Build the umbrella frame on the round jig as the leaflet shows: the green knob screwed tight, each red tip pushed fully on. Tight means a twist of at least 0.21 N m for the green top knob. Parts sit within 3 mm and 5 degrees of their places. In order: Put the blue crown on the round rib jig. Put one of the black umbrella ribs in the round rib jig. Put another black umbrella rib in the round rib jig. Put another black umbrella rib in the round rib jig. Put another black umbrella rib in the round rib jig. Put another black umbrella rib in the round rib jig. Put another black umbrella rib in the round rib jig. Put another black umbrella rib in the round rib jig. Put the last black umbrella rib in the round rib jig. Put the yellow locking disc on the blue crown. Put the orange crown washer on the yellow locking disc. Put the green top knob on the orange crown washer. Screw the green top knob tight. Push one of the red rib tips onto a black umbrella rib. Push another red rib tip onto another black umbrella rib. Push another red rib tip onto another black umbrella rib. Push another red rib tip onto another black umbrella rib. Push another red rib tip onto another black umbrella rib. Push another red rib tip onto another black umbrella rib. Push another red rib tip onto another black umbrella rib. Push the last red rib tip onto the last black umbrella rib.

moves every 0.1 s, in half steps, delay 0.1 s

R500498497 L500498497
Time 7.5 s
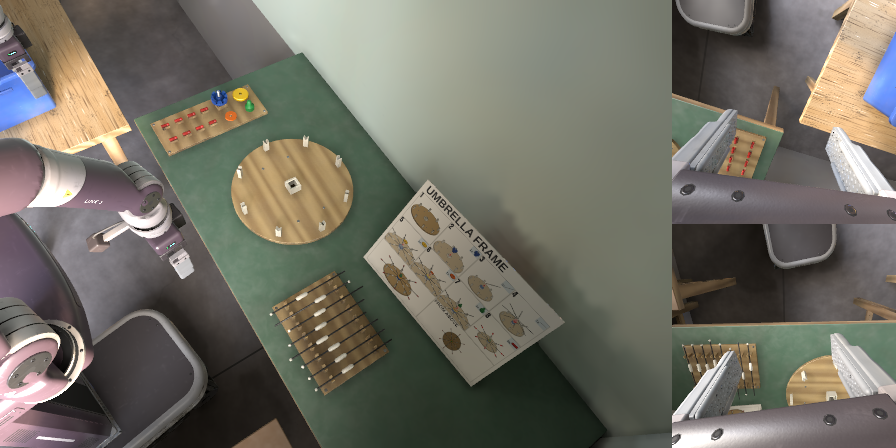C563 R441706336500600500433500574094e414595301 L343713442500600500432500573094e339605395

B503501499
B512505495
B523510491
B535515487
B545519483
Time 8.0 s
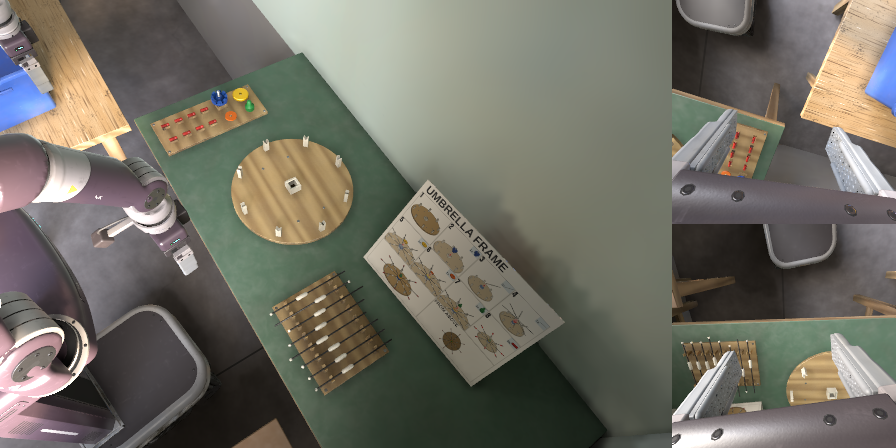C563 R445705341500600501435500576094e418595308 L350712450500600501434500575094e345605404

B553523479
B558525478
B560525477
B560525477
B558524477
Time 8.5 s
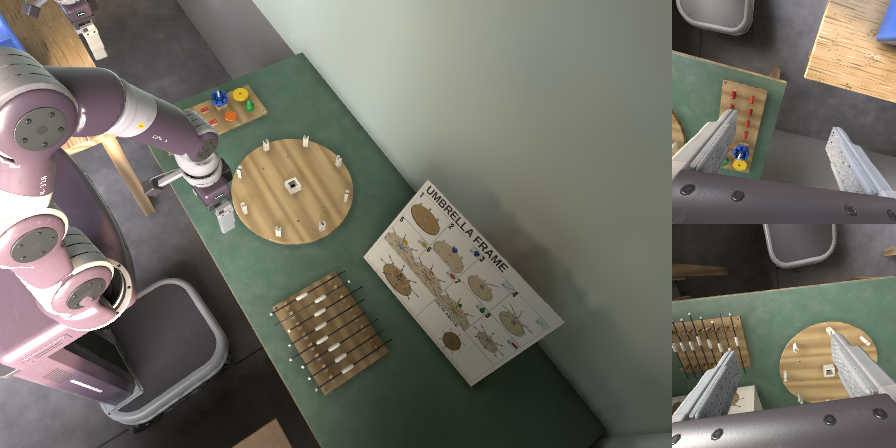C563 R460706363500600500440500580094e428595328 L373713478500600500439500579094e362605428

B555523479
B547520481
B537516485
R494498491 B527512489
B515507495
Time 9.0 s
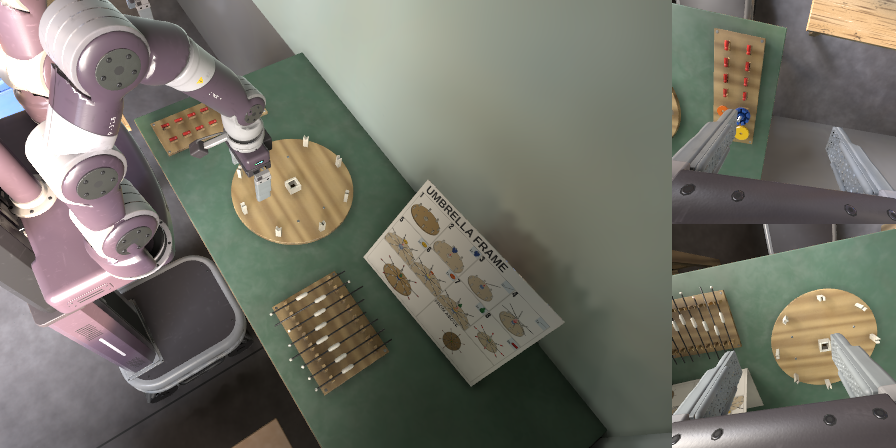C563 R476706381500600500446500584094e443594350 L398713502500600500445500584094e385604455

hold
hold
hold
hold
hold
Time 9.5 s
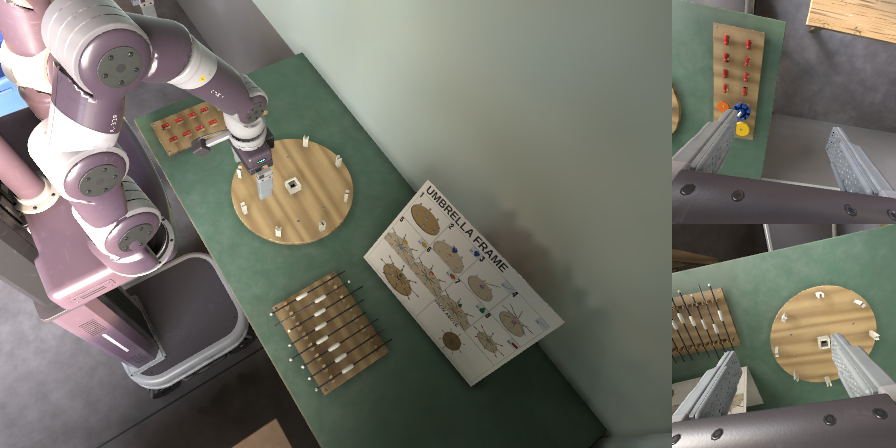C563 R476706381500600500446500584094e444595351 L398713502500600500445500584094e386604456

hold
hold
hold
hold
R506506480 L511512494500500500472
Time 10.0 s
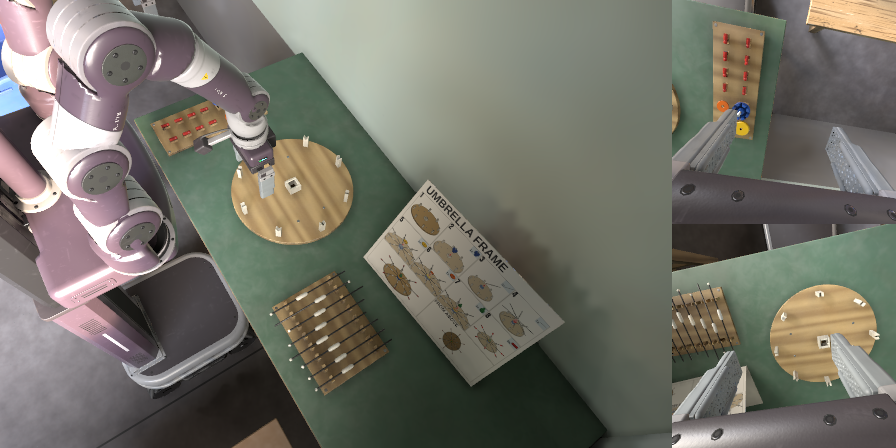C563 R476706382500600500446500584094e444595352 L398713503500600500445500584094e386605457

R515516461 L524532493
R525526437 L541552491
R532534418 L554566489
R538540404 L562580487
R541542396 L568588484
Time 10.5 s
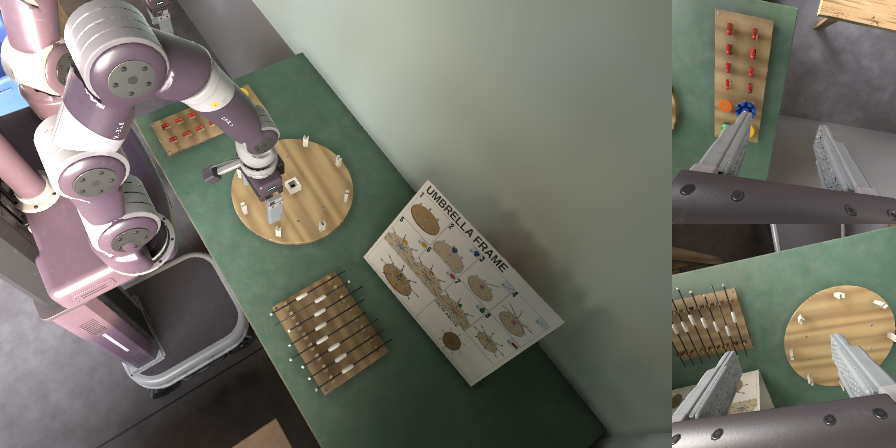C563 R483713365500600501446499584094e451597348 L410728501500600499445500584066e395613464

R541544390 L571590484
R539544389 L572592485
R541544390 L569592485
R541544393 L567590485503498497500
R541544390 L560588487
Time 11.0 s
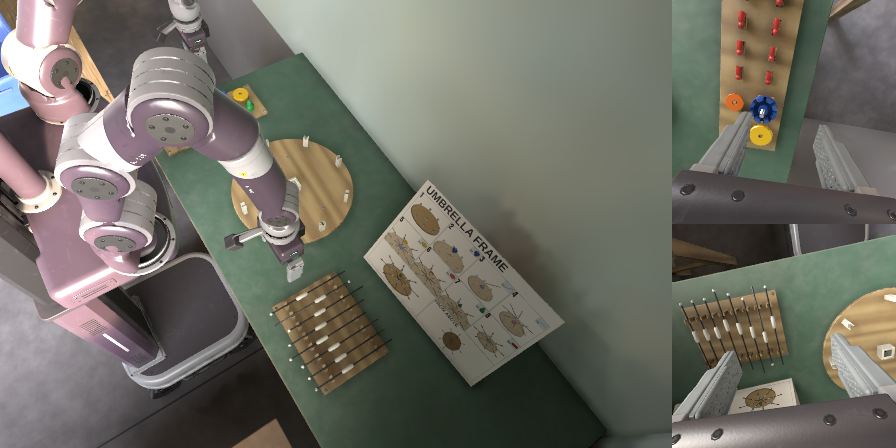C563 R493724340500600501446499584094e463602339 L426750497499600499445500584066e408628471

R539544392 L548582489
R537540400 L530566493
R531534414 L513546496
R522524437 L503524500
R513514456
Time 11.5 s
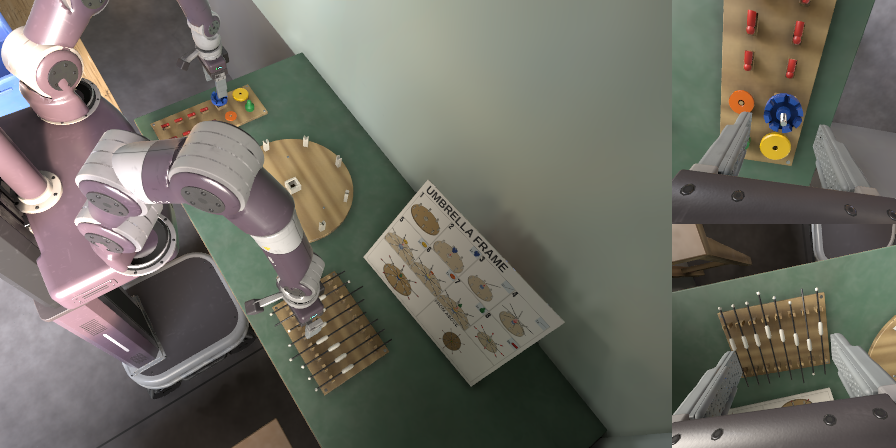C563 R503735314500600501446499584094e477613321 L435768495500600500445500583066e418646474

R506506477
R501502493499498499500
hold
hold
hold
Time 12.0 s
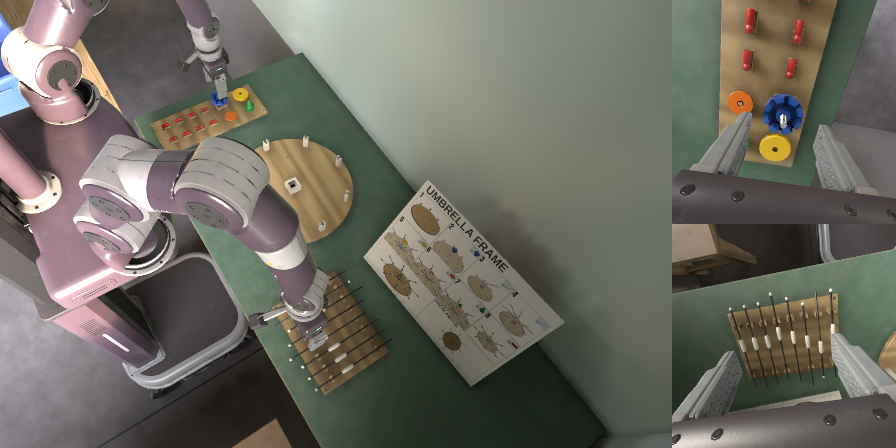C563 R504736311500600500446500584094e478615320 L435768495500600500445500583066e418646474

hold
R496496499
L497498500
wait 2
L499498499
hold
L499506499
L499520499
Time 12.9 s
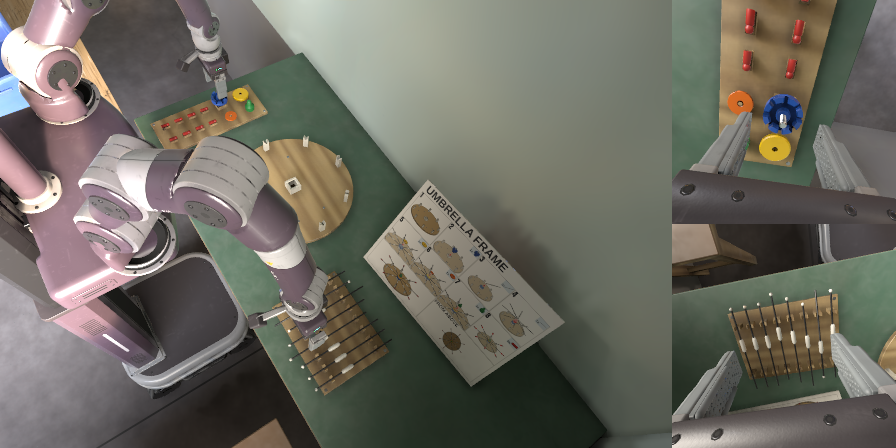C563 R504736311500600500446500584094e478614320 L435768495500600501445500583066e418646474

L499534499
L500546500
L500546500
L499538499
L499522499
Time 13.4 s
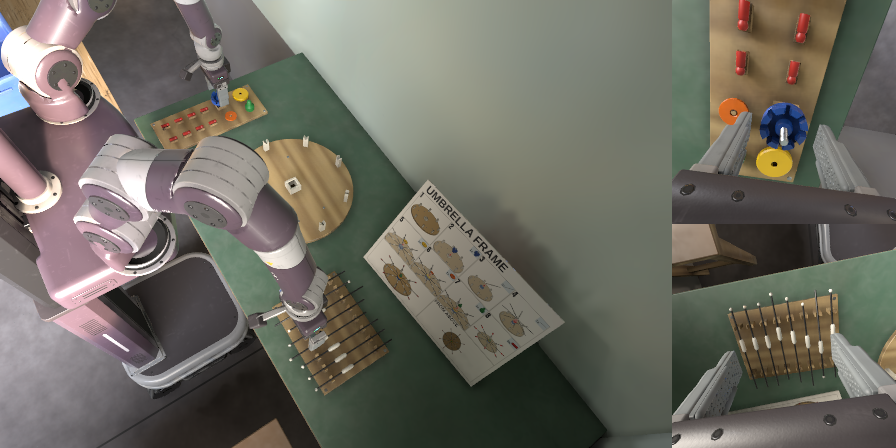C563 R504736311500600500446500584094e478614320 L436777495500600500445500583066e420654475

hold
hold
L499498499500500500460
L499498499500500500460
L497498500500500500460
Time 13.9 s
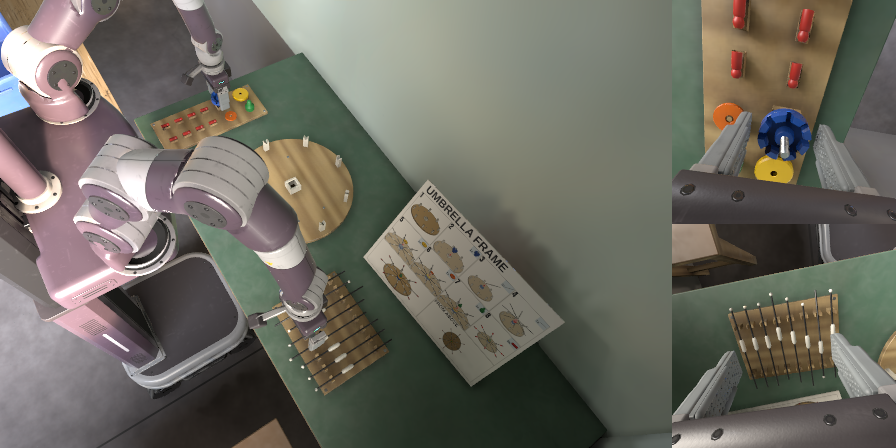C563 R504736311500600500446500584094e477614320 L436780495500600500445500583051e420657476

L499498499500500500490
L499498499500500500490
L499498499500502500490
hold
hold
hold
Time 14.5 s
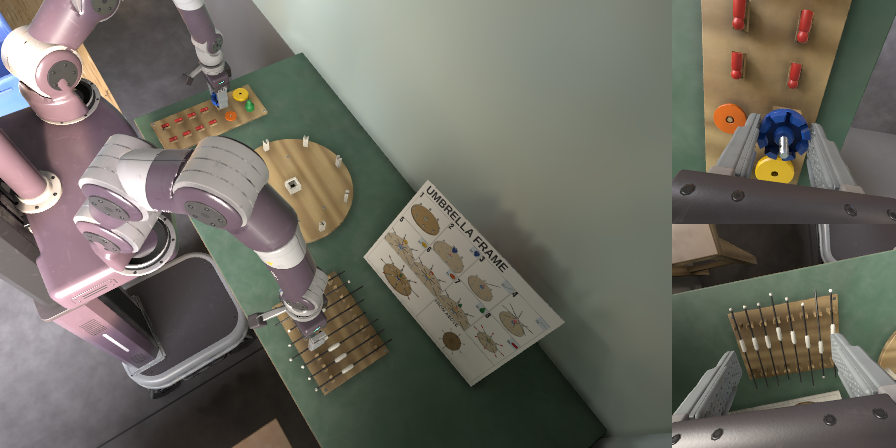C563 R504736311500600500446500584094e477614320 L435780495500600500445500584049e420657476

hold
L499480501
L500458497
L509436486
L523428469
L546450441
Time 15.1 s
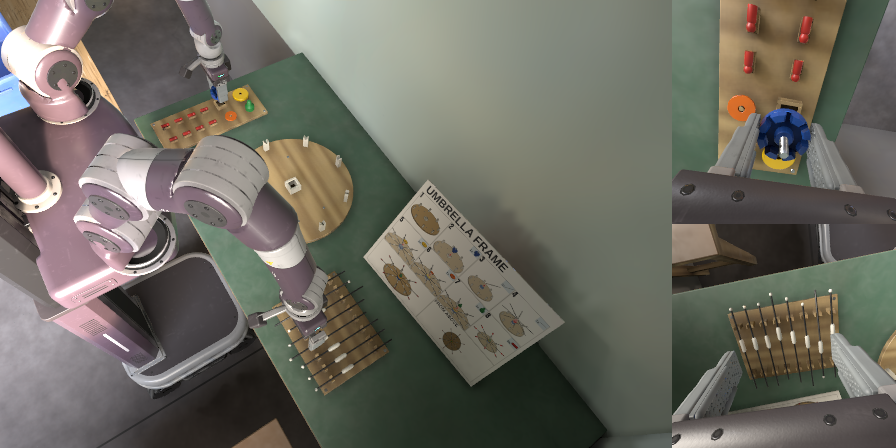C563 R504736311500600500446500584094e477614320 L437770493500600501445499584049e420650474

L566478419
L577494405
L580498405
L577498405
L576498406
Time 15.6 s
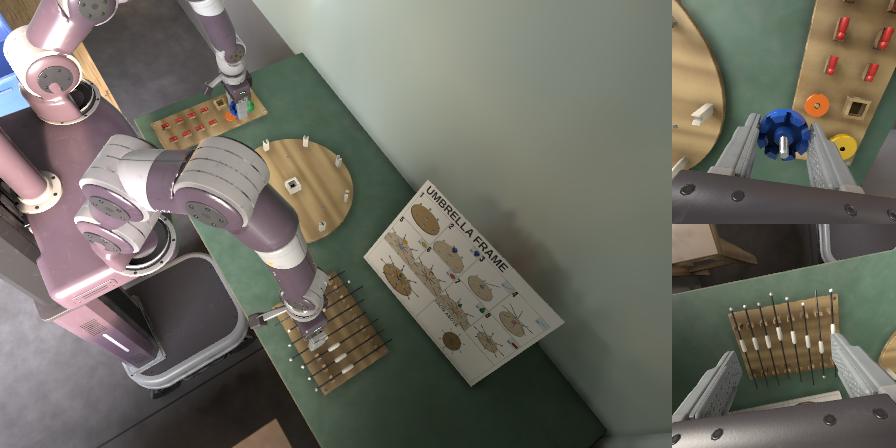C563 R504736311500600500446500584094e478614320 L457766469499600501445499584049e435643455

L576498406
L577498405
L577498405
L577498405
L577498405
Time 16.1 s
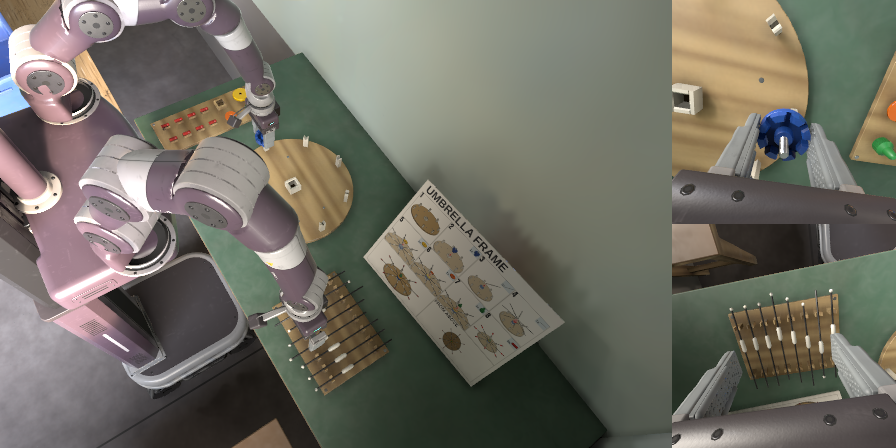C563 R504736311500600500446500584094e477614320 L475765447500600501445499584049e444645440

L577498405
L570500412
L562504423
L542518448
L520528475
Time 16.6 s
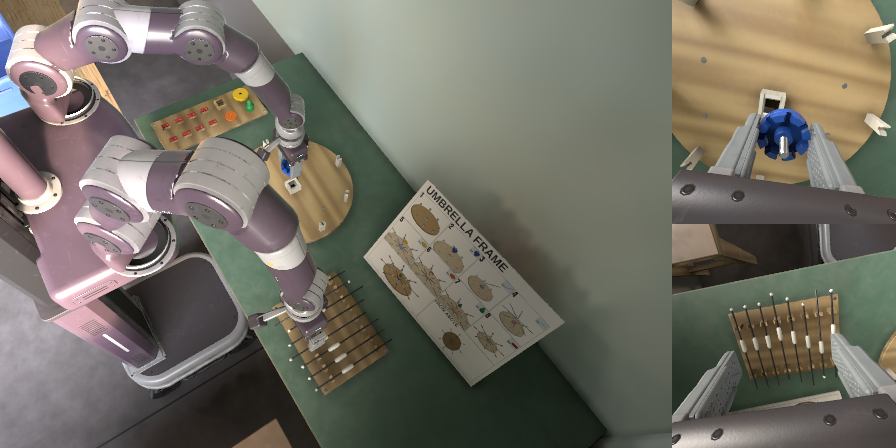C563 R504736311500600500446500584094e477614320 L494767423499600501445499584049e452654421

L506522492
L501508499
hold
hold
L493508499
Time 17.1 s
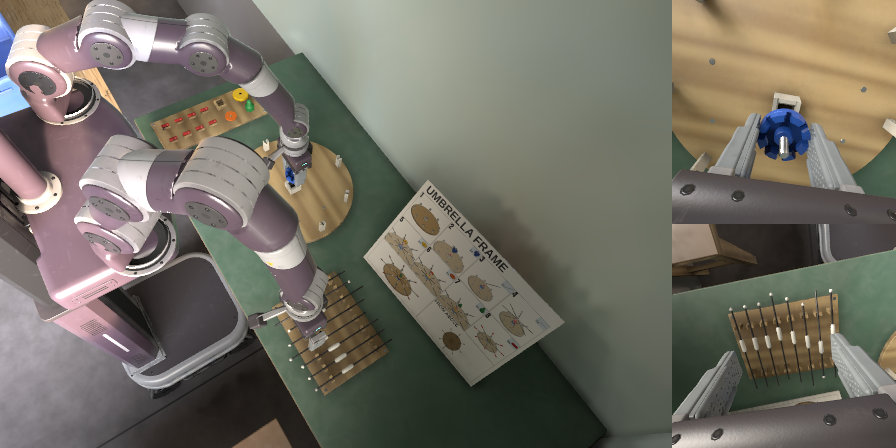C563 R504736311500600500446500584094e477614320 L495770422500600500445500584049e453657421

L492518497500498500500
L493520499
L496516501
L496518501
L497520500
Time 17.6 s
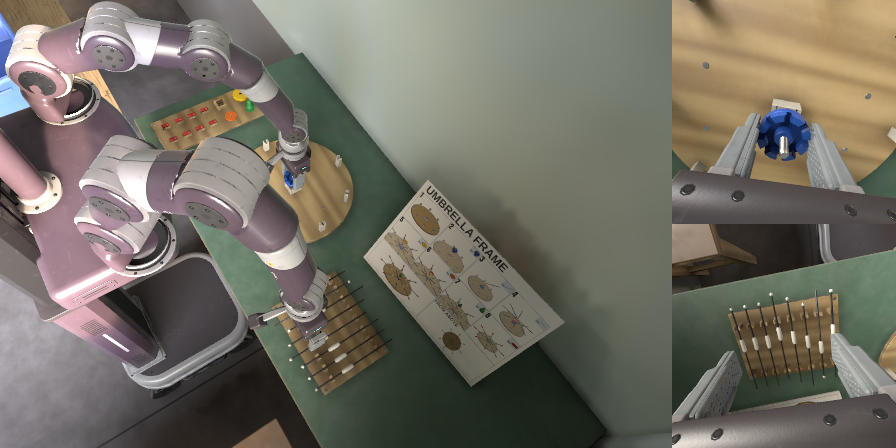C563 R504736311500600500446500584094e477614320 L494775422500600500445500583049e453660421

L497522500
L497520500
L497512500
L497504500
hold
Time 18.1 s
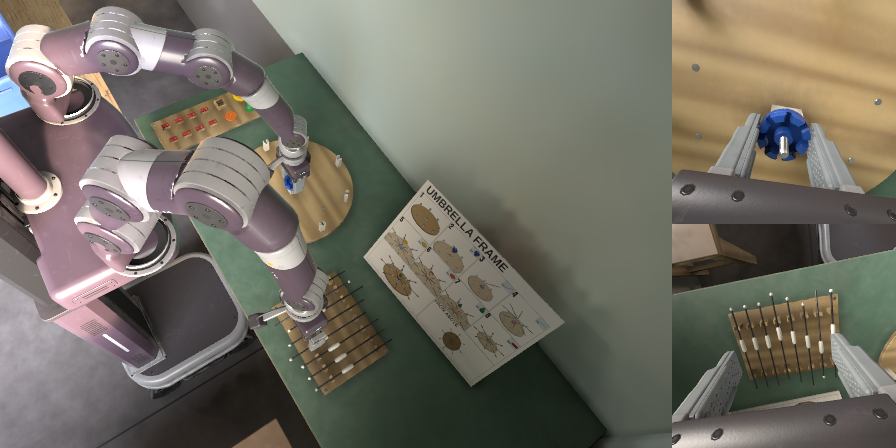C563 R504736311500600500446500584094e477614320 L494780422500600500445500583049e453665421

hold
L497498500499500499517
hold
hold
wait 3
R493514513500500500460 L497476500
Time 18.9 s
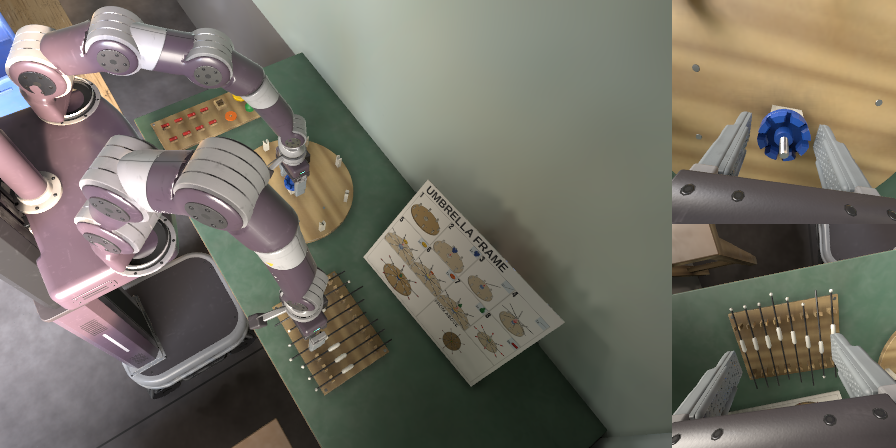C563 R504736311500600500446500584094e477614320 L494780422500600500445501583066e453665421

R488532528500500500460 L496452501
R484554546499500499460 L482432510
R481570561499500499466 L459424521501500501497
R478584572 L427434535
R475588575501500499500 L400454547
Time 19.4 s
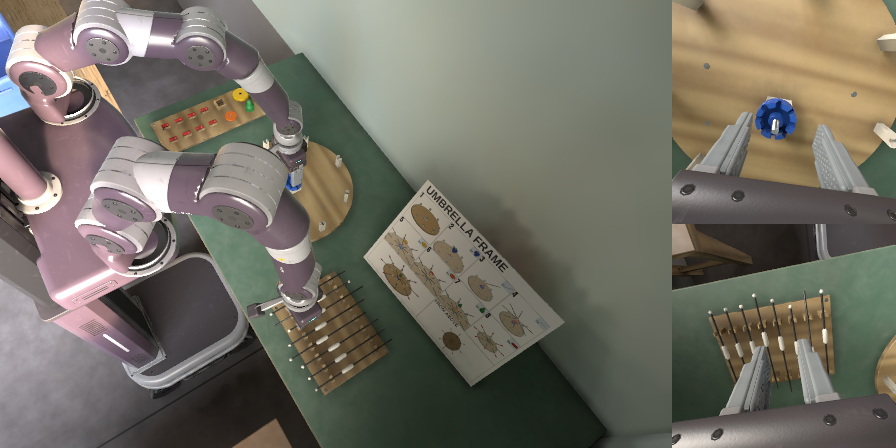C563 R502747319500600499446501584022e484622324 L490767424501600500445501583063e451652422

R475588572 L386466555
R478586561 L382468557
R485570537 L385470554
R491550517 L386468552
R497526506 L383468552
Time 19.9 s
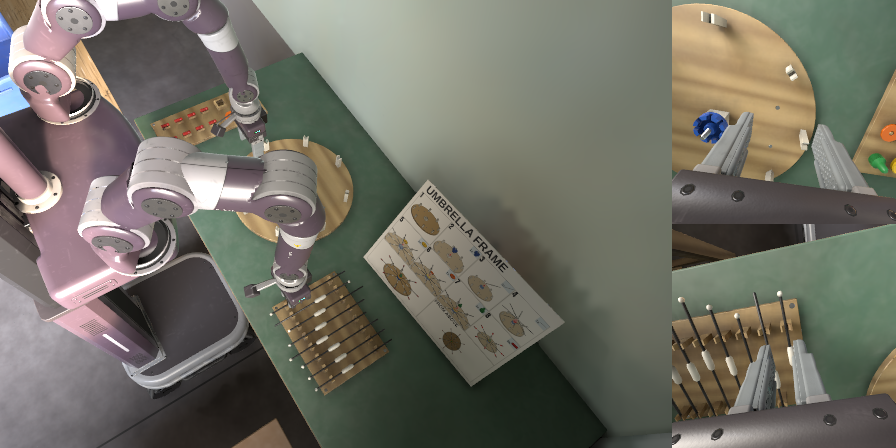C563 R497769336500600500446500584022e495642336 L463757438501600500445501583063e439634432

L382468554
R496498501 L383468555
Re516500502 L385468557e420466547
Re517500500 L385468557e402470537
L388468554e399472531
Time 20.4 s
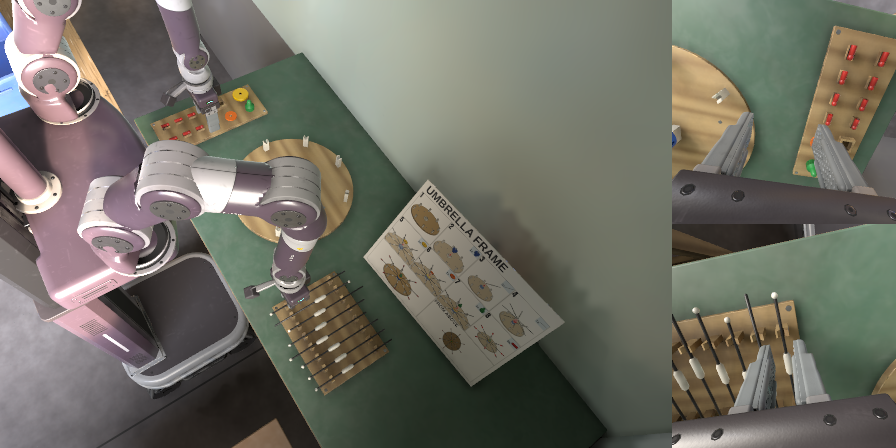C563 R497773336500600500446500584022e497646336 L434749452501600501445500583063e422623445

L395470550e412472530
L408474543e428474526
L432480533e445482518
L454486522e460490505
L476492512e479494501
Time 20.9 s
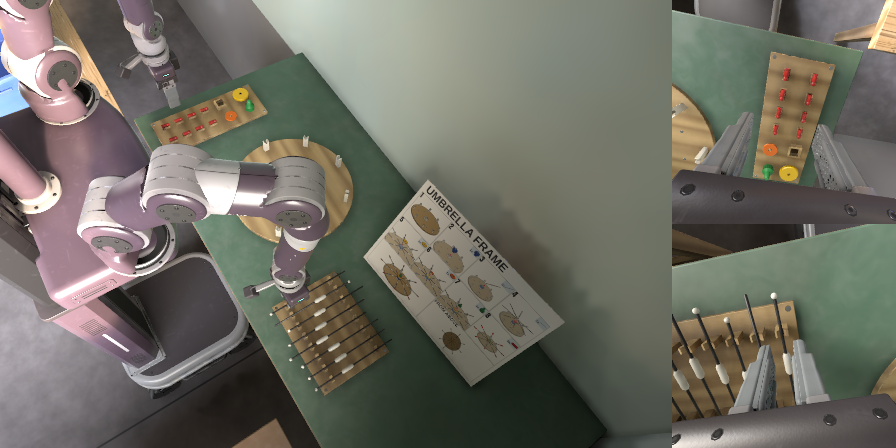C563 R497773336501600500446500584022e498646337 L410742464501600501444500583063e402616453

Le492498500
L496498501
hold
R500500500
R507508504
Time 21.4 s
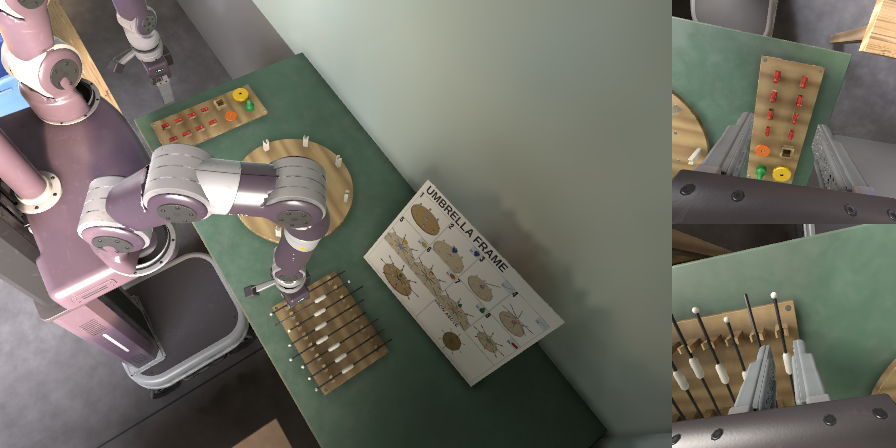C563 R497773336501600500446500584022e498646337 L407741465500600501445500583063e399616453

R517520512
R527530516
R529536519
R522534514
R511526509
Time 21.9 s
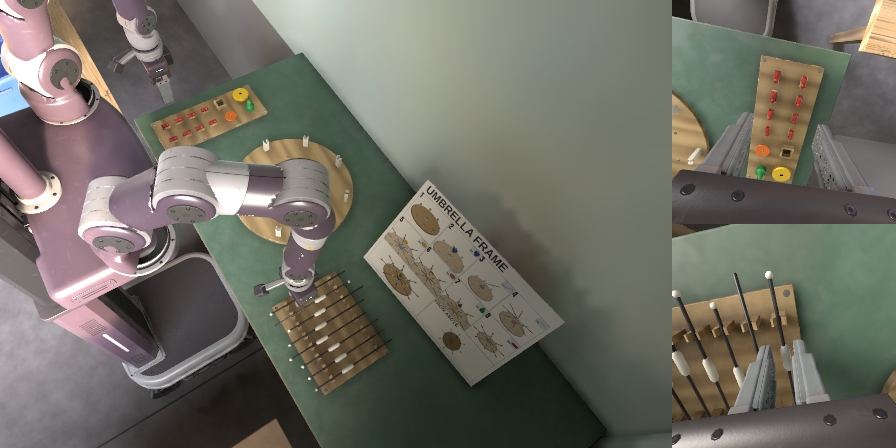C563 R502779340500600500446500584022e500652340 L407741466500600501444499583063e399616453

R503512503
R500504500
hold
R499498499500500500478
hold
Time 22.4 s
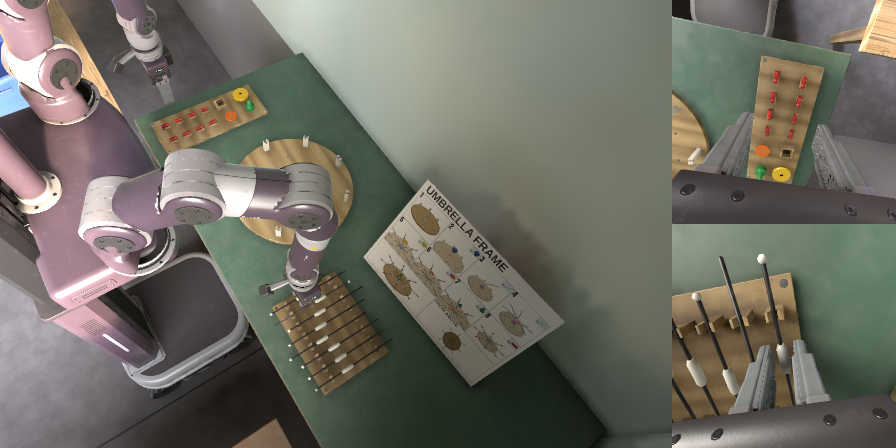C563 R504783341500600500446500584017e501656341 L407741465500600501444499583063e399616453

hold
hold
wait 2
R499480499
R499460504500502500500
R494446525500510500500
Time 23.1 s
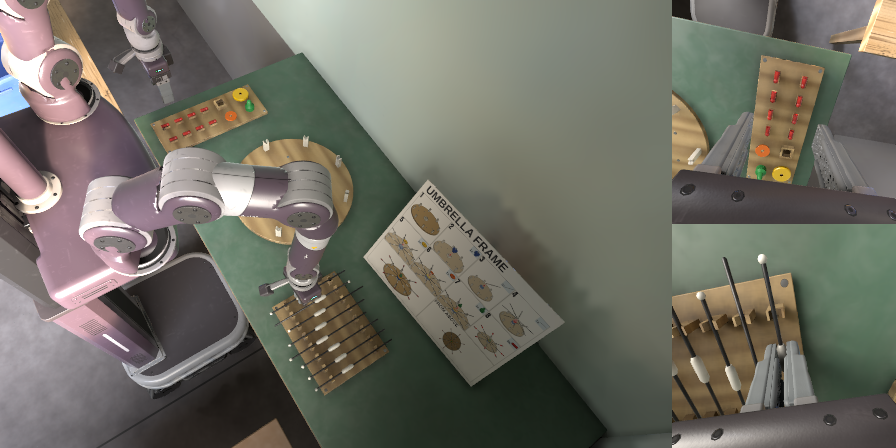C563 R504780341501600500446500584009e501655341 L407741466500600501444499583063e399616453

R487444552500518500500
R481456583500528500500
R478472606501534501500
R482482616501538501500
R492484617501538501500
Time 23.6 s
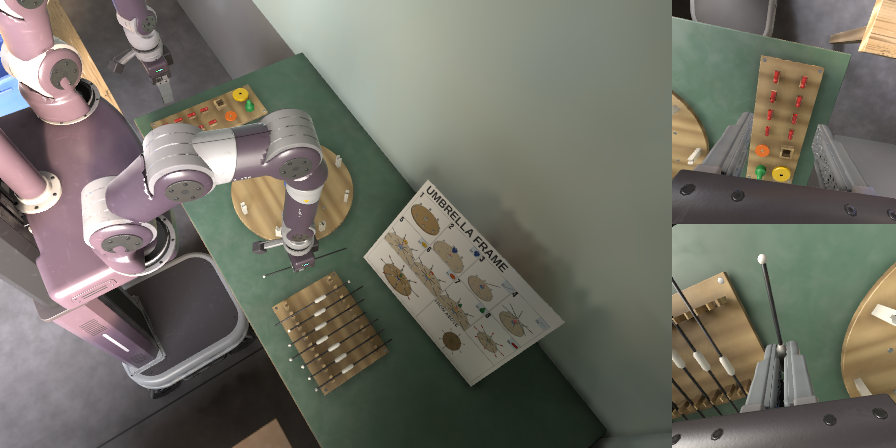C563 R500769363500600500469501595009e493643361 L407741466500600501444499583063e399616453

R509488617501536501500e467498580
R527488619500534500500e464504569 Le501500501
R541490614500532497500
R545492612501530499500
R552494611503528500500
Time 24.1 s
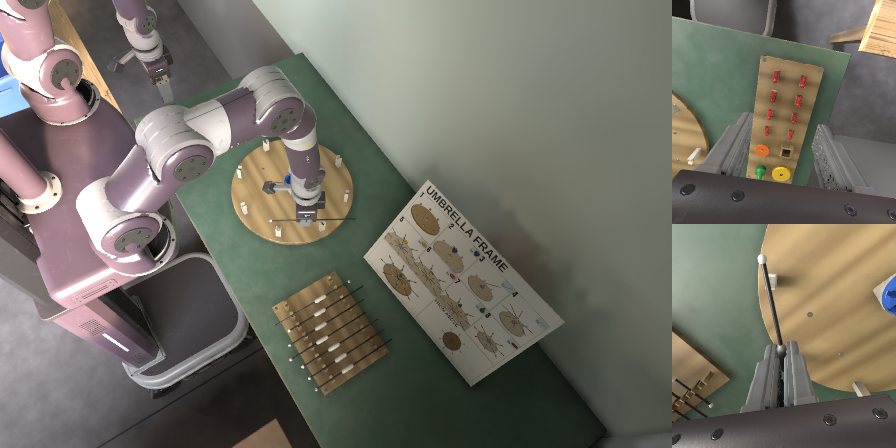C563 R506767390500600499497501600009e487643376 L407741466500600501445499583063e399616453

R553496605503526500500
R550498597501526499500
R543500587501524499500
R530514560501516499500
R515526530
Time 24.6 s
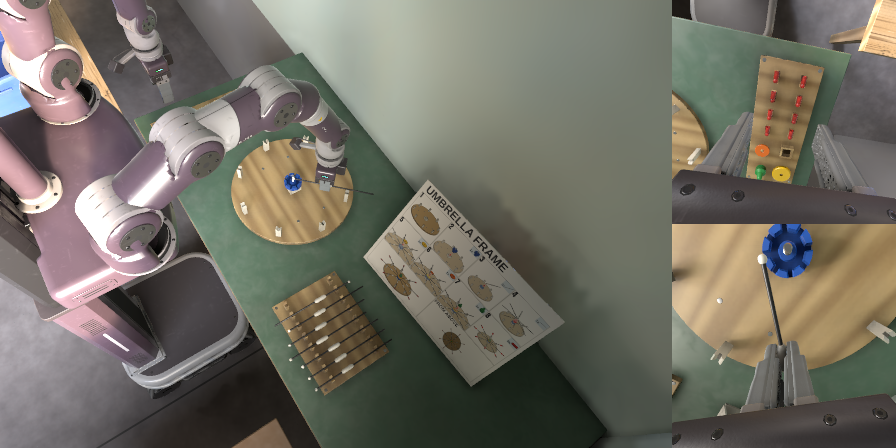C563 R518767416500600499519501598009e485653387 L407741466500600501445499583063e399615453

R507522510501502499500
hold
hold
hold
R499498499
hold
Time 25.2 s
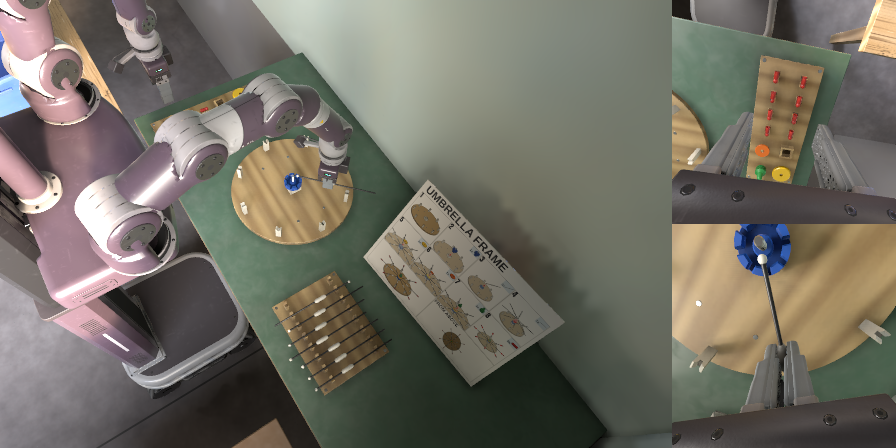C563 R519770418500600500521500598009e486659389 L407741466500600501444500583063e399615453

R499506499
R500518497
R500526497
R500530497
R499526499
R499518499
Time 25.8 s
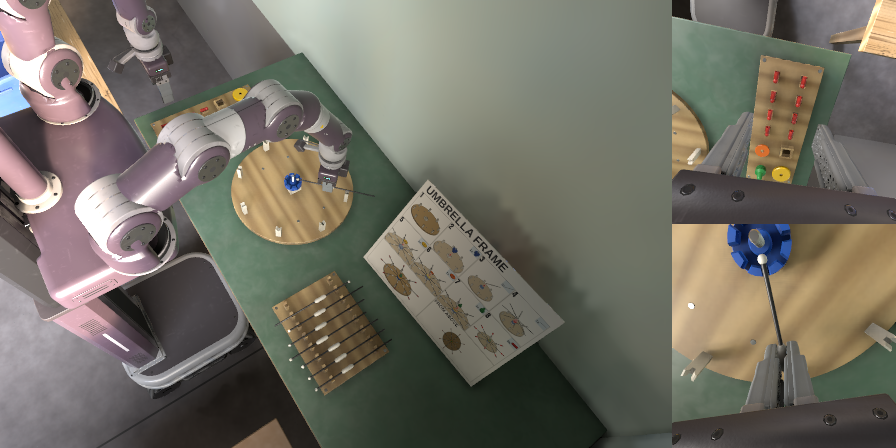C563 R520775418500600500521500598009e486664389 L407741466500600501444500583063e399615453

R499510499500500500513
hold
hold
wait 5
R499498496
hold
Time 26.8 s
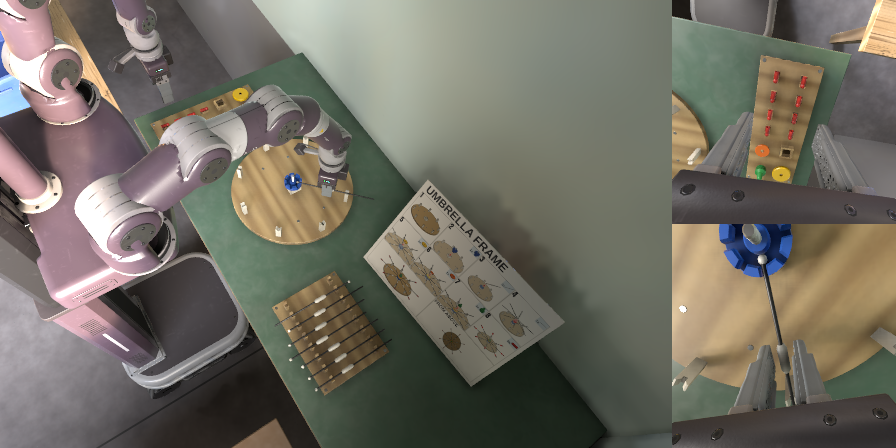C563 R520778418500600500521500598022e486667389 L407741466500600501444500583063e399615453

hold
hold
R500480497
R499460493
R496448470501492499500
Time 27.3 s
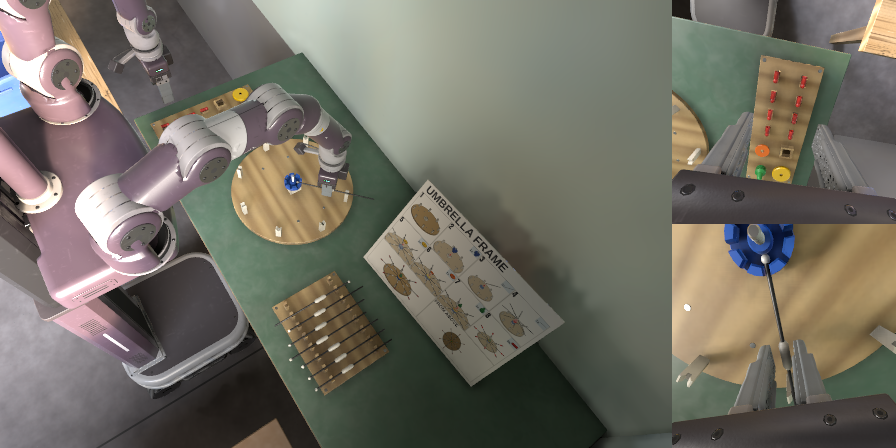C563 R520775418500600500521500598022e486663389 L407741466500600501444500583063e399615453

R491452442500484500500
R488472411500476500500
R486494388499472501500
R484506378499468501500
R484506378499468501500
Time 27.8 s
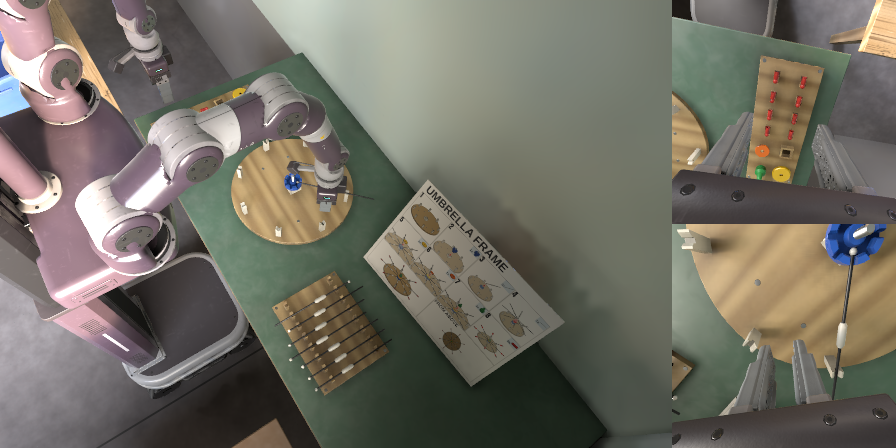C563 R517769398501600500503500600022e488651380 L407741466500600501445500583063e399616453

R483506377499468501500
R483506377500468500500
R483508380500468500500
R483508377497466500500
R484508378497466500500
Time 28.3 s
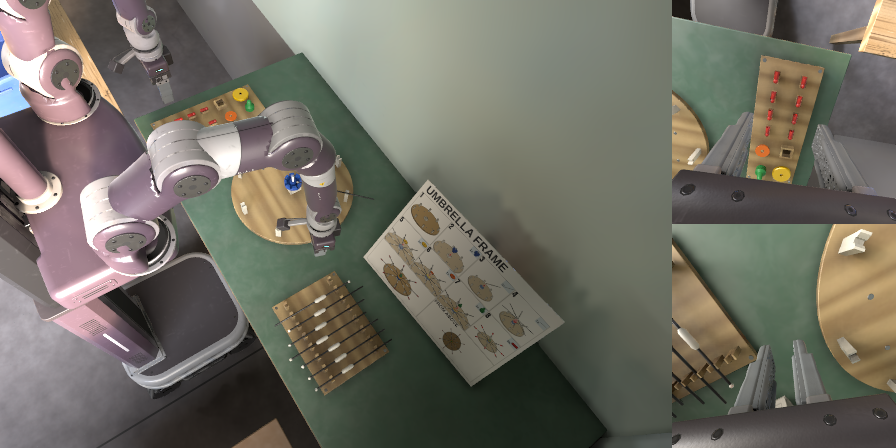C563 R513771363501600500470500595022e496646358 L407741466500600501445500583063e399616453

R484506381499468501500
R486506391499472501500
R488506408500476500500
R491504431500482500500
R496500453500488500500
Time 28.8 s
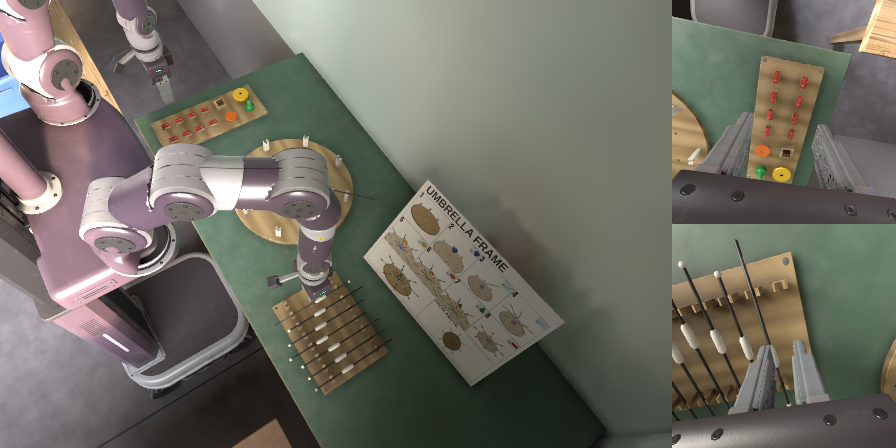C563 R509773338500600500449500586022e500646338 L407741465500600501444499583063e399616453

R502498476500492500500
hold
hold
hold
hold
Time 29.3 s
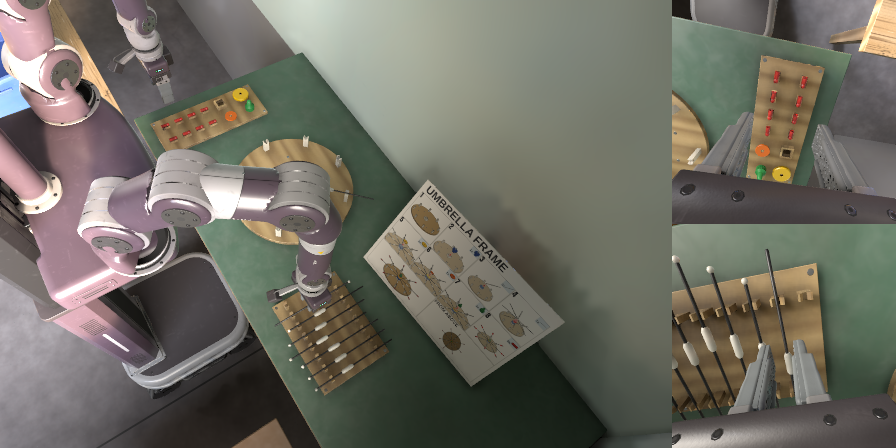C563 R509773335500600500446500584022e500646335 L407741466500600501444499583063e399616453

hold
hold
R499498501
hold
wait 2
R510506507500500500496
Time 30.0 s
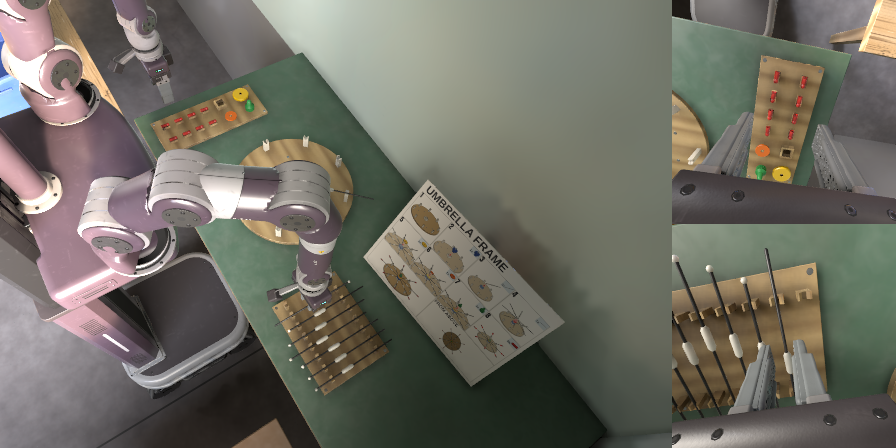C563 R509773335500600500446500584022e500646335 L407741466500600501444499583063e399616453

R521516516
R528528520
R528536520
R518536513
R506528503
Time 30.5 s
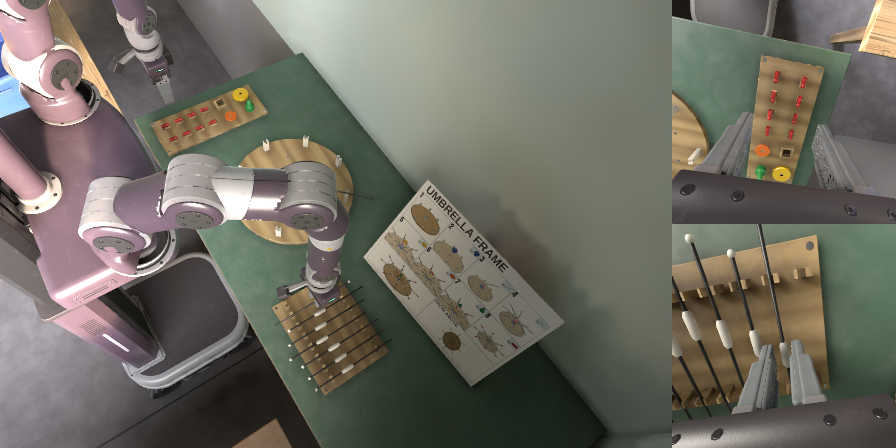C563 R515779339500600499446500584018e503652339 L407741466500600501445499583063e399616453

R499516499
R497504500
hold
R499498501500500500482
hold
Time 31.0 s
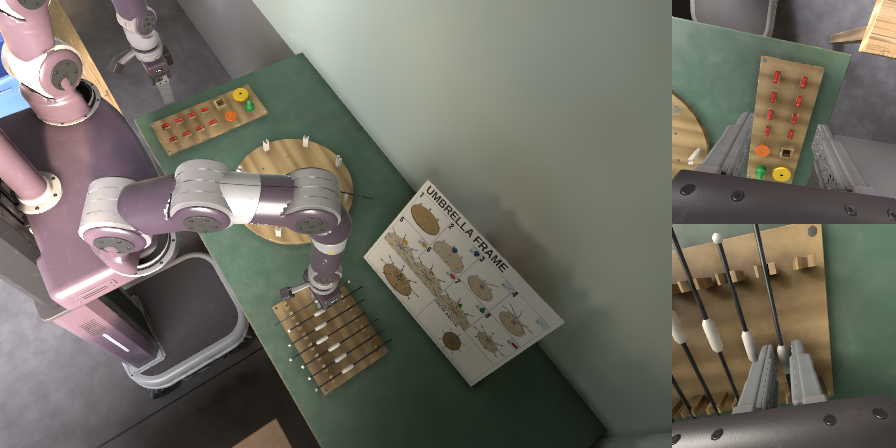C563 R515783339500600500446500584018e505656339 L407741465500600501444499583063e399616453

R499498499
hold
hold
hold
R499480499
R496460504
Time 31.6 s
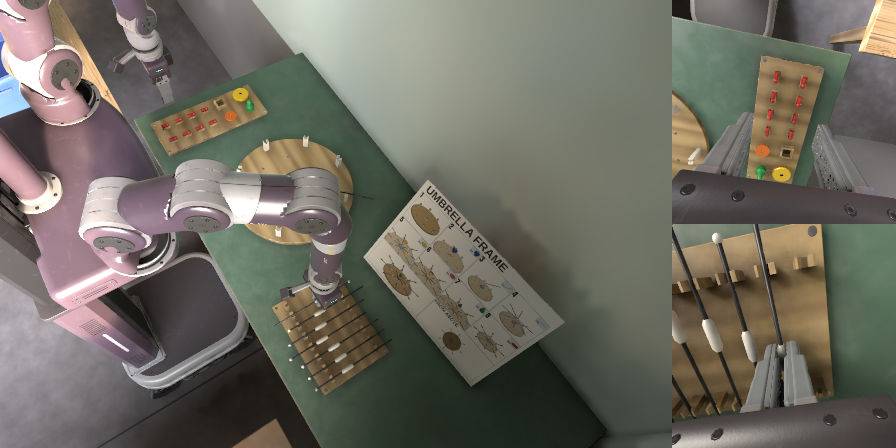C563 R515783339500600500446500584009e505656339 L407741466500600501444499583063e399616453

R484448524
R468448548500500500500
R454462573
R441480591
R437490601
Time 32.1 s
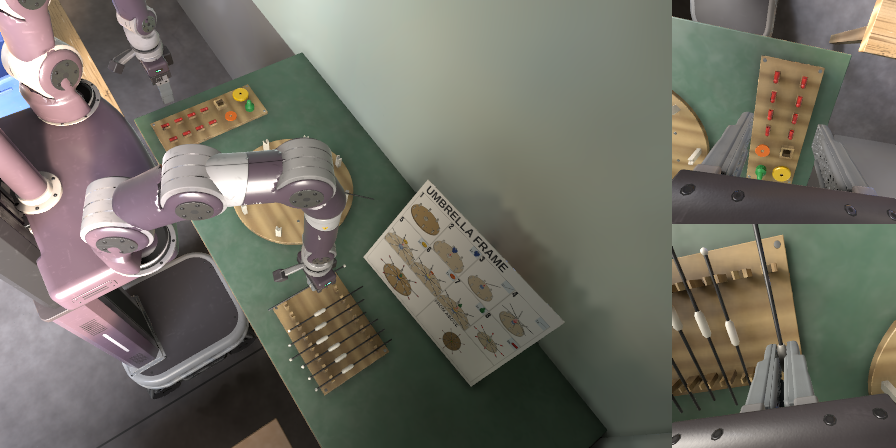C563 R510772348500600500446500584009e501645347 L407741465500600501444499583063e399616453

R438490603
R438490603
R437488601
R438490600
R438490600
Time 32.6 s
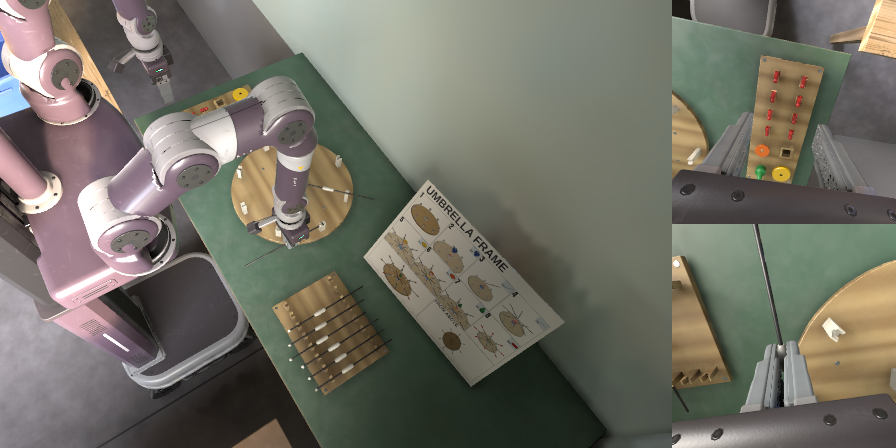C563 R492769378501600499446501584009e486642378 L407741466500600501445499583063e399616453

R438490600
R439490601
R445490596
R454494584
R470510560
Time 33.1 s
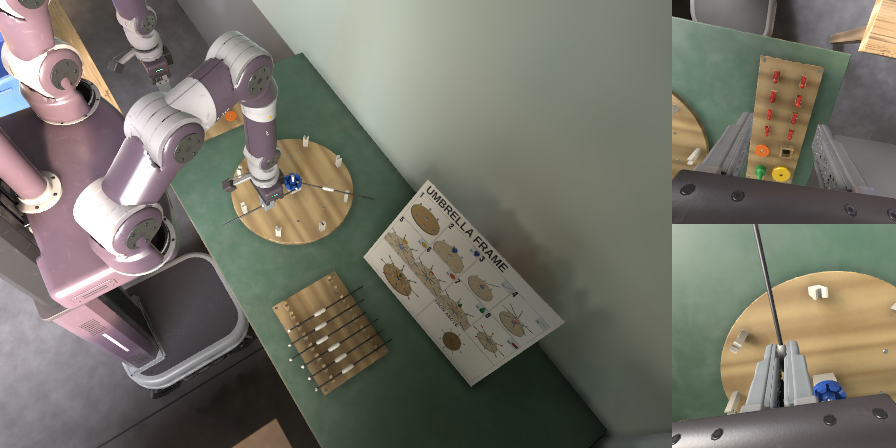C563 R478767401500600500446500584009e472641393 L407741466500600501444500583063e399616453

R483524531
R494520511
hold
hold
hold
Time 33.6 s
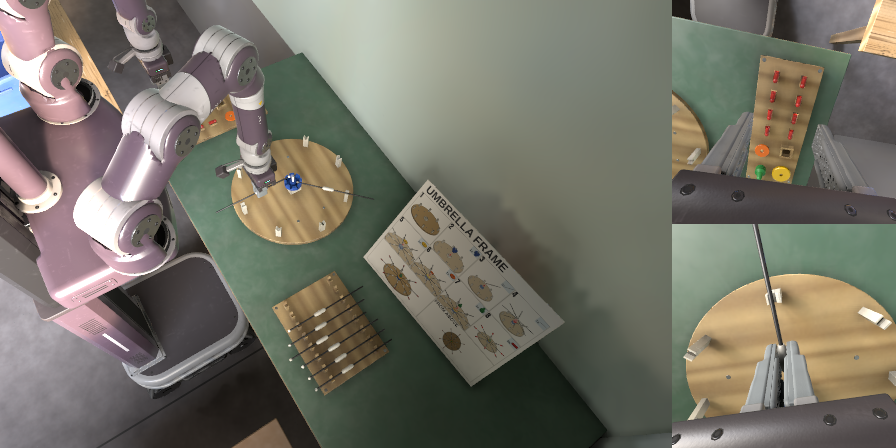C563 R474771410500600500446500584009e467645399 L407741466500600501445500583063e399616453

hold
hold
hold
R501498496
hold
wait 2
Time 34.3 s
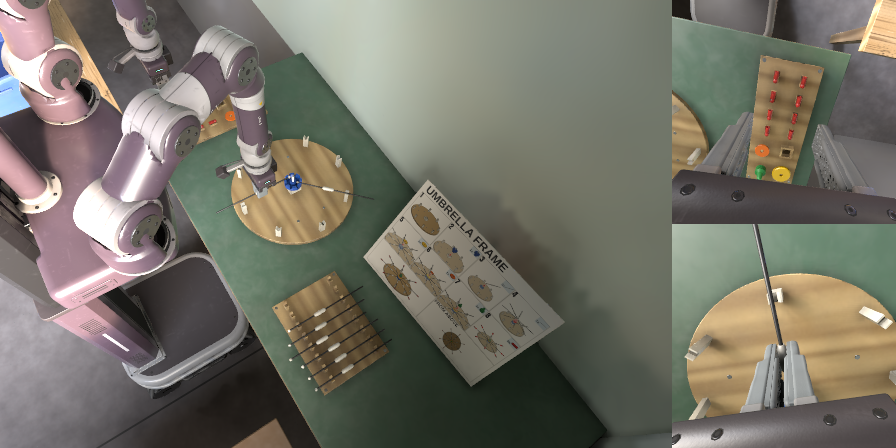C563 R474771410500600500446500584009e467644399 L407741466500600501444500583063e399616453

R499512499
R499524499
R499530499
R499528499
R499522499
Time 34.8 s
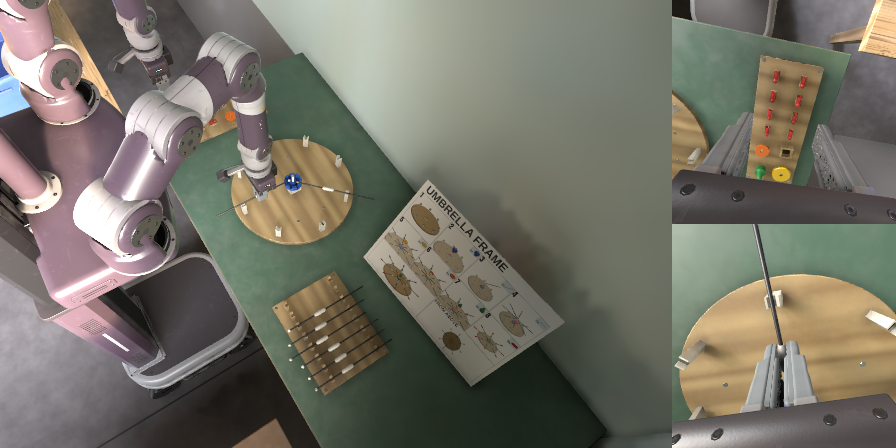C563 R474776410500600500446500584009e467649400 L407741466500600501444500583063e399616453

R499514496501500499513
R500506497
hold
hold
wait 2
R499478499
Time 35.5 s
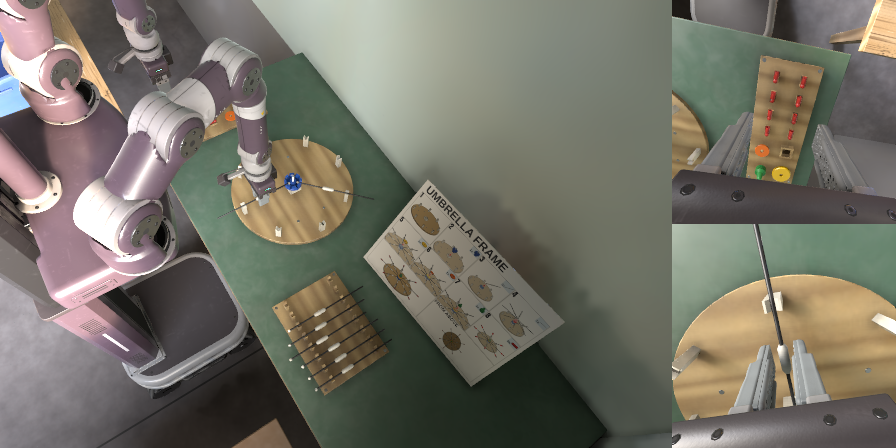C563 R474779410500600500446500584022e468652401 L407741466500600501444500583063e399616453

R501456493
R513448468
R525456437
R538476407
R545496389
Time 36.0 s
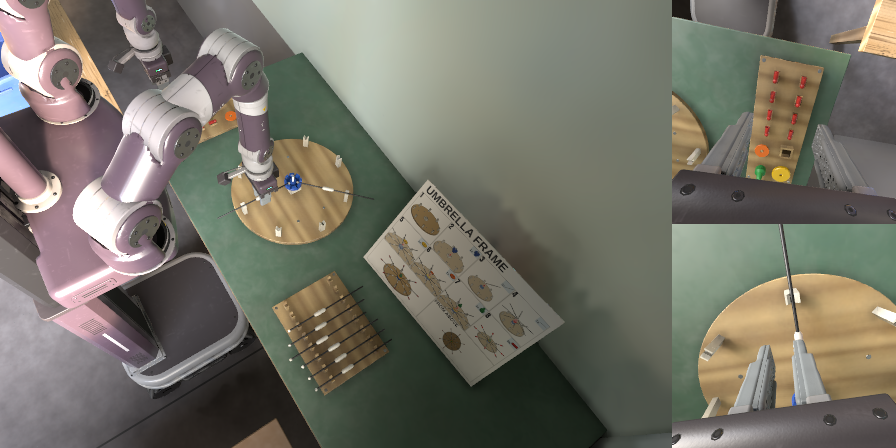C563 R476769404501600501446500584022e470643395 L407741466500600500445500583063e399616453

R549506382
R550508379
R548508380
R550506379
R548506380
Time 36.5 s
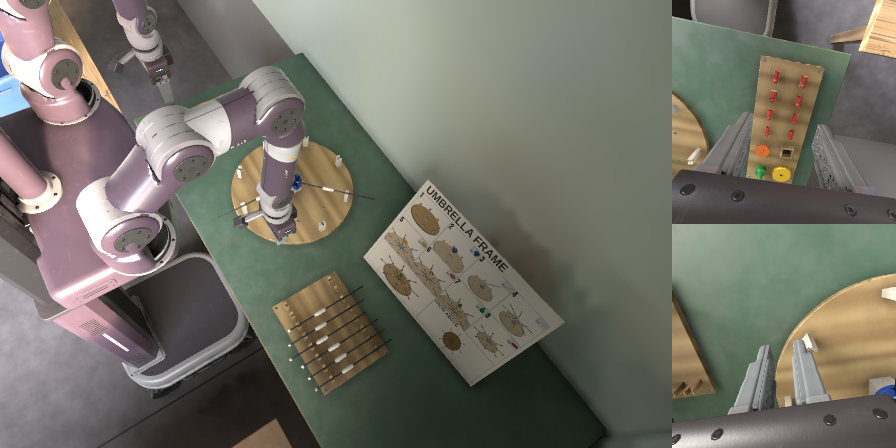C563 R489770374500600501446499584022e489643373 L407741466500600501445500583063e399616454

R548508380
R547508382
R548506383
R545506392497502500500
R539506406
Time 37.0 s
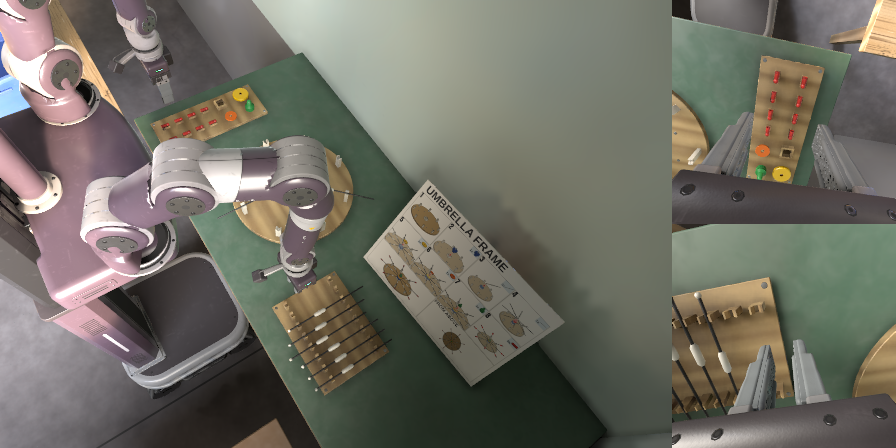C563 R503772340500600501446499584022e500645337 L407741465500600501444500583063e399616454

R529504430
R520502455e492506463 Le501500501
R510500476
hold
hold
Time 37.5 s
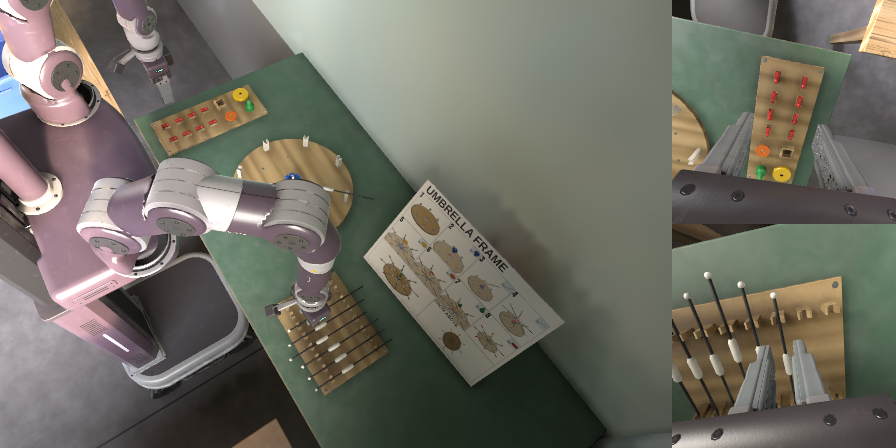C563 R509773326500600500446500584022e499647327 L407741465500600501444499583063e399616454

hold
R508508506
R518520513
R527530519e505536520 Le501500501
R529536522
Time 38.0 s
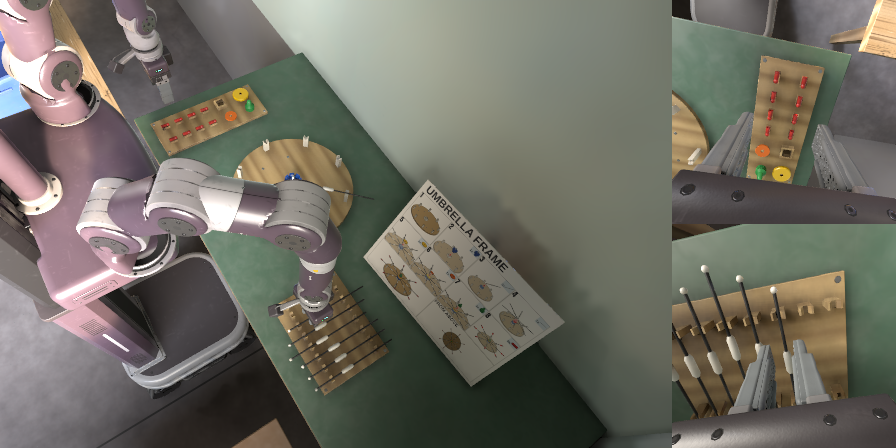C563 R511775327500600500446500584022e500649329 L407741465500600501444499583063e399616454

R521532516
R508524509
R503514503
hold
hold
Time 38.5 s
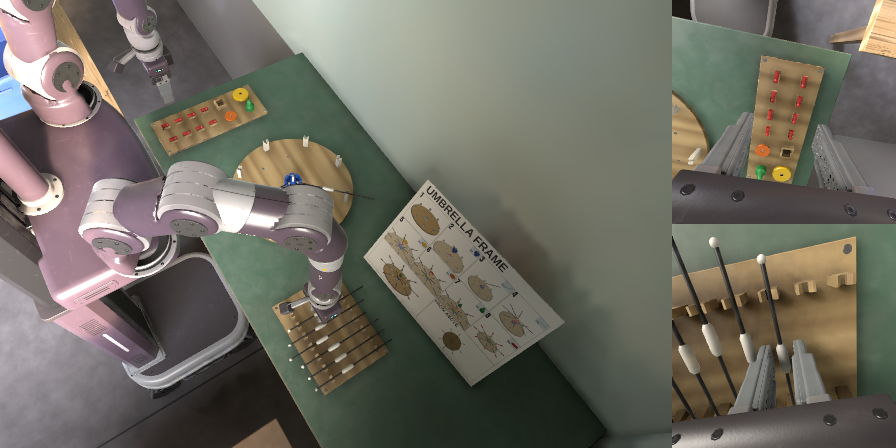C563 R516783331500600500446500584022e502657332 L407741465500600501445499583063e399615454

R497498500500500500478
hold
hold
hold
hold
hold
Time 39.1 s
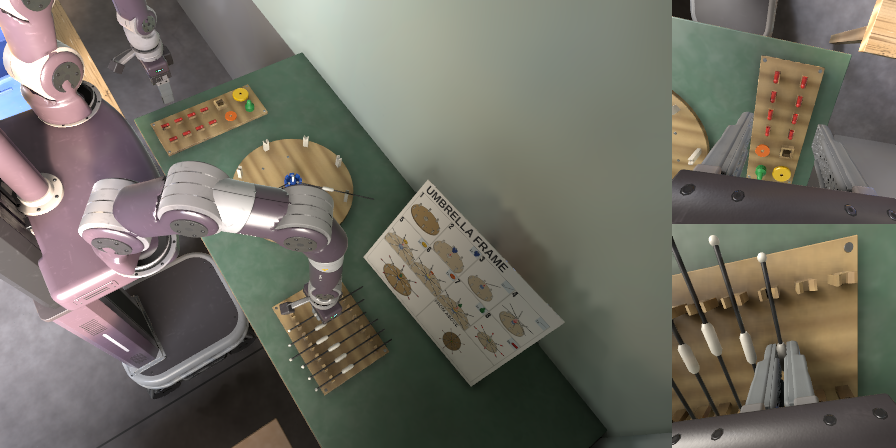C563 R516783331500600500446500584009e502657332 L407741465500600501444499583063e399615454

hold
R497498500
hold
R496498501
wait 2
R497478500500500500500
R494458506
R487444530
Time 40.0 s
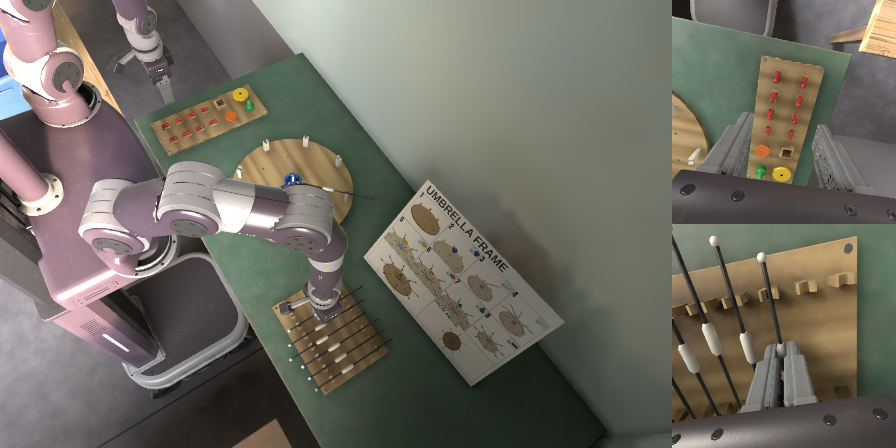C563 R515782331500600500446500584009e501656332 L407741465500600501444499583063e399615454

R474446556
R462460584
R454476604
R448486613
R451488613
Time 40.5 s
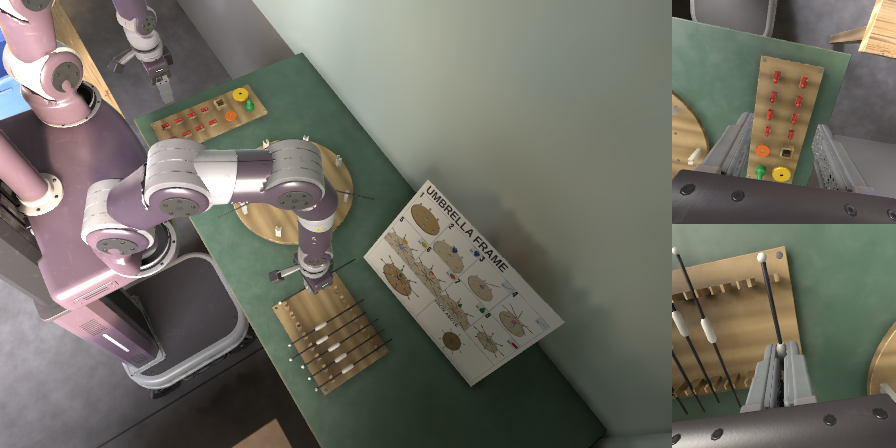C563 R508771348500600500446500584009e497644346 L407741466500600501445499583063e399615454

R459486615
R472486620
R493490622
R508492623
R523492623
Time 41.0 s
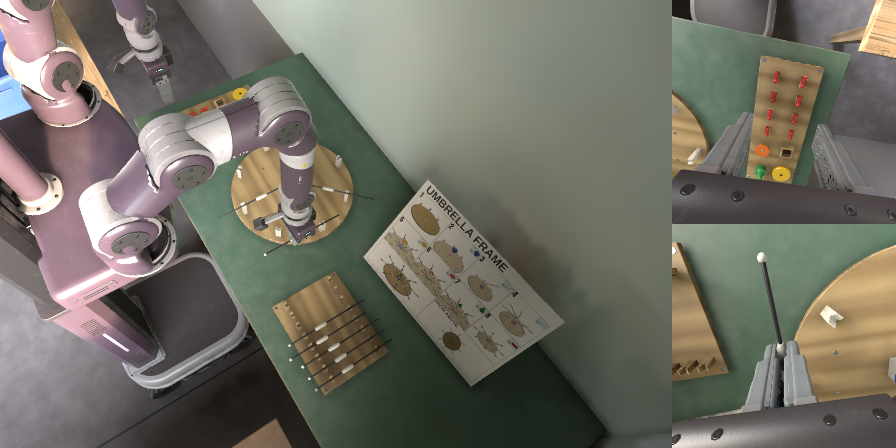C563 R500768381500600499446500584009e487642376 L407741466500600501445499583063e399615454

R528494621
R533496619
R537496621
R540496618
R538496616
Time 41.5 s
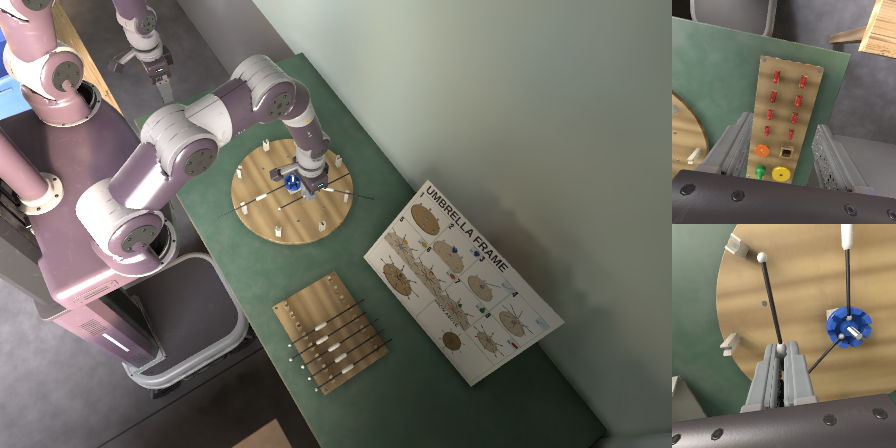C563 R507767410500600499446501584009e482648388 L407741466500600501444499583063e399615454

R537496612
R533500599
R520514567
R511526534
R506520511e496542499 Le503500503
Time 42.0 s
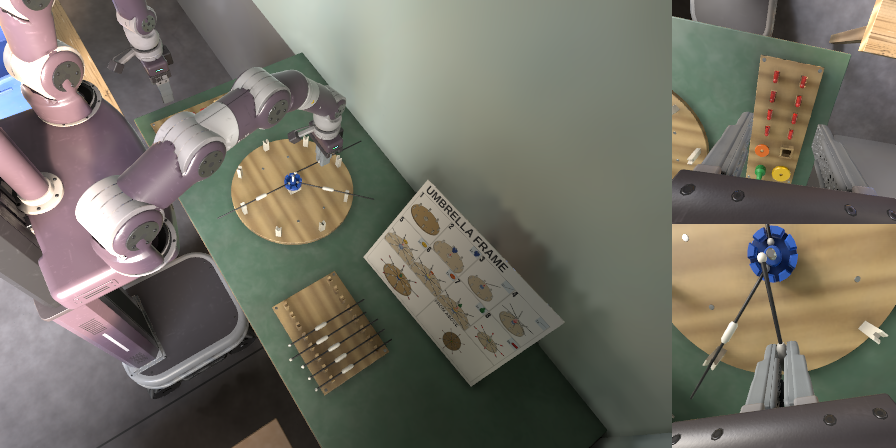C563 R515768436499600499446500584009e480665396 L407741466500600501444500583063e399615454

R501508501
R500498500501500499500
hold
R500500497 Le508498514
R501512496
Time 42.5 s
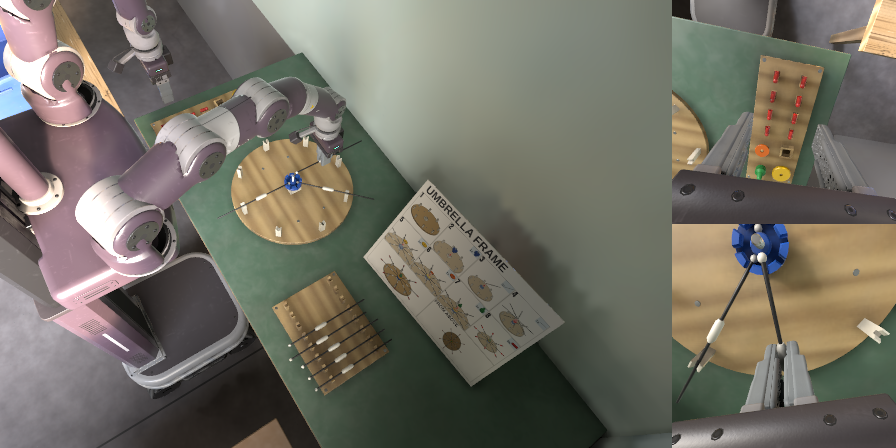C563 R516770438500600500446500584009e479670396 L407741466500600501444500583063e399615454

R503524497
R499532496
R500524497
R499520496
R499514499501500499513
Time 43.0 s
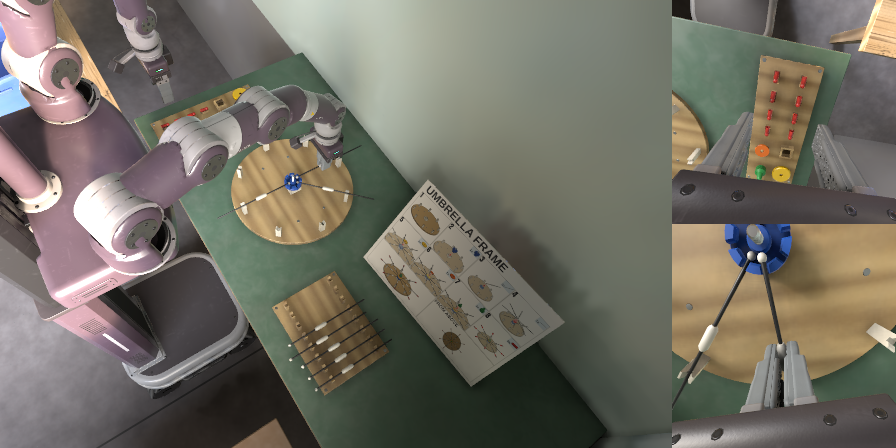C563 R516776437500600500446500584009e480676396 L407741466500600501444500583063e400615456

hold
hold
R500498497
hold
hold
hold
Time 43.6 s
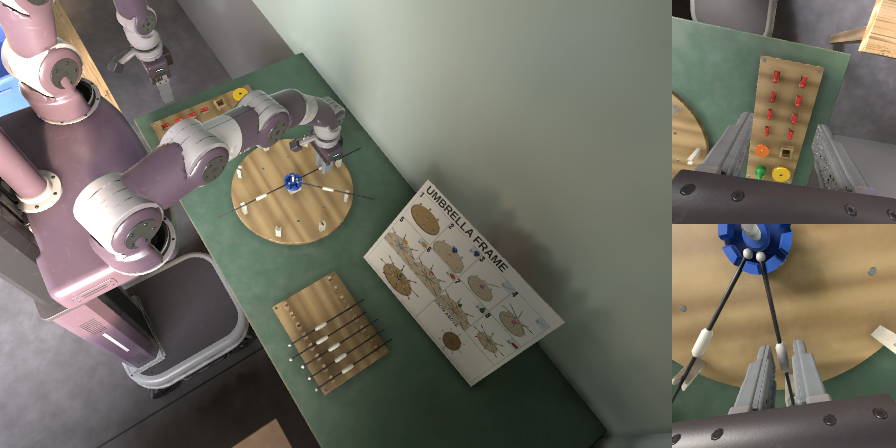C563 R516778437500600500446500584022e479678396 L407741466500600501444500583063e400615456

hold
hold
R500498497
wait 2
R499498496
hold
R500494497
R499476499
R499456493
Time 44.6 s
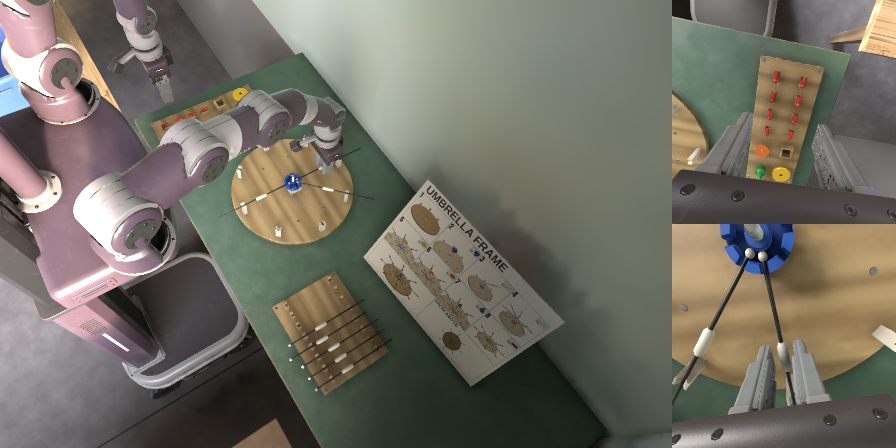C563 R516778437500600500446500584022e480678396 L407741466500600501444500583063e400615456

R496448462
R495454426
R493474395
R493492375
R493504367
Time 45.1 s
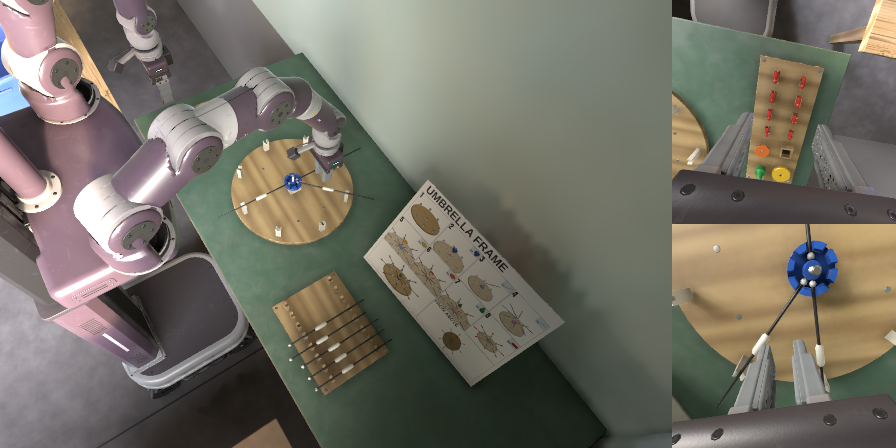C563 R515768421501600501446500584022e482659391 L407741466500600500444500583063e400615456

R492504366
R490504367
R492504368
R493506367
R493506367
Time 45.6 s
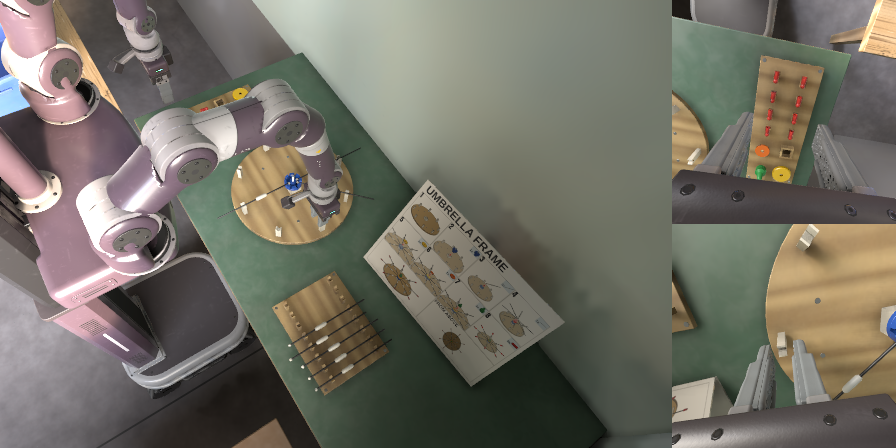C563 R514770387501600501446499584022e489648375 L407741466500600501444500583063e400615456

R490506367
R492506366
R493506367
R493506370
R492504368
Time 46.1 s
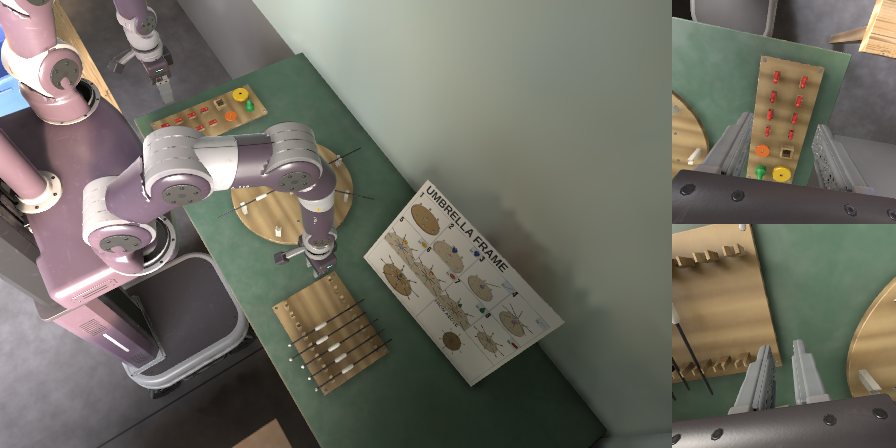C563 R512771353501600501446500584022e495646352 L407741466500600501445500583063e400615456

R492504368
R492504377
R493504392
R495504418
R496502445
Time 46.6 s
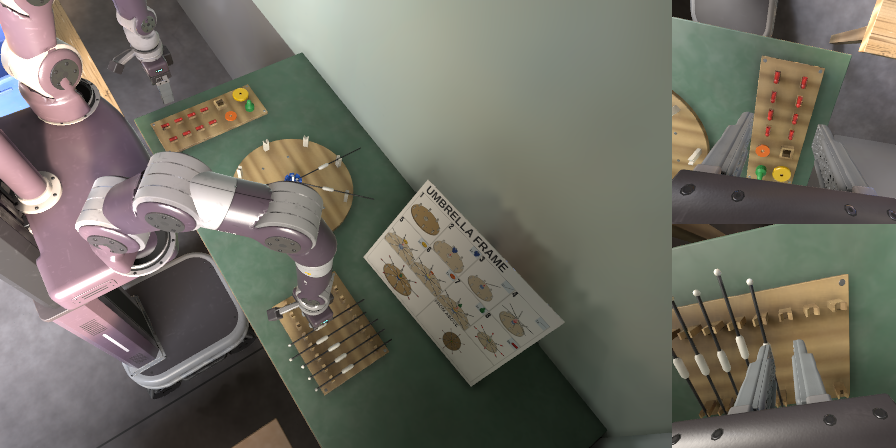C563 R510773322501600500446500584022e496647326 L407741465500600501444499583063e400615456

R498500472
hold
hold
hold
hold
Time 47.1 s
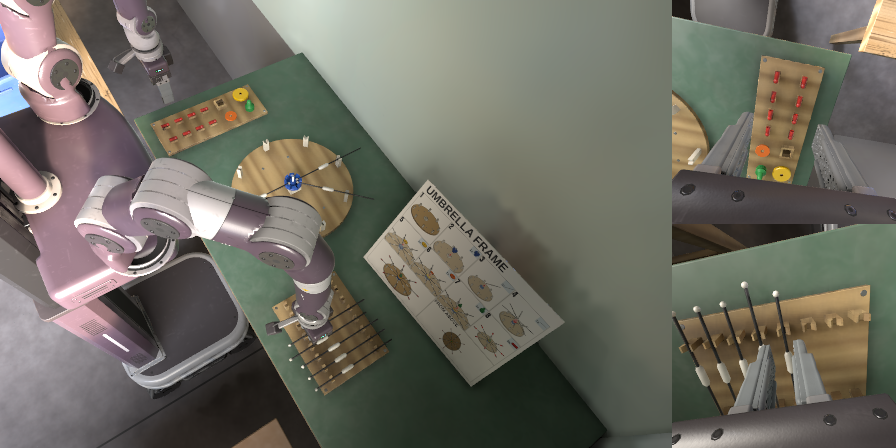C563 R510773317501600500446500584022e495647320 L407741465500600501444499583063e400615456

hold
R497500500
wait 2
R497498500
hold
R499498501500500500496
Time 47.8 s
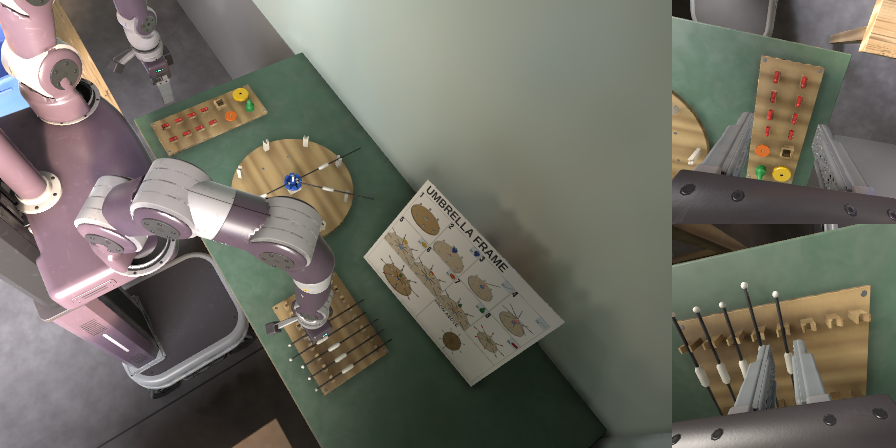C563 R510773317501600500446500584022e496647320 L407741465500600501444499583063e400615456

R508506509
R521514516
R529526522
R529536522
R518536513
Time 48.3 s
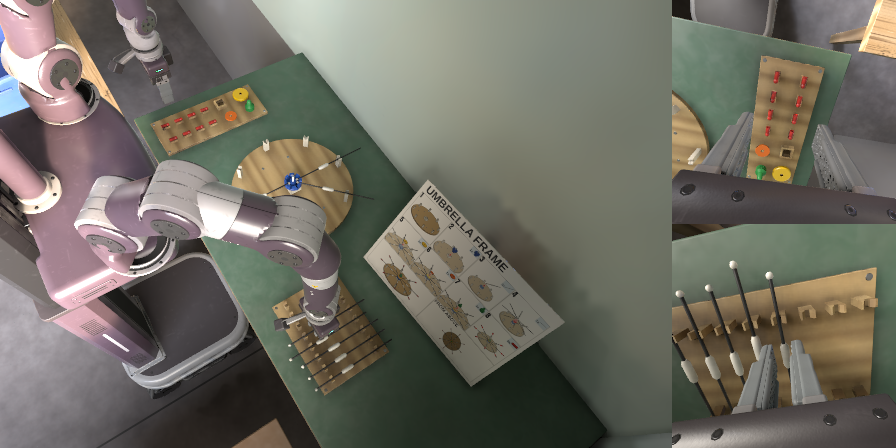C563 R514778321500600500446500584018e498651323 L407741465500600501444499583063e400615456

R506530506
R499516501
hold
hold
R499498499500500500482
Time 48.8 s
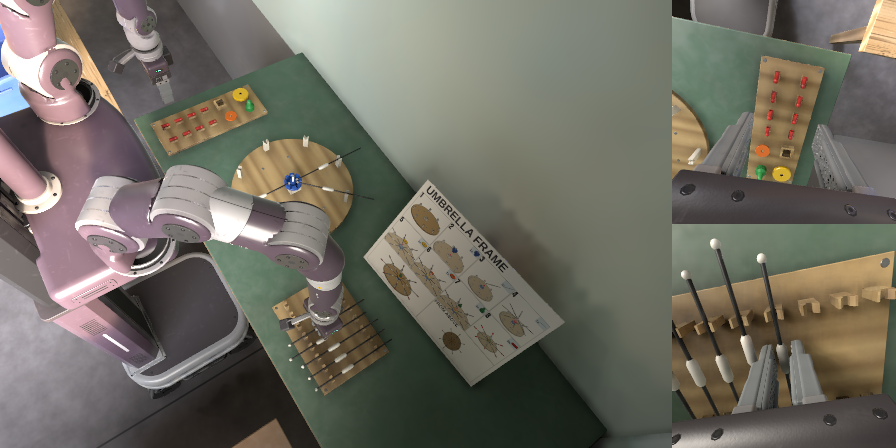C563 R516783322500600500446500584018e500658325 L407741465500600501444499583063e400615456

hold
hold
R497498500
hold
hold
R499478499
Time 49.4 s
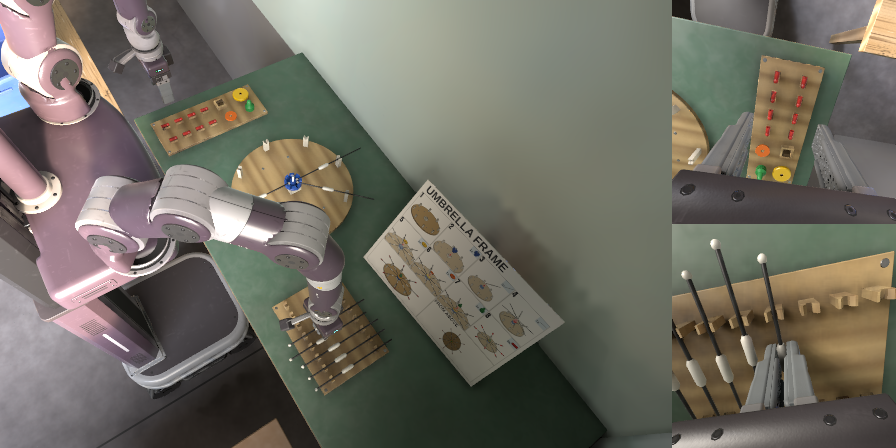C563 R516783322500600500446500584009e500658325 L407741465500600501445499583063e400615456

R497458506500502500500
R488446528500514500500
R478446558500528500500
R469460589500542500500
R463476608501552501500
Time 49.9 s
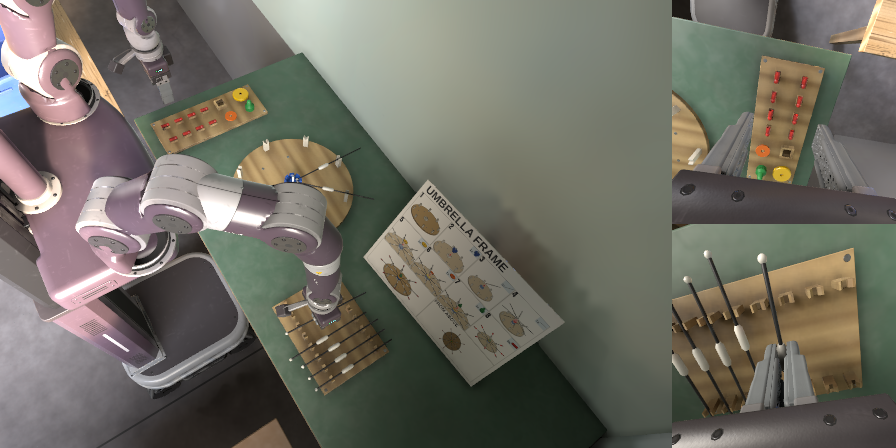C563 R514772330501600500458501591009e497646334 L407741465500600501445499583063e400615456

R459484618501558501500e485484599
R460486617501560501500e476486602
R467488618501562501500e468492601
R477488620500564500500e462494599
R490488622500568500500e461498591
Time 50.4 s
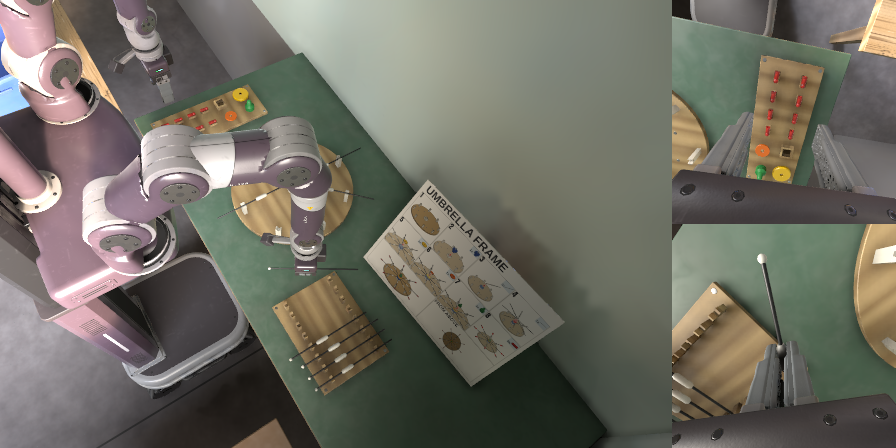C563 R505769357501600500505500600009e494643355 L407741466500600501445499583063e400615456

R504488619499570501500e461504580
R513490616499570501500
R517492612503570500500
R519496605503568500500
R519500591503560500500
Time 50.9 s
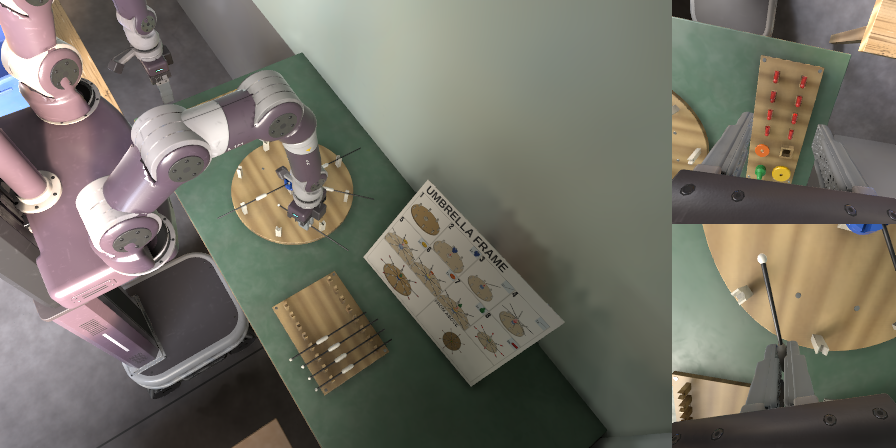C563 R506767391500600500567500574009e485645378 L407741466500600501444500583063e400615455

R513514562501542499500
R507526535501524499500
R501522513
hold
hold
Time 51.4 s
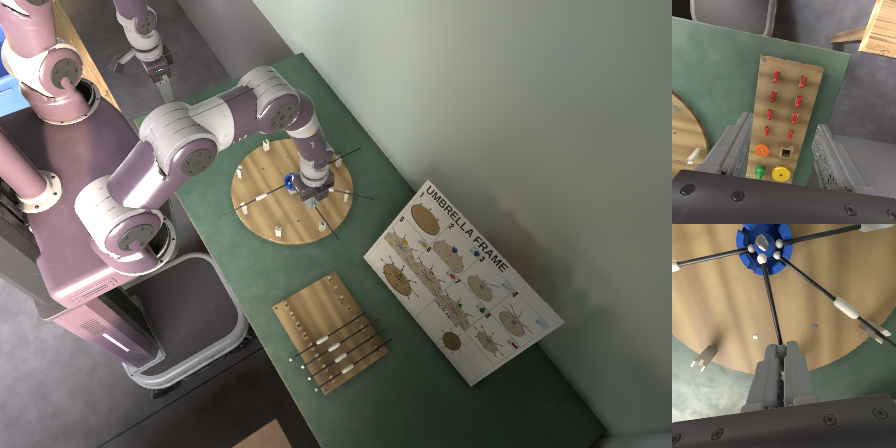C563 R508771402500600500584500554009e484650383 L407741466500600501444500583063e400615455

hold
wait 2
R501498499
hold
R500498497
hold
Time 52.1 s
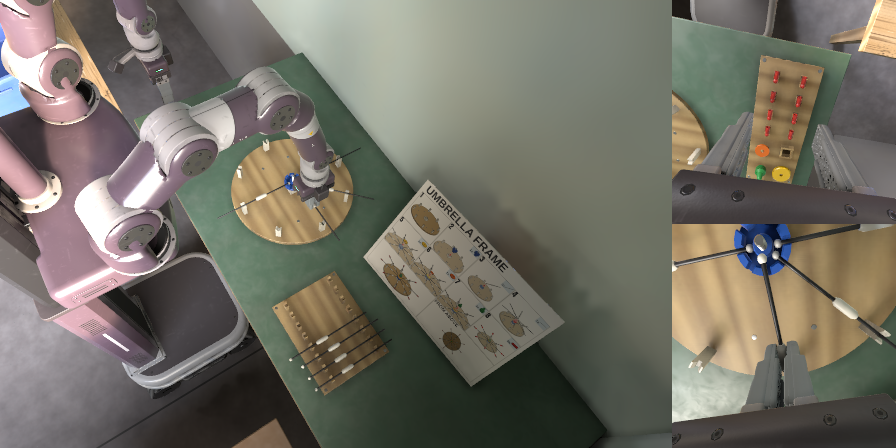C563 R509771402500600500584500554009e485650383 L407741466500600501444500583063e400615456

hold
R499510499
R499524499
R499530499
R500528497
R500522497
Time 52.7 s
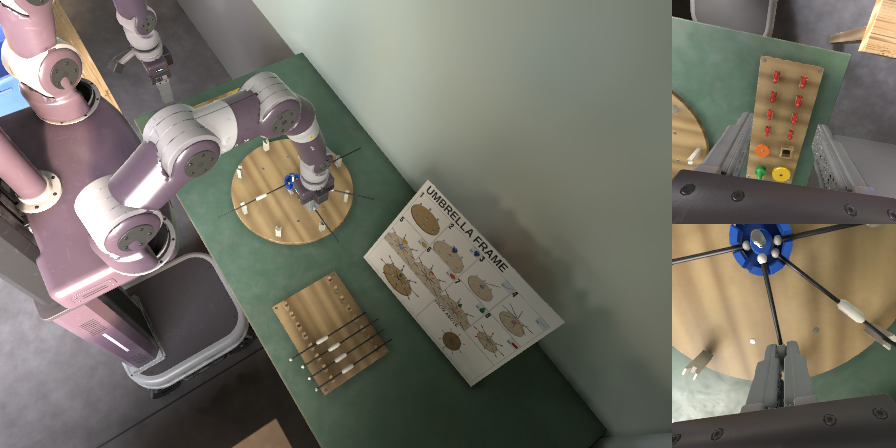C563 R509776402500600500584500554009e485656384 L407741466500600501444500583063e400615456

R499514499500502500513
R499506499
hold
hold
hold
hold
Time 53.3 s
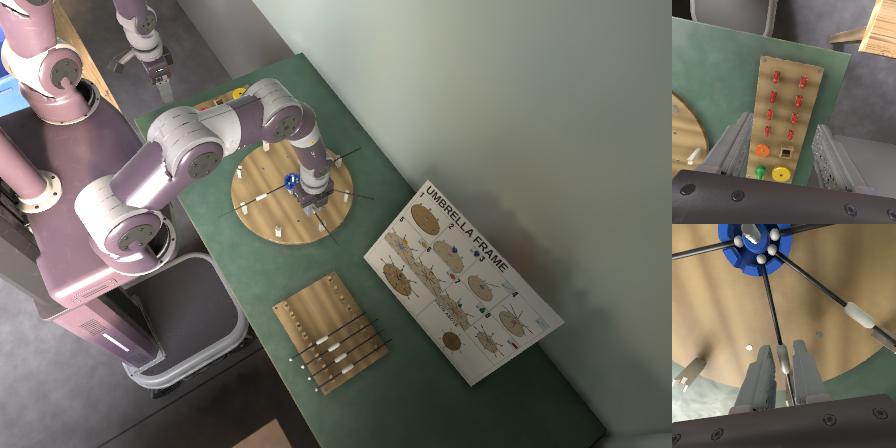C563 R509779402500600500584500554022e486658384 L407741466500600501444500583063e400615456

R499476499
R499456493500496500500
R500448463501482499500
R501456426500466500500
R501474395500450500500
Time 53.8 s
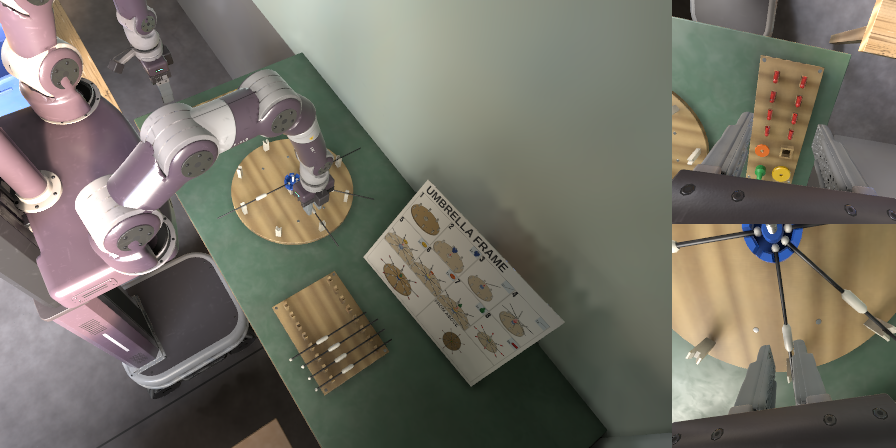C563 R509770397501600500579499561022e485651382 L407741466500600500445500583063e400615456

R503496377499442501500
R503506369499438501500
R502508367499436501500
R502508367500436500500
R500508366499436499500
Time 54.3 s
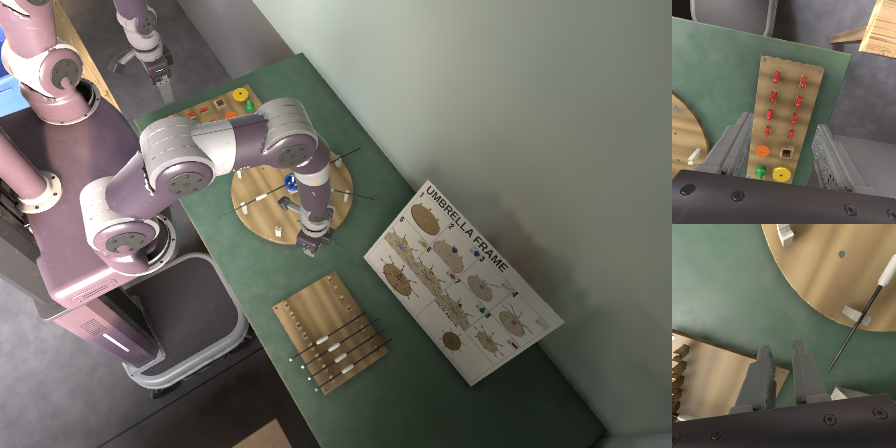C563 R510770366500600501537499593022e493645362 L407741466500600501445500583063e400615456

R502506367499436499500
R502506367499436501500e515506393
R504506370499436501500e507510390
R506506371500438500500e496510390
R504504378500442500500e488510399
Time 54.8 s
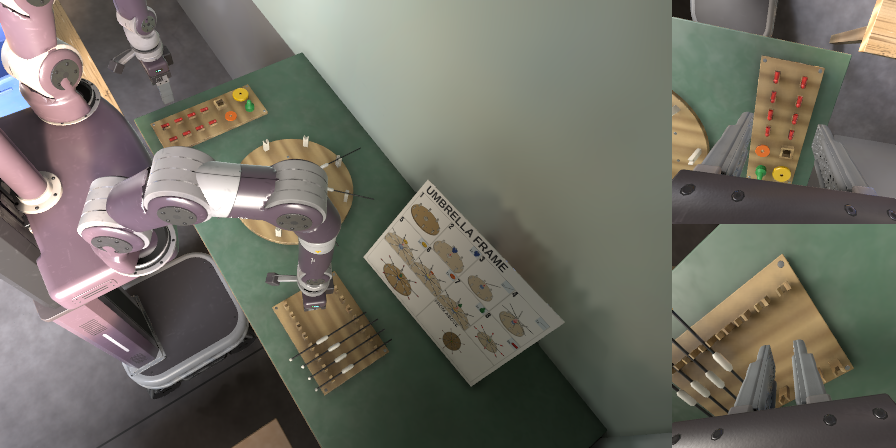C563 R510772331500600500480500598022e499645335 L407741465500600501445500583063e400615456

R507504390500448500500e484512409
R507502418500460500500e485510436
R505500445500474500500e489508457
R502498473499486499500e493504479
R500498489e497502494
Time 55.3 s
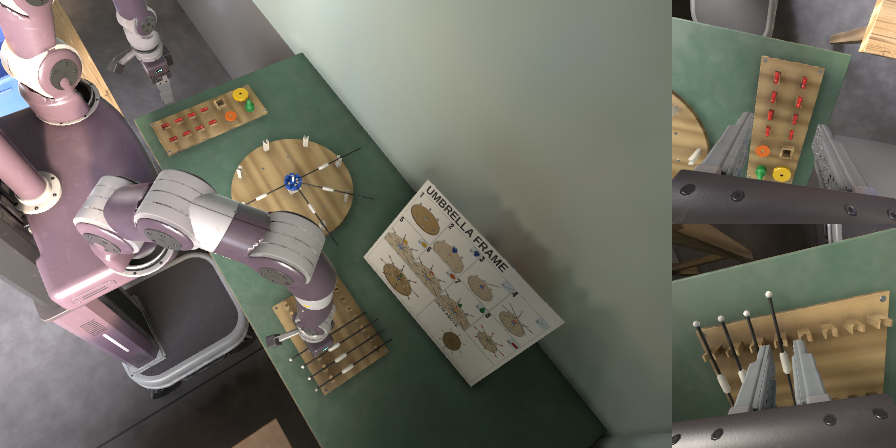C563 R510773309500600500446500584022e496647314 L407741465500600501444499583063e400615456

Re500502500
hold
R501500501500502500496
R511506509
R521514516
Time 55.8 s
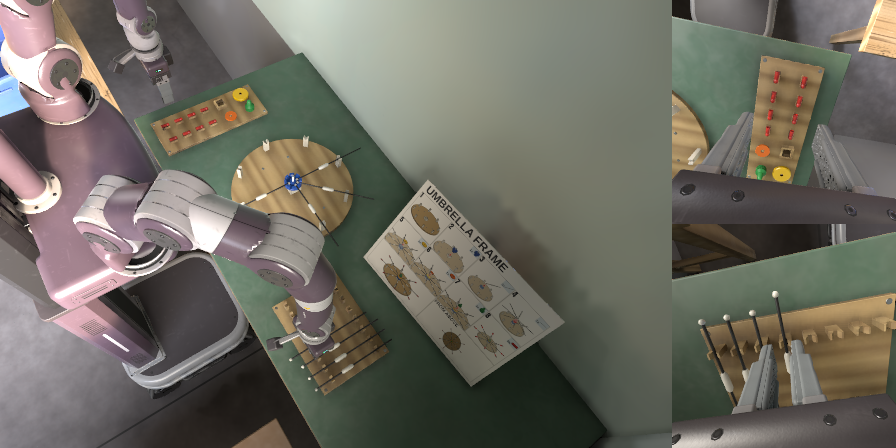C563 R511773309500600500446501584018e496648314 L407741465500600501445499583063e400615456

R529526522
R529534522
R520536514
R506530506
R499516501
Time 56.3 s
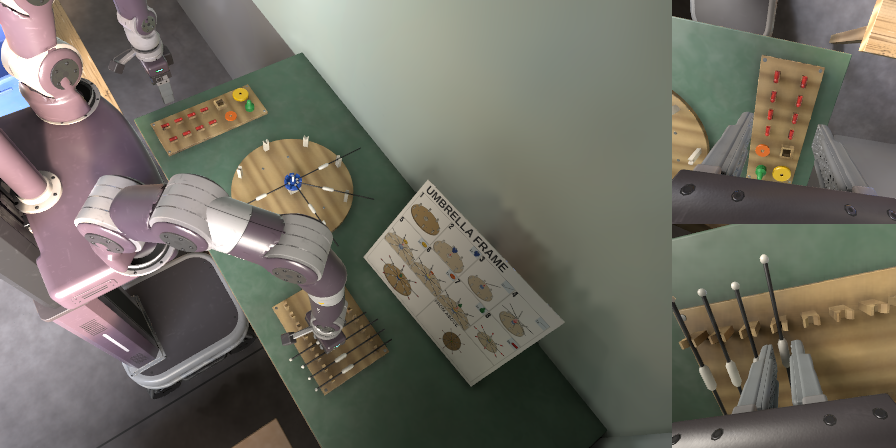C563 R517782313500600500446500584018e500656318 L407741466500600501444499583063e400615456

hold
R497498500
R497498500500500500482
hold
hold
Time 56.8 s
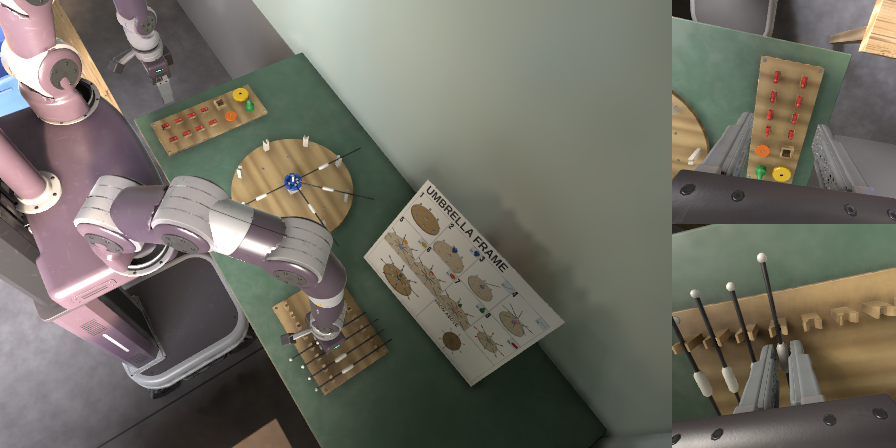C563 R517783313500600500446500584009e500658318 L407741465500600501444499583063e400615456

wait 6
R497498500
hold
hold
R497478500
R496456504500498500500
R488446528500494500500
R477448559500490500500
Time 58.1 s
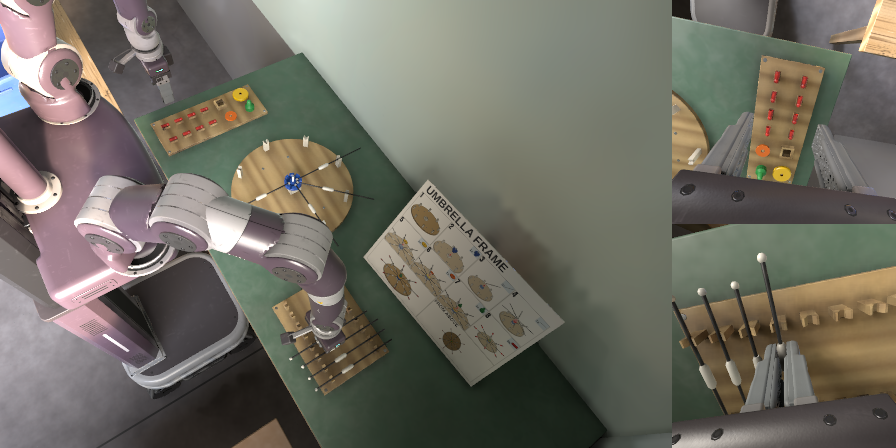C563 R517779314500600500446501584009e500654318 L407741465500600501445499583063e400615456

R466464589500484500500
R461480606501480501500
R456488615501480501500
R453490618501480501500e500486603 Le499500499
R455490617500478500500
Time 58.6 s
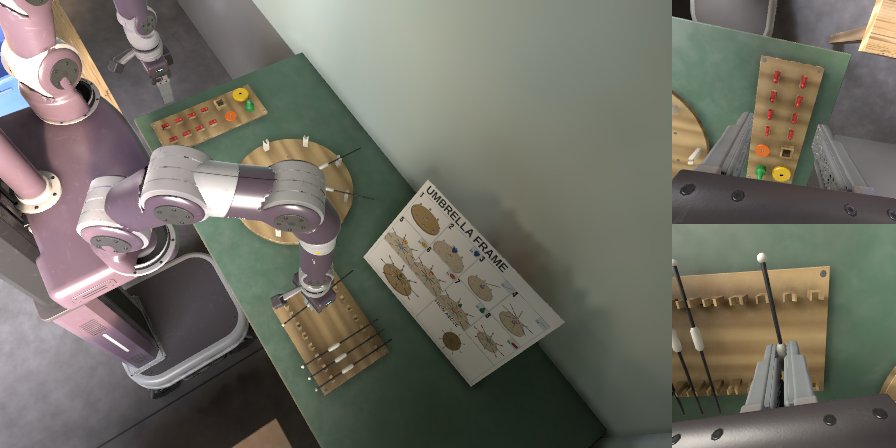C563 R509771336500600500435500576009e498644337 L407741466500600501445499583063e400615456

R458492617500478500500
R460492617500478500500
R465490618501480501500
R473490621501480501500e445498590
R483492623501478499500e438502580 Le501500507
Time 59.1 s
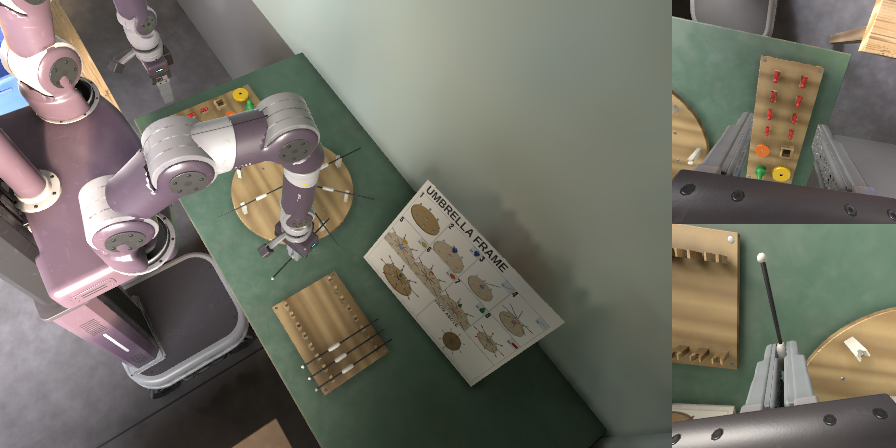C563 R499769367500600499422500562009e492642365 L407741466500600501444499583063e400615455

R494492623501478499500
R500492626500480500500
R501498624501480501500
R506496626503480500500
R507496625503480500500
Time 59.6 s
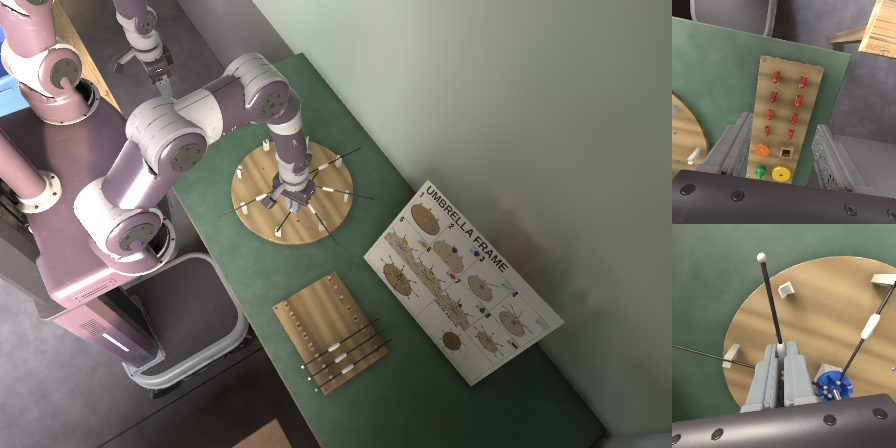C563 R497767400500600499411501546009e479644385 L407741466500600501444500583063e400615456

R508496623503480500500
R508496623503480500500
R508496623501482499500
R507498616501482499500
R506502603503484500500
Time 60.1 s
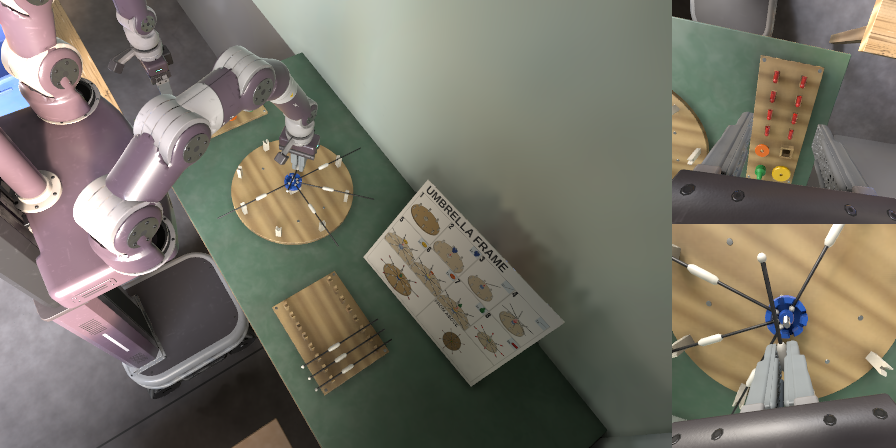C563 R499766432500600499405500530009e473654398 L407741466500600501445500583063e400615456

R505514571503488500500
R502526537
R501522513
hold
hold
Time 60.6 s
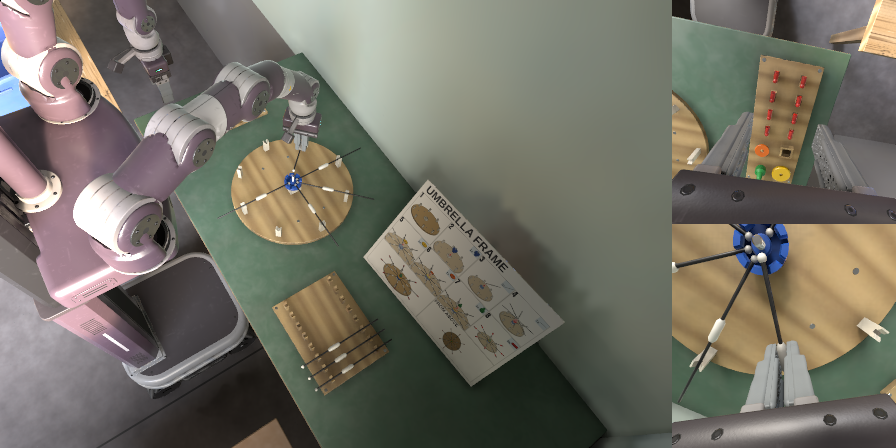C563 R500770449500600500402500522009e470669403 L407741466500600501444500583063e400615456

R500498497500498500500
hold
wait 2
L500498497
hold
R500498494
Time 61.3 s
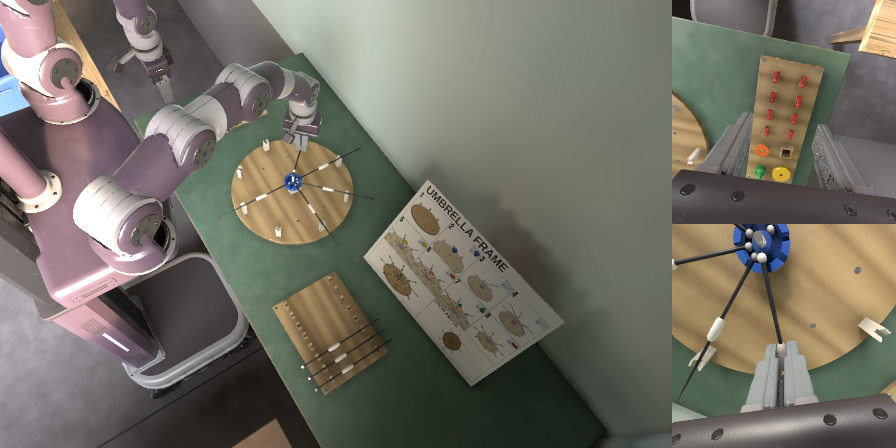C563 R500770449500600500402500521009e470669403 L407741466500600501444500583063e400615456

hold
R500498497
hold
hold
R500512497
R500524497
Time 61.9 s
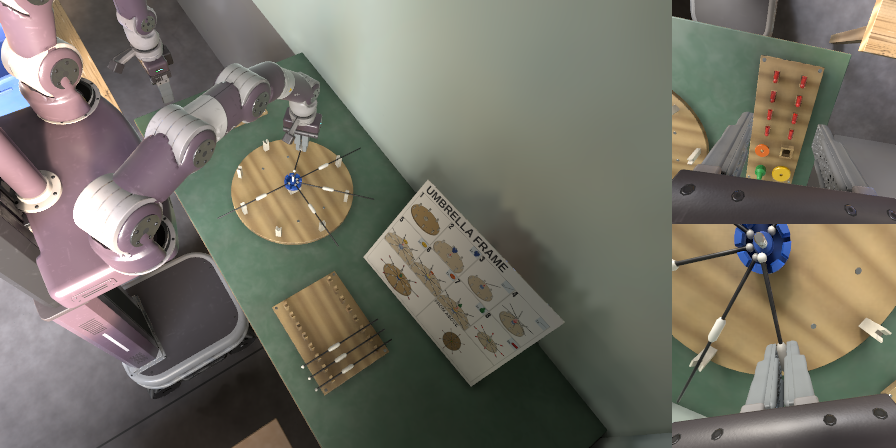C563 R500770448500600500402500521009e470669403 L407741466500600501444500583063e400615456

R499530496
R500526497
R500520497
R500514497501500499513
R499506499
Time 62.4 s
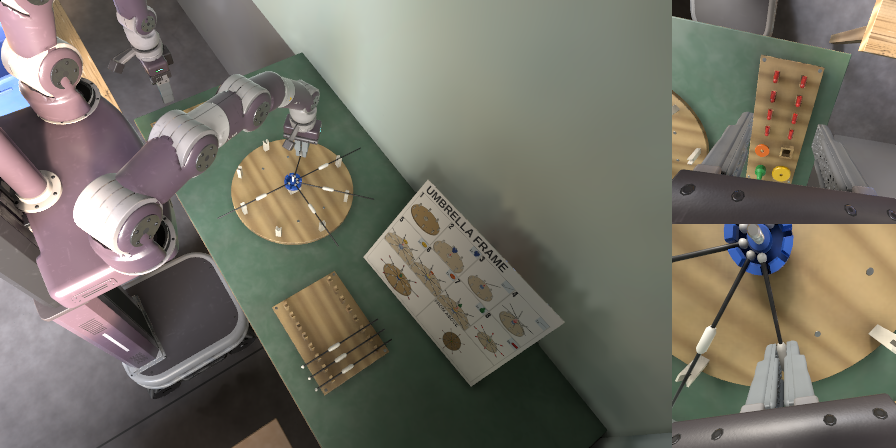C563 R500778448500600500402500521009e470677403 L407741466500600501444500583063e400615456

hold
R500498497
hold
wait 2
R499476499
R499454493500502500500
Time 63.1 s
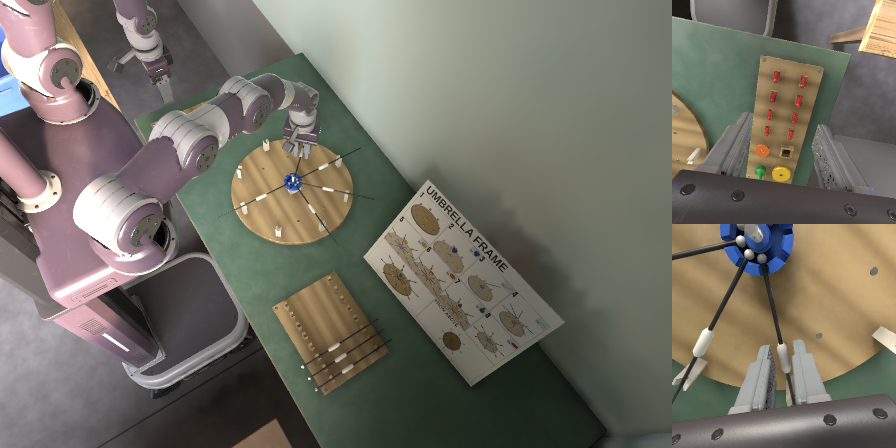C563 R500778448501600500402500521022e470677403 L407741466500600501444500583063e400615456

R503442469500506500500
R506446435499510501500
R511466403499514501500
R513490381499518501500
R516502370500520500500
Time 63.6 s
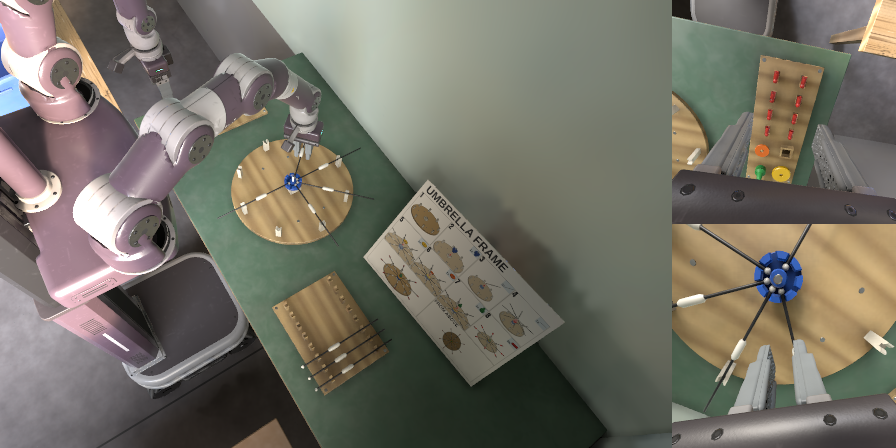C563 R502767437501600500404500527022e473658399 L407741466500600500444500583063e400615456

R516504367500520500500
R516506367499520501500
R516504370499520501500
R516504367499522501500
R516504370499520499500
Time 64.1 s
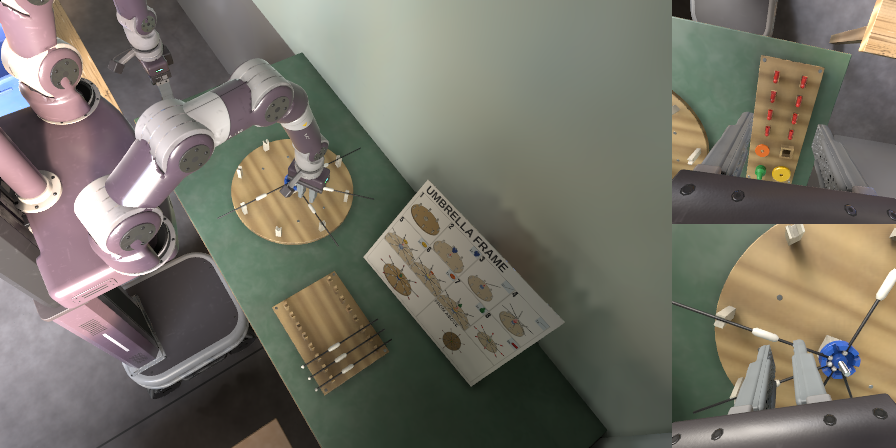C563 R506768403500600501410500544022e483648384 L407741466500600500444500583063e400615456

R516506370499520499500e545488428 Le499500499
R516506370497520500500
R514506369499522501500
R514506371500520500500
R516504370499520499500
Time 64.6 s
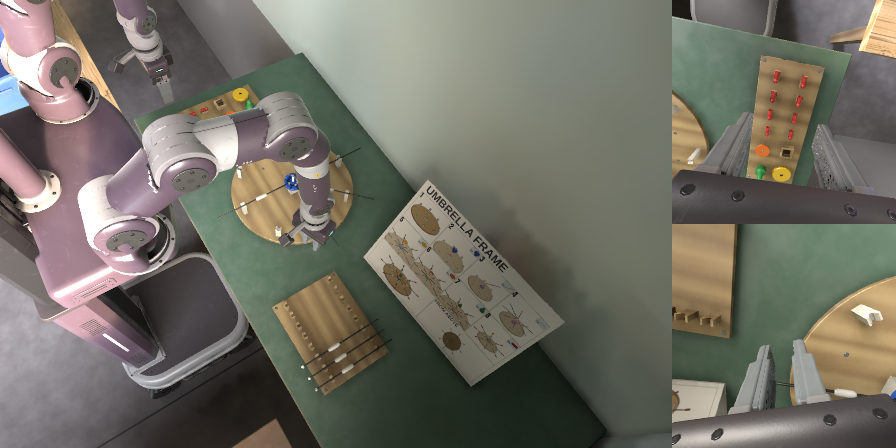C563 R510770366500600501422499562022e495645358 L407741466500600501445500583063e400615456

R514506369497520500500
R514506371497520500500
R516504370499520499500
R517504369499522499500
R517504371500520500500
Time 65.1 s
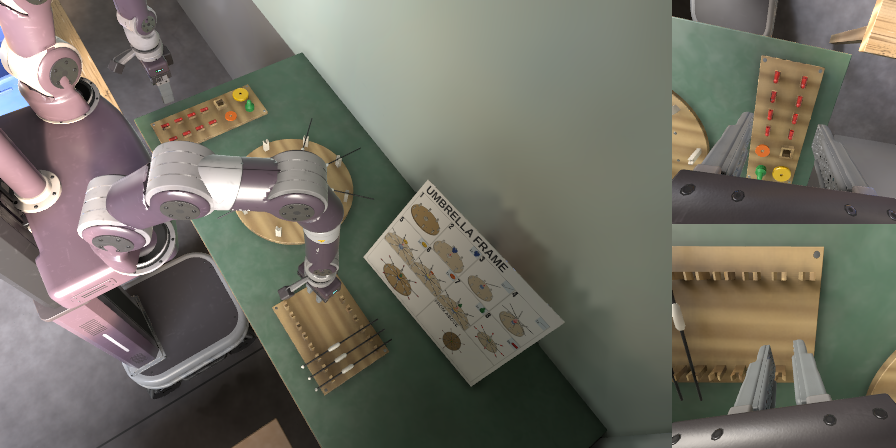C563 R514772333500600500434500575022e499646331 L407741466500600501445500583063e400615456

R516504381500518500500
R514504394497516500500
R509502421497512500500
R505500448497508500500
R503500472
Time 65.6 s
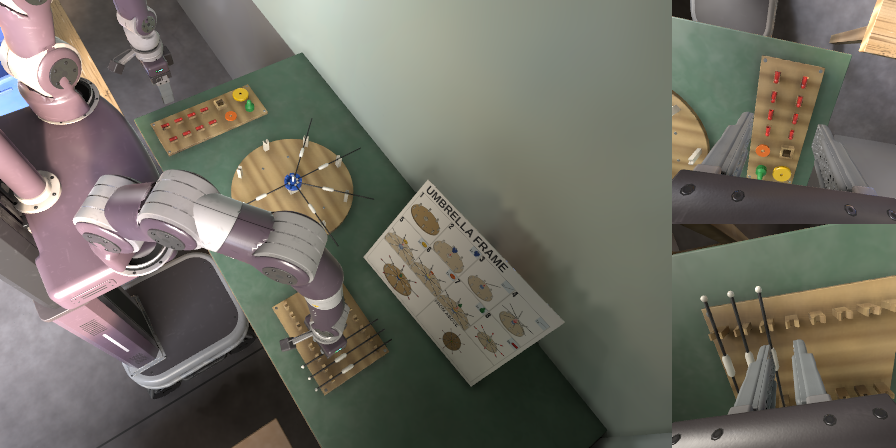C563 R517773306500600500445500584022e497649313 L407741465500600501444499583063e400615456

hold
hold
hold
hold
hold
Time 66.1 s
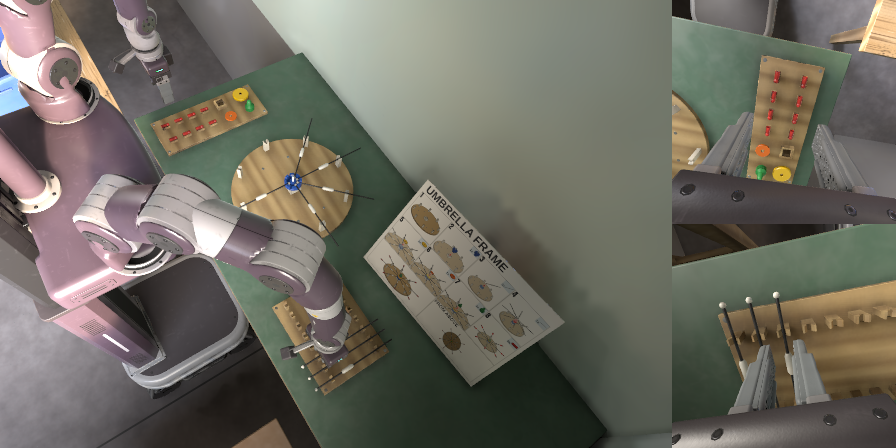C563 R518773304500600499446500584022e497650312 L407741465500600501444499583063e400615456

R497498503
hold
hold
hold
R508504509501500499496
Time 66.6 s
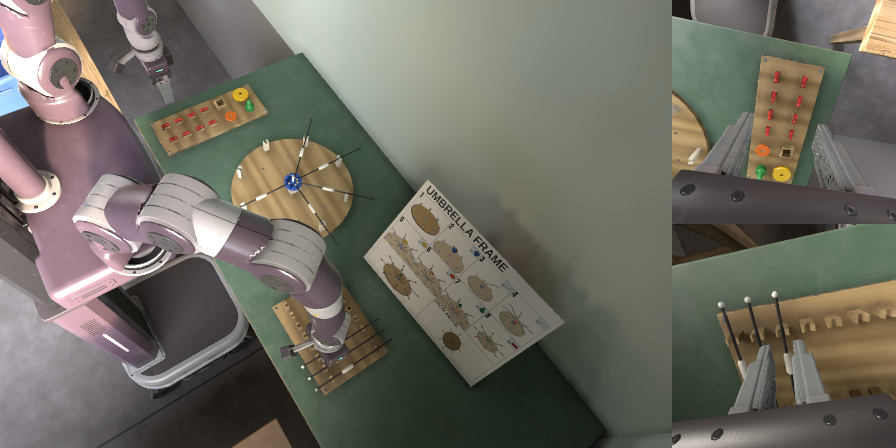C563 R518773305500600499446501584022e497649313 L407741465500600501444499583063e400615456

R521514516
R531526520
R529536522500502500500
R518536513
R506530506
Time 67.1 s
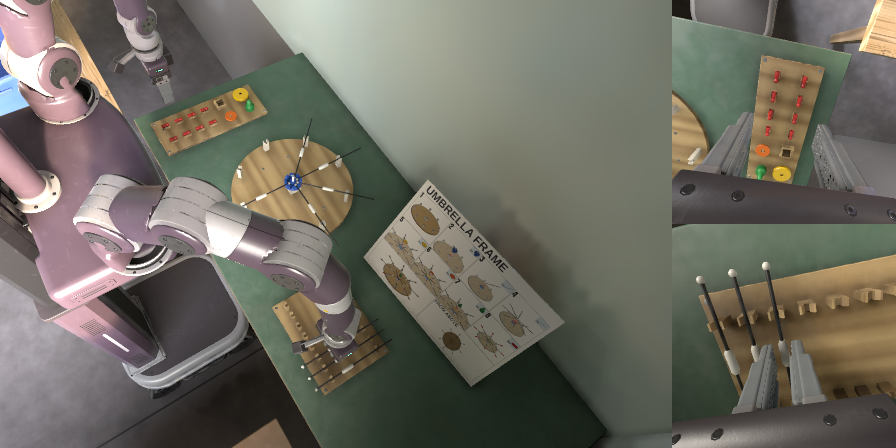C563 R524780309500600500447500585018e500656316 L407741465500600501444499583063e400615456

R499516501
hold
hold
R499496499500500500482
hold
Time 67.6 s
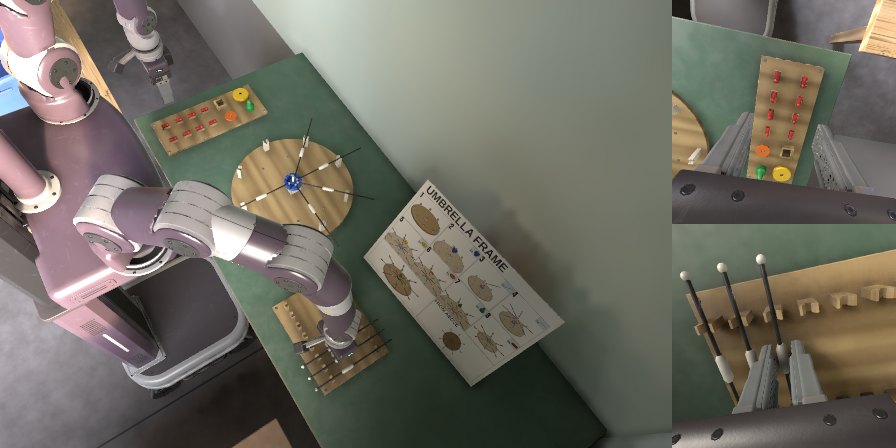C563 R524783309500600500447500585018e501660316 L407741465500600501444499583063e400615456

hold
hold
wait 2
R497478500
R497456506500498500500
R484446532500488500500
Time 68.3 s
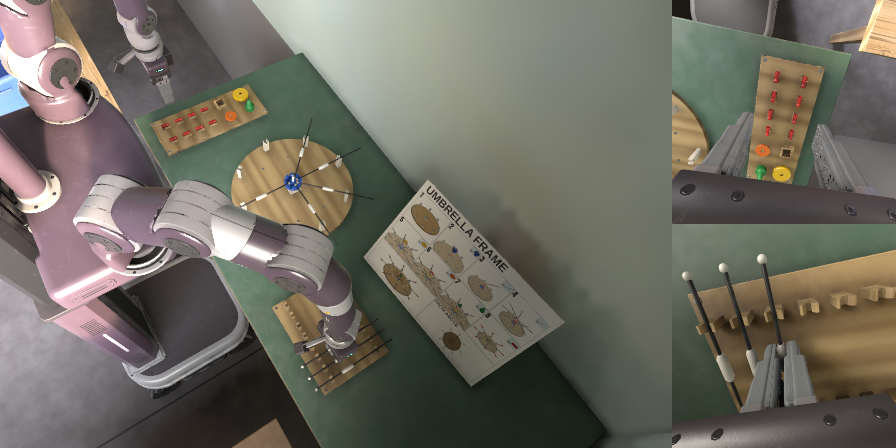C563 R524781309500600500447500585009e500659316 L407741465500600501444499583063e400615456

R471450562500478500500
R457464590500470500500
R449480608501464501500
R448490615501462501500
R448492615501460501500
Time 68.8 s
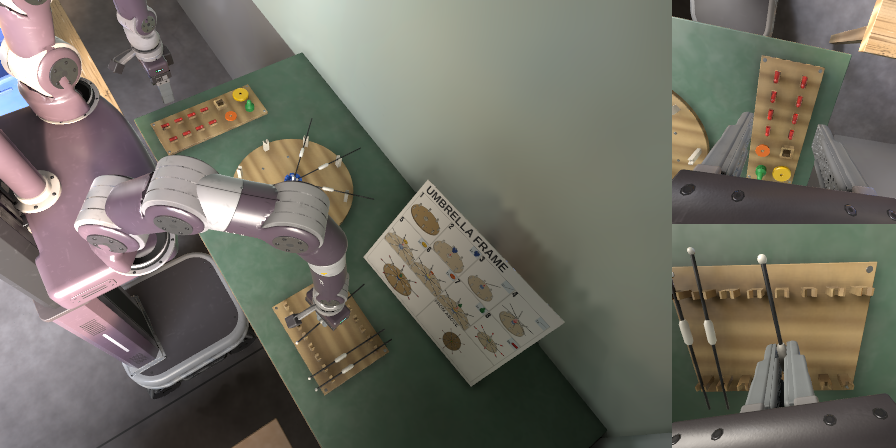C563 R517771327501600499430501572009e499646329 L407741466500600501445499583063e400615455

R446490614501460501500
R446490617500460500500e468490599
R445490618500460500500e449494600 Le500500506
R446490617500460500500e441496597 Le506498509
R451490618500460500500e451496593
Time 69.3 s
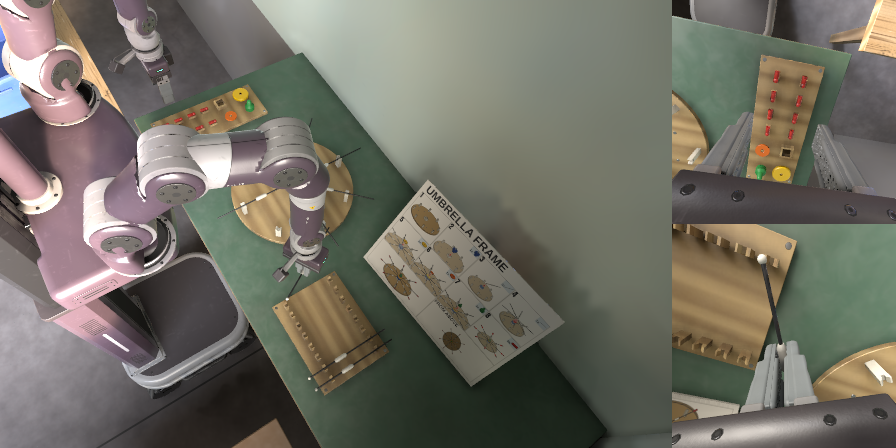C563 R504769357501600500410501543009e492643354 L407741465500600501444499583063e400615455

R455494620501460501500e455498594
R460494620501460501500e454500590
R465496624501458501500e451504584
R467496624501458501500e451508576
R469496623501460501500e454512570
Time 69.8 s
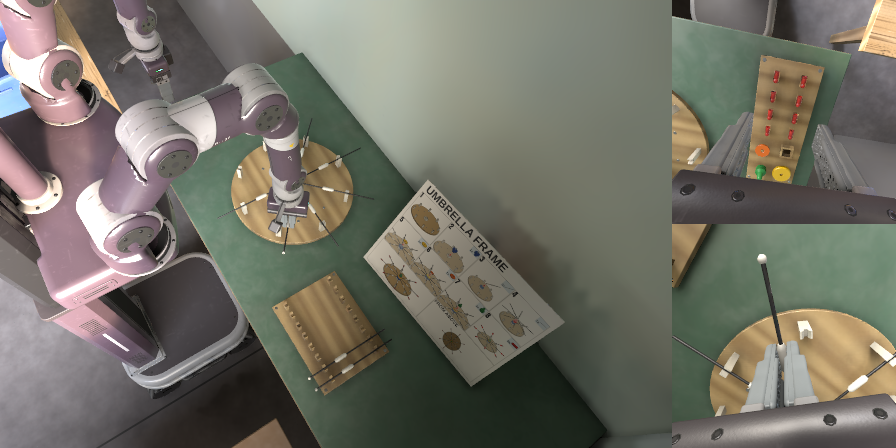C563 R493767389501600499400501507009e479642378 L407741466500600501445499583063e400615455

R469496626501458501500
R472496626503458500500
R473498624503458500500
R473498621501460501500
R473498616501462501500
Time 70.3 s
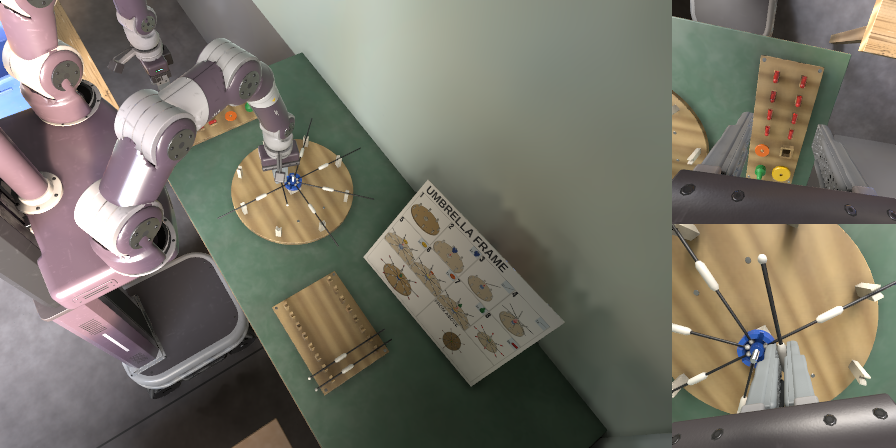C563 R486766422501600500405500470009e467647395 L407741466500600501444500583063e400615455

R476500604503464500500
R485514571503474500500
R491526539503486500500
R496522516
hold
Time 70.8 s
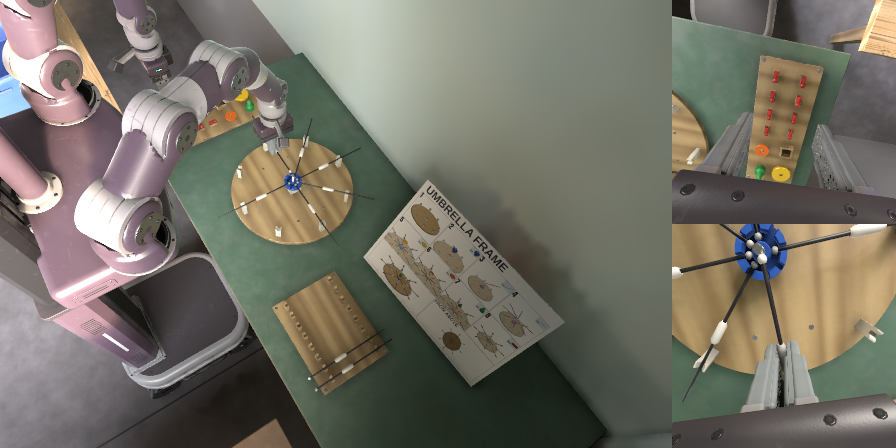C563 R481769444500600500416500446009e461658404 L407741466500600501444500583063e400615455

R500498497500500500500
hold
hold
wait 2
R501500496
hold
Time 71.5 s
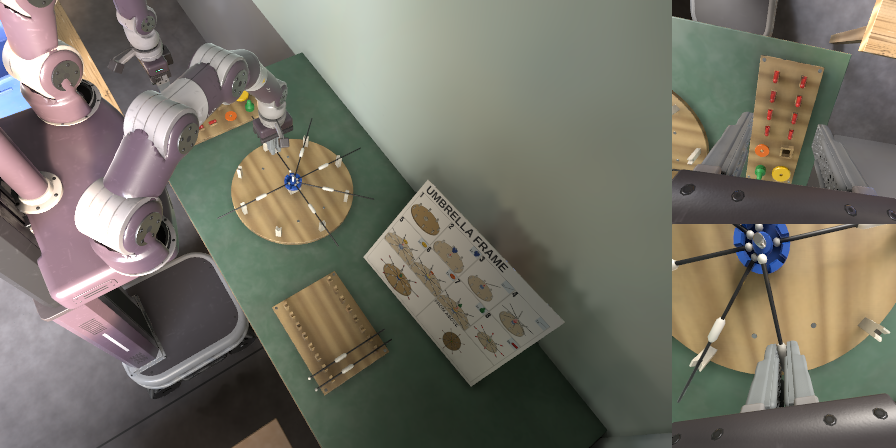C563 R481770445500600500416500446009e461659405 L407741466500600501444500583063e400615455

hold
hold
R500510497
R500522497
R500528497
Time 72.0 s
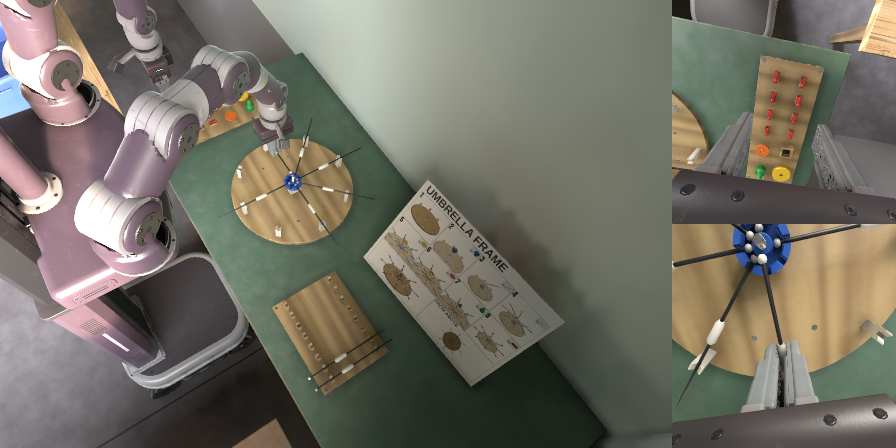C563 R481772445500600500416500446009e461660405 L407741466500600501444500583063e400615455

R500528497
R500522497
R499516496500500500513
hold
hold
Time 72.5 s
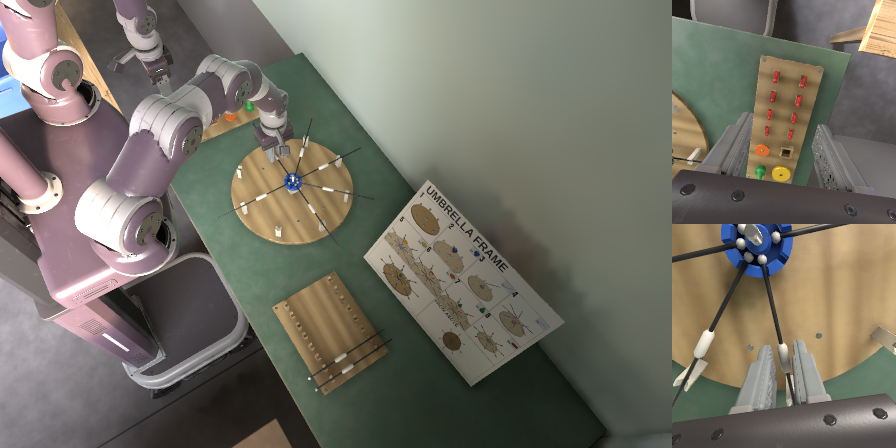C563 R481778445500600500416500446022e461666405 L407741466500600501444500583063e400615455

hold
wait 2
R500478497
R500458494
R506444472501508499500
R513444445500516500500
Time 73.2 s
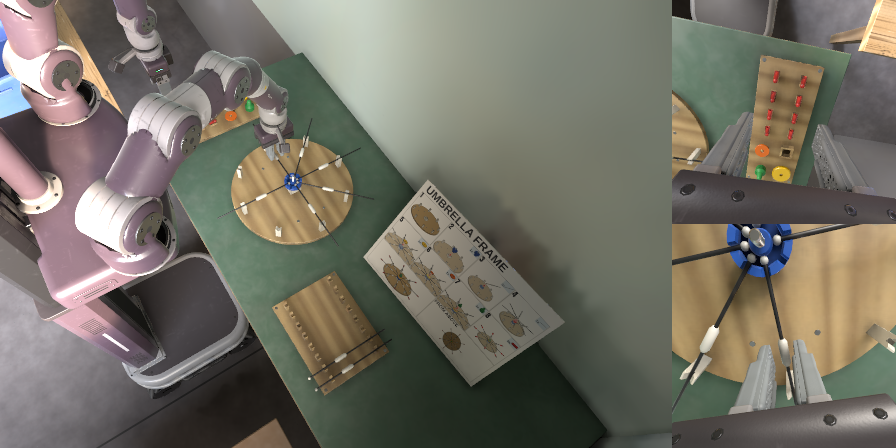C563 R481774444500600500416500446022e461662405 L407741466500600500444500583063e400615455

R525464414500526500500
R531490391500534500500
R533502379499538501500
R533504376499538501500
R533506376500538500500
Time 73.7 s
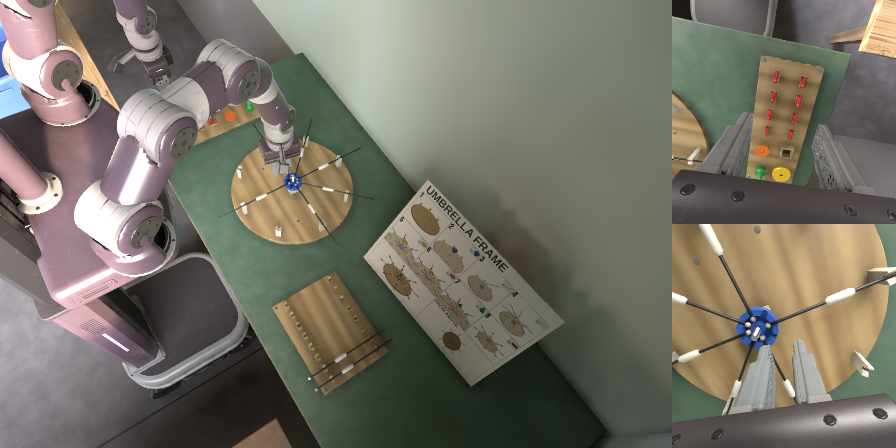C563 R488767422500600501405500468022e468648395 L407741466500600500445500583063e400615456

R533506376499536499500
R534504375497536500500
R534504377499538501500
R533504379500538500500
R534506377499538499500
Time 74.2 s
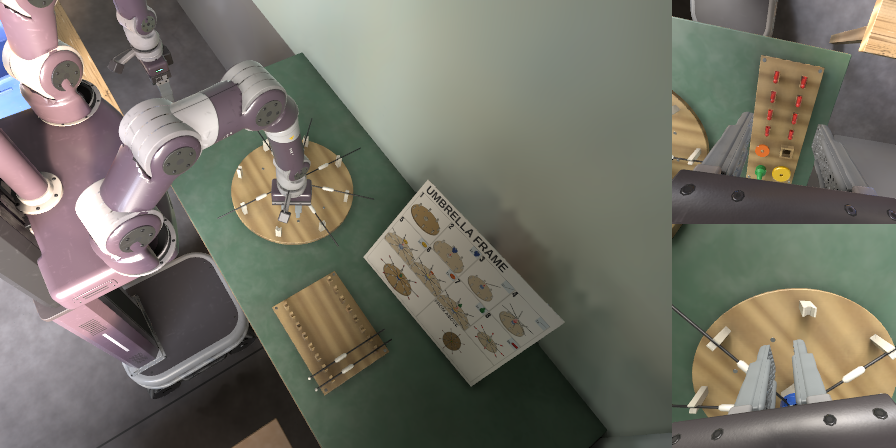C563 R496769391500600501400500501022e481644378 L407741466500600501445500583063e400615456

R535504379499538499500
R533506376499538499500
R533504376499538499500
R533504379497536500500
R535504379499536501500
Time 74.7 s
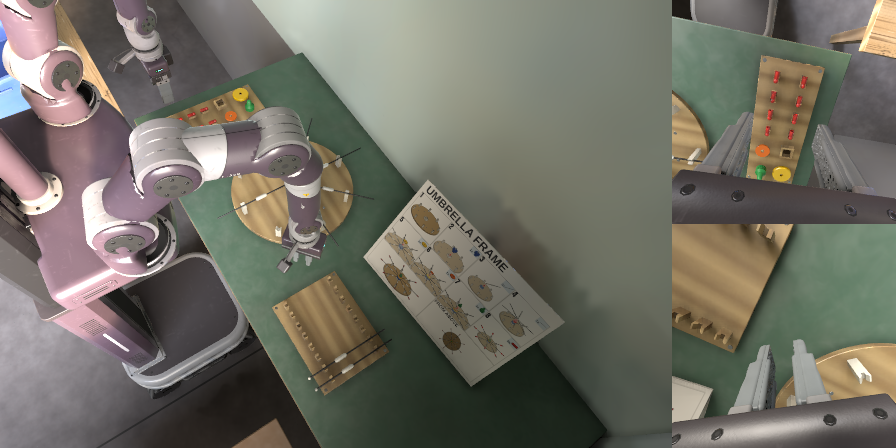C563 R505770359501600501406500535022e491644355 L407741466500600501445500583063e400615456

R535506379500538500500
R535504379499538499500
R533504379499536499500
R534504377499536499500
R533506379497538500500
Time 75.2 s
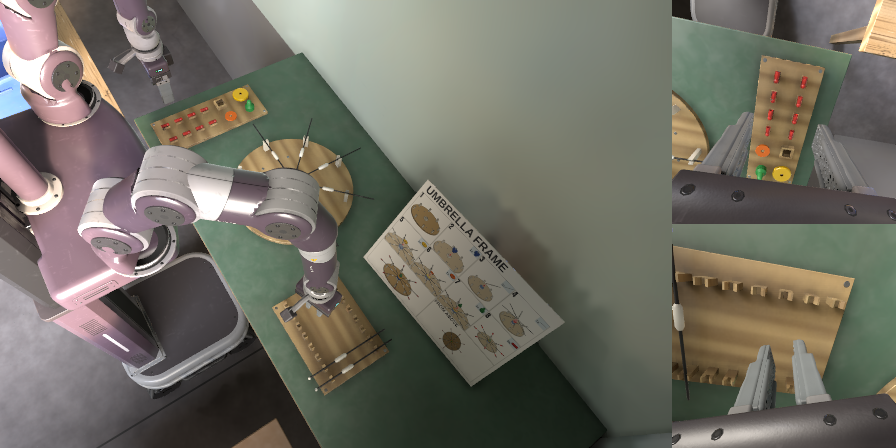C563 R514771327500600501423500563022e495647329 L407741465500600501444500583063e400615456

R530504387497534500500
R527504401497530500500
R519502428499522499500
R512500452499516499500
R505498476
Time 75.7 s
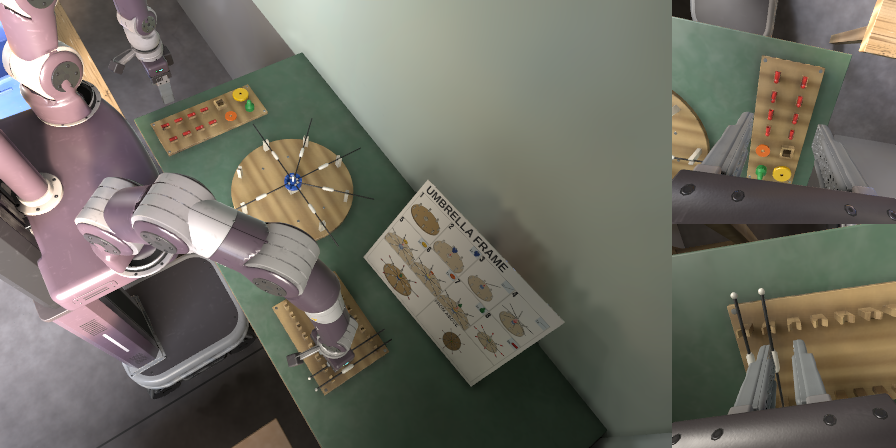C563 R521773301500600501443499582022e494652311 L407741465500600501444499583063e400615456

hold
R499498499
hold
hold
hold
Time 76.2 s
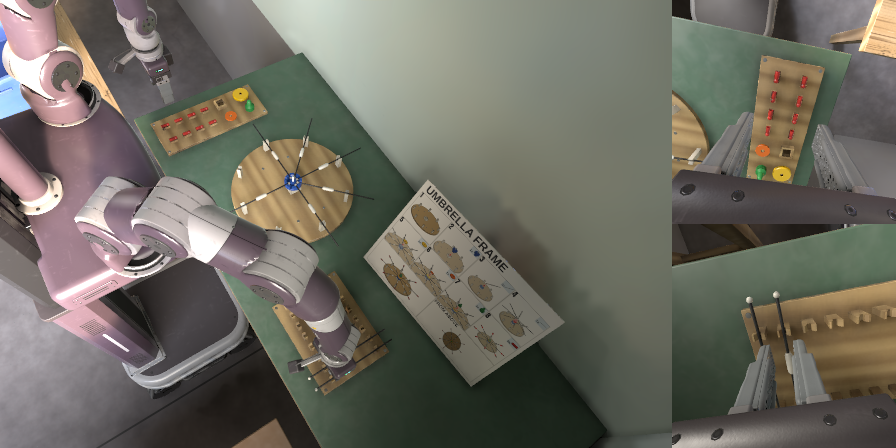C563 R522773298500600500446500584022e494652309 L407741465500600501444499583063e400615456

R496498501
hold
R497498503
hold
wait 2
R510504507500500500496
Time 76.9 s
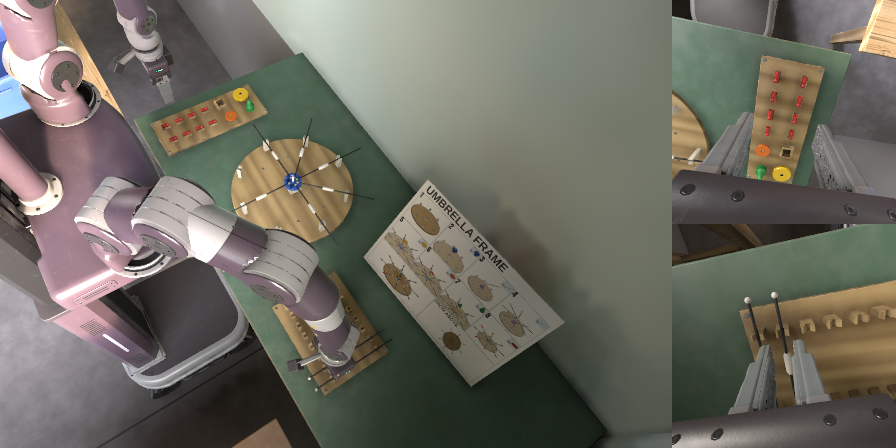C563 R522773298500600500446500584022e494652310 L407741465500600501444499583063e400615456

R522514517
R529528522
R531536520
R520536514
R506530506
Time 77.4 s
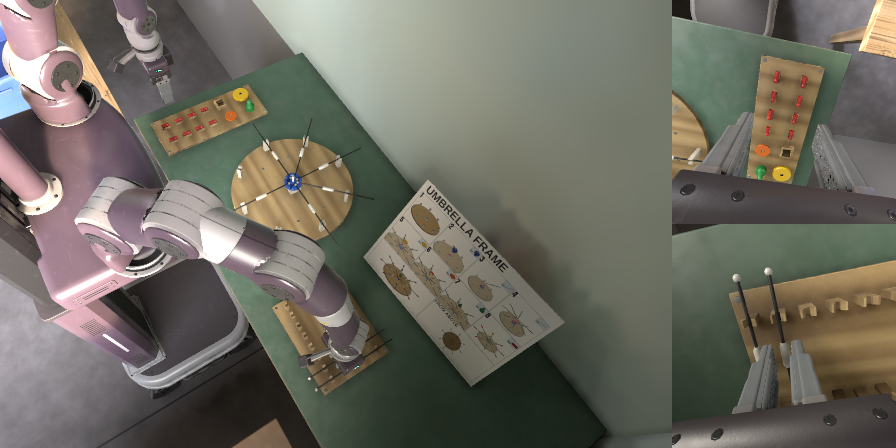C563 R528780302500600500446500584018e498661313 L407741465500600501444499583063e400615456

R497516500
hold
hold
R499496501500500500482
R499498501
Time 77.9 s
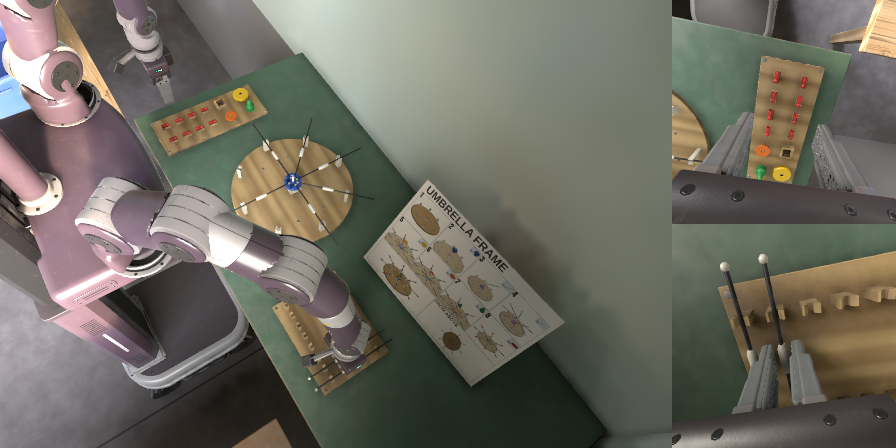C563 R528783303500600500446500584018e498663313 L407741465500600501444499583063e400615456

hold
hold
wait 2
R497476500
R496456504500504500500
R486446528500520500500
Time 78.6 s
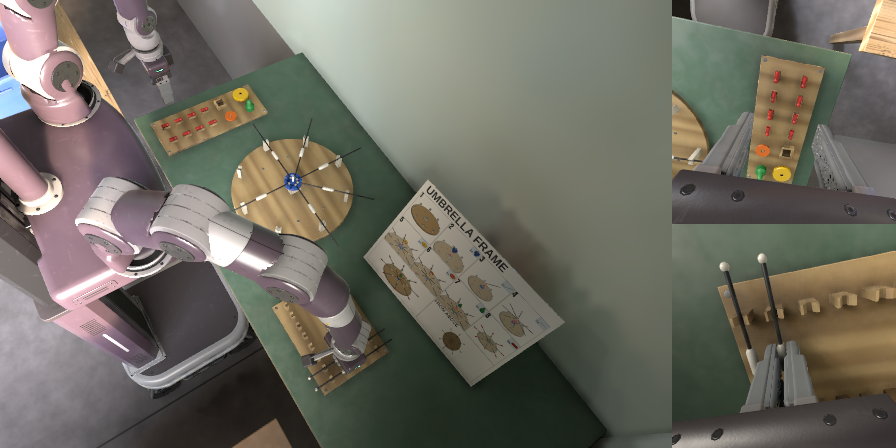C563 R528781303500600500446500584009e498662313 L407741465500600501444499583063e400615456

R472450558500540500500
R464464583500558500500
R458482597501568501500
R455492603501572501500
R456492604503574500500
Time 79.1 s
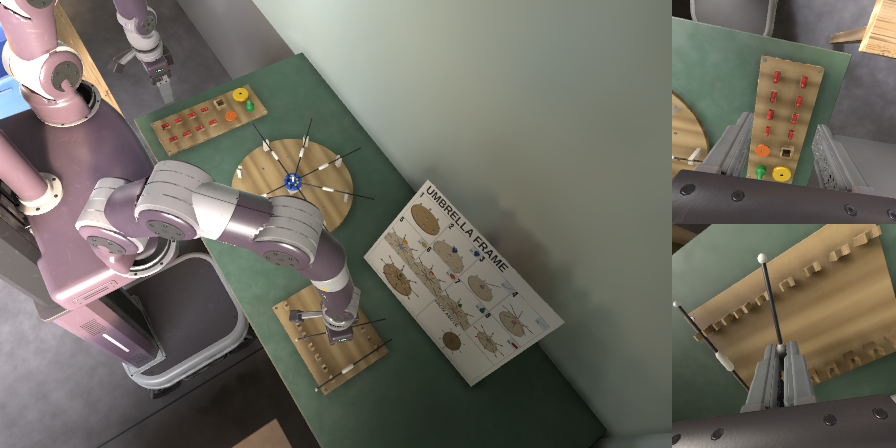C563 R522771319500600499482501598009e497649324 L407741466500600501445499583063e400615455

R456492604501574499500
R454492604501574501500
R454492604501574501500
R456492604503574500500
R456492604501574499500e476492585
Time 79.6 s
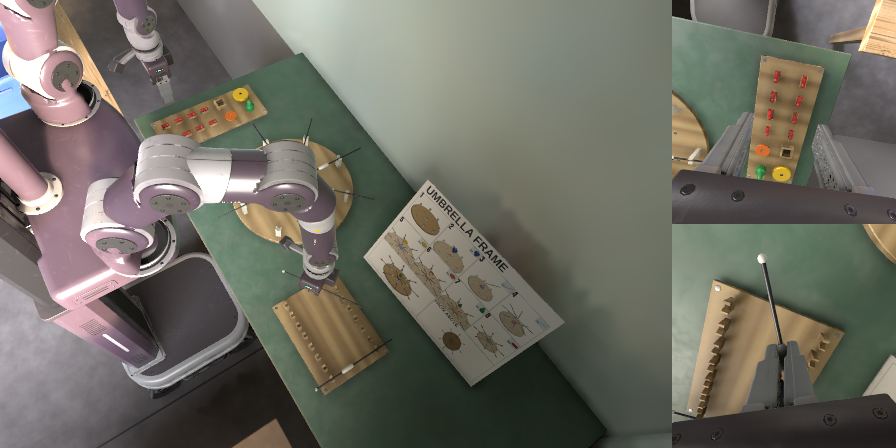C563 R511769346500600499547501588009e494644345 L407741466500600501445499583063e400615455

R455492603500574500500e468492584
R456492604500574500500
R455492606503574500500
R455492606503574500500
R458492603503572500500
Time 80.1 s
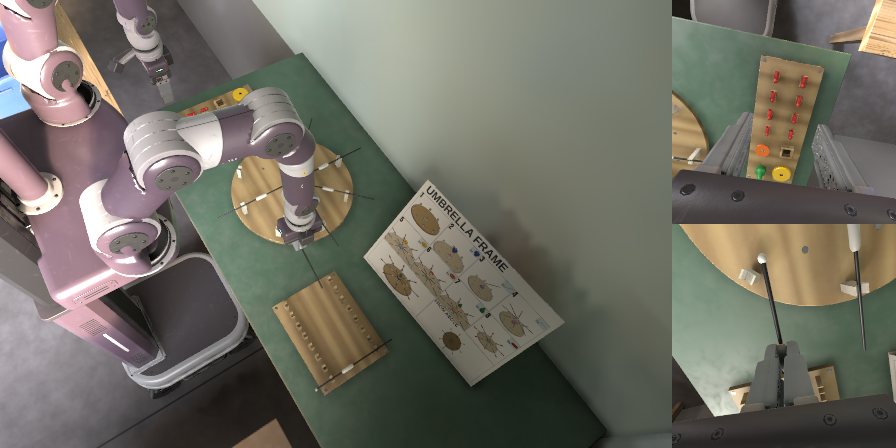C563 R499768376500600500594500533009e484642371 L407741466500600501444499583063e400615455

R459494599500570500500e453500569
R462496590500564500500e453506557 Le504500507
R472510563503544500500
R484524535503526500500
R493522513
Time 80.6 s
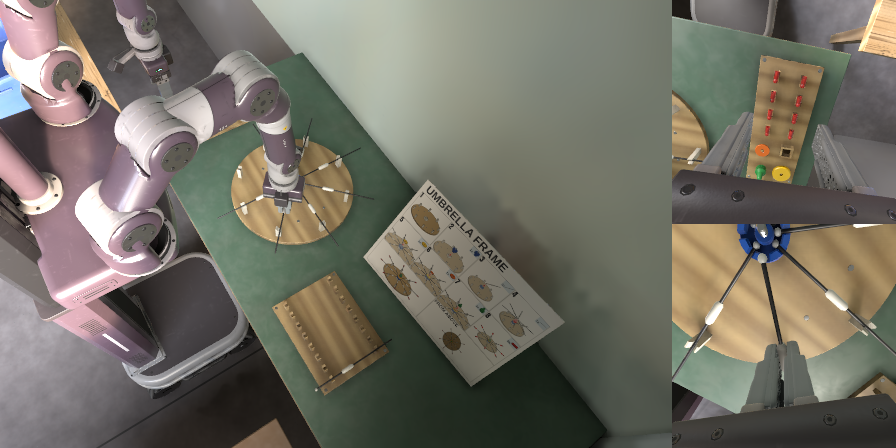C563 R490768398500600500598500482009e476645385 L407741466500600501445500583063e401615456

R499506504500504500500
R500500500
hold
hold
R501510499
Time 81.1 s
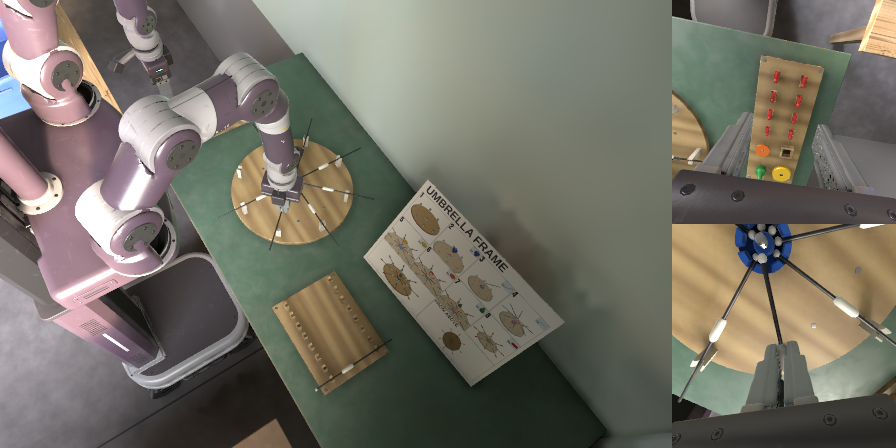C563 R489770399500600500598500479009e476646385 L407741466500600501445500583063e401615456

R501524499
R501530499
R499528499
R499522499
R499516499501500499513
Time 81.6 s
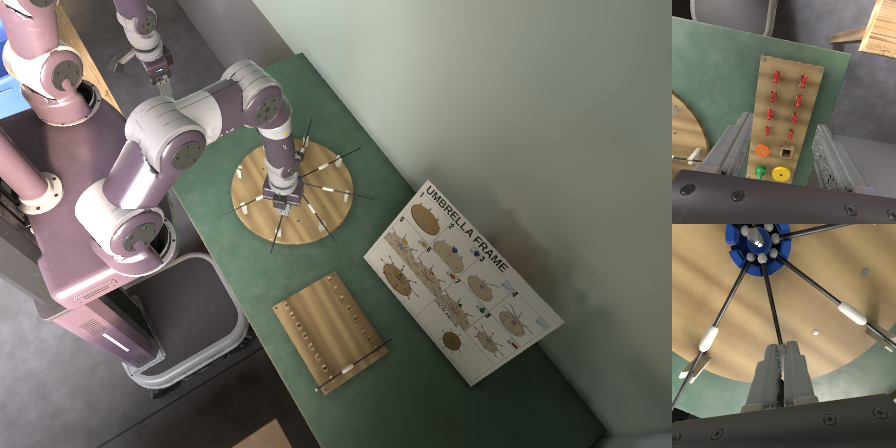C563 R490776399500600500598500479009e477651387 L407741466500600501445500583063e401615456

hold
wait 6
R500500497
hold
R500498497
hold
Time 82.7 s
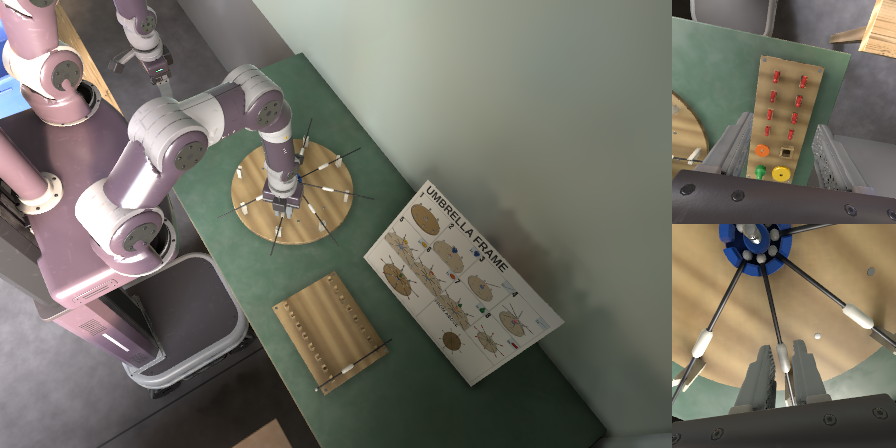C563 R490778399501600500598499479022e477653387 L407741466500600501444500583063e401615456

hold
R497478497
R500458492500496500500
R510448468500480500500
R521456435500460500500
R531474406500442500500
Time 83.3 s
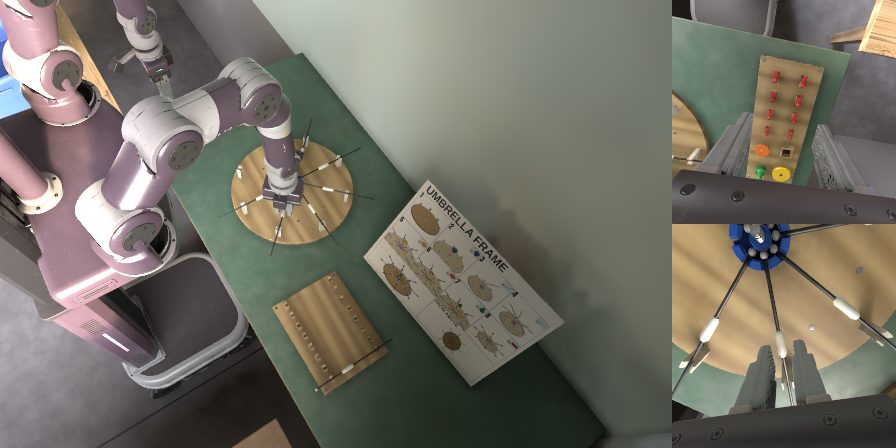C563 R491771396501600500599499484022e477646384 L407741466500600500445500583063e401615456

R538494390499432501500e546490424
R540506383499428501500e551504414
R538506382499426501500e546506407
R538504382500424500500e541506404
R540504383500426500500e532508401
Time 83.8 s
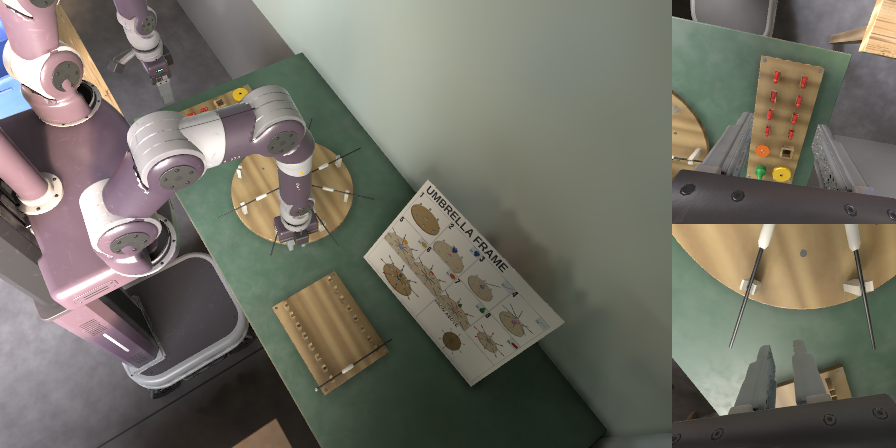C563 R500769369501600500590499543022e489643364 L407741466500600501444500583063e401615456

R542504386500428500500e522508400
R544504385499428501500e514512400
R544504385499426501500e508514400
R544504385500426500500e504514404
R542502383500426500500e501516407
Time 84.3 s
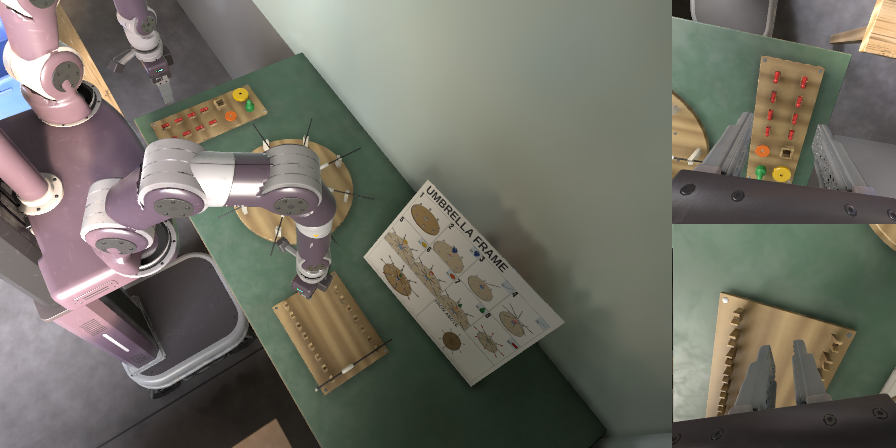C563 R510771338500600500545500589022e496645338 L407741465500600501444500583063e400615456

R540504383500426500500e500518414
R538504382497426500500
R538504384497428500500
R535504393499432499500
R529504404499440499500
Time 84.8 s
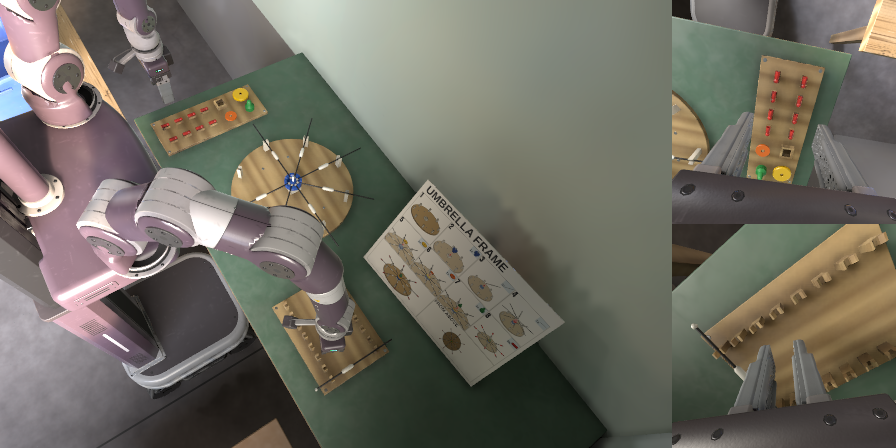C563 R521772308500600501480499598022e496650316 L407741465500600501445499583063e400615455

R522502428497456500500
R515500452497470500500
R507500476499484499500
hold
hold
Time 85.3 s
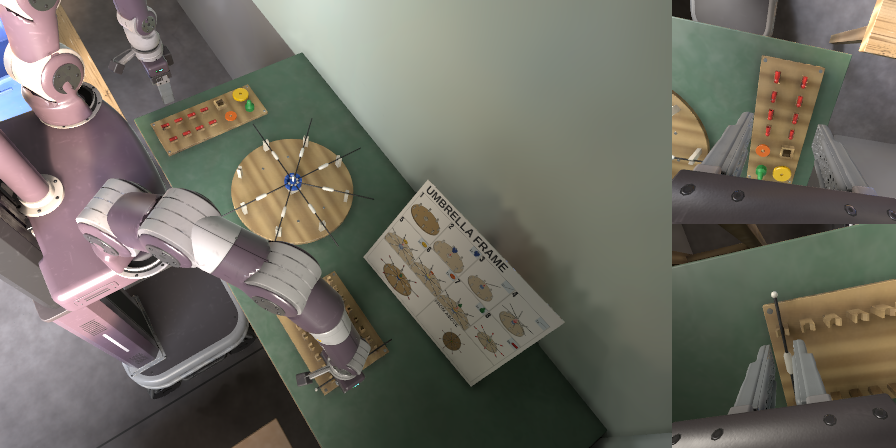C563 R526773292500600501446499584022e495655306 L407741465500600501444499583063e400615455

hold
hold
hold
R497498503
hold
hold
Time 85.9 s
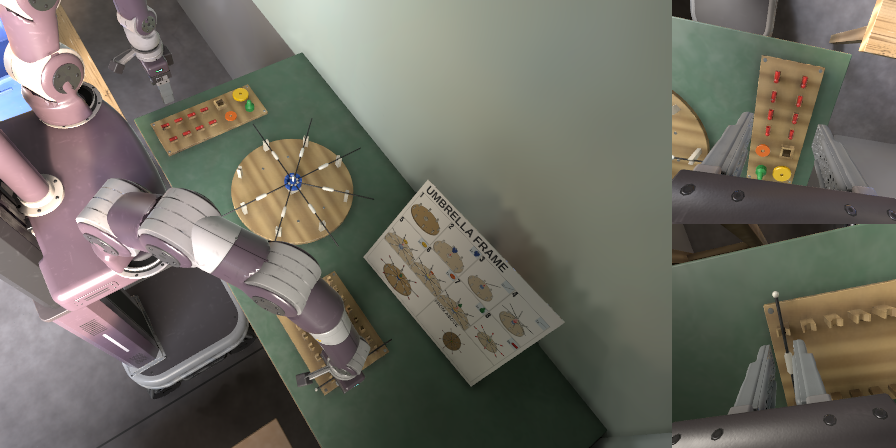C563 R526773292500600500446500584022e495655306 L407741465500600501444499583063e400615455

hold
R506508506 Le508498514
R515518513
R525530520
R528536523
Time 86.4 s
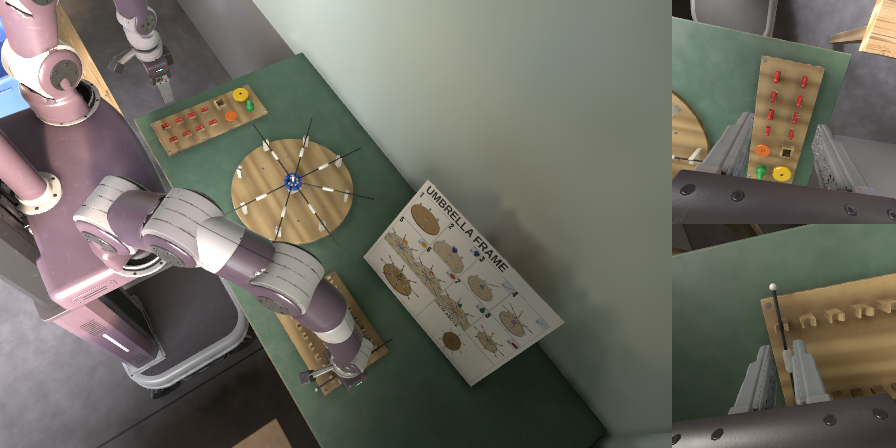C563 R528776294500600500446500584022e497657307 L407741465500600500445500583063e401615457

R521532516
R508526509
R501512501
hold
hold
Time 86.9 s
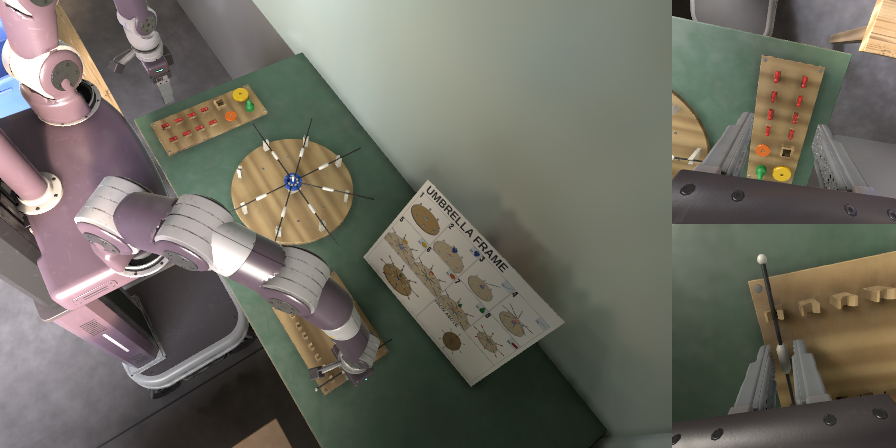C563 R532783296500600500446500584022e499665309 L407741465500600501444499583063e401615456

R499498501499500499478
R499498501
hold
hold
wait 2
R497476500
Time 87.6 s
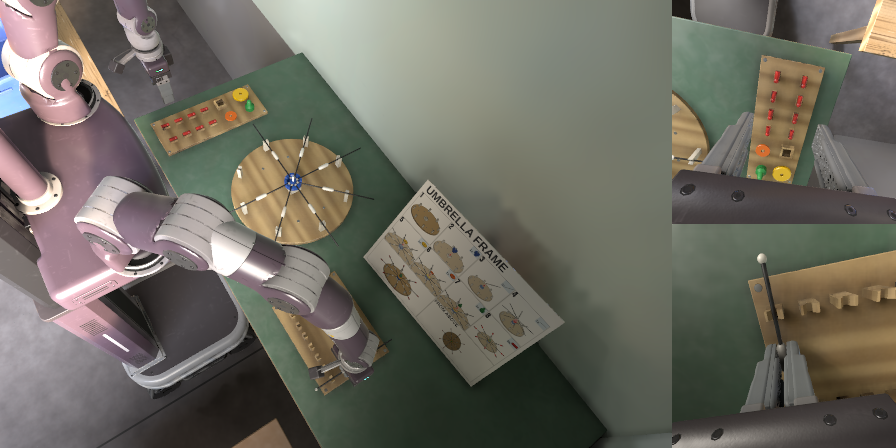C563 R532783297500600500446501584009e499665310 L407741465500600501444499583063e401615456

R494454506500496500500
R483446531500484500500
R467452563501468501500
R454466593501454501500
R446482611501444501500
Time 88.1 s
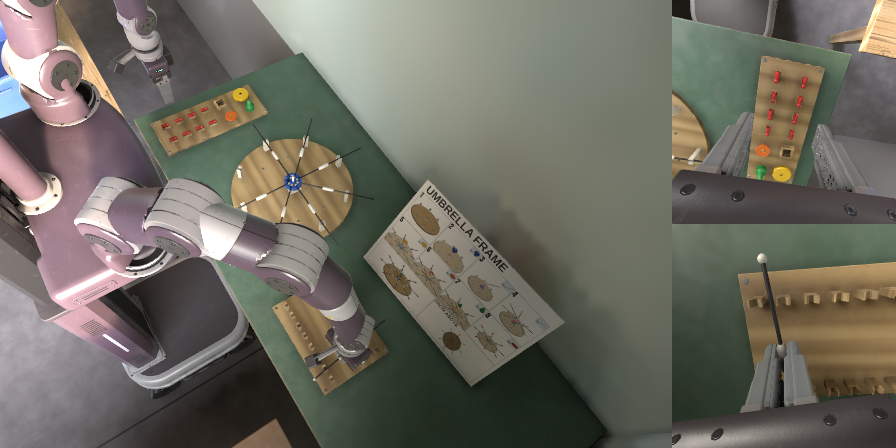C563 R528772305501600499433501575009e498654314 L407741465500600501445499583063e401615456

R442492618500440500500
R442494615501440501500
R441494617501438501500
R442494615501438501500
R441494620503438500500
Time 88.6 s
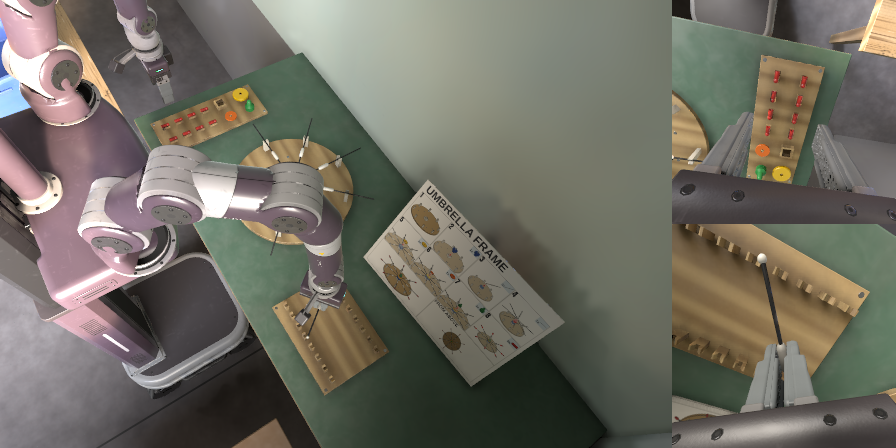C563 R513770339501600499403501524009e496645339 L407741466500600501445499583063e401615456

R441494620503440500500
R441494617501440501500e463494600
R442492615500440500500e447496597 Le506500509
R442492618500438500500e442496595
R442492618500438500500e444498597
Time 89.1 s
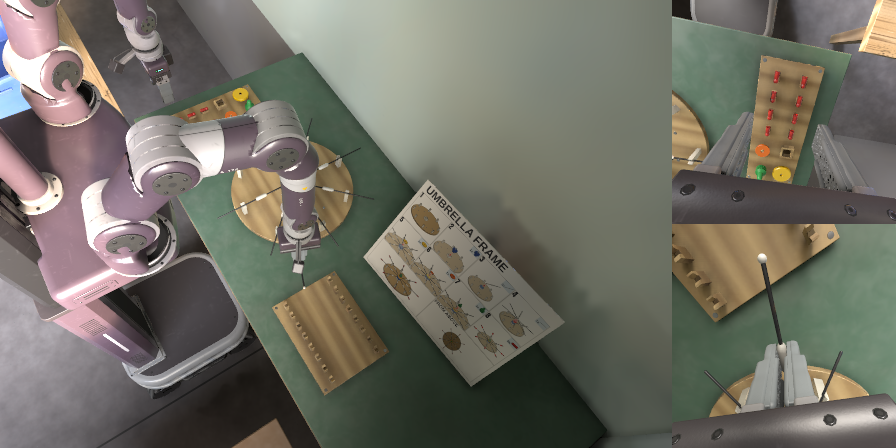C563 R500769367501600500403501475009e489643359 L407741466500600501445500583063e401615456

R441496617501440501500e445500593
R442494618501440501500e444500588
R441494620501440501500e440502581
R443494620501440501500
R441494617501438501500
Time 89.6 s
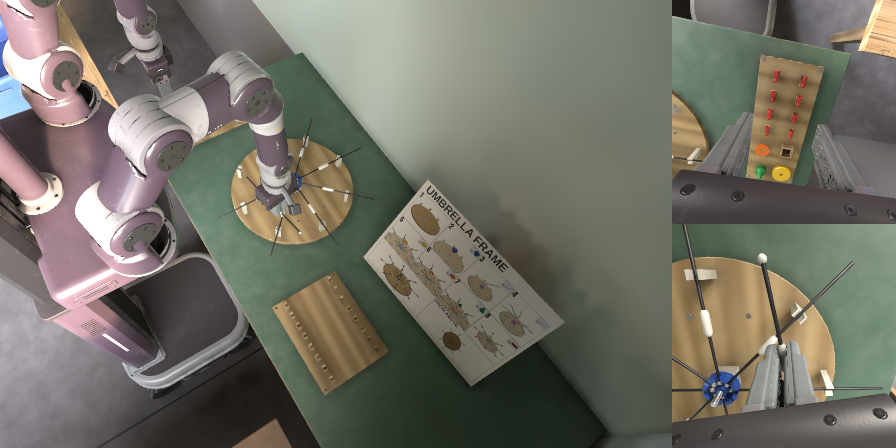C563 R485767398501600499430500429009e474643383 L407741466500600501445500583063e401615456

R442494615503440500500
R444494611503442500500
R451498598501448501500
R465512570501464501500
R481526538501480501500
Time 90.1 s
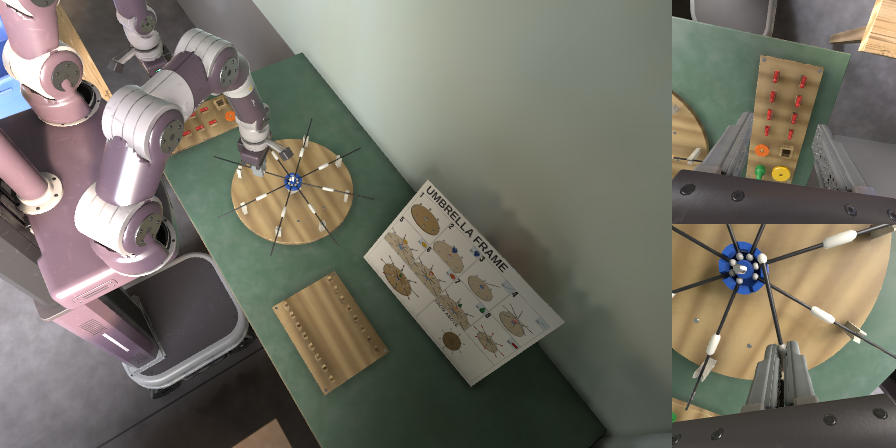C563 R471767426501600500473500404009e459646398 L407741466500600501445500583063e401615456

R493520515
R497508503
hold
hold
hold
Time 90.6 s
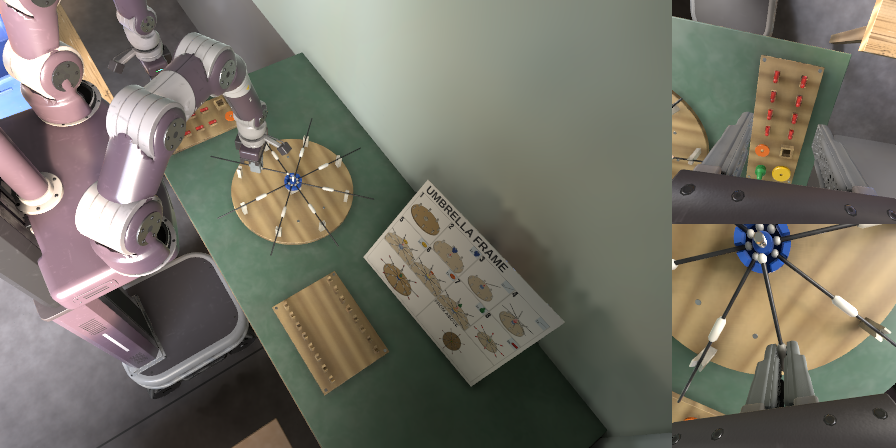C563 R470770429500600500478500402009e457650401 L407741466500600501444500583063e401615456

hold
R501498496
R503498494
hold
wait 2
R499512499 Le506498511
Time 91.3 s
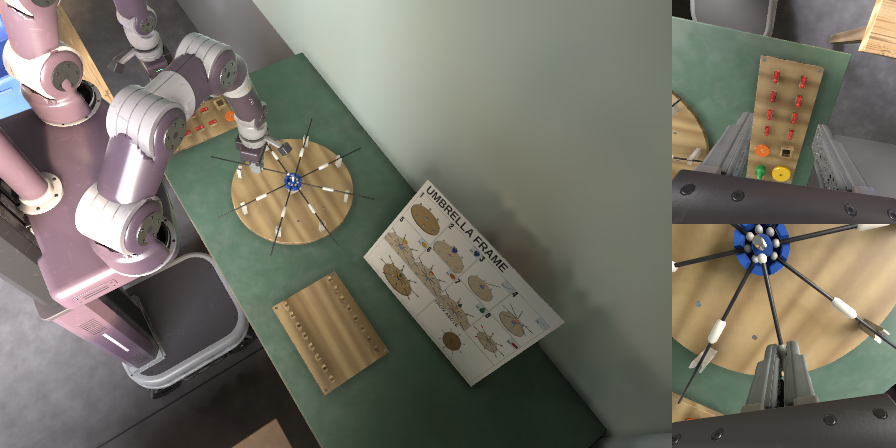C563 R470770429500600500478500402009e457650401 L407741466500600501444500583063e401615456

R499524499
R500530500
R500528497
R500520497
R500514497501498499513
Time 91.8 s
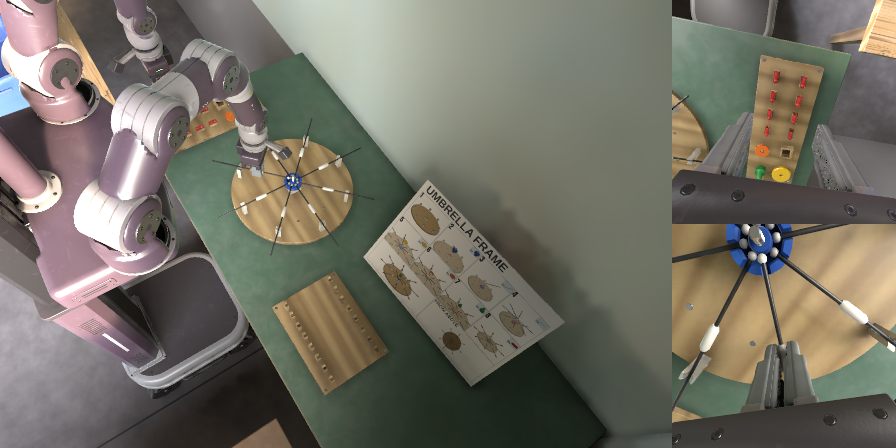C563 R470777429500600500478500402009e458656403 L407741466500600500444500583063e401615457

R499506499
R499502499500500500500
hold
R500498497
hold
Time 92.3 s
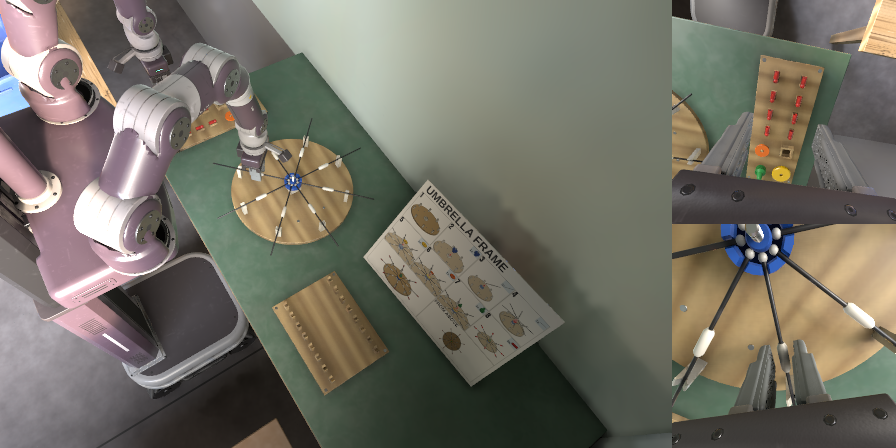C563 R470778429500600500479500402022e458657403 L407741466500600500444500583063e401615457

hold
R500478497 L511508509500506500500
R500456494501502501500 L527520522500512500500
R505438476501512501500 L543534539500520500500
R508436456500522500500 L555540550500524500500
R509454449500528500500 L550536543500522500500
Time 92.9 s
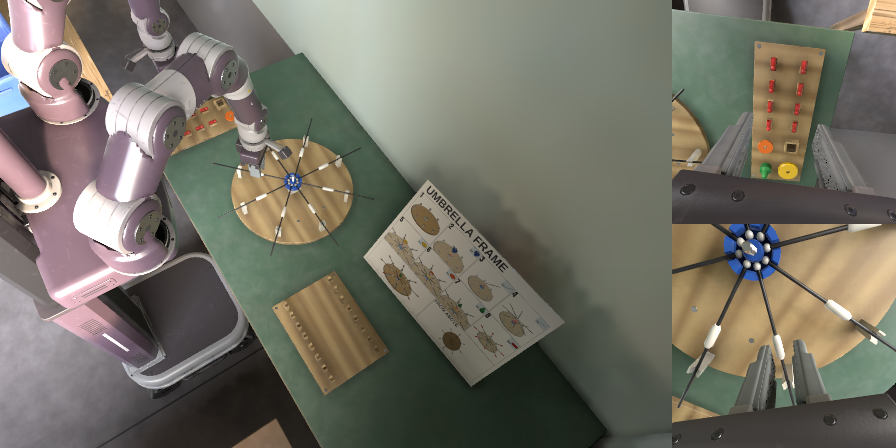C563 R471769426500600501473501404022e458650400 L414747472500600500454500589063e406619462

R509480446499528501500 L538526533501518499500
R509492446499528501500 L532522527501514499500
R509494446499528499500 L531522526500514497500
R511494442499532499500 L536524529500516497500
R517494417500546500500 L552538544501522499500
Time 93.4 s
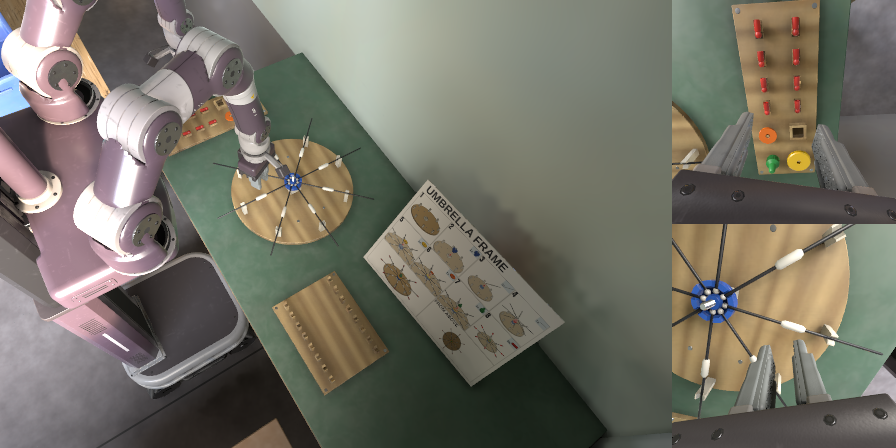C563 R473764413501600501450501414022e461641394 L424755481500600500468500595063e414628469

R522490391500560500500 L567550560501530499500
R524490379500566500500 L574556567500534500500
R523490377499566501500e529486418 L576554566501532499500e538578524
R523490377499568501500e517490400 L567550560501530499500e532576522
R523490377500568500500e507494393 L555542550501526499500e524568516
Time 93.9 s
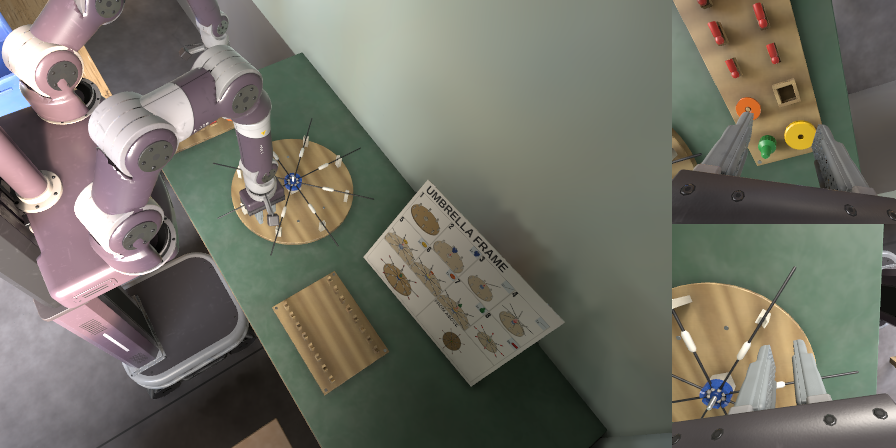C563 R479762384500600501412501453022e470636378 L442769497500600499494501600063e423645475

R521490376500568500500e498496390 L539530537503518497500e515554510
R521490376499566501500e500494394 L527518524503512497500e504524501
R523490374499568501500e507494401 L514508511
R524490376497568500500e512492407
R525490377497568500500
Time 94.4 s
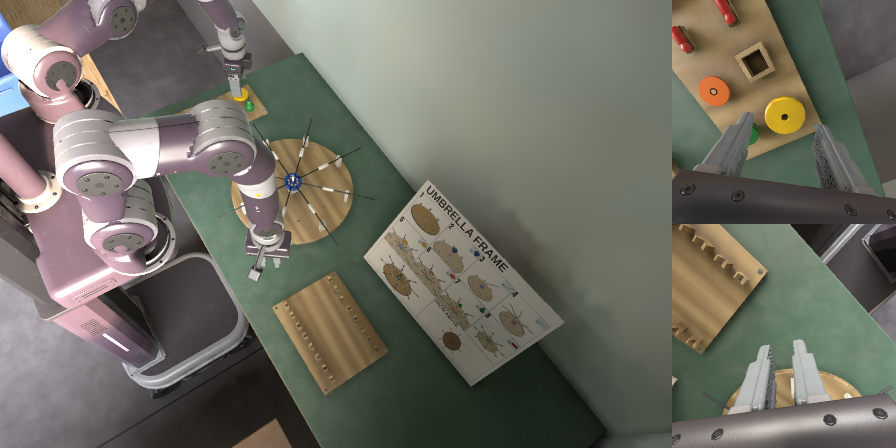C563 R485760352500600501401500513022e471634350 L450775504501600499507501600063e426657478

R525488377499568501500
R524488376500568500500
R524488376499566499500
R521490384497562500500
R518492404497552500500
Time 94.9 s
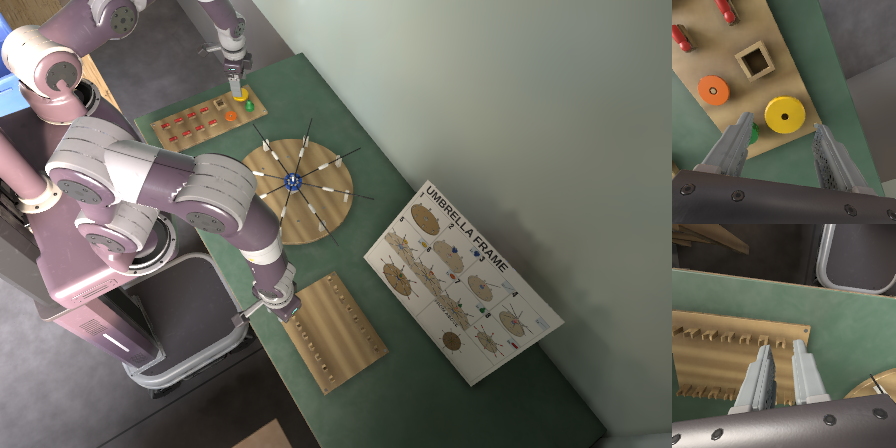C563 R492757318500600501430499572022e473633323 L450775504501600500507500600063e426657477

R514494428497538500500
R509494452497524500500
R505496476497512500500
L497498500
R499498499
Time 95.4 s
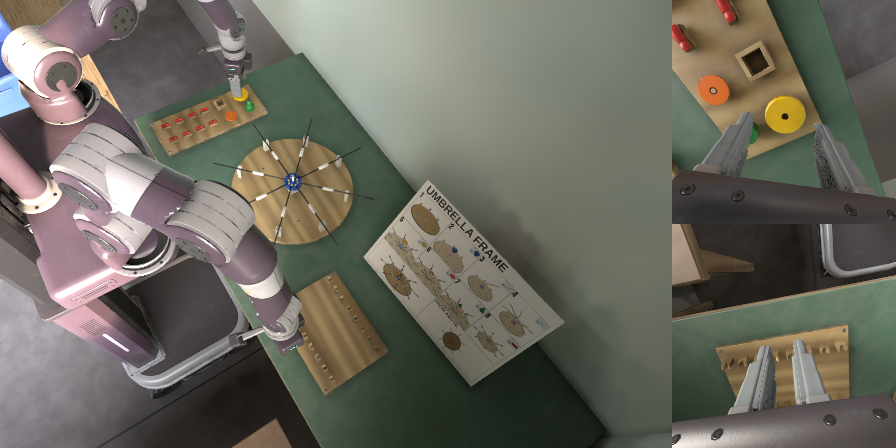C563 R494756307500600500446500584022e472633317 L450775504501600500507500600063e426657477

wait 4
R497498500
hold
hold
L499502499
L499520501
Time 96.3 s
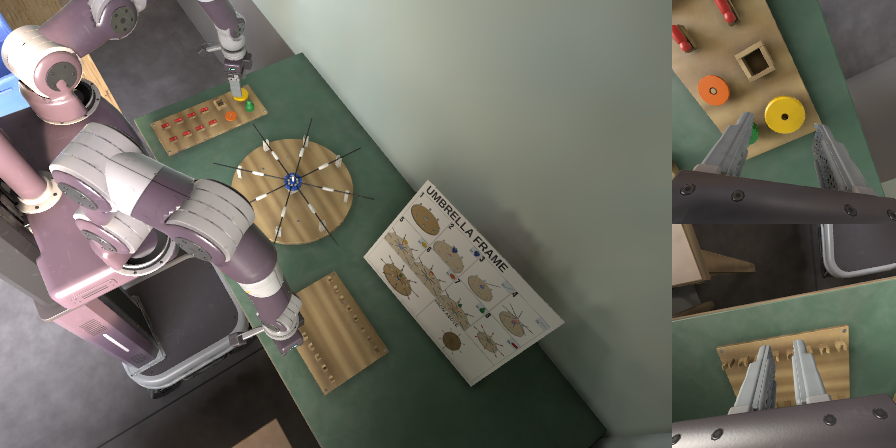C563 R494756307500600500446501584022e472633317 L450775504501600500507500600063e426657477

L499538501501500501500
L497544500
L499540499500500500500
L499524499
hold
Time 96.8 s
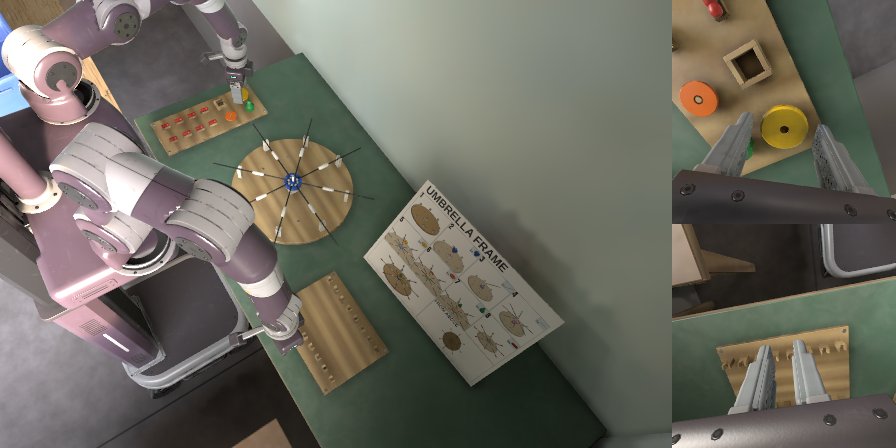C563 R494756307500600500446501584022e472633317 L450784505500600500507500600063e427666478

hold
L497498500500500500460
L497498500500500500460
L497498500500500500460
L499498499500500500490
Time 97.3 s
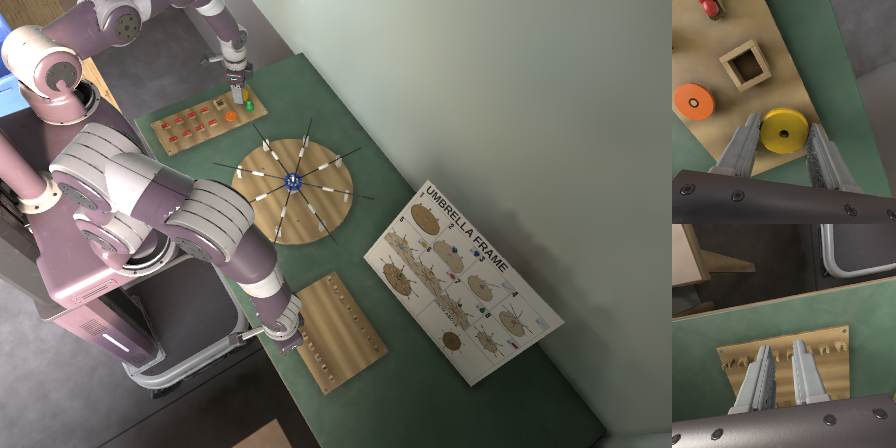C563 R494756307500600500446501584022e472633317 L450785505500600500507500600049e427667478

L499498499500500500490
L499498499500500500490
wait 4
L500478500
L500456497
L509434483
L522426462
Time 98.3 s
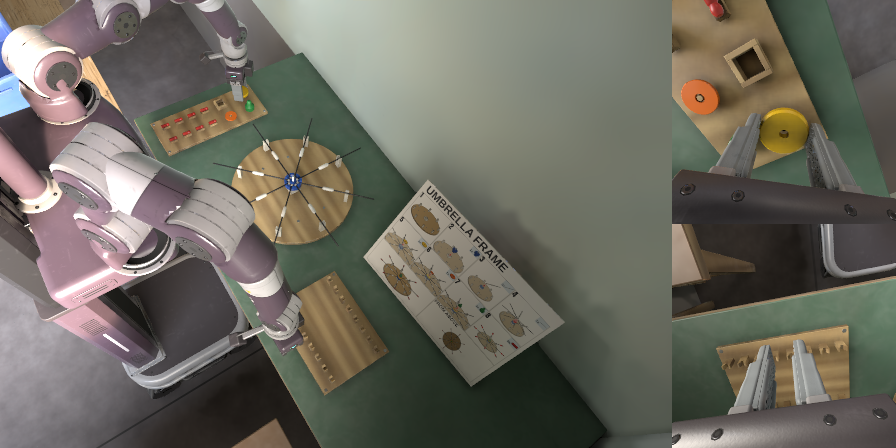C563 R494756307500600500446501584022e472633317 L451780504500600500507500600049e427663478

L540444433
L555470407
L565486395
L565492395
L563492393
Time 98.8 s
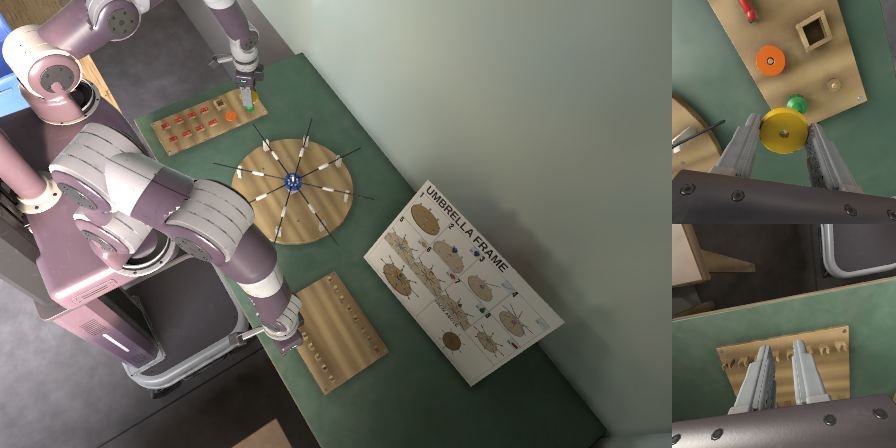C563 R494756307500600500446501584022e472633317 L463769483500600501507499600049e439649462

L563492393
L563492393
L565494395
L566494393
L566492393
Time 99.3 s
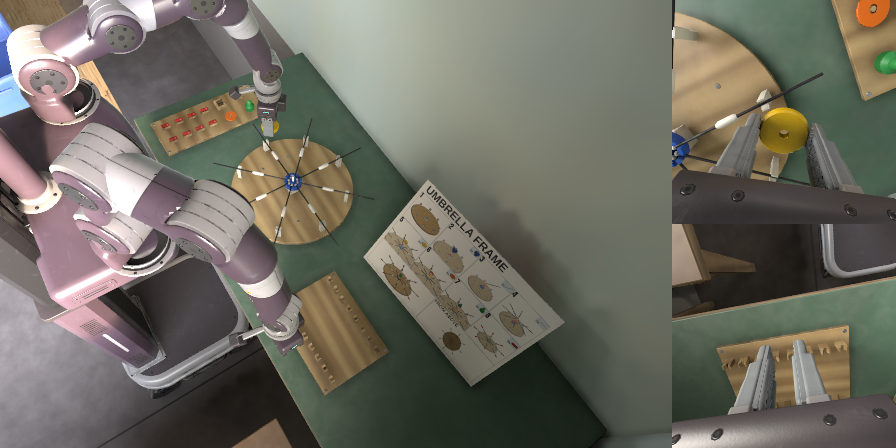C563 R494756307500600500446501584022e472633317 L478767458500600501507499600049e448648446

L566492393
L565492395
L558494405
L550494417
L536496437
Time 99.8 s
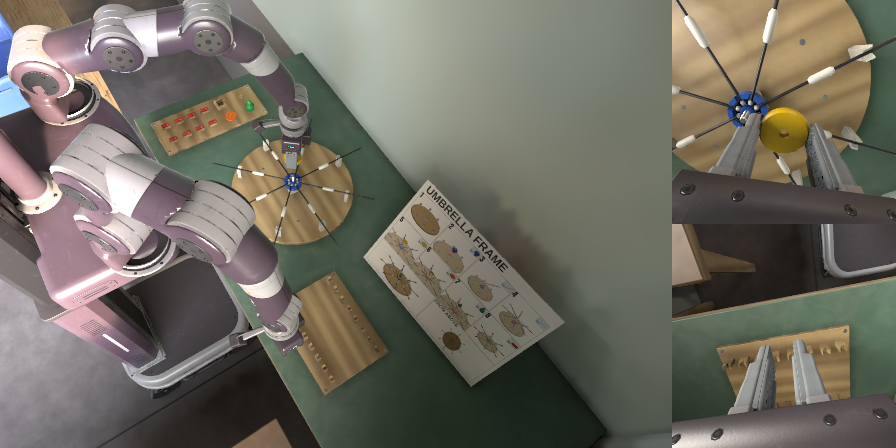C563 R494756307500600500446500584022e472633317 L495766431499600500507500600049e454652427

L525496459
L512496480
hold
L499498499
hold
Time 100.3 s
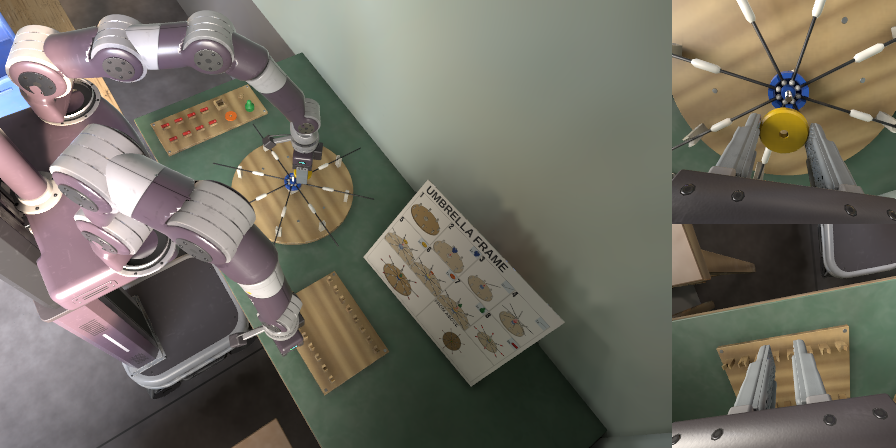C563 R494756307500600500446500584022e472633317 L501765421500600500507500600049e455655420

L496500501
L480504503
L467510504
L466514502
L470518504
L483516503
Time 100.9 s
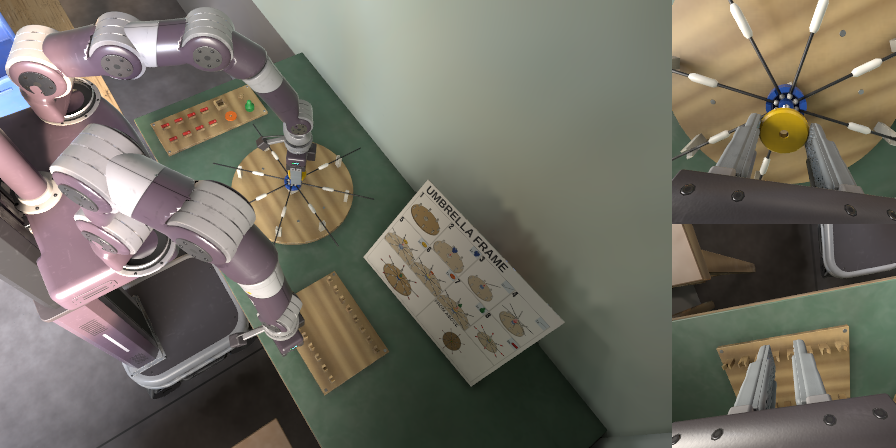C563 R494756307500600500446500584022e472633317 L496767422500600500507500600049e455654421

L492514500
L497516500
L497520500
L497522500
L499520501
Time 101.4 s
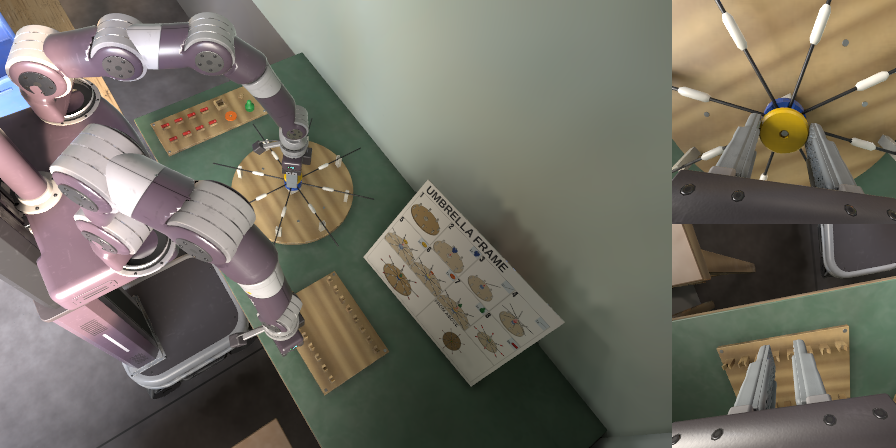C563 R494756307500600500446500584022e472633317 L494772422500600500507500600049e455657421

L497512500
hold
L497498500
hold
hold
hold
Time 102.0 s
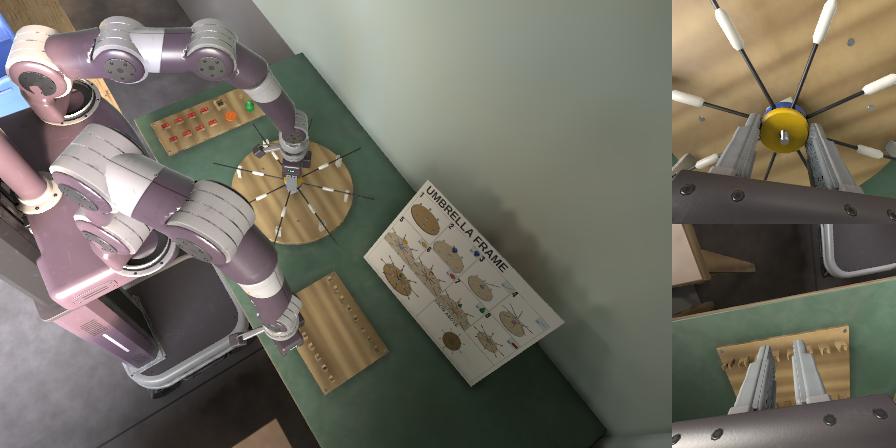C563 R494756307500600500446500584022e472633317 L494775422500600500507500600049e456660421

L499498501501500499516
hold
hold
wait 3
L497476500
L493458504500498500500
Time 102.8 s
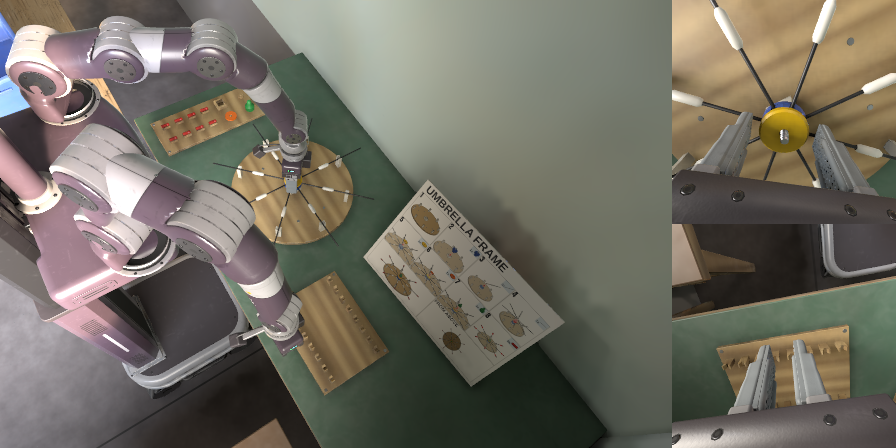C563 R494756307500600500446500584022e472633317 L494775422500600500507500600065e456660421

L471458531500490500500
L447474563500482500484
L428492584499476499500
R497498503 L420506595499472501500
L415512599499468501500
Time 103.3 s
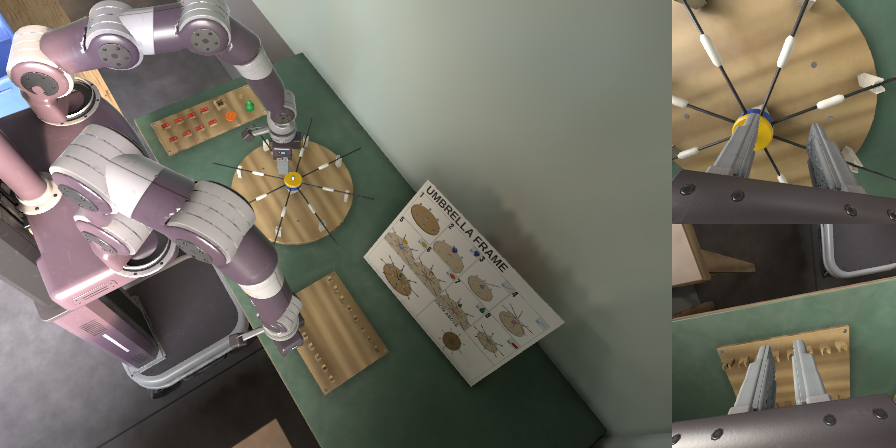C563 R494756307500600500446500584022e472633317 L486768433501600500496500600049e453649429

L415514597501470501500
L415512597501470501500
L414512598501468501500
L415514599500468500500
L417514598500470500500
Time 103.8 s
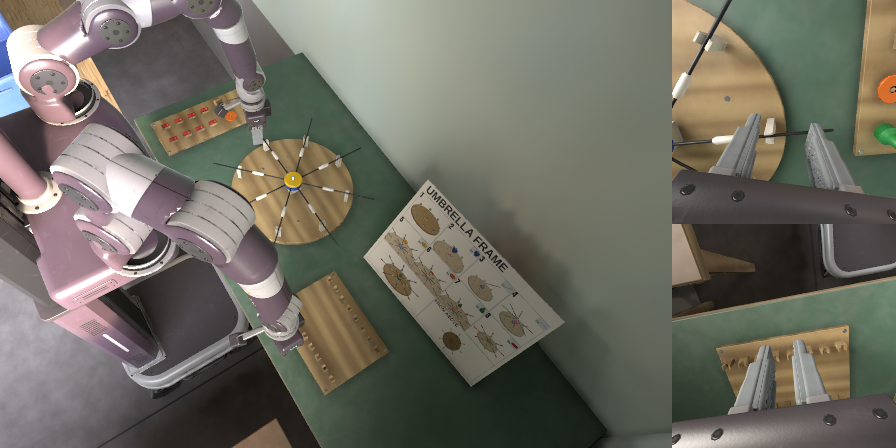C563 R494756307500600500446500584022e472633317 L464772459500600500468501595049e444648450

L421514591501472501500
L431512581501476501500
L448508559501482501500
L464504541503488500500
L481502521503494500500
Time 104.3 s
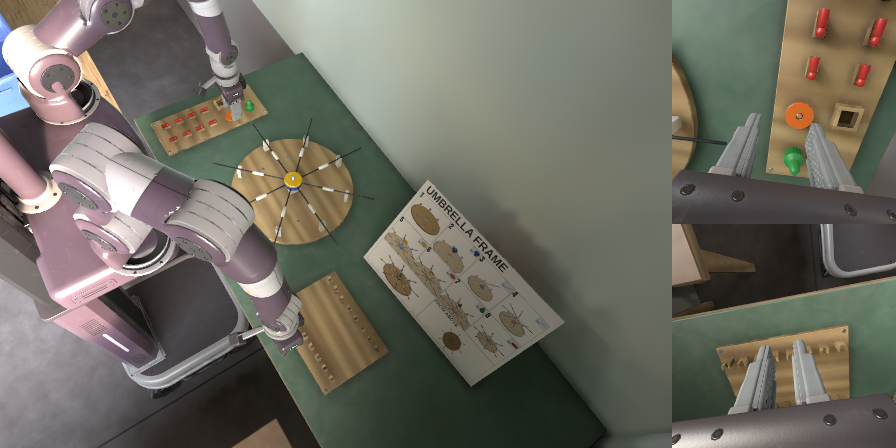C563 R494756307500600500446500584022e472633317 L447775481500600499447501585049e432650469

hold
hold
hold
L500518500
L500538500
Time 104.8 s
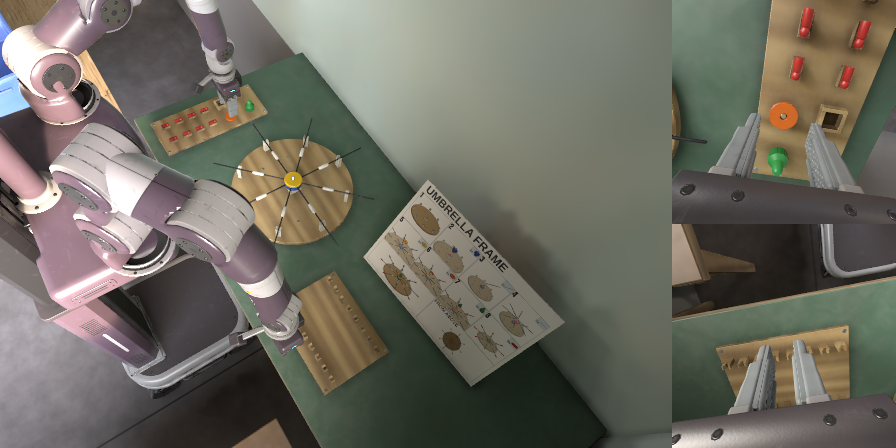C563 R494756307500600500446500584022e472633317 L445775483500600500445500584049e430651470

L499546499
L499538499
L499522499
L497506500
L497500500
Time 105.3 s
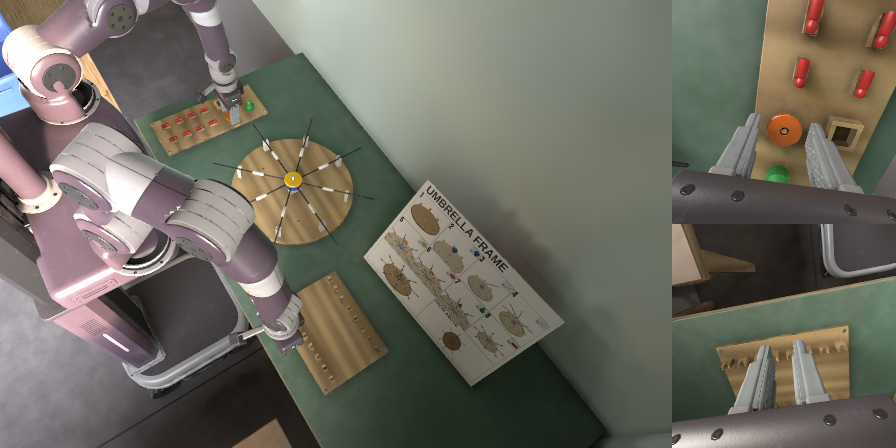C563 R494756307500600500446501584022e472633317 L445785483500600500445500584049e432660471

L497498500500500500460
L499498499500500500460
L500498500500500500460
L499498499500500500490
L497498500500500500490
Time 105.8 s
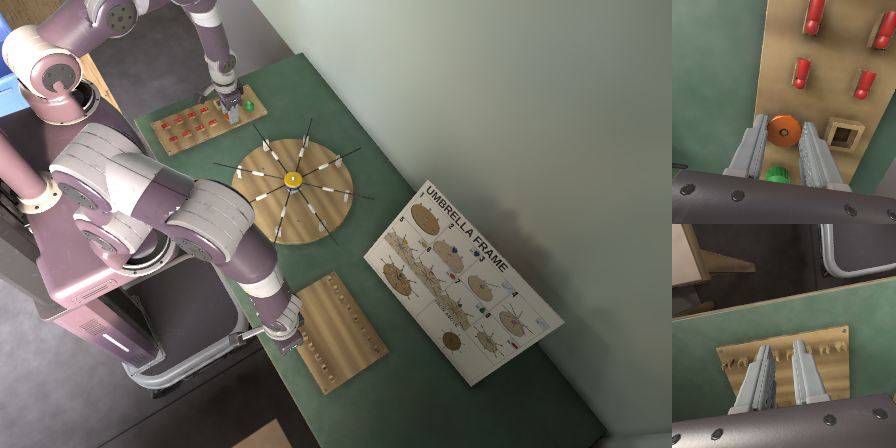C563 R494756307500600500446501584022e472633317 L445785483500600500445500584035e432660471

L497498500500500500490
hold
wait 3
L499480499
L500460497
L510438487
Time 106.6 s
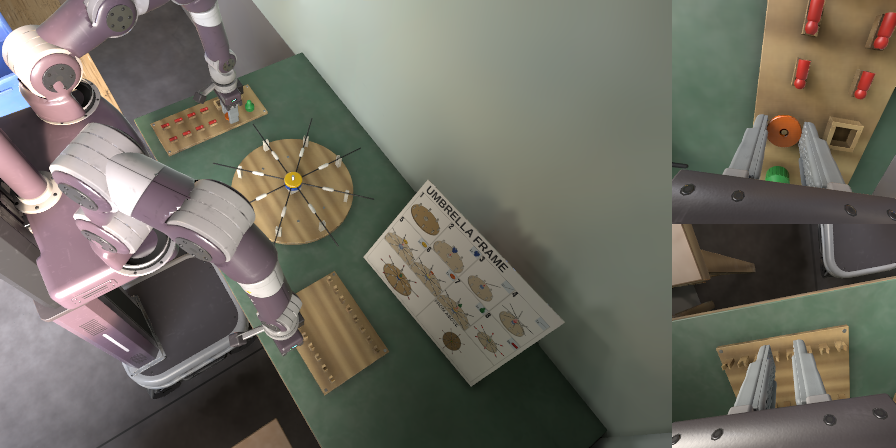C563 R494756307500600500446501584022e472633317 L445783483500600500445500583035e432658471

L523430472
L547444448
L569466427
L577484416
L582490412
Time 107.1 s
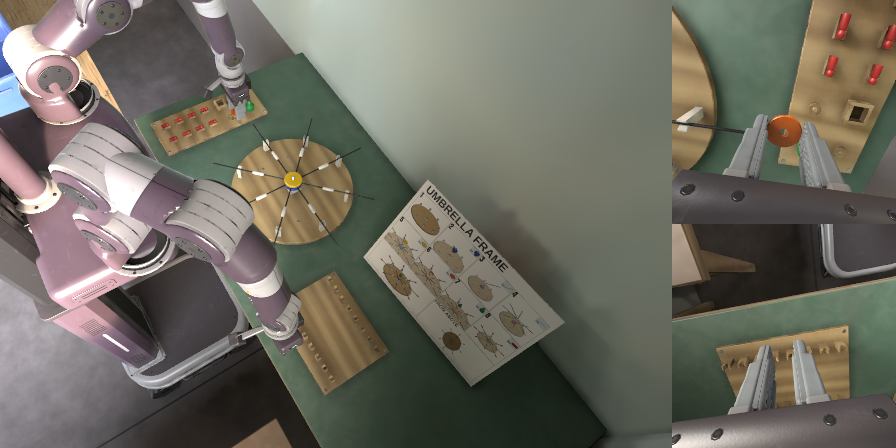C563 R494756307500600500446501584022e472633317 L456769471500600501445499583035e439645457

L582492412
L582492412
L580492413
L579492412
L580492410
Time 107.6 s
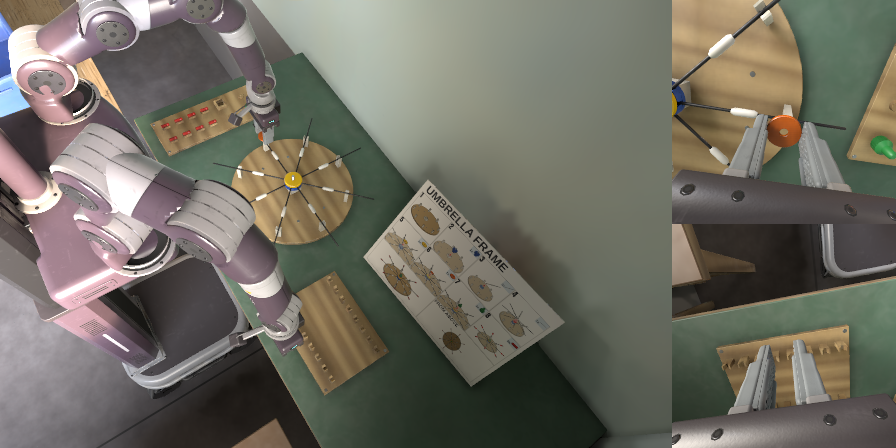C563 R494756307500600500446501584022e472633317 L475768450500600501445499583035e448647441

L579492415
L573492423
L563492433
L544496451
L529496466
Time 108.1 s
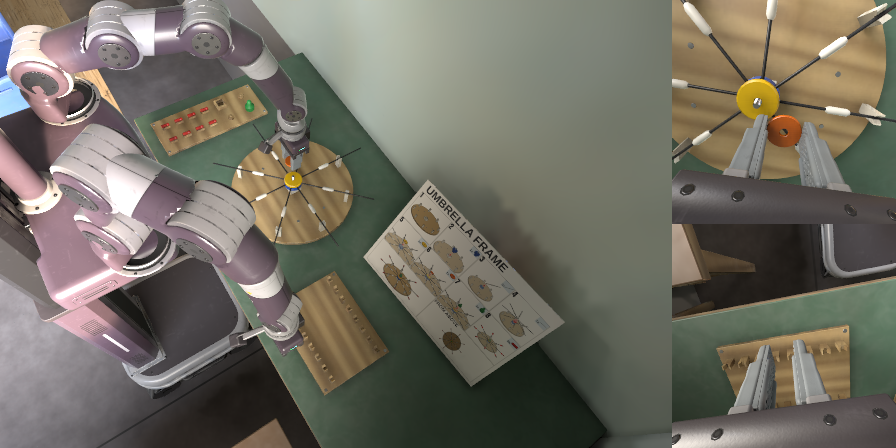C563 R494756307500600500446500584022e472633317 L494766429499600500445499584035e454652425

L513498485
L503498494
hold
hold
L485506493
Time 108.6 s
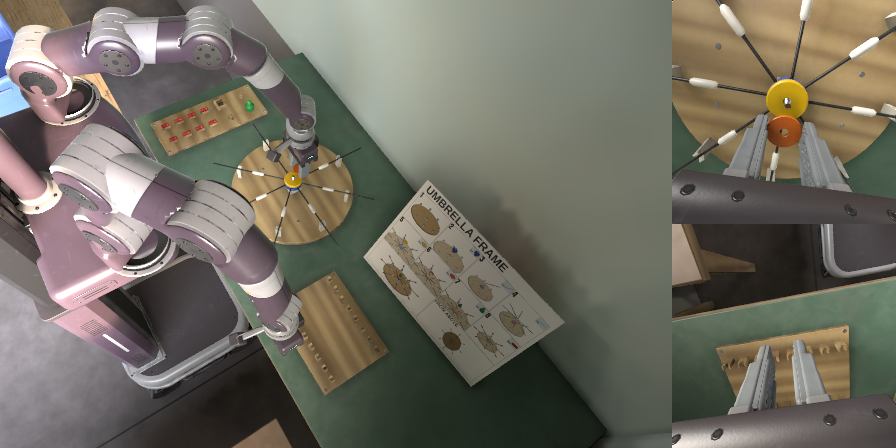C563 R494756307500600500446500584022e472633317 L499766425500600500445500584035e455654422

L473514487
L473518487
L483518491
L492514497
L496514499
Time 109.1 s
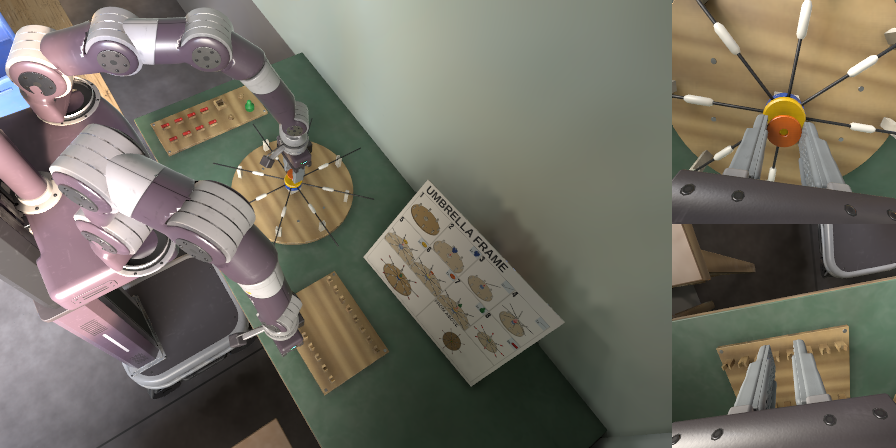C563 R494756307500600500446500584022e472633317 L495769422500600500445500584035e455654421

L497516500
L499518501
L499510501
hold
L497498500
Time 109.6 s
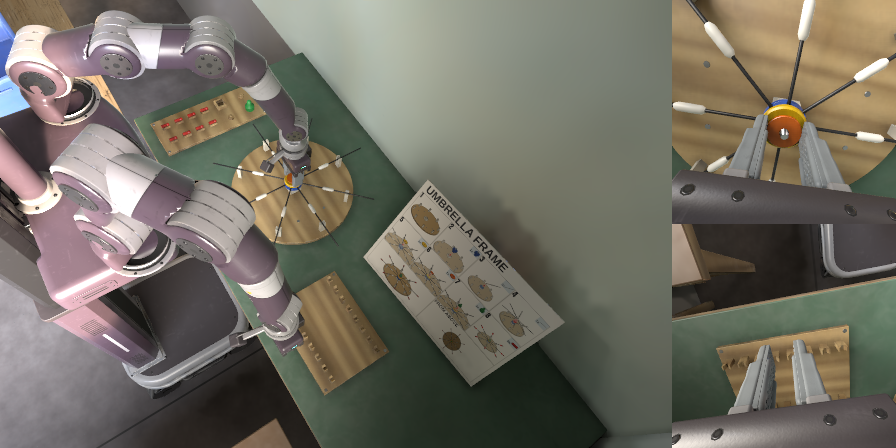C563 R494756307500600500446500584022e472633317 L494774422500600500445500584035e455658421

hold
L497498500500500500513
hold
hold
hold
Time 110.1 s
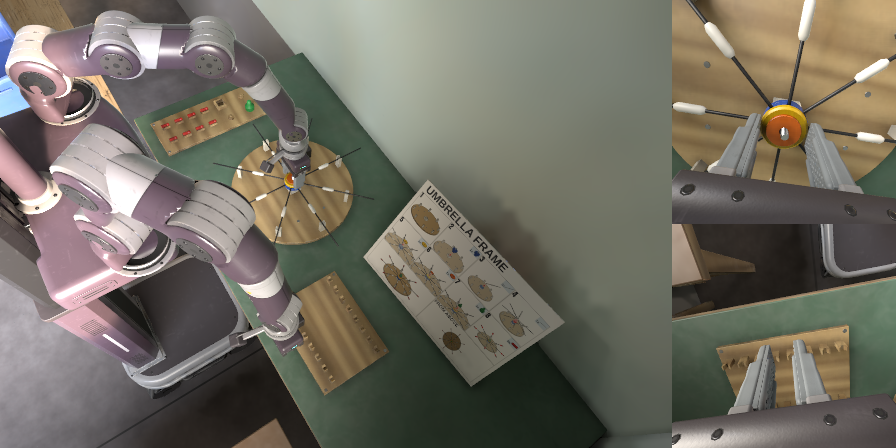C563 R494756307500600500446500584022e472633317 L494774422500600500445500584048e455658421

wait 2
L496478504
L491460511499496499500
L477466542499486499500
L457486576500476500494
L445498601501468501500
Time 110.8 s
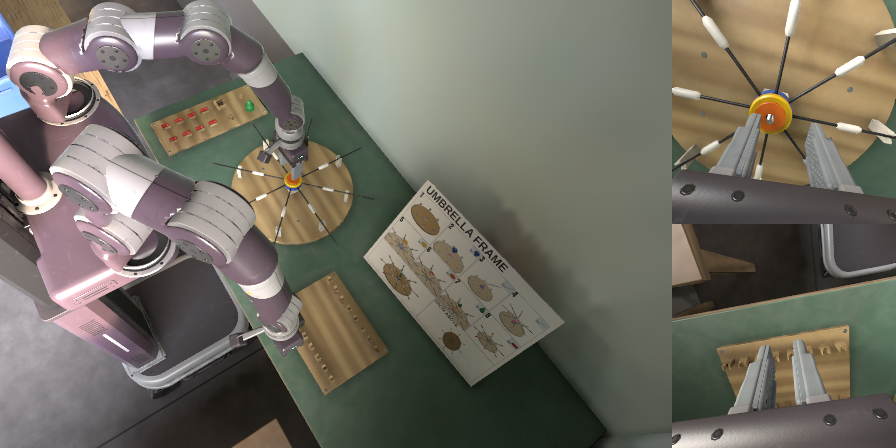C563 R494756307500600500446500584022e472633317 L490768430501600500437501578044e453651427

L442504610501464501500
L441508614500462500500
L438510611500464500500
L438508614501464501500
L438508614503464500500
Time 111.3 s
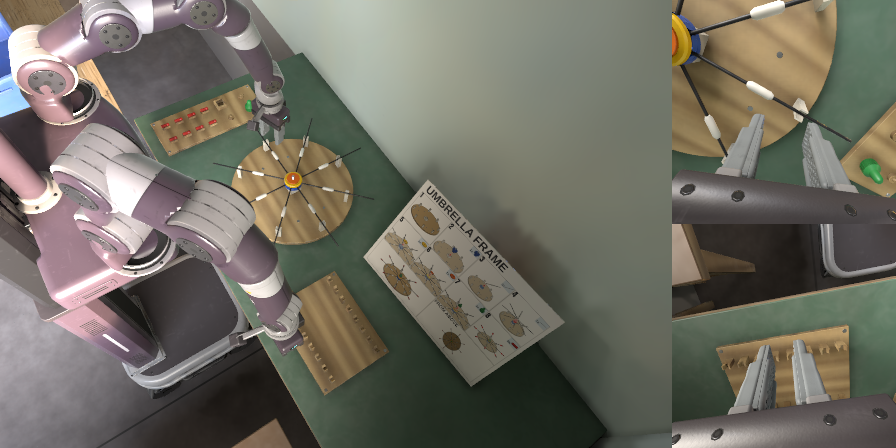C563 R494756307500600500446500584022e472633317 L475770460500600499416501554042e446650448

L439510612503464500500
L439510610501464501500
L444508605501466501500
L451506593500470500500
L464504569501478499500
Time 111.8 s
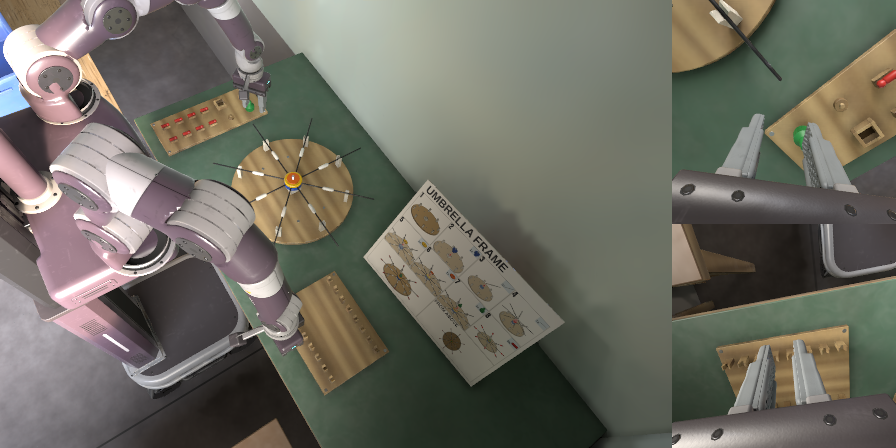C563 R494756307500600500446500584022e472633317 L463772485500600500404500528042e437653464

L475504544503486500500
L487500521
L496498507501498501500
L499498501
hold
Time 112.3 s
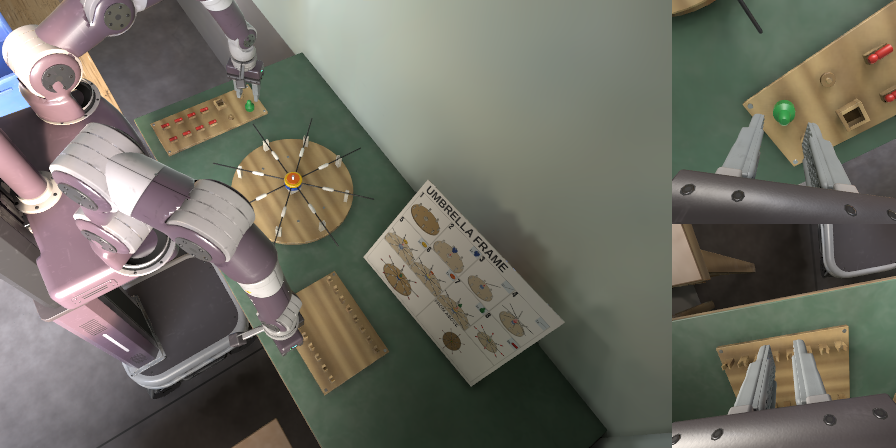C563 R494756307500600500446500584022e472633317 L458773493500600500402500519042e432655470

L497502500
L499514499
L499528499
L499542499
L497548500
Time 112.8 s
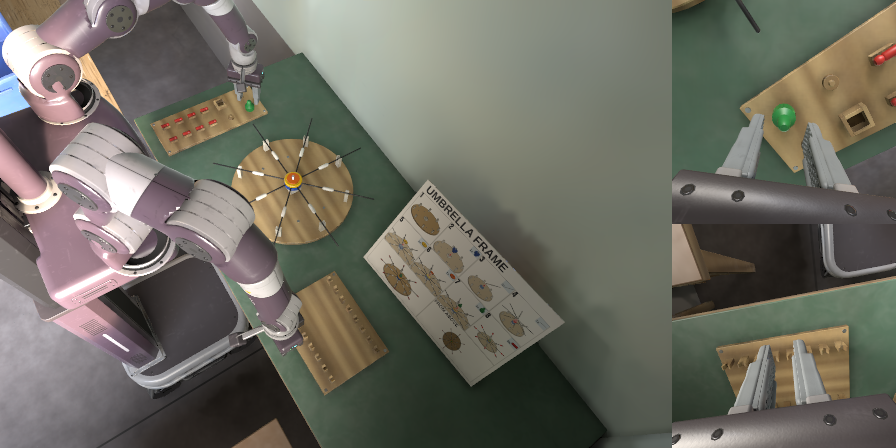C563 R494756307500600500446500584022e472633317 L458777493500600500402500519042e433658470

L497542500
L497532500
L499516499
L499504499
hold
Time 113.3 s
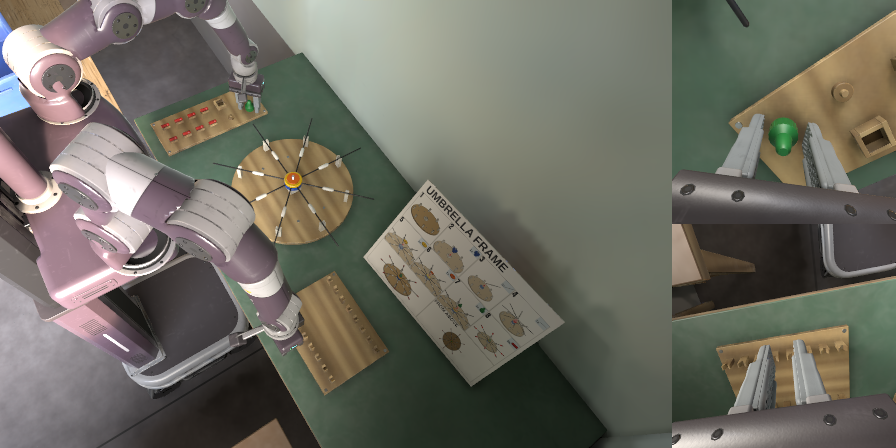C563 R494756307500600500446501584022e472633317 L458786493500600500402500519042e433667471

L499498499500500500460
L497498500500500500460
L499498501500500500460
hold
L499498499
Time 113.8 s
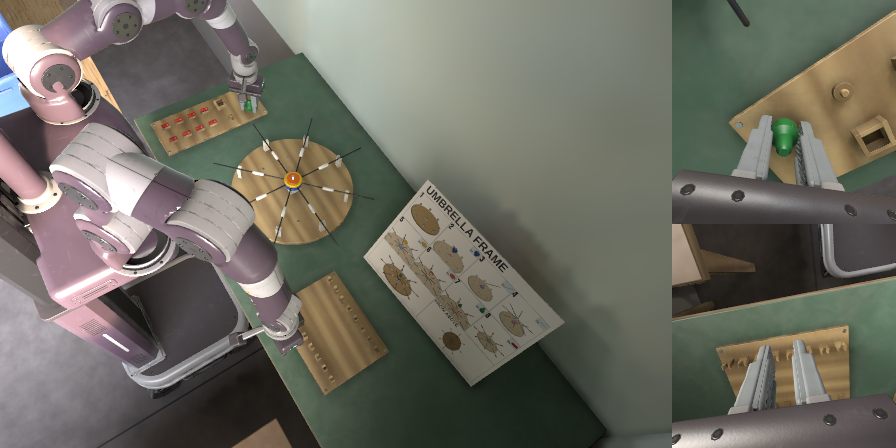C563 R494756307500600500446501584022e472633317 L458786493500600500402500519027e433667471

hold
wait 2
L499478501
L499456499500498500500
L503434489500492500500
L510422473500484500500
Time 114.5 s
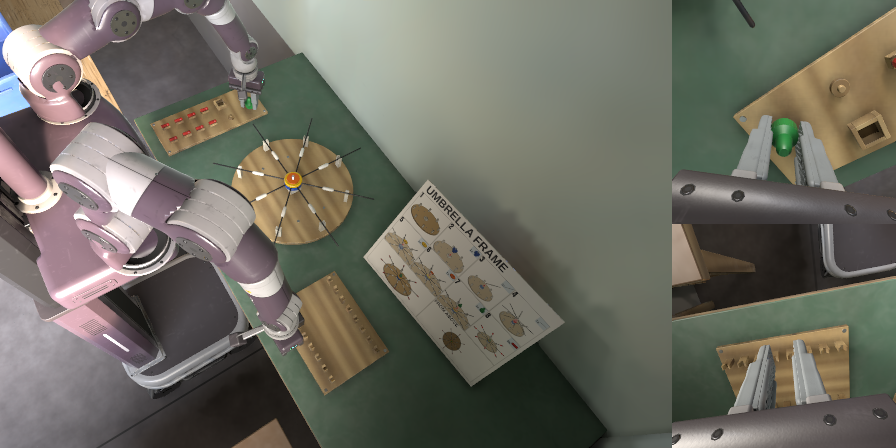C563 R494756307500600500446501584022e472633317 L458780493500600501402500518027e433659470

L525434442499464499500
L538460413497444500500
L546480396499432501500
L549488390499430501500
L549492393499430499500
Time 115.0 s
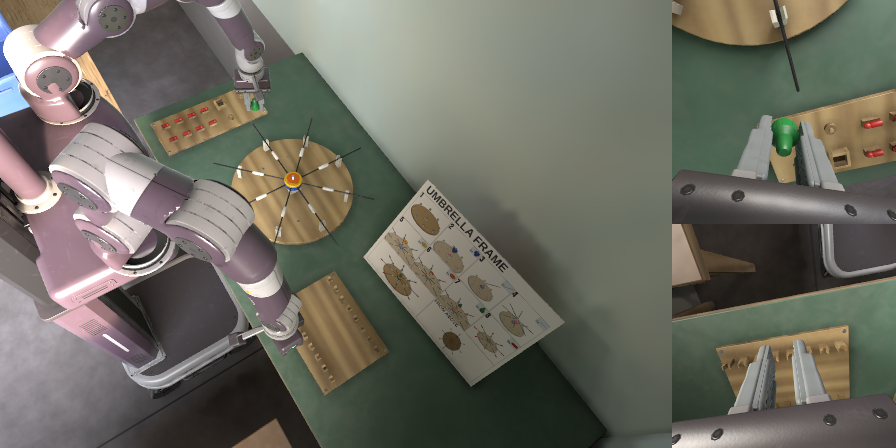C563 R494756307500600500446501584022e472633317 L466768477500600501402500481027e439649459

L548492392499430499500
L548492392499430499500
L548492392499430499500
L548492392499430499500
L548492394499432499500
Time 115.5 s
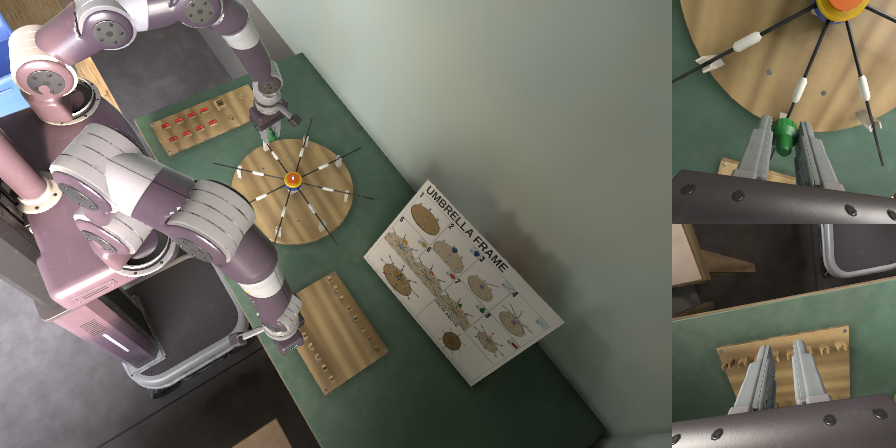C563 R494756307500600500446501584022e472633317 L479766449500600501432501427027e448647439

L541494404499438499500
L536494417499446499500
L526494438499458499500
L517496461499472499500
L509498480
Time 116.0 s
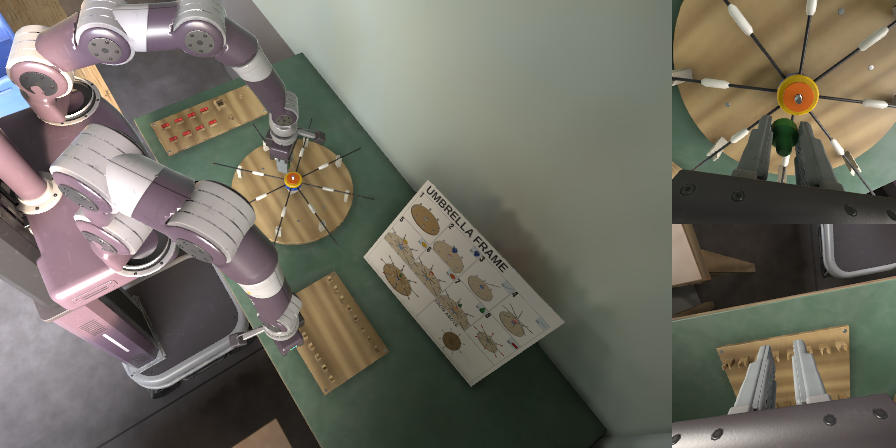C563 R494756307500600500446500584022e472633317 L489765425500600501477501403027e452648423

hold
L497498500
hold
L500500500
L511510497
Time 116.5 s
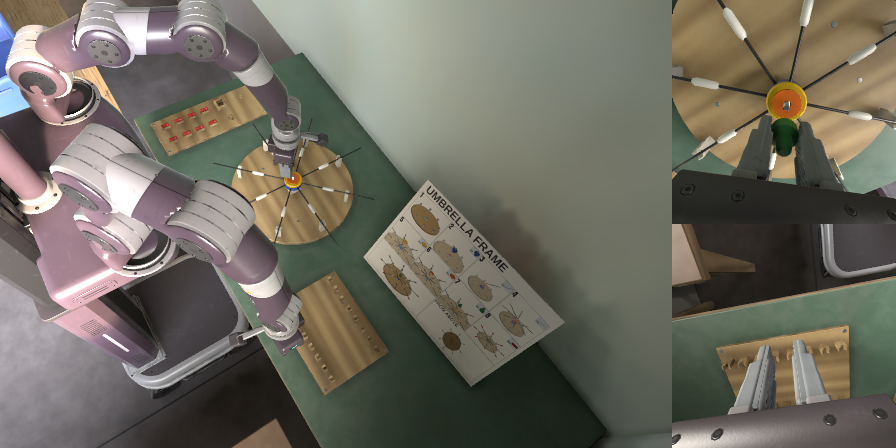C563 R494756307500600500446500584022e472633317 L490765423500600500483500402027e452649421

L521520496
L518524499
L508520500
L500516500
L497512500500506500500
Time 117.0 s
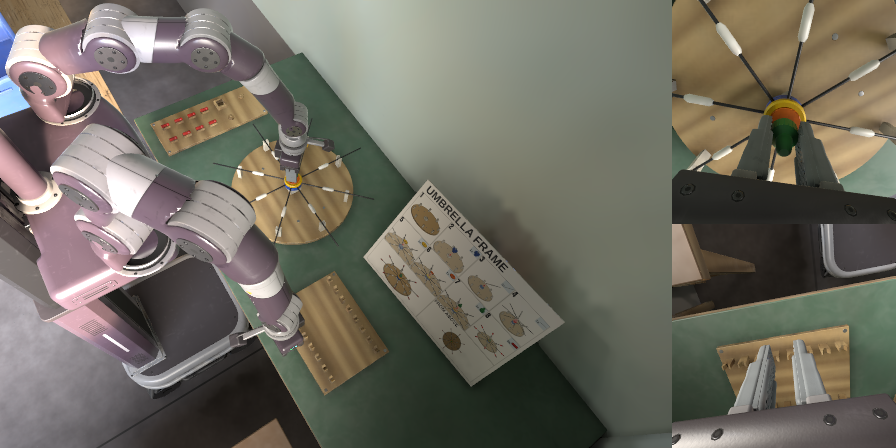C563 R494756307500600500446500584022e472633317 L494769422500600500483500402027e454655421

L497506500500546500500
L497500500500588500500
L499500501500610500500
L499500501500612500500
L499500501499614499500
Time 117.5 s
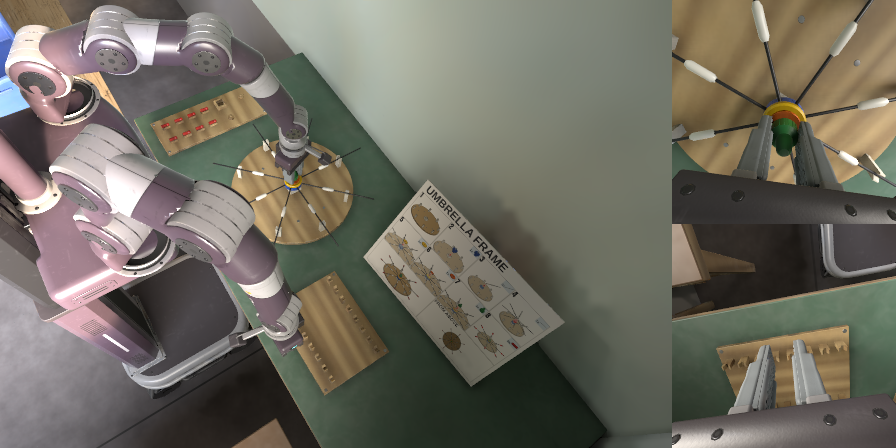C563 R494756307500600500446500584022e472633317 L494771422500600500436500423027e454657421

L499500501499614499500
L499500501500614500500
L499500501501614499500
L499500501501614499500
L499500501500614500500
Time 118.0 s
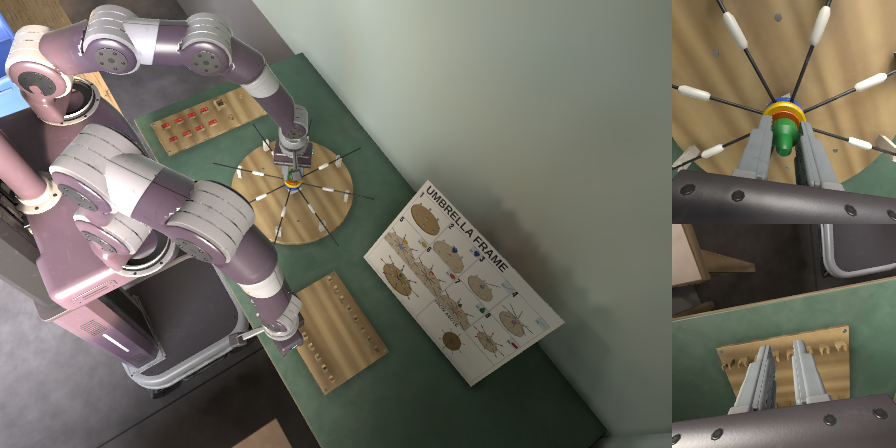C563 R494756307500600500446500584022e472633317 L494771422500600500404500527027e454656421

L500500500500612500500
L500500500499612499500
L500500500499614499500
L500500500499614499500
L500500500501614499500
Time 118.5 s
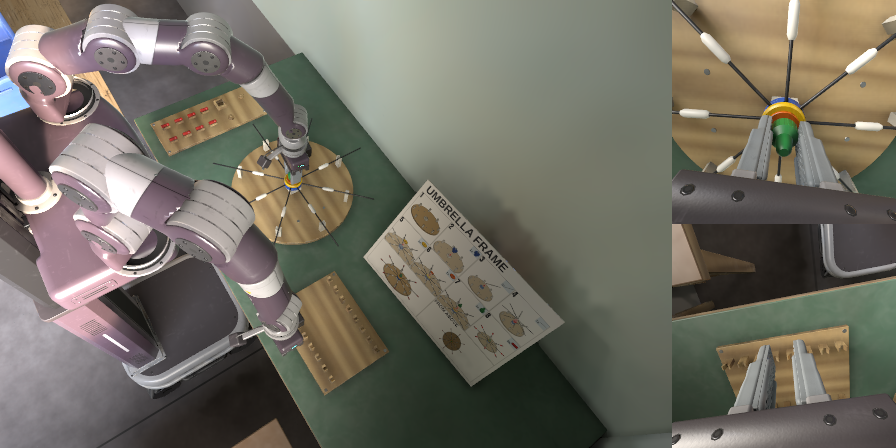C563 R494756307500600500446500584022e472633317 L494771422500600500463500593027e454657421

L500500500500614497500
L500500500499614499500
L500500500500614500500
L500500500500614500500
L500500500499614499500
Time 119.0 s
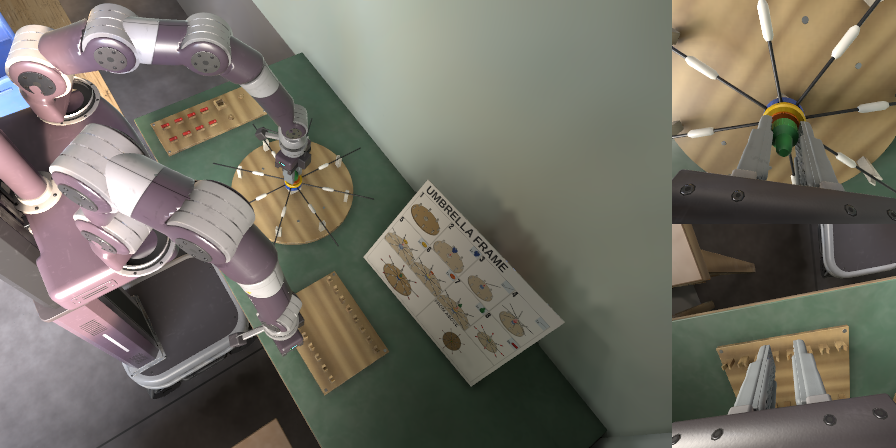C563 R494756307500600500446500584022e472633317 L494771422500600500561500579027e454657421

L499500499499614499500
L499500499499616499500
L499500499500614500500
L499500499500614500500
L497500500499614499500
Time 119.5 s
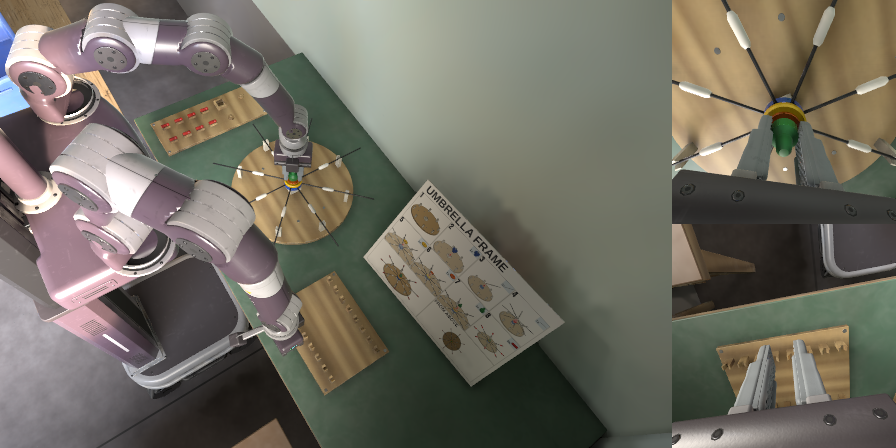C563 R494756307500600500446500584022e472633317 L494771422500600500597500478027e454657421

L497500500499614499500
L497500500500612500500
L497500500500608500510
L497500500500568500500
hold
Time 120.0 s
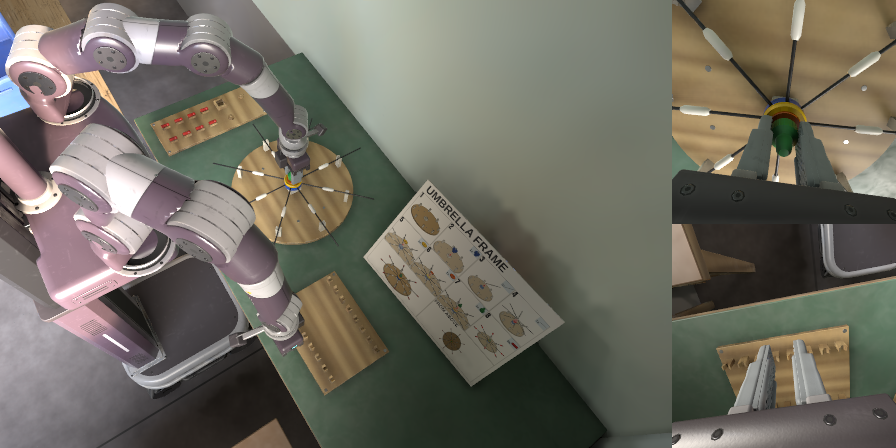C563 R494756307500600500446500584022e472633317 L494771422500600500542500409036e454657421

hold
L499498501499492499500
L497498500499454499500
L497498500500412500500
L497498500500390500500
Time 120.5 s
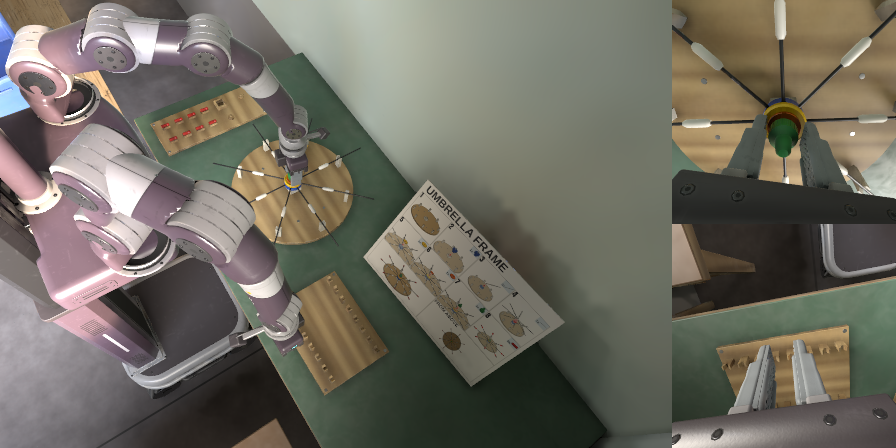C563 R494756307500600500446500584022e472633317 L494772422500600500543500410037e454657421

L497498500500386500500
L497498500500386500500
L497498500500386500500
L497498500500386500500
L497498500500384500500
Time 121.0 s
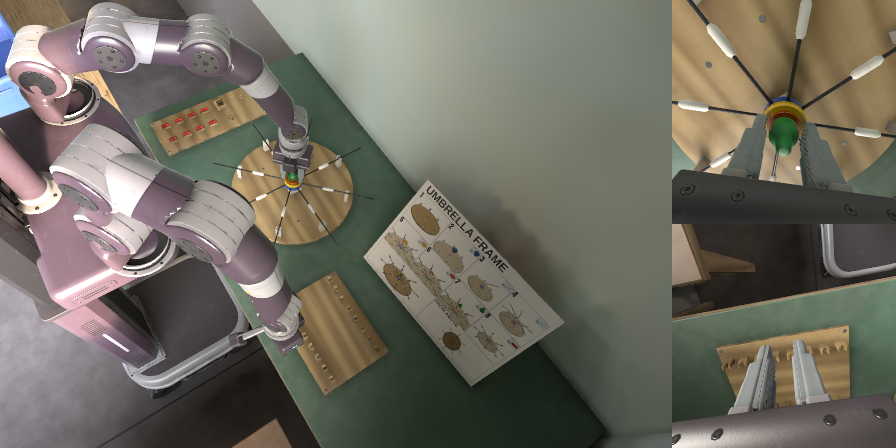C563 R494756307500600500446500584022e472633317 L494772422500600500599500489037e454657421

L497498500500388500500
L499498501500386500500
L499498501500388500500
L497500500500386500500
L497500500500386500500
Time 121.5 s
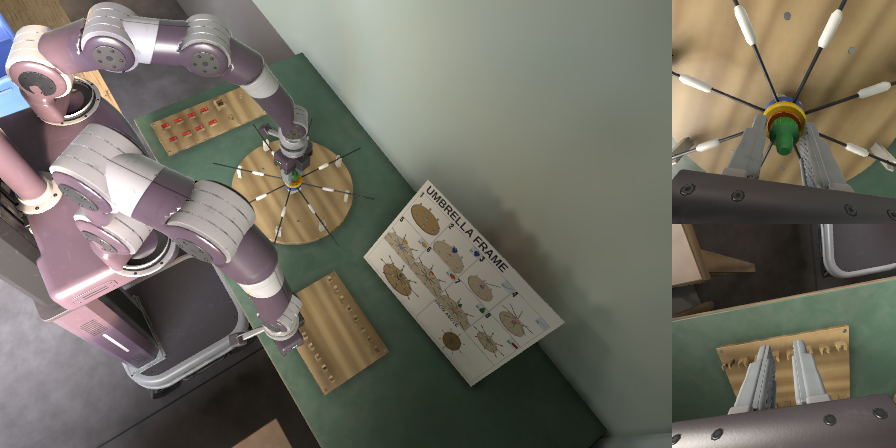C563 R494756307500600500446500584022e472633317 L494771422500600500560500580037e453657421

L497498500500388500500
L499498501500386500500
L499498501501386499500
L499498501501386499500
L497498500499388499500
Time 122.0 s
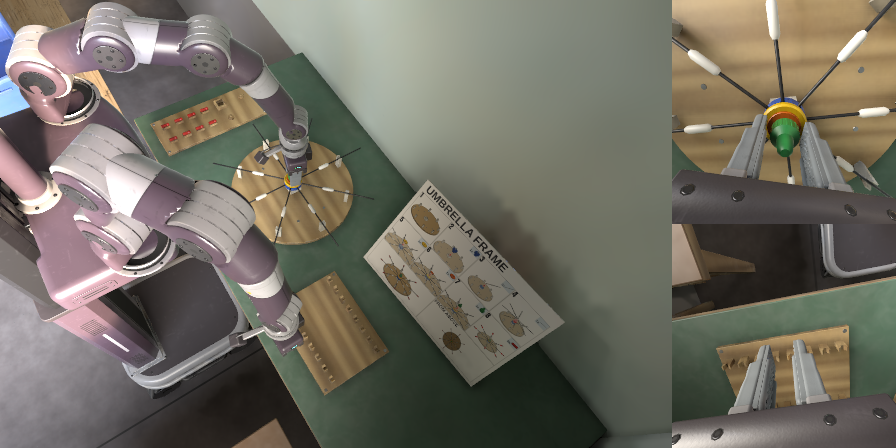C563 R494756307500600500446500584022e472633317 L494772422500600500461500592037e453658421

L497498500499386499500
L497498500500386500500
L497498500500386500500
L497498500500388500500
L499498501500388500500
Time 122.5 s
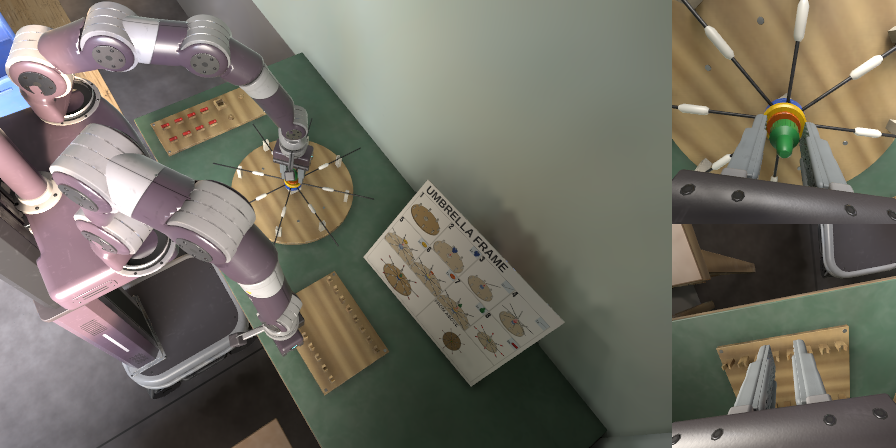C563 R494756307500600500446500584022e472633317 L494772422500600500401500514037e453658421

L499498501501386499500
L497498500501386499500
L497498500499386499500
L497498500499386499500
L497498500500394500500
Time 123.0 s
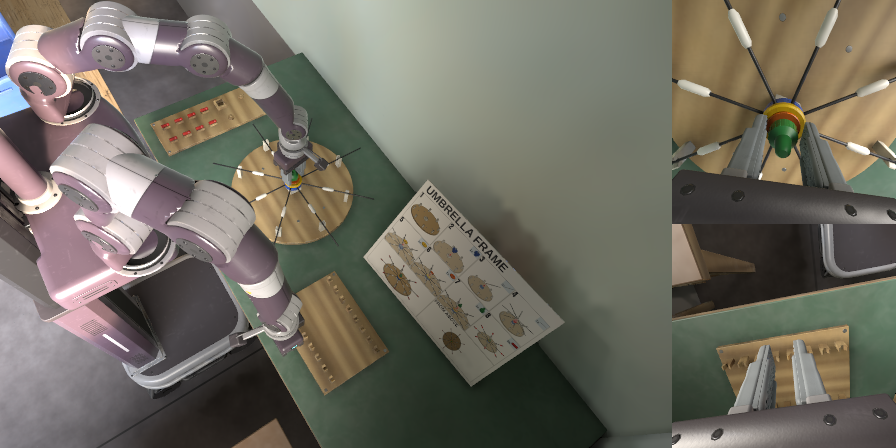C563 R494756307500600500446500584022e472633317 L494772422500600500446500416037e453658421

L497498500500434500500
L499498501500474500500
hold
hold
L497498500501500499463
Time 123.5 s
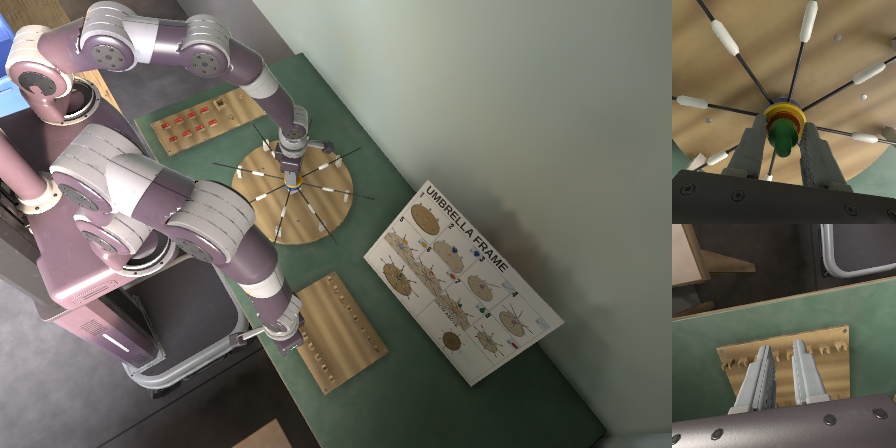C563 R494756307500600500446500584022e472633317 L494772422500600500484500401037e453658421

hold
hold
hold
L497498500500508500500
L497498500500548500500
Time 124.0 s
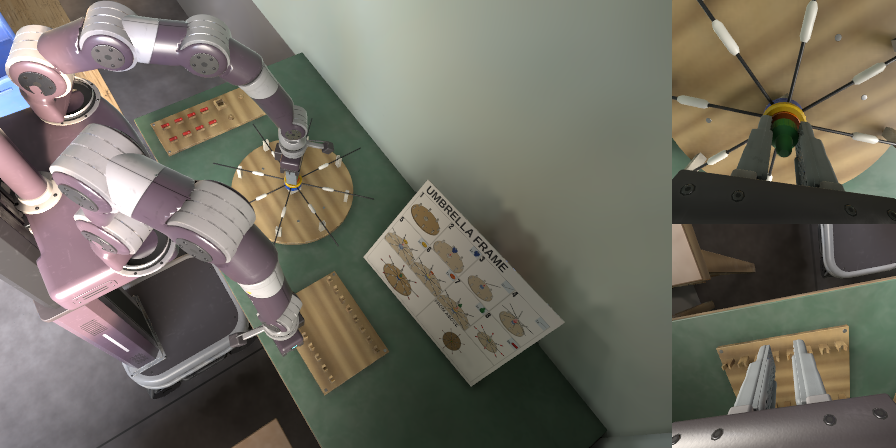C563 R494756307500600500446500584022e472633317 L494772422501600500484501401027e453657420

L497498500500588500500
L497498500500610500500
L497498500500614500500
L499498501500614500500
L499500501500614500500
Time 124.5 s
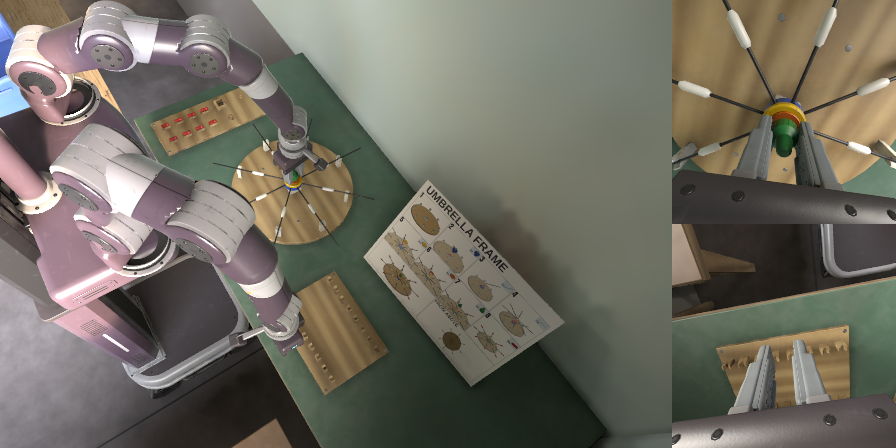C563 R494756307500600500446500584022e472633317 L494772422501600501422501438027e453657420

L499500501500614500500
L499498501500614500500
L499498501500614500500
L499498501500614500500
L499498501500614500500
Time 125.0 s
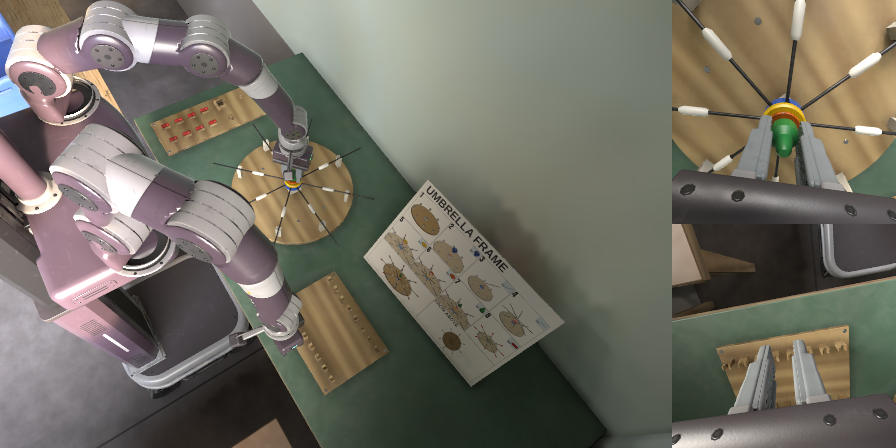C563 R494756307500600500446500584022e472633317 L494772422500600500407500536027e453658421

L500498500500612500500
L500498500500614497500
L499498499500614497500
L499498499500614500500
L499498499500614500500
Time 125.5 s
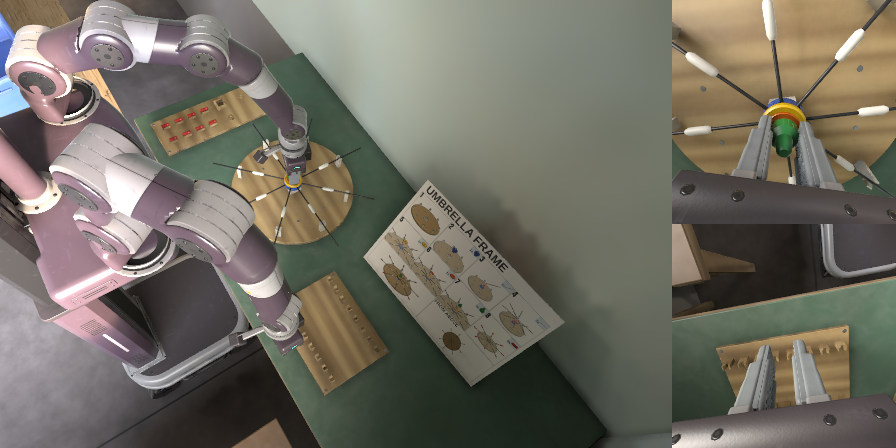C563 R494756307500600500446500584022e472633317 L494772422500600500483500599027e453658421

L499500499499614499500
L499500499499612499500
L499498499500612500500
L499498499500614500500
L499500499497614500500
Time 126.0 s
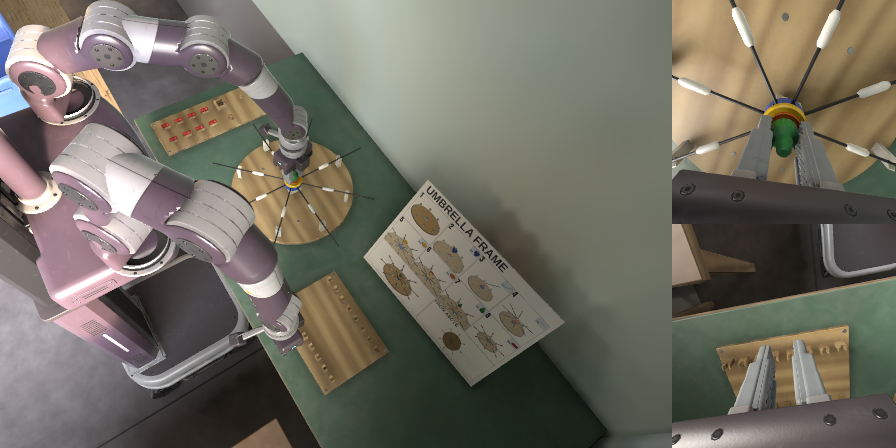C563 R494756307500600500446500584022e472633317 L494772422500600501576500565027e453658420

L497500500497614500500
L497500500499614499500
L497500500500614500500
L496500499500614500500
L497500500500614500500
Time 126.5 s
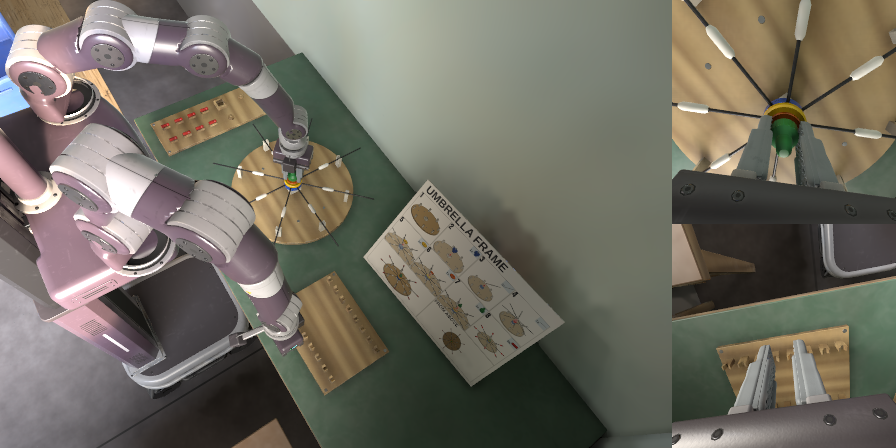C563 R494756307500600500446500584022e472633317 L494772422500600500591500458027e453658421

L497500500500614500500
L497500500500606500510
L497500500499566499500
L497498500499526499500
L499496501500504500500
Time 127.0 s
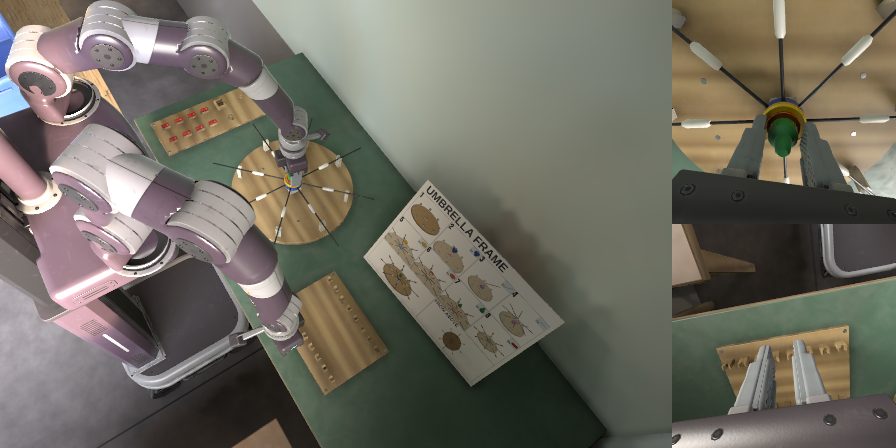C563 R494756307500600500446500584022e472633317 L494772422500600500531500405037e453658421

L497498500500492500500
L497498500500452500500
L497498500500412500500
L499498501500390500500
L499498501500386500500
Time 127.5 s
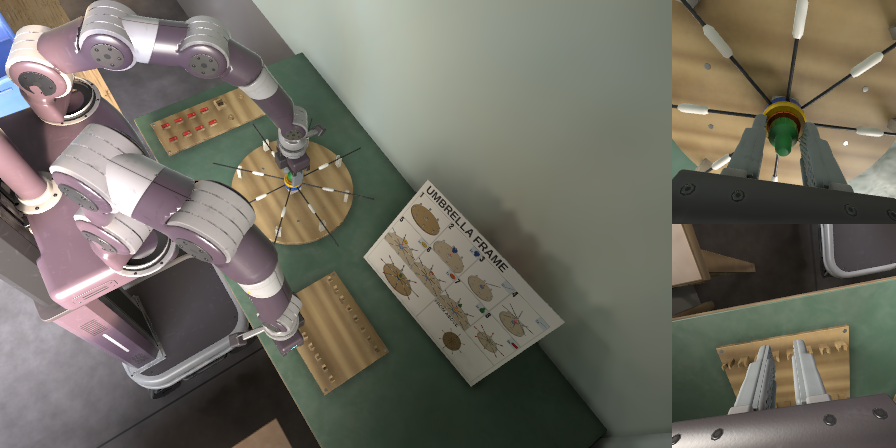C563 R494756307500600500446500584022e472633317 L494772422500600500567500426037e453658421

L497498500500386500500
L497498500500386500500
L497498500500386500500
L499498501501386499500
L497498500501388499500
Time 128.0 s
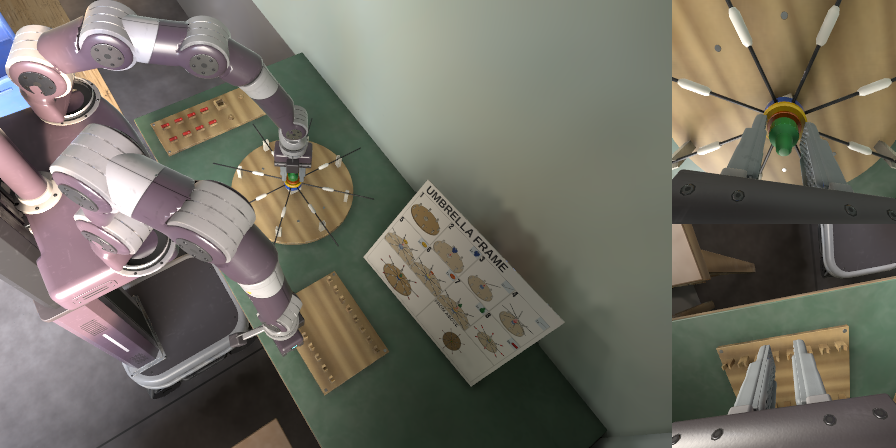C563 R494756307500600500446500584022e472633317 L494772422500600500599500511037e453658421

L497498500500388500500
L497498500499386499500
L499498501499386499500
L499498501500386500500
L497498500500386500500
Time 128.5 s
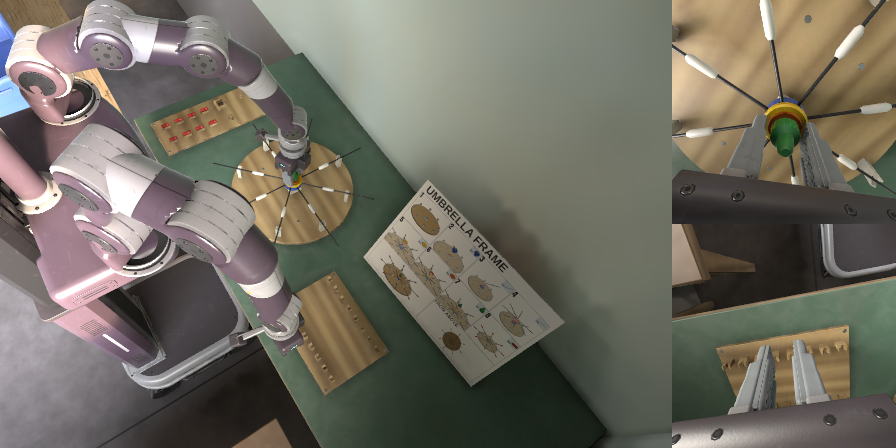C563 R494756307500600500446500584022e472633317 L494772422501600500542500591037e453658421

L497498500500386500500
L497498500500386500500
L499498501500386500500
L497498500499388499500
L497498500499386499500
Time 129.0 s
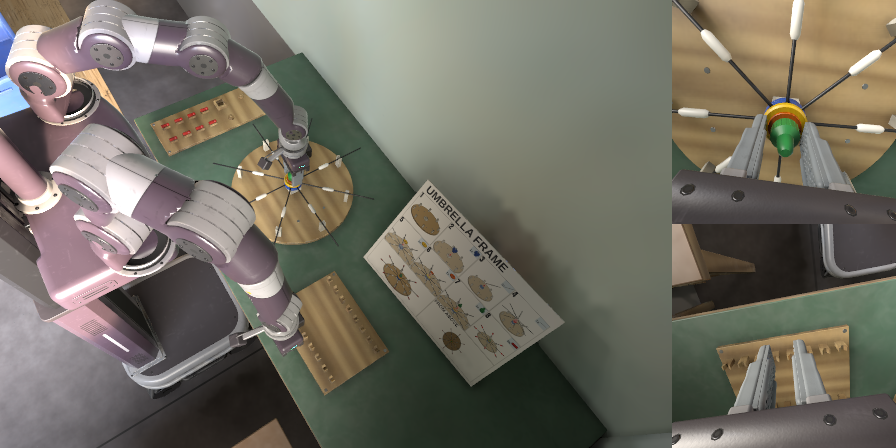C563 R494756307500600500446500584022e472633317 L494772422500600500435500576037e453658421

L497498500500386500500
L499498501500388500500
L499498501501386499500
L497498500501386499500
L497498500499386499500
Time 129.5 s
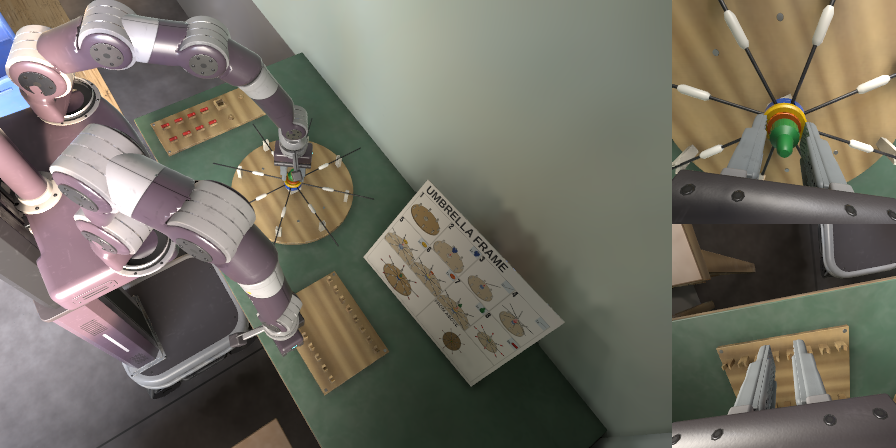C563 R494756307500600500446500584022e472633317 L494772422500600501401500483037e453658420

L497498500499386499500
L497498500500386500500
L497498500500386500500
L497500500500396500500
L499500501500434500500
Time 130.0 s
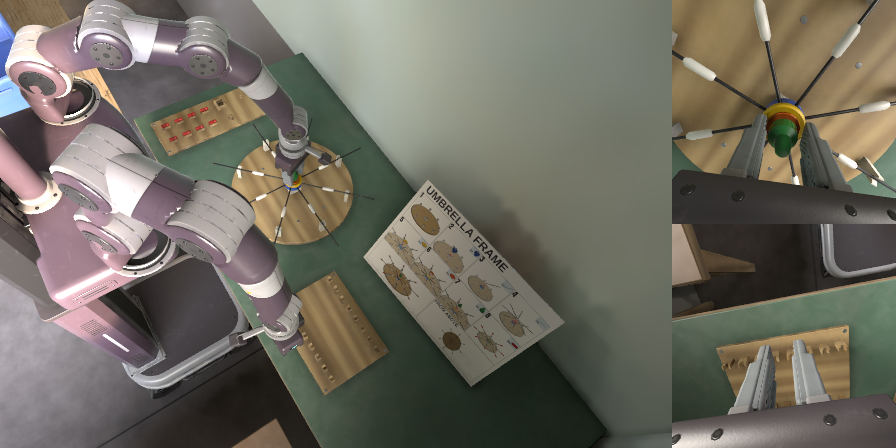C563 R494756307500600500446500584022e472633317 L494772422500600500463500407037e452658421

L499498501500472500500
hold
hold
L496498501500502500463
hold
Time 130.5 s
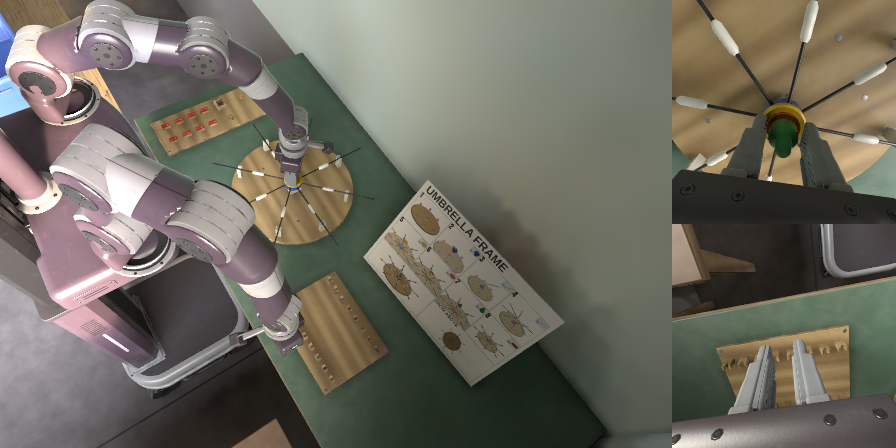C563 R494756307500600500446500584022e472633317 L494772422500600500484500401037e452659421

L497498500
hold
L497498500500508500500
L497498500500546500500
L497498500500588500500
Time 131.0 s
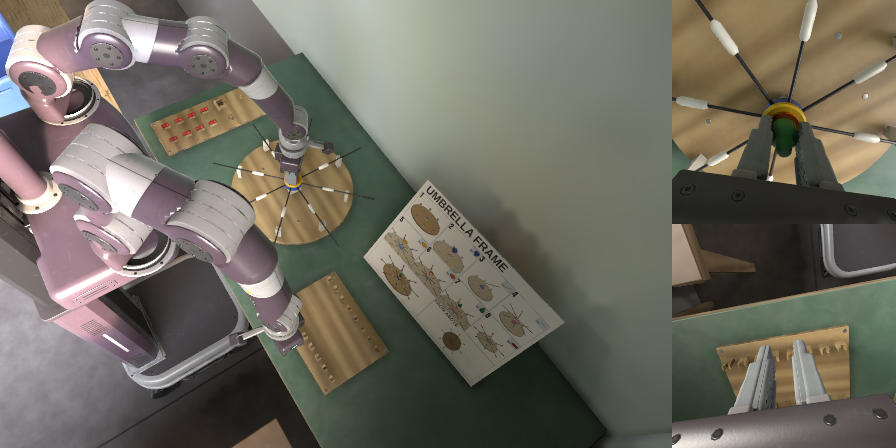C563 R494756307500600500446500584022e472633317 L494772422500600500482500402027e452658421

L497498500499608499500
L497498500499614499500
Re499500501 L497498500500614500500e506496500
L499498499500614500500
L499500499500614500500
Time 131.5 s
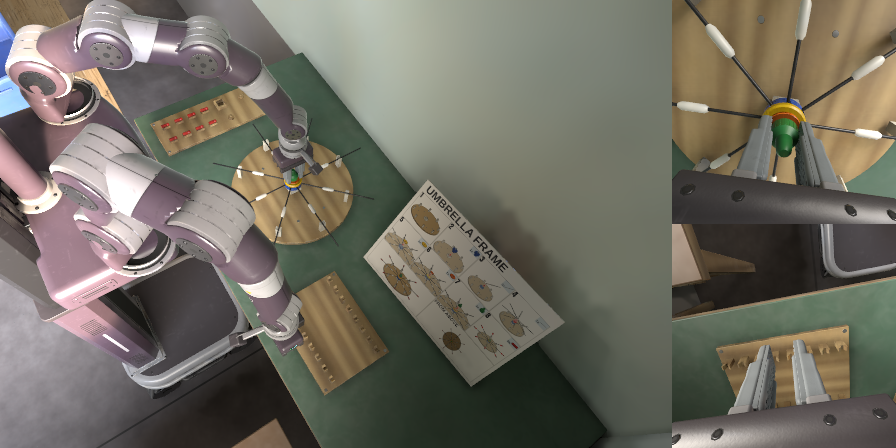C563 R494756307500600500446500584022e472633317 L494772422500600500410501455027e453658421

L497500500500614500500
L497498500500612500500
L497498500500612500500
L497498500499614501500
L497500500499614501500
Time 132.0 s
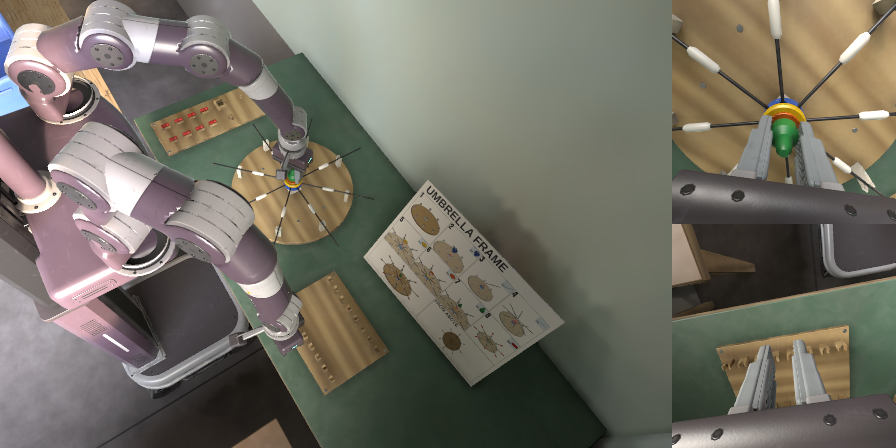C563 R494756307500600500446500584022e472633317 L494772422501600501416500554027e453658420

L499500499500614500500
L499498499500614500500
L499498499499612501500
L497500500499614501500
L497500500499614499500
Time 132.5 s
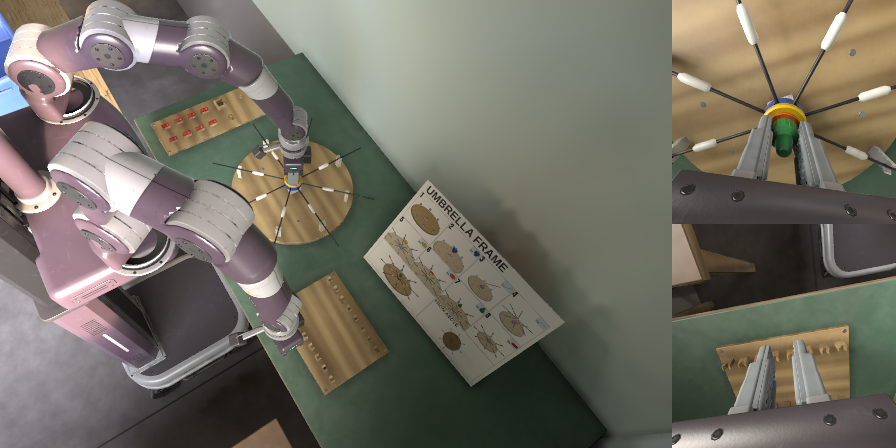C563 R494756307500600500446500584022e472633317 L494772422500600501503499600027e453658420

L497500500499614499500
L499500499500614500500
L499500499500614500500
L497500500500614500500
L497500500500614500500
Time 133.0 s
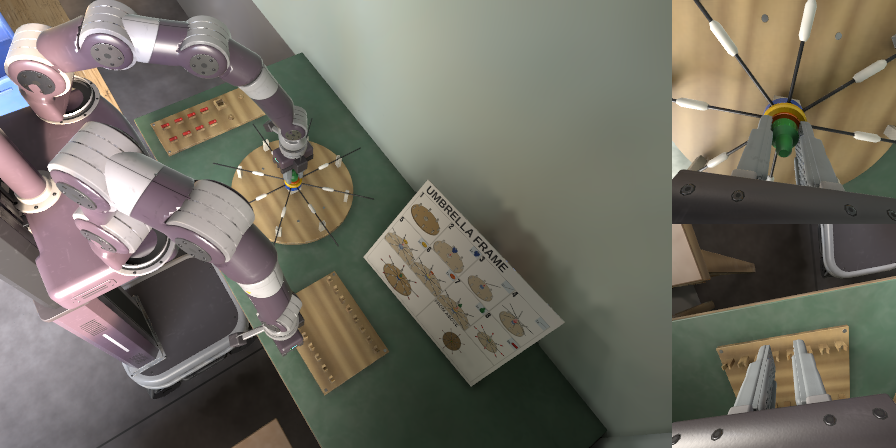C563 R494756307500600500446500584022e472633317 L494772422500600500588500548027e453658421

L497500500500614500500
L497500500500616500500
L497500500499616501500
L497500500499614501500
L497500500500612500500
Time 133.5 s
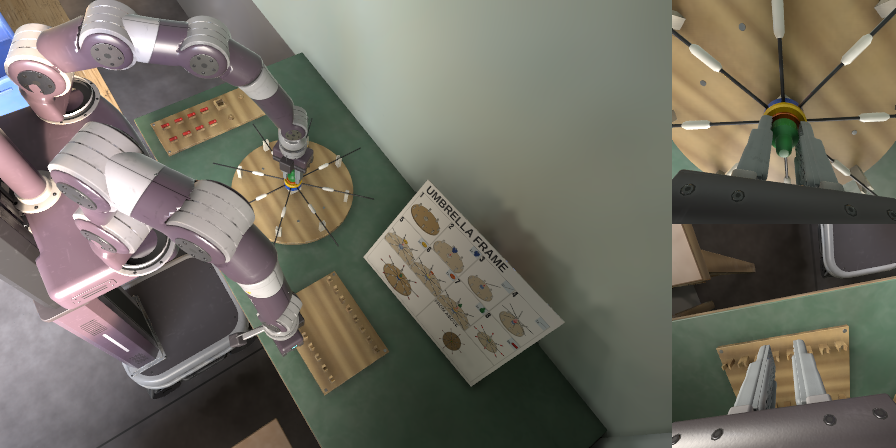C563 R494756307500600500446500584022e472633317 L494772422500600500586500448027e453658421

L497500500500606500510
L497500500500568500500
hold
L499496501499504499500
L499496501499492499500
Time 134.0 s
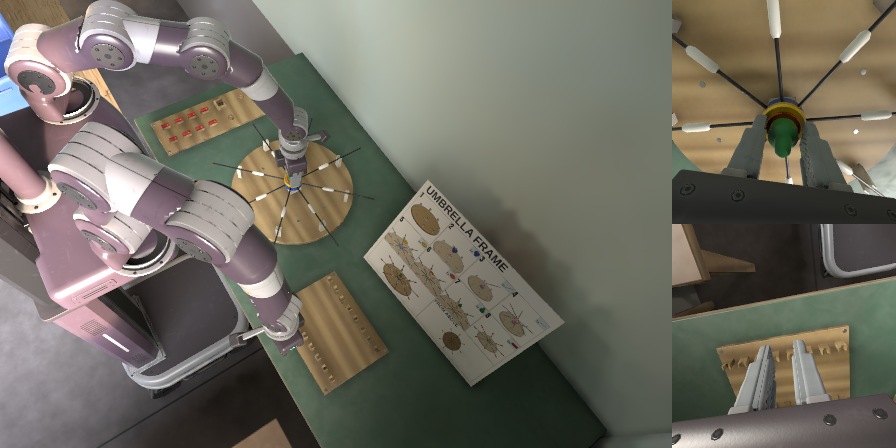C563 R494756307500600500446500584022e472633317 L494772422500600501531501405037e453659420

L497498500500454500500
L497498500500412500500
L497498500500390500500
L497498500500386500500
L497500500500386500500
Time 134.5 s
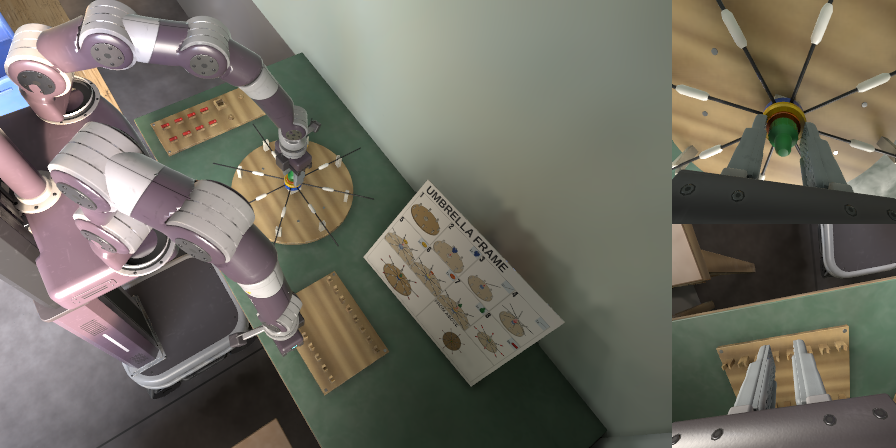C563 R494756307500600500446500584022e472633317 L494772422500600500581500441037e453658421

L499498501500386500500
L499498501500386500500
L497498500500386500500
L497498500500388500500
L497498500500386500500
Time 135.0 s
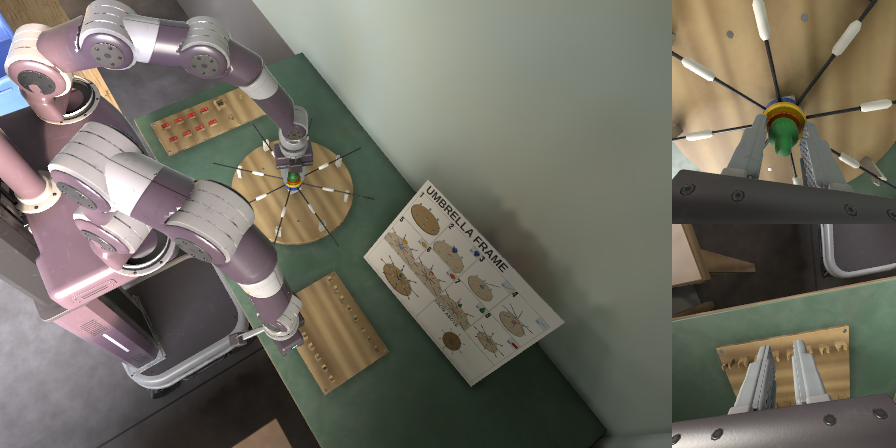C563 R494756307500600500446500584022e472633317 L494772422500600500595500530037e453659421

L497498500500384500500
L497498500500386500500
L497498500500386500500
L497498500500386500500
L499498501500388500500
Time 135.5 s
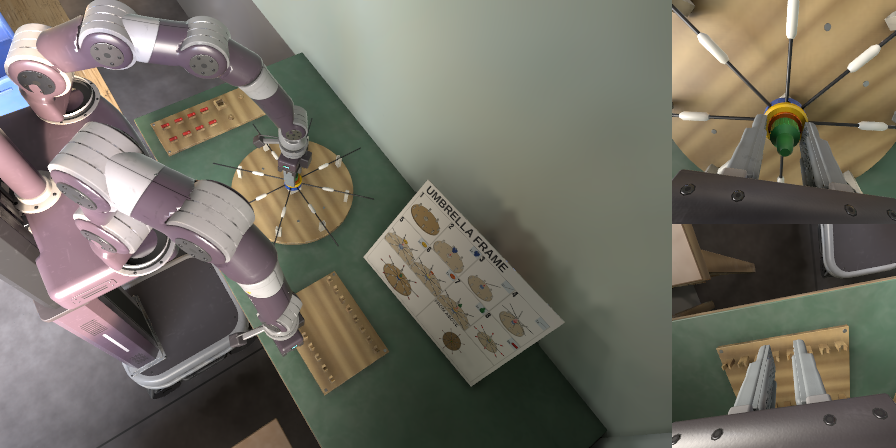C563 R494756307500600500446500584022e472633317 L494772422500600500522500598037e453658421

L499498501500388500500
L496500501500386500500
L496500501501386499500
L497498500501386499500
L499496499499386499500
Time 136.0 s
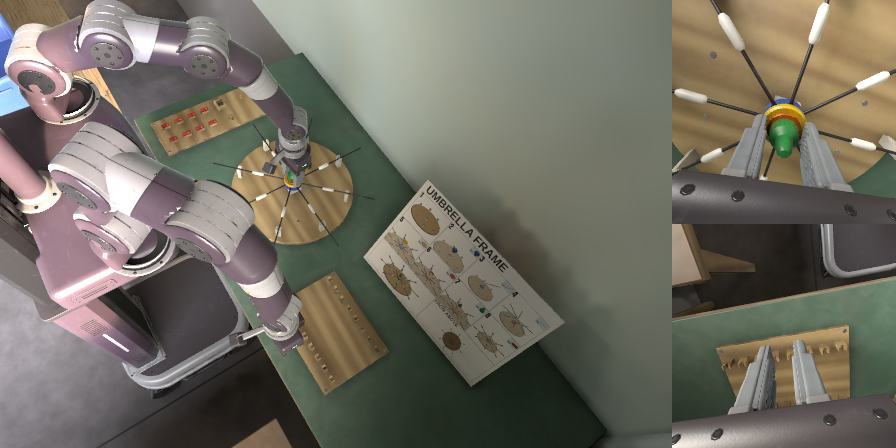C563 R494756307500600500446500584022e472633317 L494772422500600501421500561037e453659420

L499498501499386499500
L499498501500386500500
L497498500500388500500
L497498500499388499500
L497498500499386499500
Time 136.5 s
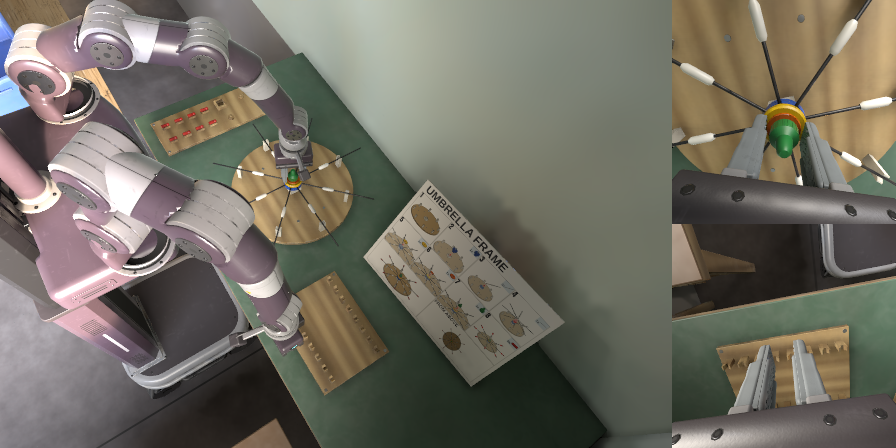C563 R494756307500600500446500584022e472633317 L494772422500600500407500464037e453659421

L499498501500384500500
L499498501500386500500
L497498500500394500500
L497498500500432500500
hold
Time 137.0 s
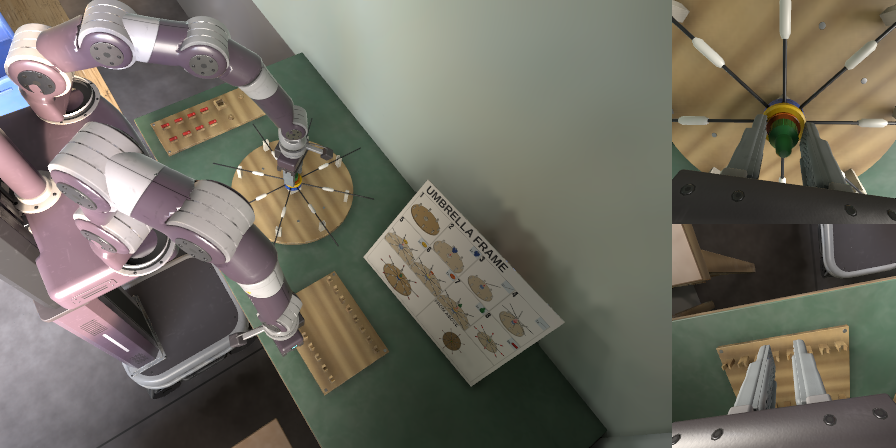C563 R494756307500600500446500584022e472633317 L494772422500600500479500402037e453659421

hold
hold
L497498500501500499463
hold
L497498500500500500500
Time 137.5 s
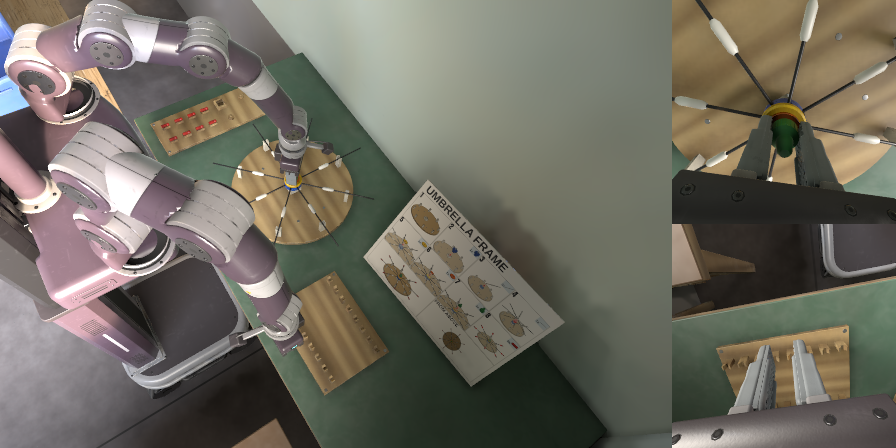C563 R494756307500600500446500584022e472633317 L494772422501600500484500401027e453658420

hold
L499498501500526500500
L499498501500570500500
L497498500500602500500
L497498500500610500500
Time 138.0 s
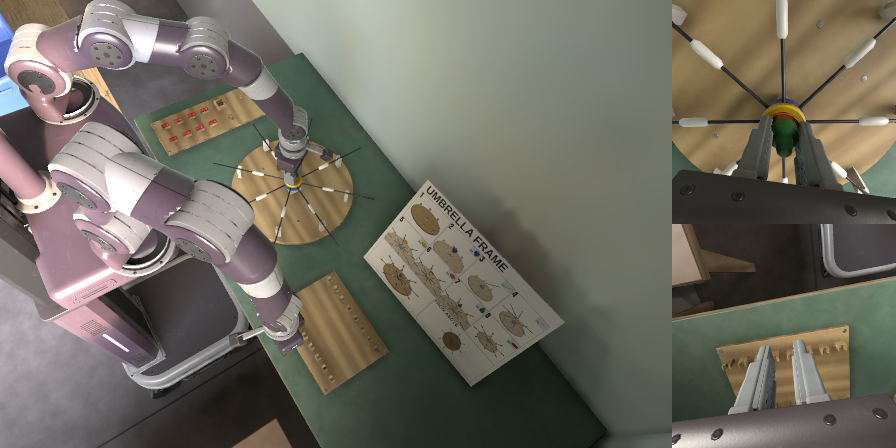C563 R494756307500600500446500584022e472633317 L494772422500600500453500412027e453659421

L499498501500614500500
L499498501500614500500
L499498501499612499500
L499498501499612499500
L500498500500614500500
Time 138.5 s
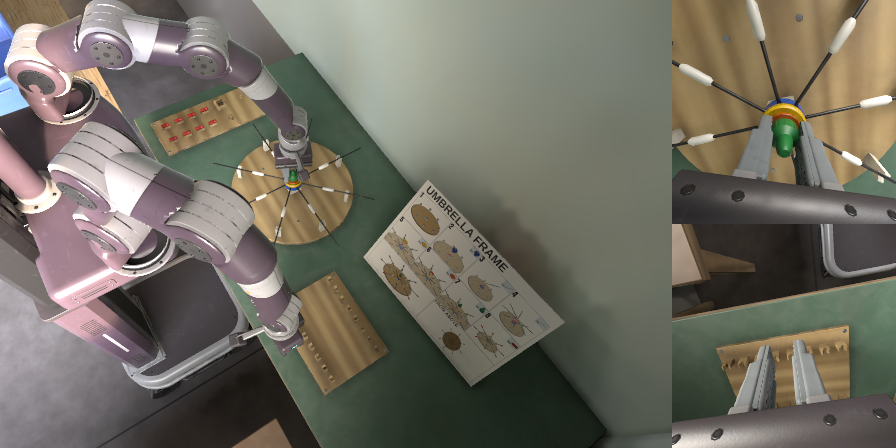C563 R494756307500600500446500584022e472633317 L494772422500600500400500495027e453659421

L499498499501614499500
L499498499501614499500
L499498499499614499500
L499498499499616501500
L500498500500614500500
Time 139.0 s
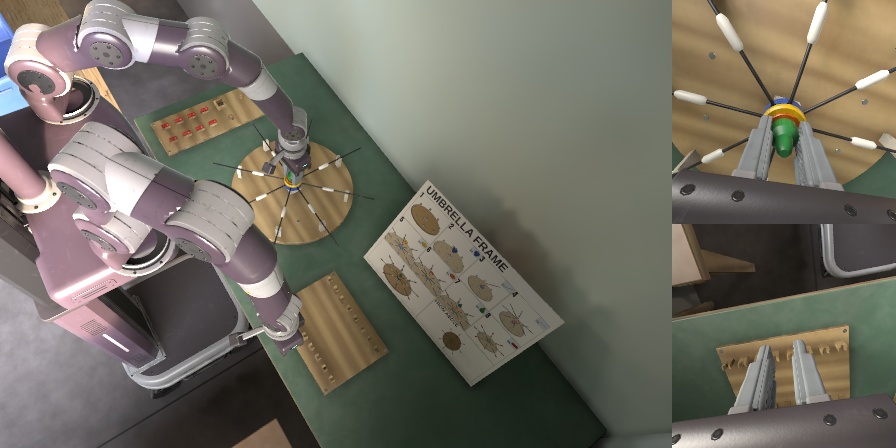C563 R494756307500600500446500584022e472633317 L494772422500600500445500583027e452659420

L499498499499614499500
L499498499499614499500
L499496499500612500500
L499496499499614501500
L499498499497614500500
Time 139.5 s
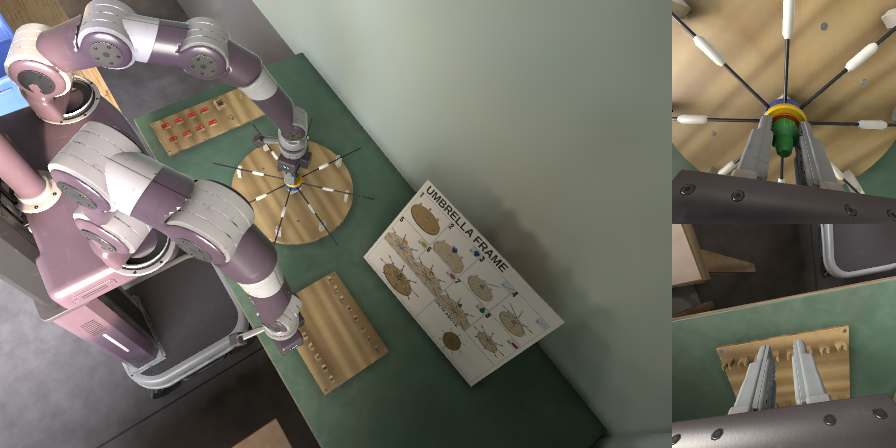C563 R494756307500600500446500584022e472633317 L494772422500600501543499590027e452659420

L497498500499614499500
L496498499499614499500
L496498499500614500500
L496498499500614500500
L497498500499616501500
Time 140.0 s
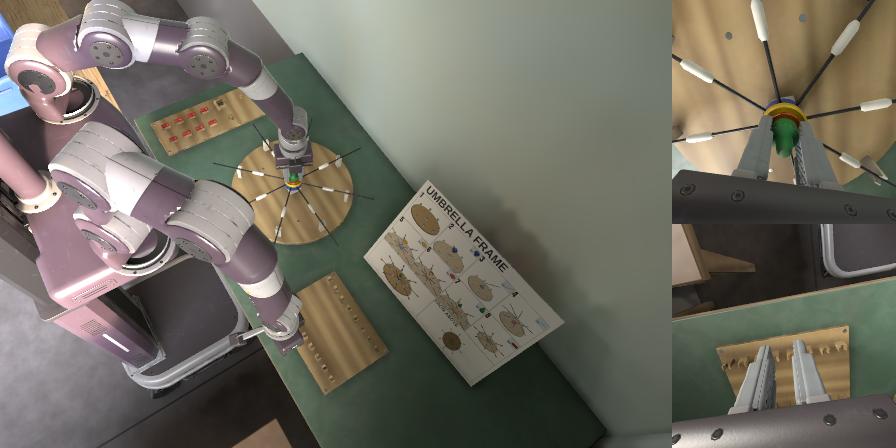C563 R494756307500600500446500584022e472633317 L494772422501600500600499498027e452659420

L497498500499612501500
L497498500500614500500
L496498499500614500500
L497498500500616500500
L497498500499590501511
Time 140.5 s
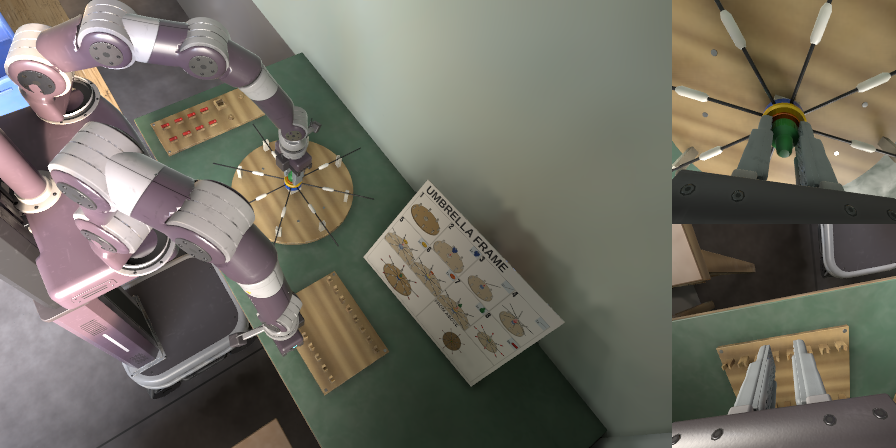C563 R494756307500600500446500584022e472633317 L494772422500600501559500419027e452659420

L497498500499546499500
L497498500499512499500
hold
L499498501500476500500
L499498501500434500500
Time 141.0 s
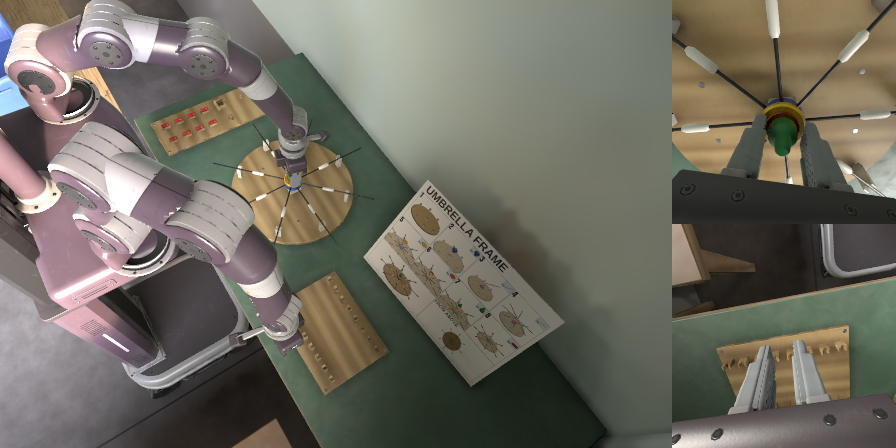C563 R494756307500600500446500584022e472633317 L494772422500600500532500405038e452659421

L497498500500402500500
L497498500500392500500
L497498500500390500500
L497498500500392500500
L497498500500390500500
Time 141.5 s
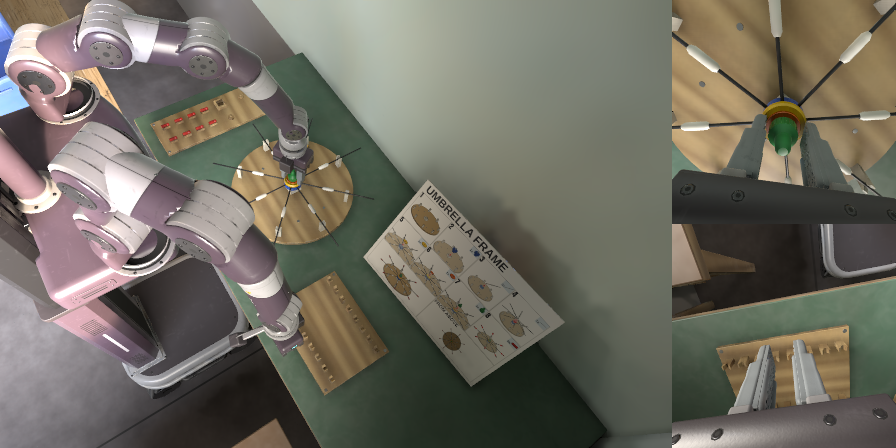C563 R494756307500600500446500584022e472633317 L494772422500600500594500465038e452659421

L499498501500390500500
L499498501500390500500
L497498500500392500500
L497498500500392500500
L497498500500392500500
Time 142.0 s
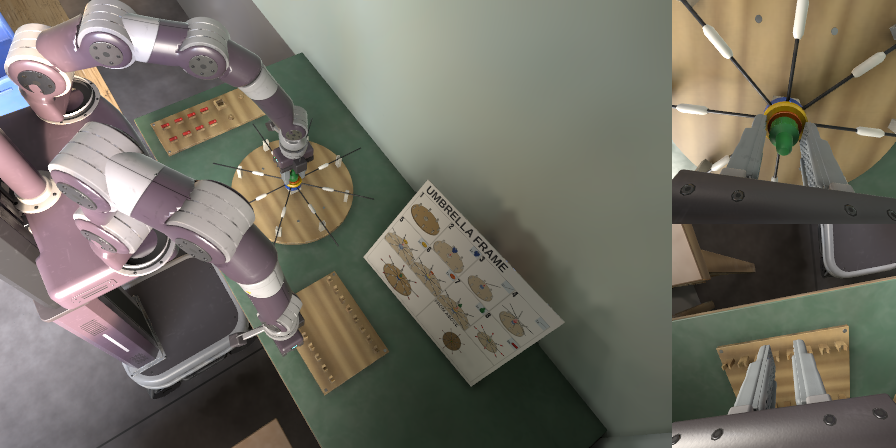C563 R494756307500600500446500584022e472633317 L494772422500600500574500568038e452659421

L497498500500392500500
L497498500500390500500
L499498501500390500500
L499498501501392499500
L496498501501390499500
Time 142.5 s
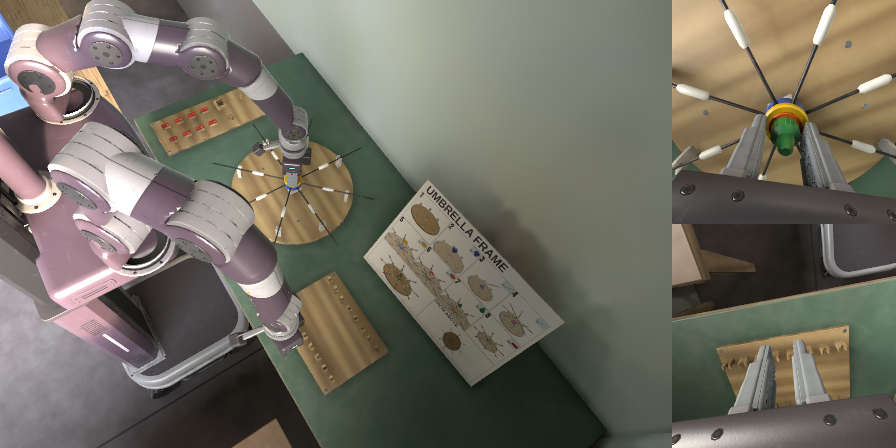C563 R494756307500600500446500584022e472633317 L494772422500600500494500600038e452659421

L497498500499390499500
L497498500499390499500
L499498501500394500500
L497498500500392500500
L497498500499392499500
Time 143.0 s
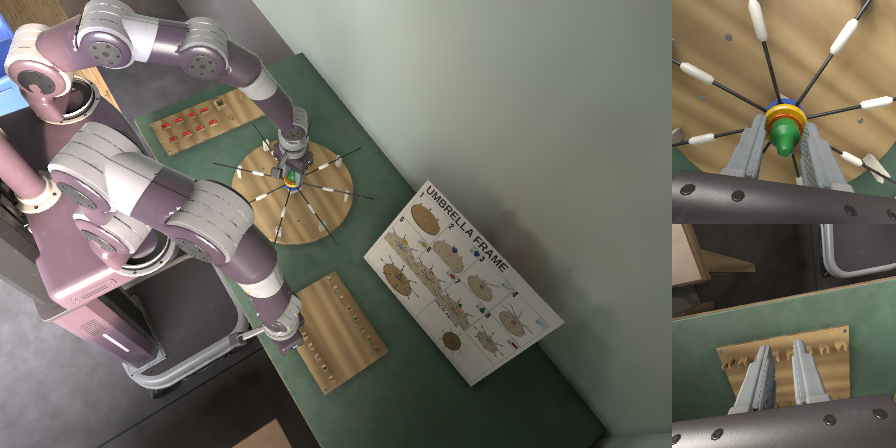C563 R494756307500600500446500584022e472633317 L494772422500600500409500541038e452659420

L497498500499416499500
L499498501500456500500
hold
L497498500
hold
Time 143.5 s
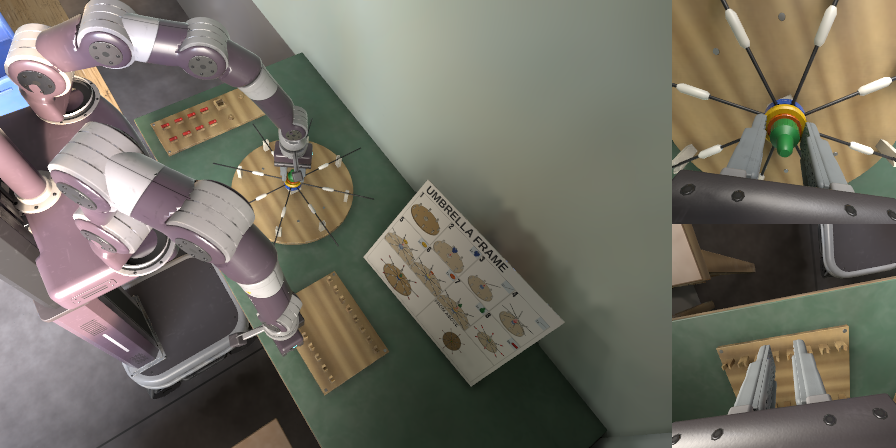C563 R494756307500600500446500584022e472633317 L494772422500600500400500503038e452659421

L497498500500502500463
hold
hold
hold
L499498501500522500500
L499498501500564500500
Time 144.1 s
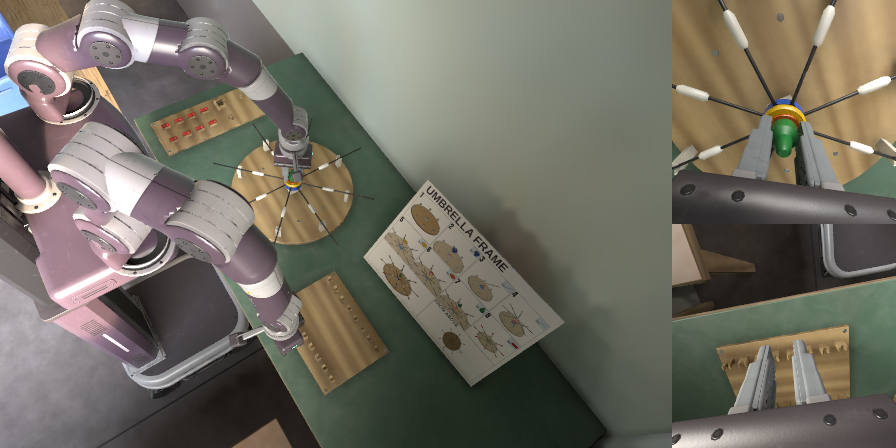C563 R494756307500600500446500584022e472633317 L494772422500600500400500505027e452659420

L499498501499594499500
L499498501500604497500
L499498501501606499500
L500498500501606499500
L500498500500608500500
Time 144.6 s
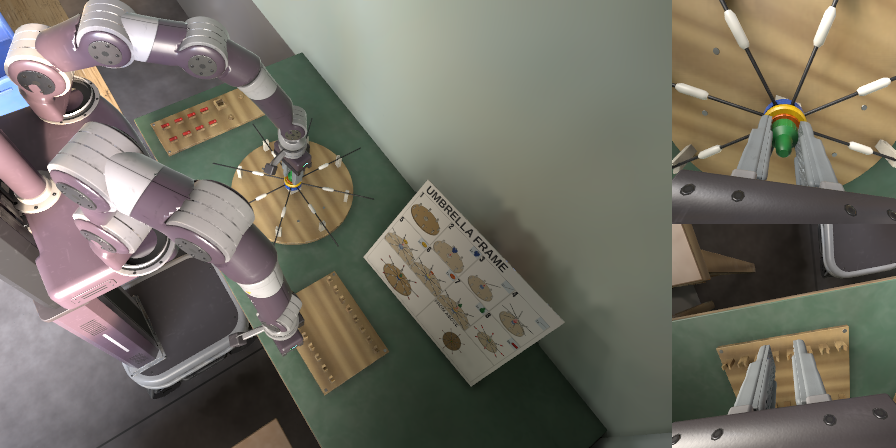C563 R494756307500600500446500584022e472633317 L494772422500600500439500579027e452659421

L500498500500606500500
L500498500501608499500
L500498500500608497500
L500498500499606499500
L500498500500606500500
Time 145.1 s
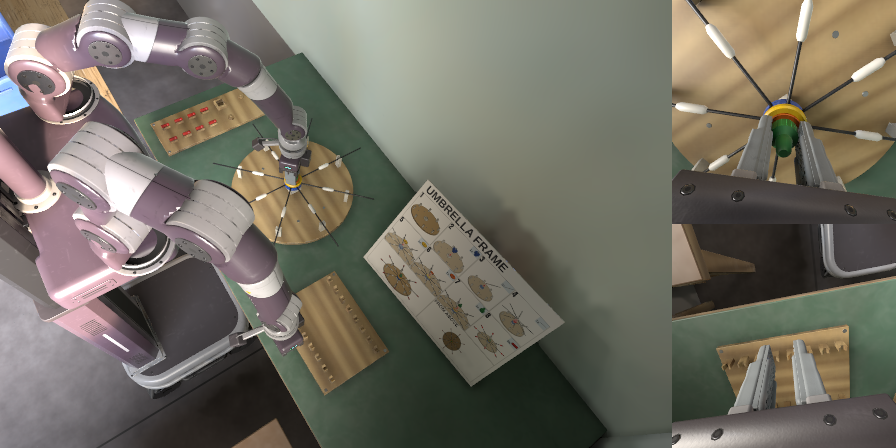C563 R494756307500600500446500584022e472633317 L494772422500600500531500595027e452659421

L499498499500606500500
L499498499499608499500
L499498499499608499500
L499498499500606500500
L499498499500608500500
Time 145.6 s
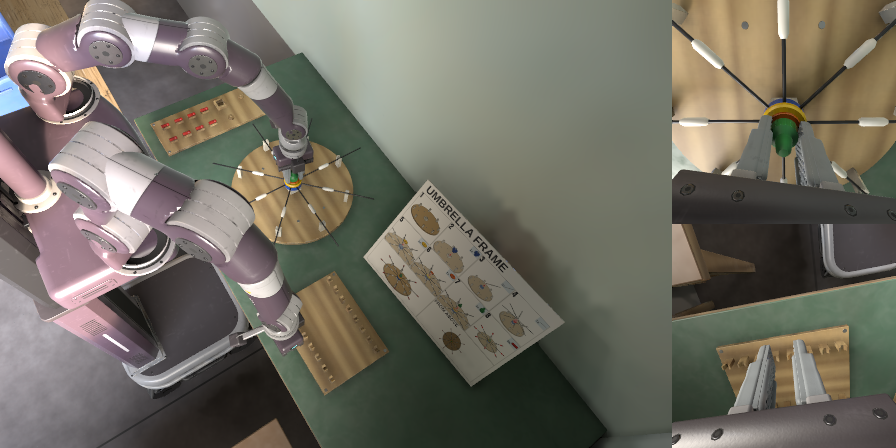C563 R494756307500600500446500584022e472633317 L494772422500600500598500520027e452659421

L497498500500608500500
L497498500500586500500
L499498501500546500500
hold
hold
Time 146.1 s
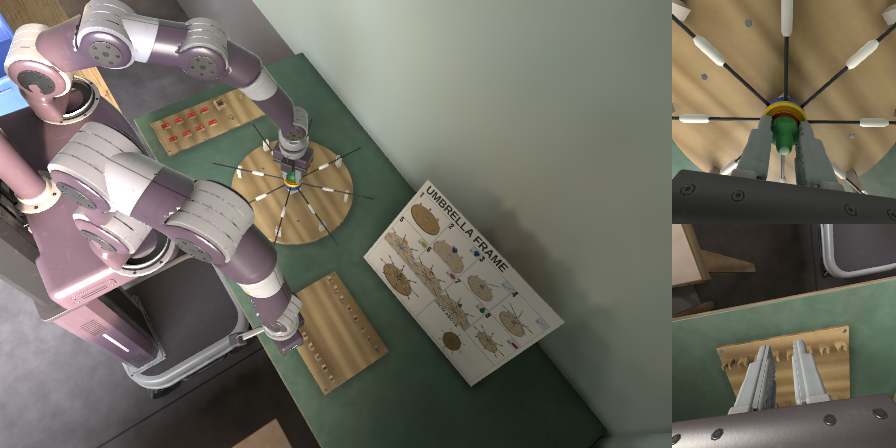C563 R494756307500600500446500584022e472633317 L494772422500600500593500463027e452659420

L499498501499534499500
L499498501499566499500
L497498500500580500500
L499498499501582499500
L499498499501582499500
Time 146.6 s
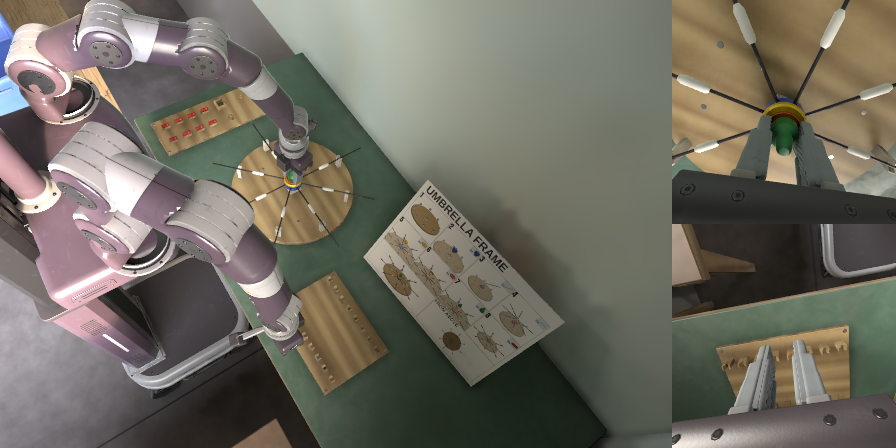C563 R494756307500600500446500584022e472633317 L494772422500600500563500422028e452659420

L500498500500576500500
L499498501499550499500
L500498500499522499500
hold
L497498500
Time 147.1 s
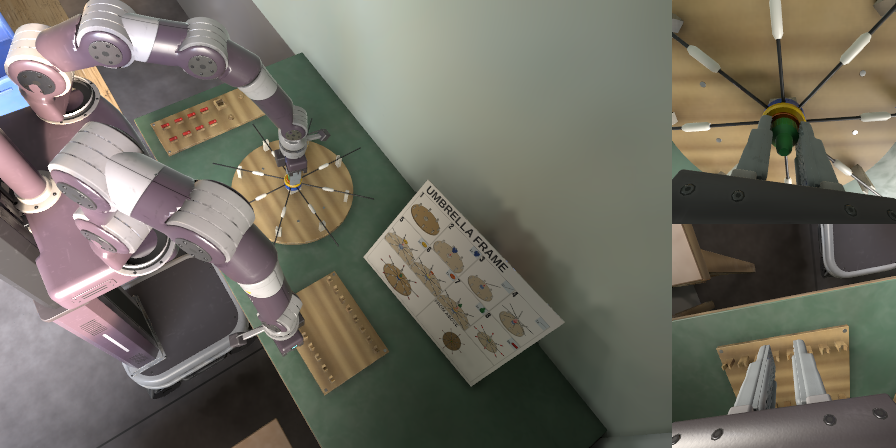C563 R494756307500600500446500584022e472633317 L494772422500600500532500405027e452659421

L497498500500502500515
hold
hold
hold
hold
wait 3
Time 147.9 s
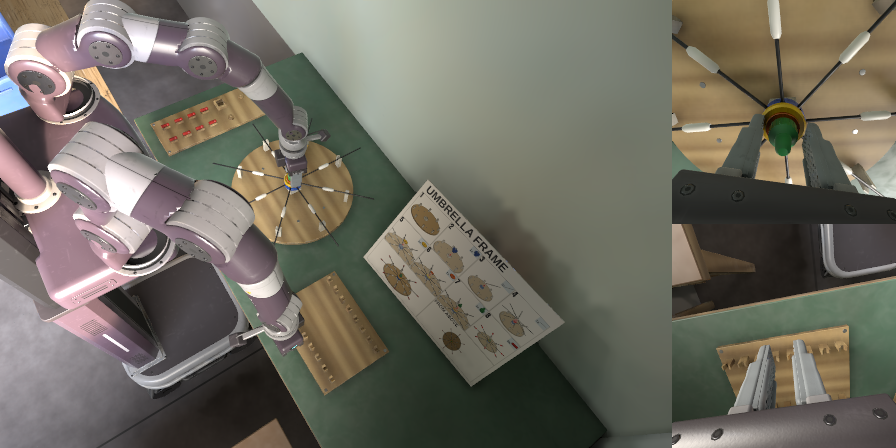C563 R494756307500600500446500584022e472633317 L494772422500600500531500405042e452659420

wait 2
L496476501
L494454503500498500500
L489436508500488500500
L480434517500474500482
L467458532500454500500
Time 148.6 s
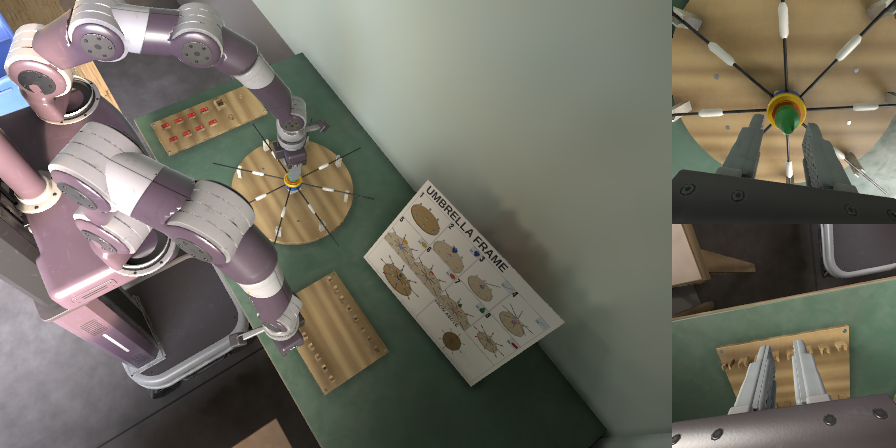C563 R494756307500600500446500584022e472633317 L492761424501600500540500408037e449648422

L451492545499436501500
L444508552499426501500
L446510550500426500500
L447510549500428500500
L444510549501426501500
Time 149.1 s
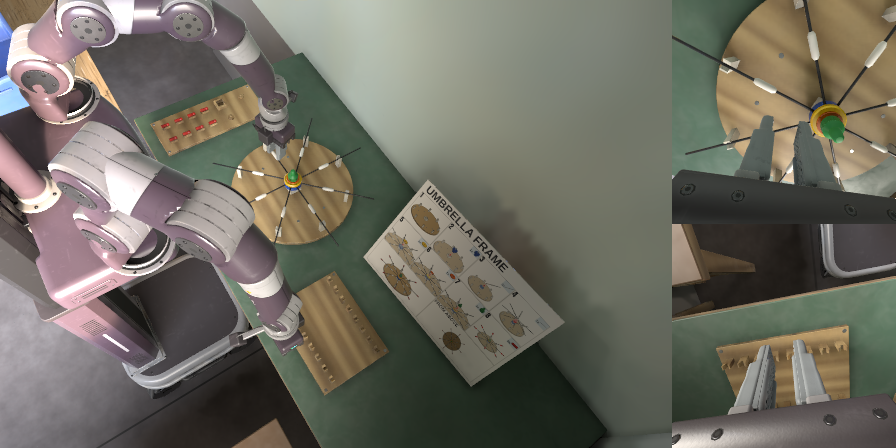C563 R494756307500600500446500584022e472633317 L481761435500600500583499444024e446644429

L444508549501426501500
L444510549500426500500
L446510550500428500500
L446510550501428501500
L446510550501426501500
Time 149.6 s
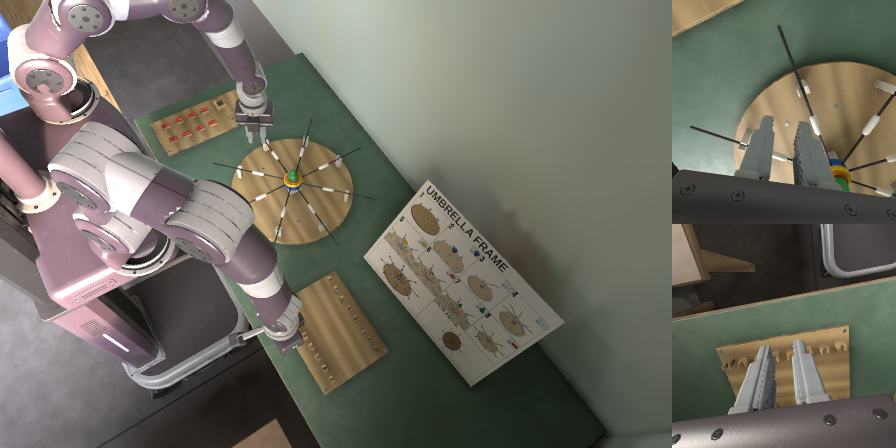C563 R494756307500600500446500584022e472633317 L467764448500600499600500508024e441643439

L446510550500426500500
L446510550500426500500
L446510550501426501500
L444510549501428501500
L444510549501426501500
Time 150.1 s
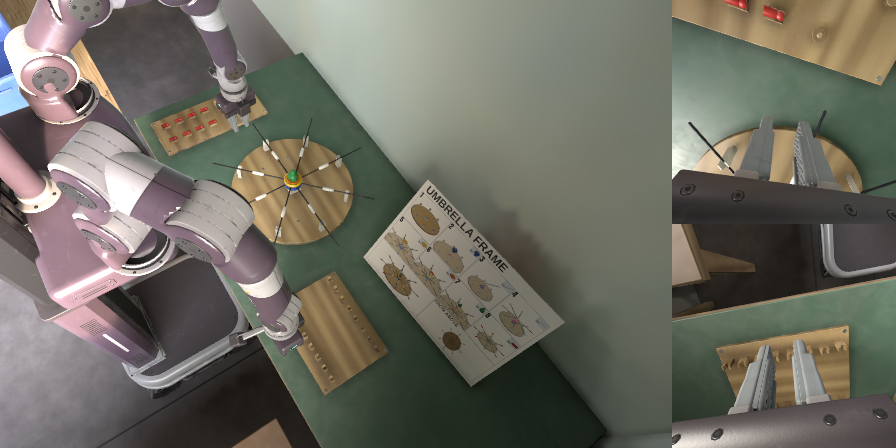C563 R494756307500600500446500584022e472633317 L454767462500600500572500569024e435643450

L446508550500426500500
L446510550500426500500
L446510550503428500500
L446510550501426501500
L444510549500426500500
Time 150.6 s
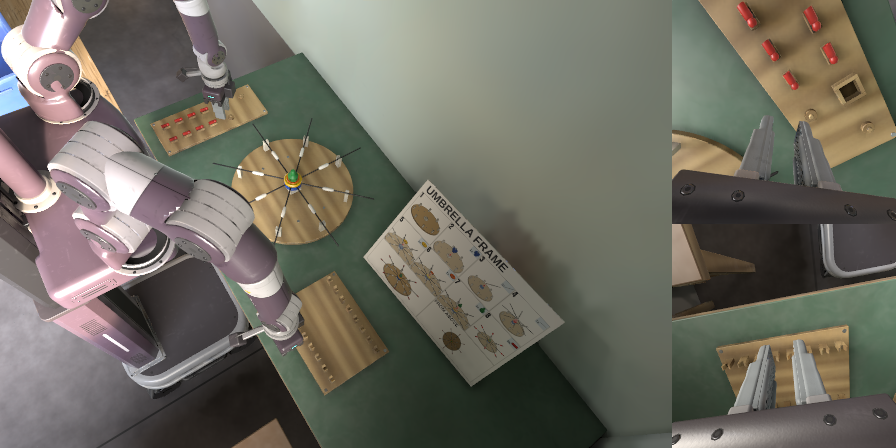C563 R494756307500600500446500584022e472633317 L440770475500600500513500599024e427645462

L447510549500428500500
L450510546501432501500
L454512542501438501500
L464520532501452501500
L479524521500470500500
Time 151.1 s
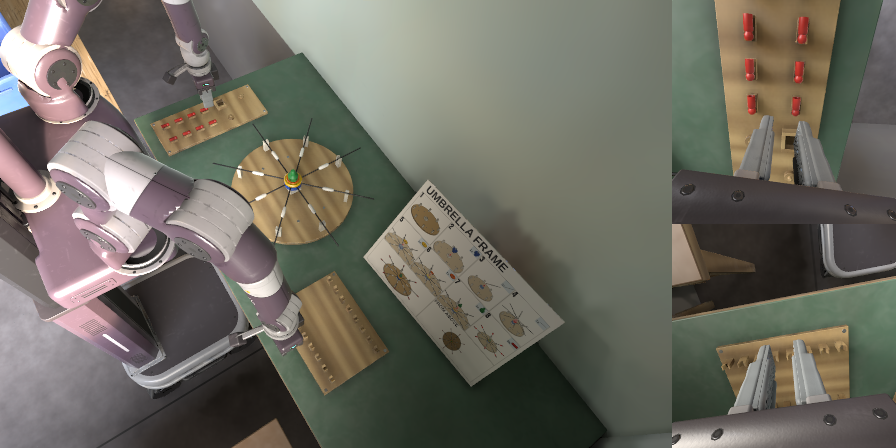C563 R494756307500600500446500584022e472633317 L427774488500600500450500586024e416649473

L489518508500486500500
hold
hold
hold
hold
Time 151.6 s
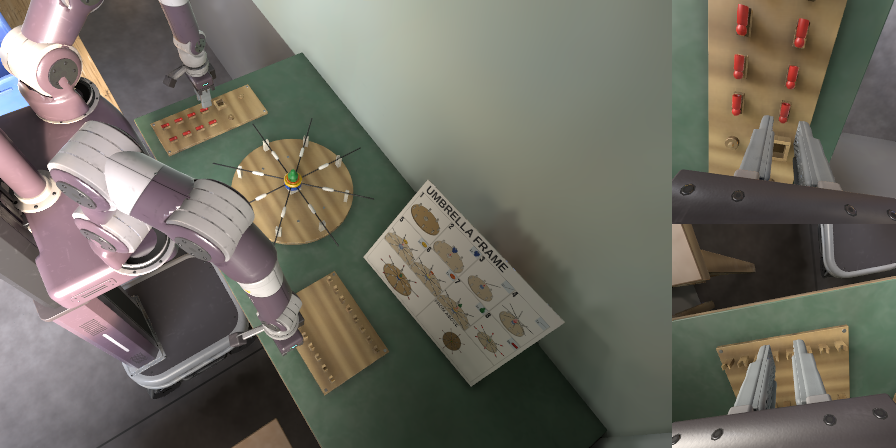C563 R494756307500600500446501584022e472633317 L426777489500600500444500583024e415652475

hold
L500498500
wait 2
L499498499
hold
L499502499
L497516497
L497530497
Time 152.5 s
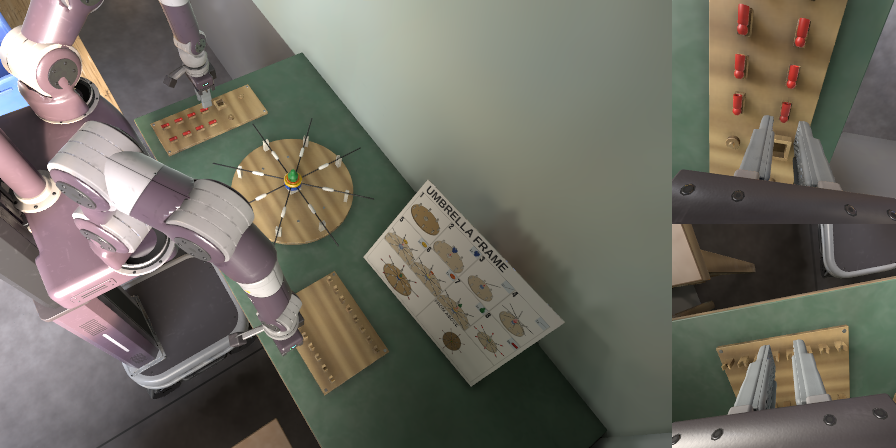C563 R494756307500600500446501584022e472633317 L426777489500600500444500583024e415652475

L497534497501502499500
L496530499
L494518497
hold
L499498499
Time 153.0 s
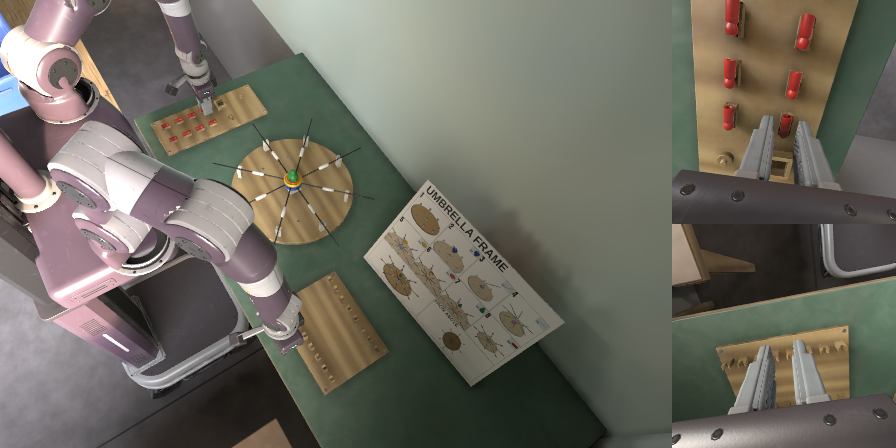C563 R494756307500600500446501584022e472633317 L425784488500600500445500584024e416659476

L499498499500500500476
hold
hold
hold
hold
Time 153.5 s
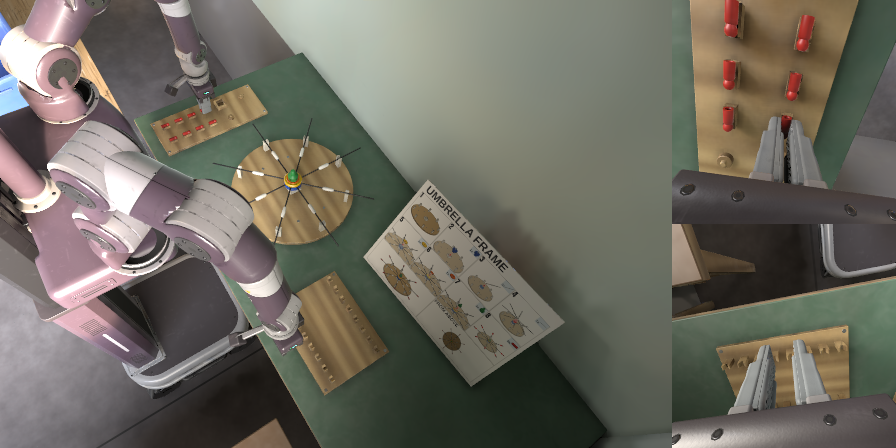C563 R494756307500600500446501584022e472633317 L425784488500600500445500584009e416659476

hold
L500476500
L504454499500496500500
L517446492500476500500
L533454485500452500500
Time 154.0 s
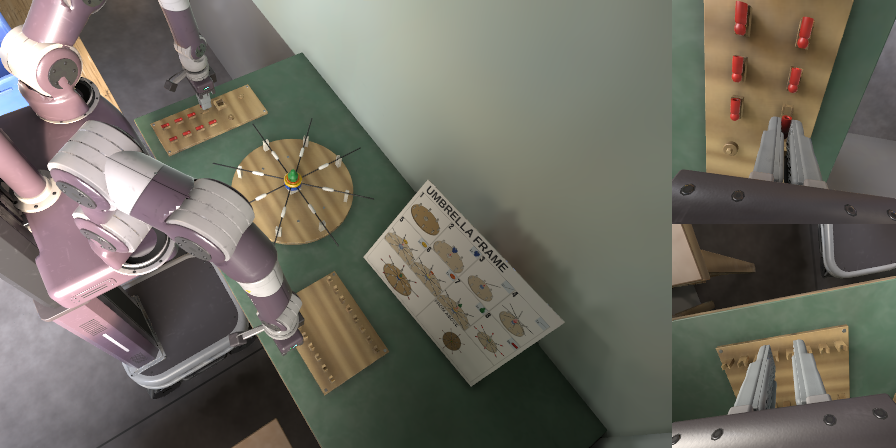C563 R494756307500600500446501584022e472633317 L427777488500600501439500579009e416652474

L547470482500436500500
L554488481499428499500
L558496479499424499500
L557498481499424499500
L557498478499422499500
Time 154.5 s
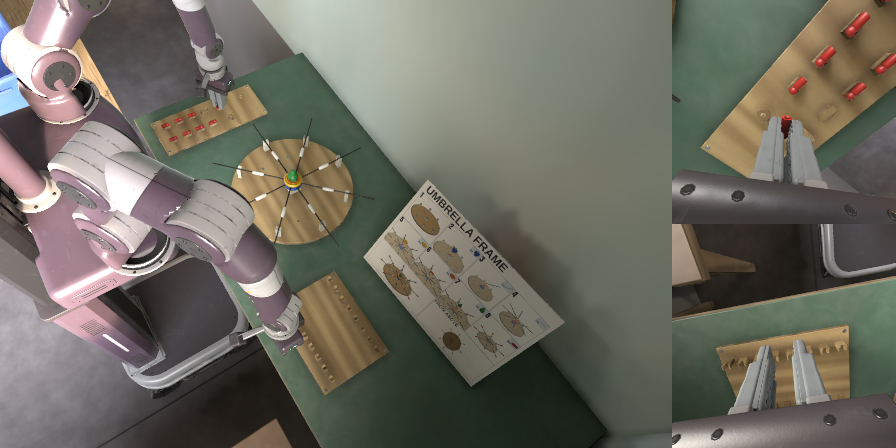C563 R494756307500600500446501584022e472633317 L440773483500600501406500534009e423649468

L557498478500422500500
L555496479500424500500
L555496479500424497500
L551502481500430497500
L543508484501440499500
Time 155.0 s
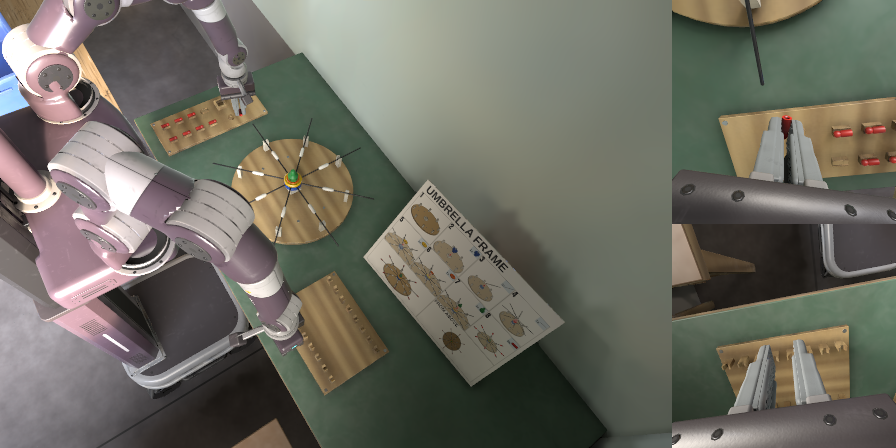C563 R494756307500600500446501584022e472633317 L455773478500600500406500466009e432651461

L527520490500460500500
L510528496
L500522500500496497500
hold
hold
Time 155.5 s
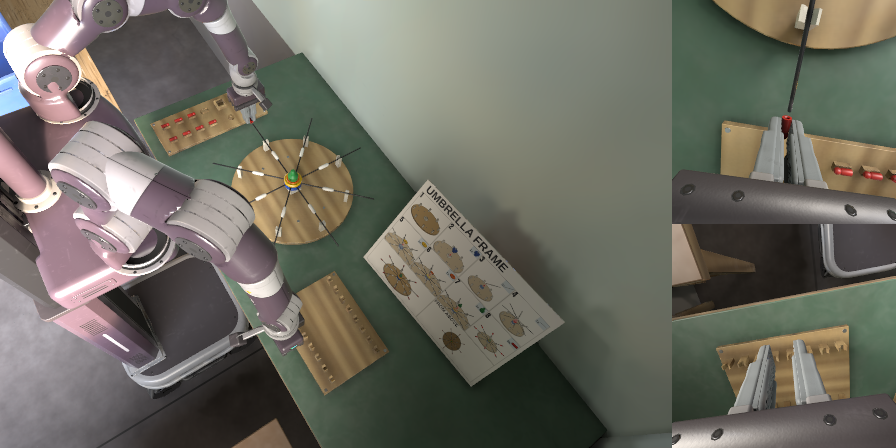C563 R494756307500600500446501584022e472633317 L460778476500600500417501444009e435657459

hold
L501498493
L503498489500502500500
L504500487
L504500490
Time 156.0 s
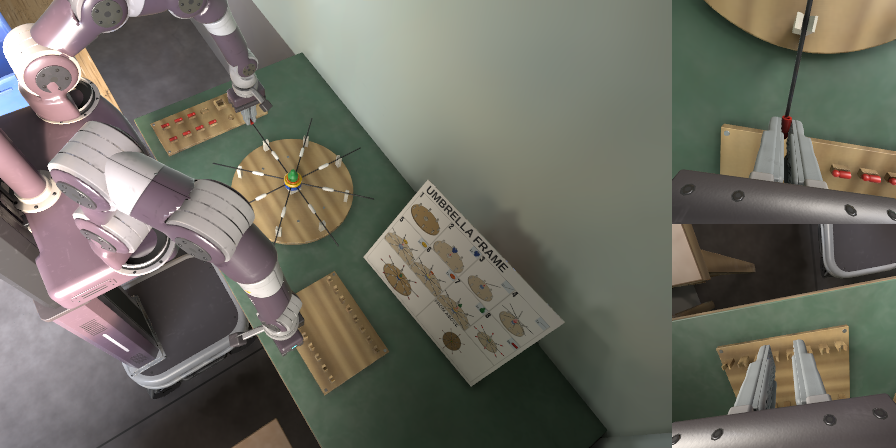C563 R494756307500600500446500584022e472633317 L460778474500600501416501445009e436657458

L506498489
L506498486
hold
hold
hold
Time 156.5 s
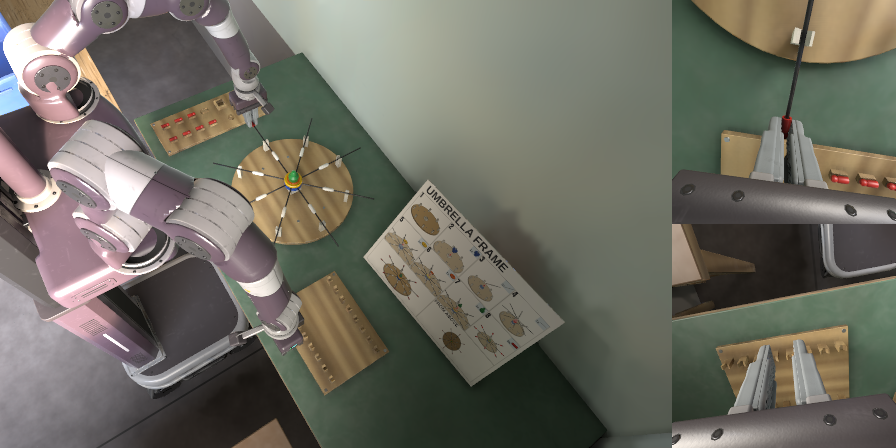C563 R494756307500600500446501584022e472633317 L462778473500600501416501445009e437657457

L504498490
L506498486
L504498487
hold
hold
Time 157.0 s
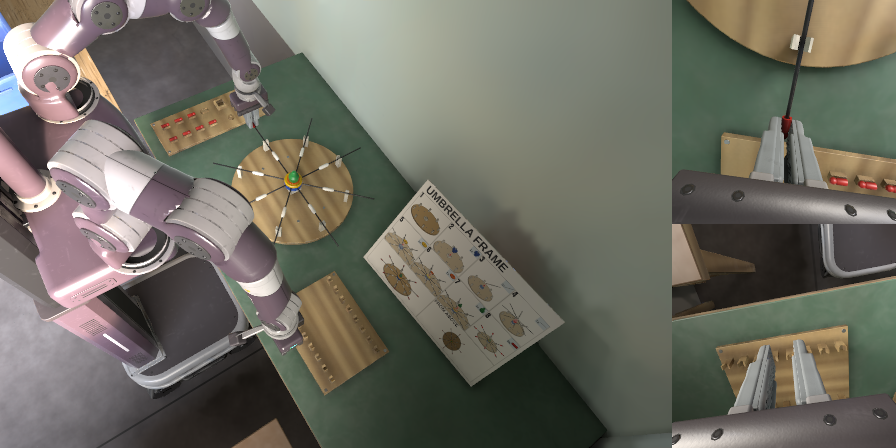C563 R494756307500600499446501584022e472633317 L462778472500600501416501445009e438657456

hold
hold
L497498500
L491498508
L494498506
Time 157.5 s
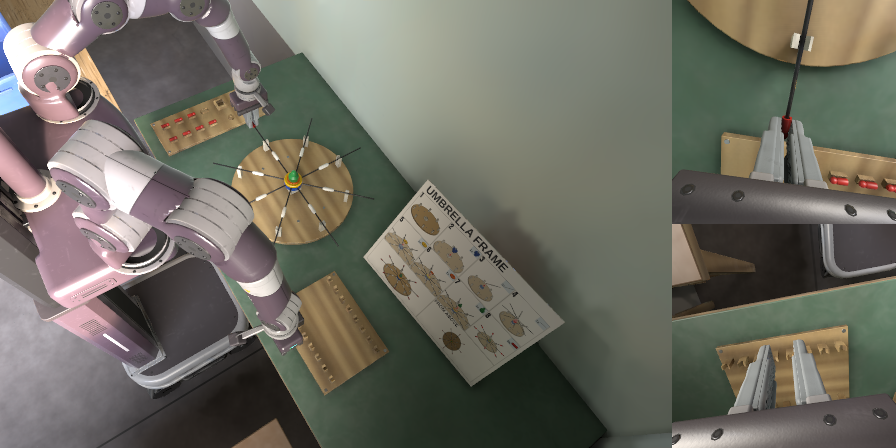C563 R494756307500600500446501584022e472633317 L462778472500600501416501445009e437657456

L497498500
hold
L499498499500500500515
hold
hold
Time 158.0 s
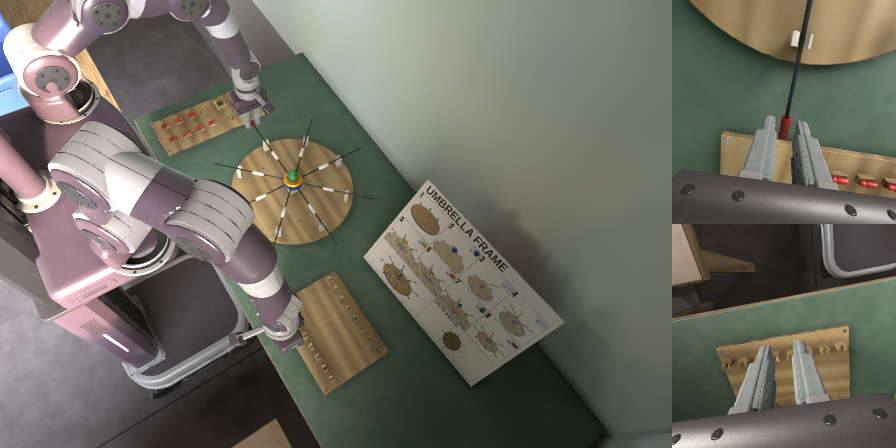C563 R494756307500600500446500584022e472633317 L462778472500600501416501445024e437657457

hold
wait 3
L496480501500502500500
L493464501500508500500
L480470503500528500500
L467488504500548500500
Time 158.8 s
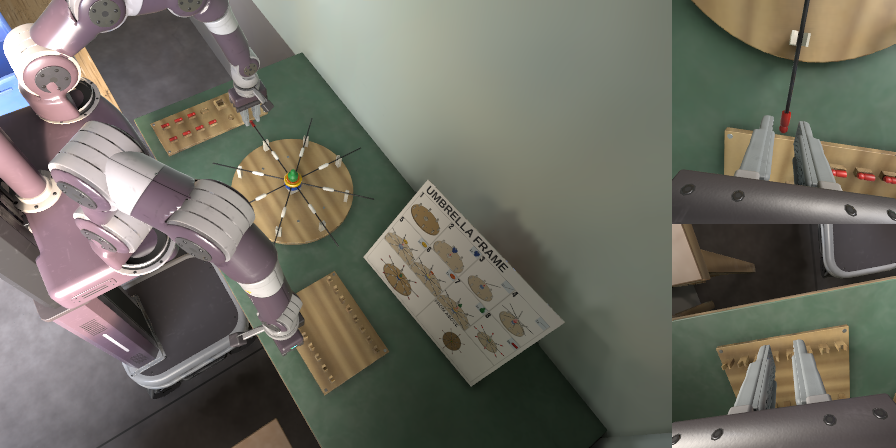C563 R494756307500600500446500584022e472633317 L461773472500600501414501449024e436652457

L459500507500562500500
L455504508499568501500
L452506508500570500500
L452506505500570500500
L453506507500570500500
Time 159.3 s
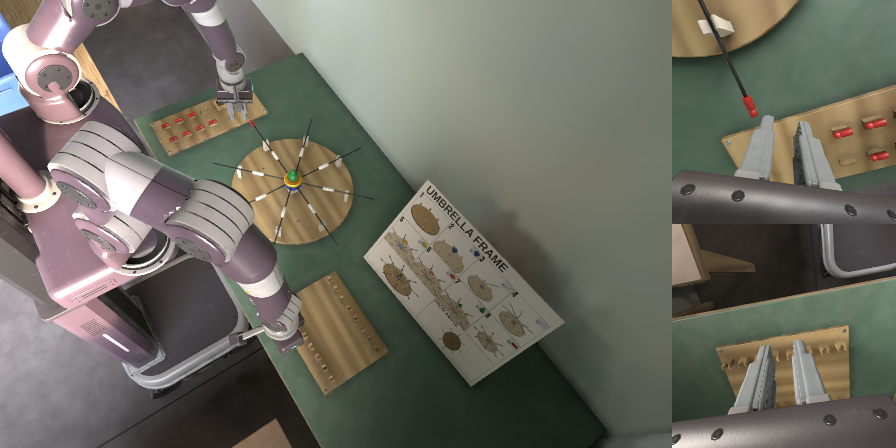C563 R494756307500600500446500584022e472633317 L451774474501600500400501499024e432651460

L455504508501570501500
L453506507501570501500
L453506507500572500500
L459506507500564500500
L463504505500556500500
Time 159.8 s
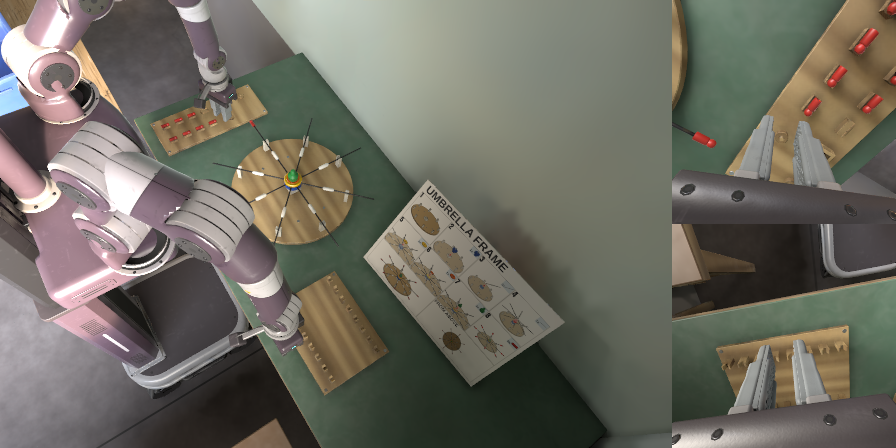C563 R494756307500600500446500584022e472633317 L438776476501600500423500564024e425651465

L472502505500542500500
L480500503501528501500
L489500500501514501500
hold
hold
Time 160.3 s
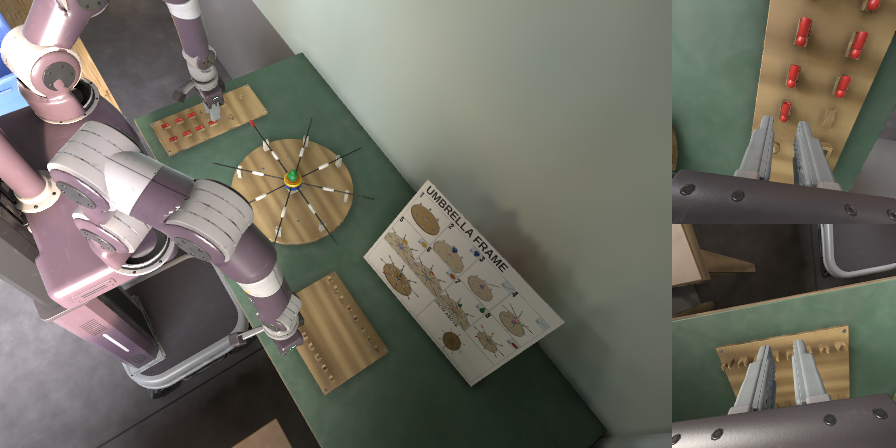C563 R494756307500600500446501584022e472633317 L433776477500600501444500583024e423651467

L499516499
L496530499
L496536499
L496530499
L497518500
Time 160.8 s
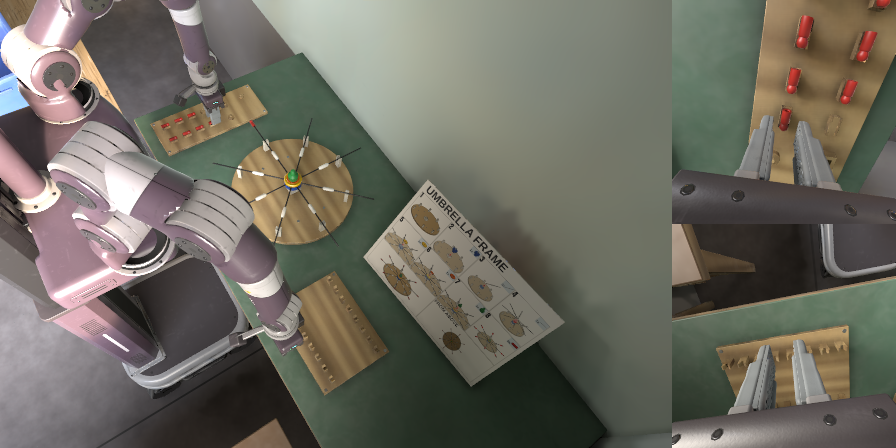C563 R494756307500600500446501584022e472633317 L433782477500600501444500583024e424656468

L497504500499500499500
hold
L499498499500500500476
hold
hold
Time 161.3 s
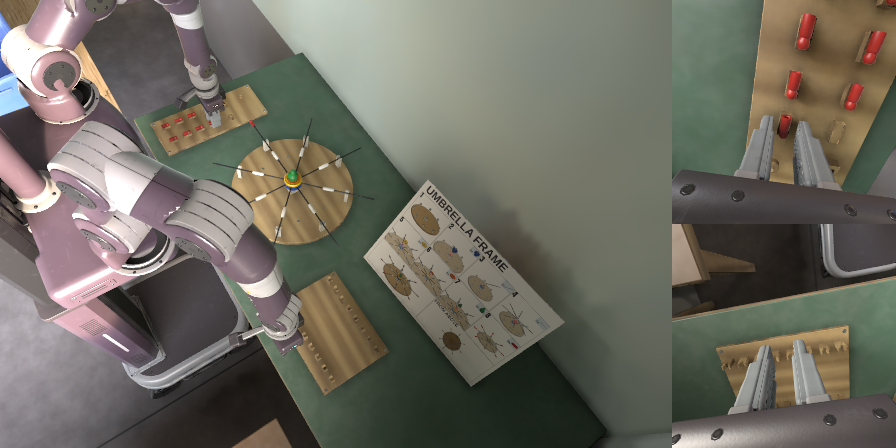C563 R494756307500600500446501584022e472633317 L433784477500600500444500583019e424658468

hold
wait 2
L497476500
L499456499500496500500
L499448484500476500500
L498454469499454499500
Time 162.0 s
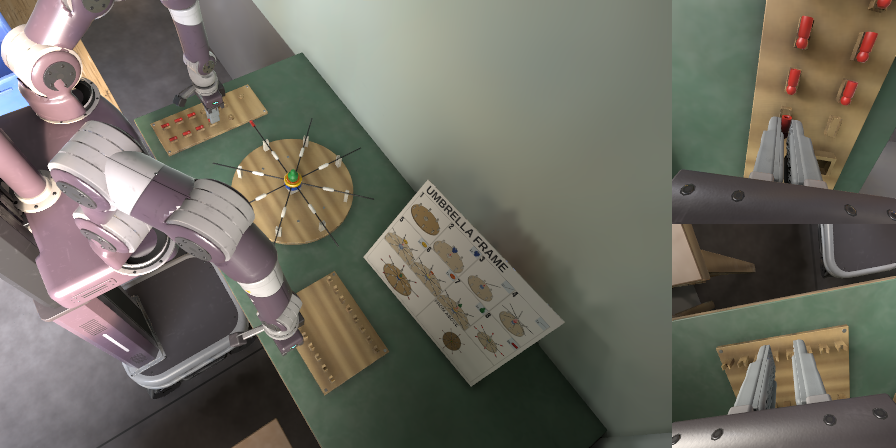C563 R494756307500600500446501584022e472633317 L433778477500600501441500581009e423651467

L498470460499438499500
L498488458499430501500
L498496455499426501500
L498498455500424500500
L498498455499426499500
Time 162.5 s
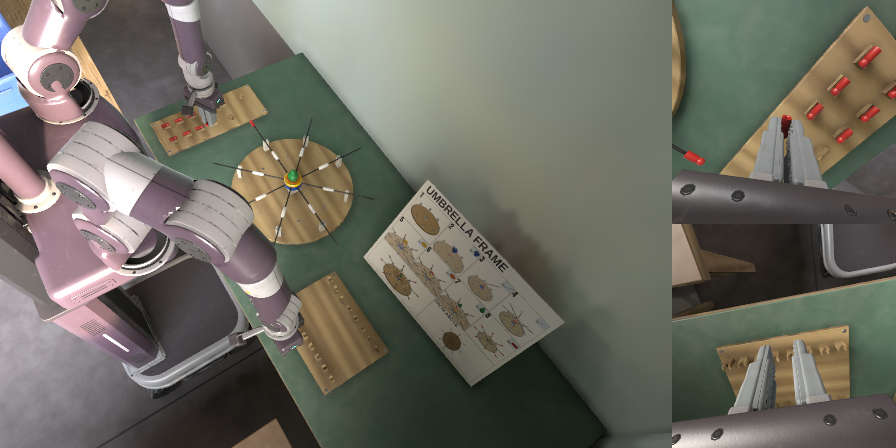C563 R494756307500600500446501584022e472633317 L432773467500600501408500540009e426646462

L496498453499426499500
L498496455499428499500
L496498456499426499500
L498498455499426499500
L498498455497426500500
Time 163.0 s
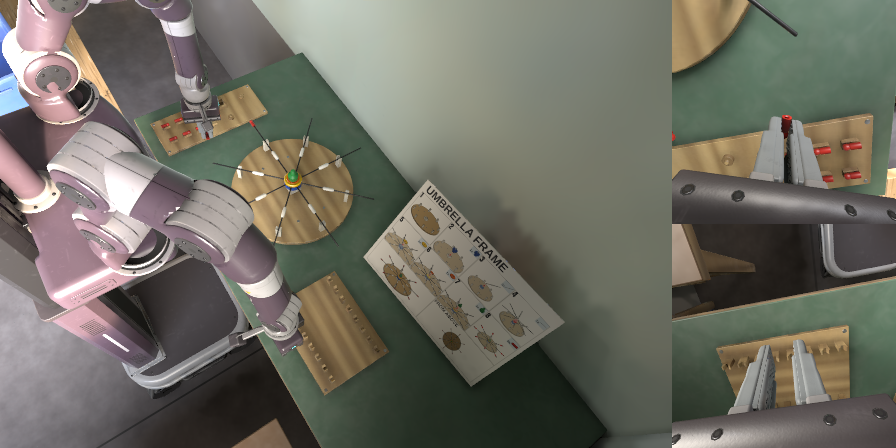C563 R494756307500600500446501584022e472633317 L432773455500600501404500473009e424646450

L498498455497426500500
L496498453499426501500
L496498456500426500500
L496498456500428500500
L496502459499434499500
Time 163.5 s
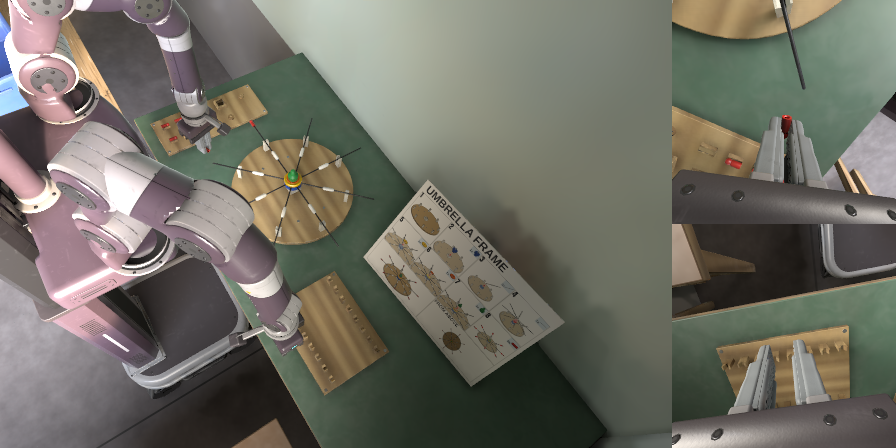C563 R494756307500600500446501584022e472633317 L431773443499600501443500418009e423646440

L498508466499444499500
L497520480499466501500
L499528493499486501500
L497520500
hold
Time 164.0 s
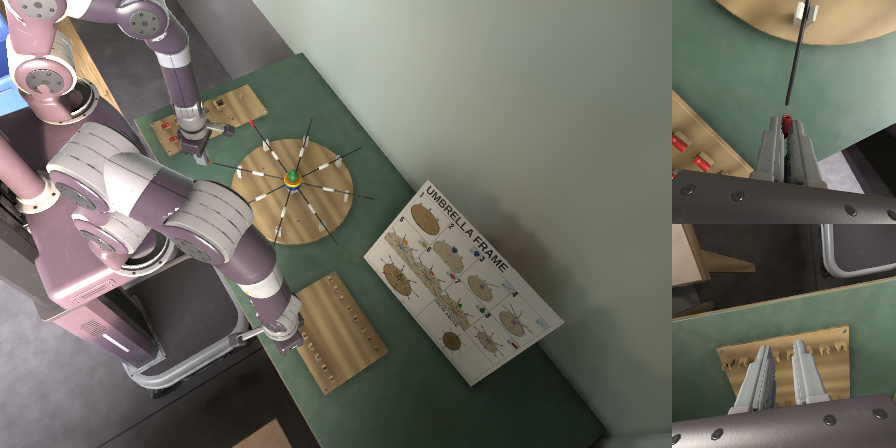C563 R494756307500600500446500584022e472633317 L430777436499600500481500402009e423651434

L499498501
hold
hold
L506500500
L511500500500502500500
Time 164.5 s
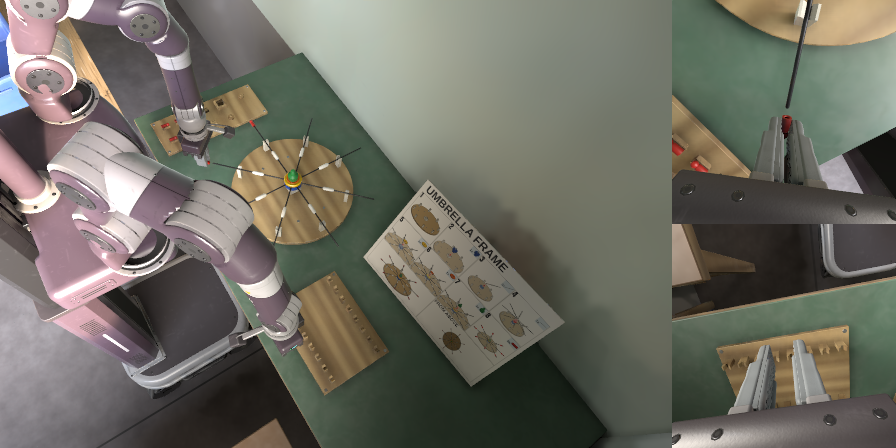C563 R494756307500600500446500584022e472633317 L430777436499600500480500402009e423651434

L513500499
L511500497
L513498499
L513498499
L510498499
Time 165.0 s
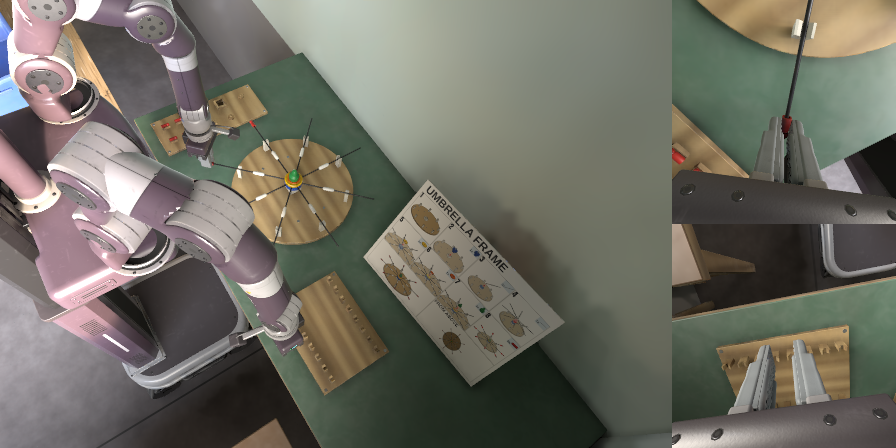C563 R494756307500600500446500584022e472633317 L434778435498600500479500402009e427651434

L506498500500500497500
L506498500
hold
hold
L510498499
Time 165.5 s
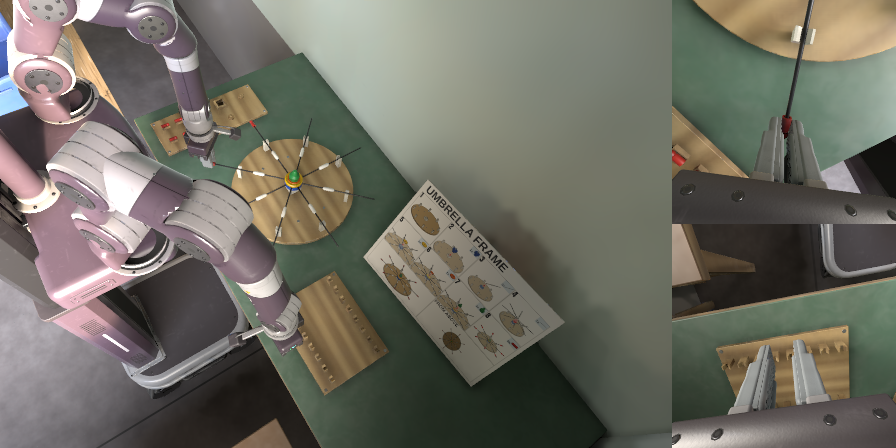C563 R494756307500600500446501584022e472633317 L434778435499600500480500402009e427651433

L514498497
hold
hold
hold
L513498499
L514498500
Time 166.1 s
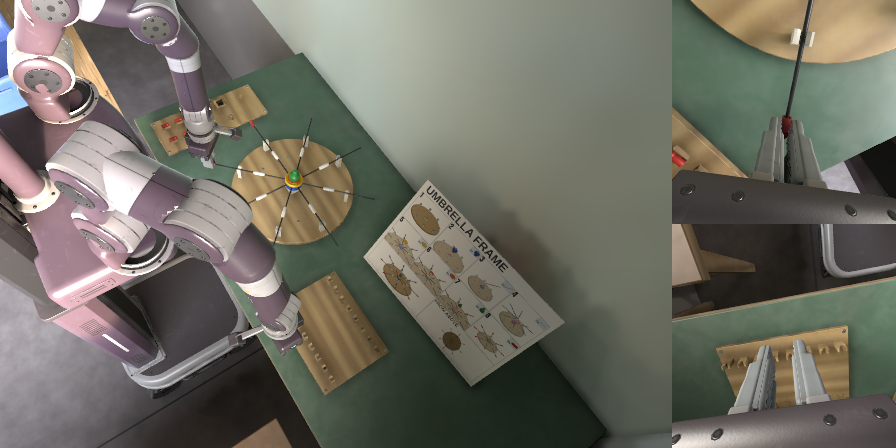C563 R493756307500600500446501584022e472633317 L435778435498600500480500402009e429651433

hold
hold
L507498501
L501498501
L496498501
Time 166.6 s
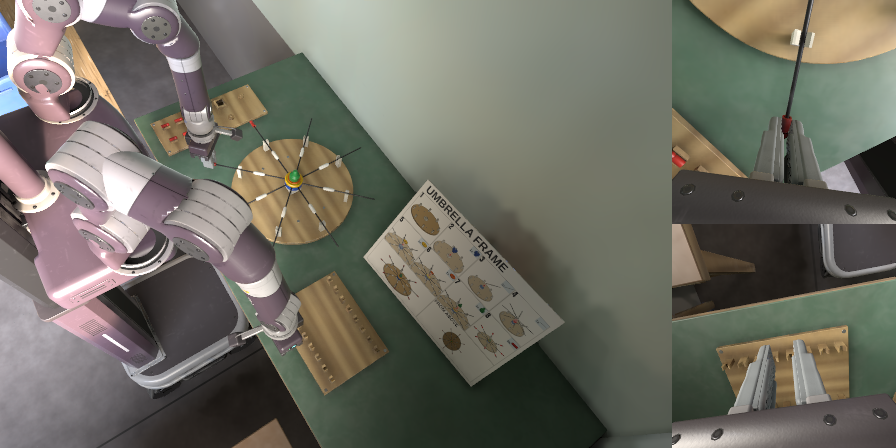C563 R493756307500600500446501584022e472633317 L435778435498600500480500402009e429651433

L491498503
L494498503
L500498500
hold
L500498500500500500515
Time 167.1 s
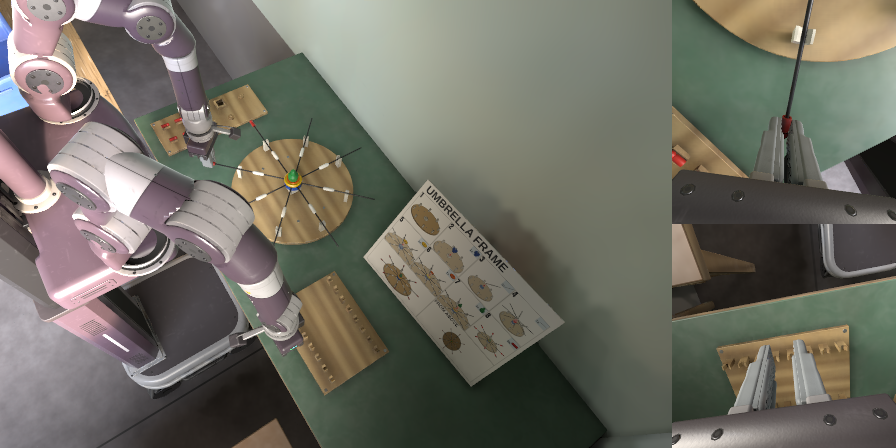C563 R494756307500600500446500584022e472633317 L434778435499600500479500402009e426651433

hold
hold
hold
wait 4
L497500503
hold
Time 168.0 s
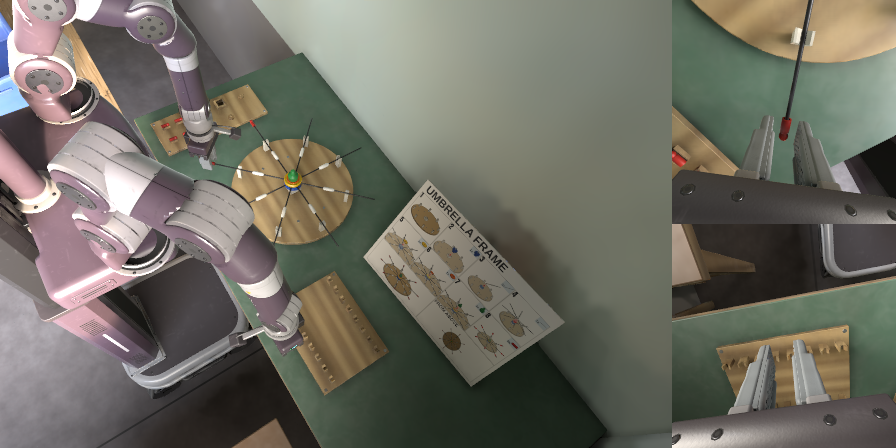C563 R494756307500600500446500584022e472633317 L435778435499600500479500402024e427651433

hold
hold
L496498499
L493498499
hold
hold
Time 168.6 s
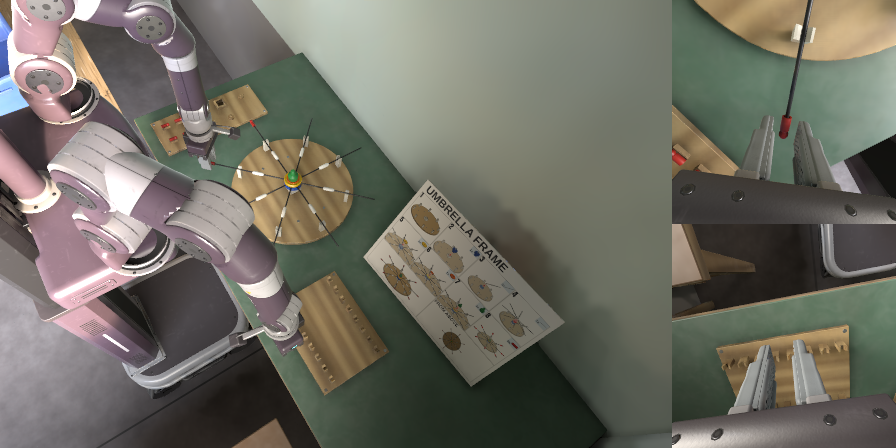C563 R494756307500600500446500584022e472633317 L434778435499600500479500402024e426651433

hold
L499500501500500500476
hold
hold
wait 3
L490498501
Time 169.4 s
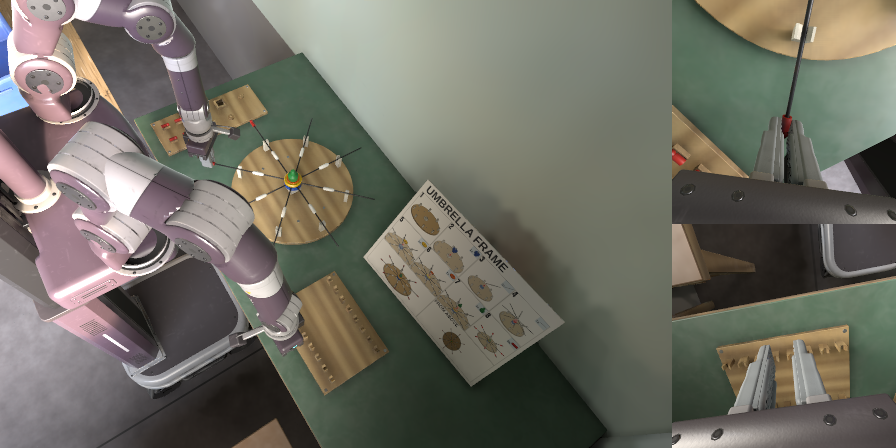C563 R494756307500600500446500584022e472633317 L434778435499600500479500402009e426651433

L483498503
L480498503
L479500504
L487500504
L494502503
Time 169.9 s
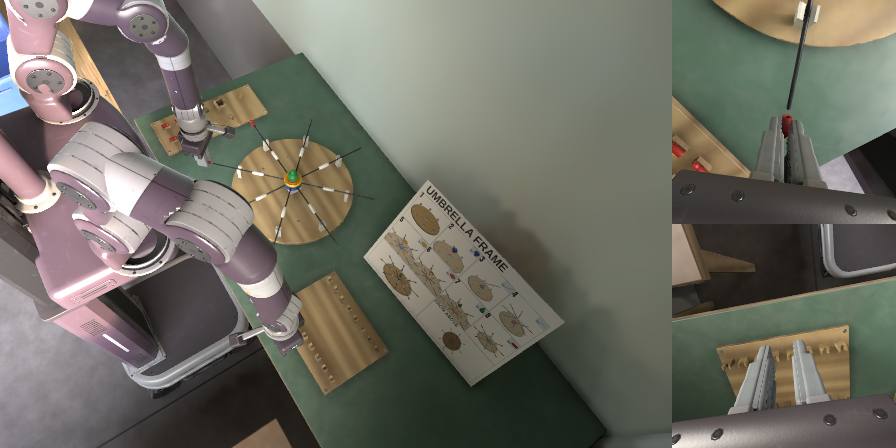C563 R494756307500600500446500584022e472633317 L430778436499600500479500402009e423651434

L499502501500498500500
L499500501
hold
hold
L504498499
L511498497
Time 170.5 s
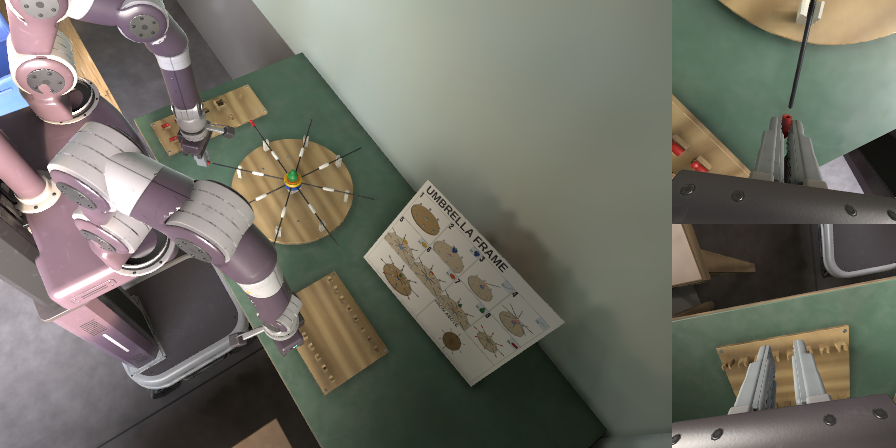C563 R494756307500600500446500584022e472633317 L430778436499600500480500402009e422651434

L513498496500502500500
L511498497
L511500497
L513500499
L510498499
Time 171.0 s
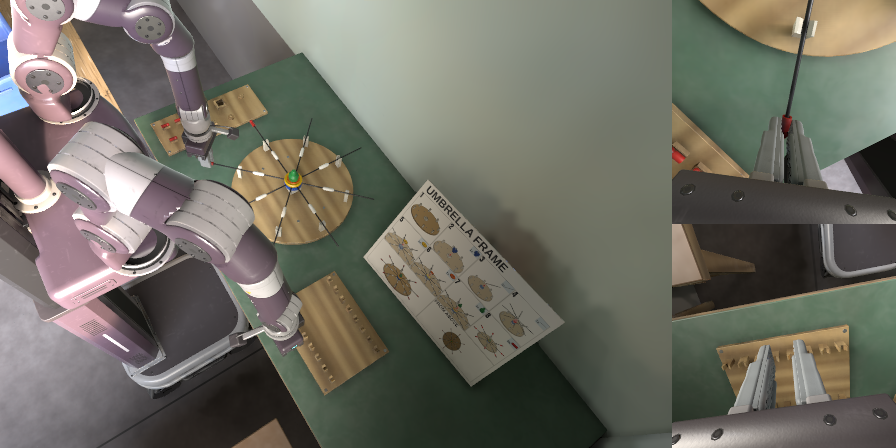C563 R494756307500600500446500584022e472633317 L433778435499600500479500402009e426651433

hold
hold
hold
hold
hold
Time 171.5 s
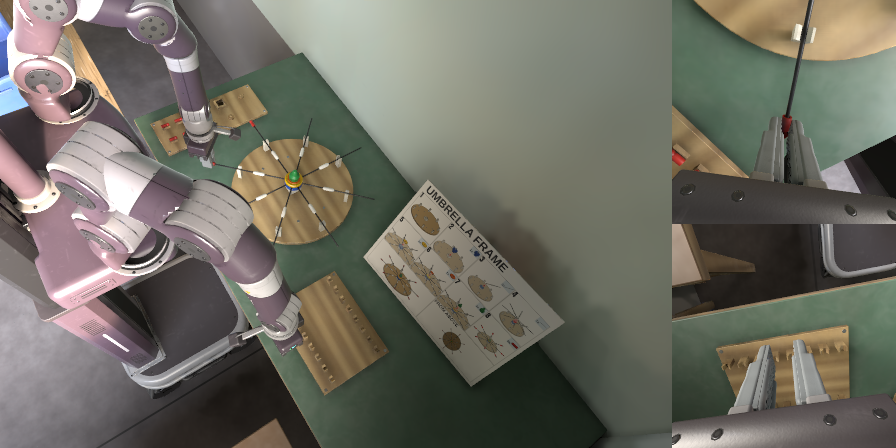C563 R494756307500600500446501584022e472633317 L434778435498600500480500402009e427651433

L508498500
L513498499
L513498499
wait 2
L513498499
hold
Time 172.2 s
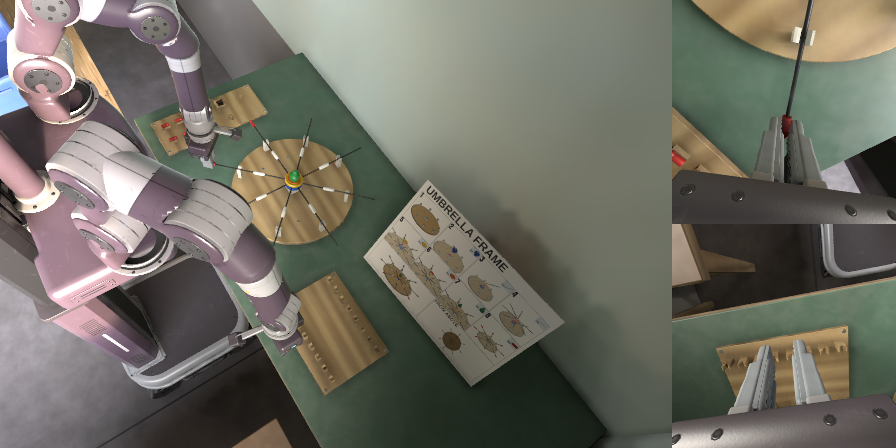C563 R494756307500600500446501584022e472633317 L435778435498600500480500402009e429651433

L513498499499500496500
hold
hold
L506498500
L499498501
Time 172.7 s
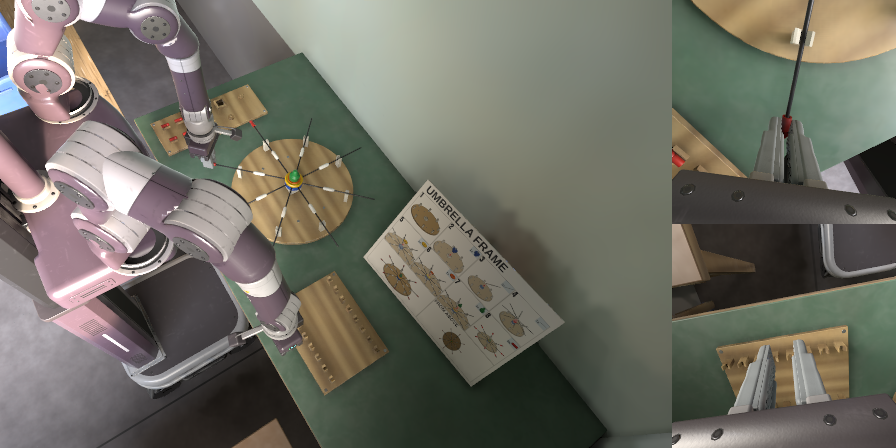C563 R493756307500600500446501584022e472633317 L435778435498600500480500402009e429651433

L494498503
L491498503
hold
L499500501
L500500500
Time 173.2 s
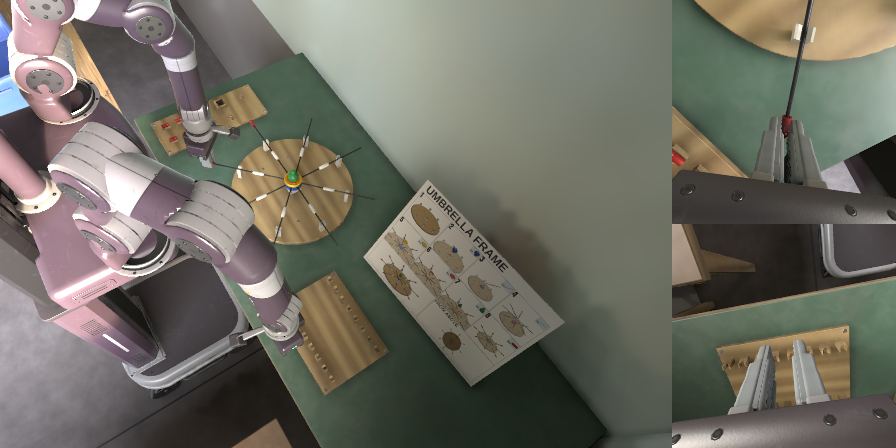C563 R494756307500600500446500584022e472633317 L434778435500600500480500402009e426651433

L500498500500500500515
hold
hold
L497500500
hold
hold
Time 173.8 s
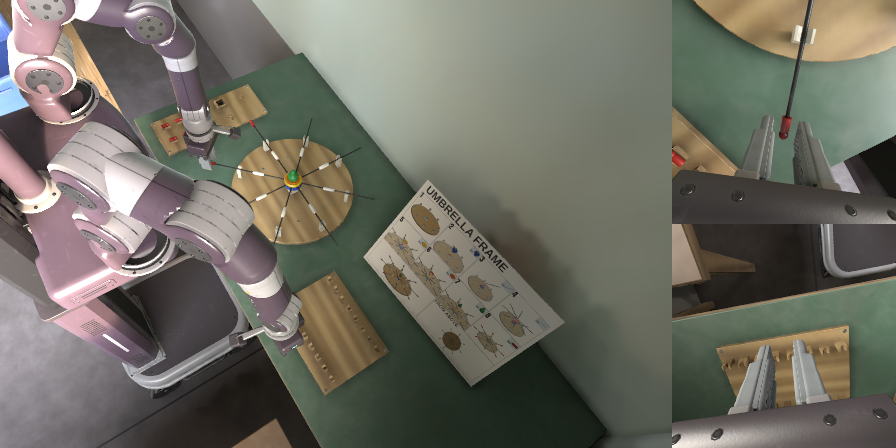C563 R494756307500600500446500584022e472633317 L434778435500600500480500402024e426651433

hold
hold
L497496500500500500476
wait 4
L503500500
L506500500
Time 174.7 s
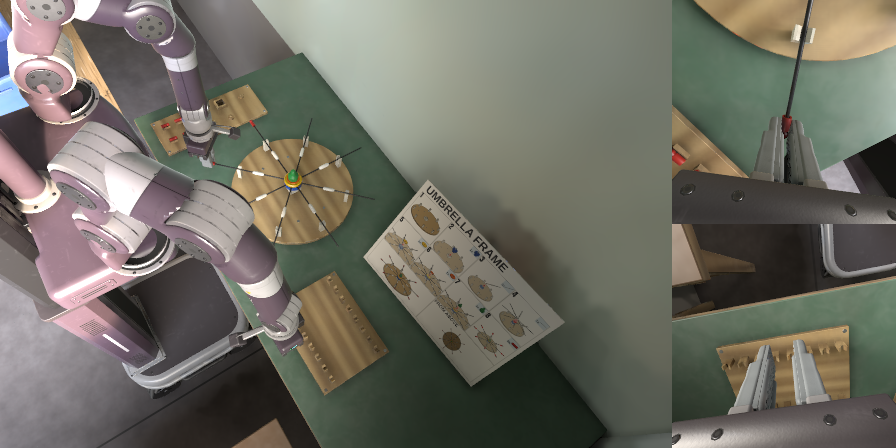C563 R494756307500600500446500584022e472633317 L434778435499600500480500402009e426651433

L510498499
L511498497500500497500
L514498497
L517498497
hold
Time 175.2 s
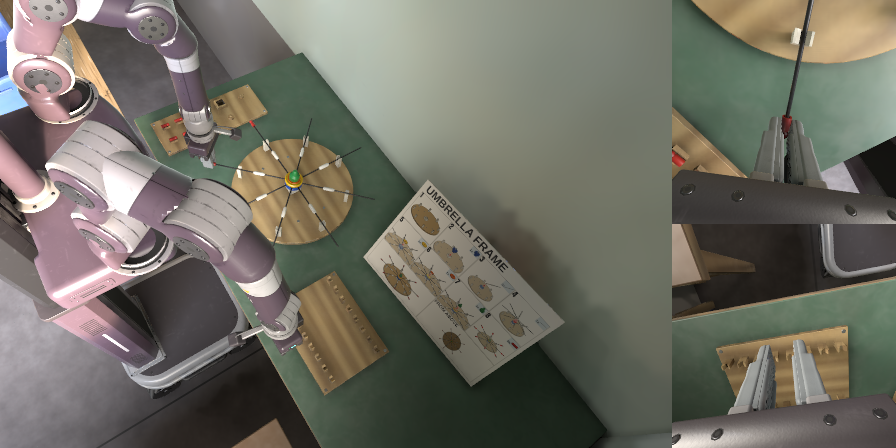C563 R493756307501600500446501584022e472633317 L435778435499600500480500402009e428651433

hold
L510496499
hold
hold
L503498500
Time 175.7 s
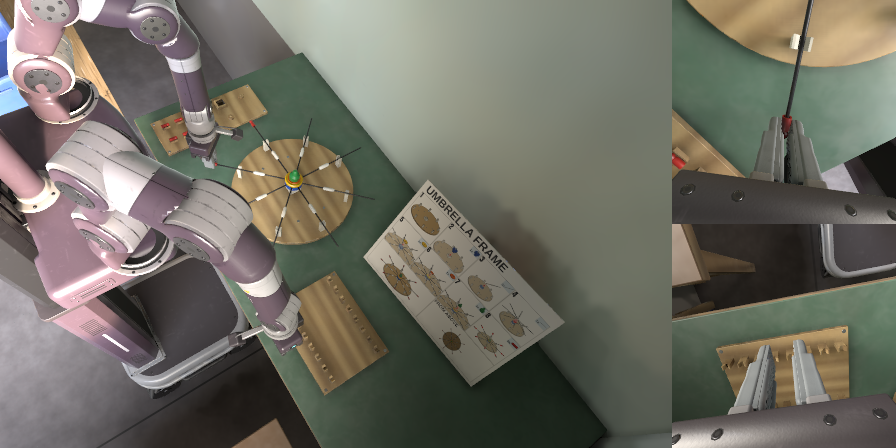C563 R493756307500600500446501584022e472633317 L436778435499600500480500402009e429651433

L496498501
L489498503
L486498503
L490498501
L499498501
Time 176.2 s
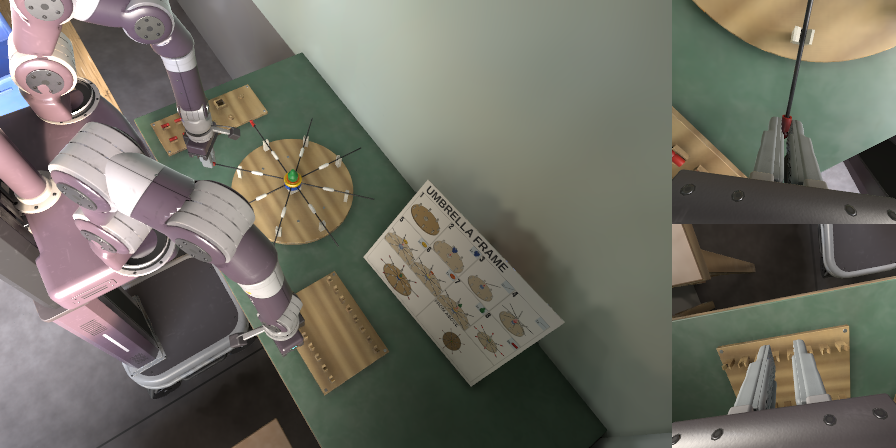C563 R494756307500600500446500584022e472633317 L434778435500600500480500402009e425651433

hold
L500500500500500500515
hold
hold
hold
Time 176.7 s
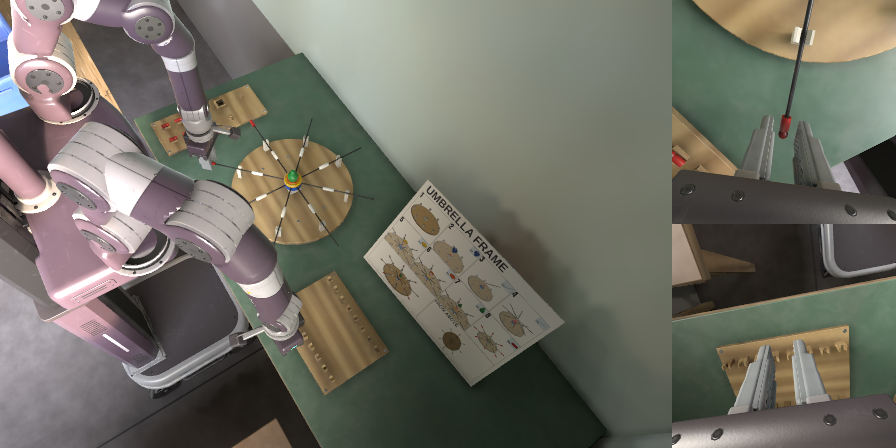C563 R494756307500600500446500584022e472633317 L434778435500600500480500402024e426651433

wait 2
L497480503500504500500
L496464507500510500500
L491470523500528500500
L483488537500550500500
L478500546500564500500
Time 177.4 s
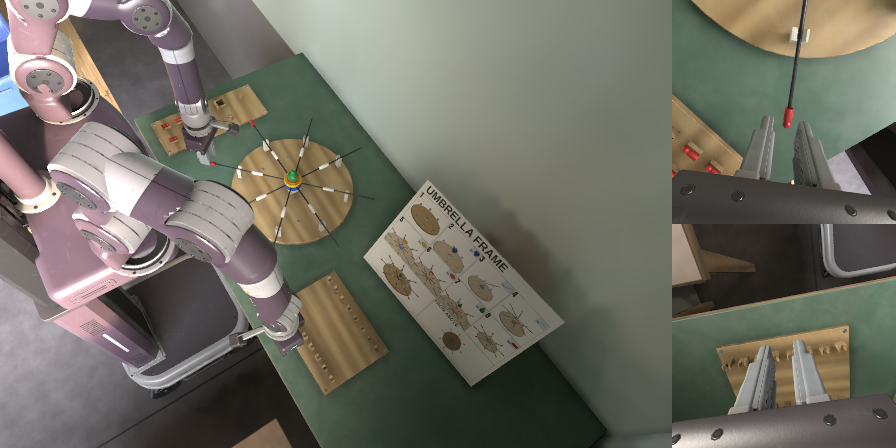C563 R494756307500600500446500584022e472633317 L434773437500600500471500404024e425646435

L478504549500568500500
L480504551501570501500
L480504551501570501500
L477504551500572500500
L477504551500572500500
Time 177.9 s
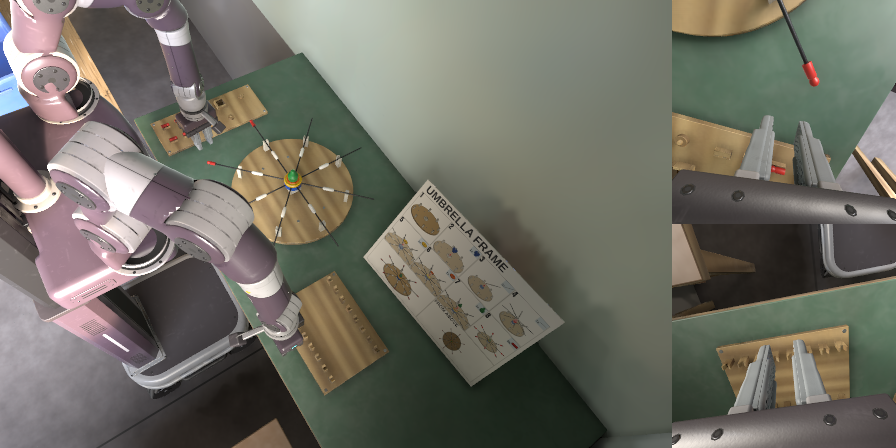C563 R494756307500600500446500584022e472633317 L429773450499600499421499439024e422647446

L478504549501570499500
L478504549501568499500
L478504549503570500500
L478504549503570500500
L478504549500570500500
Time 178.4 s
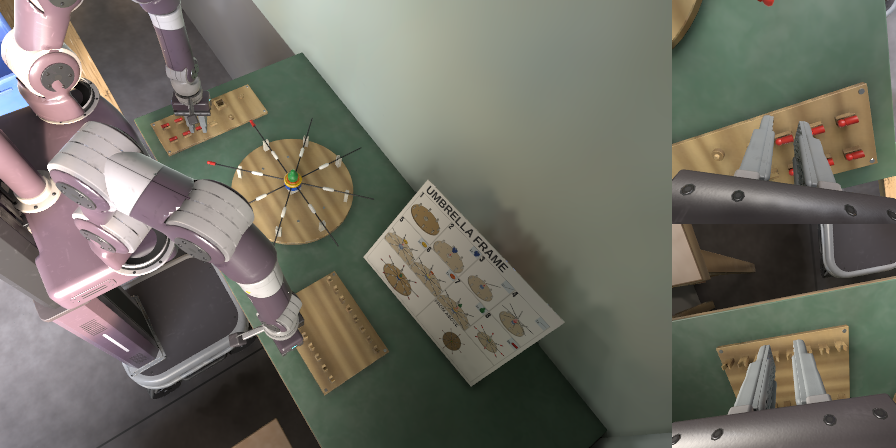C563 R494756307500600500446500584022e472633317 L424775463500600500400500500024e417648458

L478504549500570500500
Re499500501 L477504548503570500500e491504548
L478504546503570500500e485504537
L480504542500564500500
L481502535500554500500
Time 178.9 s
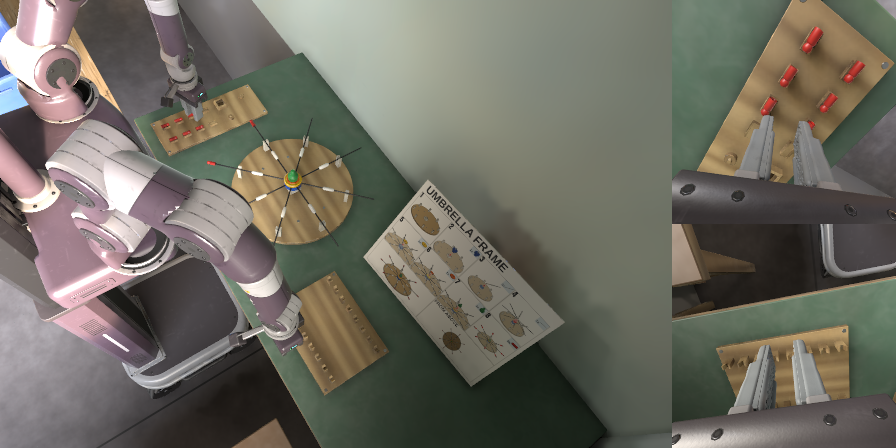C563 R494756307500600500446500584022e471634317 L419776478500600500425500566024e412650470

L487498530501540499500
L491500520500528500500
L496500510500514500500
hold
hold
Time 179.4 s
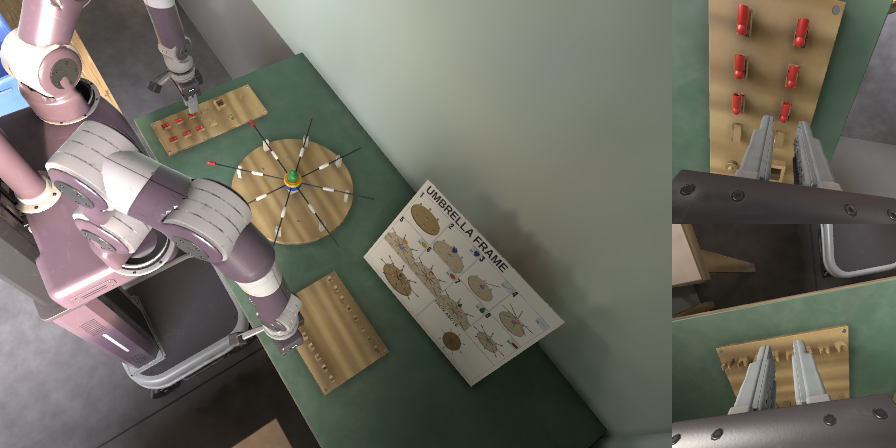C563 R494756307500600500446501584022e471634317 L417777483500600500445500584024e410651473

hold
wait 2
L499498499
hold
hold
L497516497
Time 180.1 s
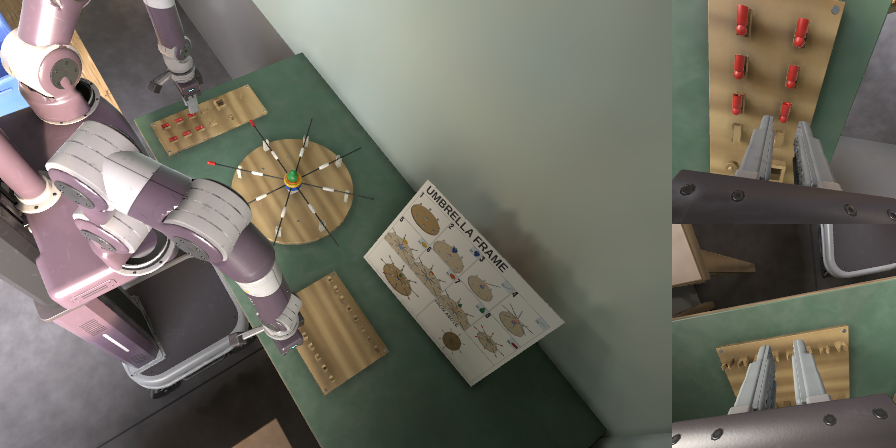C563 R494756307500600500446501584022e471634317 L417777483500600500445500584024e410650473

L496530496
L496536496500498500500
L497530500
L497516500
L499504499
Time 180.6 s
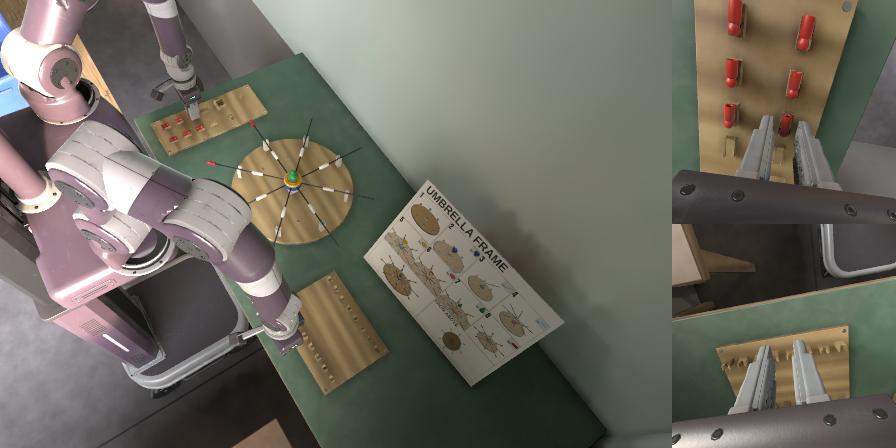C563 R494756307500600500446501584022e471634317 L416784483500600500444500583024e410657474

hold
L499498499501500499476
hold
L497498500500500500500
hold
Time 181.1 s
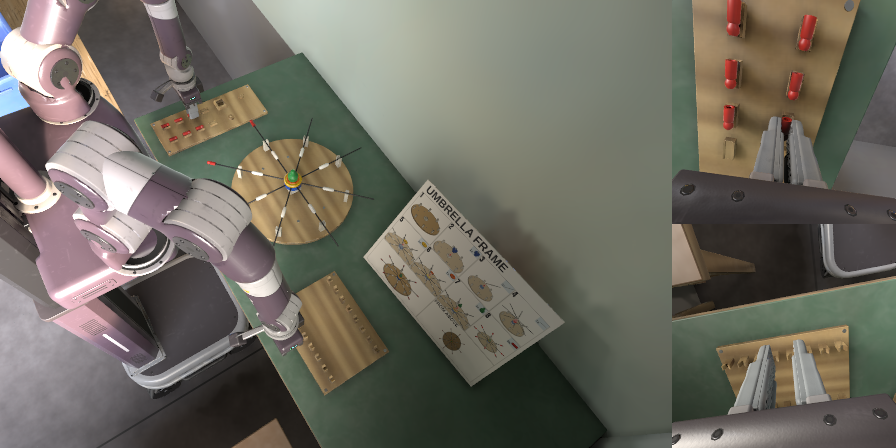C563 R494756307500600500446501584022e471634317 L416784483500600500444500583009e410658474

hold
L499500499
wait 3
Re499500501 L499476499e503478503
L500454494500504500500
L505448476500522500500
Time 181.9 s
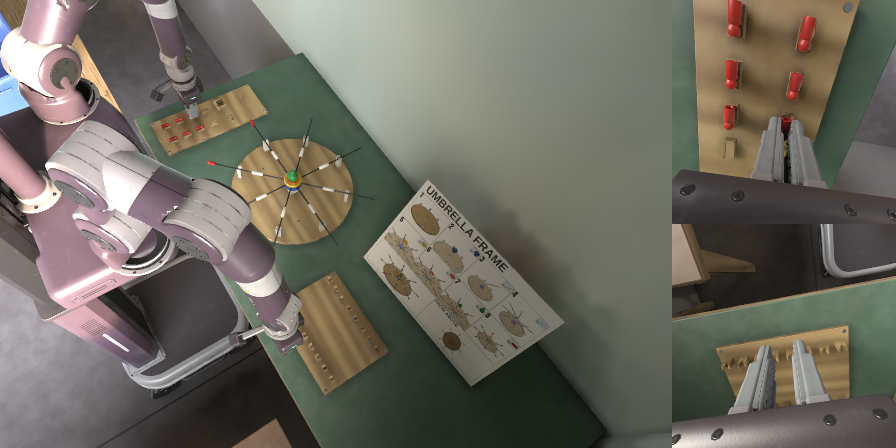C563 R494756307500600500446500584022e471634317 L416782482500600500444500583009e411656474

L510454453500544500500
L516470434500562500500
L518488421500570500500
L517498420500574500500
L517500420500574500500
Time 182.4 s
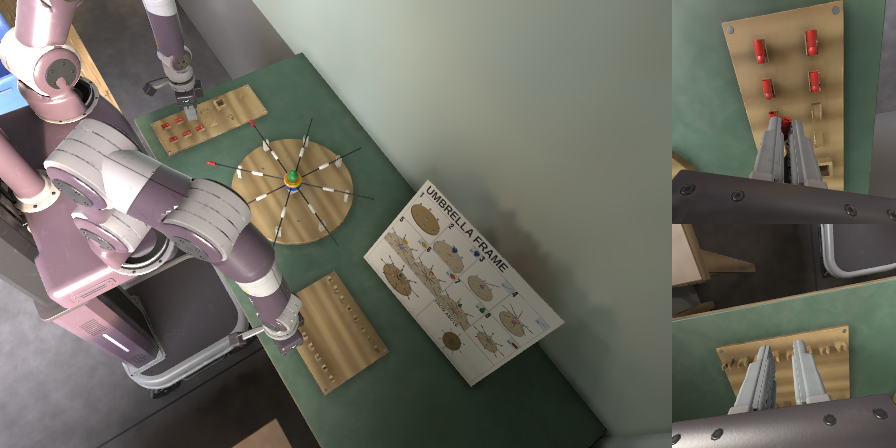C563 R494756307500600500446501584022e471634317 L420773470500600500482500598009e414646463

L517500420500574500500
L515500421500574500500
L515500421500576500500
L517500420500576500500
L517500420500576500500
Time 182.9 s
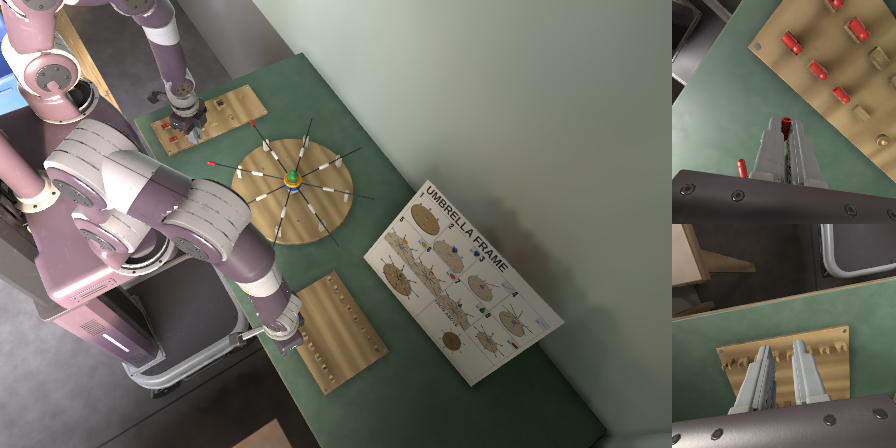C563 R494756307500600500446501584022e471634317 L425773450500600501548499588009e416647444

L518500418499576499500
L517500420497576500500
L517502420497574500500
L515502421497574500500
L518500421497576500500
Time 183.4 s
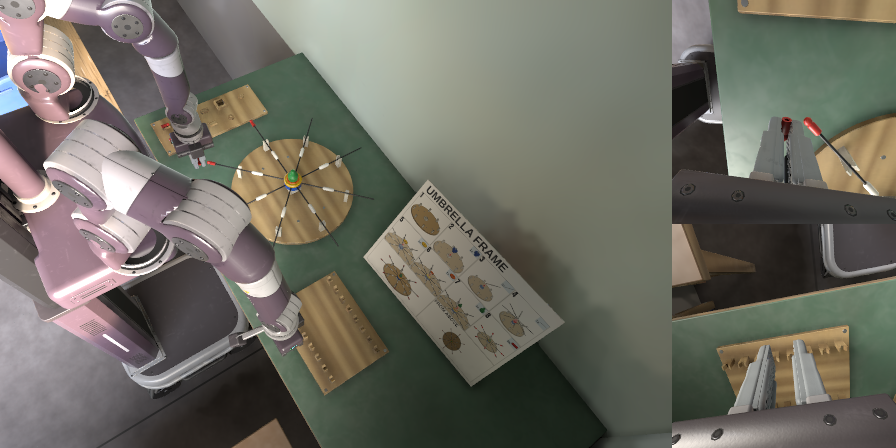C563 R494756307500600500446501584022e471634317 L430773429500600501593500538009e419647426

L518498421497576500500
L515500421497574500500
L518500421499574499500
L518500421499576499500
L518498421497576500500
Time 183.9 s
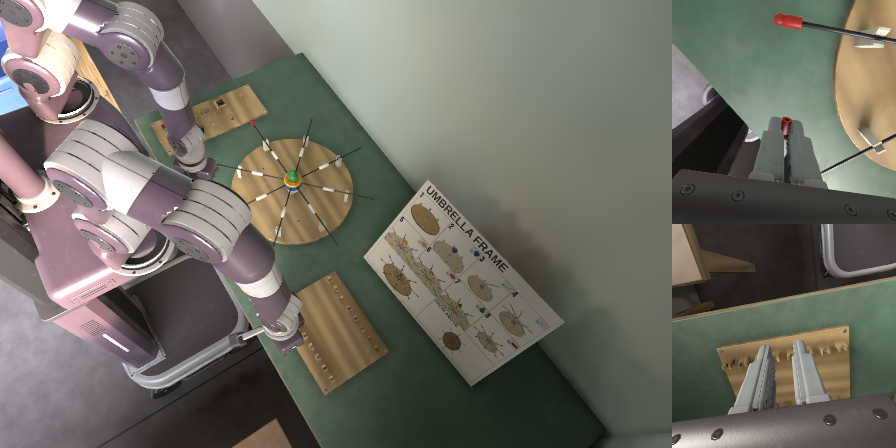C563 R494756307500600500446501584022e471634317 L435773406500600501594500465009e426646406

L515500424497574500500
L516504428497568500500
L515510438499558501500
L508522462499536501500e517522466
L502530484499516499500
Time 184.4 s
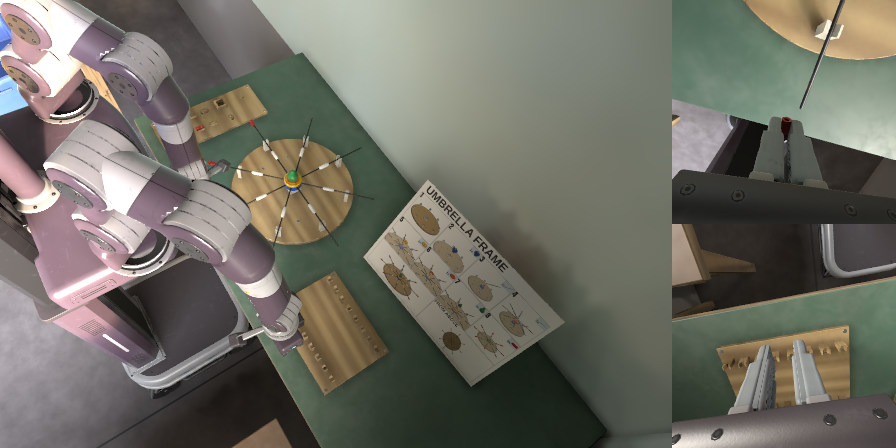C563 R494756307500600500446501584022e471634317 L439773389500600500561500421009e431647393

L499520499e499522499
Le501506499
Le503502500
L500500500500500500500e501500499
Le503500500
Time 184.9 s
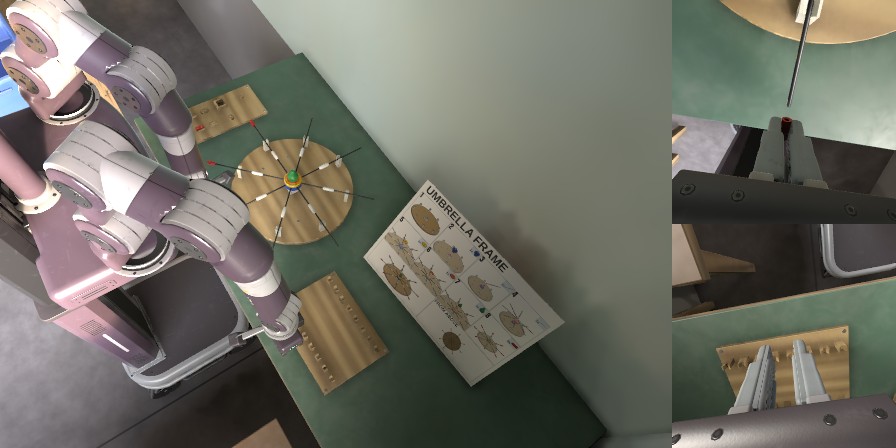C563 R494756307500600500446501584022e470634318 L439778387500600499555500417009e432651391

Le501500499
Le500500500
Le500500500
Le500500500
L500498503e501500501
L500498506e503500503
Le501500501
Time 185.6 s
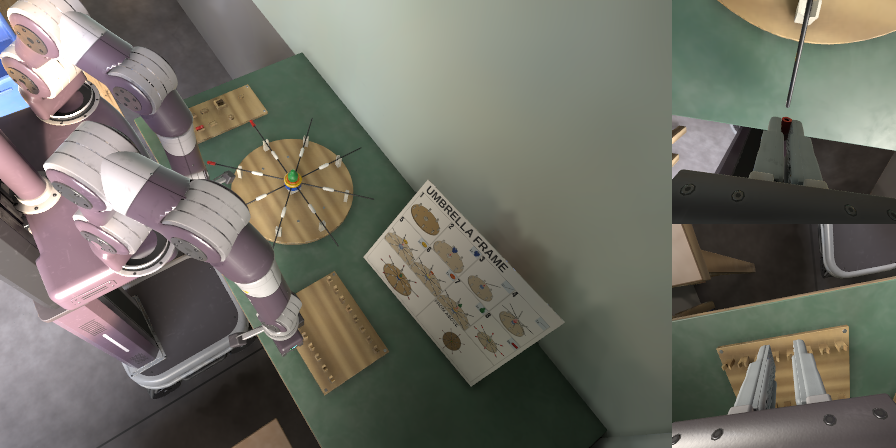C563 R494756307500600500446500584022e471634318 L439778387500600499555500417009e432651391

Le500500500
Le500500500
Le500500500
Le501500499
Le501500499
Le500500500
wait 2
L506500506
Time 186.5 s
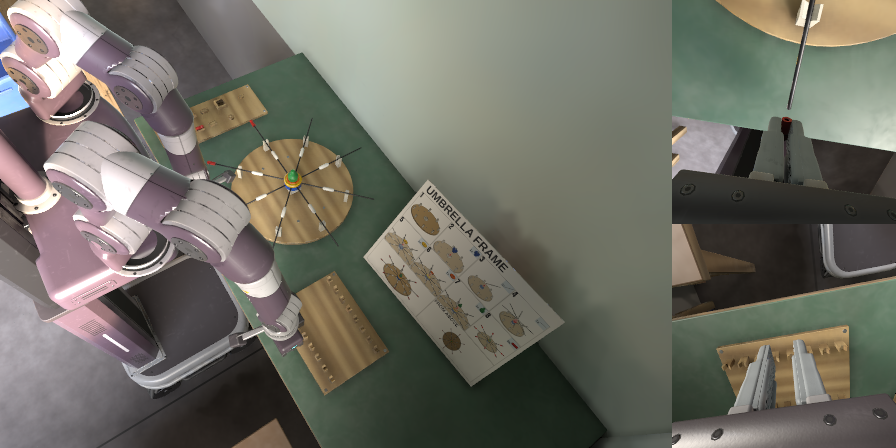C563 R494756307500600500446500584022e471634318 L440778387500600499555500417009e432651392

L510500510500502500500
L510500510
L511500509
L511500509501500499500
L514498509
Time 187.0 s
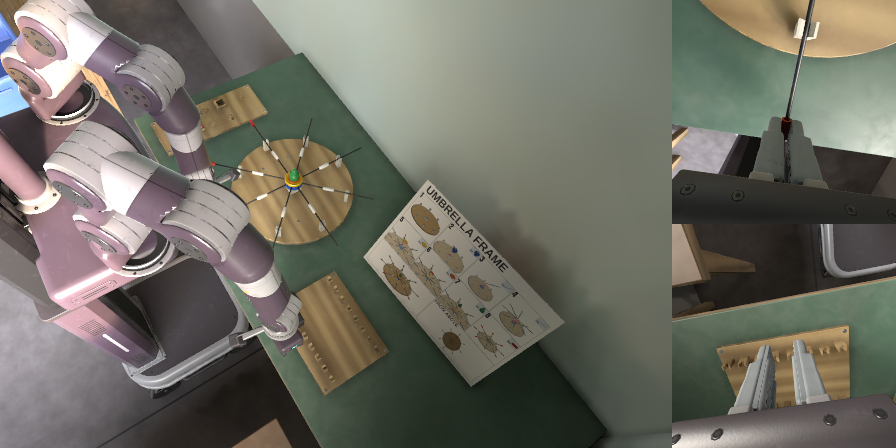C563 R494756307500600500446500584022e471634318 L442778389499600499554500416009e435651393

L514498509
L514498509
hold
hold
hold
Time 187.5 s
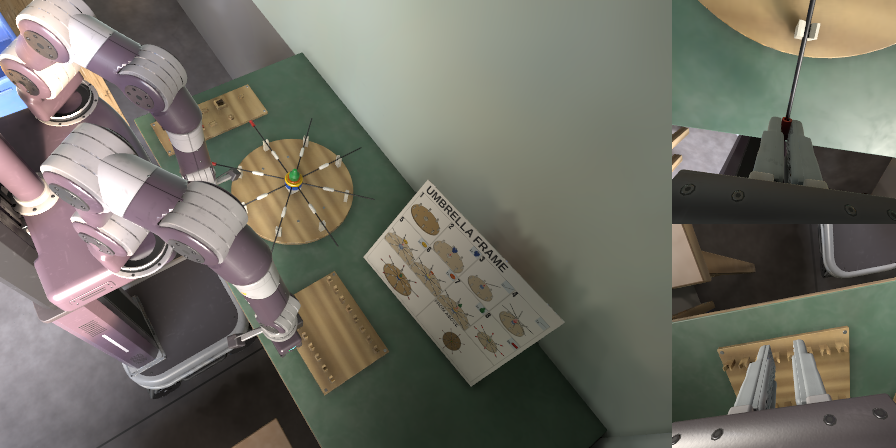C563 R493756306501600500446500584022e470634318 L442778389499600499554500416009e436651394

L508498503
L500498497
L494498494
L489498491
L489498494
hold
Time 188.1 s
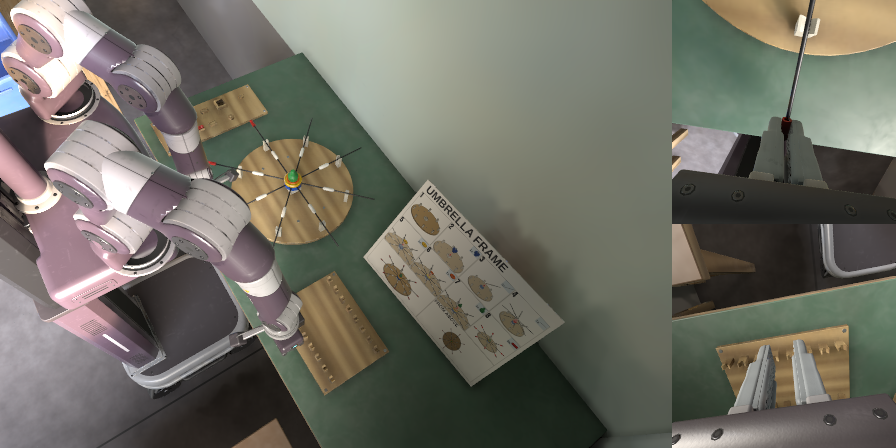C563 R494756307500600500446500584022e471634318 L441778388500600500554500416009e433651393

hold
hold
hold
hold
L496500499
hold
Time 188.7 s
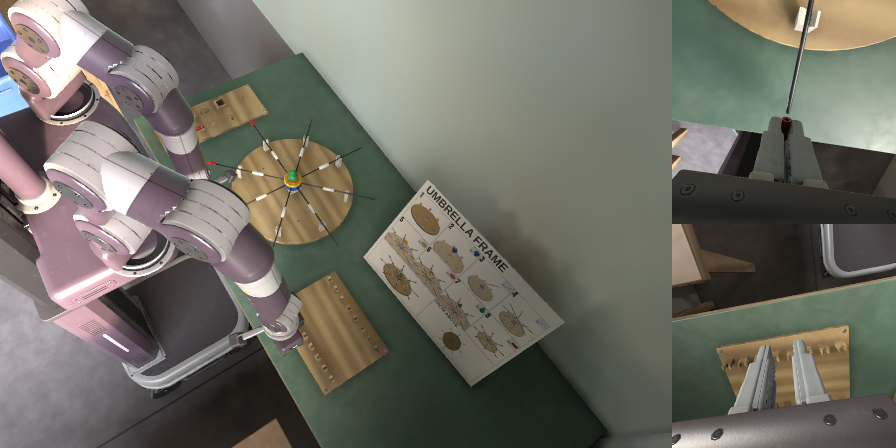C563 R494756307500600500446500584022e471634318 L440778388500600500554500416009e432651392

hold
hold
L497498500500500503500
L497498500501498504500
L499498501497498506500
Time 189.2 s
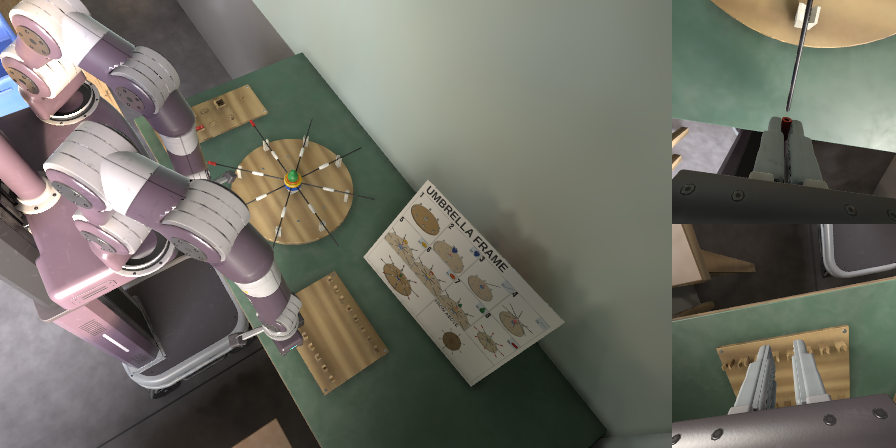C563 R494756307500600500446500584022e471634318 L440778387498600500555501416009e434651391

L497498503493500507500
hold
hold
hold
hold
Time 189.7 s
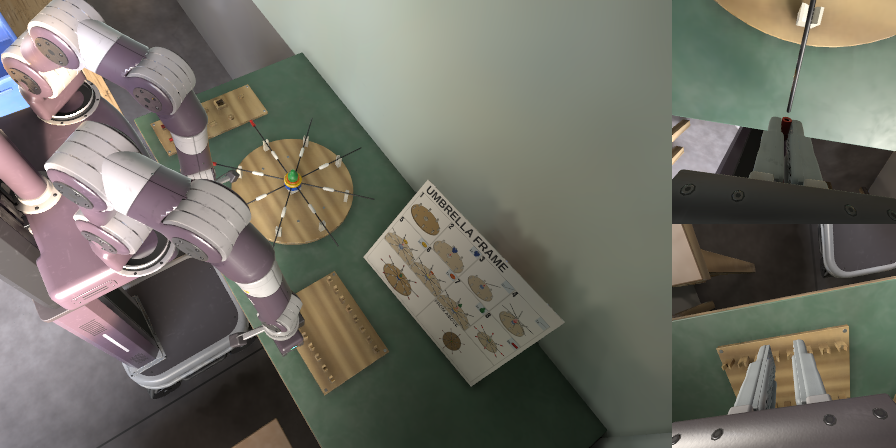C563 R494756307500600500446500584022e471634318 L440778388495600497555500416009e439651391

L506502503503500494500
L508506506506498492500
L507504507504498493500
L507500507
L508498509
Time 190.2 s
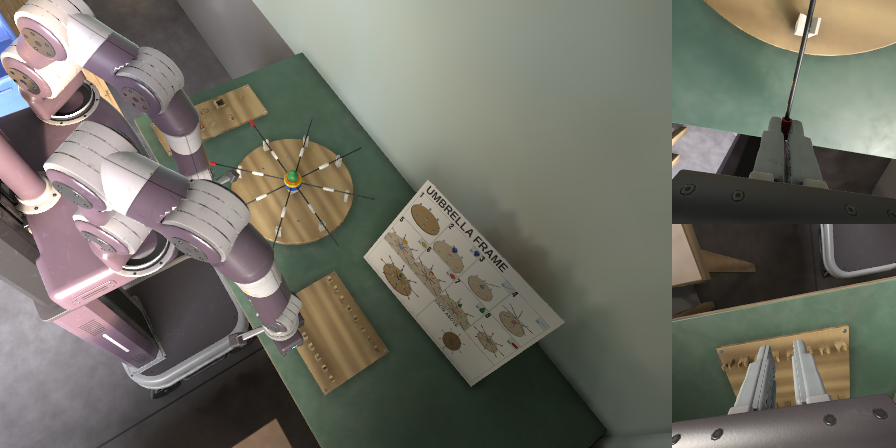C563 R494756307500600500446500584022e471634318 L442779389500600500555500417009e434652393

L510498510
L507500507
hold
hold
L506498503
L508498506
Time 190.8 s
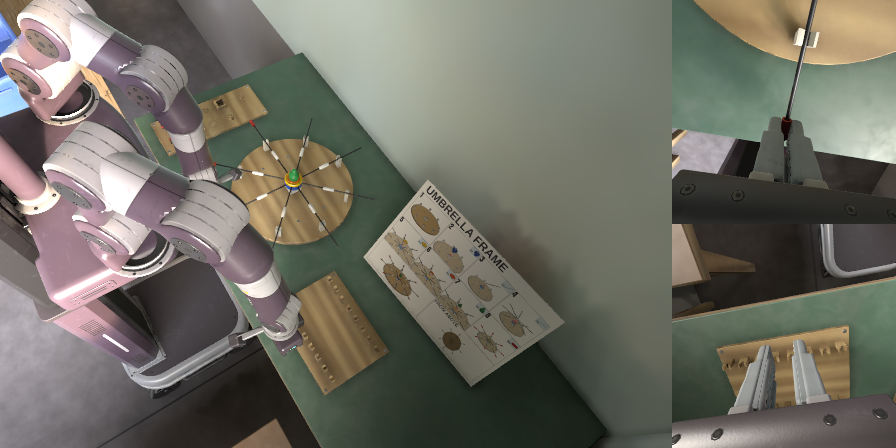C563 R494756307500600500446500584022e471634318 L443779390499600500555500417009e436652394

L511500509
L511500509
hold
hold
hold
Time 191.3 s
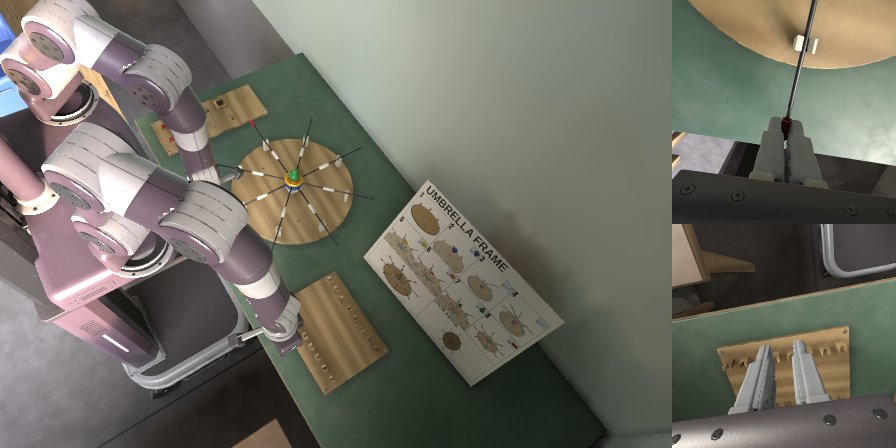C563 R493756306501600500446500584022e470634318 L444779390499600499555500417009e438652395

L511498506
hold
hold
L513498507
L514498509
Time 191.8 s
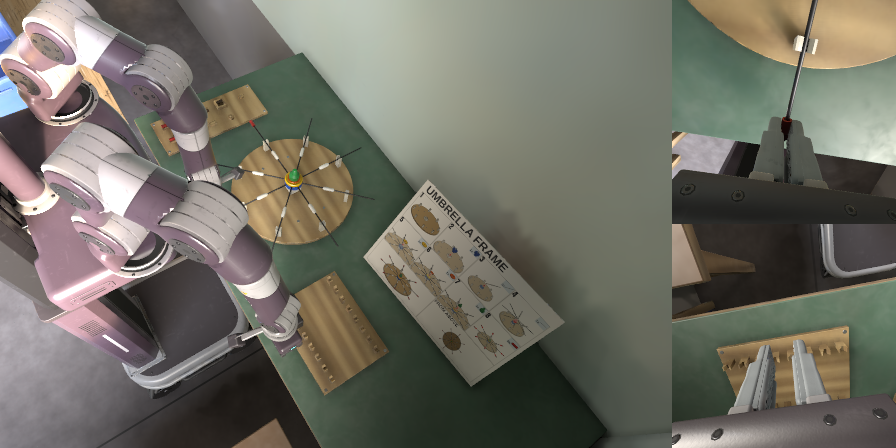C563 R493756306501600500446500584022e471634318 L444779390499600499555500417009e439652395

hold
hold
hold
L507498501
L500498497
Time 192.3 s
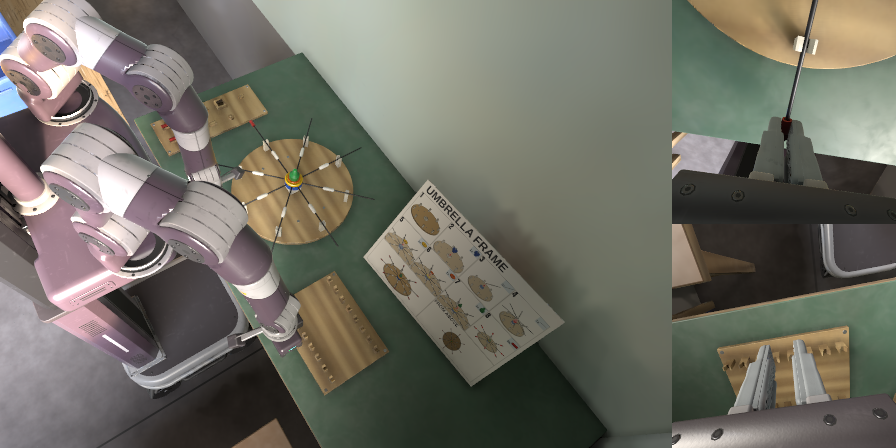C563 R493756306501600500446500584022e470634318 L444779391499600499555500417009e439652395

L493500496
L489500494
L493498496
L497498500
hold
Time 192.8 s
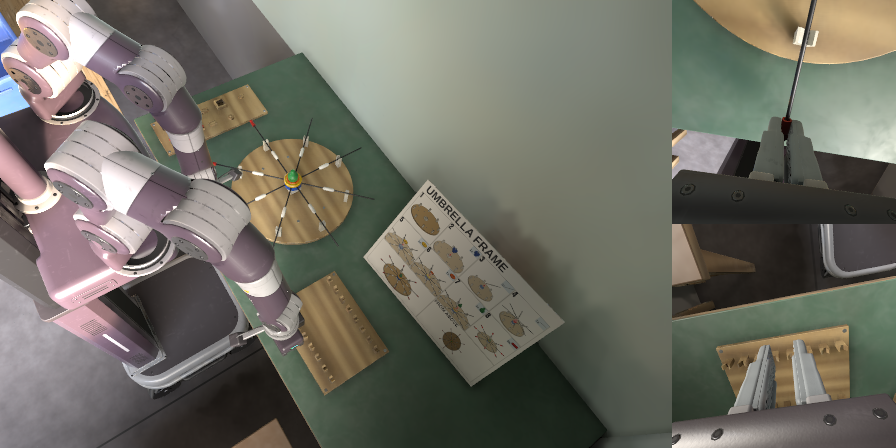C563 R494756307500600500446500584022e471634318 L443779389500600500555500417009e435652393

L499500501500500500515
hold
hold
L499498501
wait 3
L499480501
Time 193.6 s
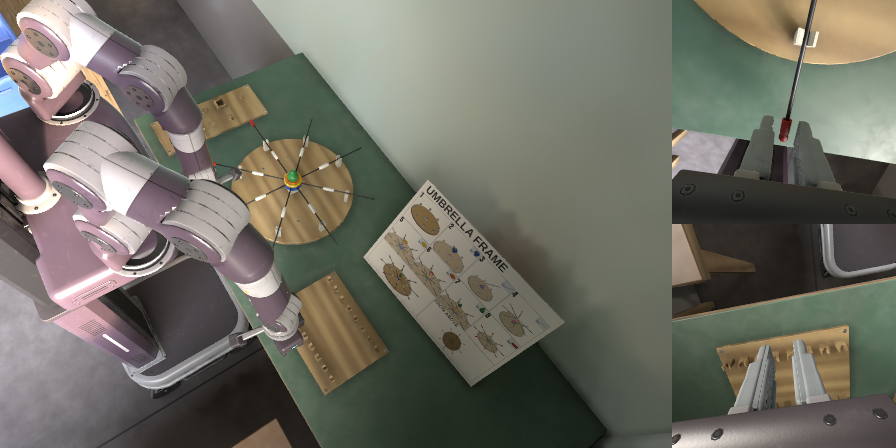C563 R494756307500600500446500584022e471634318 L443779390500600500555500417024e435652394

L497462506500496500500
L493464524500474500500
L487478544500452500500
L484490558500438500500
L482496562500432500500
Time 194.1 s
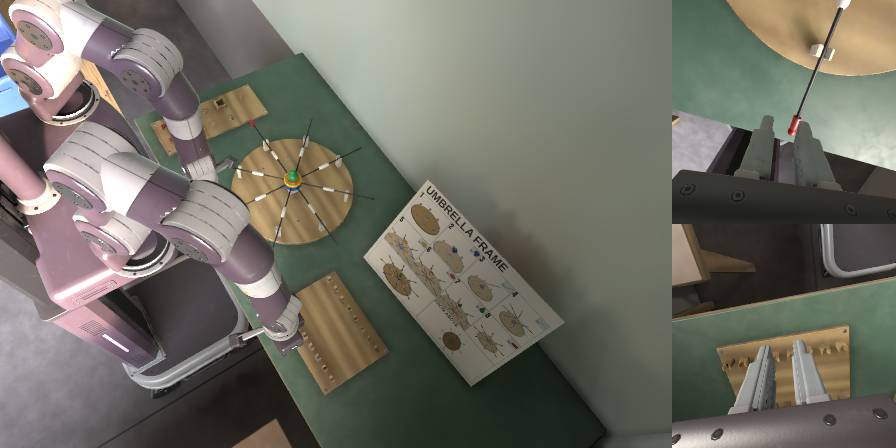C563 R494756307500600500446500584022e471634318 L442772394500600500569500428024e434646398

L482500565500430500500
L482500565501428501500
L482500565501428501500
L482500565503430500500
L482500565501430499500
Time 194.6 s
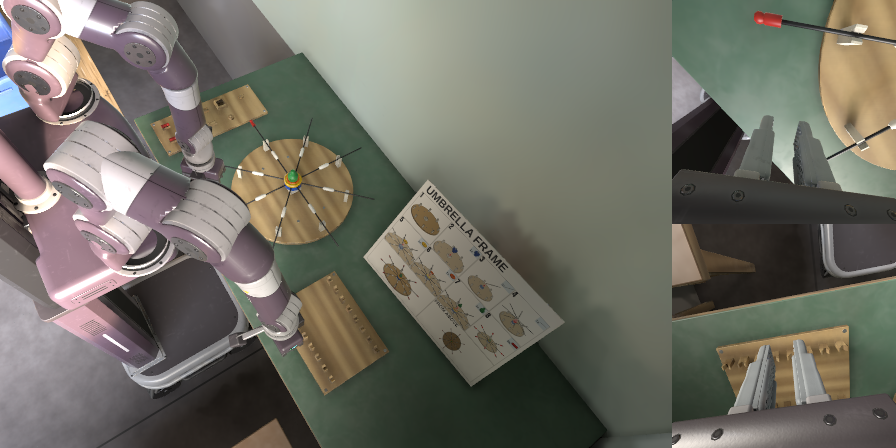C563 R494756307500600500446500584022e471634317 L438772411499600499599500484024e431645413

L484500563501428499500
L482500565501428501500
L484498566501428501500
L485498565500430500500
L484500566501428499500
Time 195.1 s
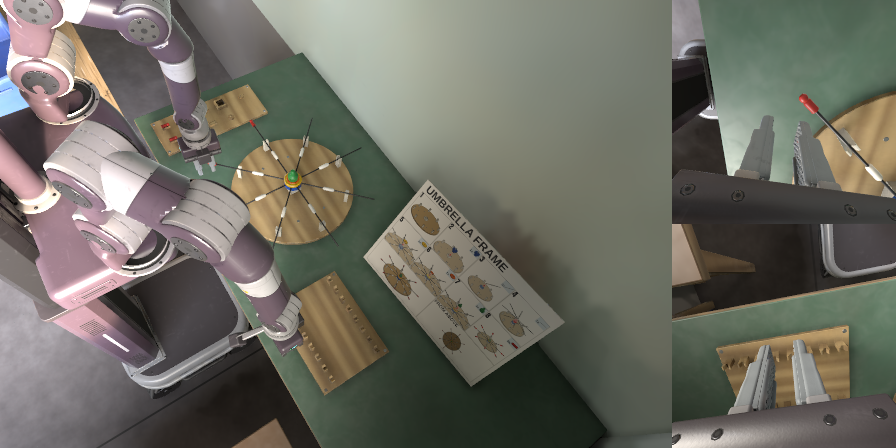C563 R494756307500600500446500584022e471634317 L434772428500600499588501547024e427646427

L484500566503430500500
L484498566501430501500
L485498565500428500500
L486500566500428500500
L486498566500430500500
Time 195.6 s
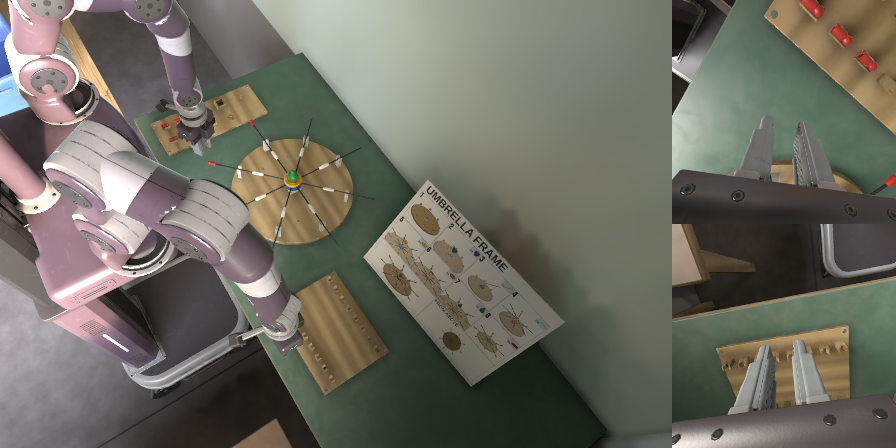C563 R494756307500600500446500584022e471634317 L430773446500600500536500593024e423646445

L485498568500430500500e477502548
Re500500500 L485498568501428499500e482502554
L485500565501430499500
L484502561501434499500
L484506555500440500500
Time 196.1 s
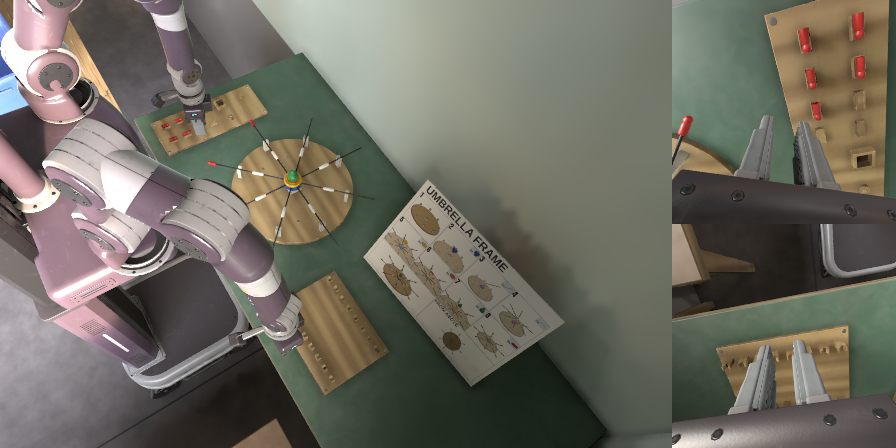C563 R494756307500600500446500584022e471634317 L427773462500600500478500598024e419646456

L487514541500454500500
L491522523501472501500
L496516510503488500500
hold
hold
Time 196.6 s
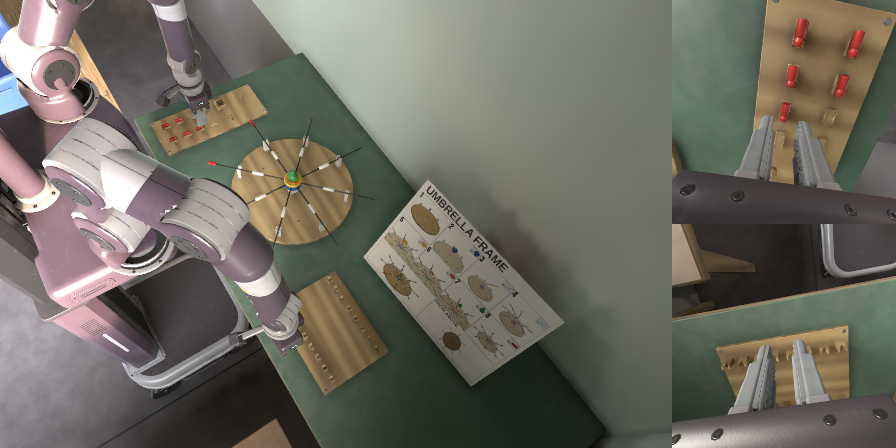C563 R494756307500600500446500584022e471634317 L424776472500600500445500584024e418650465

hold
L497500500500500500500
hold
L499508499
L497522497500498500500
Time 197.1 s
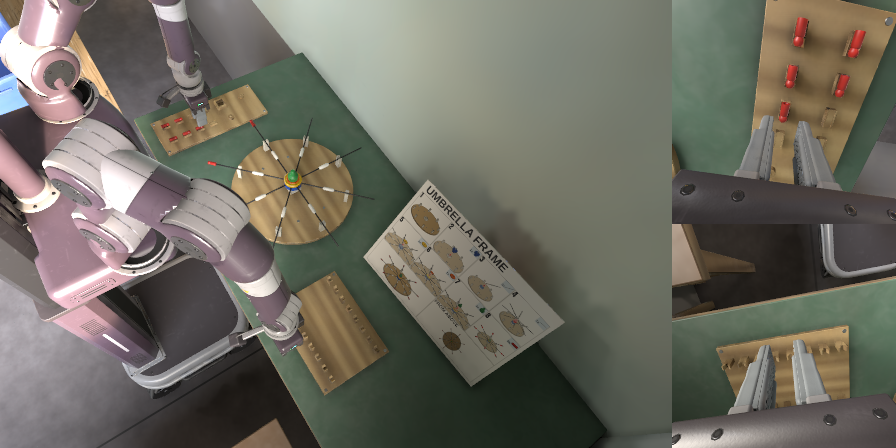C563 R494756307500600500446501584022e471634317 L424777472500600501445500584024e418650466

L496532496
L496532499
Re501500499 L497524500e489526489
hold
hold
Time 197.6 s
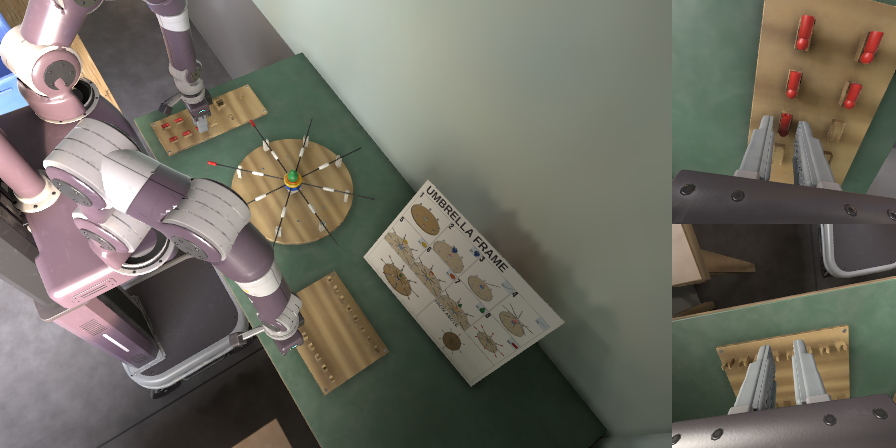C563 R494756307500600500446501584022e471634317 L424784471500600500444500583024e418657465

L499498499
L499500499500500500476
hold
hold
hold
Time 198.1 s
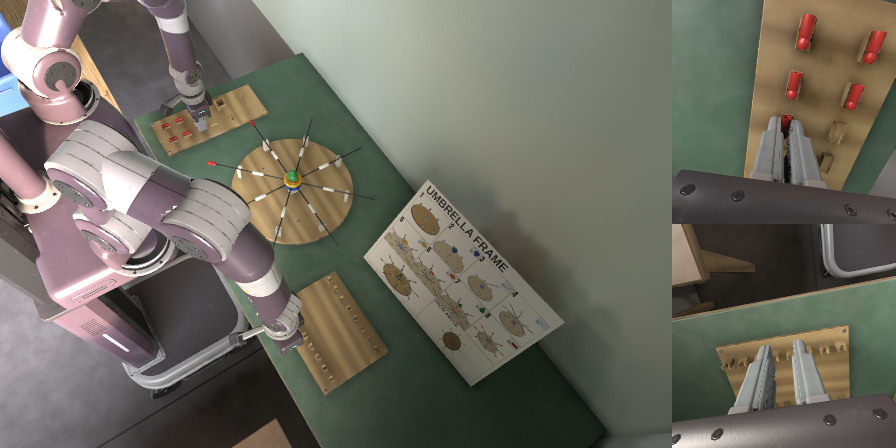C563 R494756307500600500446501584022e471634317 L424784471500600500444500583009e418657465

hold
hold
L497478500
L500456494500502500500
L513448468500518500500
L530454437500538500500
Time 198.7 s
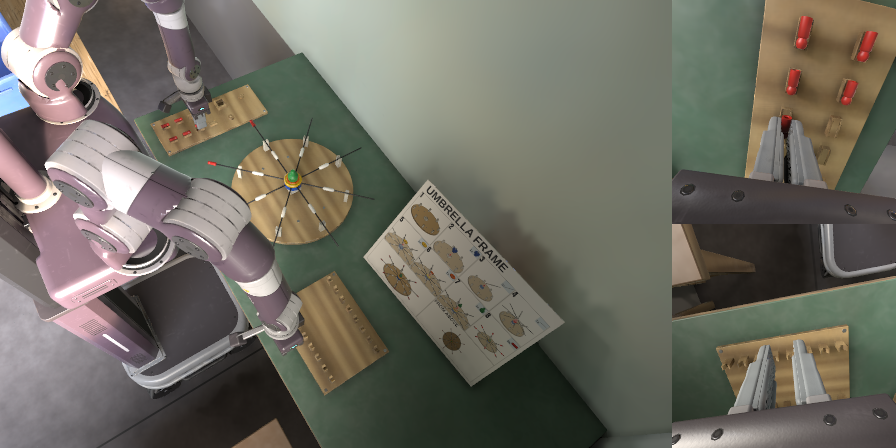C563 R494756307500600500446501584022e471634317 L424780471500600501445500583009e417653464

L545470409499554501500
L554486395499564501500
L558496388500568500500
L559498386499570499500
L556498386497570500500
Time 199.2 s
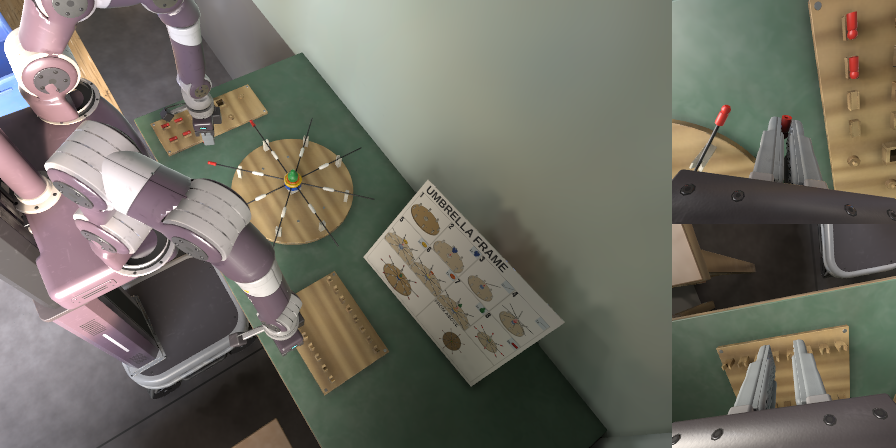C563 R494756307500600500446501584022e471634317 L436773448500600501489499599009e430646445

L556498389499570499500
L556498386499572499500
L555500385500570500500e549502402
L552500385500570500500
L554502383499570499500
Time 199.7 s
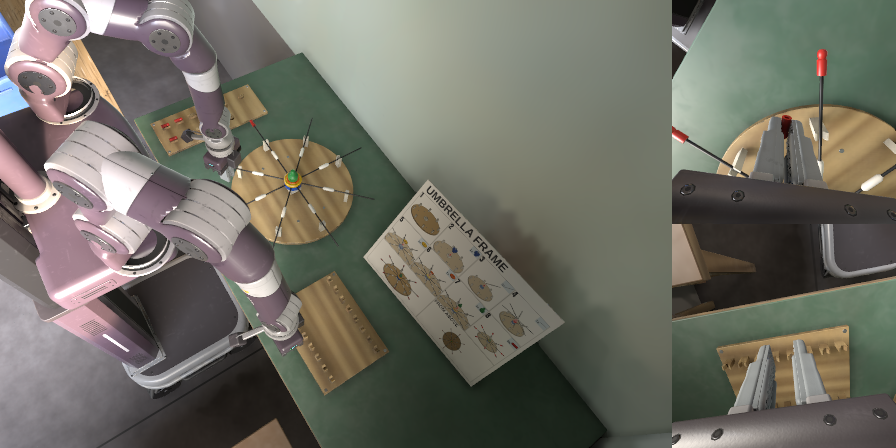C563 R494756307500600500446501584022e471634317 L451773418500600500550500587009e439646419

L552502385499570499500
L555498385497570500500
Re499500501 L556498386497570500500e511516422
L557498383497572500500
L555498385499570499500
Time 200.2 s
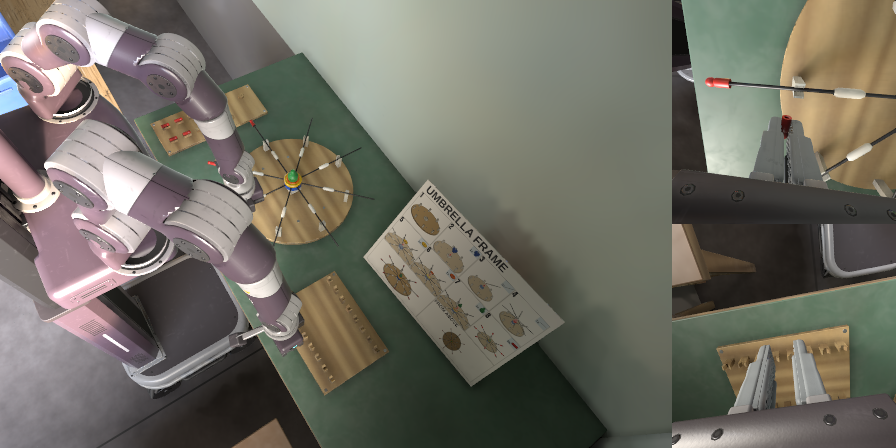C563 R494756307500600500446501584022e471633317 L466773388500600500592500540009e444649396

L555500388499568499500
L548504400499560499500
L539510420499550499500
L525520451499530499500
L509528480497512500500
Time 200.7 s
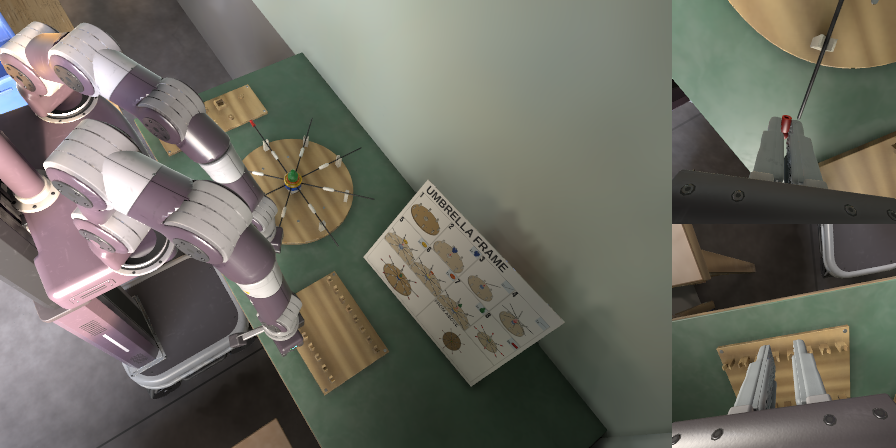C563 R494756307500600500446501584022e471633317 L480774360500600501598500483009e444661380

L499520496
L497506500499502499500
hold
hold
L501500507
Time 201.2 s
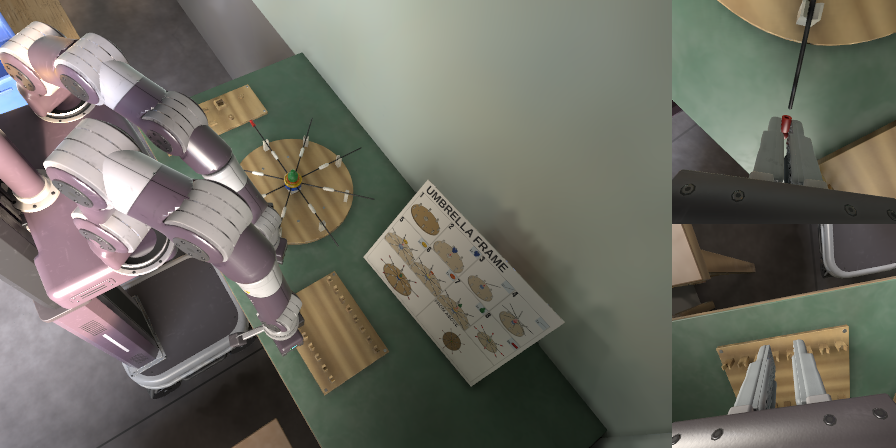C563 R494756307500600500446500584022e471633317 L480778359500600499598499480009e444664380

L503500514
L504498516
L501498516
L501498516
L501498516
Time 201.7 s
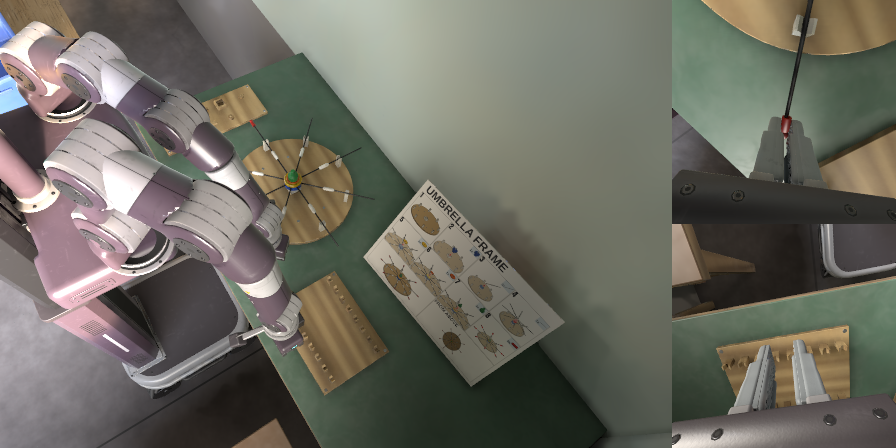C563 R494756307500600500446500584022e471633317 L481778362500600499598499480009e445664382

L500498511
hold
hold
L500500511
L501500516
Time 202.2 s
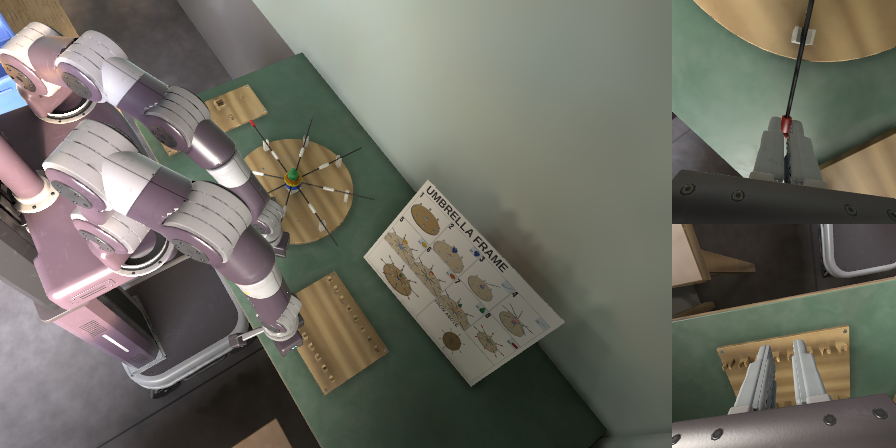C563 R494756307500600500446500584022e471633317 L481778363500600499598499480009e445663383

L501498518
L501498518
hold
hold
hold
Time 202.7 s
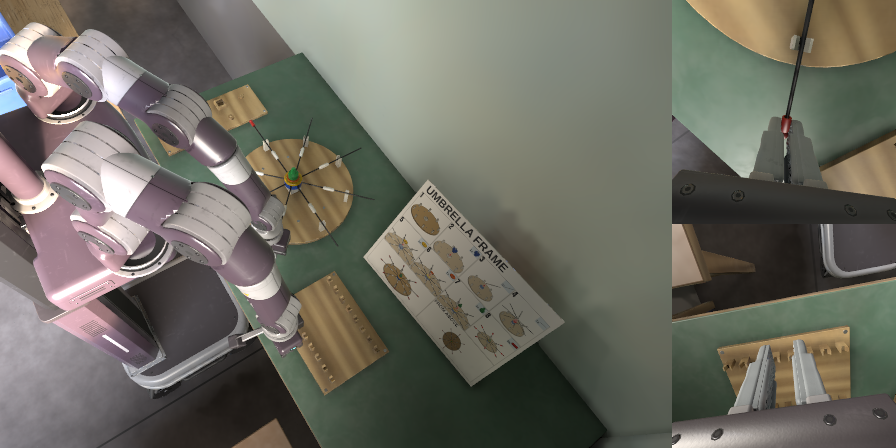C563 R494756306500600500446500584022e471633317 L482778365500600498598499480009e446663384

L499500507
L497500500
L496500493
L497498489
L497498494
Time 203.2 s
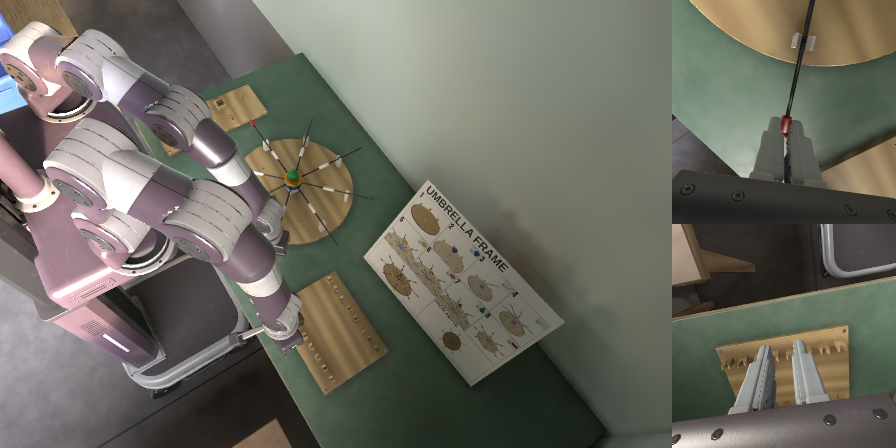C563 R494756307500600500446501584022e471633318 L481778364500600499598500480009e445663383

L499498501
hold
L497498503500500500515
hold
L499498501
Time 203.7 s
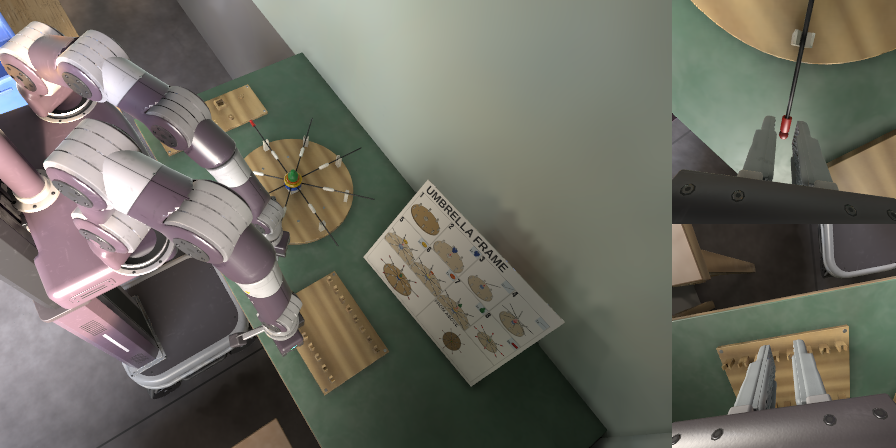C563 R494756307500600500446500584022e471633317 L481778364500600500598500480024e445664383

hold
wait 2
L496480504500498500500
L489462514500492500500
L470466543500474500500
L448484576500456500500
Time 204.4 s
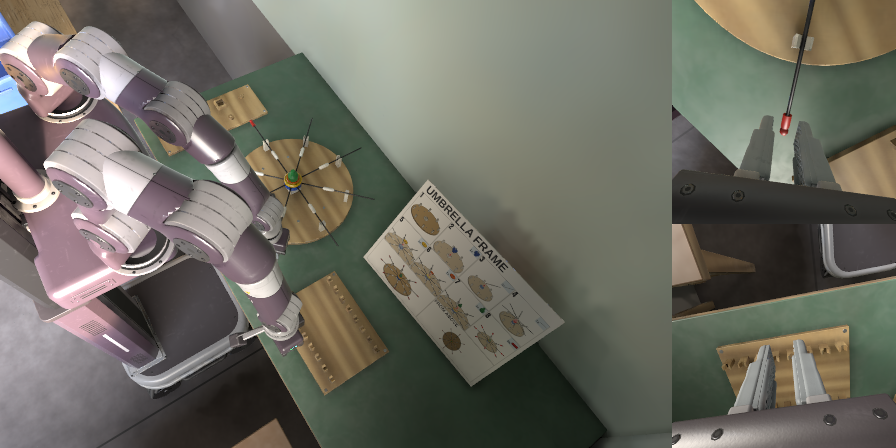C563 R494756307500600500446500584022e471633317 L481774365500600500598500482024e445659383

L434494595500444500500
L428498604500438500500
L425500609501434501500
L427500608501436501500
L427500608501436501500
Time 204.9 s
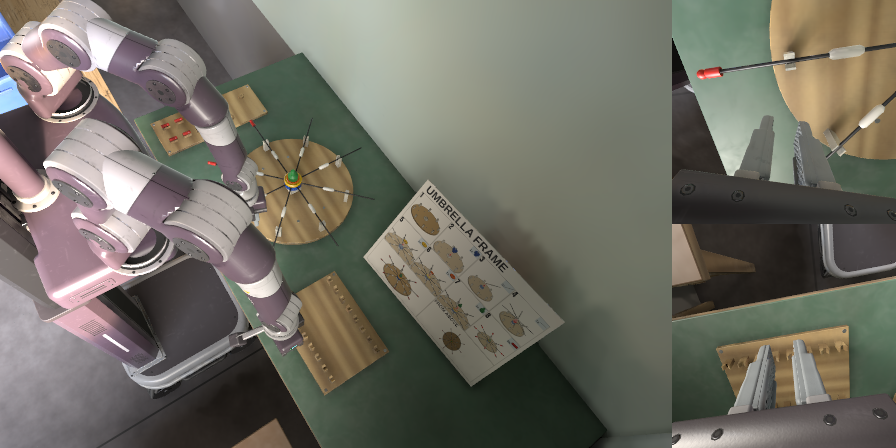C563 R494756307500600500446500584022e471633317 L465772389501600499595499531024e444648396

Re501500499 L425502609501434501500e486490580
L427502608500436500500e486494586
L427500608500436500500
L428500607500436500500
L427502608501436501500
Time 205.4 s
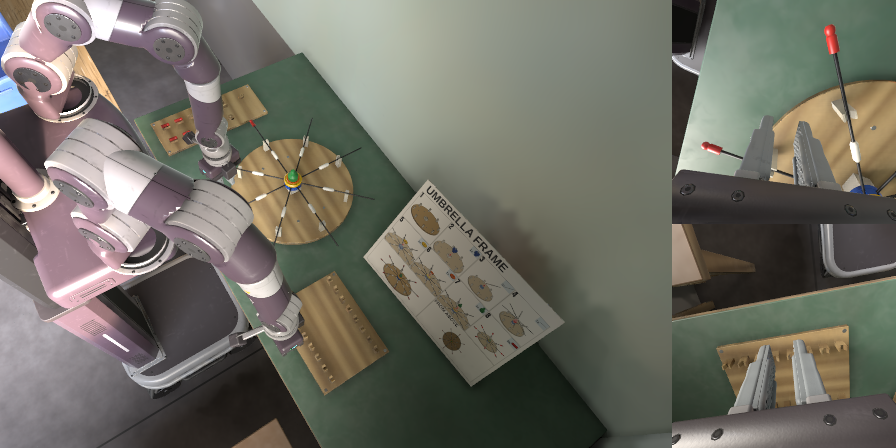C563 R494756307500600500446500584022e472633317 L447772417501600500562500578024e442645418

L428500607501436501500
L428500607501436501500
L428500607503436500500
L427502605503436500500
L427502608501434501500
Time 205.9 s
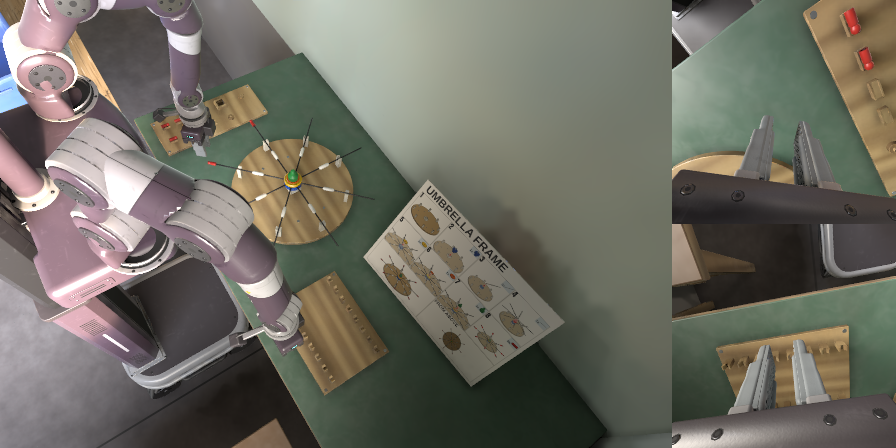C563 R494756307500600500446500584022e472633317 L429772445501600499509501600024e431645448

L428502607501436501500
L431502604501438501500
Re499500501 L440504593503446503500e431504570
L455514569503460503500e454514550
L474522542503476500500e474524531
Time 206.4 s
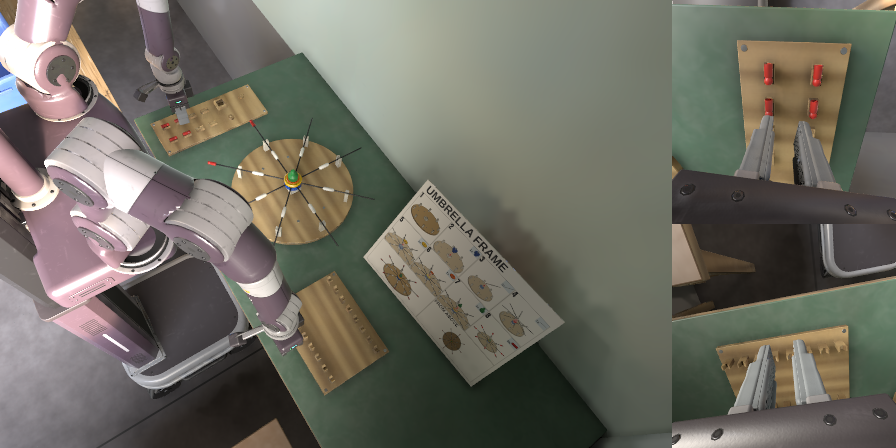C563 R494756307500600500446500584022e471633317 L410773474500600500451501587024e408647474

L487516518503488500500
L496504507
hold
hold
L499516499
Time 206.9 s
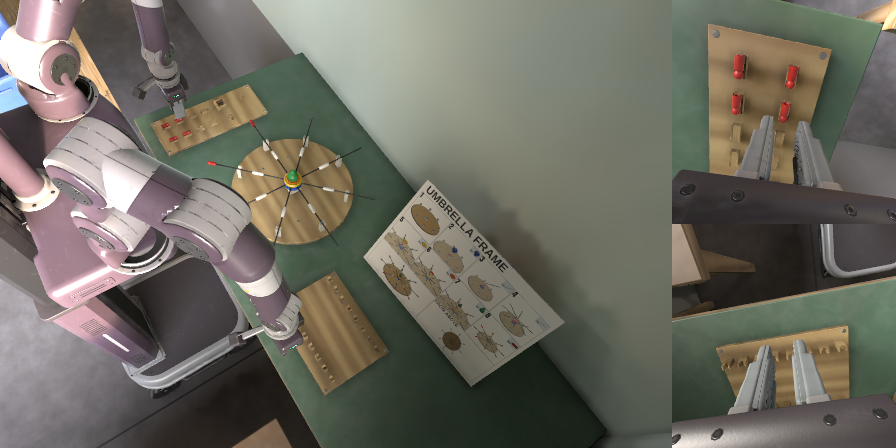C563 R494756307500600500446501584022e471634317 L408776478500600501445499583024e406649476

L497532497500498500500
L499536499
L497530500
L499518499
L499504499
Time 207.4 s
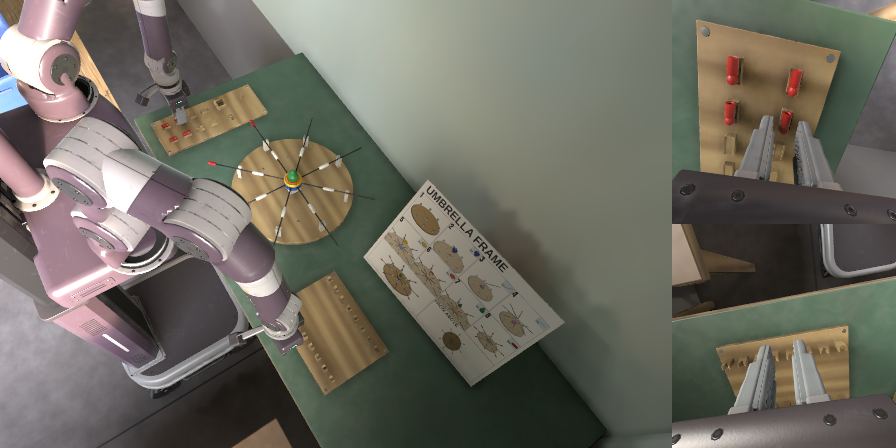C563 R494756307500600500446501584022e471634317 L408783477500600501444499583024e407656477

hold
L497498500500500500476
hold
hold
hold
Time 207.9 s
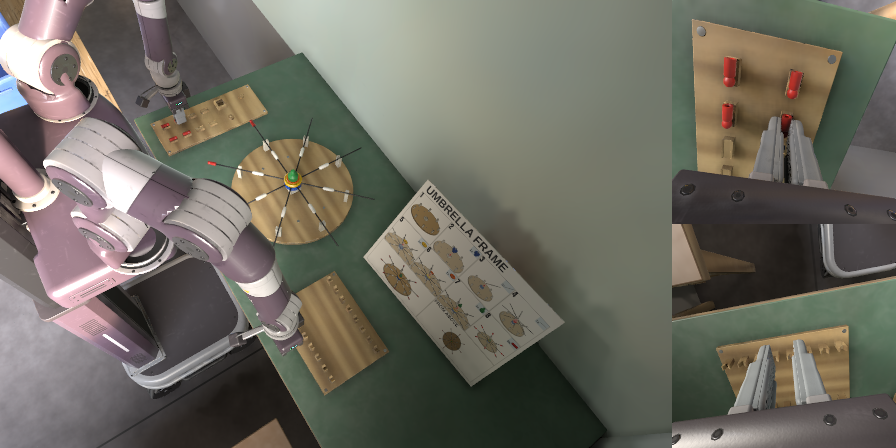C563 R494756307500600500446501584022e471634317 L408784477500600501444499583009e407657477

hold
hold
L499480499
L499458499
L499434499
L499418499
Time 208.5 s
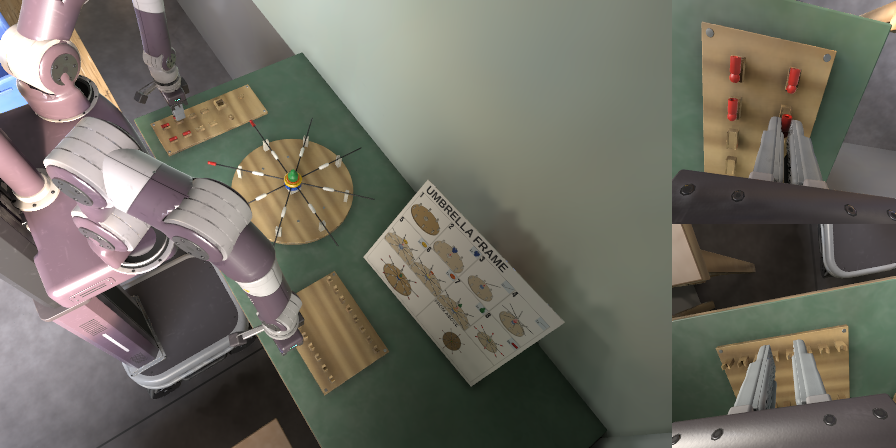C563 R494756307500600500446501584022e471634317 L408778477500600501444499583009e407653477

L499410499
L499416499
L500436500
L499458501
L499478501
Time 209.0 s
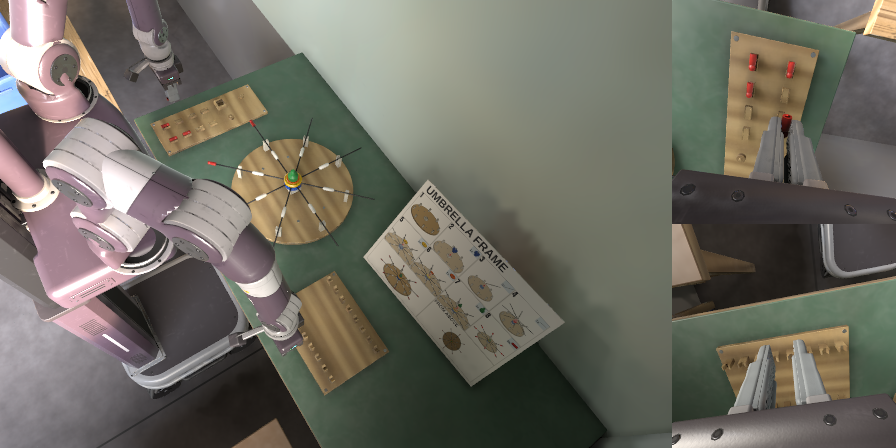C563 R494756307500600500446500584022e471634317 L408758477500600501444499583009e404631470

hold
hold
hold
B502498500
B507490500
B515480500
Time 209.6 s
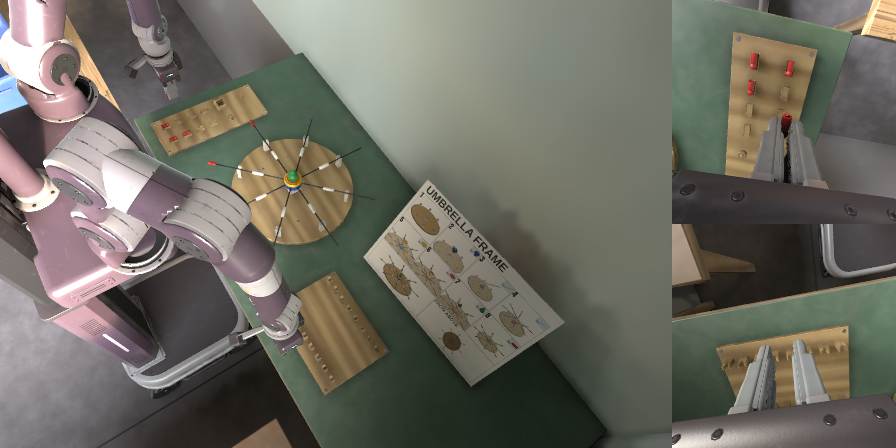C563 R494756307500600500446501584022e471634317 L408757477500600501444500583009e404630470

B523469500
B529460500
B533453500
B537449499
B538448499
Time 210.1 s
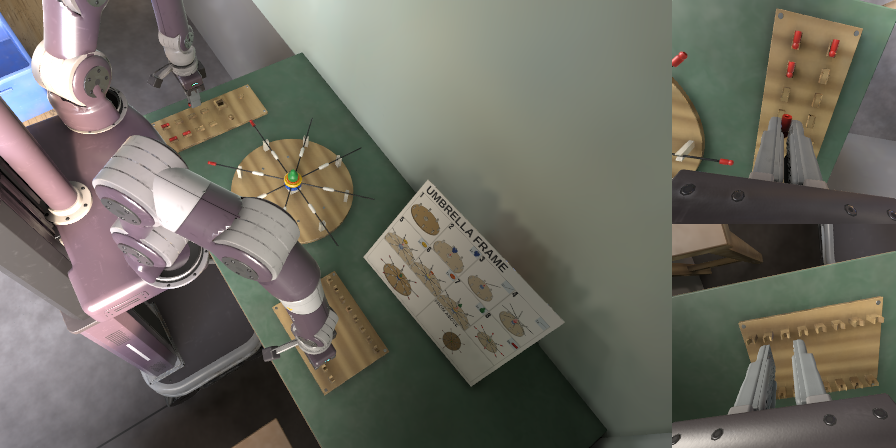C563 R513756299501600500446501584022e491634309 L427757470500600501444500583009e424630463

L497500500 B538448500
B535451500
B532457500
B526465500
B519473500
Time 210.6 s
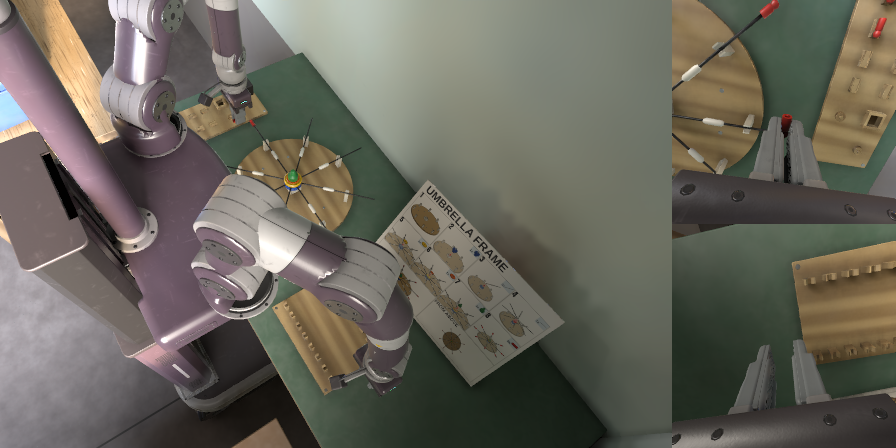C563 R544757287500600500446500584022e521634298 L458757458500600501444499583009e454630451

B512483500
hold
hold
hold
hold
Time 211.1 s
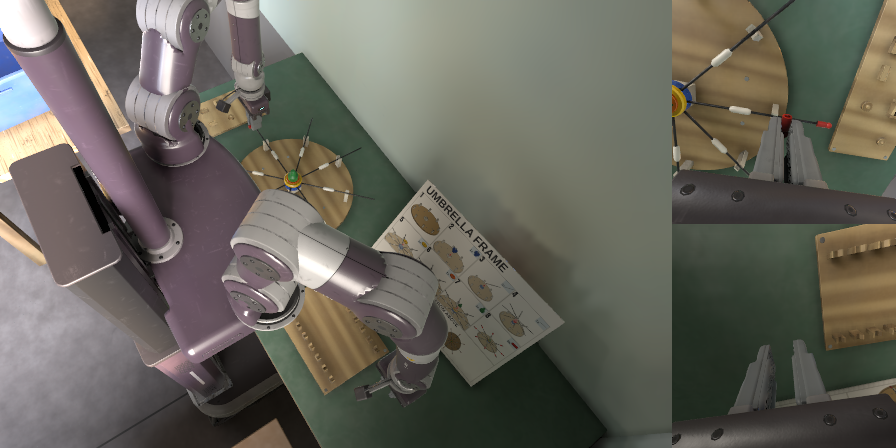C563 R552756284500600500446501584022e530633295 L466757455500600501444499583009e462630448

L503498497500500500500
hold
hold
hold
hold
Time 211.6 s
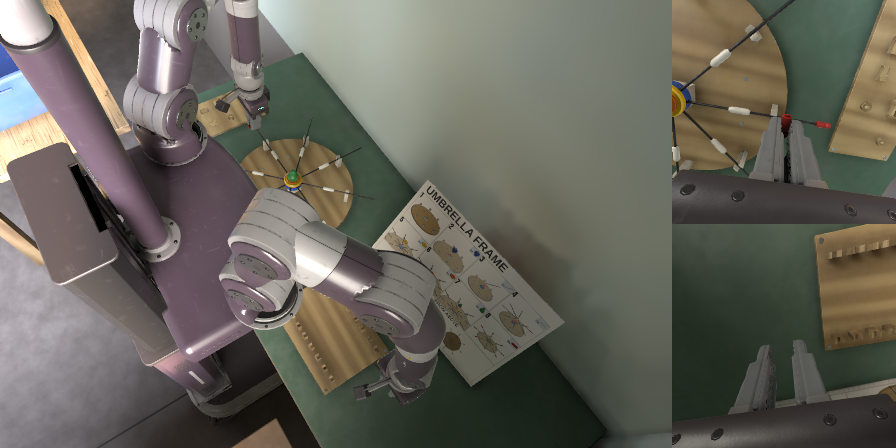C563 R553756284500600500446500584022e530634294 L467757454500600501444499583009e463630448

L510498482500510500500
L527498462500520500500
L546498438500532500500
L559498420499542499500
L568498406499550499500
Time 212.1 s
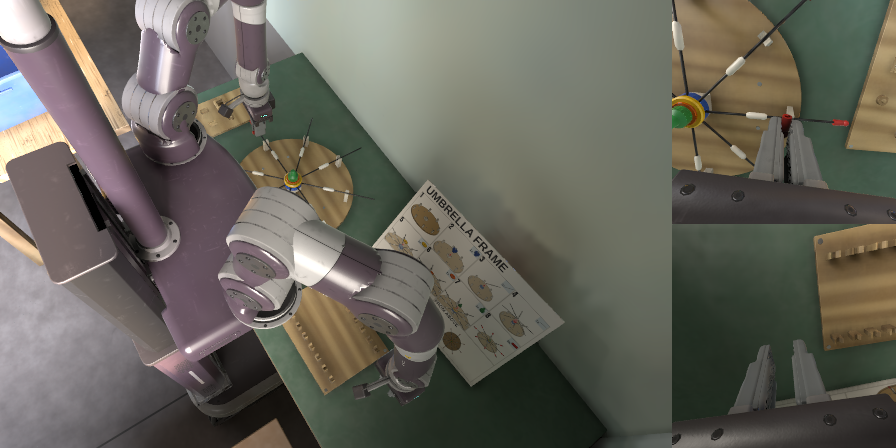C563 R552756284500600499446501584022e530634294 L472757447500600501455499590009e469630443

L572500399499554499500
L573506395499554499500
L572510399499554499500
L570516400499554499500
L572520399499554499500
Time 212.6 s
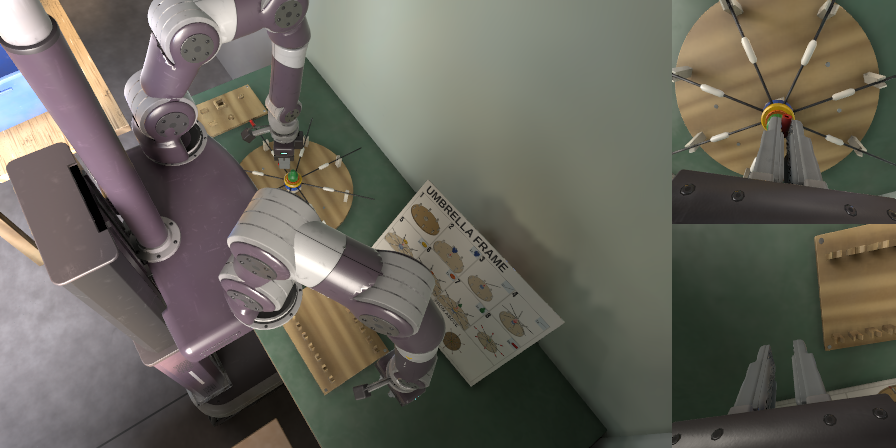C563 R552756284500600500446501584022e530634295 L491758421500600501501499600009e488631420

L572522402499554499500
L573526403499554499500
L576528400499554499500
L576528400499554499500
L575526402499554499500
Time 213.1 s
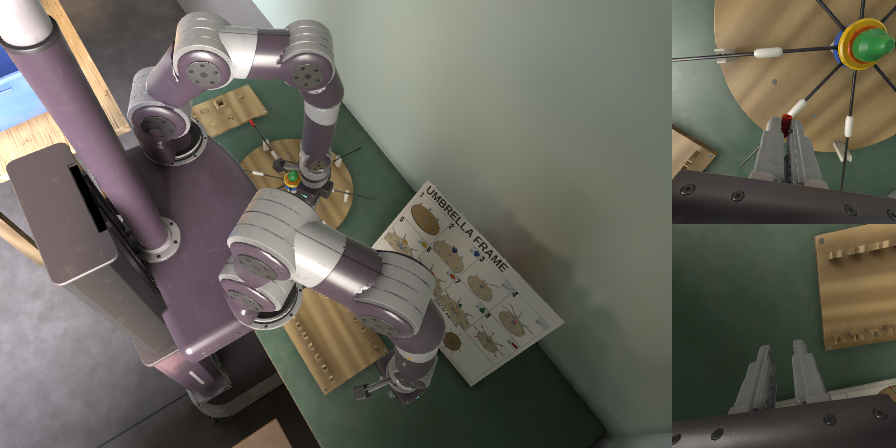C563 R553756284500600500446501584022e530634295 L510765395500600500548500588009e501638395

L572526402499552499500
L566528410499546499500
L555530427499540499500
L533534454499526499500
L513534482
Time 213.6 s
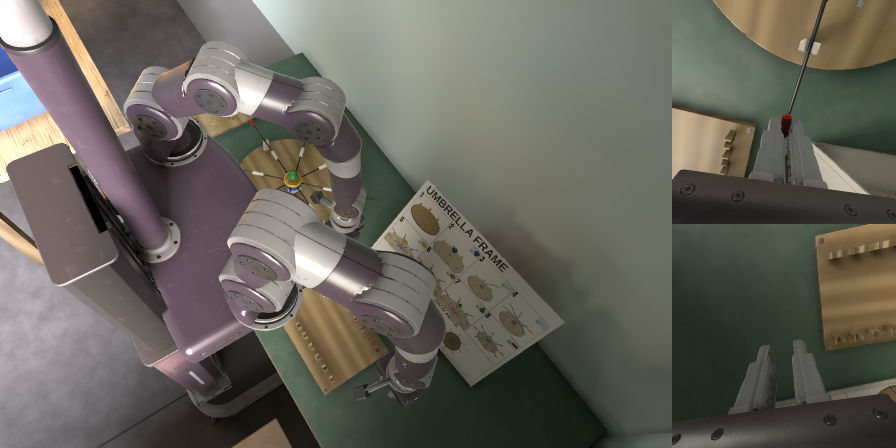C563 R553756284500600500446501584022e530633295 L527773371500600500581500559009e505649377

L503522497
hold
hold
hold
L496498507
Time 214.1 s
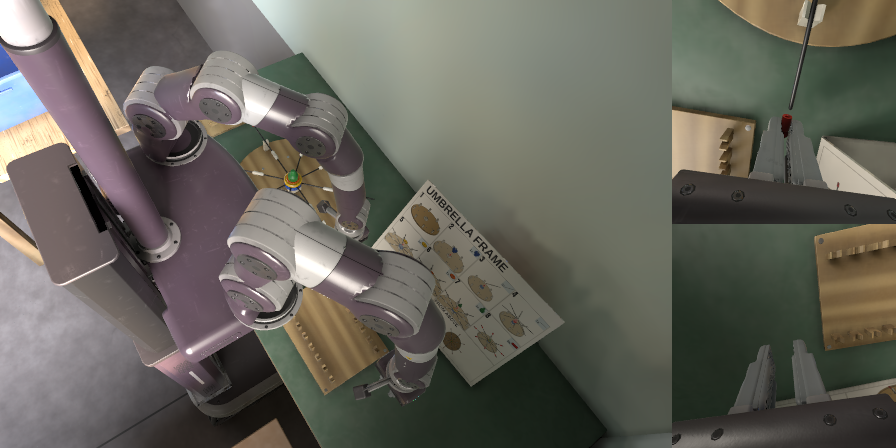C563 R552756284500600500446500584022e530633295 L529778368500600500583500556009e506655375

L493498513
L491498514
L490498513
L490500513
L490500513
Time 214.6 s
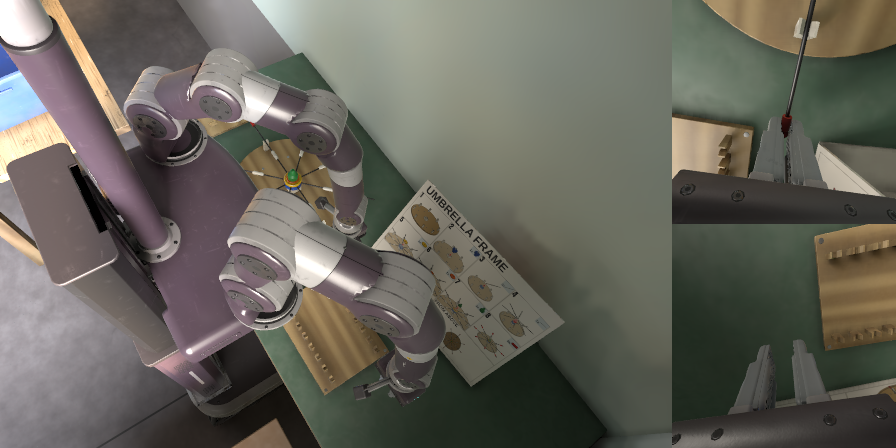C563 R552756284500600500446500584022e530633295 L528778371500600500583500556009e506654377

L490498510
hold
hold
hold
L493500507
L490500510
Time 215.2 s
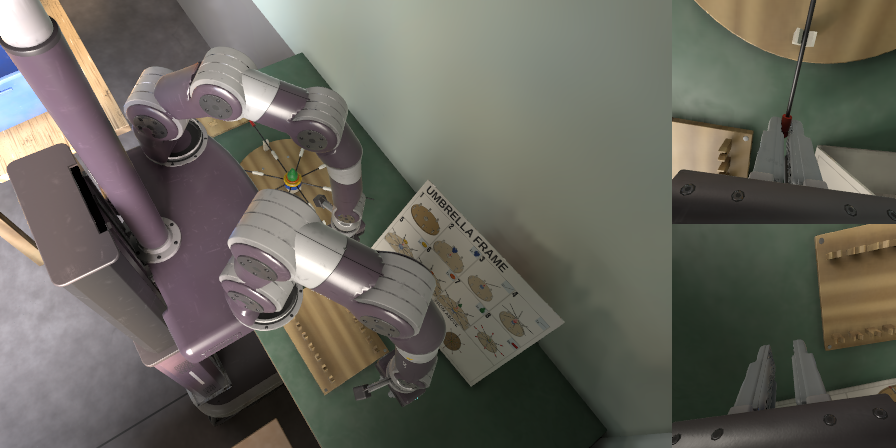C563 R553756284500600500446500584022e530633295 L527778372501600499583500556009e506654378

L487500513
L487500513
L487500513
L487500513
hold
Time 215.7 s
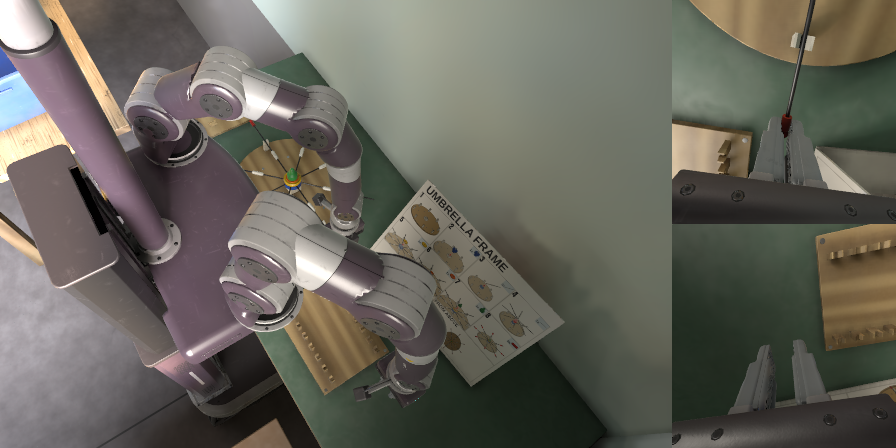C563 R553756284500600500446500584022e530633295 L527778373502600499583499556009e506653379

hold
L486500514
hold
hold
hold
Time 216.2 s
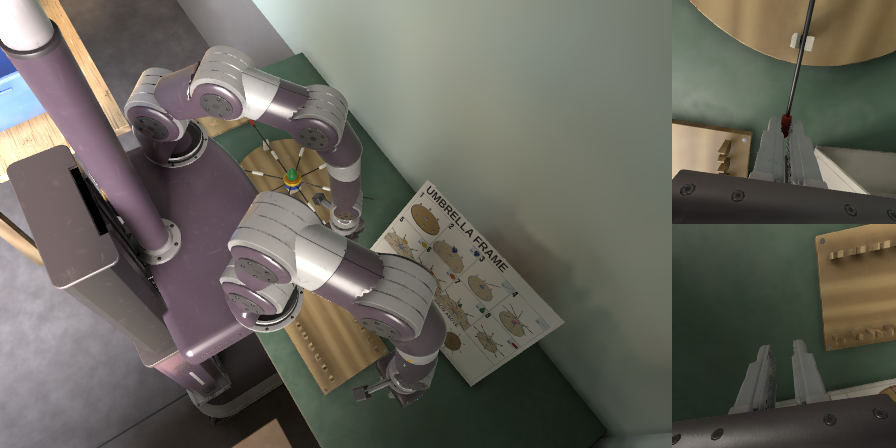C563 R553756284500600500446500584022e530633295 L527778373502600499583499556009e506653379

L484502515
L483502517
hold
hold
hold
L489502508
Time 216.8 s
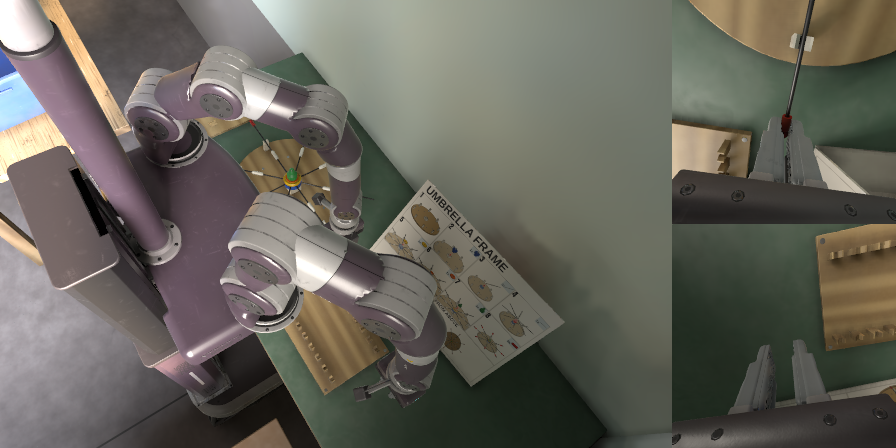C563 R553756284500600500446500584022e530633295 L527777373502600498583499556009e506653380

L493502501
L497500497
L500500492
L500500494
L497498500
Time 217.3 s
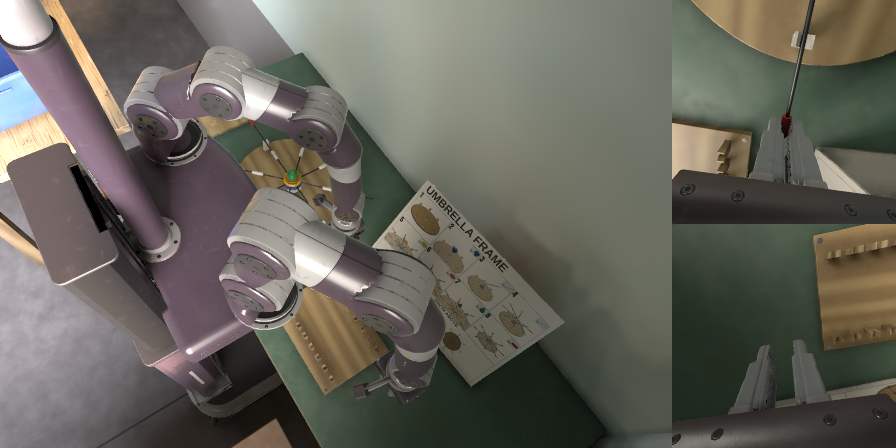C563 R552756285500600500446501584022e530633295 L527778372500600500583500556009e506654378

L497498503
L497498503501500499515
hold
hold
hold
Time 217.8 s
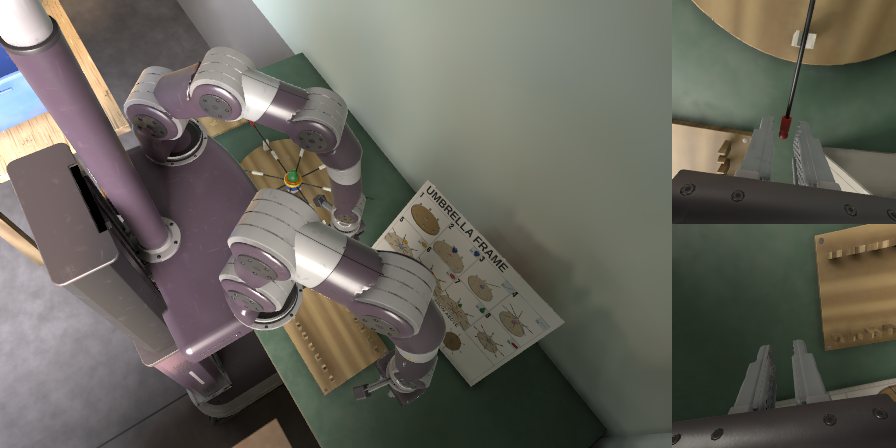C563 R552756284500600500446500584022e530633295 L527778372501600500583499556024e506654378

hold
hold
L494478503500498500500
L489458511499494501500
L464454538499484501500
L438462569500474500500
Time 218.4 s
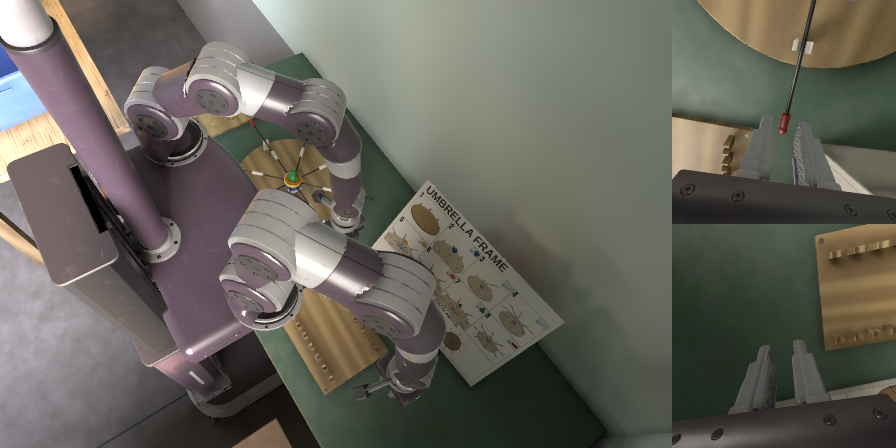C563 R553756284500600500446500584022e530633295 L524771376500600500580500560024e505647380

L421466588500466500500
L415468594500464500500
L413468597500462500500
L413468597500462500500
L410468597500462500500
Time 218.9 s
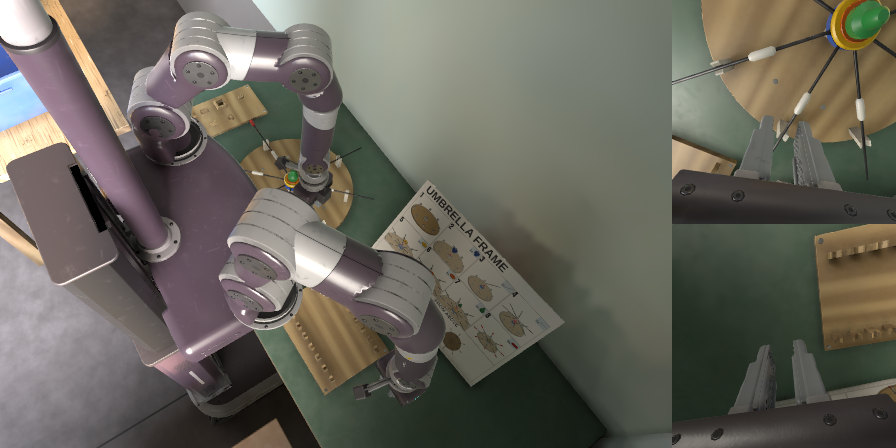C563 R552756284500600500446500584022e530634295 L503763400501600500557500582024e498636401

L407472594501462501500
L401484588501460501500
L393494582501460501500
L389504575501460501500
L386512569501460501500
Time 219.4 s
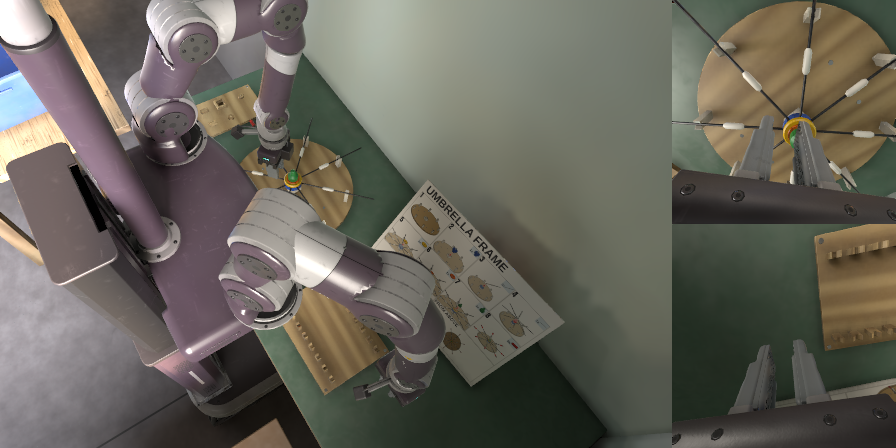C563 R552756284500600500446500584022e530634294 L480759421501600499528500596024e486632422

L383518564503460503500
L383522561503462503500
L383522561503460503500
L382522559501460501500
L382522559501460501500
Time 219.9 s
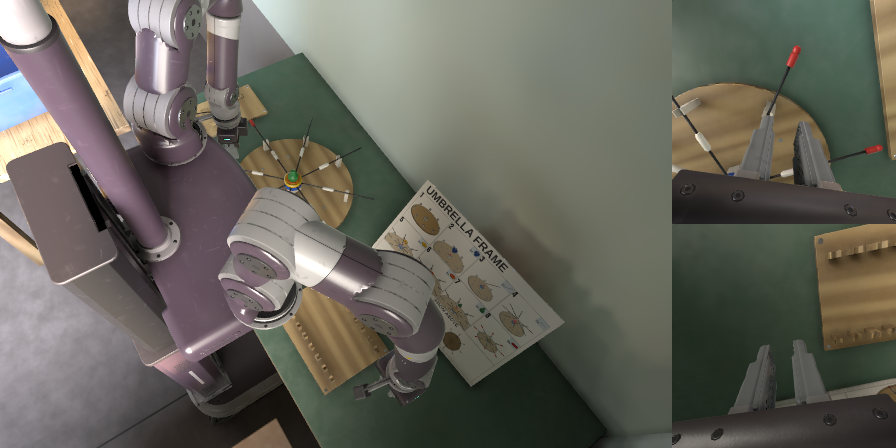C563 R552756284500600500446500584022e530634294 L448765439501600499489501599024e449639452

L382522559503462503500
L383522561501462504500
L382522562501460504500
Re499500501 L388524559501462501500e397522514
L399524554501466501500
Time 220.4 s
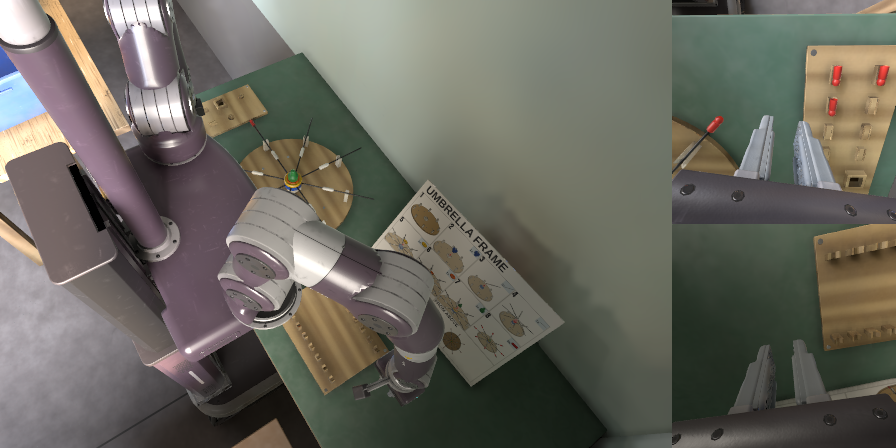C563 R552756284500600500446500584022e530634295 L418771455501600500456500590024e416644456

L426528539500474503500
L454530525500484503500
L481520513
L496508504501498501500
hold
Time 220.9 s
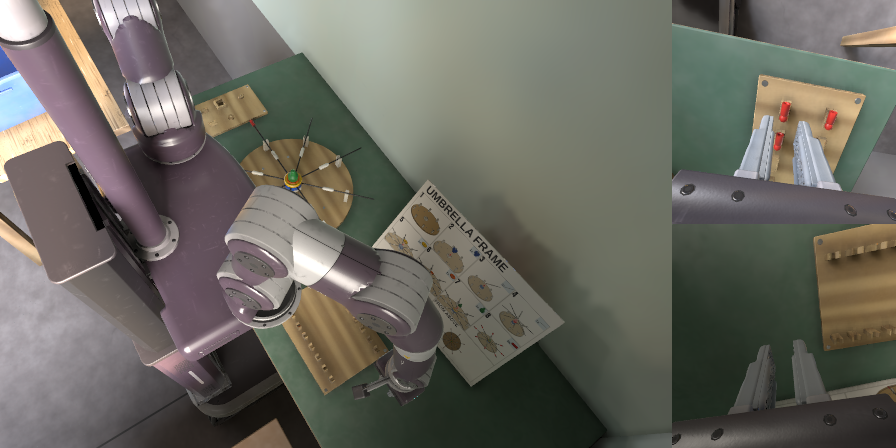C563 R552756284500600500446501584022e530634295 L407776461500600500444500583024e408649457

hold
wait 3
L501498499
hold
hold
hold
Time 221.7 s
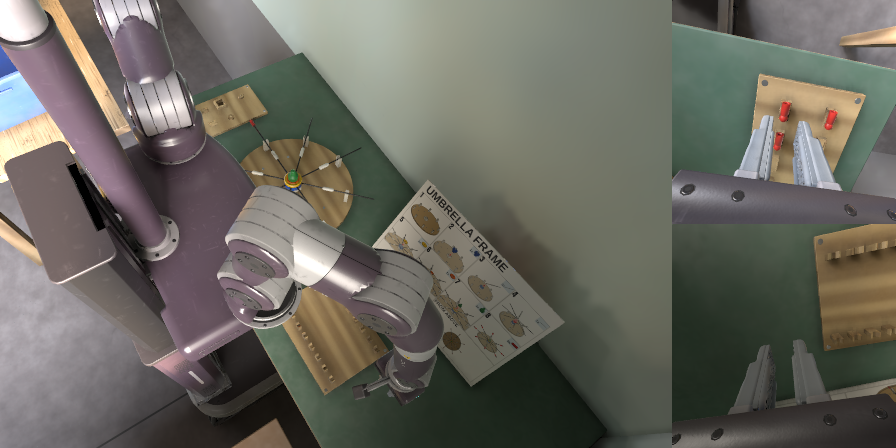C563 R552756284500600500446501584022e530634295 L407776461500600500444500583024e408649457

L499514499
L497530497
L497536497500502500500
L497532497
L499518499
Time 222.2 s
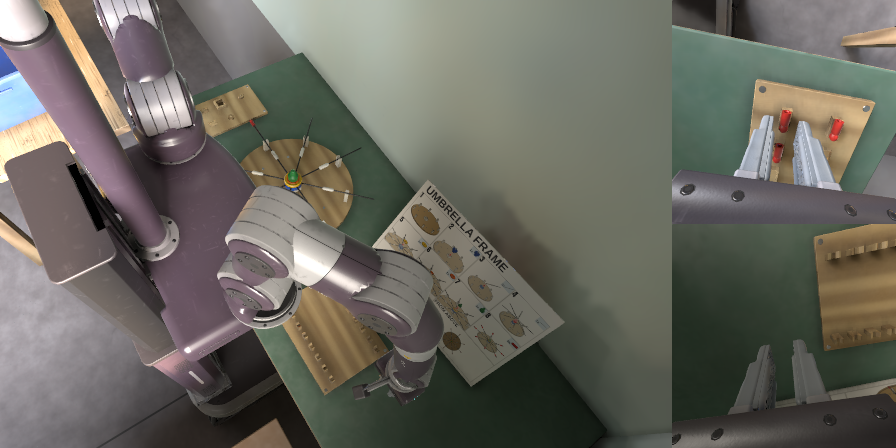C563 R552756284500600500446501584022e530634295 L407782460500600500445500583024e407654458

hold
hold
L501498499500500500476
hold
hold
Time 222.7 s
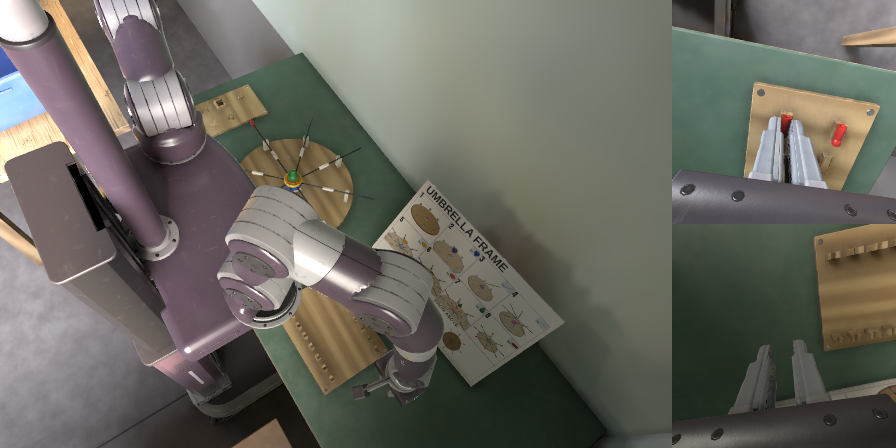C563 R552756284500600500446501584022e530634295 L407784460500600500445500583009e407657458

hold
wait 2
L500478500
L506456497
L528442489500504500500
L560442478500510500500
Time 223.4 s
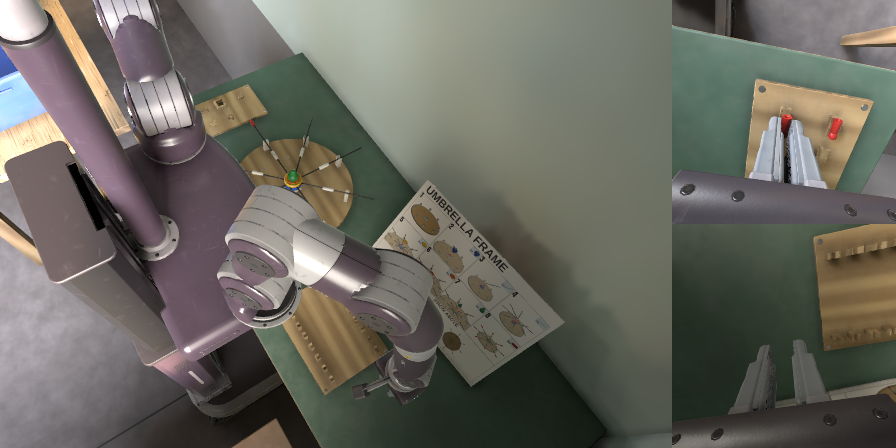C563 R552756284500600500446501584022e530634295 L407780460500600500445500583009e407653458

L591454470500514500500
L611468465501516499500
L618478460500518497500
L619480459500518497500
L619478459499518499500
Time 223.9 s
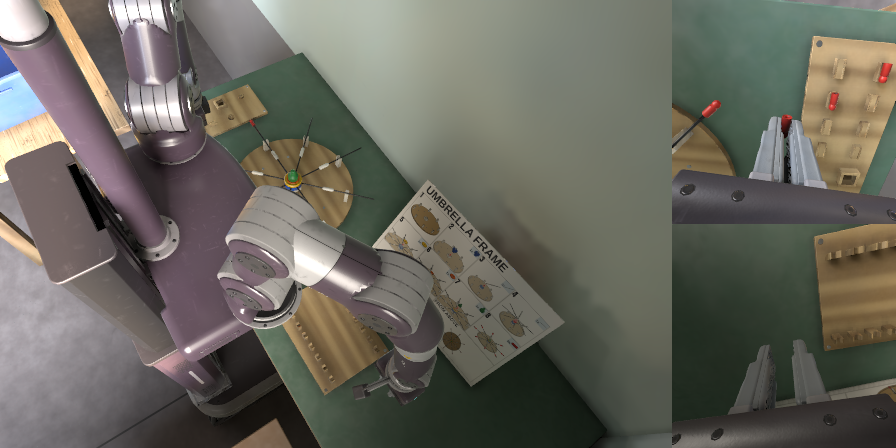C563 R552756284500600499446501584022e530634295 L430769453499600501455499589009e429642458

L618478458499518499500
L616478459499518496500
L616480459499518496500
L618478460499518496500
L616478462499518499500
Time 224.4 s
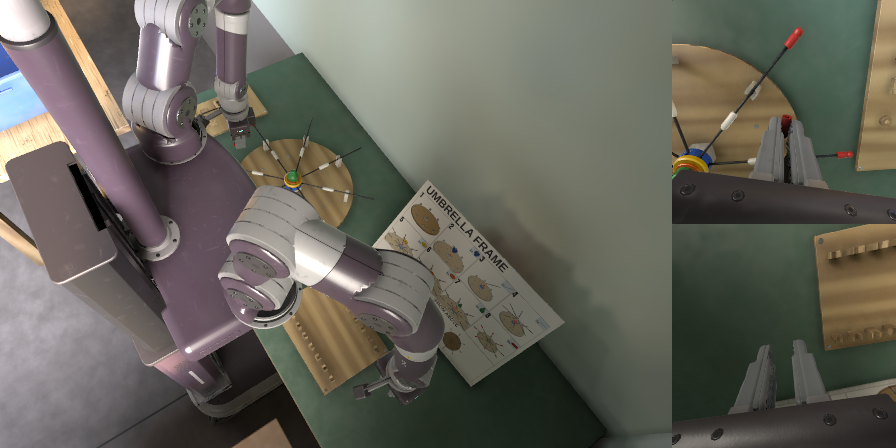C563 R552756284500600499446501584022e530634295 L461763442499600501470499595009e464637449

L618480460499518499500
L618482460499518499500
L619490462497518497500
Re499500501 L619498462497518497500e566504439
L618508463500518497500e556518440
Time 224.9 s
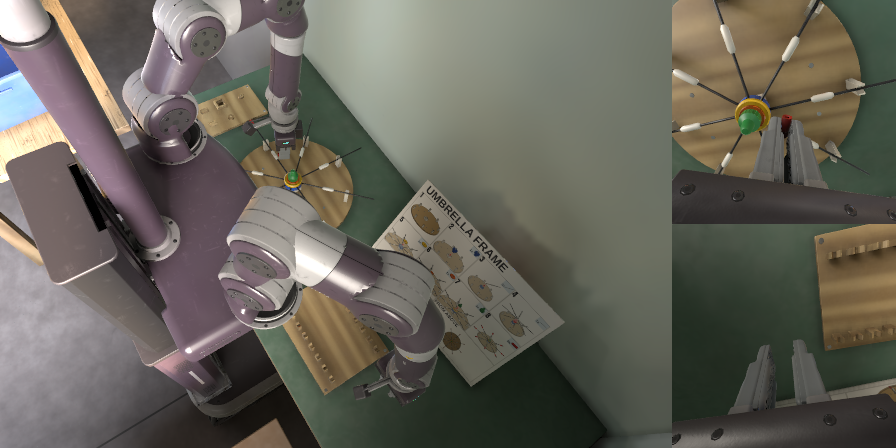C563 R552756284500600500446501584022e530634295 L491759431500600501486499599009e487632429

Re503498497 L618516463501518499500e553530443
L621522460500520500500
L618524460499518499500
L616528459500518497500
L618528460500518497500
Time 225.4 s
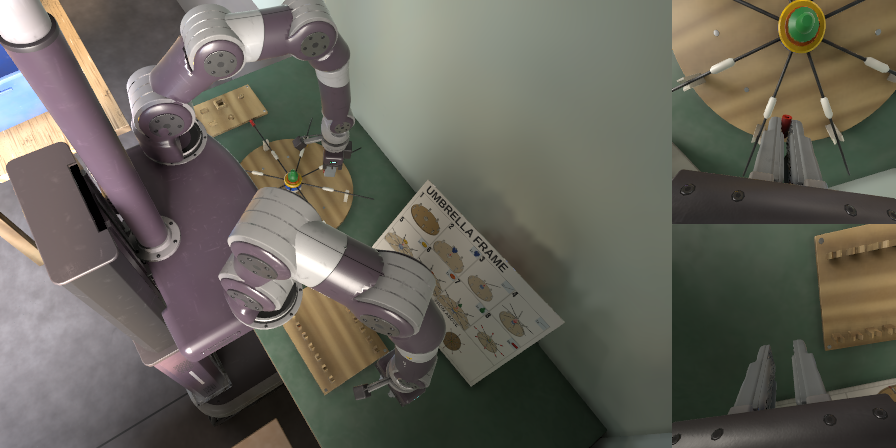C563 R553756284500600500446501584022e530633294 L522764421499600500502500600009e501640415

L615528460500518497500
L612528463497518497500
L597530467497516497500
L578534474500512497500
L545534484
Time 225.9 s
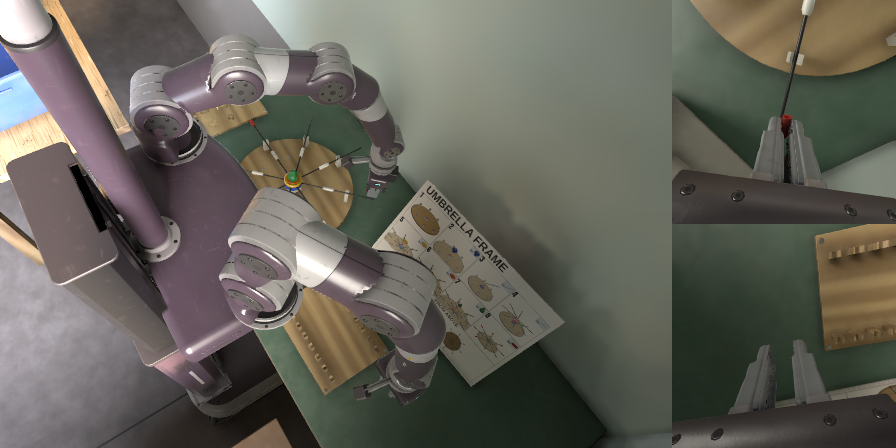C563 R553756284500600500446501584022e530633294 L551772411499600500517500598009e511658406

L517532495500502497500
L501518499
L497506500
hold
hold
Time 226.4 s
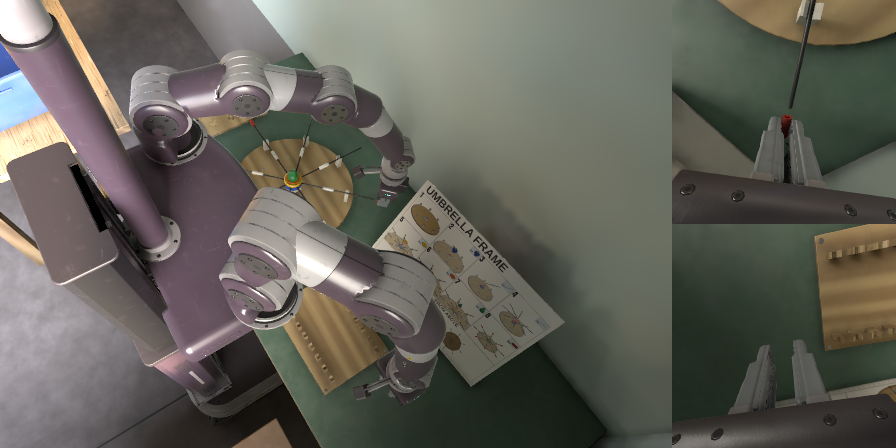C563 R552756284500600500446500584022e530633294 L558778409501600500520500598009e513667404

L499498501
hold
L496498501
L494498503
hold
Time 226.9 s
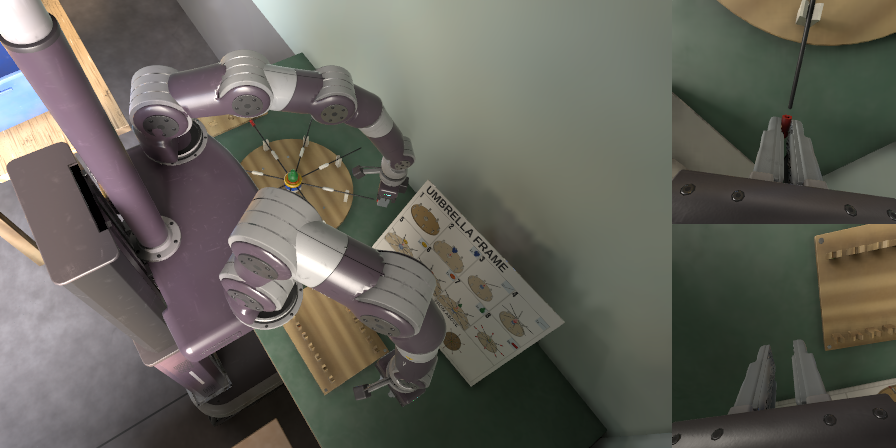C563 R553756284500600500446500584022e530633294 L557778409500600500520500598009e513667404

hold
hold
L493498501
L486498503
L484498504
L484498504
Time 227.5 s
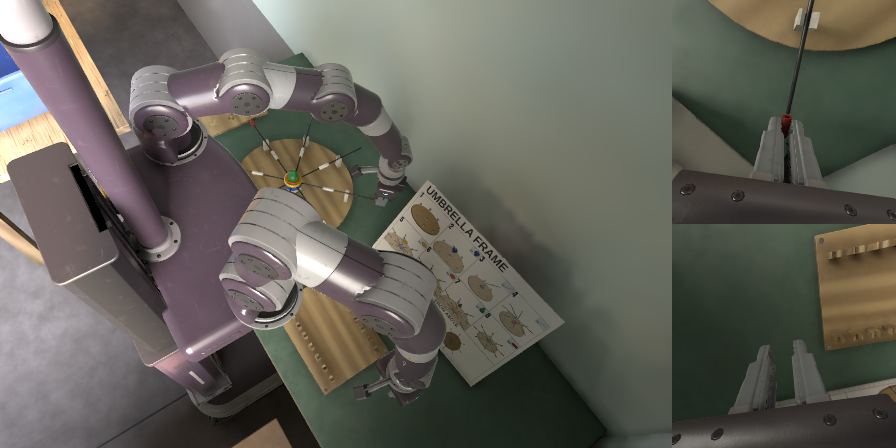C563 R553756284500600500446500584022e530633294 L556778409501600500520500598009e512666404

L484498504
L483498503
hold
L490500501
hold
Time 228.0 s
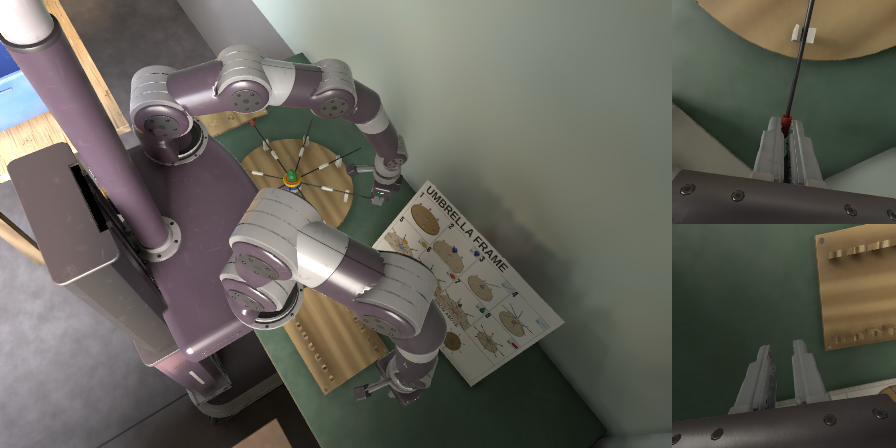C563 R553756284500600500446500584022e530633294 L554778410501600500520500598009e512664405

hold
L486498503
L483498503
L479500504
L477502505
hold
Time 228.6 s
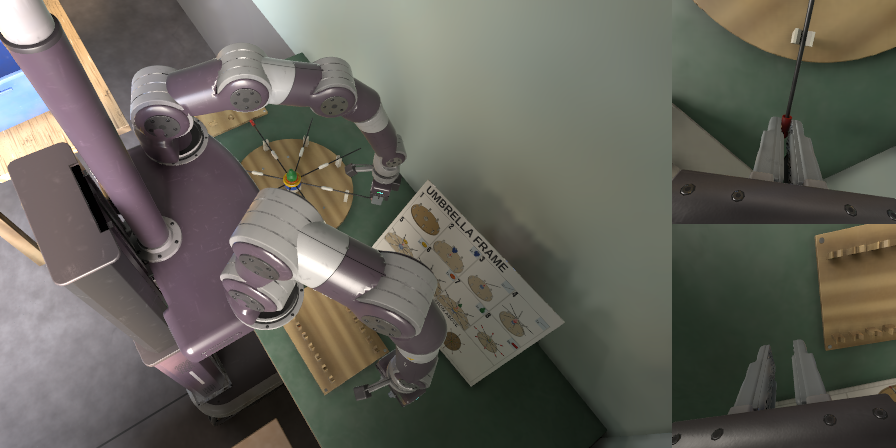C563 R553756284500600500446500584022e530633294 L552778410502600500520500598009e511662405

L484500501
hold
hold
L493500501
L499500499
L504500499
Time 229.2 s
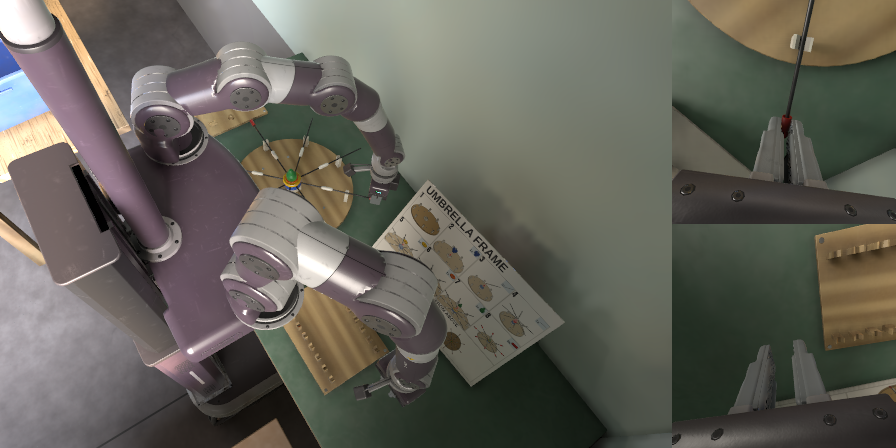C563 R553756284500600500446500584022e530633294 L552778410502600500520500598009e511663405

L509500497
L504500499
L499498501
hold
L496498501500500500515
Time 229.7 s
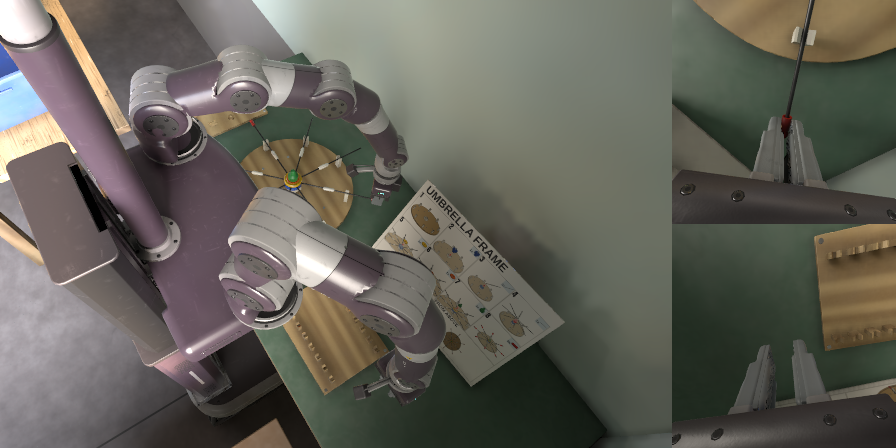C563 R553756284500600500446500584022e530633294 L553778410500600500520500598009e512664405

hold
hold
hold
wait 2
L494478503
L483458505500498500500
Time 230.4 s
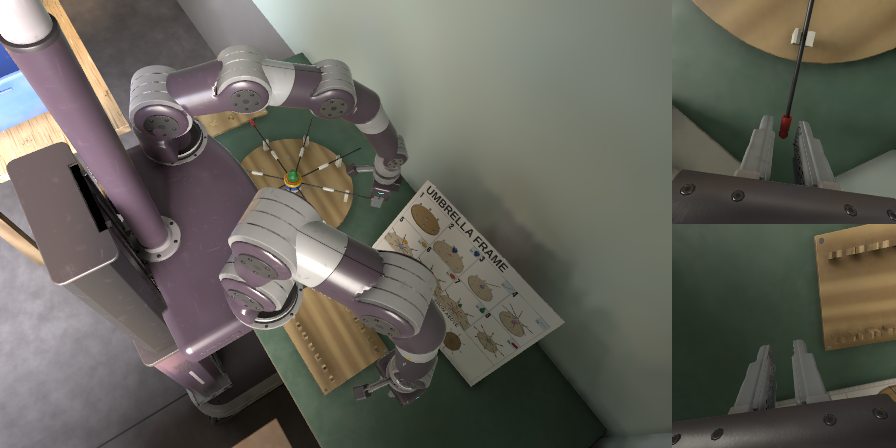C563 R553756284500600500446500584022e530633294 L553778410500600500520500598024e512664405

L452454519500492500500
L415460533500486500500
L391464543500482500500
L382466545500482500500
L378468547499480501500
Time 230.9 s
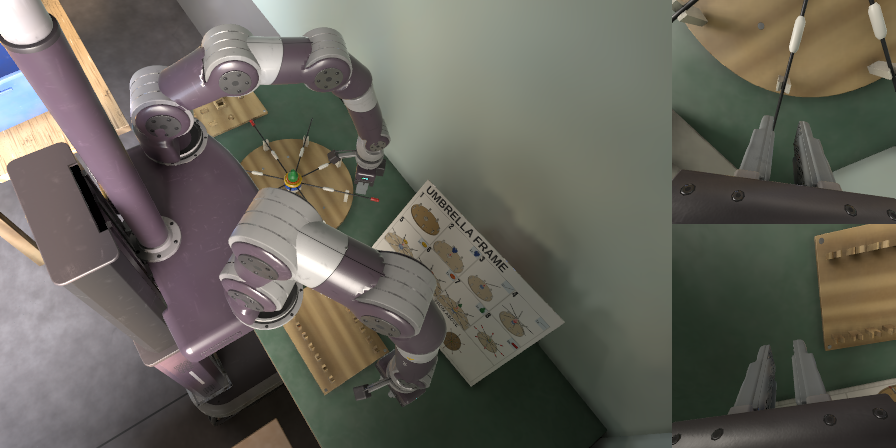C563 R552756284500600500446500584022e530633294 L539768416501600500512499599024e507648410

L378468547500480503500
L379470548500482503500
L379474548500482503500
L378482547500480500500
L375492547500480500500
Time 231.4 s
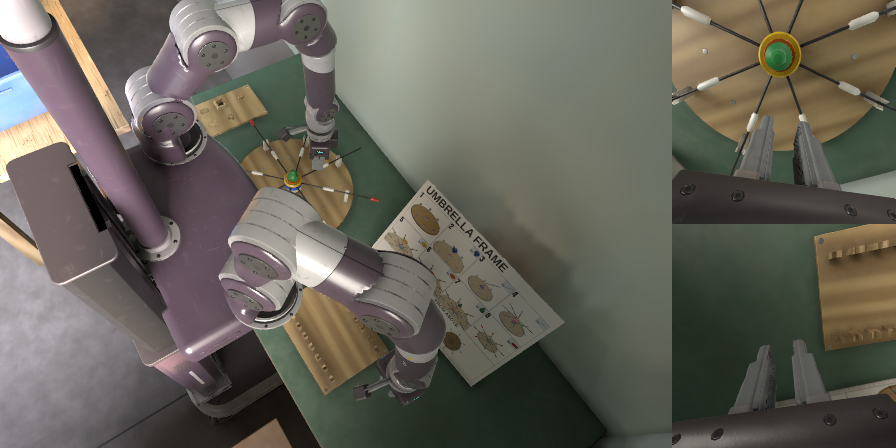C563 R552756284500600500446500584022e530634294 L508760429501600500495500600024e493634423

L374504548499480501500
L379512548499482501500
L378516549501480501500
L379520548501480501500
L379522548501480501500
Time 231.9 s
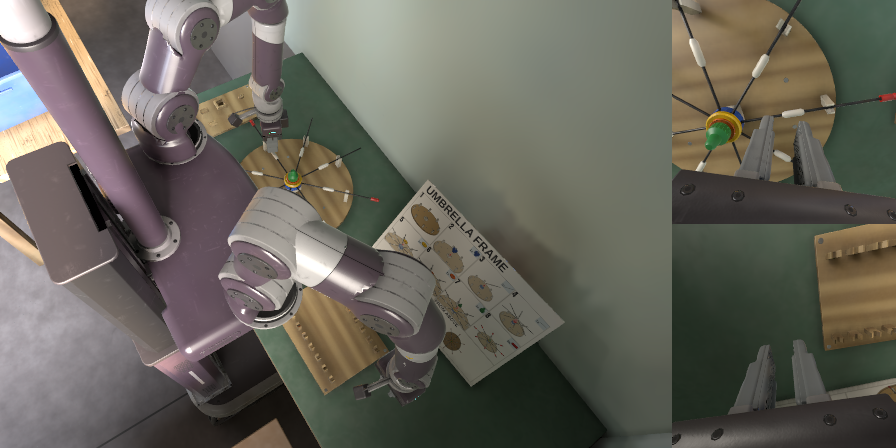C563 R552756284500600500446500584022e530634294 L476761442501600500477500597024e474634441

L379522548501482501500
L378522547501480504500
L379522548501480504500
L379524548501480501500
L381522547501482501500
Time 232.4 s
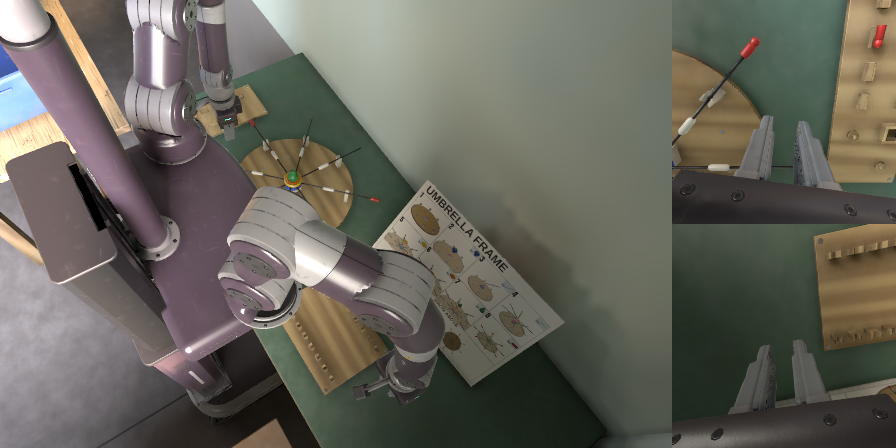C563 R552756284500600500446500584022e530634294 L445767454501600500460500592024e444640457

L386522544501482501500
L398524541501484501500
L426528530500488503500
L454528522500492503500
L479518512
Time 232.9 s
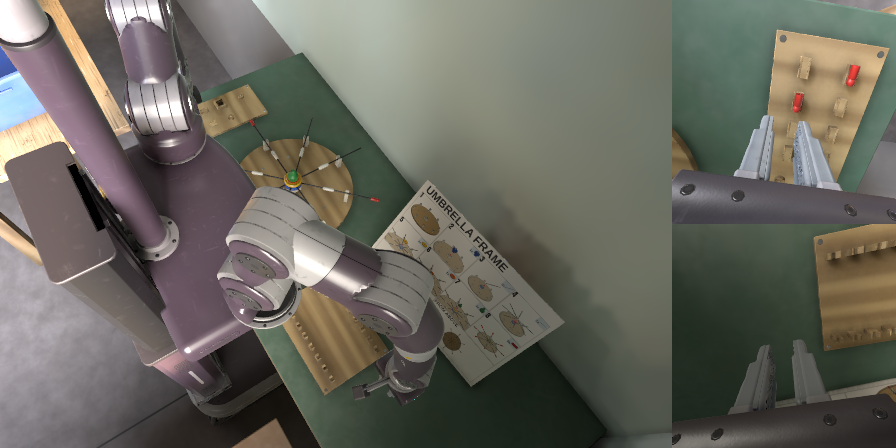C563 R552756284500600500446500584022e530634294 L419774465501600500447500585024e419647460

L493506504
Le494500520
Le494500523
hold
hold
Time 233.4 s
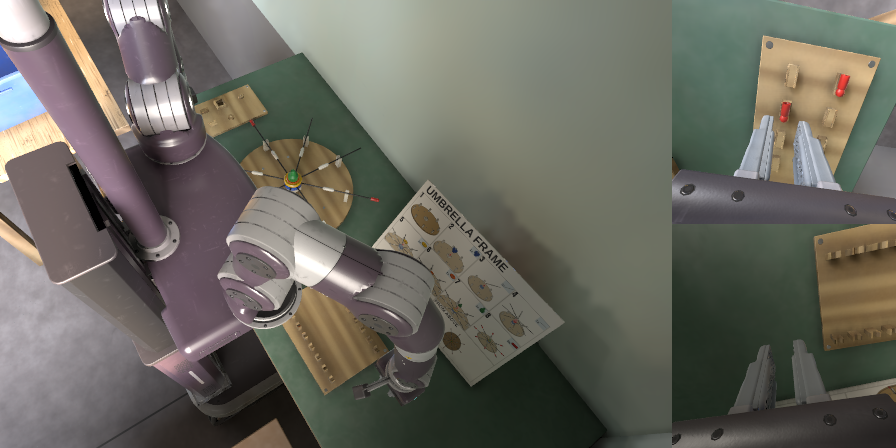C563 R552756284500600500446501584022e530634294 L416776466500600500446500584024e417649459

L499516499500498500500
L497532497
L497536497500498500500
L499530499
L499518499
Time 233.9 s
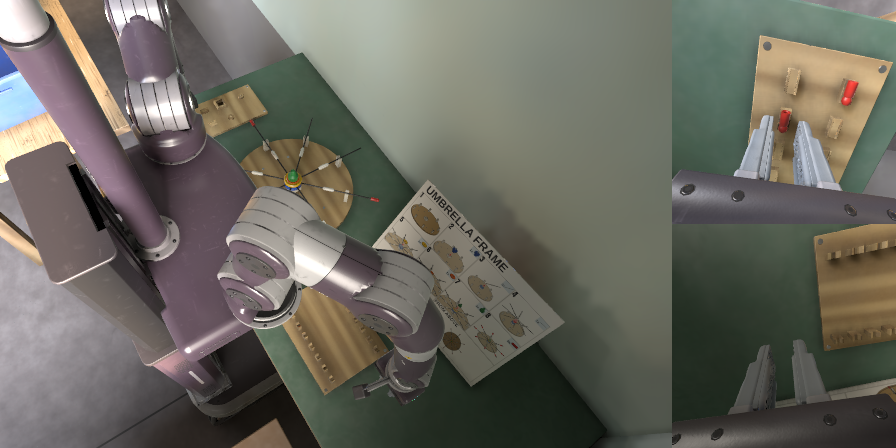C563 R552756284500600500446501584022e530634294 L416782466500600500445500583024e416655460

hold
hold
L501498499501500501476
hold
L500498500500500500500
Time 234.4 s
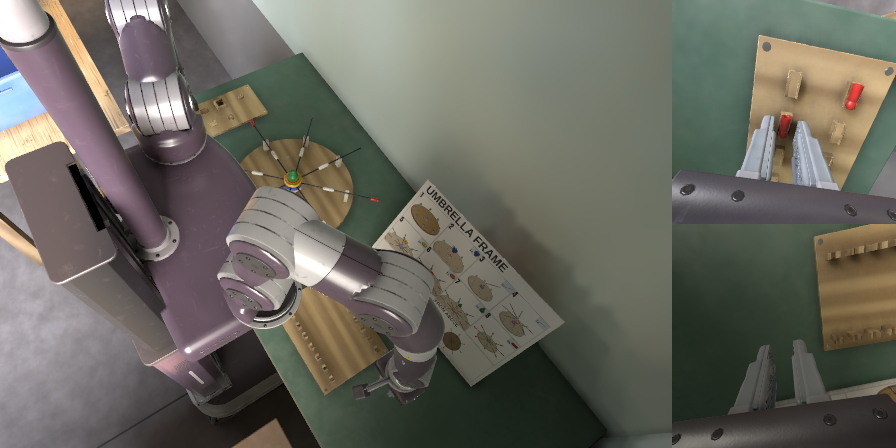C563 R552756284500600500446501584022e530634294 L416784466500600501445499583010e416657460

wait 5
L500500497
hold
hold
hold
L501476499
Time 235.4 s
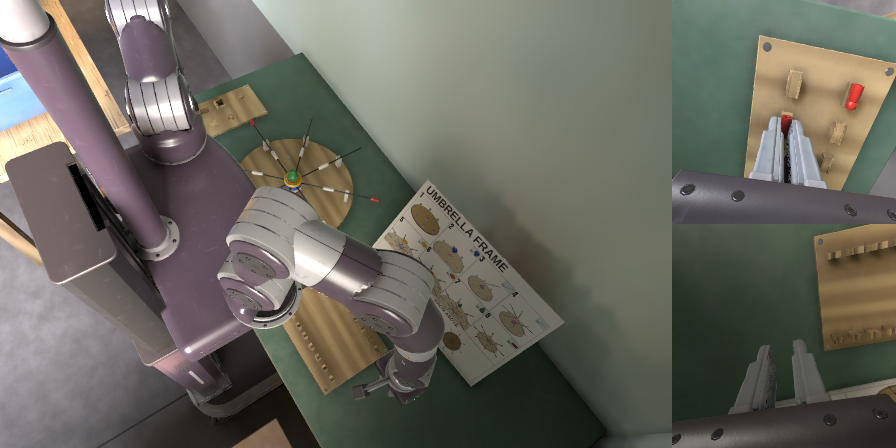C563 R552756284500600500446501584022e530634294 L416784466500600500445500583009e416657460

L507454499
L540448498
L578454494
L610470493
L626488492
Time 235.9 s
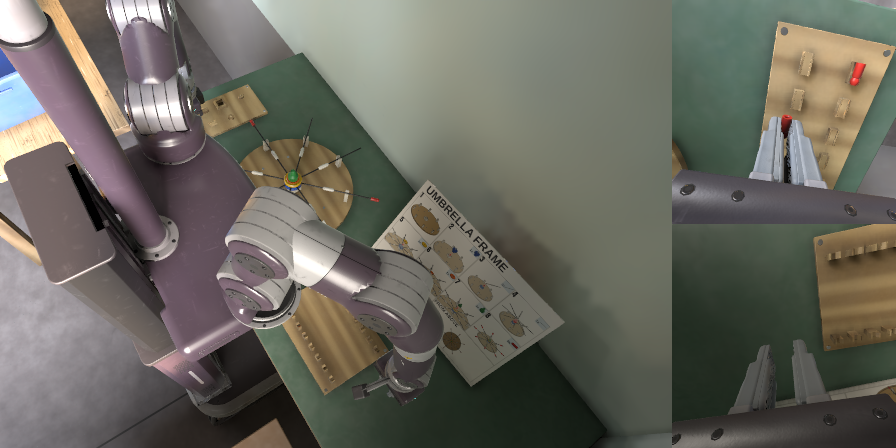C563 R552756284501600500446501584022e530634294 L423775465500600501445499583009e424648459

L633498493
L633500493
L632498494
L633496496
L633496496
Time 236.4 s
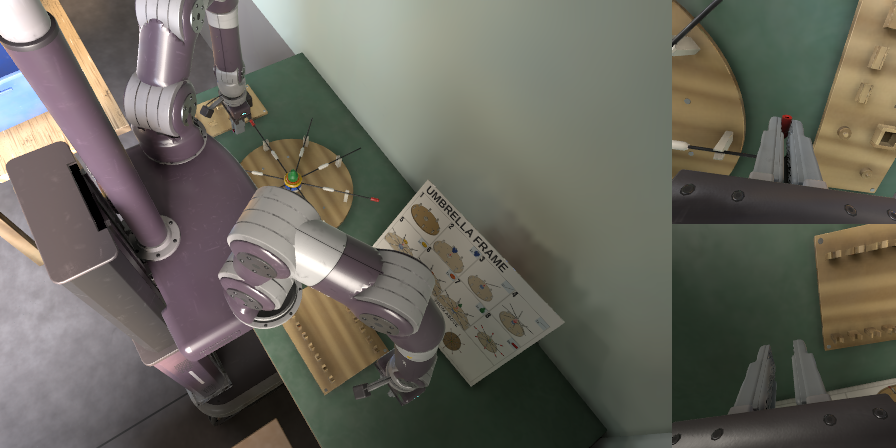C563 R552756284500600499446501584022e530633295 L457773463499600501445499583009e455646457

L636496496
L637496497
L636498499
L634498495
L633498490
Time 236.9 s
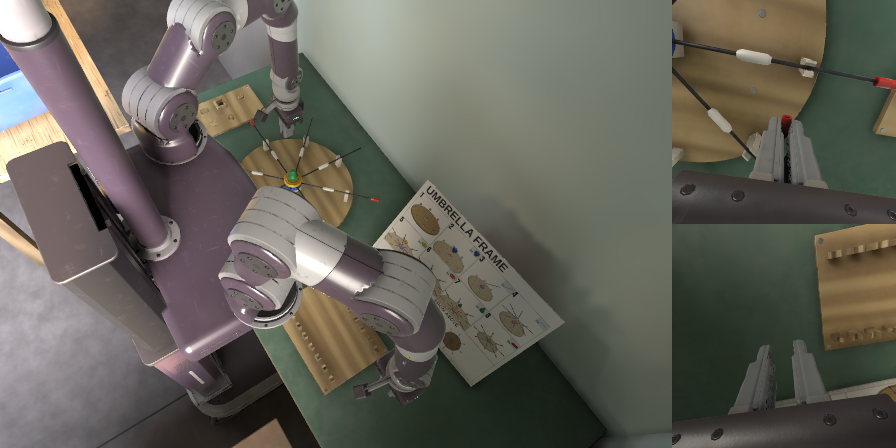C563 R553756284500600499446501584022e530633294 L492773461499600500445499583009e481648449

L636498490
L634498492
L636498493
L632498494
L620502494
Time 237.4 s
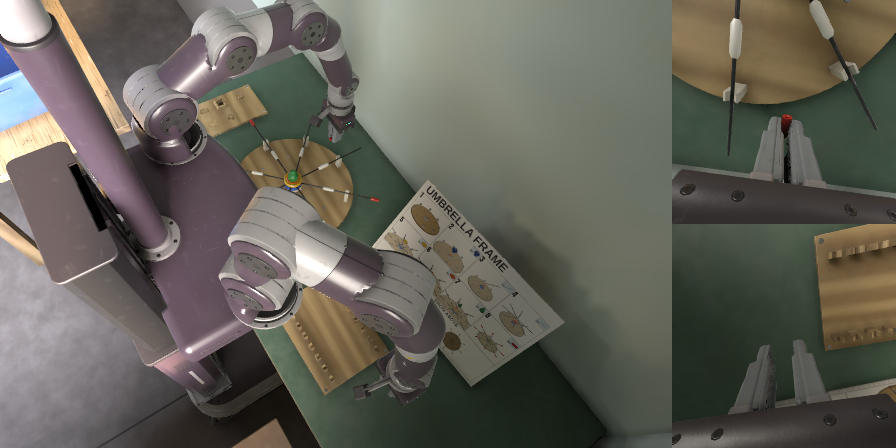C563 R552756284500600500446501584022e530633294 L527773459499600500445499583009e497656438

L605508496
L567520497
L528530498
L504524499
hold
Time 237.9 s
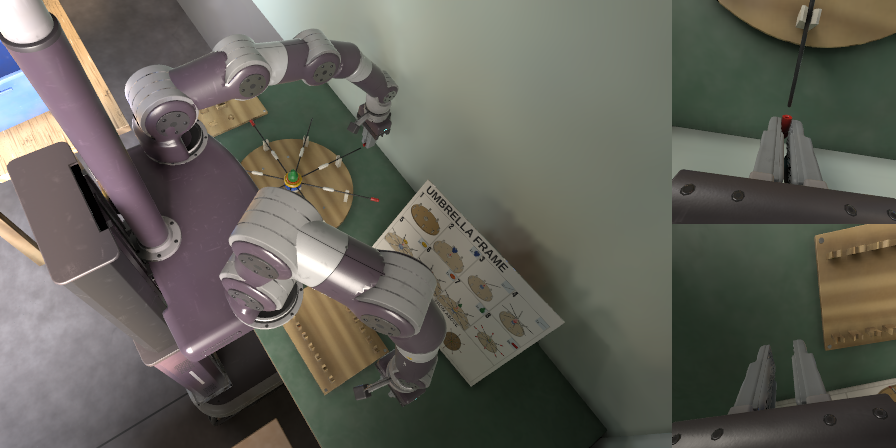C563 R553756284500600500446500584022e530633294 L549778457500600500445500583009e504674432

hold
hold
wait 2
L496498501
hold
hold
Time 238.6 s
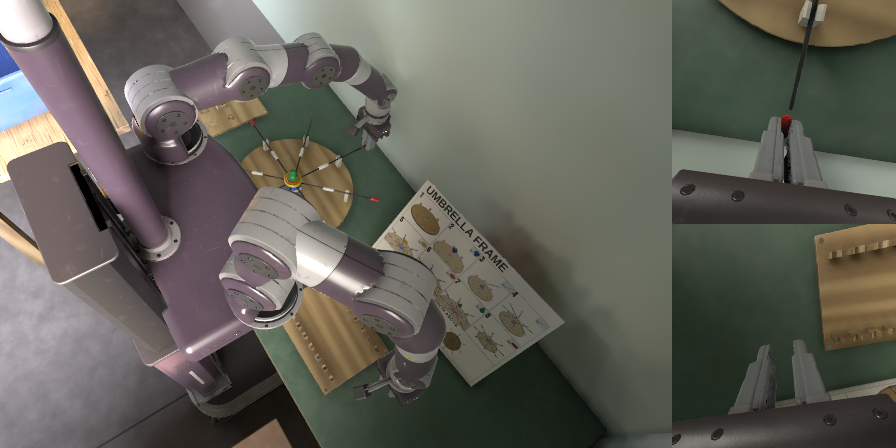C563 R553756284500600500446500584022e530633294 L549778457500600500445500583009e504674432

hold
L493498499
L487498496
L486498494
L485498493
L486498491
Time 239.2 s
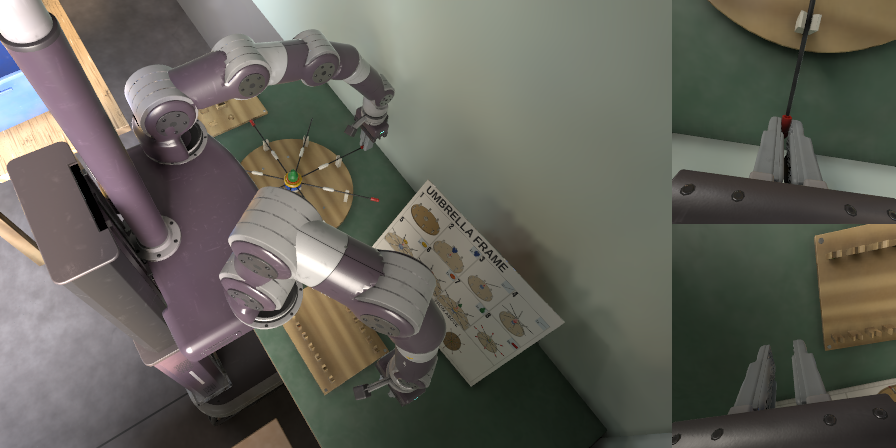C563 R552756284500600500446500584022e530633294 L547778456500600500445500583009e503672433

L486500491
L489498494
hold
hold
hold
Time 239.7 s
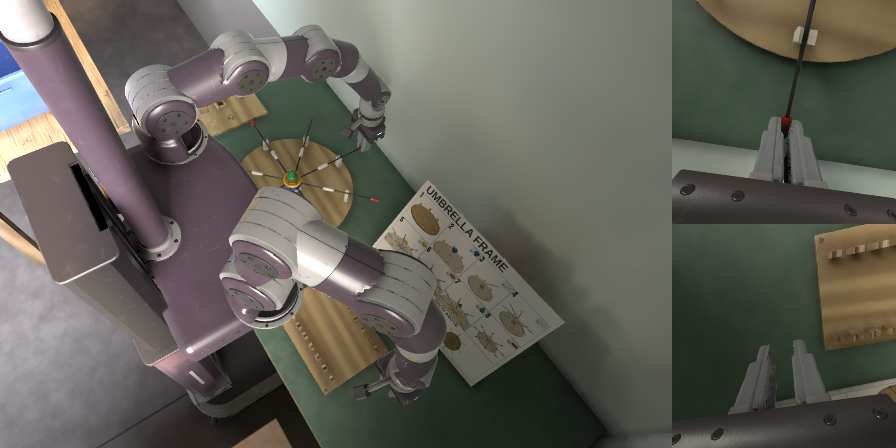C563 R553756284500600500446500584022e530633294 L546778455501600501445500583009e503669432

L490500496
L487500493
L483500491
L485498493
L486500494
hold
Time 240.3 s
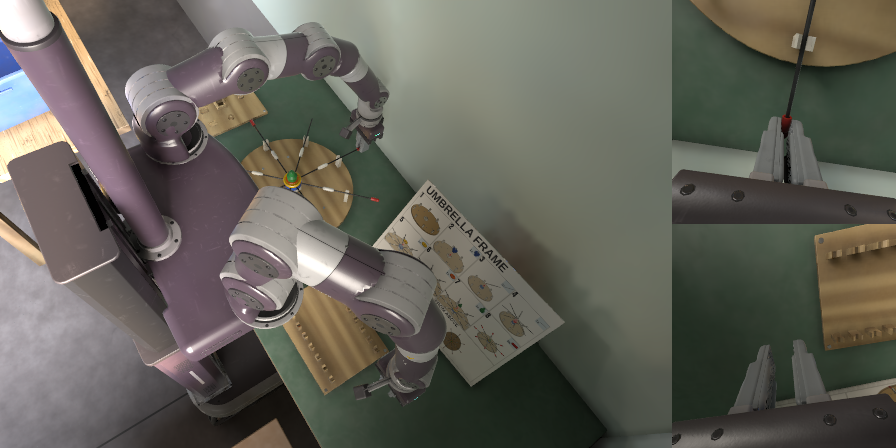C563 R553756284500600500446500584022e530633294 L545778455502600501445500583009e503667432

L487502493
hold
hold
L492502497
L499502501
L504500504
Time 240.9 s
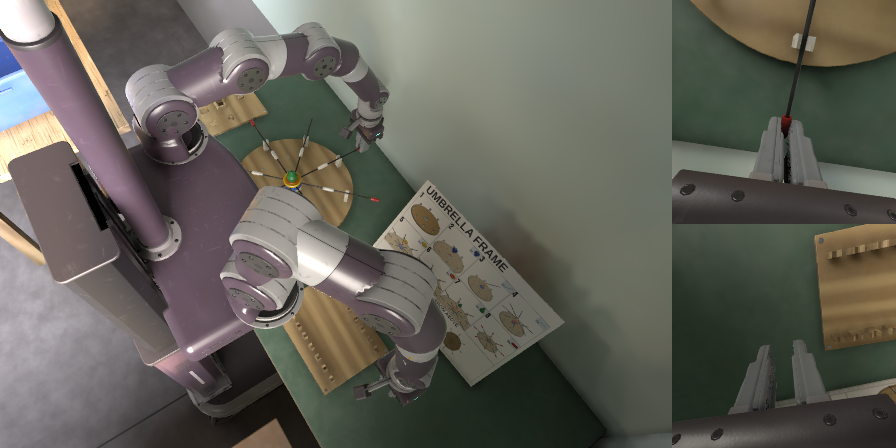C563 R553756284500600500446500584022e530633294 L545778455501600501445500583009e503668432

L507498507
L504498504
L497500500
hold
L496498499500500500515
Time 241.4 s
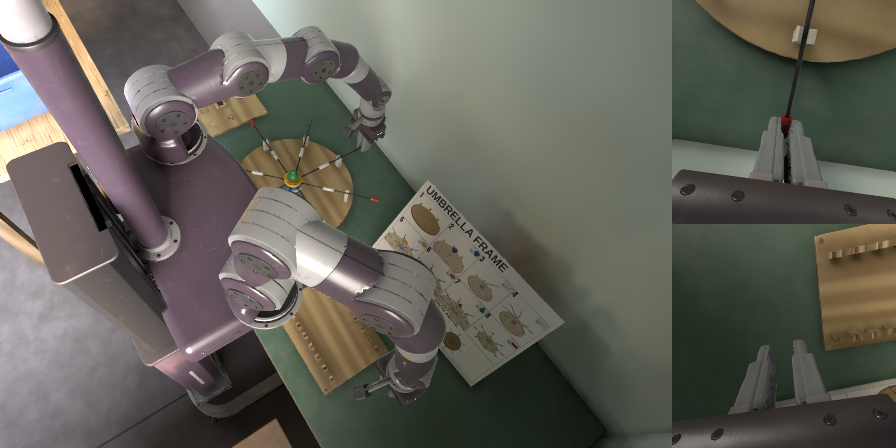C563 R553756284500600500446500584022e530633294 L545778455500600500445500583009e503670432

hold
hold
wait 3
L494480500
L484462501
L449464505
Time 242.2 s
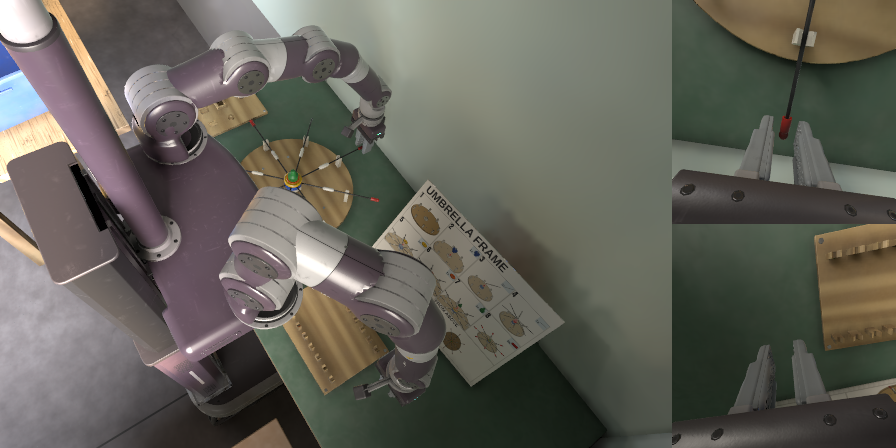C563 R553756284500600500446500584022e530633294 L545776455500600500445500583024e503665433

L409482510
L384494513500500500500
L374498514
L371500514
L373500513
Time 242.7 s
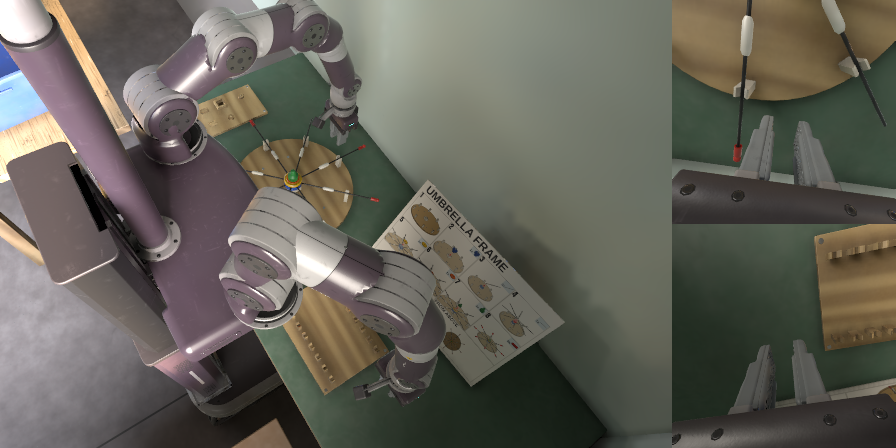C563 R552756284500600500446500584022e530633294 L523772458501600501445500583024e495653439

L373500513
L370500513
L371500514
L371500514
L373502513
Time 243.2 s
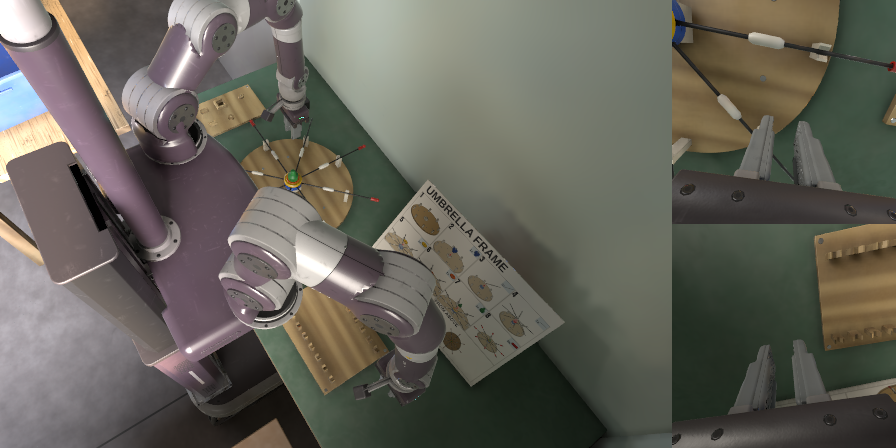C563 R552756284500600500446500584022e530634294 L490772462501600501445500583024e479647450

L373500513
L371500514
L371500517
L372500518500498503500
L372498518
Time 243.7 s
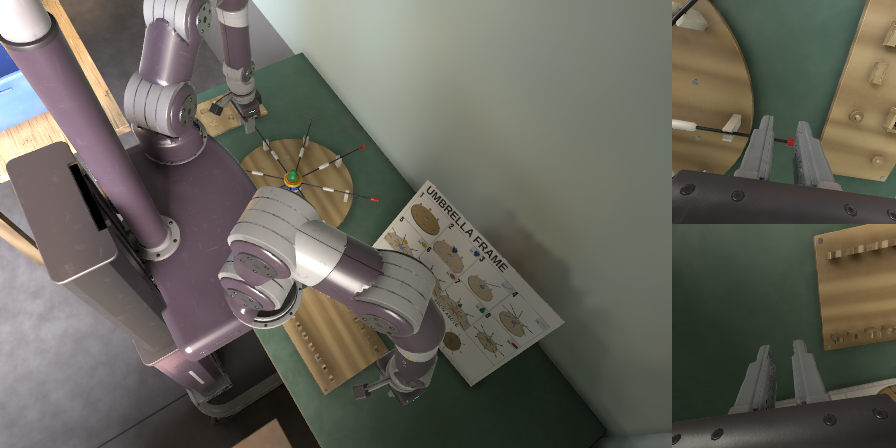C563 R552756284500600500446500584022e530634294 L457773465501600500445500583024e454646459

L374498520
L374498520
L371498520
L374498520
L381500518
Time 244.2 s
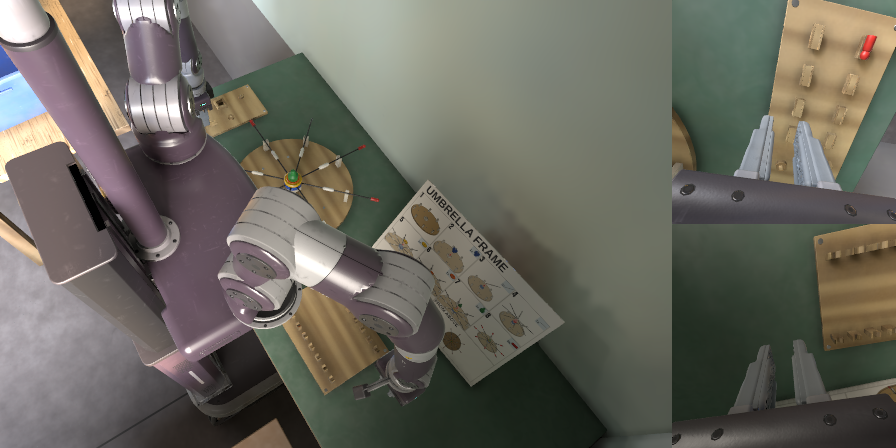C563 R552756284500600500446500584022e530634294 L424773469501600501444500583024e424646461

L392502519
L416510515
L445520509
L470518507
hold
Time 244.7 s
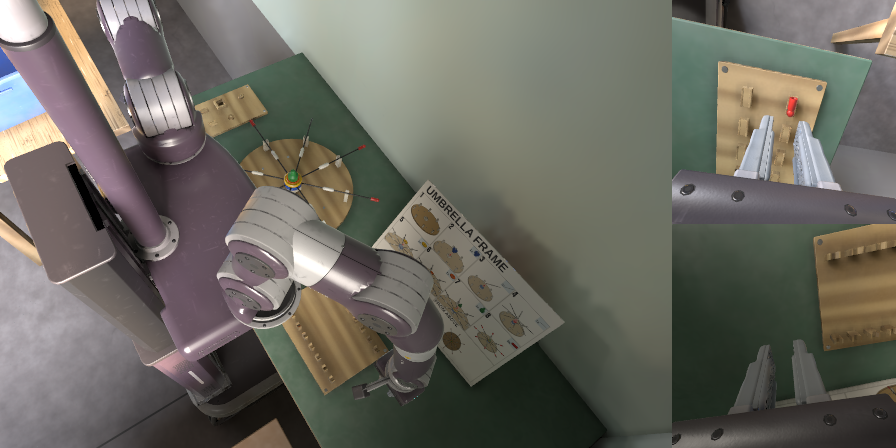C563 R552756284500600500446501584022e530634294 L400776472500600500444500583024e403650463

hold
hold
hold
hold
hold
L501498501
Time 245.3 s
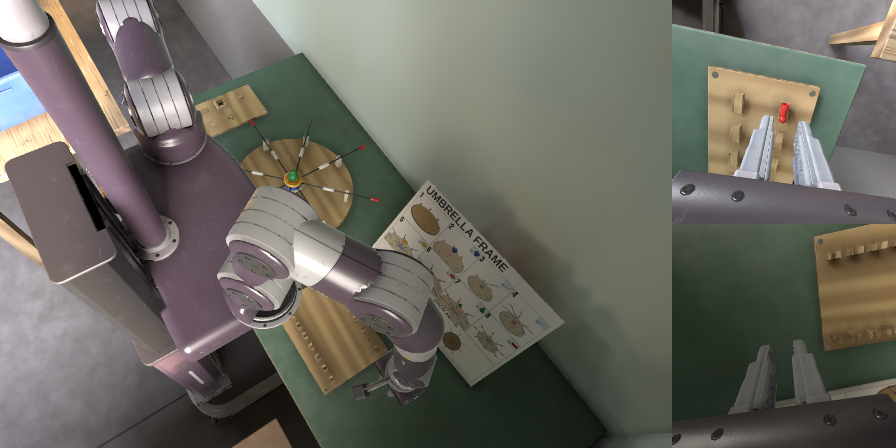C563 R552756284500600500446501584022e530634294 L400777473500600501444499583024e403650463

hold
hold
hold
L500514497
L499530496
L499536496
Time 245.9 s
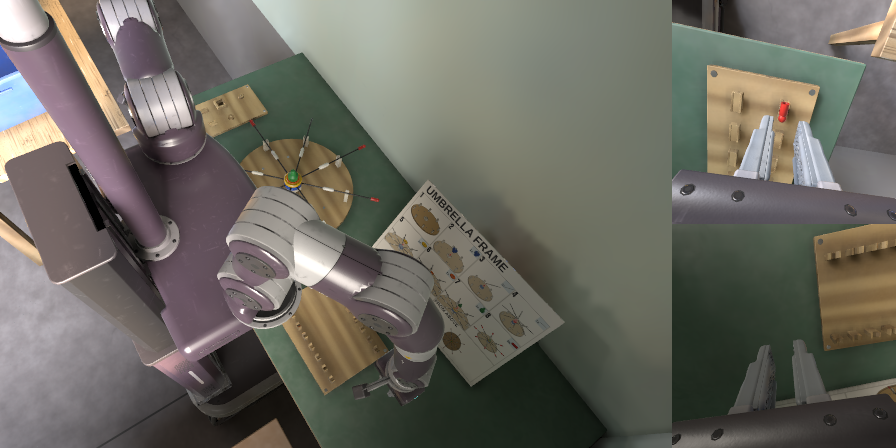C563 R552756284500600500446501584022e530633294 L400778473500600501444499583024e403651463

L499530499500502500500
L499518499
hold
hold
L500498500500500500476
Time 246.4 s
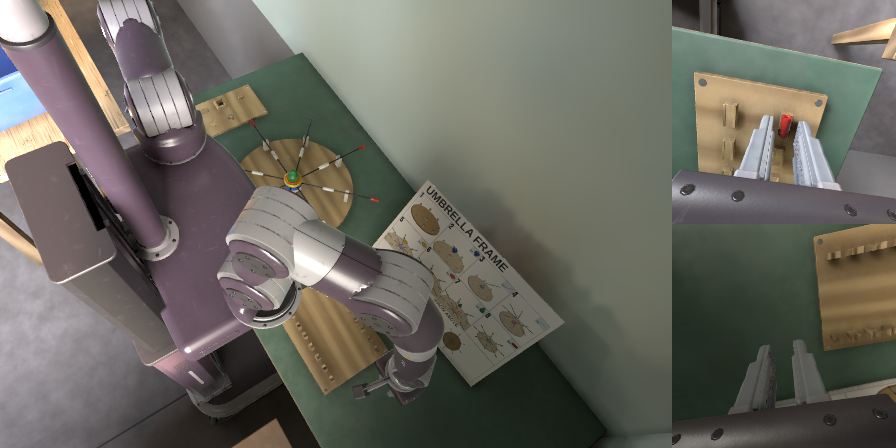C563 R552756284500600500446501584022e530633294 L399784472500600500445500583024e402657463

hold
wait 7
L500498497
hold
hold
hold
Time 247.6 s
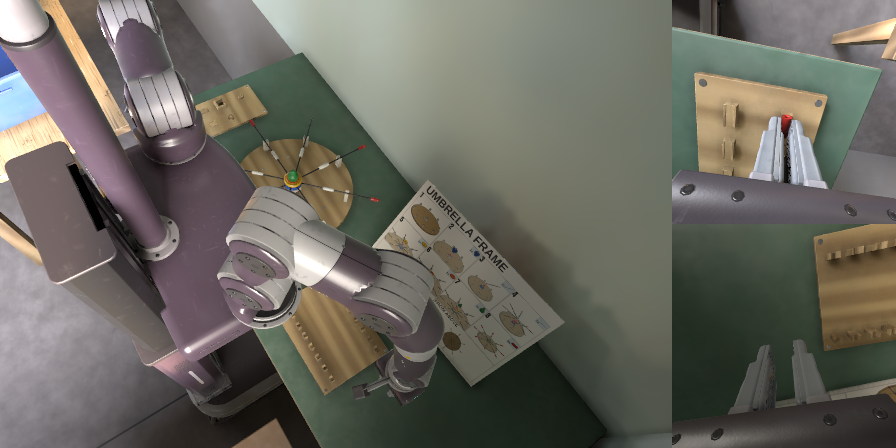C563 R552756284500600500446501584022e530634294 L399784472500600500445500583009e402657463

L501478499
L506458500501498501500
L534448503500492500500
L566452505500486500500
L599468510500480500500
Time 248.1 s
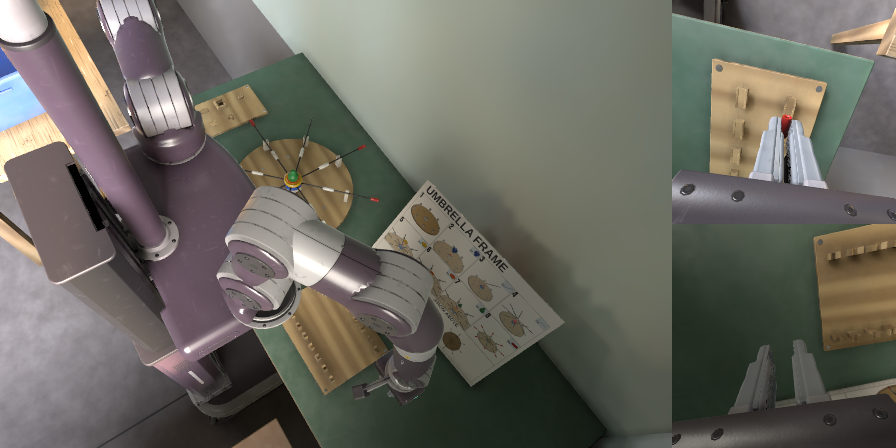C563 R552756284501600500446501584022e530634294 L404776473500600501442499581009e405651463

L619488510500478500500
L629500511500476500500
L627502510500474500500
L626500509501474499500
L627500510501474499500
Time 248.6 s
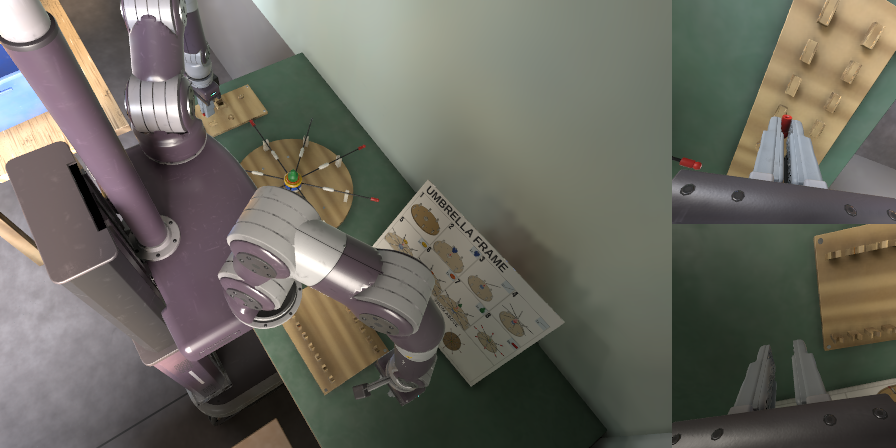C563 R552756284500600499446501584022e530633294 L434773477499600500426499567009e431647464

L627500510500474497500
L626500511499474499500
L627498516500474500500
L627498516501474499500
L626498514500474497500
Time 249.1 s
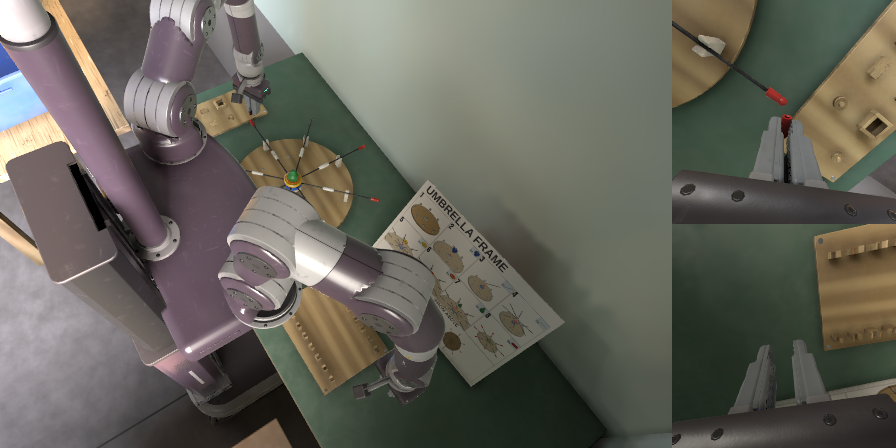C563 R552756284500600499446501584022e530633294 L467773480499600500412498548009e458648463

L623498514500476497500
L624498516500476497500
L621500516500474497500
L609504514500478497500
L589512511501482499500
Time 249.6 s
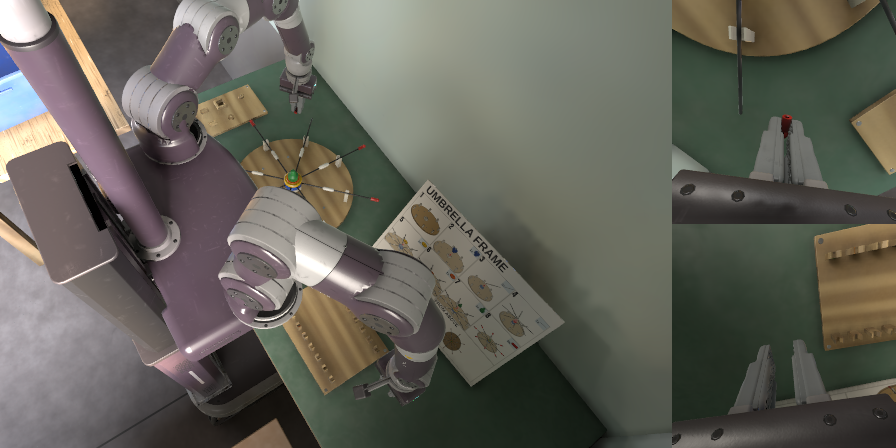C563 R552756284500600500446501584022e530633294 L499773484499600500404499527009e477654457

L554522506501488499500
L521528502
L503518500
hold
hold
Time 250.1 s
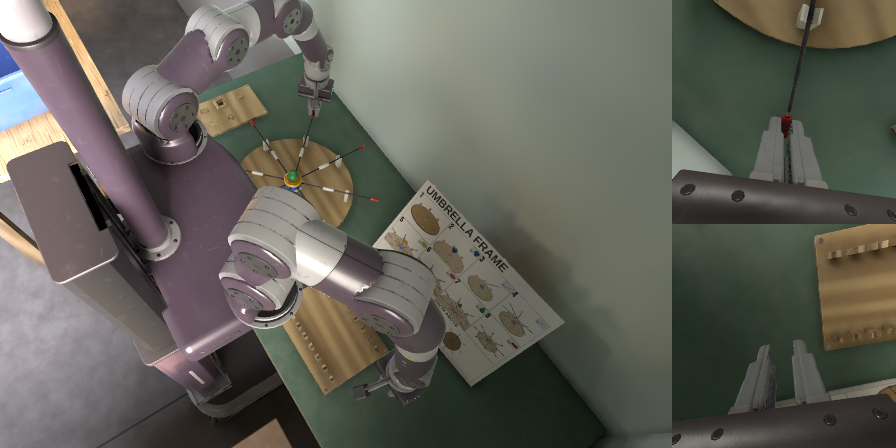C563 R552756284500600500446501584022e530633294 L509778485500600500402500520009e483663454

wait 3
L497500500
hold
L497498500
hold
hold
L497498494
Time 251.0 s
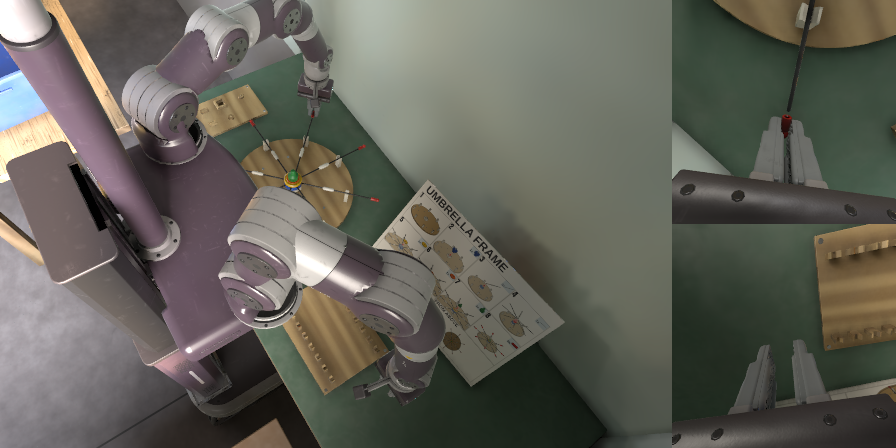C563 R552756284500600500446501584022e530633294 L508778485500600501402500520009e483663455

L496500490500498500500
L496500487
L496498487
L496496487
L495498486
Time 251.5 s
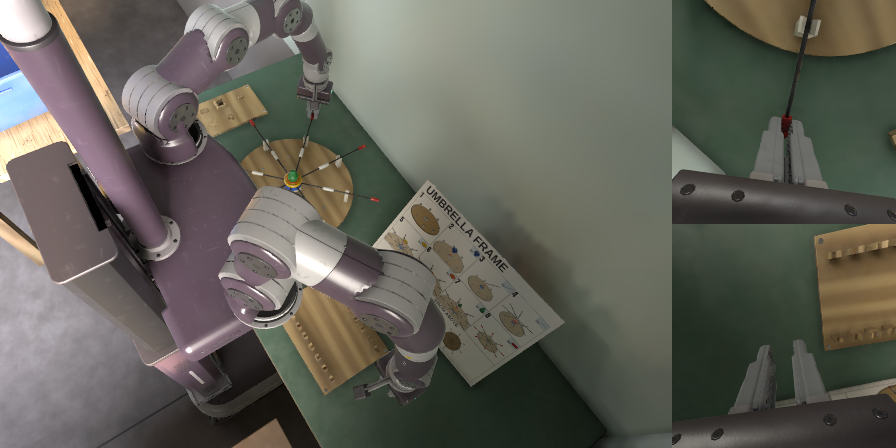C563 R552756284500600500446501584022e530633294 L508778483500600501402500519009e484662454

L496500487
hold
hold
hold
L496498490
L495498486
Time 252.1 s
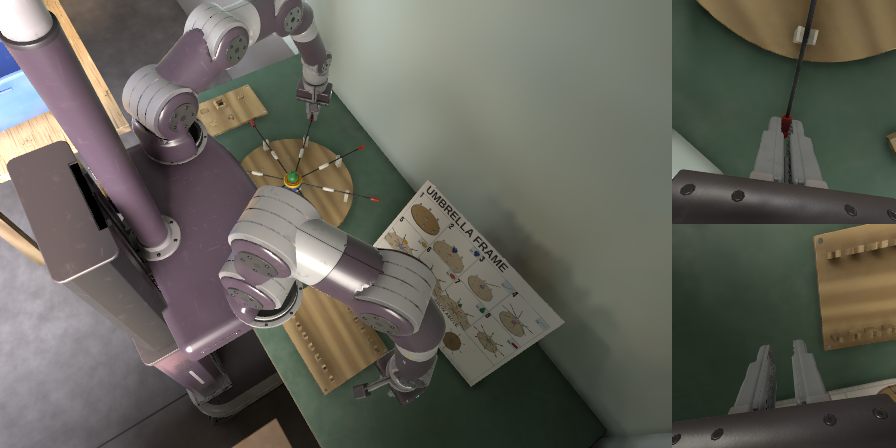C563 R552756284500600500446501584022e530633294 L508778482500600501402500519009e484661453

L495500483
L493500482497500500500
L495498486
hold
hold
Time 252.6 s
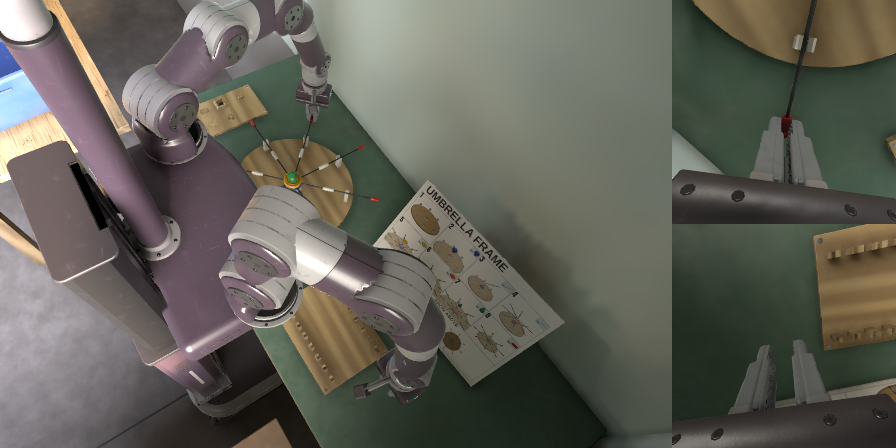C563 R552756284500600499446501584022e530633294 L507778480501600502402500519009e484659453

L494500494
L496500501
L500500508
L501498510
hold
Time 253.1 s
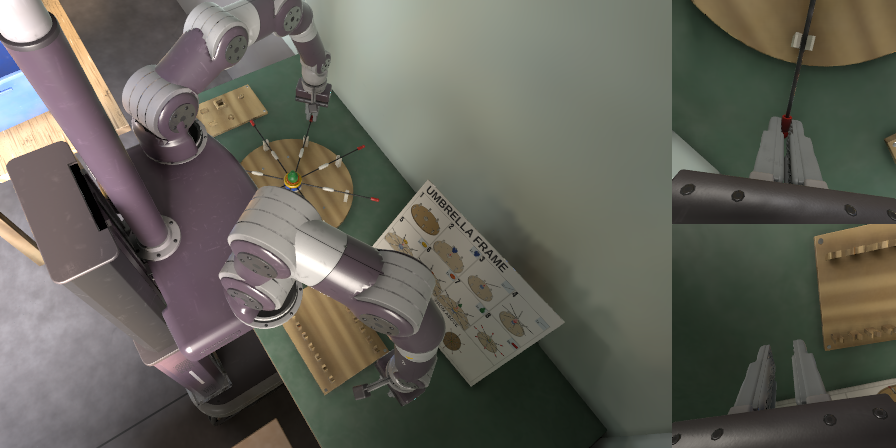C563 R552756284500600500446501584022e530633294 L507778481500600500402500519009e484661453

L500498500
hold
L497498497500500500515
hold
hold
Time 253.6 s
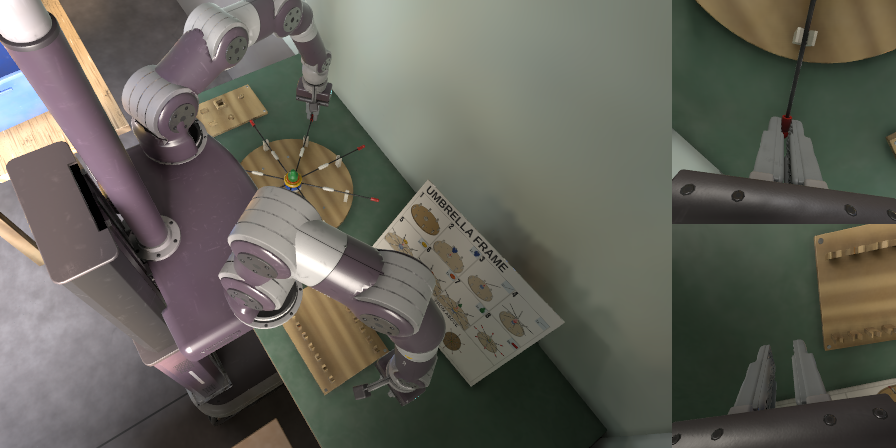C563 R552756284500600500446501584022e530633294 L507778482500600500402500519014e484661454

hold
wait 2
L499478499
L496456499
L480432500
L456418501500500500536
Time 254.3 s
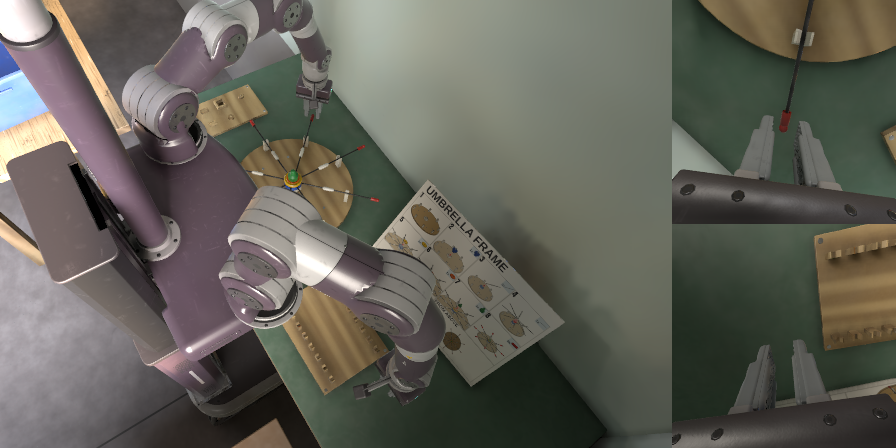C563 R552756284500600500446501584022e530633294 L507774482500600500402500519024e483657453

L428416501
L404424502
L392432502
L392438502
L400442500
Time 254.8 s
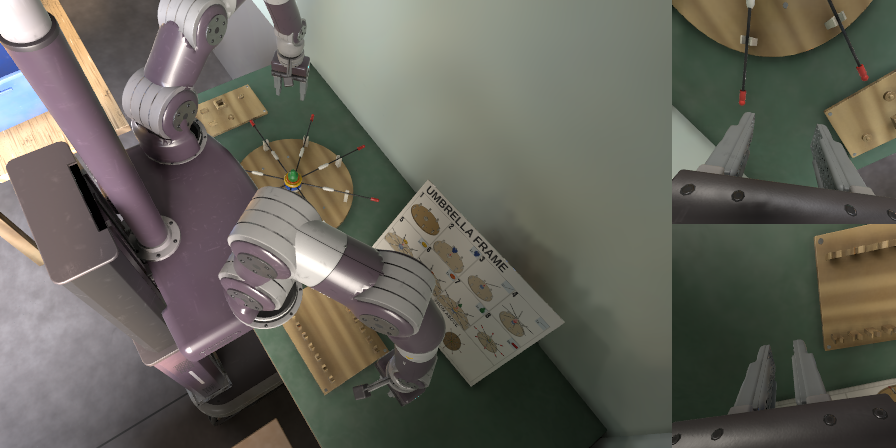C563 R552756284500600500446500584022e530633294 L488754482501600501402501519060e470635453

L411448500
L434462501
L455474499
L477488500
hold
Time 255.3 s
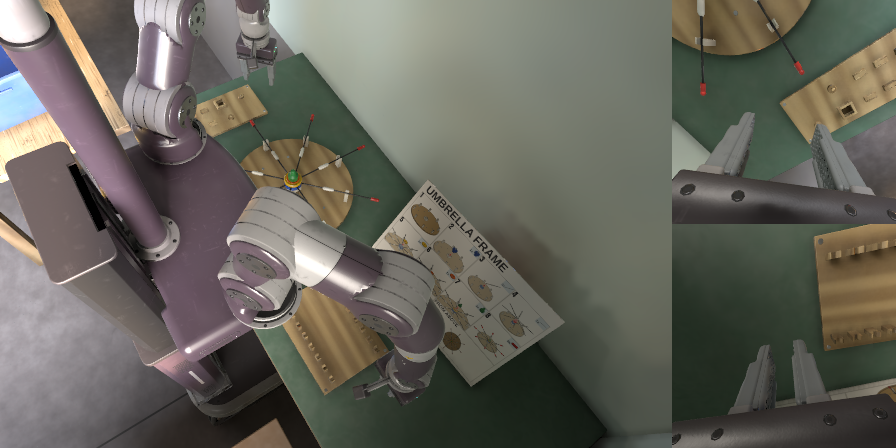C563 R552756284500600500446501584022e530634294 L469742483501600501402500519060e457623452

L497498500
hold
hold
hold
hold
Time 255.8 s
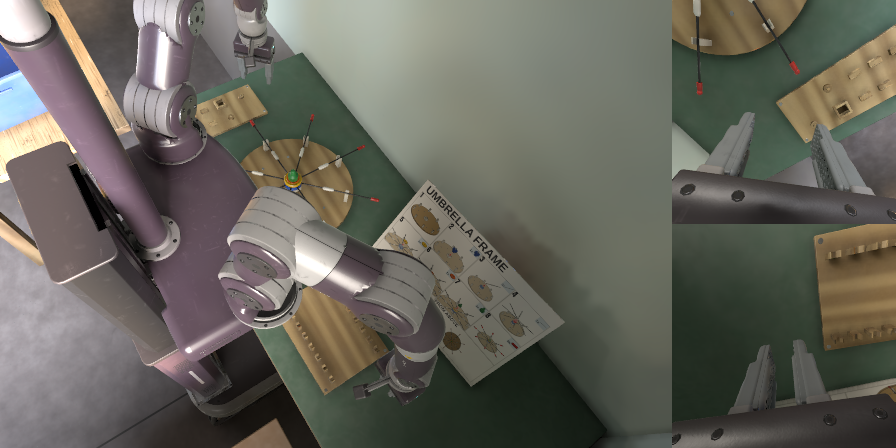C563 R552756284500600500446501584022e530634294 L468742483500600500402500519060e456623452

hold
hold
hold
hold
hold
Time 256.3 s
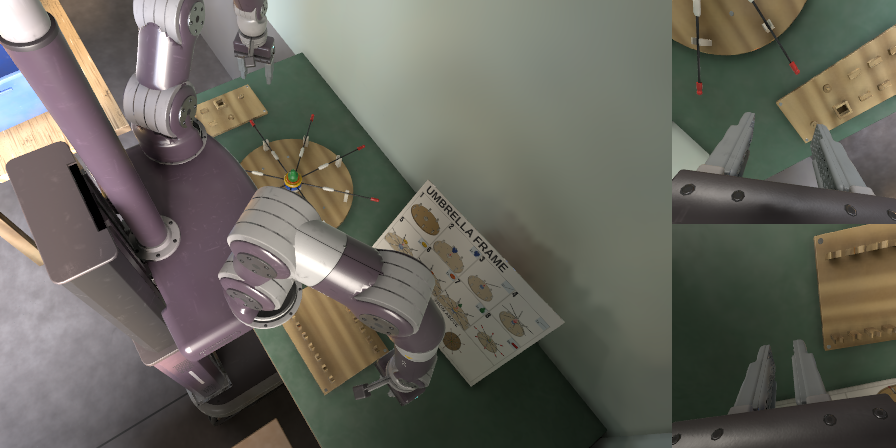C563 R552756284500600500446501584022e530634294 L468742483500600500402500519060e456623452

done
